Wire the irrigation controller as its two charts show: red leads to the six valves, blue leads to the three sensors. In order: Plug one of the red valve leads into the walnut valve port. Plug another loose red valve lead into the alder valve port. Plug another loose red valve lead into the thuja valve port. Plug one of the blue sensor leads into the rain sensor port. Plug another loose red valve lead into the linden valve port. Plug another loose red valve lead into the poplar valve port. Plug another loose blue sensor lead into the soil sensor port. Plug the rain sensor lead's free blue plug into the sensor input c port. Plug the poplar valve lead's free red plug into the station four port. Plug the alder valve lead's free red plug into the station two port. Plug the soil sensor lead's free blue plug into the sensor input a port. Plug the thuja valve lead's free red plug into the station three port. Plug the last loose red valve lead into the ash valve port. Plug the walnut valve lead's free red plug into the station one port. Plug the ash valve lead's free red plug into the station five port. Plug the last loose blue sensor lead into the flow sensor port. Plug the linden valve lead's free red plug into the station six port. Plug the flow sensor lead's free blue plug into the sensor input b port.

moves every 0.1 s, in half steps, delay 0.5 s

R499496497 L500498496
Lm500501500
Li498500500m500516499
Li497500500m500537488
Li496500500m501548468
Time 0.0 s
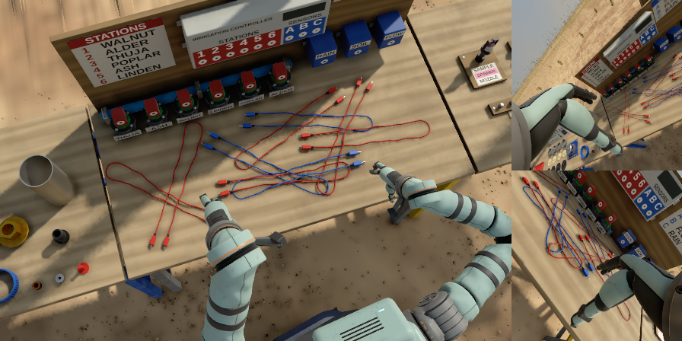C572 R584876363500600500452500588081t513490603i518589604m503590605e662854318 L479754306500600500548500412081t513510603i518411604m503411605e483769243

Li497500500m502537463
Li498500500m502518471
Lm501505487
Lm500502494
Lm500500496
Rm500499500
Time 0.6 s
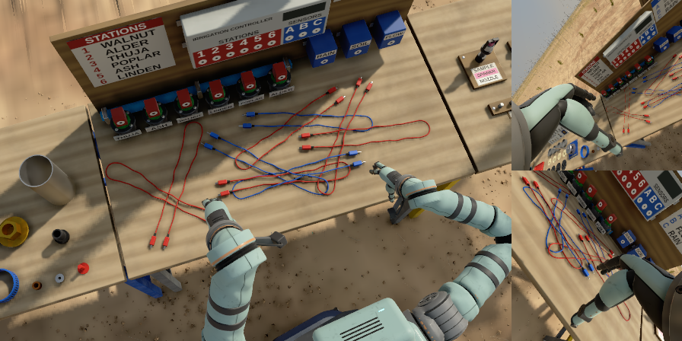C572 R584876363500600500452500588081t513490603i518589604m503590605e662854318 L479754306500600500548500412066t513510603i515411604m504454586e483769243

Ri498500500m500484499
Ri496500500m500463488
Ri496500500m501452468
Ri497500500m502463463
Rm502482471
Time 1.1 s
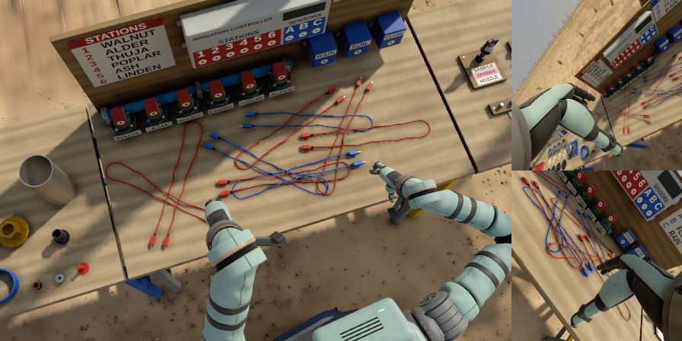C572 R584876363500600500452500588081t513490603i518589604m503590605e662854318 L479754306500600500548500412061t513511603i513411604m505464564e483769243

Rm501495487
Rm500498494
Rm500500496
R500490496e505476498 L499492493e502496501
R500476496502500501500e513430490 L502478490502500501500e505484498
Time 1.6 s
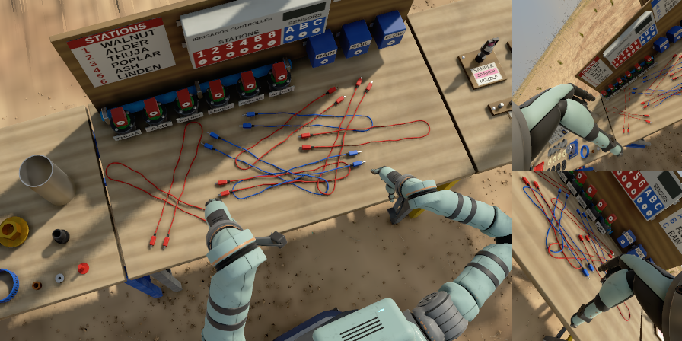C572 R584876363500600500452500588061t513490603i513589604m505538570e662854318 L479754306500600500548500412061t513511603i513411604m505463563e483769243

R501460494e513398484 L503460488e512468498
R503448493e509392484 L501448487e524458506
R502442494e503402488 L501442492e557458520
R501448498e499426493 L499448497e562460522
R500452500e497444497 L499454502e541460511
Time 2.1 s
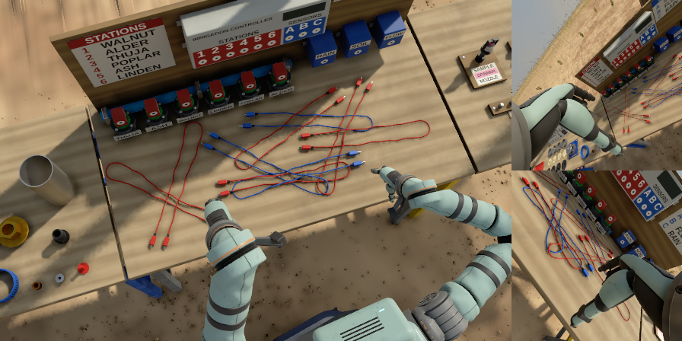C572 R583875363500600500452500588061t513489603i513589604m505537563e662852318 L479753306500600500548500412061t513511603i513411604m505463563e483769243

R499454502e498454499 L497456503e517460501
R498456499e498456499 L495456502e505460498
R495456496e498456499 L496452498e502458494
R497460497e497458501 L499454493e502458494
R499472497e497466501 L502462490498500499500e506462496
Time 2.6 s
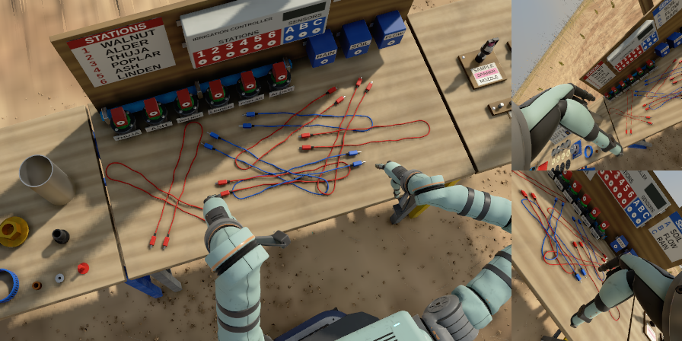C572 R584861362499600501452499588061t513489603i513589604m505537563e665825314 L479739304500600501547501412061t513511603i513411604m505463563e494758245

R501488498498500499500e497480501 L503480493
hold
R498498499
L496498494502500501500
L497496492
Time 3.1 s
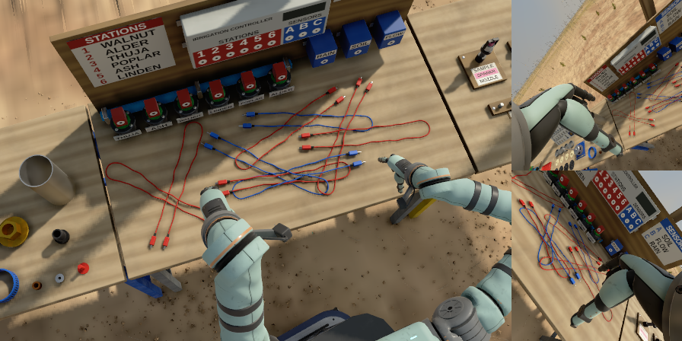C572 R584850362500600500452499588061t513489603i513589604m505537563e664812314 L479727304499600501548502412061t513511603i513411604m505463563e497746244

R498494495t500502501i500498501 L499498491t500498501i500502501e511504505
R488496488498496504500t500507501i499493501 L501508503498504499500t500493501i500507501e483504504
R476502479494488508500t500511501i499489501 L503526519494508499500t500488501i500511501e461508505
R460506467490480518500t500512501i500488501 L498544536488512497500t500488501i500512501e467518521
R446508457487476525500i500492499 L494562550485518494500i499512500e474528535
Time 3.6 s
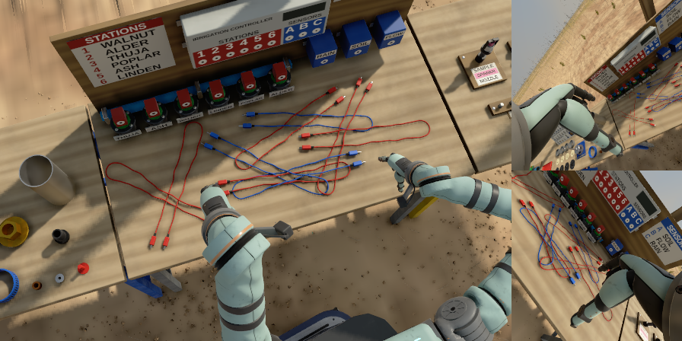C572 R584850363500600499452501588061t513489603i513589604m505537563e664809314 L479727305499600501548501412061t513511603i513411604m505463563e497744244

R447502451482472536500t500507499i500492499 L500580561483524493500t500494499i499512500e461538540
R454496445480470546500t500504498i500490499 L502598566482528490500t500497498i500511500e457548545
R476486450484478552500t500507499i500488500 L506606563483532488500t500493499i500512500e455554544
R501480461487486555500t500510500i500489500e542530448 L508612558484534487500t500490500i500505500
R531478474491496557500t500511500i500495500e550558428 L510616548486534483500t500489500i500505500
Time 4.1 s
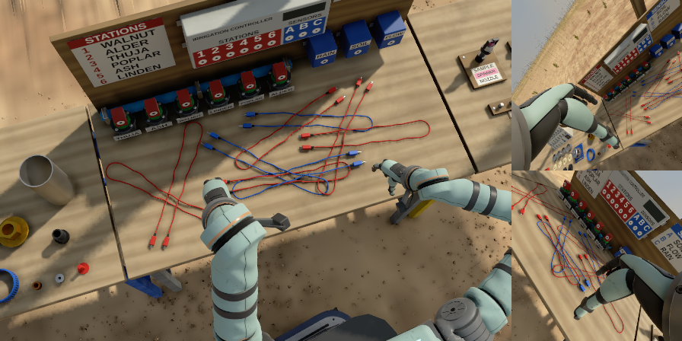C572 R577852357491599494443500582043t513501606i513576606m505537563e663812314 L480734310501600495541495409043t513499606i513423605m505463563e493746246

R558482488495508557500t500507500e551598406 L514620543489534480500t500489500i500503500
R574488495500516546500t500507499i501491498m500500499 L514620534492536477500t500494499i501511498m500500499
R577496498502518536500t500499500i500499500 L514624528494536473500t500501500i500502500
R564500497502516525500t500503500i500499500 L513624516499536467500t499500500i500501500
R547500496500512515500t500514497i501489497m500500499 L512626507505536463500t501486497i502511497m500500499
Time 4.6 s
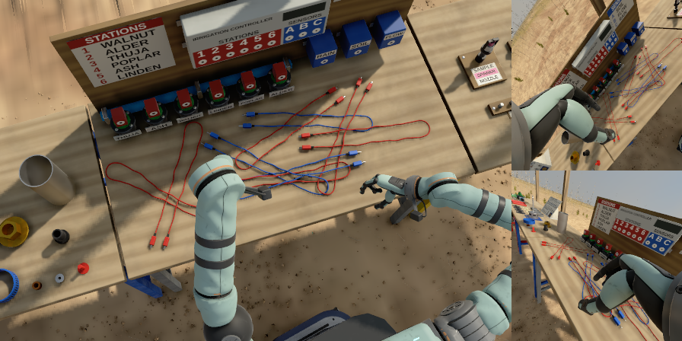C572 R569849345452584475431482570025t513511605i513561605m505537563e670818307 L481763328506597477512476404026t513489605i513438605m505463563e482759258

R523500497499506506500t500501500i500501500m500500501 L504622495511532459500t500499500i500498500m500500501
R508498497501502503500t500505499i500496499m500500501 L496614483517528455500t500499500m500500501
Rt500495501i499507502 L485602470524520454500t499505501
L472588458530510456500
L458576445534500462500
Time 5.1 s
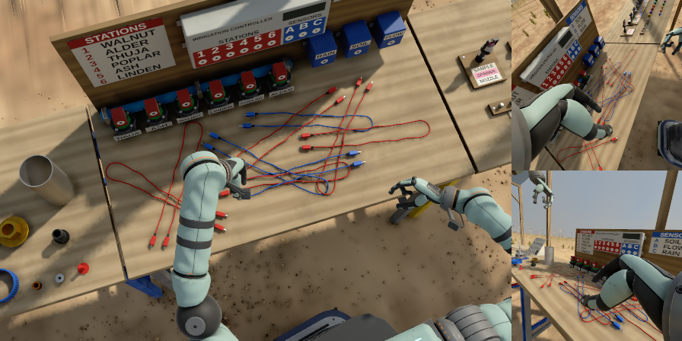C572 R587847345423562484452460578017t513518604i513558605m505537562e679842282 L486797336520592467473473408017t513483604i513443605m505463562e465782265

L446568438535492465500
L434562426536484472500e457606373
L423558415537476479500
L419552404536472487500
L421546399531468494500
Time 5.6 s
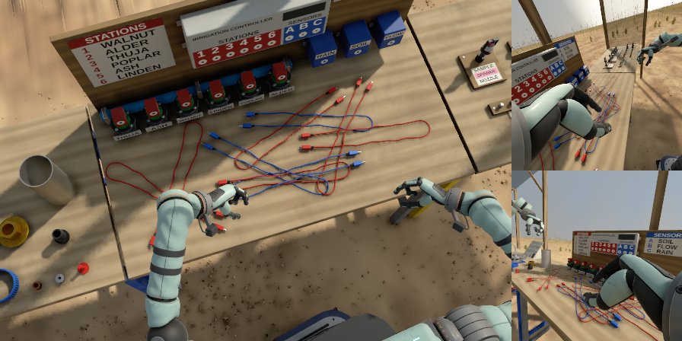C572 R588847345422560486454459579014t513521604i513558605m505537563e679846278 L484826330550585481452509413015t513480604i513442605m505463563e445816255

L426540392527464503500
L431534388524464510500
L439528383520464515500
L448522382515464520500
L459514393509468524500
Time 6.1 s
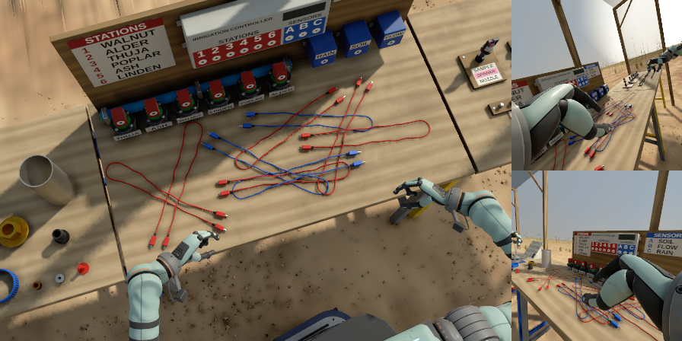C572 R588847345422560486454459579015t513520604i513559605m505537563e679846278 L465842310565573521474547415015t512480604i513442605m505463563e435844218

L470508407505474524500e560508406
L482502429503480519500
L488500451501486513500
L494500473499492508500
hold
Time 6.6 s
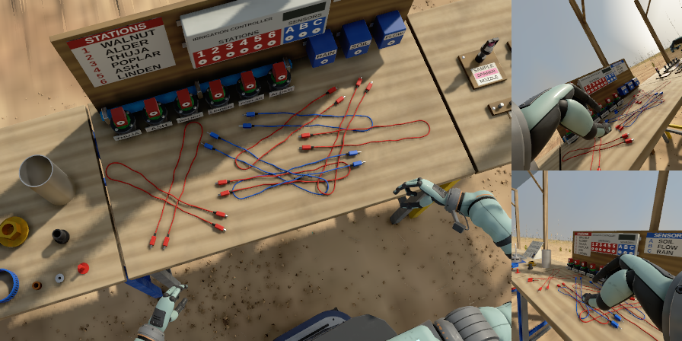C572 R588847345422560486454459579015t513520604i513559605m505537563e679846278 L447850280541573555496561421015t512480604i513442605m505463563e444854176

L498498499
hold
hold
hold
R501496498 L503496499
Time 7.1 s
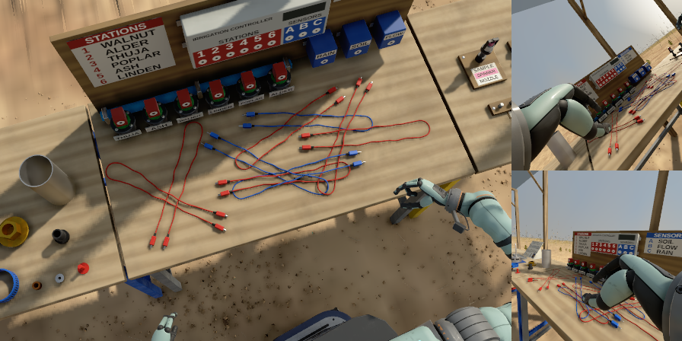C572 R588847345422560486454459579015t513520604i513559605m505537563e679846278 L443851266522576561499562422015t512480604i513442605m505463563e456855158

R501494498
L501496498
hold
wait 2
B506499497
B517498493
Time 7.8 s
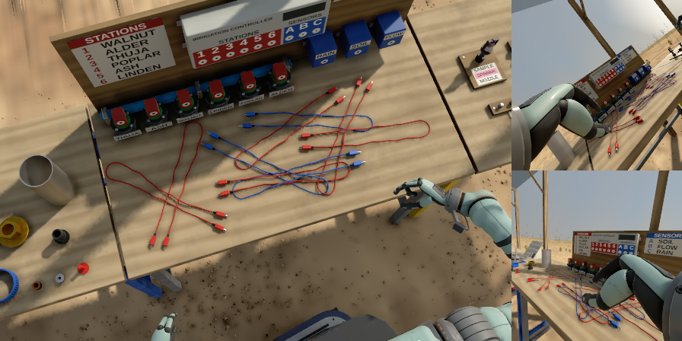C572 R588847345422561486454459579015t513520604i513559605m505537563e679846278 L443851266523576560498562422015t512480604i513442605m505463563e456855158

R498500506 B529497488
B540496483
B550494478
B557493475
B560492473
B562492472
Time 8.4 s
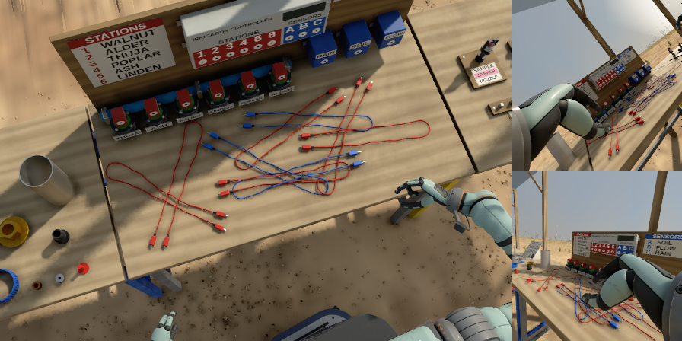C572 R589846345421560487455458579015t513520604i513559605m505537563e678846280 L443850268523576561498563422015t512480604i513442605m505463563e454855162

B561492473
B557493475
B551494478
B543495482
B532497486
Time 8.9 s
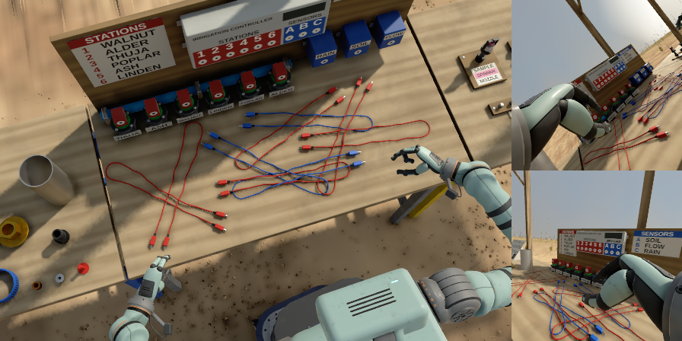C572 R588847371421561493462459583015t513520604i513559605m505537563e673845296 L436851306528576558491562422015t512480604i513442605m505463563e440855197

B519498491
hold
hold
hold
hold
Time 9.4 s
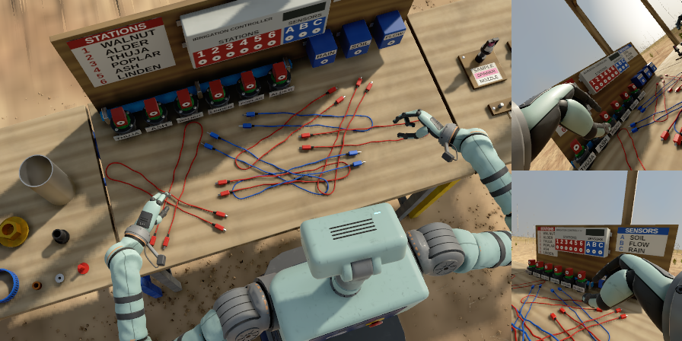C572 R592847398420561500470460586015t513520604i513559605m505537563e668846315 L434851348534577555484562423015t512480604i513442605m505463563e427855240

hold
hold
hold
hold
hold
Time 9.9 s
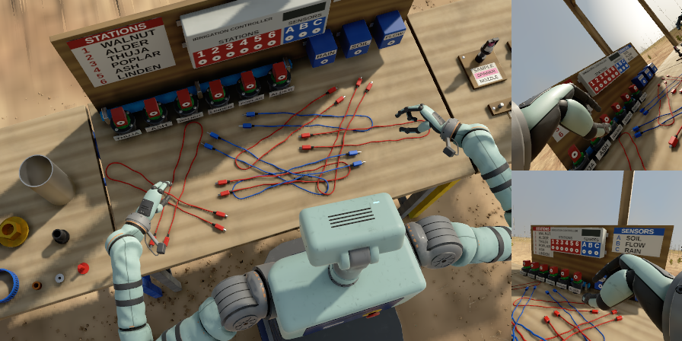C572 R593847398420560502471459586015t513520604i513559605m505537563e668846316 L434851350534576555483562424015t512480604i513442605m505463563e426855242

hold
E501503
E504521
E509551
E514581
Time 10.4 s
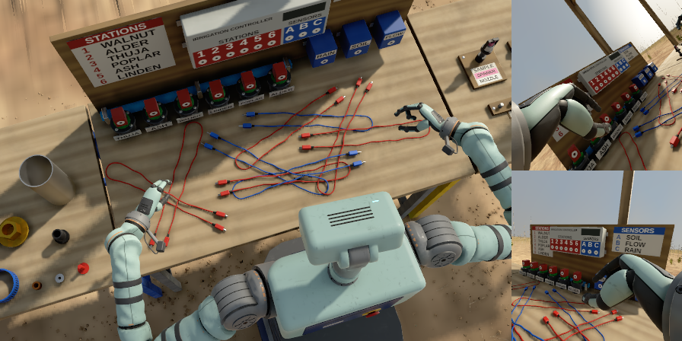C572 R592847400420561501471459586015t513520604i513559605m505537563e668846316 L434851351534577554483562423015t512480604i513442605m505463563e426855243

E517596
E516590
E512564
hold
hold
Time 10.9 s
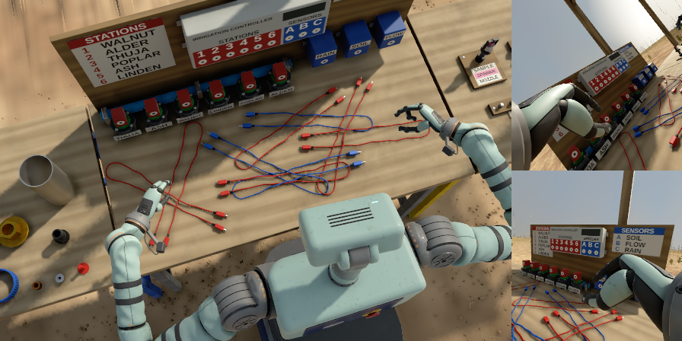C572 R592847399420561501471459586015t513520604i513559605m505537563e668846316 L434851351534576555483562424015t512480604i513442605m505463563e426855243

hold
hold
hold
hold
L506504500494502498500
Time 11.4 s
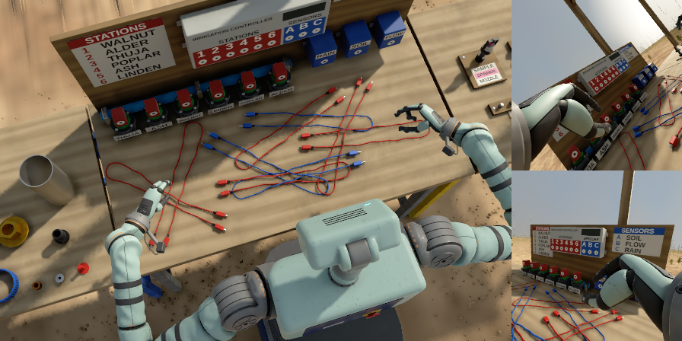C572 R593847399420560501471459586015t513520604i513559605m505537563e668846316 L434851351534576555483562424015t512480604i513442605m505463563e426855243

L515516500485506495500
L527534502473510492500
L535552502464512489500
L539572502455514488500
L541586502453514490500
L541592502454512492500
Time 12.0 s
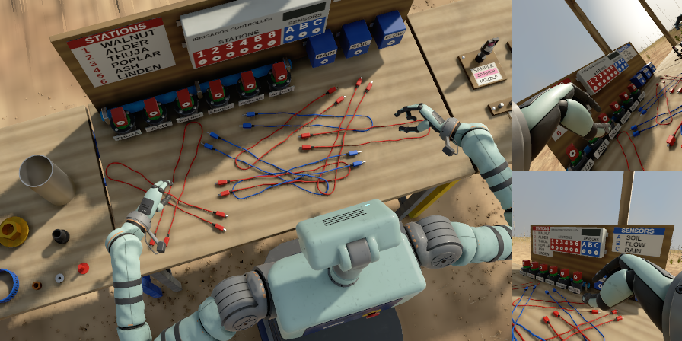C572 R593847399420560501471459586015t513520604i513559605m505537563e668846316 L435852351536578552483560422015t512480604i513442605m505463563e426854243

L539596502456510493500
L533594502462508495500
L529584501468506496500
L521562498477504499500
L513538498487502500500
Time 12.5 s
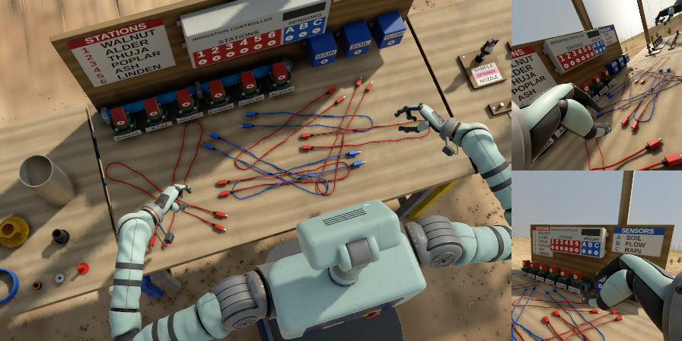C572 R593847399420561502471459586015t513520604i513559605m505537563e668846316 L446872351548586515477529407015t512480604i513442605m505463563e418845249

L506516500494500500500
hold
hold
hold
L509504497
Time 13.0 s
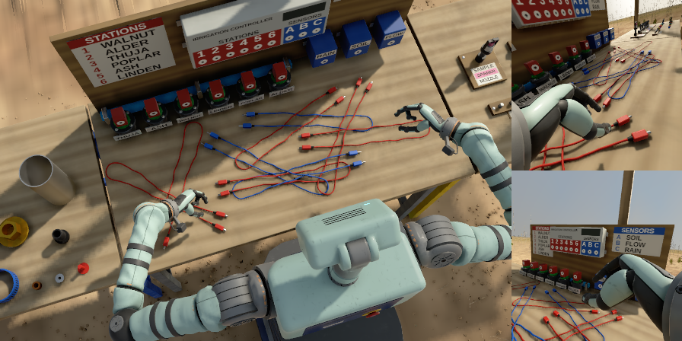C572 R592847400420561501471459586015t513520604i513559605m505537563e668845316 L454894350552584486472502404015t512480604i513442605m505463563e415848262

L520514496
L531526495501502502500
L538534493
L533532494501500502500
L522526496
L511520497
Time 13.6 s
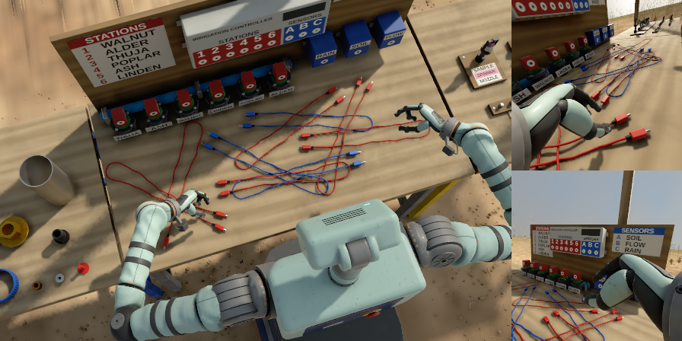C572 R592847400420561501471459586015t513520604i513559605m505537563e668846316 L455896350552584485472500404015t512480604i513442605m505463563e415849264

L503512497
L501504498
hold
hold
Lt500498500i499502500
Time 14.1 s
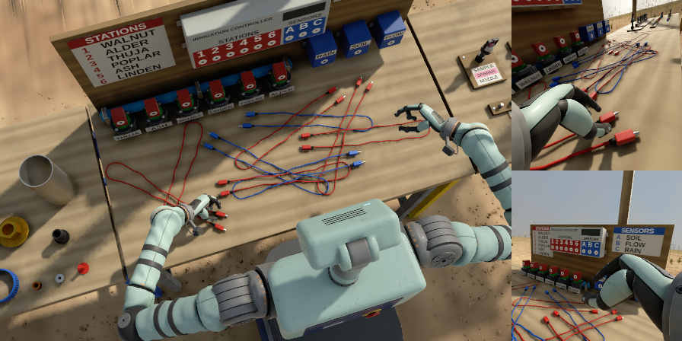C572 R593847400420560501471459586015t513520604i513559605m505537563e668846316 L463905349550585485471500404015t512480604i513442605m505463563e419855264

Lt500495500i499504500
Li500504500
Lt500496500i500505500
Lt500496500i501505500
hold
Lt500496500i501505500
Lt499496500i500505500
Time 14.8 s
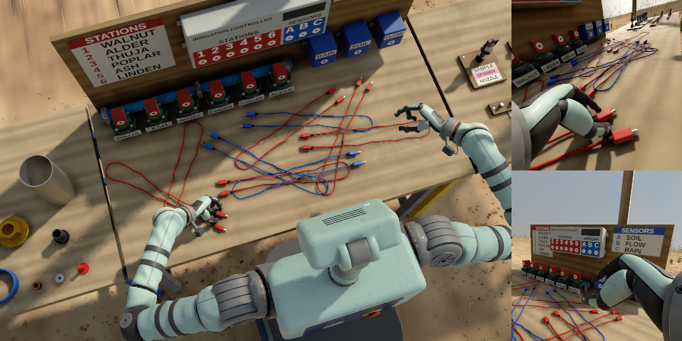C572 R593847400420560501471459586015t513520604i513559605m505537563e668846316 L464907349550585485471500404012t513478604i512444605m505463563e419857264

Lt499496500i500505500
Lt500497499i500503499
Lt500493498i501507497m500500498
Lt501488496i502511495m500500497
L499496498t500492497i501507497
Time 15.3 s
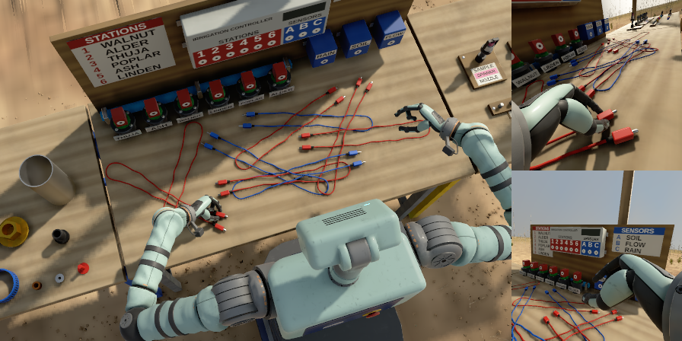C572 R593847400420560501471459586015t513520604i513559605m505537563e668846316 L464907349550585485471500404005t513474604i513450606m505463563e419857264

L499482498t500495499i501503499m500500497
L500466500t500496499m500500497e492488500
L502454501e489482501
L501454498m500500497
L501470498
L501488498
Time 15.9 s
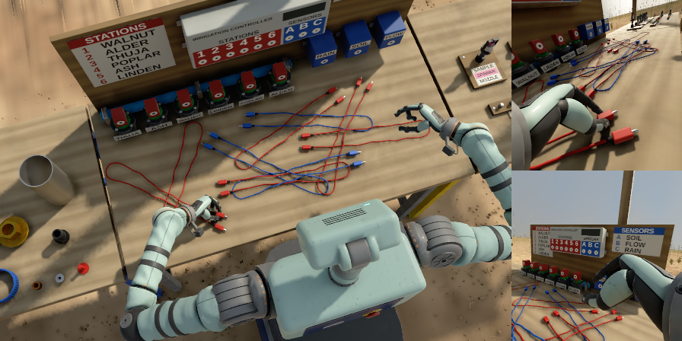C572 R593847400420560501471459586015t513520604i513559605m505537563e668846316 L463906349550585485471500404003t513472604i513451605m505463560e419856264

hold
hold
Lt501496499
hold
L499494504500496500500t501492497i500508497m500500499
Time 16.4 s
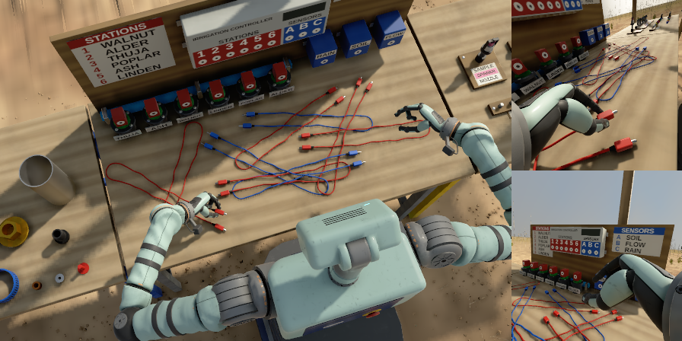C572 R593847400420560501471459586015t513520604i513559605m505537563e668846316 L463897349550585485471500404003t513473604i514451605m505463556e417852264

L495488511500488500500t501490497i501510497
L490482524500472500500t501489497m500499498
L486474538500456500500t501490497i502510497
L483466547502446501500m500499498e503506505
L484466554501442502500t501488496i502513495e509522511
L483468555499440502500t501485495i502515494e518538522
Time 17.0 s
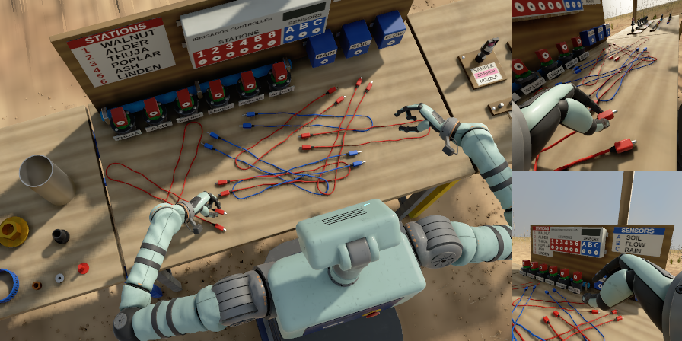C572 R593847400420560501471459586015t513520604i513559605m505537563e668846316 L463897350551585485472500404003t513472604i514451605m506463556e416852264

L483470555500438500500t502483494i503517493
L483472555502436501500t502481492i504519491
L482474557502436501500t502479491i503522489
L482478557501438502500t503478491i501523489
L485482556499438502500i504522489
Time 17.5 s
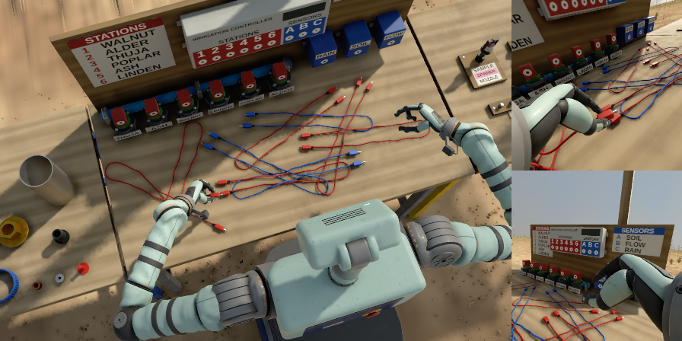C572 R593847399420560501471459586015t513520604i513559605m505537563e668846316 L460890361552585506512500401003t513472604i514451605m506462553e417852265

L487482557499438502500t505478490
L487486557499438502500
L484488558499438502500
L484490558499438502500
L486494559499438502500
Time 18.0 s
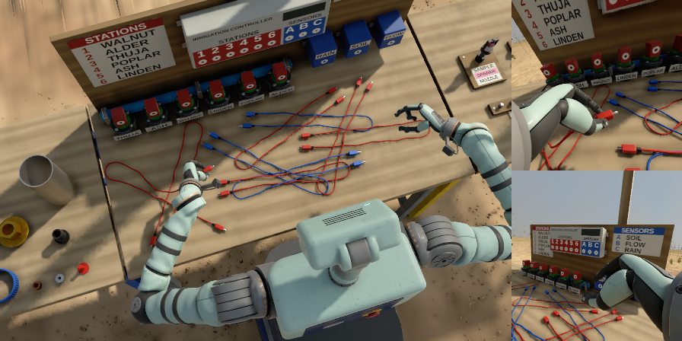C572 R593847400420561501471459586015t513520604i513559605m505537563e668845316 L454884378540585534565500424002t512471604i514452605m506462553e425866278

L486496559499438502500
L486498559499438502500
L486502559499442502500
L487502555499454502500t501478491
L488502553500468500500
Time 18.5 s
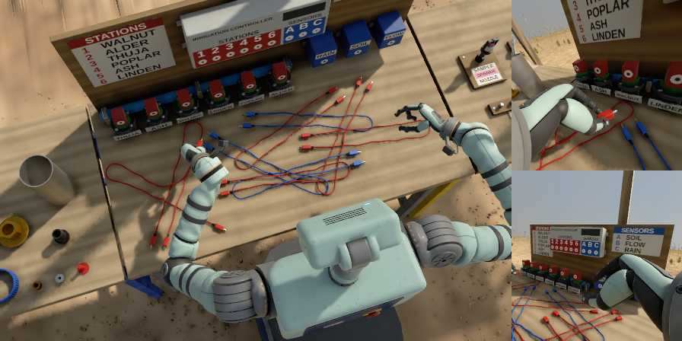C572 R593847400420561501471459586015t513520604i513559605m505537563e668845316 L449881395515585550596499472002t514471604i513452605m506462553e442876303

L489500543498482499500
L491498529
L493498515
Lt502481492i504519491
Lt501488496i502512495
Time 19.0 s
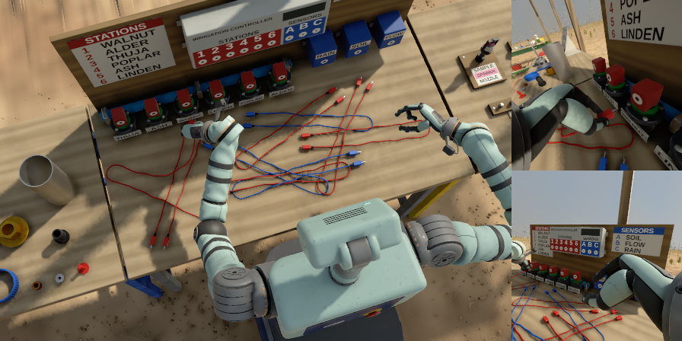C572 R593847400420560501471459586015t513520604i513559605m505537563e668845316 L444881411487586550597500525002t514471604i513452605m506462553e463872327

Lt501491497i502510496
hold
hold
hold
hold
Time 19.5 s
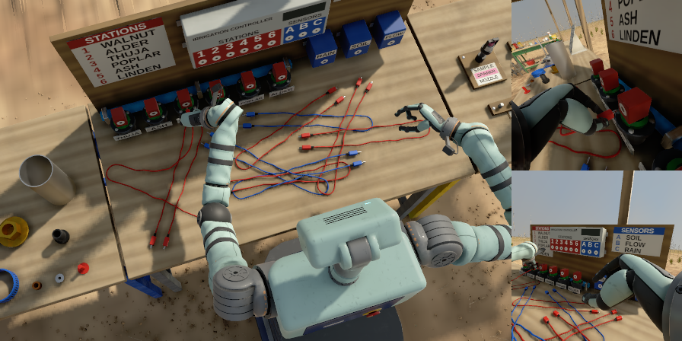C572 R593847400420560501471459586015t513520604i513559605m505537563e668845316 L442881419483586548594500533002t513471604i513452605m506462553e465865334

hold
L495500503
L493502508
L495500509
L495498509
L496496507502500501500
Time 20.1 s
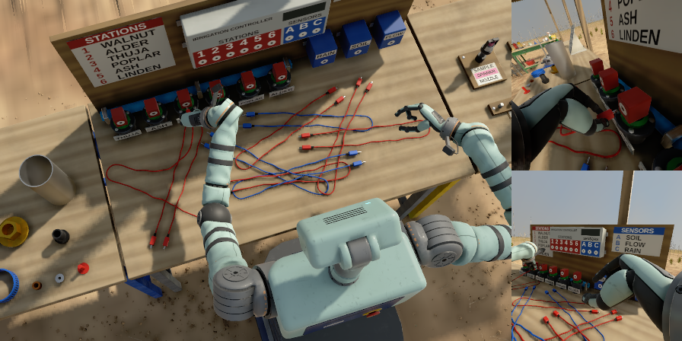C572 R593847400420560501471459586015t513520604i513559605m505537563e668845316 L442881419483586548594500533003t513472604i514451605m506462553e464865334

L496496505
L496496505t502489497i501511496
L496496505502500501500t503486496i502514495
L499498504513502504500t504484495i503516494
L500502500527502508500t505482493i504518492
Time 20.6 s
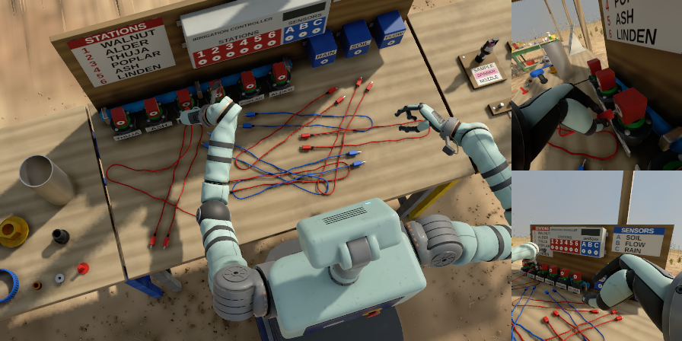C572 R593847400420560501471459586015t513520604i513559605m505537563e668845316 L441882421483586548594500533003t513472604i514452605m506462553e464863336

L499504498540502512500t505481492i504521490
L499504498548502515500t506479491i505524488e487542452
L499504496550504515500i505523489e498544451
L501504498550504515500e503540455
L501502498544502514500e505530464
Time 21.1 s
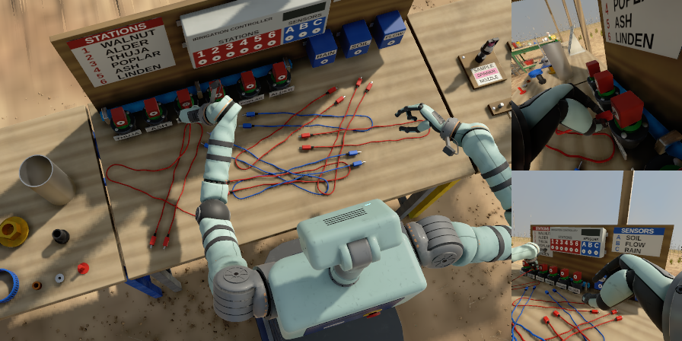C572 R593847399420560501471459586015t513520604i513559605m505537563e668845316 L441881422482584552595501532002t511471604i514451605m506462553e463863336

L502500499536502511500e517526472
L500498500521502506500
hold
hold
L500498500502500501500t502478491i505524489
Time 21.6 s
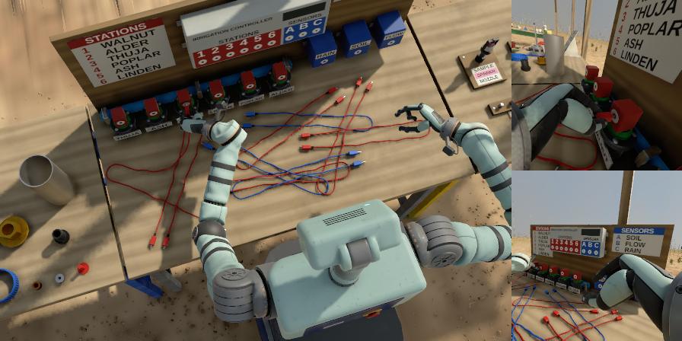C572 R593847400420560501471459586015t513520604i513559605m505537563e668846316 L440882422474553581595500531001t511470604i513451605m506462553e461874323

hold
hold
hold
hold
hold
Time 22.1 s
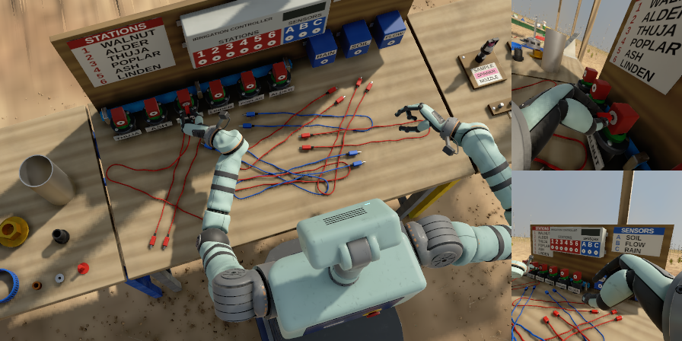C572 R593847400420560501471459586015t513520604i513559605m505537563e668845316 L441882423473538588596500530002t514471604i513451605m506462553e463878319

hold
hold
hold
hold
hold
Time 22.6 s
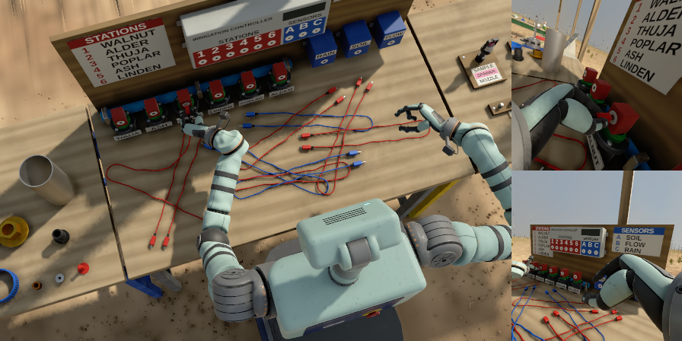C572 R593847400420560501471459586015t513520604i513559605m505537563e668846316 L441883423472538588595500530002t512471604i513451605m506462553e463878319

hold
L499496498
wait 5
L499494502t503475489i505526487
L500494506t504473487i506527485
L496494511i506528485e509494513
L495496517t505472487i506529484
L494498519
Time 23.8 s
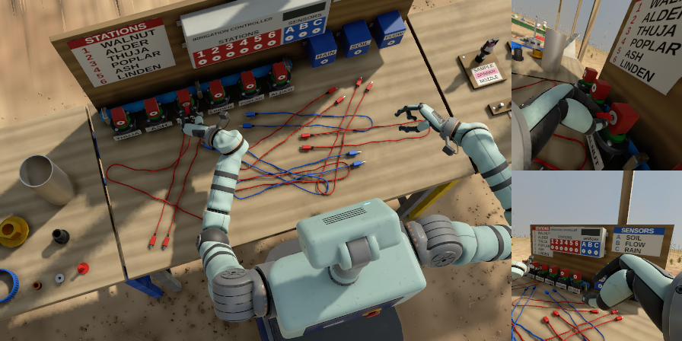C572 R593847400420560501471459586015t513520604i513559605m505537563e668846316 L441882423472538588595500530002t512471604i513451605m506462553e463878319

L494500519
L494500519
hold
hold
hold
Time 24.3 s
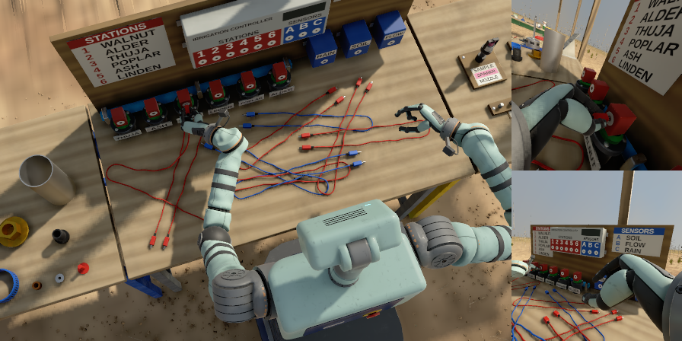C572 R593847399420560502471459586015t513520604i513559605m505537563e668846316 L440882424472538588595500530000t509470603i513451605m506462553e464877321

L496500507t509476489i505527486
L498498499t507482493i504520491
L498498499t502494499i501507498
Lt499500500i500499500
Lt500501500i500499500
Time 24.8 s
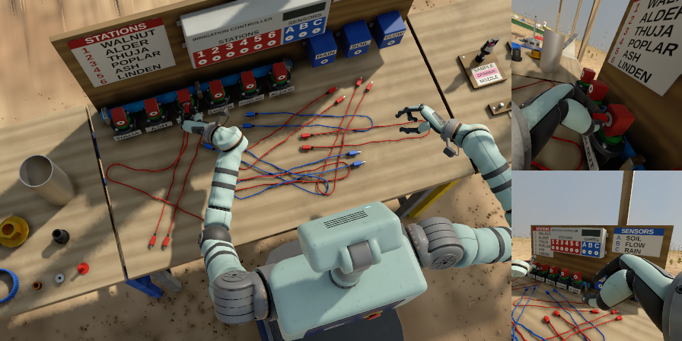C572 R593847399420560502471459586015t513520604i513559605m505537563e668846316 L440881425472538588595500530000t506469603i513451605m506462553e464876322

Lt501501500i500498500
L496498499t501502500i500498500
Lt502505500i499495499m500500501
Lt505506500m500499503
Lt506505501m500501504
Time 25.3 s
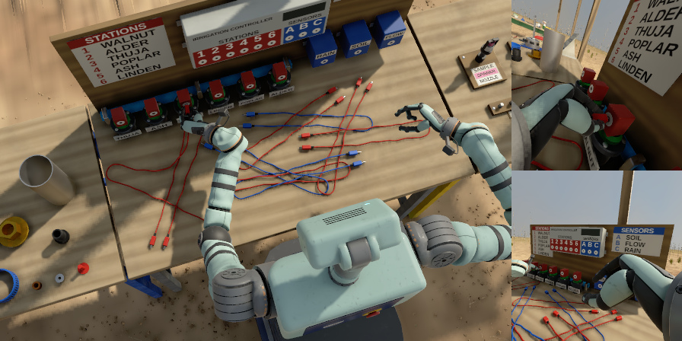C572 R593847400420560501471459586015t513520604i513559605m505537563e668846316 L440881424472538588595500530002t505470603i513450606m506462553e464877321

Lt505502501i500499500m500502507
Lt503500501m500501504
L500498492m500499503
L505500485m500500502
L506500479t501500500m500501503
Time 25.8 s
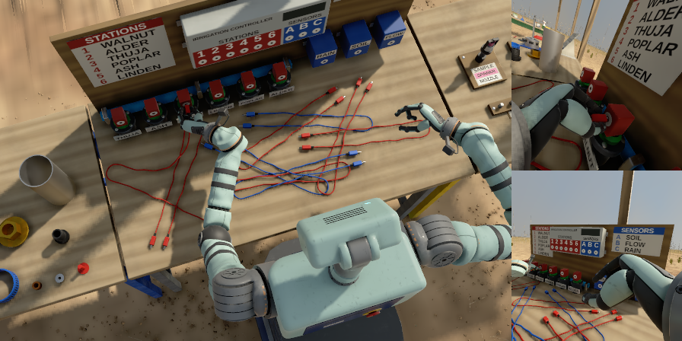C572 R593847400420560501471459586015t513520604i513559605m505537563e668845316 L440881425472538588596500530009t507475603i513446605m506462554e464877321

L507500477
L506502479
L505500483
L502500488
L499498496
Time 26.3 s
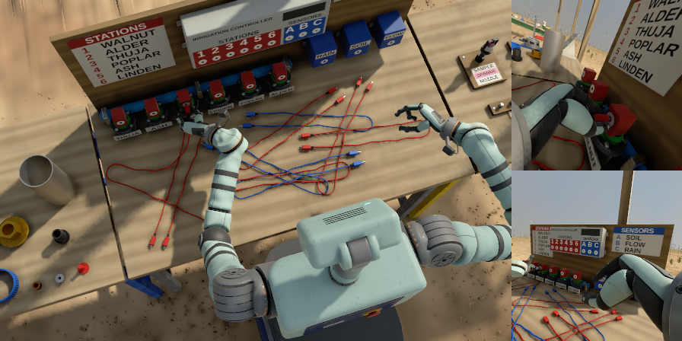C572 R593847400420560501471459586015t513520604i513559605m505537563e668845316 L440882423472538588596500530011t512477604i513444605m506463560e464878320

hold
Lt500497500i500502500
Lt500495500i500504500
Li500504500
Lt500496500i500504500
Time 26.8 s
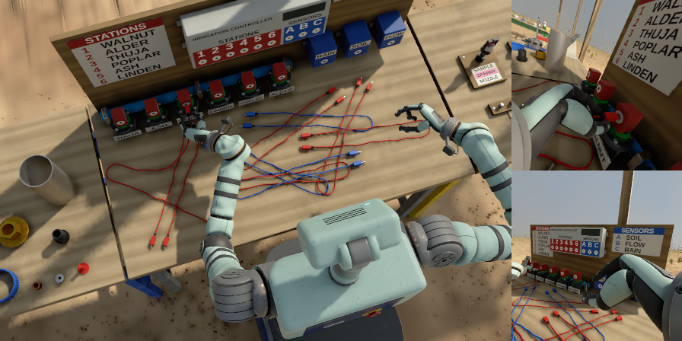C572 R593847400420560501471459586015t513520604i513559605m505537563e668845316 L442882419472538588596500530010t513477604i513444605m506464562e465881316

Lt500496500i500504500
Lt500496500i501504500
Lt500496500i501505500
Lt500496500i501505500
Lt500495500i500504500
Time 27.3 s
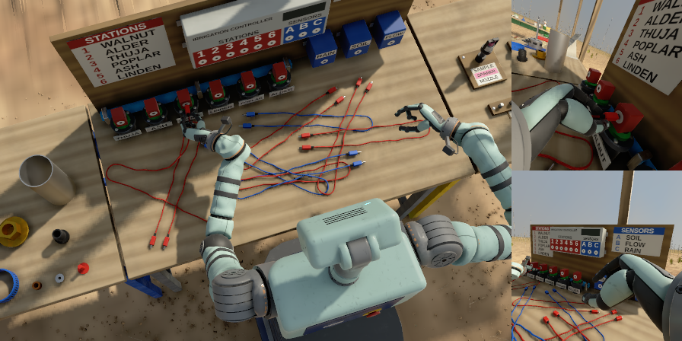C572 R593847400420560501471459586015t513520604i513559605m505537563e668845316 L442882419472538588595500530004t513473604i513448605m506464562e465881316

Lt500498499i500502499
Lt501493497i501507497m500499499
Lt502487495i503513495m500500498
Lt502486494i503514494m500500497
L498498501t501492497i501509497
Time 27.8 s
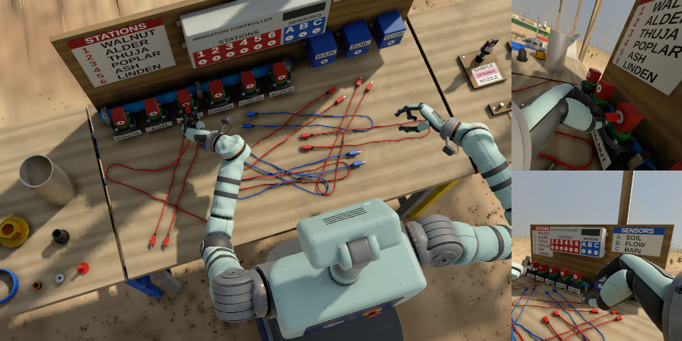C572 R593847400420560501471459586015t513520604i513559605m505537563e668845316 L442882419472538588595500530000t513469605i514452606m506464562e465881316

L497498510t501492497m500500497
L495498515t500495498i499506498m500500497
L495500522
L494502525m500499499
L494502527t502495499
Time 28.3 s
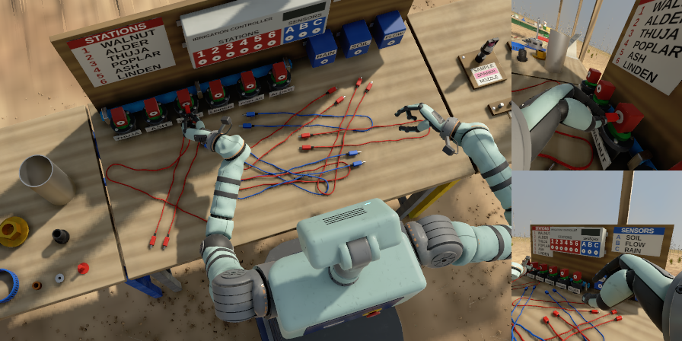C572 R593847400420560501471459586015t513520604i513559605m505537563e668845316 L442882419472538588595500530000t513466604i515454605m506464560e465881316

L494502527
Lm500500501
hold
hold
L496502507
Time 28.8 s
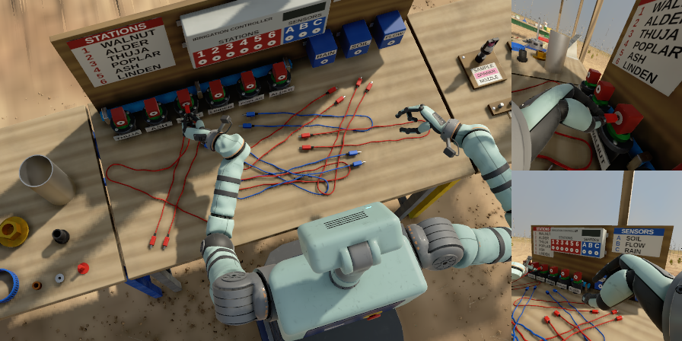C572 R593847398420560502471459586015t513520604i513559605m505537563e668846316 L442882419472538588595501530000t511466603i514454605m506463557e466880318

L499498496i501506498
L499498496t501499499i500502499m500500501
L499498496t501506500i500495500m500501503
Lt500510500i499491500m500501503
Lt500511501i499490500m500501503
hold
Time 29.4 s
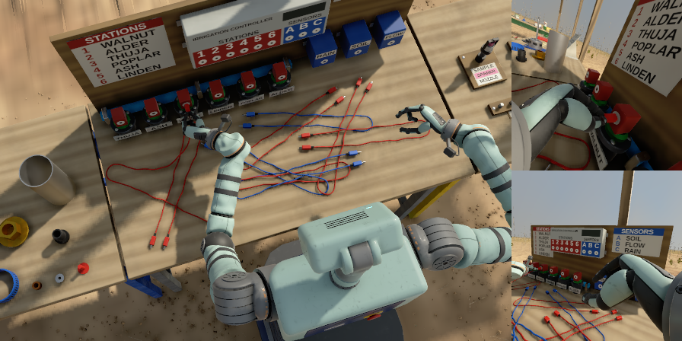C572 R593847399420560502471459586015t513520604i513559605m505537563e668845316 L442882420472537588595500530000t512466604i514454605m506463558e466879318

Lt500503500i500497500m499500502
Lt500501500
R496498499 Lm500499501
R490500505504504493500 L500490492
R480506517509508484500 L503484482
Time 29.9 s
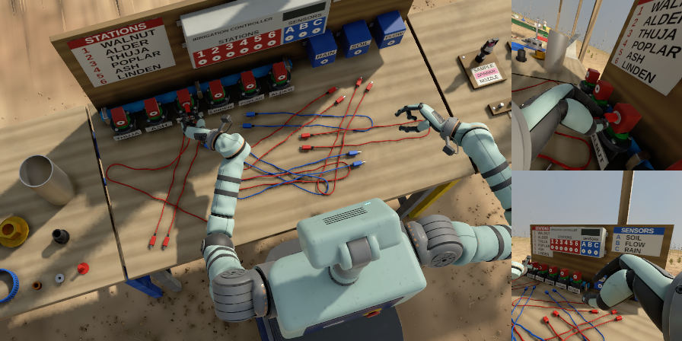C572 R593847400420560501471459586015t513520604i513559605m505537563e668845316 L442882420472538588595500530006t513474604i513447605m506464561e466880317

R465518533513512471500 L509474465e498512479
R450528541518514462500e507430573 L511464449
R442534547522514455500e480496586 L514452435501504498500
R439540556522516450500 L514444429504508495500t500502500i500498500
R436546564521520446500 L497434441507518490500
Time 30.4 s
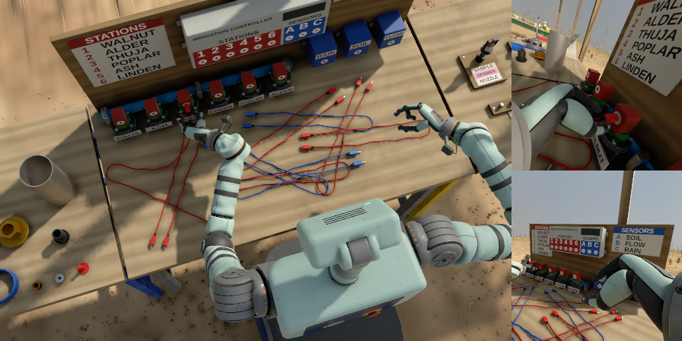C572 R591848401423563504471459586015t513520604i513559605m505537563e669842319 L442881419472538588596500530012t513478604i513444605m505463563e466881315

R434550564519518445500 L479424460512530483500t500502500e456502466
R433558563515516444500 L465420470515540477500e434490469
R431566562512514441500 L460424473516548474500e425484466
R431572562508512440500 L462432465517550472500e420478454
R432576559504510440500 L467442452516550469500e416472439
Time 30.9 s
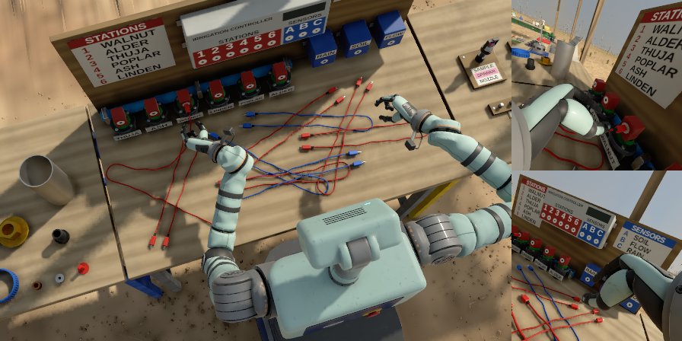C572 R580858413450584522465457583015t513520604i513559605m505537563e665840337 L446871405476537590596498526012t513478604i513443605m506463563e466885306

R435576555501508444500 L473454437514550469500e419468417
R442574551499508449500 L479468425512550468500e427464398
R457558537499506462500 L483478411509550469500e442462384
R472538523499502475500 L487490400507550469500e462462379
R487518509500500487500 L492498395507548469500e487470387
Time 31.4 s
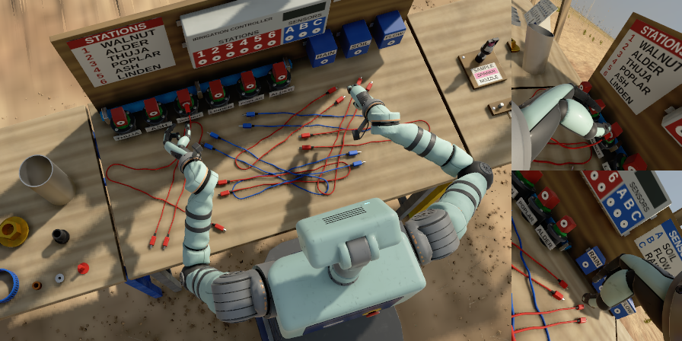C572 R564876432502593537456467584015t513520604i513559605m505537563e639856363 L439851397519526595596476488015t513480604i513442605m506463563e450883296

L498504397504542472500e504480405
R502498499 L500506418504532480500
R502498501500500500500 L499506448502520486500
L499506475500510492500
hold
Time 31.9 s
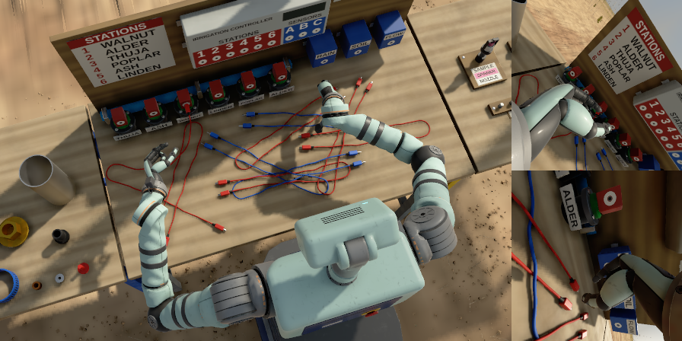C572 R552894445541584535452487587015t513520604i513559605m505537563e612860374 L435843375564505577570454445015t513480604i513442605m506463563e433874268

L501500498500502500500
hold
hold
hold
hold
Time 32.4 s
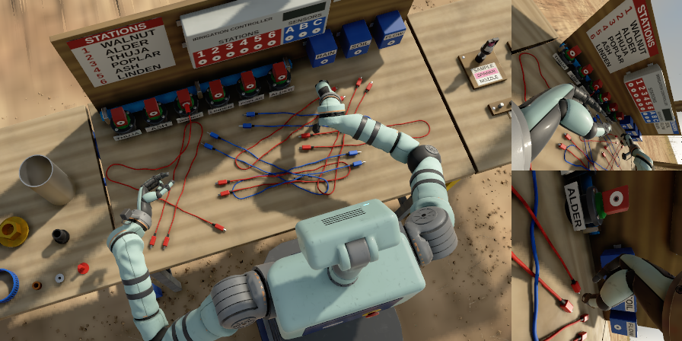C572 R551894445542584535452488587015t513520604i513559605m505537563e610860375 L435844356581490558545447428015t513480604i513442605m506463563e435871252

R502498499 L504498499
R504498499 L506498500
R504498499
hold
hold
R503506505
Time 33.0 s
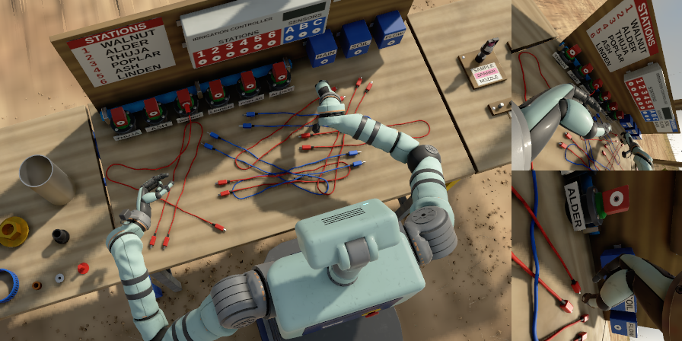C572 R551894445542584535452488587015t513520604i513559605m505537563e610860375 L435844356581490558545447428015t513480604i513442605m506463563e435871252

R504516516500498500500
R505528525499496502500
R508538530499494504500
R508536523
R506528514 L502496499
R506520506500498500500
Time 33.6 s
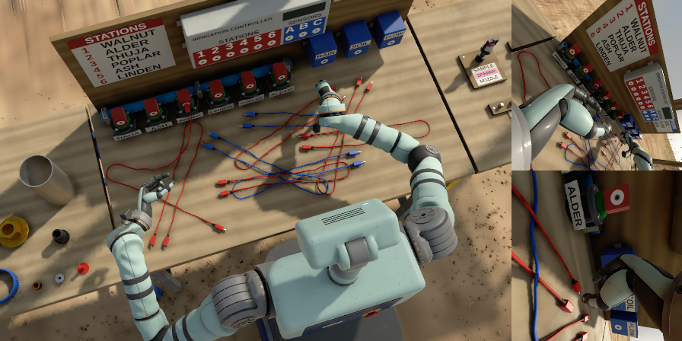C572 R552895446542584535452488587015t513520604i513559605m505537563e610860375 L435844356581490558545447428015t513480604i513442605m506463563e435871252

R504512499
hold
R502500499
Rt500501501i500497500
Rt500504501i500495500
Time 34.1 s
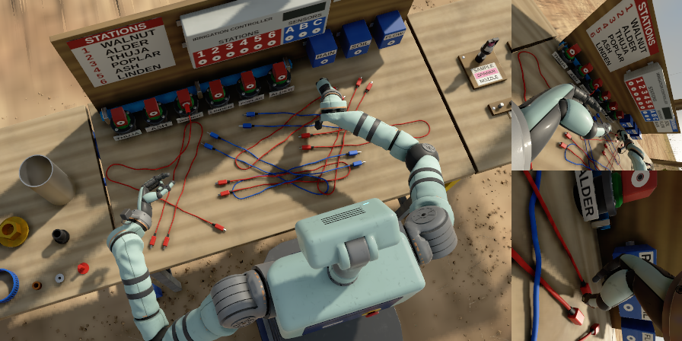C572 R553904452540584536449488585015t513520604i513559605m505537563e609860375 L435844356581490558545447428015t513480604i513442605m506463563e435871252

hold
Rt501505500i500495500
Rt501506500i500495500
Rt502506500i501495500
Rt502506500i501495500
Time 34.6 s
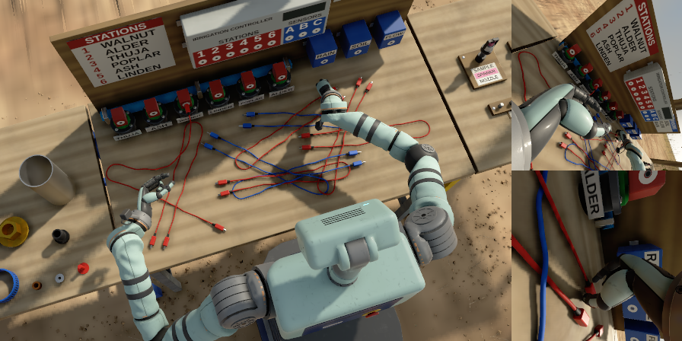C572 R553906452540584536448488585014t512521604i513558605m505537563e609860375 L435844356581490558545447428015t513480604i513442605m506463563e435871252

Rt502506500i501495500
Rt501505499i500496499
Rt502509497i501492497m500500498
Rt503513495i502488495m500500497
Rt503511496i502490496
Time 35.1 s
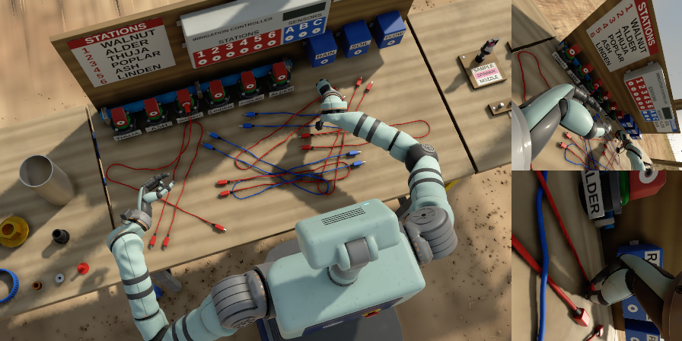C572 R553906452540584536448488585005t511527605i513551606m505537563e609860375 L435844356581490558545447428015t513480604i513442605m506463563e435871252

R502496499t502507498i501494498m500500497
R502486499t501506498i500496498m500500497
R501474496
R505462483m500500497
R512458468
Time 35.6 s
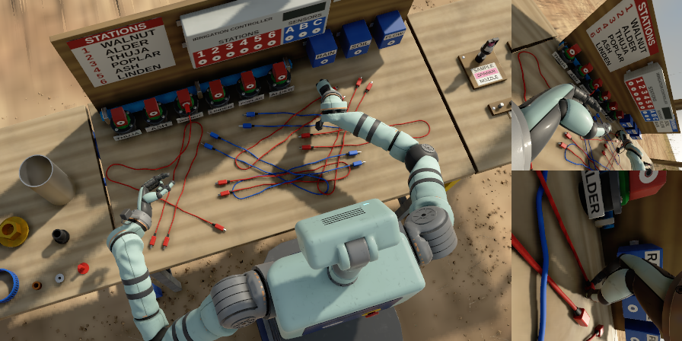C572 R553906452540584536448488585002t511528605i514549605m505537561e609860375 L435844356581490558545447428015t513480604i513442605m506463563e435871252

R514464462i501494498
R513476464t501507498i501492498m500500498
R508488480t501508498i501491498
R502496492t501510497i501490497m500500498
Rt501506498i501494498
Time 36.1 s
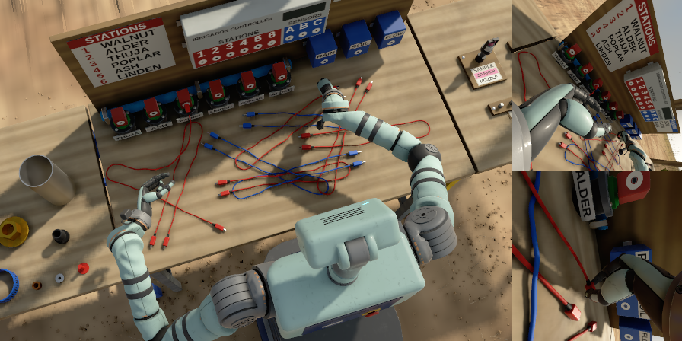C572 R554901450540584536448488585003t512528604i513550605m505537557e611860375 L435844356581490558545447428015t513480604i513442605m506463563e435871252

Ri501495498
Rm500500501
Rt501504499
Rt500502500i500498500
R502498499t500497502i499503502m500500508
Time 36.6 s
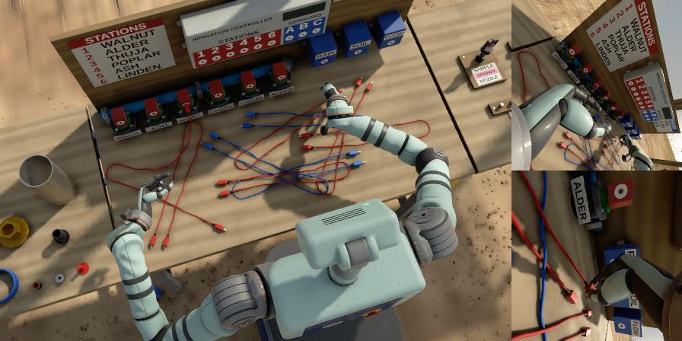C572 R556897444540584536448488585002t512528604i513549605m506537554e616861373 L435844356581490558545447428015t513480604i513442605m506463563e435871252

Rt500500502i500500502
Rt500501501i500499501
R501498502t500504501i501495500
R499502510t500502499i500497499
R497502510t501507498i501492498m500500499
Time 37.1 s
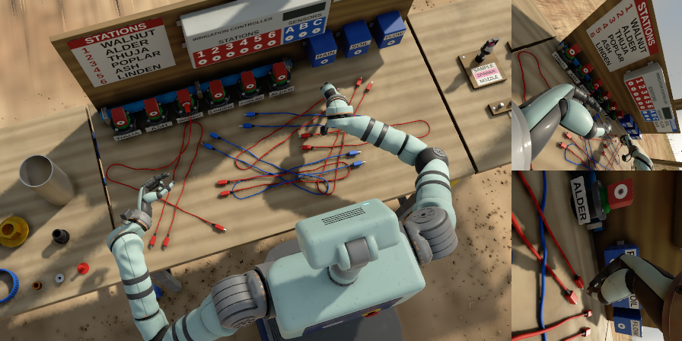C572 R556897444540584536448488585000t513534603i514545604m506537555e616861373 L435844356581490558545447428015t513480604i513442605m506463563e435871252

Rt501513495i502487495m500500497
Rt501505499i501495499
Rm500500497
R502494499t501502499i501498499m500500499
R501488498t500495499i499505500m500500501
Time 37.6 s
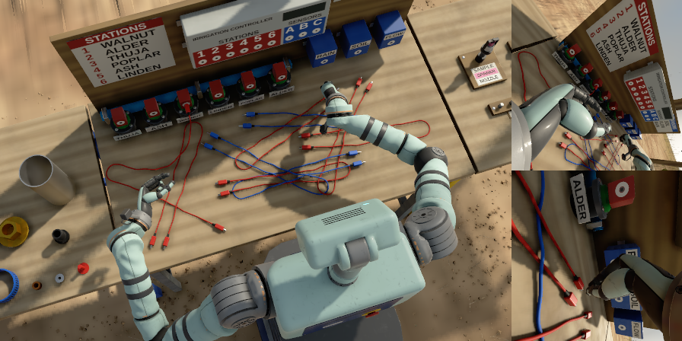C572 R555897446540584536449488585000t513534605i514544606m506537562e615861373 L435844356581490558545447428015t513480604i513442605m506463563e435871252

R499484498t500487499i499513500m500500503
R497484497t500485500i499516500m500500503
R495486496i499512500
R493490496t500494500
R493494496
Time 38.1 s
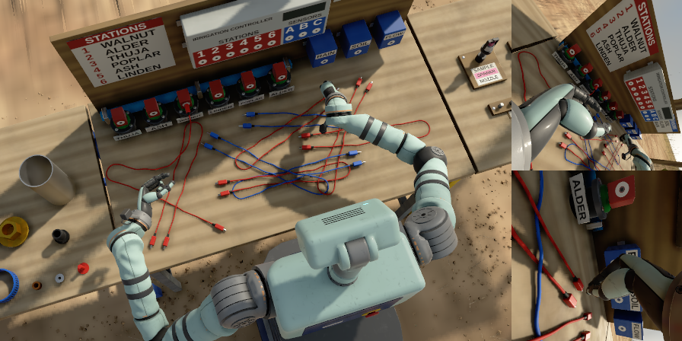C572 R555897446540584536448488585000t513534605i514543606m506537559e614860374 L435844356581490558545447428015t513480604i513442605m506463563e435871252

R493496496
R493498496
R495498496
hold
R501496498
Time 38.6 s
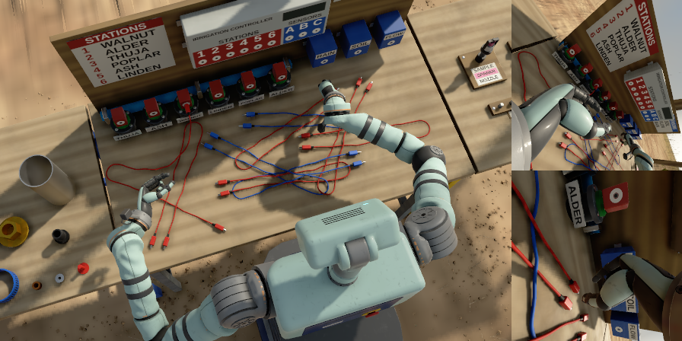C572 R553894446540584536448488585016t513520604i513559605m506537562e613860374 L435844356581490558545447428015t513480604i513442605m506463563e435871252

hold
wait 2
R505506506500496500500
R506518514500492500500
R508530521500490500500
R509538526500488500500
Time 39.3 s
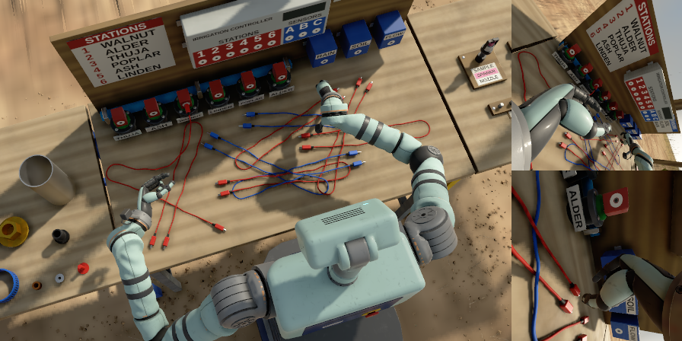C572 R552894445540584536448488585016t513519604i513559605m506537562e612861374 L435844356581490558545447428015t513480604i513442605m506463563e435871252

R508536521500490500500
R509528513499492502500
R507518504
R504510499
R502504499
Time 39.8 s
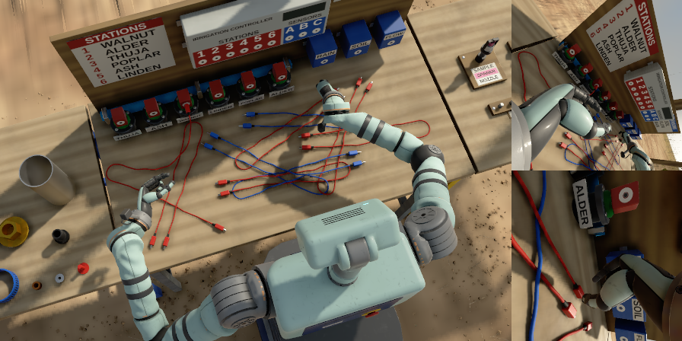C572 R552900449538584538443488582016t513519604i513559605m506537562e613860375 L435844356581490558545447428015t513480604i513442605m506463563e435871252

hold
Rt500502501i500497500
Rt500504501i500495500
Ri500495500
Rt501506500i500494500
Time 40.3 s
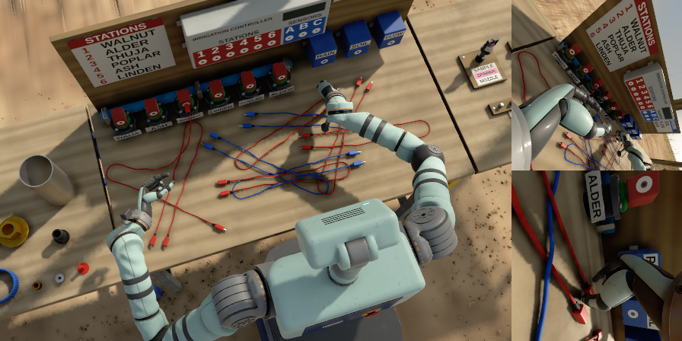C572 R554906452536585540440488579016t512520604i513559605m506537562e613860374 L435844356581490558545447428015t513480604i513442605m506463563e435871252

Rt501507500i500494500
Ri500494500
Rt501506500i501494500
Rt501502500
Rt501506498i501494498
Rt502511496i502490496m500500497
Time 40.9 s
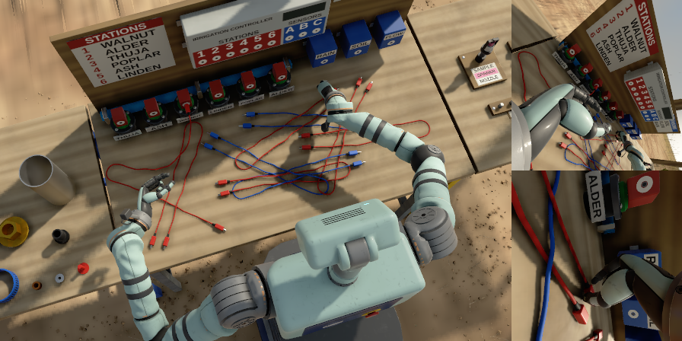C572 R554906452536585540440488579010t512523605i513554606m506537562e613860374 L435844356581490558545447428015t513480604i513442605m506463563e435871252

Rt501509497i501493497
R502488499t501507498i501495498
R503474497m500500497
R505462485t501506498
R509456471m500500497e525490499
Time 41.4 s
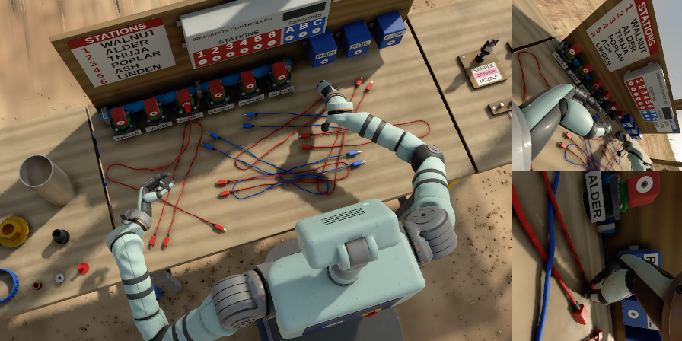C572 R554906452536585540440488579003t512527605i513549606m506537562e613860374 L435844356581490558545447428015t513480604i513442605m506463563e435871252

R512464466i501493498
R512478466t501508498i501492497m500500498
R508488480t501509498i501491497m500500498
Rt501506499i500494498
hold
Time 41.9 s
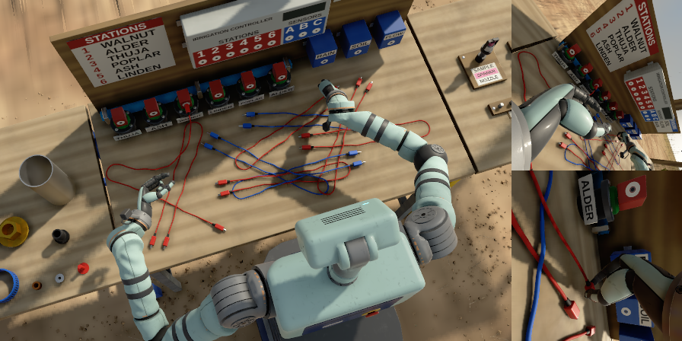C572 R554901450535585540440488579003t512528604i514549606m506537557e615859374 L435844356581490558545447428015t513480604i513442605m506463563e435871252

hold
R493490496499494498500t501508498i501493498m500500501
R483480493495484494500t502512496i502490496m499500500
R471468491490472491500i502489496m500500499
R459458490487462488500t502513496
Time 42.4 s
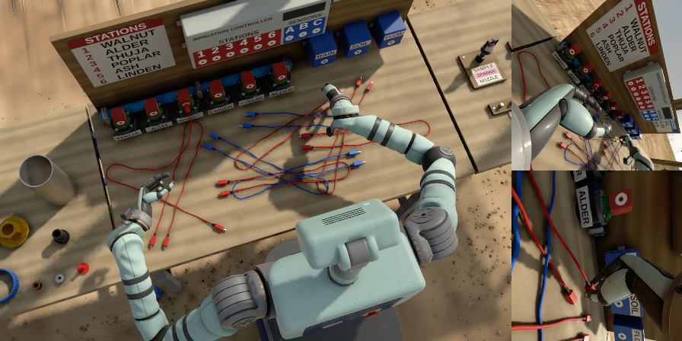C572 R556897444535585540440488579003t512527605i513549605m506537555e620859373 L435844356581490558545447428015t513480604i513442605m506463563e435871252

R450456487484454485500i502487496
R446458485484450483500t502516495i503485495m500500499
R446462485487450481500t502518494i503483493
R446466485489450480500t503520492i503480491
R446474484490450478500t503522491i501478489
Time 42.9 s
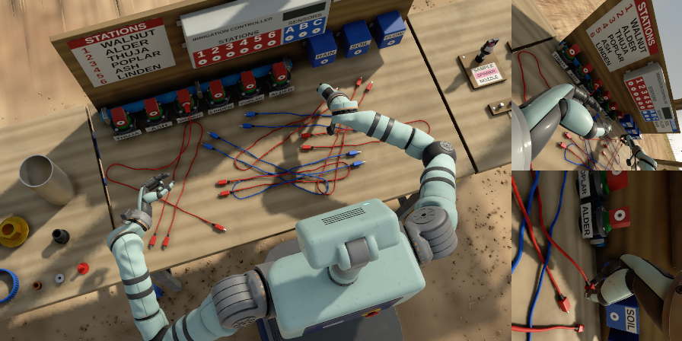C572 R551892443534585541428496569002t513528605i514549605m505537554e619855375 L435844356581490558545447428015t513480604i513442605m506463563e435871252

R445480483492450479500t505524490i501476488
R444486485494450477500t505518493i503483492m500501499
R446492485496450478500t505520492i503481491
R451496489500454481500t506522491i504479490
R455498497501460484500t505525489i504477488
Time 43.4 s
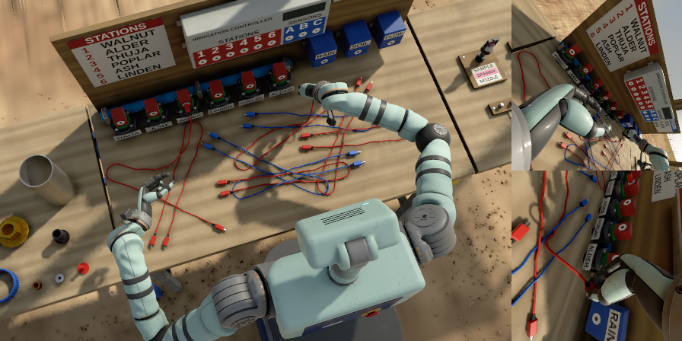C572 R536883440529584546406518528001t511529604i515548606m506537553e612843384 L435844356581490558545447428015t513480604i513442605m506463563e435871252

R465498510502472488500i504477488
R477500520502482492500
R487500521501492496500
R495498517
R500496508t505521491i504480491
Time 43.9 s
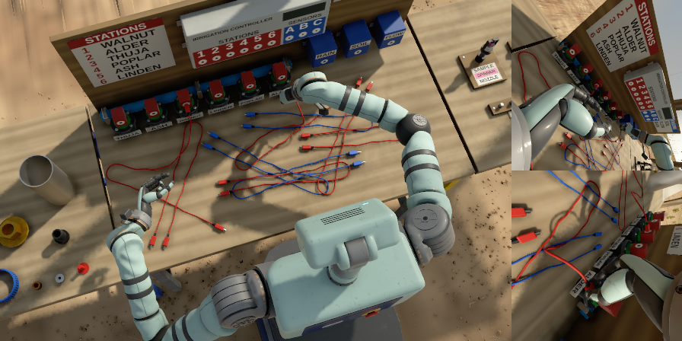C572 R519881437523580556410539481002t512529604i514548605m506538552e595837388 L435844356581490558545447428015t513480604i513442605m506463563e435871252

Rt504514495i502487495
Rt504512496i502489496
hold
Ri502489496
Rt502512496
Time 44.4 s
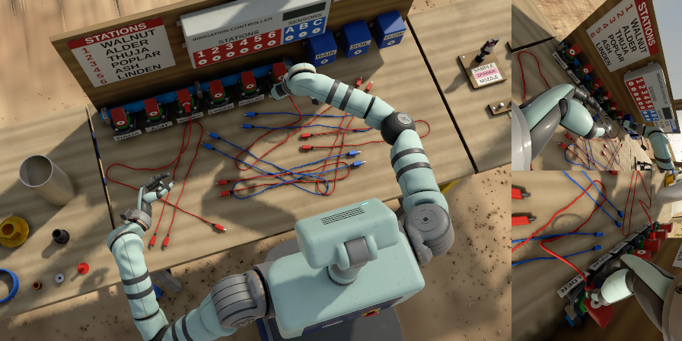C572 R515881442521579558413542474002t512529604i513548605m506538552e588835388 L435844356581490558545447428015t513480604i513442605m506463563e435871252

hold
R499496502
R498498508
R497498510
R498496508
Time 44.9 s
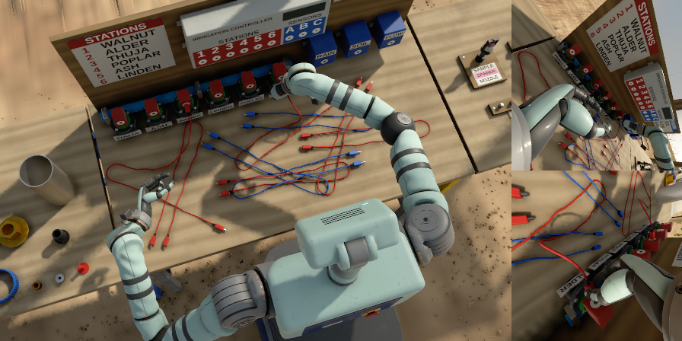C572 R515881442521579558413542475003t514528605i514549605m506538552e588835388 L435844356581490558545447428015t513480604i513442605m506463563e435871252

R500496508
R502496507
R502496507t500512497
R502496507504498501500t500514496i502486495
R505498506513494504500t500517494i503484493
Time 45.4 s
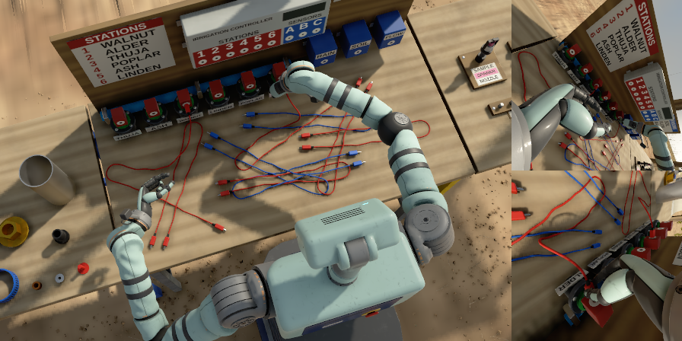C572 R514881444521579558413542475003t514528604i514549605m506538552e586835388 L435844356581490558545447428015t513480604i513442605m506463563e435871252

R508502502525488508500t500519493i503482492
R509504499536482511500t500521491i503479490
R507504496544478514500t501523490i502477489
R507502496546476514500t501524489i503476488
R507502498546476514500
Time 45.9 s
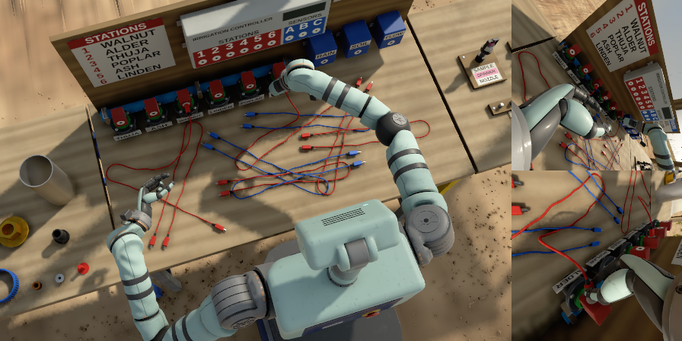C572 R513881445519576562413542474002t515529605i514549606m506538552e586835388 L435844356581490558545447428015t513480604i513442605m506463563e435871252

R507502498540478512500
R505500497534482511500
R504500499521490506500
R502498499
Rt500521492i504478490
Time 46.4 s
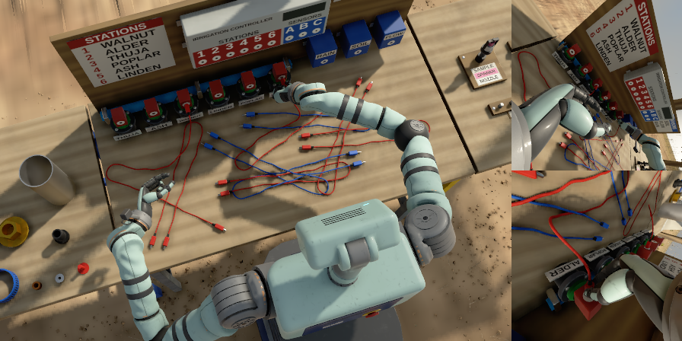C572 R514882445500552585413542474002t514529604i513548605m506538552e598843386 L435844356581490558545447428015t513480604i513442605m506463563e435871252

Rt501523490i505476488
hold
hold
hold
hold
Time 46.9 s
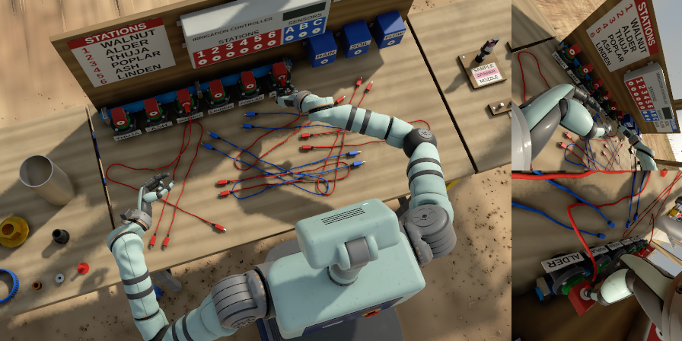C572 R514882445488534593414543473002t514529604i513548605m506538552e605849383 L435844356581490558545447428015t513480604i513442605m506463563e435871252

hold
hold
Rt501520492i504479490
Rt500513496i503485494
Rt500510497i502488496
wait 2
Rt501512496
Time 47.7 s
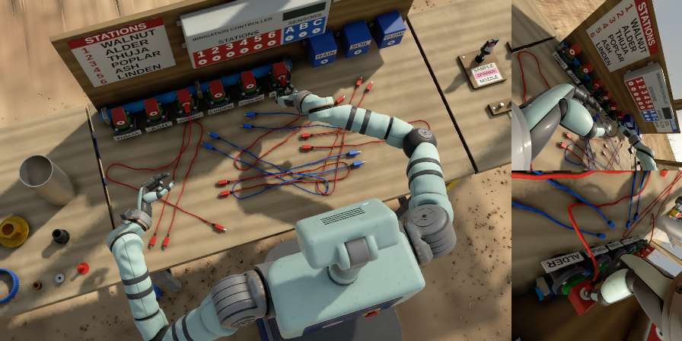C572 R514882445488534593414542473002t513529604i513548605m506538552e605849383 L435844356581490558545447428015t513480604i513442605m506463563e435871252

hold
hold
hold
hold
R501496502t501513496i502487495
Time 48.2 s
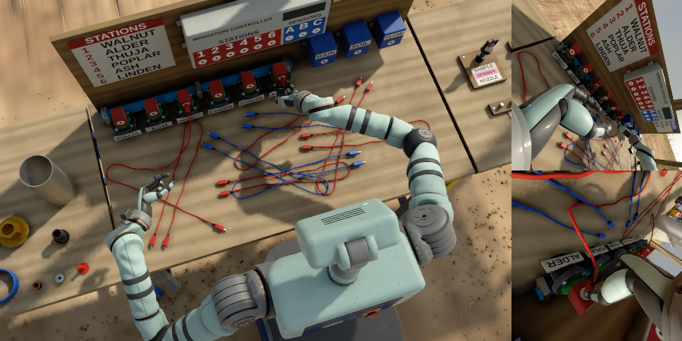C572 R514882445488534593414542473003t512528605i514548606m506538552e605849383 L435844356581490558545447428015t513480604i513442605m506463563e435871252

R500496508t501514495i502486494
R498496514t501516495i503484494
R496496520t501519493i503482492
R497498522t501522492i504480491
R497500522t502524490i502478489
R499500516t504527488i502475486
Rt505529486i505473485
Ri505473485
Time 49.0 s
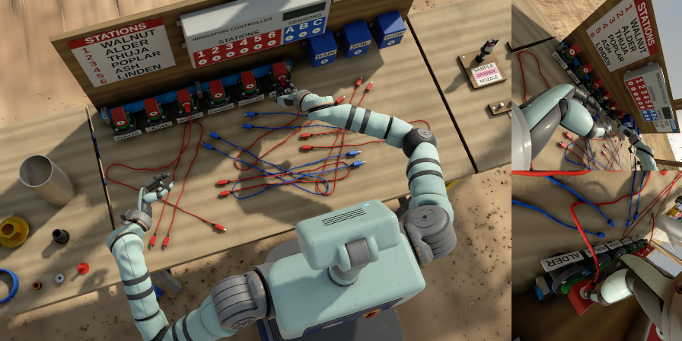C572 R514881446488534593413542473003t513528605i514548605m506538552e604849383 L435844356581490558545447428015t513480604i513442605m506463563e435871252

hold
hold
R503498505
R504498495t503522491i504479490
R504496495t501508498i501492498
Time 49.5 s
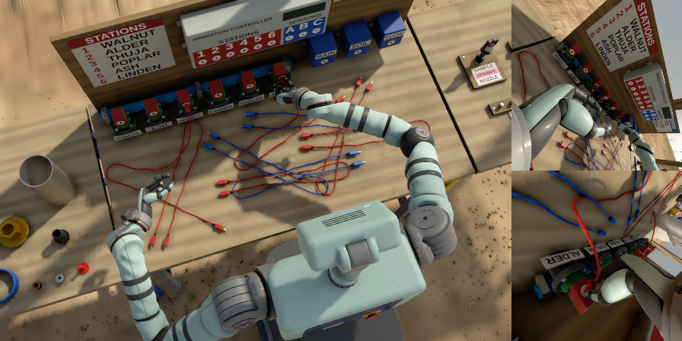C572 R513882448488534593414542473002t512529604i514547605m506538552e603848383 L435844356581490558545447428015t513480604i513442605m506463563e435871252

Rt501500500i500501500
Rt501499500
Rt501498499i500501499
Rt500498499i500501499
Rt501495500i500505500m500500501
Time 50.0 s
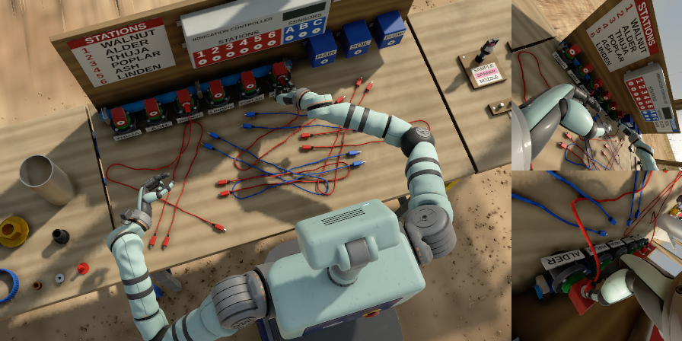C572 R513882447488534593414542473002t511528604i513548605m506538552e604848383 L435844357581490558545447428015t513480604i513442605m506463563e435871252

Ri500507500m500497503
Rt501497500i499506500m500498506
R502498499i499502500m500500506
Rm500501506 L502496499499500502500
R503492490m500500502 L499500496498498508500
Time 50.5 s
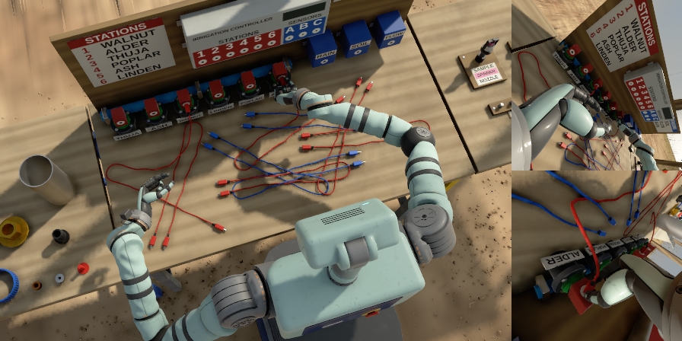C572 R513882447488534593414542473006t512526604i514551605m506538552e604848383 L435844356581490558545447428015t513480604i513442605m506463563e435871252

R504482480m500500502 L499502491493494517500
R507470463t500500501m500500502 L496506486484490531500
R513460443 L493512483478486544500e476462476
R523452432497502503500 L491516481474486551500e473458479
R533448433493504508500t500498500i500503500 L491518481472488552500e470450482
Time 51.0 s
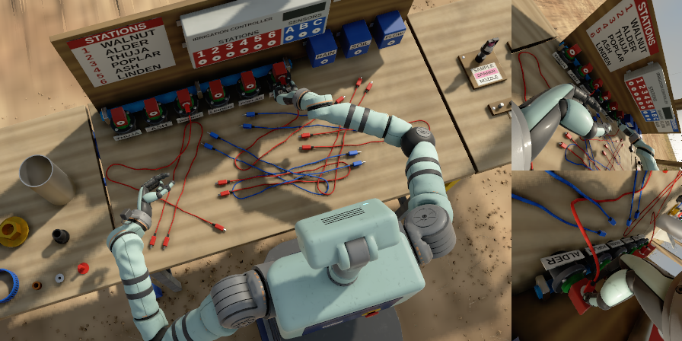C572 R513882447488534593414542473012t513522604i513556605m506537560e604848383 L435844356581491558545447428015t513480604i513442605m506463563e434871252

R545444457485510521500 L491522483468490551500e464444489
R557442484478518531500i500502500 L492524485465492552500e459438498
R568444504470522537500 L492526485464492550500e458432508
R576446513466522542500 L492528485461494546500e455424518
R579450508466522544500 L492532485457496545500e451414531
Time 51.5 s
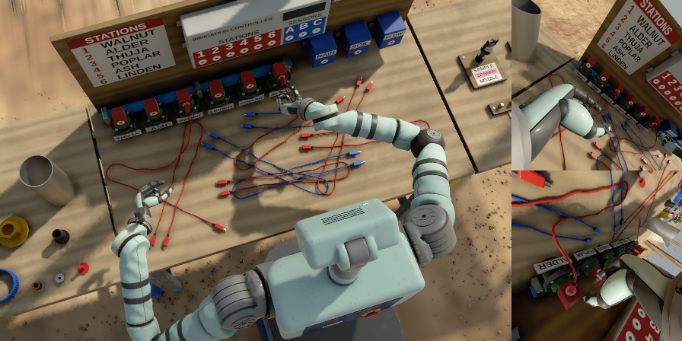C572 R517872433488535593413540473012t512522605i513556605m506537562e610849382 L432850353571530564570456444015t513480604i513442605m506463563e430862246

R582458500464522543500 L494534486455498543500e451406544
R584464492464522543500 L493536488454500540500e457400566
R586472485464520543500 L491540487450498539500e461412580
R591480478462518543500 L488544484449498537500e473450588
R594486472460518542500 L486546483446498532500e485502590
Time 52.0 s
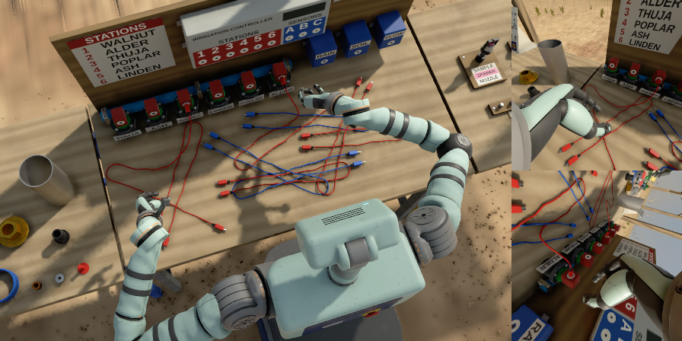C572 R534858431489554583401505484015t512520605i513559605m506537562e627845377 L428859348541577549589477461015t513480604i513442605m506463563e419845246

R595492462460518542500 L488548486445498529500
R596500452460516542500 L491552489444498527500
R599506445460514542500e569440398 L493558489441498522500e503516599
R598512440459512540500e551494388 L491560489442498520500e508496603
R596518440461512538500e528558381 L488558490442498518500e511486600
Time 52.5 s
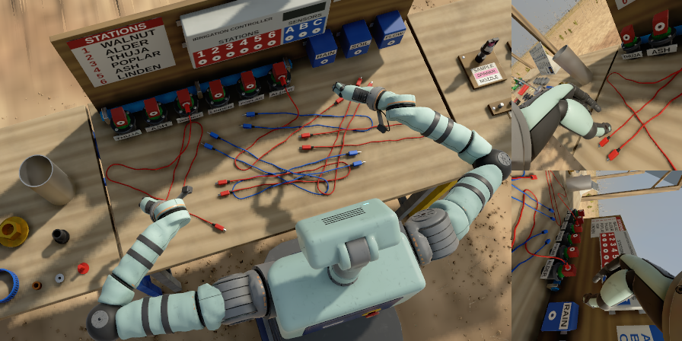C572 R557852427477574563407463509015t512520605i513559605m506537562e649840364 L424872343507599508595496468015t513480604i513442605m506463563e408824264

R592520440464510535500e512580380 L488556490445496515500e517490595
R572516451473508525500 L490542491459496510500e519494575
R544510465485504516500 L494526492475498505500e514496548
R520506481 L498512493489498503500
R506502494498500501500 L499504496496500501500
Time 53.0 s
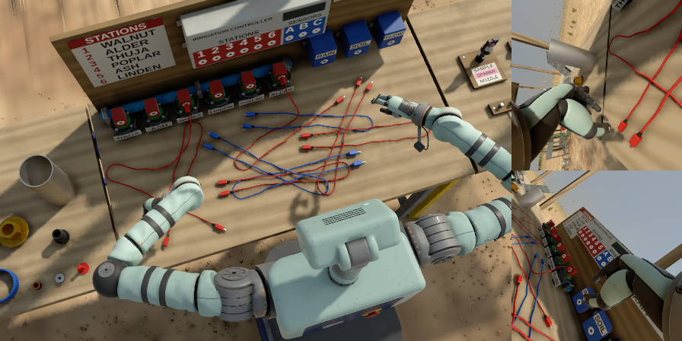C572 R582853412453580537430441540015t512520605i513559605m506537562e668829337 L420888339486588455596501472015t513480604i513442605m506463563e408828289

hold
L501498498
hold
hold
R499498498 L499498498
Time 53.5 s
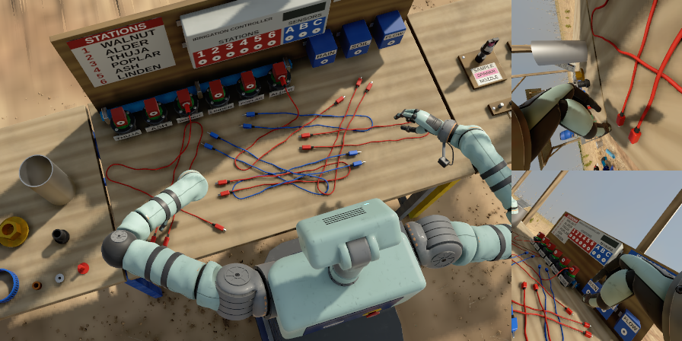C572 R595856402441576526443438553015t512520605i513559605m506537562e669843316 L418896337482571432597500474015t513480604i513442605m506463563e412827307

R497498497
L499498498
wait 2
L496512486500498500500
L489526476e499508491
L486538471498498499500e500508494
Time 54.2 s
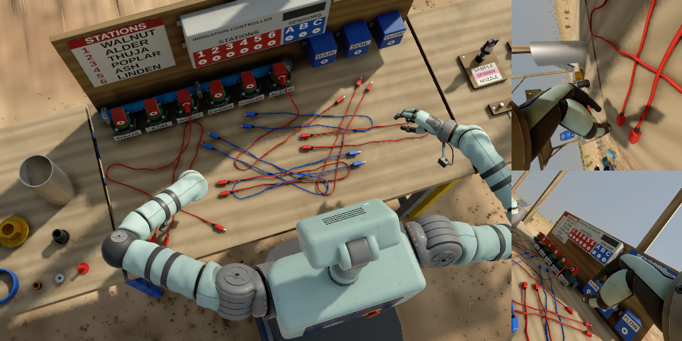C572 R595857402441577526443438554015t512520605i513559605m506537562e669843316 L418896337482571432596500474015t513480604i513442605m506463563e412827307

L487542473e502508501
L493534481e505510506
L499520491e503506505
hold
hold
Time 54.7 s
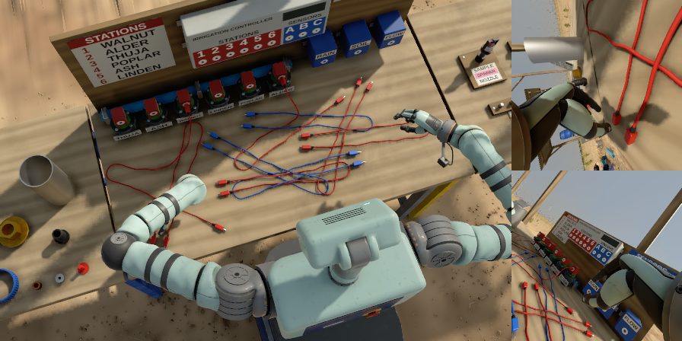C572 R595857402441577526443438554015t512520605i513559605m506537562e669843316 L417900334482571432597500475015t513480604i513442605m506463563e412828305

hold
L499498498t500497500i499502500
Lt500494500i500504500
Li500504500
Lt500495500i500505500
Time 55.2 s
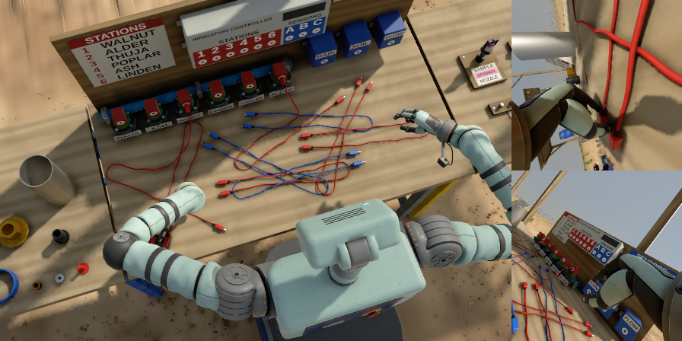C572 R595857403441577526443438554015t512520605i513559605m506537562e669843316 L415907331483571431597499475015t513480604i513442605m506463563e412829306

Lt500496500i500505500
Lt500496500i500505500
Lt500496500i501505500
Lt500499500i500501500
Lt501495498i501505498m500500499
Lt501491496i502509496m500500497
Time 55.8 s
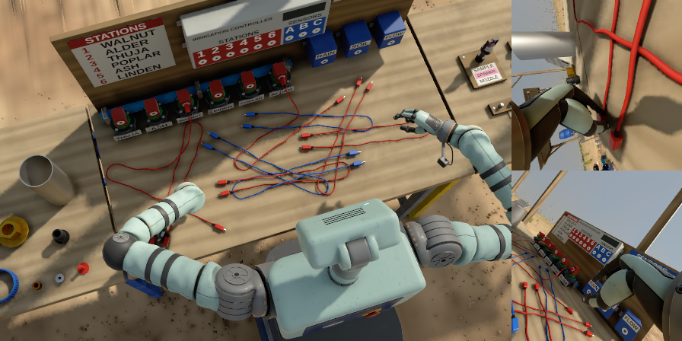C572 R595857402441577526443438554015t512520605i513559605m506537562e669843316 L415907330483571431597499475007t513474605i513446605m506463563e412829306

L501496498t501488496i502512496
L501482498m500500497
L501466498m500500497e496468505
L501456498e498458508
L501454498m500500497e498452508
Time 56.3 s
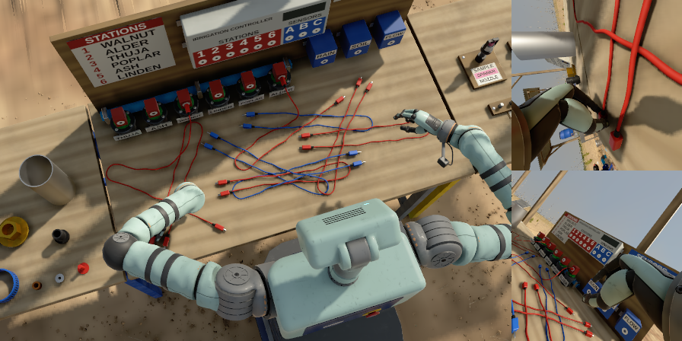C572 R595857402441577526443438554015t512520605i513559605m506537562e669843316 L415907330483571431597499475003t513472604i513450605m506463562e412829306

L501470498
L499488498
R499496498 Lm500500498
hold
L501498498
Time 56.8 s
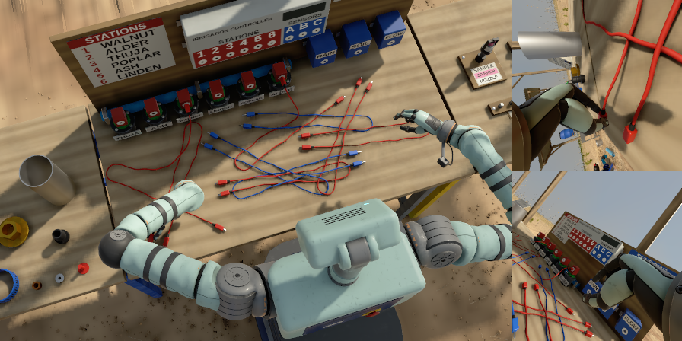C572 R595857402441577526443438554015t512520605i513559605m506537562e669843316 L415900331483571432597500475002t513471604i513450605m506463558e411823306

Lm500500498
L499496502500504500500t502483494i503517493m500499498
L497490510499512498500t503478491i504521490
L495484522499526496500t503478490
L491478535498542493500t503477490i504523489
L489472543498552493500
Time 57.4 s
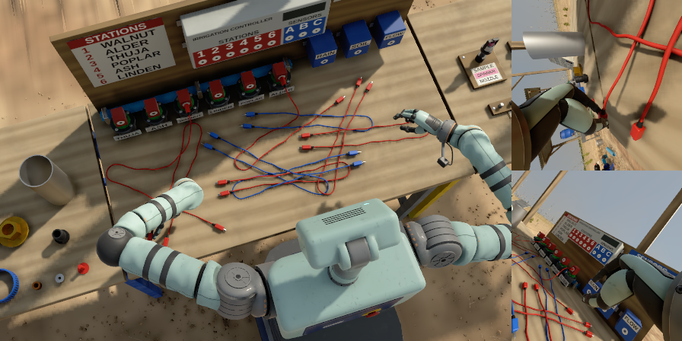C572 R595857402441577526443438554015t512520605i513559605m506537562e669842316 L415897330483571431597499475002t513471604i513450605m506463555e411819307

L488470546496558493500
L489472549497560491500
L487474548494560492500
L487476548494560494500
L487478548494560494500
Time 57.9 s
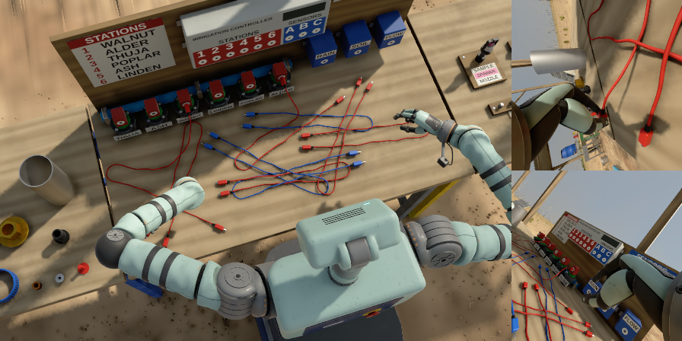C572 R595857402441577526443438554015t512520605i513559605m506537562e669843316 L414894336472571435590496457001t513470604i513451605m506462553e411819305

L486480546492560493500
L486480546492562493500
L485482548491562495500
L485484548492560498500
L485486548490560497500
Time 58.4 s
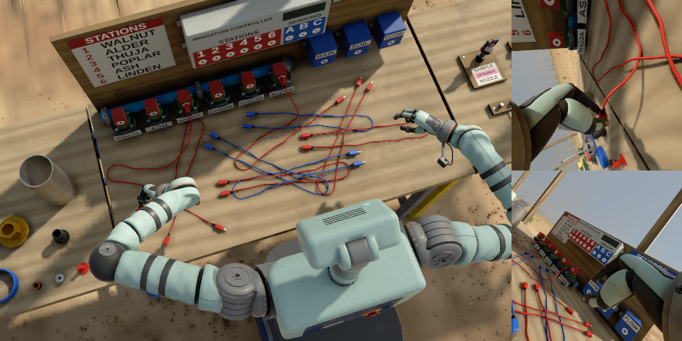C572 R595857402441577526443438554015t512520605i513559605m506537562e669843316 L410888350446571454554487417001t513470604i513451605m506462553e408816297

L483488547490560497500
L483490547492560500500
L484492545491560501500
Re501500498 L484494545491560501500e504484516
L481494547491560503500
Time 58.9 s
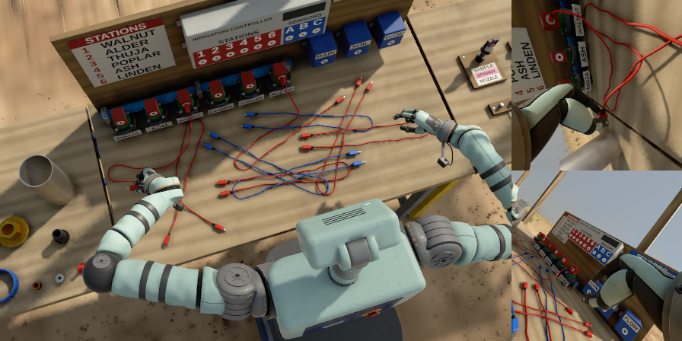C572 R595857402441577526443438554015t512520605i513559605m506537562e669843316 L405883365431570484500477403001t513470604i513451605m506462553e407811290

L481494547492560506500
L481496547492562506500
L481496549493560508500
L482498551495556509500
L483500549498546506500
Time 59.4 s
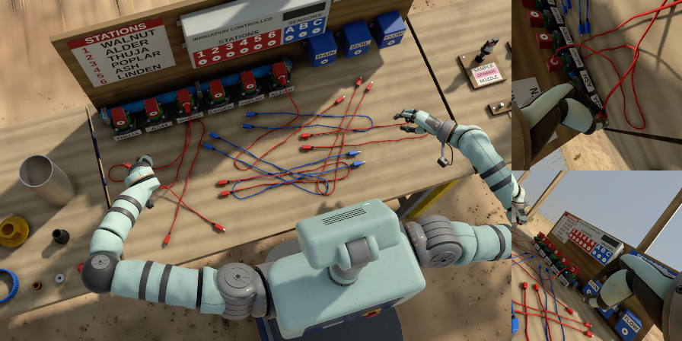C572 R595856402441577526443438554015t512520605i513559605m506537562e669842316 L401881379431570517448468421001t513470604i513451605m506462553e408807291

L485500548499532504500
L490498541499518502500
L494498527499508502500
L496498513
L499496504
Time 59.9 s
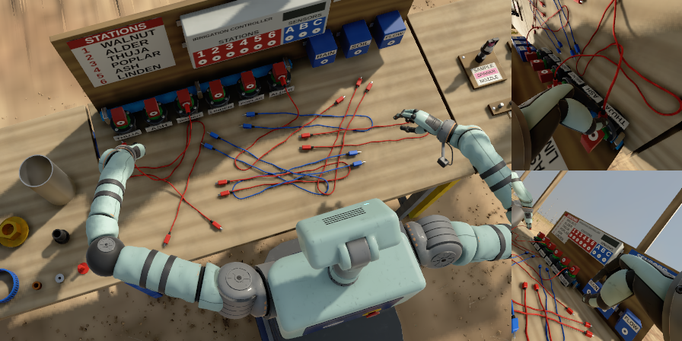C572 R595857402441577526443438554015t512520605i513559605m506537562e669842316 L396881394444569547417459461001t513470604i513451605m506462553e409810301

hold
hold
hold
L499496504
L500494508
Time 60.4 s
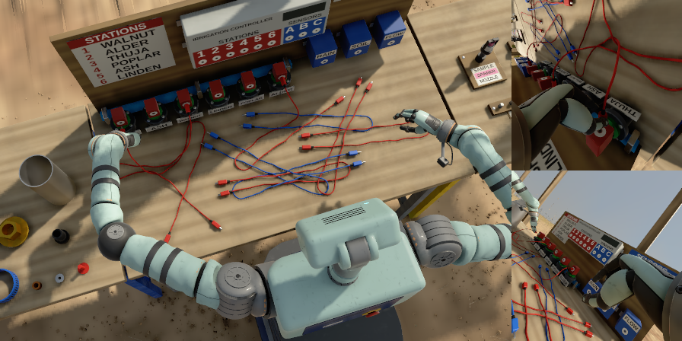C572 R595857403441577526443438554015t512520605i513559605m506537562e669842316 L393882404451568555413457476001t513470604i513451605m506462553e412818310

L499494510
L497496510
L498498508
L498496506
L498496506
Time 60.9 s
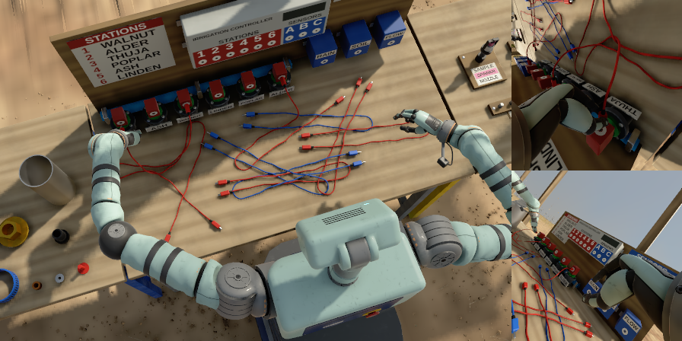C572 R595857402441577526443438554015t512520605i513559605m506537562e669842316 L393882405451568555413457476001t513470604i513451605m506462553e413818311

L498498508504500501500
L499500504513506504500
L498502499527512506500
L497504497537516509500
L497502497542518513500
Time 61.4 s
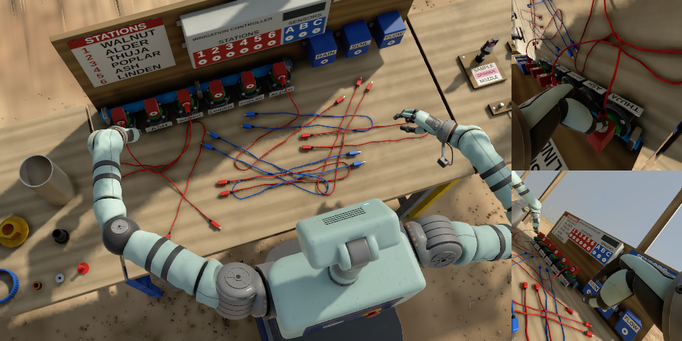C572 R595857402441577526443438554015t512520605i513559605m506537562e669842316 L393881407451568554413457476001t513470604i513451605m506462553e414819313

L499500498540516512500
L499500498534512511500
L498496499521508506500
hold
L500494500t500478490
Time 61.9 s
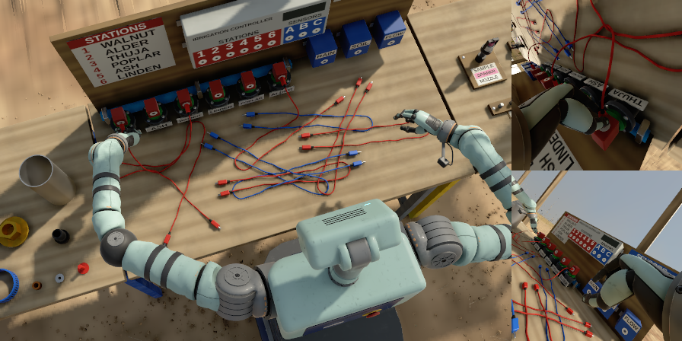C572 R595857402441577526443438554015t512520605i513559605m506537562e669842316 L393882408454552572413457475001t515470604i513451605m506462553e412824307

hold
L499494502t500475489i505525488
L499492504t500474488i505527486
L498490508t500474487
L496490513i505528485e507514512
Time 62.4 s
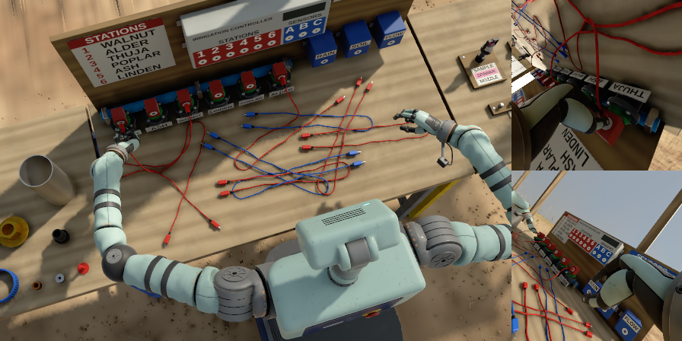C572 R595857402441577526443438554015t512520605i513559605m506537562e669842316 L392882407457535584414457474001t515470604i513451605m506462553e411834300

L494492519
L493492523
L493492523
Lt501474487i504527485
L495496515
hold
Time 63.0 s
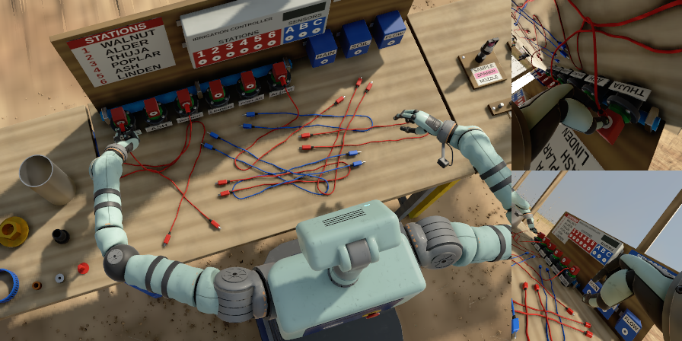C572 R595856402441577526443438554015t512520605i513559605m506537562e669843317 L392882408458535584413457474000t515469604i514450605m506462553e412835300

hold
L499496504
L500496494t501480491i503521490
L501498496t500493498i501508498
L501496496t501500500i501500500
Lt501501500i501499500
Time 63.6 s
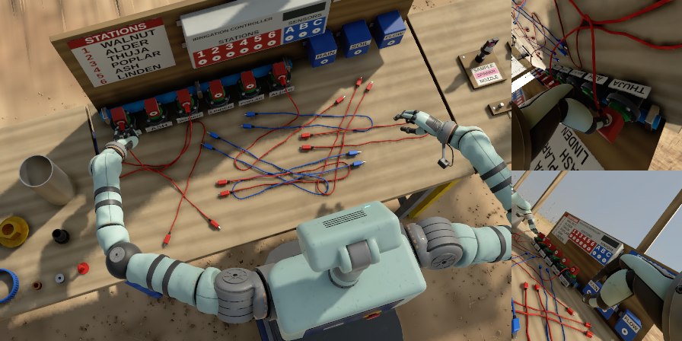C572 R595856402441576526443438554015t512520605i513559605m506537562e669843317 L392881409458535584414457474000t516469604i514450605m506462553e413836302

Lt501501500i500498500
Lt500502499i500498499
Lt500504500i500497500
Li500497500
R501496498502500499500 Lm500500501
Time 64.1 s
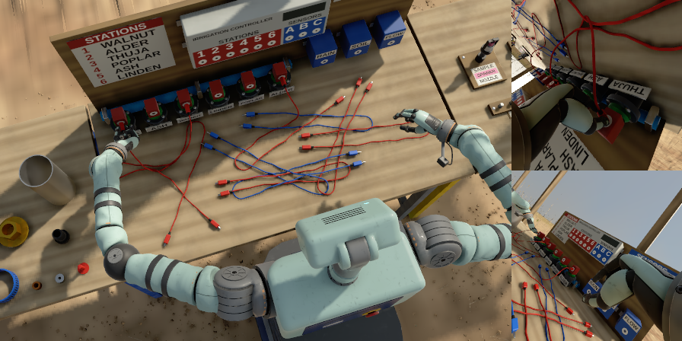C572 R595857403441577526443438554015t512520605i513559605m506537562e669843317 L392882409457534584414457473002t515471604i514449606m506462553e412836300

R495498496507498496500 L505490491t499502500i499499500m500501504
R488500498514496490500 L510482482t498502500m500502506
R479500500525494480500 L516470463i499500500m500501506
R469502499536490471500 L523458444501500498500t498504501i499497500m499500505
R463502499544488467500 L534450425502498494500m499500504
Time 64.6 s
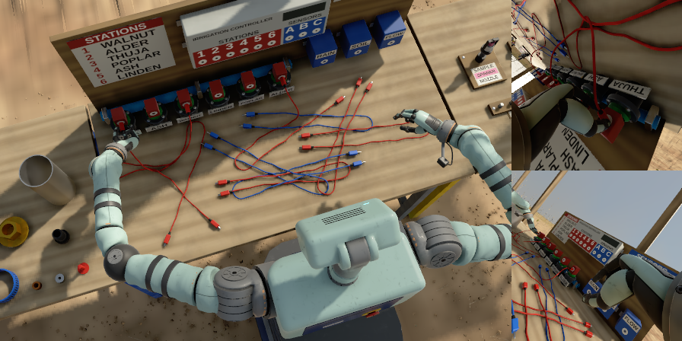C572 R595857402441577526443438554015t512520605i513559605m506537562e669843316 L392881409457534584414457473009t515475604i514445605m506462553e412836300

R461504498546486466500 L542446412502496486500m500500502
R462506501546486466500 L546442418501490471500m500500501e494428425
R462508501545486464500 L551444428501486456500m500500501e502442434
R462508501545486464500 L553448437499484448500e507466431
R462508501544486465500 L552454441499482441500e510484434
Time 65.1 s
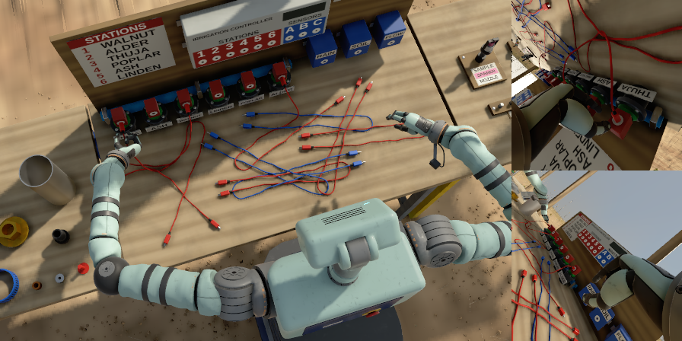C572 R589858403453578540429439536015t512520605i513559605m506537562e669842319 L396875399457534583413458473012t513478604i513443605m505463560e408829291

R463510503544486465500 L552462441498484439500
R462510501545484464500 L550468440498486439500e515512431
R464510501545484464500 L548478439496486438500
R464510501543484463500 L546486439496486438500e518552428
R464512501543484463500 L545494441495488440500e524568430
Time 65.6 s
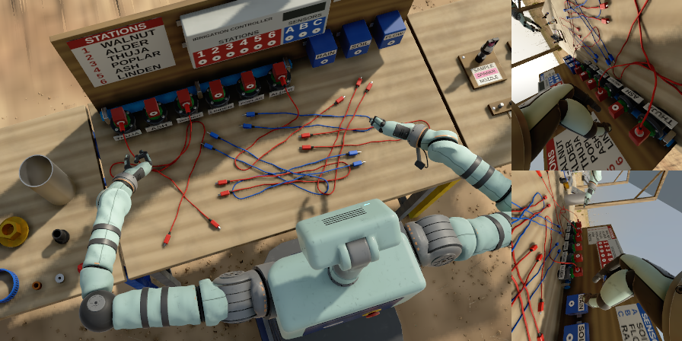C572 R579860405471568567409459502015t512520605i513559605m506537562e668841327 L409861379461549578409490461015t513480605i513441605m505464562e407813270

R466512502543482463500 L540498445494492444500e527570439
R465512504540482464500 L532500457496494457500e525554453
R465514504540482464500 L521502473498496472500e519542472
R465516504541482462500 L510502486498498487500e510524486
R467516506541482462500 L504498495499500496500e504508495
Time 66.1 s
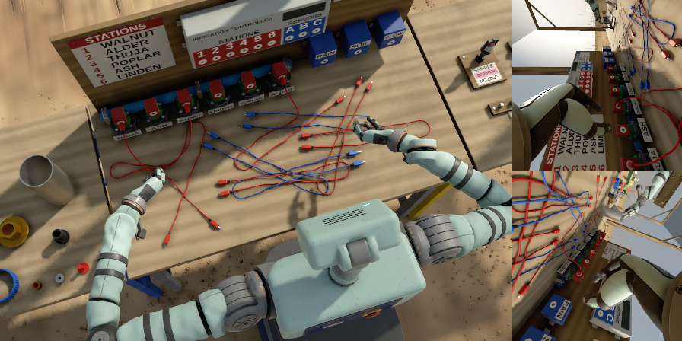C572 R569863407478543588403497478015t512520605i513559605m506537562e661851334 L423857363484568572423537448015t513480605i513441605m505464562e411816252

R467514506541480462500
R467514505541480462500
R467516505540480464500
R469516507540480464500
R469514507539480462500
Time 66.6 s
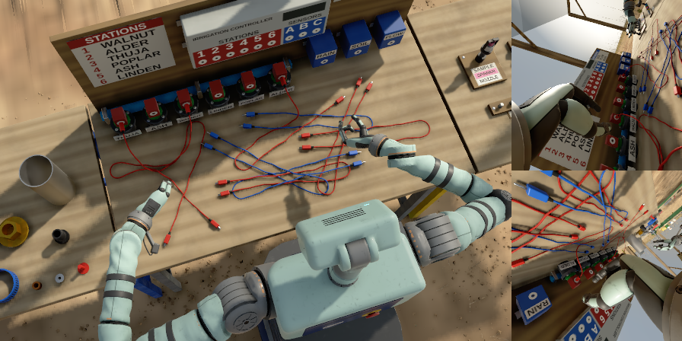C572 R558867409472511595416546470015t512520605i513559605m506537562e653858344 L430858354501572569439556443015t513480605i513441605m505464562e417829241

R469516507539480462500
R469516507539478462500e476500530
R469514507539478462500e476496530
R469514507537478461500e475490534
R469514507537478461500e475488534
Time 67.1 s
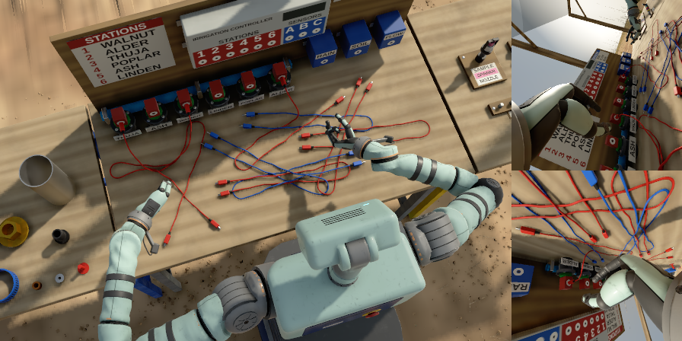C572 R548871410454488588445581481015t512520605i513559605m506537562e647858352 L430858355502572569439556444015t513480605i513441605m505464562e417829241

R469516507536478463500e474488536
R469514507537478461500e472484537
R469514507537476461500
R468514509537476461500
R468516509535476461500
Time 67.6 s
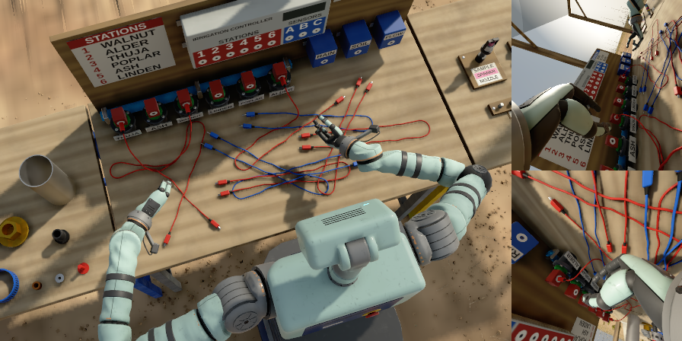C572 R537876412431480569480598507015t512520605i513559605m506537562e641857361 L430858355502572569439556444015t513480605i513441605m505464562e417829241

R466514508535476461500
R466514508535476461500
R467514506535474461500
R467514506535474461500
R466514508535474461500
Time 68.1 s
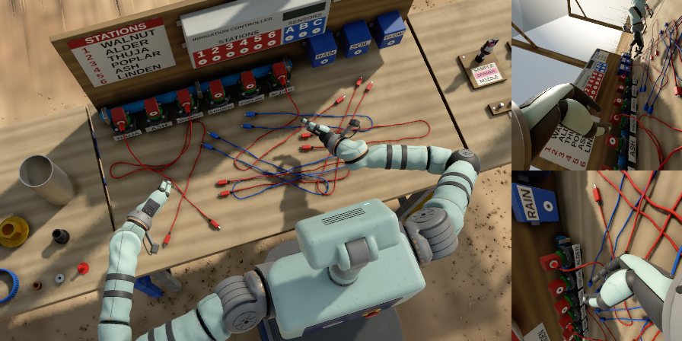C572 R528881414413487548507592537015t512520605i513559605m506537562e634853369 L430858355502572569439556444015t513480605i513441605m505464562e417828241

R466514508533474460500
R466516508533474460500
R465516506533474460500e436448537
R463516505533474460500e423426541
R464514508533472460500e412420536
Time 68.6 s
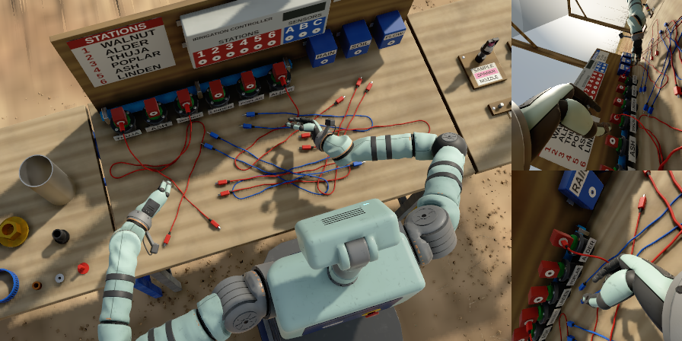C572 R518886416404510525525567570015t512520605i513559605m506537562e624847378 L430858355502572569439556444015t513480605i513441605m505464562e417828241

R464516508531472459500e404424525
R465516506531474461500e400432513
R469514505528476465500e405442502
R478508504521482473500e432462496
R487504502514488481500
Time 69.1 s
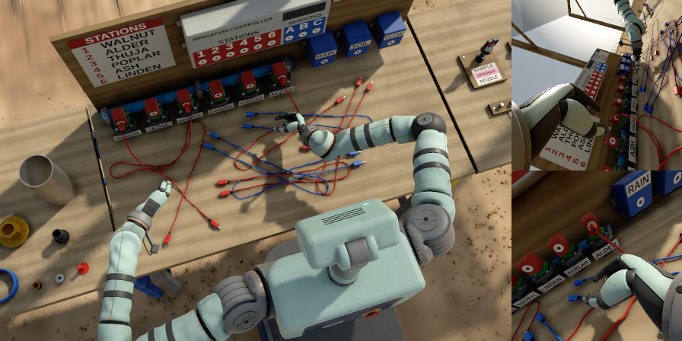C572 R508893418409541509523531592015t512520605i513559605m506537562e608835388 L430858355502572569439556443015t513480605i513441605m505464562e417828240

hold
R501500498
hold
hold
hold
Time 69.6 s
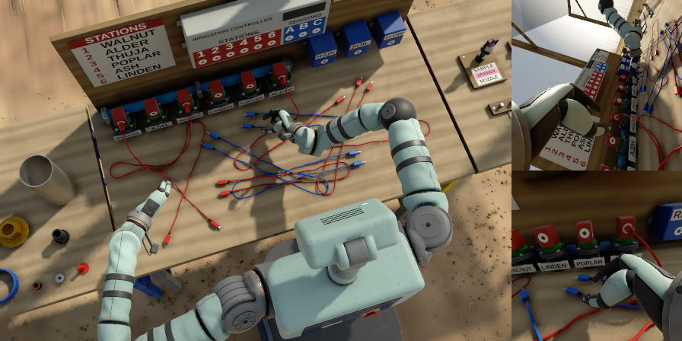C572 R499897419424565504507502600015t512520605i513559605m506537562e584819391 L429858355502572569439556444015t513480605i513441605m505464562e417828240

hold
R505496497
L504496499
hold
R502496499501500498500
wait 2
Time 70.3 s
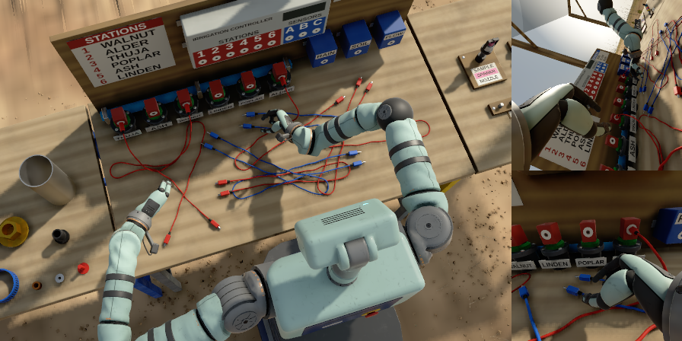C572 R499898419426567504505500600015t512520605i513559605m506537562e582818390 L429858355502572569439556444015t513480605i513441605m505464562e417828240

R489502501
R478508504499502498500
R465516506500504494500
R454522507500504492500e431512481
R461524505500504494500e434510478
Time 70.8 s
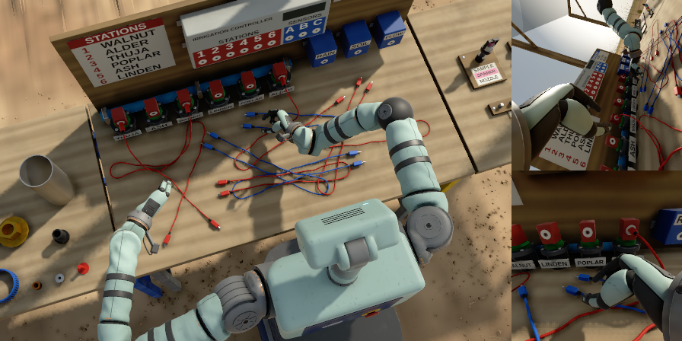C572 R499898419426567504505500600015t512520605i513559605m506537562e582817390 L430858355502572569439556444015t513480605i513441605m505464562e417828241

R477520501e455514482
R491514501e478516489
R500512500e489516495
Re495508496
R502498499501500498500
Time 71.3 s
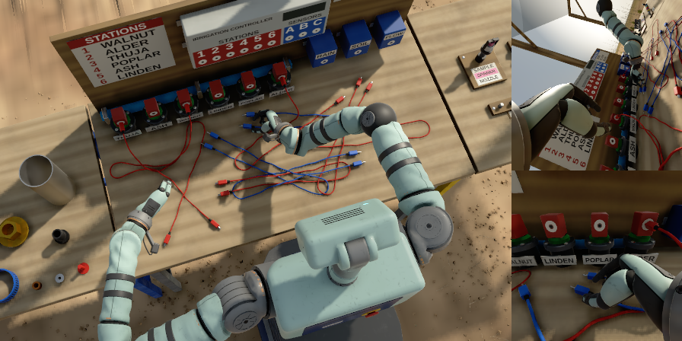C572 R490903421429571505508500600015t512520605i513559605m506537562e572820388 L430858355502572569439556443015t513480605i513441605m505464562e417828241

Rt500504500i500497500
Rt500506500i500495500
Ri500495500
Rt500505500i500495500
Rt500505500i501495500
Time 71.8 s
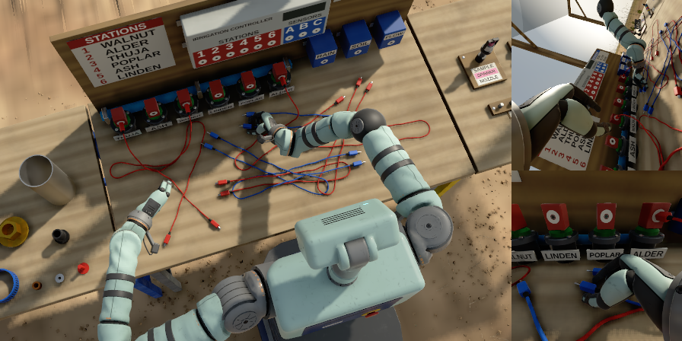C572 R488907422430571506508500600015t513520605i513559605m506537562e566823385 L430858355502572569439556444015t513480605i513441605m505464562e417828241

Rt500505500i501495500
Rt500505500i501494500
Rt500502499i500497499
Rt500507497i501493497m500500499
Rt501511496i502489496m500500497
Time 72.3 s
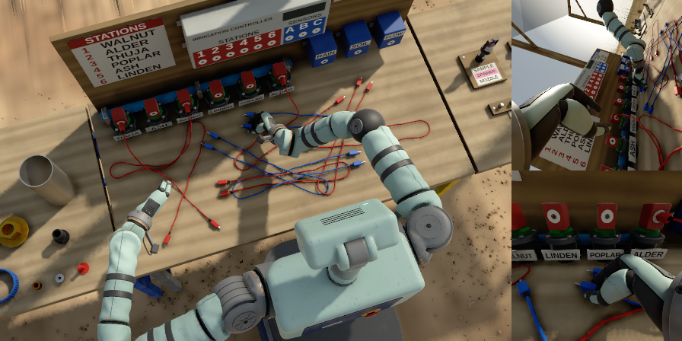C572 R488907421430572506508500600005t513527605i513552606m506537562e565822385 L430858355502572569439556444015t513480605i513441605m505464562e417828241

R502494499t500509497i501492497
R502480499t500505499i500495499m500500497
R502466499m500500497
R503456497
R503454497i501495498m500500497
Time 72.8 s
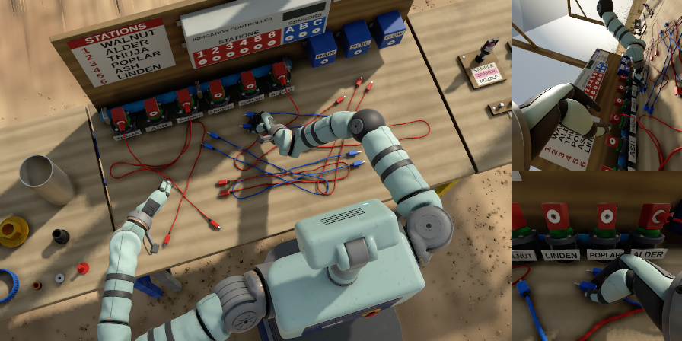C572 R488907421430572506508500600002t513528604i513550605m506537561e565822385 L430858355502572569439556444015t513480605i513441605m505464562e417828241

R501468498
hold
hold
hold
R519488493500506500500t501509497i501492497
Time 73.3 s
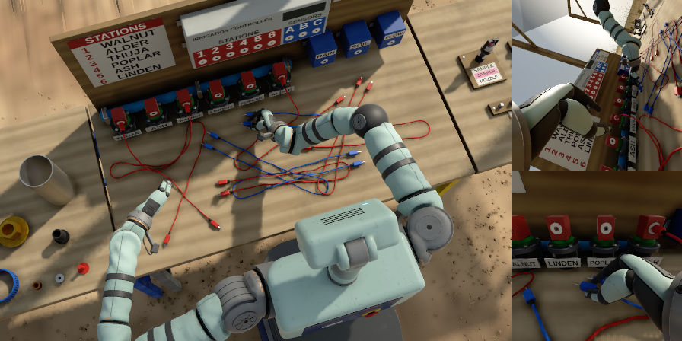C572 R488900421430572506508500600003t513528605i513550606m506537557e566817386 L430858355502572569439556444015t513480605i513441605m505464562e417828241

R538478486500514500500t502511497i502490497m500500499
R563464480500526500500t502512496i502489496m500501498e532468512
R587452476500536500500t502514495i502487495
R604450482500544500500t502516494i502484494
R609454494500550500500t502518493i503482493
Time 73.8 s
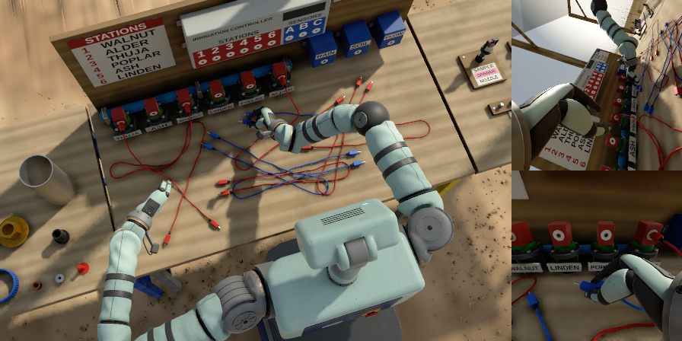C572 R488897421431572506509500600003t513528605i513550605m506537555e566814386 L430858355502572569439556444015t513480605i513441605m505464562e417828241

R610464511500556500500t502520491i504480491
R609472527499558498500t503522490i504478489m500500499
R605486547499558498500t503522490
R598498563500556500500
R587508577500554500500i504479490
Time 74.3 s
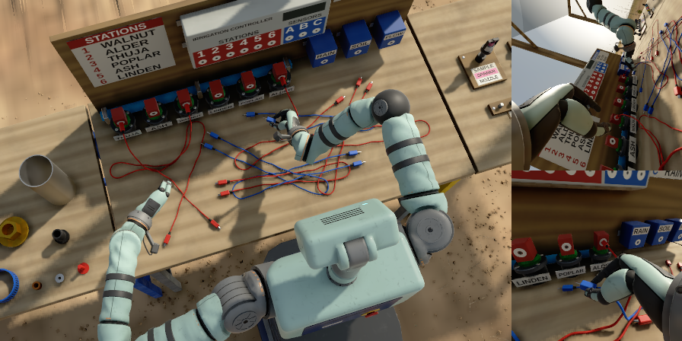C572 R510887417436571527539500592002t513530604i513550605m506538553e576803389 L430858355502572569439556444015t513480605i513441605m505464562e417828241

R578516587501550498500
R564522591501546498500
R552524591500540500500
R532518581500528500500
R515510567500516500500
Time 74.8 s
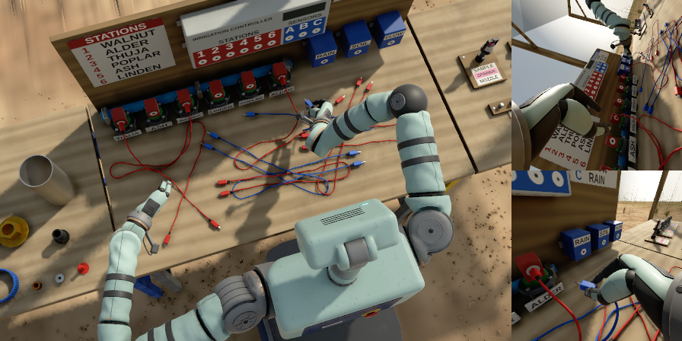C572 R540883433460572557583501556001t513530604i513549605m506538553e586799390 L430858355502572569439556444015t513480605i513441605m505464562e417828241

R505504545
R498498527
R498496512502500501500t502519492i503481492
Rt501512496i501488496
Rt501509497i501490497
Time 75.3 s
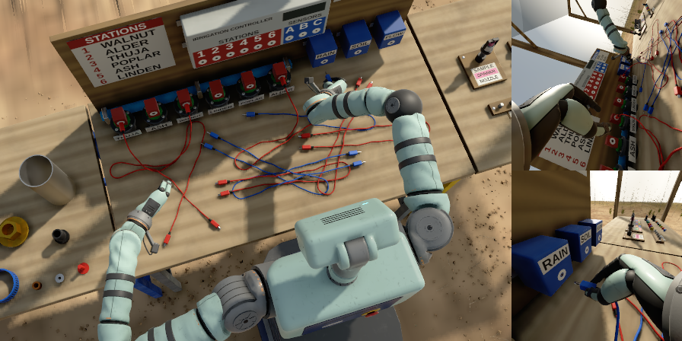C572 R551889454480573566595500530001t513530604i514549605m506538552e585808391 L430858355502572569439556443015t513480605i513441605m505464562e417828241

hold
Ri502489496
R499498502
R498498506
R500498508
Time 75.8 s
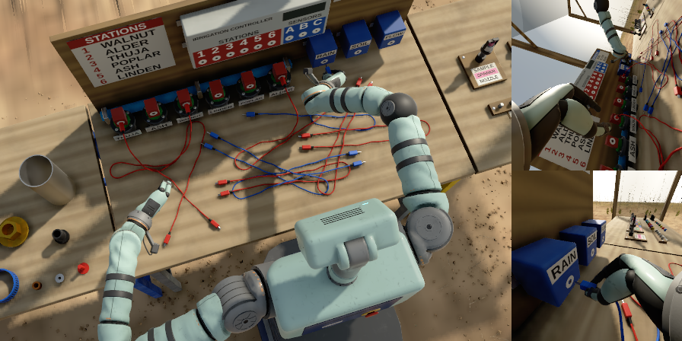C572 R551889459481572566596500528002t513530604i513550605m506538552e583812391 L430858355502572569439556444015t513480605i513441605m505464562e417828240

R499498510
R500498508
R500498508
R499496510
R498496512502500501500
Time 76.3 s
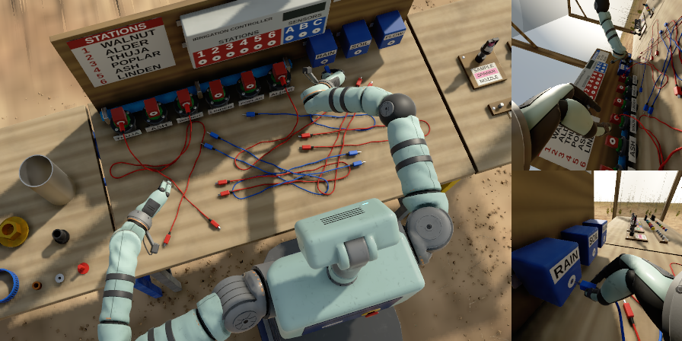C572 R550889460481572566596500528002t514529604i513550605m506538552e582813391 L430858355502572569439556444015t513480605i513441605m505464562e417828241

R500500508513500504500t501511496i502489496
R502502501527498508500t501514496i502486495
R502502499536498511500t503516494i503484493
R502504499542498513500t503518493i504482492e505534497
R502502499540498512500t503520492i504480491
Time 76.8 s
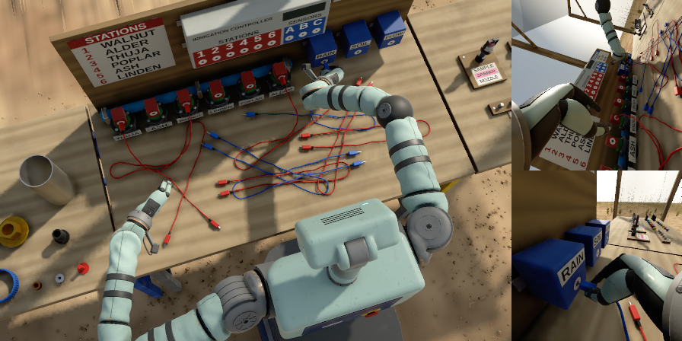C572 R550889463481572566596500528002t513529604i513550605m506538552e581815390 L430858355502572569439556444015t513480605i513441605m505464562e417828241

R502500499534498511500t503522490i501478489
R501498498521498506500i496481490
Rt506519492i501482492
Rt506517494i502484494
Rt506519492i504482492
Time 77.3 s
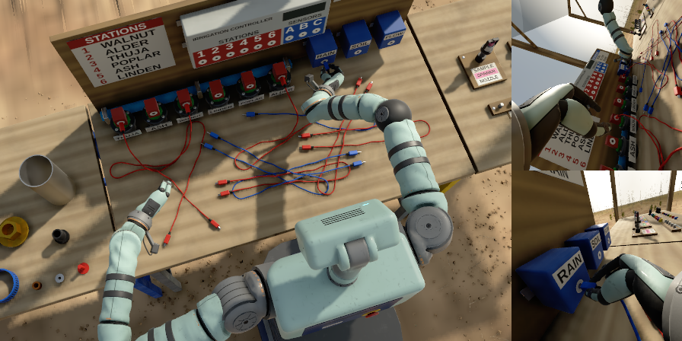C572 R550890464475549583596500529001t512530604i521548605m506538552e581819390 L430858355502572569439556444015t513480605i513441605m505464562e417828241

Rt505516494i503484493
R501496502t504513496i500486495
R500496506t504512496i502488496
R498496512t504514496i502486495
R496496520t504517494i502483493
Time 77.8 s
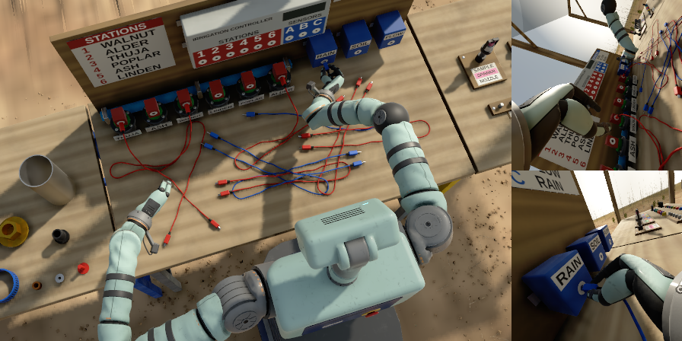C572 R549890464472537589595500530001t510530604i516549605m506538552e581824390 L430858355502572569439556444015t513480605i513441605m505464562e417828241

R495498522t505519492i503480491
R496498520t506522491i504478490
Rt507524489i505476488
Rt508527488i504474486
hold
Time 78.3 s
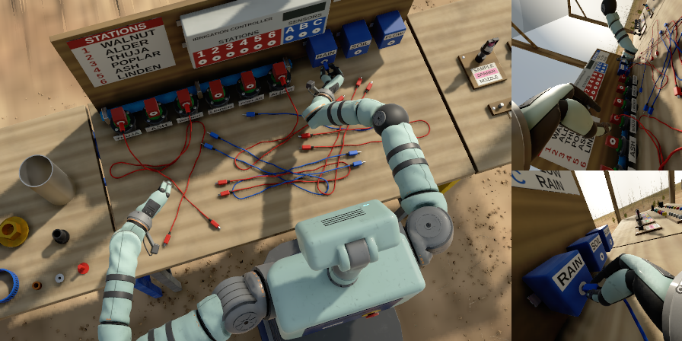C572 R549889465472537589595500530002t509529604i513549605m506538552e580824389 L430858354502572569439556444015t513480605i513441605m505464562e417828241

R498500514
hold
R498500512
R501498504
R503496497500500500500t507521492i504480491
R503496497t502507498i501493498
R501496496t499500500i500501500
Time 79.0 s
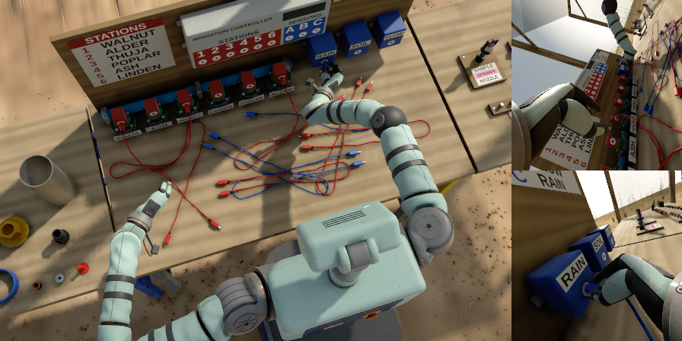C572 R549889466473538589596500530000t507530603i513548605m506538552e579825389 L430857354502572569439556444015t513480605i513441605m505464562e417828241

Rt499499500i500501500
Rt500498500i500501500
Rt500497499i500501499
Rt501494500i500504500m500500501
Rt504495501i500505500m500500502
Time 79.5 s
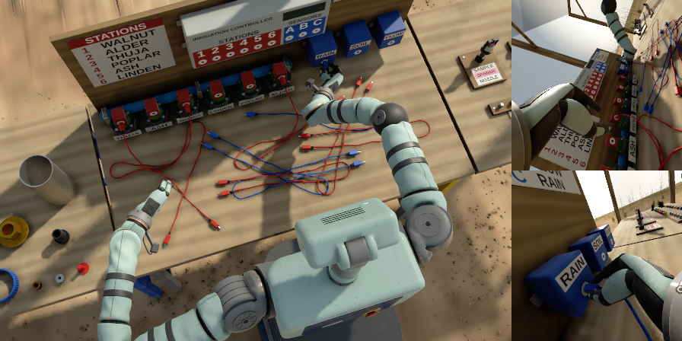C572 R549889466473538588596500530002t507529604i513550605m506538552e580824390 L430858355502572569439556443015t513480605i513441605m505464562e417828241

Rt505496501m500499506
Ri499502500
Rt503499500m499500505
R504492493i500499500m499500505
R507484483m500499503
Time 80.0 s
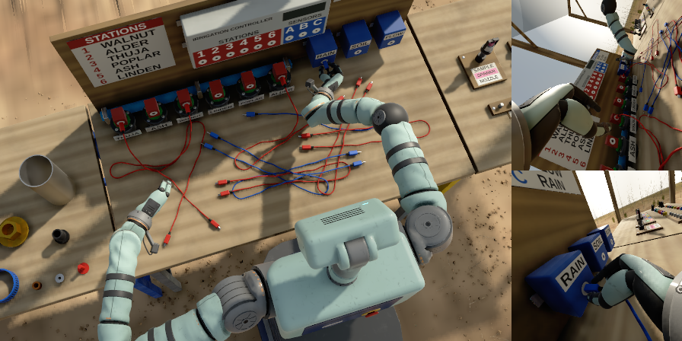C572 R549889466473538588595500530008t507525603i513554605m506538553e580824390 L430858355502572569439556444015t513480605i513441605m505464562e417828241

R513472464m500499503
R518462447
R523456432497500503500
R523458424493500508500t500497500i500503500
R516466434485502521500m500501500
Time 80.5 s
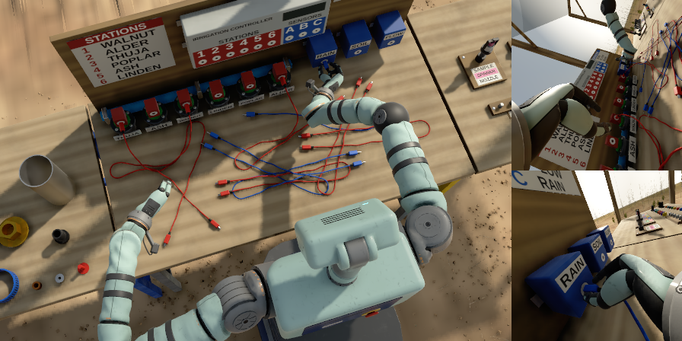C572 R549888465473538588595500530012t512522604i513557605m505537560e581823390 L430858355502572569439556444015t513480605i513441605m505464562e417828241

R506476447477502533500
R499488462469504541500
R494494473463506545500
R491496476461508545500
R493498475461510545500
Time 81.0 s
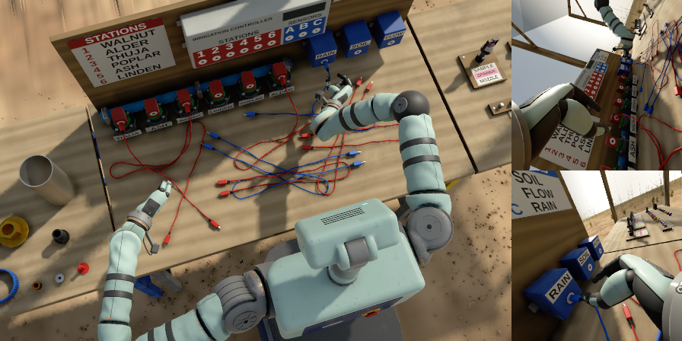C572 R554879448470540587595506530013t512521604i513557605m505536562e590810391 L430858355502572569439556444015t513480605i513441605m505464562e417828240

R493500475460512542500
R493502475456514541500
R491504476455514538500
R491506476455516536500
R492508477454518534500
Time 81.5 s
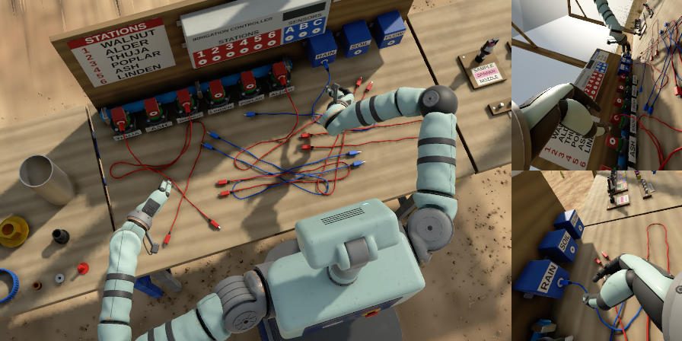C572 R552877439457551575586549516016t512520604i513559605m505537562e604801390 L430858355502572569439556444015t513480605i513441605m505464562e417828241

R492510477451518531500
R493512475449518528500
R493514475451518525500
R492516477449518522500
R491518476445518521500
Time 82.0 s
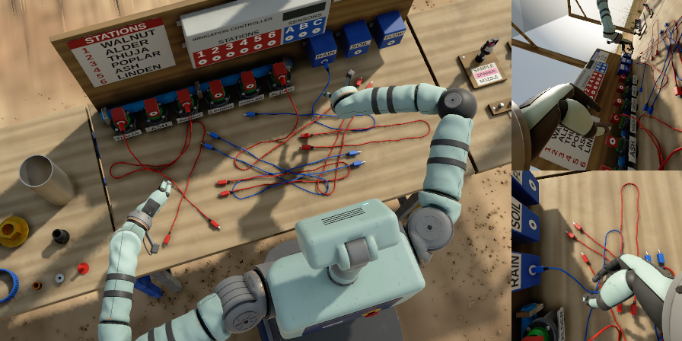C572 R549879432447561559562576478016t512520604i513559605m505537562e614800388 L430858355502572569439556444015t513480605i513441605m505464562e417829241

R491518476446518519500
R490520478445516515500e488568505
R490524478444516512500e482584503
R491526476443516510500e473586498
R491526476445512508500e463578497
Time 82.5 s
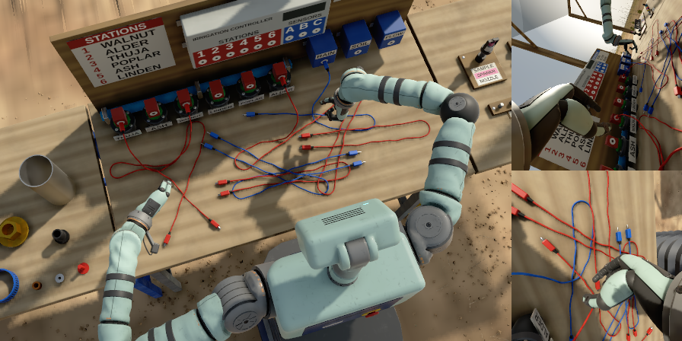C572 R546884425440570538536566434016t512520604i513559605m505537562e618806388 L430858355502572569439556444015t513480605i513441605m505464562e417828241

R492526479450510506500e457584491
R495520484461506503500e460580488
R497512489477504501500e471558487
R500506494489502501500e481532492
hold
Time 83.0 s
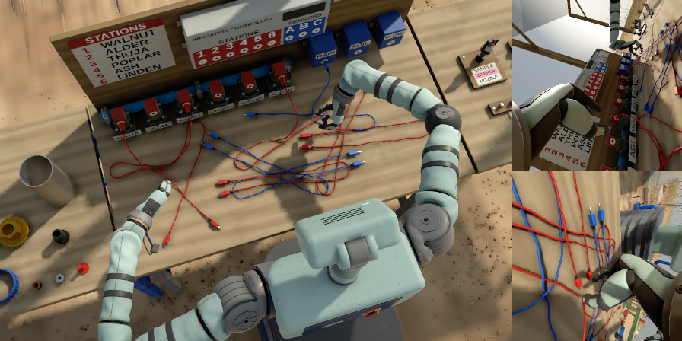C572 R542891419435575508517525405016t512520604i513559605m505537562e614825388 L430858355502572569439556444015t513480605i513441605m505464562e417828241

hold
hold
R491512495499498502500
R481530492499498504500e467532492
R477540493501496504500e456542486
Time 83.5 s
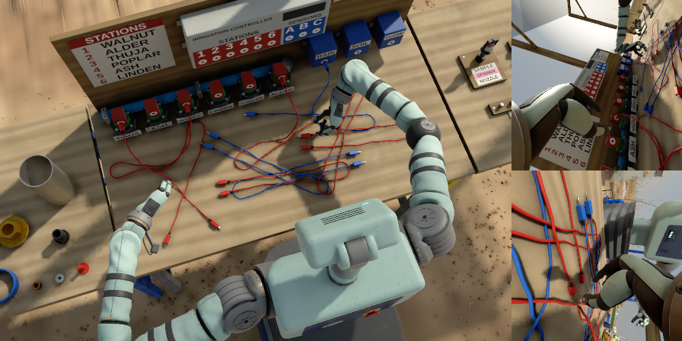C572 R541895415433574491513500401016t512520604i513559605m505537562e606841386 L430858355502572569439556444015t513480605i513441605m505464562e417828241

R477544493501496504500e450540485
R485534493e458526487
R495520496e475514492
R501508498
hold
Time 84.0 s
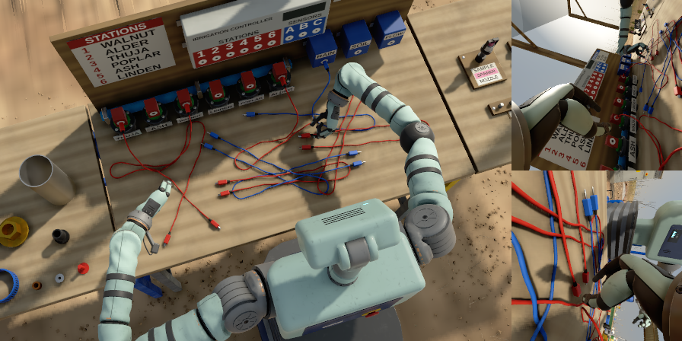C572 R538900414432572490514499401016t512520604i513559605m505537562e602845385 L430858355502572569439556444015t513480605i513441605m505464562e417828241

hold
Rt501502500i500497500
Rt501504500i500495500
Rt500504500
Rt500504500i500495500
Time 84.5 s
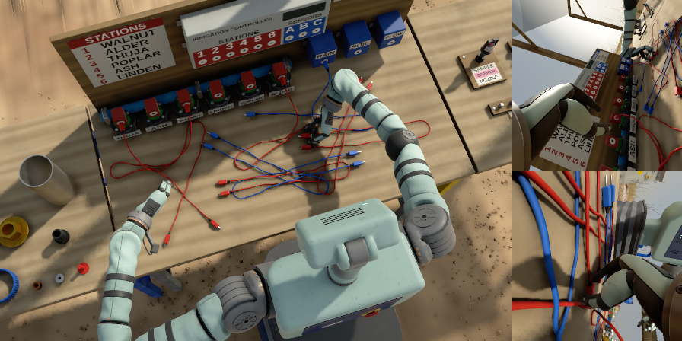C572 R535907414431571489515500401016t512520604i513559605m505537562e594851382 L430858355502572569439556444015t513480605i513441605m505464562e417828241

Rt500503500i500495500
Rt500503500i500495500
Rt500503500i500495500
Rt500503500i501494500
Rt500504500
Rt500503499i501495498
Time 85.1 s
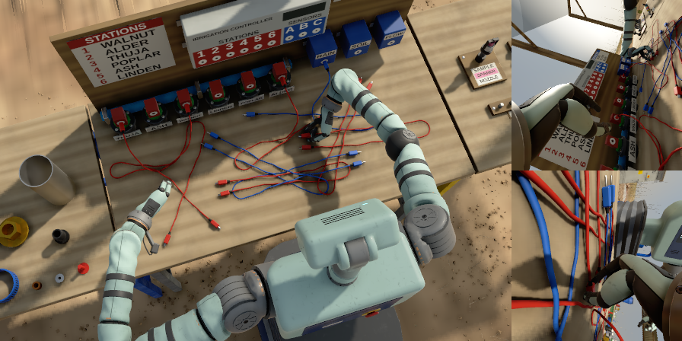C572 R535907414431571489515500401009t513524604i513553605m505537562e594851382 L430858355502572569439556444015t513480605i513441605m505464562e417828241

Rt500508497i501492496m500500498
Rt501512496i502488495m500500497
R501494498i502489496
R501480498m500500497
R503466497e515502498
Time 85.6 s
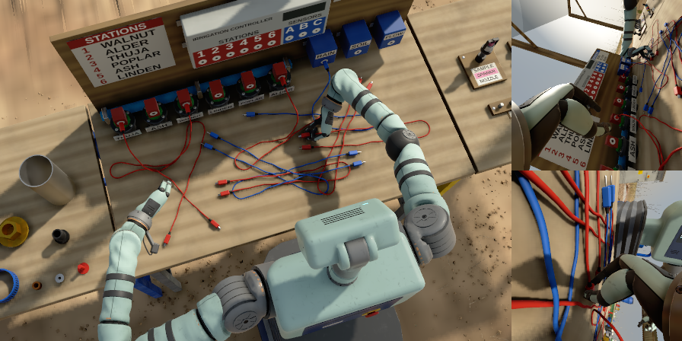C572 R535907414431571489515500401004t513526605i514548606m505537562e594851382 L430858355502572569439556444015t513480605i513441605m505464562e417828241

R505456497m500500497e518504497
R502454499e513500500
R502470499
Rm500500498
hold
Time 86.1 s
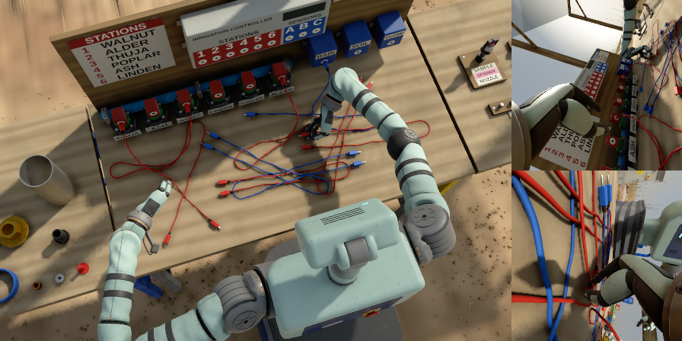C572 R535904414431572489515500401003t513527604i514548605m505537559e595851383 L430858355502572569439556444015t513480605i513441605m505464562e417828241

hold
R491486487499508502500t503517494i503483493m500500498
R479472473500520500500t503522491i503478489
R461454457500536500500m500501498
R442440444499550502500t503523490i504478489
R429438445499558502500
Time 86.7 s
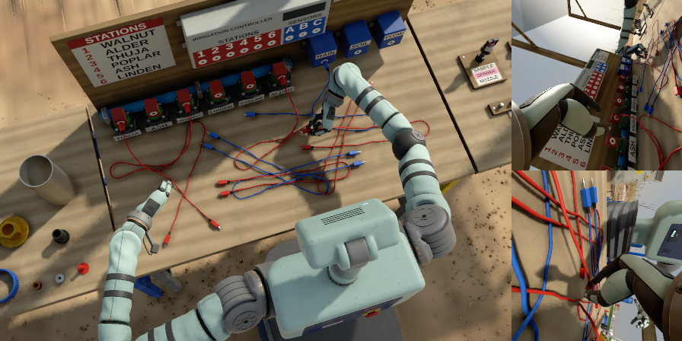C572 R535897414431572489515500401003t513527604i514548605m505537555e598851382 L430858355502572569439556444015t513480605i513441605m505464562e417828241

R419444456501560502500t503523491
R410452472501562504500
R404462487499562504500
R398474504499562504500
R393484522501564504500e416514499
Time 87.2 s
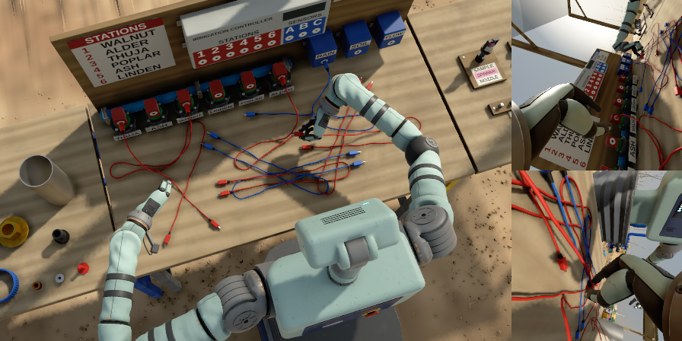C572 R526889406431572507490500401002t513528604i515547605m505538553e609856378 L430858355502572569439556444015t513480605i513441605m505464562e417829240

R391494535503562503500e394514490
R391502548503560503500
R395510556502554501500e383482491
R405514563502548501500e387466494
R429512562504536501500t505523490
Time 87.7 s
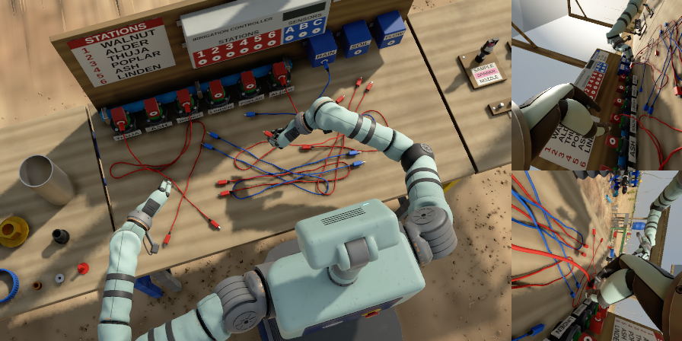C572 R501878402446571544437500422002t513528604i515547605m505538553e604860376 L430858355502572569439556444015t513480605i513441605m505464562e417828241

R452508554504522501500
R475502540502510501500
R490498524
R500498513
R503496503
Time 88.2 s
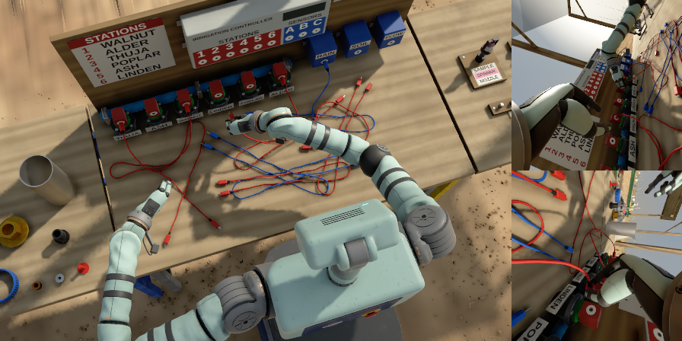C572 R471880418476570567406500466002t513528604i515547605m505538553e569856374 L430858355502572569439556443015t513480605i513441605m505464562e417828241

hold
hold
R499498502
R500500508
R499498510
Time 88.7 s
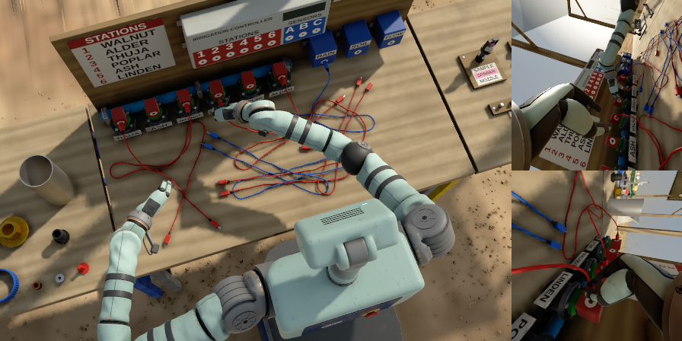C572 R466881426480570569404500473002t514528604i515547605m505538553e563851374 L430858355502572569439556444015t513480605i513441605m505464562e417828241

R499496510
R500494508
R500496506
R502496507
R502496507502500501500
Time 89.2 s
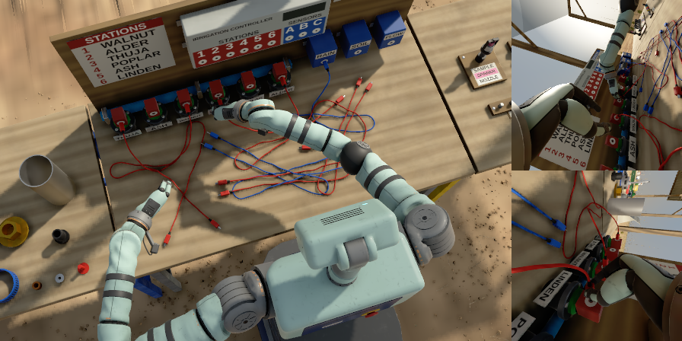C572 R466882428480570569404500473002t514528604i515547605m505538553e562850374 L430858355502572569439556444015t513480605i513441605m505464562e417828241

R503498505511500504500
R503502503523500507500
R506504502534498511500
R506502500540496512500
R504502499536496511500
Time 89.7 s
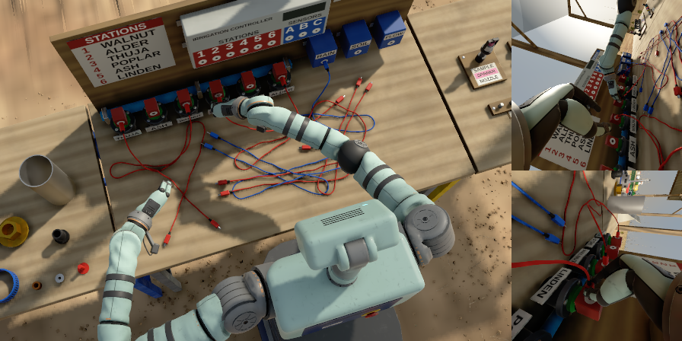C572 R465881430480570569404500473002t516528604i515547605m505538553e560848374 L430858354502572569439556444015t513480605i513441605m505464562e417828241

R504500499531498509500t500522491
R504498501519500506500
hold
hold
R505494506t500525489i504475487
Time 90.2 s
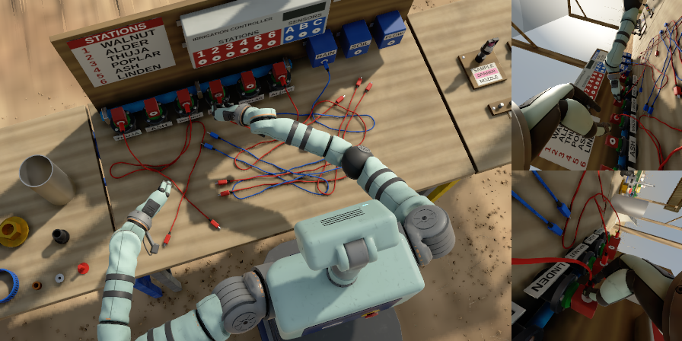C572 R465882430475551582404500471002t517528604i515547605m505538553e564856371 L430858355502572569439556444015t513480605i513441605m505464562e417828241

R503492509t500526488i505474486
R502492515t500527487i505473485
R502494521
R501496523
R501498525
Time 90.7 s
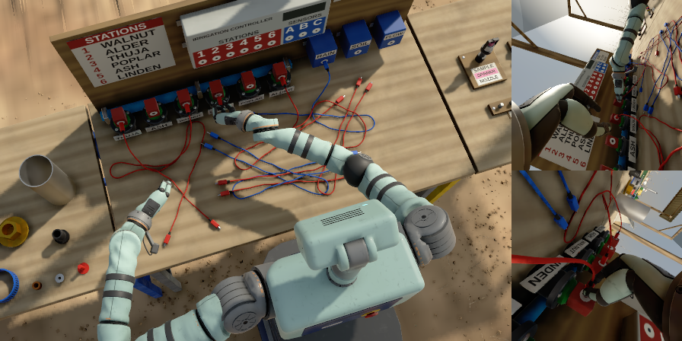C572 R465882430472538588405500470002t517528604i515547605m505538553e565860368 L430858355502572569439556444015t513480605i513441605m505464562e417828241

R501498525
hold
hold
hold
R501500509t494522490i505474486
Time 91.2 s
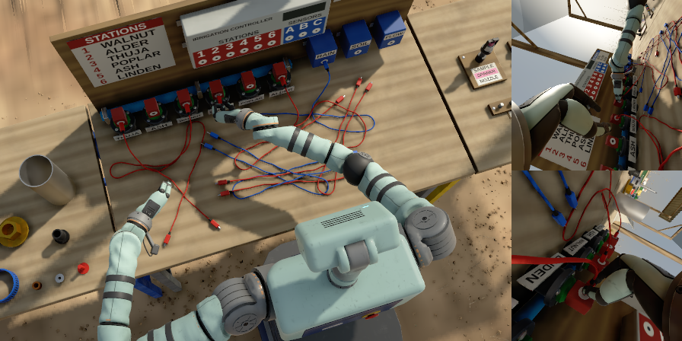C572 R465881431472538588405500470001t520530603i513547605m505538553e565858369 L430857354502572570439556444015t513480605i513441605m505464562e417828241

R502498501t496516494i503481491
R502496501t498506499i501493498
Rt501500500i499500500
Rt500500499i499501500
Rt499499499i499502499
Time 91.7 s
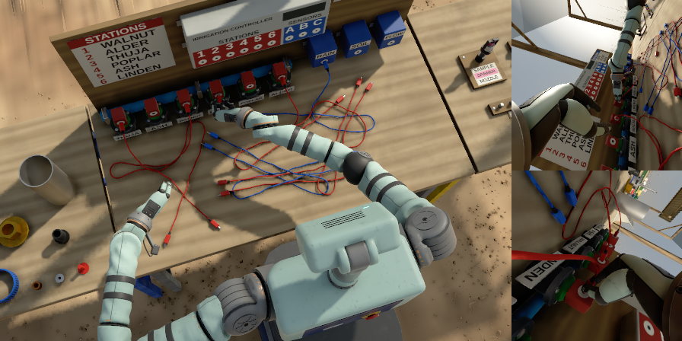C572 R465880431472538588405500470000t522530603i513547605m505538553e564858370 L430857354502572570439556444015t513480605i513441605m505464562e417828241

Rt499498499i500502499
Rt499497500i499504500
hold
R501496496t499498500
R505498491
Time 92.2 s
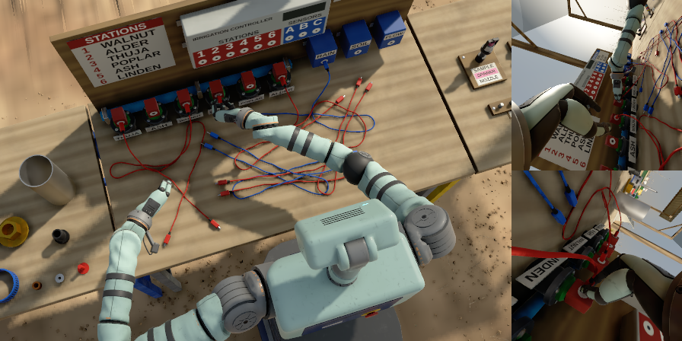C572 R465880431472538588405500470003t523528603i513549606m505538553e565859369 L430858355502572569439556444015t513480605i513441605m505464562e417828241

R508502488t499500500
R509504484t500501500
R510504480t496500501i500502500m500498503
R510504480t494500502m500499503
R509502486t493499502m500499506
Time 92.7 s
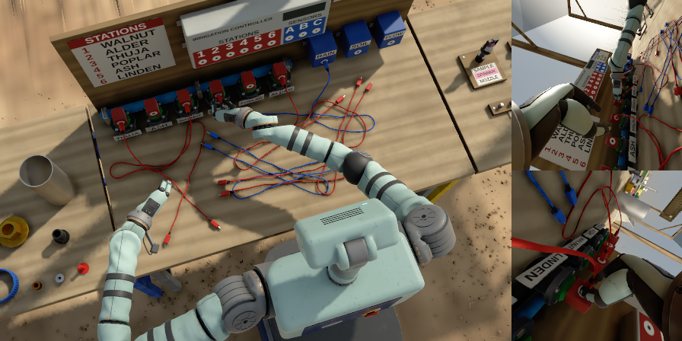C572 R464880431472537589405500470008t522525603i513553605m505538553e565859369 L430858355502572569439556444015t513480605i513441605m505464562e417828241

R507500492t495499501m500500504
R503496497t496499500m500500502
Rm500500502
Rt498503500i500497500m500500504
Rt499505500i500495500
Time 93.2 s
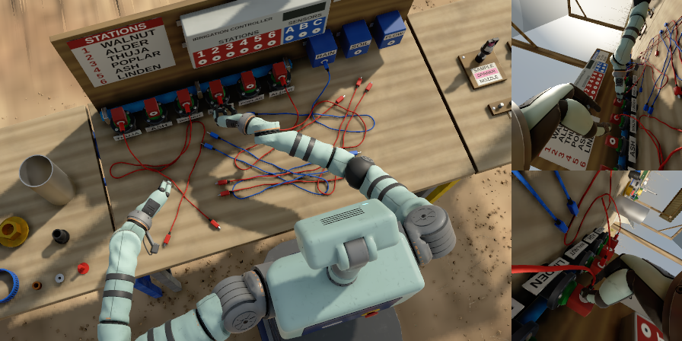C572 R466882427472537589405500470009t519524604i513554605m505537555e567863367 L430858355502572569439556444015t513480605i513441605m505464562e417828241

Ri501494500
Rt500505500i501494500
Rt500505500i501494500
Ri500494500
Rt500505500i500494499
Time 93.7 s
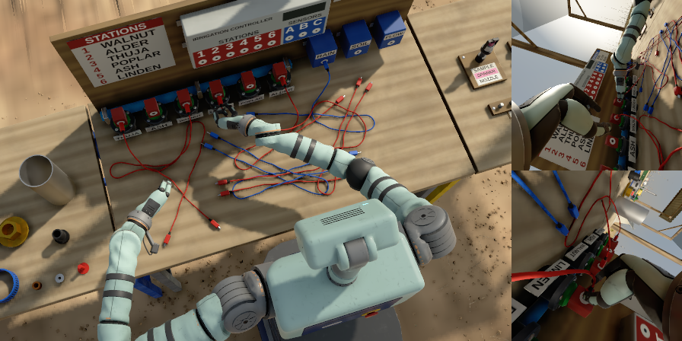C572 R467882426472537589405500470009t513524604i513555605m506536560e568864366 L430858355502572569439556444015t513480605i513441605m505464562e417828241

Rt500503499
Rt501510497i502490496m500500498
Rt502518493i503482492m500500497
Rt502519493i504481492
R501498502i503482492m500500497
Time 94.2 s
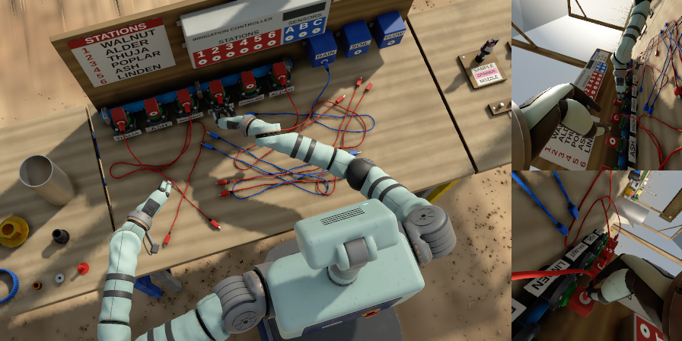C572 R467882426472537589405500470000t513530605i514547606m506537562e568864366 L430858355502572569439556444015t513480605i513441605m505464562e417828241

R501498509m500500497
R499498516
R499498523m500500497
R498500527
R499502525
Rm500500498
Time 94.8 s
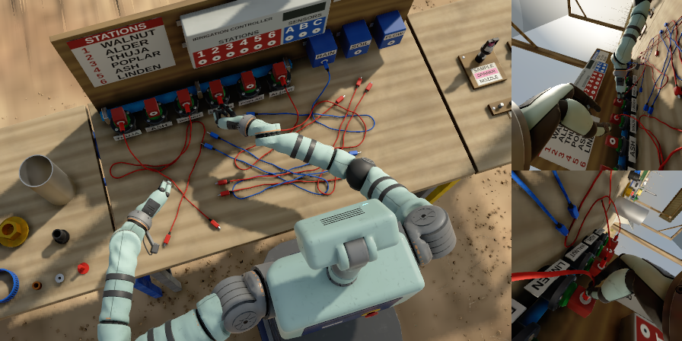C572 R466883426472537588405500470000t513531605i514545606m506537559e568864366 L430858355502572569439556444015t513480605i513441605m505464562e417828241

hold
hold
R501500509m500501499
R503498497t501518493m500501499
R504496495t501512495i502489495m500500501
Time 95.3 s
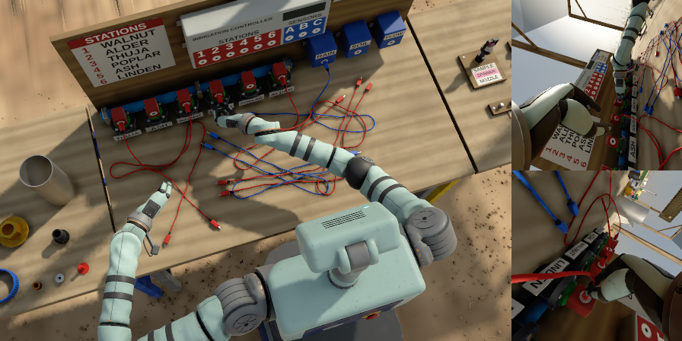C572 R466882428472537588405500470000t514531605i514544606m506537555e566862368 L430857354501572570439556444015t513480605i513441605m505464562e417828241

Rt500500499i500502499m500500505
Rt500492500i499510500m500498506
Rt500491500i499512500m500499507
R501496496t500491500i499511500
Rt500496500i500505500m500501503
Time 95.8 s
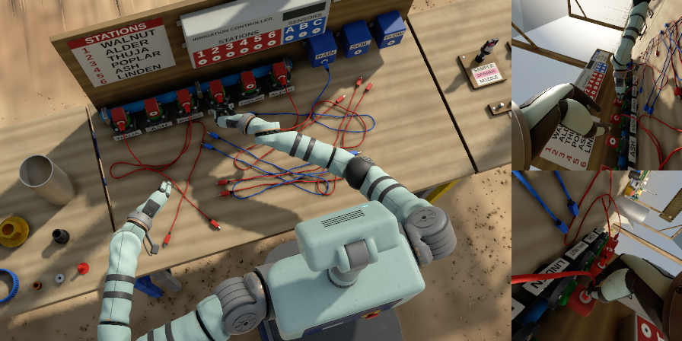C572 R466882428472537589405500470000t513531605i514545606m506537553e567863367 L430858355502572569439556444015t513480605i513441605m505464562e417828241

Ri500501500
R503496497
R505490491t500501500
R507484483
R512472468
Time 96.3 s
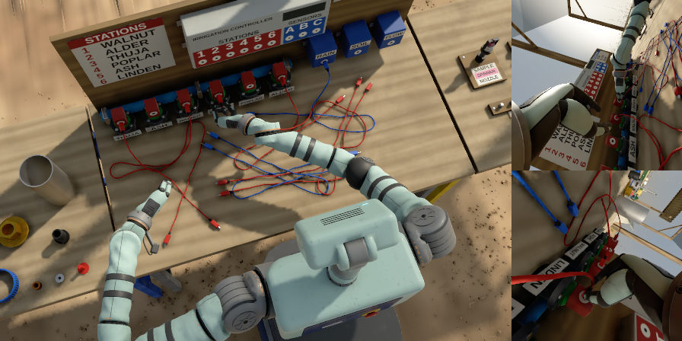C572 R466882427472537589405500470010t513523605i513555605m506536561e567863367 L430858355502572569439556444015t513480605i513441605m505464562e417828241

R519462451
R530458438
R543458436498502499500t500497500i500502500e540522493
R560468460492508500500e557502520
R580480491485512502500e566494529
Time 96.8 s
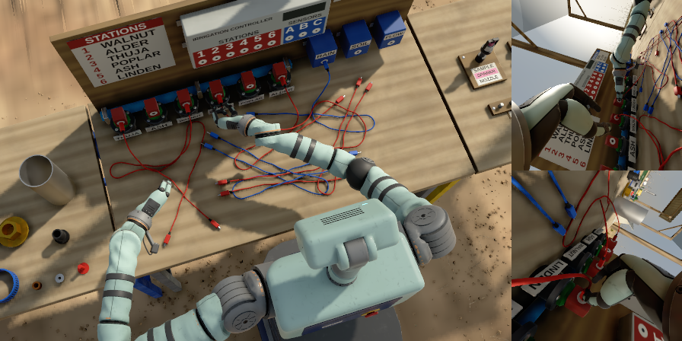C572 R466881425472538588405500470012t513522605i513557605m506537562e568864366 L430858355502572569439556444015t513480605i513441605m505464562e417828241

R595492519482514503500
R605500539481516500500
R609504546479518500500
R609506546480520502500
R609510546480520502500
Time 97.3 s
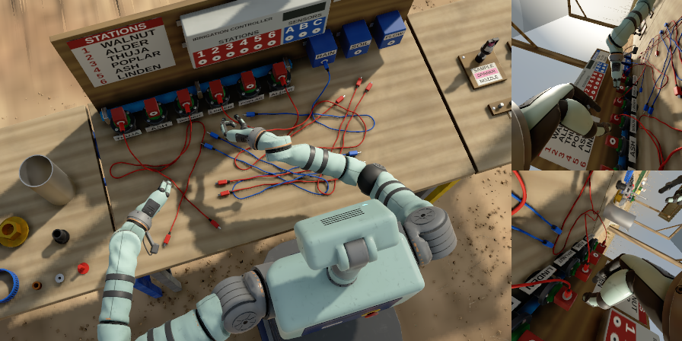C572 R476872412475540588404499473014t513521605i513558605m506537562e578870365 L430858354502572569439556444015t513480605i513441605m505464562e417828241

R609514546480520502500
R607518546482520503500
R607520546482520503500
R607522546483522501500
R605524545485522502500
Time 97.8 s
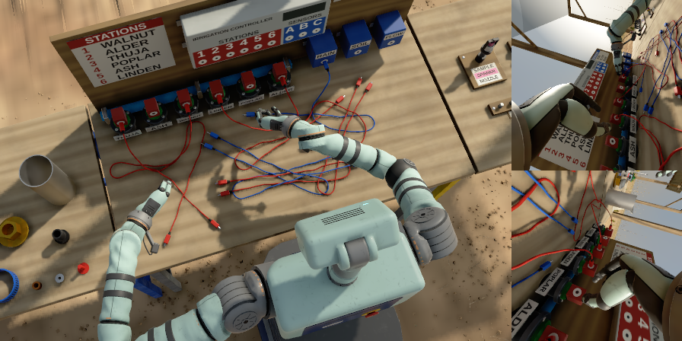C572 R504872421487555583401494488016t513520605i513558605m506537562e599870368 L430858355502572569439556444015t513480605i513441605m505464562e417828241

R604526544484522504500
R604530544484522504500
R604532544487522502500e540490485
R602532544487520502500e535490488
R598534541487520502500
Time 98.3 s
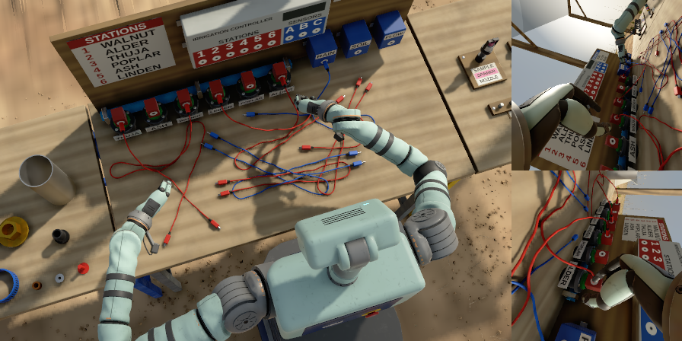C572 R533879433500568573401491508016t513520605i513558605m506537562e618868366 L430858355502572569439556444015t513480605i513441605m505464562e417828241

R589534536489520503500
R565526526493514502500
R541514517496510501500
R521504506
hold
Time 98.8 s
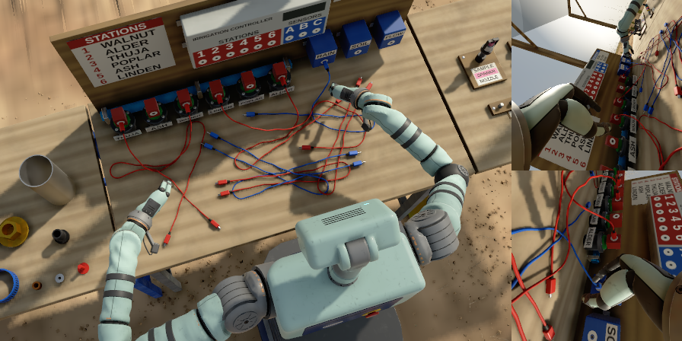C572 R562888445511578561405491529016t513520605i513558605m506537562e631864362 L430858355502572569439556444015t513480605i513441605m505464562e417828241

hold
hold
hold
hold
R498506508499500502500
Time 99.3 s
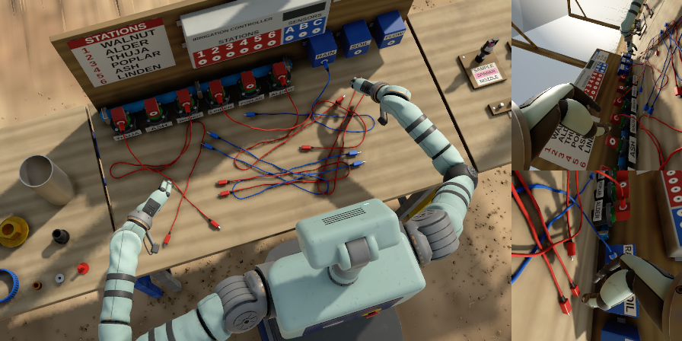C572 R577895452517582554409492540016t513520605i513558605m506537562e635862361 L430858355502572569439556444015t513480605i513441605m505464562e417828241

R495516515498500501500
R494530525498500501500
R493538531498500501500
R495534524498500501500
R498528514
R501520504
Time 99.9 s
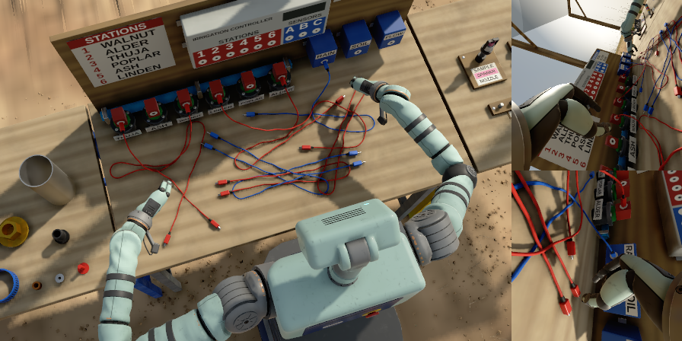C572 R577896453516583554409491541016t513520605i513558605m506537562e634862362 L430858355502572569439556444015t513480605i513441605m505464562e417828241

R504510501
hold
hold
R500498500t500503500i500497500
Rt500506500i500495500
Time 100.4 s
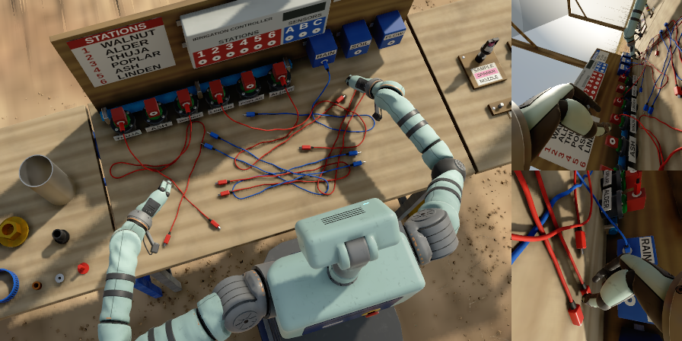C572 R575905459515584552409492541016t513520605i513558605m506537562e627863366 L430858355502572569439556444015t513480605i513441605m505464562e417828241

hold
Rt501505500i500495500
Rt500505500i500495500
Rt500504500i500495500
Rt500505500i500494500
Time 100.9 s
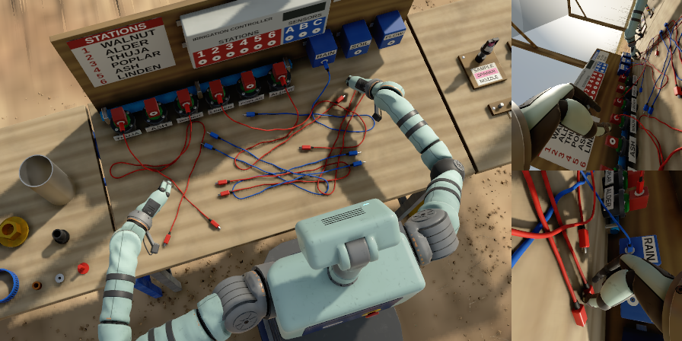C572 R575906459516584552409492541014t512521605i513557605m506537562e627863366 L430858355502572569439556444015t513480605i513441605m505464562e417828241

Rt500501499i500498499
Rt501506498i501494498m500500499
R502498499t502510496i502490496m500500497
R502496499t502513496i502488496
R501486498t501512496m500500497
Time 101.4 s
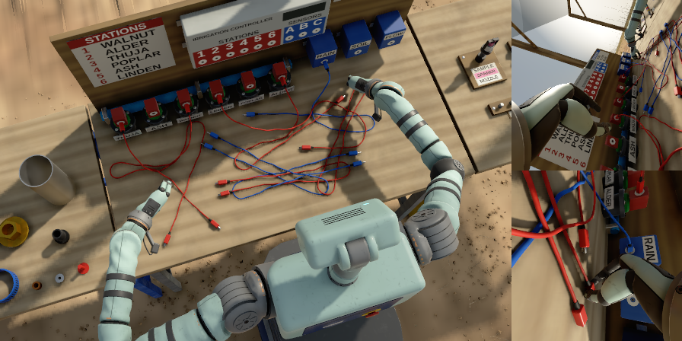C572 R575906459516584552409492541004t512527605i513551606m506537562e626863366 L430858355502572569439556444015t513480605i513441605m505464562e417828241

R501474496m500500497
R507462483
R512458468m500500497
R512466460
R512478462
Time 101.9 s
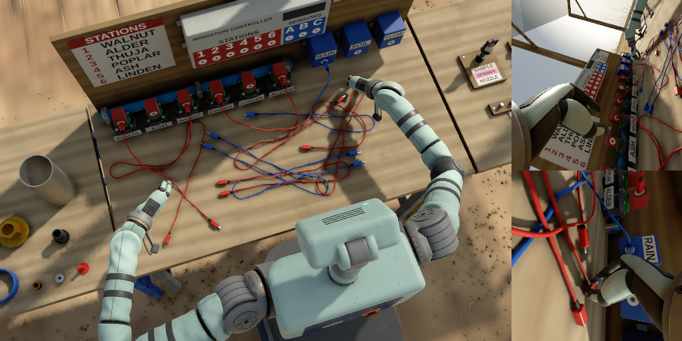C572 R576906459516584552409492541002t513529604i513549605m506537560e627863366 L430858355502572569439556444015t513480605i513441605m505464562e417828241

R509488478m500500498
hold
hold
Rm500500498
hold
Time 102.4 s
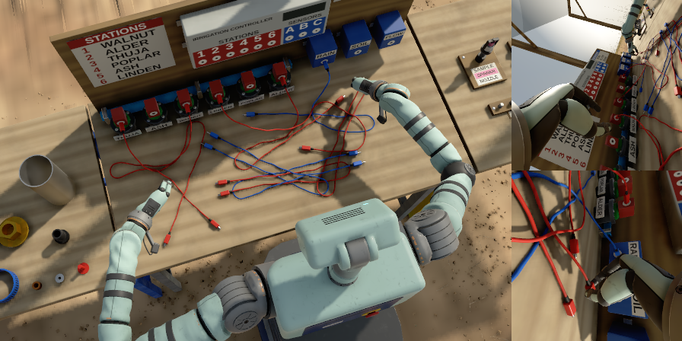C572 R578898453516584552409492541002t513529604i513549605m506537556e633862363 L430858355502572569439556444015t513480605i513441605m505464562e417829241

hold
R492488485498498499500t502517493i503482492
R478478468498494499500t503522491i505478489
R460464448498486499500t503522491i503477489e507502492
R441454432498482499500t504522491m500501500
R429450426498478499500
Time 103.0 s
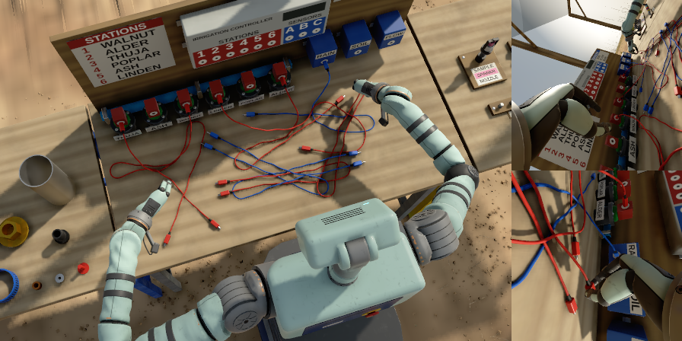C572 R578897451516584552409492541002t513529604i513549605m506537553e635862361 L430858355502572569439556444015t513480605i513441605m505464562e417828241

R418448427496476499500t505523490
R407452434496474499500
R401458442497472497500
R395466453497472497500
R390472464497472497500e426498544
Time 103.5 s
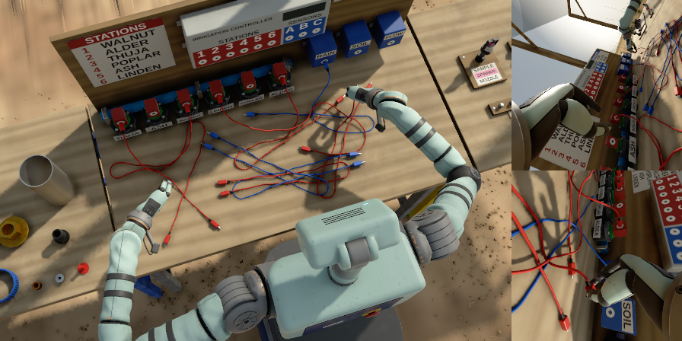C572 R569890441512584552406493533001t511529604i514548605m506537553e637862360 L430858355502572569439556444015t513480605i513441605m505464562e417828241

R384480477496472499500t506522491e412498542
R382490489498470499500e404492540
R382500502499472498500e399486536
R385506515499474498500e393482530
R390510525499476498500
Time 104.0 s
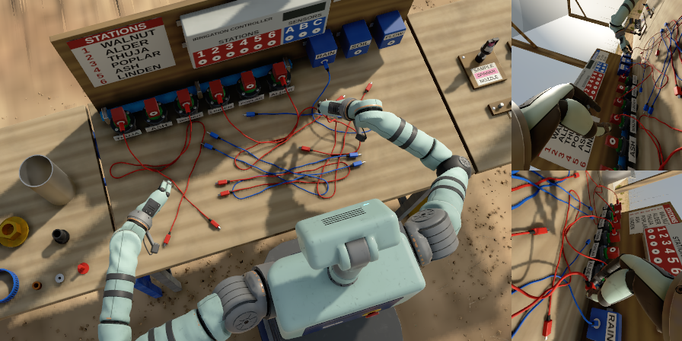C572 R543879425501585552400496509001t511529604i515548605m506538553e628859368 L430858355502572569439556444015t513480605i513441605m505464562e417828241

R400514532500478500500
R423512539500486500500
R449506543500492500500
R476502537t506523490i503478489
R492498525
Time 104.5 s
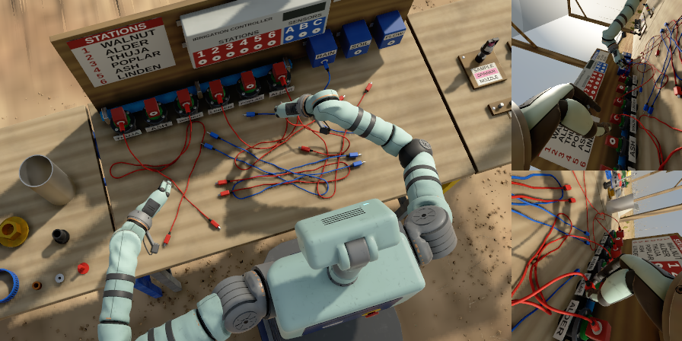C572 R510878423491587549401499483002t512529604i515548605m506538553e601857379 L430858355502572569439556443015t513480605i513441605m505464562e417828241

hold
R503496503
R504498501502500501500
hold
hold
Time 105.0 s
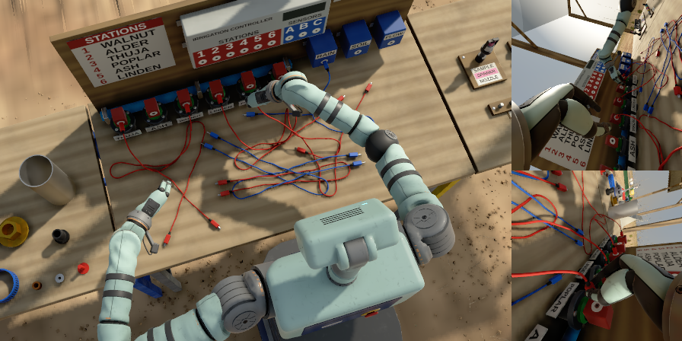C572 R491881433486588546404500471002t512529604i514548605m506538553e579849381 L430858355502572569439556444015t513480605i513441605m505464562e417828241

hold
hold
hold
R504496499
hold
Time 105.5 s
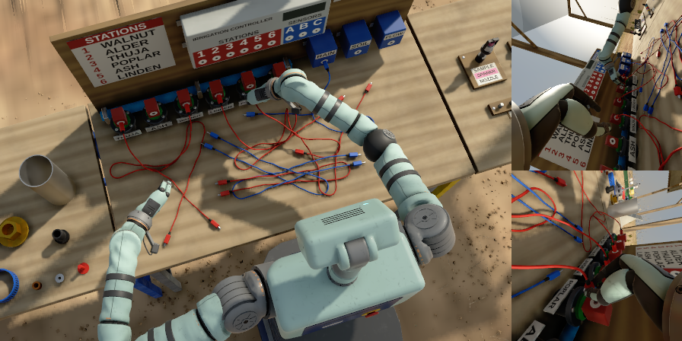C572 R491881435486587547404500471002t515529604i514548605m506538553e578848381 L430858355502572569439556444015t513480605i513441605m505464562e417828241

hold
R502496499
hold
R499496502
R496494507
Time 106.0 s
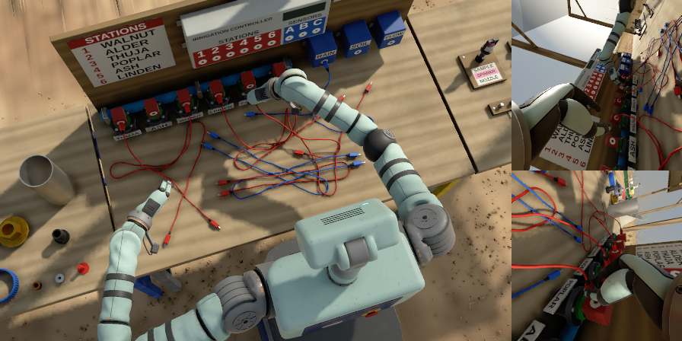C572 R491881435486587547404500471002t515529604i514548605m506538553e578848381 L430858355502572569439556444015t513480605i513441605m505464562e417828241

R495492509
R499496510t502523490
R501496509
R500496506
R500498506
R501500509
R502500507508500502500
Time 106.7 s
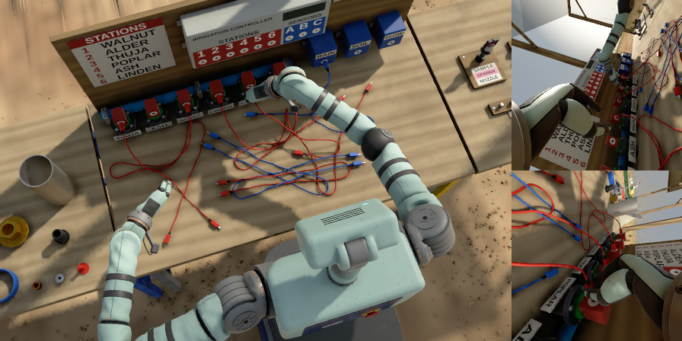C572 R490881437486587547404500471002t515529604i514548605m506538553e575846382 L430858355502572569439556444015t513480605i513441605m505464562e417828241

R503502503521500506500
R506504500534500511500
R506504500546500514500t499523490
R507506498551500518500
R505506497551500518500
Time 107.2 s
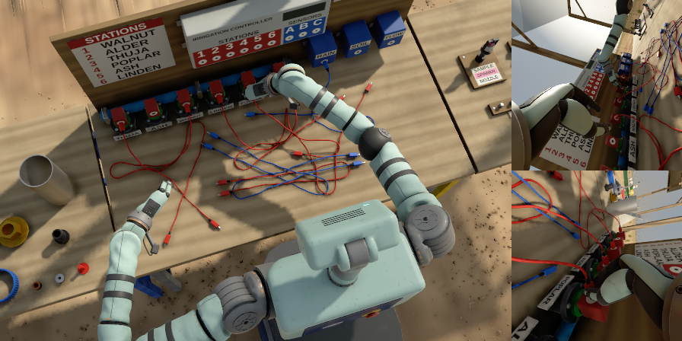C572 R489880438486587547404500471002t516529604i514548605m506538553e574845382 L430858354502572569439556444015t513480605i513441605m505464562e417828241

R504504499548500515500
R504502499542500513500
R504500499531500509500
R502498501515500505500
hold
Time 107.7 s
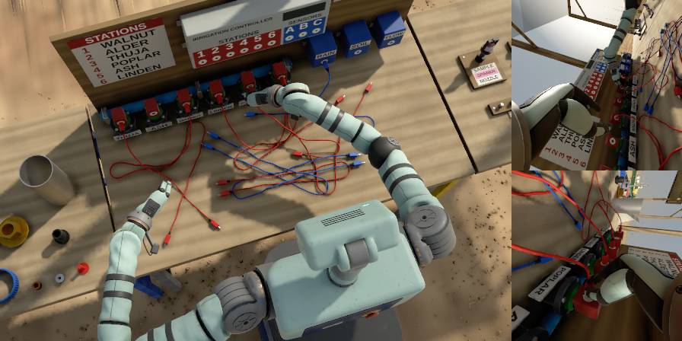C572 R490881438477562575404500470002t516529604i514548605m506538553e585859376 L430858354502572569439556444015t513480605i513441605m505464562e417828241

hold
hold
hold
R503496505t500525489i504475487
R501496509t500526488i505474486
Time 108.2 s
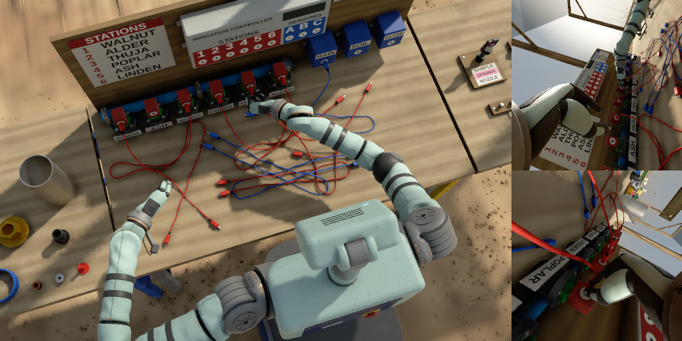C572 R490881438473538588405500470002t515529604i514548605m506538553e587866371 L430858355502572569439556444015t513480605i513441605m505464562e417828241

R500496515t500527487i505473485
R499496518
R499496518
R498496520
R498496520t502527487i505474486
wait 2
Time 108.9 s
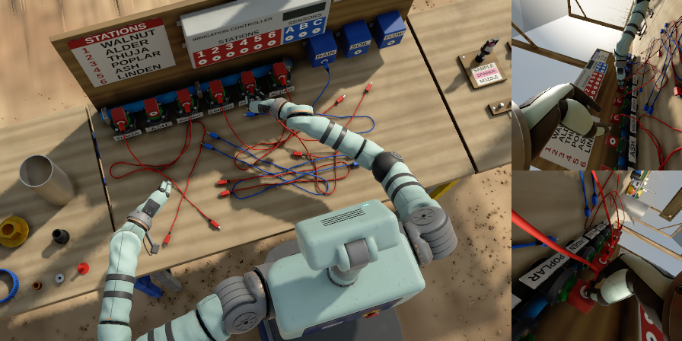C572 R489881440472538588405500470001t514529604i514548605m506538553e586865372 L430858354502572569439556444015t513480605i513441605m505464562e417828241

hold
R500498506
R503498497t500521491i504480490
R502498499t500507498i501493498
R502496499t501500500i501500500
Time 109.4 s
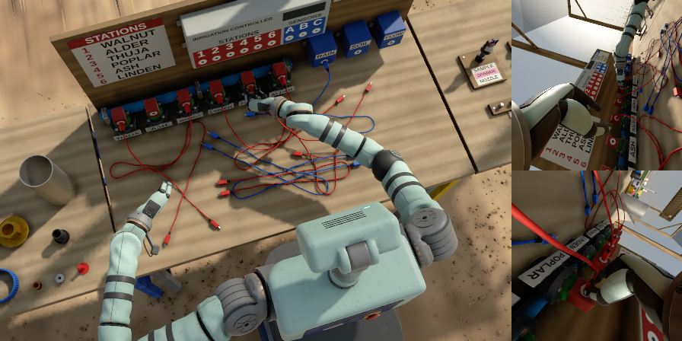C572 R489881440472538588405500470001t516529604i514548605m506538553e586863373 L430857354502572570439556444015t513480605i513441605m505464562e417828241

Rt501499500i500501500
Rt501499500i500502500
Rt501498500
Rt500496500i500505500m500500501
Rt498495500m500501503
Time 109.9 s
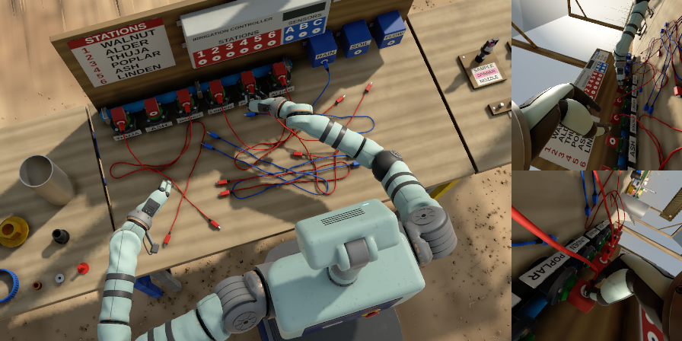C572 R489881440472538588405500470002t516529604i513548605m506538553e586865372 L430858355502572569439556444015t513480605i513441605m505464562e417828241

R502496499t497497500i499504500m500499504
Rt497499500m499500505
R503496497i499501500m499500505
R505490491
R507482483t499500500m500500502
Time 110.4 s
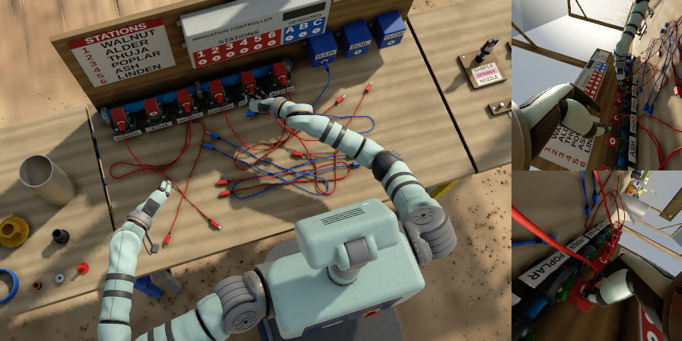C572 R489881440473538588405500470010t516524604i514554605m506538554e586865372 L430858355502572569439556444015t513480605i513441605m505464562e417828241

R513472464m500500501
R519462445
R525452424m500500501e523540465
R531450407e524544457
R534450402e522540456
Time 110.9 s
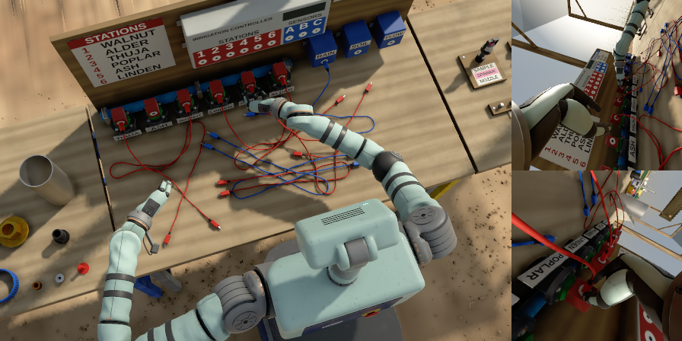C572 R490880439473538588405500470012t513523604i513556605m505538560e587865372 L430858355502572569439556444015t513480605i513441605m505464562e417828241

R531454405m500499501
R525464426
R517476453
R509488478m500499501
hold
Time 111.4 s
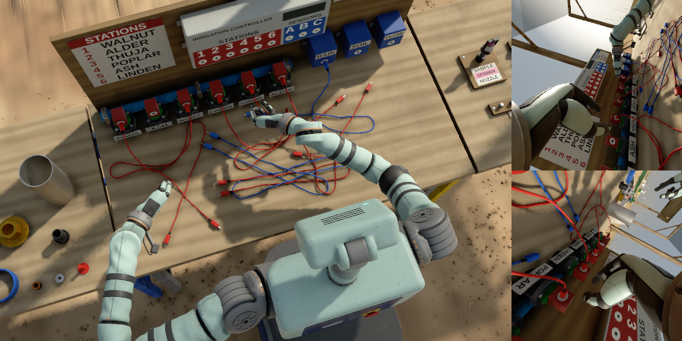C572 R496869420472538588405500470012t513522604i513556605m505538561e593874364 L430858355502572569439556444015t513480605i513441605m505464562e417828241

hold
hold
B500501500
B500507500
B500519500
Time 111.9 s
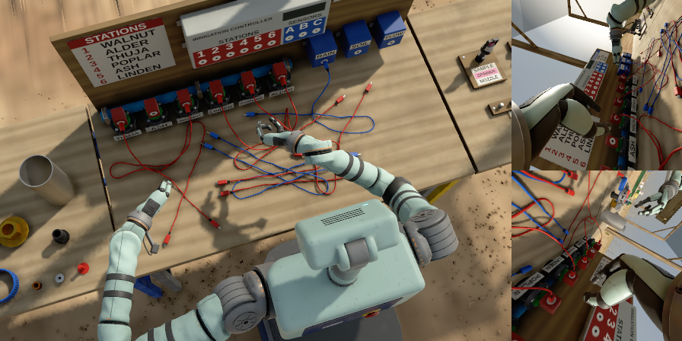C572 R500863406473538588405500470011t513522604i513556605m505537562e595879358 L430858355502572569439556444015t513480605i513441605m505464562e417828241

B500533499
B500545499
B499554499
B499559500
B500561499
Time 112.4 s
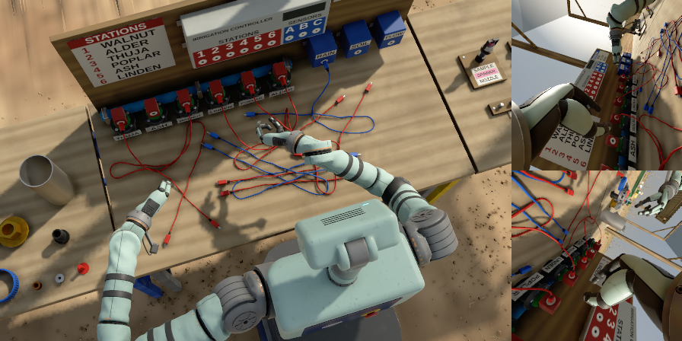C572 R499863406472538588405500470011t513522604i513556605m505536562e594879357 L429857354501572569439555443015t513480605i513441605m505464562e416828240

B500558499
B500552499
B500544500
B500533500
B500519500
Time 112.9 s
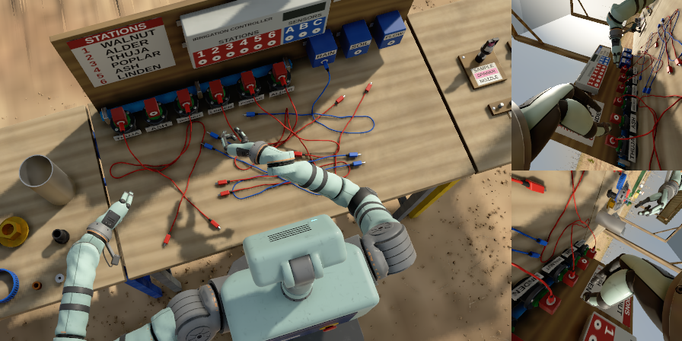C572 R472863397473538588404500470011t513522604i513556605m505536562e570879350 L401858346502572569439556444015t513480605i513441605m505464562e392829233

hold
hold
hold
hold
hold
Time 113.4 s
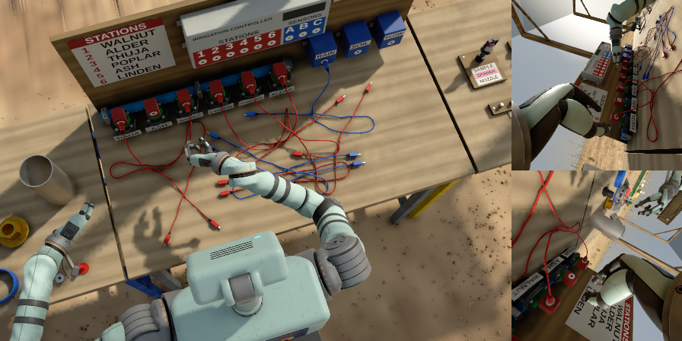C572 R449863390473538589404501471011t513522604i513556605m505536562e546879342 L378858339502572569439556444015t513480605i513441605m505464562e366828226

hold
hold
hold
hold
hold
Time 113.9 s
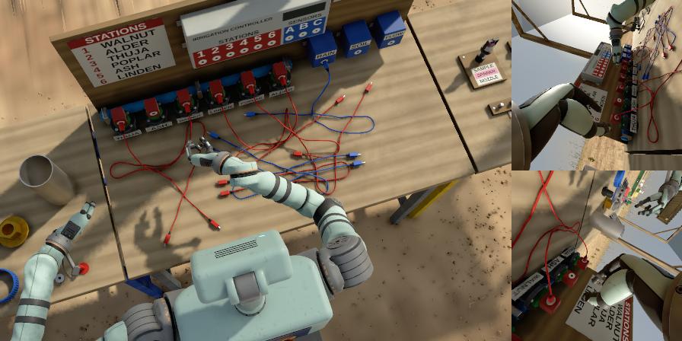C572 R450863391473538588404500471011t513522604i513556605m505536562e544879341 L379857340502572569438555444015t513480605i513441605m505464562e365828226

R518492497494502505500t500497500i500503500
R535484496487504509500
R564478496478508516500
R591470496470512524500t500499500
R610468496462514528500
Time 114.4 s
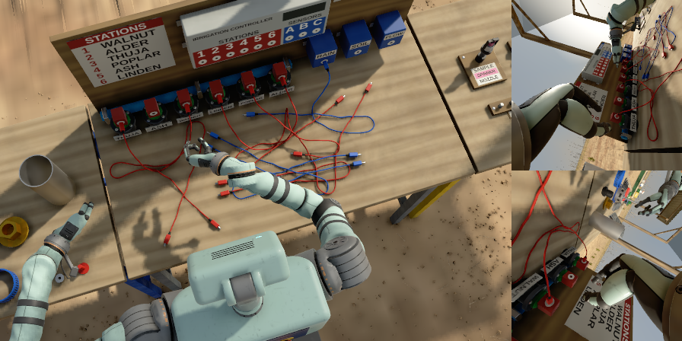C572 R449863390473538589404500471011t513522604i513556605m505536562e544879341 L379858339502572569439556444015t513480605i513441605m505464562e365828225

R616470495460516530500e570506469
R618474496460516530500e574504464
R616478497460514530500e578498463
R601484497465512525500e572492463
R585490496471510520500e560490466
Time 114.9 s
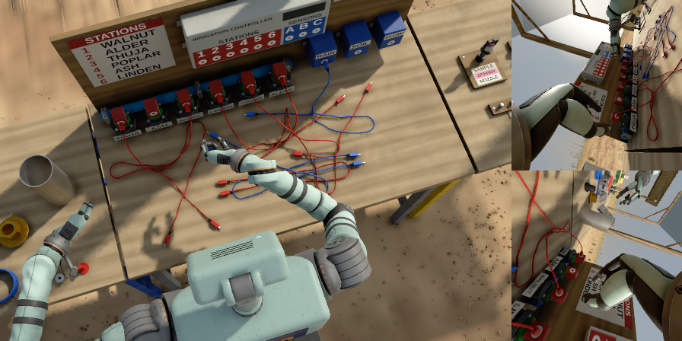C572 R465858389472551582404481479015t513520604i513559605m505536562e552880338 L378858339502572569439556444015t513480605i513441605m505464562e365828225

R566492497476508516500
R547494497484506512500
R525494499491504508500
hold
R502498499
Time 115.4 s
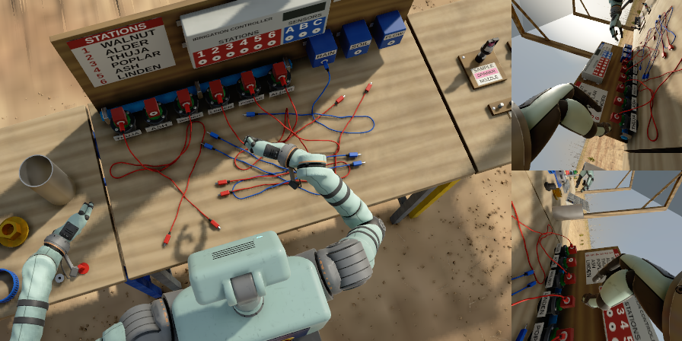C572 R496854388465570562412452505015t513520604i513559605m505536562e576880327 L379858339502572569439556444015t513480605i513441605m505464562e365829225

hold
R501498498501500498500
R494502500502494494500
R482506505505488491500
R464516508509476484500
R450526512513466479500
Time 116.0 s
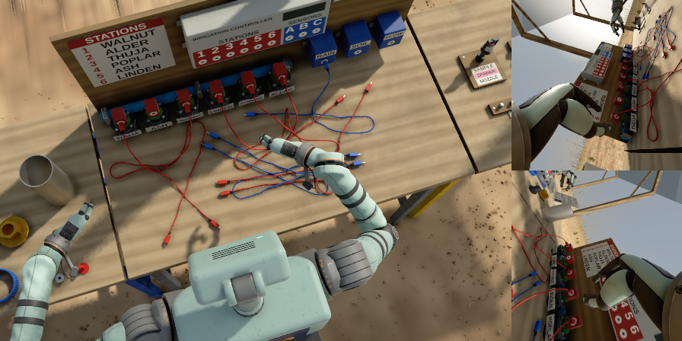C572 R502853388463573558416448511015t513520604i513559605m505536562e581879325 L379858339502572569439556444015t513480605i513441605m505464562e365829225

R442534514516460476500e475480555
R437538514516456476500e464482556
R435544514517452478500e459482552
R435550514517450480500e454484549
R437558514518450482500
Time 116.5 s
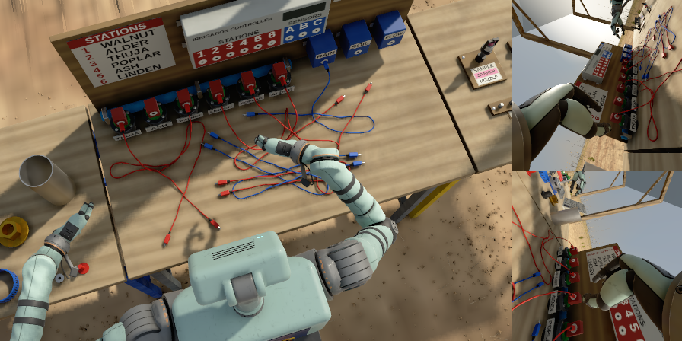C572 R497856389463573557411454501015t513520604i513559605m505536562e580876330 L379858339502572569439556444015t513480605i513441605m505464562e365828225

R439562515519450485500
R437568514518450489500
R437572514516450490500
R441574516514452494500
R450570514514456496500
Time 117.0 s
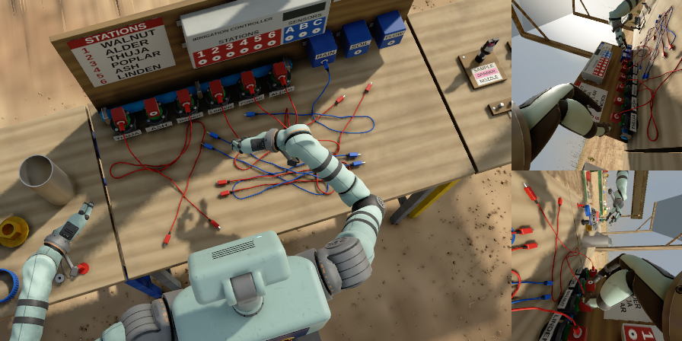C572 R479868393455574551413477457015t513520604i513559605m505536562e570871344 L379858339502572569439556444015t513480605i513441605m505464562e365828225

R464552510511468497500
R479532506507480498500
R494514500
R501502498502498501500
hold
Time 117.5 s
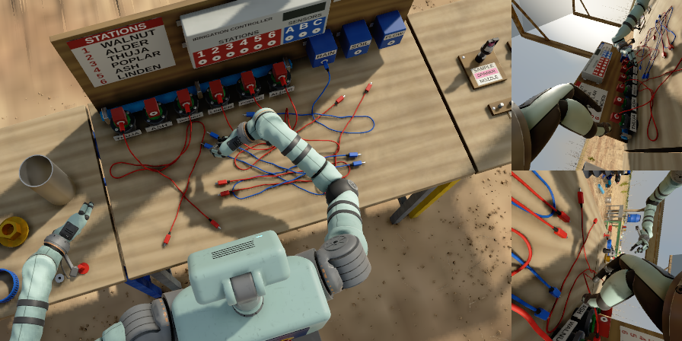C572 R461888397441572537442494419015t513520604i513559605m505536562e551868353 L378858339502572569439556444015t513480605i513441605m505464562e365828225

hold
R509504513501502498500
R516510530
R526518545501502498500
R532524554501504498500
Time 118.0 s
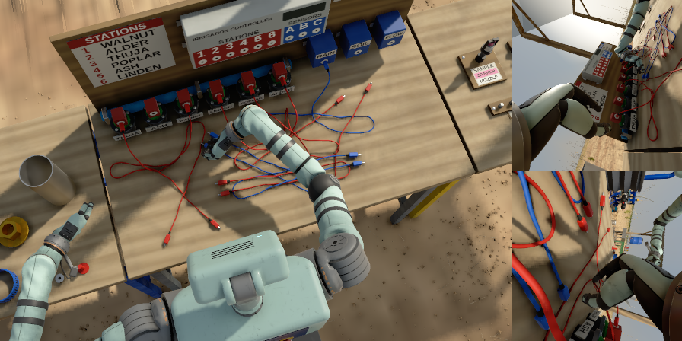C572 R455897398436571530457500410015t513520604i513559605m505536562e541866356 L378858339502572569439556444015t513480605i513441605m505464562e365828225

R525526547
R515526532500504500500
R508522515
R503514503
R501506498501500498500
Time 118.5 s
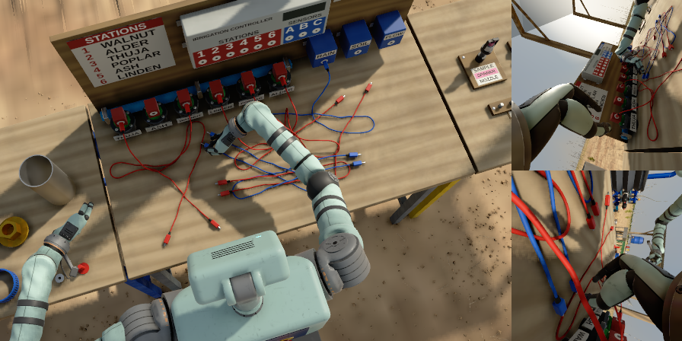C572 R458899405437571531456500410015t513520604i513559605m505536562e539864357 L378858339502572569439556444015t513480605i513441605m505464562e365828225

hold
hold
hold
Rt500505500i500495500
hold
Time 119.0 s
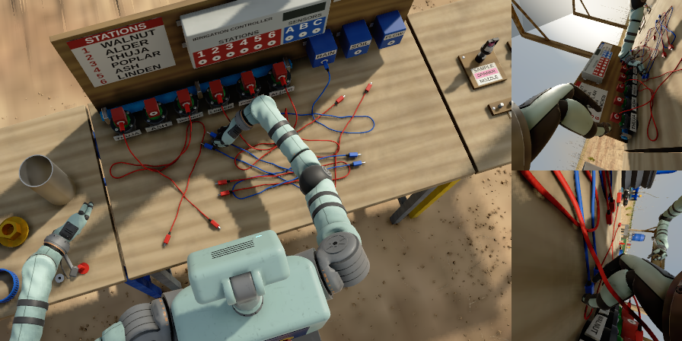C572 R461906412438572532454500411015t513520604i513559605m505536562e534860360 L378858339502572569439556444015t513480605i513441605m505464562e365828225

Rt500505500i500495500
Rt500504500i500494500
Rt500504500i500495500
Rt500504500i501494500
Rt500504500i501494500
Rt500502499i501497499
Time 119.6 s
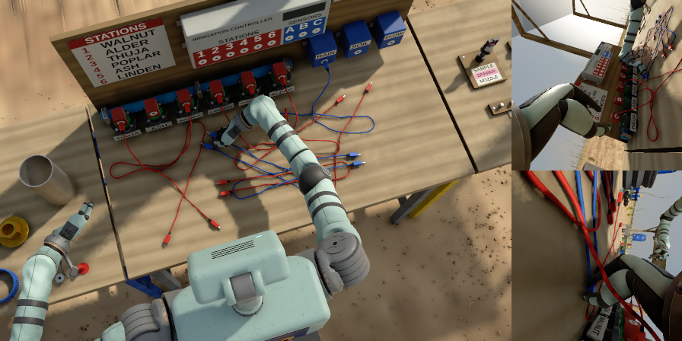C572 R461907412439572532454500411010t513523604i513555605m505536562e534860360 L378858339502572569439556444015t513480605i513441605m505464562e365828225

Rt500508498i501491497m500500499
Rt501513496i502486495m500500497
R502492499t501515496i502485495
R506480500m500500497
R517466505m500500497
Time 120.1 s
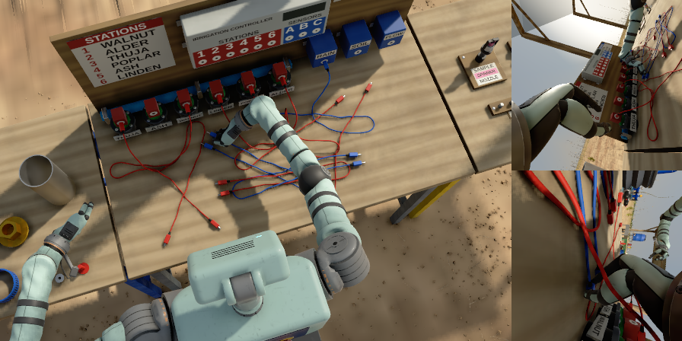C572 R461907412439572532454500411003t513527605i513550606m505536562e534860360 L378858339502572569439556444015t513480605i513441605m505464562e365828225

R534454510
R548444514m500500497
R557442517
R559444514
R552446499m500500498
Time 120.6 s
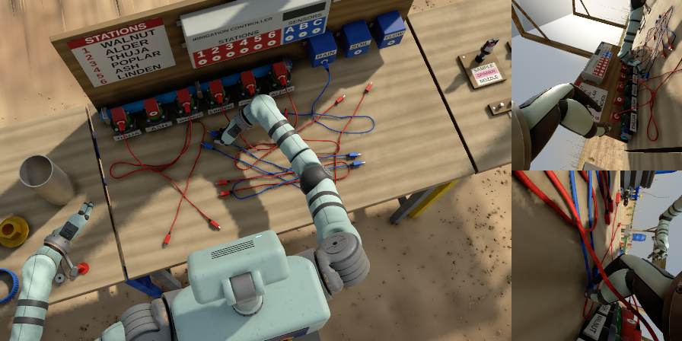C572 R463903413439572532454501411002t513528605i513548606m505536559e536860360 L378858339502572569439556444015t513480605i513441605m505464562e365828225

R542446477
R531450453
R525452437m500501498
R523452430
R523454430
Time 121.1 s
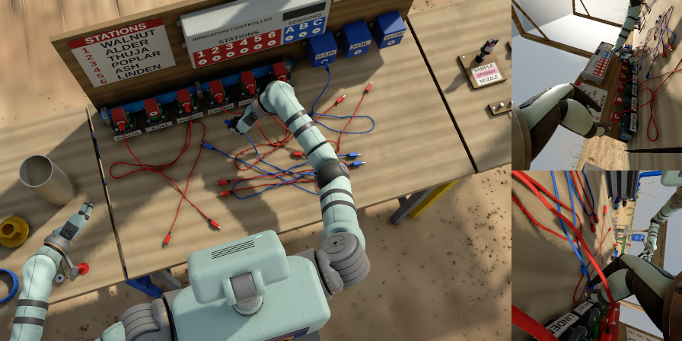C572 R475890416439572532454501411002t513528605i513548606m505536556e546858362 L379858339502572569439556444015t513480605i513441605m505464562e365828225

R523454432
R518460441
R514470454
R509480471
R504490487
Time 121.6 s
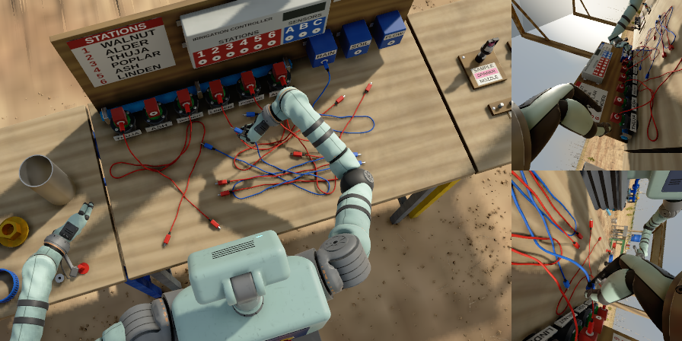C572 R483877402439572533454501411002t512528605i513548606m505538553e563860358 L379858339502572569439556444015t513480605i513441605m505464562e365829225

hold
hold
hold
hold
hold
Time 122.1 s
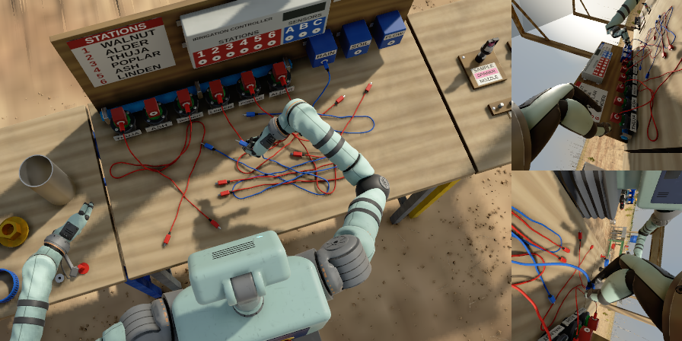C572 R486869390439572532454501411002t512528605i513548606m505538553e573860354 L379858339502572569439556444015t513480605i513441605m505464562e365828225

R501498498
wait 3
B500497500
B501488500
B501475500
B501463500
B502452499
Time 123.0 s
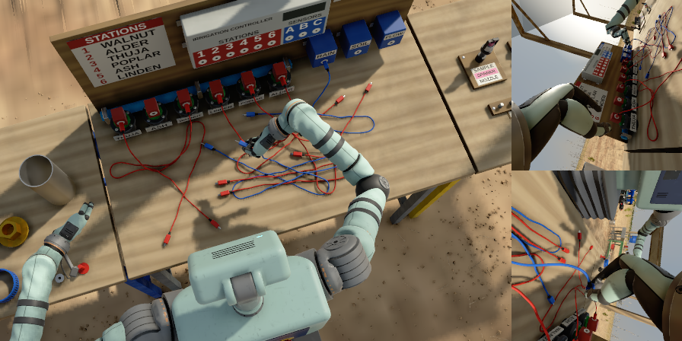C572 R486869390438572532454500411002t512528605i513548606m505538553e573860354 L379858339502572569439556444015t513480605i513441605m505464562e365828225

B503444499
B503439499
B502438500
B502440500
B502445499
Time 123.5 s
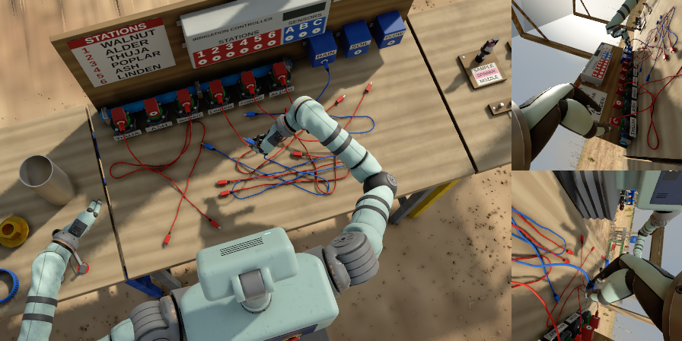C572 R494869393439572532454501411002t512528605i513548606m505538553e583860356 L386858342502572569439556444015t513480605i513441605m505464562e374828229

B502452499
B502461500
B501473500
B501486500
hold
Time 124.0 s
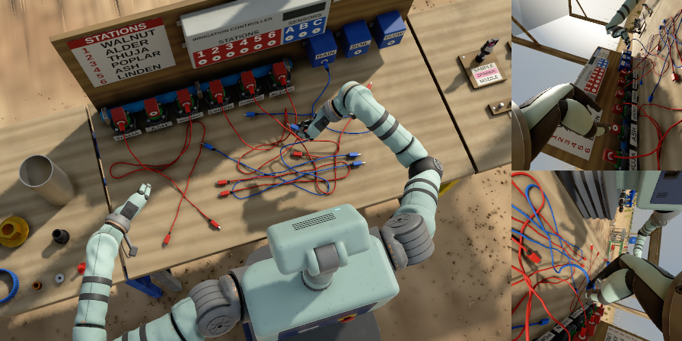C572 R527869404438572532454500411002t512528605i513548606m505538553e613860367 L419858354502572569438555444015t513480605i513441605m505464562e405829239

hold
hold
hold
hold
hold
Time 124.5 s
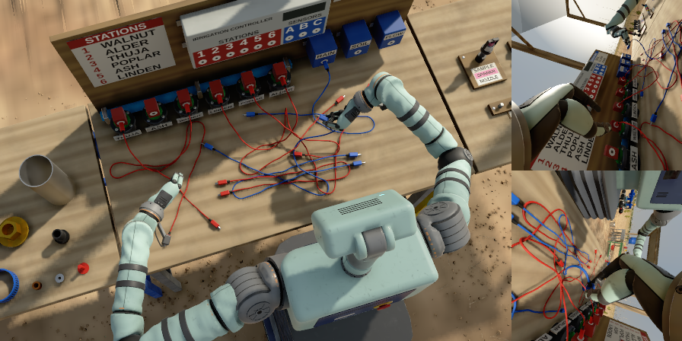C572 R545870410438572532454500411002t512528605i513548606m505538553e631860373 L438857360502572569438555444015t513480605i513441605m505464562e422829246

hold
hold
R500496500
R509496511500506500500t502521492i504479491
R524498526500514500500t503525489i505475487
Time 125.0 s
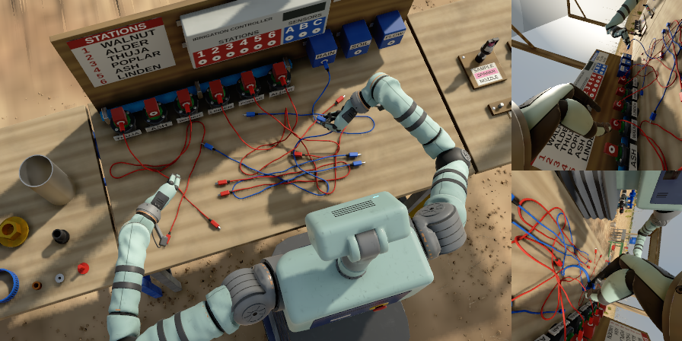C572 R544869410439572532454500411002t512528605i513548606m505538553e631860373 L436858360502572569439556444015t513480605i513441605m505464562e422828246

R540500549499524498500t503526489
R554502570499532498500i505475487
R561508581499538498500
R564516586499542498500
R564524588499542498500
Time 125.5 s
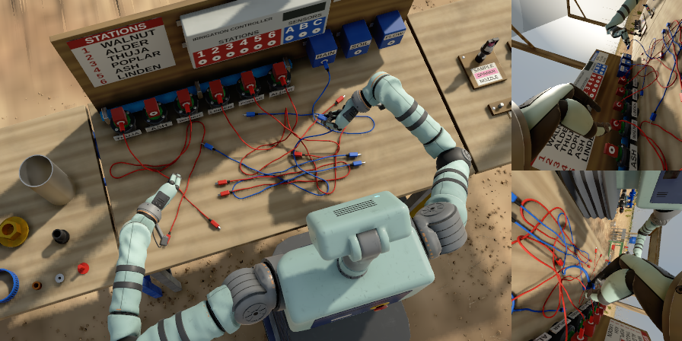C572 R544869411439572533452500412002t512528605i513548606m505538553e631860373 L436858360502572569439556444015t513480605i513441605m505464562e422828246

R562532585499542498500
R561540583499540498500
R559548582499540498500
R552548578501536498500
R543544573501530498500
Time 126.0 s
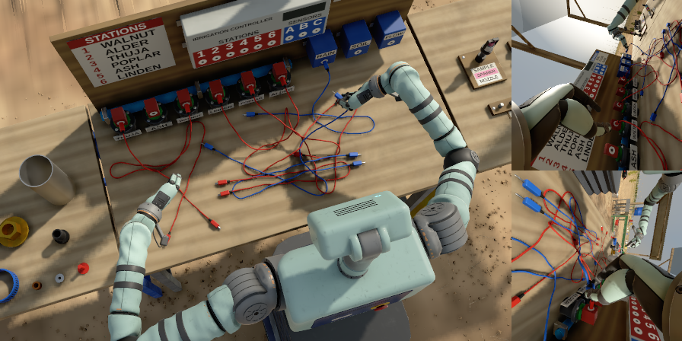C572 R559872431453574548428500430002t512528605i514547606m505538553e635858372 L436858360502572569438556444015t513480605i513441605m505464562e422828246

R527532564501522498500
R511520553501514498500
R500508535
R496498520
R498496508500502500500
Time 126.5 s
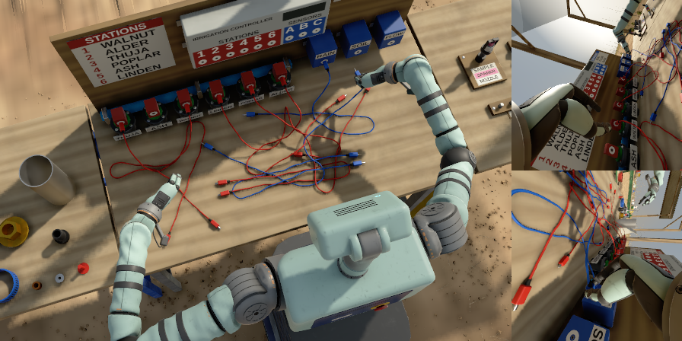C572 R576885456475576560407500462002t512528605i514547606m505538553e631859374 L436858360502572569438556444015t513480605i513441605m505464562e422828246

hold
hold
hold
R503494505
R501494511
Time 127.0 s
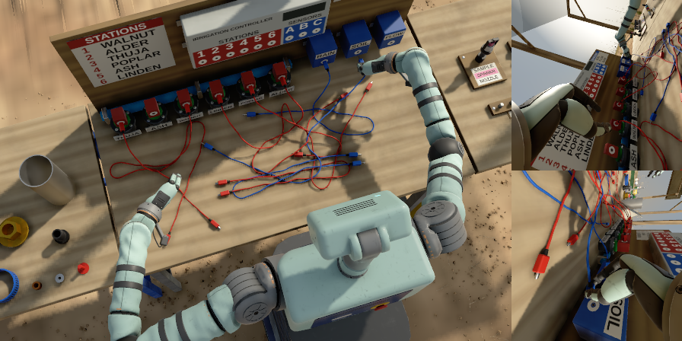C572 R578889467481576562404500470002t512528605i514547606m505538553e624856379 L436858360502572569438556444015t513480605i513441605m505464562e422828246

R499494510
R499496510
R500498508
R498498508
R499496510
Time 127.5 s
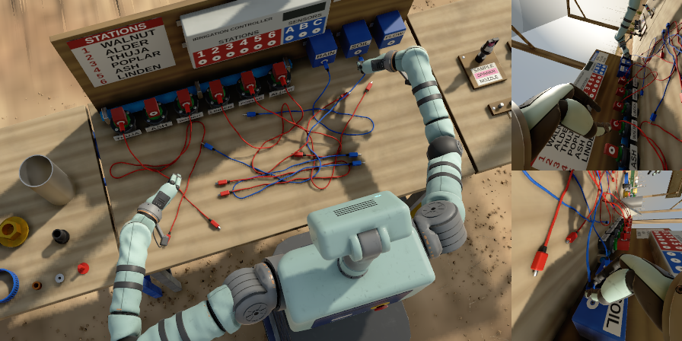C572 R578889468481576562404500471002t512528605i514547606m505538553e624855380 L436858360502572569438556444015t513480605i513441605m505464562e422828246

R498498512504500501500
R500502508515500505500
R501502502531500509500
R502504499542500513500
R502506499548498514500
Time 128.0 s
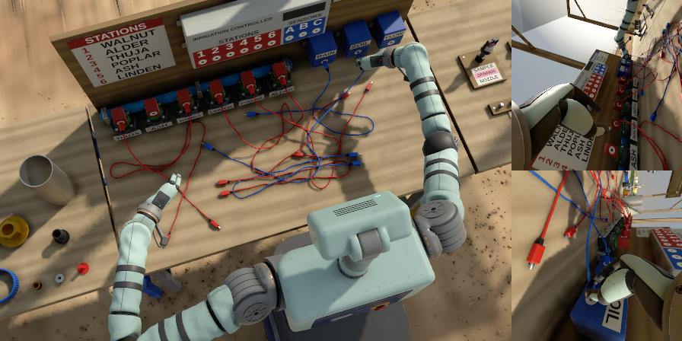C572 R577889471481577562404500471002t513528605i514547606m505538553e620853382 L436858360502572569438556444015t513480605i513441605m505464562e422828246

R502504499546500514500
R502502501540500512500
R502500501525500507500
hold
hold
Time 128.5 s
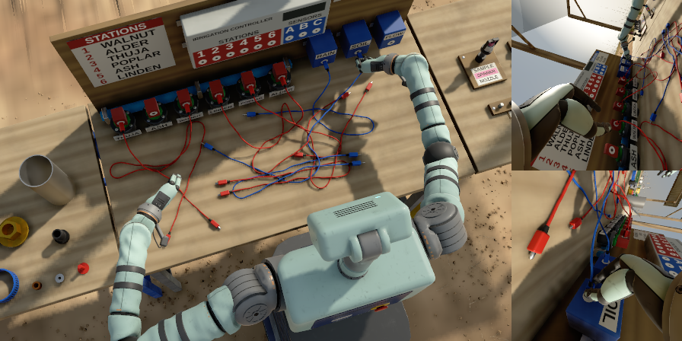C572 R577890472476558578404500471002t514528605i514547606m505538553e622860377 L436858359502572569438556444015t513480605i513441605m505464562e422828246

hold
R500494506t502530486i505472485
R499494510t503530485i506471484
R497494516
R496494522t502530485
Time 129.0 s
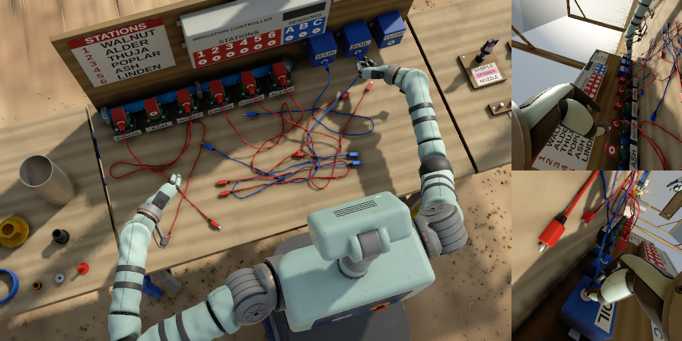C572 R577890472473538589405501470002t514528605i514547606m505538553e621868370 L436858360502572569438556444015t513480605i513441605m505464562e422828246

R496496522
R496496520
R496496520
hold
hold
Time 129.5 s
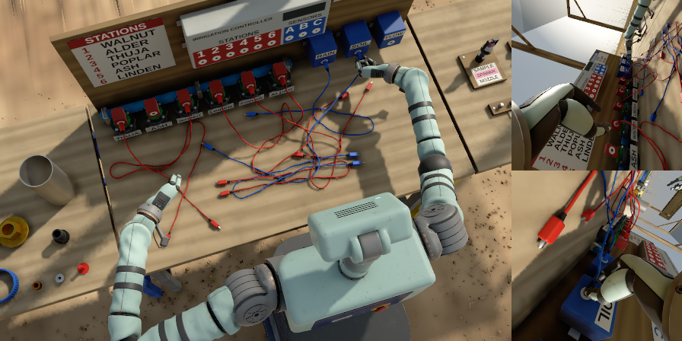C572 R577890473473537589405501470001t515529604i513548606m505538553e620868371 L436858359502572569438556444015t513480605i513441605m505464562e422828246

R500498506
R503496497t500522491i504476489
R503496497t500508497i501491497
Rt501500500i500501500
Rt500499500
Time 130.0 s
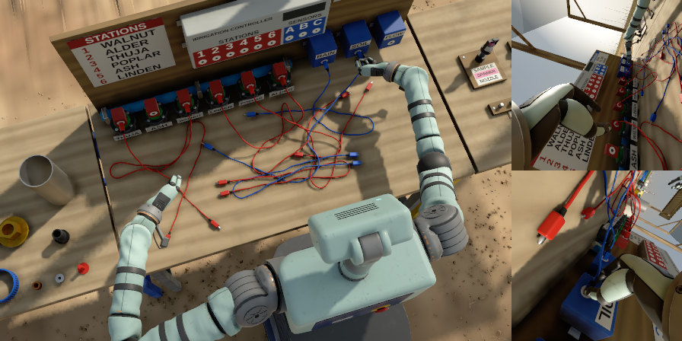C572 R577890474473538589405501470001t516530604i513548606m505538553e618866373 L436857359502572570438556444015t513480605i513441605m505464562e422828246

Rt500499500i500501500
Rt500498500i500502500
Rt499495499i499506499m500500501
Rt498493500i499508499m500499504
Rt498496500i500505499m500499503
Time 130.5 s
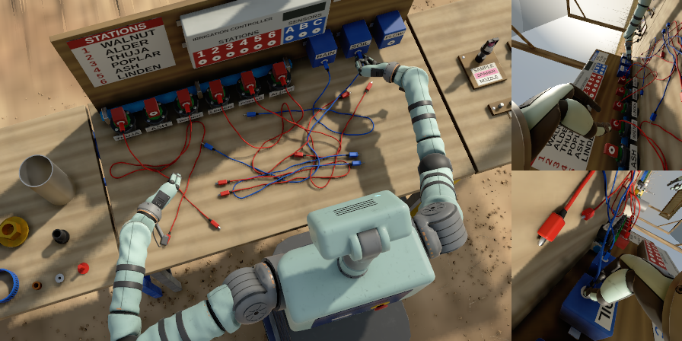C572 R577890474473537589405501470003t516528605i513550606m505538553e620868371 L436858360502572569439556444015t513480605i513441605m505464562e422828246

Rt498499500m500499506
Ri500499500
R504492493t499501500m500501504
R507484483m500501503
R513472464m500500502
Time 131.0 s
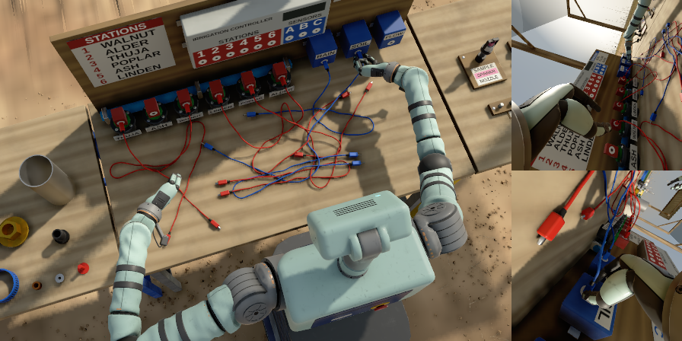C572 R577889474473537589404501470012t515522604i513556605m505537555e620868371 L436858360502572569439556444015t513480605i513441605m505464562e422828246

R519460443
R525452422m500500501
R530450407
R532452401
R529454404499498502500
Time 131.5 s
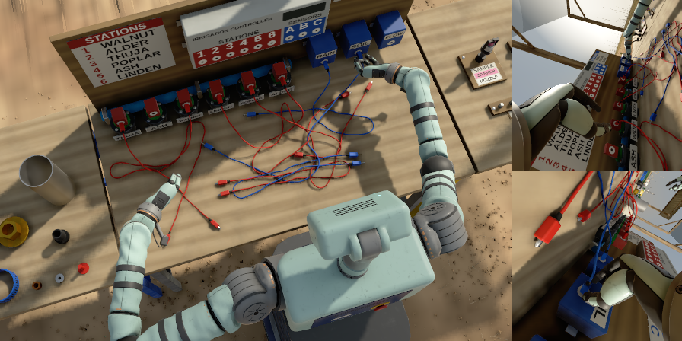C572 R578886470473537589404501471012t513522604i513556605m505537561e624870368 L436858360502572569438556444015t513480605i513441605m505464562e422828246

R522466427
R516478455
R507488477
hold
R502496499
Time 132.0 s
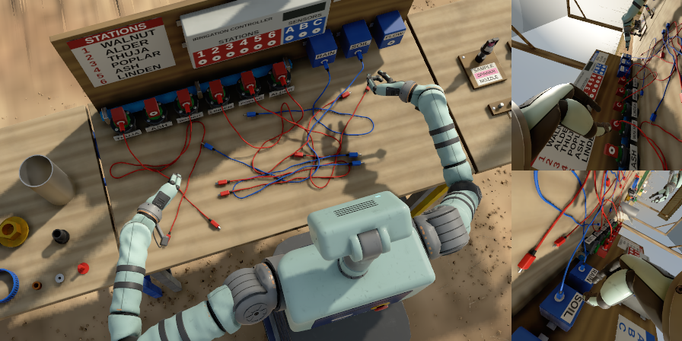C572 R585875448473537589404501471012t513522604i513556605m505537562e640873353 L436858360502572569438556444015t513480605i513441605m505464562e422829246

hold
hold
hold
R501496498 B500503500
B500512500
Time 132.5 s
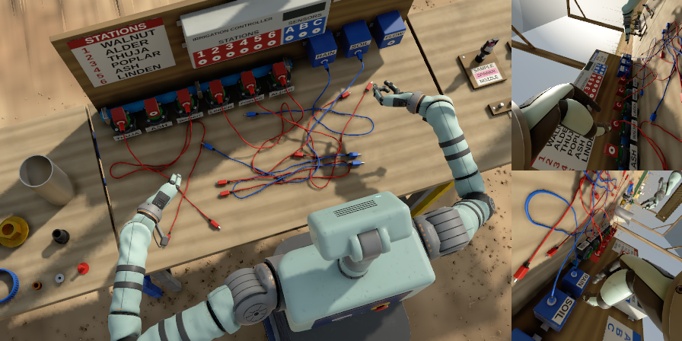C572 R587872440473537589404500470012t513522604i513556605m505537562e647872345 L436858360502572569438556444015t513480605i513441605m505464562e422829246

B500525500
B499538500
B499549500
B499557500
B499561500
B499562500
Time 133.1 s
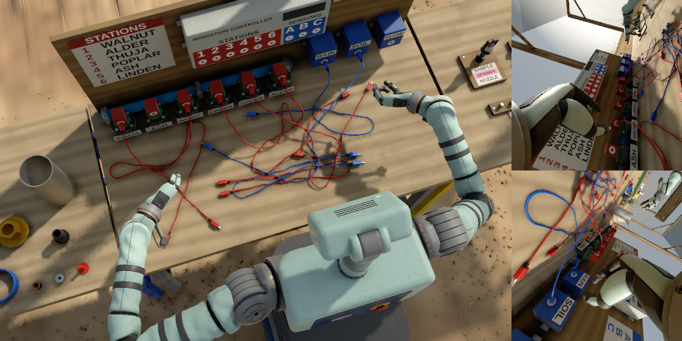C572 R587872439472537589405500470012t513522604i513556605m505537562e645872344 L435857359502572569438555444015t513480605i513441605m505464562e420828245

B500559500
B500554500
B499547500
B499537500
B500525500
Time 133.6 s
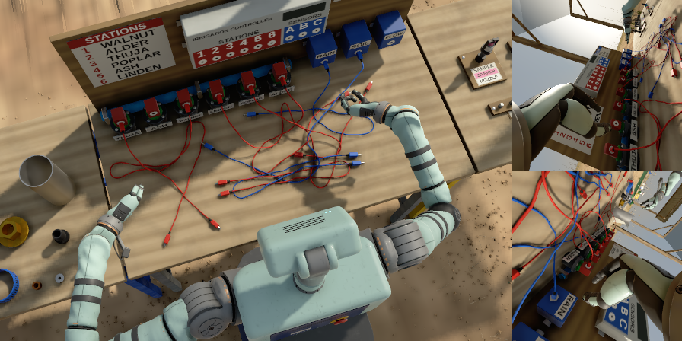C572 R559871431472537589405500470012t513522604i513556605m505537562e620872336 L408858351502572569439556444015t513480605i513441605m505464562e394829237

B500512500
hold
hold
hold
hold
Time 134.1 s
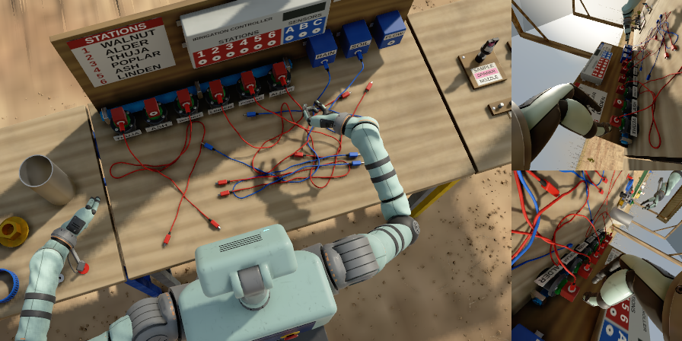C572 R532871422473537589405501470012t513522604i513556605m505537562e593872327 L381858342502572569439556444015t513480605i513441605m505464562e368828229

hold
hold
hold
hold
R500496492493502504500t500498500i500502500
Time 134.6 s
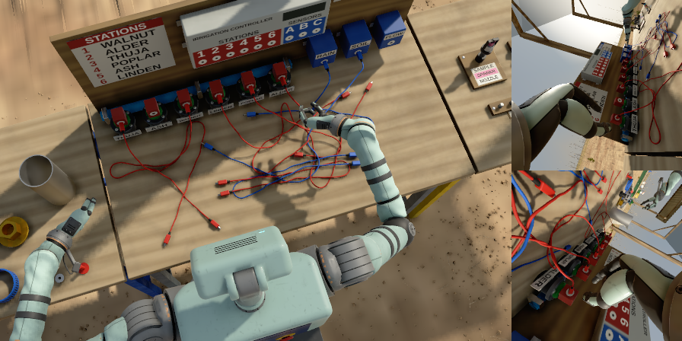C572 R531872422472537589404500470012t513522604i513556605m505537562e590872327 L380857342502572569438555444015t513480605i513441605m505464562e365828228

R496492480485506510500t500497500
R487486467472512517500i500502500
R479484458462518522500
R476486455457520525500
R475488459454522528500
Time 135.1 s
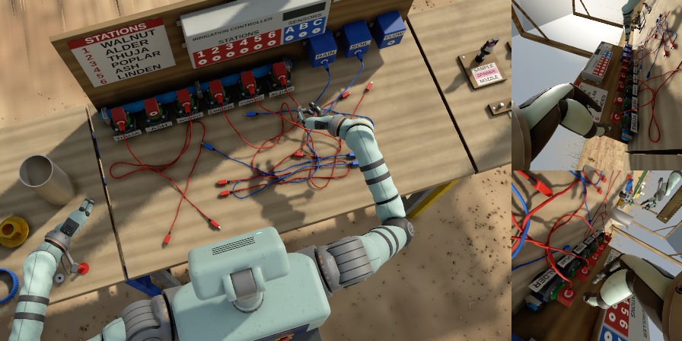C572 R530871422473537589405500470012t513522604i513556605m505537562e590872327 L379858342502572569438556444015t513480605i513441605m505464562e365829228

R473492465452522529500e497504497
R472496469452522529500e490510499
R470500474454522530500e485512502
R468504480454524530500e480516504
R468508488454524530500e473520507
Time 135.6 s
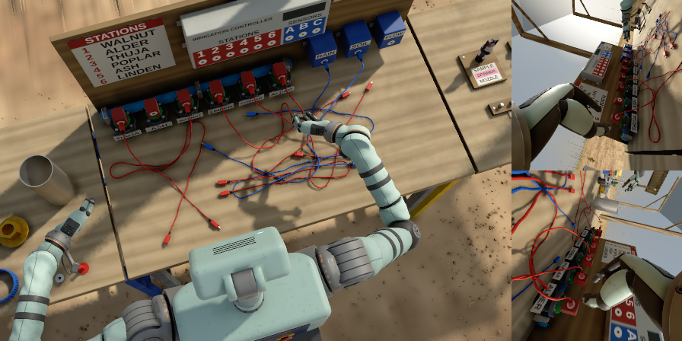C572 R526870413476557579403478486015t513520604i513558605m505537562e594870324 L379858342502572569438556444015t513480605i513441605m505464562e365828228

R467514492454524530500
R465518498456524529500
R464520502456526529500
R462524508455526531500
R461528513455526531500
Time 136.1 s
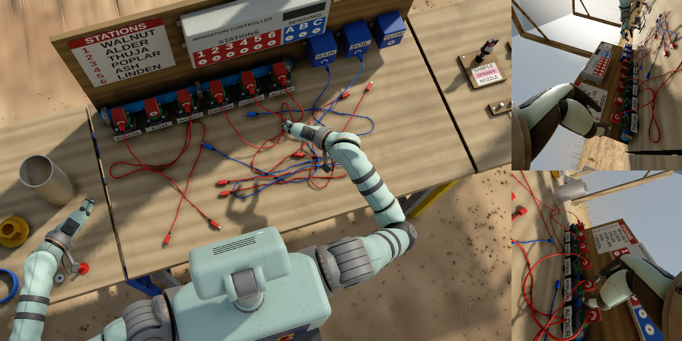C572 R518871405471580553414454522016t513519604i513558605m505537562e591873324 L379858342502572569438556444015t513480605i513441605m505464562e365828228

R459534519456528529500e435530501
R457538525458528529500
R456542529458528529500
R455544532458528529500
R456546537462528530500
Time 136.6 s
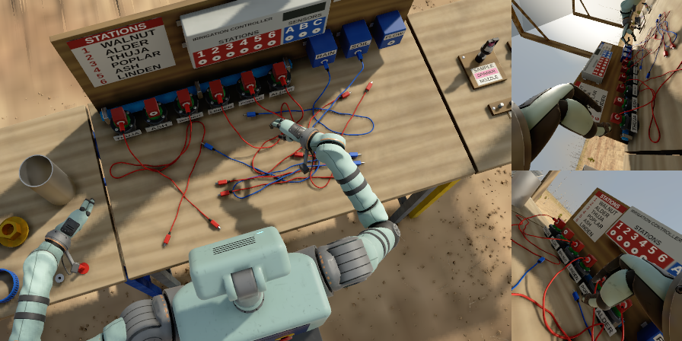C572 R507877404457587525438451561016t513519604i513558605m505537562e581879326 L379858342502572569438556444015t513480605i513441605m505464562e365828228

R459546538465526527500
R468534530473520519500
R482522520484514512500
R493508508492508506500
hold
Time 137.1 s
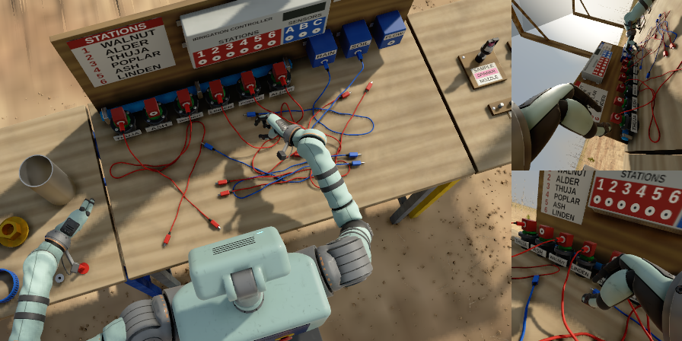C572 R494888411437578504469471590016t513519604i513558605m505537562e563885328 L379858342502572569438556444015t513480605i513441605m505464562e365828228

R502498499
hold
R502500501
R503510505501502498500
R505522512502504494500
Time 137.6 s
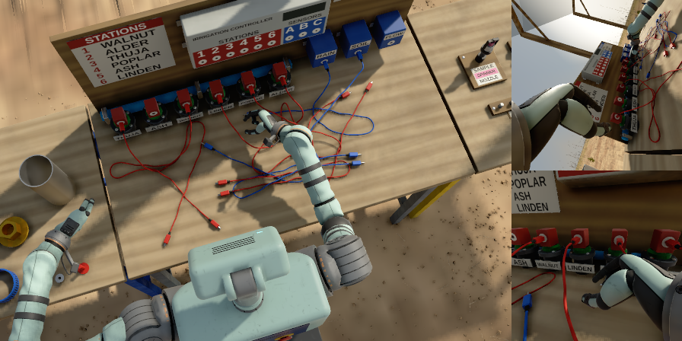C572 R486896418425566499488488599016t513519604i513558605m505537562e551886330 L379858342502572569439556444015t513480605i513441605m505464562e365828228

R510526522502504494500
R515522534502504494500
R521512542
R524504545
R522504538
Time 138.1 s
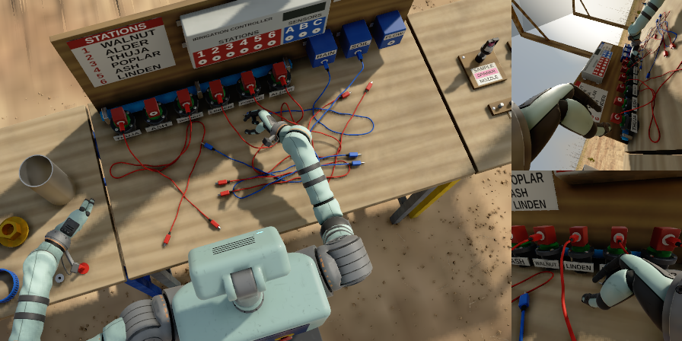C572 R486899419426567500489488599016t513519604i513558605m505537562e551886330 L379858342502572569439556444015t513480605i513441605m505464562e365828228

R515508527
R508512515
R505512504
R502506499
hold
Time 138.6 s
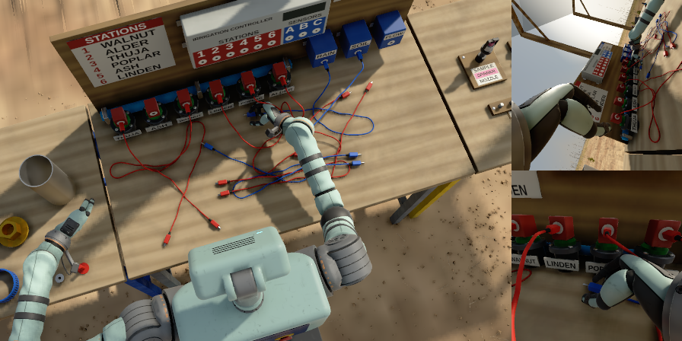C572 R490903429428570502490488599016t513519604i513558605m505537562e551883337 L379858342502572569438556444015t513480605i513441605m505464562e365828228

Rt499500500
hold
hold
R502500501t498500500
hold
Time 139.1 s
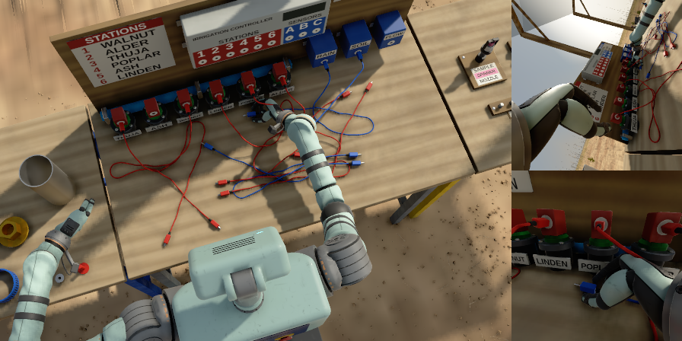C572 R491906432428570502491488599015t514520604i513558605m505537562e551881340 L379858342502572569438556444015t513480605i513441605m505464562e365828228

R502498501
Rt497500500
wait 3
Rt496500500
hold
hold
R502500501t498505500i500495500
Rt499505500
Rt499506500i500495500
Rt499505500i501494500
Rt498505500i500494500
Rt498505500i500494500
Rt498506500i500494500
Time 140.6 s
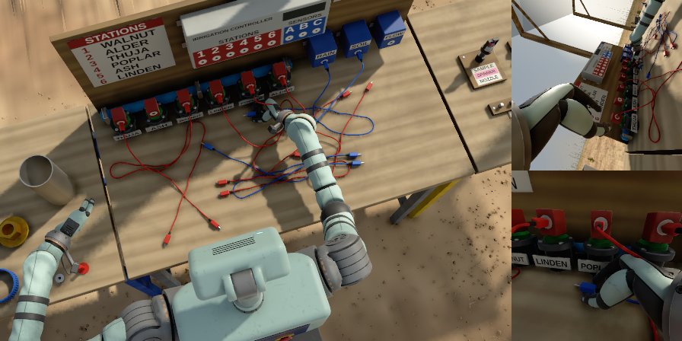C572 R491906432428570502491488599015t514520605i513558605m505537562e551881340 L379858342502572569438556444015t513480605i513441605m505464562e365828228

Rt499503499i501496499
Rt499508497i501492497m500500499
Rt499512496i502488495m500500497
R501494498t499513495i502487495
R502486494t499509497i501492497m500500497
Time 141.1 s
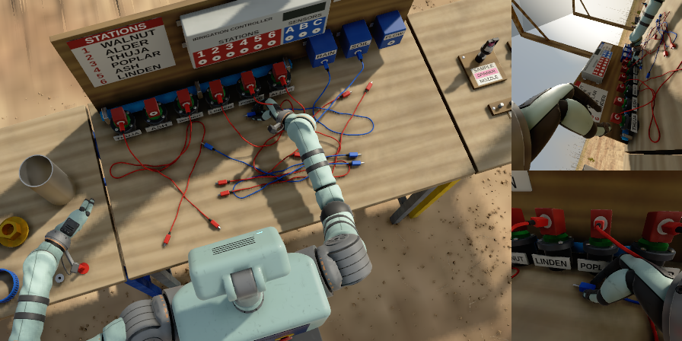C572 R491907432429570502491488599005t515526605i513550606m505537562e551881340 L379858342502572569438556444015t513480605i513441605m505464562e365828228

R496478486t500506498i501495498m500500497
R492476472
R485480460m500500497
R481482453i501494498
R482472455t501508498i501492498m500500498
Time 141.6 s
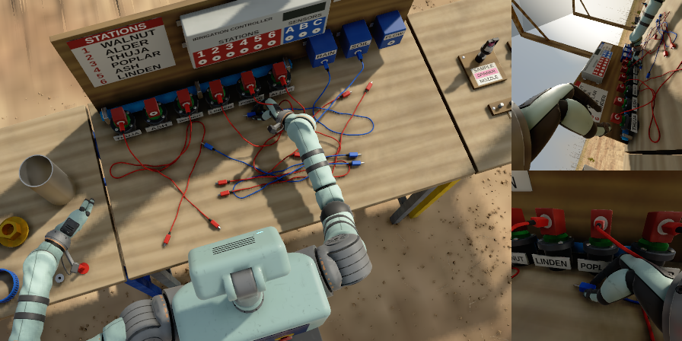C572 R491906432429570502491488599003t514527605i513548606m506537560e551881340 L379858342502572569439556444015t513480605i513441605m505464562e365828228

R487452467t501509497i501491497m500500498
R491446481t502510497i502490497m500500498
R497454489t502511497i502489496
R500468494t502512496i502488495m500501498
hold
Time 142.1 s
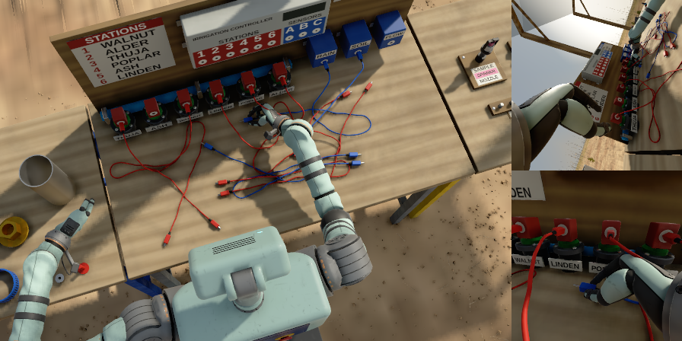C572 R488902424429570502491487599003t513527604i513549605m506537556e551884334 L379858342502572569438556444015t513480605i513441605m505464562e365828228

R502494499t500513496i502487495
R502496499
hold
hold
R512484495500506500500t501516495i503484494
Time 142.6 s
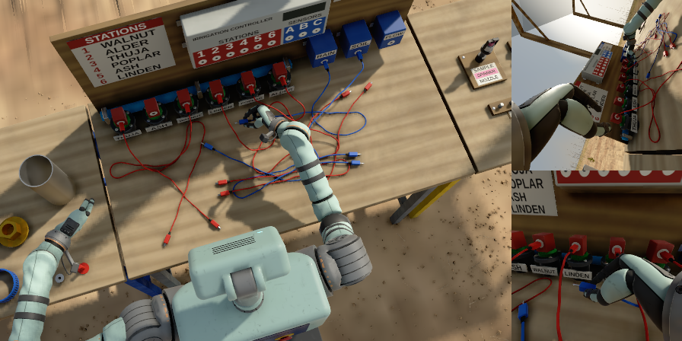C572 R485891419429570502491488599003t514528604i514548605m506537554e550885332 L379858342502572569439556444015t513480605i513441605m505464562e365828228

R526468489500514500500t501517494i503483493
R545448482498524499500e518506482
R561430476496532499500e527504487
R573418480496540499500
R577414485496546499500
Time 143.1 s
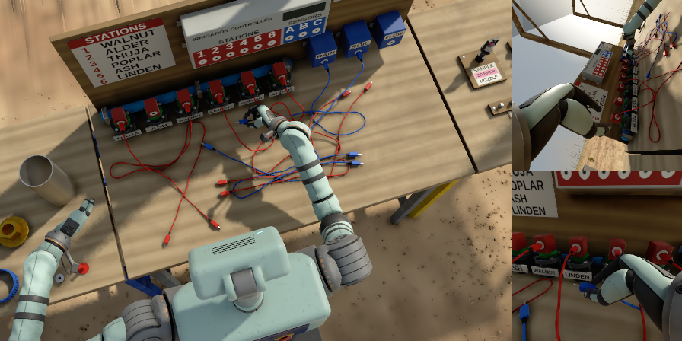C572 R485890419429570502491488599003t514528604i513548605m506538553e550885332 L379858342502572569439556444015t513480605i513441605m505464562e365828228

R579412494494550498500e500490521
R580414505494552498500e493482538
R582420520496556499500e469478549
R580426532494558500500e473468563
R576432546494558500500e473458571
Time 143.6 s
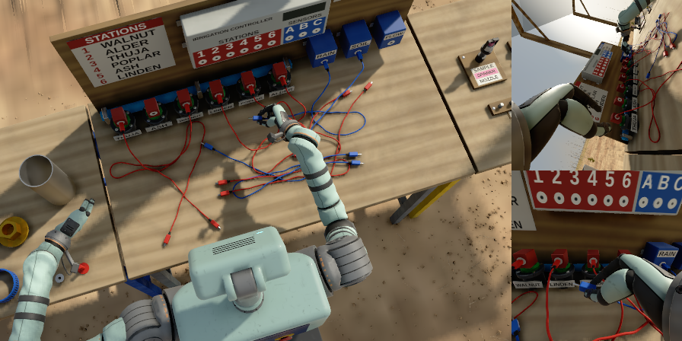C572 R498875416432571518515490598003t513528604i513548605m506538553e554887328 L379858342502572569438556444015t513480605i513441605m505464562e365829228

R572440561496558501500e464450571
R566452574496558501500e460446570
R560462585496558501500e465438569
R550470592496552501500e478432567
R542478592498546501500e490428562
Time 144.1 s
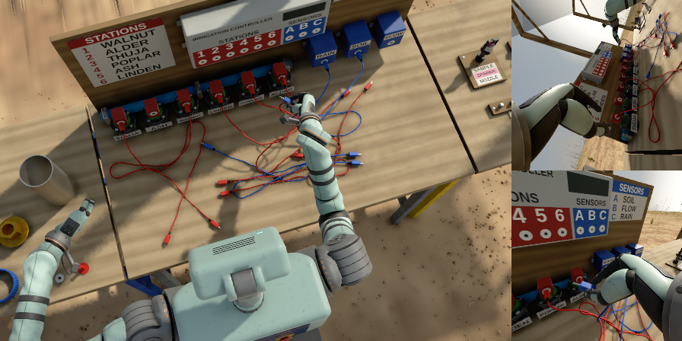C572 R520854420448573545561494579003t513528604i514548605m506538553e549882339 L379858342502572569439556444015t513480605i513441605m505464562e365829228

R526486581500532500500e496436549
R510492565500518500500e499448537
R500496542500508500500e501464523
R499496525
R499496510502500501500t502515495i502486494
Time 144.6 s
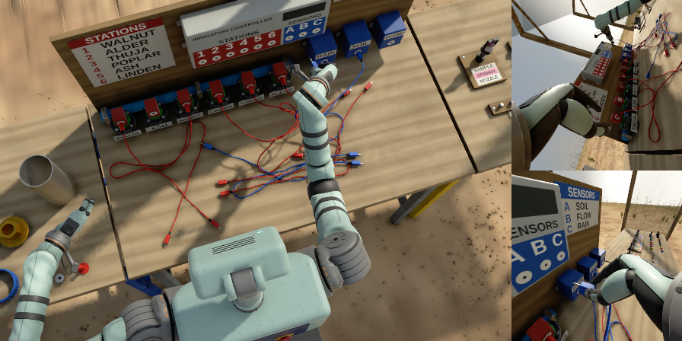C572 R537843441475575561592499539003t513528604i514548605m506538553e541866357 L379858342502572569439556444015t513480605i513441605m505464562e365828228

Rt501510497i501491497
R502498499t501508498i501492498
hold
hold
hold
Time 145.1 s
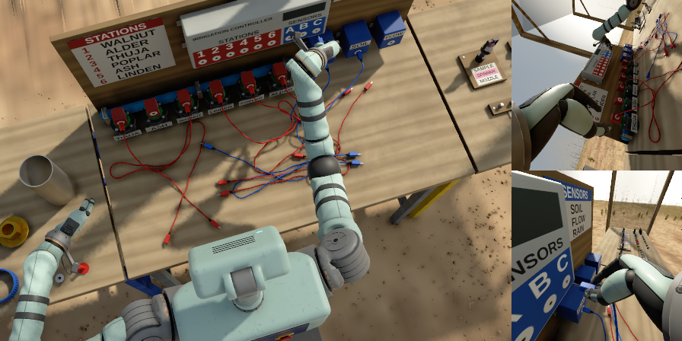C572 R540841457486576564597499523003t513528604i514548605m506538553e540854366 L379858342502572569438556444015t513480605i513441605m505464562e365828228

R501498502
R500500506
R500500508
R500498508
R498496508
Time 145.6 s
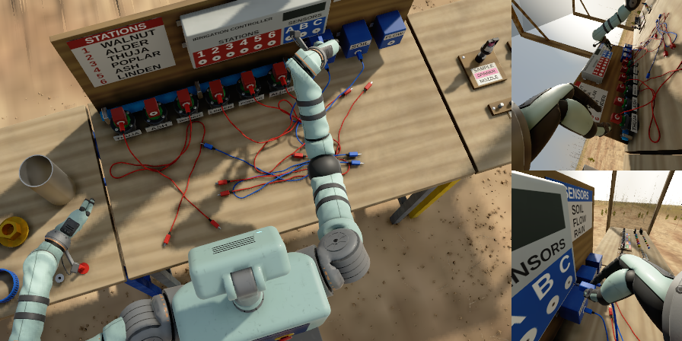C572 R540841457485575564597500523003t514527605i513549606m506538553e540854366 L379858342502572569438556444015t513480605i513441605m505464562e365828228

R498494506
R499496510
R498496512502500501500
R500498508515498505500t501509497i502491496
R502502501529494509500t502511497i502489496
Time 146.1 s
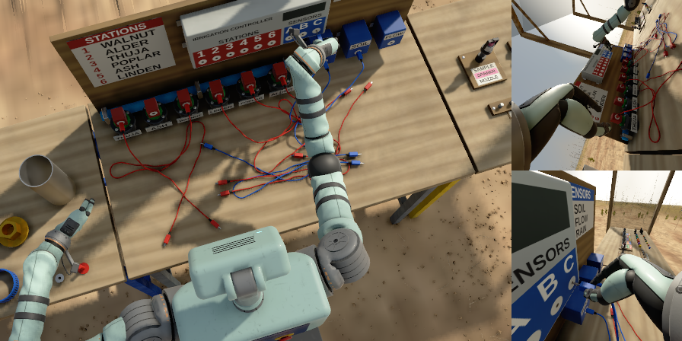C572 R540842459485575564597500523003t514527605i513548606m506538553e540853367 L379858342502572569438556444015t513480605i513441605m505464562e365828228

R505506497540494512500t502512496i502487495
R505504497547494512500t502514495i502486494
R503504497545492511500t503516495i503484494e552544465
R503504497536492511500t503517494i503483493
R502500499521496506500
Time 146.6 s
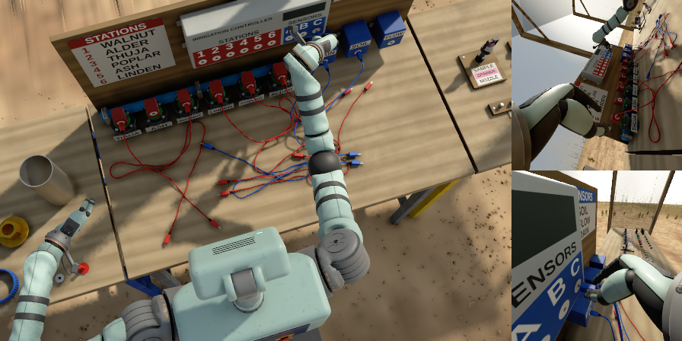C572 R539841462484572568597500523003t513528605i513548606m506538553e541852367 L379858342502572569438556444015t513480605i513441605m505464562e365828228

R500498500510498503500
hold
hold
hold
R499494502t503520492i504480491
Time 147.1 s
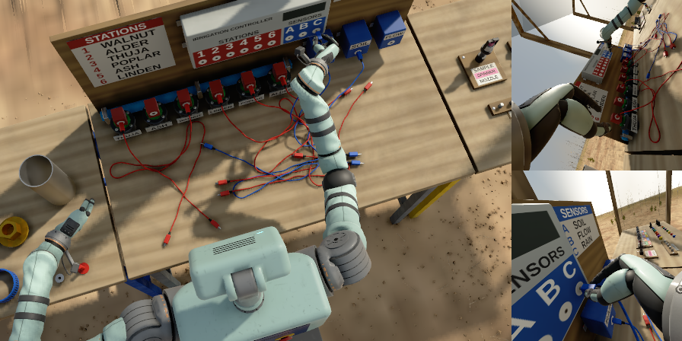C572 R539842462474541587596500529003t513528604i513548606m506538553e552864359 L379858342502572569438556444015t513480605i513441605m505464562e365828228

R498494508t504527487i505474485
R496494513t505528487i506473485
R494496519t505528487i506472485
R494498521
R494498521
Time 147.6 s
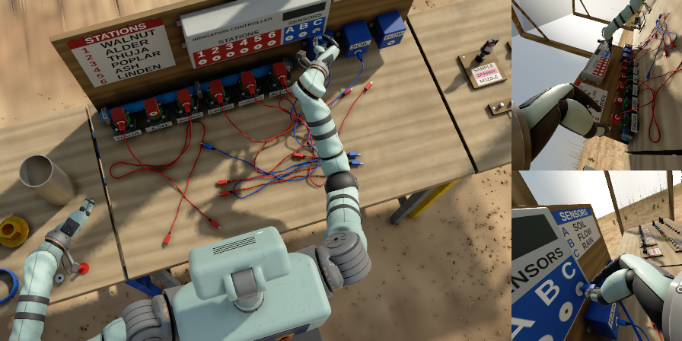C572 R539842462473537589596499529002t513528604i513548605m506538553e553865358 L379858342502572569438556444015t513480605i513441605m505464562e365828228

Rt506529486i506473485
hold
hold
R501500504
R504498495500500500500t505522491i504478489
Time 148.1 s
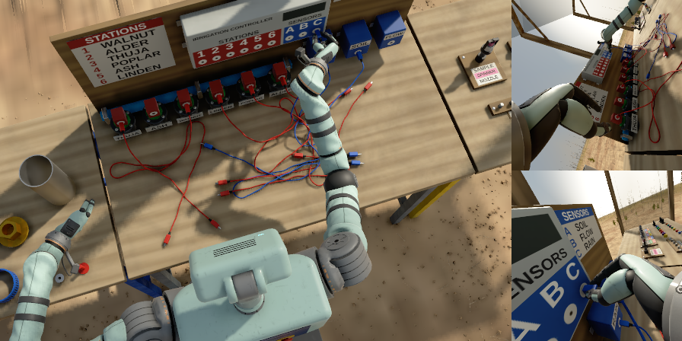C572 R538841464473537589596499529002t510528604i513547605m506538553e552863360 L379857341502572569438556444015t513480605i513441605m505464562e365828228

R503498497t501508498i501492498
R503496497t499500500i500501500
R503496497t499499500
Rt500499499i500502499
Rt500498499i500502499
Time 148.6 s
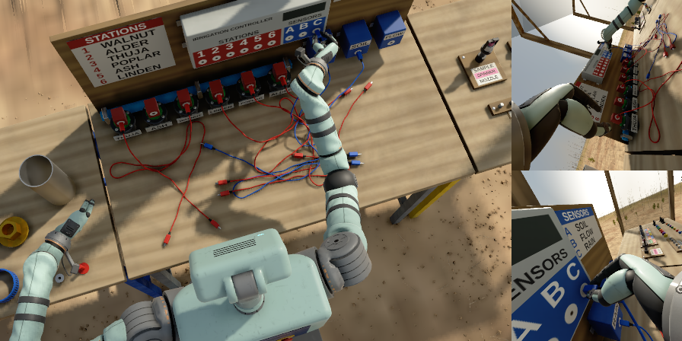C572 R538841464473537589596500529002t509529604i513547605m506538553e552863359 L379858341502572569438556444015t513480605i513441605m505464562e365828228

Rt501495500i499506500m500500501
Rt503495500i499506500m500501503
Rm500499504
Rt503499500i500502500m500498507
R503496497m500499504
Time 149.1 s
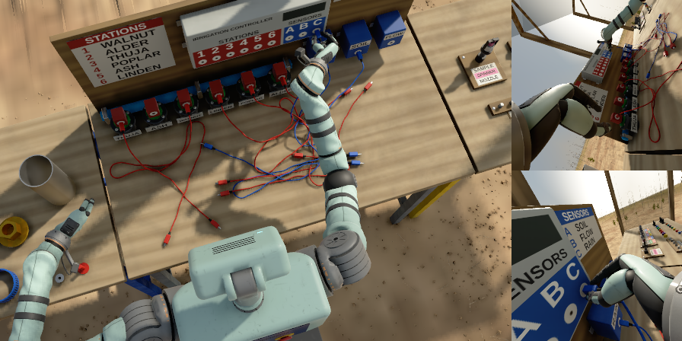C572 R538841463473537589596499529005t508526604i513550605m506538553e552864359 L379858342502572569439556444015t513480605i513441605m505464562e365828228

R504492493m499501503
R507484483m500500502
R512472466t501501500m500500502e509508492
R518462447e510514486
R522458427498496499500m500500502e511522478
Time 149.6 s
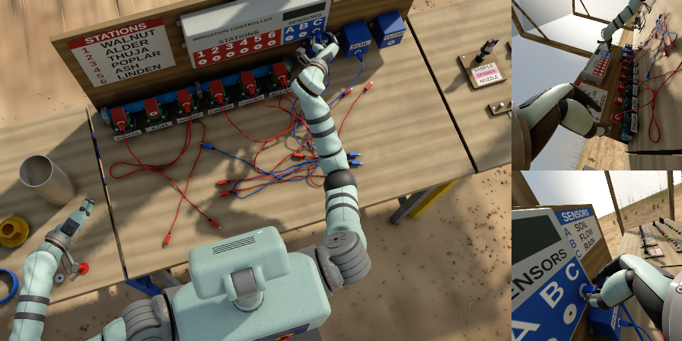C572 R539841463473537589596499529012t512521604i513556605m506537558e552864359 L379858342502572569438556444015t513480605i513441605m505464562e365828228

R526460414497490497500t500498500i500503500e514528473
R522470413495476494500e528528469
R513482420493464489500e541522466
R507492433493460488500e548516466
R505500447495462488500
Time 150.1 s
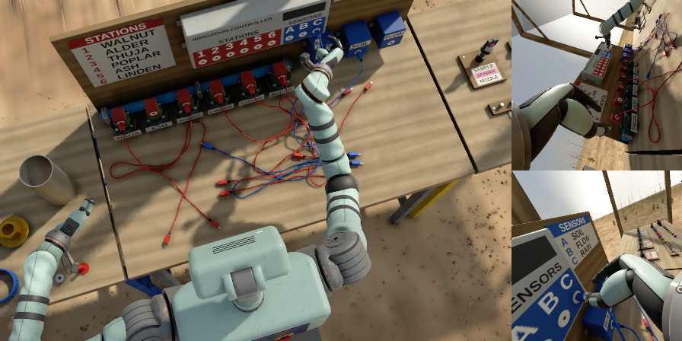C572 R541835454472537589595499530012t513522604i513556605m506537561e553866357 L379858342502572569438556444015t513480605i513441605m505464562e365828228

R504504459497470491500
R502502471498478493500
R501500484499486496500
hold
hold
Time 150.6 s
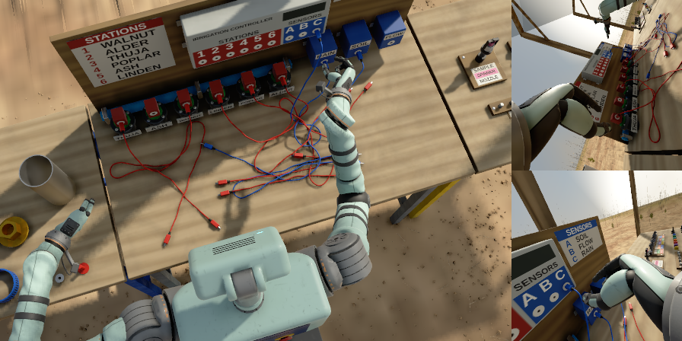C572 R544830432451545575582493557015t513520604i513559605m506537562e564873347 L379858342502572569438556444015t513480605i513441605m505464562e365828228

hold
R508502502498498493500
R515508506496492484500
R524518511494484471500
R533528516493478460500
R536534519493474454500
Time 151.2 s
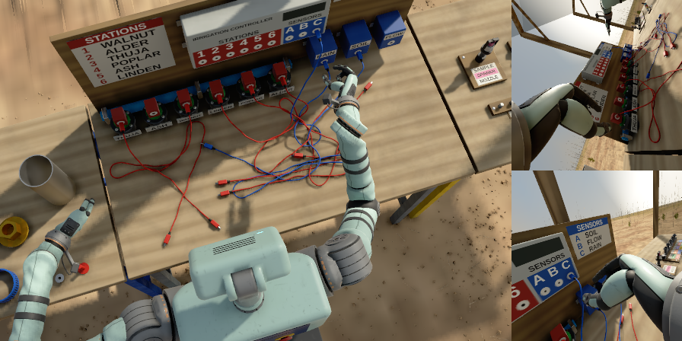C572 R544831428445548569575491566015t513520604i513559605m506537562e569874344 L379858342502572569438556444015t513480605i513441605m505464562e365828228

R538538520492472450500
R538542520492470450500
R537544522493468452500
R535546521495468453500
R536550519496466451500
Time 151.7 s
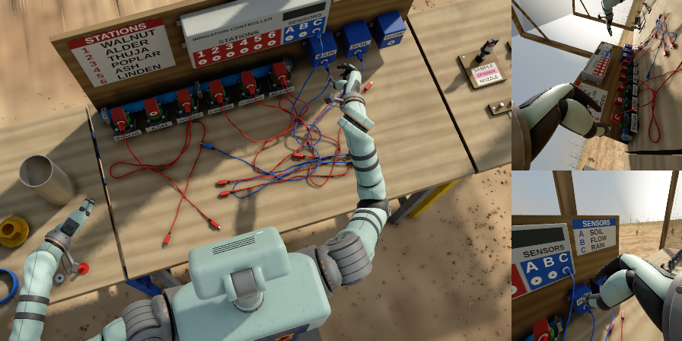C572 R548836431450561561564479574015t513520604i513559605m506537562e577870343 L379858342502572569438556444015t513480605i513441605m505464562e365828228

R536554519496466451500
R536556519497466453500
R534558519499464454500
R535560517499462454500
R535564517499462454500
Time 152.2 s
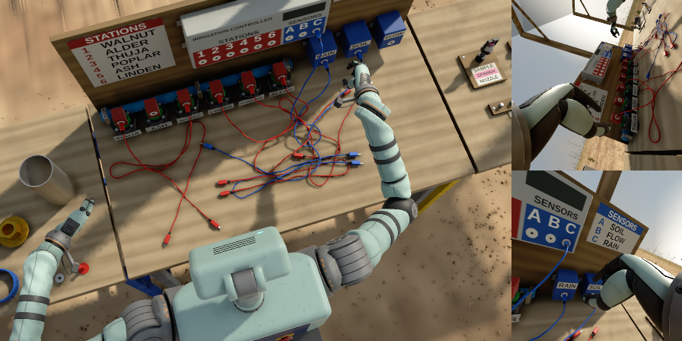C572 R559849436469584544526463589015t513520604i513559605m506537562e592862339 L379858342502572569438556444015t513480605i513441605m505464562e365828228

R534566519500462456500
R534570519500460456500
R535572517502460457500
R533570514504460459500
R531568514503462461500
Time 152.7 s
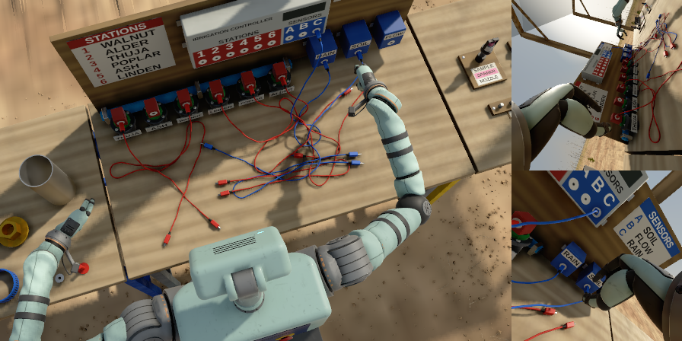C572 R569866442497593536478464591015t513520604i513559605m506537562e598855339 L379858342502572569438556444015t513480605i513441605m505464562e365828228

R524550509502472471500
R515532505501482482500
R506514502501492490500
hold
R501496498
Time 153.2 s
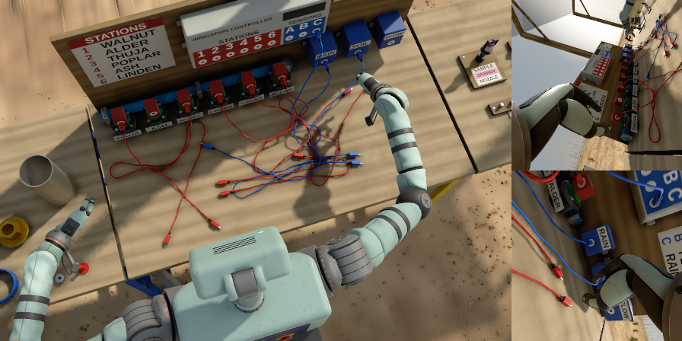C572 R579886447520589540435481574015t513520604i513559605m506537562e597853342 L379858342502572569438555444015t513480605i513441605m505464562e365828228

hold
R500498500
R500512508
R501530519501502498500
R501540525502504499500
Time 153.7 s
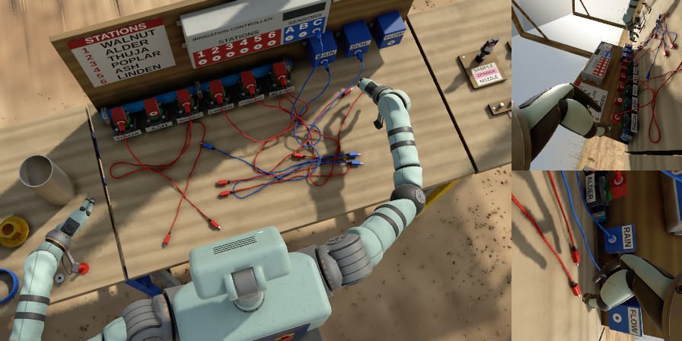C572 R583895449527585545423491563015t513520604i513559605m506537562e594854344 L379858342502572569438555444015t513480605i513441605m505464562e365828228

R501544523502506499500
R502534515
R503520505
R502508499
hold
Rt500499501
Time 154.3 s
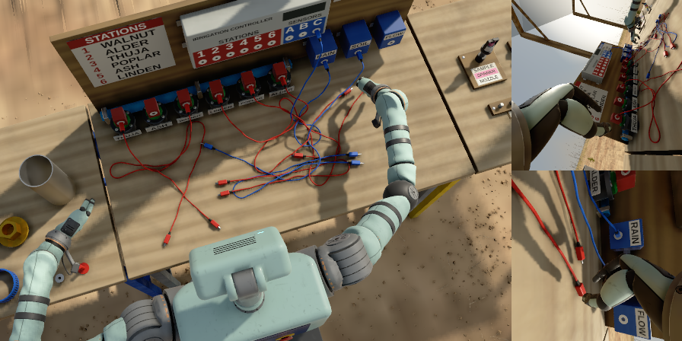C572 R583901453528585545424491564015t513520604i513559605m506537562e589855348 L379858342502572569438555444015t513480605i513441605m505464562e365828228

Rt501501501i500498500
Rt501503500i500496500
Rt501505500i500496500
Ri500495500
Rt501504500i500495500
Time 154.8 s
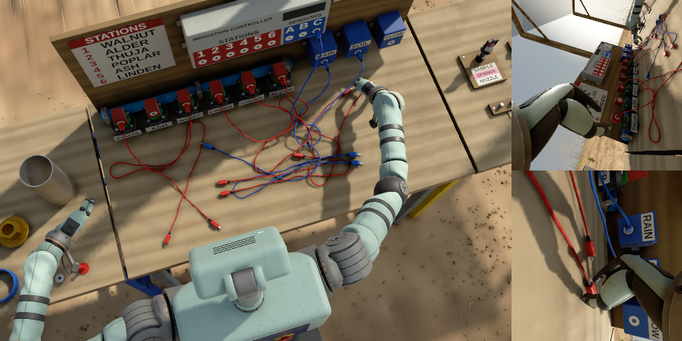C572 R584906455529584545425491565015t512521604i513559605m506537562e585857351 L379858342502572569438556444015t513480605i513441605m505464562e365828228

Rt500504500i500495500
Rt500504500i500495500
Rt501505500i501495500
Rt501505500i501495500
Rt501503499i500497499
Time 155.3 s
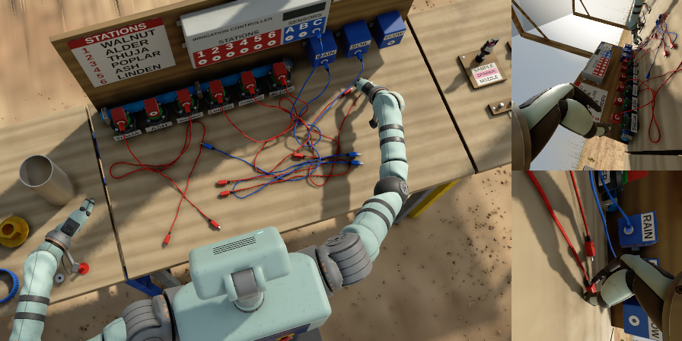C572 R584906455530584545425492565009t512524604i513554605m506537562e585857351 L379858342502572569438556444015t513480605i513441605m505464562e365828228

Rt501507497i501493497m500500498
Rt501508497i501491496m500500497
R500496500t501505498i501495498
R501488498t501505499m500500497
R501478498m500500497
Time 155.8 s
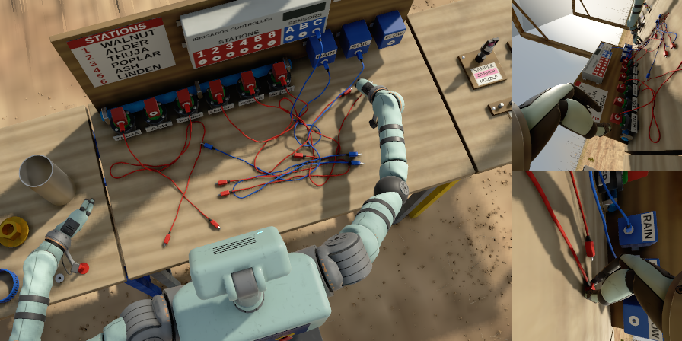C572 R584906455529584545425492565004t512527605i513550606m506537562e585857351 L379858342502572569438556444015t513480605i513441605m505464562e365828228

R502466494
R501458490
R502462486m500500498
R504472487
R504482493
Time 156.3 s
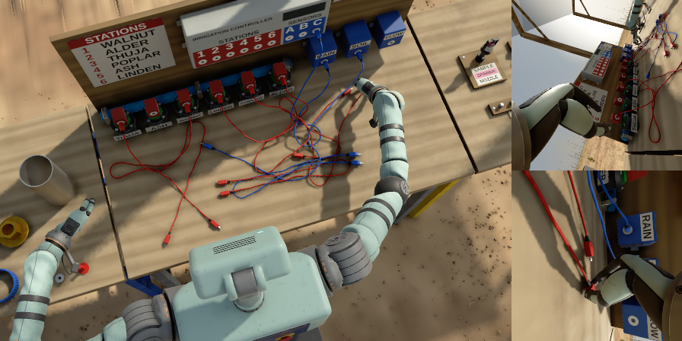C572 R584905455529585545425492566003t512527604i513549605m506537559e585856351 L379858342502572569438555444015t513480605i513441605m505464562e365828228

hold
hold
R499498498
hold
hold
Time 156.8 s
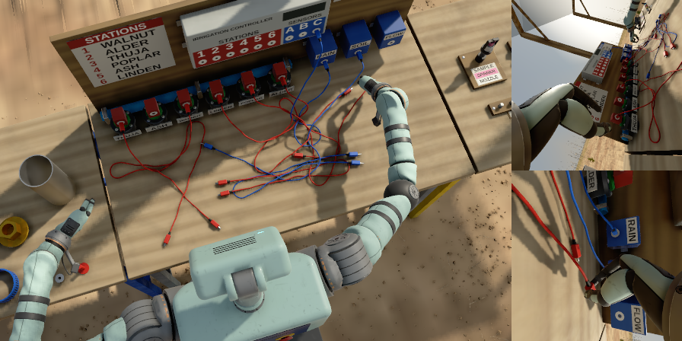C572 R584897453530584545425492566003t512527604i513549605m506537556e591854348 L379858342502572569438556444015t513480605i513441605m505464562e365828228

R493486488500496500500t501507498i501494498
R484472476500492500500t501510497i501491497m500500499
R468452459498488499500t501511497m500500498
R454436445498482499500t502513496i502488496
R444426437498478499500t502515495i503486495e541480466
R438422436498476501500t502517494i503483493m500501499
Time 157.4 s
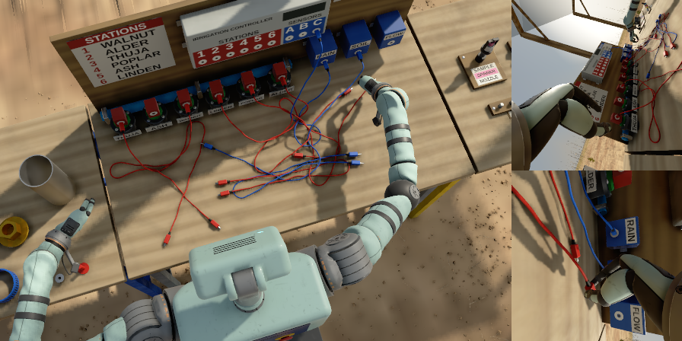C572 R584897453529584545425492565003t512527604i513549605m506537556e591854347 L379858342502572569438556444015t513480605i513441605m505464562e365828228

R433424438498474501500t502519492i503481491
R427424443498474499500t503521491i503479490
R422424447496472499500t503522490i504478489m500500499
R419426451496472499500
R414430458498470499500
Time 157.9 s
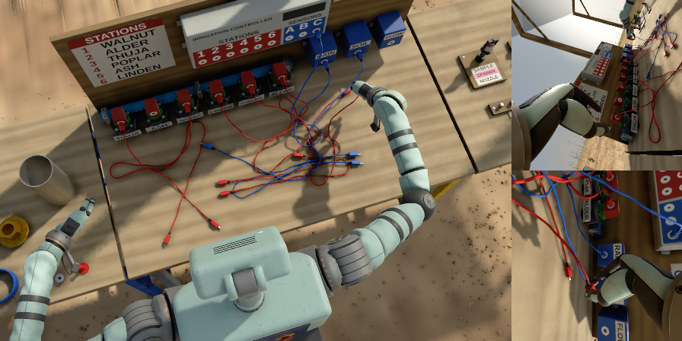C572 R574884442524585548417493555002t512528604i514549605m506537554e601851339 L379858342502572569438556444015t513480605i513441605m505464562e365829228

R408432464498470499500
R404434471498470499500
R400438479498468499500e460486557
R397444488498468499500e445492565
R395450496498468499500e436490569
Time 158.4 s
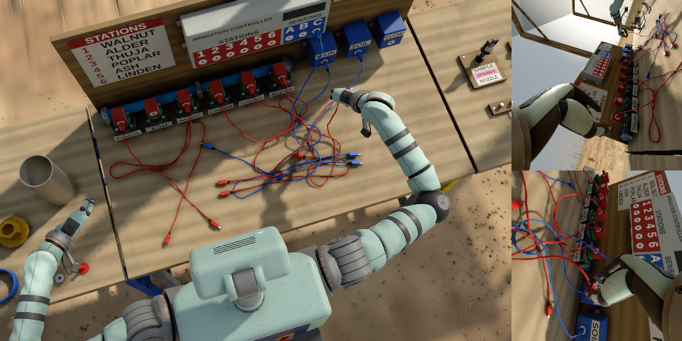C572 R554864427514585550406495534002t512529604i514548605m506538553e607840338 L379858342502572569438556444015t513480605i513441605m505464562e365829228

R393456503498468499500t505518493i502481491e423490571
R392462512499468498500t506520492i503479490
R395470523501472498500t506521491i503478489
R402480534500476500500
R423490548500482500500
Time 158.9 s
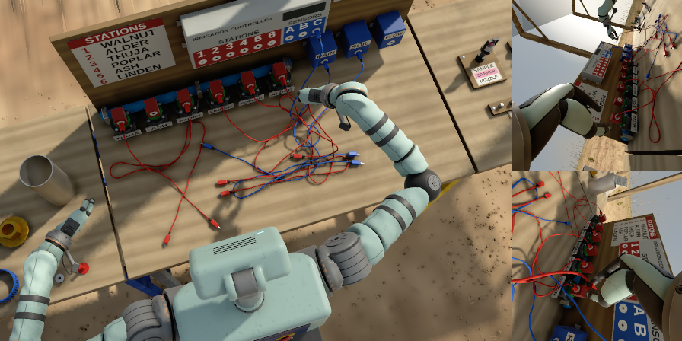C572 R527848421501586551400497506001t511529603i514548605m506538552e598835351 L379858342502572569438555444015t513480605i513441605m505464562e365828228

R446496561502490501500
R467502563502496501500
R483504558
R492502541
R497498524
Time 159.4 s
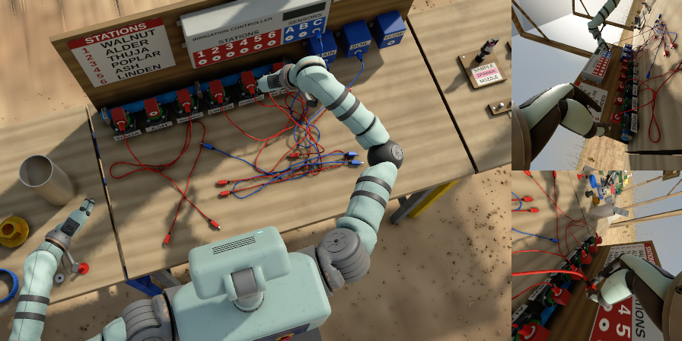C572 R497840426489587548402500478002t512529604i513548605m506538552e574831369 L379858342502572569438555444015t513480605i513441605m505464562e365828228

hold
R504498501t504519493i504482492
Rt503512496i502488495
Rt503509498i502491497
Rt502510497
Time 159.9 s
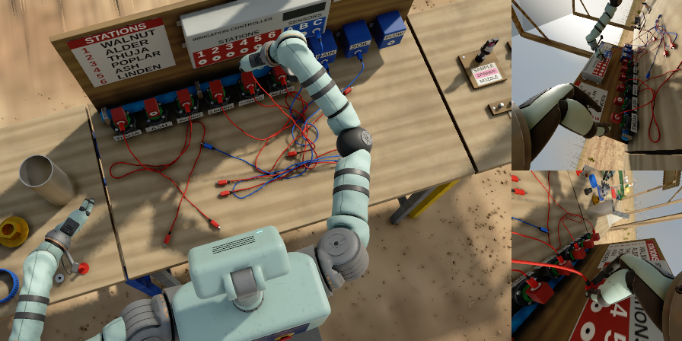C572 R487841441487587548404500473002t513529604i513548605m506538552e555827375 L379858342502572569438556444015t513480605i513441605m505464562e365828228

hold
hold
R501498502
R500500508
R497498510
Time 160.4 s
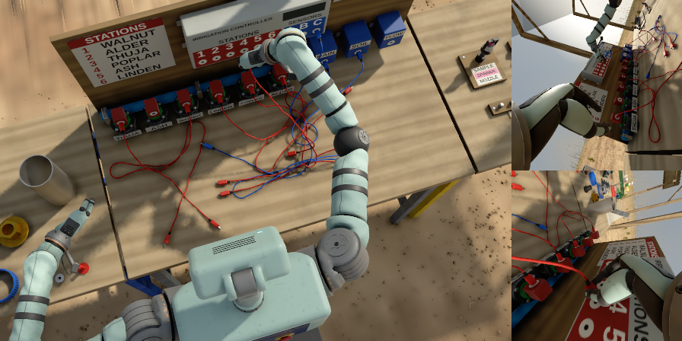C572 R487841442487587548404500473003t513528604i513548605m506538552e555827375 L379858342502572569438556444015t513480605i513441605m505464562e365828228

R497496510
R500496508
R502496507
R502496507t500511497i501489496
R500496506502500501500t500513496i502487495
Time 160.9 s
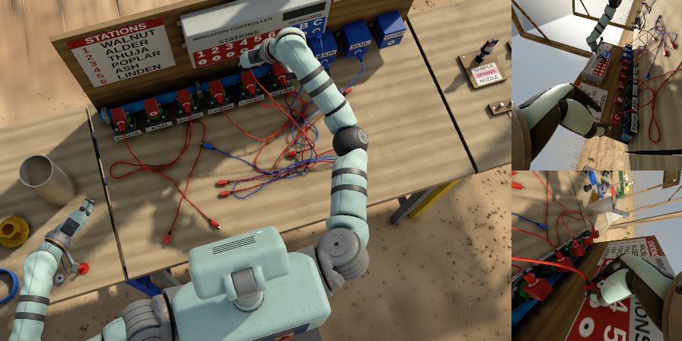C572 R487841443487587548404500473003t514528604i514549605m506538552e554827376 L379858342502572569438556444015t513480605i513441605m505464562e365828228

R501498504515500505500t500516494i502484493
R504502501529500509500t500518493i502482492
R507504498540498512500t500520492i503480491
R505504497548496514500t500522491i502478489
R504504495550496515500
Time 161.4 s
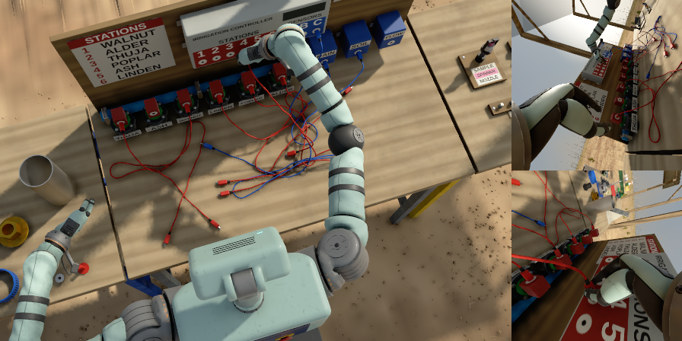C572 R486841446487587548404500473003t515528604i514549605m506538552e551825376 L379858342502572569438556444015t513480605i513441605m505464562e365828228

R503502497550496515500
R503502497545498516500
R503500497538498513500
R502498499521498506500
R502496499508500502500
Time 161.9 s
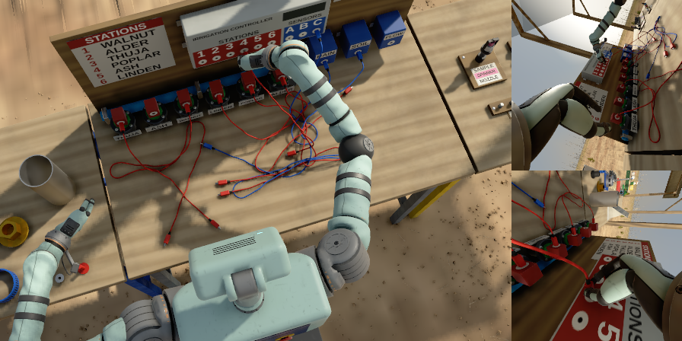C572 R486841446480569570404500472002t515529604i514548605m506538552e560836372 L379858342502572569438556444015t513480605i513441605m505464562e365828228

hold
R502496499502500501500
hold
hold
hold
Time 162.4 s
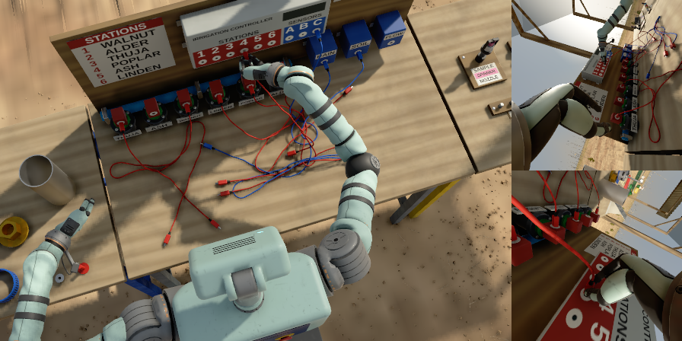C572 R486842446472539588405500470002t514528604i514548605m506538552e565849365 L379858342502572569438556444015t513480605i513441605m505464562e365828228

hold
hold
hold
hold
hold
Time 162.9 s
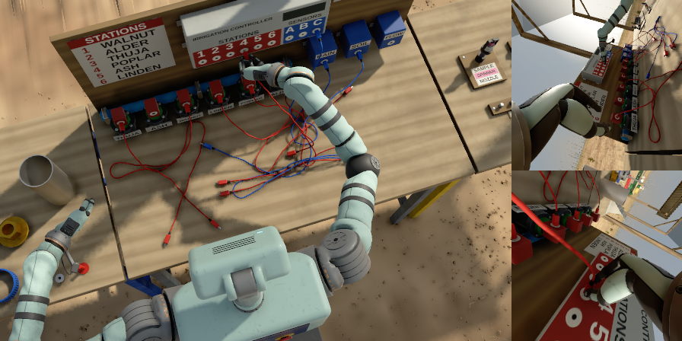C572 R486842446472538588405500470002t514529604i514548605m506538552e565850365 L379858342502572569438556444015t513480605i513441605m505464562e365828228

hold
hold
hold
hold
hold
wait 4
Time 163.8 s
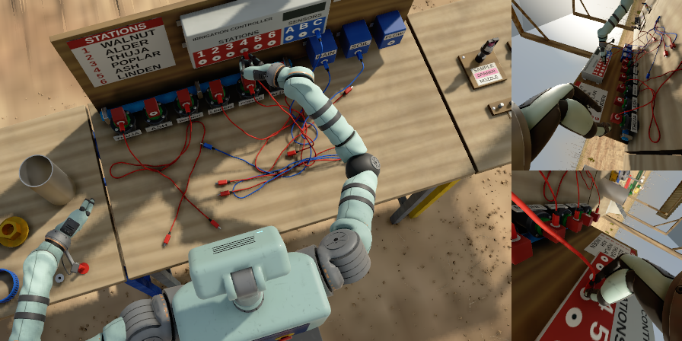C572 R486842446472538588405500470002t513529604i514548605m506538552e565850365 L379858342502572569438556444015t513480605i513441605m505464562e365828228

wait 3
R499494502
R498492506t502526488i504475487
R498494512t502527487i504475486
R497498518
R494498519
R496500522
hold
R496502520
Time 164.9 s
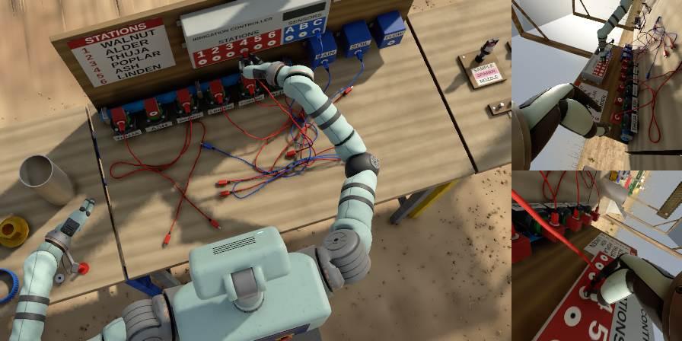C572 R486841447472537588405500470002t514529604i514548605m506538552e565849366 L379858342502572569438556444015t513480605i513441605m505464562e365828228

hold
hold
R500500508t501523490i504477489
R502498501t500517494i502484493
R500498500t500506498i501494498
Rt500499500i501500500
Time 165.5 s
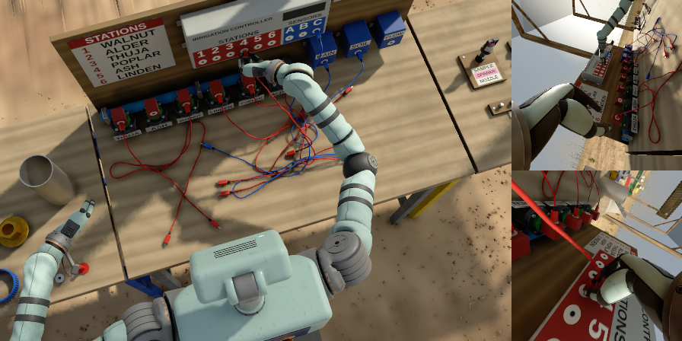C572 R486841448472538588405500470001t515529604i514548605m506538552e563848367 L379857341502572570438556444015t513480605i513441605m505464562e365828228

Ri501501500
Rt500499500i500502500
Rt500499500i500502500
R502496499t500498500i500503500
hold
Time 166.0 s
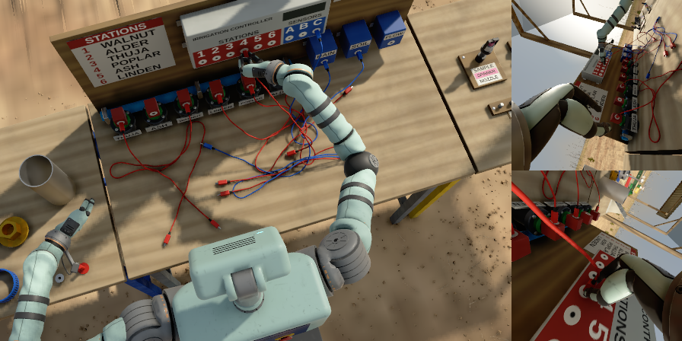C572 R486841447472538588405500470003t515528604i514548605m506538552e564849366 L379858342502572569438556444015t513480605i513441605m505464562e365828228

Rt500498499
Rm500500501
Rt498499500i499501500m500499505
R504498495i499502500m500498506
R505500491t498500501m500499506
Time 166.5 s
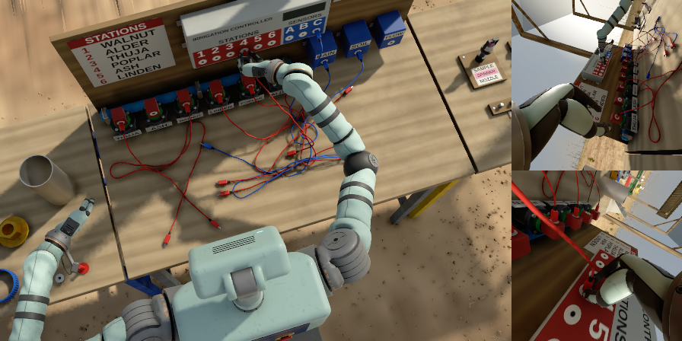C572 R486841448472538588405500470007t516525604i514552605m506538552e564849366 L379858342502572569438556444015t513480605i513441605m505464562e365828228

R506502485m500499504
R508502481
R510502482t499500500m499500502
R510502482
R506502485m500500502
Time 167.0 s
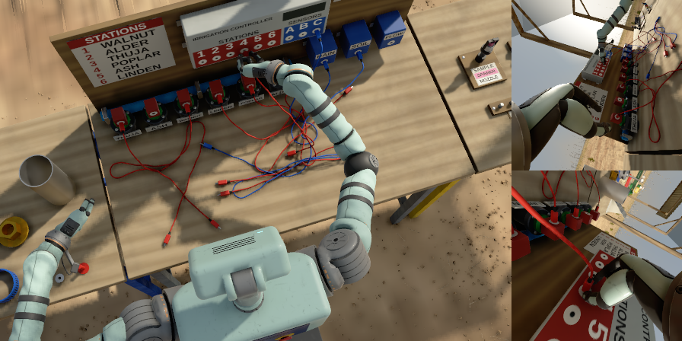C572 R486841447472537588405500470009t514523604i513554605m506536557e564849366 L379858342502572569439556444015t513480605i513441605m505464562e365828228

R505502489m500501502
hold
R501498496
Rt500502500i500498500
Rt500505500i500496500
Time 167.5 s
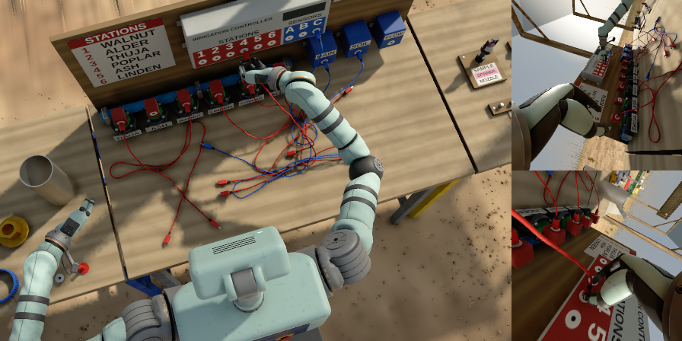C572 R488842443472537588405500470009t513523604i513555605m505536561e568851364 L379858342502572569438556444015t513480605i513441605m505464562e365828228

hold
Rt500504500i500496500
Rt500504500i500496500
Rt500504500i500496500
Rt500504500i501496500
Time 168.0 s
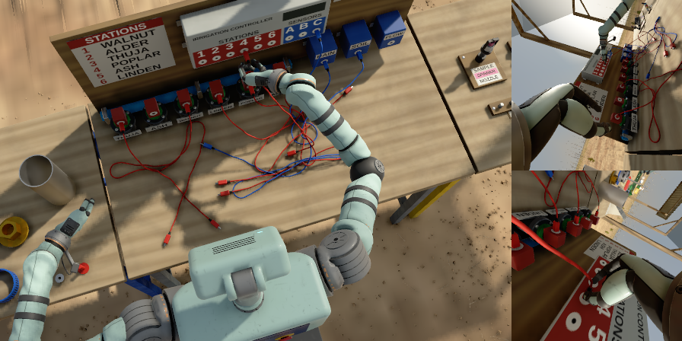C572 R488843442472537588405500470009t513524604i513554605m505537563e568851363 L379858342502572569438556444015t513480605i513441605m505464562e365828228

R502496499t500499500i501495500
hold
Rt500503499i500498499
Rt501511497i501494497m500500498
Rt501514496i502490496m500500497
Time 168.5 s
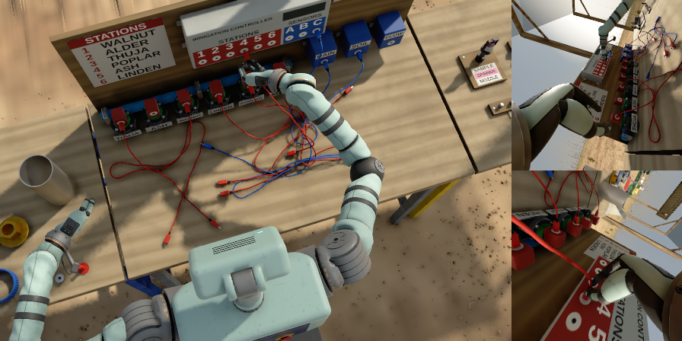C572 R488843442472537588405500470000t513530605i513548605m505537563e568851363 L379858342502572569438556444015t513480605i513441605m505464562e365828228

Rt500510497i501493497
R501498502i501492497m500500497
R500498508t501510497m500500497
R496498513i501490496
R494500519t501512496i502489496m500500497
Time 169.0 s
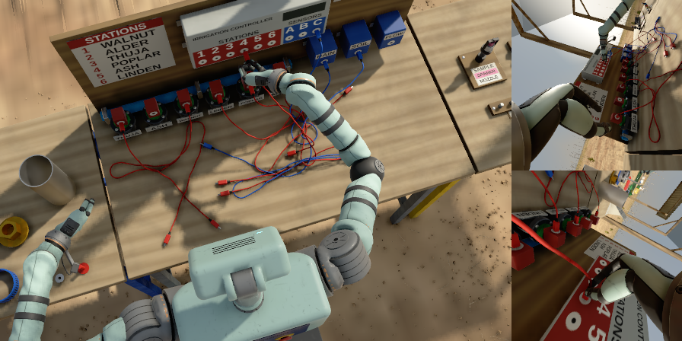C572 R488842442472537588405500470000t513531604i514545605m505537562e568851363 L379858342502572569438556444015t513480605i513441605m505464562e365828228

R495500524t501514495i502488495
R494502527t500515494i502487494m500500498
Rt499516494i501486494m500500498
R495506524m500500498
Rt500516494m500500498
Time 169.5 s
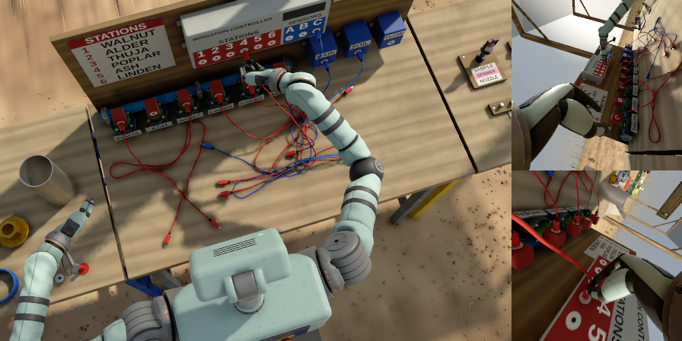C572 R488842442472537588405500470000t514532604i514545605m505537557e568851364 L379857341502572569438556444015t513480605i513441605m505464562e365828228

hold
R499504518
R500502508e496506499
R503498497m500501499
R502498494t499510496i501492496m500500501
Rt499499499i500503499m500499506
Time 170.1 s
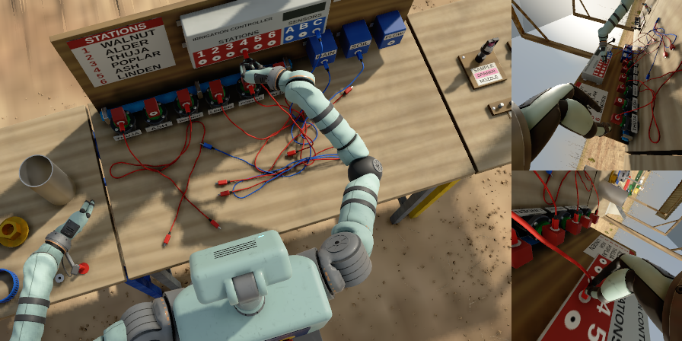C572 R487842443472537588405500470000t515532604i514544605m505537554e566850365 L379857341502572570438556444015t513480605i513441605m505464562e365828228

Rt499491500i499511500m500499505
R501496496t499490501i499511501m500500507
Rt500490500i499510501
Rt500496500i500504500m500500504
Ri500501500
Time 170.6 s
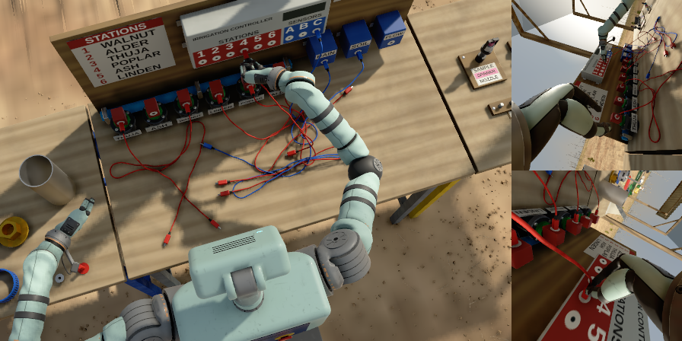C572 R487842443472538588405500470000t514532604i514545605m505537554e567851364 L379858342502572569439555444015t513480605i513441605m505464562e365828228

R503496497
R505490491
R507484483
R511474470
R518464453
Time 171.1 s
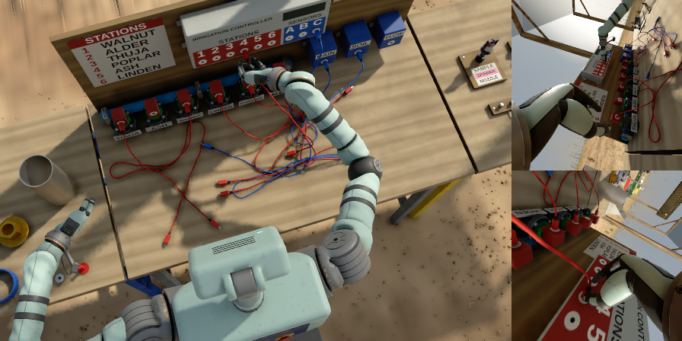C572 R487842443472538588405500470012t513522604i513556605m505537562e567851364 L379858342502572569438556444015t513480605i513441605m505464562e365828228

R527462437498502501500
R535468431494506500500t500498500i500502500
R549492446487514500500
R563518471479524502500e542506471
R572544496471532506500e534516469
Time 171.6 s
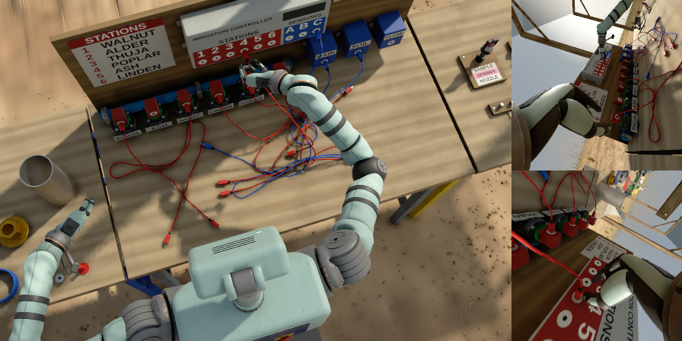C572 R489838438472537589405500470012t513522604i513557605m505536562e570851363 L379858342502572569438556444015t513480605i513441605m505464562e365828228

R578562513467538507500e528518469
R578574519469542505500
R578576519471544506500
R574580518475544507500
R572582517477542508500
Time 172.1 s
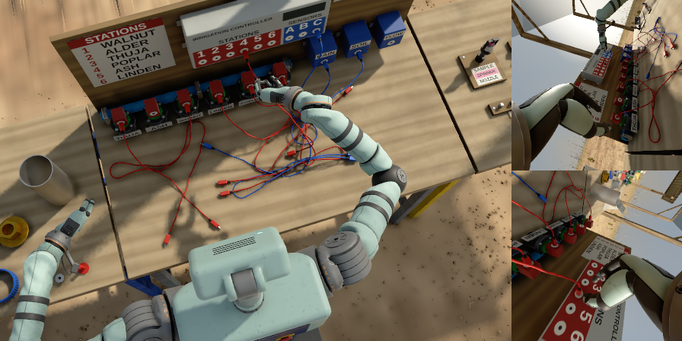C572 R502837425484548586401496484014t513521604i513558605m505536562e582849357 L379858342502572569438556444015t513480605i513441605m505464562e365828228

R570584517481540509500e499538468
R568586516483540509500e493542469
R566588516485540508500e488542471
R564586517487540509500
R558584515489538509500
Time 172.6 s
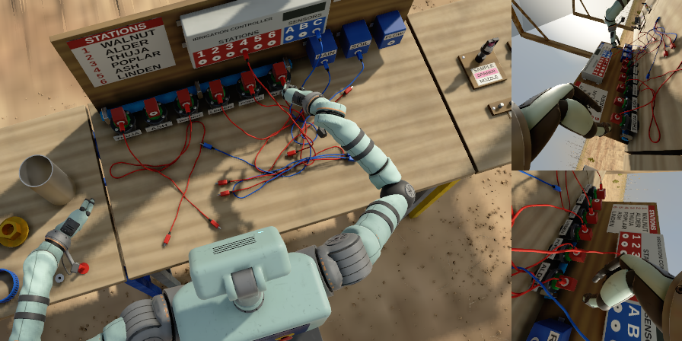C572 R523859430511570571404490525014t513520604i513558605m505536562e589856348 L379858342502572569438556444015t513480605i513441605m505464562e365828228

R553578512491534508500
R539560508494526505500
R524538505498516501500
R512514503498508499500
hold
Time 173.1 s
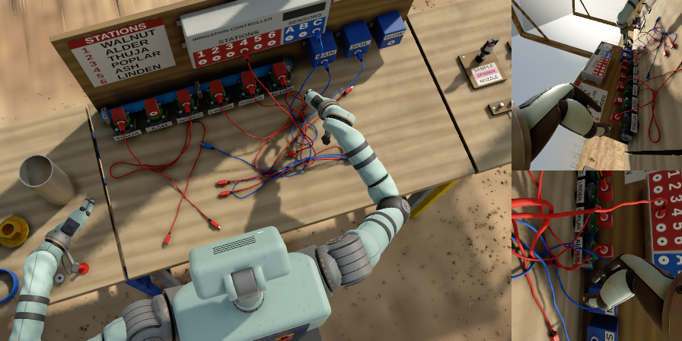C572 R542884434527582551421488560014t513520604i513558605m505536562e587866340 L379858342502572569438556444015t513480605i513441605m505464562e365829228

hold
hold
hold
hold
hold
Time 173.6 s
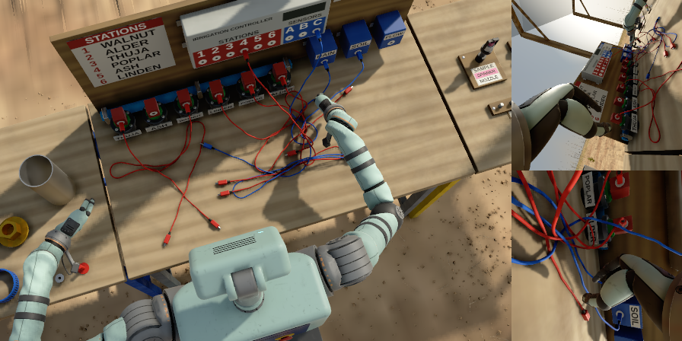C572 R550896436533585542433489574014t513520604i513558605m505536562e584871337 L379858342502572569438556444015t513480605i513441605m505464562e365828228

hold
R513496500
R529496500
R548498500
R563500500502500501500
R566500501
R562500504
R546514507
R527528514
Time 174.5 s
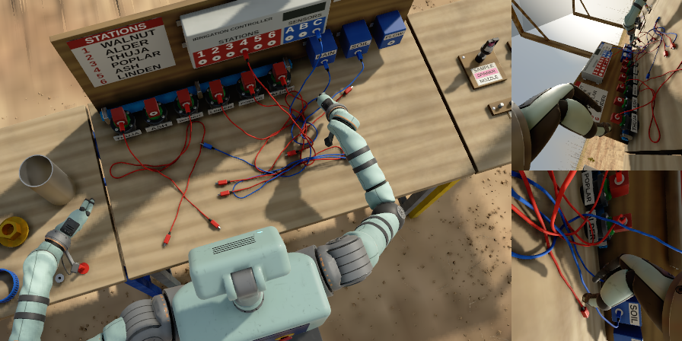C572 R552896436533584542433489573014t513520604i513558605m505536562e585870336 L379858342502572569438556444015t513480605i513441605m505464562e365829228

R507526527
R495518538
R489508543
R489500545
R492504535
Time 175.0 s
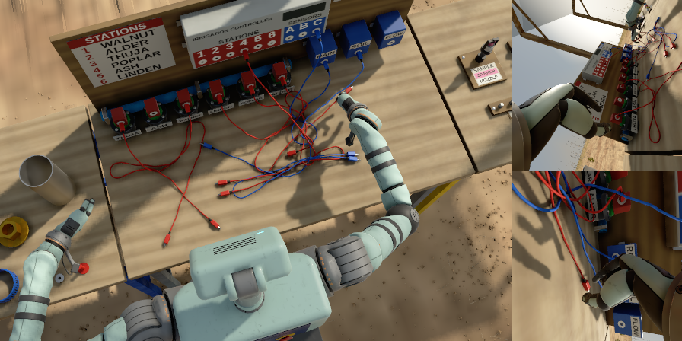C572 R568898438532584543433488573014t513520604i513558605m505536562e593866334 L379858342502572569438556444015t513480605i513441605m505464562e365829228

R497510524
R498512512
R499510502
hold
R501500498
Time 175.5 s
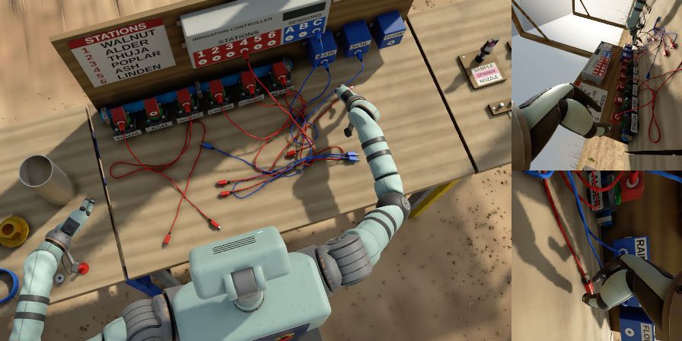C572 R567903448533584543433489573014t513520604i513558605m505536562e586864343 L379858342502572569438555444015t513480605i513441605m505464562e365828228

hold
Rt500504500i499496500
hold
Ri500495500
Rt501504500i501495500
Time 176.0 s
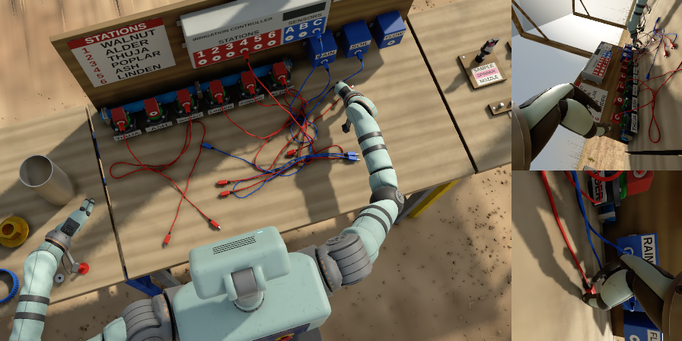C572 R566906452533584543433488573014t512521604i513558605m505536562e583864346 L379858342502572569438556444015t513480605i513441605m505464562e365829228

Ri501495500
Rt500503500i500495500
Rt500503500i500495500
Rt500504500i500495500
Rt501502500i501497499
Rt501508498i501491497m500500498
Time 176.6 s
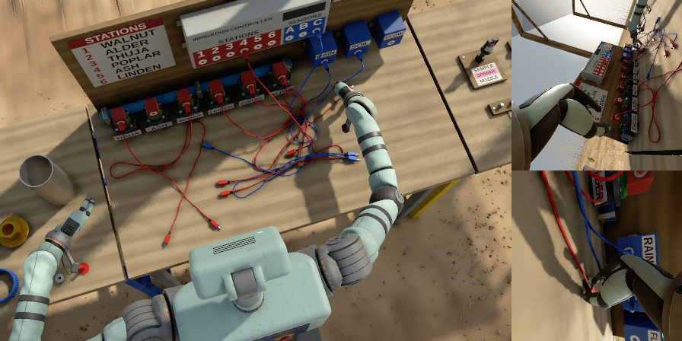C572 R566906452533584543433489573007t512525604i513553605m505536562e583864346 L379858342502572569438556444015t513480605i513441605m505464562e365829228

Rt502513496i503486495m500500497
Rt502514496
R501494496m500500497
R502486494i501487495m500500497
R505480485
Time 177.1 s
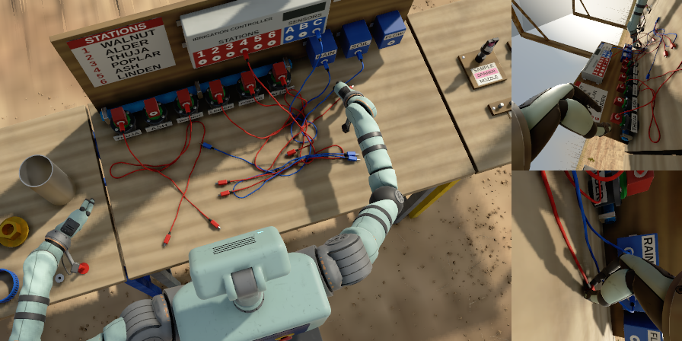C572 R566906452533584543433489573004t512526605i513549606m505536562e583864346 L379858342502572569438556444015t513480605i513441605m505464562e365829228

R507476471i501486495m500500497
R510478459
R511482449e528510456
R510472451m500500498e527506460
R508452465
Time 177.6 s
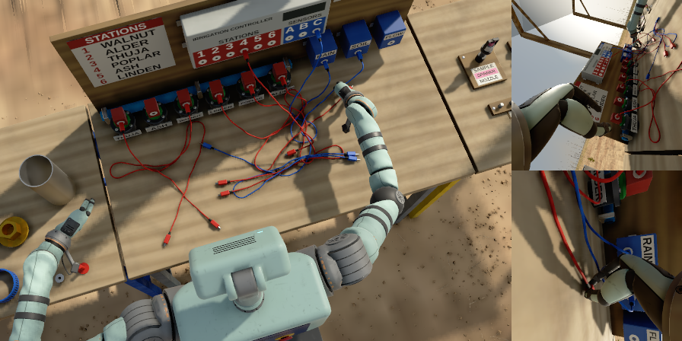C572 R566905451533584543433489573002t512527604i515548606m505537558e583864346 L379858342502572569438556444015t513480605i513441605m505464562e365829228

R504446478
R503454488m500501498
R502468494
hold
hold
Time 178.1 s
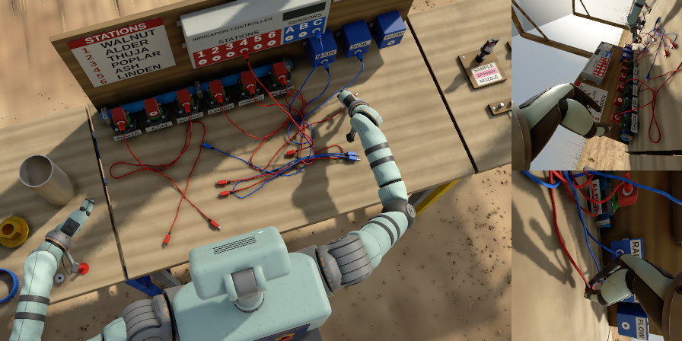C572 R569900441533584543433488573002t512527605i515547606m505537555e591865336 L379858342502572569438556444015t513480605i513441605m505464562e365828228

hold
R493486489500496500500t502520493i502480491
R482472478500490500500t503525490i503476488
R465454463498484499500i503475487
R448440449496480499500t504525489
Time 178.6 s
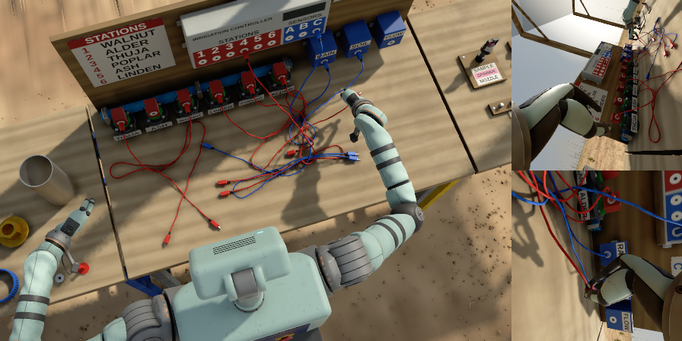C572 R569890438533584543433489573003t512527605i515547606m505538553e595862334 L379858342502572569438556444015t513480605i513441605m505464562e365828228

R438430442496476499500i505475487
R432426442496472499500
R425428444496470501500e514466515
R419430449496470501500e505468525
R416430454496468499500e497464537
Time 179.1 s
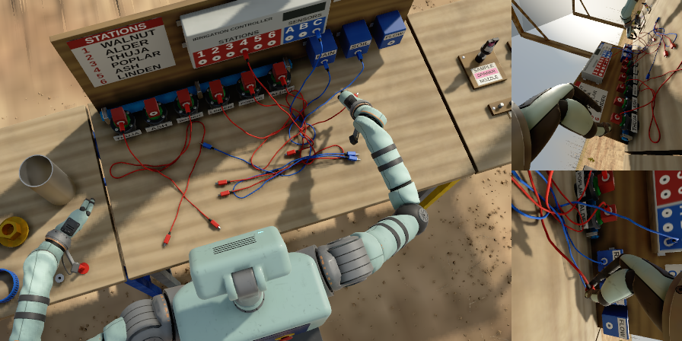C572 R564883432529584545427489567002t512528605i514547606m505538553e599859332 L379858342502572569438556444015t513480605i513441605m505464562e365828228

R412432459496468499500
R407436468496466499500
R403438475496466499500
R399442482496466499500e447476572
R395448489496464499500e432482574
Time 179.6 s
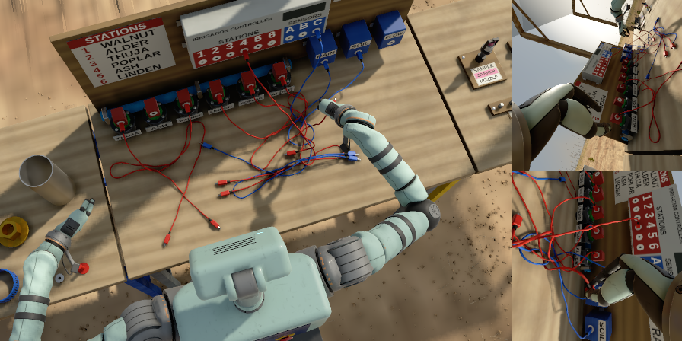C572 R545866419519585548413492549002t512528604i513547606m505538553e603851335 L379858342502572569438556444015t513480605i513441605m505464562e365829228

R392454497499464498500e422482573
R390458505499466498500e413482568
R390466513498468499500e405484561
R392472520498468499500e397484553
R397480530499470498500
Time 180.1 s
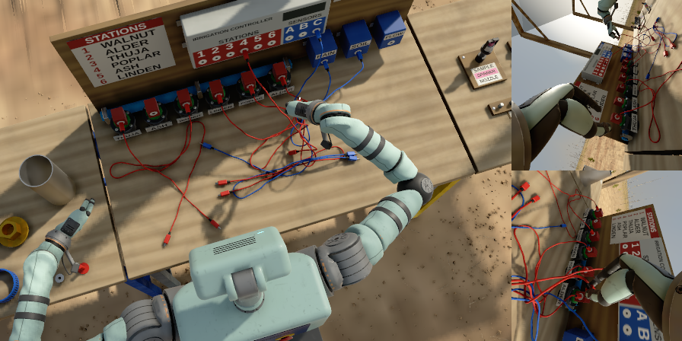C572 R519850411507587550402495521002t511528604i513547606m505538553e595842351 L379858342502572569438555444015t513480605i513441605m505464562e365828228

R405484540501474498500
R426494553500482500500
R448502564502488501500
R466504565
R482504559
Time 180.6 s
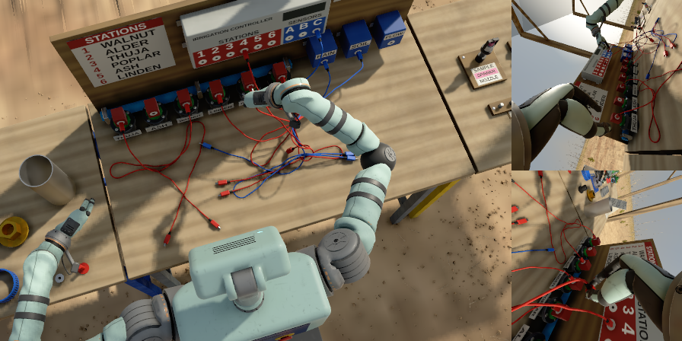C572 R489841414493588548401499489002t511528604i513547606m505538553e570837369 L379858342502572569438555444015t513480605i513441605m505464562e365828228

R494502542
R499500525
R501496511
R503496503
hold
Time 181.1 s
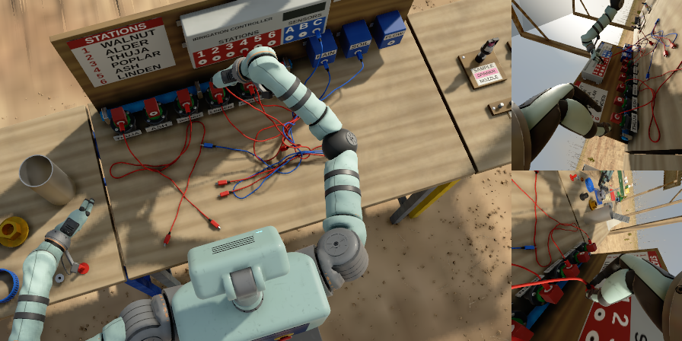C572 R469840429487588545404500473002t511528604i513547606m505538553e547831375 L379858342502572569439556444015t513480605i513441605m505464562e365828228

hold
hold
hold
hold
R505498497
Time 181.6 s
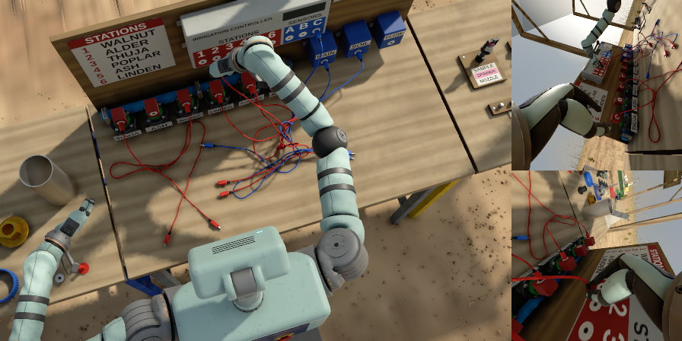C572 R467841435487588546404500473002t511528604i513547606m505538553e541829376 L379858342502572569438556444015t513480605i513441605m505464562e365828228

hold
R504496499
hold
hold
Rt504525490
R504498499
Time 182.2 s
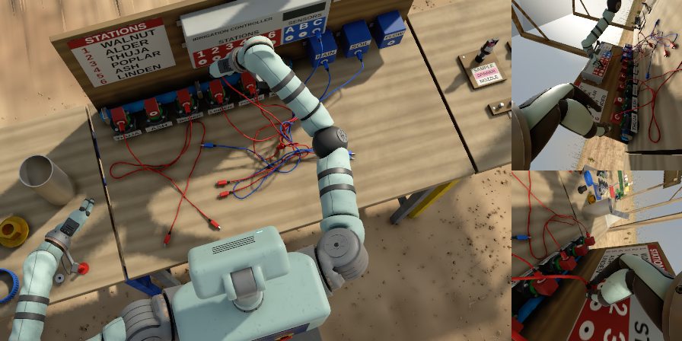C572 R467841435487588546404500473002t511528604i513547606m505538553e542829376 L379858342502572569438556444015t513480605i513441605m505464562e365828228

R507498504
R507498506
R503496505
R501496504
R501498504
R499496504
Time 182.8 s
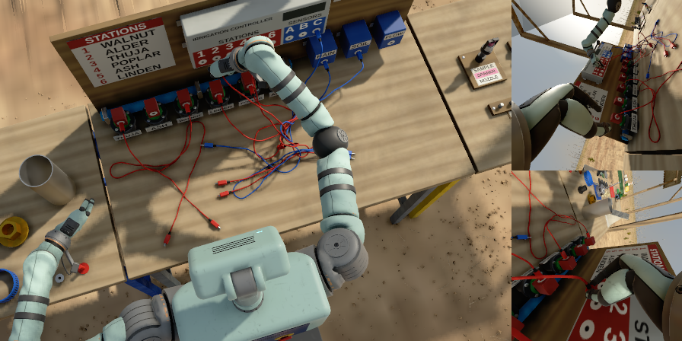C572 R468841436487588546404500473002t511528604i513547606m505538553e542829376 L379858342502572569438556444015t513480605i513441605m505464562e365828228

R499496504
R498496506
R496498505
R499500504508500502500
R501502502521500506500
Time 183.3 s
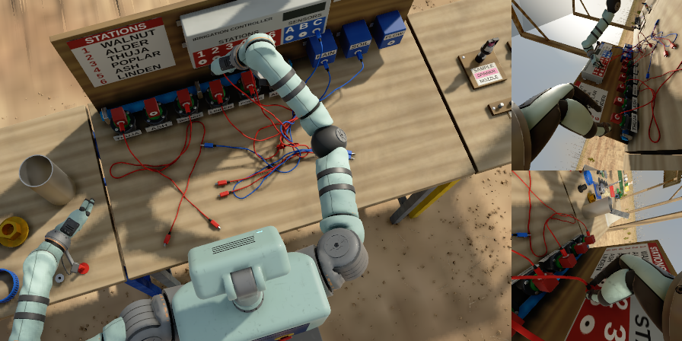C572 R468841438487588546404500473002t510528605i513547606m505538553e541828376 L379858342502572569438556444015t513480605i513441605m505464562e365828228

R502502499536498511500
R503506497546496514500
R505506497550496515500
R504504495552498515500
R503504497550498515500t501526489
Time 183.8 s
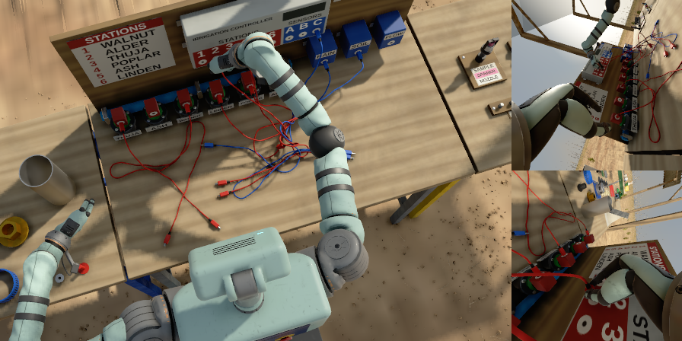C572 R467841439486585550404500473002t512527605i514546606m505538553e541830376 L379858342502572569438556444015t513480605i513441605m505464562e365828228

R503502497544496513500
R503500497531498509500
R502500499515500505500
R501498498
hold
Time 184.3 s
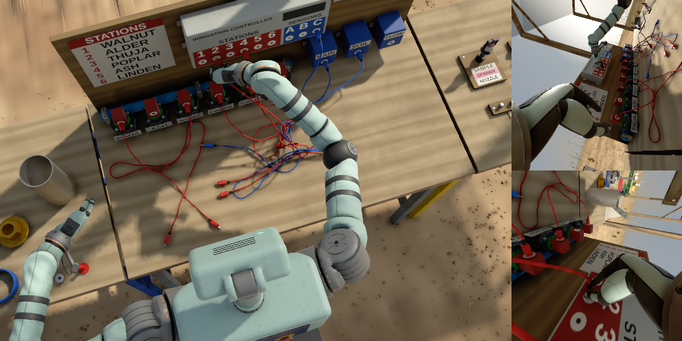C572 R467842438477559578404500471002t513527605i514546606m505538553e550844371 L379858342502572569438556444015t513480605i513441605m505464562e365828228

Rt509525490
hold
hold
hold
hold
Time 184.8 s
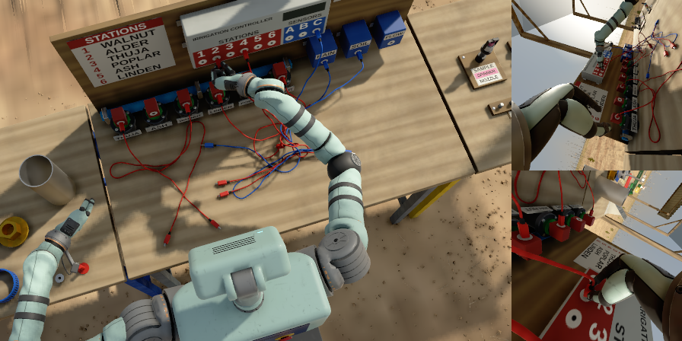C572 R467842438473538589405501470001t507528604i514546605m505538553e553852367 L379858342502572569438556444015t513480605i513441605m505464562e365828228

hold
hold
Rt509526489i504477488
hold
hold
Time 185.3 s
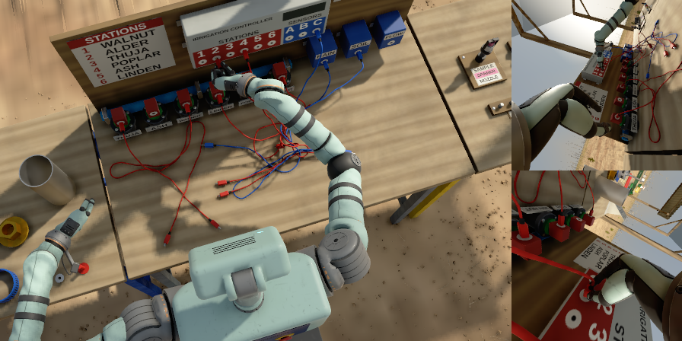C572 R467842438473538589405501470001t507528604i514546605m505538553e553852367 L379858342502572569438556444015t513480605i513441605m505464562e365828228

hold
hold
hold
Rt509526489i503477488
hold
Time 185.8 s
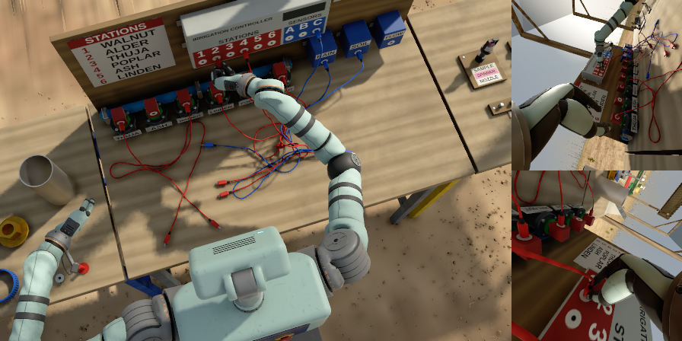C572 R467842438473537589405501470001t508528604i515546605m505538553e553852367 L379858342502572569438556444015t513480605i513441605m505464562e365828228

hold
hold
hold
R502496499
Rt505515495i502487495
R502498499t500501500i500499500
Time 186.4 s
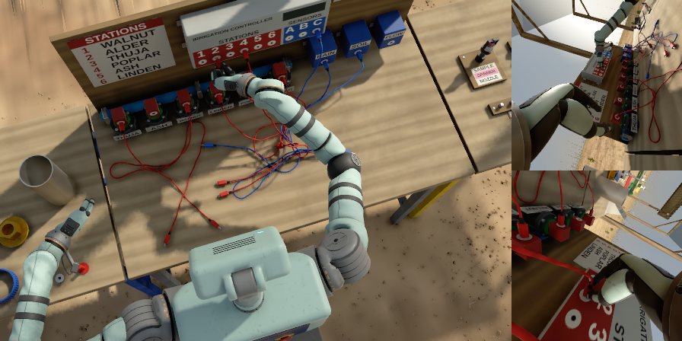C572 R467842438473537589404501470002t509528604i515546606m505538553e553852367 L379858342502572569438556444015t513480605i513441605m505464562e365828228

Rt500499500i500501500e494506498
R504500501t499498500i499501500
R503500503t500498499i499501499
Rt500498499i499502499
Rt502493500i499509499m500499502
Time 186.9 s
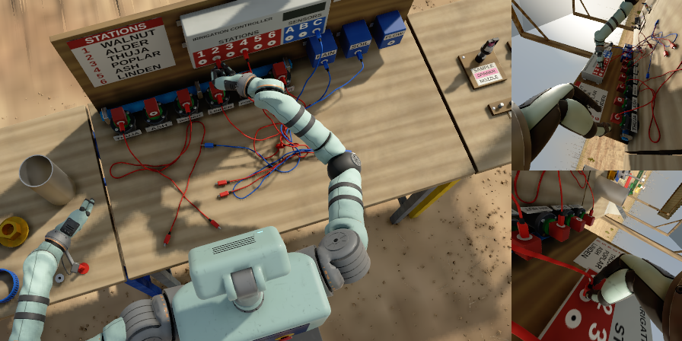C572 R467842438473538589405501470002t510528604i515546606m505538553e553852367 L379858342502572569438556444015t513480605i513441605m505464562e365828228

Rt503503500i499501500m500499510
Rt503505500i499501500
Ri499501500
Rt501505500
Rt501505499i501494499
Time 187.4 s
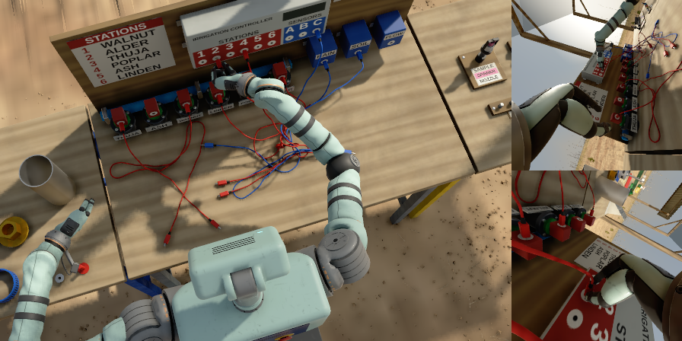C572 R467842439473538589405501470006t510525604i514549606m505538553e553853367 L379858342502572569439556444015t513480605i513441605m505464562e365828228

Rt501510496i502487496m500500497
Rt502515494i503482494
Rt501510497i501490497
Rt501505499i501495499m500500497
hold
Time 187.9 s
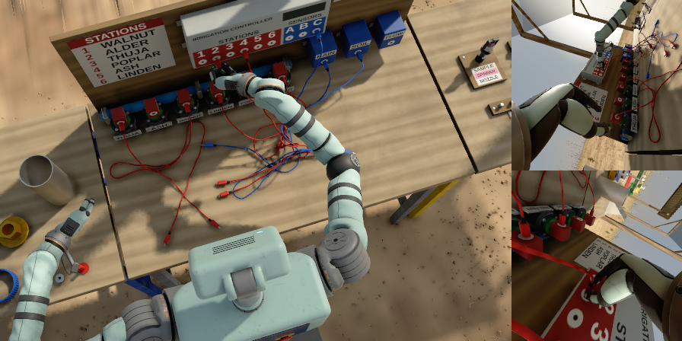C572 R467842439473538589405501470006t512527604i513554605m505537562e553853367 L379858342502572569438556444015t513480605i513441605m505464562e365828228

Rt501506498m500500497
Rt501508498i500494498m500500497
hold
Rt501509498i501493498m500500498
R502494499t502513496i502489496m500500498
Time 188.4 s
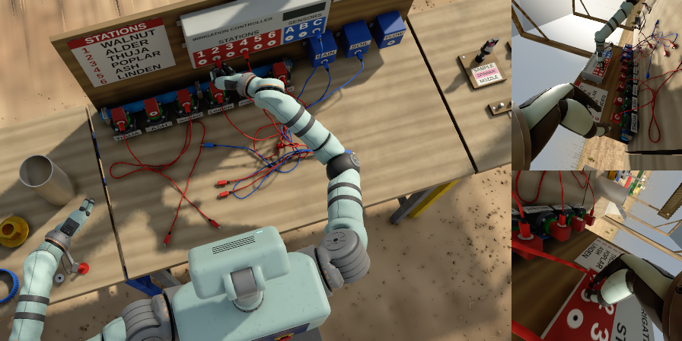C572 R467842439473538589405501470003t512528604i513549605m506537559e553853366 L379858342502572569438556444015t513480605i513441605m505464562e365828228

R500492500i502488496
R498492506t502513496m500501498
R499494510t501514495i502486495
R497496516t501517493i503484493
R496500522t501520492i504482492
R496500522t501523490i504479490
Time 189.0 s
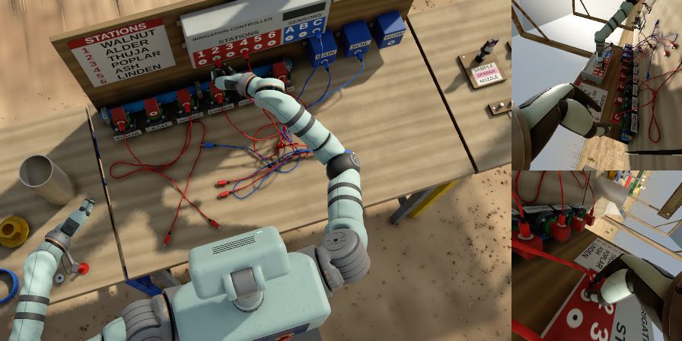C572 R467842439473538588405501470002t513528604i514549605m506537554e553853367 L379858342502572569438556444015t513480605i513441605m505464562e365828228

R496500520t501525489i505477489
R497500516t500528487i505475487
Rt501527487
Ri505475486
R497502516
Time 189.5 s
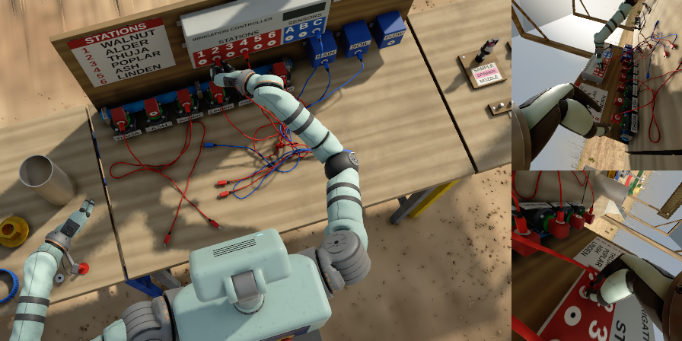C572 R466841441472538588405501470002t515529604i513548605m506538553e551851368 L379857341502572569438556444015t513480605i513441605m505464562e365828228

hold
R500500506
R503498497t500522491i503479490
R503498497t500509497i501492497
Rt501500500i500501500
Rt501499500
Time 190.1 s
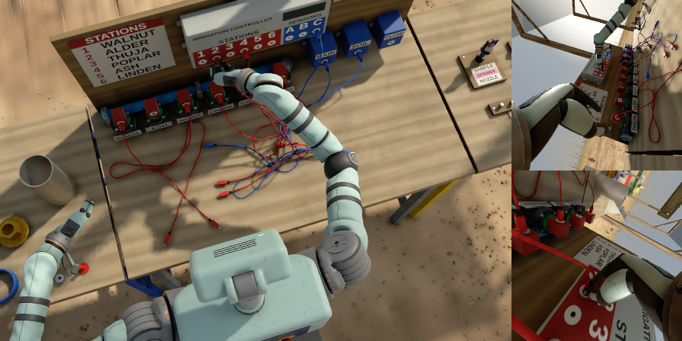C572 R466841441472538588405501470001t516529604i514548604m506538553e551850368 L379857341502572569438556444015t513480605i513441605m505464562e365828228

Rt500499500i500501500
R502498499t500498500i500502500
Rt500497500i500503500
Ri500503500
Rm500500501
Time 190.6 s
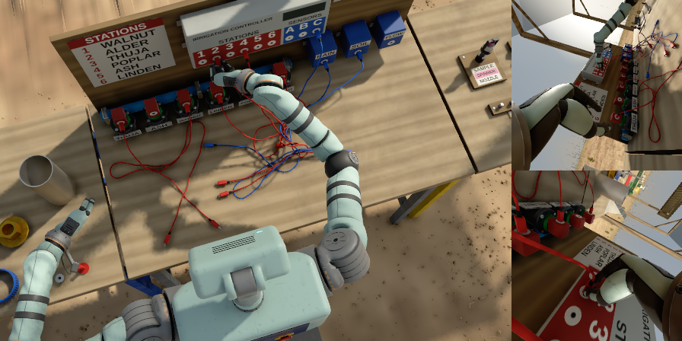C572 R466841441473538588405500470003t516528604i514549605m506538553e552851368 L379858342502572569438556444015t513480605i513441605m505464562e365828228

Rt498499500i499502500m500499504
R503496497i499503500m500500505
R505490491t497499500m500500505
R508484486
R514474469
R517462449m500500502
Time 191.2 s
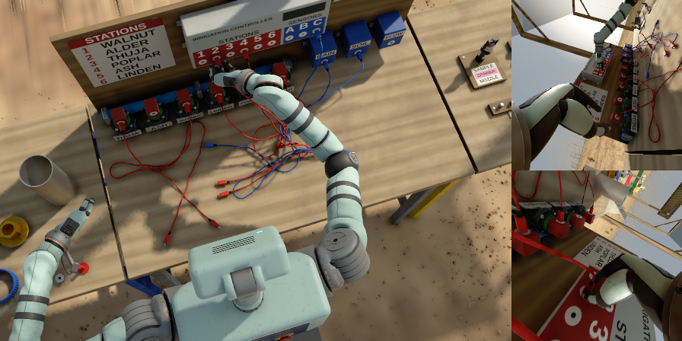C572 R466841441473538589405501470009t516523604i514553605m506538553e552851368 L379858342502572569439556444015t513480605i513441605m505464562e365828228

R522456427497500503500
R526454414492502506500t500497500i500503500e529504492
R520456412480508511500m499500502e514502496
R510462417468514516500e500498500
R501474425459520519500m500500501e489498503
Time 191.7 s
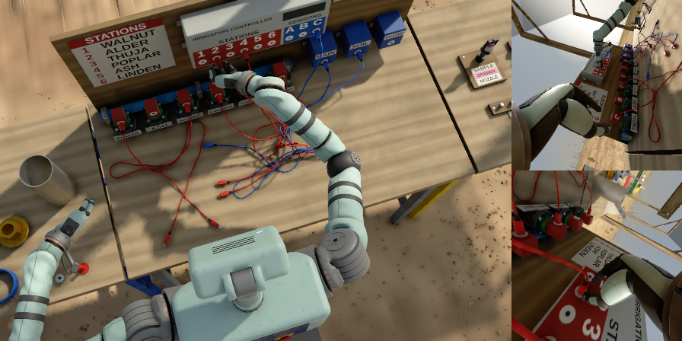C572 R468838437473537589405501470011t513523604i513556605m506538559e554851367 L379858342502572569439556444015t513480605i513441605m505464562e365828228

R497482434453522524500m500499501
R493490439452524527500
R494498444453526526500
R492506450453526526500
R490514455452526527500
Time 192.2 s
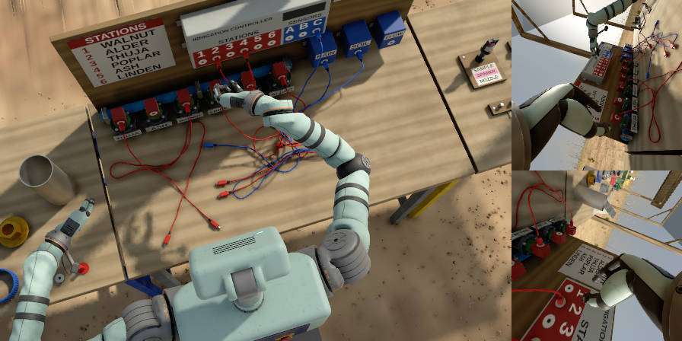C572 R472828416475547584403490477015t513520604i513558605m505537561e559852366 L379858342502572569438556444015t513480605i513441605m505464562e365828228

R491524460452528527500
R489532466455528526500
R488540471457530527500e469546472
R487548475457530527500e467554463
R483556480457530527500
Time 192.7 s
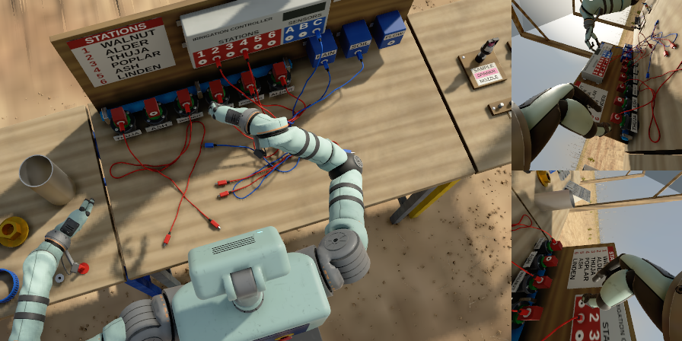C572 R470827399477575563407464510015t513520604i513559605m505536562e554853366 L379858342502572569438556444015t513480605i513441605m505464562e365828228

R484564485457532527500
R482574490458532527500
R481582494460532528500
R479590500460534528500e497550432
R478596504460534528500e510536447
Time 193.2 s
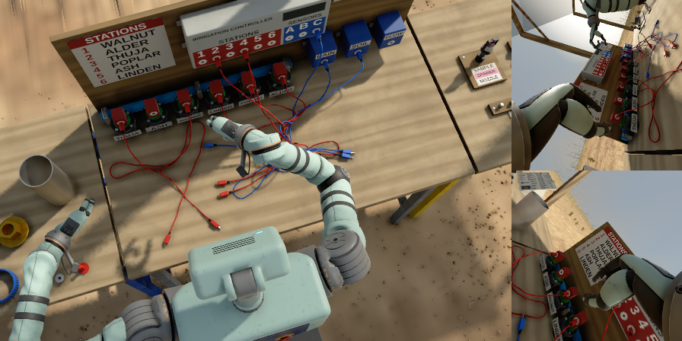C572 R466838389469589534427455551015t513520604i513559605m505536562e546864360 L379858342502572569439556444015t513480605i513441605m505464562e365828228

R479604508462534528500e520526462
R478610512465534527500e518522468
R476608516467534526500e507516471
R478600517470530522500e499512477
R486578512478522517500e501504490
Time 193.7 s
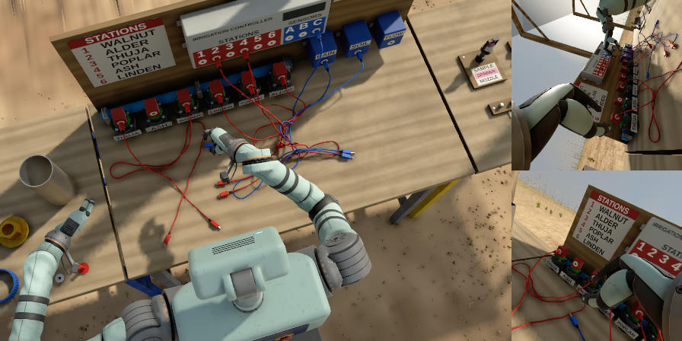C572 R459860387452587510459468585015t513520604i513559605m505536562e542879343 L379858342502572569438556444015t513480605i513441605m505464562e365828228

R491550508486514511500e499502496
R496522505494508507500e497502497
hold
hold
hold
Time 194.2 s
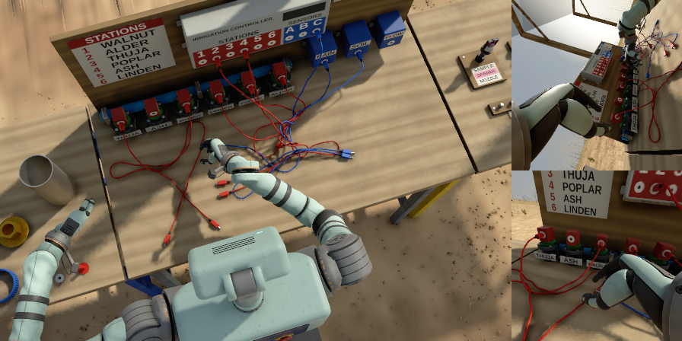C572 R452889390434575500493494600015t513520604i513559605m505536562e545885334 L379858342502572569438556444015t513480605i513441605m505464562e365828228

hold
hold
R511504512
R521512527
R531518545500498500500
R536524555
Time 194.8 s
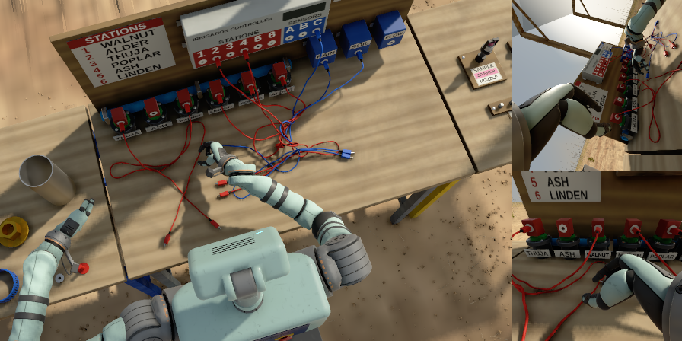C572 R450896392430571501500500600015t513520604i513559605m505536562e545885333 L379858342502572569438556444015t513480605i513441605m505464562e365828228

R528528546501498502500
R518528530
R510522515
R501514502500500500500
hold
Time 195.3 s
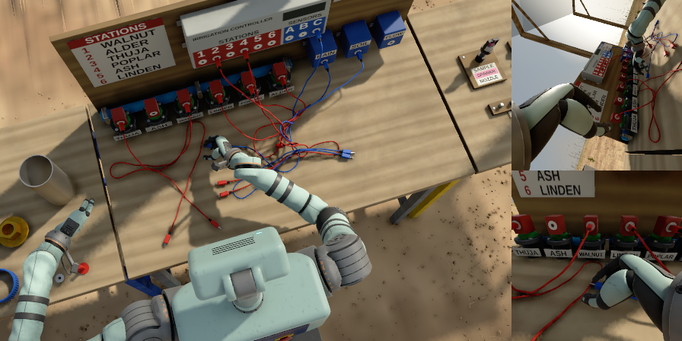C572 R455900399430571500499500600015t513520604i513559605m505536562e548883336 L379858342502572569439556444015t513480605i513441605m505464562e365828228

hold
R502498499t500502500i500499500
Rt500505500i500497500
R502498499
Ri499497500
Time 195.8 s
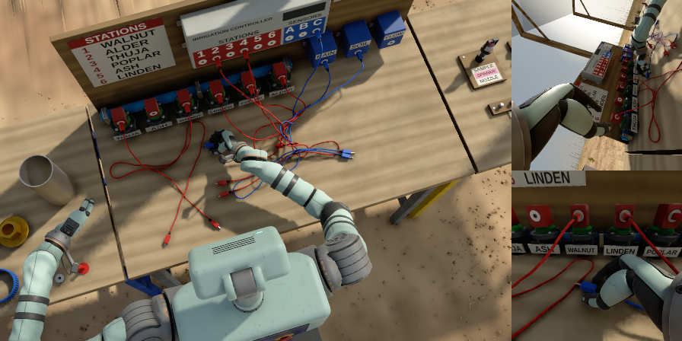C572 R458907405429571499499499600015t513520604i513559605m505536562e550881339 L379858342502572569439556444015t513480605i513441605m505464562e365828228

Rt499504500i499497500
Ri500497500
Rt499504500i500496500
Rt500504500i501496500
Rt500504500i500496500
Rt500504500i500496500
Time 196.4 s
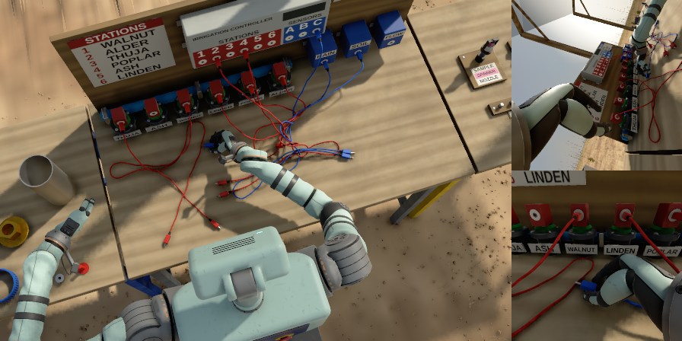C572 R458907405429571500499499600009t513524604i513556605m505536562e550881339 L379858342502572569438556444015t513480605i513441605m505464562e365828228

Rt500502499i500498499
Rt500507498i501494498m500500498
Rt501510496i502491496m500500497
Rt500506498i501495498
R502496499t500504499i500497499m500500497
R506486495m500500497
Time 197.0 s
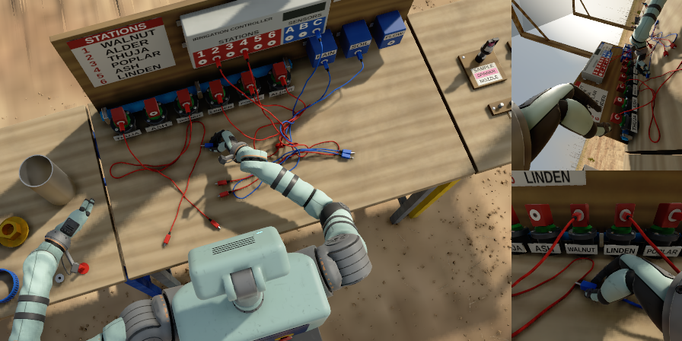C572 R458907405429571500499499600003t513529605i513552606m505536562e550881339 L379858342502572569438556444015t513480605i513441605m505464562e365828228

R509472492
R521456479i501495499m500500498
R533444466e536500490
R542440456t501505499m500501498
R545442455t501506498i501494498
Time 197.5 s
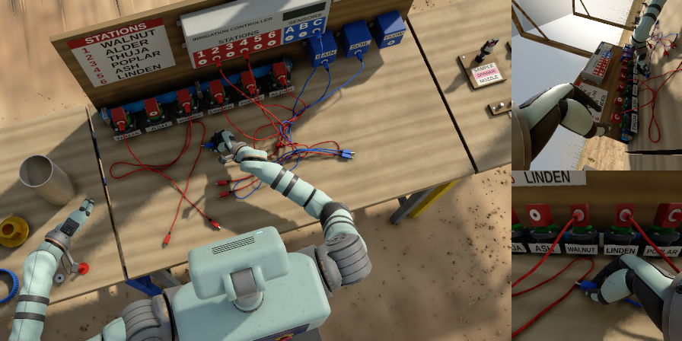C572 R458906405429571499499499600002t513529604i513551605m505537559e550881339 L379858342502572569438556444015t513480605i513441605m505464562e365828228

R539454461t501508498i501493498m500500498
R527468473t501509497i501491497m500500498
R515482486t501510497i501490497
Rt501508497i501491497
Rt501504499i501495499
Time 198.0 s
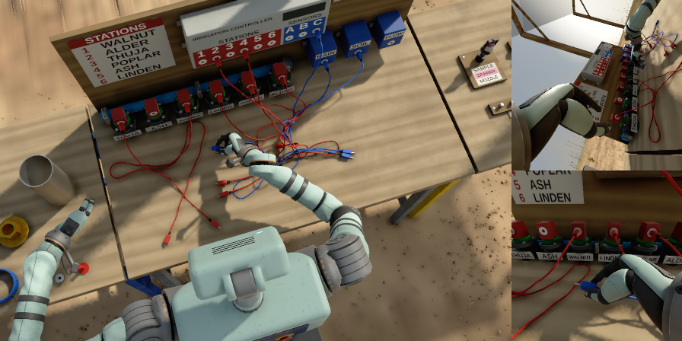C572 R465894397429571500499499600002t513529604i513551605m505537556e557882337 L379858342502572569438556444015t513480605i513441605m505464562e365828228

R502496499i501496499
R504494499t501506498i501494498m500500501
R513484504502506501500t501510497i501491497
R523470513504516499500m500501500
R541448525509528498500t501510497i501490497m500500499
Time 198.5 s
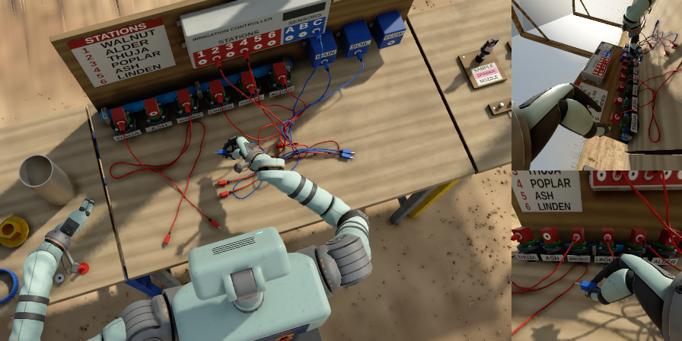C572 R470888392429571500499499600002t513530604i513551605m505537554e562882334 L379858342502572569439556444015t513480605i513441605m505464562e365828228

R558428538513538498500
R566420545515546498500t501512496i502488496m500500499
R571416548518550497500t502515494i503485494e466502509
R575418549517554492500t502517493i503483493e459498519
R576422552517556492500t502519492i503481492e451494525
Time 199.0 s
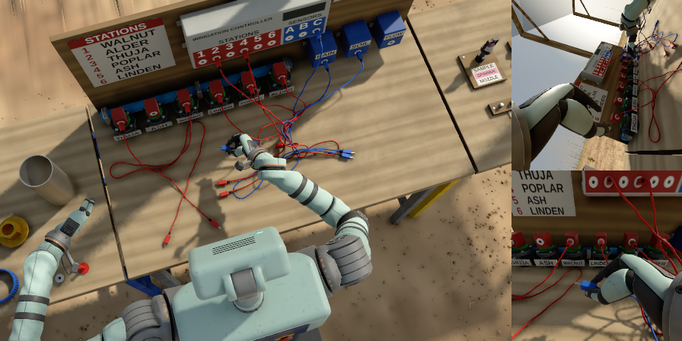C572 R473884395430571507507497600002t513530604i513551605m505538554e562883333 L379858342502572569438556444015t513480605i513441605m505464562e365828228

R576424554517556491500t503521491i504479491e451488531
R577428556516556488500t503522490i504478490e453478540
R578434559515558486500e457470546
R578440559513560485500e464464550
R574446562511558484500
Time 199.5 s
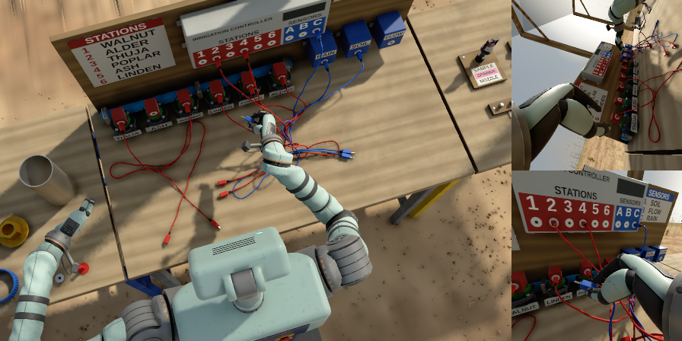C572 R494861411448569549553481583001t513531604i513550605m505538553e552883336 L379858342502572569439556444015t513480605i513441605m505464562e365829228

R567454564509552484500
R544472569508540488500
R521486575505526491500
R501496573502512494500e491452543
R489500564e494456536
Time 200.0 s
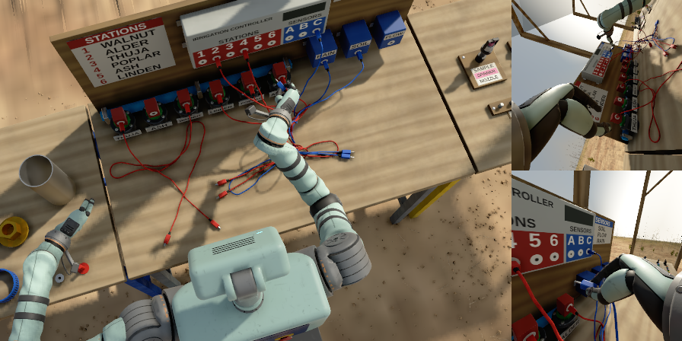C572 R514846426485566573582466547001t513531604i514550605m505538553e543877346 L379858342502572569438556444015t513480605i513441605m505464562e365828228

R489500545502500501500e493468525
R493498525
R499498510
R501496502t502519492i503481492
Rt502512496i502488496
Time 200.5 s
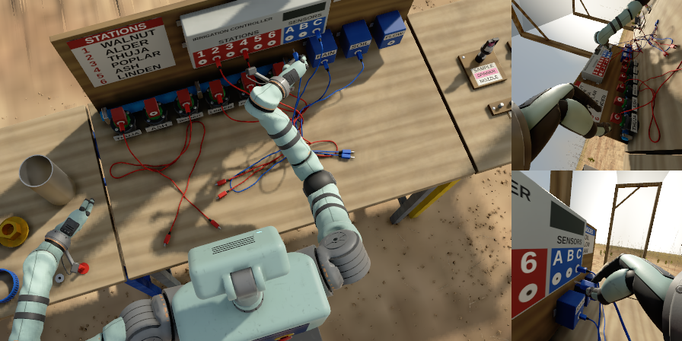C572 R521841446511564576587457523001t513531604i514550605m505538553e538865358 L379858342502572569439556444015t513480605i513441605m505464562e365828228

Rt501509497i501491497
hold
R502498501
R501502504
R502506507
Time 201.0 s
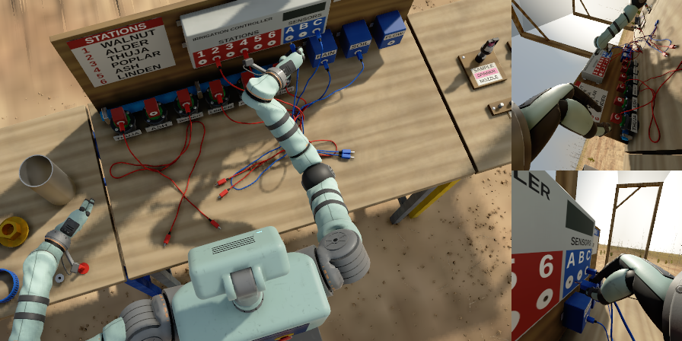C572 R520841451511563577588457523001t513531604i513550605m505538553e537860362 L379858342502572569439556444015t513480605i513441605m505464562e365828228

R502504507
R500498506
R500496506
R500498506
R501498504
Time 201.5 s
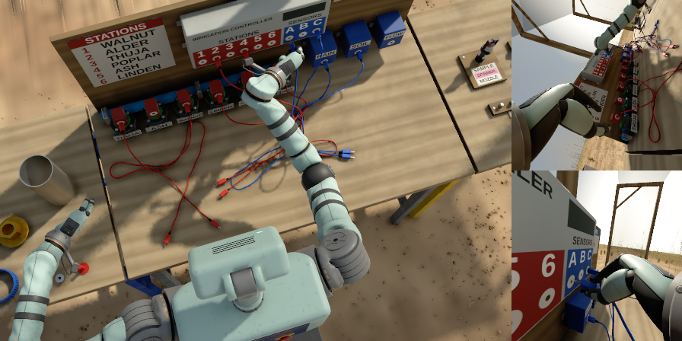C572 R519842452511563577588457523002t513530604i513551605m505538553e537860362 L379858342502572569438556444015t513480605i513441605m505464562e365828228

R501496502
R500492500
R499492502t501512496i502488496
R500494508t502515495i503485495
R498496512502498501500t502517494i503483493
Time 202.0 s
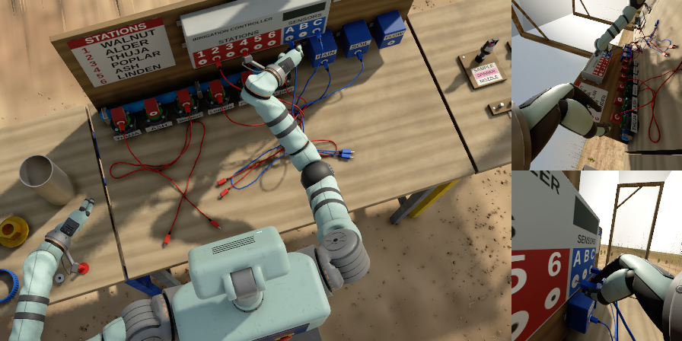C572 R519843454511563577588457523002t513530604i513551605m505538553e536859363 L379858342502572569438556444015t513480605i513441605m505464562e365828228

R500498508512492503500t503519492i503481491
R503502503521486506500t504521491i504479490
R506504500531482509500t505522490i502478489
R505504497536478511500i497480490
R505502497533478510500t508520492i501483493e561518485
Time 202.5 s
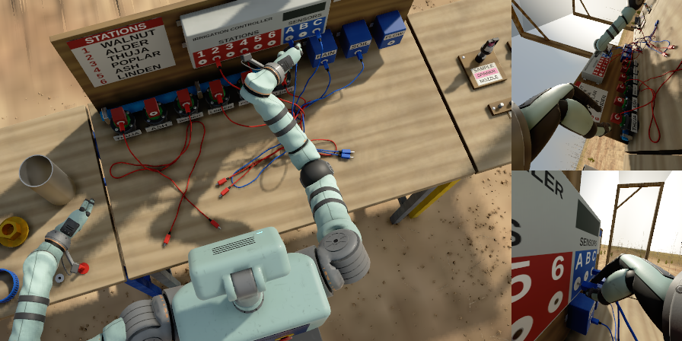C572 R518842455511563577588457523001t512530604i514551605m505538553e535857363 L379858342502572569438556444015t513480605i513441605m505464562e365828228

R505502497527482508500t509522490i503482492
R502500499515490505500t510524489i504480491
R502500499t509520492i503483493
Rt508517493i503485494
Rt507519492i503482492
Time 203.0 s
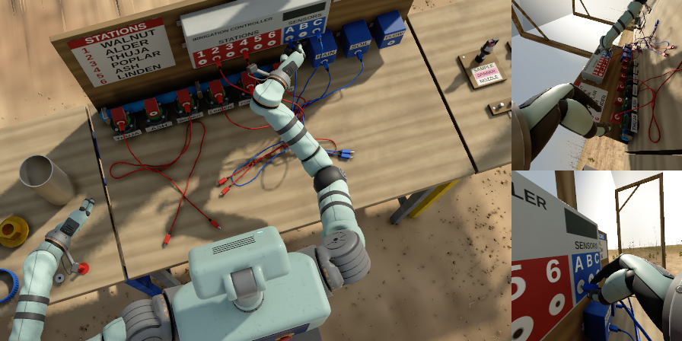C572 R518842456495543590587458525001t509530604i514549604m505538553e545863360 L379858342502572569438556444015t513480605i513441605m505464562e365828228

R502496501t508524489i505477489
R501494504t507526487i505475487
R500494508t507527487i505474487
R498496514
R498498522
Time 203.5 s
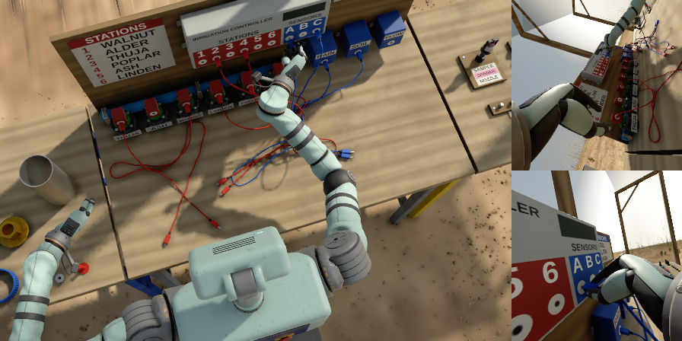C572 R518842456488534593586457527001t512530604i513550605m505538553e551864359 L379858342502572569438556444015t513480605i513441605m505464562e365828228

R497498524
R495500524t509527486
hold
Rt506527487i505474487
hold
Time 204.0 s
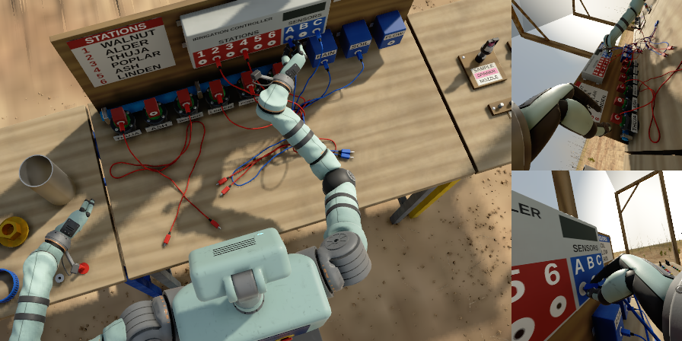C572 R518842457488534593587457526000t510531604i514550605m505538553e551864359 L379858341502572569438556444015t513480605i513441605m505464562e365828228

hold
hold
R503500505
R506498495t506521491i504480491
R505496497t501507498i501493498
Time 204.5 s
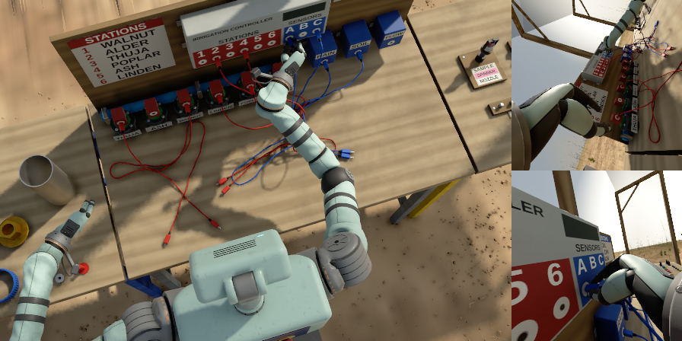C572 R518841458488534593587457526000t509531604i513549605m505538553e550862360 L379857341502572570438556444015t513480605i513441605m505464562e365828228

R503496497t499500500i500501500
Rt499499500
Rt500499500i500502500
Rt500498499i500502499
Rt501495500i500505500m500500501
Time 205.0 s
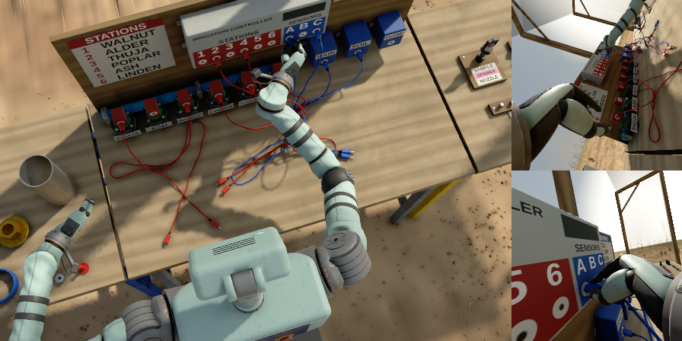C572 R518841458488534593587457527001t509531604i513550605m505538553e550863360 L379858342502572569439556444015t513480605i513441605m505464562e365828228

Rt503494500m500500502
Rt504495501i500503501m500499506
Rt503498500m500500505
Rt502500500m500499504
R504492493m500500502
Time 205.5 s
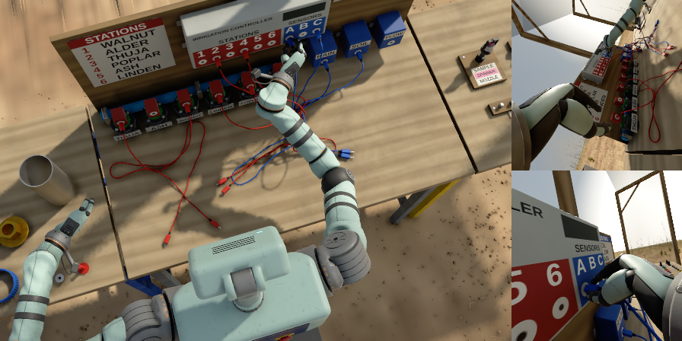C572 R518841457488534593586457527005t508527604i513552605m505538553e550863360 L379858342502572569439556444015t513480605i513441605m505464562e365828228

R505486483m500500502
R508474465m500500502e512508493
R510464447e516514488
R512460426498498499500m500500502e515522477
R509466413496492499500t500497501i499502500e515530469
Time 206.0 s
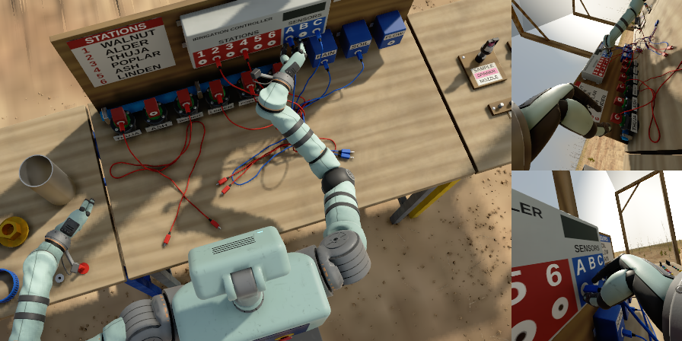C572 R518841457488534593586457527012t512522604i513556606m505537558e550863360 L379858342502572569439556444015t513480605i513441605m505464562e365828228

R489484409493482496500m500500502e515532465
R468506411487474494500e512532466
R450522416481464492500i500501500e510528465
R437532419479456492500e510526467
R430536419480454490500e511522470
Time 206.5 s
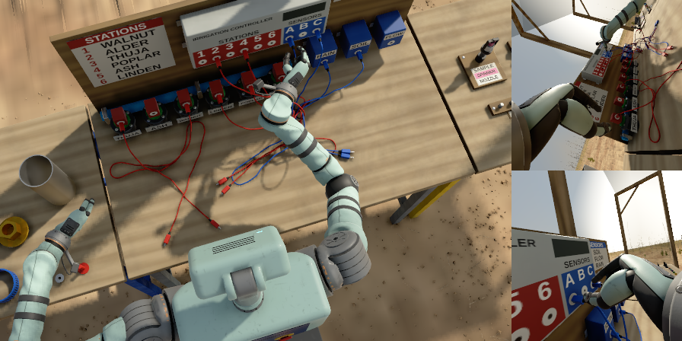C572 R519833441485535592585458530012t512522604i513557606m505537561e555869354 L379858342502572569438556444015t513480605i513441605m505464562e365828228

R432540419482452490500e512518472
R432540419482452490500e516514475
R430540419484450489500e516510482
R430538421486450492500e519504487
R430538421488450492500e519500493
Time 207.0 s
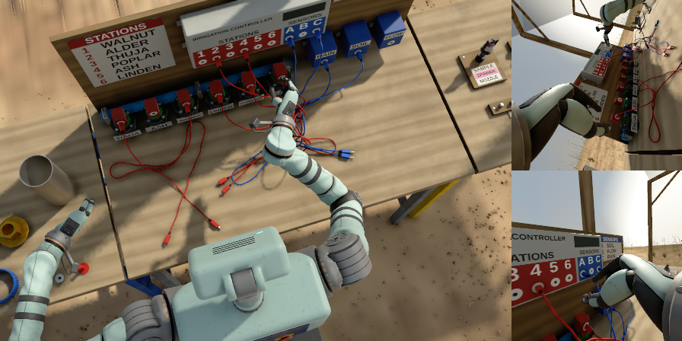C572 R506839420462549578569459559016t512520605i513558606m505537562e557875347 L379858342502572569438556444015t513480605i513441605m505464562e365828228

R428538420488448492500e518496497
R428540420490446493500e516494503
R428540420491446495500e515492506
R428540420493448496500e509490513
R429540423493448496500
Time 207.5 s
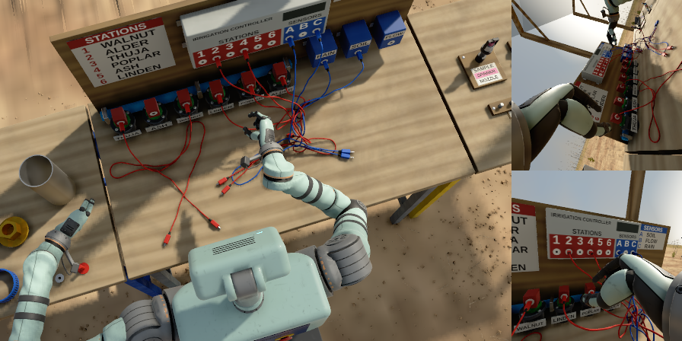C572 R486850397439563548532464588016t512519605i513559606m505537563e561879341 L379858342502572569438556444015t513480605i513441605m505464562e365828228

R430544425491446495500
R433548432490444493500
R436556441489444488500
R441562447487444488500
R441564451486444485500
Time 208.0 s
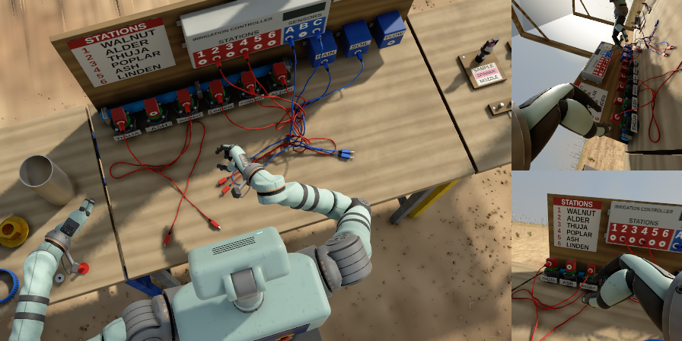C572 R465862375429569511486470594016t512519605i513559606m505537563e564878341 L379858342502572569439556444015t513480605i513441605m505464562e365828228

R441564453485444487500
R443564452484444489500
R447564455484446489500
R449558460488450492500
R460540472490462497500
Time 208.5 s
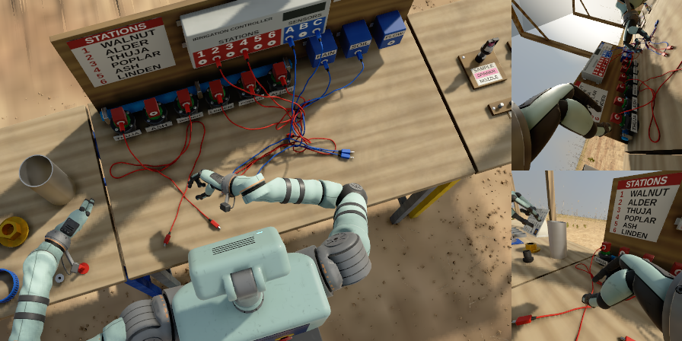C572 R447878357441575469439483577016t512519605i513559606m505537563e560872350 L379858342502572569439556444015t513480605i513441605m505464562e365828228

R474524482494476498500
R490510491
R499502496498498499500
hold
hold
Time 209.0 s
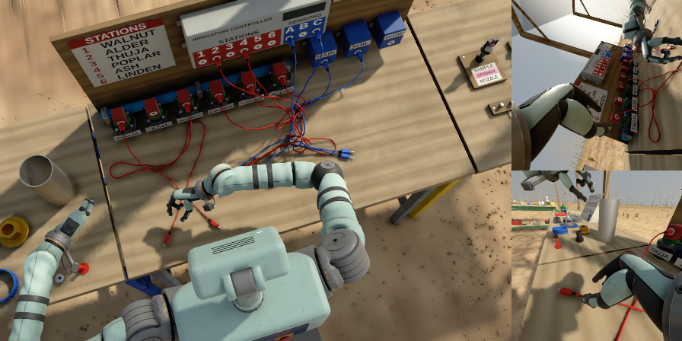C572 R433895343472573438408498540016t512519605i513559606m505537563e543860363 L379858342502572569439556444015t513480605i513441605m505464562e365828228

hold
hold
hold
R502498499
hold
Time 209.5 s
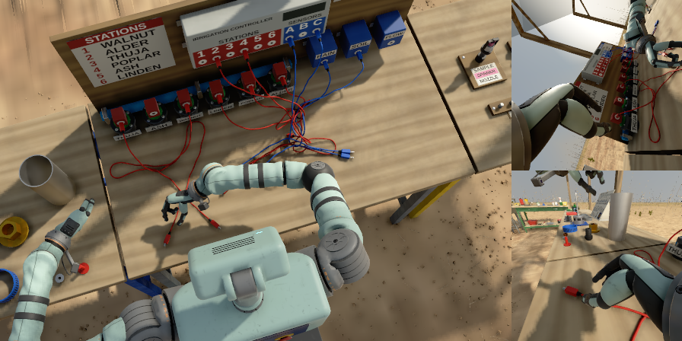C572 R431897342477571434406500533016t512519605i513559606m505537563e536860362 L379858342502572569438556444015t513480605i513441605m505464562e365828228

hold
R497504489
R492510477
R487518465500498500500
R483524458
R486526464
R492524477
R498518487
R502510494
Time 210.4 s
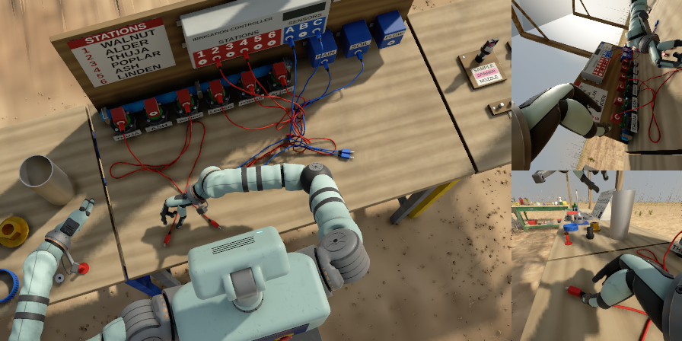C572 R429900338477571434406500533016t512519605i513559606m505537563e535861361 L379858342502572569438556444015t513480605i513441605m505464562e365828228

R503504497
R502500499
Rt500505500i500496500
Rt499507500i500494500
Ri500494500
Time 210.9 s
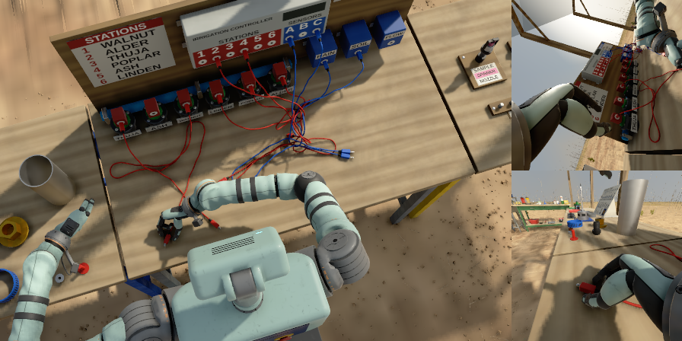C572 R426906332477571434405500532016t512519605i513559606m505537563e531865357 L379858342502572569439556444015t513480605i513441605m505464562e365828228

Rt499507499i500494499
Rt499507499i501493499
Rt499507499i501494500
Rt499501499i500499500
Rt499505498i500496498m500500499
Rt500510496i501491496m500500497
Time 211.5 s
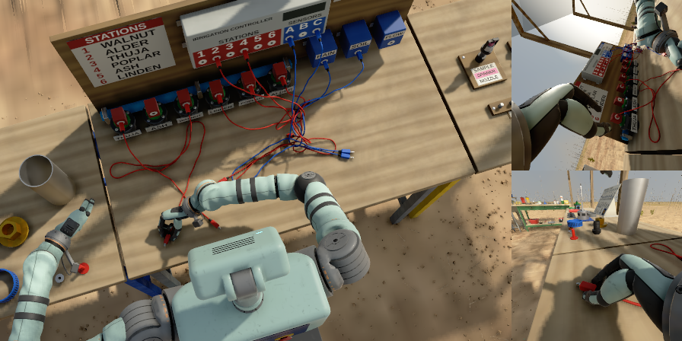C572 R426907332477571434405500532009t514524605i513554606m505537563e531865357 L379858342502572569438556444015t513480605i513441605m505464562e365828228

Rt500509497i501492497
R502494499t500505499i501496499m500500497
R502480499m500500497
R502466499
R502456499m500500497
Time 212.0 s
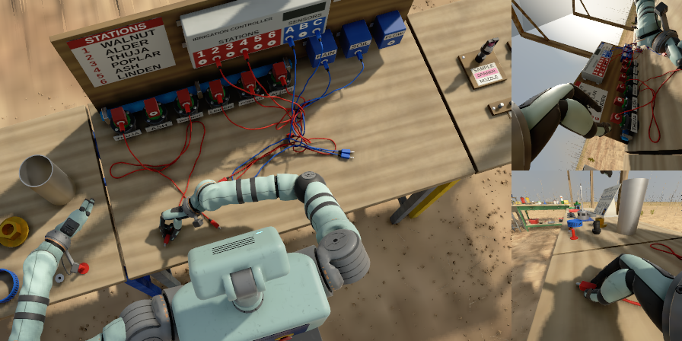C572 R426907332477571434405500532003t514528604i513550605m505537562e531865357 L379858342502572569438556444015t513480605i513441605m505464562e365828228

R502452499
R502468499
hold
hold
hold
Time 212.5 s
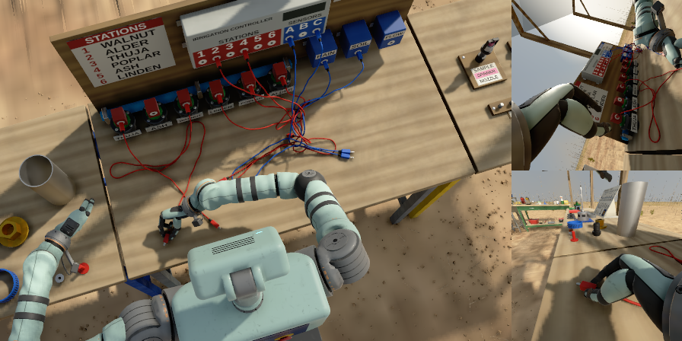C572 R426902332477571434405500532003t514528605i514550605m506537558e532863359 L379858342502572569438556444015t513480605i513441605m505464562e365828228

R510488509499508502500t501509497i501492497m500500499
R518476522501518504500t501510497i501490497m500501498
R532462539503532505500t501511497m500500498
R543448552504546507500m500500498e570528483
R549440560506554508500t501512496i502489496m500500498e571542465
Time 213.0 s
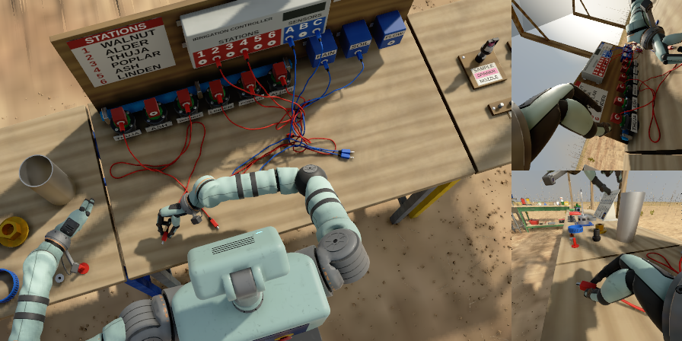C572 R426897332477571434405500532003t514528605i514550605m506537556e532861360 L379858342502572569439556444015t513480605i513441605m505464562e365828228

R550438565506558508500t501514495i502486494
R550440565506560508500t501516494i503484493
R550442565508560507500t502518493i504482492
R549444567511560505500t502521491i504480491
R549444567509560505500t503523490i502478489
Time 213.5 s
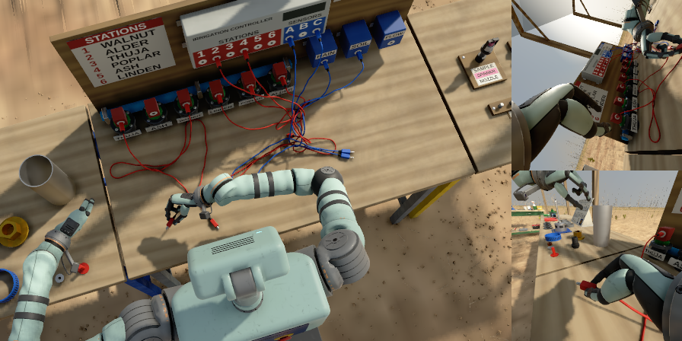C572 R433888342457571445418495557002t514529604i513550605m506537554e543864360 L379858342502572569438556444015t513480605i513441605m505464562e365828228

R550446565509560505500i496479489
R548448564512560503500t508522490
R545450566511560499500i504479490e455520476
R543452565511560499500e444514483
R542456563511558499500e445502496
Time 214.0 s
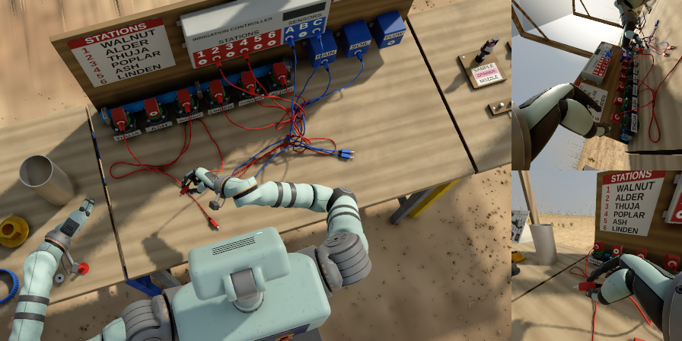C572 R445873362431570482461485591000t511531604i519549605m506538553e554874348 L379858342502572569439556444015t513480605i513441605m505464562e365828228

R544458563509558497500e452484521
R543456567510560495500e450476527
R541458566510560495500e439480515
R539460566511560493500t500522490e435480508
R539462566509560492500e435476510
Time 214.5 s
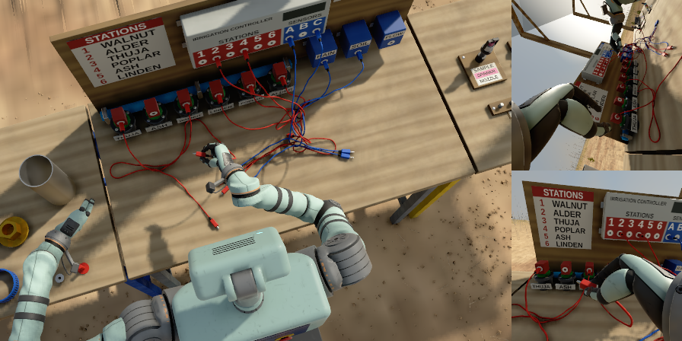C572 R458859382433568528515476596001t516530604i513549605m506537553e545880341 L379858342502572569439556444015t513480605i513441605m505464562e365828228

R539464566507560492500e437468515
R538466568507558492500
R535470571505556489500
R529476571505550491500
R516486574504538493500t498522491
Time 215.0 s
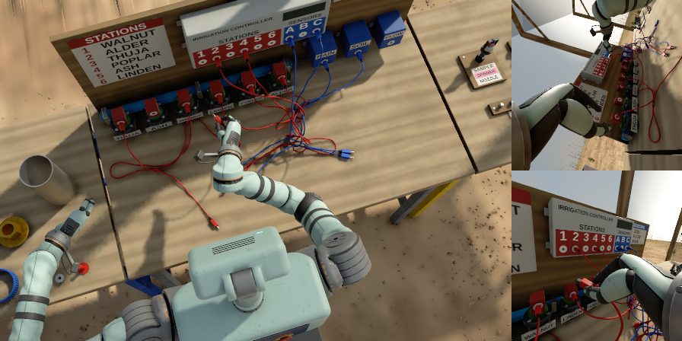C572 R471847403466566567566466567001t517530604i513549605m506537553e527874345 L379858342502572569438556444015t513480605i513441605m505464562e365828228

R500496577502524494500
R489500572
R484502562
R487502542
R491500522
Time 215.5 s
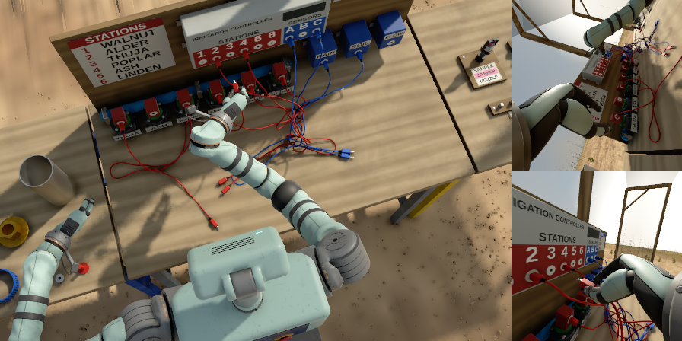C572 R481841422503564577586459530001t517530604i513549605m506537553e515865350 L379858342502572569439556444015t513480605i513441605m505464562e365828228

R495498509t500520492i504481492
Rt499513495i502488495
R502498499t499510497i502490497
hold
hold
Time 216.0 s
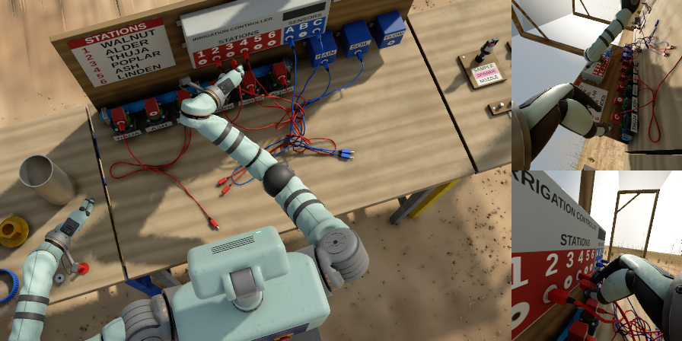C572 R478842438511563577587457523001t515530604i513549605m506537553e510852358 L379858342502572569438556444015t513480605i513441605m505464562e365828228

hold
R501500502
R500502508
R500502508
R500500506
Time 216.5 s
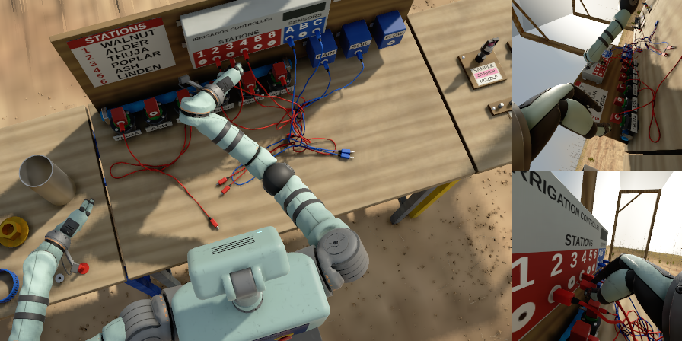C572 R477842439510563577587457524002t514529605i514550605m506537553e509850358 L379858342502572569439556444015t513480605i513441605m505464562e365828228

R501496504
R501496504
R501496504
R501494504t501512496i502488496
R501494504t501514495i502486494
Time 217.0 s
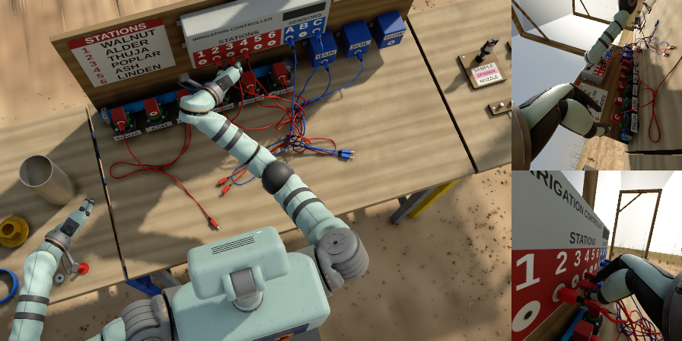C572 R477843441510564577587457524002t514529605i514550605m506537553e509849359 L379858342502572569439556444015t513480605i513441605m505464562e365828228

R500496506502500501500t502516494i502484493
R501498504512494503500t503518493i503481492
R504500501521488506500t504521491i504480491
R506504500530482511500t504523490i504478489e551538505
R506504500536478513500
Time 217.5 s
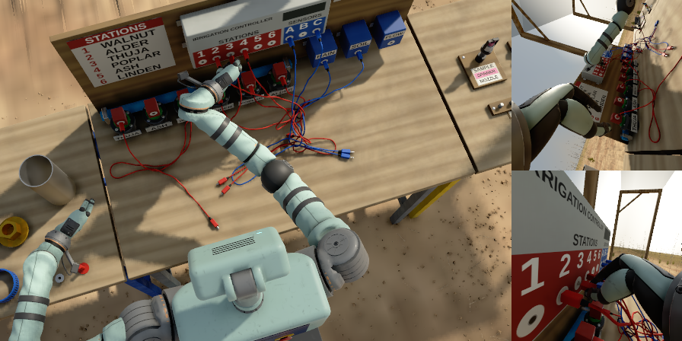C572 R476842442510563577587457524002t513529605i514550605m506537553e508847359 L379858342502572569438556444015t513480605i513441605m505464562e365828228

R506504500535480510500t504522490
R504502499527484508500
R501500498515490505500
hold
R498496499
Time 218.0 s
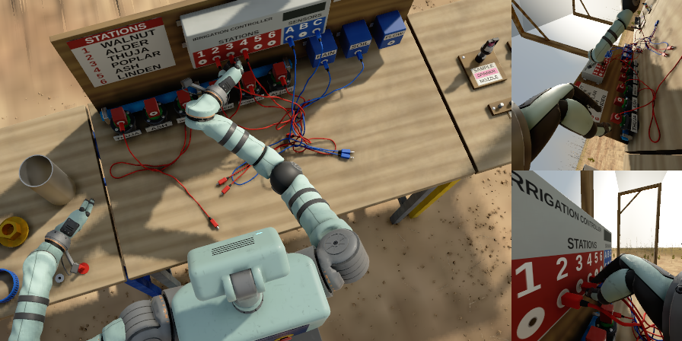C572 R476842442499549587587458525001t513530604i514549605m506537553e515852360 L379858342502572569438556444015t513480605i513441605m505464562e365828228

hold
R500494500502498501500t505523489i504475487
R497494503t505525488i504473486
R496496507t506526488
R494496513
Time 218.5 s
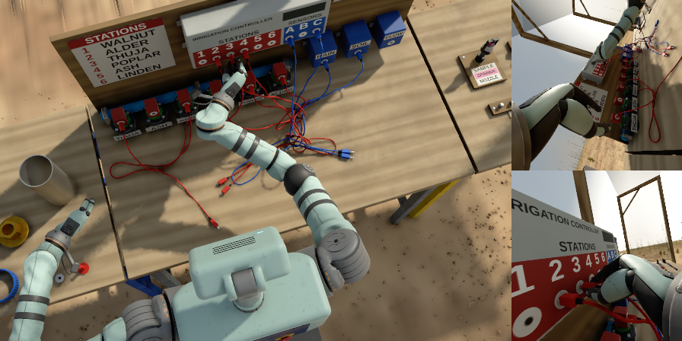C572 R477842442488535593587457527000t513531604i515550605m506537553e524858360 L379858342502572569438556444015t513480605i513441605m505464562e365828228

R492498519t504527487
R494498521
R494498519
hold
hold
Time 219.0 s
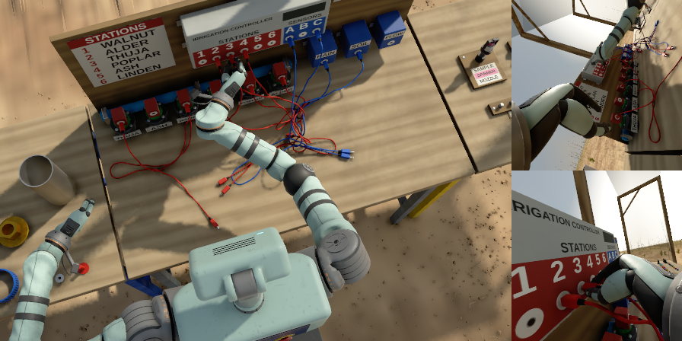C572 R476842443488534593586457527000t512530604i513549605m506537552e523857360 L379858341502572569438556444015t513480605i513441605m505464562e365828228

R497500516
hold
R498500514
R501500504
R503498497
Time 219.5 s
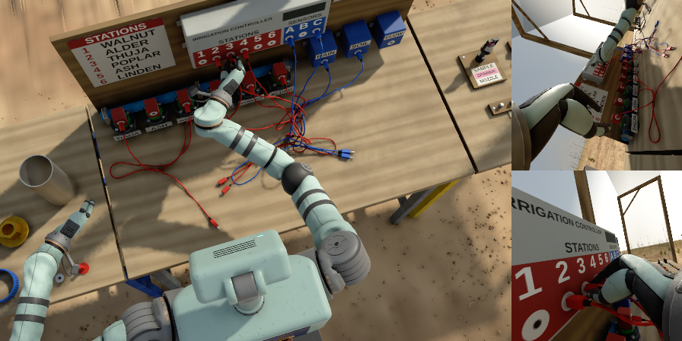C572 R476842444488534593586457526000t509531604i513550605m506537552e522855361 L379857341502572570438556444015t513480605i513441605m505464562e365828228

R503498497t506519492i504480491m500500502
Rt504504498i501495497m500499506
Rt503493501i499505500m500498507
Rt503491501i499507501m500500507
Rt503491501
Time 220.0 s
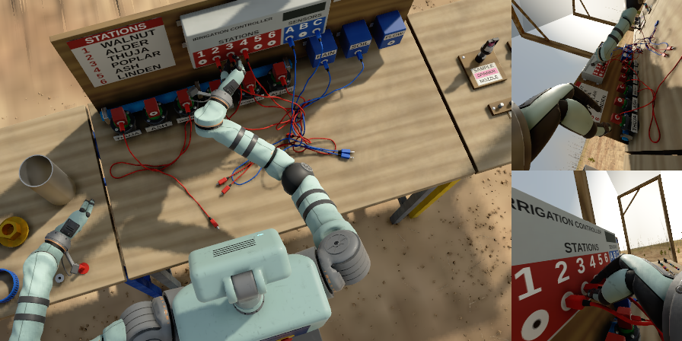C572 R476842444488534593586458527000t509531604i513550605m506537552e522856361 L379858341502572569438556444015t513480605i513441605m505464562e365828228

Rt502493500m499501504
Rt501495500
R503496497i501499499m499500503
R503490490
R504484480
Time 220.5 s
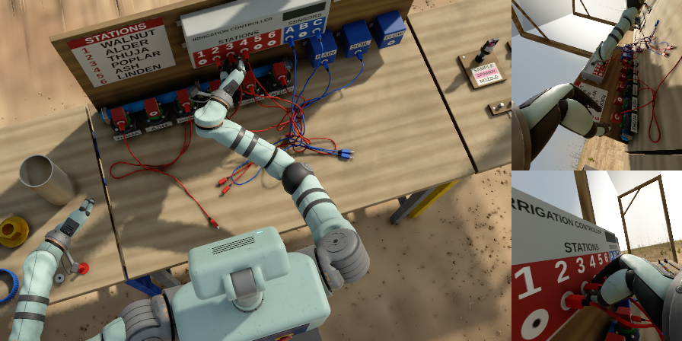C572 R476842444488534593586457527008t512525604i512555605m506536560e523857361 L379858342502572569439556444015t513480605i513441605m505464562e365828228

R507472462e507510496
R515460444t500501500m500500499e511518493
R524456426501498502500t499503500i499500500e517530484
R537458417500492506500t499500500i499503500e530540478
R556468425499480516500e555544477
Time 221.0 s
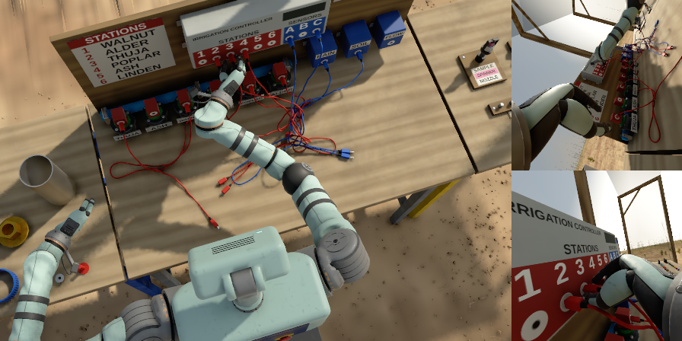C572 R476841443487534593586457527014t513520604i513556605m505536563e523857360 L379858342502572569438556444015t513480605i513441605m505464562e365828228

R571478438498468527500t500499500e583546475
R582488449497460532500e603542470
R588496455495456536500e615538463
R588502457493454538500e622532453
R585506459489454536500e628520442
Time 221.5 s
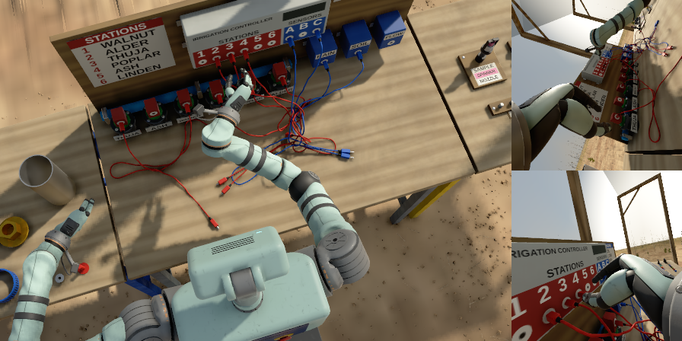C572 R481831425481534592586461532014t513521604i513557605m505536563e528864357 L379858342502572569439556444015t513480605i513441605m505464562e365828228

R583508458487456538500e634506429
R583514458483456537500
R583520458479456535500
R583526460476456532500
R581530459474456532500
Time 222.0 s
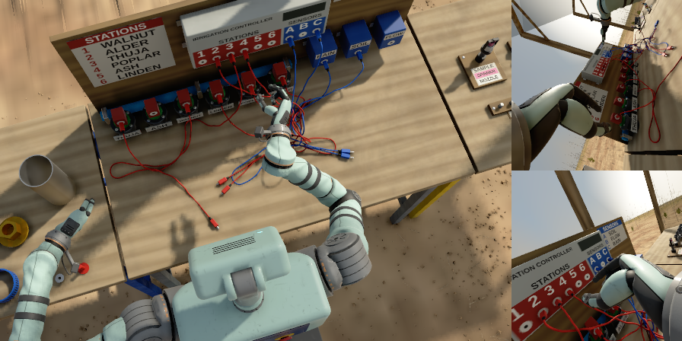C572 R502830412437525574574490566015t513520604i513559605m505536563e556875347 L379858342502572569438556444015t513480605i513441605m505464562e365829228

R579532459471456533500
R576534462470460531500e581422409
R572534467471464527500e545452434
R555526477477472520500
R532516483486482512500
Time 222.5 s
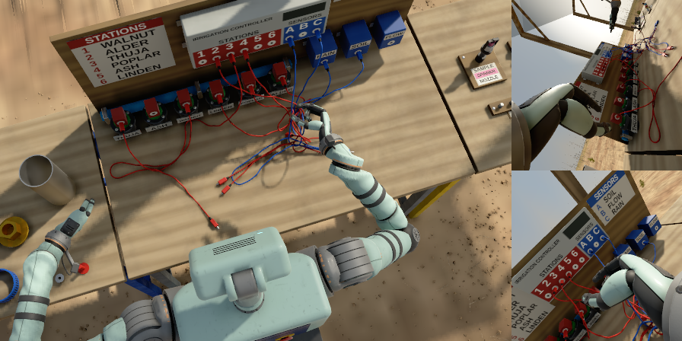C572 R525837398406508533534529590015t513520604i513559605m505536563e600868317 L379858342502572569438556444015t513480605i513441605m505464562e365829228

R513508491492490506500
R503500497
hold
hold
hold
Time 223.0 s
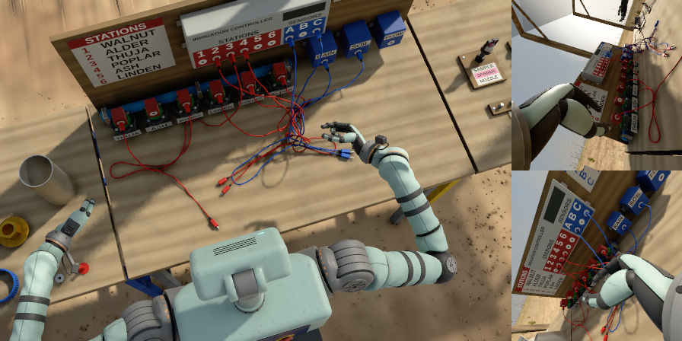C572 R542844390401491506500552585015t513520604i513559605m505536563e611857301 L379858342502572569438556444015t513480605i513441605m505464562e365829228

hold
hold
R498498499
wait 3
B500496500
B500485500
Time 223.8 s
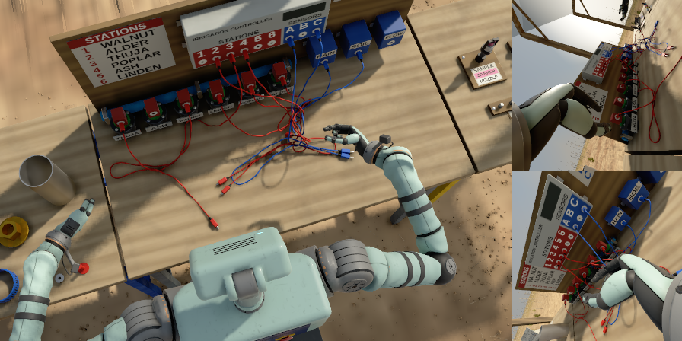C572 R542844389401490504498553585015t513520604i513559605m505536563e611857301 L379858342502572569438556444015t513480605i513441605m505464562e365828228

B500471500
R516502503 B501457500
B501448500
B501445500
B500447500
B500455500
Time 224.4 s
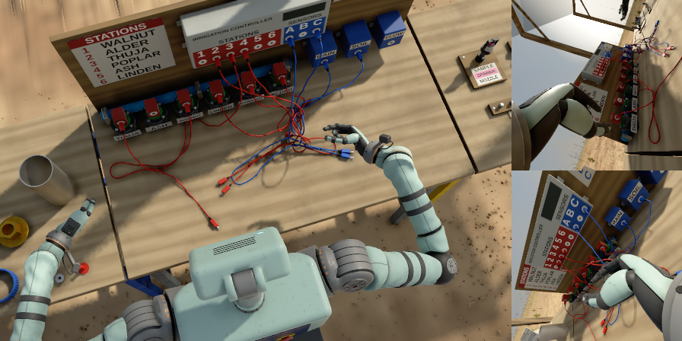C572 R543844389400491504499553585015t513520604i513559605m505536563e614857302 L380858342503572569439556444015t513480605i513441605m505464562e368828229

B500467500
B501482500
hold
hold
hold
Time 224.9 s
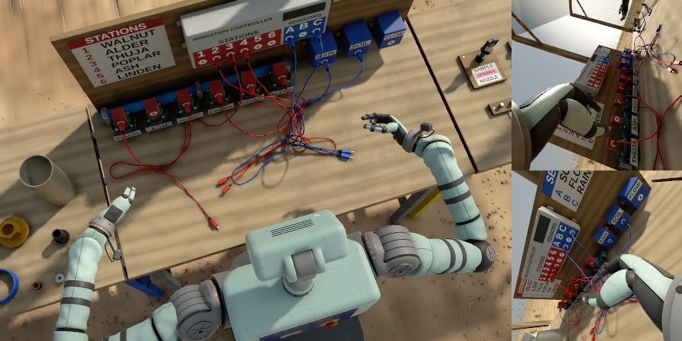C572 R572845399401490504498553584015t513520604i513559605m505536563e639857309 L409857351502572569438555444015t513480605i513441605m505464562e393828237

hold
hold
hold
hold
hold
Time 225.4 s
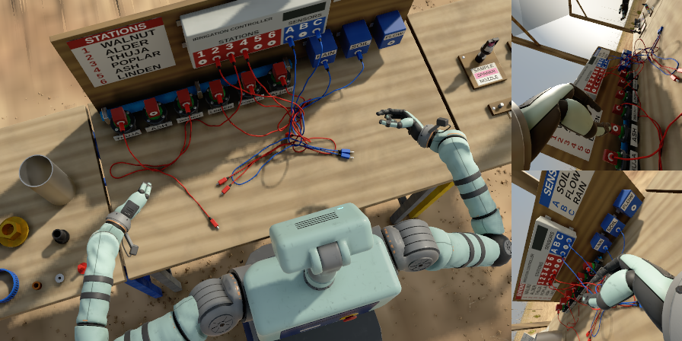C572 R578844401401491504498553585015t513520604i513559605m505536563e648857312 L416858353502572569439556444015t513480605i513441605m505464562e402829239

hold
hold
L505496497493498494500
L514496496485496487500e495478503
L520500497475492480500e490460514
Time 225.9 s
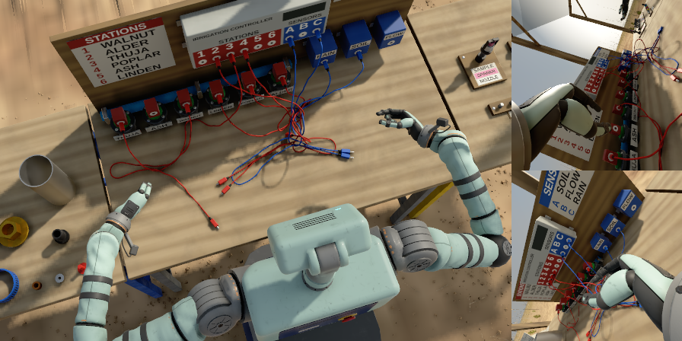C572 R579844401401490504498553585015t513520604i513559605m505536563e648857312 L417857353502572569438555444015t513480605i513441605m505464562e402828240

L522506502465488471500e483440528
L520520518458486467500e476436553
L517530534456484466500e473444576
L510534545463482470500e477460585
L502536549469482476500e480484580
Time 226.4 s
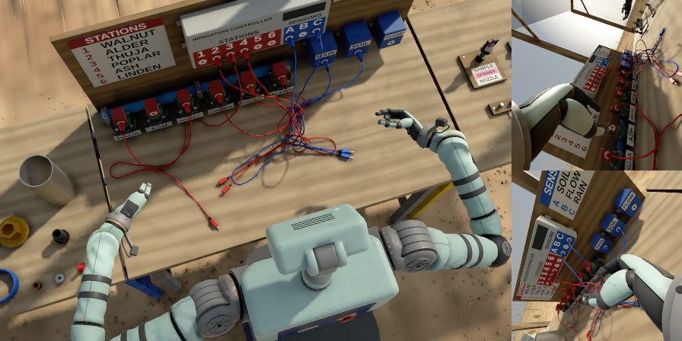C572 R579844401401490504498553585015t513520604i513559605m505536563e648857312 L417858353505576565442555440015t513480605i513441605m505464562e401826240

L498536549470484481500e483512572
Re500498500 L496548563469482478500e484546581
L496564584466478475500
L494570596467478478500
L491570600470480483500
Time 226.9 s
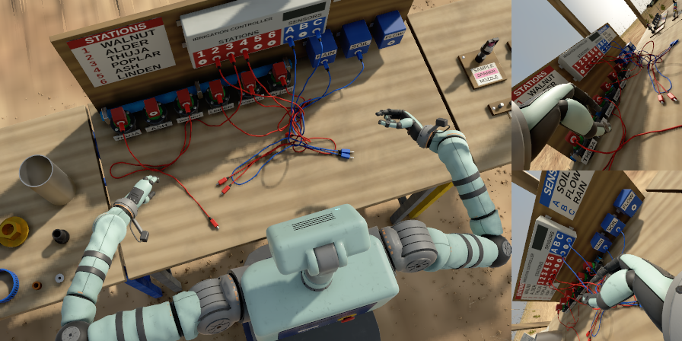C572 R579844401401490504498553585015t513520604i513559605m505536563e648857312 L423865358523590537467542416015t513480605i513441605m505464562e395812256

L488570595473480486500
L489564586477480487500
L493546565484484491500
L496530543491490495500
L498514520
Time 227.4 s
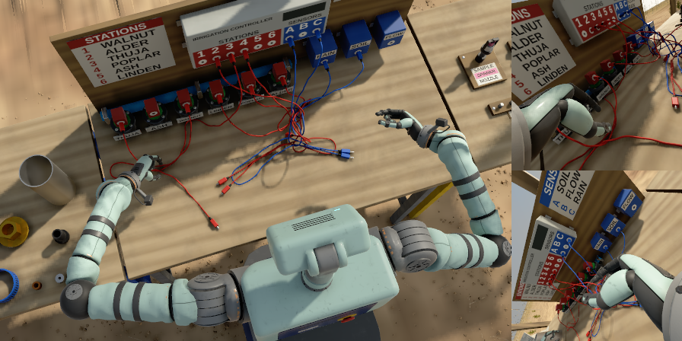C572 R579844401401490504498553585015t513520604i513559605m505536563e648857312 L422881378538591514490519402015t513480605i513441605m505464562e393825280

L501502504500498500500
hold
hold
hold
hold
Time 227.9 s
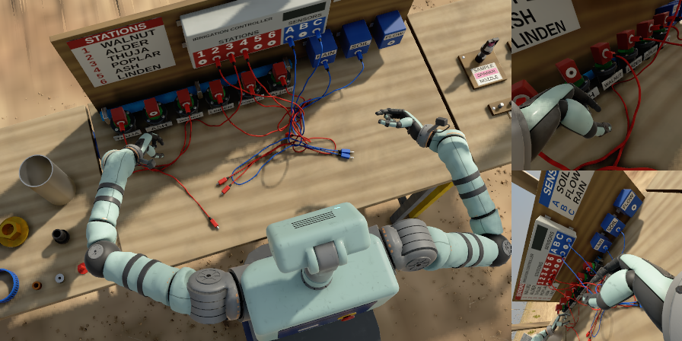C572 R579844401401490504498553585015t513520604i513559605m505536563e648857312 L419896398547588502505500400015t513480605i513441605m505464562e400838303

L499498498
L496498499
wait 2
L500510494499508502500
L498522487499518502500
L490526476499520502500
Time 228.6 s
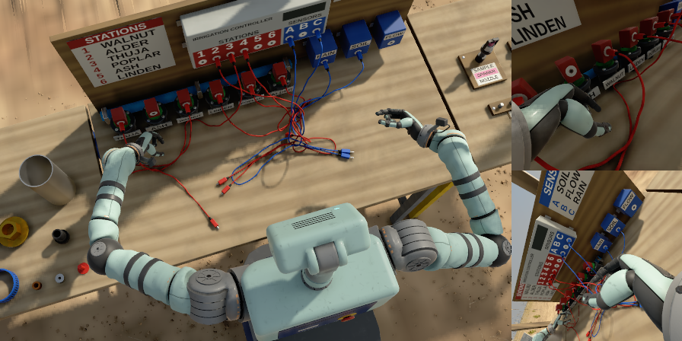C572 R579844401401490504498553585015t513520604i513559605m505536563e648857312 L419897399547588503505500400015t513480605i513441605m505464562e400839304

L483524468501518504500
L477512460
L471502456
L476504462
L483510472
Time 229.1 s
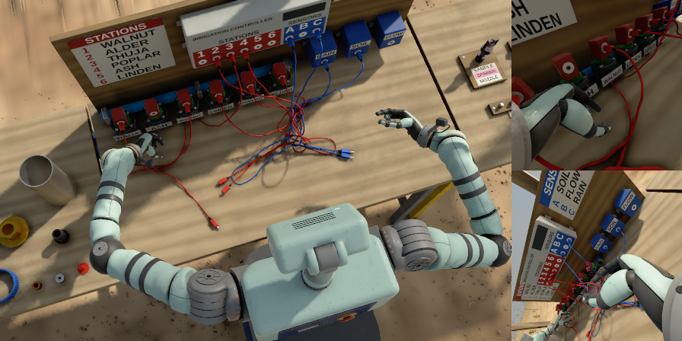C572 R579844401401490504498553585015t513520604i513559605m505536563e648857312 L419899398546589499499500400015t513480605i513441605m505464562e401841305

L491512487
L497512495t500496500i500503500
L501508498t500493500i500505500
Li500505500
L501498498t500494500i500505500
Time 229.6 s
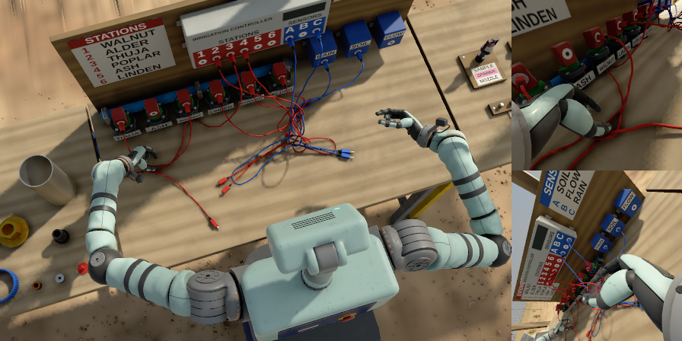C572 R579844401401490504498553585015t513520604i513559605m505536563e648857312 L412904387544590496491500400015t513480605i513441605m505464562e400843297

Lt499494499i500505500
Lt499494499i500505500
Lt499494500i500506500
Li501506500
Lt500496500i501506500
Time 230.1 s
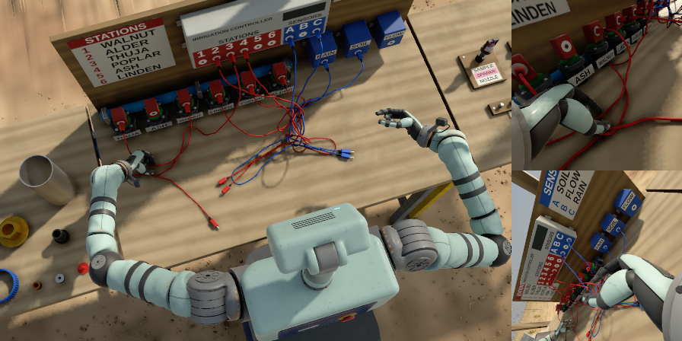C572 R579844401401490504498553585015t513520604i513559605m505536563e648857312 L411906387544590496491500400008t513475605i513445605m505464562e400845297

Lt500494499i501506499
Lt500493499i501506498
Li501507498
Lt500493499i501506498
Li500503499
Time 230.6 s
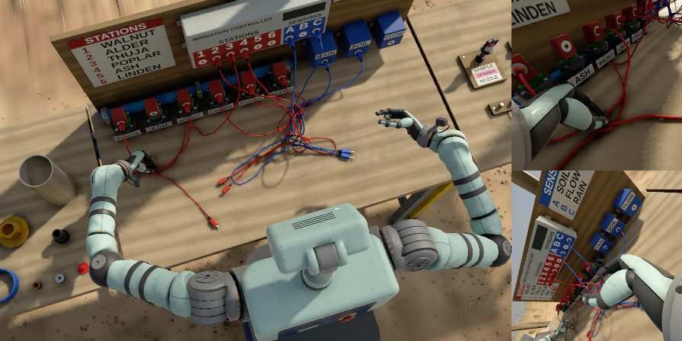C572 R579844401401490504498553585015t513520604i513559605m505536563e648857312 L411906387544590496491500400000t513468605i513453606m505464563e400845297

Lt500489497i501508497m500500498
Lt500485494i502512495m500500497
L501498498499502502500t501485494i503514495
L501498496502512515500t501485494i503514494m500500497
L502496492506522529500t500487496i500513495m500500497e490478499
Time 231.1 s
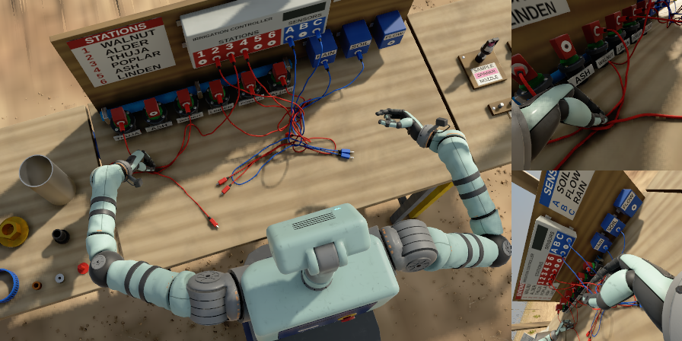C572 R579844401401490504498553585015t513520604i513559605m505536563e648857312 L411906387544590496491500400000t513466606i514456606m505464563e400845297

L502496488510530543500t500492498i496507497
L499498483514536552500t504491498i501509497m500500497
L500500479518538553500t505488497i502511496
L499500477520538552500t505487496i502513495m500500497
L499502477524540551500t505485495i502514494
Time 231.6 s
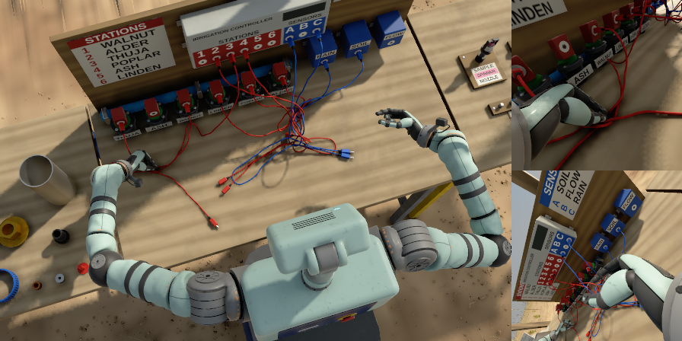C572 R579844401401490504498553585015t513520604i513559605m505536563e648857312 L411906386537593495485500401000t511461604i517457606m505464559e399842298

L499504477529540550500t505484495i502514494m500500497
L499504477534540548500i502514494
L497506474535538544500m500500498
L496506478531532534500
L493504481526526526500
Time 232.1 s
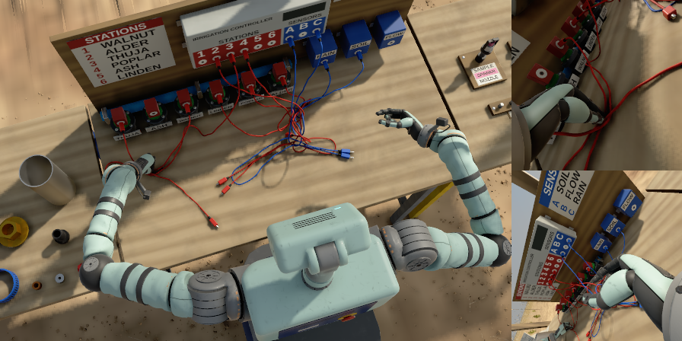C572 R579844401401490504498553585015t513520604i513559605m505536563e648857312 L410906383490599506453501412000t509462605i515458605m505462556e396837291

L498490487516516515500t507487496i502511495
L500474487t507485495i502512495
L497456474
L494444458
L491440445i501512494
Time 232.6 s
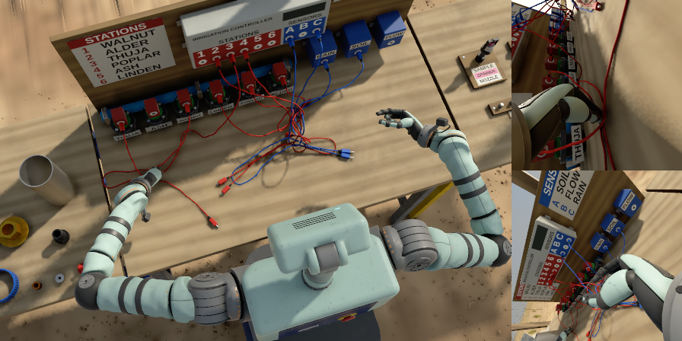C572 R579844401401490504498553585015t513520604i513559605m505536563e648857312 L409906379462584540428500431000t507461604i514460605m505461555e395838282

L490438443
L490434449
L493428460
L498420479
L500418494
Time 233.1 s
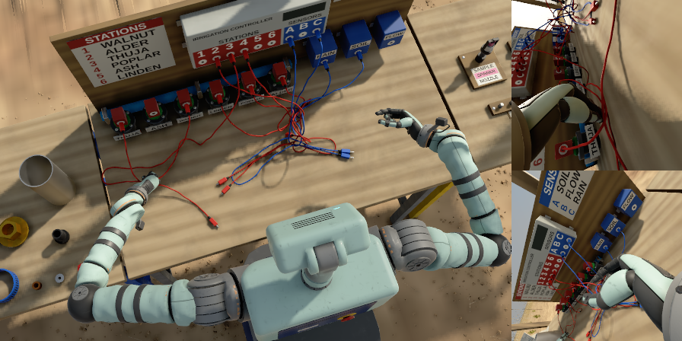C572 R579844401401490504498553585015t513520604i513559605m505536563e648857312 L407898373460578548423500436000t508460604i516461604m505461555e393831274

L501432498
L502452499
L501474498
hold
hold
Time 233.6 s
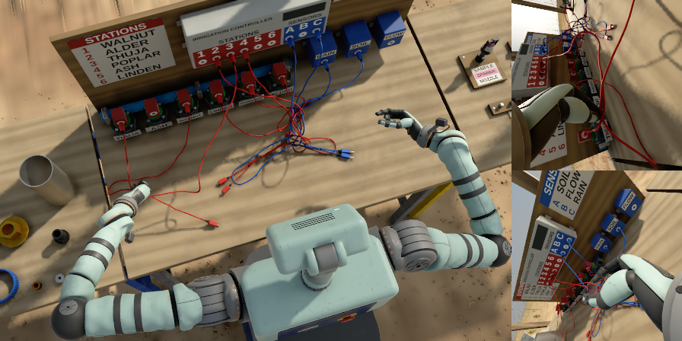C572 R579844401401490504498553585015t513520604i513559605m505536563e648857312 L405880362460578548423500436000t507460604i515462604m505461555e394807265

hold
hold
hold
hold
hold
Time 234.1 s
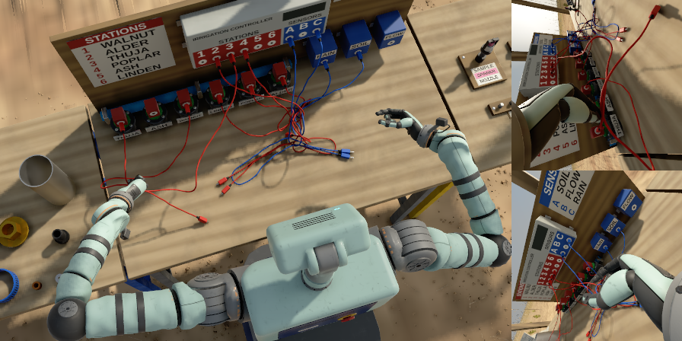C572 R579844401401490504498553585015t513520604i513559605m505536563e648857312 L405869362460578548423500436000t507460604i515462604m505461555e396798264

hold
hold
hold
hold
hold
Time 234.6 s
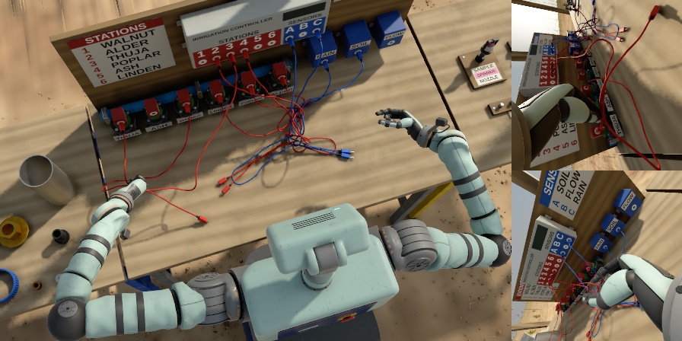C572 R579844401401490504498553585015t513520604i513559605m505536563e648857312 L405869362460578548423500436000t507460604i515462604m505461555e396798264

hold
hold
hold
hold
hold
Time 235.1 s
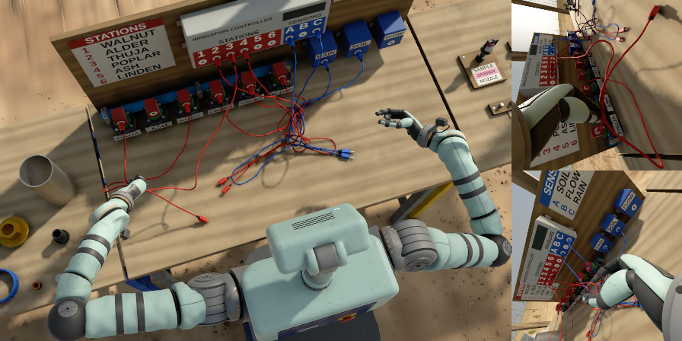C572 R579844401401490504498553585015t513520604i513559605m505536563e648857312 L405869362460578548423500436000t507460604i515462604m505461555e396798264

hold
hold
hold
hold
hold
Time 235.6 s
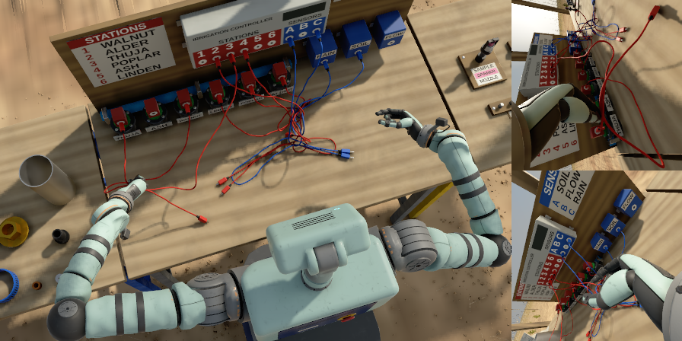C572 R579844401401490504498553585015t513520604i513559605m505536563e648857312 L405869362460578548423500436000t507460604i515462604m505461555e396798264

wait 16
L501516498
L501538498
L500560500
L501574502
L503570511
L504558520
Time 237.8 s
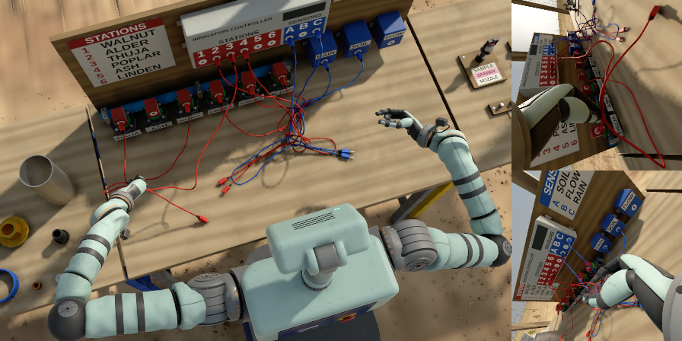C572 R579844401401490504498553585015t513520604i513559605m505536563e648857312 L405870362460578548423500436000t507460604i515462604m505461555e396798264

L507546531t506502501i499496501m501502499
L509540538t505504500i500496501m500502502
L509538538m500502504
L508536538t505501500i501499501m500501505
L508538536t505497499i501502500m500500502
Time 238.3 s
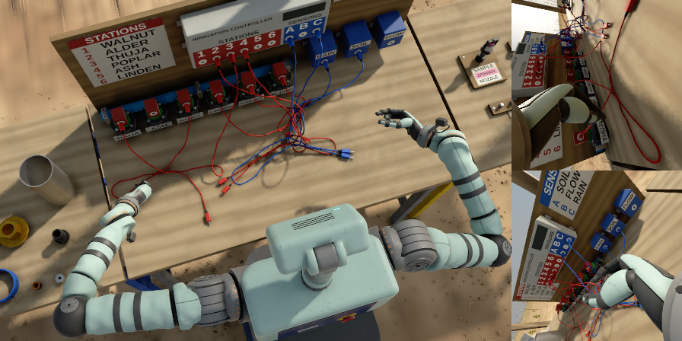C572 R579844401401490504498553585015t513520604i513559605m505536563e648857312 L406888364460578548423500436000t507460604i515462604m505461555e393814267

L505536531t504497499
L503530518m500500498
L502522507t503501500i500499500m500500499
L502512501i500498501m500500501
Lt504501501m500500502
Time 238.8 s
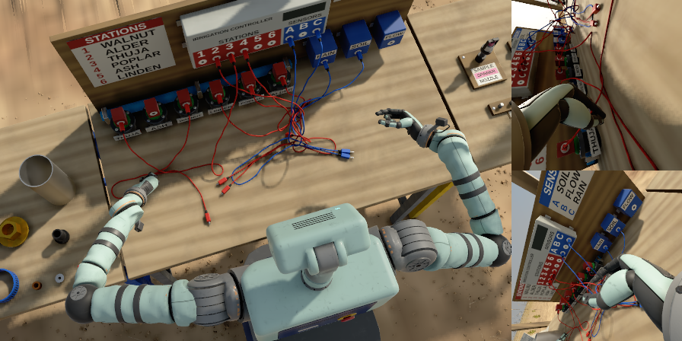C572 R579844401401490504498553585015t513520604i513559605m505536563e648857312 L408900374460578548423500436000t507463604i515459605m505463559e393830275

Lt504504501i499493502m500500502
Lt504512501i498485502m500500503
Lt505516501i498480502
Lt504514500i498477501
Lt503508500i497479500
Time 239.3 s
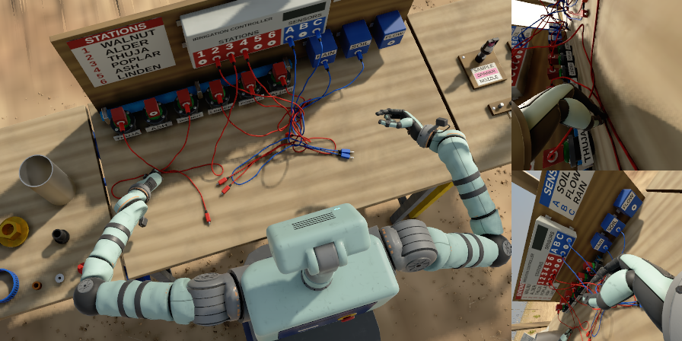C572 R579844401401490504498553585015t513520604i513559605m505536563e648857312 L408906378460578548423500436000t507463603i516462604m505463559e395837280

Lt501504500i497482500
Li497486500
Li498489500
L501490498t501498500
L502482501t501492499i501506500m500500499
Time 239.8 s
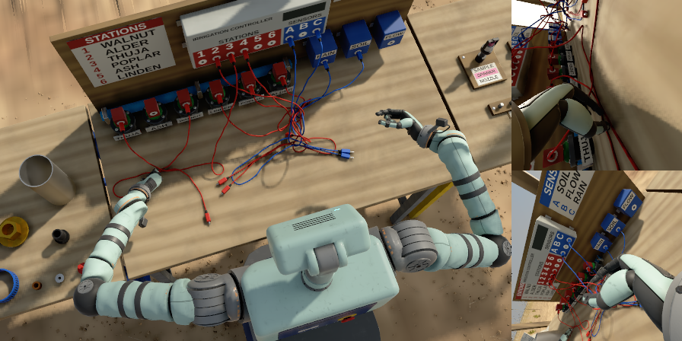C572 R579844401401490504498553585015t513520604i513559605m505536563e648857312 L408906378460578548423500436011t512478604i514446604m505463562e395838280

L509478513t501488498i502514500m500500497
L519480527t501488497i503516499
L530484540t500506501i501500501m500500501
L535488550t500506502i500497501
L533480558t499511502i499496501m500500502
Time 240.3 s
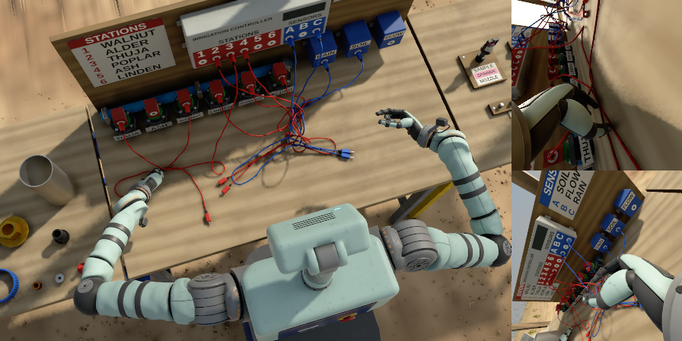C572 R579844401401490504498553585015t513520604i513559605m505536563e648857312 L409906378460578548423500436019t513479604i511432604m505463562e395837280

L528470560m500500501
L523470551m500500501
L515476534
L508486517
hold
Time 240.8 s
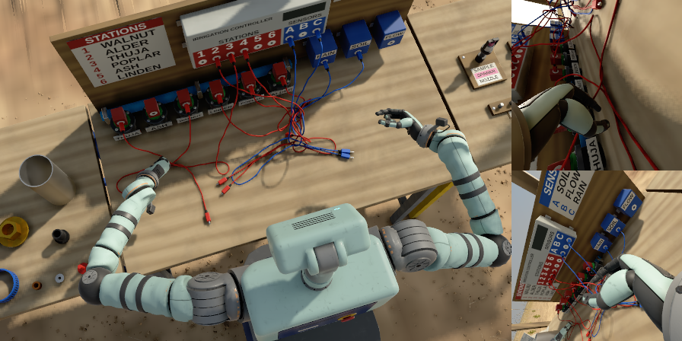C572 R579844401401490504498553585015t513520604i513559605m505536563e648857312 L415902389460578548423500436011t513475604i513441605m505463561e396841286

hold
hold
hold
L510486488498496499500i499500501
L519472477494488498500
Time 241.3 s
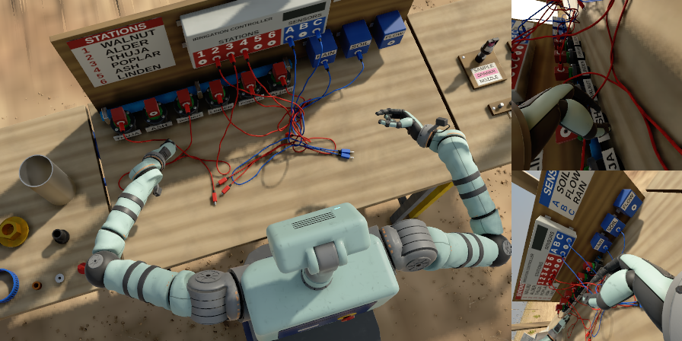C572 R579844401401490504498553585015t513520604i513559605m505536563e648857312 L419897399460578548423500436015t512480604i513441605m505463562e399842297

L535452460491478495500
L550436446487468494500i500501500
L561428437485460494500
L567428435485456494500
L571434438485450494500
L572442442485444494500
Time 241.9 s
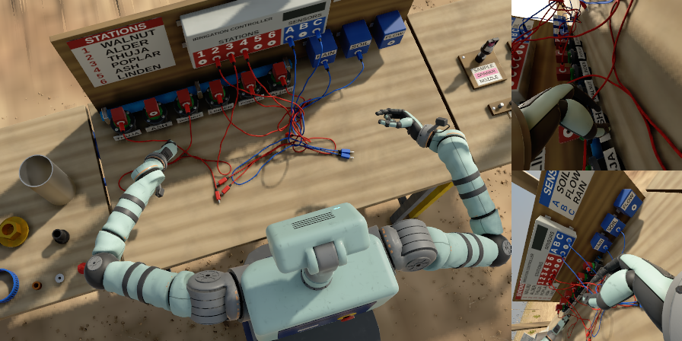C572 R579844401401490504498553585015t513520604i513559605m505536563e648857312 L421894397459579545426499433015t512480604i512441606m505463562e398842295

L570454448487442494500
L568466453490442497500
L567482464492442500500
L566496474496442501500e550432613
L561514483499442504500e559390616
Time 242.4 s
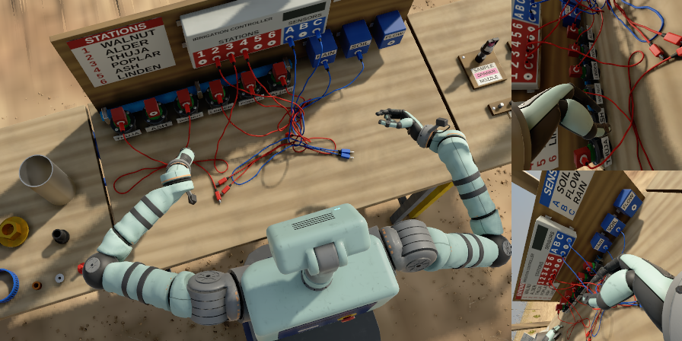C572 R579844401401490504498553585015t513520604i513559605m505536563e648857312 L438877380452586517455493411015t512480604i512441606m505463562e398840297

L555528491501440504500e580382609
L550542500502440507500e602402599
L547556510506442508500e617434585
L542568519509444511500e617474568
L535572521509450511500e608506551
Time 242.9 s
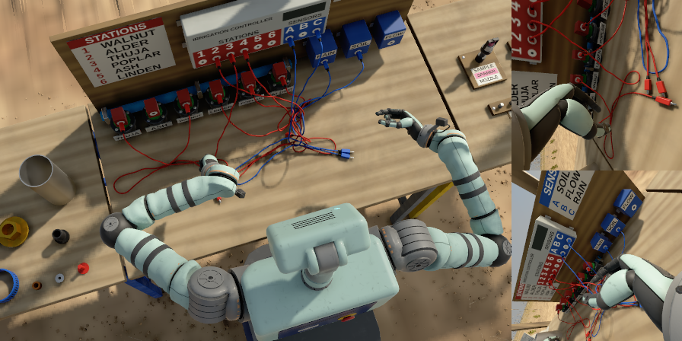C572 R579844401401490504498553585015t513520604i513559605m505536563e648857312 L456871368454588485507487401015t512480604i512441606m505463562e409833323

L526558518508464507500e583514531
L515536513505478504500
L507516504504490501500
hold
L499498498
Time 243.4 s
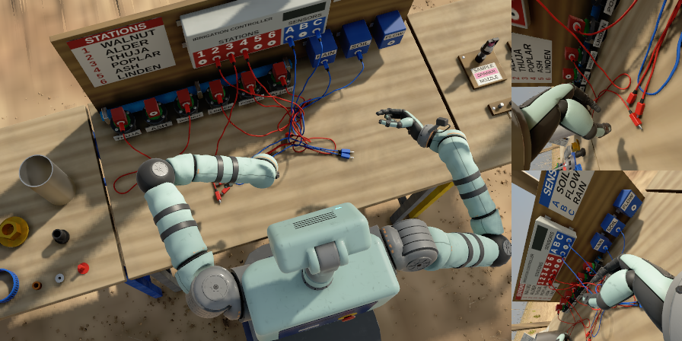C572 R579844401401490504498553585015t513520604i513559605m505536563e648857312 L470885369461585465559494419015t512480604i512441606m505463562e437811349

hold
L499498498
L492508491500500500500
L484518483
L479530473
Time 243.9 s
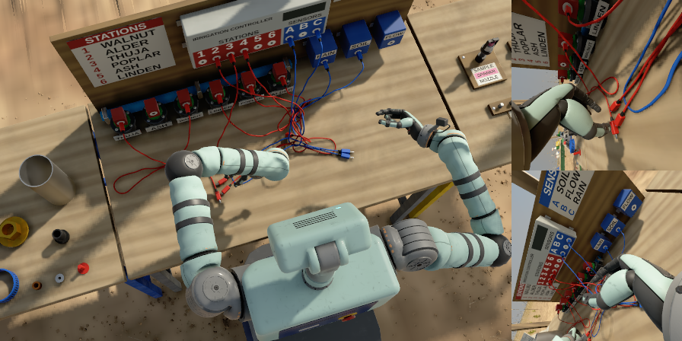C572 R579844401401490504498553585015t513520604i513559605m505536563e648857312 L475894372464585461574500432015t512480604i512441606m505463562e449814353

L474540469498498499500
L478538475
L486530483
L495520494
L504510501
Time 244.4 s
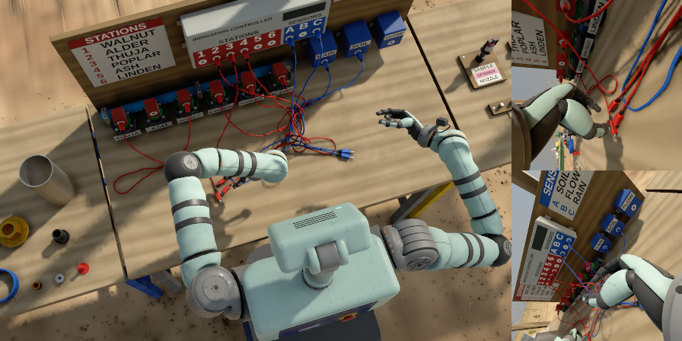C572 R579844401401490504498553585015t513520604i513559605m505536563e648857312 L473897371464585461574500432015t512480604i512441606m505463562e448816353

L508502507
L513498512
L511498512e512510503
L506498508e506510502
L503498503e504506501
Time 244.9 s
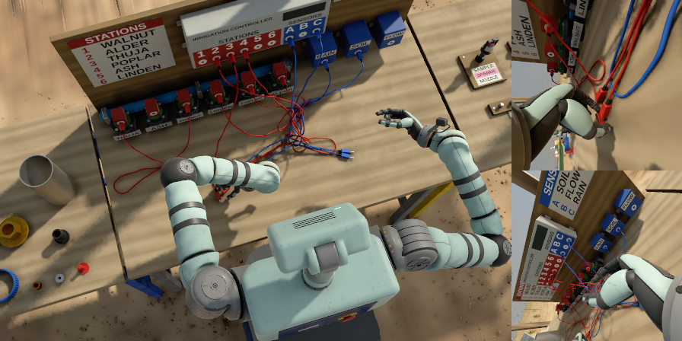C572 R579844401401490504498553585015t513520604i513559605m505536563e648857312 L469906366465585460574499433015t512480604i512441606m505463562e445822351

Le504504499
hold
Lt500498500i500505499
Lt500495500i500507499
hold
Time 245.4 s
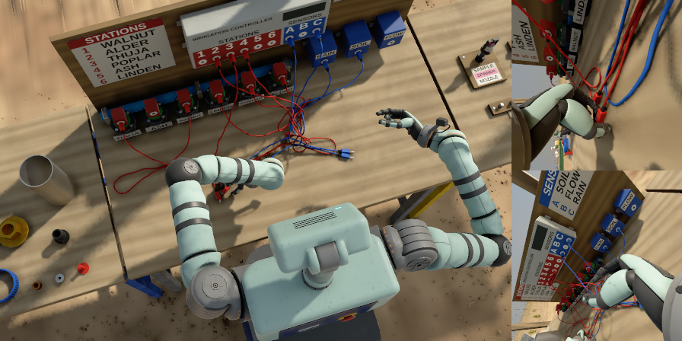C572 R579844401401490504498553585015t513520604i513559605m505536563e648857312 L472907369464584460574500433015t512480604i512442606m505463562e448824352

Lt500496500i500505500
Lt500496500i500504500
Li500504500
Lt500496500i500505500
Lt500496500i500505500
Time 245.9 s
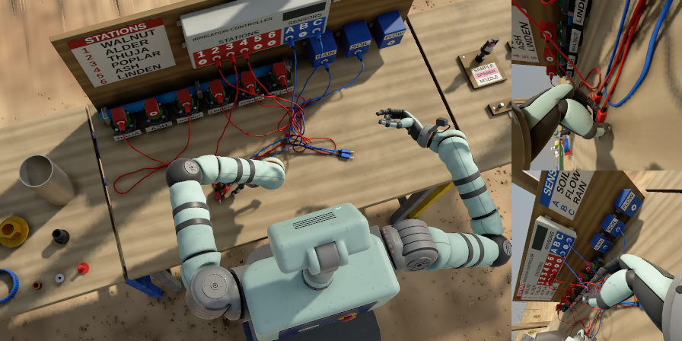C572 R579844401401490504498553585015t513520604i513559605m505536563e648857312 L472907369464584460574499433012t512479604i512445605m505463562e448824352

Lt500498499i500503499
Lt501493498i501507497m500500498
Lt501489496i502512495m500500497
Lt501492498i501508497
L499494498t501496499i501504499m500500497
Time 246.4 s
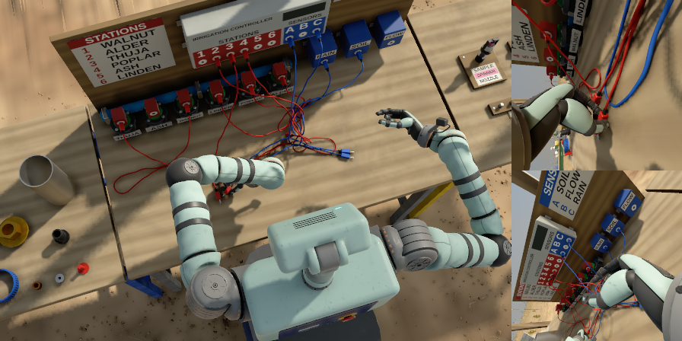C572 R579844401401490504498553585015t513520604i513559605m505536563e648857312 L472907369464585460574500433005t512474604i513450606m505463562e448824352

L499482498m500500497
L499466498
L499456498m500500497
L499454498
L498470499
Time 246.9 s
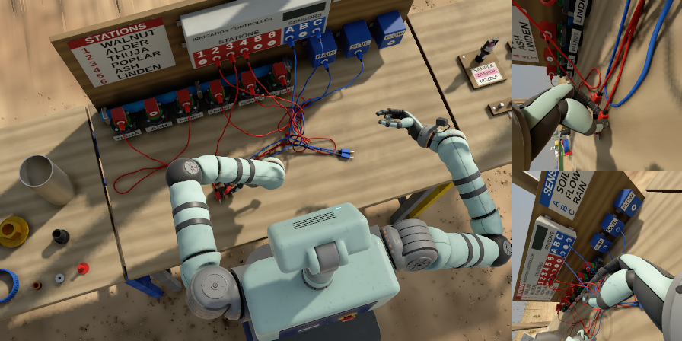C572 R579844401401490504498553585015t513520604i513559605m505536563e648857312 L472907369464585460574500433003t513472604i513451605m505463560e448824352

L498488499
hold
hold
hold
hold
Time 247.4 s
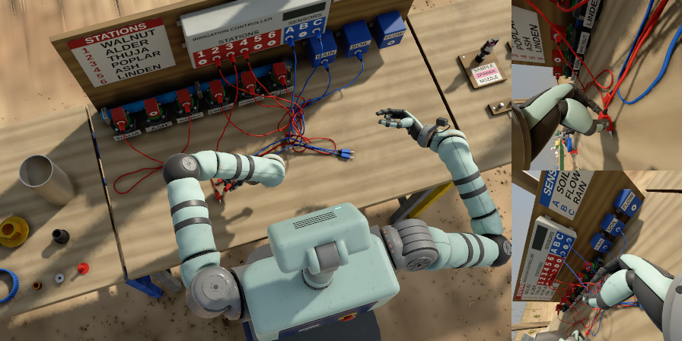C572 R579844401401490504498553585015t513520604i513559605m505536563e648857312 L472898369465585460574499433003t513473604i514451605m505463556e447816353

hold
L494480492500508500500t501492498i501508497
L489462488499520498500t501490497i501510496m500500498e471478491
L479438485495536494500t501489497i502511496e446466480
L472418481492548493500t501486496i502513496e426456468
L467412484490554493500t501484494i502515494m500499499e413458455
L462418489489558495500t502482493i503517492m500499499e406476443
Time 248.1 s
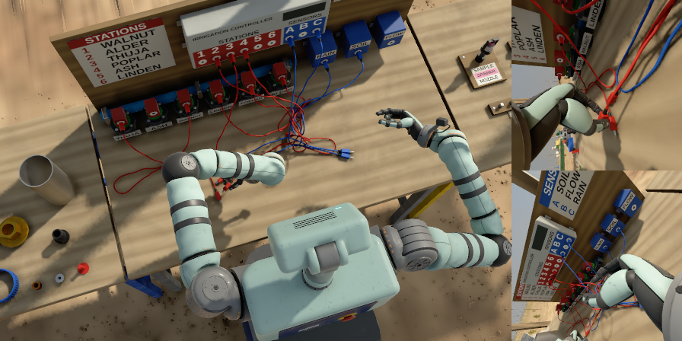C572 R579844401401490504498553585015t513520604i513559605m505536563e648857312 L472897369465585460574499433003t513473604i514451605m505463556e447815353

L459428496488560497500t502480492i504520491e405496432
L458438502488560497500t502478491i504522490
L455450510488560498500t503477490i505522489
L454462515487560500500
L451472523487560500500i504523489
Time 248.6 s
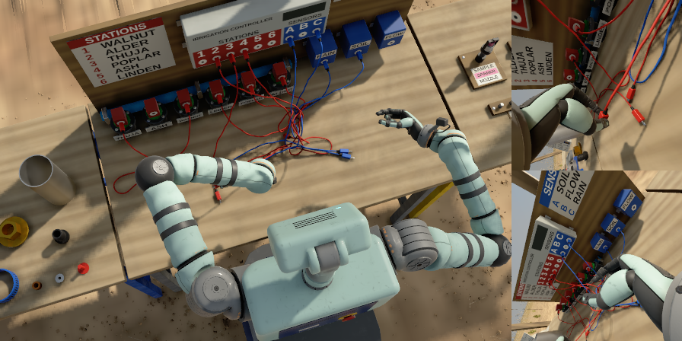C572 R579844401401490504498553585015t513520604i513559605m505536563e648857312 L466880366456585470546492411002t513472604i513452605m505463554e431805345

L447482530487560502500
L445494538488560505500
L443504544488560505500
L443516552490562505500
L441526560492562506500
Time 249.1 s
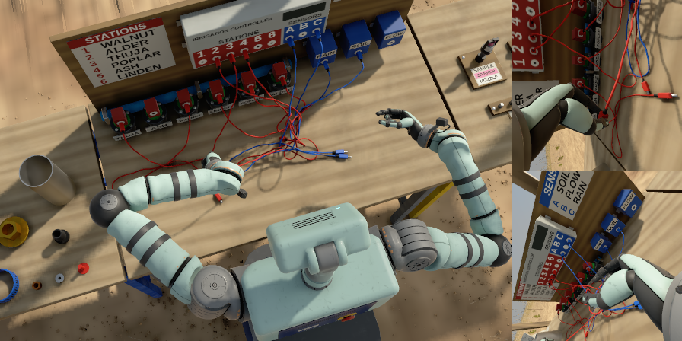C572 R579844401401490504498553585015t513520604i513559605m505536563e648857312 L455865369447584489491481402002t513471604i513452605m505462553e407807324

L437538565491560508500
L438546569491560510500
L438552573493556510500
L444554575495550509500
L457542568498536506500
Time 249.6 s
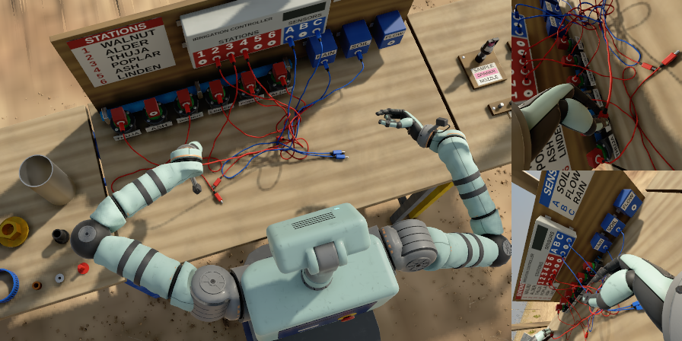C572 R579844401401490504498553585015t513520604i513559605m505536563e648857312 L440865381444582510441469425002t513471604i514451606m505462553e398812309

L468526557499522504500
L482512539499512504500t502479491i504524488
L494502521
L500498508t502482493i504521490
Lt501489496i502514494m500500499
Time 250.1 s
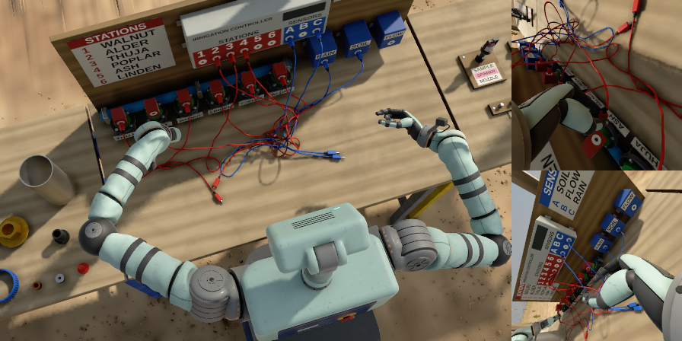C572 R579844401401490504498553585015t513520604i513559605m505536563e648857312 L423877402449580533415460466002t513471604i514451606m505462553e401821314

Lt501491498i502511496
Lt500491497
hold
L500496500
L501498504
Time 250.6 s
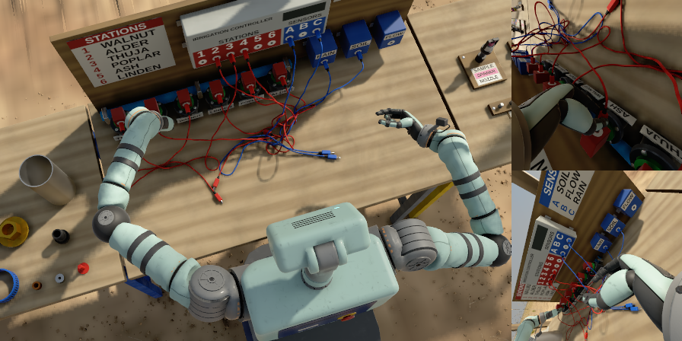C572 R579844401401490504498553585015t513520604i513559605m505536563e648857312 L418881412451579538413458476002t513471604i513451605m505462553e406825322

L503498509
L502498509
L498498506
L496496505
L496496505
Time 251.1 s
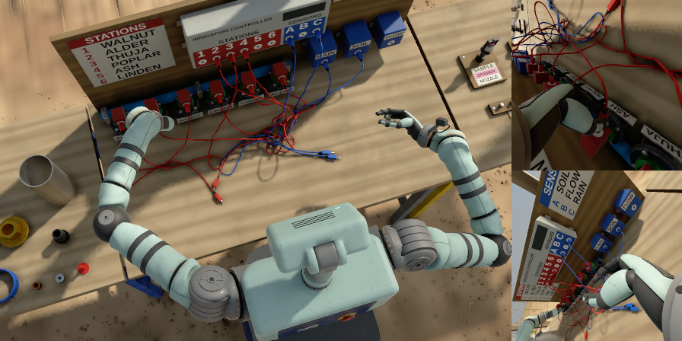C572 R579844401401490504498553585015t513520604i513559605m505536563e648857312 L418881412451579538413457476003t513472604i513451605m505462552e406825322

L497496503
L497496503
L494498505t500488496i502514495
L494498505504502501500t500485495i503516493
L495500503513506504500t500483494i504518492
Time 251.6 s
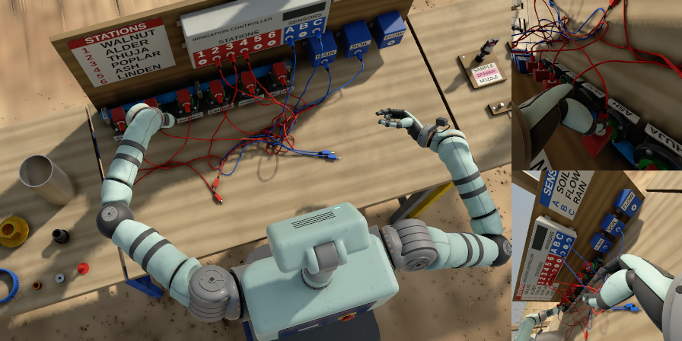C572 R579844401401490504498553585015t513520604i513559605m505536563e648857312 L418881415451579537413458476003t513472604i513451605m505462552e408826324

L494502498525510507500t500481493i504520491
L493502496536516511500t499479491i504522489
L495502494545520511500t500478491i505523489
L495504494548520512500t499478491
L495502494546520514500
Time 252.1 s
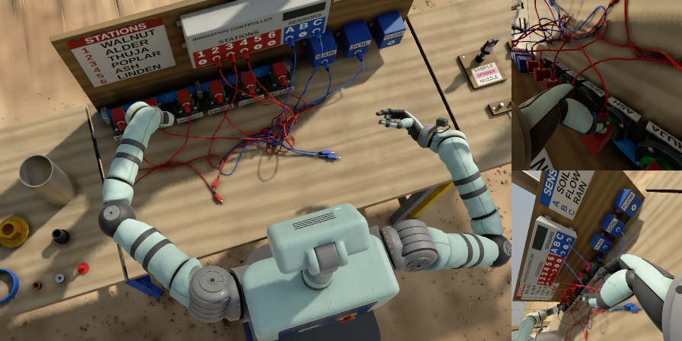C572 R579844401401490504498553585015t513520604i513559605m505536563e648857312 L418881416451578539413458476002t514471604i514451605m505462552e408826325

L497500495540518512500
L499500498535514510500
L499498498521508506500
hold
hold
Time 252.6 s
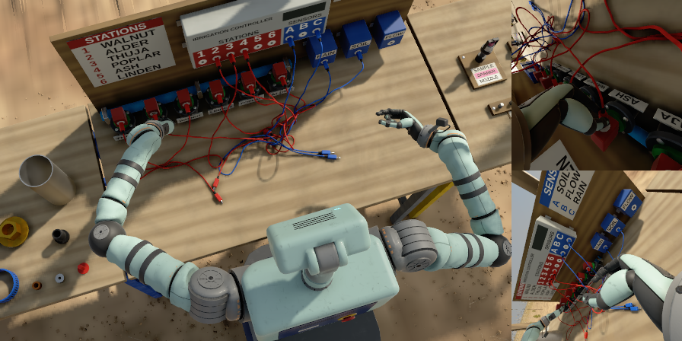C572 R579844401401490504498553585015t513520604i513559605m505536563e648857312 L417882416453556568413458474002t515471604i513452605m505462552e402832313

hold
hold
hold
hold
hold
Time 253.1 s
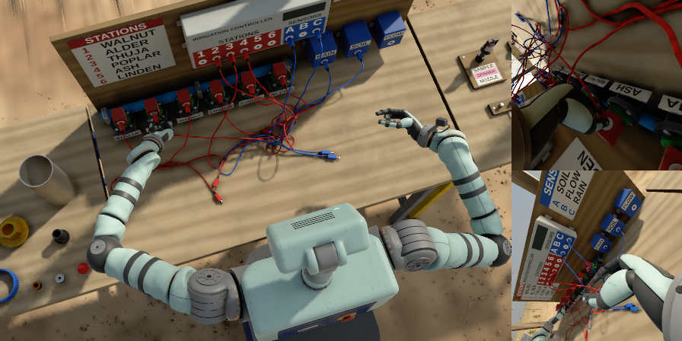C572 R579844401401490504498553585015t513520604i513559605m505536563e648857312 L417882415457535583414458473002t513471604i513452605m505462552e400838305

hold
hold
hold
hold
hold
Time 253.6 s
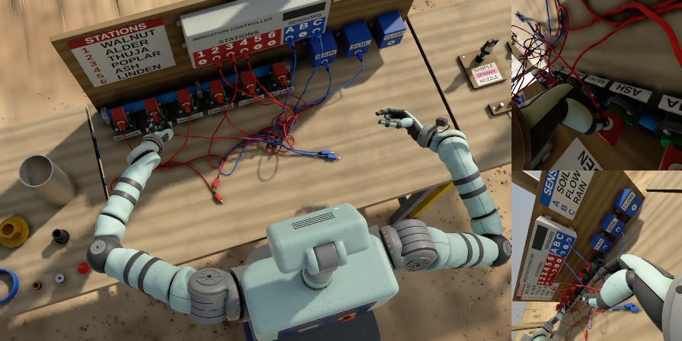C572 R579844401401490504498553585015t513520604i513559605m505536563e648857312 L417882415457535583414458473002t513471604i513452605m505462552e400838305

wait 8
L497494503t501476489i505526486
L494494507t502475488i506528484
L492492512t502474488
L490494518
L490496520502500501500
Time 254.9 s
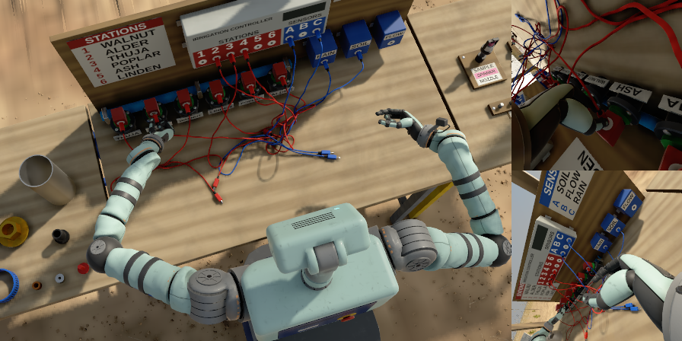C572 R579844401401490504498553585015t513520604i513559605m505536563e648857312 L417882415457535583414458473002t513471604i513452605m505462552e400838305

L492496519e506488516
L493494517t503473487i505527485e504490514
hold
hold
hold
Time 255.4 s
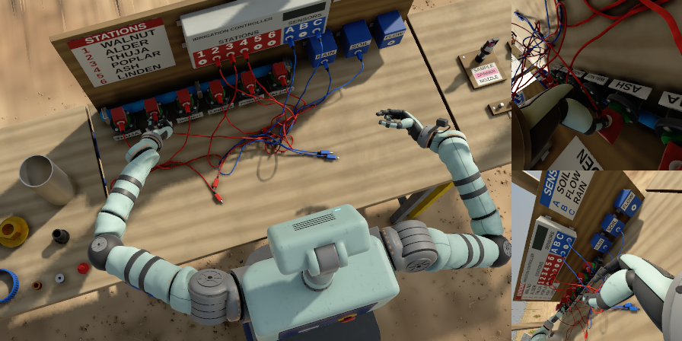C572 R579844400401490504498553585015t513520604i513559605m505536563e648857312 L416882417457535583413458473001t513471604i514452605m505462552e401837307

L497498503
L499498496t501480491i503521490
L501498496t501493498i501508498
Lt501500500i500499500
Lt501500500i500498500
Lt501501500i500498500
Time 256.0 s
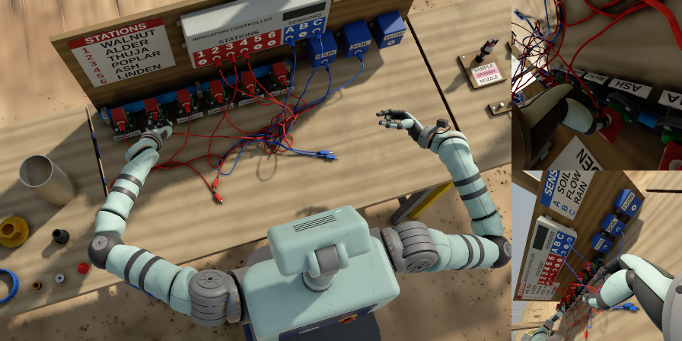C572 R579844400401490504498553585015t513520604i513559605m505536563e648857312 L416882418457535584413458473001t514470604i514452605m505462552e401836308

Lt501501500i500498500
Lt500504500i499495500m500500502
Lt500505500m500501505
Lt499504500m500501507
Lt499502500m500501506
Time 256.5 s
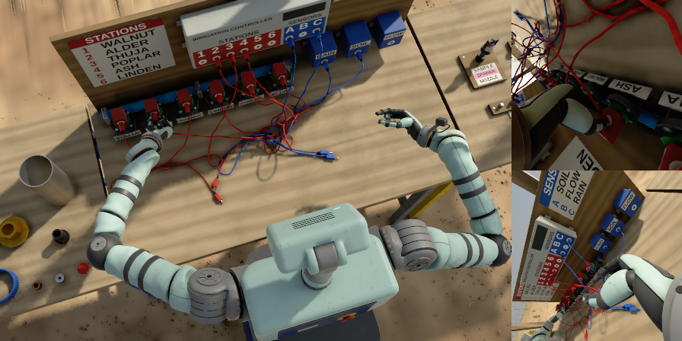C572 R579844401401490504498553585015t513520604i513559605m505536563e648857312 L416882417457534584414458473004t513473604i514450605m505462552e400836307

L499496496m500500504
L503490490m500501503
L507482483m500500502
L516472467m500500502
L526464447
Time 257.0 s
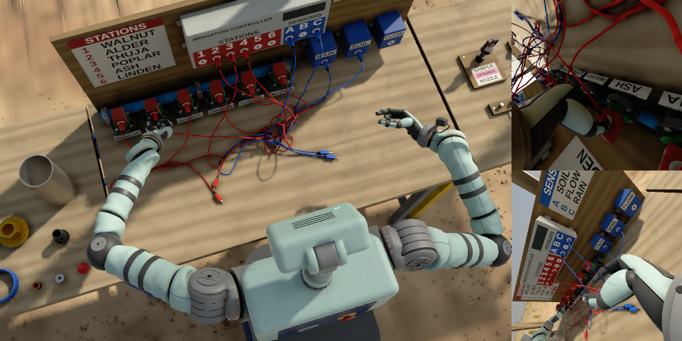C572 R579844401401490504498553585015t513520604i513559605m505536563e648857312 L416882417457534584414458473011t513478604i513445605m505463558e400836307

L536458429499502504500
L545460418497502510500t500502500i500497500
L560472418495506524500
L574486428491510539500
L579496438488512548500i499499500
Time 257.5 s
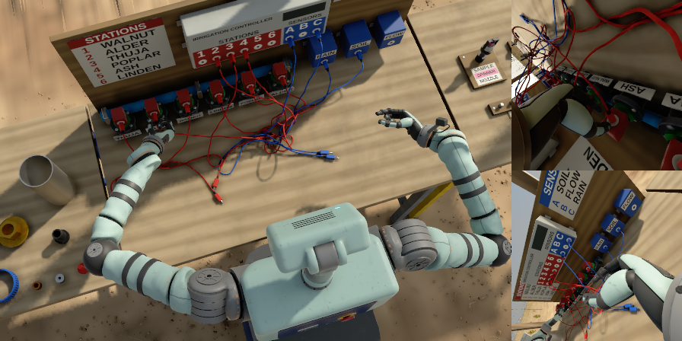C572 R579844401401490504498553585015t513520604i513559605m505536563e648857312 L419878412457534584414458473012t513478604i513444605m506464562e399836303

L581502445484514554500
L578504448482516555500
L572504448480518554500
L567506451476520551500
L562508454474522551500
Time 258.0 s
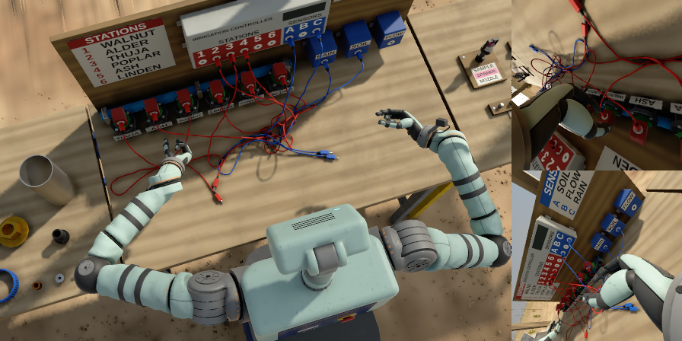C572 R579844401401490504498553585015t513520604i513559605m505536563e648857312 L434871392454529584424438480015t513480604i513442605m505463562e395834293

L557510456473522550500
L552512459469524549500
L545514461465524546500
L541514462466524544500
L535514467464524544500
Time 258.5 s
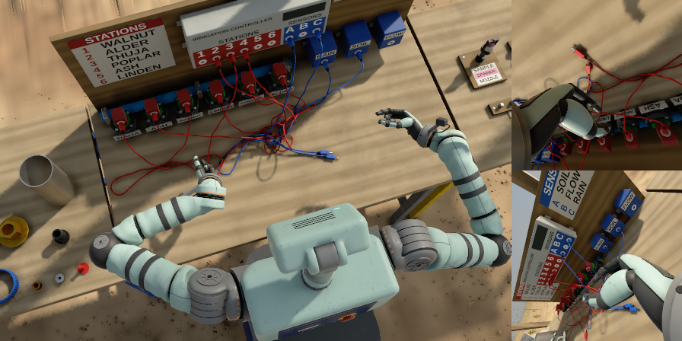C572 R579844401401490504498553585015t513520604i513559605m505536563e648857312 L454872378456522587462408504015t513480604i512441605m506463562e401838308

L530516469461526540500e556454571
L523518471458526537500e556442565
L518520474456526537500e560438559
L513520477454524534500
L509520478454524530500
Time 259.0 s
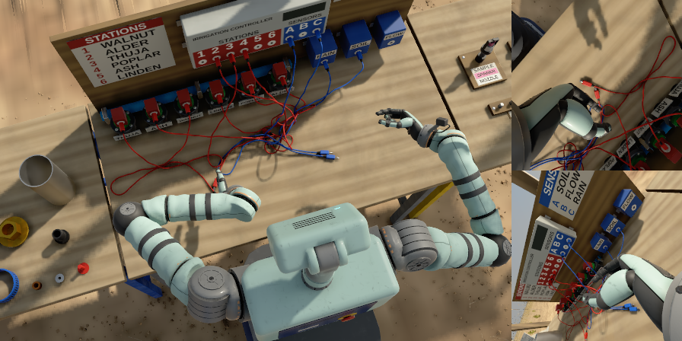C572 R579844401401490504498553585015t513520604i513559605m505536563e648857312 L467877368466530589508407535015t513480604i512441605m506463562e414838328

L502522480452524527500
L496524484451524525500e528492517
L493528488450524521500e522498511
L490528491449524518500
L486528492449522516500e513506506
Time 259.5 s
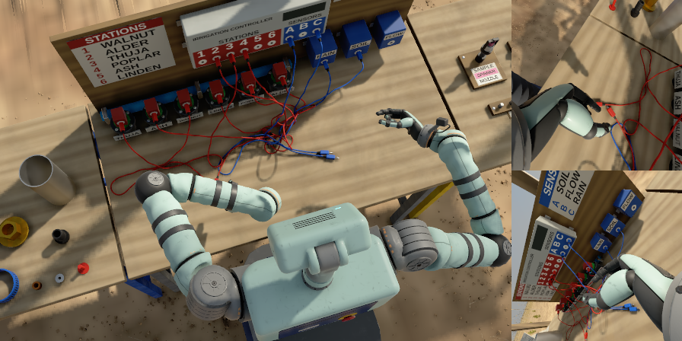C572 R579844401401490504498553585015t513520604i513559605m505536563e648857312 L473883361472554580548436560015t513480604i512441605m506463562e429825344

L483526495454520514500e511506505
L484520497466514511500
L488512497477510506500
L494506498489506501500
L497500497
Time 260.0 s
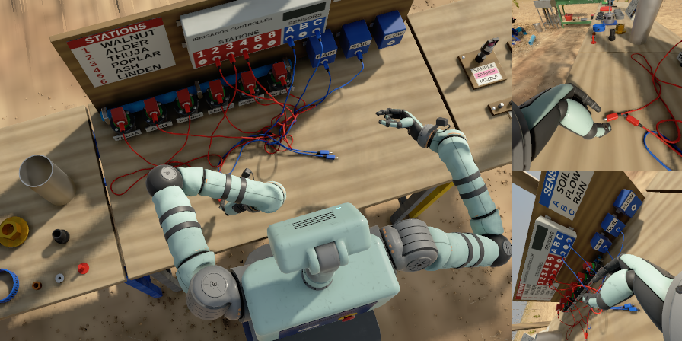C572 R579844401401490504498553585015t513520604i513559605m505536563e648857312 L472892357474580554572480566015t513480604i512441605m506463562e436825348

L499496498500500500500
hold
hold
L492506506
L483514514502500501500e495506496
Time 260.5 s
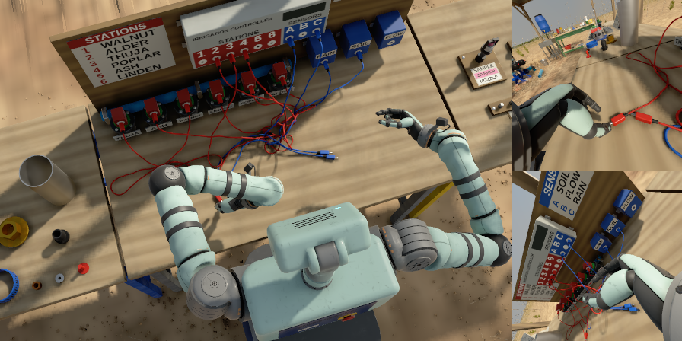C572 R579844401401490504498553585015t513520604i513559605m505536563e648857312 L469897357473589536580500560015t513480604i512441605m506463562e438826348

L475522520e493508494
L472526525503500503500e488520490
L480528519
L489526507
L496518501
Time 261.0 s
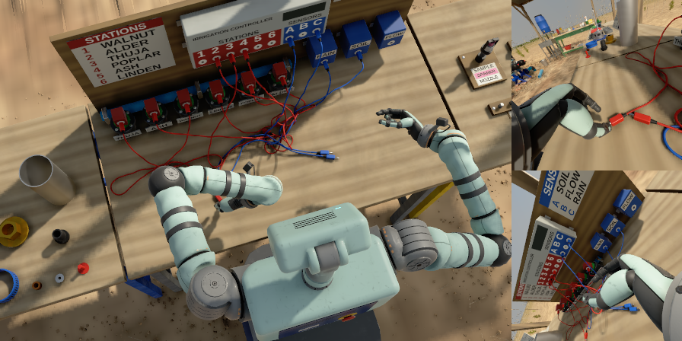C572 R579844401401490504498553585015t513520604i513559605m505536563e648857312 L468898358473589536580500561015t513480604i512441605m506463562e437827348

L499510496t500497500i500504500
L501504496t500495500i500506500
hold
Lt500496500i501506500
Lt500496500i501506500
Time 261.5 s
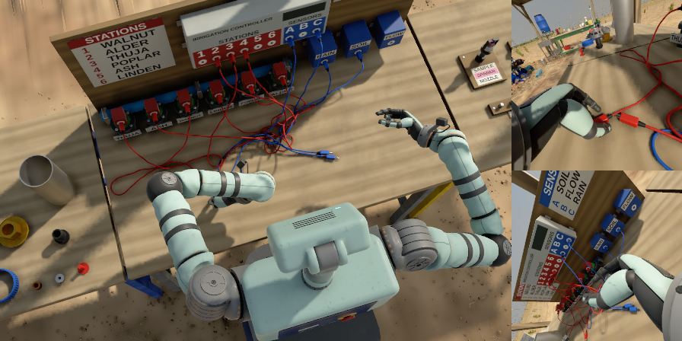C572 R579844401401490504498553585015t513520604i513559605m505536563e648857312 L463905363471588537579501561015t513480604i512441605m506463562e435832346

Lt500496500i501506500
Lt499496500i500507500
Li500503500
Lt500496499i501506498
Lt501491497i502510496m500500498
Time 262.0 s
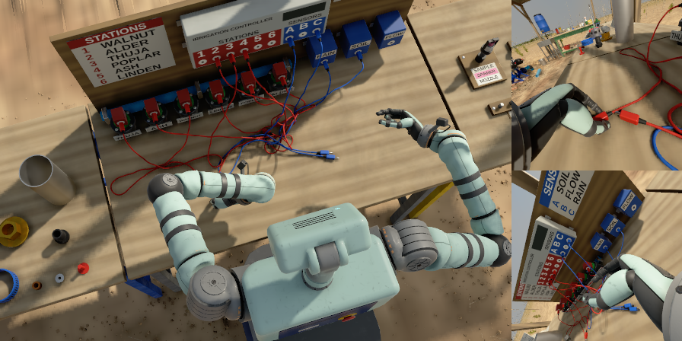C572 R579844401401490504498553585015t513520604i513559605m505536563e648857312 L463907362471588537580500561007t513475604i513448606m506463562e435834345

L499500498499498498500t501487495i503513494m500500497
L499498496492488491500i502512495
L500496492486474485500t500486496i502513495m500500497
L501496490478462477500t500488497i501511496m500500497
L501496490475454472500t500493499i500508498
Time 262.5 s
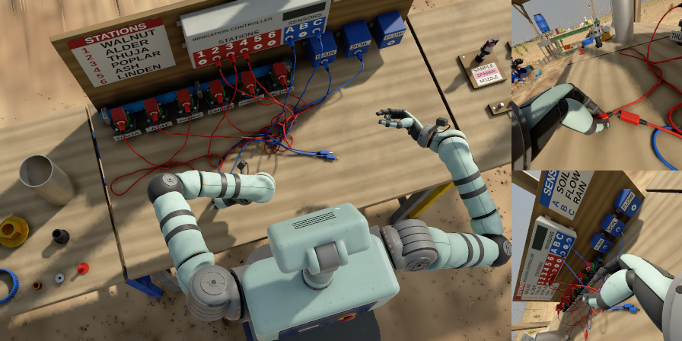C572 R579844401401490504498553585015t513520604i513559605m505536563e648857312 L463906362471588537580500561004t513474605i513452606m506463562e435834345

L500498487475450465500i500507498m500500497
L498498485478450462500t501491497i501509497
L498498485482450461500t501489497m500500498
L498500485487450461500t502488496i502510496m500500498
L497500482489450459500t502487496i502511496
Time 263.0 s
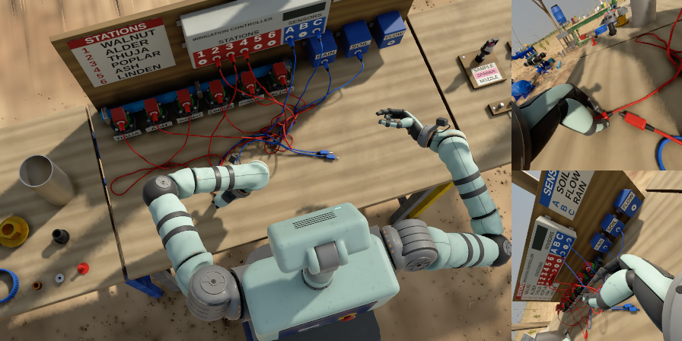C572 R579844401401490504498553585015t513520604i513559605m505536563e648857312 L464907361478596519564499577003t513473604i514452606m506463557e432834344

L497500480494450457500t502486496i502512496m500499498
L498502479499450456500
L499504477500452456500e453542413
L499504477504452457500
L501504475510450459500
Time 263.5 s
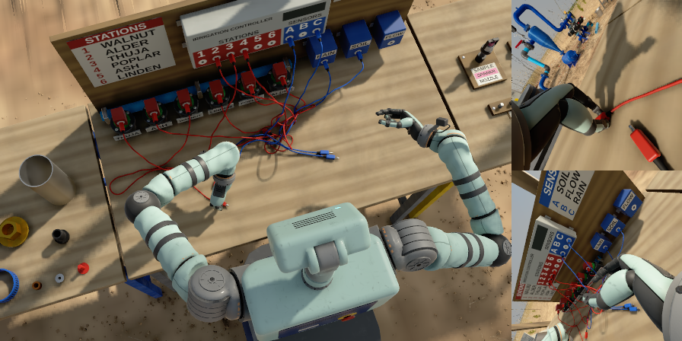C572 R579844401401490504498553585015t513520604i513559605m505536563e648857312 L465906357510600499521499598003t513474605i514453605m506463554e421837335

L504506474514448458500t505485496i501510496
L503506476516452459500
L502504478518458468500
L501500482515466477500t507484495
L502486488508482486500
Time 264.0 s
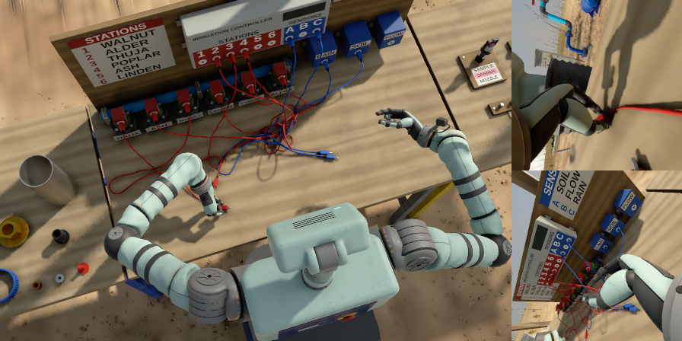C572 R579844401401490504498553585015t513520604i513559605m505536563e648857312 L466906352546588513474500597004t511474605i515454606m506462553e408846314

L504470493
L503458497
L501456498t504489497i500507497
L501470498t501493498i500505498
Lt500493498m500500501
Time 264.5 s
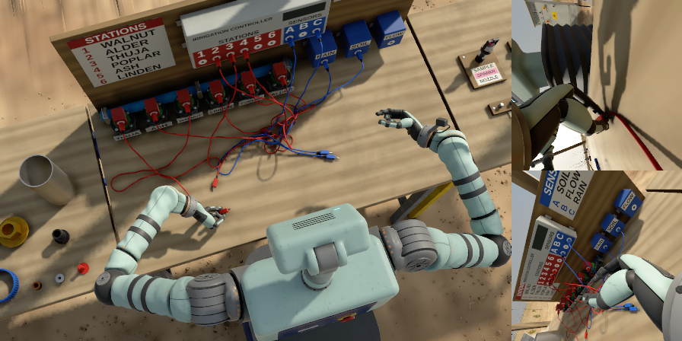C572 R579844401401490504498553585015t513520604i513559605m505536563e648857312 L467906349558568544440500580004t511475605i514454605m506462553e402854287

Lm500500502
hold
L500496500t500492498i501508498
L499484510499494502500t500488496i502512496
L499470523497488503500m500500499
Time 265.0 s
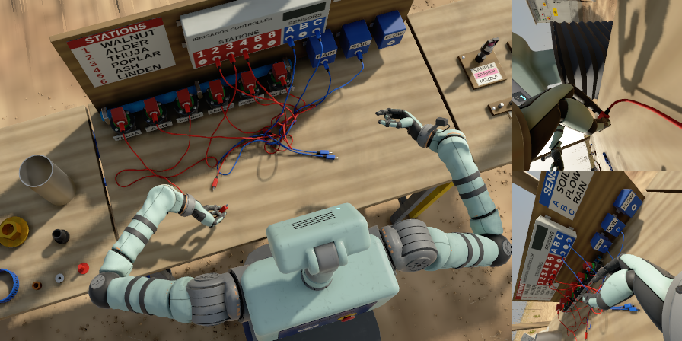C572 R579844401401490504498553585015t513520604i513559605m505536563e648857312 L467897349559567545439500580004t515473605i513452606m506462553e400850285

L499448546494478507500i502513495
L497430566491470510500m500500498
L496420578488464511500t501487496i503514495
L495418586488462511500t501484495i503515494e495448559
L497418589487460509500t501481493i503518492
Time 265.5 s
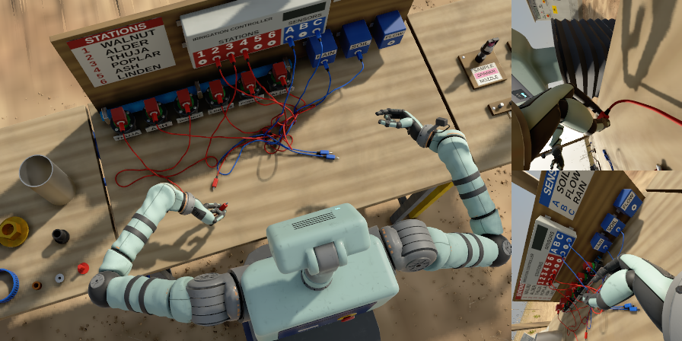C572 R579844401401490504498553585015t513520604i513559605m505536563e648857312 L467895350557568546437500578003t514473604i513452606m506462555e400849285

L496420591485458508500t501479492i502520490
L495422593485458508500t502478491i502523489
L495424594483458508500t503475489i502525487
L494428596484456506500i503524488
L493432600482456503500
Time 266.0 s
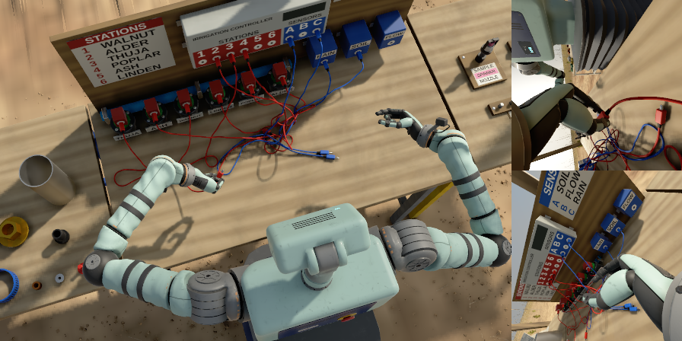C572 R579844401401490504498553585015t513520604i513559605m505536563e648857312 L465875374532579553414500552002t514472604i516452606m506462553e398836301

L493434602482454503500t504476490
L494438605482454503500
L492444604484456499500e567446576
L489452599484458499500
L487466586488468498500
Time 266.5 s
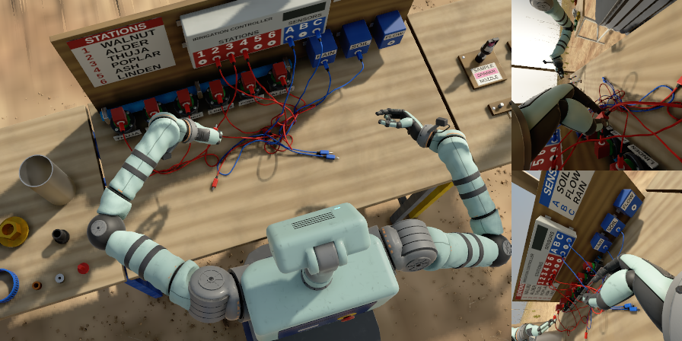C572 R579844401401490504498553585015t513520604i513559605m505536563e648857312 L463857398509588548402500518002t513472604i514453606m506462553e403825317

L488482567494482500500
L489492543499492502500
L489498522
L491500508
Lt503479491i504521490
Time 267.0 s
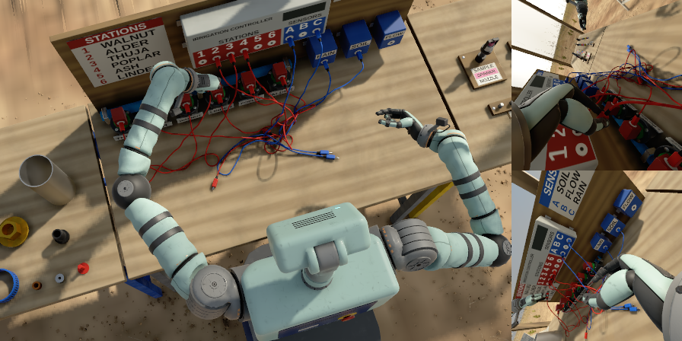C572 R579844401401490504498553585015t513520604i513559605m505536563e648857312 L461843426493595531402500479002t514472604i513453606m506462553e420811338

Lt503486495i503515494
Lt502489497i502512496
hold
hold
L497498495
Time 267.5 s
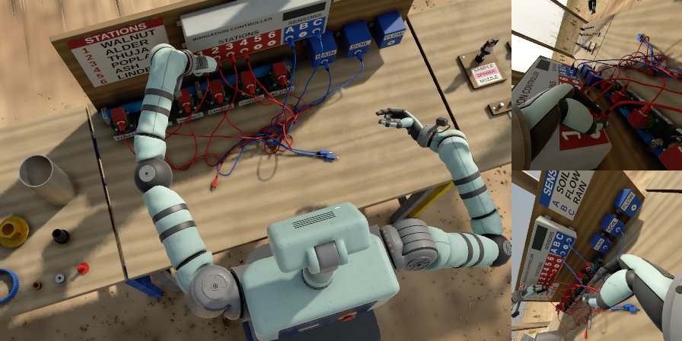C572 R579844401401490504498553585015t513520604i513559605m505536563e648857312 L459841435492595529404500473002t514472604i513453606m506462553e432809346

hold
hold
hold
L499498496
hold
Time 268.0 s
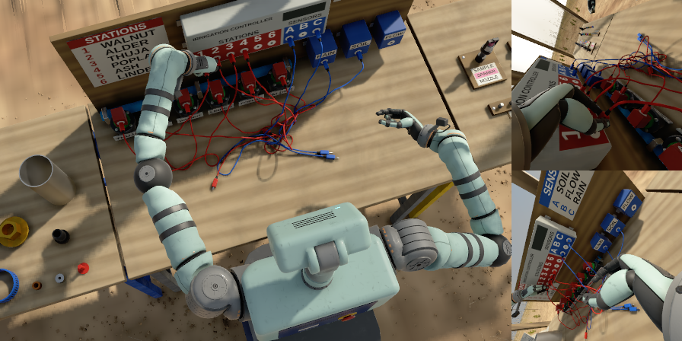C572 R579844401401490504498553585015t513520604i513559605m505536563e648857312 L459841435491595530404499473003t514473605i513452606m506462553e432809346

L499500498
L498502501
L496502505
L496500507
L496498507
L496496505
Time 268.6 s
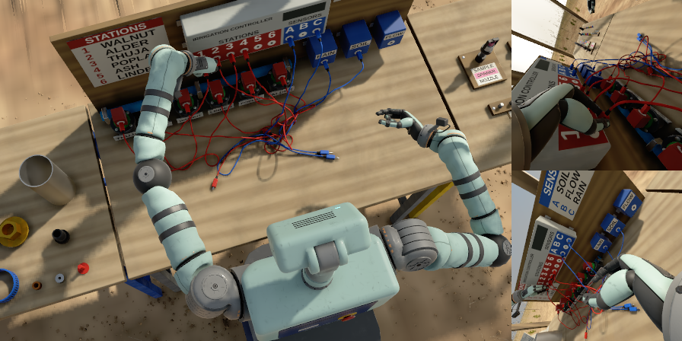C572 R579844401401490504498553585015t513520604i513559605m505536563e648857312 L458842434491595530404499473003t514473605i513452606m506462553e432809346

L498494501
L498490499t500486495i502513495
L498490501t500484494i503516493
L497492503t500481493i503518492
L497496503508498502500t501480492i504520491
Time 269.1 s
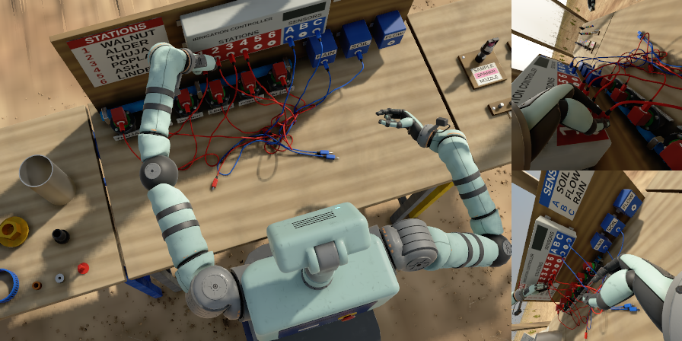C572 R579844401401490504498553585015t513520604i513559605m505536563e648857312 L458843437491595529404500473003t514473605i513452606m506462553e436809348

L498498499521498506500t500477491i503522490
L498500493535498510500t499475489i502524487
L497502491547498512500e416518452
L497502491550500513500
L498502491552500513500
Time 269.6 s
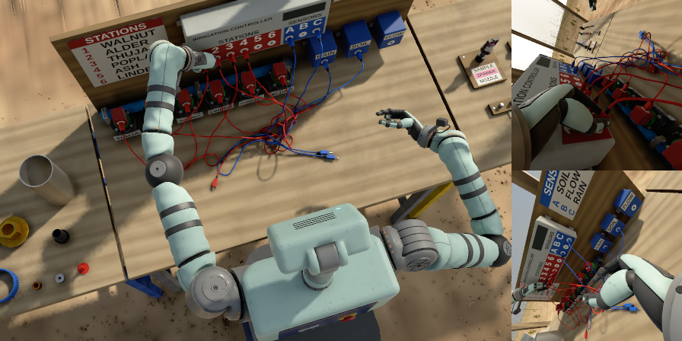C572 R579844401401490504498553585015t513520604i513559605m505536563e648857312 L458841438490594531404499472002t516472605i516453606m506462553e437808349

L498502493552498513500
L498502493552500515500
L500502494550500515500
L502502494543500511500t500478490
L499498496529500507500
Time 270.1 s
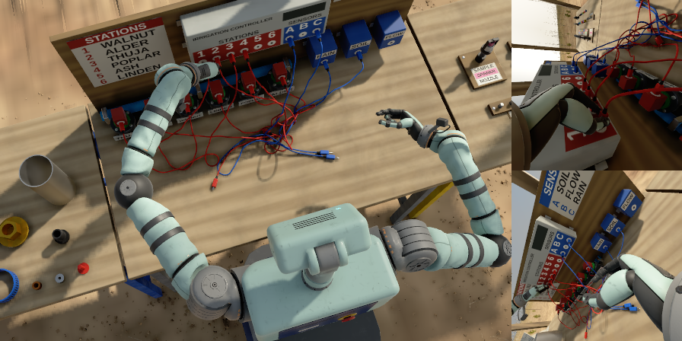C572 R579844401401490504498553585015t513520604i513559605m505536563e648857312 L458842437481576562404499471001t516471604i514452606m506462553e421812339

L499496498515500505500t499480492i504522490
Lt498483494i503520492
Lt499480492i504522490
Lt499478491i505525488
L496494499t500473487i505529484
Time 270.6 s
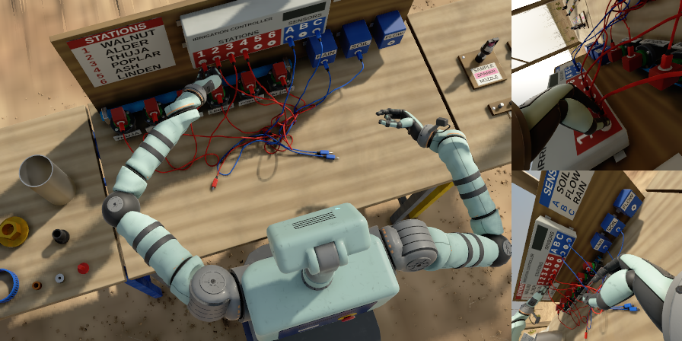C572 R579844401401490504498553585015t513520604i513559605m505536563e648857312 L458842437473542587405500470002t515471604i514452606m506462553e412821330

L496492501t500472487i506529483
L494492507i506530483
L490494514
L488494519
L490496520
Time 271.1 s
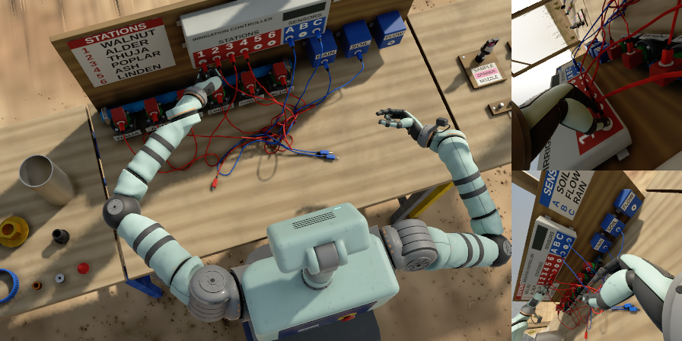C572 R579844401401490504498553585015t513520604i513559605m505536563e648857312 L458842437472538588405500470002t515472604i513452606m506462553e411825329

L491496516t500472486
L491498516
hold
hold
L495498503
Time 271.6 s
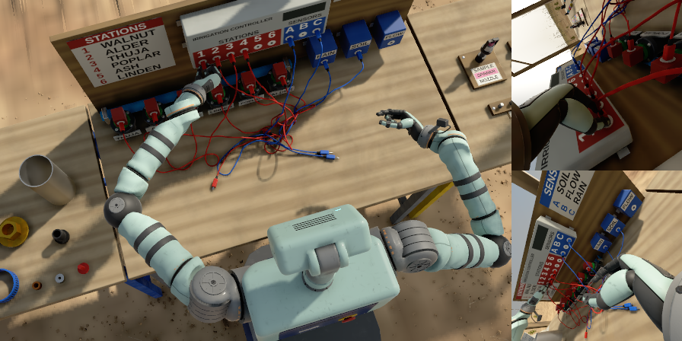C572 R579844400401490504498553585015t513520604i513559605m505536563e648857312 L457841439472538588405500470002t517472604i514453606m506462553e412823330

L498498493t499478491i504523489
L498498493t500492498i501508497
Lt501500500i500499500
Lt501501500
Lt501502500i501499500
Lt500502499i500499499
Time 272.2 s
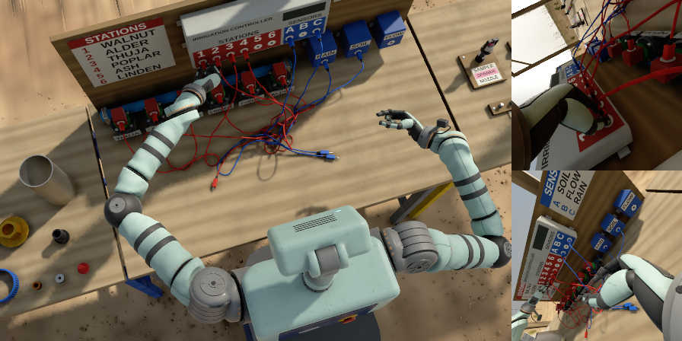C572 R579844400401490504498553585015t513520604i513559605m505536563e648857312 L457841439472538588405500470002t517472604i514453606m506462553e412823330

Lt500506500i500494499m500500501
Lt498505500i499492499m500500502
Lt497503501i499494500m500501506
Lt496500500i499498500m500500505
L501496496m500500505
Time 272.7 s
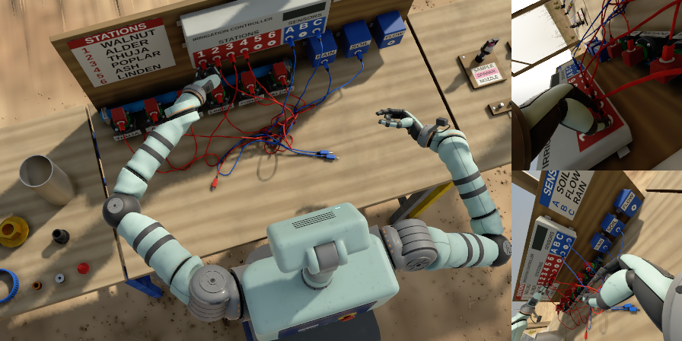C572 R579844401401490504498553585015t513520604i513559605m505536563e648857312 L457841438472538588405500470005t517474604i514450606m506462553e412823330

L503492490m500500502
L503484482m500500502
L508472467m500500502
L515464448
L519460430499498498500
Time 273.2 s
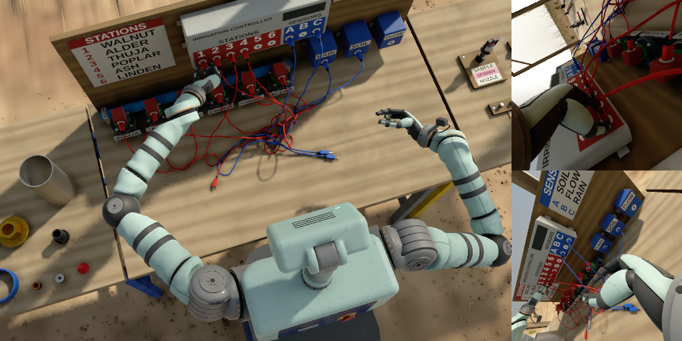C572 R579844401401490504498553585015t513520604i513559605m505536563e648857312 L457841438472538588405500470013t515478605i513443605m506463557e412823329

L520462420496496493500t500503500i500498500m499500501
L516478425488488484500
L509496440482480476500m500500501
L504512453478472468500
L499524462473468463500
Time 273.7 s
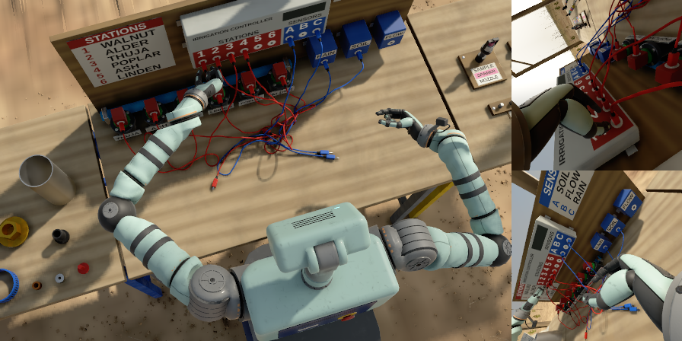C572 R579844401401490504498553585015t513520604i513559605m505536563e648857312 L459836431472538588405500470012t513477604i513443605m506463561e409823326

L498528466474464461500
L498528464476462462500
L496530463480462463500
L496532463482460461500
L496534463482458461500
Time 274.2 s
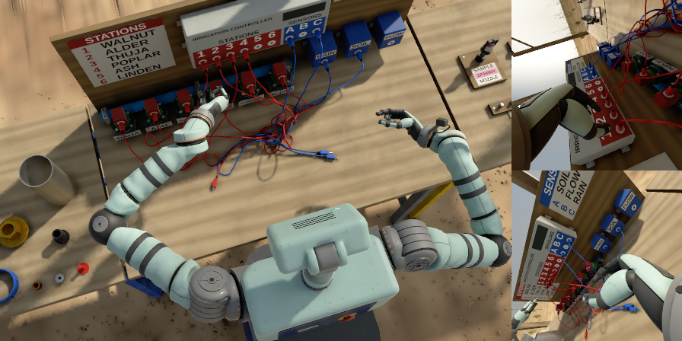C572 R579844401401490504498553585015t513520604i513559605m505536563e648857312 L463834414468553578411512455015t513480604i513441605m505463562e404824320

L496536465484458462500
L494538465486458462500
L494540463487456465500
L494540463489454466500
L494540463491454466500
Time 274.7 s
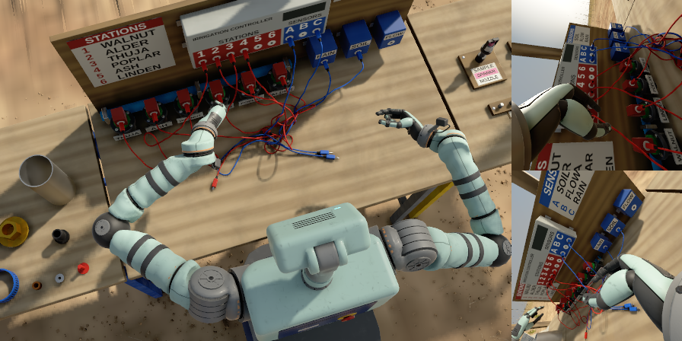C572 R579844401401490504498553585015t513520604i513559605m505536563e648857312 L462843404469579553440527424016t513480604i513441605m506463562e405830319

L494544463493452467500
L494546463495452467500
L494546463497452468500
L495548461499450468500e515546479
L495550461500450471500
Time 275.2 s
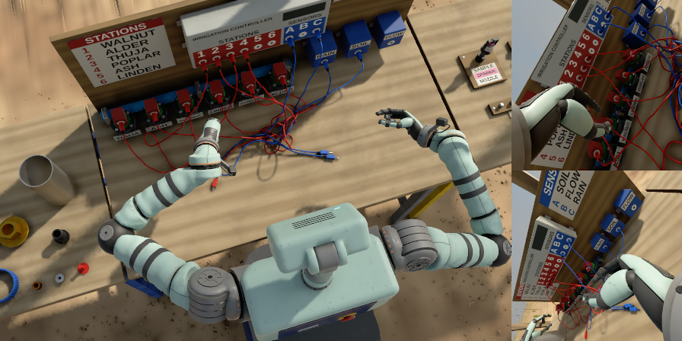C572 R579844401401490504498553585015t513520604i513559605m505536563e648857312 L461855394483593531486529405016t513480604i513441605m506463562e406839316

L495552461502450471500
L496554459504448472500
L496554459506446475500
L497556460507448477500
L497556460509448478500e564582440
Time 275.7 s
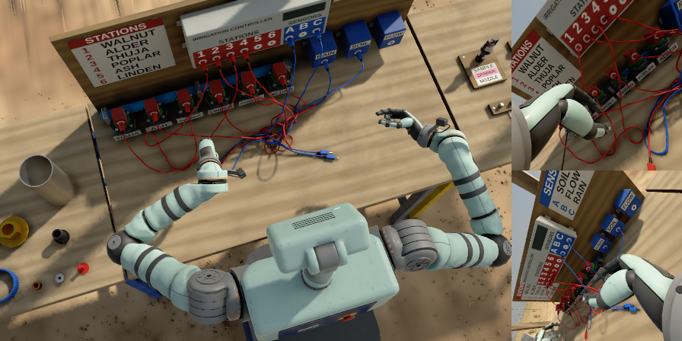C572 R579844401401490504498553585015t513520604i513559605m505536563e648857312 L460869384501597524538522410016t513480604i513441605m506463562e409851311

L497556462510450480500e580586428
L496552463511454483500e582574428
L498540472508464488500e567550445
L499526483504476493500e548530464
L498512491503488497500e527514481
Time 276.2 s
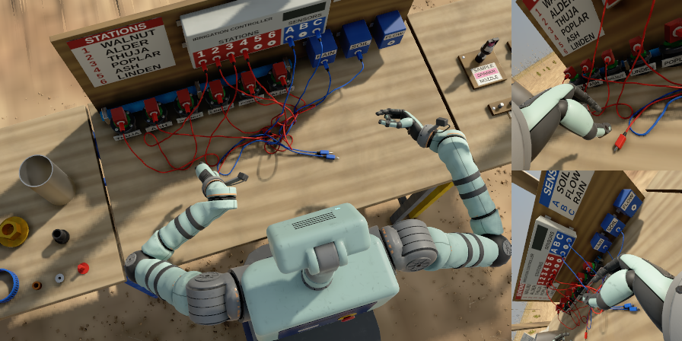C572 R579844401401490504498553585015t513520604i513559605m505536563e648857312 L460884373512594531579510440016t513480604i513441605m506463562e418869301

hold
hold
hold
hold
hold
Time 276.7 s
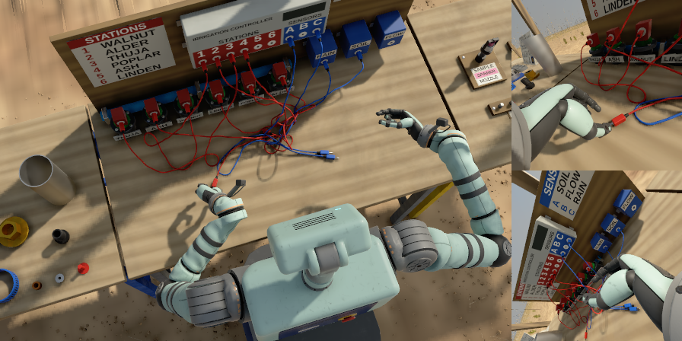C572 R579844401401490504498553585015t513520604i513559605m505536563e648857312 L459896366512590543596500474016t513480604i513441605m506463562e436886285

L500496500
hold
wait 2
L500504508
L501510519502502501500e503500509
L504520530502502499500e512504510
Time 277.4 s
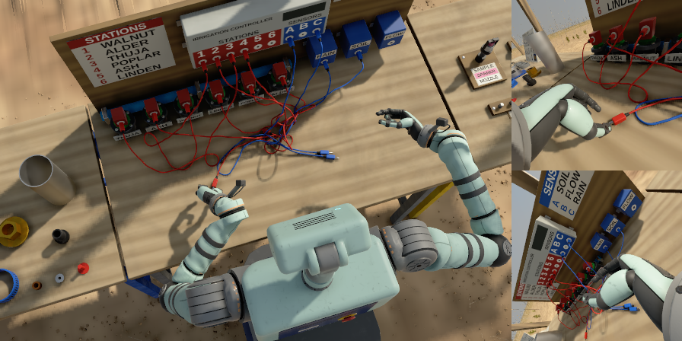C572 R579844401401490504498553585015t513520604i513559605m505536563e648857312 L459897366511589544597500475016t513480604i513441605m506463562e438886284

L506528537504502499500e517506513
L504528528
L500524513
L499518502
L499510496t500498500i500503500
L497504495501500498500t500496500i500505500
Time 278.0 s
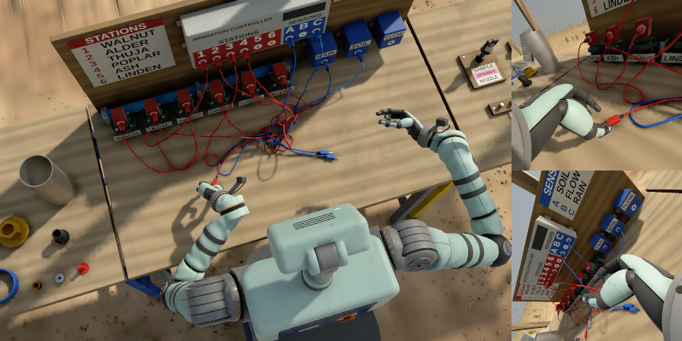C572 R579844401401490504498553585015t513520604i513559605m505536563e648857312 L460900370512589544597500474016t513480604i513441605m506463562e439887286

Li500505500
Lt500496500i500505500
Lt499497500i500505500
Lt500497500i501505500
Lt500497500i501506500
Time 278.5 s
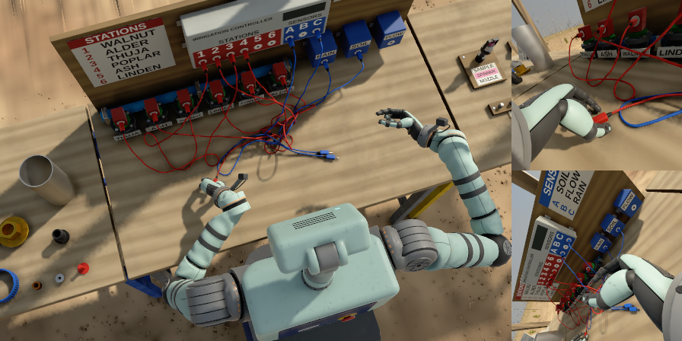C572 R579844401401490504498553585015t513520604i513559605m505536563e648857312 L461906374512588545596500474015t513480604i513442605m506463562e439887287

Lt500497500i501506500
Lt500501500i500502499
Lt500496499i500505498
Lt501491497i501509496m500500498
Lt501487496i502511496m500500497
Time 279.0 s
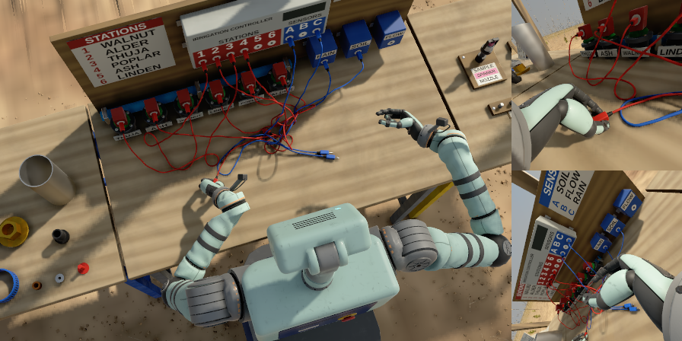C572 R579844401401490504498553585015t513520604i513559605m505536563e648857312 L461907374513588545596500474006t513475604i513449606m506463562e439887287

L499496498499502502500
L499496496491514503500i502511496m500500497
L500496492479526506500
L501496490471538512500m500500497e473484519
L502496488465546519500e467478526
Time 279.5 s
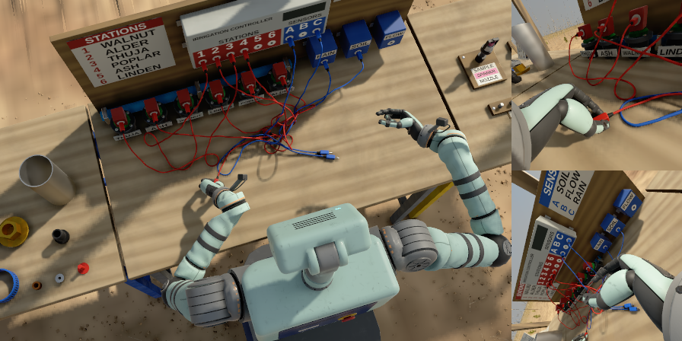C572 R579844401401490504498553585015t513520604i513559605m505536563e648857312 L461907374513588545596500474004t513474604i513452605m506463561e439887287

L503496488464550523500e472478529
L503496488465550525500m500500498e477480529
L504498487469550528500e479480529
L506498485472550531500e481480528
L507498483475548534500m500500498e481480528
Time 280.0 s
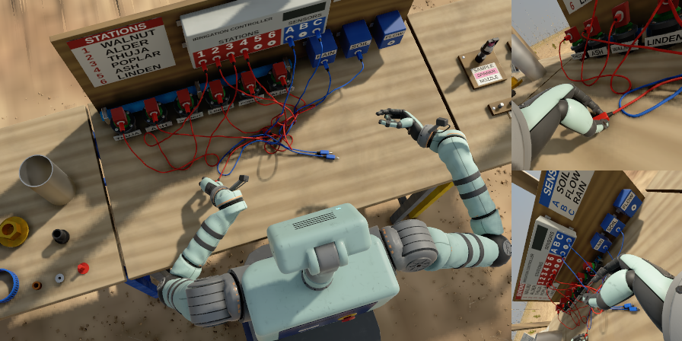C572 R579844401401490504498553585015t513520604i513559605m505536563e648857312 L461907373514594530590500457003t513473604i514452605m506463557e435885289

L507498483477548535500
L507500483480550538500
L508500481484550539500
L506500479490548539500
L506502479494550540500e475470522
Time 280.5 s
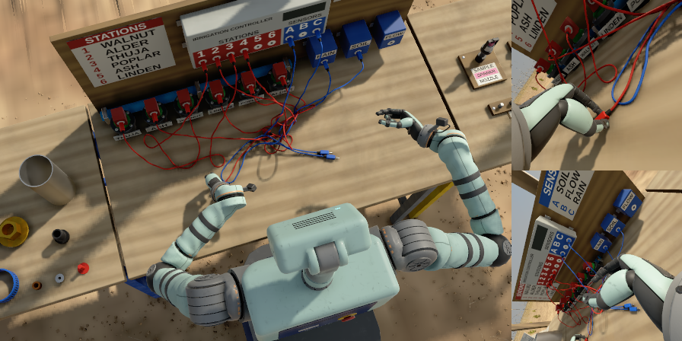C572 R579844401401490504498553585015t513520604i513559605m505536563e648857312 L462906369494600497560501420003t513473604i514452605m506463555e429879297

L506502479498550541500e474466524
L504502478501548540500e477468520
L504502480502540534500e482472518
L503500484503530526500
L501484490502518513500
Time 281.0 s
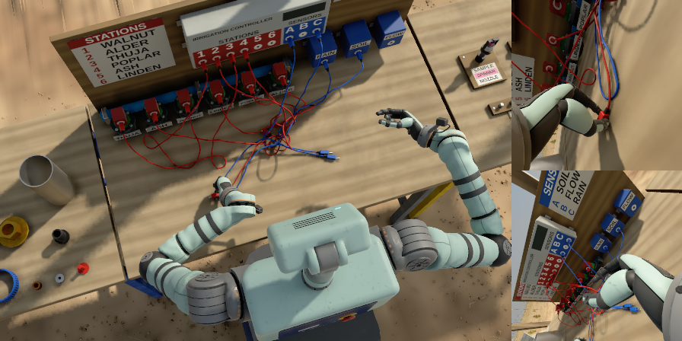C572 R579844401401490504498553585015t513520604i513559605m505536563e648857312 L463906364455589493517501401003t514473604i514452605m506463553e424874303

L497466495501506504500t499491497i502513495
L497456497
L499456498
L501470498e499498502
hold
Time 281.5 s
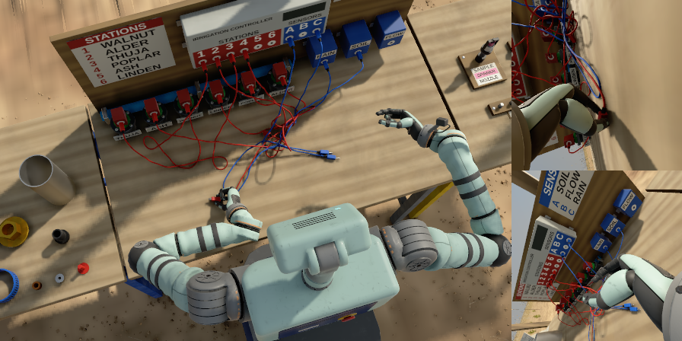C572 R579844401401490504498553585015t513520604i513559605m505536563e648857312 L464907360429569518476500403003t514472604i513451605m506463553e418866308

hold
hold
L504484507500506500500t499488496i503515494
L513468520499512498500t500480492i504522489
L522448540497520495500t501479492i505523489
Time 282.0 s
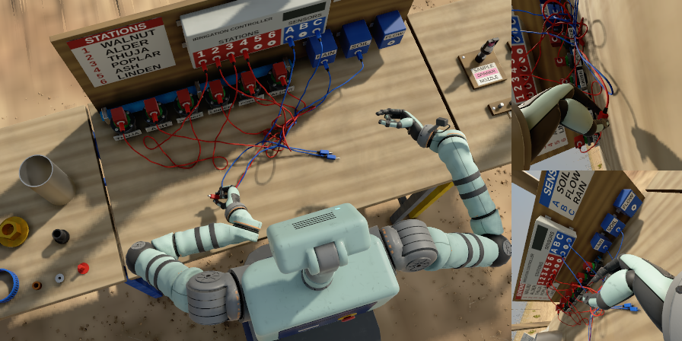C572 R579844401401490504498553585015t513520604i513559605m505536563e648857312 L464897360429567520473500404003t514472604i513452605m506463553e417865307

L531430557496528493500e487434563
L538422568496534493500t504479492e488414569
L541418573496538493500
L540416575496540493500t505477491
L542418575494540492500
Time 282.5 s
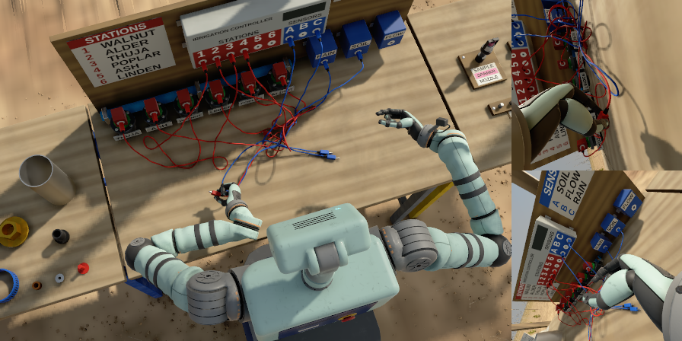C572 R579844401401490504498553585015t513520604i513559605m505536563e648857312 L465894362430568522469500405002t512472603i514452605m506463553e417863310

L542422577493540494500
L543424580493542494500
L544428584492542493500
L545430586492542493500
L547432589492544493500
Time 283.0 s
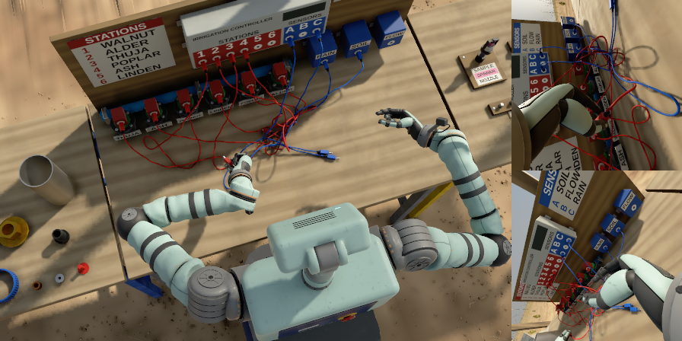C572 R579844401401490504498553585015t513520604i513559605m505536563e648857312 L476875382444573540441498419002t510473604i514454605m506463553e415842327

L545438588491544495500t506477491i504521490
L542444592493544496500
L537452592493540496500
L521468592494530498500
L503486588498520499500
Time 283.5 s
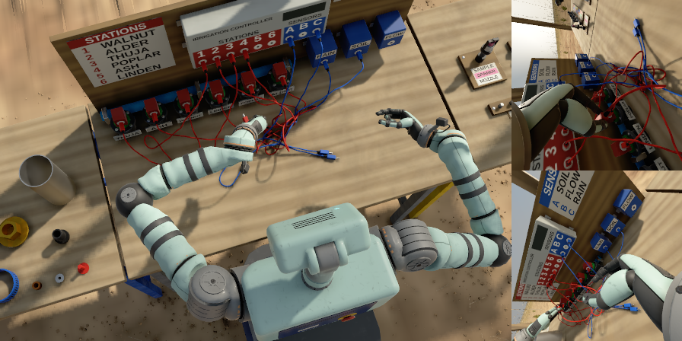C572 R579844401401490504498553585015t513520604i513559605m505536563e648857312 L491853408468580551413496451002t510473604i514454605m506463553e422821339

L488498576
L480504561500502500500t507478491i504522489
L484504541
L489504522
L493502508
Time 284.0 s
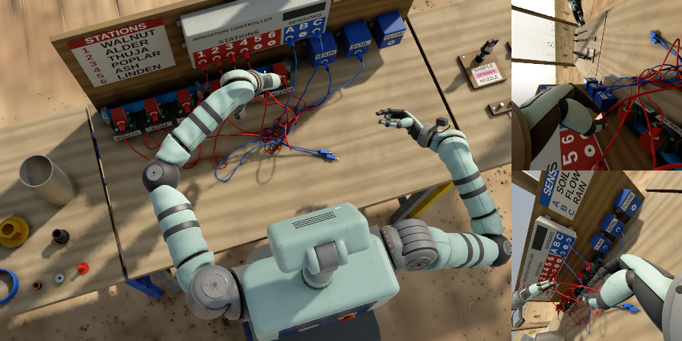C572 R579844401401490504498553585015t513520604i513559605m505536563e648857312 L500842431487584553402496483002t511472604i514453605m506463553e438815349

hold
hold
hold
hold
hold
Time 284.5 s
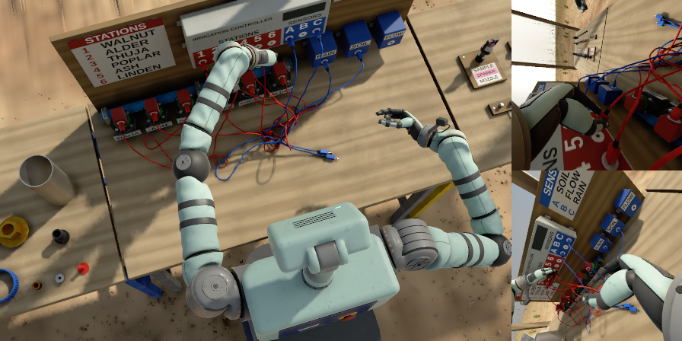C572 R579844401401490504498553585015t513520604i513559605m505536563e648857312 L498842446490585553401497487002t513473604i514453605m506463553e455814354

L497498495
Lt502477490i504521489
hold
hold
L496500499
L495502503
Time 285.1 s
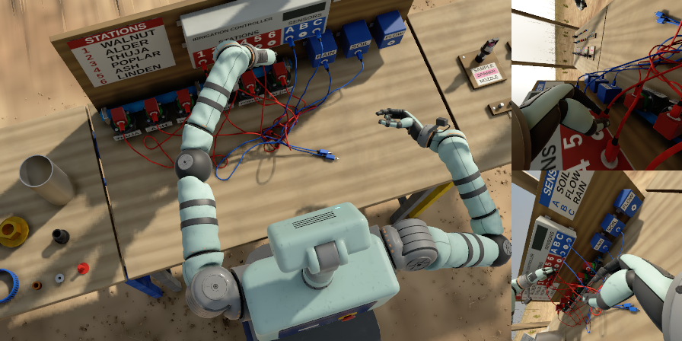C572 R579844401401490504498553585015t513520604i513559605m505536563e648857312 L498843446490584553401496487002t515473604i514453605m506463553e455814354

L496500507
L495498509
L496498505
L495494503
L498492499
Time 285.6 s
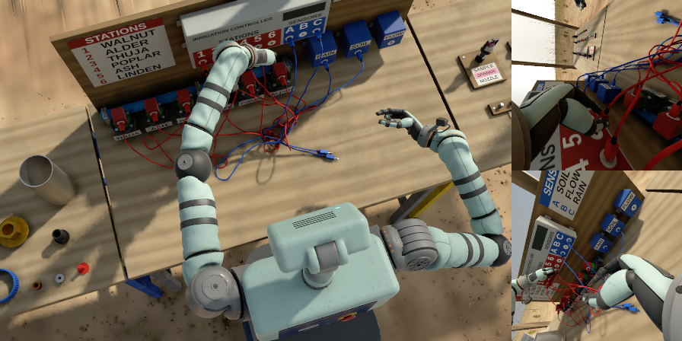C572 R579844401401490504498553585015t513520604i513559605m505536563e648857312 L497843447490584553401496487002t514472604i514453605m506463553e455814354

L499490498
L499488498t501478491i504522489
L499488498
L498490501
L495492503504498499500
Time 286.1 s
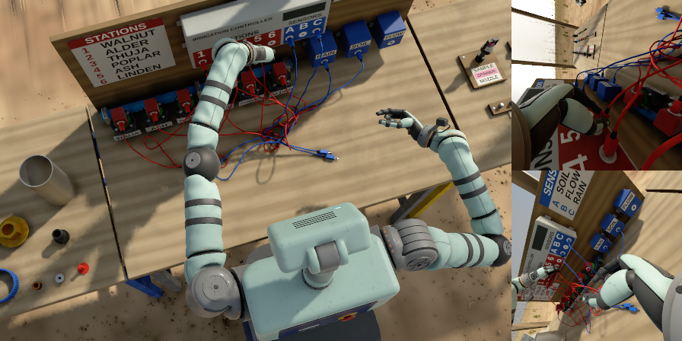C572 R579844401401490504498553585015t513520604i513559605m505536563e648857312 L496844449490584553401496487002t515472604i514453605m506463553e461813355

L495494503516496503500
L494498498527492506500t498478491
L493502496538490505500
L493504494546488507500
L496504493548488508500
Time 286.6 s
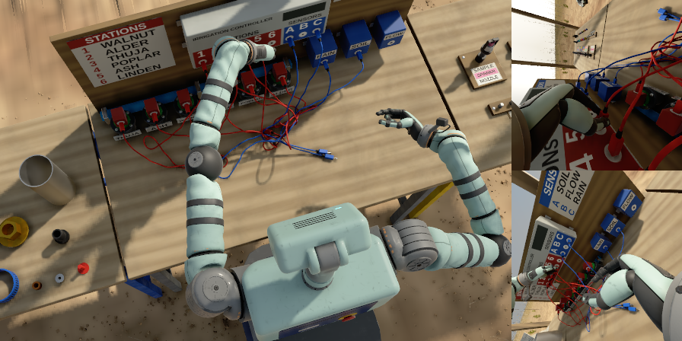C572 R579844401401490504498553585015t513520604i513559605m505536563e648857312 L497842449490585552401496487002t516472604i513453605m506463553e463811355

L500502494548490506500
L502502494544492507500
L502500494536494505500
L499498496520496502500
hold
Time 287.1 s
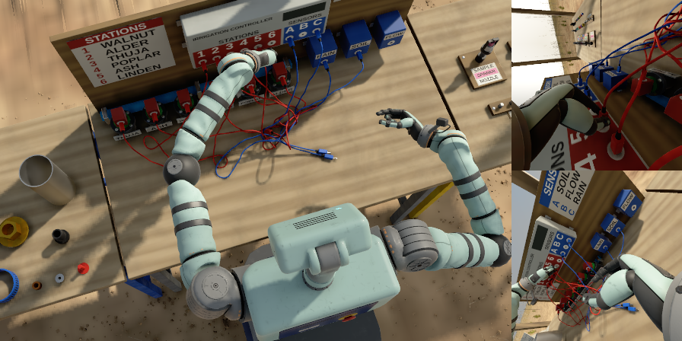C572 R579844401401490504498553585015t513520604i513559605m505536563e648857312 L497842450481567572403496478002t516472604i513453605m506463553e446818352

hold
L499494498502500501500
hold
L497496497
hold
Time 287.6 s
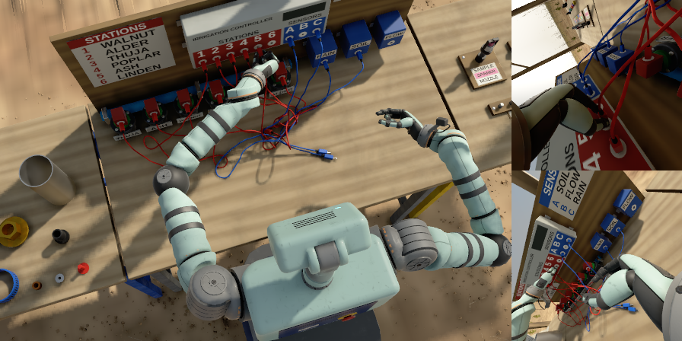C572 R579844401401490504498553585015t513520604i513559605m505536563e648857312 L497842449473539588405500470002t514472604i513453605m506463553e440828349

hold
hold
hold
hold
hold
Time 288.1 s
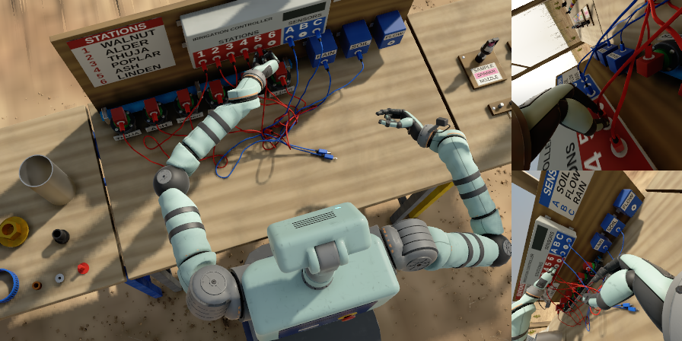C572 R579844401401490504498553585015t513520604i513559605m505536563e648857312 L497842449472538588405500470002t514472604i513453605m506463553e440829348

Lt500478491
hold
hold
hold
hold
hold
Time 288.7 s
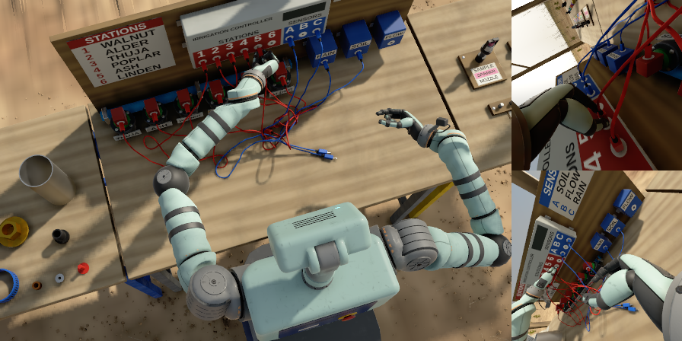C572 R579844401401490504498553585015t513520604i513559605m505536563e648857312 L497842449472538588405500470002t513472604i513453605m506463553e440829348

hold
hold
L498494501
L496494505t503475488i505525486
L493494510t503474488i505526486
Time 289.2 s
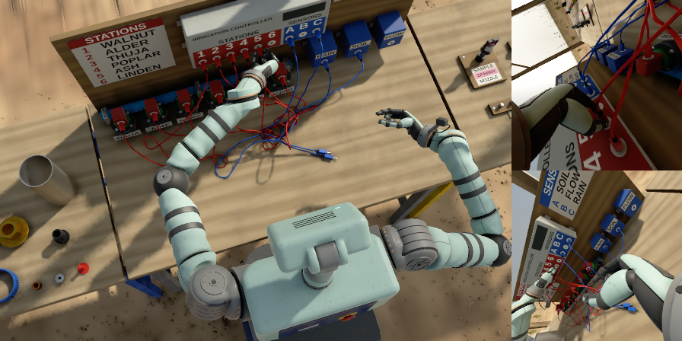C572 R579844401401490504498553585015t513520604i513559605m505536563e648857312 L497842449472538588405500470002t511472604i513453605m506463553e440829348

L490496518
L490498520t504473487
L488498519
L488500519t504474488i505526485
L488500519
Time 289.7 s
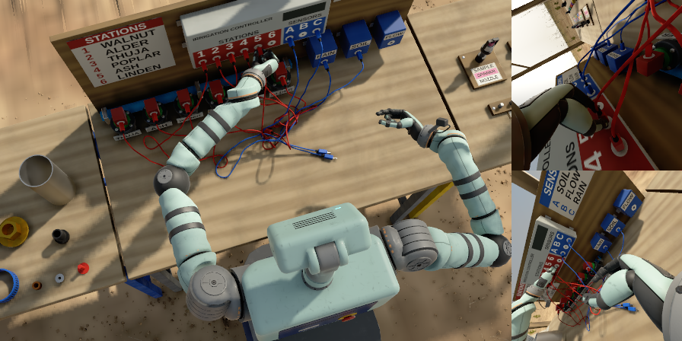C572 R579844401401490504498553585015t513520604i513559605m505536563e648857312 L497842450472538588405500470002t511472604i514453605m506463553e440828349

hold
hold
L490500512
L491500510
L495500503
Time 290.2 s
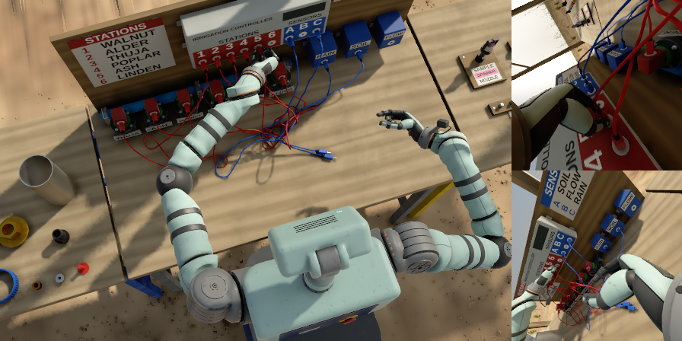C572 R579844400401490504498553585015t513520604i513559605m505536563e648857312 L496841452473538588404500470002t515472604i514453605m506463553e442827349

L498498493t500479492i504520491
L498498493t500493498i501507498
Lt501501500i500500499
Lt501501500i500499500
Lt501502500i500499500
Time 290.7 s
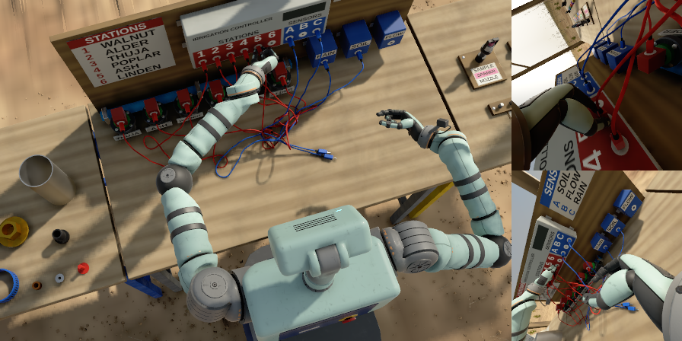C572 R579844400401490504498553585015t513520604i513559605m505536563e648857312 L496841452473538588404500470002t516473604i514454604m506463553e442826350

Lt501502500i500499500
Lt500504500i500495500m500500501
Lt498503500i499493500m500501504
Lt497501500i499493500
Lt497500500i499496500m500501506
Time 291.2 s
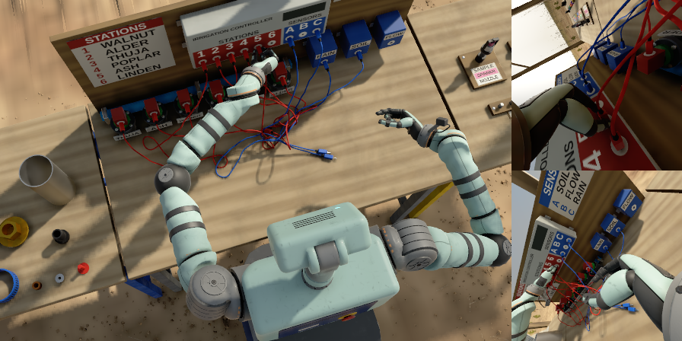C572 R579844401401490504498553585015t513520604i513559605m505536563e648857312 L496841451472538588405500470005t516475604i513451605m506463553e441827349

R499496498501500498500 L499494496
R493496504504502493500 L501490490m499500504
R482498511509504484500 L504482480m499499503
R469500520514508469500 L509472463m500500502
R458500527517510457500e515456555 L515462444m500499502
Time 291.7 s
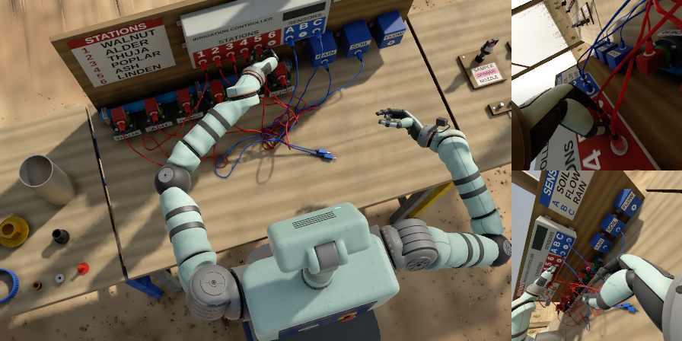C572 R579844401401490504498553585015t513520604i513559605m505536563e648857312 L496841451472538588405500470011t514478604i513445605m506464557e441827349

R454502528519510449500e507460567 L512456424497498495500
R455506526520508446500 L505458412495496488500t499502500i500498500
R453510524519508443500 L481468409492494477500
R454514520517506442500 L455480412488490463500
R456518516513504441500 L433492415483486453500
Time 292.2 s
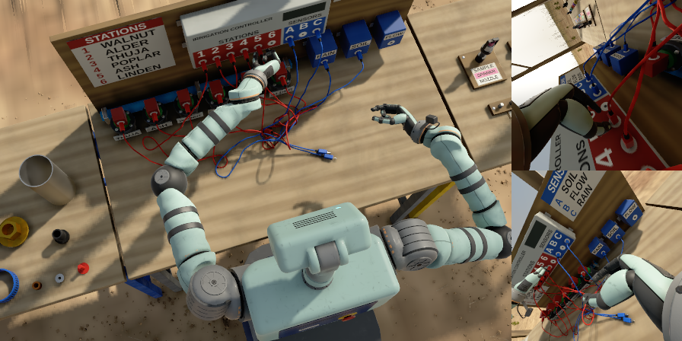C572 R574846405401508508510546588015t513520604i513559605m505536563e650853317 L498837446472538588405500470012t513478604i512443605m505464562e439827348

R457520512509504440500e462478593 L420498418480482448500
R457524506505502441500e447492593 L416502419479482446500
R458530502503500440500 L416506419479484444500
R459536498499498439500 L416510419479484444500
R461540492497496439500 L416514419479484446500
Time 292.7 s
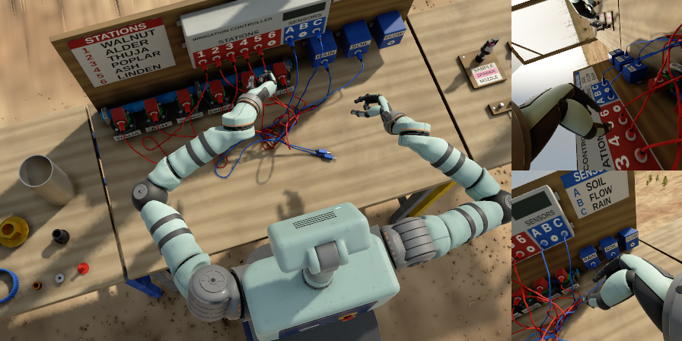C572 R562851413418553519533518593015t513520604i513559605m505536563e649843337 L494830423476550584409518464015t513480604i513442605m505463563e426831341

R462544489493494439500 L415516420479484446500
R463548485489496440500 L415518420477484443500
R464552481486496442500 L416522419477484443500
R465556477484494443500 L416526419479484446500
R467562471481492444500e408474550 L418530419479484446500e486476356
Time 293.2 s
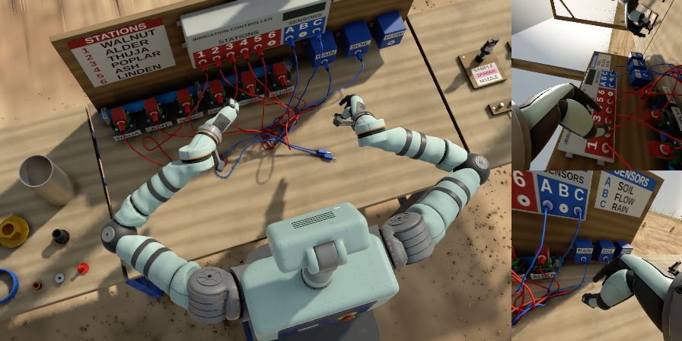C572 R552861414458588521537495593015t513520604i513559605m505536563e634841361 L472832401496572569434550444015t512480604i513442605m505463563e407840317

R470566468477492445500e405442553 L418532419477484445500e498464360
R475566465476496447500e400442543 L417534421477486443500e511464372
R479564465476496453500e398460528 L417536423479484444500e530504386
R487550473479498467500e421476514 L418538425480484448500e545552405
R493530481485498479500e446484507 L425538430481486453500
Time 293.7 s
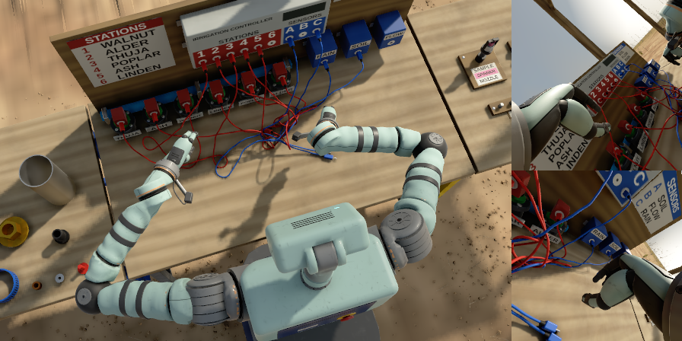C572 R543877409510599508526489596015t513520604i513559605m505536563e610844377 L450839379527579555473561426015t512480604i513442605m505463563e396840281

R499512489 L446528444486490462500
R504502495498500499500 L467518463490492476500
L484508483495496488500
hold
R500498500
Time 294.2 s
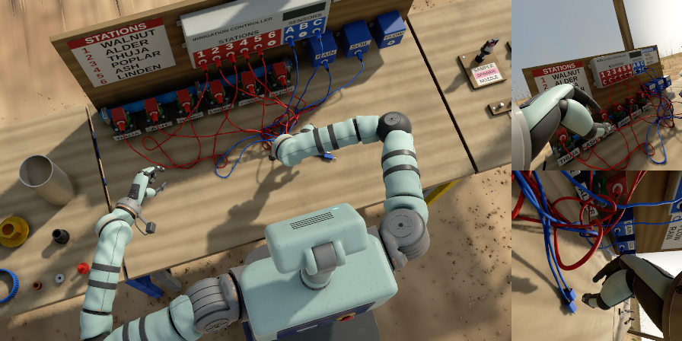C572 R538893401550586491520499598015t513520604i513559605m505536563e584831387 L428849357558567546513548413015t512480604i513442605m505463563e401839247

L501498498
hold
R503498497500500500500
L504496499
L506496500
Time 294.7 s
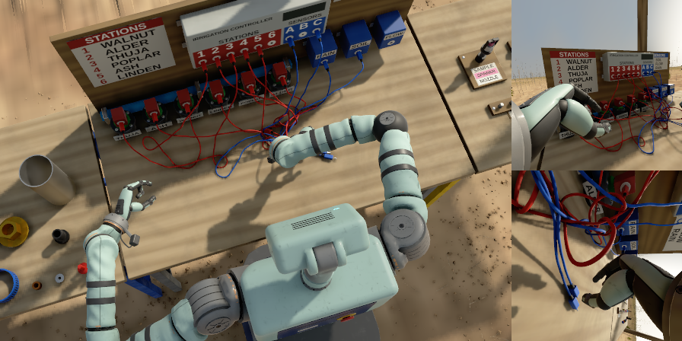C572 R538894400552585490520500598015t513520604i513559605m505536563e581830387 L422853351566560545524541412015t512480604i513442605m505463563e407846239

L506496500
hold
hold
R500510506500496506500e514516496 L502496499
R500526515502490515500e528532492
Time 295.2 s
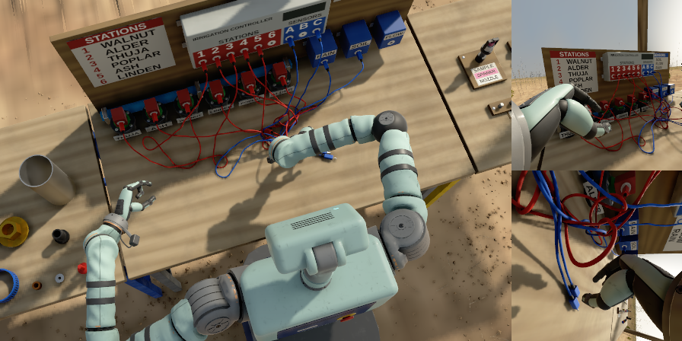C572 R538894400552585490520500598015t513520604i513559605m505536563e581830387 L422853351566560545524540412015t512480604i513442605m505463563e407846239

R503538520503488518500
R505540518503488518500
R505532510503492511500
R504524499
R504512487
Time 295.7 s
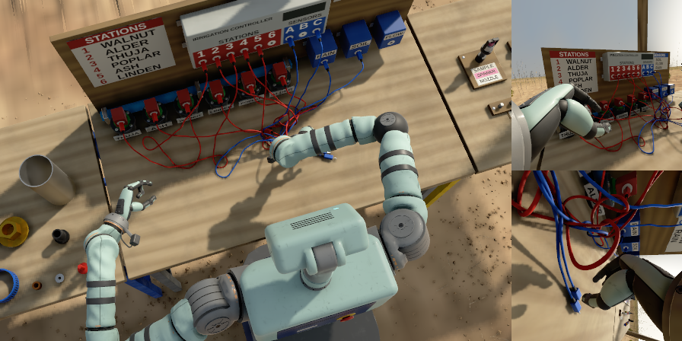C572 R538896401549586491518500598015t513520604i513559605m505536563e582832387 L422853351566560545524540412015t512480604i513442605m505463563e407846239

R502504478
R507500475
R513498479
R521498485
R527498493
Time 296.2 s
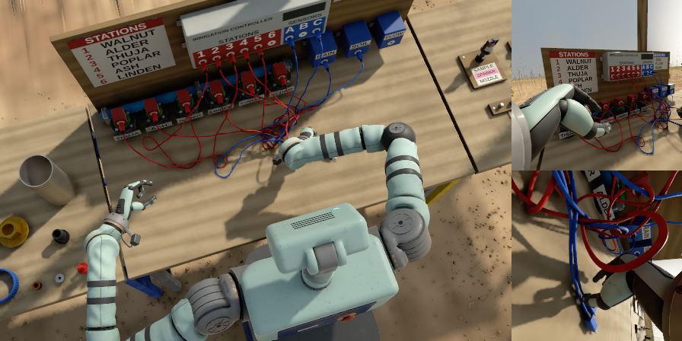C572 R538906404541591496511500599015t513520604i513559605m505536563e589841384 L422853351566560545524540412015t512480604i513442605m505463563e407846239

R521498500
R512498503
R506498502
hold
hold
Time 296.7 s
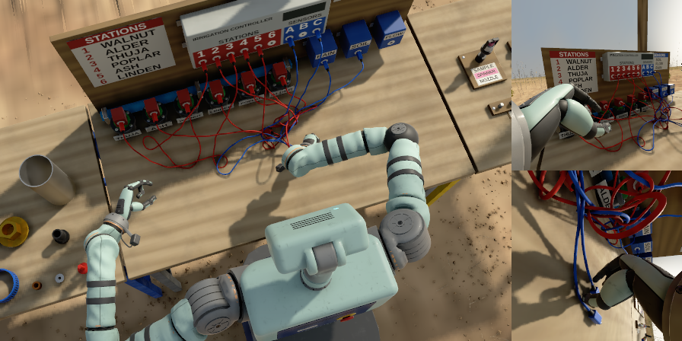C572 R541906399541591496510500599015t513520604i513559605m505536563e591842383 L422853351566560545524540412015t512480604i513442605m505463563e407846239

Rt500505500i500496500
hold
Rt500505500
Rt500504500i500496500
Rt500504500i500496500
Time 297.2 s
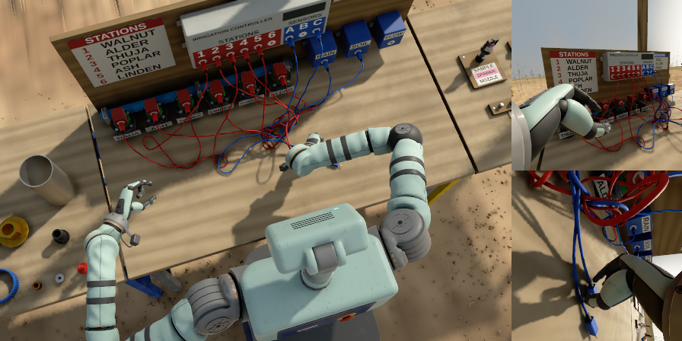C572 R543906400541591496511500599015t513520604i513559605m505536563e593841383 L422853351566560545524540412015t512480604i513442605m505463563e407846239

Rt500504500i500496500
Rt500504500i501496500
Rt500504500i501496500
Rt500501500i500499500
Rt500505498i500494498m500500499
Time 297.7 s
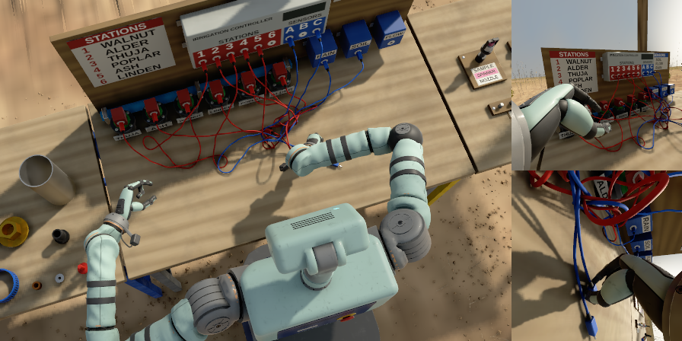C572 R543906400541591496511500599007t513526604i513554605m505536562e593841383 L422853351566560545524540412015t512480604i513442605m505463563e407846239

Rt501510496i501490496m501500497
Rt501512496i502489496
R502490499t501512496i502489496m500500497
R502476499m500500497
R504456495
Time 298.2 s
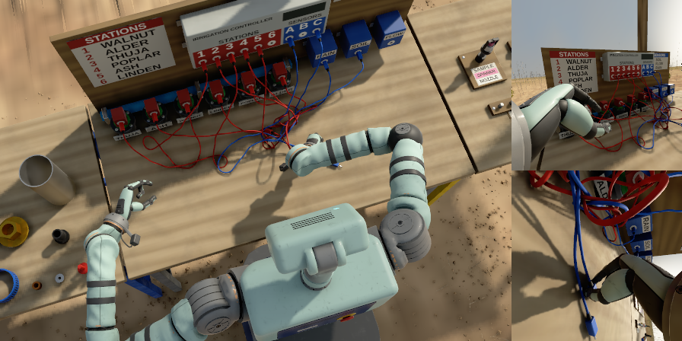C572 R543906400541591496511500599003t513528605i513552606m505536562e593841383 L422853351566560545524540412015t512480604i513442605m505463563e407846239

R506436487m500500497
R508422481
R508412481e492398521
R504406493m500500498e489384517
R500404508
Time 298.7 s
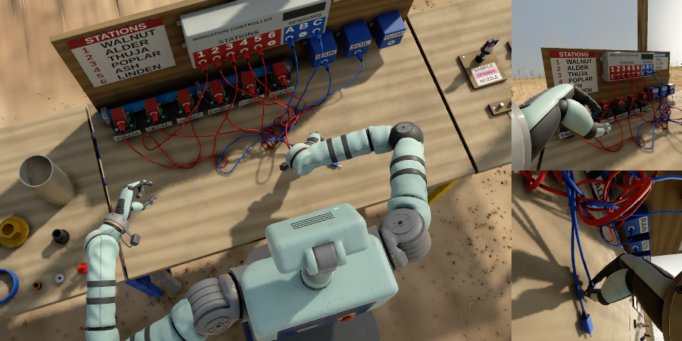C572 R543903400541591496510500599001t513530604i513550605m505537558e594840383 L422853351566560545524540412015t512480604i513442605m505463563e407846239

R497416516
R497432516m500501498e497438497
R499456510e497450497
R501480502
R502494499
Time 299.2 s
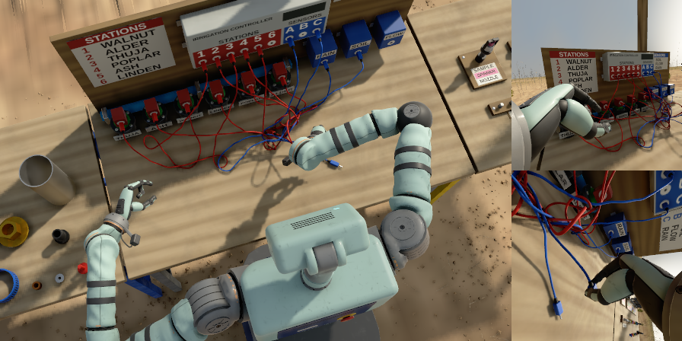C572 R544881397541591496510500599001t513530604i513550605m505537555e593818388 L422853351566560545524540412015t512480604i513442605m505463563e407846239

hold
hold
hold
hold
R505498497
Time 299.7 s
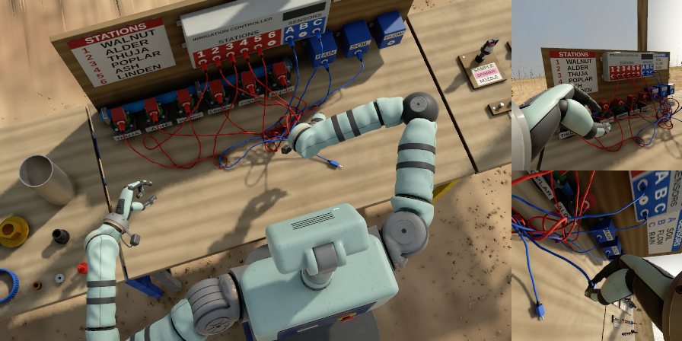C572 R543869400541591496511500599002t513530604i513550605m505538553e593804387 L422853351566560545524540412015t512480604i513442605m505463563e407846239

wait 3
B500496500
B500485500
B500471500
B501458500
B501448501
B500444501
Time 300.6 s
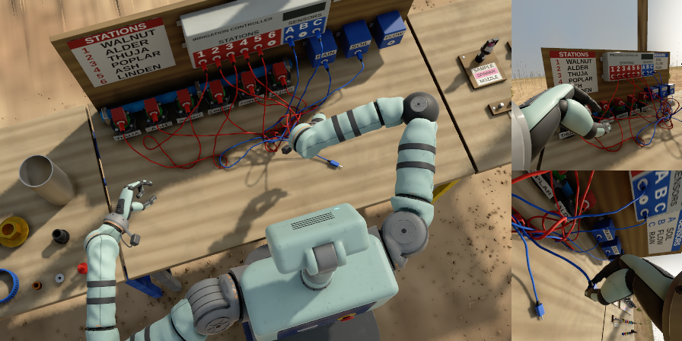C572 R543869400541591496511500599002t513530604i513550605m505538553e593804387 L422853351566560545524540412015t512480604i513442605m505463563e407846239

B500445500
B501452500
B501463500
B500478500
hold
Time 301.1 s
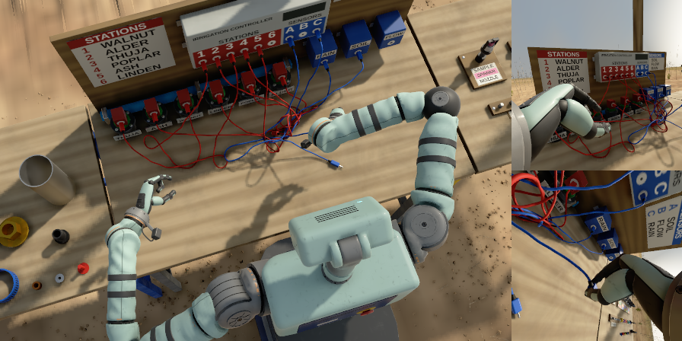C572 R560869405541591496510500599002t513530604i513550605m505538553e611804392 L439853356566560545524541412015t512480604i513442605m505463563e424845244

hold
hold
hold
hold
hold
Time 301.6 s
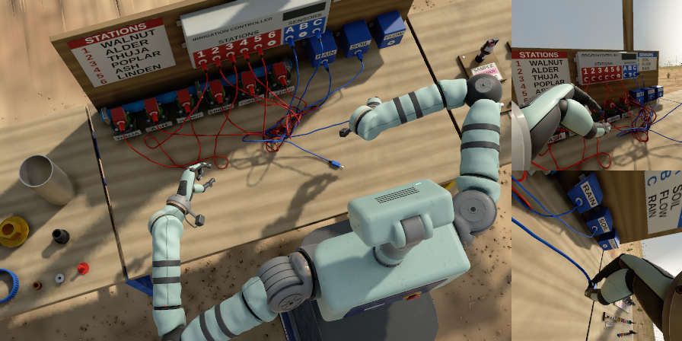C572 R583869412541591495510500599002t513530604i513550605m505538553e631804399 L462852363565561545523540412015t512480604i513442605m505463563e446846251

hold
hold
hold
hold
hold
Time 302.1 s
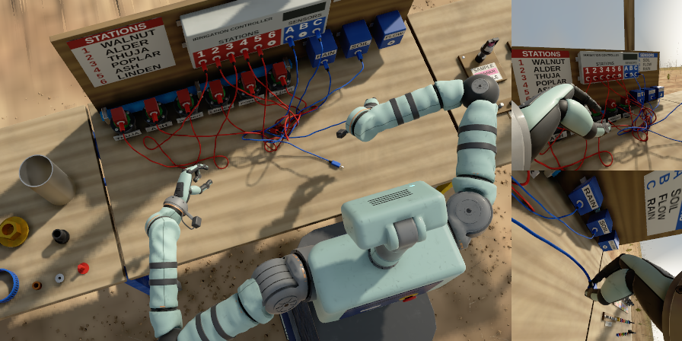C572 R581869411541591496510500599002t513530604i513550605m505538553e632804399 L460853363566560545524540412015t512480604i513442605m505463563e446846251

hold
R510496503498492499500t503514495i502487496
R516494509496480499500t503522491i503480492
R525494516492464500500t504523490i504479490
R531494522490452499500t503523490i503478490
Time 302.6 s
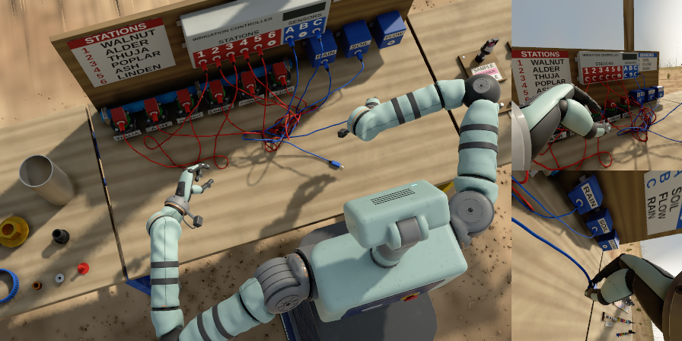C572 R581869412541591496510500599002t513530604i513550605m505538553e632804399 L460853363566560545524540412015t512480604i513442605m505463563e446846251

R536494525489444497500i502477489
R540496527489440495500i504478490
R538500526489440495500
R538502526490440493500
R538504526492438491500
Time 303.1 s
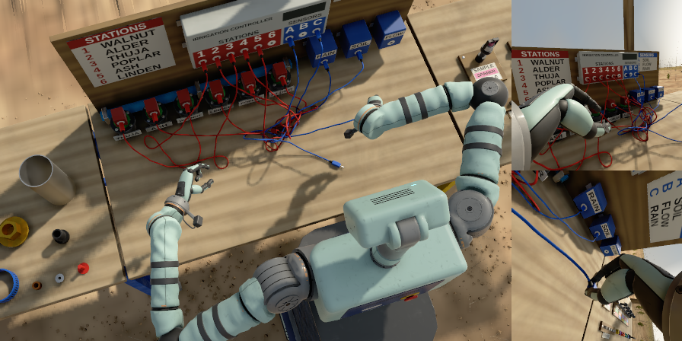C572 R584868414542591499495504600001t514531604i516550605m505538553e639808398 L461853363566560545524540412015t512480604i513442605m505463563e446846251

R538508526493438489500
R538512526493440489500
R538514528493440488500
R538516526495440488500
R538520526497438489500
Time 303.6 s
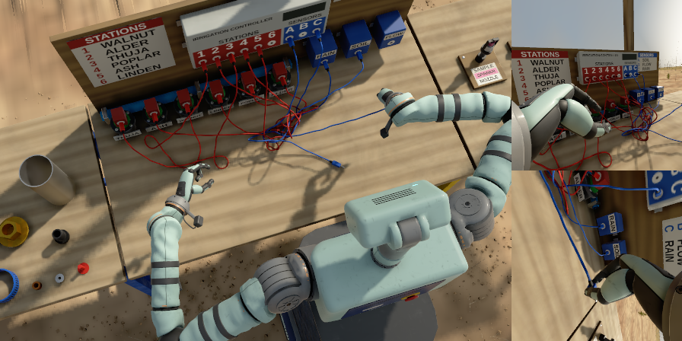C572 R594868422543589512445515582001t514530604i513550605m505538553e661815388 L461853363566560545524541412015t512480604i513442605m505463563e446846251

R538524526500438487500
R538526526500440485500
R538528526502440486500t500522490
R535530529503442489500
R523528540503452490500
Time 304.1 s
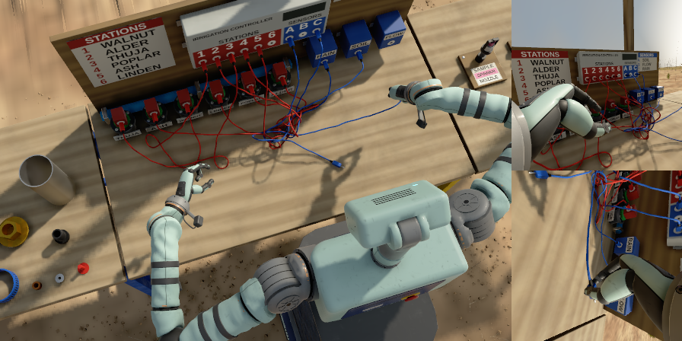C572 R604872430540586531412527538000t515531604i513550605m505538553e672814379 L461853363566560545524540412015t512480604i513442605m505463563e446846251

R511528555503464490500
R493524573502480494500
R479520585502492499500
R471518589
R472516588
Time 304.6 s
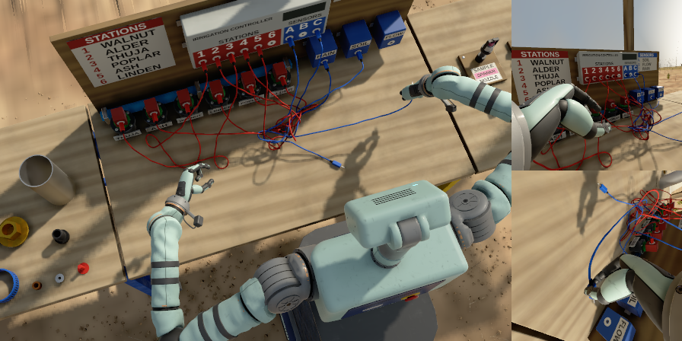C572 R613880439527582551408538487000t515531604i513550605m505538553e675816376 L461853363566560545524540412015t512480604i513442605m505463563e446846251

R475510578
R478504566502500499500t499522490i504477489
R484500545
R491496524
R497494511
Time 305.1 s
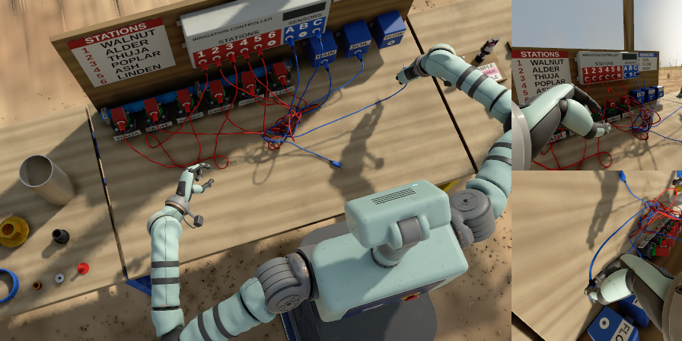C572 R611887460520581555414541471000t515531604i513550605m505538553e662826387 L461853363566560545524540412015t512480604i513442605m505463563e446846251

hold
R501498498
Rt505521491
hold
R501496498
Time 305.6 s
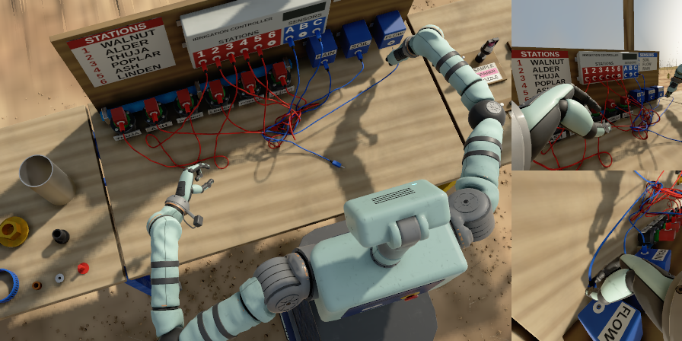C572 R605890475520581556414542471000t513531604i515550605m505538553e644831395 L461853363566560545524540412015t512480604i513442605m505463563e446846251

hold
R501494498
Rt507521491
R501496496
hold
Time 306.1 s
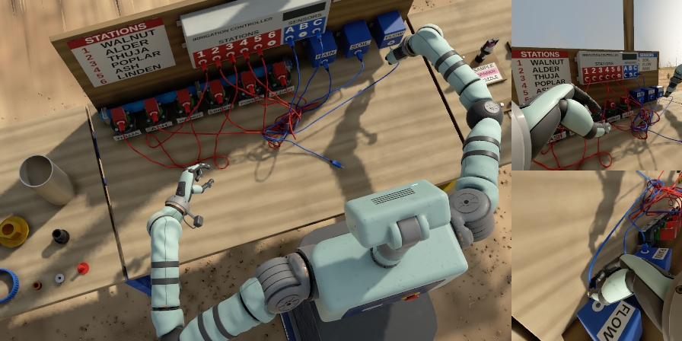C572 R605890476521580556414542472000t510532604i515550605m505538553e644831395 L461853363566560545524540412015t512480604i513442605m505463563e446846251

hold
hold
hold
R503492505
R505488512
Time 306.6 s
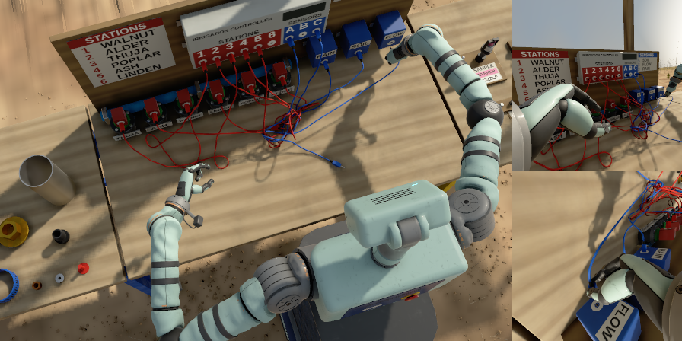C572 R605889476521580556414542472000t512531604i515550605m505538553e644831395 L461853363566560545524540412015t512480604i513442605m505463563e446846251

R503490511
R500496506
R499498504
R501496504
R501496504
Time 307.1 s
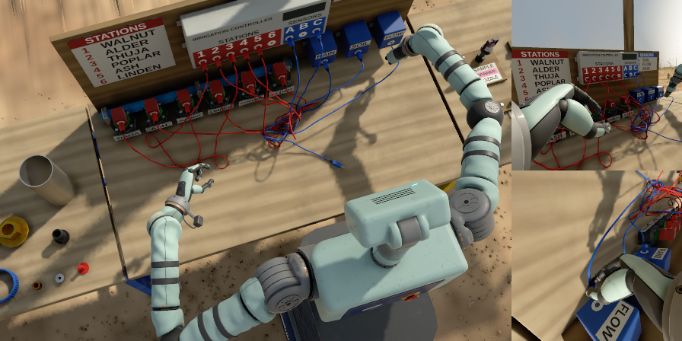C572 R605889476521580556414542472000t514531604i515550605m505538553e643831395 L461853363566560545524540412015t512480604i513442605m505463563e446846251

R499498504
R499502504
R501506504
R499506510
R498502514502498501500
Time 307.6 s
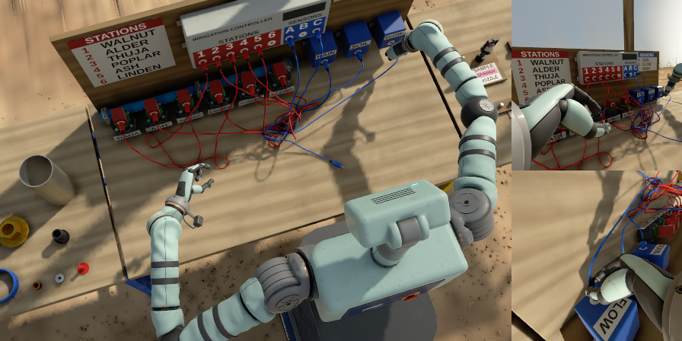C572 R605888479521580556414542471000t515531604i515550605m505538553e640830396 L461853363566560545524540412015t512480604i513442605m505463563e446846251

R498498512515494505500
R503500505529488509500t496520491i503476488
R507502498538482513500t492518492i503477489e576518470
R508502494545480516500
R506502493547478516500t490517493
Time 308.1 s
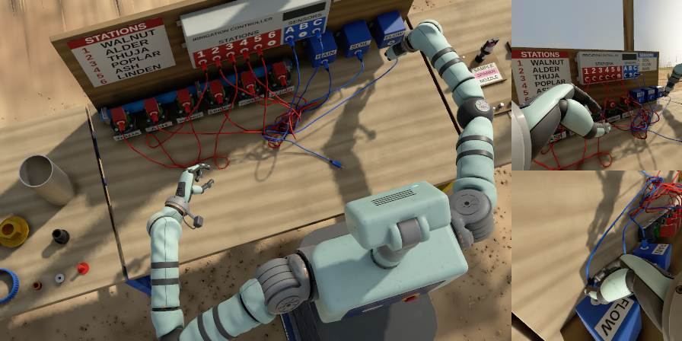C572 R605889479521580556414542471000t518531604i515550605m505538553e637831397 L461853363566560545524541412015t512480604i513442605m505463563e446846251

R504502495547476516500
R504502495542480513500t489517493i505477489
R503502497534484510500
R502500499521492506500t489518492i505476488
hold
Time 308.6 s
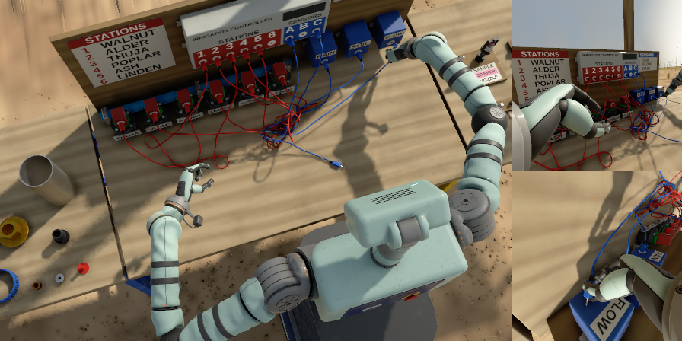C572 R605890481507564577414542472000t524534603i513550605m505538553e650835391 L461853363566560545524540412015t512480604i513442605m505463563e446846251

hold
hold
R501498498
hold
hold
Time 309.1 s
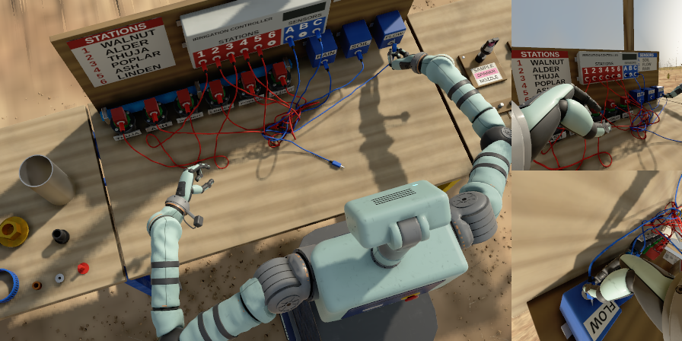C572 R605890481488535593413542473000t520532604i513550605m505538553e657847383 L461853363566560545524540412015t512480604i513442605m505463563e446846251

Rt502521491
hold
hold
hold
Rt505521491
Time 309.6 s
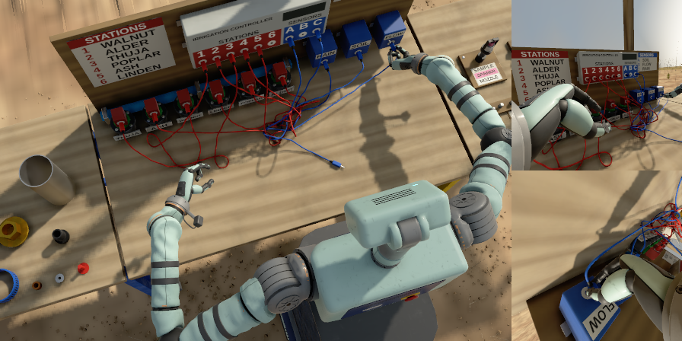C572 R605890481488534593413542473000t511531604i513550605m505538553e658847382 L461853363566560545524540412015t512480604i513442605m505463563e446846251

hold
hold
hold
hold
hold
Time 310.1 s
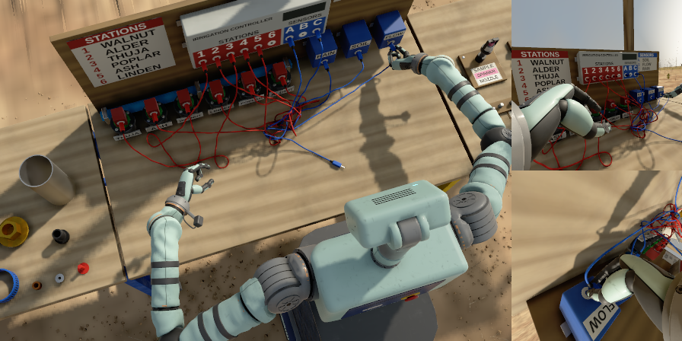C572 R605890481488534593413542473000t509531604i513550605m505538553e658847382 L461853363566560545524540412015t512480604i513442605m505463563e446846251

hold
hold
hold
hold
R501498496t504521491
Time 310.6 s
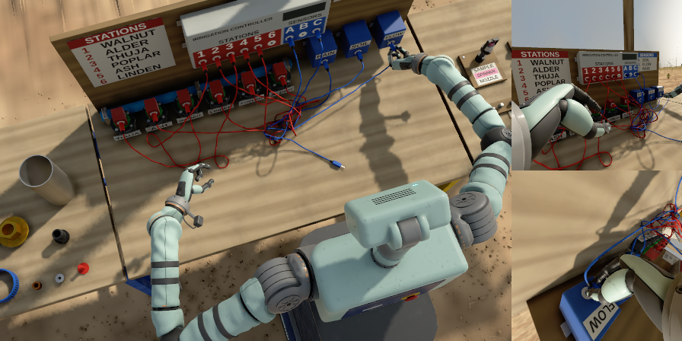C572 R605890481488534593413542473000t511531604i513550605m505538553e658847382 L461853363566560545524540412015t512480604i513442605m505463563e446846251

R502496492498500499500
R503494489490506499500
R503494489480514496500
R501494490471522493500
R498492491462528493500
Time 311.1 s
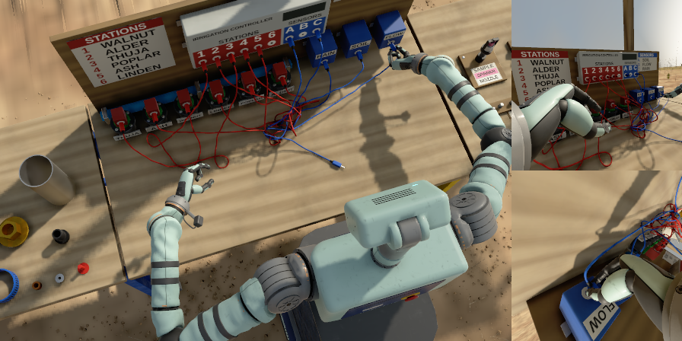C572 R605890481488534593413542473001t512531604i513550605m505538553e658847382 L461853363566560545524540412015t512480604i513442605m505463563e446846251

R500492494457534491500
R499492496455534491500e458456535
R499492496457532491500
R499494496461530492500
R499496496470522495500
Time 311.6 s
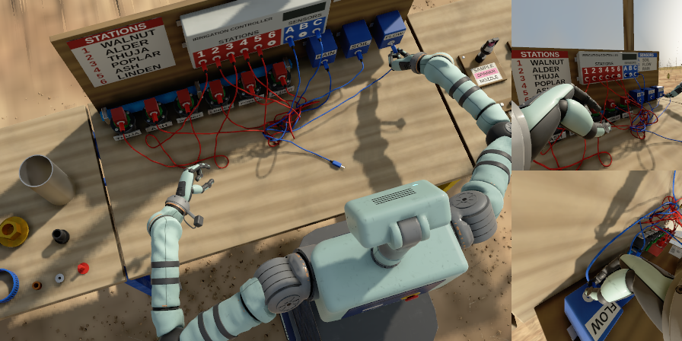C572 R605890479498547588412541476001t514530604i513550605m505538553e659840385 L461853363566560545524541412015t512480604i513442605m505463563e446846251

R499494498482514497500
R501496496492508498500
R501496496t500522490
hold
hold
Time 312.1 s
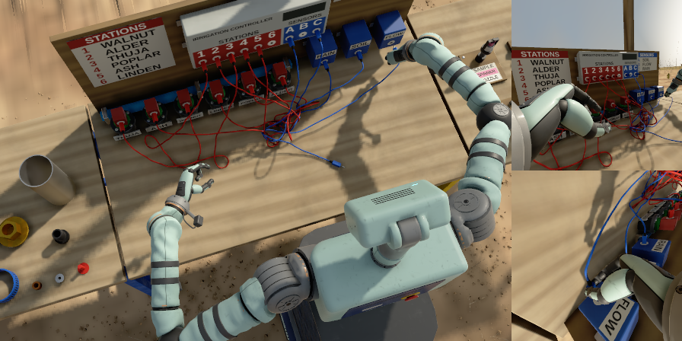C572 R606890477526576560410541487001t515530604i513550605m505538553e648830393 L461853363566560545524540412015t512480604i513442605m505463563e446846251

hold
hold
R493498504
R488498507
R489496507
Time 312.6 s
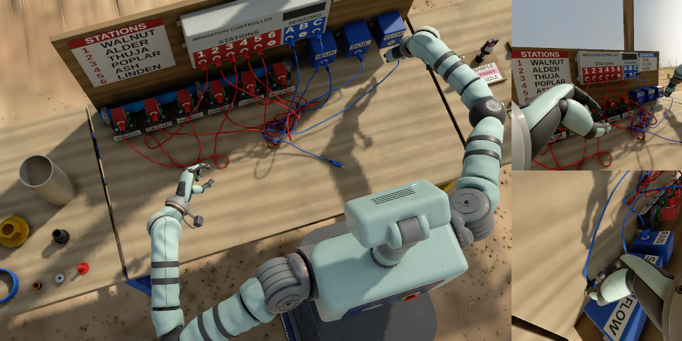C572 R606890476531580552410542490001t515530604i513550605m505538553e645829395 L461853363566560545524540412015t512480604i513442605m505463563e446846251

R494496507t499522491
R498496506
R501496504
R501498504
hold
R504496501
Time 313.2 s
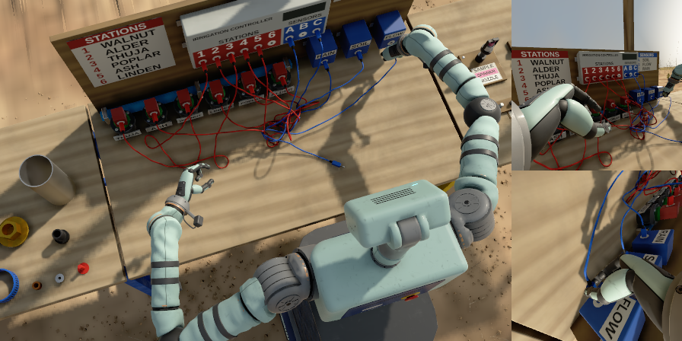C572 R604890478531580552410542490001t515530604i513550605m505538553e642829396 L461853363566560545524540412015t512480604i513442605m505463563e446846251

R505496504
R503496509
R500498513502498501500
R500498508513488504500
R502500499527478506500
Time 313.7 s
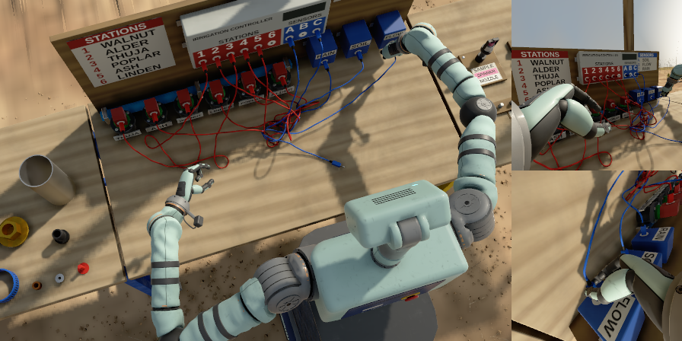C572 R604890479531580552410542490001t515530604i513550605m505538553e639830397 L461853363566560545524541412015t512480604i513442605m505463563e446846251

R507500496539472508500t497523490
R507502496547466510500
R506502495549462511500
R505502497547464510500
R502502499543468511500
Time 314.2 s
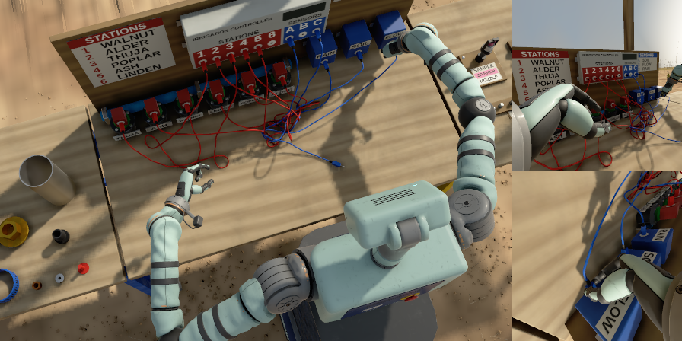C572 R604890481527577559410541487001t516530605i513549605m505538553e639831396 L461853363566560545524541412015t512480604i513442605m505463563e446846251

R502500499537474509500
R502498501524484505500
hold
Rt503524490i504478490
hold
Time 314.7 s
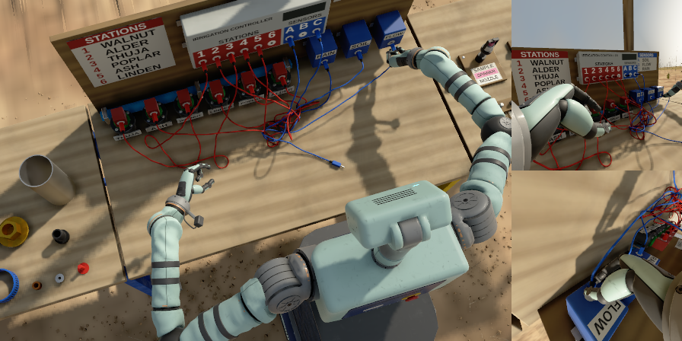C572 R604890481498547588412541476001t515530604i513549605m505538553e655839387 L461853363566560545524541412015t512480604i513442605m505463563e446846251

hold
hold
hold
hold
hold
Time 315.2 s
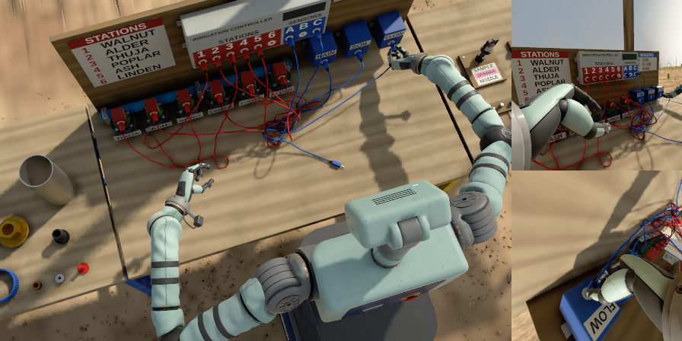C572 R605890481488534593413542473001t512530604i514550605m505538553e657847383 L461853363566560545524540412015t512480604i513442605m505463563e446846251

hold
hold
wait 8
Rt503524489i504476489
hold
hold
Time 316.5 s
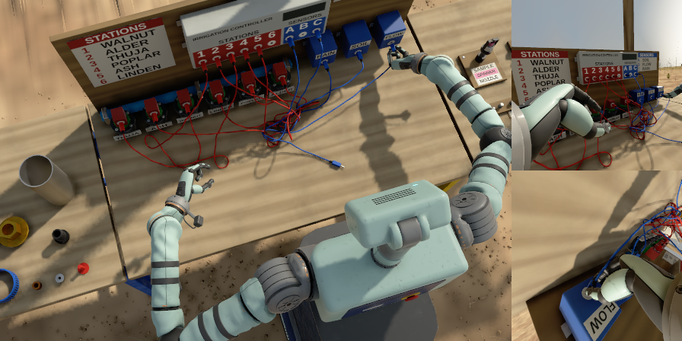C572 R604890481488534593413542473000t513531604i514550605m505538553e657847383 L461853363566560545524540412015t512480604i513442605m505463563e446846251

R499496502t503526487i505474487
R498494506t503528486i506472486
R497494511i506472485
R495496517
R494496519
R494496521
hold
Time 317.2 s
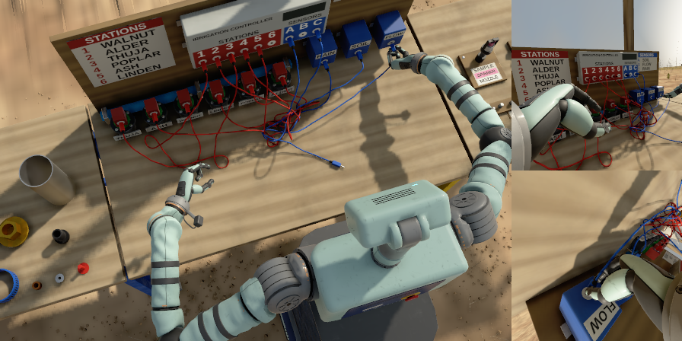C572 R604890482488534593413542473000t514531604i513550605m505538553e657847383 L461853363566560545524540412015t512480604i513442605m505463563e446846251

hold
hold
hold
hold
R501498504
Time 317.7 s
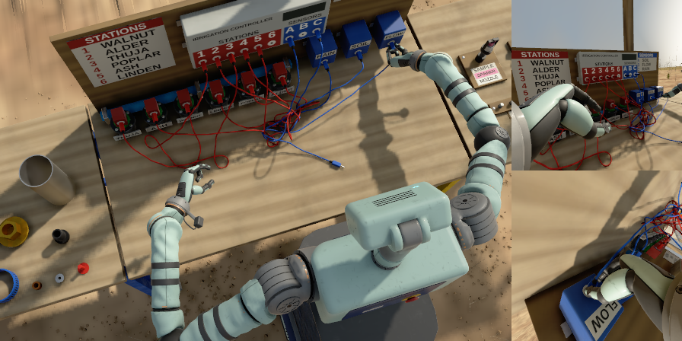C572 R604890484488535593413542473000t516531604i513550605m505538553e653848384 L461853362566560545524541412015t512480604i513442605m505463563e446846251

R504498495e516492496
R502498494t500520491i504480491m500500502
Rt498505497i501494497m500500504
Rt498493500i500505500m500498507
Rt498492500i500507500m500499507
Rt498492500i500507501
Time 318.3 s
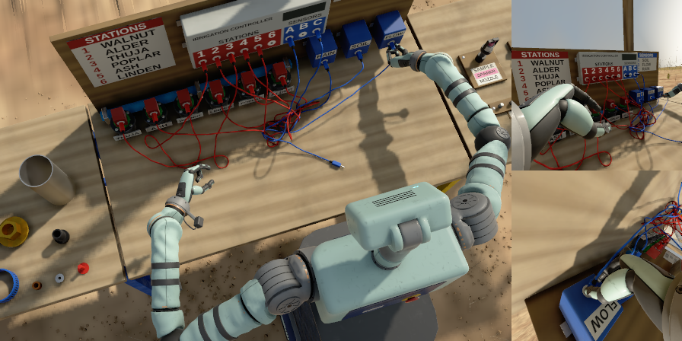C572 R604890483488534593414542473000t515531604i513550605m505538553e654848384 L461853362566560545524541412015t512480604i513442605m505463563e446846251

R502496499t499495500m500501503
Rt499499500i499501500
R501496496
R502490492t500501500
R503484484
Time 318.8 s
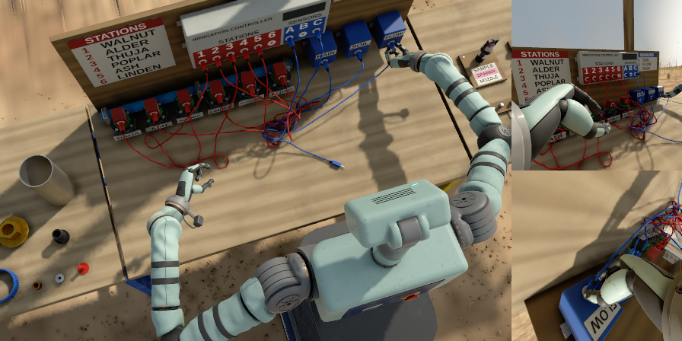C572 R604890483488534593413542473008t513525604i513554605m506536560e655847384 L461853363566560545524540412015t512480604i513442605m505463563e446846251

R505474464
R510462445
R512454424
R509454409t500497500i500502500
R493454400495500503500
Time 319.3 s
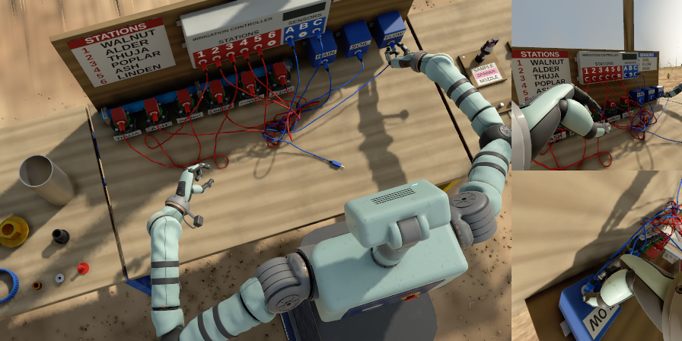C572 R604889481488534593413542473012t513522604i512556605m506537562e658845383 L461853363566560545524540412015t512480604i513442605m505463563e446846251

R475456396492500506500t500498500
R456460397491500508500
R444462400489500509500
R438464402489500509500
R434466405489500509500
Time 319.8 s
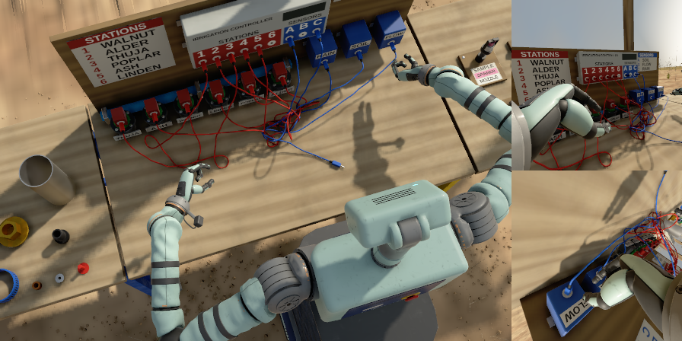C572 R606879464488534593413542474013t513521604i512557605m506537562e672834376 L461853363566560545524541412015t512480604i513442605m505463563e446846251

R429468408487502509500
R427472409486502511500
R421476414486502511500e462556522
R416480418486502511500
R410486425486502511500
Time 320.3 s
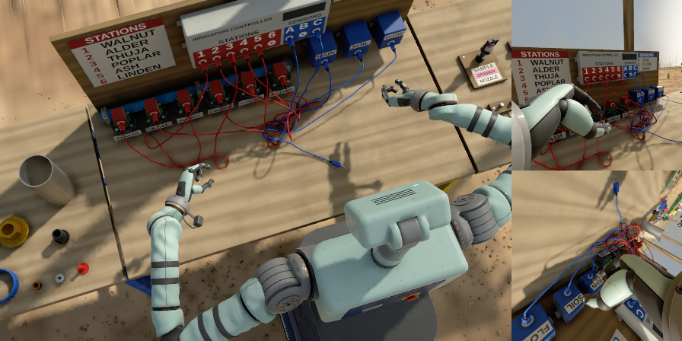C572 R592870436486542590410533471015t512520604i512558605m506537562e680830368 L461853363566560545524540412015t512480604i513442605m505463563e446846251

R406492430484500510500
R401498439484500510500
R399502447484502510500
R395508454484502510500
R394516462484502510500
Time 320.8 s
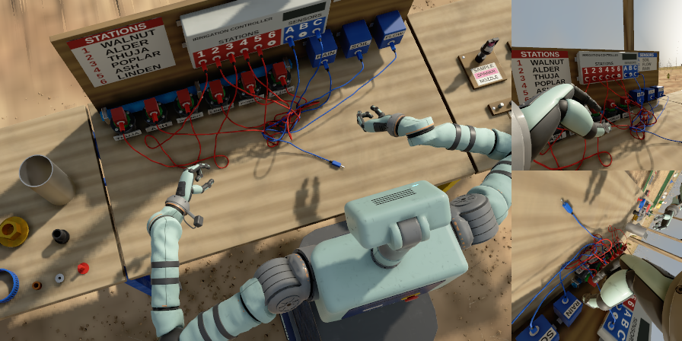C572 R571864413484552584407521470015t512520604i512558605m506537562e671843373 L461853363566560545524540412015t512480604i513442605m505463563e446846251

R397522473485502508500
R405522482485502508500
R430518489489500507500e434522489
R457512496494500505500
R482506499
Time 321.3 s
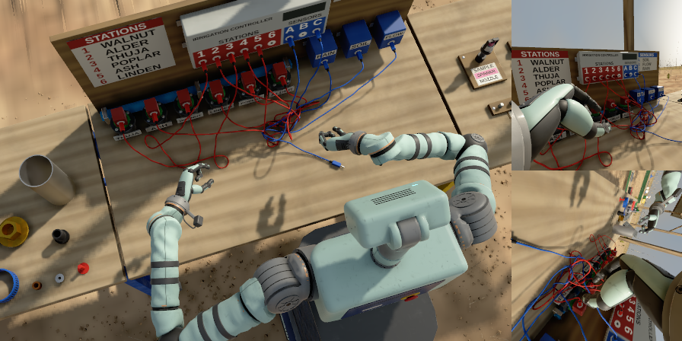C572 R542866398481562576405508469015t512520604i512558605m506537562e643859382 L461853363566560545524540412015t512480604i513442605m505463563e446846251

hold
hold
hold
hold
hold
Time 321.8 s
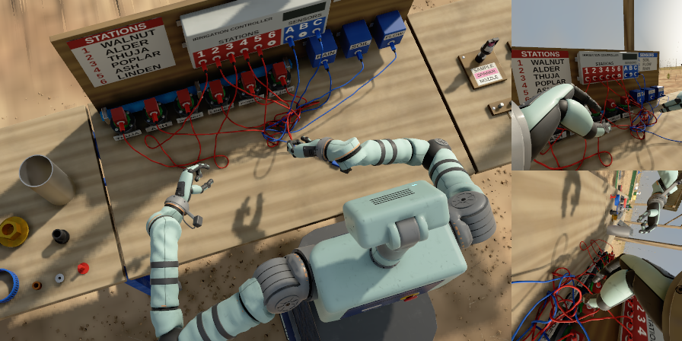C572 R522872394479568570404501471015t512520604i512558605m506537562e621866381 L461853363566560545524540412015t512480604i513442605m505463563e446846251

R504498501
hold
R504498499
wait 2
R496510505
R492524514
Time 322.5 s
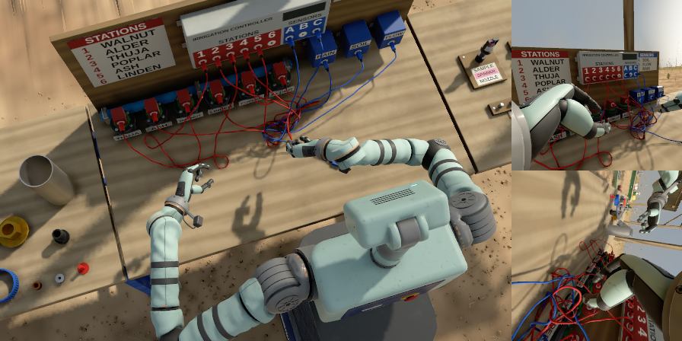C572 R522872395479568570404500470015t512520604i512558605m506537562e621866381 L461853363566560545524540412015t512480604i513442605m505463563e446846251

R487532521
R486534525
R492526520
R498514514
R500504506
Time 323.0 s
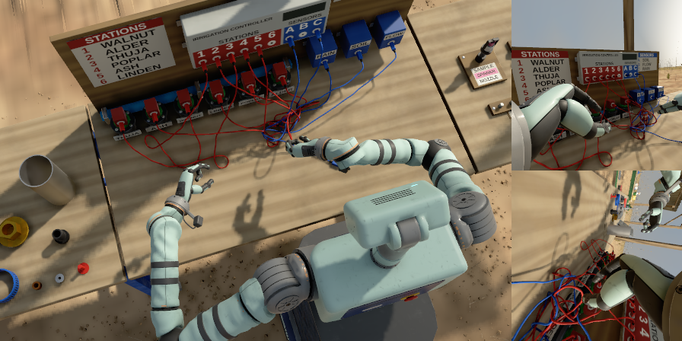C572 R521874396479568570404500470015t512520604i512558605m506537562e621866381 L461853363566560545524540412015t512480604i513442605m505463563e446846251

hold
hold
Rt500503500i500498500
Rt500505500i500496500
Ri500496500
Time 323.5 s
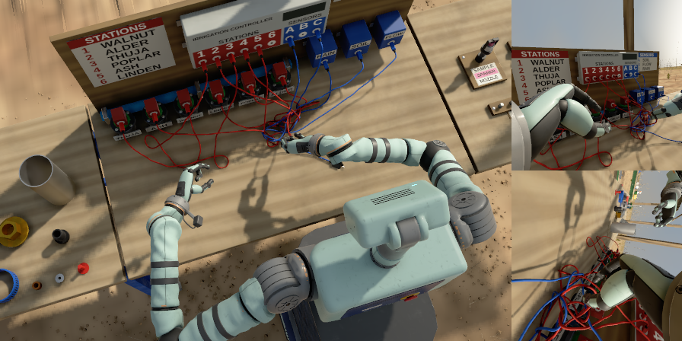C572 R518881401479568570404500471015t512520604i512558605m506537562e620867380 L461853363566560545524540412015t512480604i513442605m505463563e446846251

Rt500504500i500496500
Rt500504500i500495500
hold
Rt500504500i501495500
R502498499t500504500i501495500
Rt500504500i501495500
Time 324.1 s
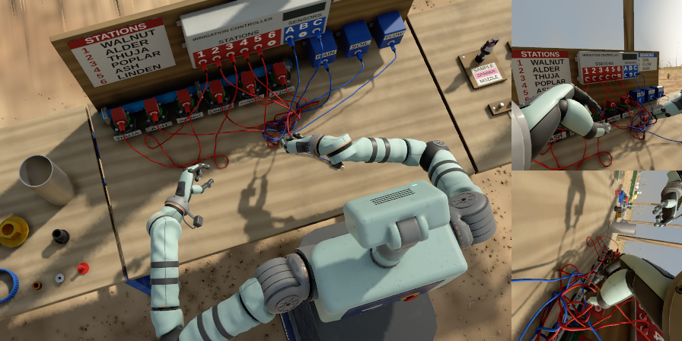C572 R518881401479568570404500470009t513524604i513555605m506537562e620867380 L461853363566560545524540412015t512480604i513442605m505463563e446846251

Rt500504500i500495500
Rt500504500i500495500
Rt500504500i501495499
Rt500505500i501494499
Rt500506500i501494498
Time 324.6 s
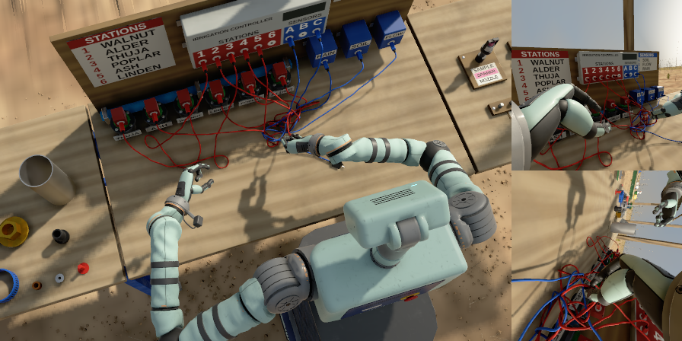C572 R518881401479568570404500470001t513529604i514548605m506537562e620867380 L461853363566560545524540412015t512480604i513442605m505463563e446846251

Rt500507499
Rt500505499i501495499
Rt501510496i502489496m500500499
Rt502515494i503484494m500500497
Rt502517493i503482493
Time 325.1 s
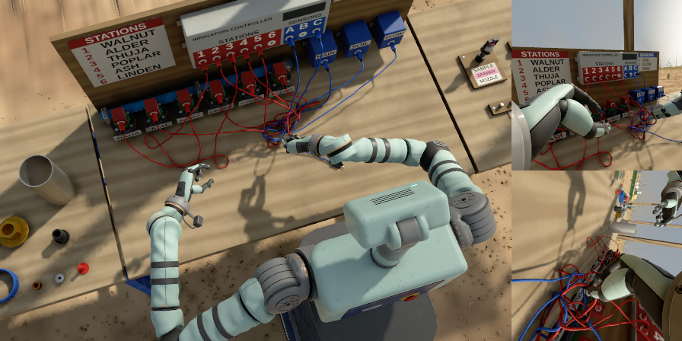C572 R518881401479568570404500470000t513533605i514546606m506537562e620867380 L461853363566560545524540412015t512480604i513442605m505463563e446846251

Ri503483493m500500497
Rm500500497
hold
Rm500500497
R503496497
R506494493m500500498
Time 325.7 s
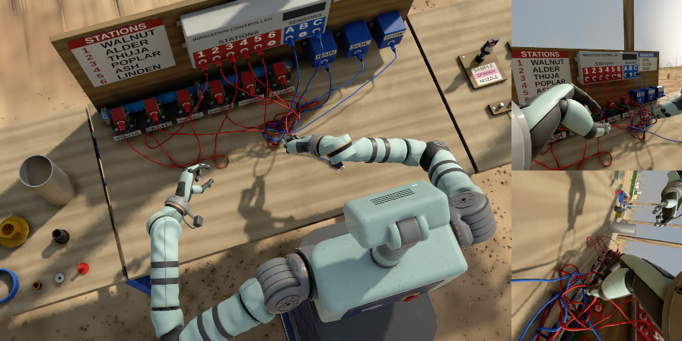C572 R518881401479568570404500470000t513534605i514543605m506537559e620867380 L461853363566560545524540412015t512480604i513442605m505463563e446846251

R508492488m500500498
R513488479m500500498
R519486470
R521484465m500501498
R522482463
R522482463
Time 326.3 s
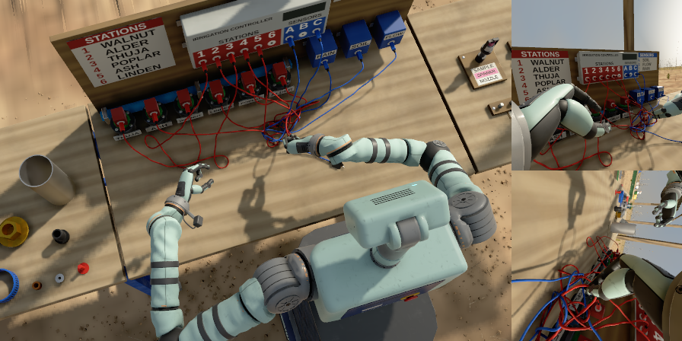C572 R519881401479568570404500470000t513534605i514542605m506537555e620867380 L461853363566560545524540412015t512480604i513442605m505463563e446846251

R522482463498500499500
R521482465
R520484468
R516488475
R510490482
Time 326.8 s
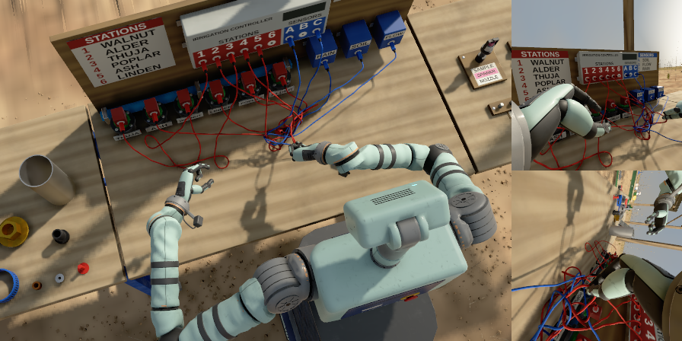C572 R523878393478568570404500470000t513534605i514542605m506538553e623869378 L461853363566560545524540412015t512480604i513442605m505463563e446846251

R505494491
R503496497
hold
hold
R504494495
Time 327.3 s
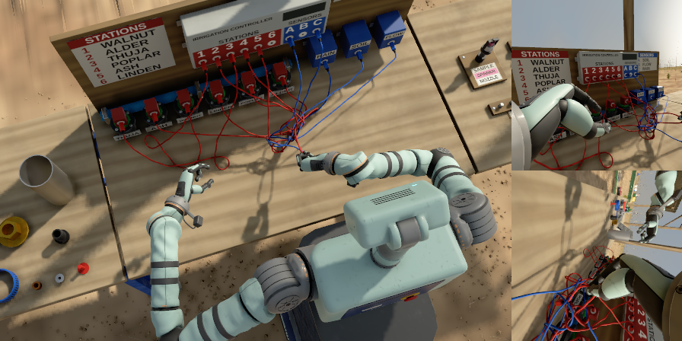C572 R528874385478568570405500470000t513534605i514542605m506538552e624871376 L461853363566560545524540412015t512480604i513442605m505463563e446846251

R507490492
R510484486
R512480481
R513476477
R514474475
R513476477
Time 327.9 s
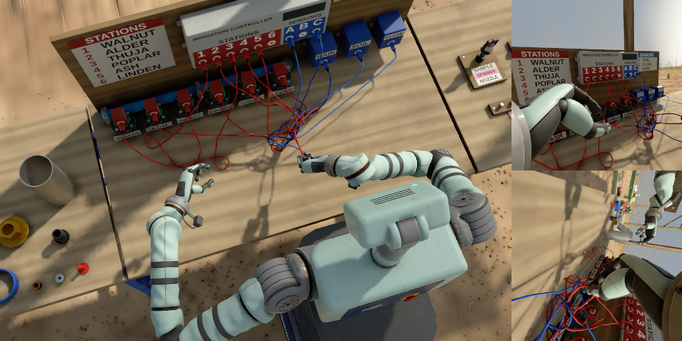C572 R528873383479569570404500470000t513534605i514542605m506538552e624871376 L461853363566560545524540412015t512480604i513442605m505463563e446846251

R513478479
R511482484
R508488488
hold
R503496497
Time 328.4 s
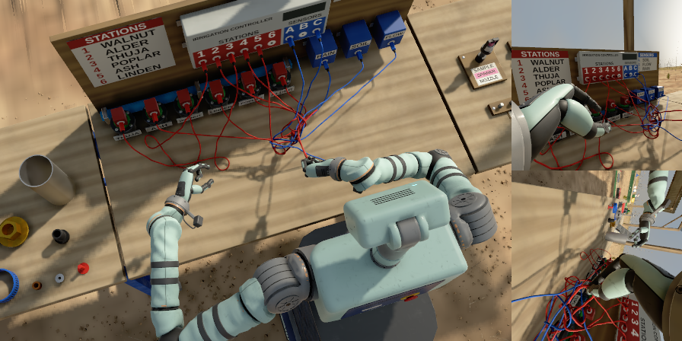C572 R531869379479568570405500470000t513534605i514542605m506538552e622872375 L461853363566560545524540412015t512480604i513442605m505463563e446846251

hold
hold
hold
hold
hold
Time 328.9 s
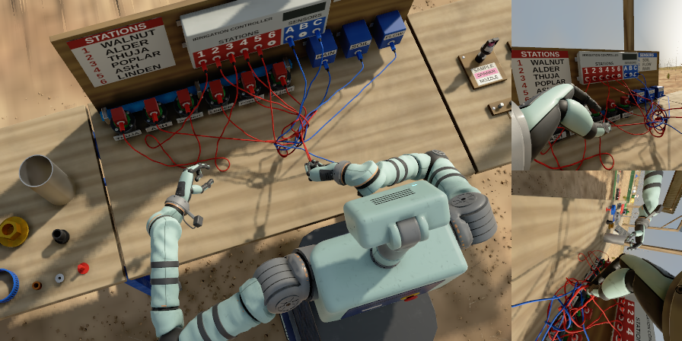C572 R532865375479568570405500470000t513534605i514542605m506538552e621872375 L461853363566560545524540412015t512480604i513442605m505463563e446846251

hold
hold
hold
hold
hold
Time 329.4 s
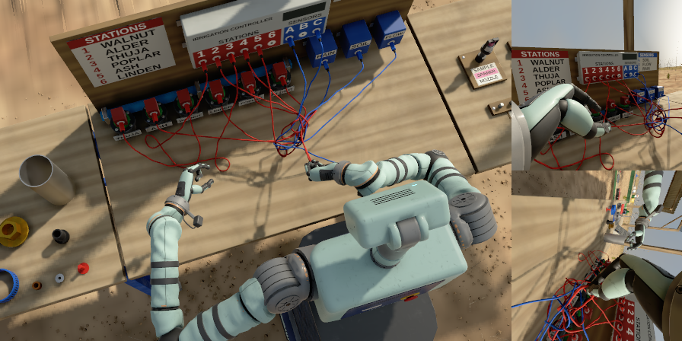C572 R532865375479568570404500470000t513534605i514542605m506538552e621872375 L461853363566560545524540412015t512480604i513442605m505463563e446846251

R508498500502496501500
R516500503502492501500
R527502508499486502500
R538506513499482502500
R545506516502478501500
R545506516502478501500
R545508516502476501500
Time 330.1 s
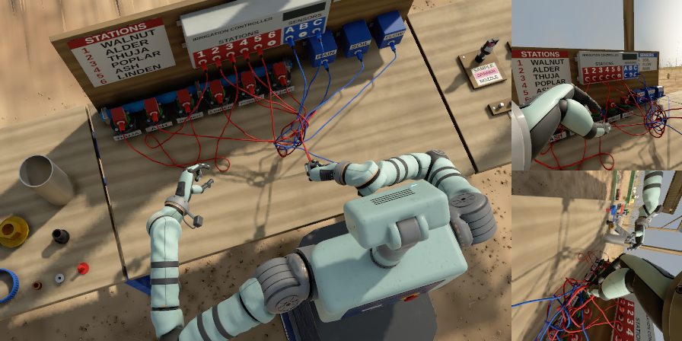C572 R533865375478568570405500469000t513534605i514542605m506538552e622872375 L461853363566560545524540412015t512480604i513442605m505463563e446846251

R544508520502476501500
R541506523500478500500e575458493
R540506527502478501500
R539508529501478502500
R538508528501478502500
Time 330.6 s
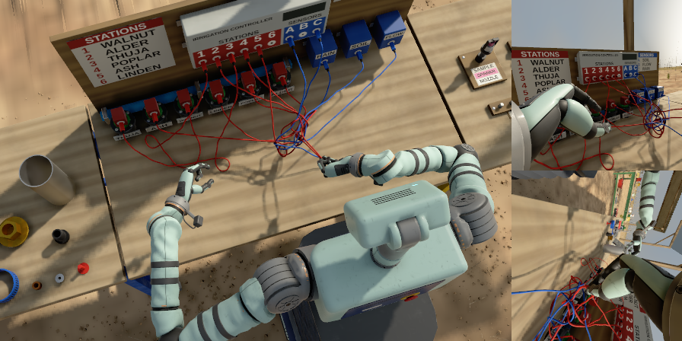C572 R543868379464567565413500451000t513534605i514542605m506538552e646863377 L461853363566560545524540412015t512480604i513442605m505463563e446846251

R536506527501478502500
R532504526502480501500
R525502520502486501500
R517500511502492501500
R509500505502496501500
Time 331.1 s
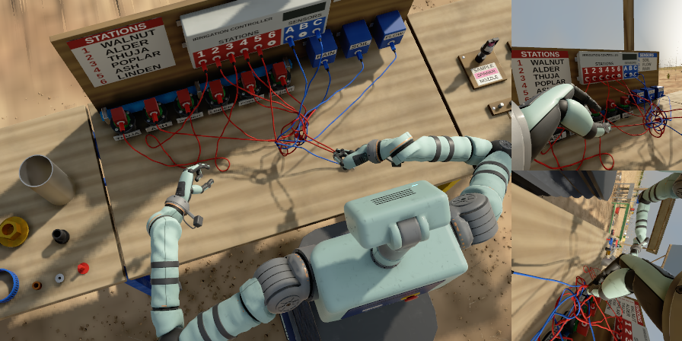C572 R552870386451566557424500435000t513534605i514542605m506538552e661853376 L461853363566560545524540412015t512480604i513442605m505463563e446846251

hold
hold
hold
hold
R501496496
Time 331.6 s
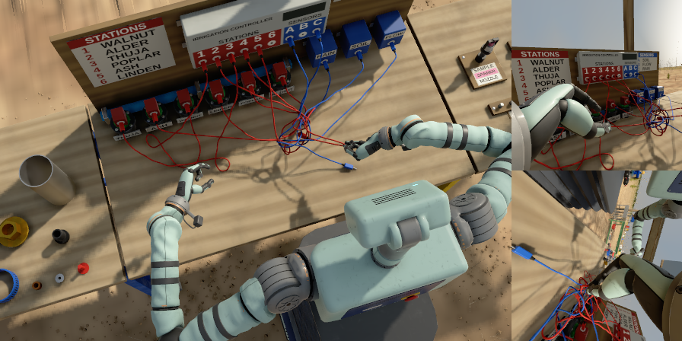C572 R559872392443565550434500425000t513534605i514542605m506538552e670842375 L461853363566560545524540412015t512480604i513442605m505463563e446846251

hold
hold
hold
R496496493500502500500
R487494488498506499500
R474492482497512497500
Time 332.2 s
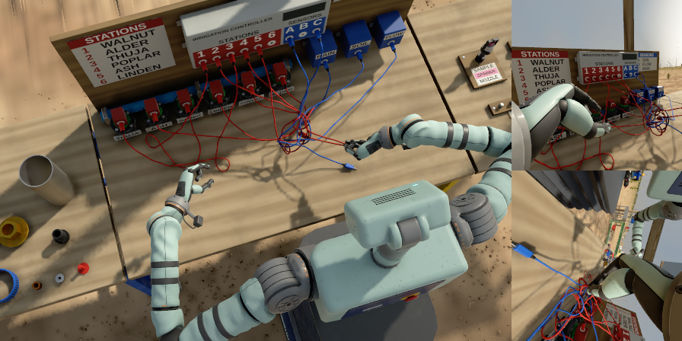C572 R559872392442565550435500424000t513534605i514542605m506538552e670842375 L461853363566560545524540412015t512480604i513442605m505463563e446846251

R462492474497516497500
R455490470497520497500
R453488469497522497500
R451488469497522497500
R451488469495522496500
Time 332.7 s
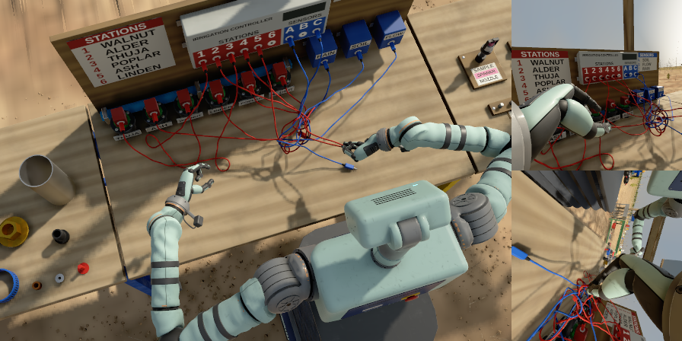C572 R557871390444565551432500426000t513534605i514542605m506538552e668843376 L461853363566560545524540412015t512480604i513442605m505463563e446846251

R453488469495522496500
R453490469494520498500
R454490474496518499500
R452492477496518499500
R454494480498516499500
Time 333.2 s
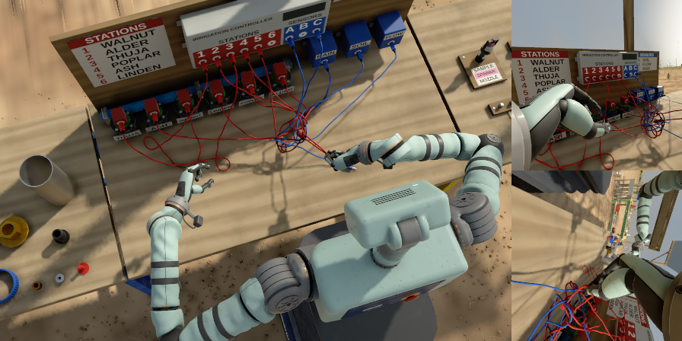C572 R543869382459569559418500442000t513534605i514542605m506538552e648857382 L461853363566560545524540412015t512480604i513442605m505463563e446846251

R455494484498514499500
R456496487498512499500
R455496489500512500500t502516494
R455496489500512500500
R455494489500512500500
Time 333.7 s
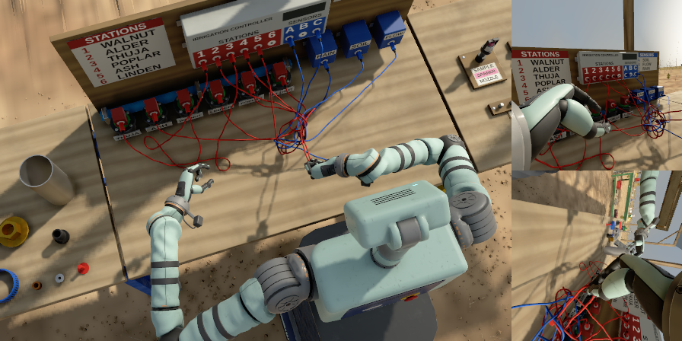C572 R531868376470572562410500456000t513534605i514542605m506538552e629863383 L461853363566560545524540412015t512480604i513442605m505463563e446846251

R456496487498512501500
R456496487498510501500
R454494486500510500500
R455494489500512500500
R457496489498512501500
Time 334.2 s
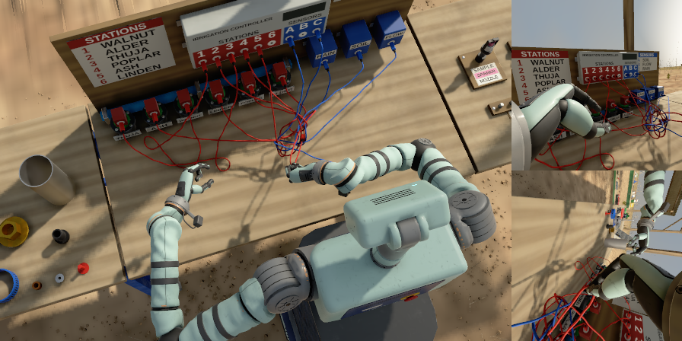C572 R518868374478573565405501468000t513534605i514542605m506538552e610865381 L461853363566560545524540412015t512480604i513442605m505463563e446846251

R460496488499510502500
R472496489500508500500
R483496493e480490498
R493496496499502502500e490490505
hold
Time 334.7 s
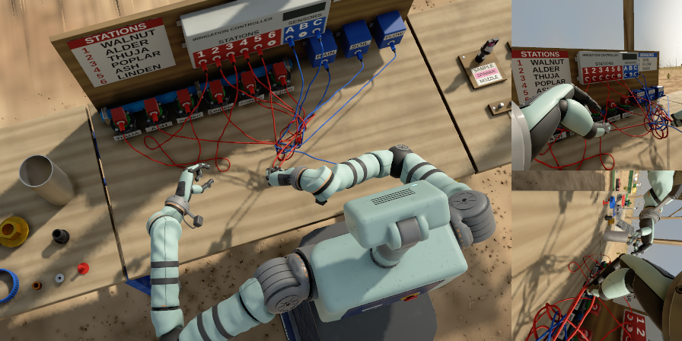C572 R505867371486574566402501479000t513534605i514542605m506538552e595865376 L461853363566560545524540412015t512480604i513442605m505463563e446846251

hold
hold
R506490500498498499500
R511482503
R519472508496496501500e512482522
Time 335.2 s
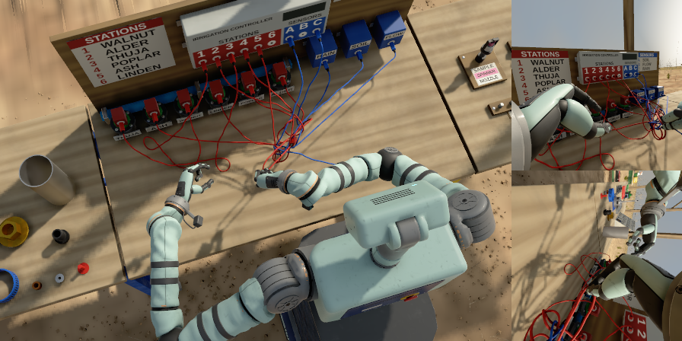C572 R499867370490574566401500484000t513534605i514542605m506538552e587863374 L461853363566560545524540412015t512480604i513442605m505463563e446846251

R526466512492494500500e517466541
R531460516490496499500e520456546
R530458517492496498500e522452546
R531456516492494498500e524446545
R531458516490494499500e527446543
R528460519490496499500
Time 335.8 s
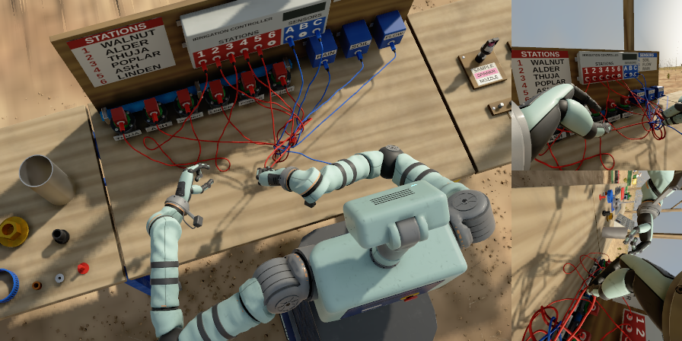C572 R501864371489575565402500483000t513534605i514542605m506538552e588861376 L461853363566560545524540412015t512480604i513442605m505463563e446846251

R527460521490496497500
R526462525492496498500
R525466526492496498500
R525468526490496497500
R525468526490496497500
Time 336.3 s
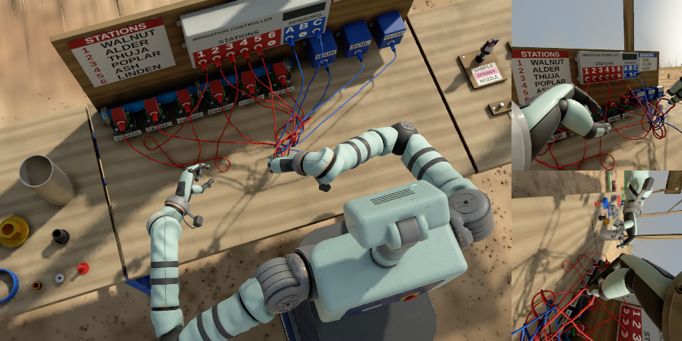C572 R508854375487581557403500478000t513534605i514542605m506538552e595848388 L461853363566560545524540412015t512480604i513442605m505463563e446846251

R524468526492496498500
R522470523492496498500
R518476518494496498500
R512484510496498499500
R507492504
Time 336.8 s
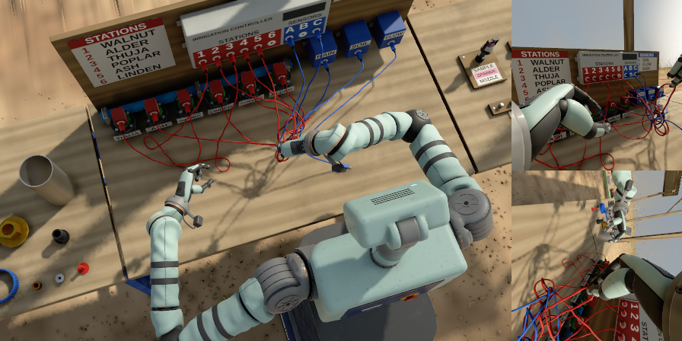C572 R515845382486586550404500474000t513534605i514542605m506538552e601841394 L461853363566560545524540412015t512480604i513442605m505463563e446846251

hold
R502496499
hold
R503496497
R504492495
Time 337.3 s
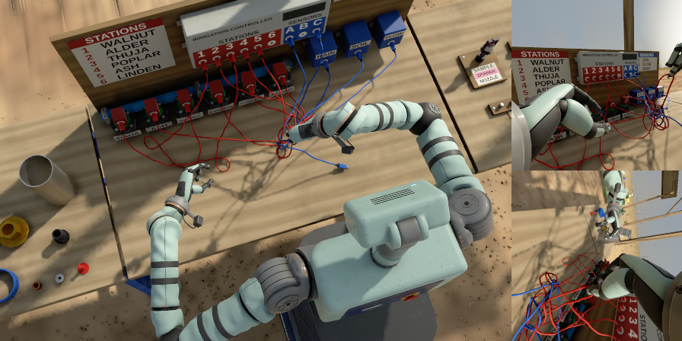C572 R519839388486589543405500470000t513535605i514542605m506538552e606837396 L461853363566560545524540412015t512480604i513442605m505463563e446846251

R504486495
R506478493498500499500
R507470490
R508466488498500499500
R507464485
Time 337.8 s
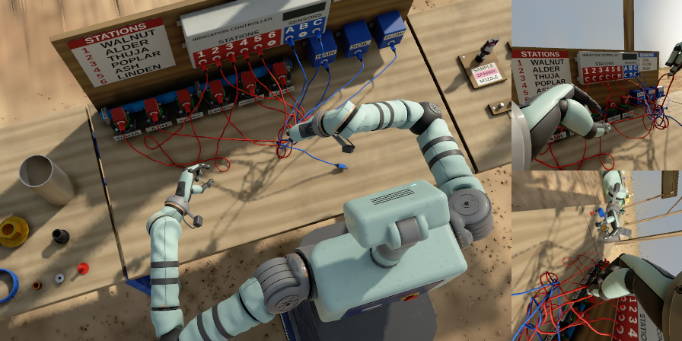C572 R519839388487589543404500470000t513535605i514542605m506538552e606836396 L461853363566560545524540412015t512480604i513442605m505463563e446846251

R506464487496500499500e493476504
R507466490
R507476492
R506482493
hold
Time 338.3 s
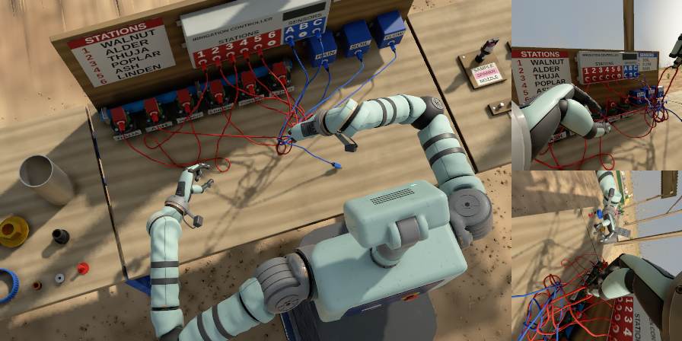C572 R520833386487590542404500470000t513535605i514542605m506538552e606831398 L461853363566560545524540412015t512480604i513442605m505463563e446846251

R503494497
hold
hold
hold
R503496497503492497500
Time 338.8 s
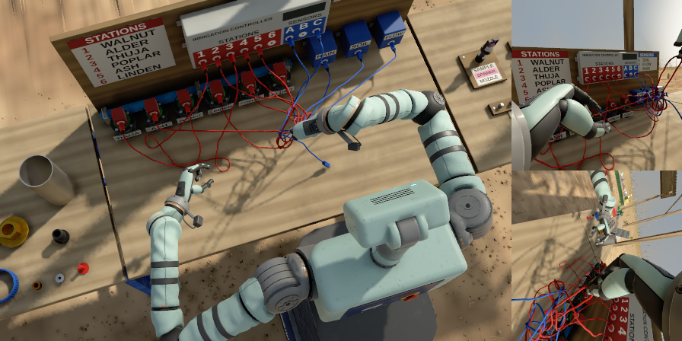C572 R521827384488590541404500470000t513534605i514542605m506538552e605825399 L461853363566560545524540412015t512480604i513442605m505463563e446846251

R503496497511482493500
R504496495520468487500
R504498495529456481500
R504498495532450476500e480486498
R504498495535446475500
R504498495535444475500
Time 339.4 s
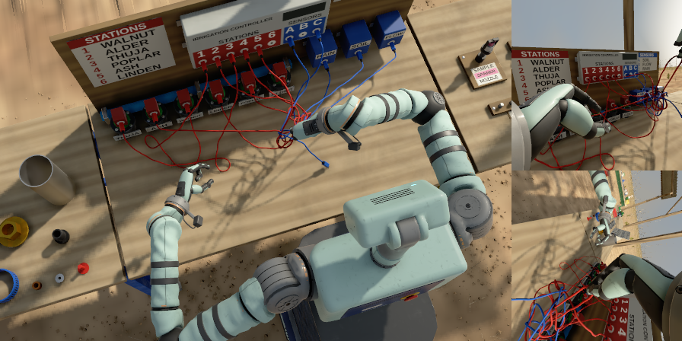C572 R521827384488590541405502468000t513534605i514542605m506538552e605825399 L461853363566560545524540412015t512480604i513442605m505463563e446846251

R506498495535444475500
R507498496533444474500e481486494
R507498496533444474500
R506498495532442476500
R505500497532442476500
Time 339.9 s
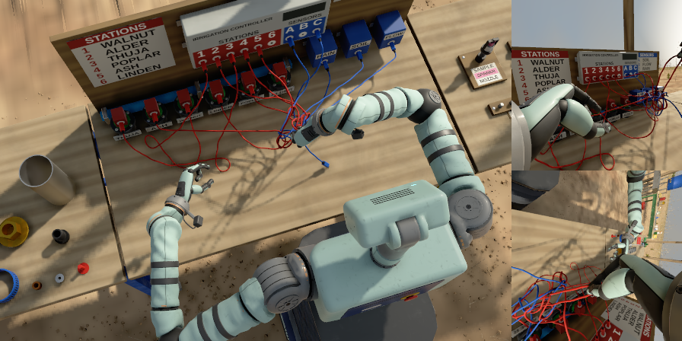C572 R521827384483580558428530437000t513535605i514542605m506538552e601821398 L461853363566560545524540412015t512480604i513442605m505463563e446846251

R506498500530442478500
R506496500530442478500e489498497
R506496500529440479500
R506498500527440479500
R506498500527440479500e502484501
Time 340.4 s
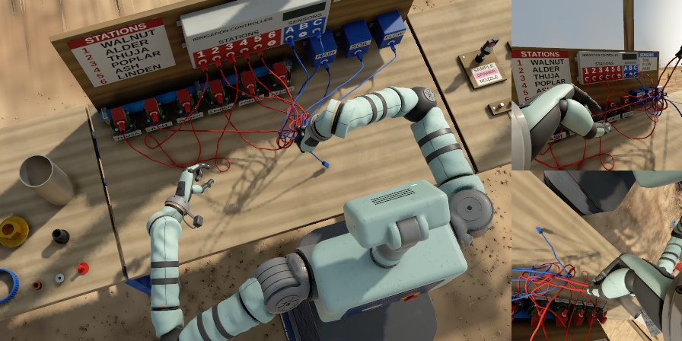C572 R521827384465566567478564426000t513535605i514542605m506538552e597817397 L461853363566560545524540412015t512480604i513442605m505463563e446846251

R506496500529438479500e511478505
R506496500529438479500e508474502
R506496502527440479500e510478503
R506494502525442480500
R504496501524448482500e508488502
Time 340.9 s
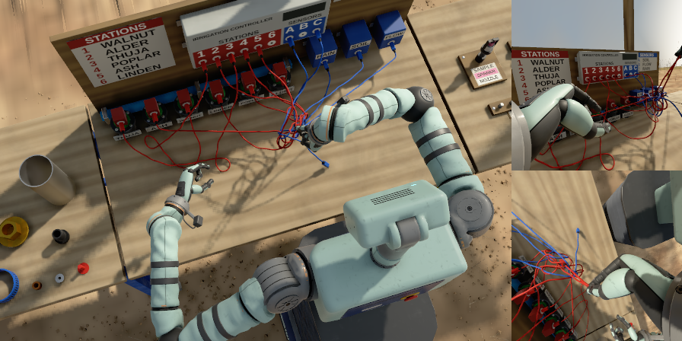C572 R521827384442558557530581450000t513535605i514542605m506538552e595815397 L461853363566560545524540412015t512480604i513442605m505463563e446846251

R502496501519460487500
R504496499511474491500
R505496497505488497500
hold
hold
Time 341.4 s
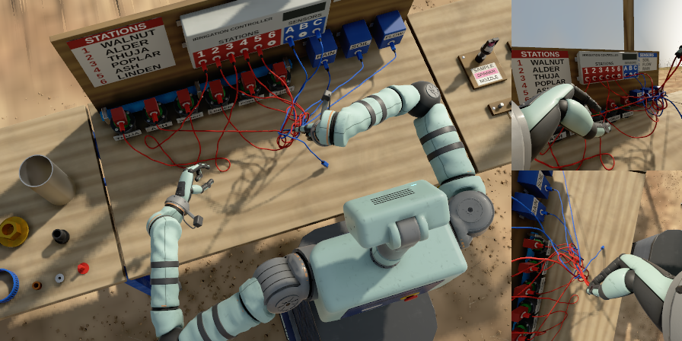C572 R522827384426559533562578499000t513535605i514542605m506538552e597810398 L461853363566560545524540412015t512480604i513442605m505463563e446846251

R502496499
L504496499t500503500i500497500
R502496499497508503500 L508494500502506507500t500504500i500496500
R504496499492520506500 L516490503504512516500
R506496502486534512500 L525486507507520527500
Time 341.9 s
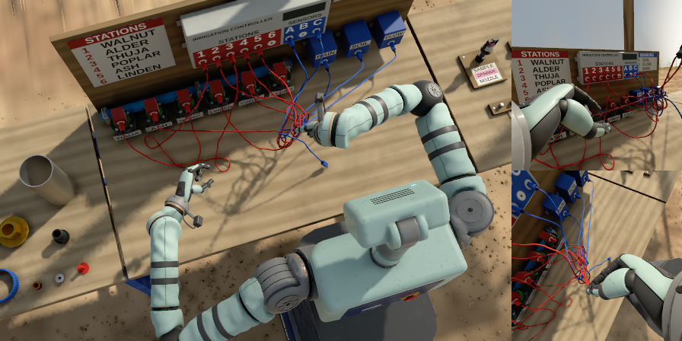C572 R522827384424561523565573520000t513535605i514542605m506538552e598809398 L461853363566560545524540412015t512480604i513442605m505463563e446846251

R505496504478548516500 L534482510512528537500
R505498506473556519500 L542480515515532540500
R505498506473560521500 L543482515516536543500
R506496508473560521500 L542482515519538541500
R505494510473560521500e510502503 L542484515520538539500
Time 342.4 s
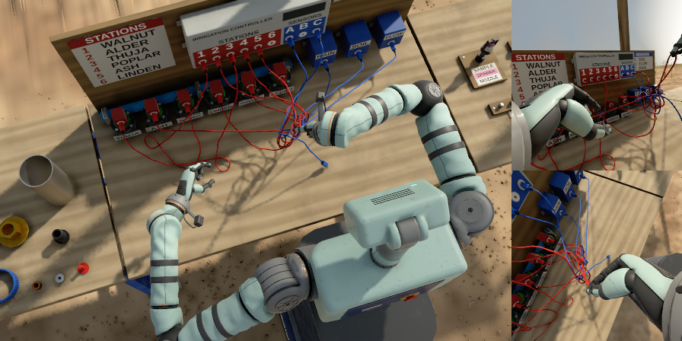C572 R522827384425561526565575513000t513535605i514542605m506538552e598808398 L462852363564563543518543411020t512483604i513438605m505463563e445846252

R505494512473560521500e508506502 L543486515520538539500
R506494514473560521500 L543488517522540538500
R506494514471560521500 L541490516525542535500
R506494516471560521500 L541490516526542533500
R506494516470558522500 L539492516528540531500
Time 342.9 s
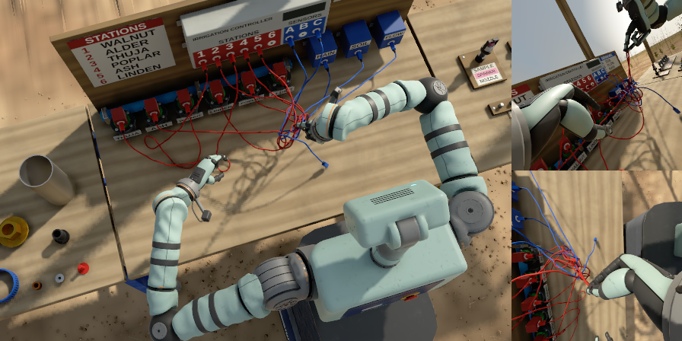C572 R523827388436557552540582460000t513535605i514542605m506538552e601806399 L473849368548580536468554422021t512484604i513438605m505463563e439845267

R507494517470558524500 L539494516529542528500
R506494516469558526500e522520504 L540498518530542526500
R506494516469556526500e520524504 L539498518530542526500
R506494516467554526500 L539500518532544524500
R506492516465556525500 L538502520534544520500
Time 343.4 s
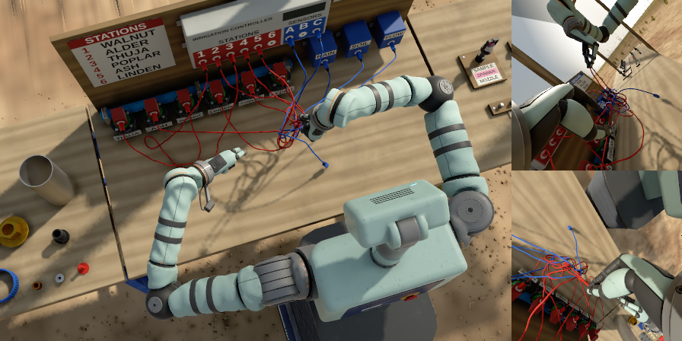C572 R524826392458562566497572430000t513535605i514542605m506538552e605806399 L482847372534586538428550451021t512484604i513438605m505463563e437846280

R506492514465556525500 L535502521534544519500
R507494512465554525500 L535504521535544517500
R507494512468552524500 L535506521535544515500
R505494510470548522500 L535508523536544513500
R505494506476536516500 L533508522535542508500
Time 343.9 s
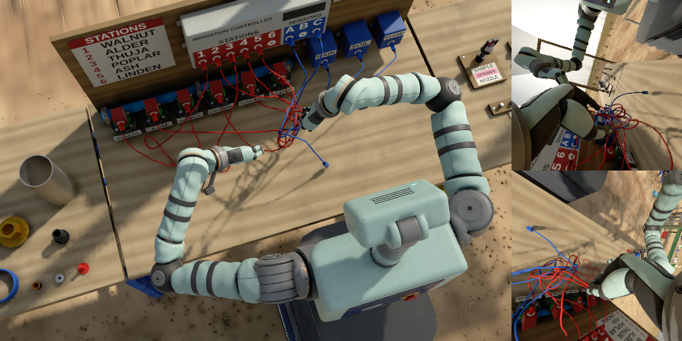C572 R525826397478575563443542429000t513535605i514542605m506538552e611810400 L492847378531581550407536499021t512484604i513438605m505463563e439850296

R504496501484522510500e506514500 L529508521531540507500
R502498499494510507500 L523508515524530505500
R502498499 L514504510516518503500
L508500502508508502500
L502496499502502501500
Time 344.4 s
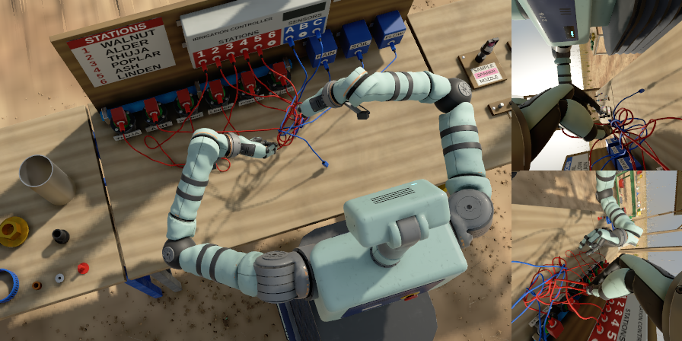C572 R526825401487588545408507460000t513535605i514542605m506538552e618813401 L501849385543567560413514547021t512484604i513438605m505463563e445855311

hold
hold
L501508502506502495500
L502518507512508489500
R502496499500502500500 L503528511515510484500
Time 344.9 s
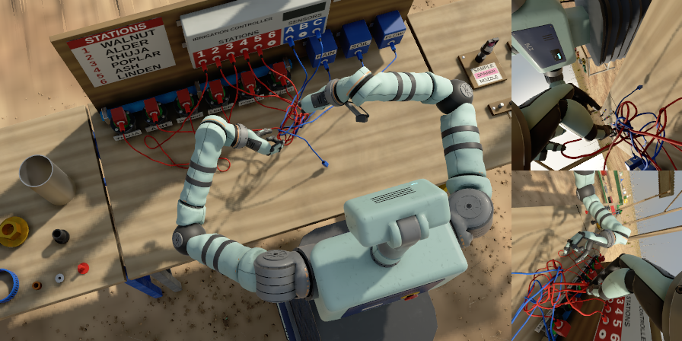C572 R526825401487591540405500470000t513535605i514542605m506538552e619815401 L507851389556557560427500568021t512484604i513438605m505463563e450857319

L506532516518510482500
L515526519514508488500
R503496497 L523518521
L525512520
L524510518
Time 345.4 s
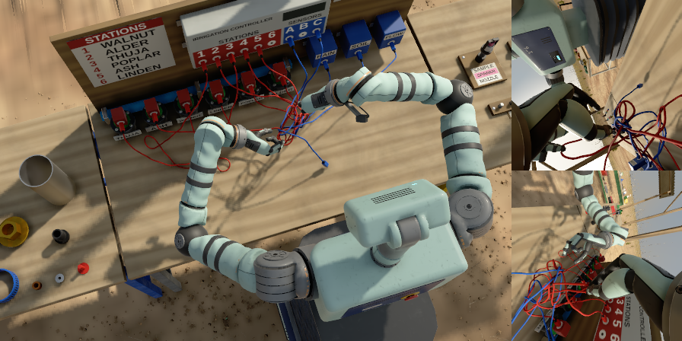C572 R526825401487591540405500470000t513535605i514542605m506538552e619815401 L507853390560552561429500570021t512484604i513438605m505463563e452860319

L521506515
L514504508
L508500502
hold
L502498499
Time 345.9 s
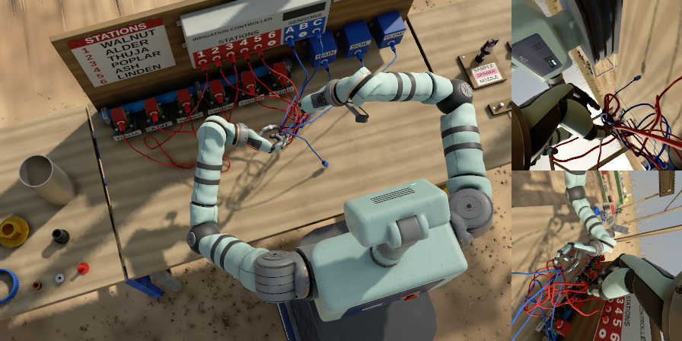C572 R526825401487591540404500471000t513535605i514542605m506538552e619814401 L511860396568541561433500574021t512484604i513438605m505463563e459866321

Lt500495500i500505500
hold
hold
Lt500496500i500505500
L501496498t500496500i500505500
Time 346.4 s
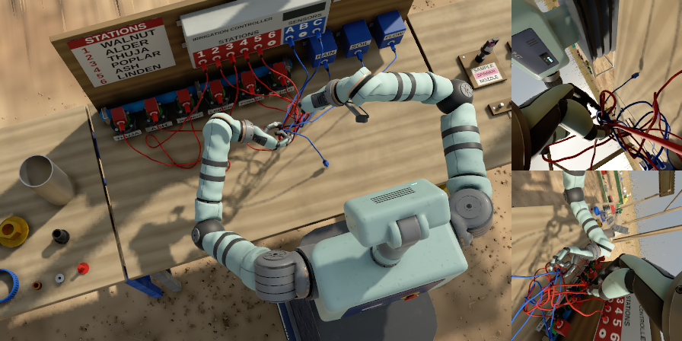C572 R526825401487591540404500471000t513535605i514542605m506538552e619814401 L514861399567541561433500574021t512484604i513438605m505463563e462867324

Li500505500
Lt500496500i500506500
Lt500496500i500506500
Lt500496500i501507500
Lt500495500i501508499
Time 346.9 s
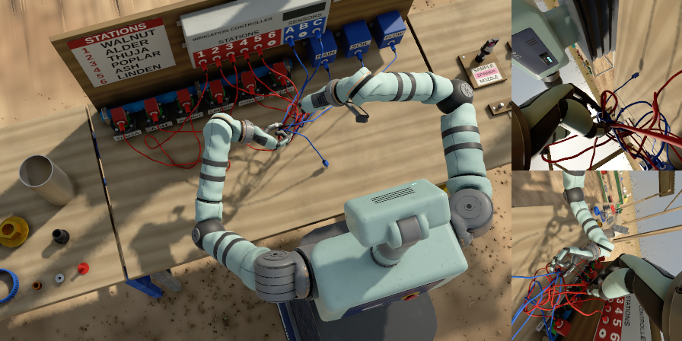C572 R526825401487591540404500471000t513535605i514542605m506538552e619815401 L514861399567541561433500574014t512479604i513442605m505463563e462867324

Lt500495500i501508499
Lt500494500i501508499
Lt500494499
Lt500493500i501507499
Lt500492499i501507498
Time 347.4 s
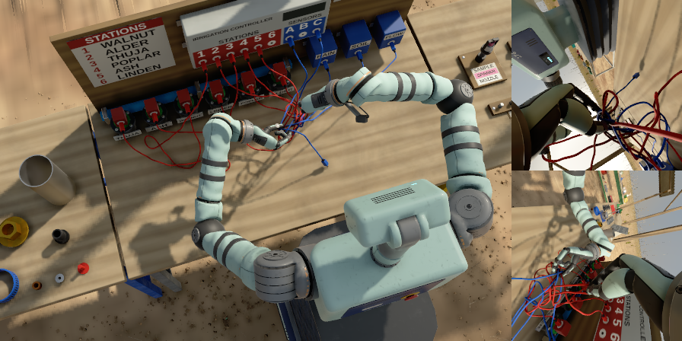C572 R526825401487591540404500471000t513535605i514542605m506538552e619815401 L514861399567541561433500574007t512475605i513448606m505463563e461867324

Lt500493498i501507498m500500499
Lt501485495i502514495m500500497
Lt502479492i504520491
Lt502478492i504520491m500500497
Lm500500497
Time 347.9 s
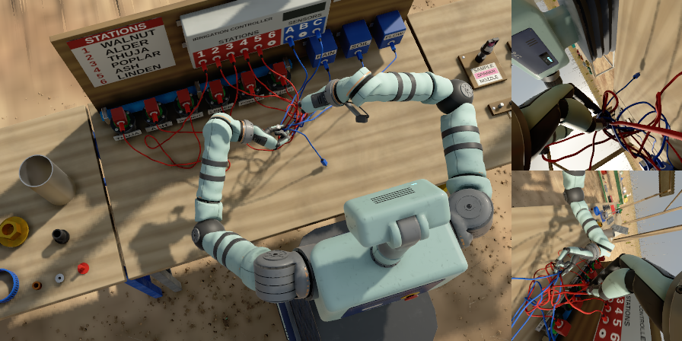C572 R526825401487591540404500471000t513535605i514542605m506538552e619814401 L514861399567541561433500574001t513472605i513454606m505463563e461867324

hold
Lm500500497
hold
R501496502 Lm500500497
R503498509
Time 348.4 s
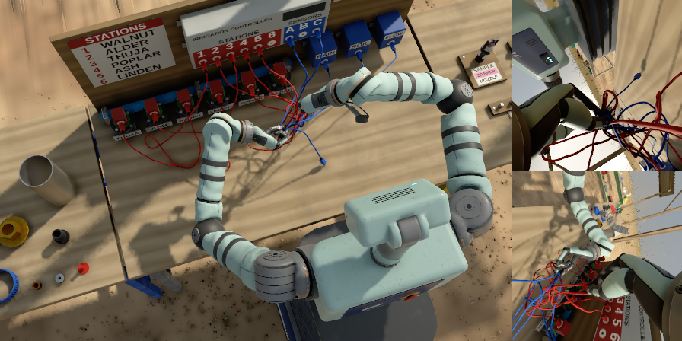C572 R526825401487591540404500471000t513535605i514542605m506538552e619814401 L514861399567541561433500574000t513470605i514457606m505463560e461867324

R506498523 Lm500500498
R507498538 Lm500500498
R511500547
R512504550 Lm500499498
R515506546
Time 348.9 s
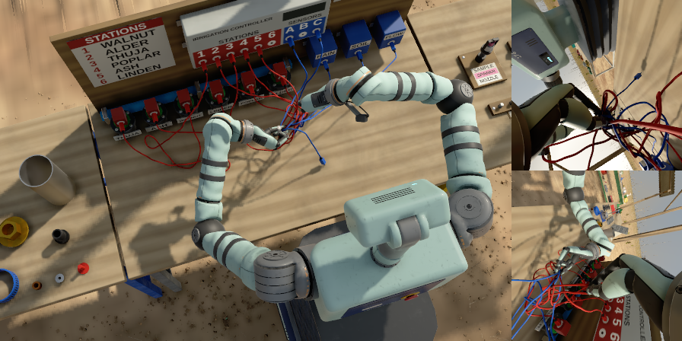C572 R526825402487591540404500470000t513535605i514542605m506538552e619815401 L514861399567541561433500574000t513469605i514457606m505463555e461867324

R518506543
R518502539
R517498534
R515492527
R513488520
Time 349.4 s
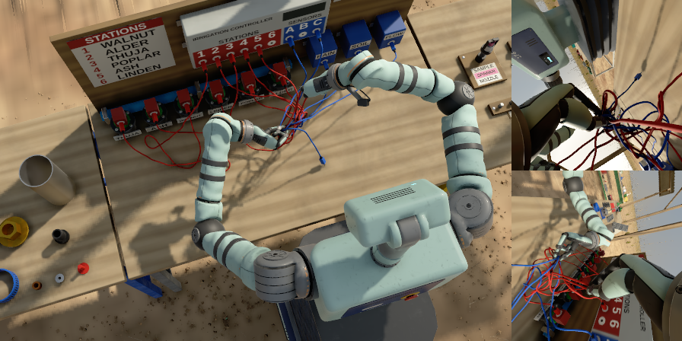C572 R528827414487591540405500470000t513535605i514542605m506538552e621817401 L514861399567541561433500574000t513469605i514457606m505462553e461867324

R509486513
R506488508
R505490504
hold
hold
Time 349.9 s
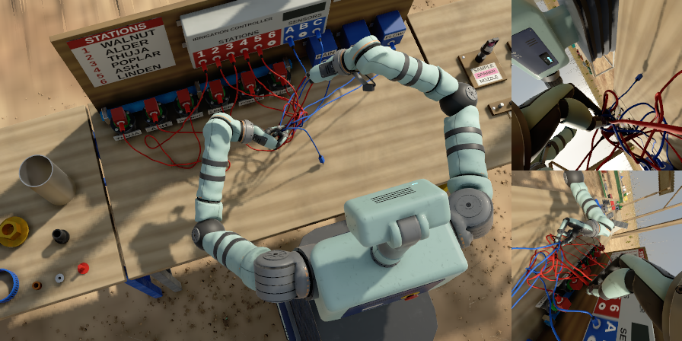C572 R532827424487591540404500470000t513535605i514542605m506538552e623818401 L514861399567541561433500574000t513469605i514457606m505462552e461867324

hold
hold
hold
hold
R502492499
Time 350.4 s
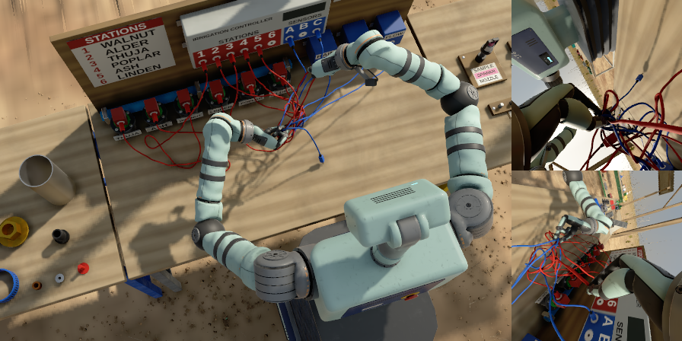C572 R533825426487591540404500470000t513535605i514542605m506538552e623817401 L514861399567541561433500574000t513469605i514457606m505462552e462867324

R502486501
R503478503
R503472503
R505468504
R505464504
R504462501
R502462494
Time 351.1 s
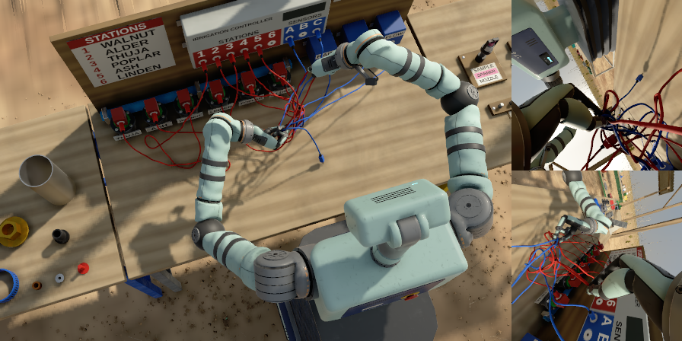C572 R533824426487591540404500470000t513535605i514542605m506538552e623816401 L514861399567541561433500574000t513469605i514457606m505462552e461867324

R502464488
R500466485
R500474485
R501482490
R502490494
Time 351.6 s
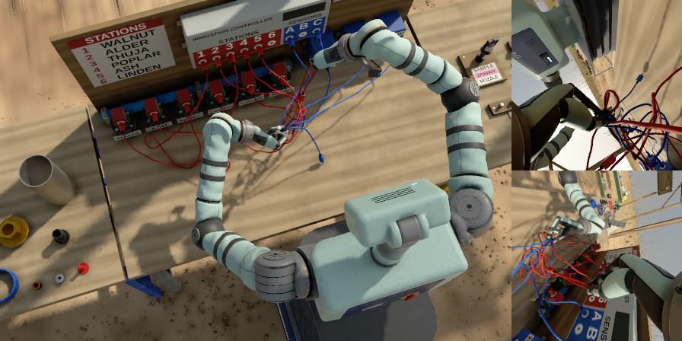C572 R534816427487591540404500470000t513535605i514542605m506538552e622811401 L514861399567541561433500574000t513469605i514457606m505462552e461867324

hold
hold
hold
hold
hold
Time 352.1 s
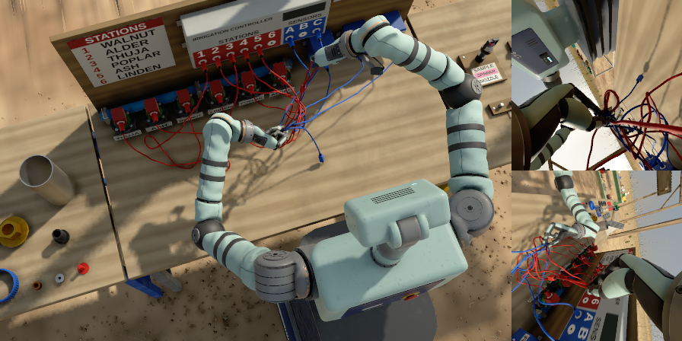C572 R534809425487591540404500470000t513535605i514542605m506538552e621806401 L514861399567541561433500574000t513469605i514457606m505462552e461867324

hold
hold
hold
hold
hold
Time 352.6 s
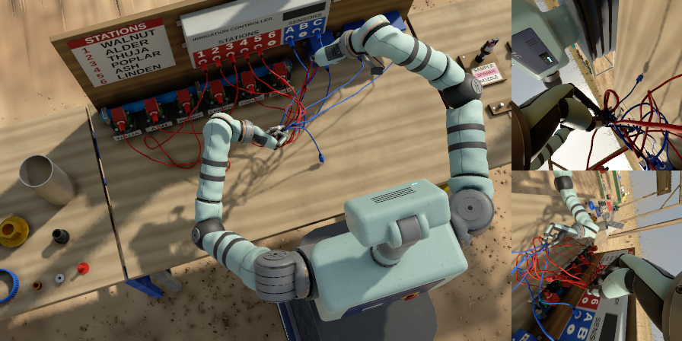C572 R534809425487591540404500470000t513535605i514542605m506538552e621806401 L514861399567541561433500574000t513469605i514457606m505462552e461867324

hold
hold
R500496494 L502510501498500501500
R500496487 L503524505494500507500
R501494482 L501544511490500512500
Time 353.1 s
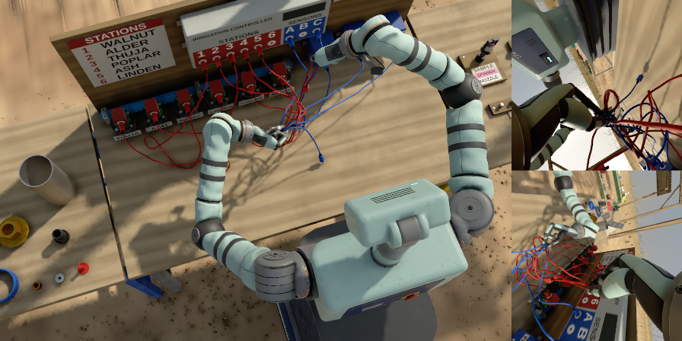C572 R534809425487591540404500471000t513535605i514542605m506538552e621806401 L514861399567541561433500574000t513469605i514457606m505462552e461867324

R501492475 L502558515487500515500
R500492466 L503564518485500516500
R497492461 L501564517487500517500t502481492
R498490458 L500550513490500514500t501488495i502511495m500501503
R496490457 L502530507493500510500t500503499i500494500m500501505
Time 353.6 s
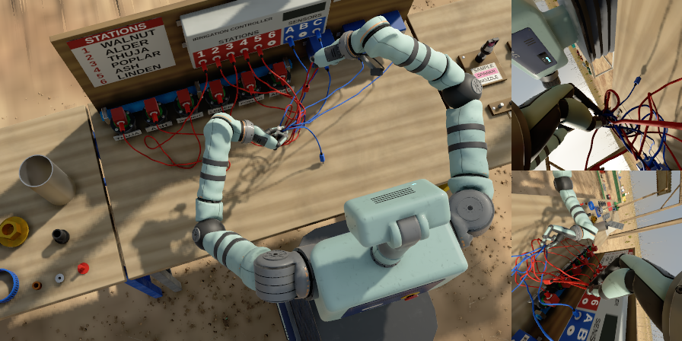C572 R534809424487591540404500471000t513535605i514542605m506538552e621805401 L514864399567544560433500574000t513469605i514457606m505462552e462867324

R493490460 L501514502t500513499i499481500m500501508
R493490462e487498500 Lt499515500i499480500
R487492467e481500501 Lt500514500i499483499m500500505
R481494473e477494499 Lt500506500i500494499m500500503
R477494479 Lt500502500i500499500
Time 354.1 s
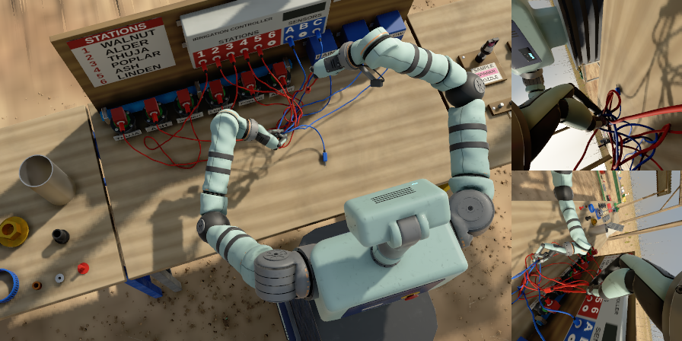C572 R533807415487591541404500471000t513535605i514542605m506538552e622803400 L514882404560559554433500574000t513469605i514457606m505462553e465866329

R477494480 L501496496
R474494482 L498490493
R472494483 L493484489i500501500
R474494484 L486474483e488496492
R475494484 L480464477e480492490
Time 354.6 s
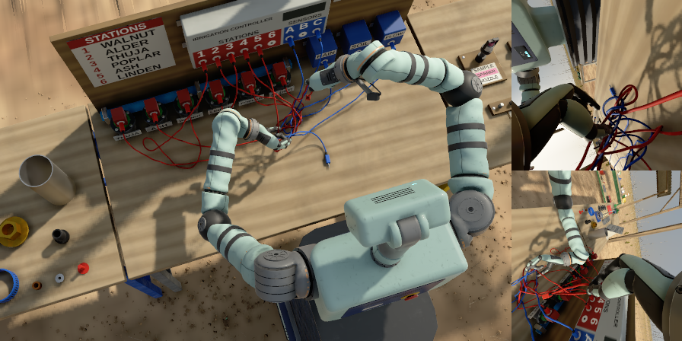C572 R529806406487591540404500471000t513535605i514542605m506538552e619801400 L513884405559561553433500574022t513484604i513436605m505463561e465866329

R479494485 L475450474e470484487
R483494489 L473442473498500499500
R488496492 L478450477
R495496494 L486464483500500500500
L494480492
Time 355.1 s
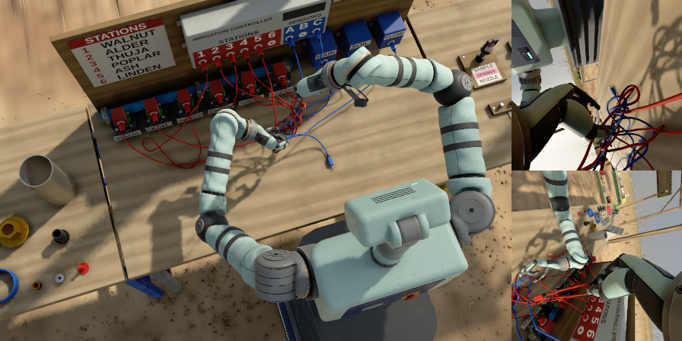C572 R522805402488591540404500471000t513535605i514542605m506538552e612799399 L512881403558561553433500574021t513484604i513437605m505463562e463865328

hold
R502498499
hold
hold
R503496497
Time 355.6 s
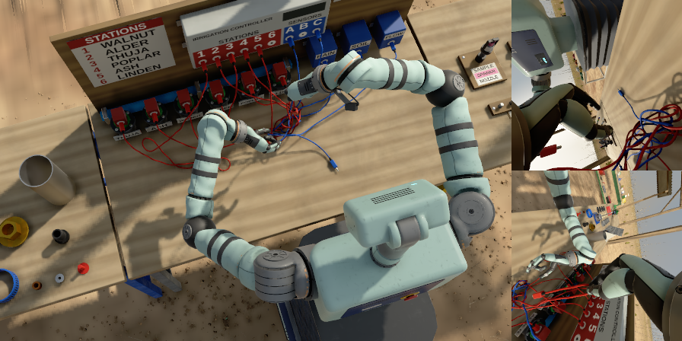C572 R517805400487591540404500471000t513535605i514542605m506538552e608798399 L505869397558562553433500574021t513484604i513437605m505463562e455861324

hold
hold
L502496499
hold
hold
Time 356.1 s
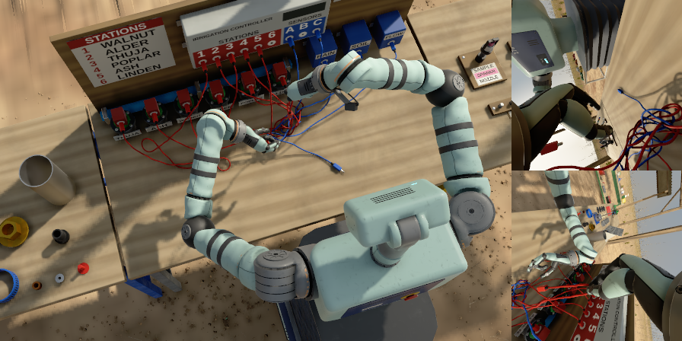C572 R517805400487591540404500471000t513535605i514542605m506538552e608798399 L505869397558562553433500574021t513484604i513437605m505463562e455860324

hold
hold
hold
hold
hold
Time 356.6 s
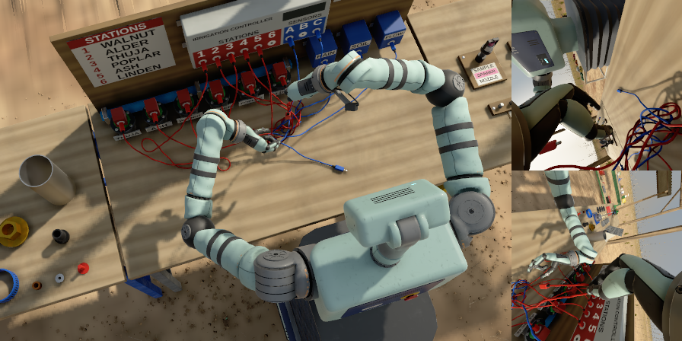C572 R517805400487591540404500470000t513535605i514542605m506538552e608798399 L505868397558562553433500574021t513484604i513437605m505463562e455860324

L502490494494494500500t500497500i500502500
L501482490484486499500
L501474484473474500500t500492499i500508499m500500499
L500466479463462499500t500499500i500501500m500500501
L498460479454458499500t500494499i500506499m500500499
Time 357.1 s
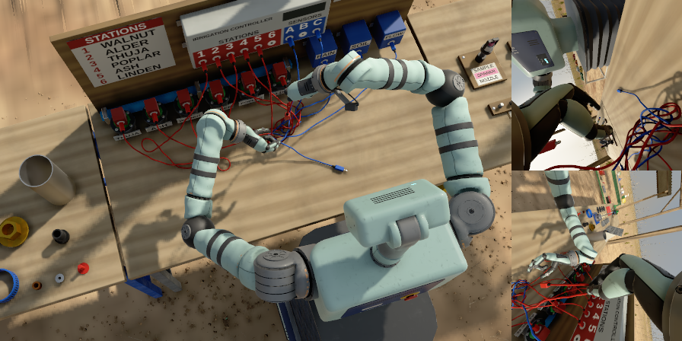C572 R517805400487591540404500471000t513535605i514542605m506538552e608798399 L505868397558562553433500574021t513484604i513437605m505463562e455860324

L498458480453456496500t500501500i500499500m500500501
L498460485452456494500
L499462489453456490500
L500462494453454488500
L501464496453454488500
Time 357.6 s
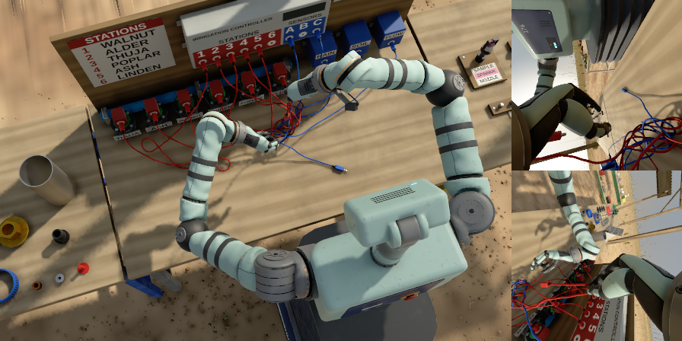C572 R517805400487591540404500470000t513535605i514542605m506538552e608798399 L504864394548572550420514558014t513479604i513442605m505463562e451857321

L501464498454456486500
L499466502455456484500
L500468506455454482500
L502468509456454480500
L501468511456456479500
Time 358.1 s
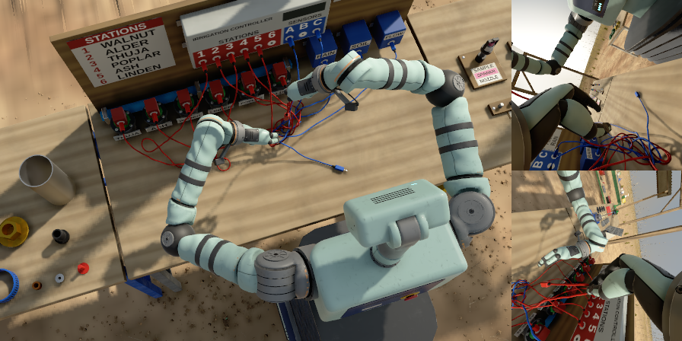C572 R517805400487591540404500470000t513535605i514542605m506538552e608798399 L502854390536588531407535509015t513480604i513442605m505463563e443848317

L500470513456456479500
L501472517457456477500
L502474520459456475500
L504474522461456471500
L503476524461456470500
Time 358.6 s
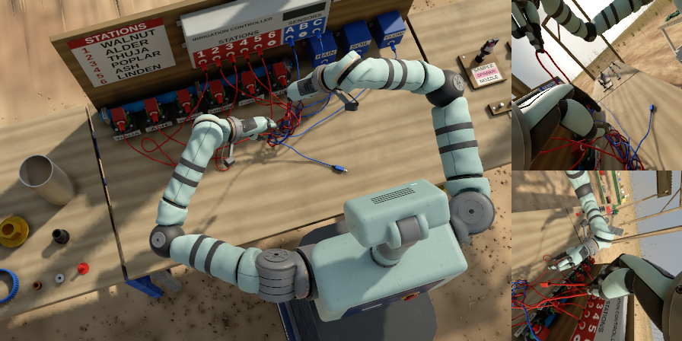C572 R517805400487591540404500470000t513535605i514542605m506538552e608798399 L502845391543590505424540448015t513480604i513441605m505463563e437836314

L505478526463458470500
L505480525466462473500
L505484518475472478500
L505488512486480485500
L503492505493490494500
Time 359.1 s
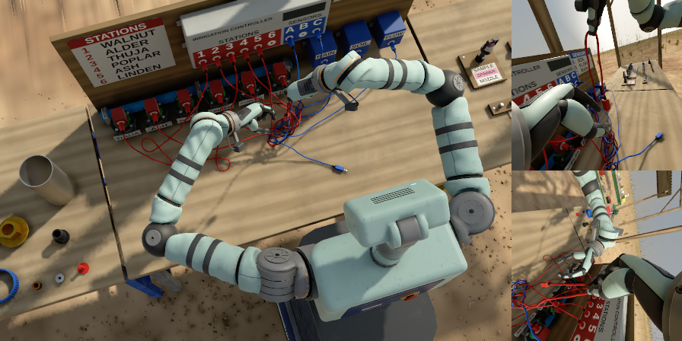C572 R517805400487591540404500471000t513535605i514542605m506538552e608798399 L503838396565576494462525411015t513480604i513441605m505463563e435828314

hold
L502498499500500500500
hold
hold
hold
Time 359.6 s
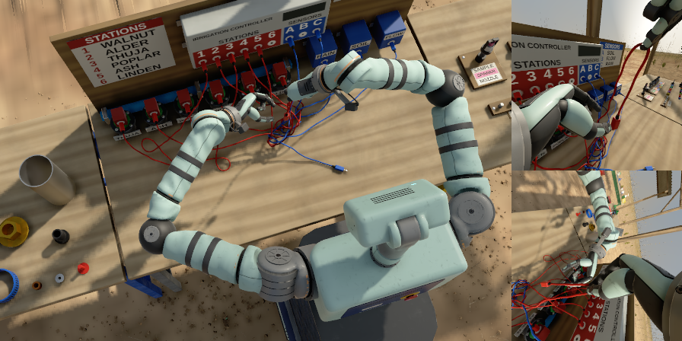C572 R517805400487591540404500471000t513535605i514542605m506538552e608798399 L503834401580560497491507401015t513480604i513441605m505463563e435824314

L516504496499500502500
L528514496498500501500
L537520496498500501500
L541522496
L533518495499500502500
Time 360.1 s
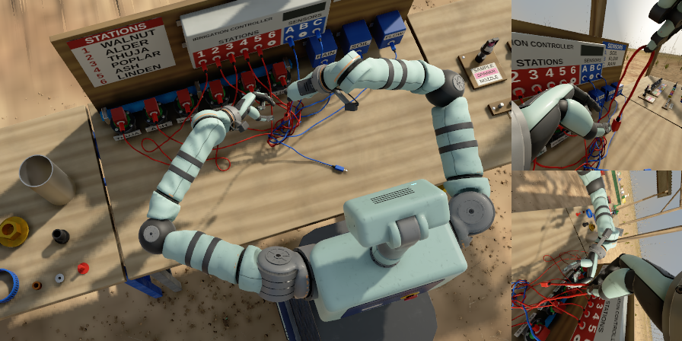C572 R517805400487591540404500470000t513535605i514542605m506538552e608798399 L503834402580560497492506401015t513480604i513441605m505463563e435824314

L522510496
L511504497
hold
hold
hold
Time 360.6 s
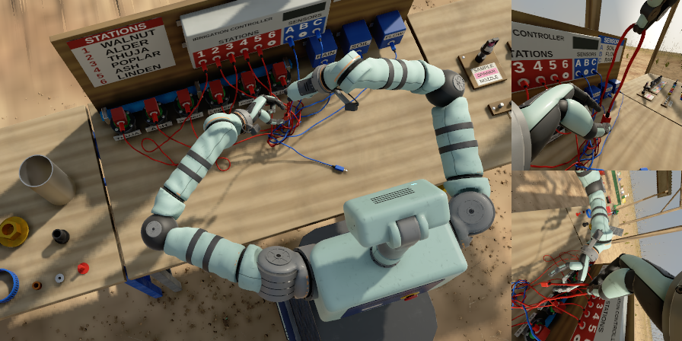C572 R517805400487591540404500471000t513535605i514542605m506538552e608798399 L511839401580560496492504400015t513480604i513441605m505463563e436825317

Lt500496500i500503500
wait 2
Lt500497500i500503500
Lt500497500i500503500
hold
Lt500497500i500503500
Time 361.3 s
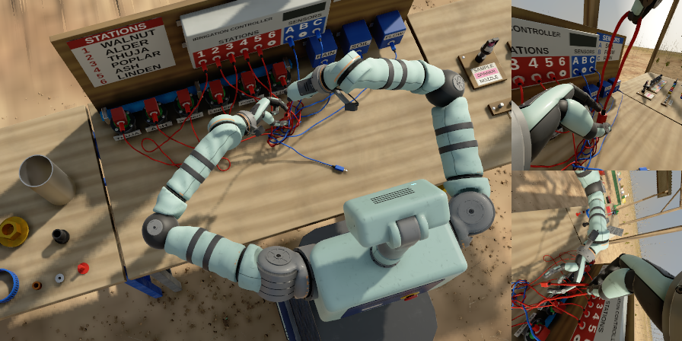C572 R517805400487591540404500470000t513535605i514542605m506538552e608798399 L513841401579561496492504400014t513479604i513442605m505463563e436826318

Lt500497500i500503500
Lt500497500i500503500
Lt500497500i500504500
Lt499500500i500501500
Lt500495498i501505498m500500498
Lt500491497i501509497m500500497
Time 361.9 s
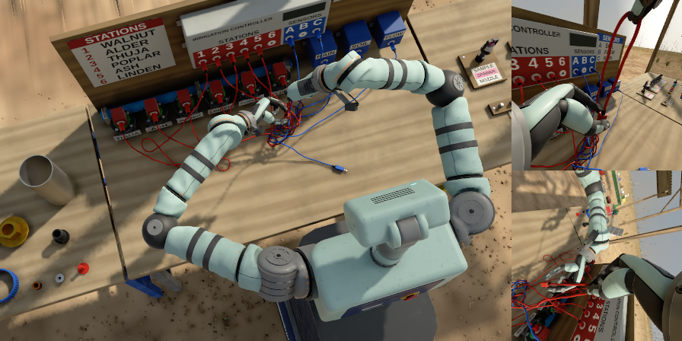C572 R517805400487591540404500471000t513535605i514542605m506538552e608798399 L513840401579561496492504400006t513474604i513447605m505463563e436826318

Lt501489496i501510496
Lt501489497i501510497m500500497
Lm500500497
hold
Lm500500497
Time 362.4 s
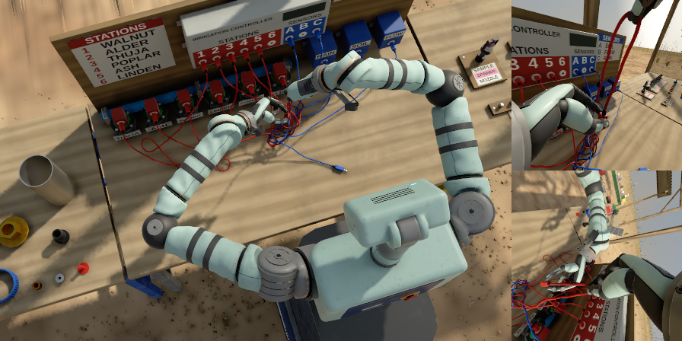C572 R517805400487591540404500470000t513535605i514542605m506538552e608798399 L513840401579561496492504400003t513472604i513450605m505463562e436826318

hold
R507498498t503522490i504480490m500500501 L502496499501502504500t502484494i503516493m500500497
R511500499t503525488i505476487 L504494499502506509500t503479491i504521490
R517506499 L504494501503514518500m500500498
R526512497 L506494502504522528500t503478490i504521490m500499498
R532514497m500500499 L505492504507528538500
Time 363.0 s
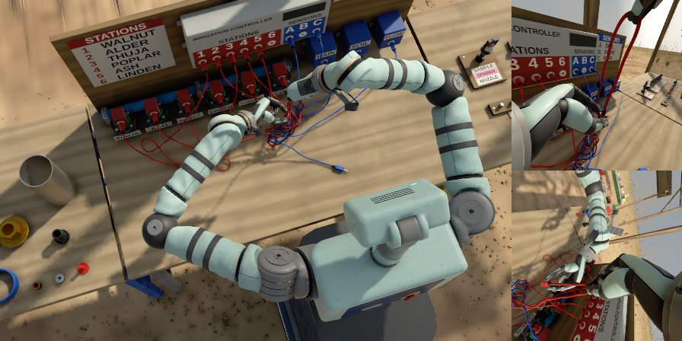C572 R517805400487591540404500470000t513535605i514542605m506538552e608798399 L513840401579561496492504400002t513470604i513450605m505463557e436826318

R534516498 L505490504511530541500
R535516496 L506490502513530541500
R533516495 L506490502515532540500
R531518495 L506492500518532539500
R529520494 L504494499522530538500
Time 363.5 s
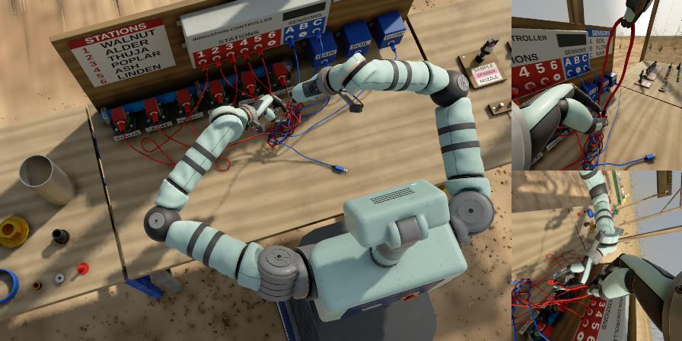C572 R521807399487591541404500470000t512535605i514542605m506538553e611799399 L512840401567573488478504402001t513470604i514450605m505462554e438823322

R524522490 L504494499524532539500
R517526484 L504492499525532537500
R514528481 L505494497526532533500
R512528481 L506494495528530531500
R510530480 L503494497531530530500
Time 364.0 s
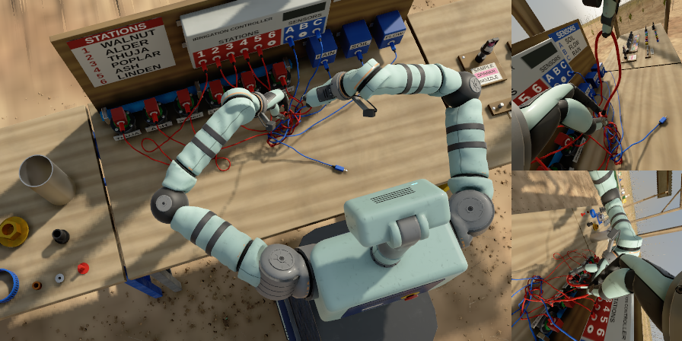C572 R530813399487591540404500471000t512535605i514542605m506538552e621804400 L512840402527596488447504416001t513470604i513450605m506462553e443816332

R510530480 L503496497533532529500
R512530481 L502498494534532527500
R513530479 L502498494535532523500
R510528480e506528500 L501496496535530521500
R510526480 L499498496534528519500
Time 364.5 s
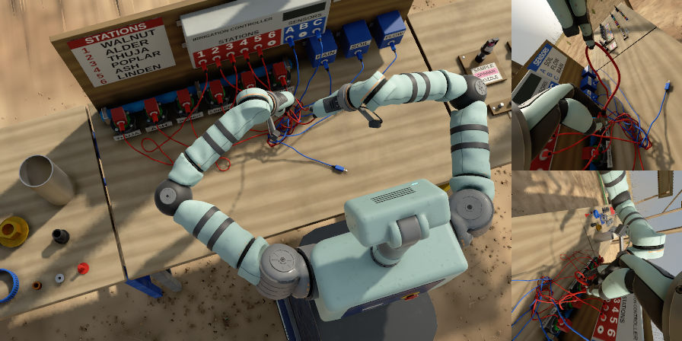C572 R533820395487590541404500471000t512535605i514542605m506538552e625808401 L512839403497600507425503434001t513470604i513450605m506462553e445814335

R509522484t503522490i504480490m500500501 L499498496530524513500
R505516489t501505497i501497498m500499504 L499498496520518508500
R504508493t500485500i498519502m500499506 L501498498511510505500
Rt500478500i498524501m500498507
Rt500476499i498526499m500499506
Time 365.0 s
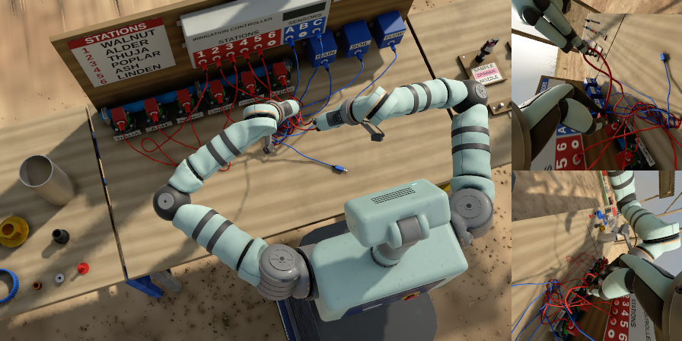C572 R536829390487591540404500471000t512535605i514542605m506538552e628814400 L511839404482589542409501460001t513470604i513450605m506462553e443817333

Rt500487500i499513499
Ri500504499m500501503
R501498496
R504492495t500501500
R509482490 L501498498502500501500
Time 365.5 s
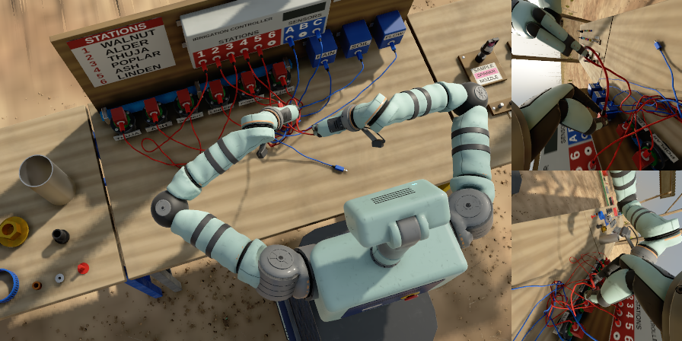C572 R537833388487591540404500470014t512521605i513558607m506536559e629817400 L511839404483581556405500470001t513470604i513450605m506462553e442821330

R515468486
R522456482
R533450481 L503496497
R547446483
R552448488
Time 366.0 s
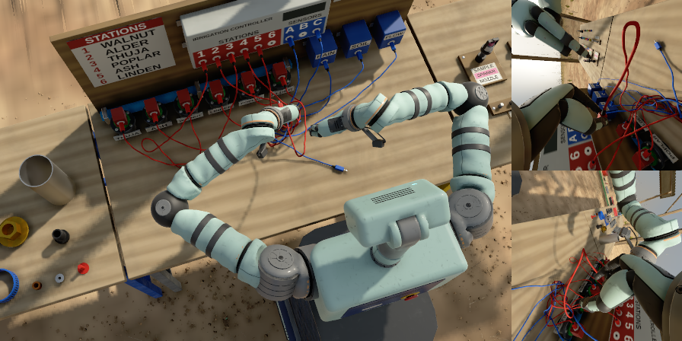C572 R537832388487591540404500471026t512513605i512566605m506537563e629816400 L511839404483581556405500470001t513470604i513450605m506462553e442821330

R548458493
R534472498
R515486498
hold
hold
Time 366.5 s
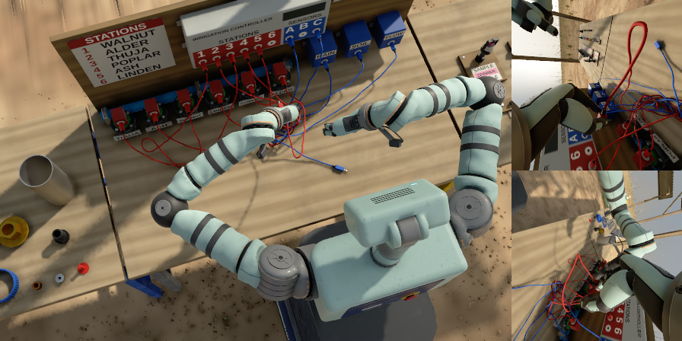C572 R546820384487590541404500471026t512513604i512566605m506537563e635807399 L511839404483581556405500470001t513470604i513450605m506462553e442821330

hold
hold
R511498512499504502500t500503500i500497500 L503488511
R523498528496510507500t500505500i500495500e525526493 L503478532498500499500
R539502551492520514500 L505476560
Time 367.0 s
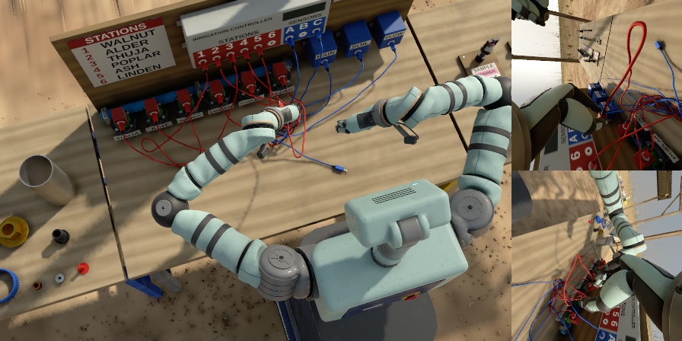C572 R551815384487591540404500470026t512513604i512566605m506537563e642802397 L511839404483581556405500470001t513470604i513450605m506462553e442821330

R557506569490528518500t500504500i500495500 L504480585498500499500
R573514576489532524500t500503500m500500499 L504498597496502499500
R582520575486534527500t501511498i501489498m500500498 L503516601
R587530566485534529500t500502500i500498500m499500500e595560428 L494526596500500500500
R588538554485534529500t501510498i501490498m500500499e587558418 L487526586
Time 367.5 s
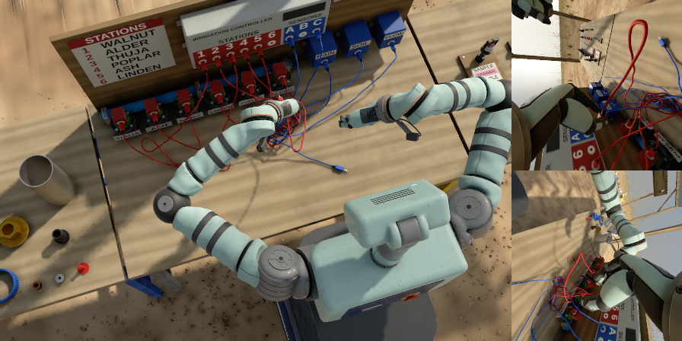C572 R554815388486591539403496476021t512516604i512563605m506537563e645805396 L511836409483581555405500470001t513470604i513450605m506462553e443820333

R590548542485532529500t500496501i500504501m500500501e580560407 L481518571
R591556529484530531500e570568398 L480506559
R591564517483528530500e552582397 L486502540
R591568509483526530500e534596393 L491500522
R590572500484524531500 L493496508
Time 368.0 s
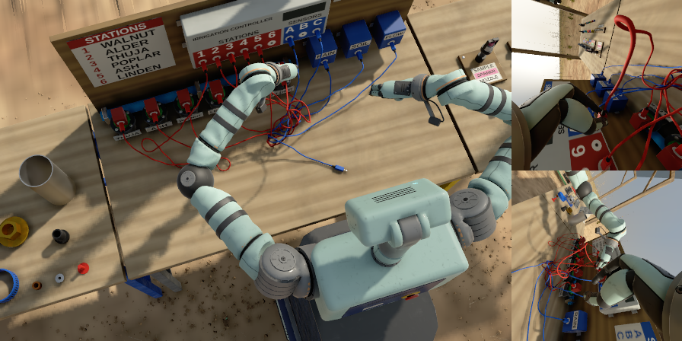C572 R575822408474591532405470508010t513524604i513555605m505537562e669819382 L511839436484583553404500472001t513470604i513450605m506462553e456822347

R586576492485520529500
R580574484486518525500 L497496497
R570568481487516523500
R551550484490510518500
R531532488495506511500
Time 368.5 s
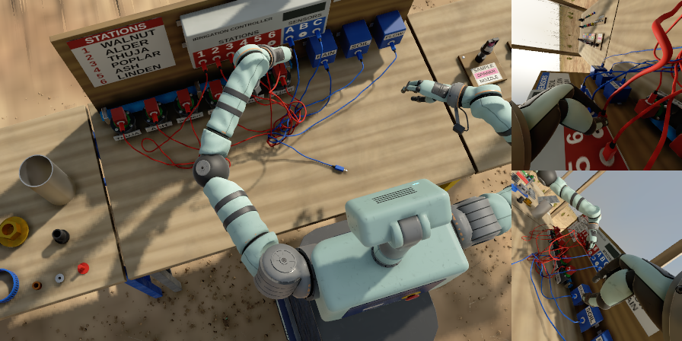C572 R600838414456585528423448538015t513520605i513558605m506537562e686839354 L507842448484583553404500471001t513470604i513450605m506462553e466822354

R512514493496502505500
R501502496
hold
hold
hold
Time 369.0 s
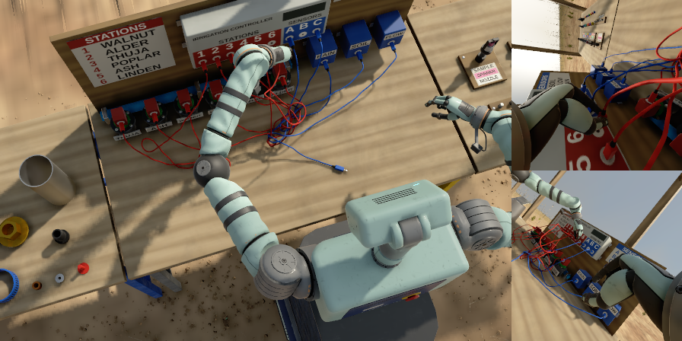C572 R618855411442577526442438553015t513520605i513558605m506537562e685859327 L507841448484583554404500471001t513470604i513450605m506462553e466822355

hold
R497498497 L497496497
R495496496 L495496496
hold
hold
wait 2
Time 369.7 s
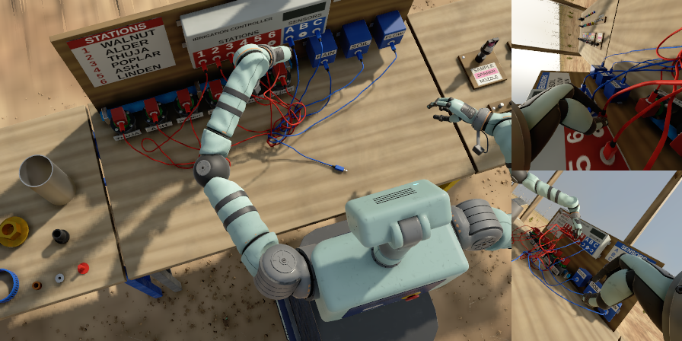C572 R619856411441577526443438554015t513520605i513558605m506537562e684861325 L507841448484583554404500471001t513470604i513450605m506462553e466822355

L499496502
L500496506
L500498508
L498498508
L496496507
L494496505
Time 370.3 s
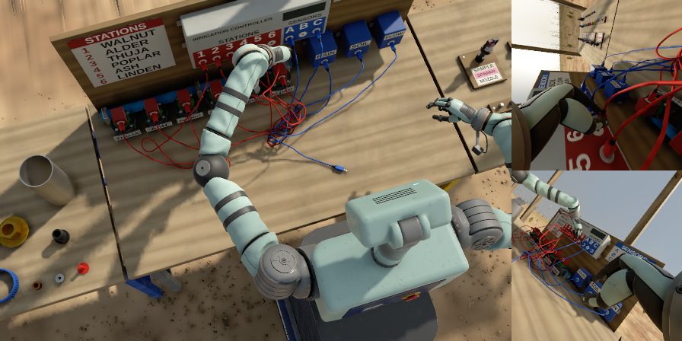C572 R619856411441577526443438554015t513520605i513558605m506537562e684861325 L507841448484583554404500471001t513470604i513450605m506462553e466822354

L494498505
L496498505502500501500
L497500503511500503500
R498498499 L496502499525498507500
L495504496536498511500
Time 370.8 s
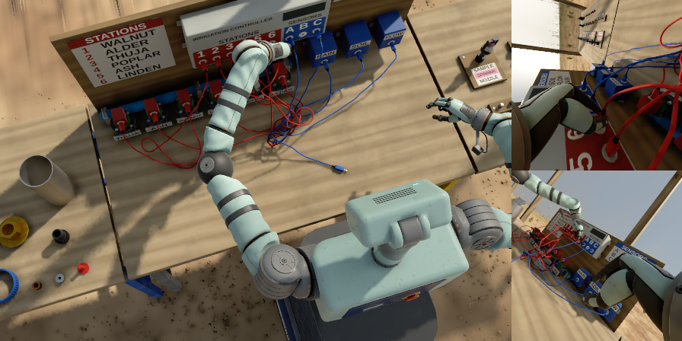C572 R619856411441577526443438554015t513520605i513558605m506537562e684861325 L507841451484583554404500471001t513470604i513450605m506462553e468821356

L497504495542500513500
L497504495546500514500
L497504495546500514500
L497502495540500512500
L499500498533500510500
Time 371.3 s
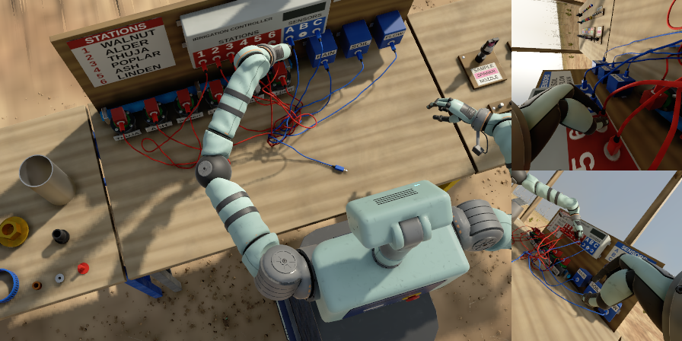C572 R619856411441577526443438554015t513520605i513558605m506537562e684861325 L507841452480575563404500471001t514470604i513450605m506462553e467824355

L499498498519500506500
hold
hold
hold
L496494501t501476489i505524488
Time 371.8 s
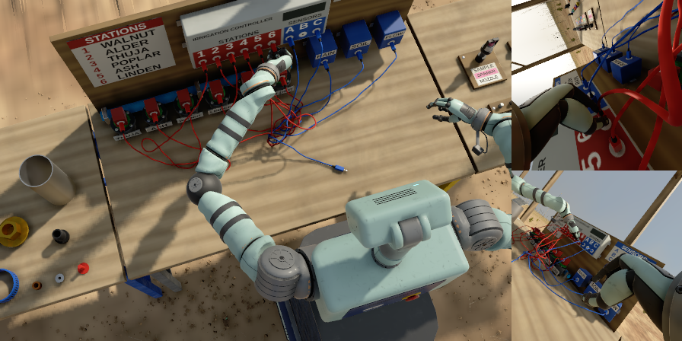C572 R619856411441577526443438554015t513520605i513558605m506537562e684861325 L506842452473543586404500471001t515470604i513450605m506462553e460836347

L494494505t501475488i505526487
L493496510
L491498516t500474488
L490498520
L490498518
Lt501474487
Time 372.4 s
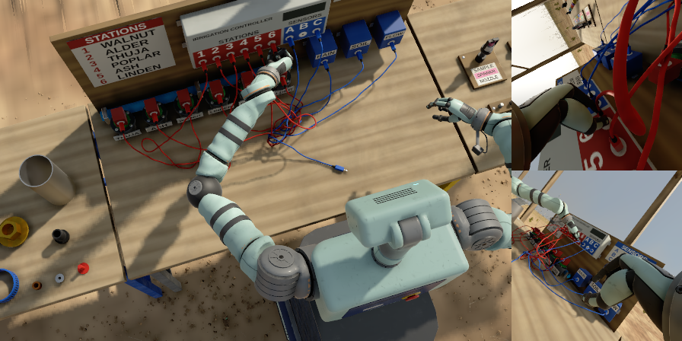C572 R619856411441577526443438554015t513520605i513558605m506537562e684861325 L506842452473538588404500471001t515470604i513450605m506462553e460839346

hold
hold
L495498503
L500498494t499480492i503520491
L500498494t500493498i501507498
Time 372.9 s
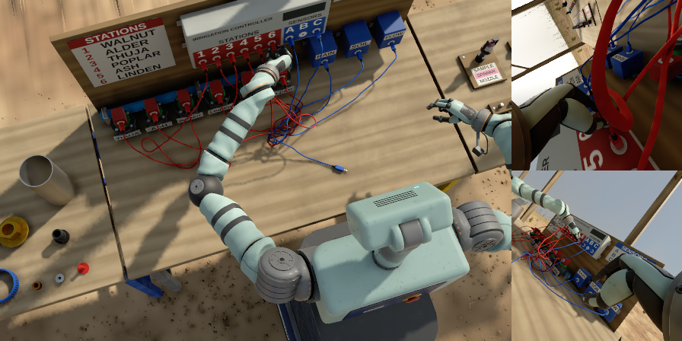C572 R619856410441577526443438554015t513520605i513558605m506537562e684861325 L506841453473538588404500471001t516470604i514451605m506462553e461837347

Lt501500500i500499500
Lt501501500
Lt501502500i500499500
Lt500502500i500499500
Lt500503499i500497499
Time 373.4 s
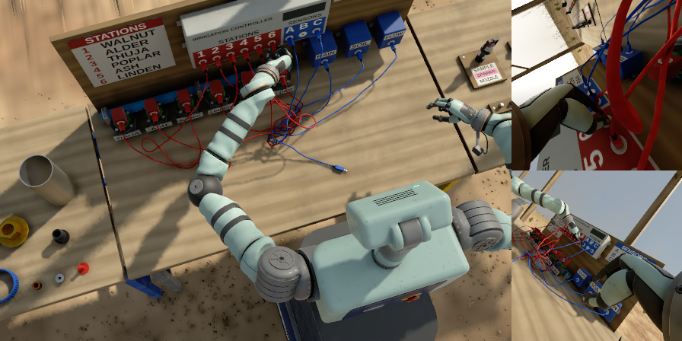C572 R619856411441577526443438554015t513520605i513558605m506537562e684861325 L506841453473538588404500471001t516470604i514451605m506462553e460838346

hold
Lt500503500i500498500m500500501
Lt498503501i499499501m500501504
R496496499500502500500 L499494496t497502501i499499501m500500505
R482496503497506495500 L501490490i499499500m500500505
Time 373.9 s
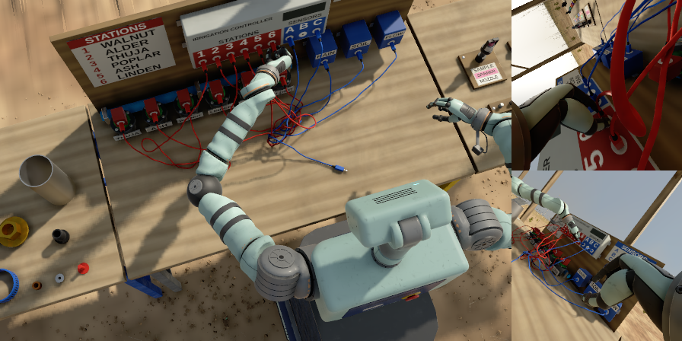C572 R619856411441577526443438554015t513520605i513558605m506537562e684861325 L506841453473538588404500470006t516473604i514448605m506462553e460838346

R464496508493514488500e515474527 L503484482t498501500m500499503
R436498512486524477500e522454559 L508474467m500500502
R411500513480532471500e506456600 L513464450m500500502
R399504509481540467500e473476632 L515456429501500498500
R400508507481546465500e438492657 L516450413499498496500t499503500i500497500e475502474
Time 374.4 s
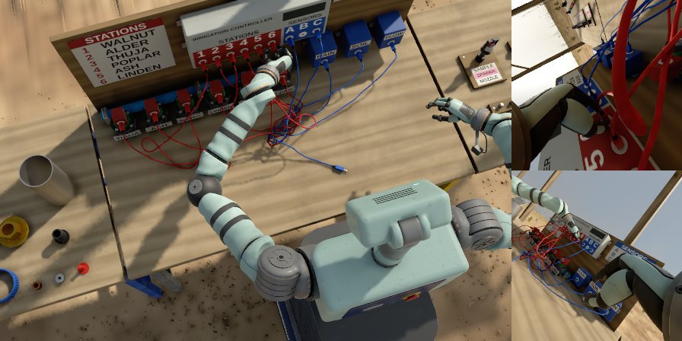C572 R618856411442577526443439555015t513520605i513558605m506537562e684861325 L506841452473538588404500470011t514477604i513445605m506463557e460838346

R404514498481548465500e402502665 L507448402495496488500m500500501
R405522488481548465500e367508657 L493446398493494481500
R408532479481548465500 L479448396492492472500t500501500
R410540467484548464500e335498611 L469450395489492467500m500501501
R411546457486544464500e349440607 L465456395487490467500
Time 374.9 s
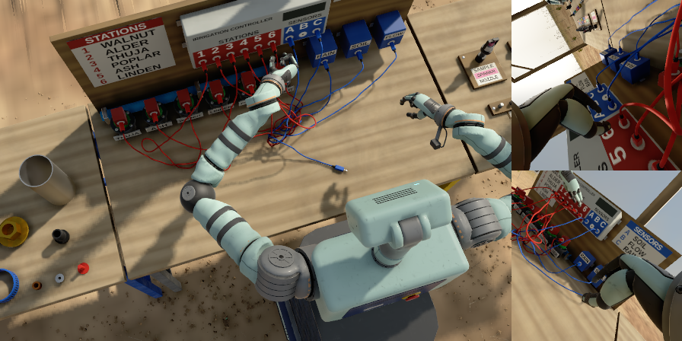C572 R598859415470592524449463578015t513520605i513558605m506537562e684853345 L510833439473538588405500470012t513478604i513444605m506462560e456838342

R416548454489540467500e358366606 L461464401486490464500
R426558447489542467500e337326583 L455474401485490460500m500500501
R437566439488544465500e304324539 L449482399484488457500
R444566435489544467500e298366490 L443496399484486456500e467498365
R448564436492542472500e321434455 L438512402483486453500e485520356
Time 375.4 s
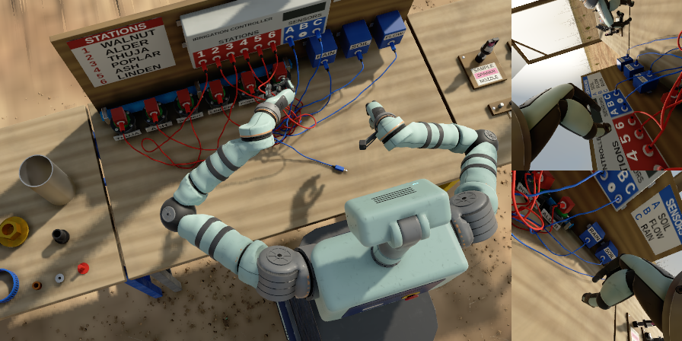C572 R574869409510599511482491598015t513520605i513558605m506537562e648854383 L506820412477550583409519463016t513480604i513441605m506463561e445835330

R459550448494530479500e375482452 L435528412481488452500e505548357
R477534464495518488500e424500462 L433544424481488452500e526576372
R493516483495508494500e466504481 L432558440483486453500
R499504496e488500492 L431570452482486455500
R502498501499500502500e500500500 L430580462483488457500
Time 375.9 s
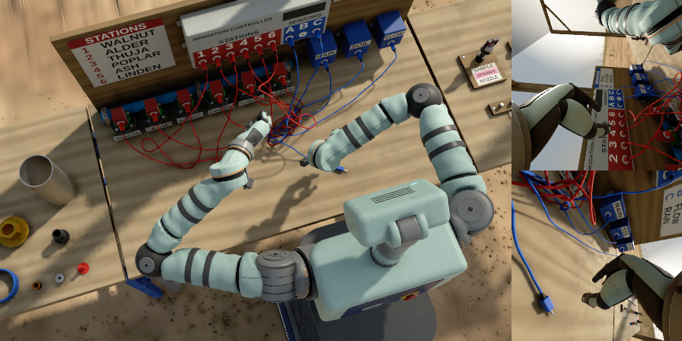C572 R556887393542590492520499598015t513520605i513558605m506537562e600815398 L492817385491568573427545449016t513480604i513441605m506463562e433830301

L429588471485490460500
R501498498 L434592478486490464500
L440586484486490469500
R502498499 L457566489490492478500
L475544494493496488500
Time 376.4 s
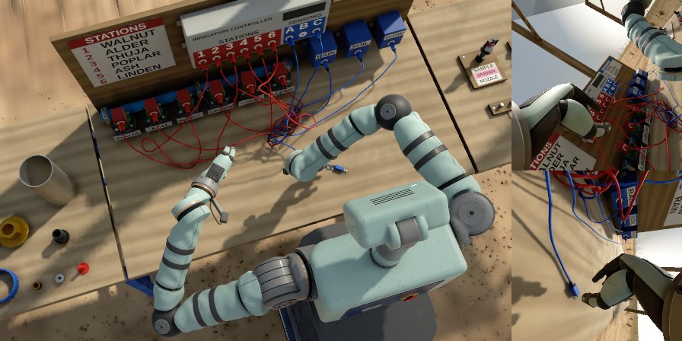C572 R551894386549586483532500595015t513520605i513558605m506537562e580812390 L474832367516577561457561433016t513480604i513441605m506463563e441849268

L489522497495498494500
hold
hold
L502496499500500500500
hold
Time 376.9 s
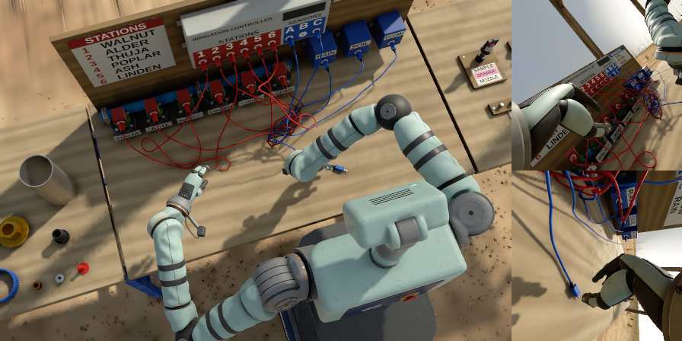C572 R551894386548586484532500595015t513520605i513558605m506537562e580812390 L458855362534576555481563425016t513480604i513441605m506463563e454863257

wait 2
R504498499 L504496499
R508498500 L506496502
L506496502
L504496499
R502498499
hold
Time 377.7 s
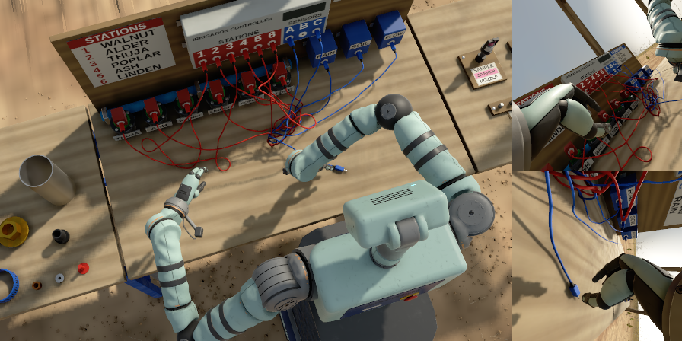C572 R551894386548586484532500595015t513520605i513558605m506537562e580812390 L457857362535577554482562424016t513480604i513441605m506463563e455864256

R502500499
R509512498
R515528498499502498500
R517542499
R517548499
R516538496500500500500
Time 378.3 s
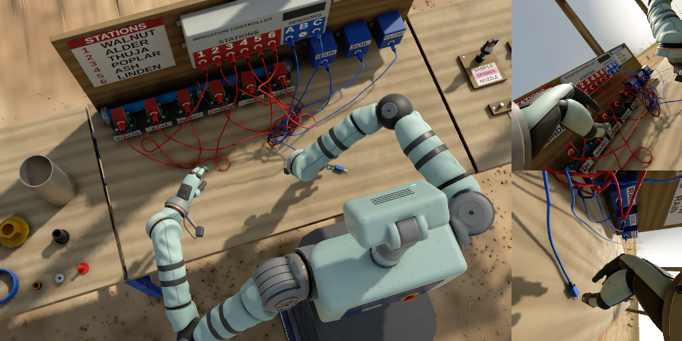C572 R552894387548586484532500595015t513520605i513558605m506537562e580812391 L458856362535577554482562424016t513480604i513441605m506463563e455864257

R509522497
R505508497
hold
hold
Rt500504500i500498500
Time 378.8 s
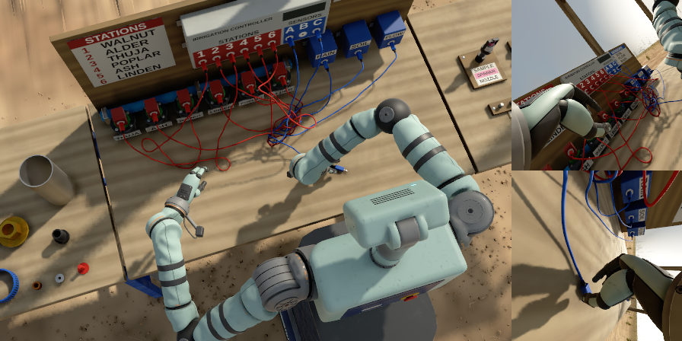C572 R555905387549585482533500594015t513520605i513558605m506537562e581819391 L458857362535577554482562423016t513480604i513441605m506463563e455864257

Rt500506500i500496500
Rt500506500i500496500
Rt500506500i500495500
Rt500505500i500495500
Rt500505500i500495500
Rt500505500i500495500
Rt500503499i500498499
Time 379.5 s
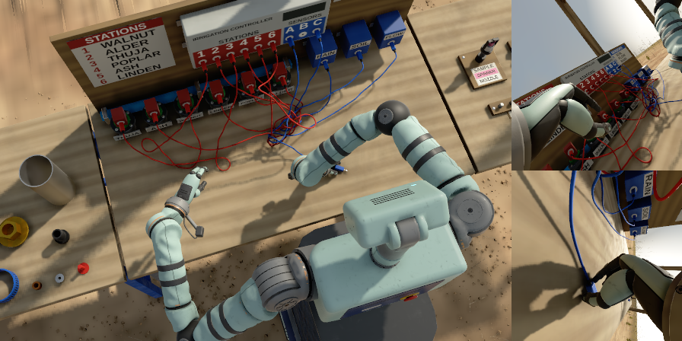C572 R556907386549585483533500594010t513524605i513556605m506537562e581822390 L458857362535577554482562424016t513480604i513441605m506463563e455864257

Rt501507497i501493497m500500499
Rt501511496i502489496m500500497
R502496499t501512496i502488496
R502482499t501508498i501492498m500500497e502494501
R502466499t501505499i501496499m500500497e503480503
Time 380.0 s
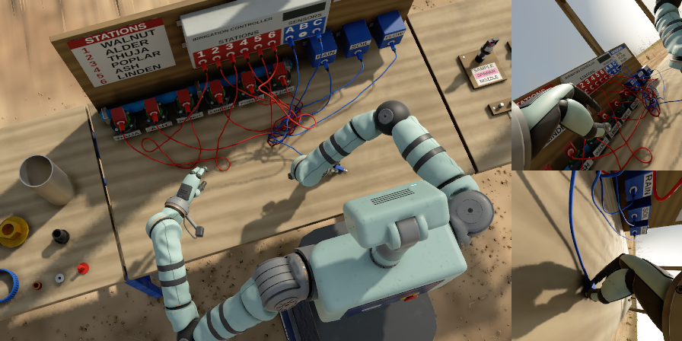C572 R556907386549585483533500594003t512529605i513551606m506537562e581822390 L458857362535577554482562424016t513480604i513441605m506463563e455864257

R502456499e503468505
R502454499m500500497
R502468501t500506498i500495498
Rt500507498i500493498m500500498
Rt500505498i500495498
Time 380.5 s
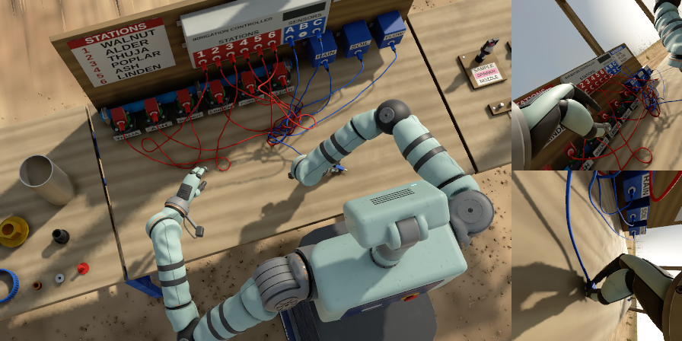C572 R556904386549585483533500594002t513529605i513550605m506537559e582821391 L458856362535577554482562424016t513480604i513441605m506463563e455864257

R502498499
hold
Rt501506498
R502504499
R502514499
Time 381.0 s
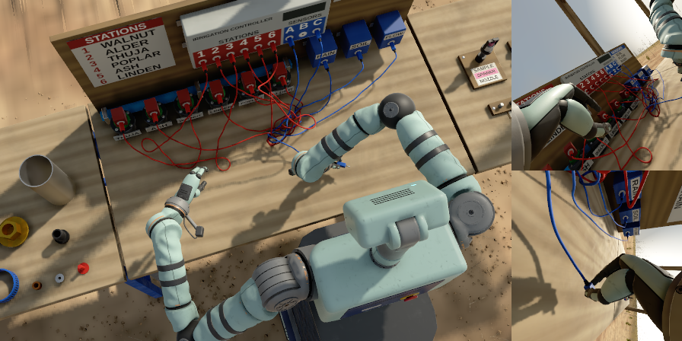C572 R556897386549585483533500594002t513529605i513551605m506537556e582814392 L458857362535577554482562424016t513480604i513441605m506463563e455864257

R502526499i501495499
R501534498m500500499
R501528498t500507498i501494498
R502520499i501493498
Rm500500499
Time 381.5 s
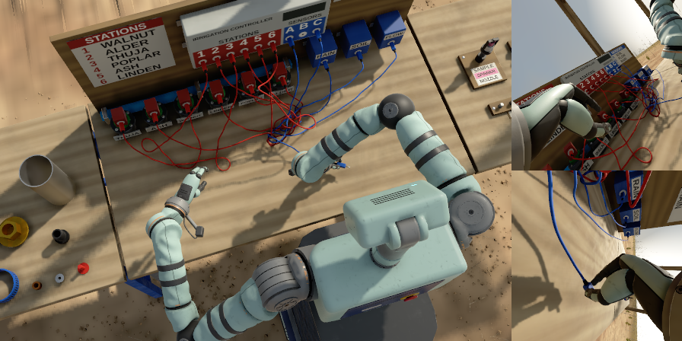C572 R556899386549585483533500594002t513529604i513551605m506537555e582815391 L458856362535577554482562424016t513480604i513441605m506463563e455864257

R503502497t501506498i501494498
Rt501502499i500498499
R502500499t501499500i501500500m500500501
Rt501498500i500501500
Rt501498500i500502500
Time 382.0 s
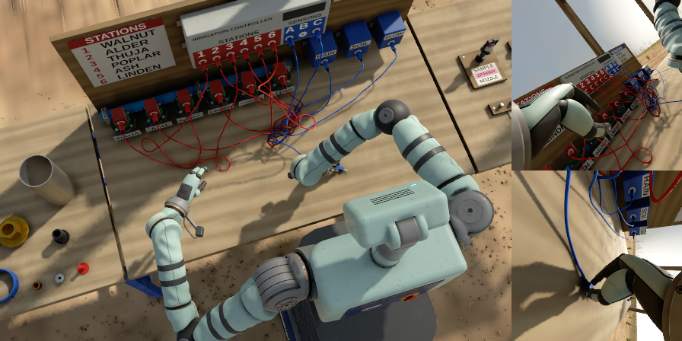C572 R556905386549585483533500594002t511530604i513551605m506537554e581821390 L458856362535577554482562424016t513480604i513441605m506463563e455864257

Rt501497500i500502500
Rt501494500i500505500
Rt501493500i500505500m500500502
Rm500500505
Rm500499506
hold
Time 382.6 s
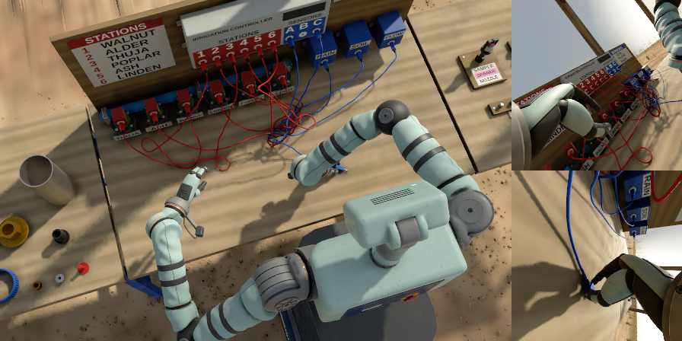C572 R556906386549585483533500594005t512527604i513553605m506537555e581821390 L458857362535577554482562424016t513480604i513441605m506463563e455864257

R502490499m499500503
R501480498e500492500
R494466500e501480502
R487452500m500500501e492466498
R485452500e490466497
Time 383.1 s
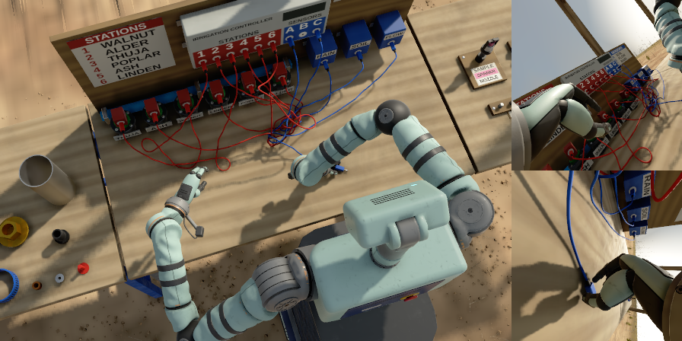C572 R556906386549585483533500594014t513521604i513558605m506537560e581821390 L458856362535577554482562424016t513480604i513441605m506463563e455864257

R485460502
R492478500
hold
hold
R511516499500498500500
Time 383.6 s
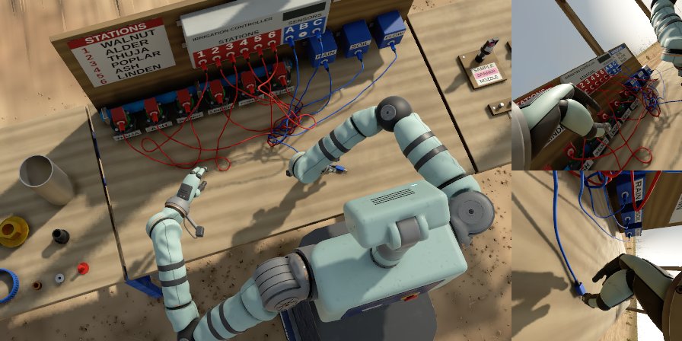C572 R553897387549585483533500594015t513520604i513558605m505537562e581814390 L458856362535577554482562424016t513480604i513441605m506463563e455864257

R517532499
R520544498500496500500
R520546498
R515536498e508536500
R509520498e506526500
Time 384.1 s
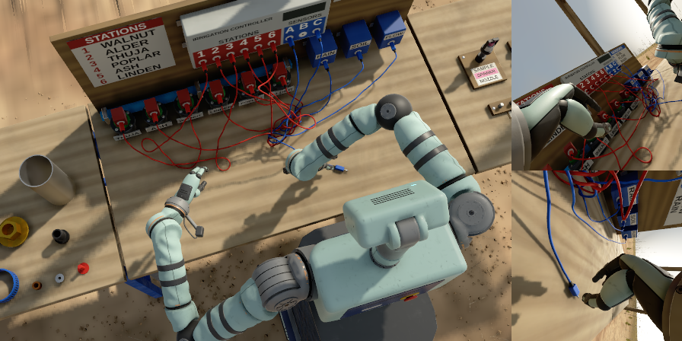C572 R552895387549585483533500594015t513520604i513558605m505537562e580812390 L458856362535577554482562424016t513480604i513441605m506463563e455864257

R505508497
hold
hold
Rt500501500i500498500
Rt500503500i500496500
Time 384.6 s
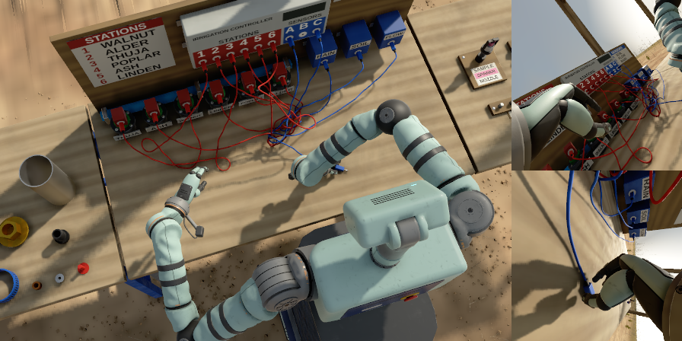C572 R556906387550585484531500595015t513520604i513558605m505537562e582821391 L458856362535577554482562424016t513480604i513441605m506463563e455864257

hold
Ri499496500
Rt500503501i500496500
Ri500496500
Rt499503500i500496500
Rt499505500i500496500
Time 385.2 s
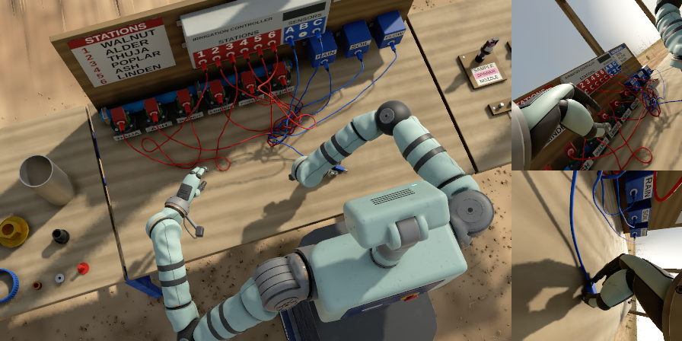C572 R556907386550585484531500595012t513522604i513556605m505537562e582822391 L458857362535577554482562424016t513480604i513441605m506463563e455864257

Rt500505500i501495500
Ri501495500
Rt501503499i501497499
Rt501507497i501492497m500500498
Rt501512496i502488495m500500497
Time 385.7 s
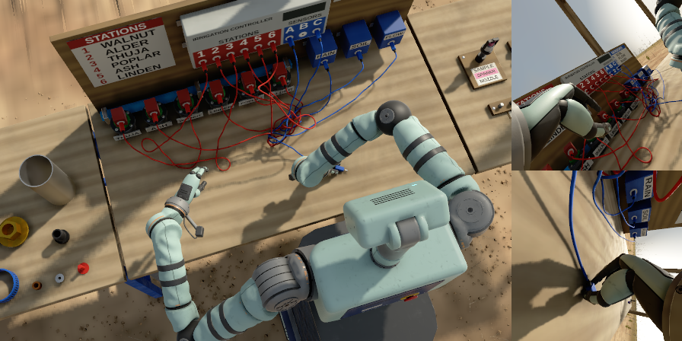C572 R556907386550585484531500595006t513525604i513551605m505537562e582822391 L458857362535577554482562424016t513480604i513441605m506463563e455864257

Rt501512496
R502496499t500509497i501492497m500500497
R502482499t500505499i500495499m500500497
R502466499
R501454498t501505499m500500497
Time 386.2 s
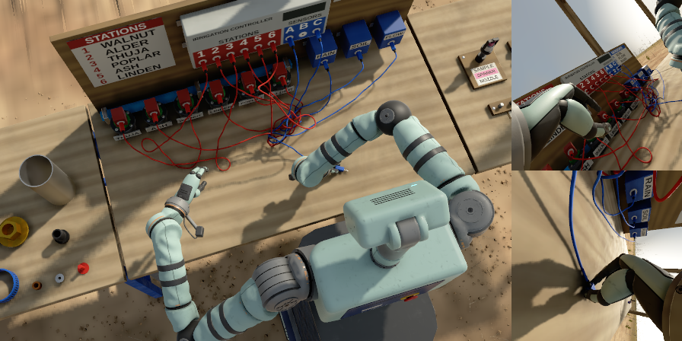C572 R556907386550585484531500595003t513527604i514549605m505537562e582822391 L458857362535577554482562424016t513480604i513441605m506463563e455864257

R502454499
R502470499t501507498i501494498
Rt501506498
hold
Ri501495498
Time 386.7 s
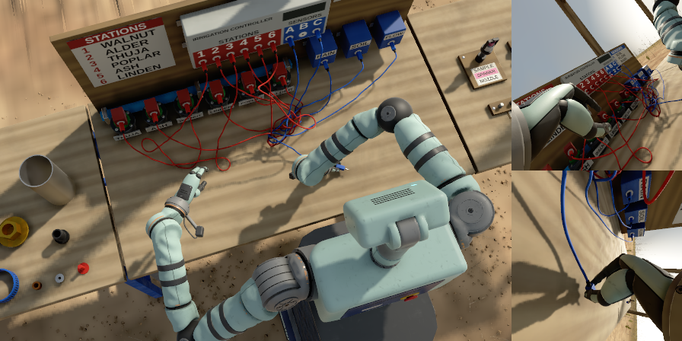C572 R556902386550585484531500595003t512527604i513549606m505537557e582819391 L458856362535577554482562424016t513480604i513441605m506463563e455864257

R502494499500498500500t501508498i501493497
R501478496500492500500t501511497i502490496m500500499
R501456496500484500500m500501498
R500426494500470500500t501511497e500420494
R498398491500456500500m500501498e504390487
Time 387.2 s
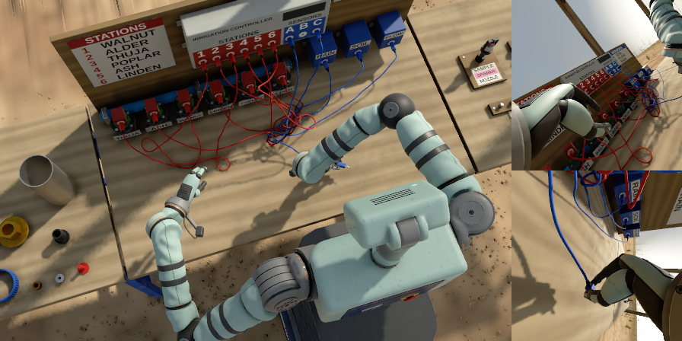C572 R556897386550585484531500595003t513527604i513548606m505537556e582813391 L458857362535577554482562423016t513480604i513441605m506463563e455864257

R497382495500448500500t501512496i501488496e528398492
R496380501500444500500t502515495i502486494e550418500
R496386507500440500500t502517494i503484493e567438507
R495394515500438500500t502519493i503481492e583462516
R491404522500438500500t502521492i503480491e591488523
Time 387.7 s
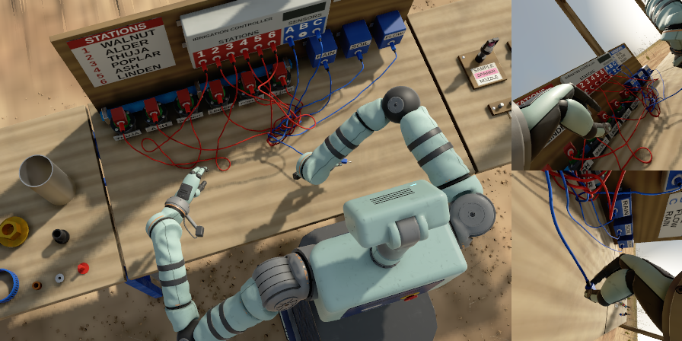C572 R556882386552585496508500600003t513528604i514548605m505538554e583797390 L458857362535577554482562424016t513480604i513441605m506463563e455864257

R487414530498440499500t503523490i501477488e598516529
R487426538500440500500
R487436544499438502500t505522490
R484448552499438502500i504477489
R482458559500438500500e576588517
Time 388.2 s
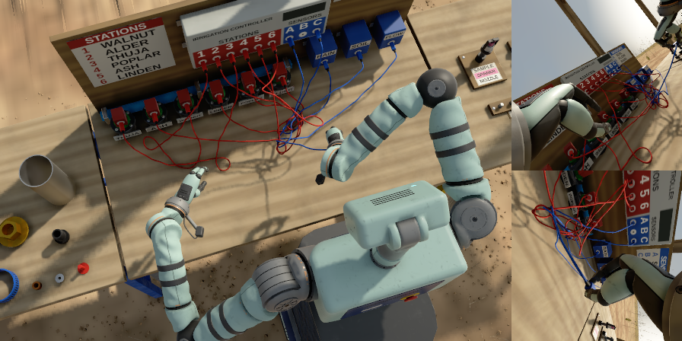C572 R553855389547586521459500591002t512529604i518548605m505538553e598783392 L458856362535577554482562424016t513480604i513441605m506463563e455864257

R482470568500438500500e562596510
R480482575499438502500e551584503
R477494585501438502500e534574500
R475502591501440502500e515564498
R473514598499440502500e494560500
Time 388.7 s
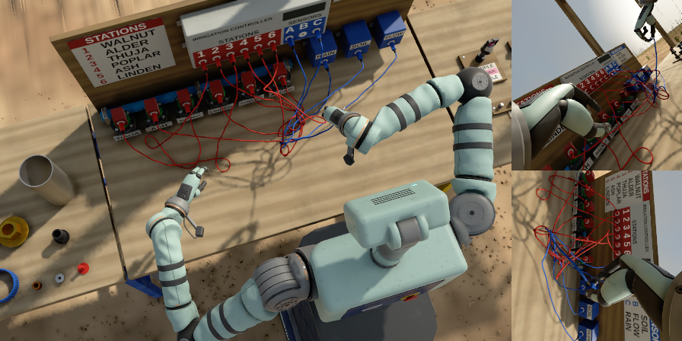C572 R548838401528587542415501553002t512529604i513548605m505538553e623794399 L458856362535577554482562424016t513480604i513441605m506463563e455864257

R471520604499444502500
R471526604501458502500
R473524598501472502500
R477518585499486502500
R481512570
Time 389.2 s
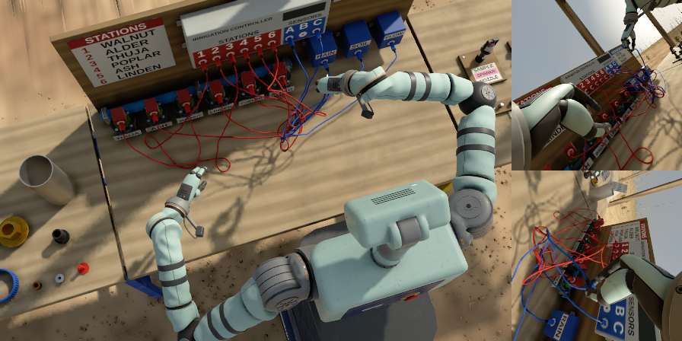C572 R540835423500587550400501498001t514529604i513549606m505538553e633814400 L458856362535577554482562424016t513480604i513441605m506463563e455864257

R488506547502500501500t502521492i505476488
R494502525
R501500511
R503500503t501515494i503482492
Rt500509497i502489495
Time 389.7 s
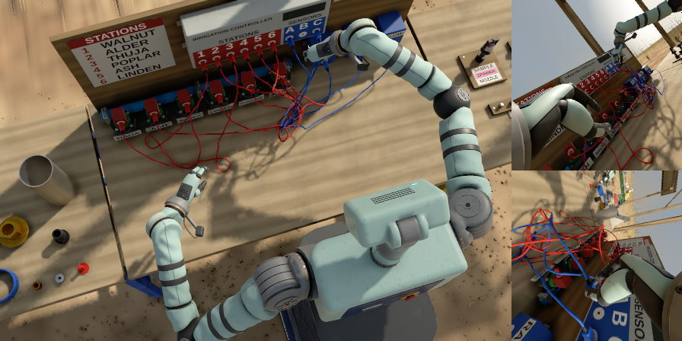C572 R531840449485587547405500469001t514529604i513549606m505538553e620822401 L458857362535577554482562423016t513480604i513441605m506463563e455864256

hold
Ri497488495
Rt502510497i500488496
hold
hold
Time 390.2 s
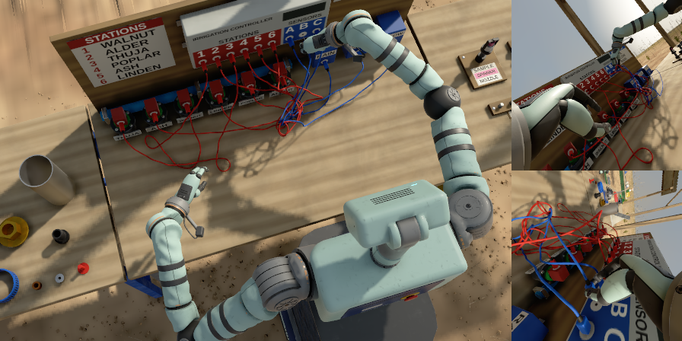C572 R530841454485587547405500469002t514529604i517548606m505538553e613821400 L458856362535577554482562424016t513480604i513441605m506463563e455864256

hold
R501500504
R500502508
R499500510
R499498510
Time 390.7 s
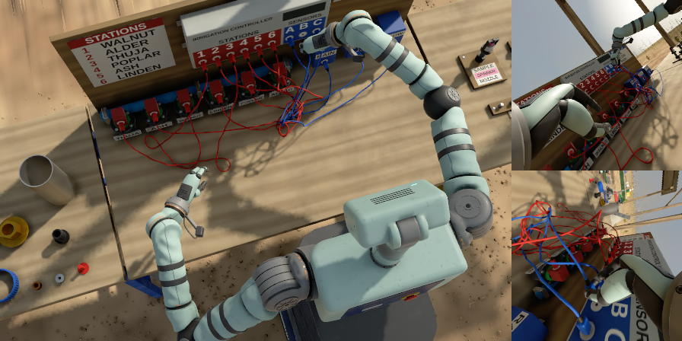C572 R529841454485587547405500470003t514528604i513549605m505538553e613821400 L458856362535577554482562424016t513480604i513441605m506463563e455864256

R500498508t499510497i502489496
R500496506
R503492503
R508490502
R504492507t500513496i502486494
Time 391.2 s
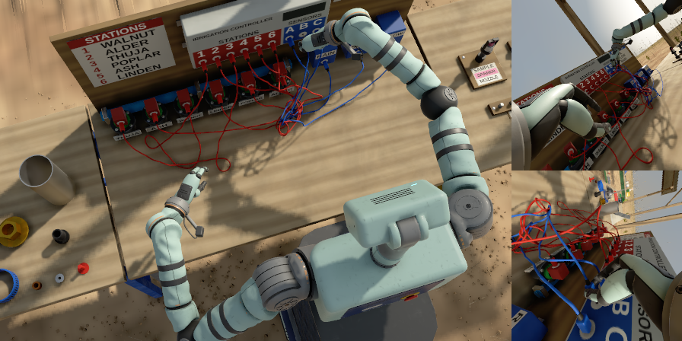C572 R529842456485587547405500470003t514528604i513548605m505538553e611821400 L458857362535577554482562423016t513480604i513441605m506463563e455864256

R500496513502500501500t501515495i503484493
R502498509515500505500t501517494i503482492
R504500501529502509500t501520492i504481491
R506502495540502514500t500522491i502479489
R506502495547500516500t500523490i501477488
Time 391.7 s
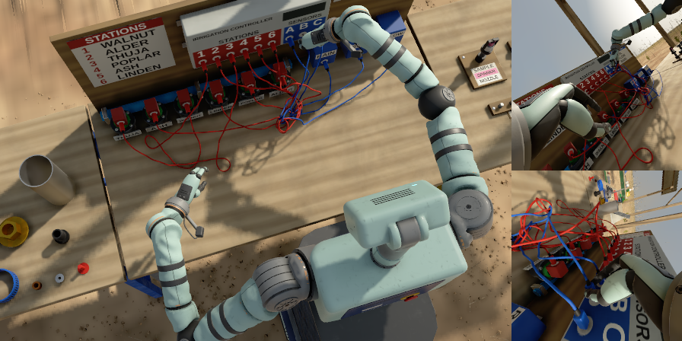C572 R529841458485587547405500470003t513528604i514548605m505538553e610820400 L458856362535577554482562424016t513480604i513441605m506463563e455864256

R506502495550500515500i505478489
R506502495550500515500
R504502495545500516500
R504500495536498513500
R504498495520498508500
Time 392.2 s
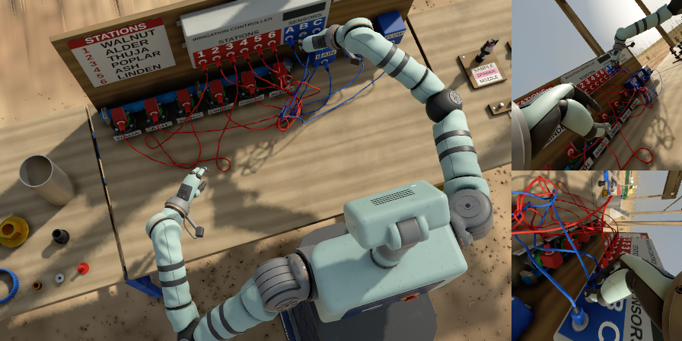C572 R528841459480572566404500470002t514528604i513547605m505538553e616825400 L458856362535577554482562424016t513480604i513441605m506463563e455864257

Rt501516494i503484493
R503496497502500501500t500514495i502486494
Rt501516494i503484493
Rt501519493i504482492
Rt501521492i504479490
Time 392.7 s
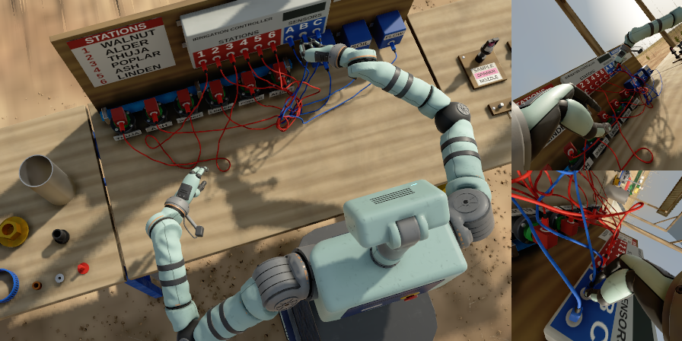C572 R528841459472539588405500470002t513528604i513548605m505538553e626838397 L458857362535577554482562423016t513480604i513441605m506463563e455864257

Rt501523491i504477489
hold
hold
Rt502516494i502483492
Rt502509497i500489496
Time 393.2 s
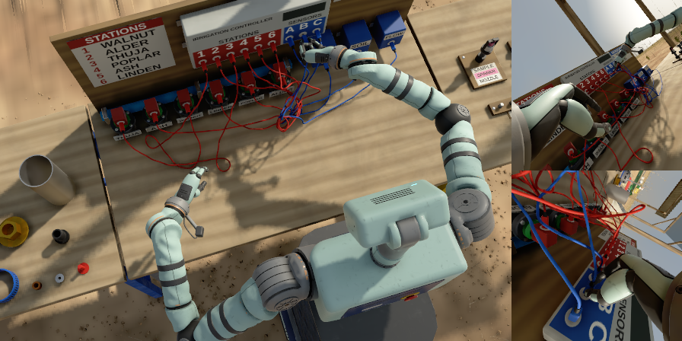C572 R528841459472538588405500470002t513528604i513548605m505538553e626839396 L458857362535577554482562424016t513480604i513441605m506463563e455864256

Rt503509497
hold
Rt502512496i502488495
Rt501513496i502486495
R504496499t501512496i502488495
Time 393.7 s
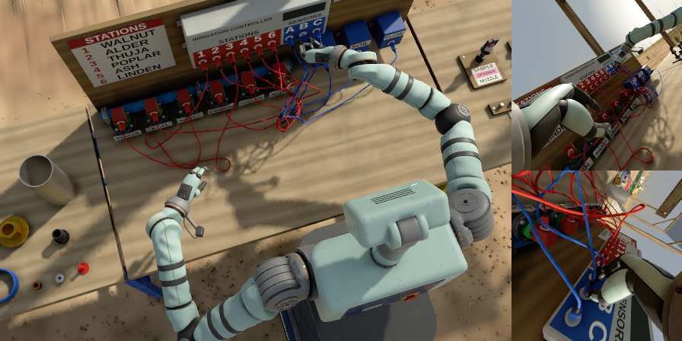C572 R529841459472538588405500470002t511529604i516548605m505538553e626839396 L458857362535577554482562424016t513480604i513441605m506463563e455864256

R503496503t501514495i502486494
R500496508t501517494i503483492
R497498516t502520493i504480491
R498498520t502523491i504478489
R498500522t502525489i503476487
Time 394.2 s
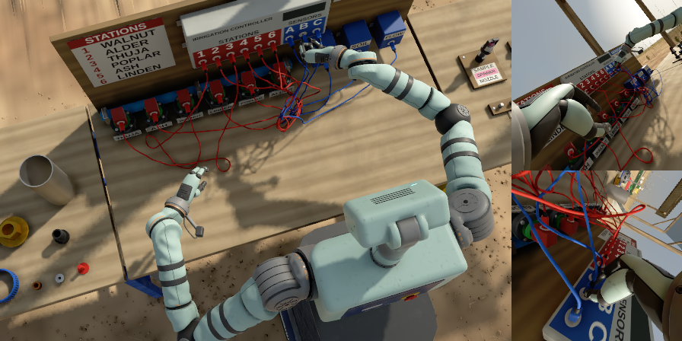C572 R528841459472538588405500470003t513528604i513548605m505538553e626839396 L458857362535577554482562423016t513480604i513441605m506463563e455864256

R498500522t502527487i504473485
R499498518t502528487i505474486
hold
hold
R499500516
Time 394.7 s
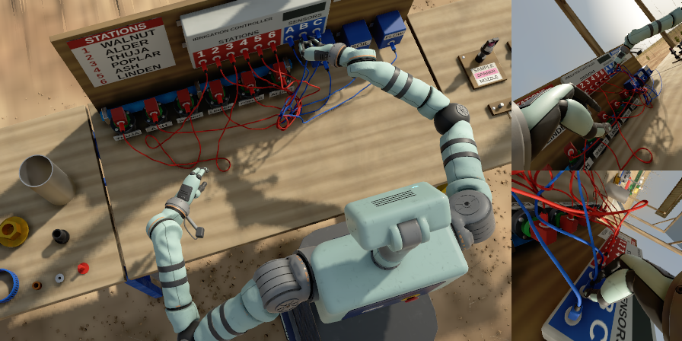C572 R528841460472538588405500470002t514528604i514548605m505538553e625838397 L458856362535576554482562424016t513480604i513441605m506463563e455864257

R502498509t500524489i504477488
R502498501t500518494i503483493
R502498501t500506498i501494498
Rt501500500i500501500
Rt500499500
Rt500498500i500501500
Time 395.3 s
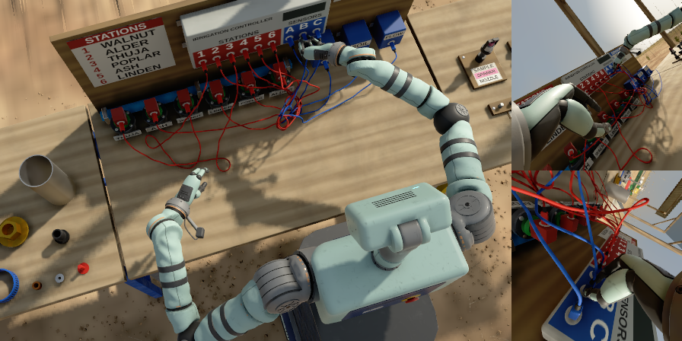C572 R528841461472538588405500470002t515528604i514547605m505538553e624838397 L458856361535576554482562424016t513480604i513441605m506463563e455864257

Rt500498500i500501500
Rt500497500i500503500
hold
Ri500503500m500500501
Rt499499500i499502500m500498503
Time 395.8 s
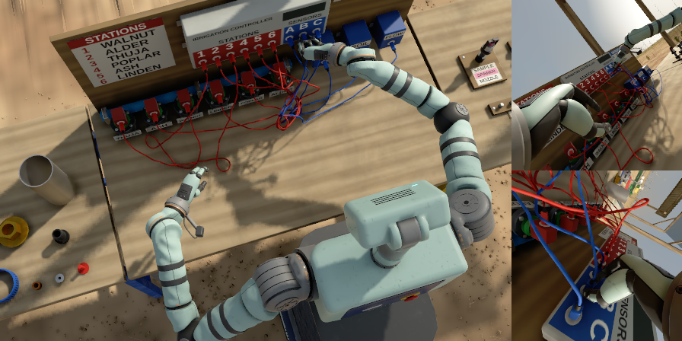C572 R528841461472538588405500470005t515526604i514550605m505538553e625838397 L458856362535577554482562424016t513480604i513441605m506463563e455864257

R503496497t498500500i499502500m500497505
R504498493i499502500m500499504
R506500487m500500503
R510502482t499500500m500500502
R511502478m500500502
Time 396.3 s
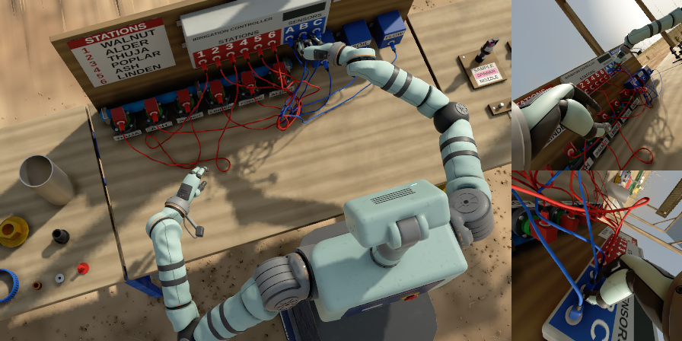C572 R528841461472538588405500470009t515523604i514553605m505538553e625838397 L458856362535577554482562424016t513480604i513441605m506463563e455864256

R510502480m500500502
R507500483m500500502
R505500491m500500502
Rm500500502
hold
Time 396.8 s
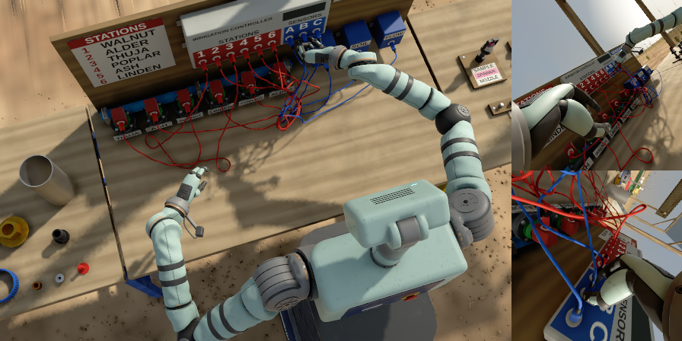C572 R529842458472538588405500470010t513523604i513555605m505536558e626839396 L458857362535577554482562424016t513480604i513441605m506463563e455864256

Rt500503500i500498500m500501502
Rt500505500i500495500
hold
Rt500505500i501495500
Rt500504500i501495500
Rt500504500i501495500
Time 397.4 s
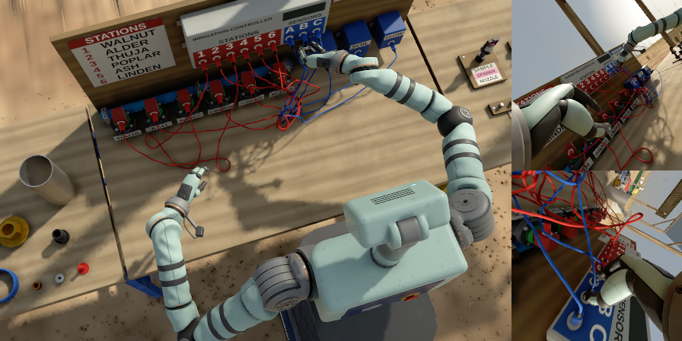C572 R530843456472538588405500470010t513523604i513555605m505536561e628841395 L458857362535577554482562423016t513480604i513441605m506463563e455864256

Rt499504500i500495500
Rt499504500i500495500
Rt500501499i500498499
Rt501508497i502492497m500500499
Rt501514495i503485494m500500497
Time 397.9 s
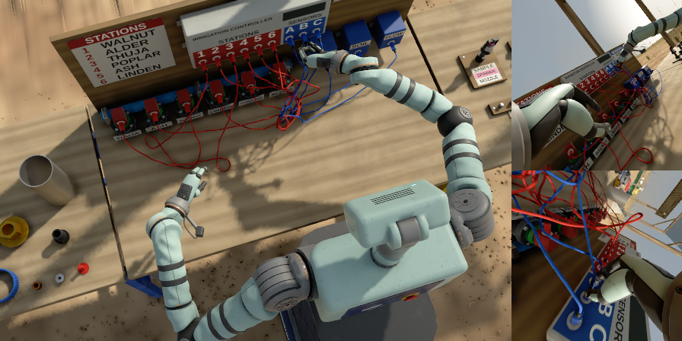C572 R530843456472538588405500470000t513530605i514549605m505537563e628841395 L458856362535577554482562424016t513480604i513441605m506463563e455864256

Rt501518494i503483493
Rm500500497
R503496503t501518494m500500497
R500496506t501512496i501489496
R498496512t501510497i502491497m500500497
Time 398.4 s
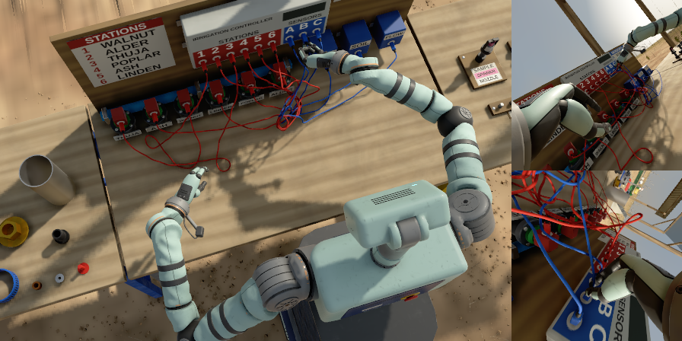C572 R530843456472538588405500470000t513531605i514545606m505537563e628841395 L458856362535577554482562424016t513480604i513441605m506463563e455864256

R497496518t501512496i502489496
R498498520t500514495i502487495m500500497
R498498522t499516494i501486494
R498498522t499517494i502484493m500500498
Rt499519493i502483492m500501498
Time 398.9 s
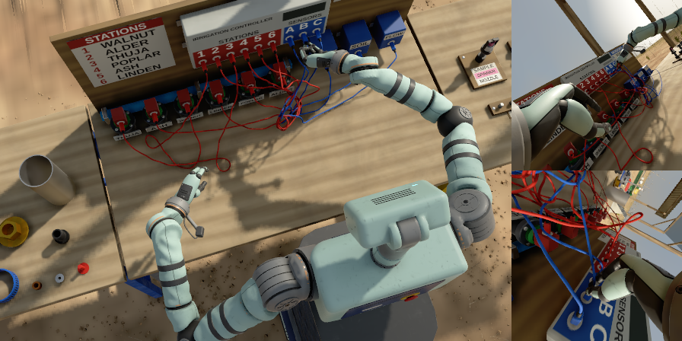C572 R530843456472538588405500470000t513533605i514544606m505537558e628841396 L458856362535577554482562424016t513480604i513441605m506463563e455864256

hold
hold
R500498506t498516493
R503498497
R503498497t498509496i501488495m500500502
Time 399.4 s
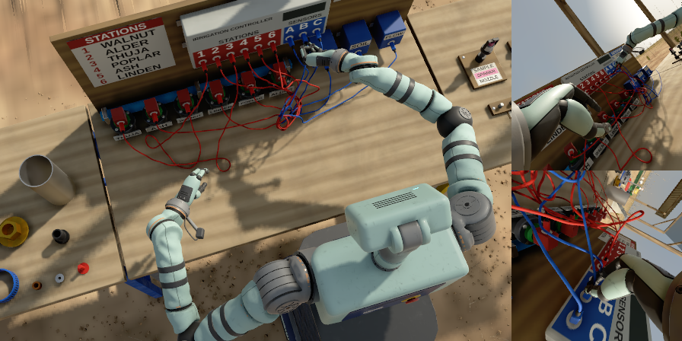C572 R529842457472538588405500470000t517534604i518544606m506537554e627840396 L458856361535576554482562424016t513480604i513441605m506463563e455864257

Rt497497499i499502499m500500505
R505494497t497488500i498511500m500499508
Rt497487500i498512499
Rt498488500i498513499m500500505
Rt500495500i499506499m500500502
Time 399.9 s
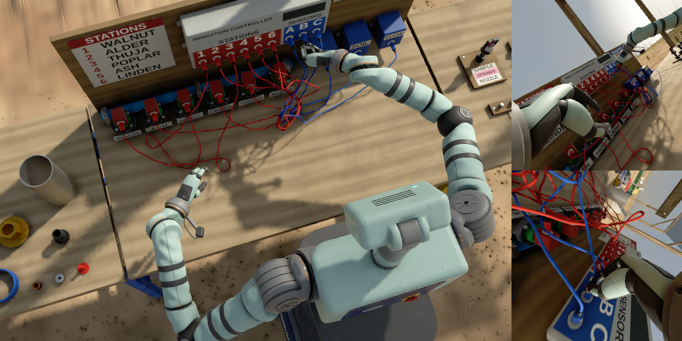C572 R529843456472538588405500470000t516535604i515544606m505538553e628841396 L458856362535577554482562424016t513480604i513441605m506463563e455864257

Rt500499500i499501500
Ri500499501
R504492493
R507484483
R512472466
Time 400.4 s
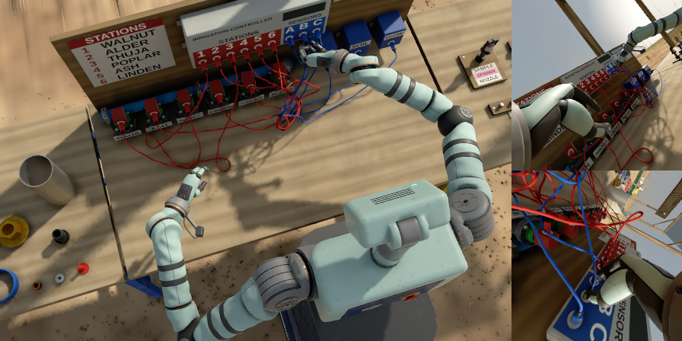C572 R530843456472538588405500470012t512522604i513557605m506537562e628841396 L458856362535577554482562424016t513480604i513441605m506463563e455864256

R519462449
R529458431498502501500
R543458421494504507500t500497501i500502500
R563470429483506514500
R582482441471510521500t500498500e571516471
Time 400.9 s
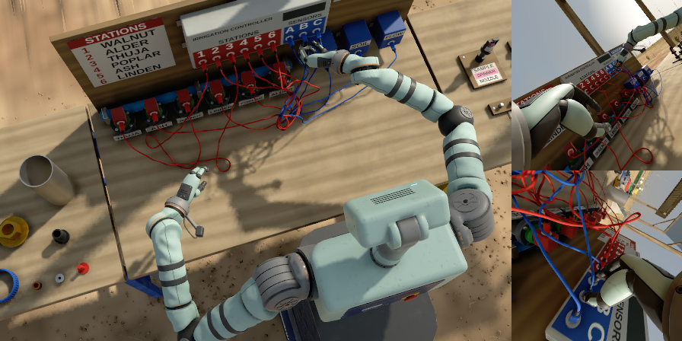C572 R530841454472538588405500470012t513522604i513557606m506537562e630841395 L458857362535577554482562424016t513480604i513441605m506463563e455864256

R601494455461512526500e585520459
R611506462457516531500e600518444
R614514467455516532500e604514433
R614518467454516534500
R614524467455516532500
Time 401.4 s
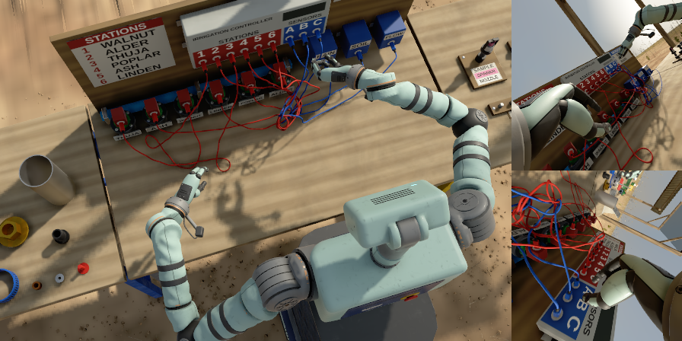C572 R540832438473541587404493473014t512520605i513558606m506537562e640841393 L458857362535576554482562424016t513480604i513441605m506463563e455864256

R612528467455516532500e596498395
R610532468455514532500e584496387
R611538471455514532500e574494380
R609542470455514530500e556500381
R607546471456514529500e534518387
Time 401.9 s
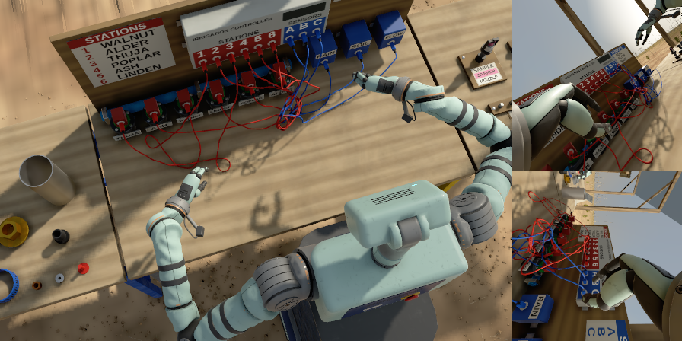C572 R569835427468564570409460495015t513520604i513559606m506537562e666846377 L458856362535577554482562424016t513480604i513441605m506463563e455864257

R602546474458514529500e517530394
R593546476463514526500
R570536481473510519500
R545522489481506513500
R522510496
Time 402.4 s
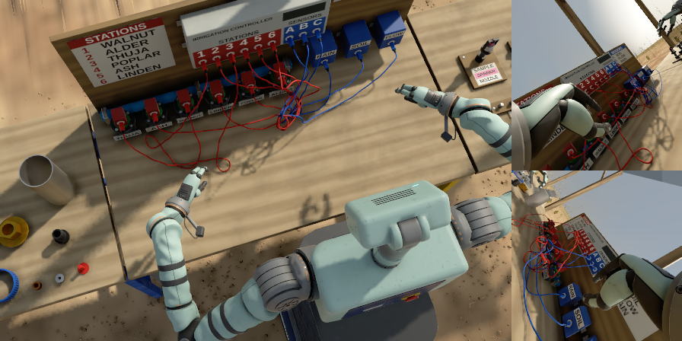C572 R598845417454577544425440528015t513520604i513559606m506537562e688845346 L458856362535577554482562424016t513480604i513441605m506463563e455864257

hold
R502498501
hold
hold
hold
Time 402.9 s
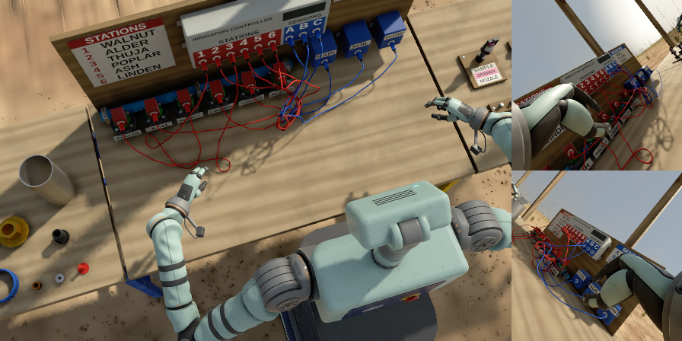C572 R618856411441577526442438553015t513520604i513559606m506537562e689852325 L458856362535577554482562424016t513480604i513441605m506463563e455864257

hold
hold
hold
hold
hold
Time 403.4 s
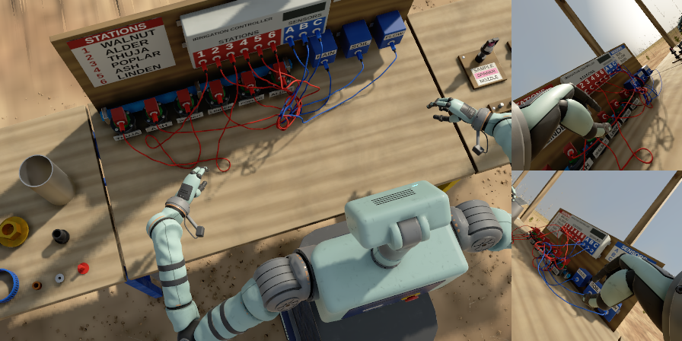C572 R619856411441577526443438554015t513520604i513559606m506537562e689852325 L458856362535577554482562424016t513480604i513441605m506463563e455864257

hold
hold
hold
hold
hold
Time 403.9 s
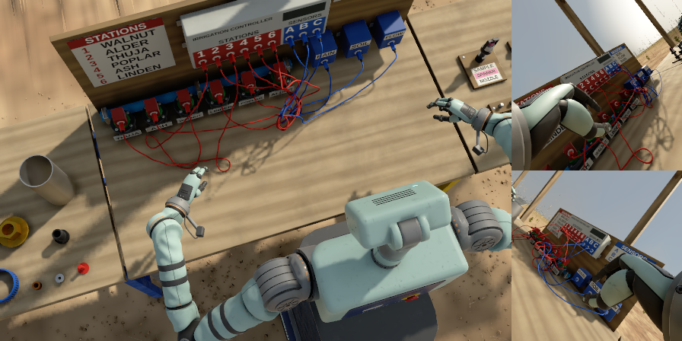C572 R619856411441577526443438554015t513520604i513559606m506537562e689852325 L458856362535577554482562424016t513480604i513441605m506463563e455864257

done
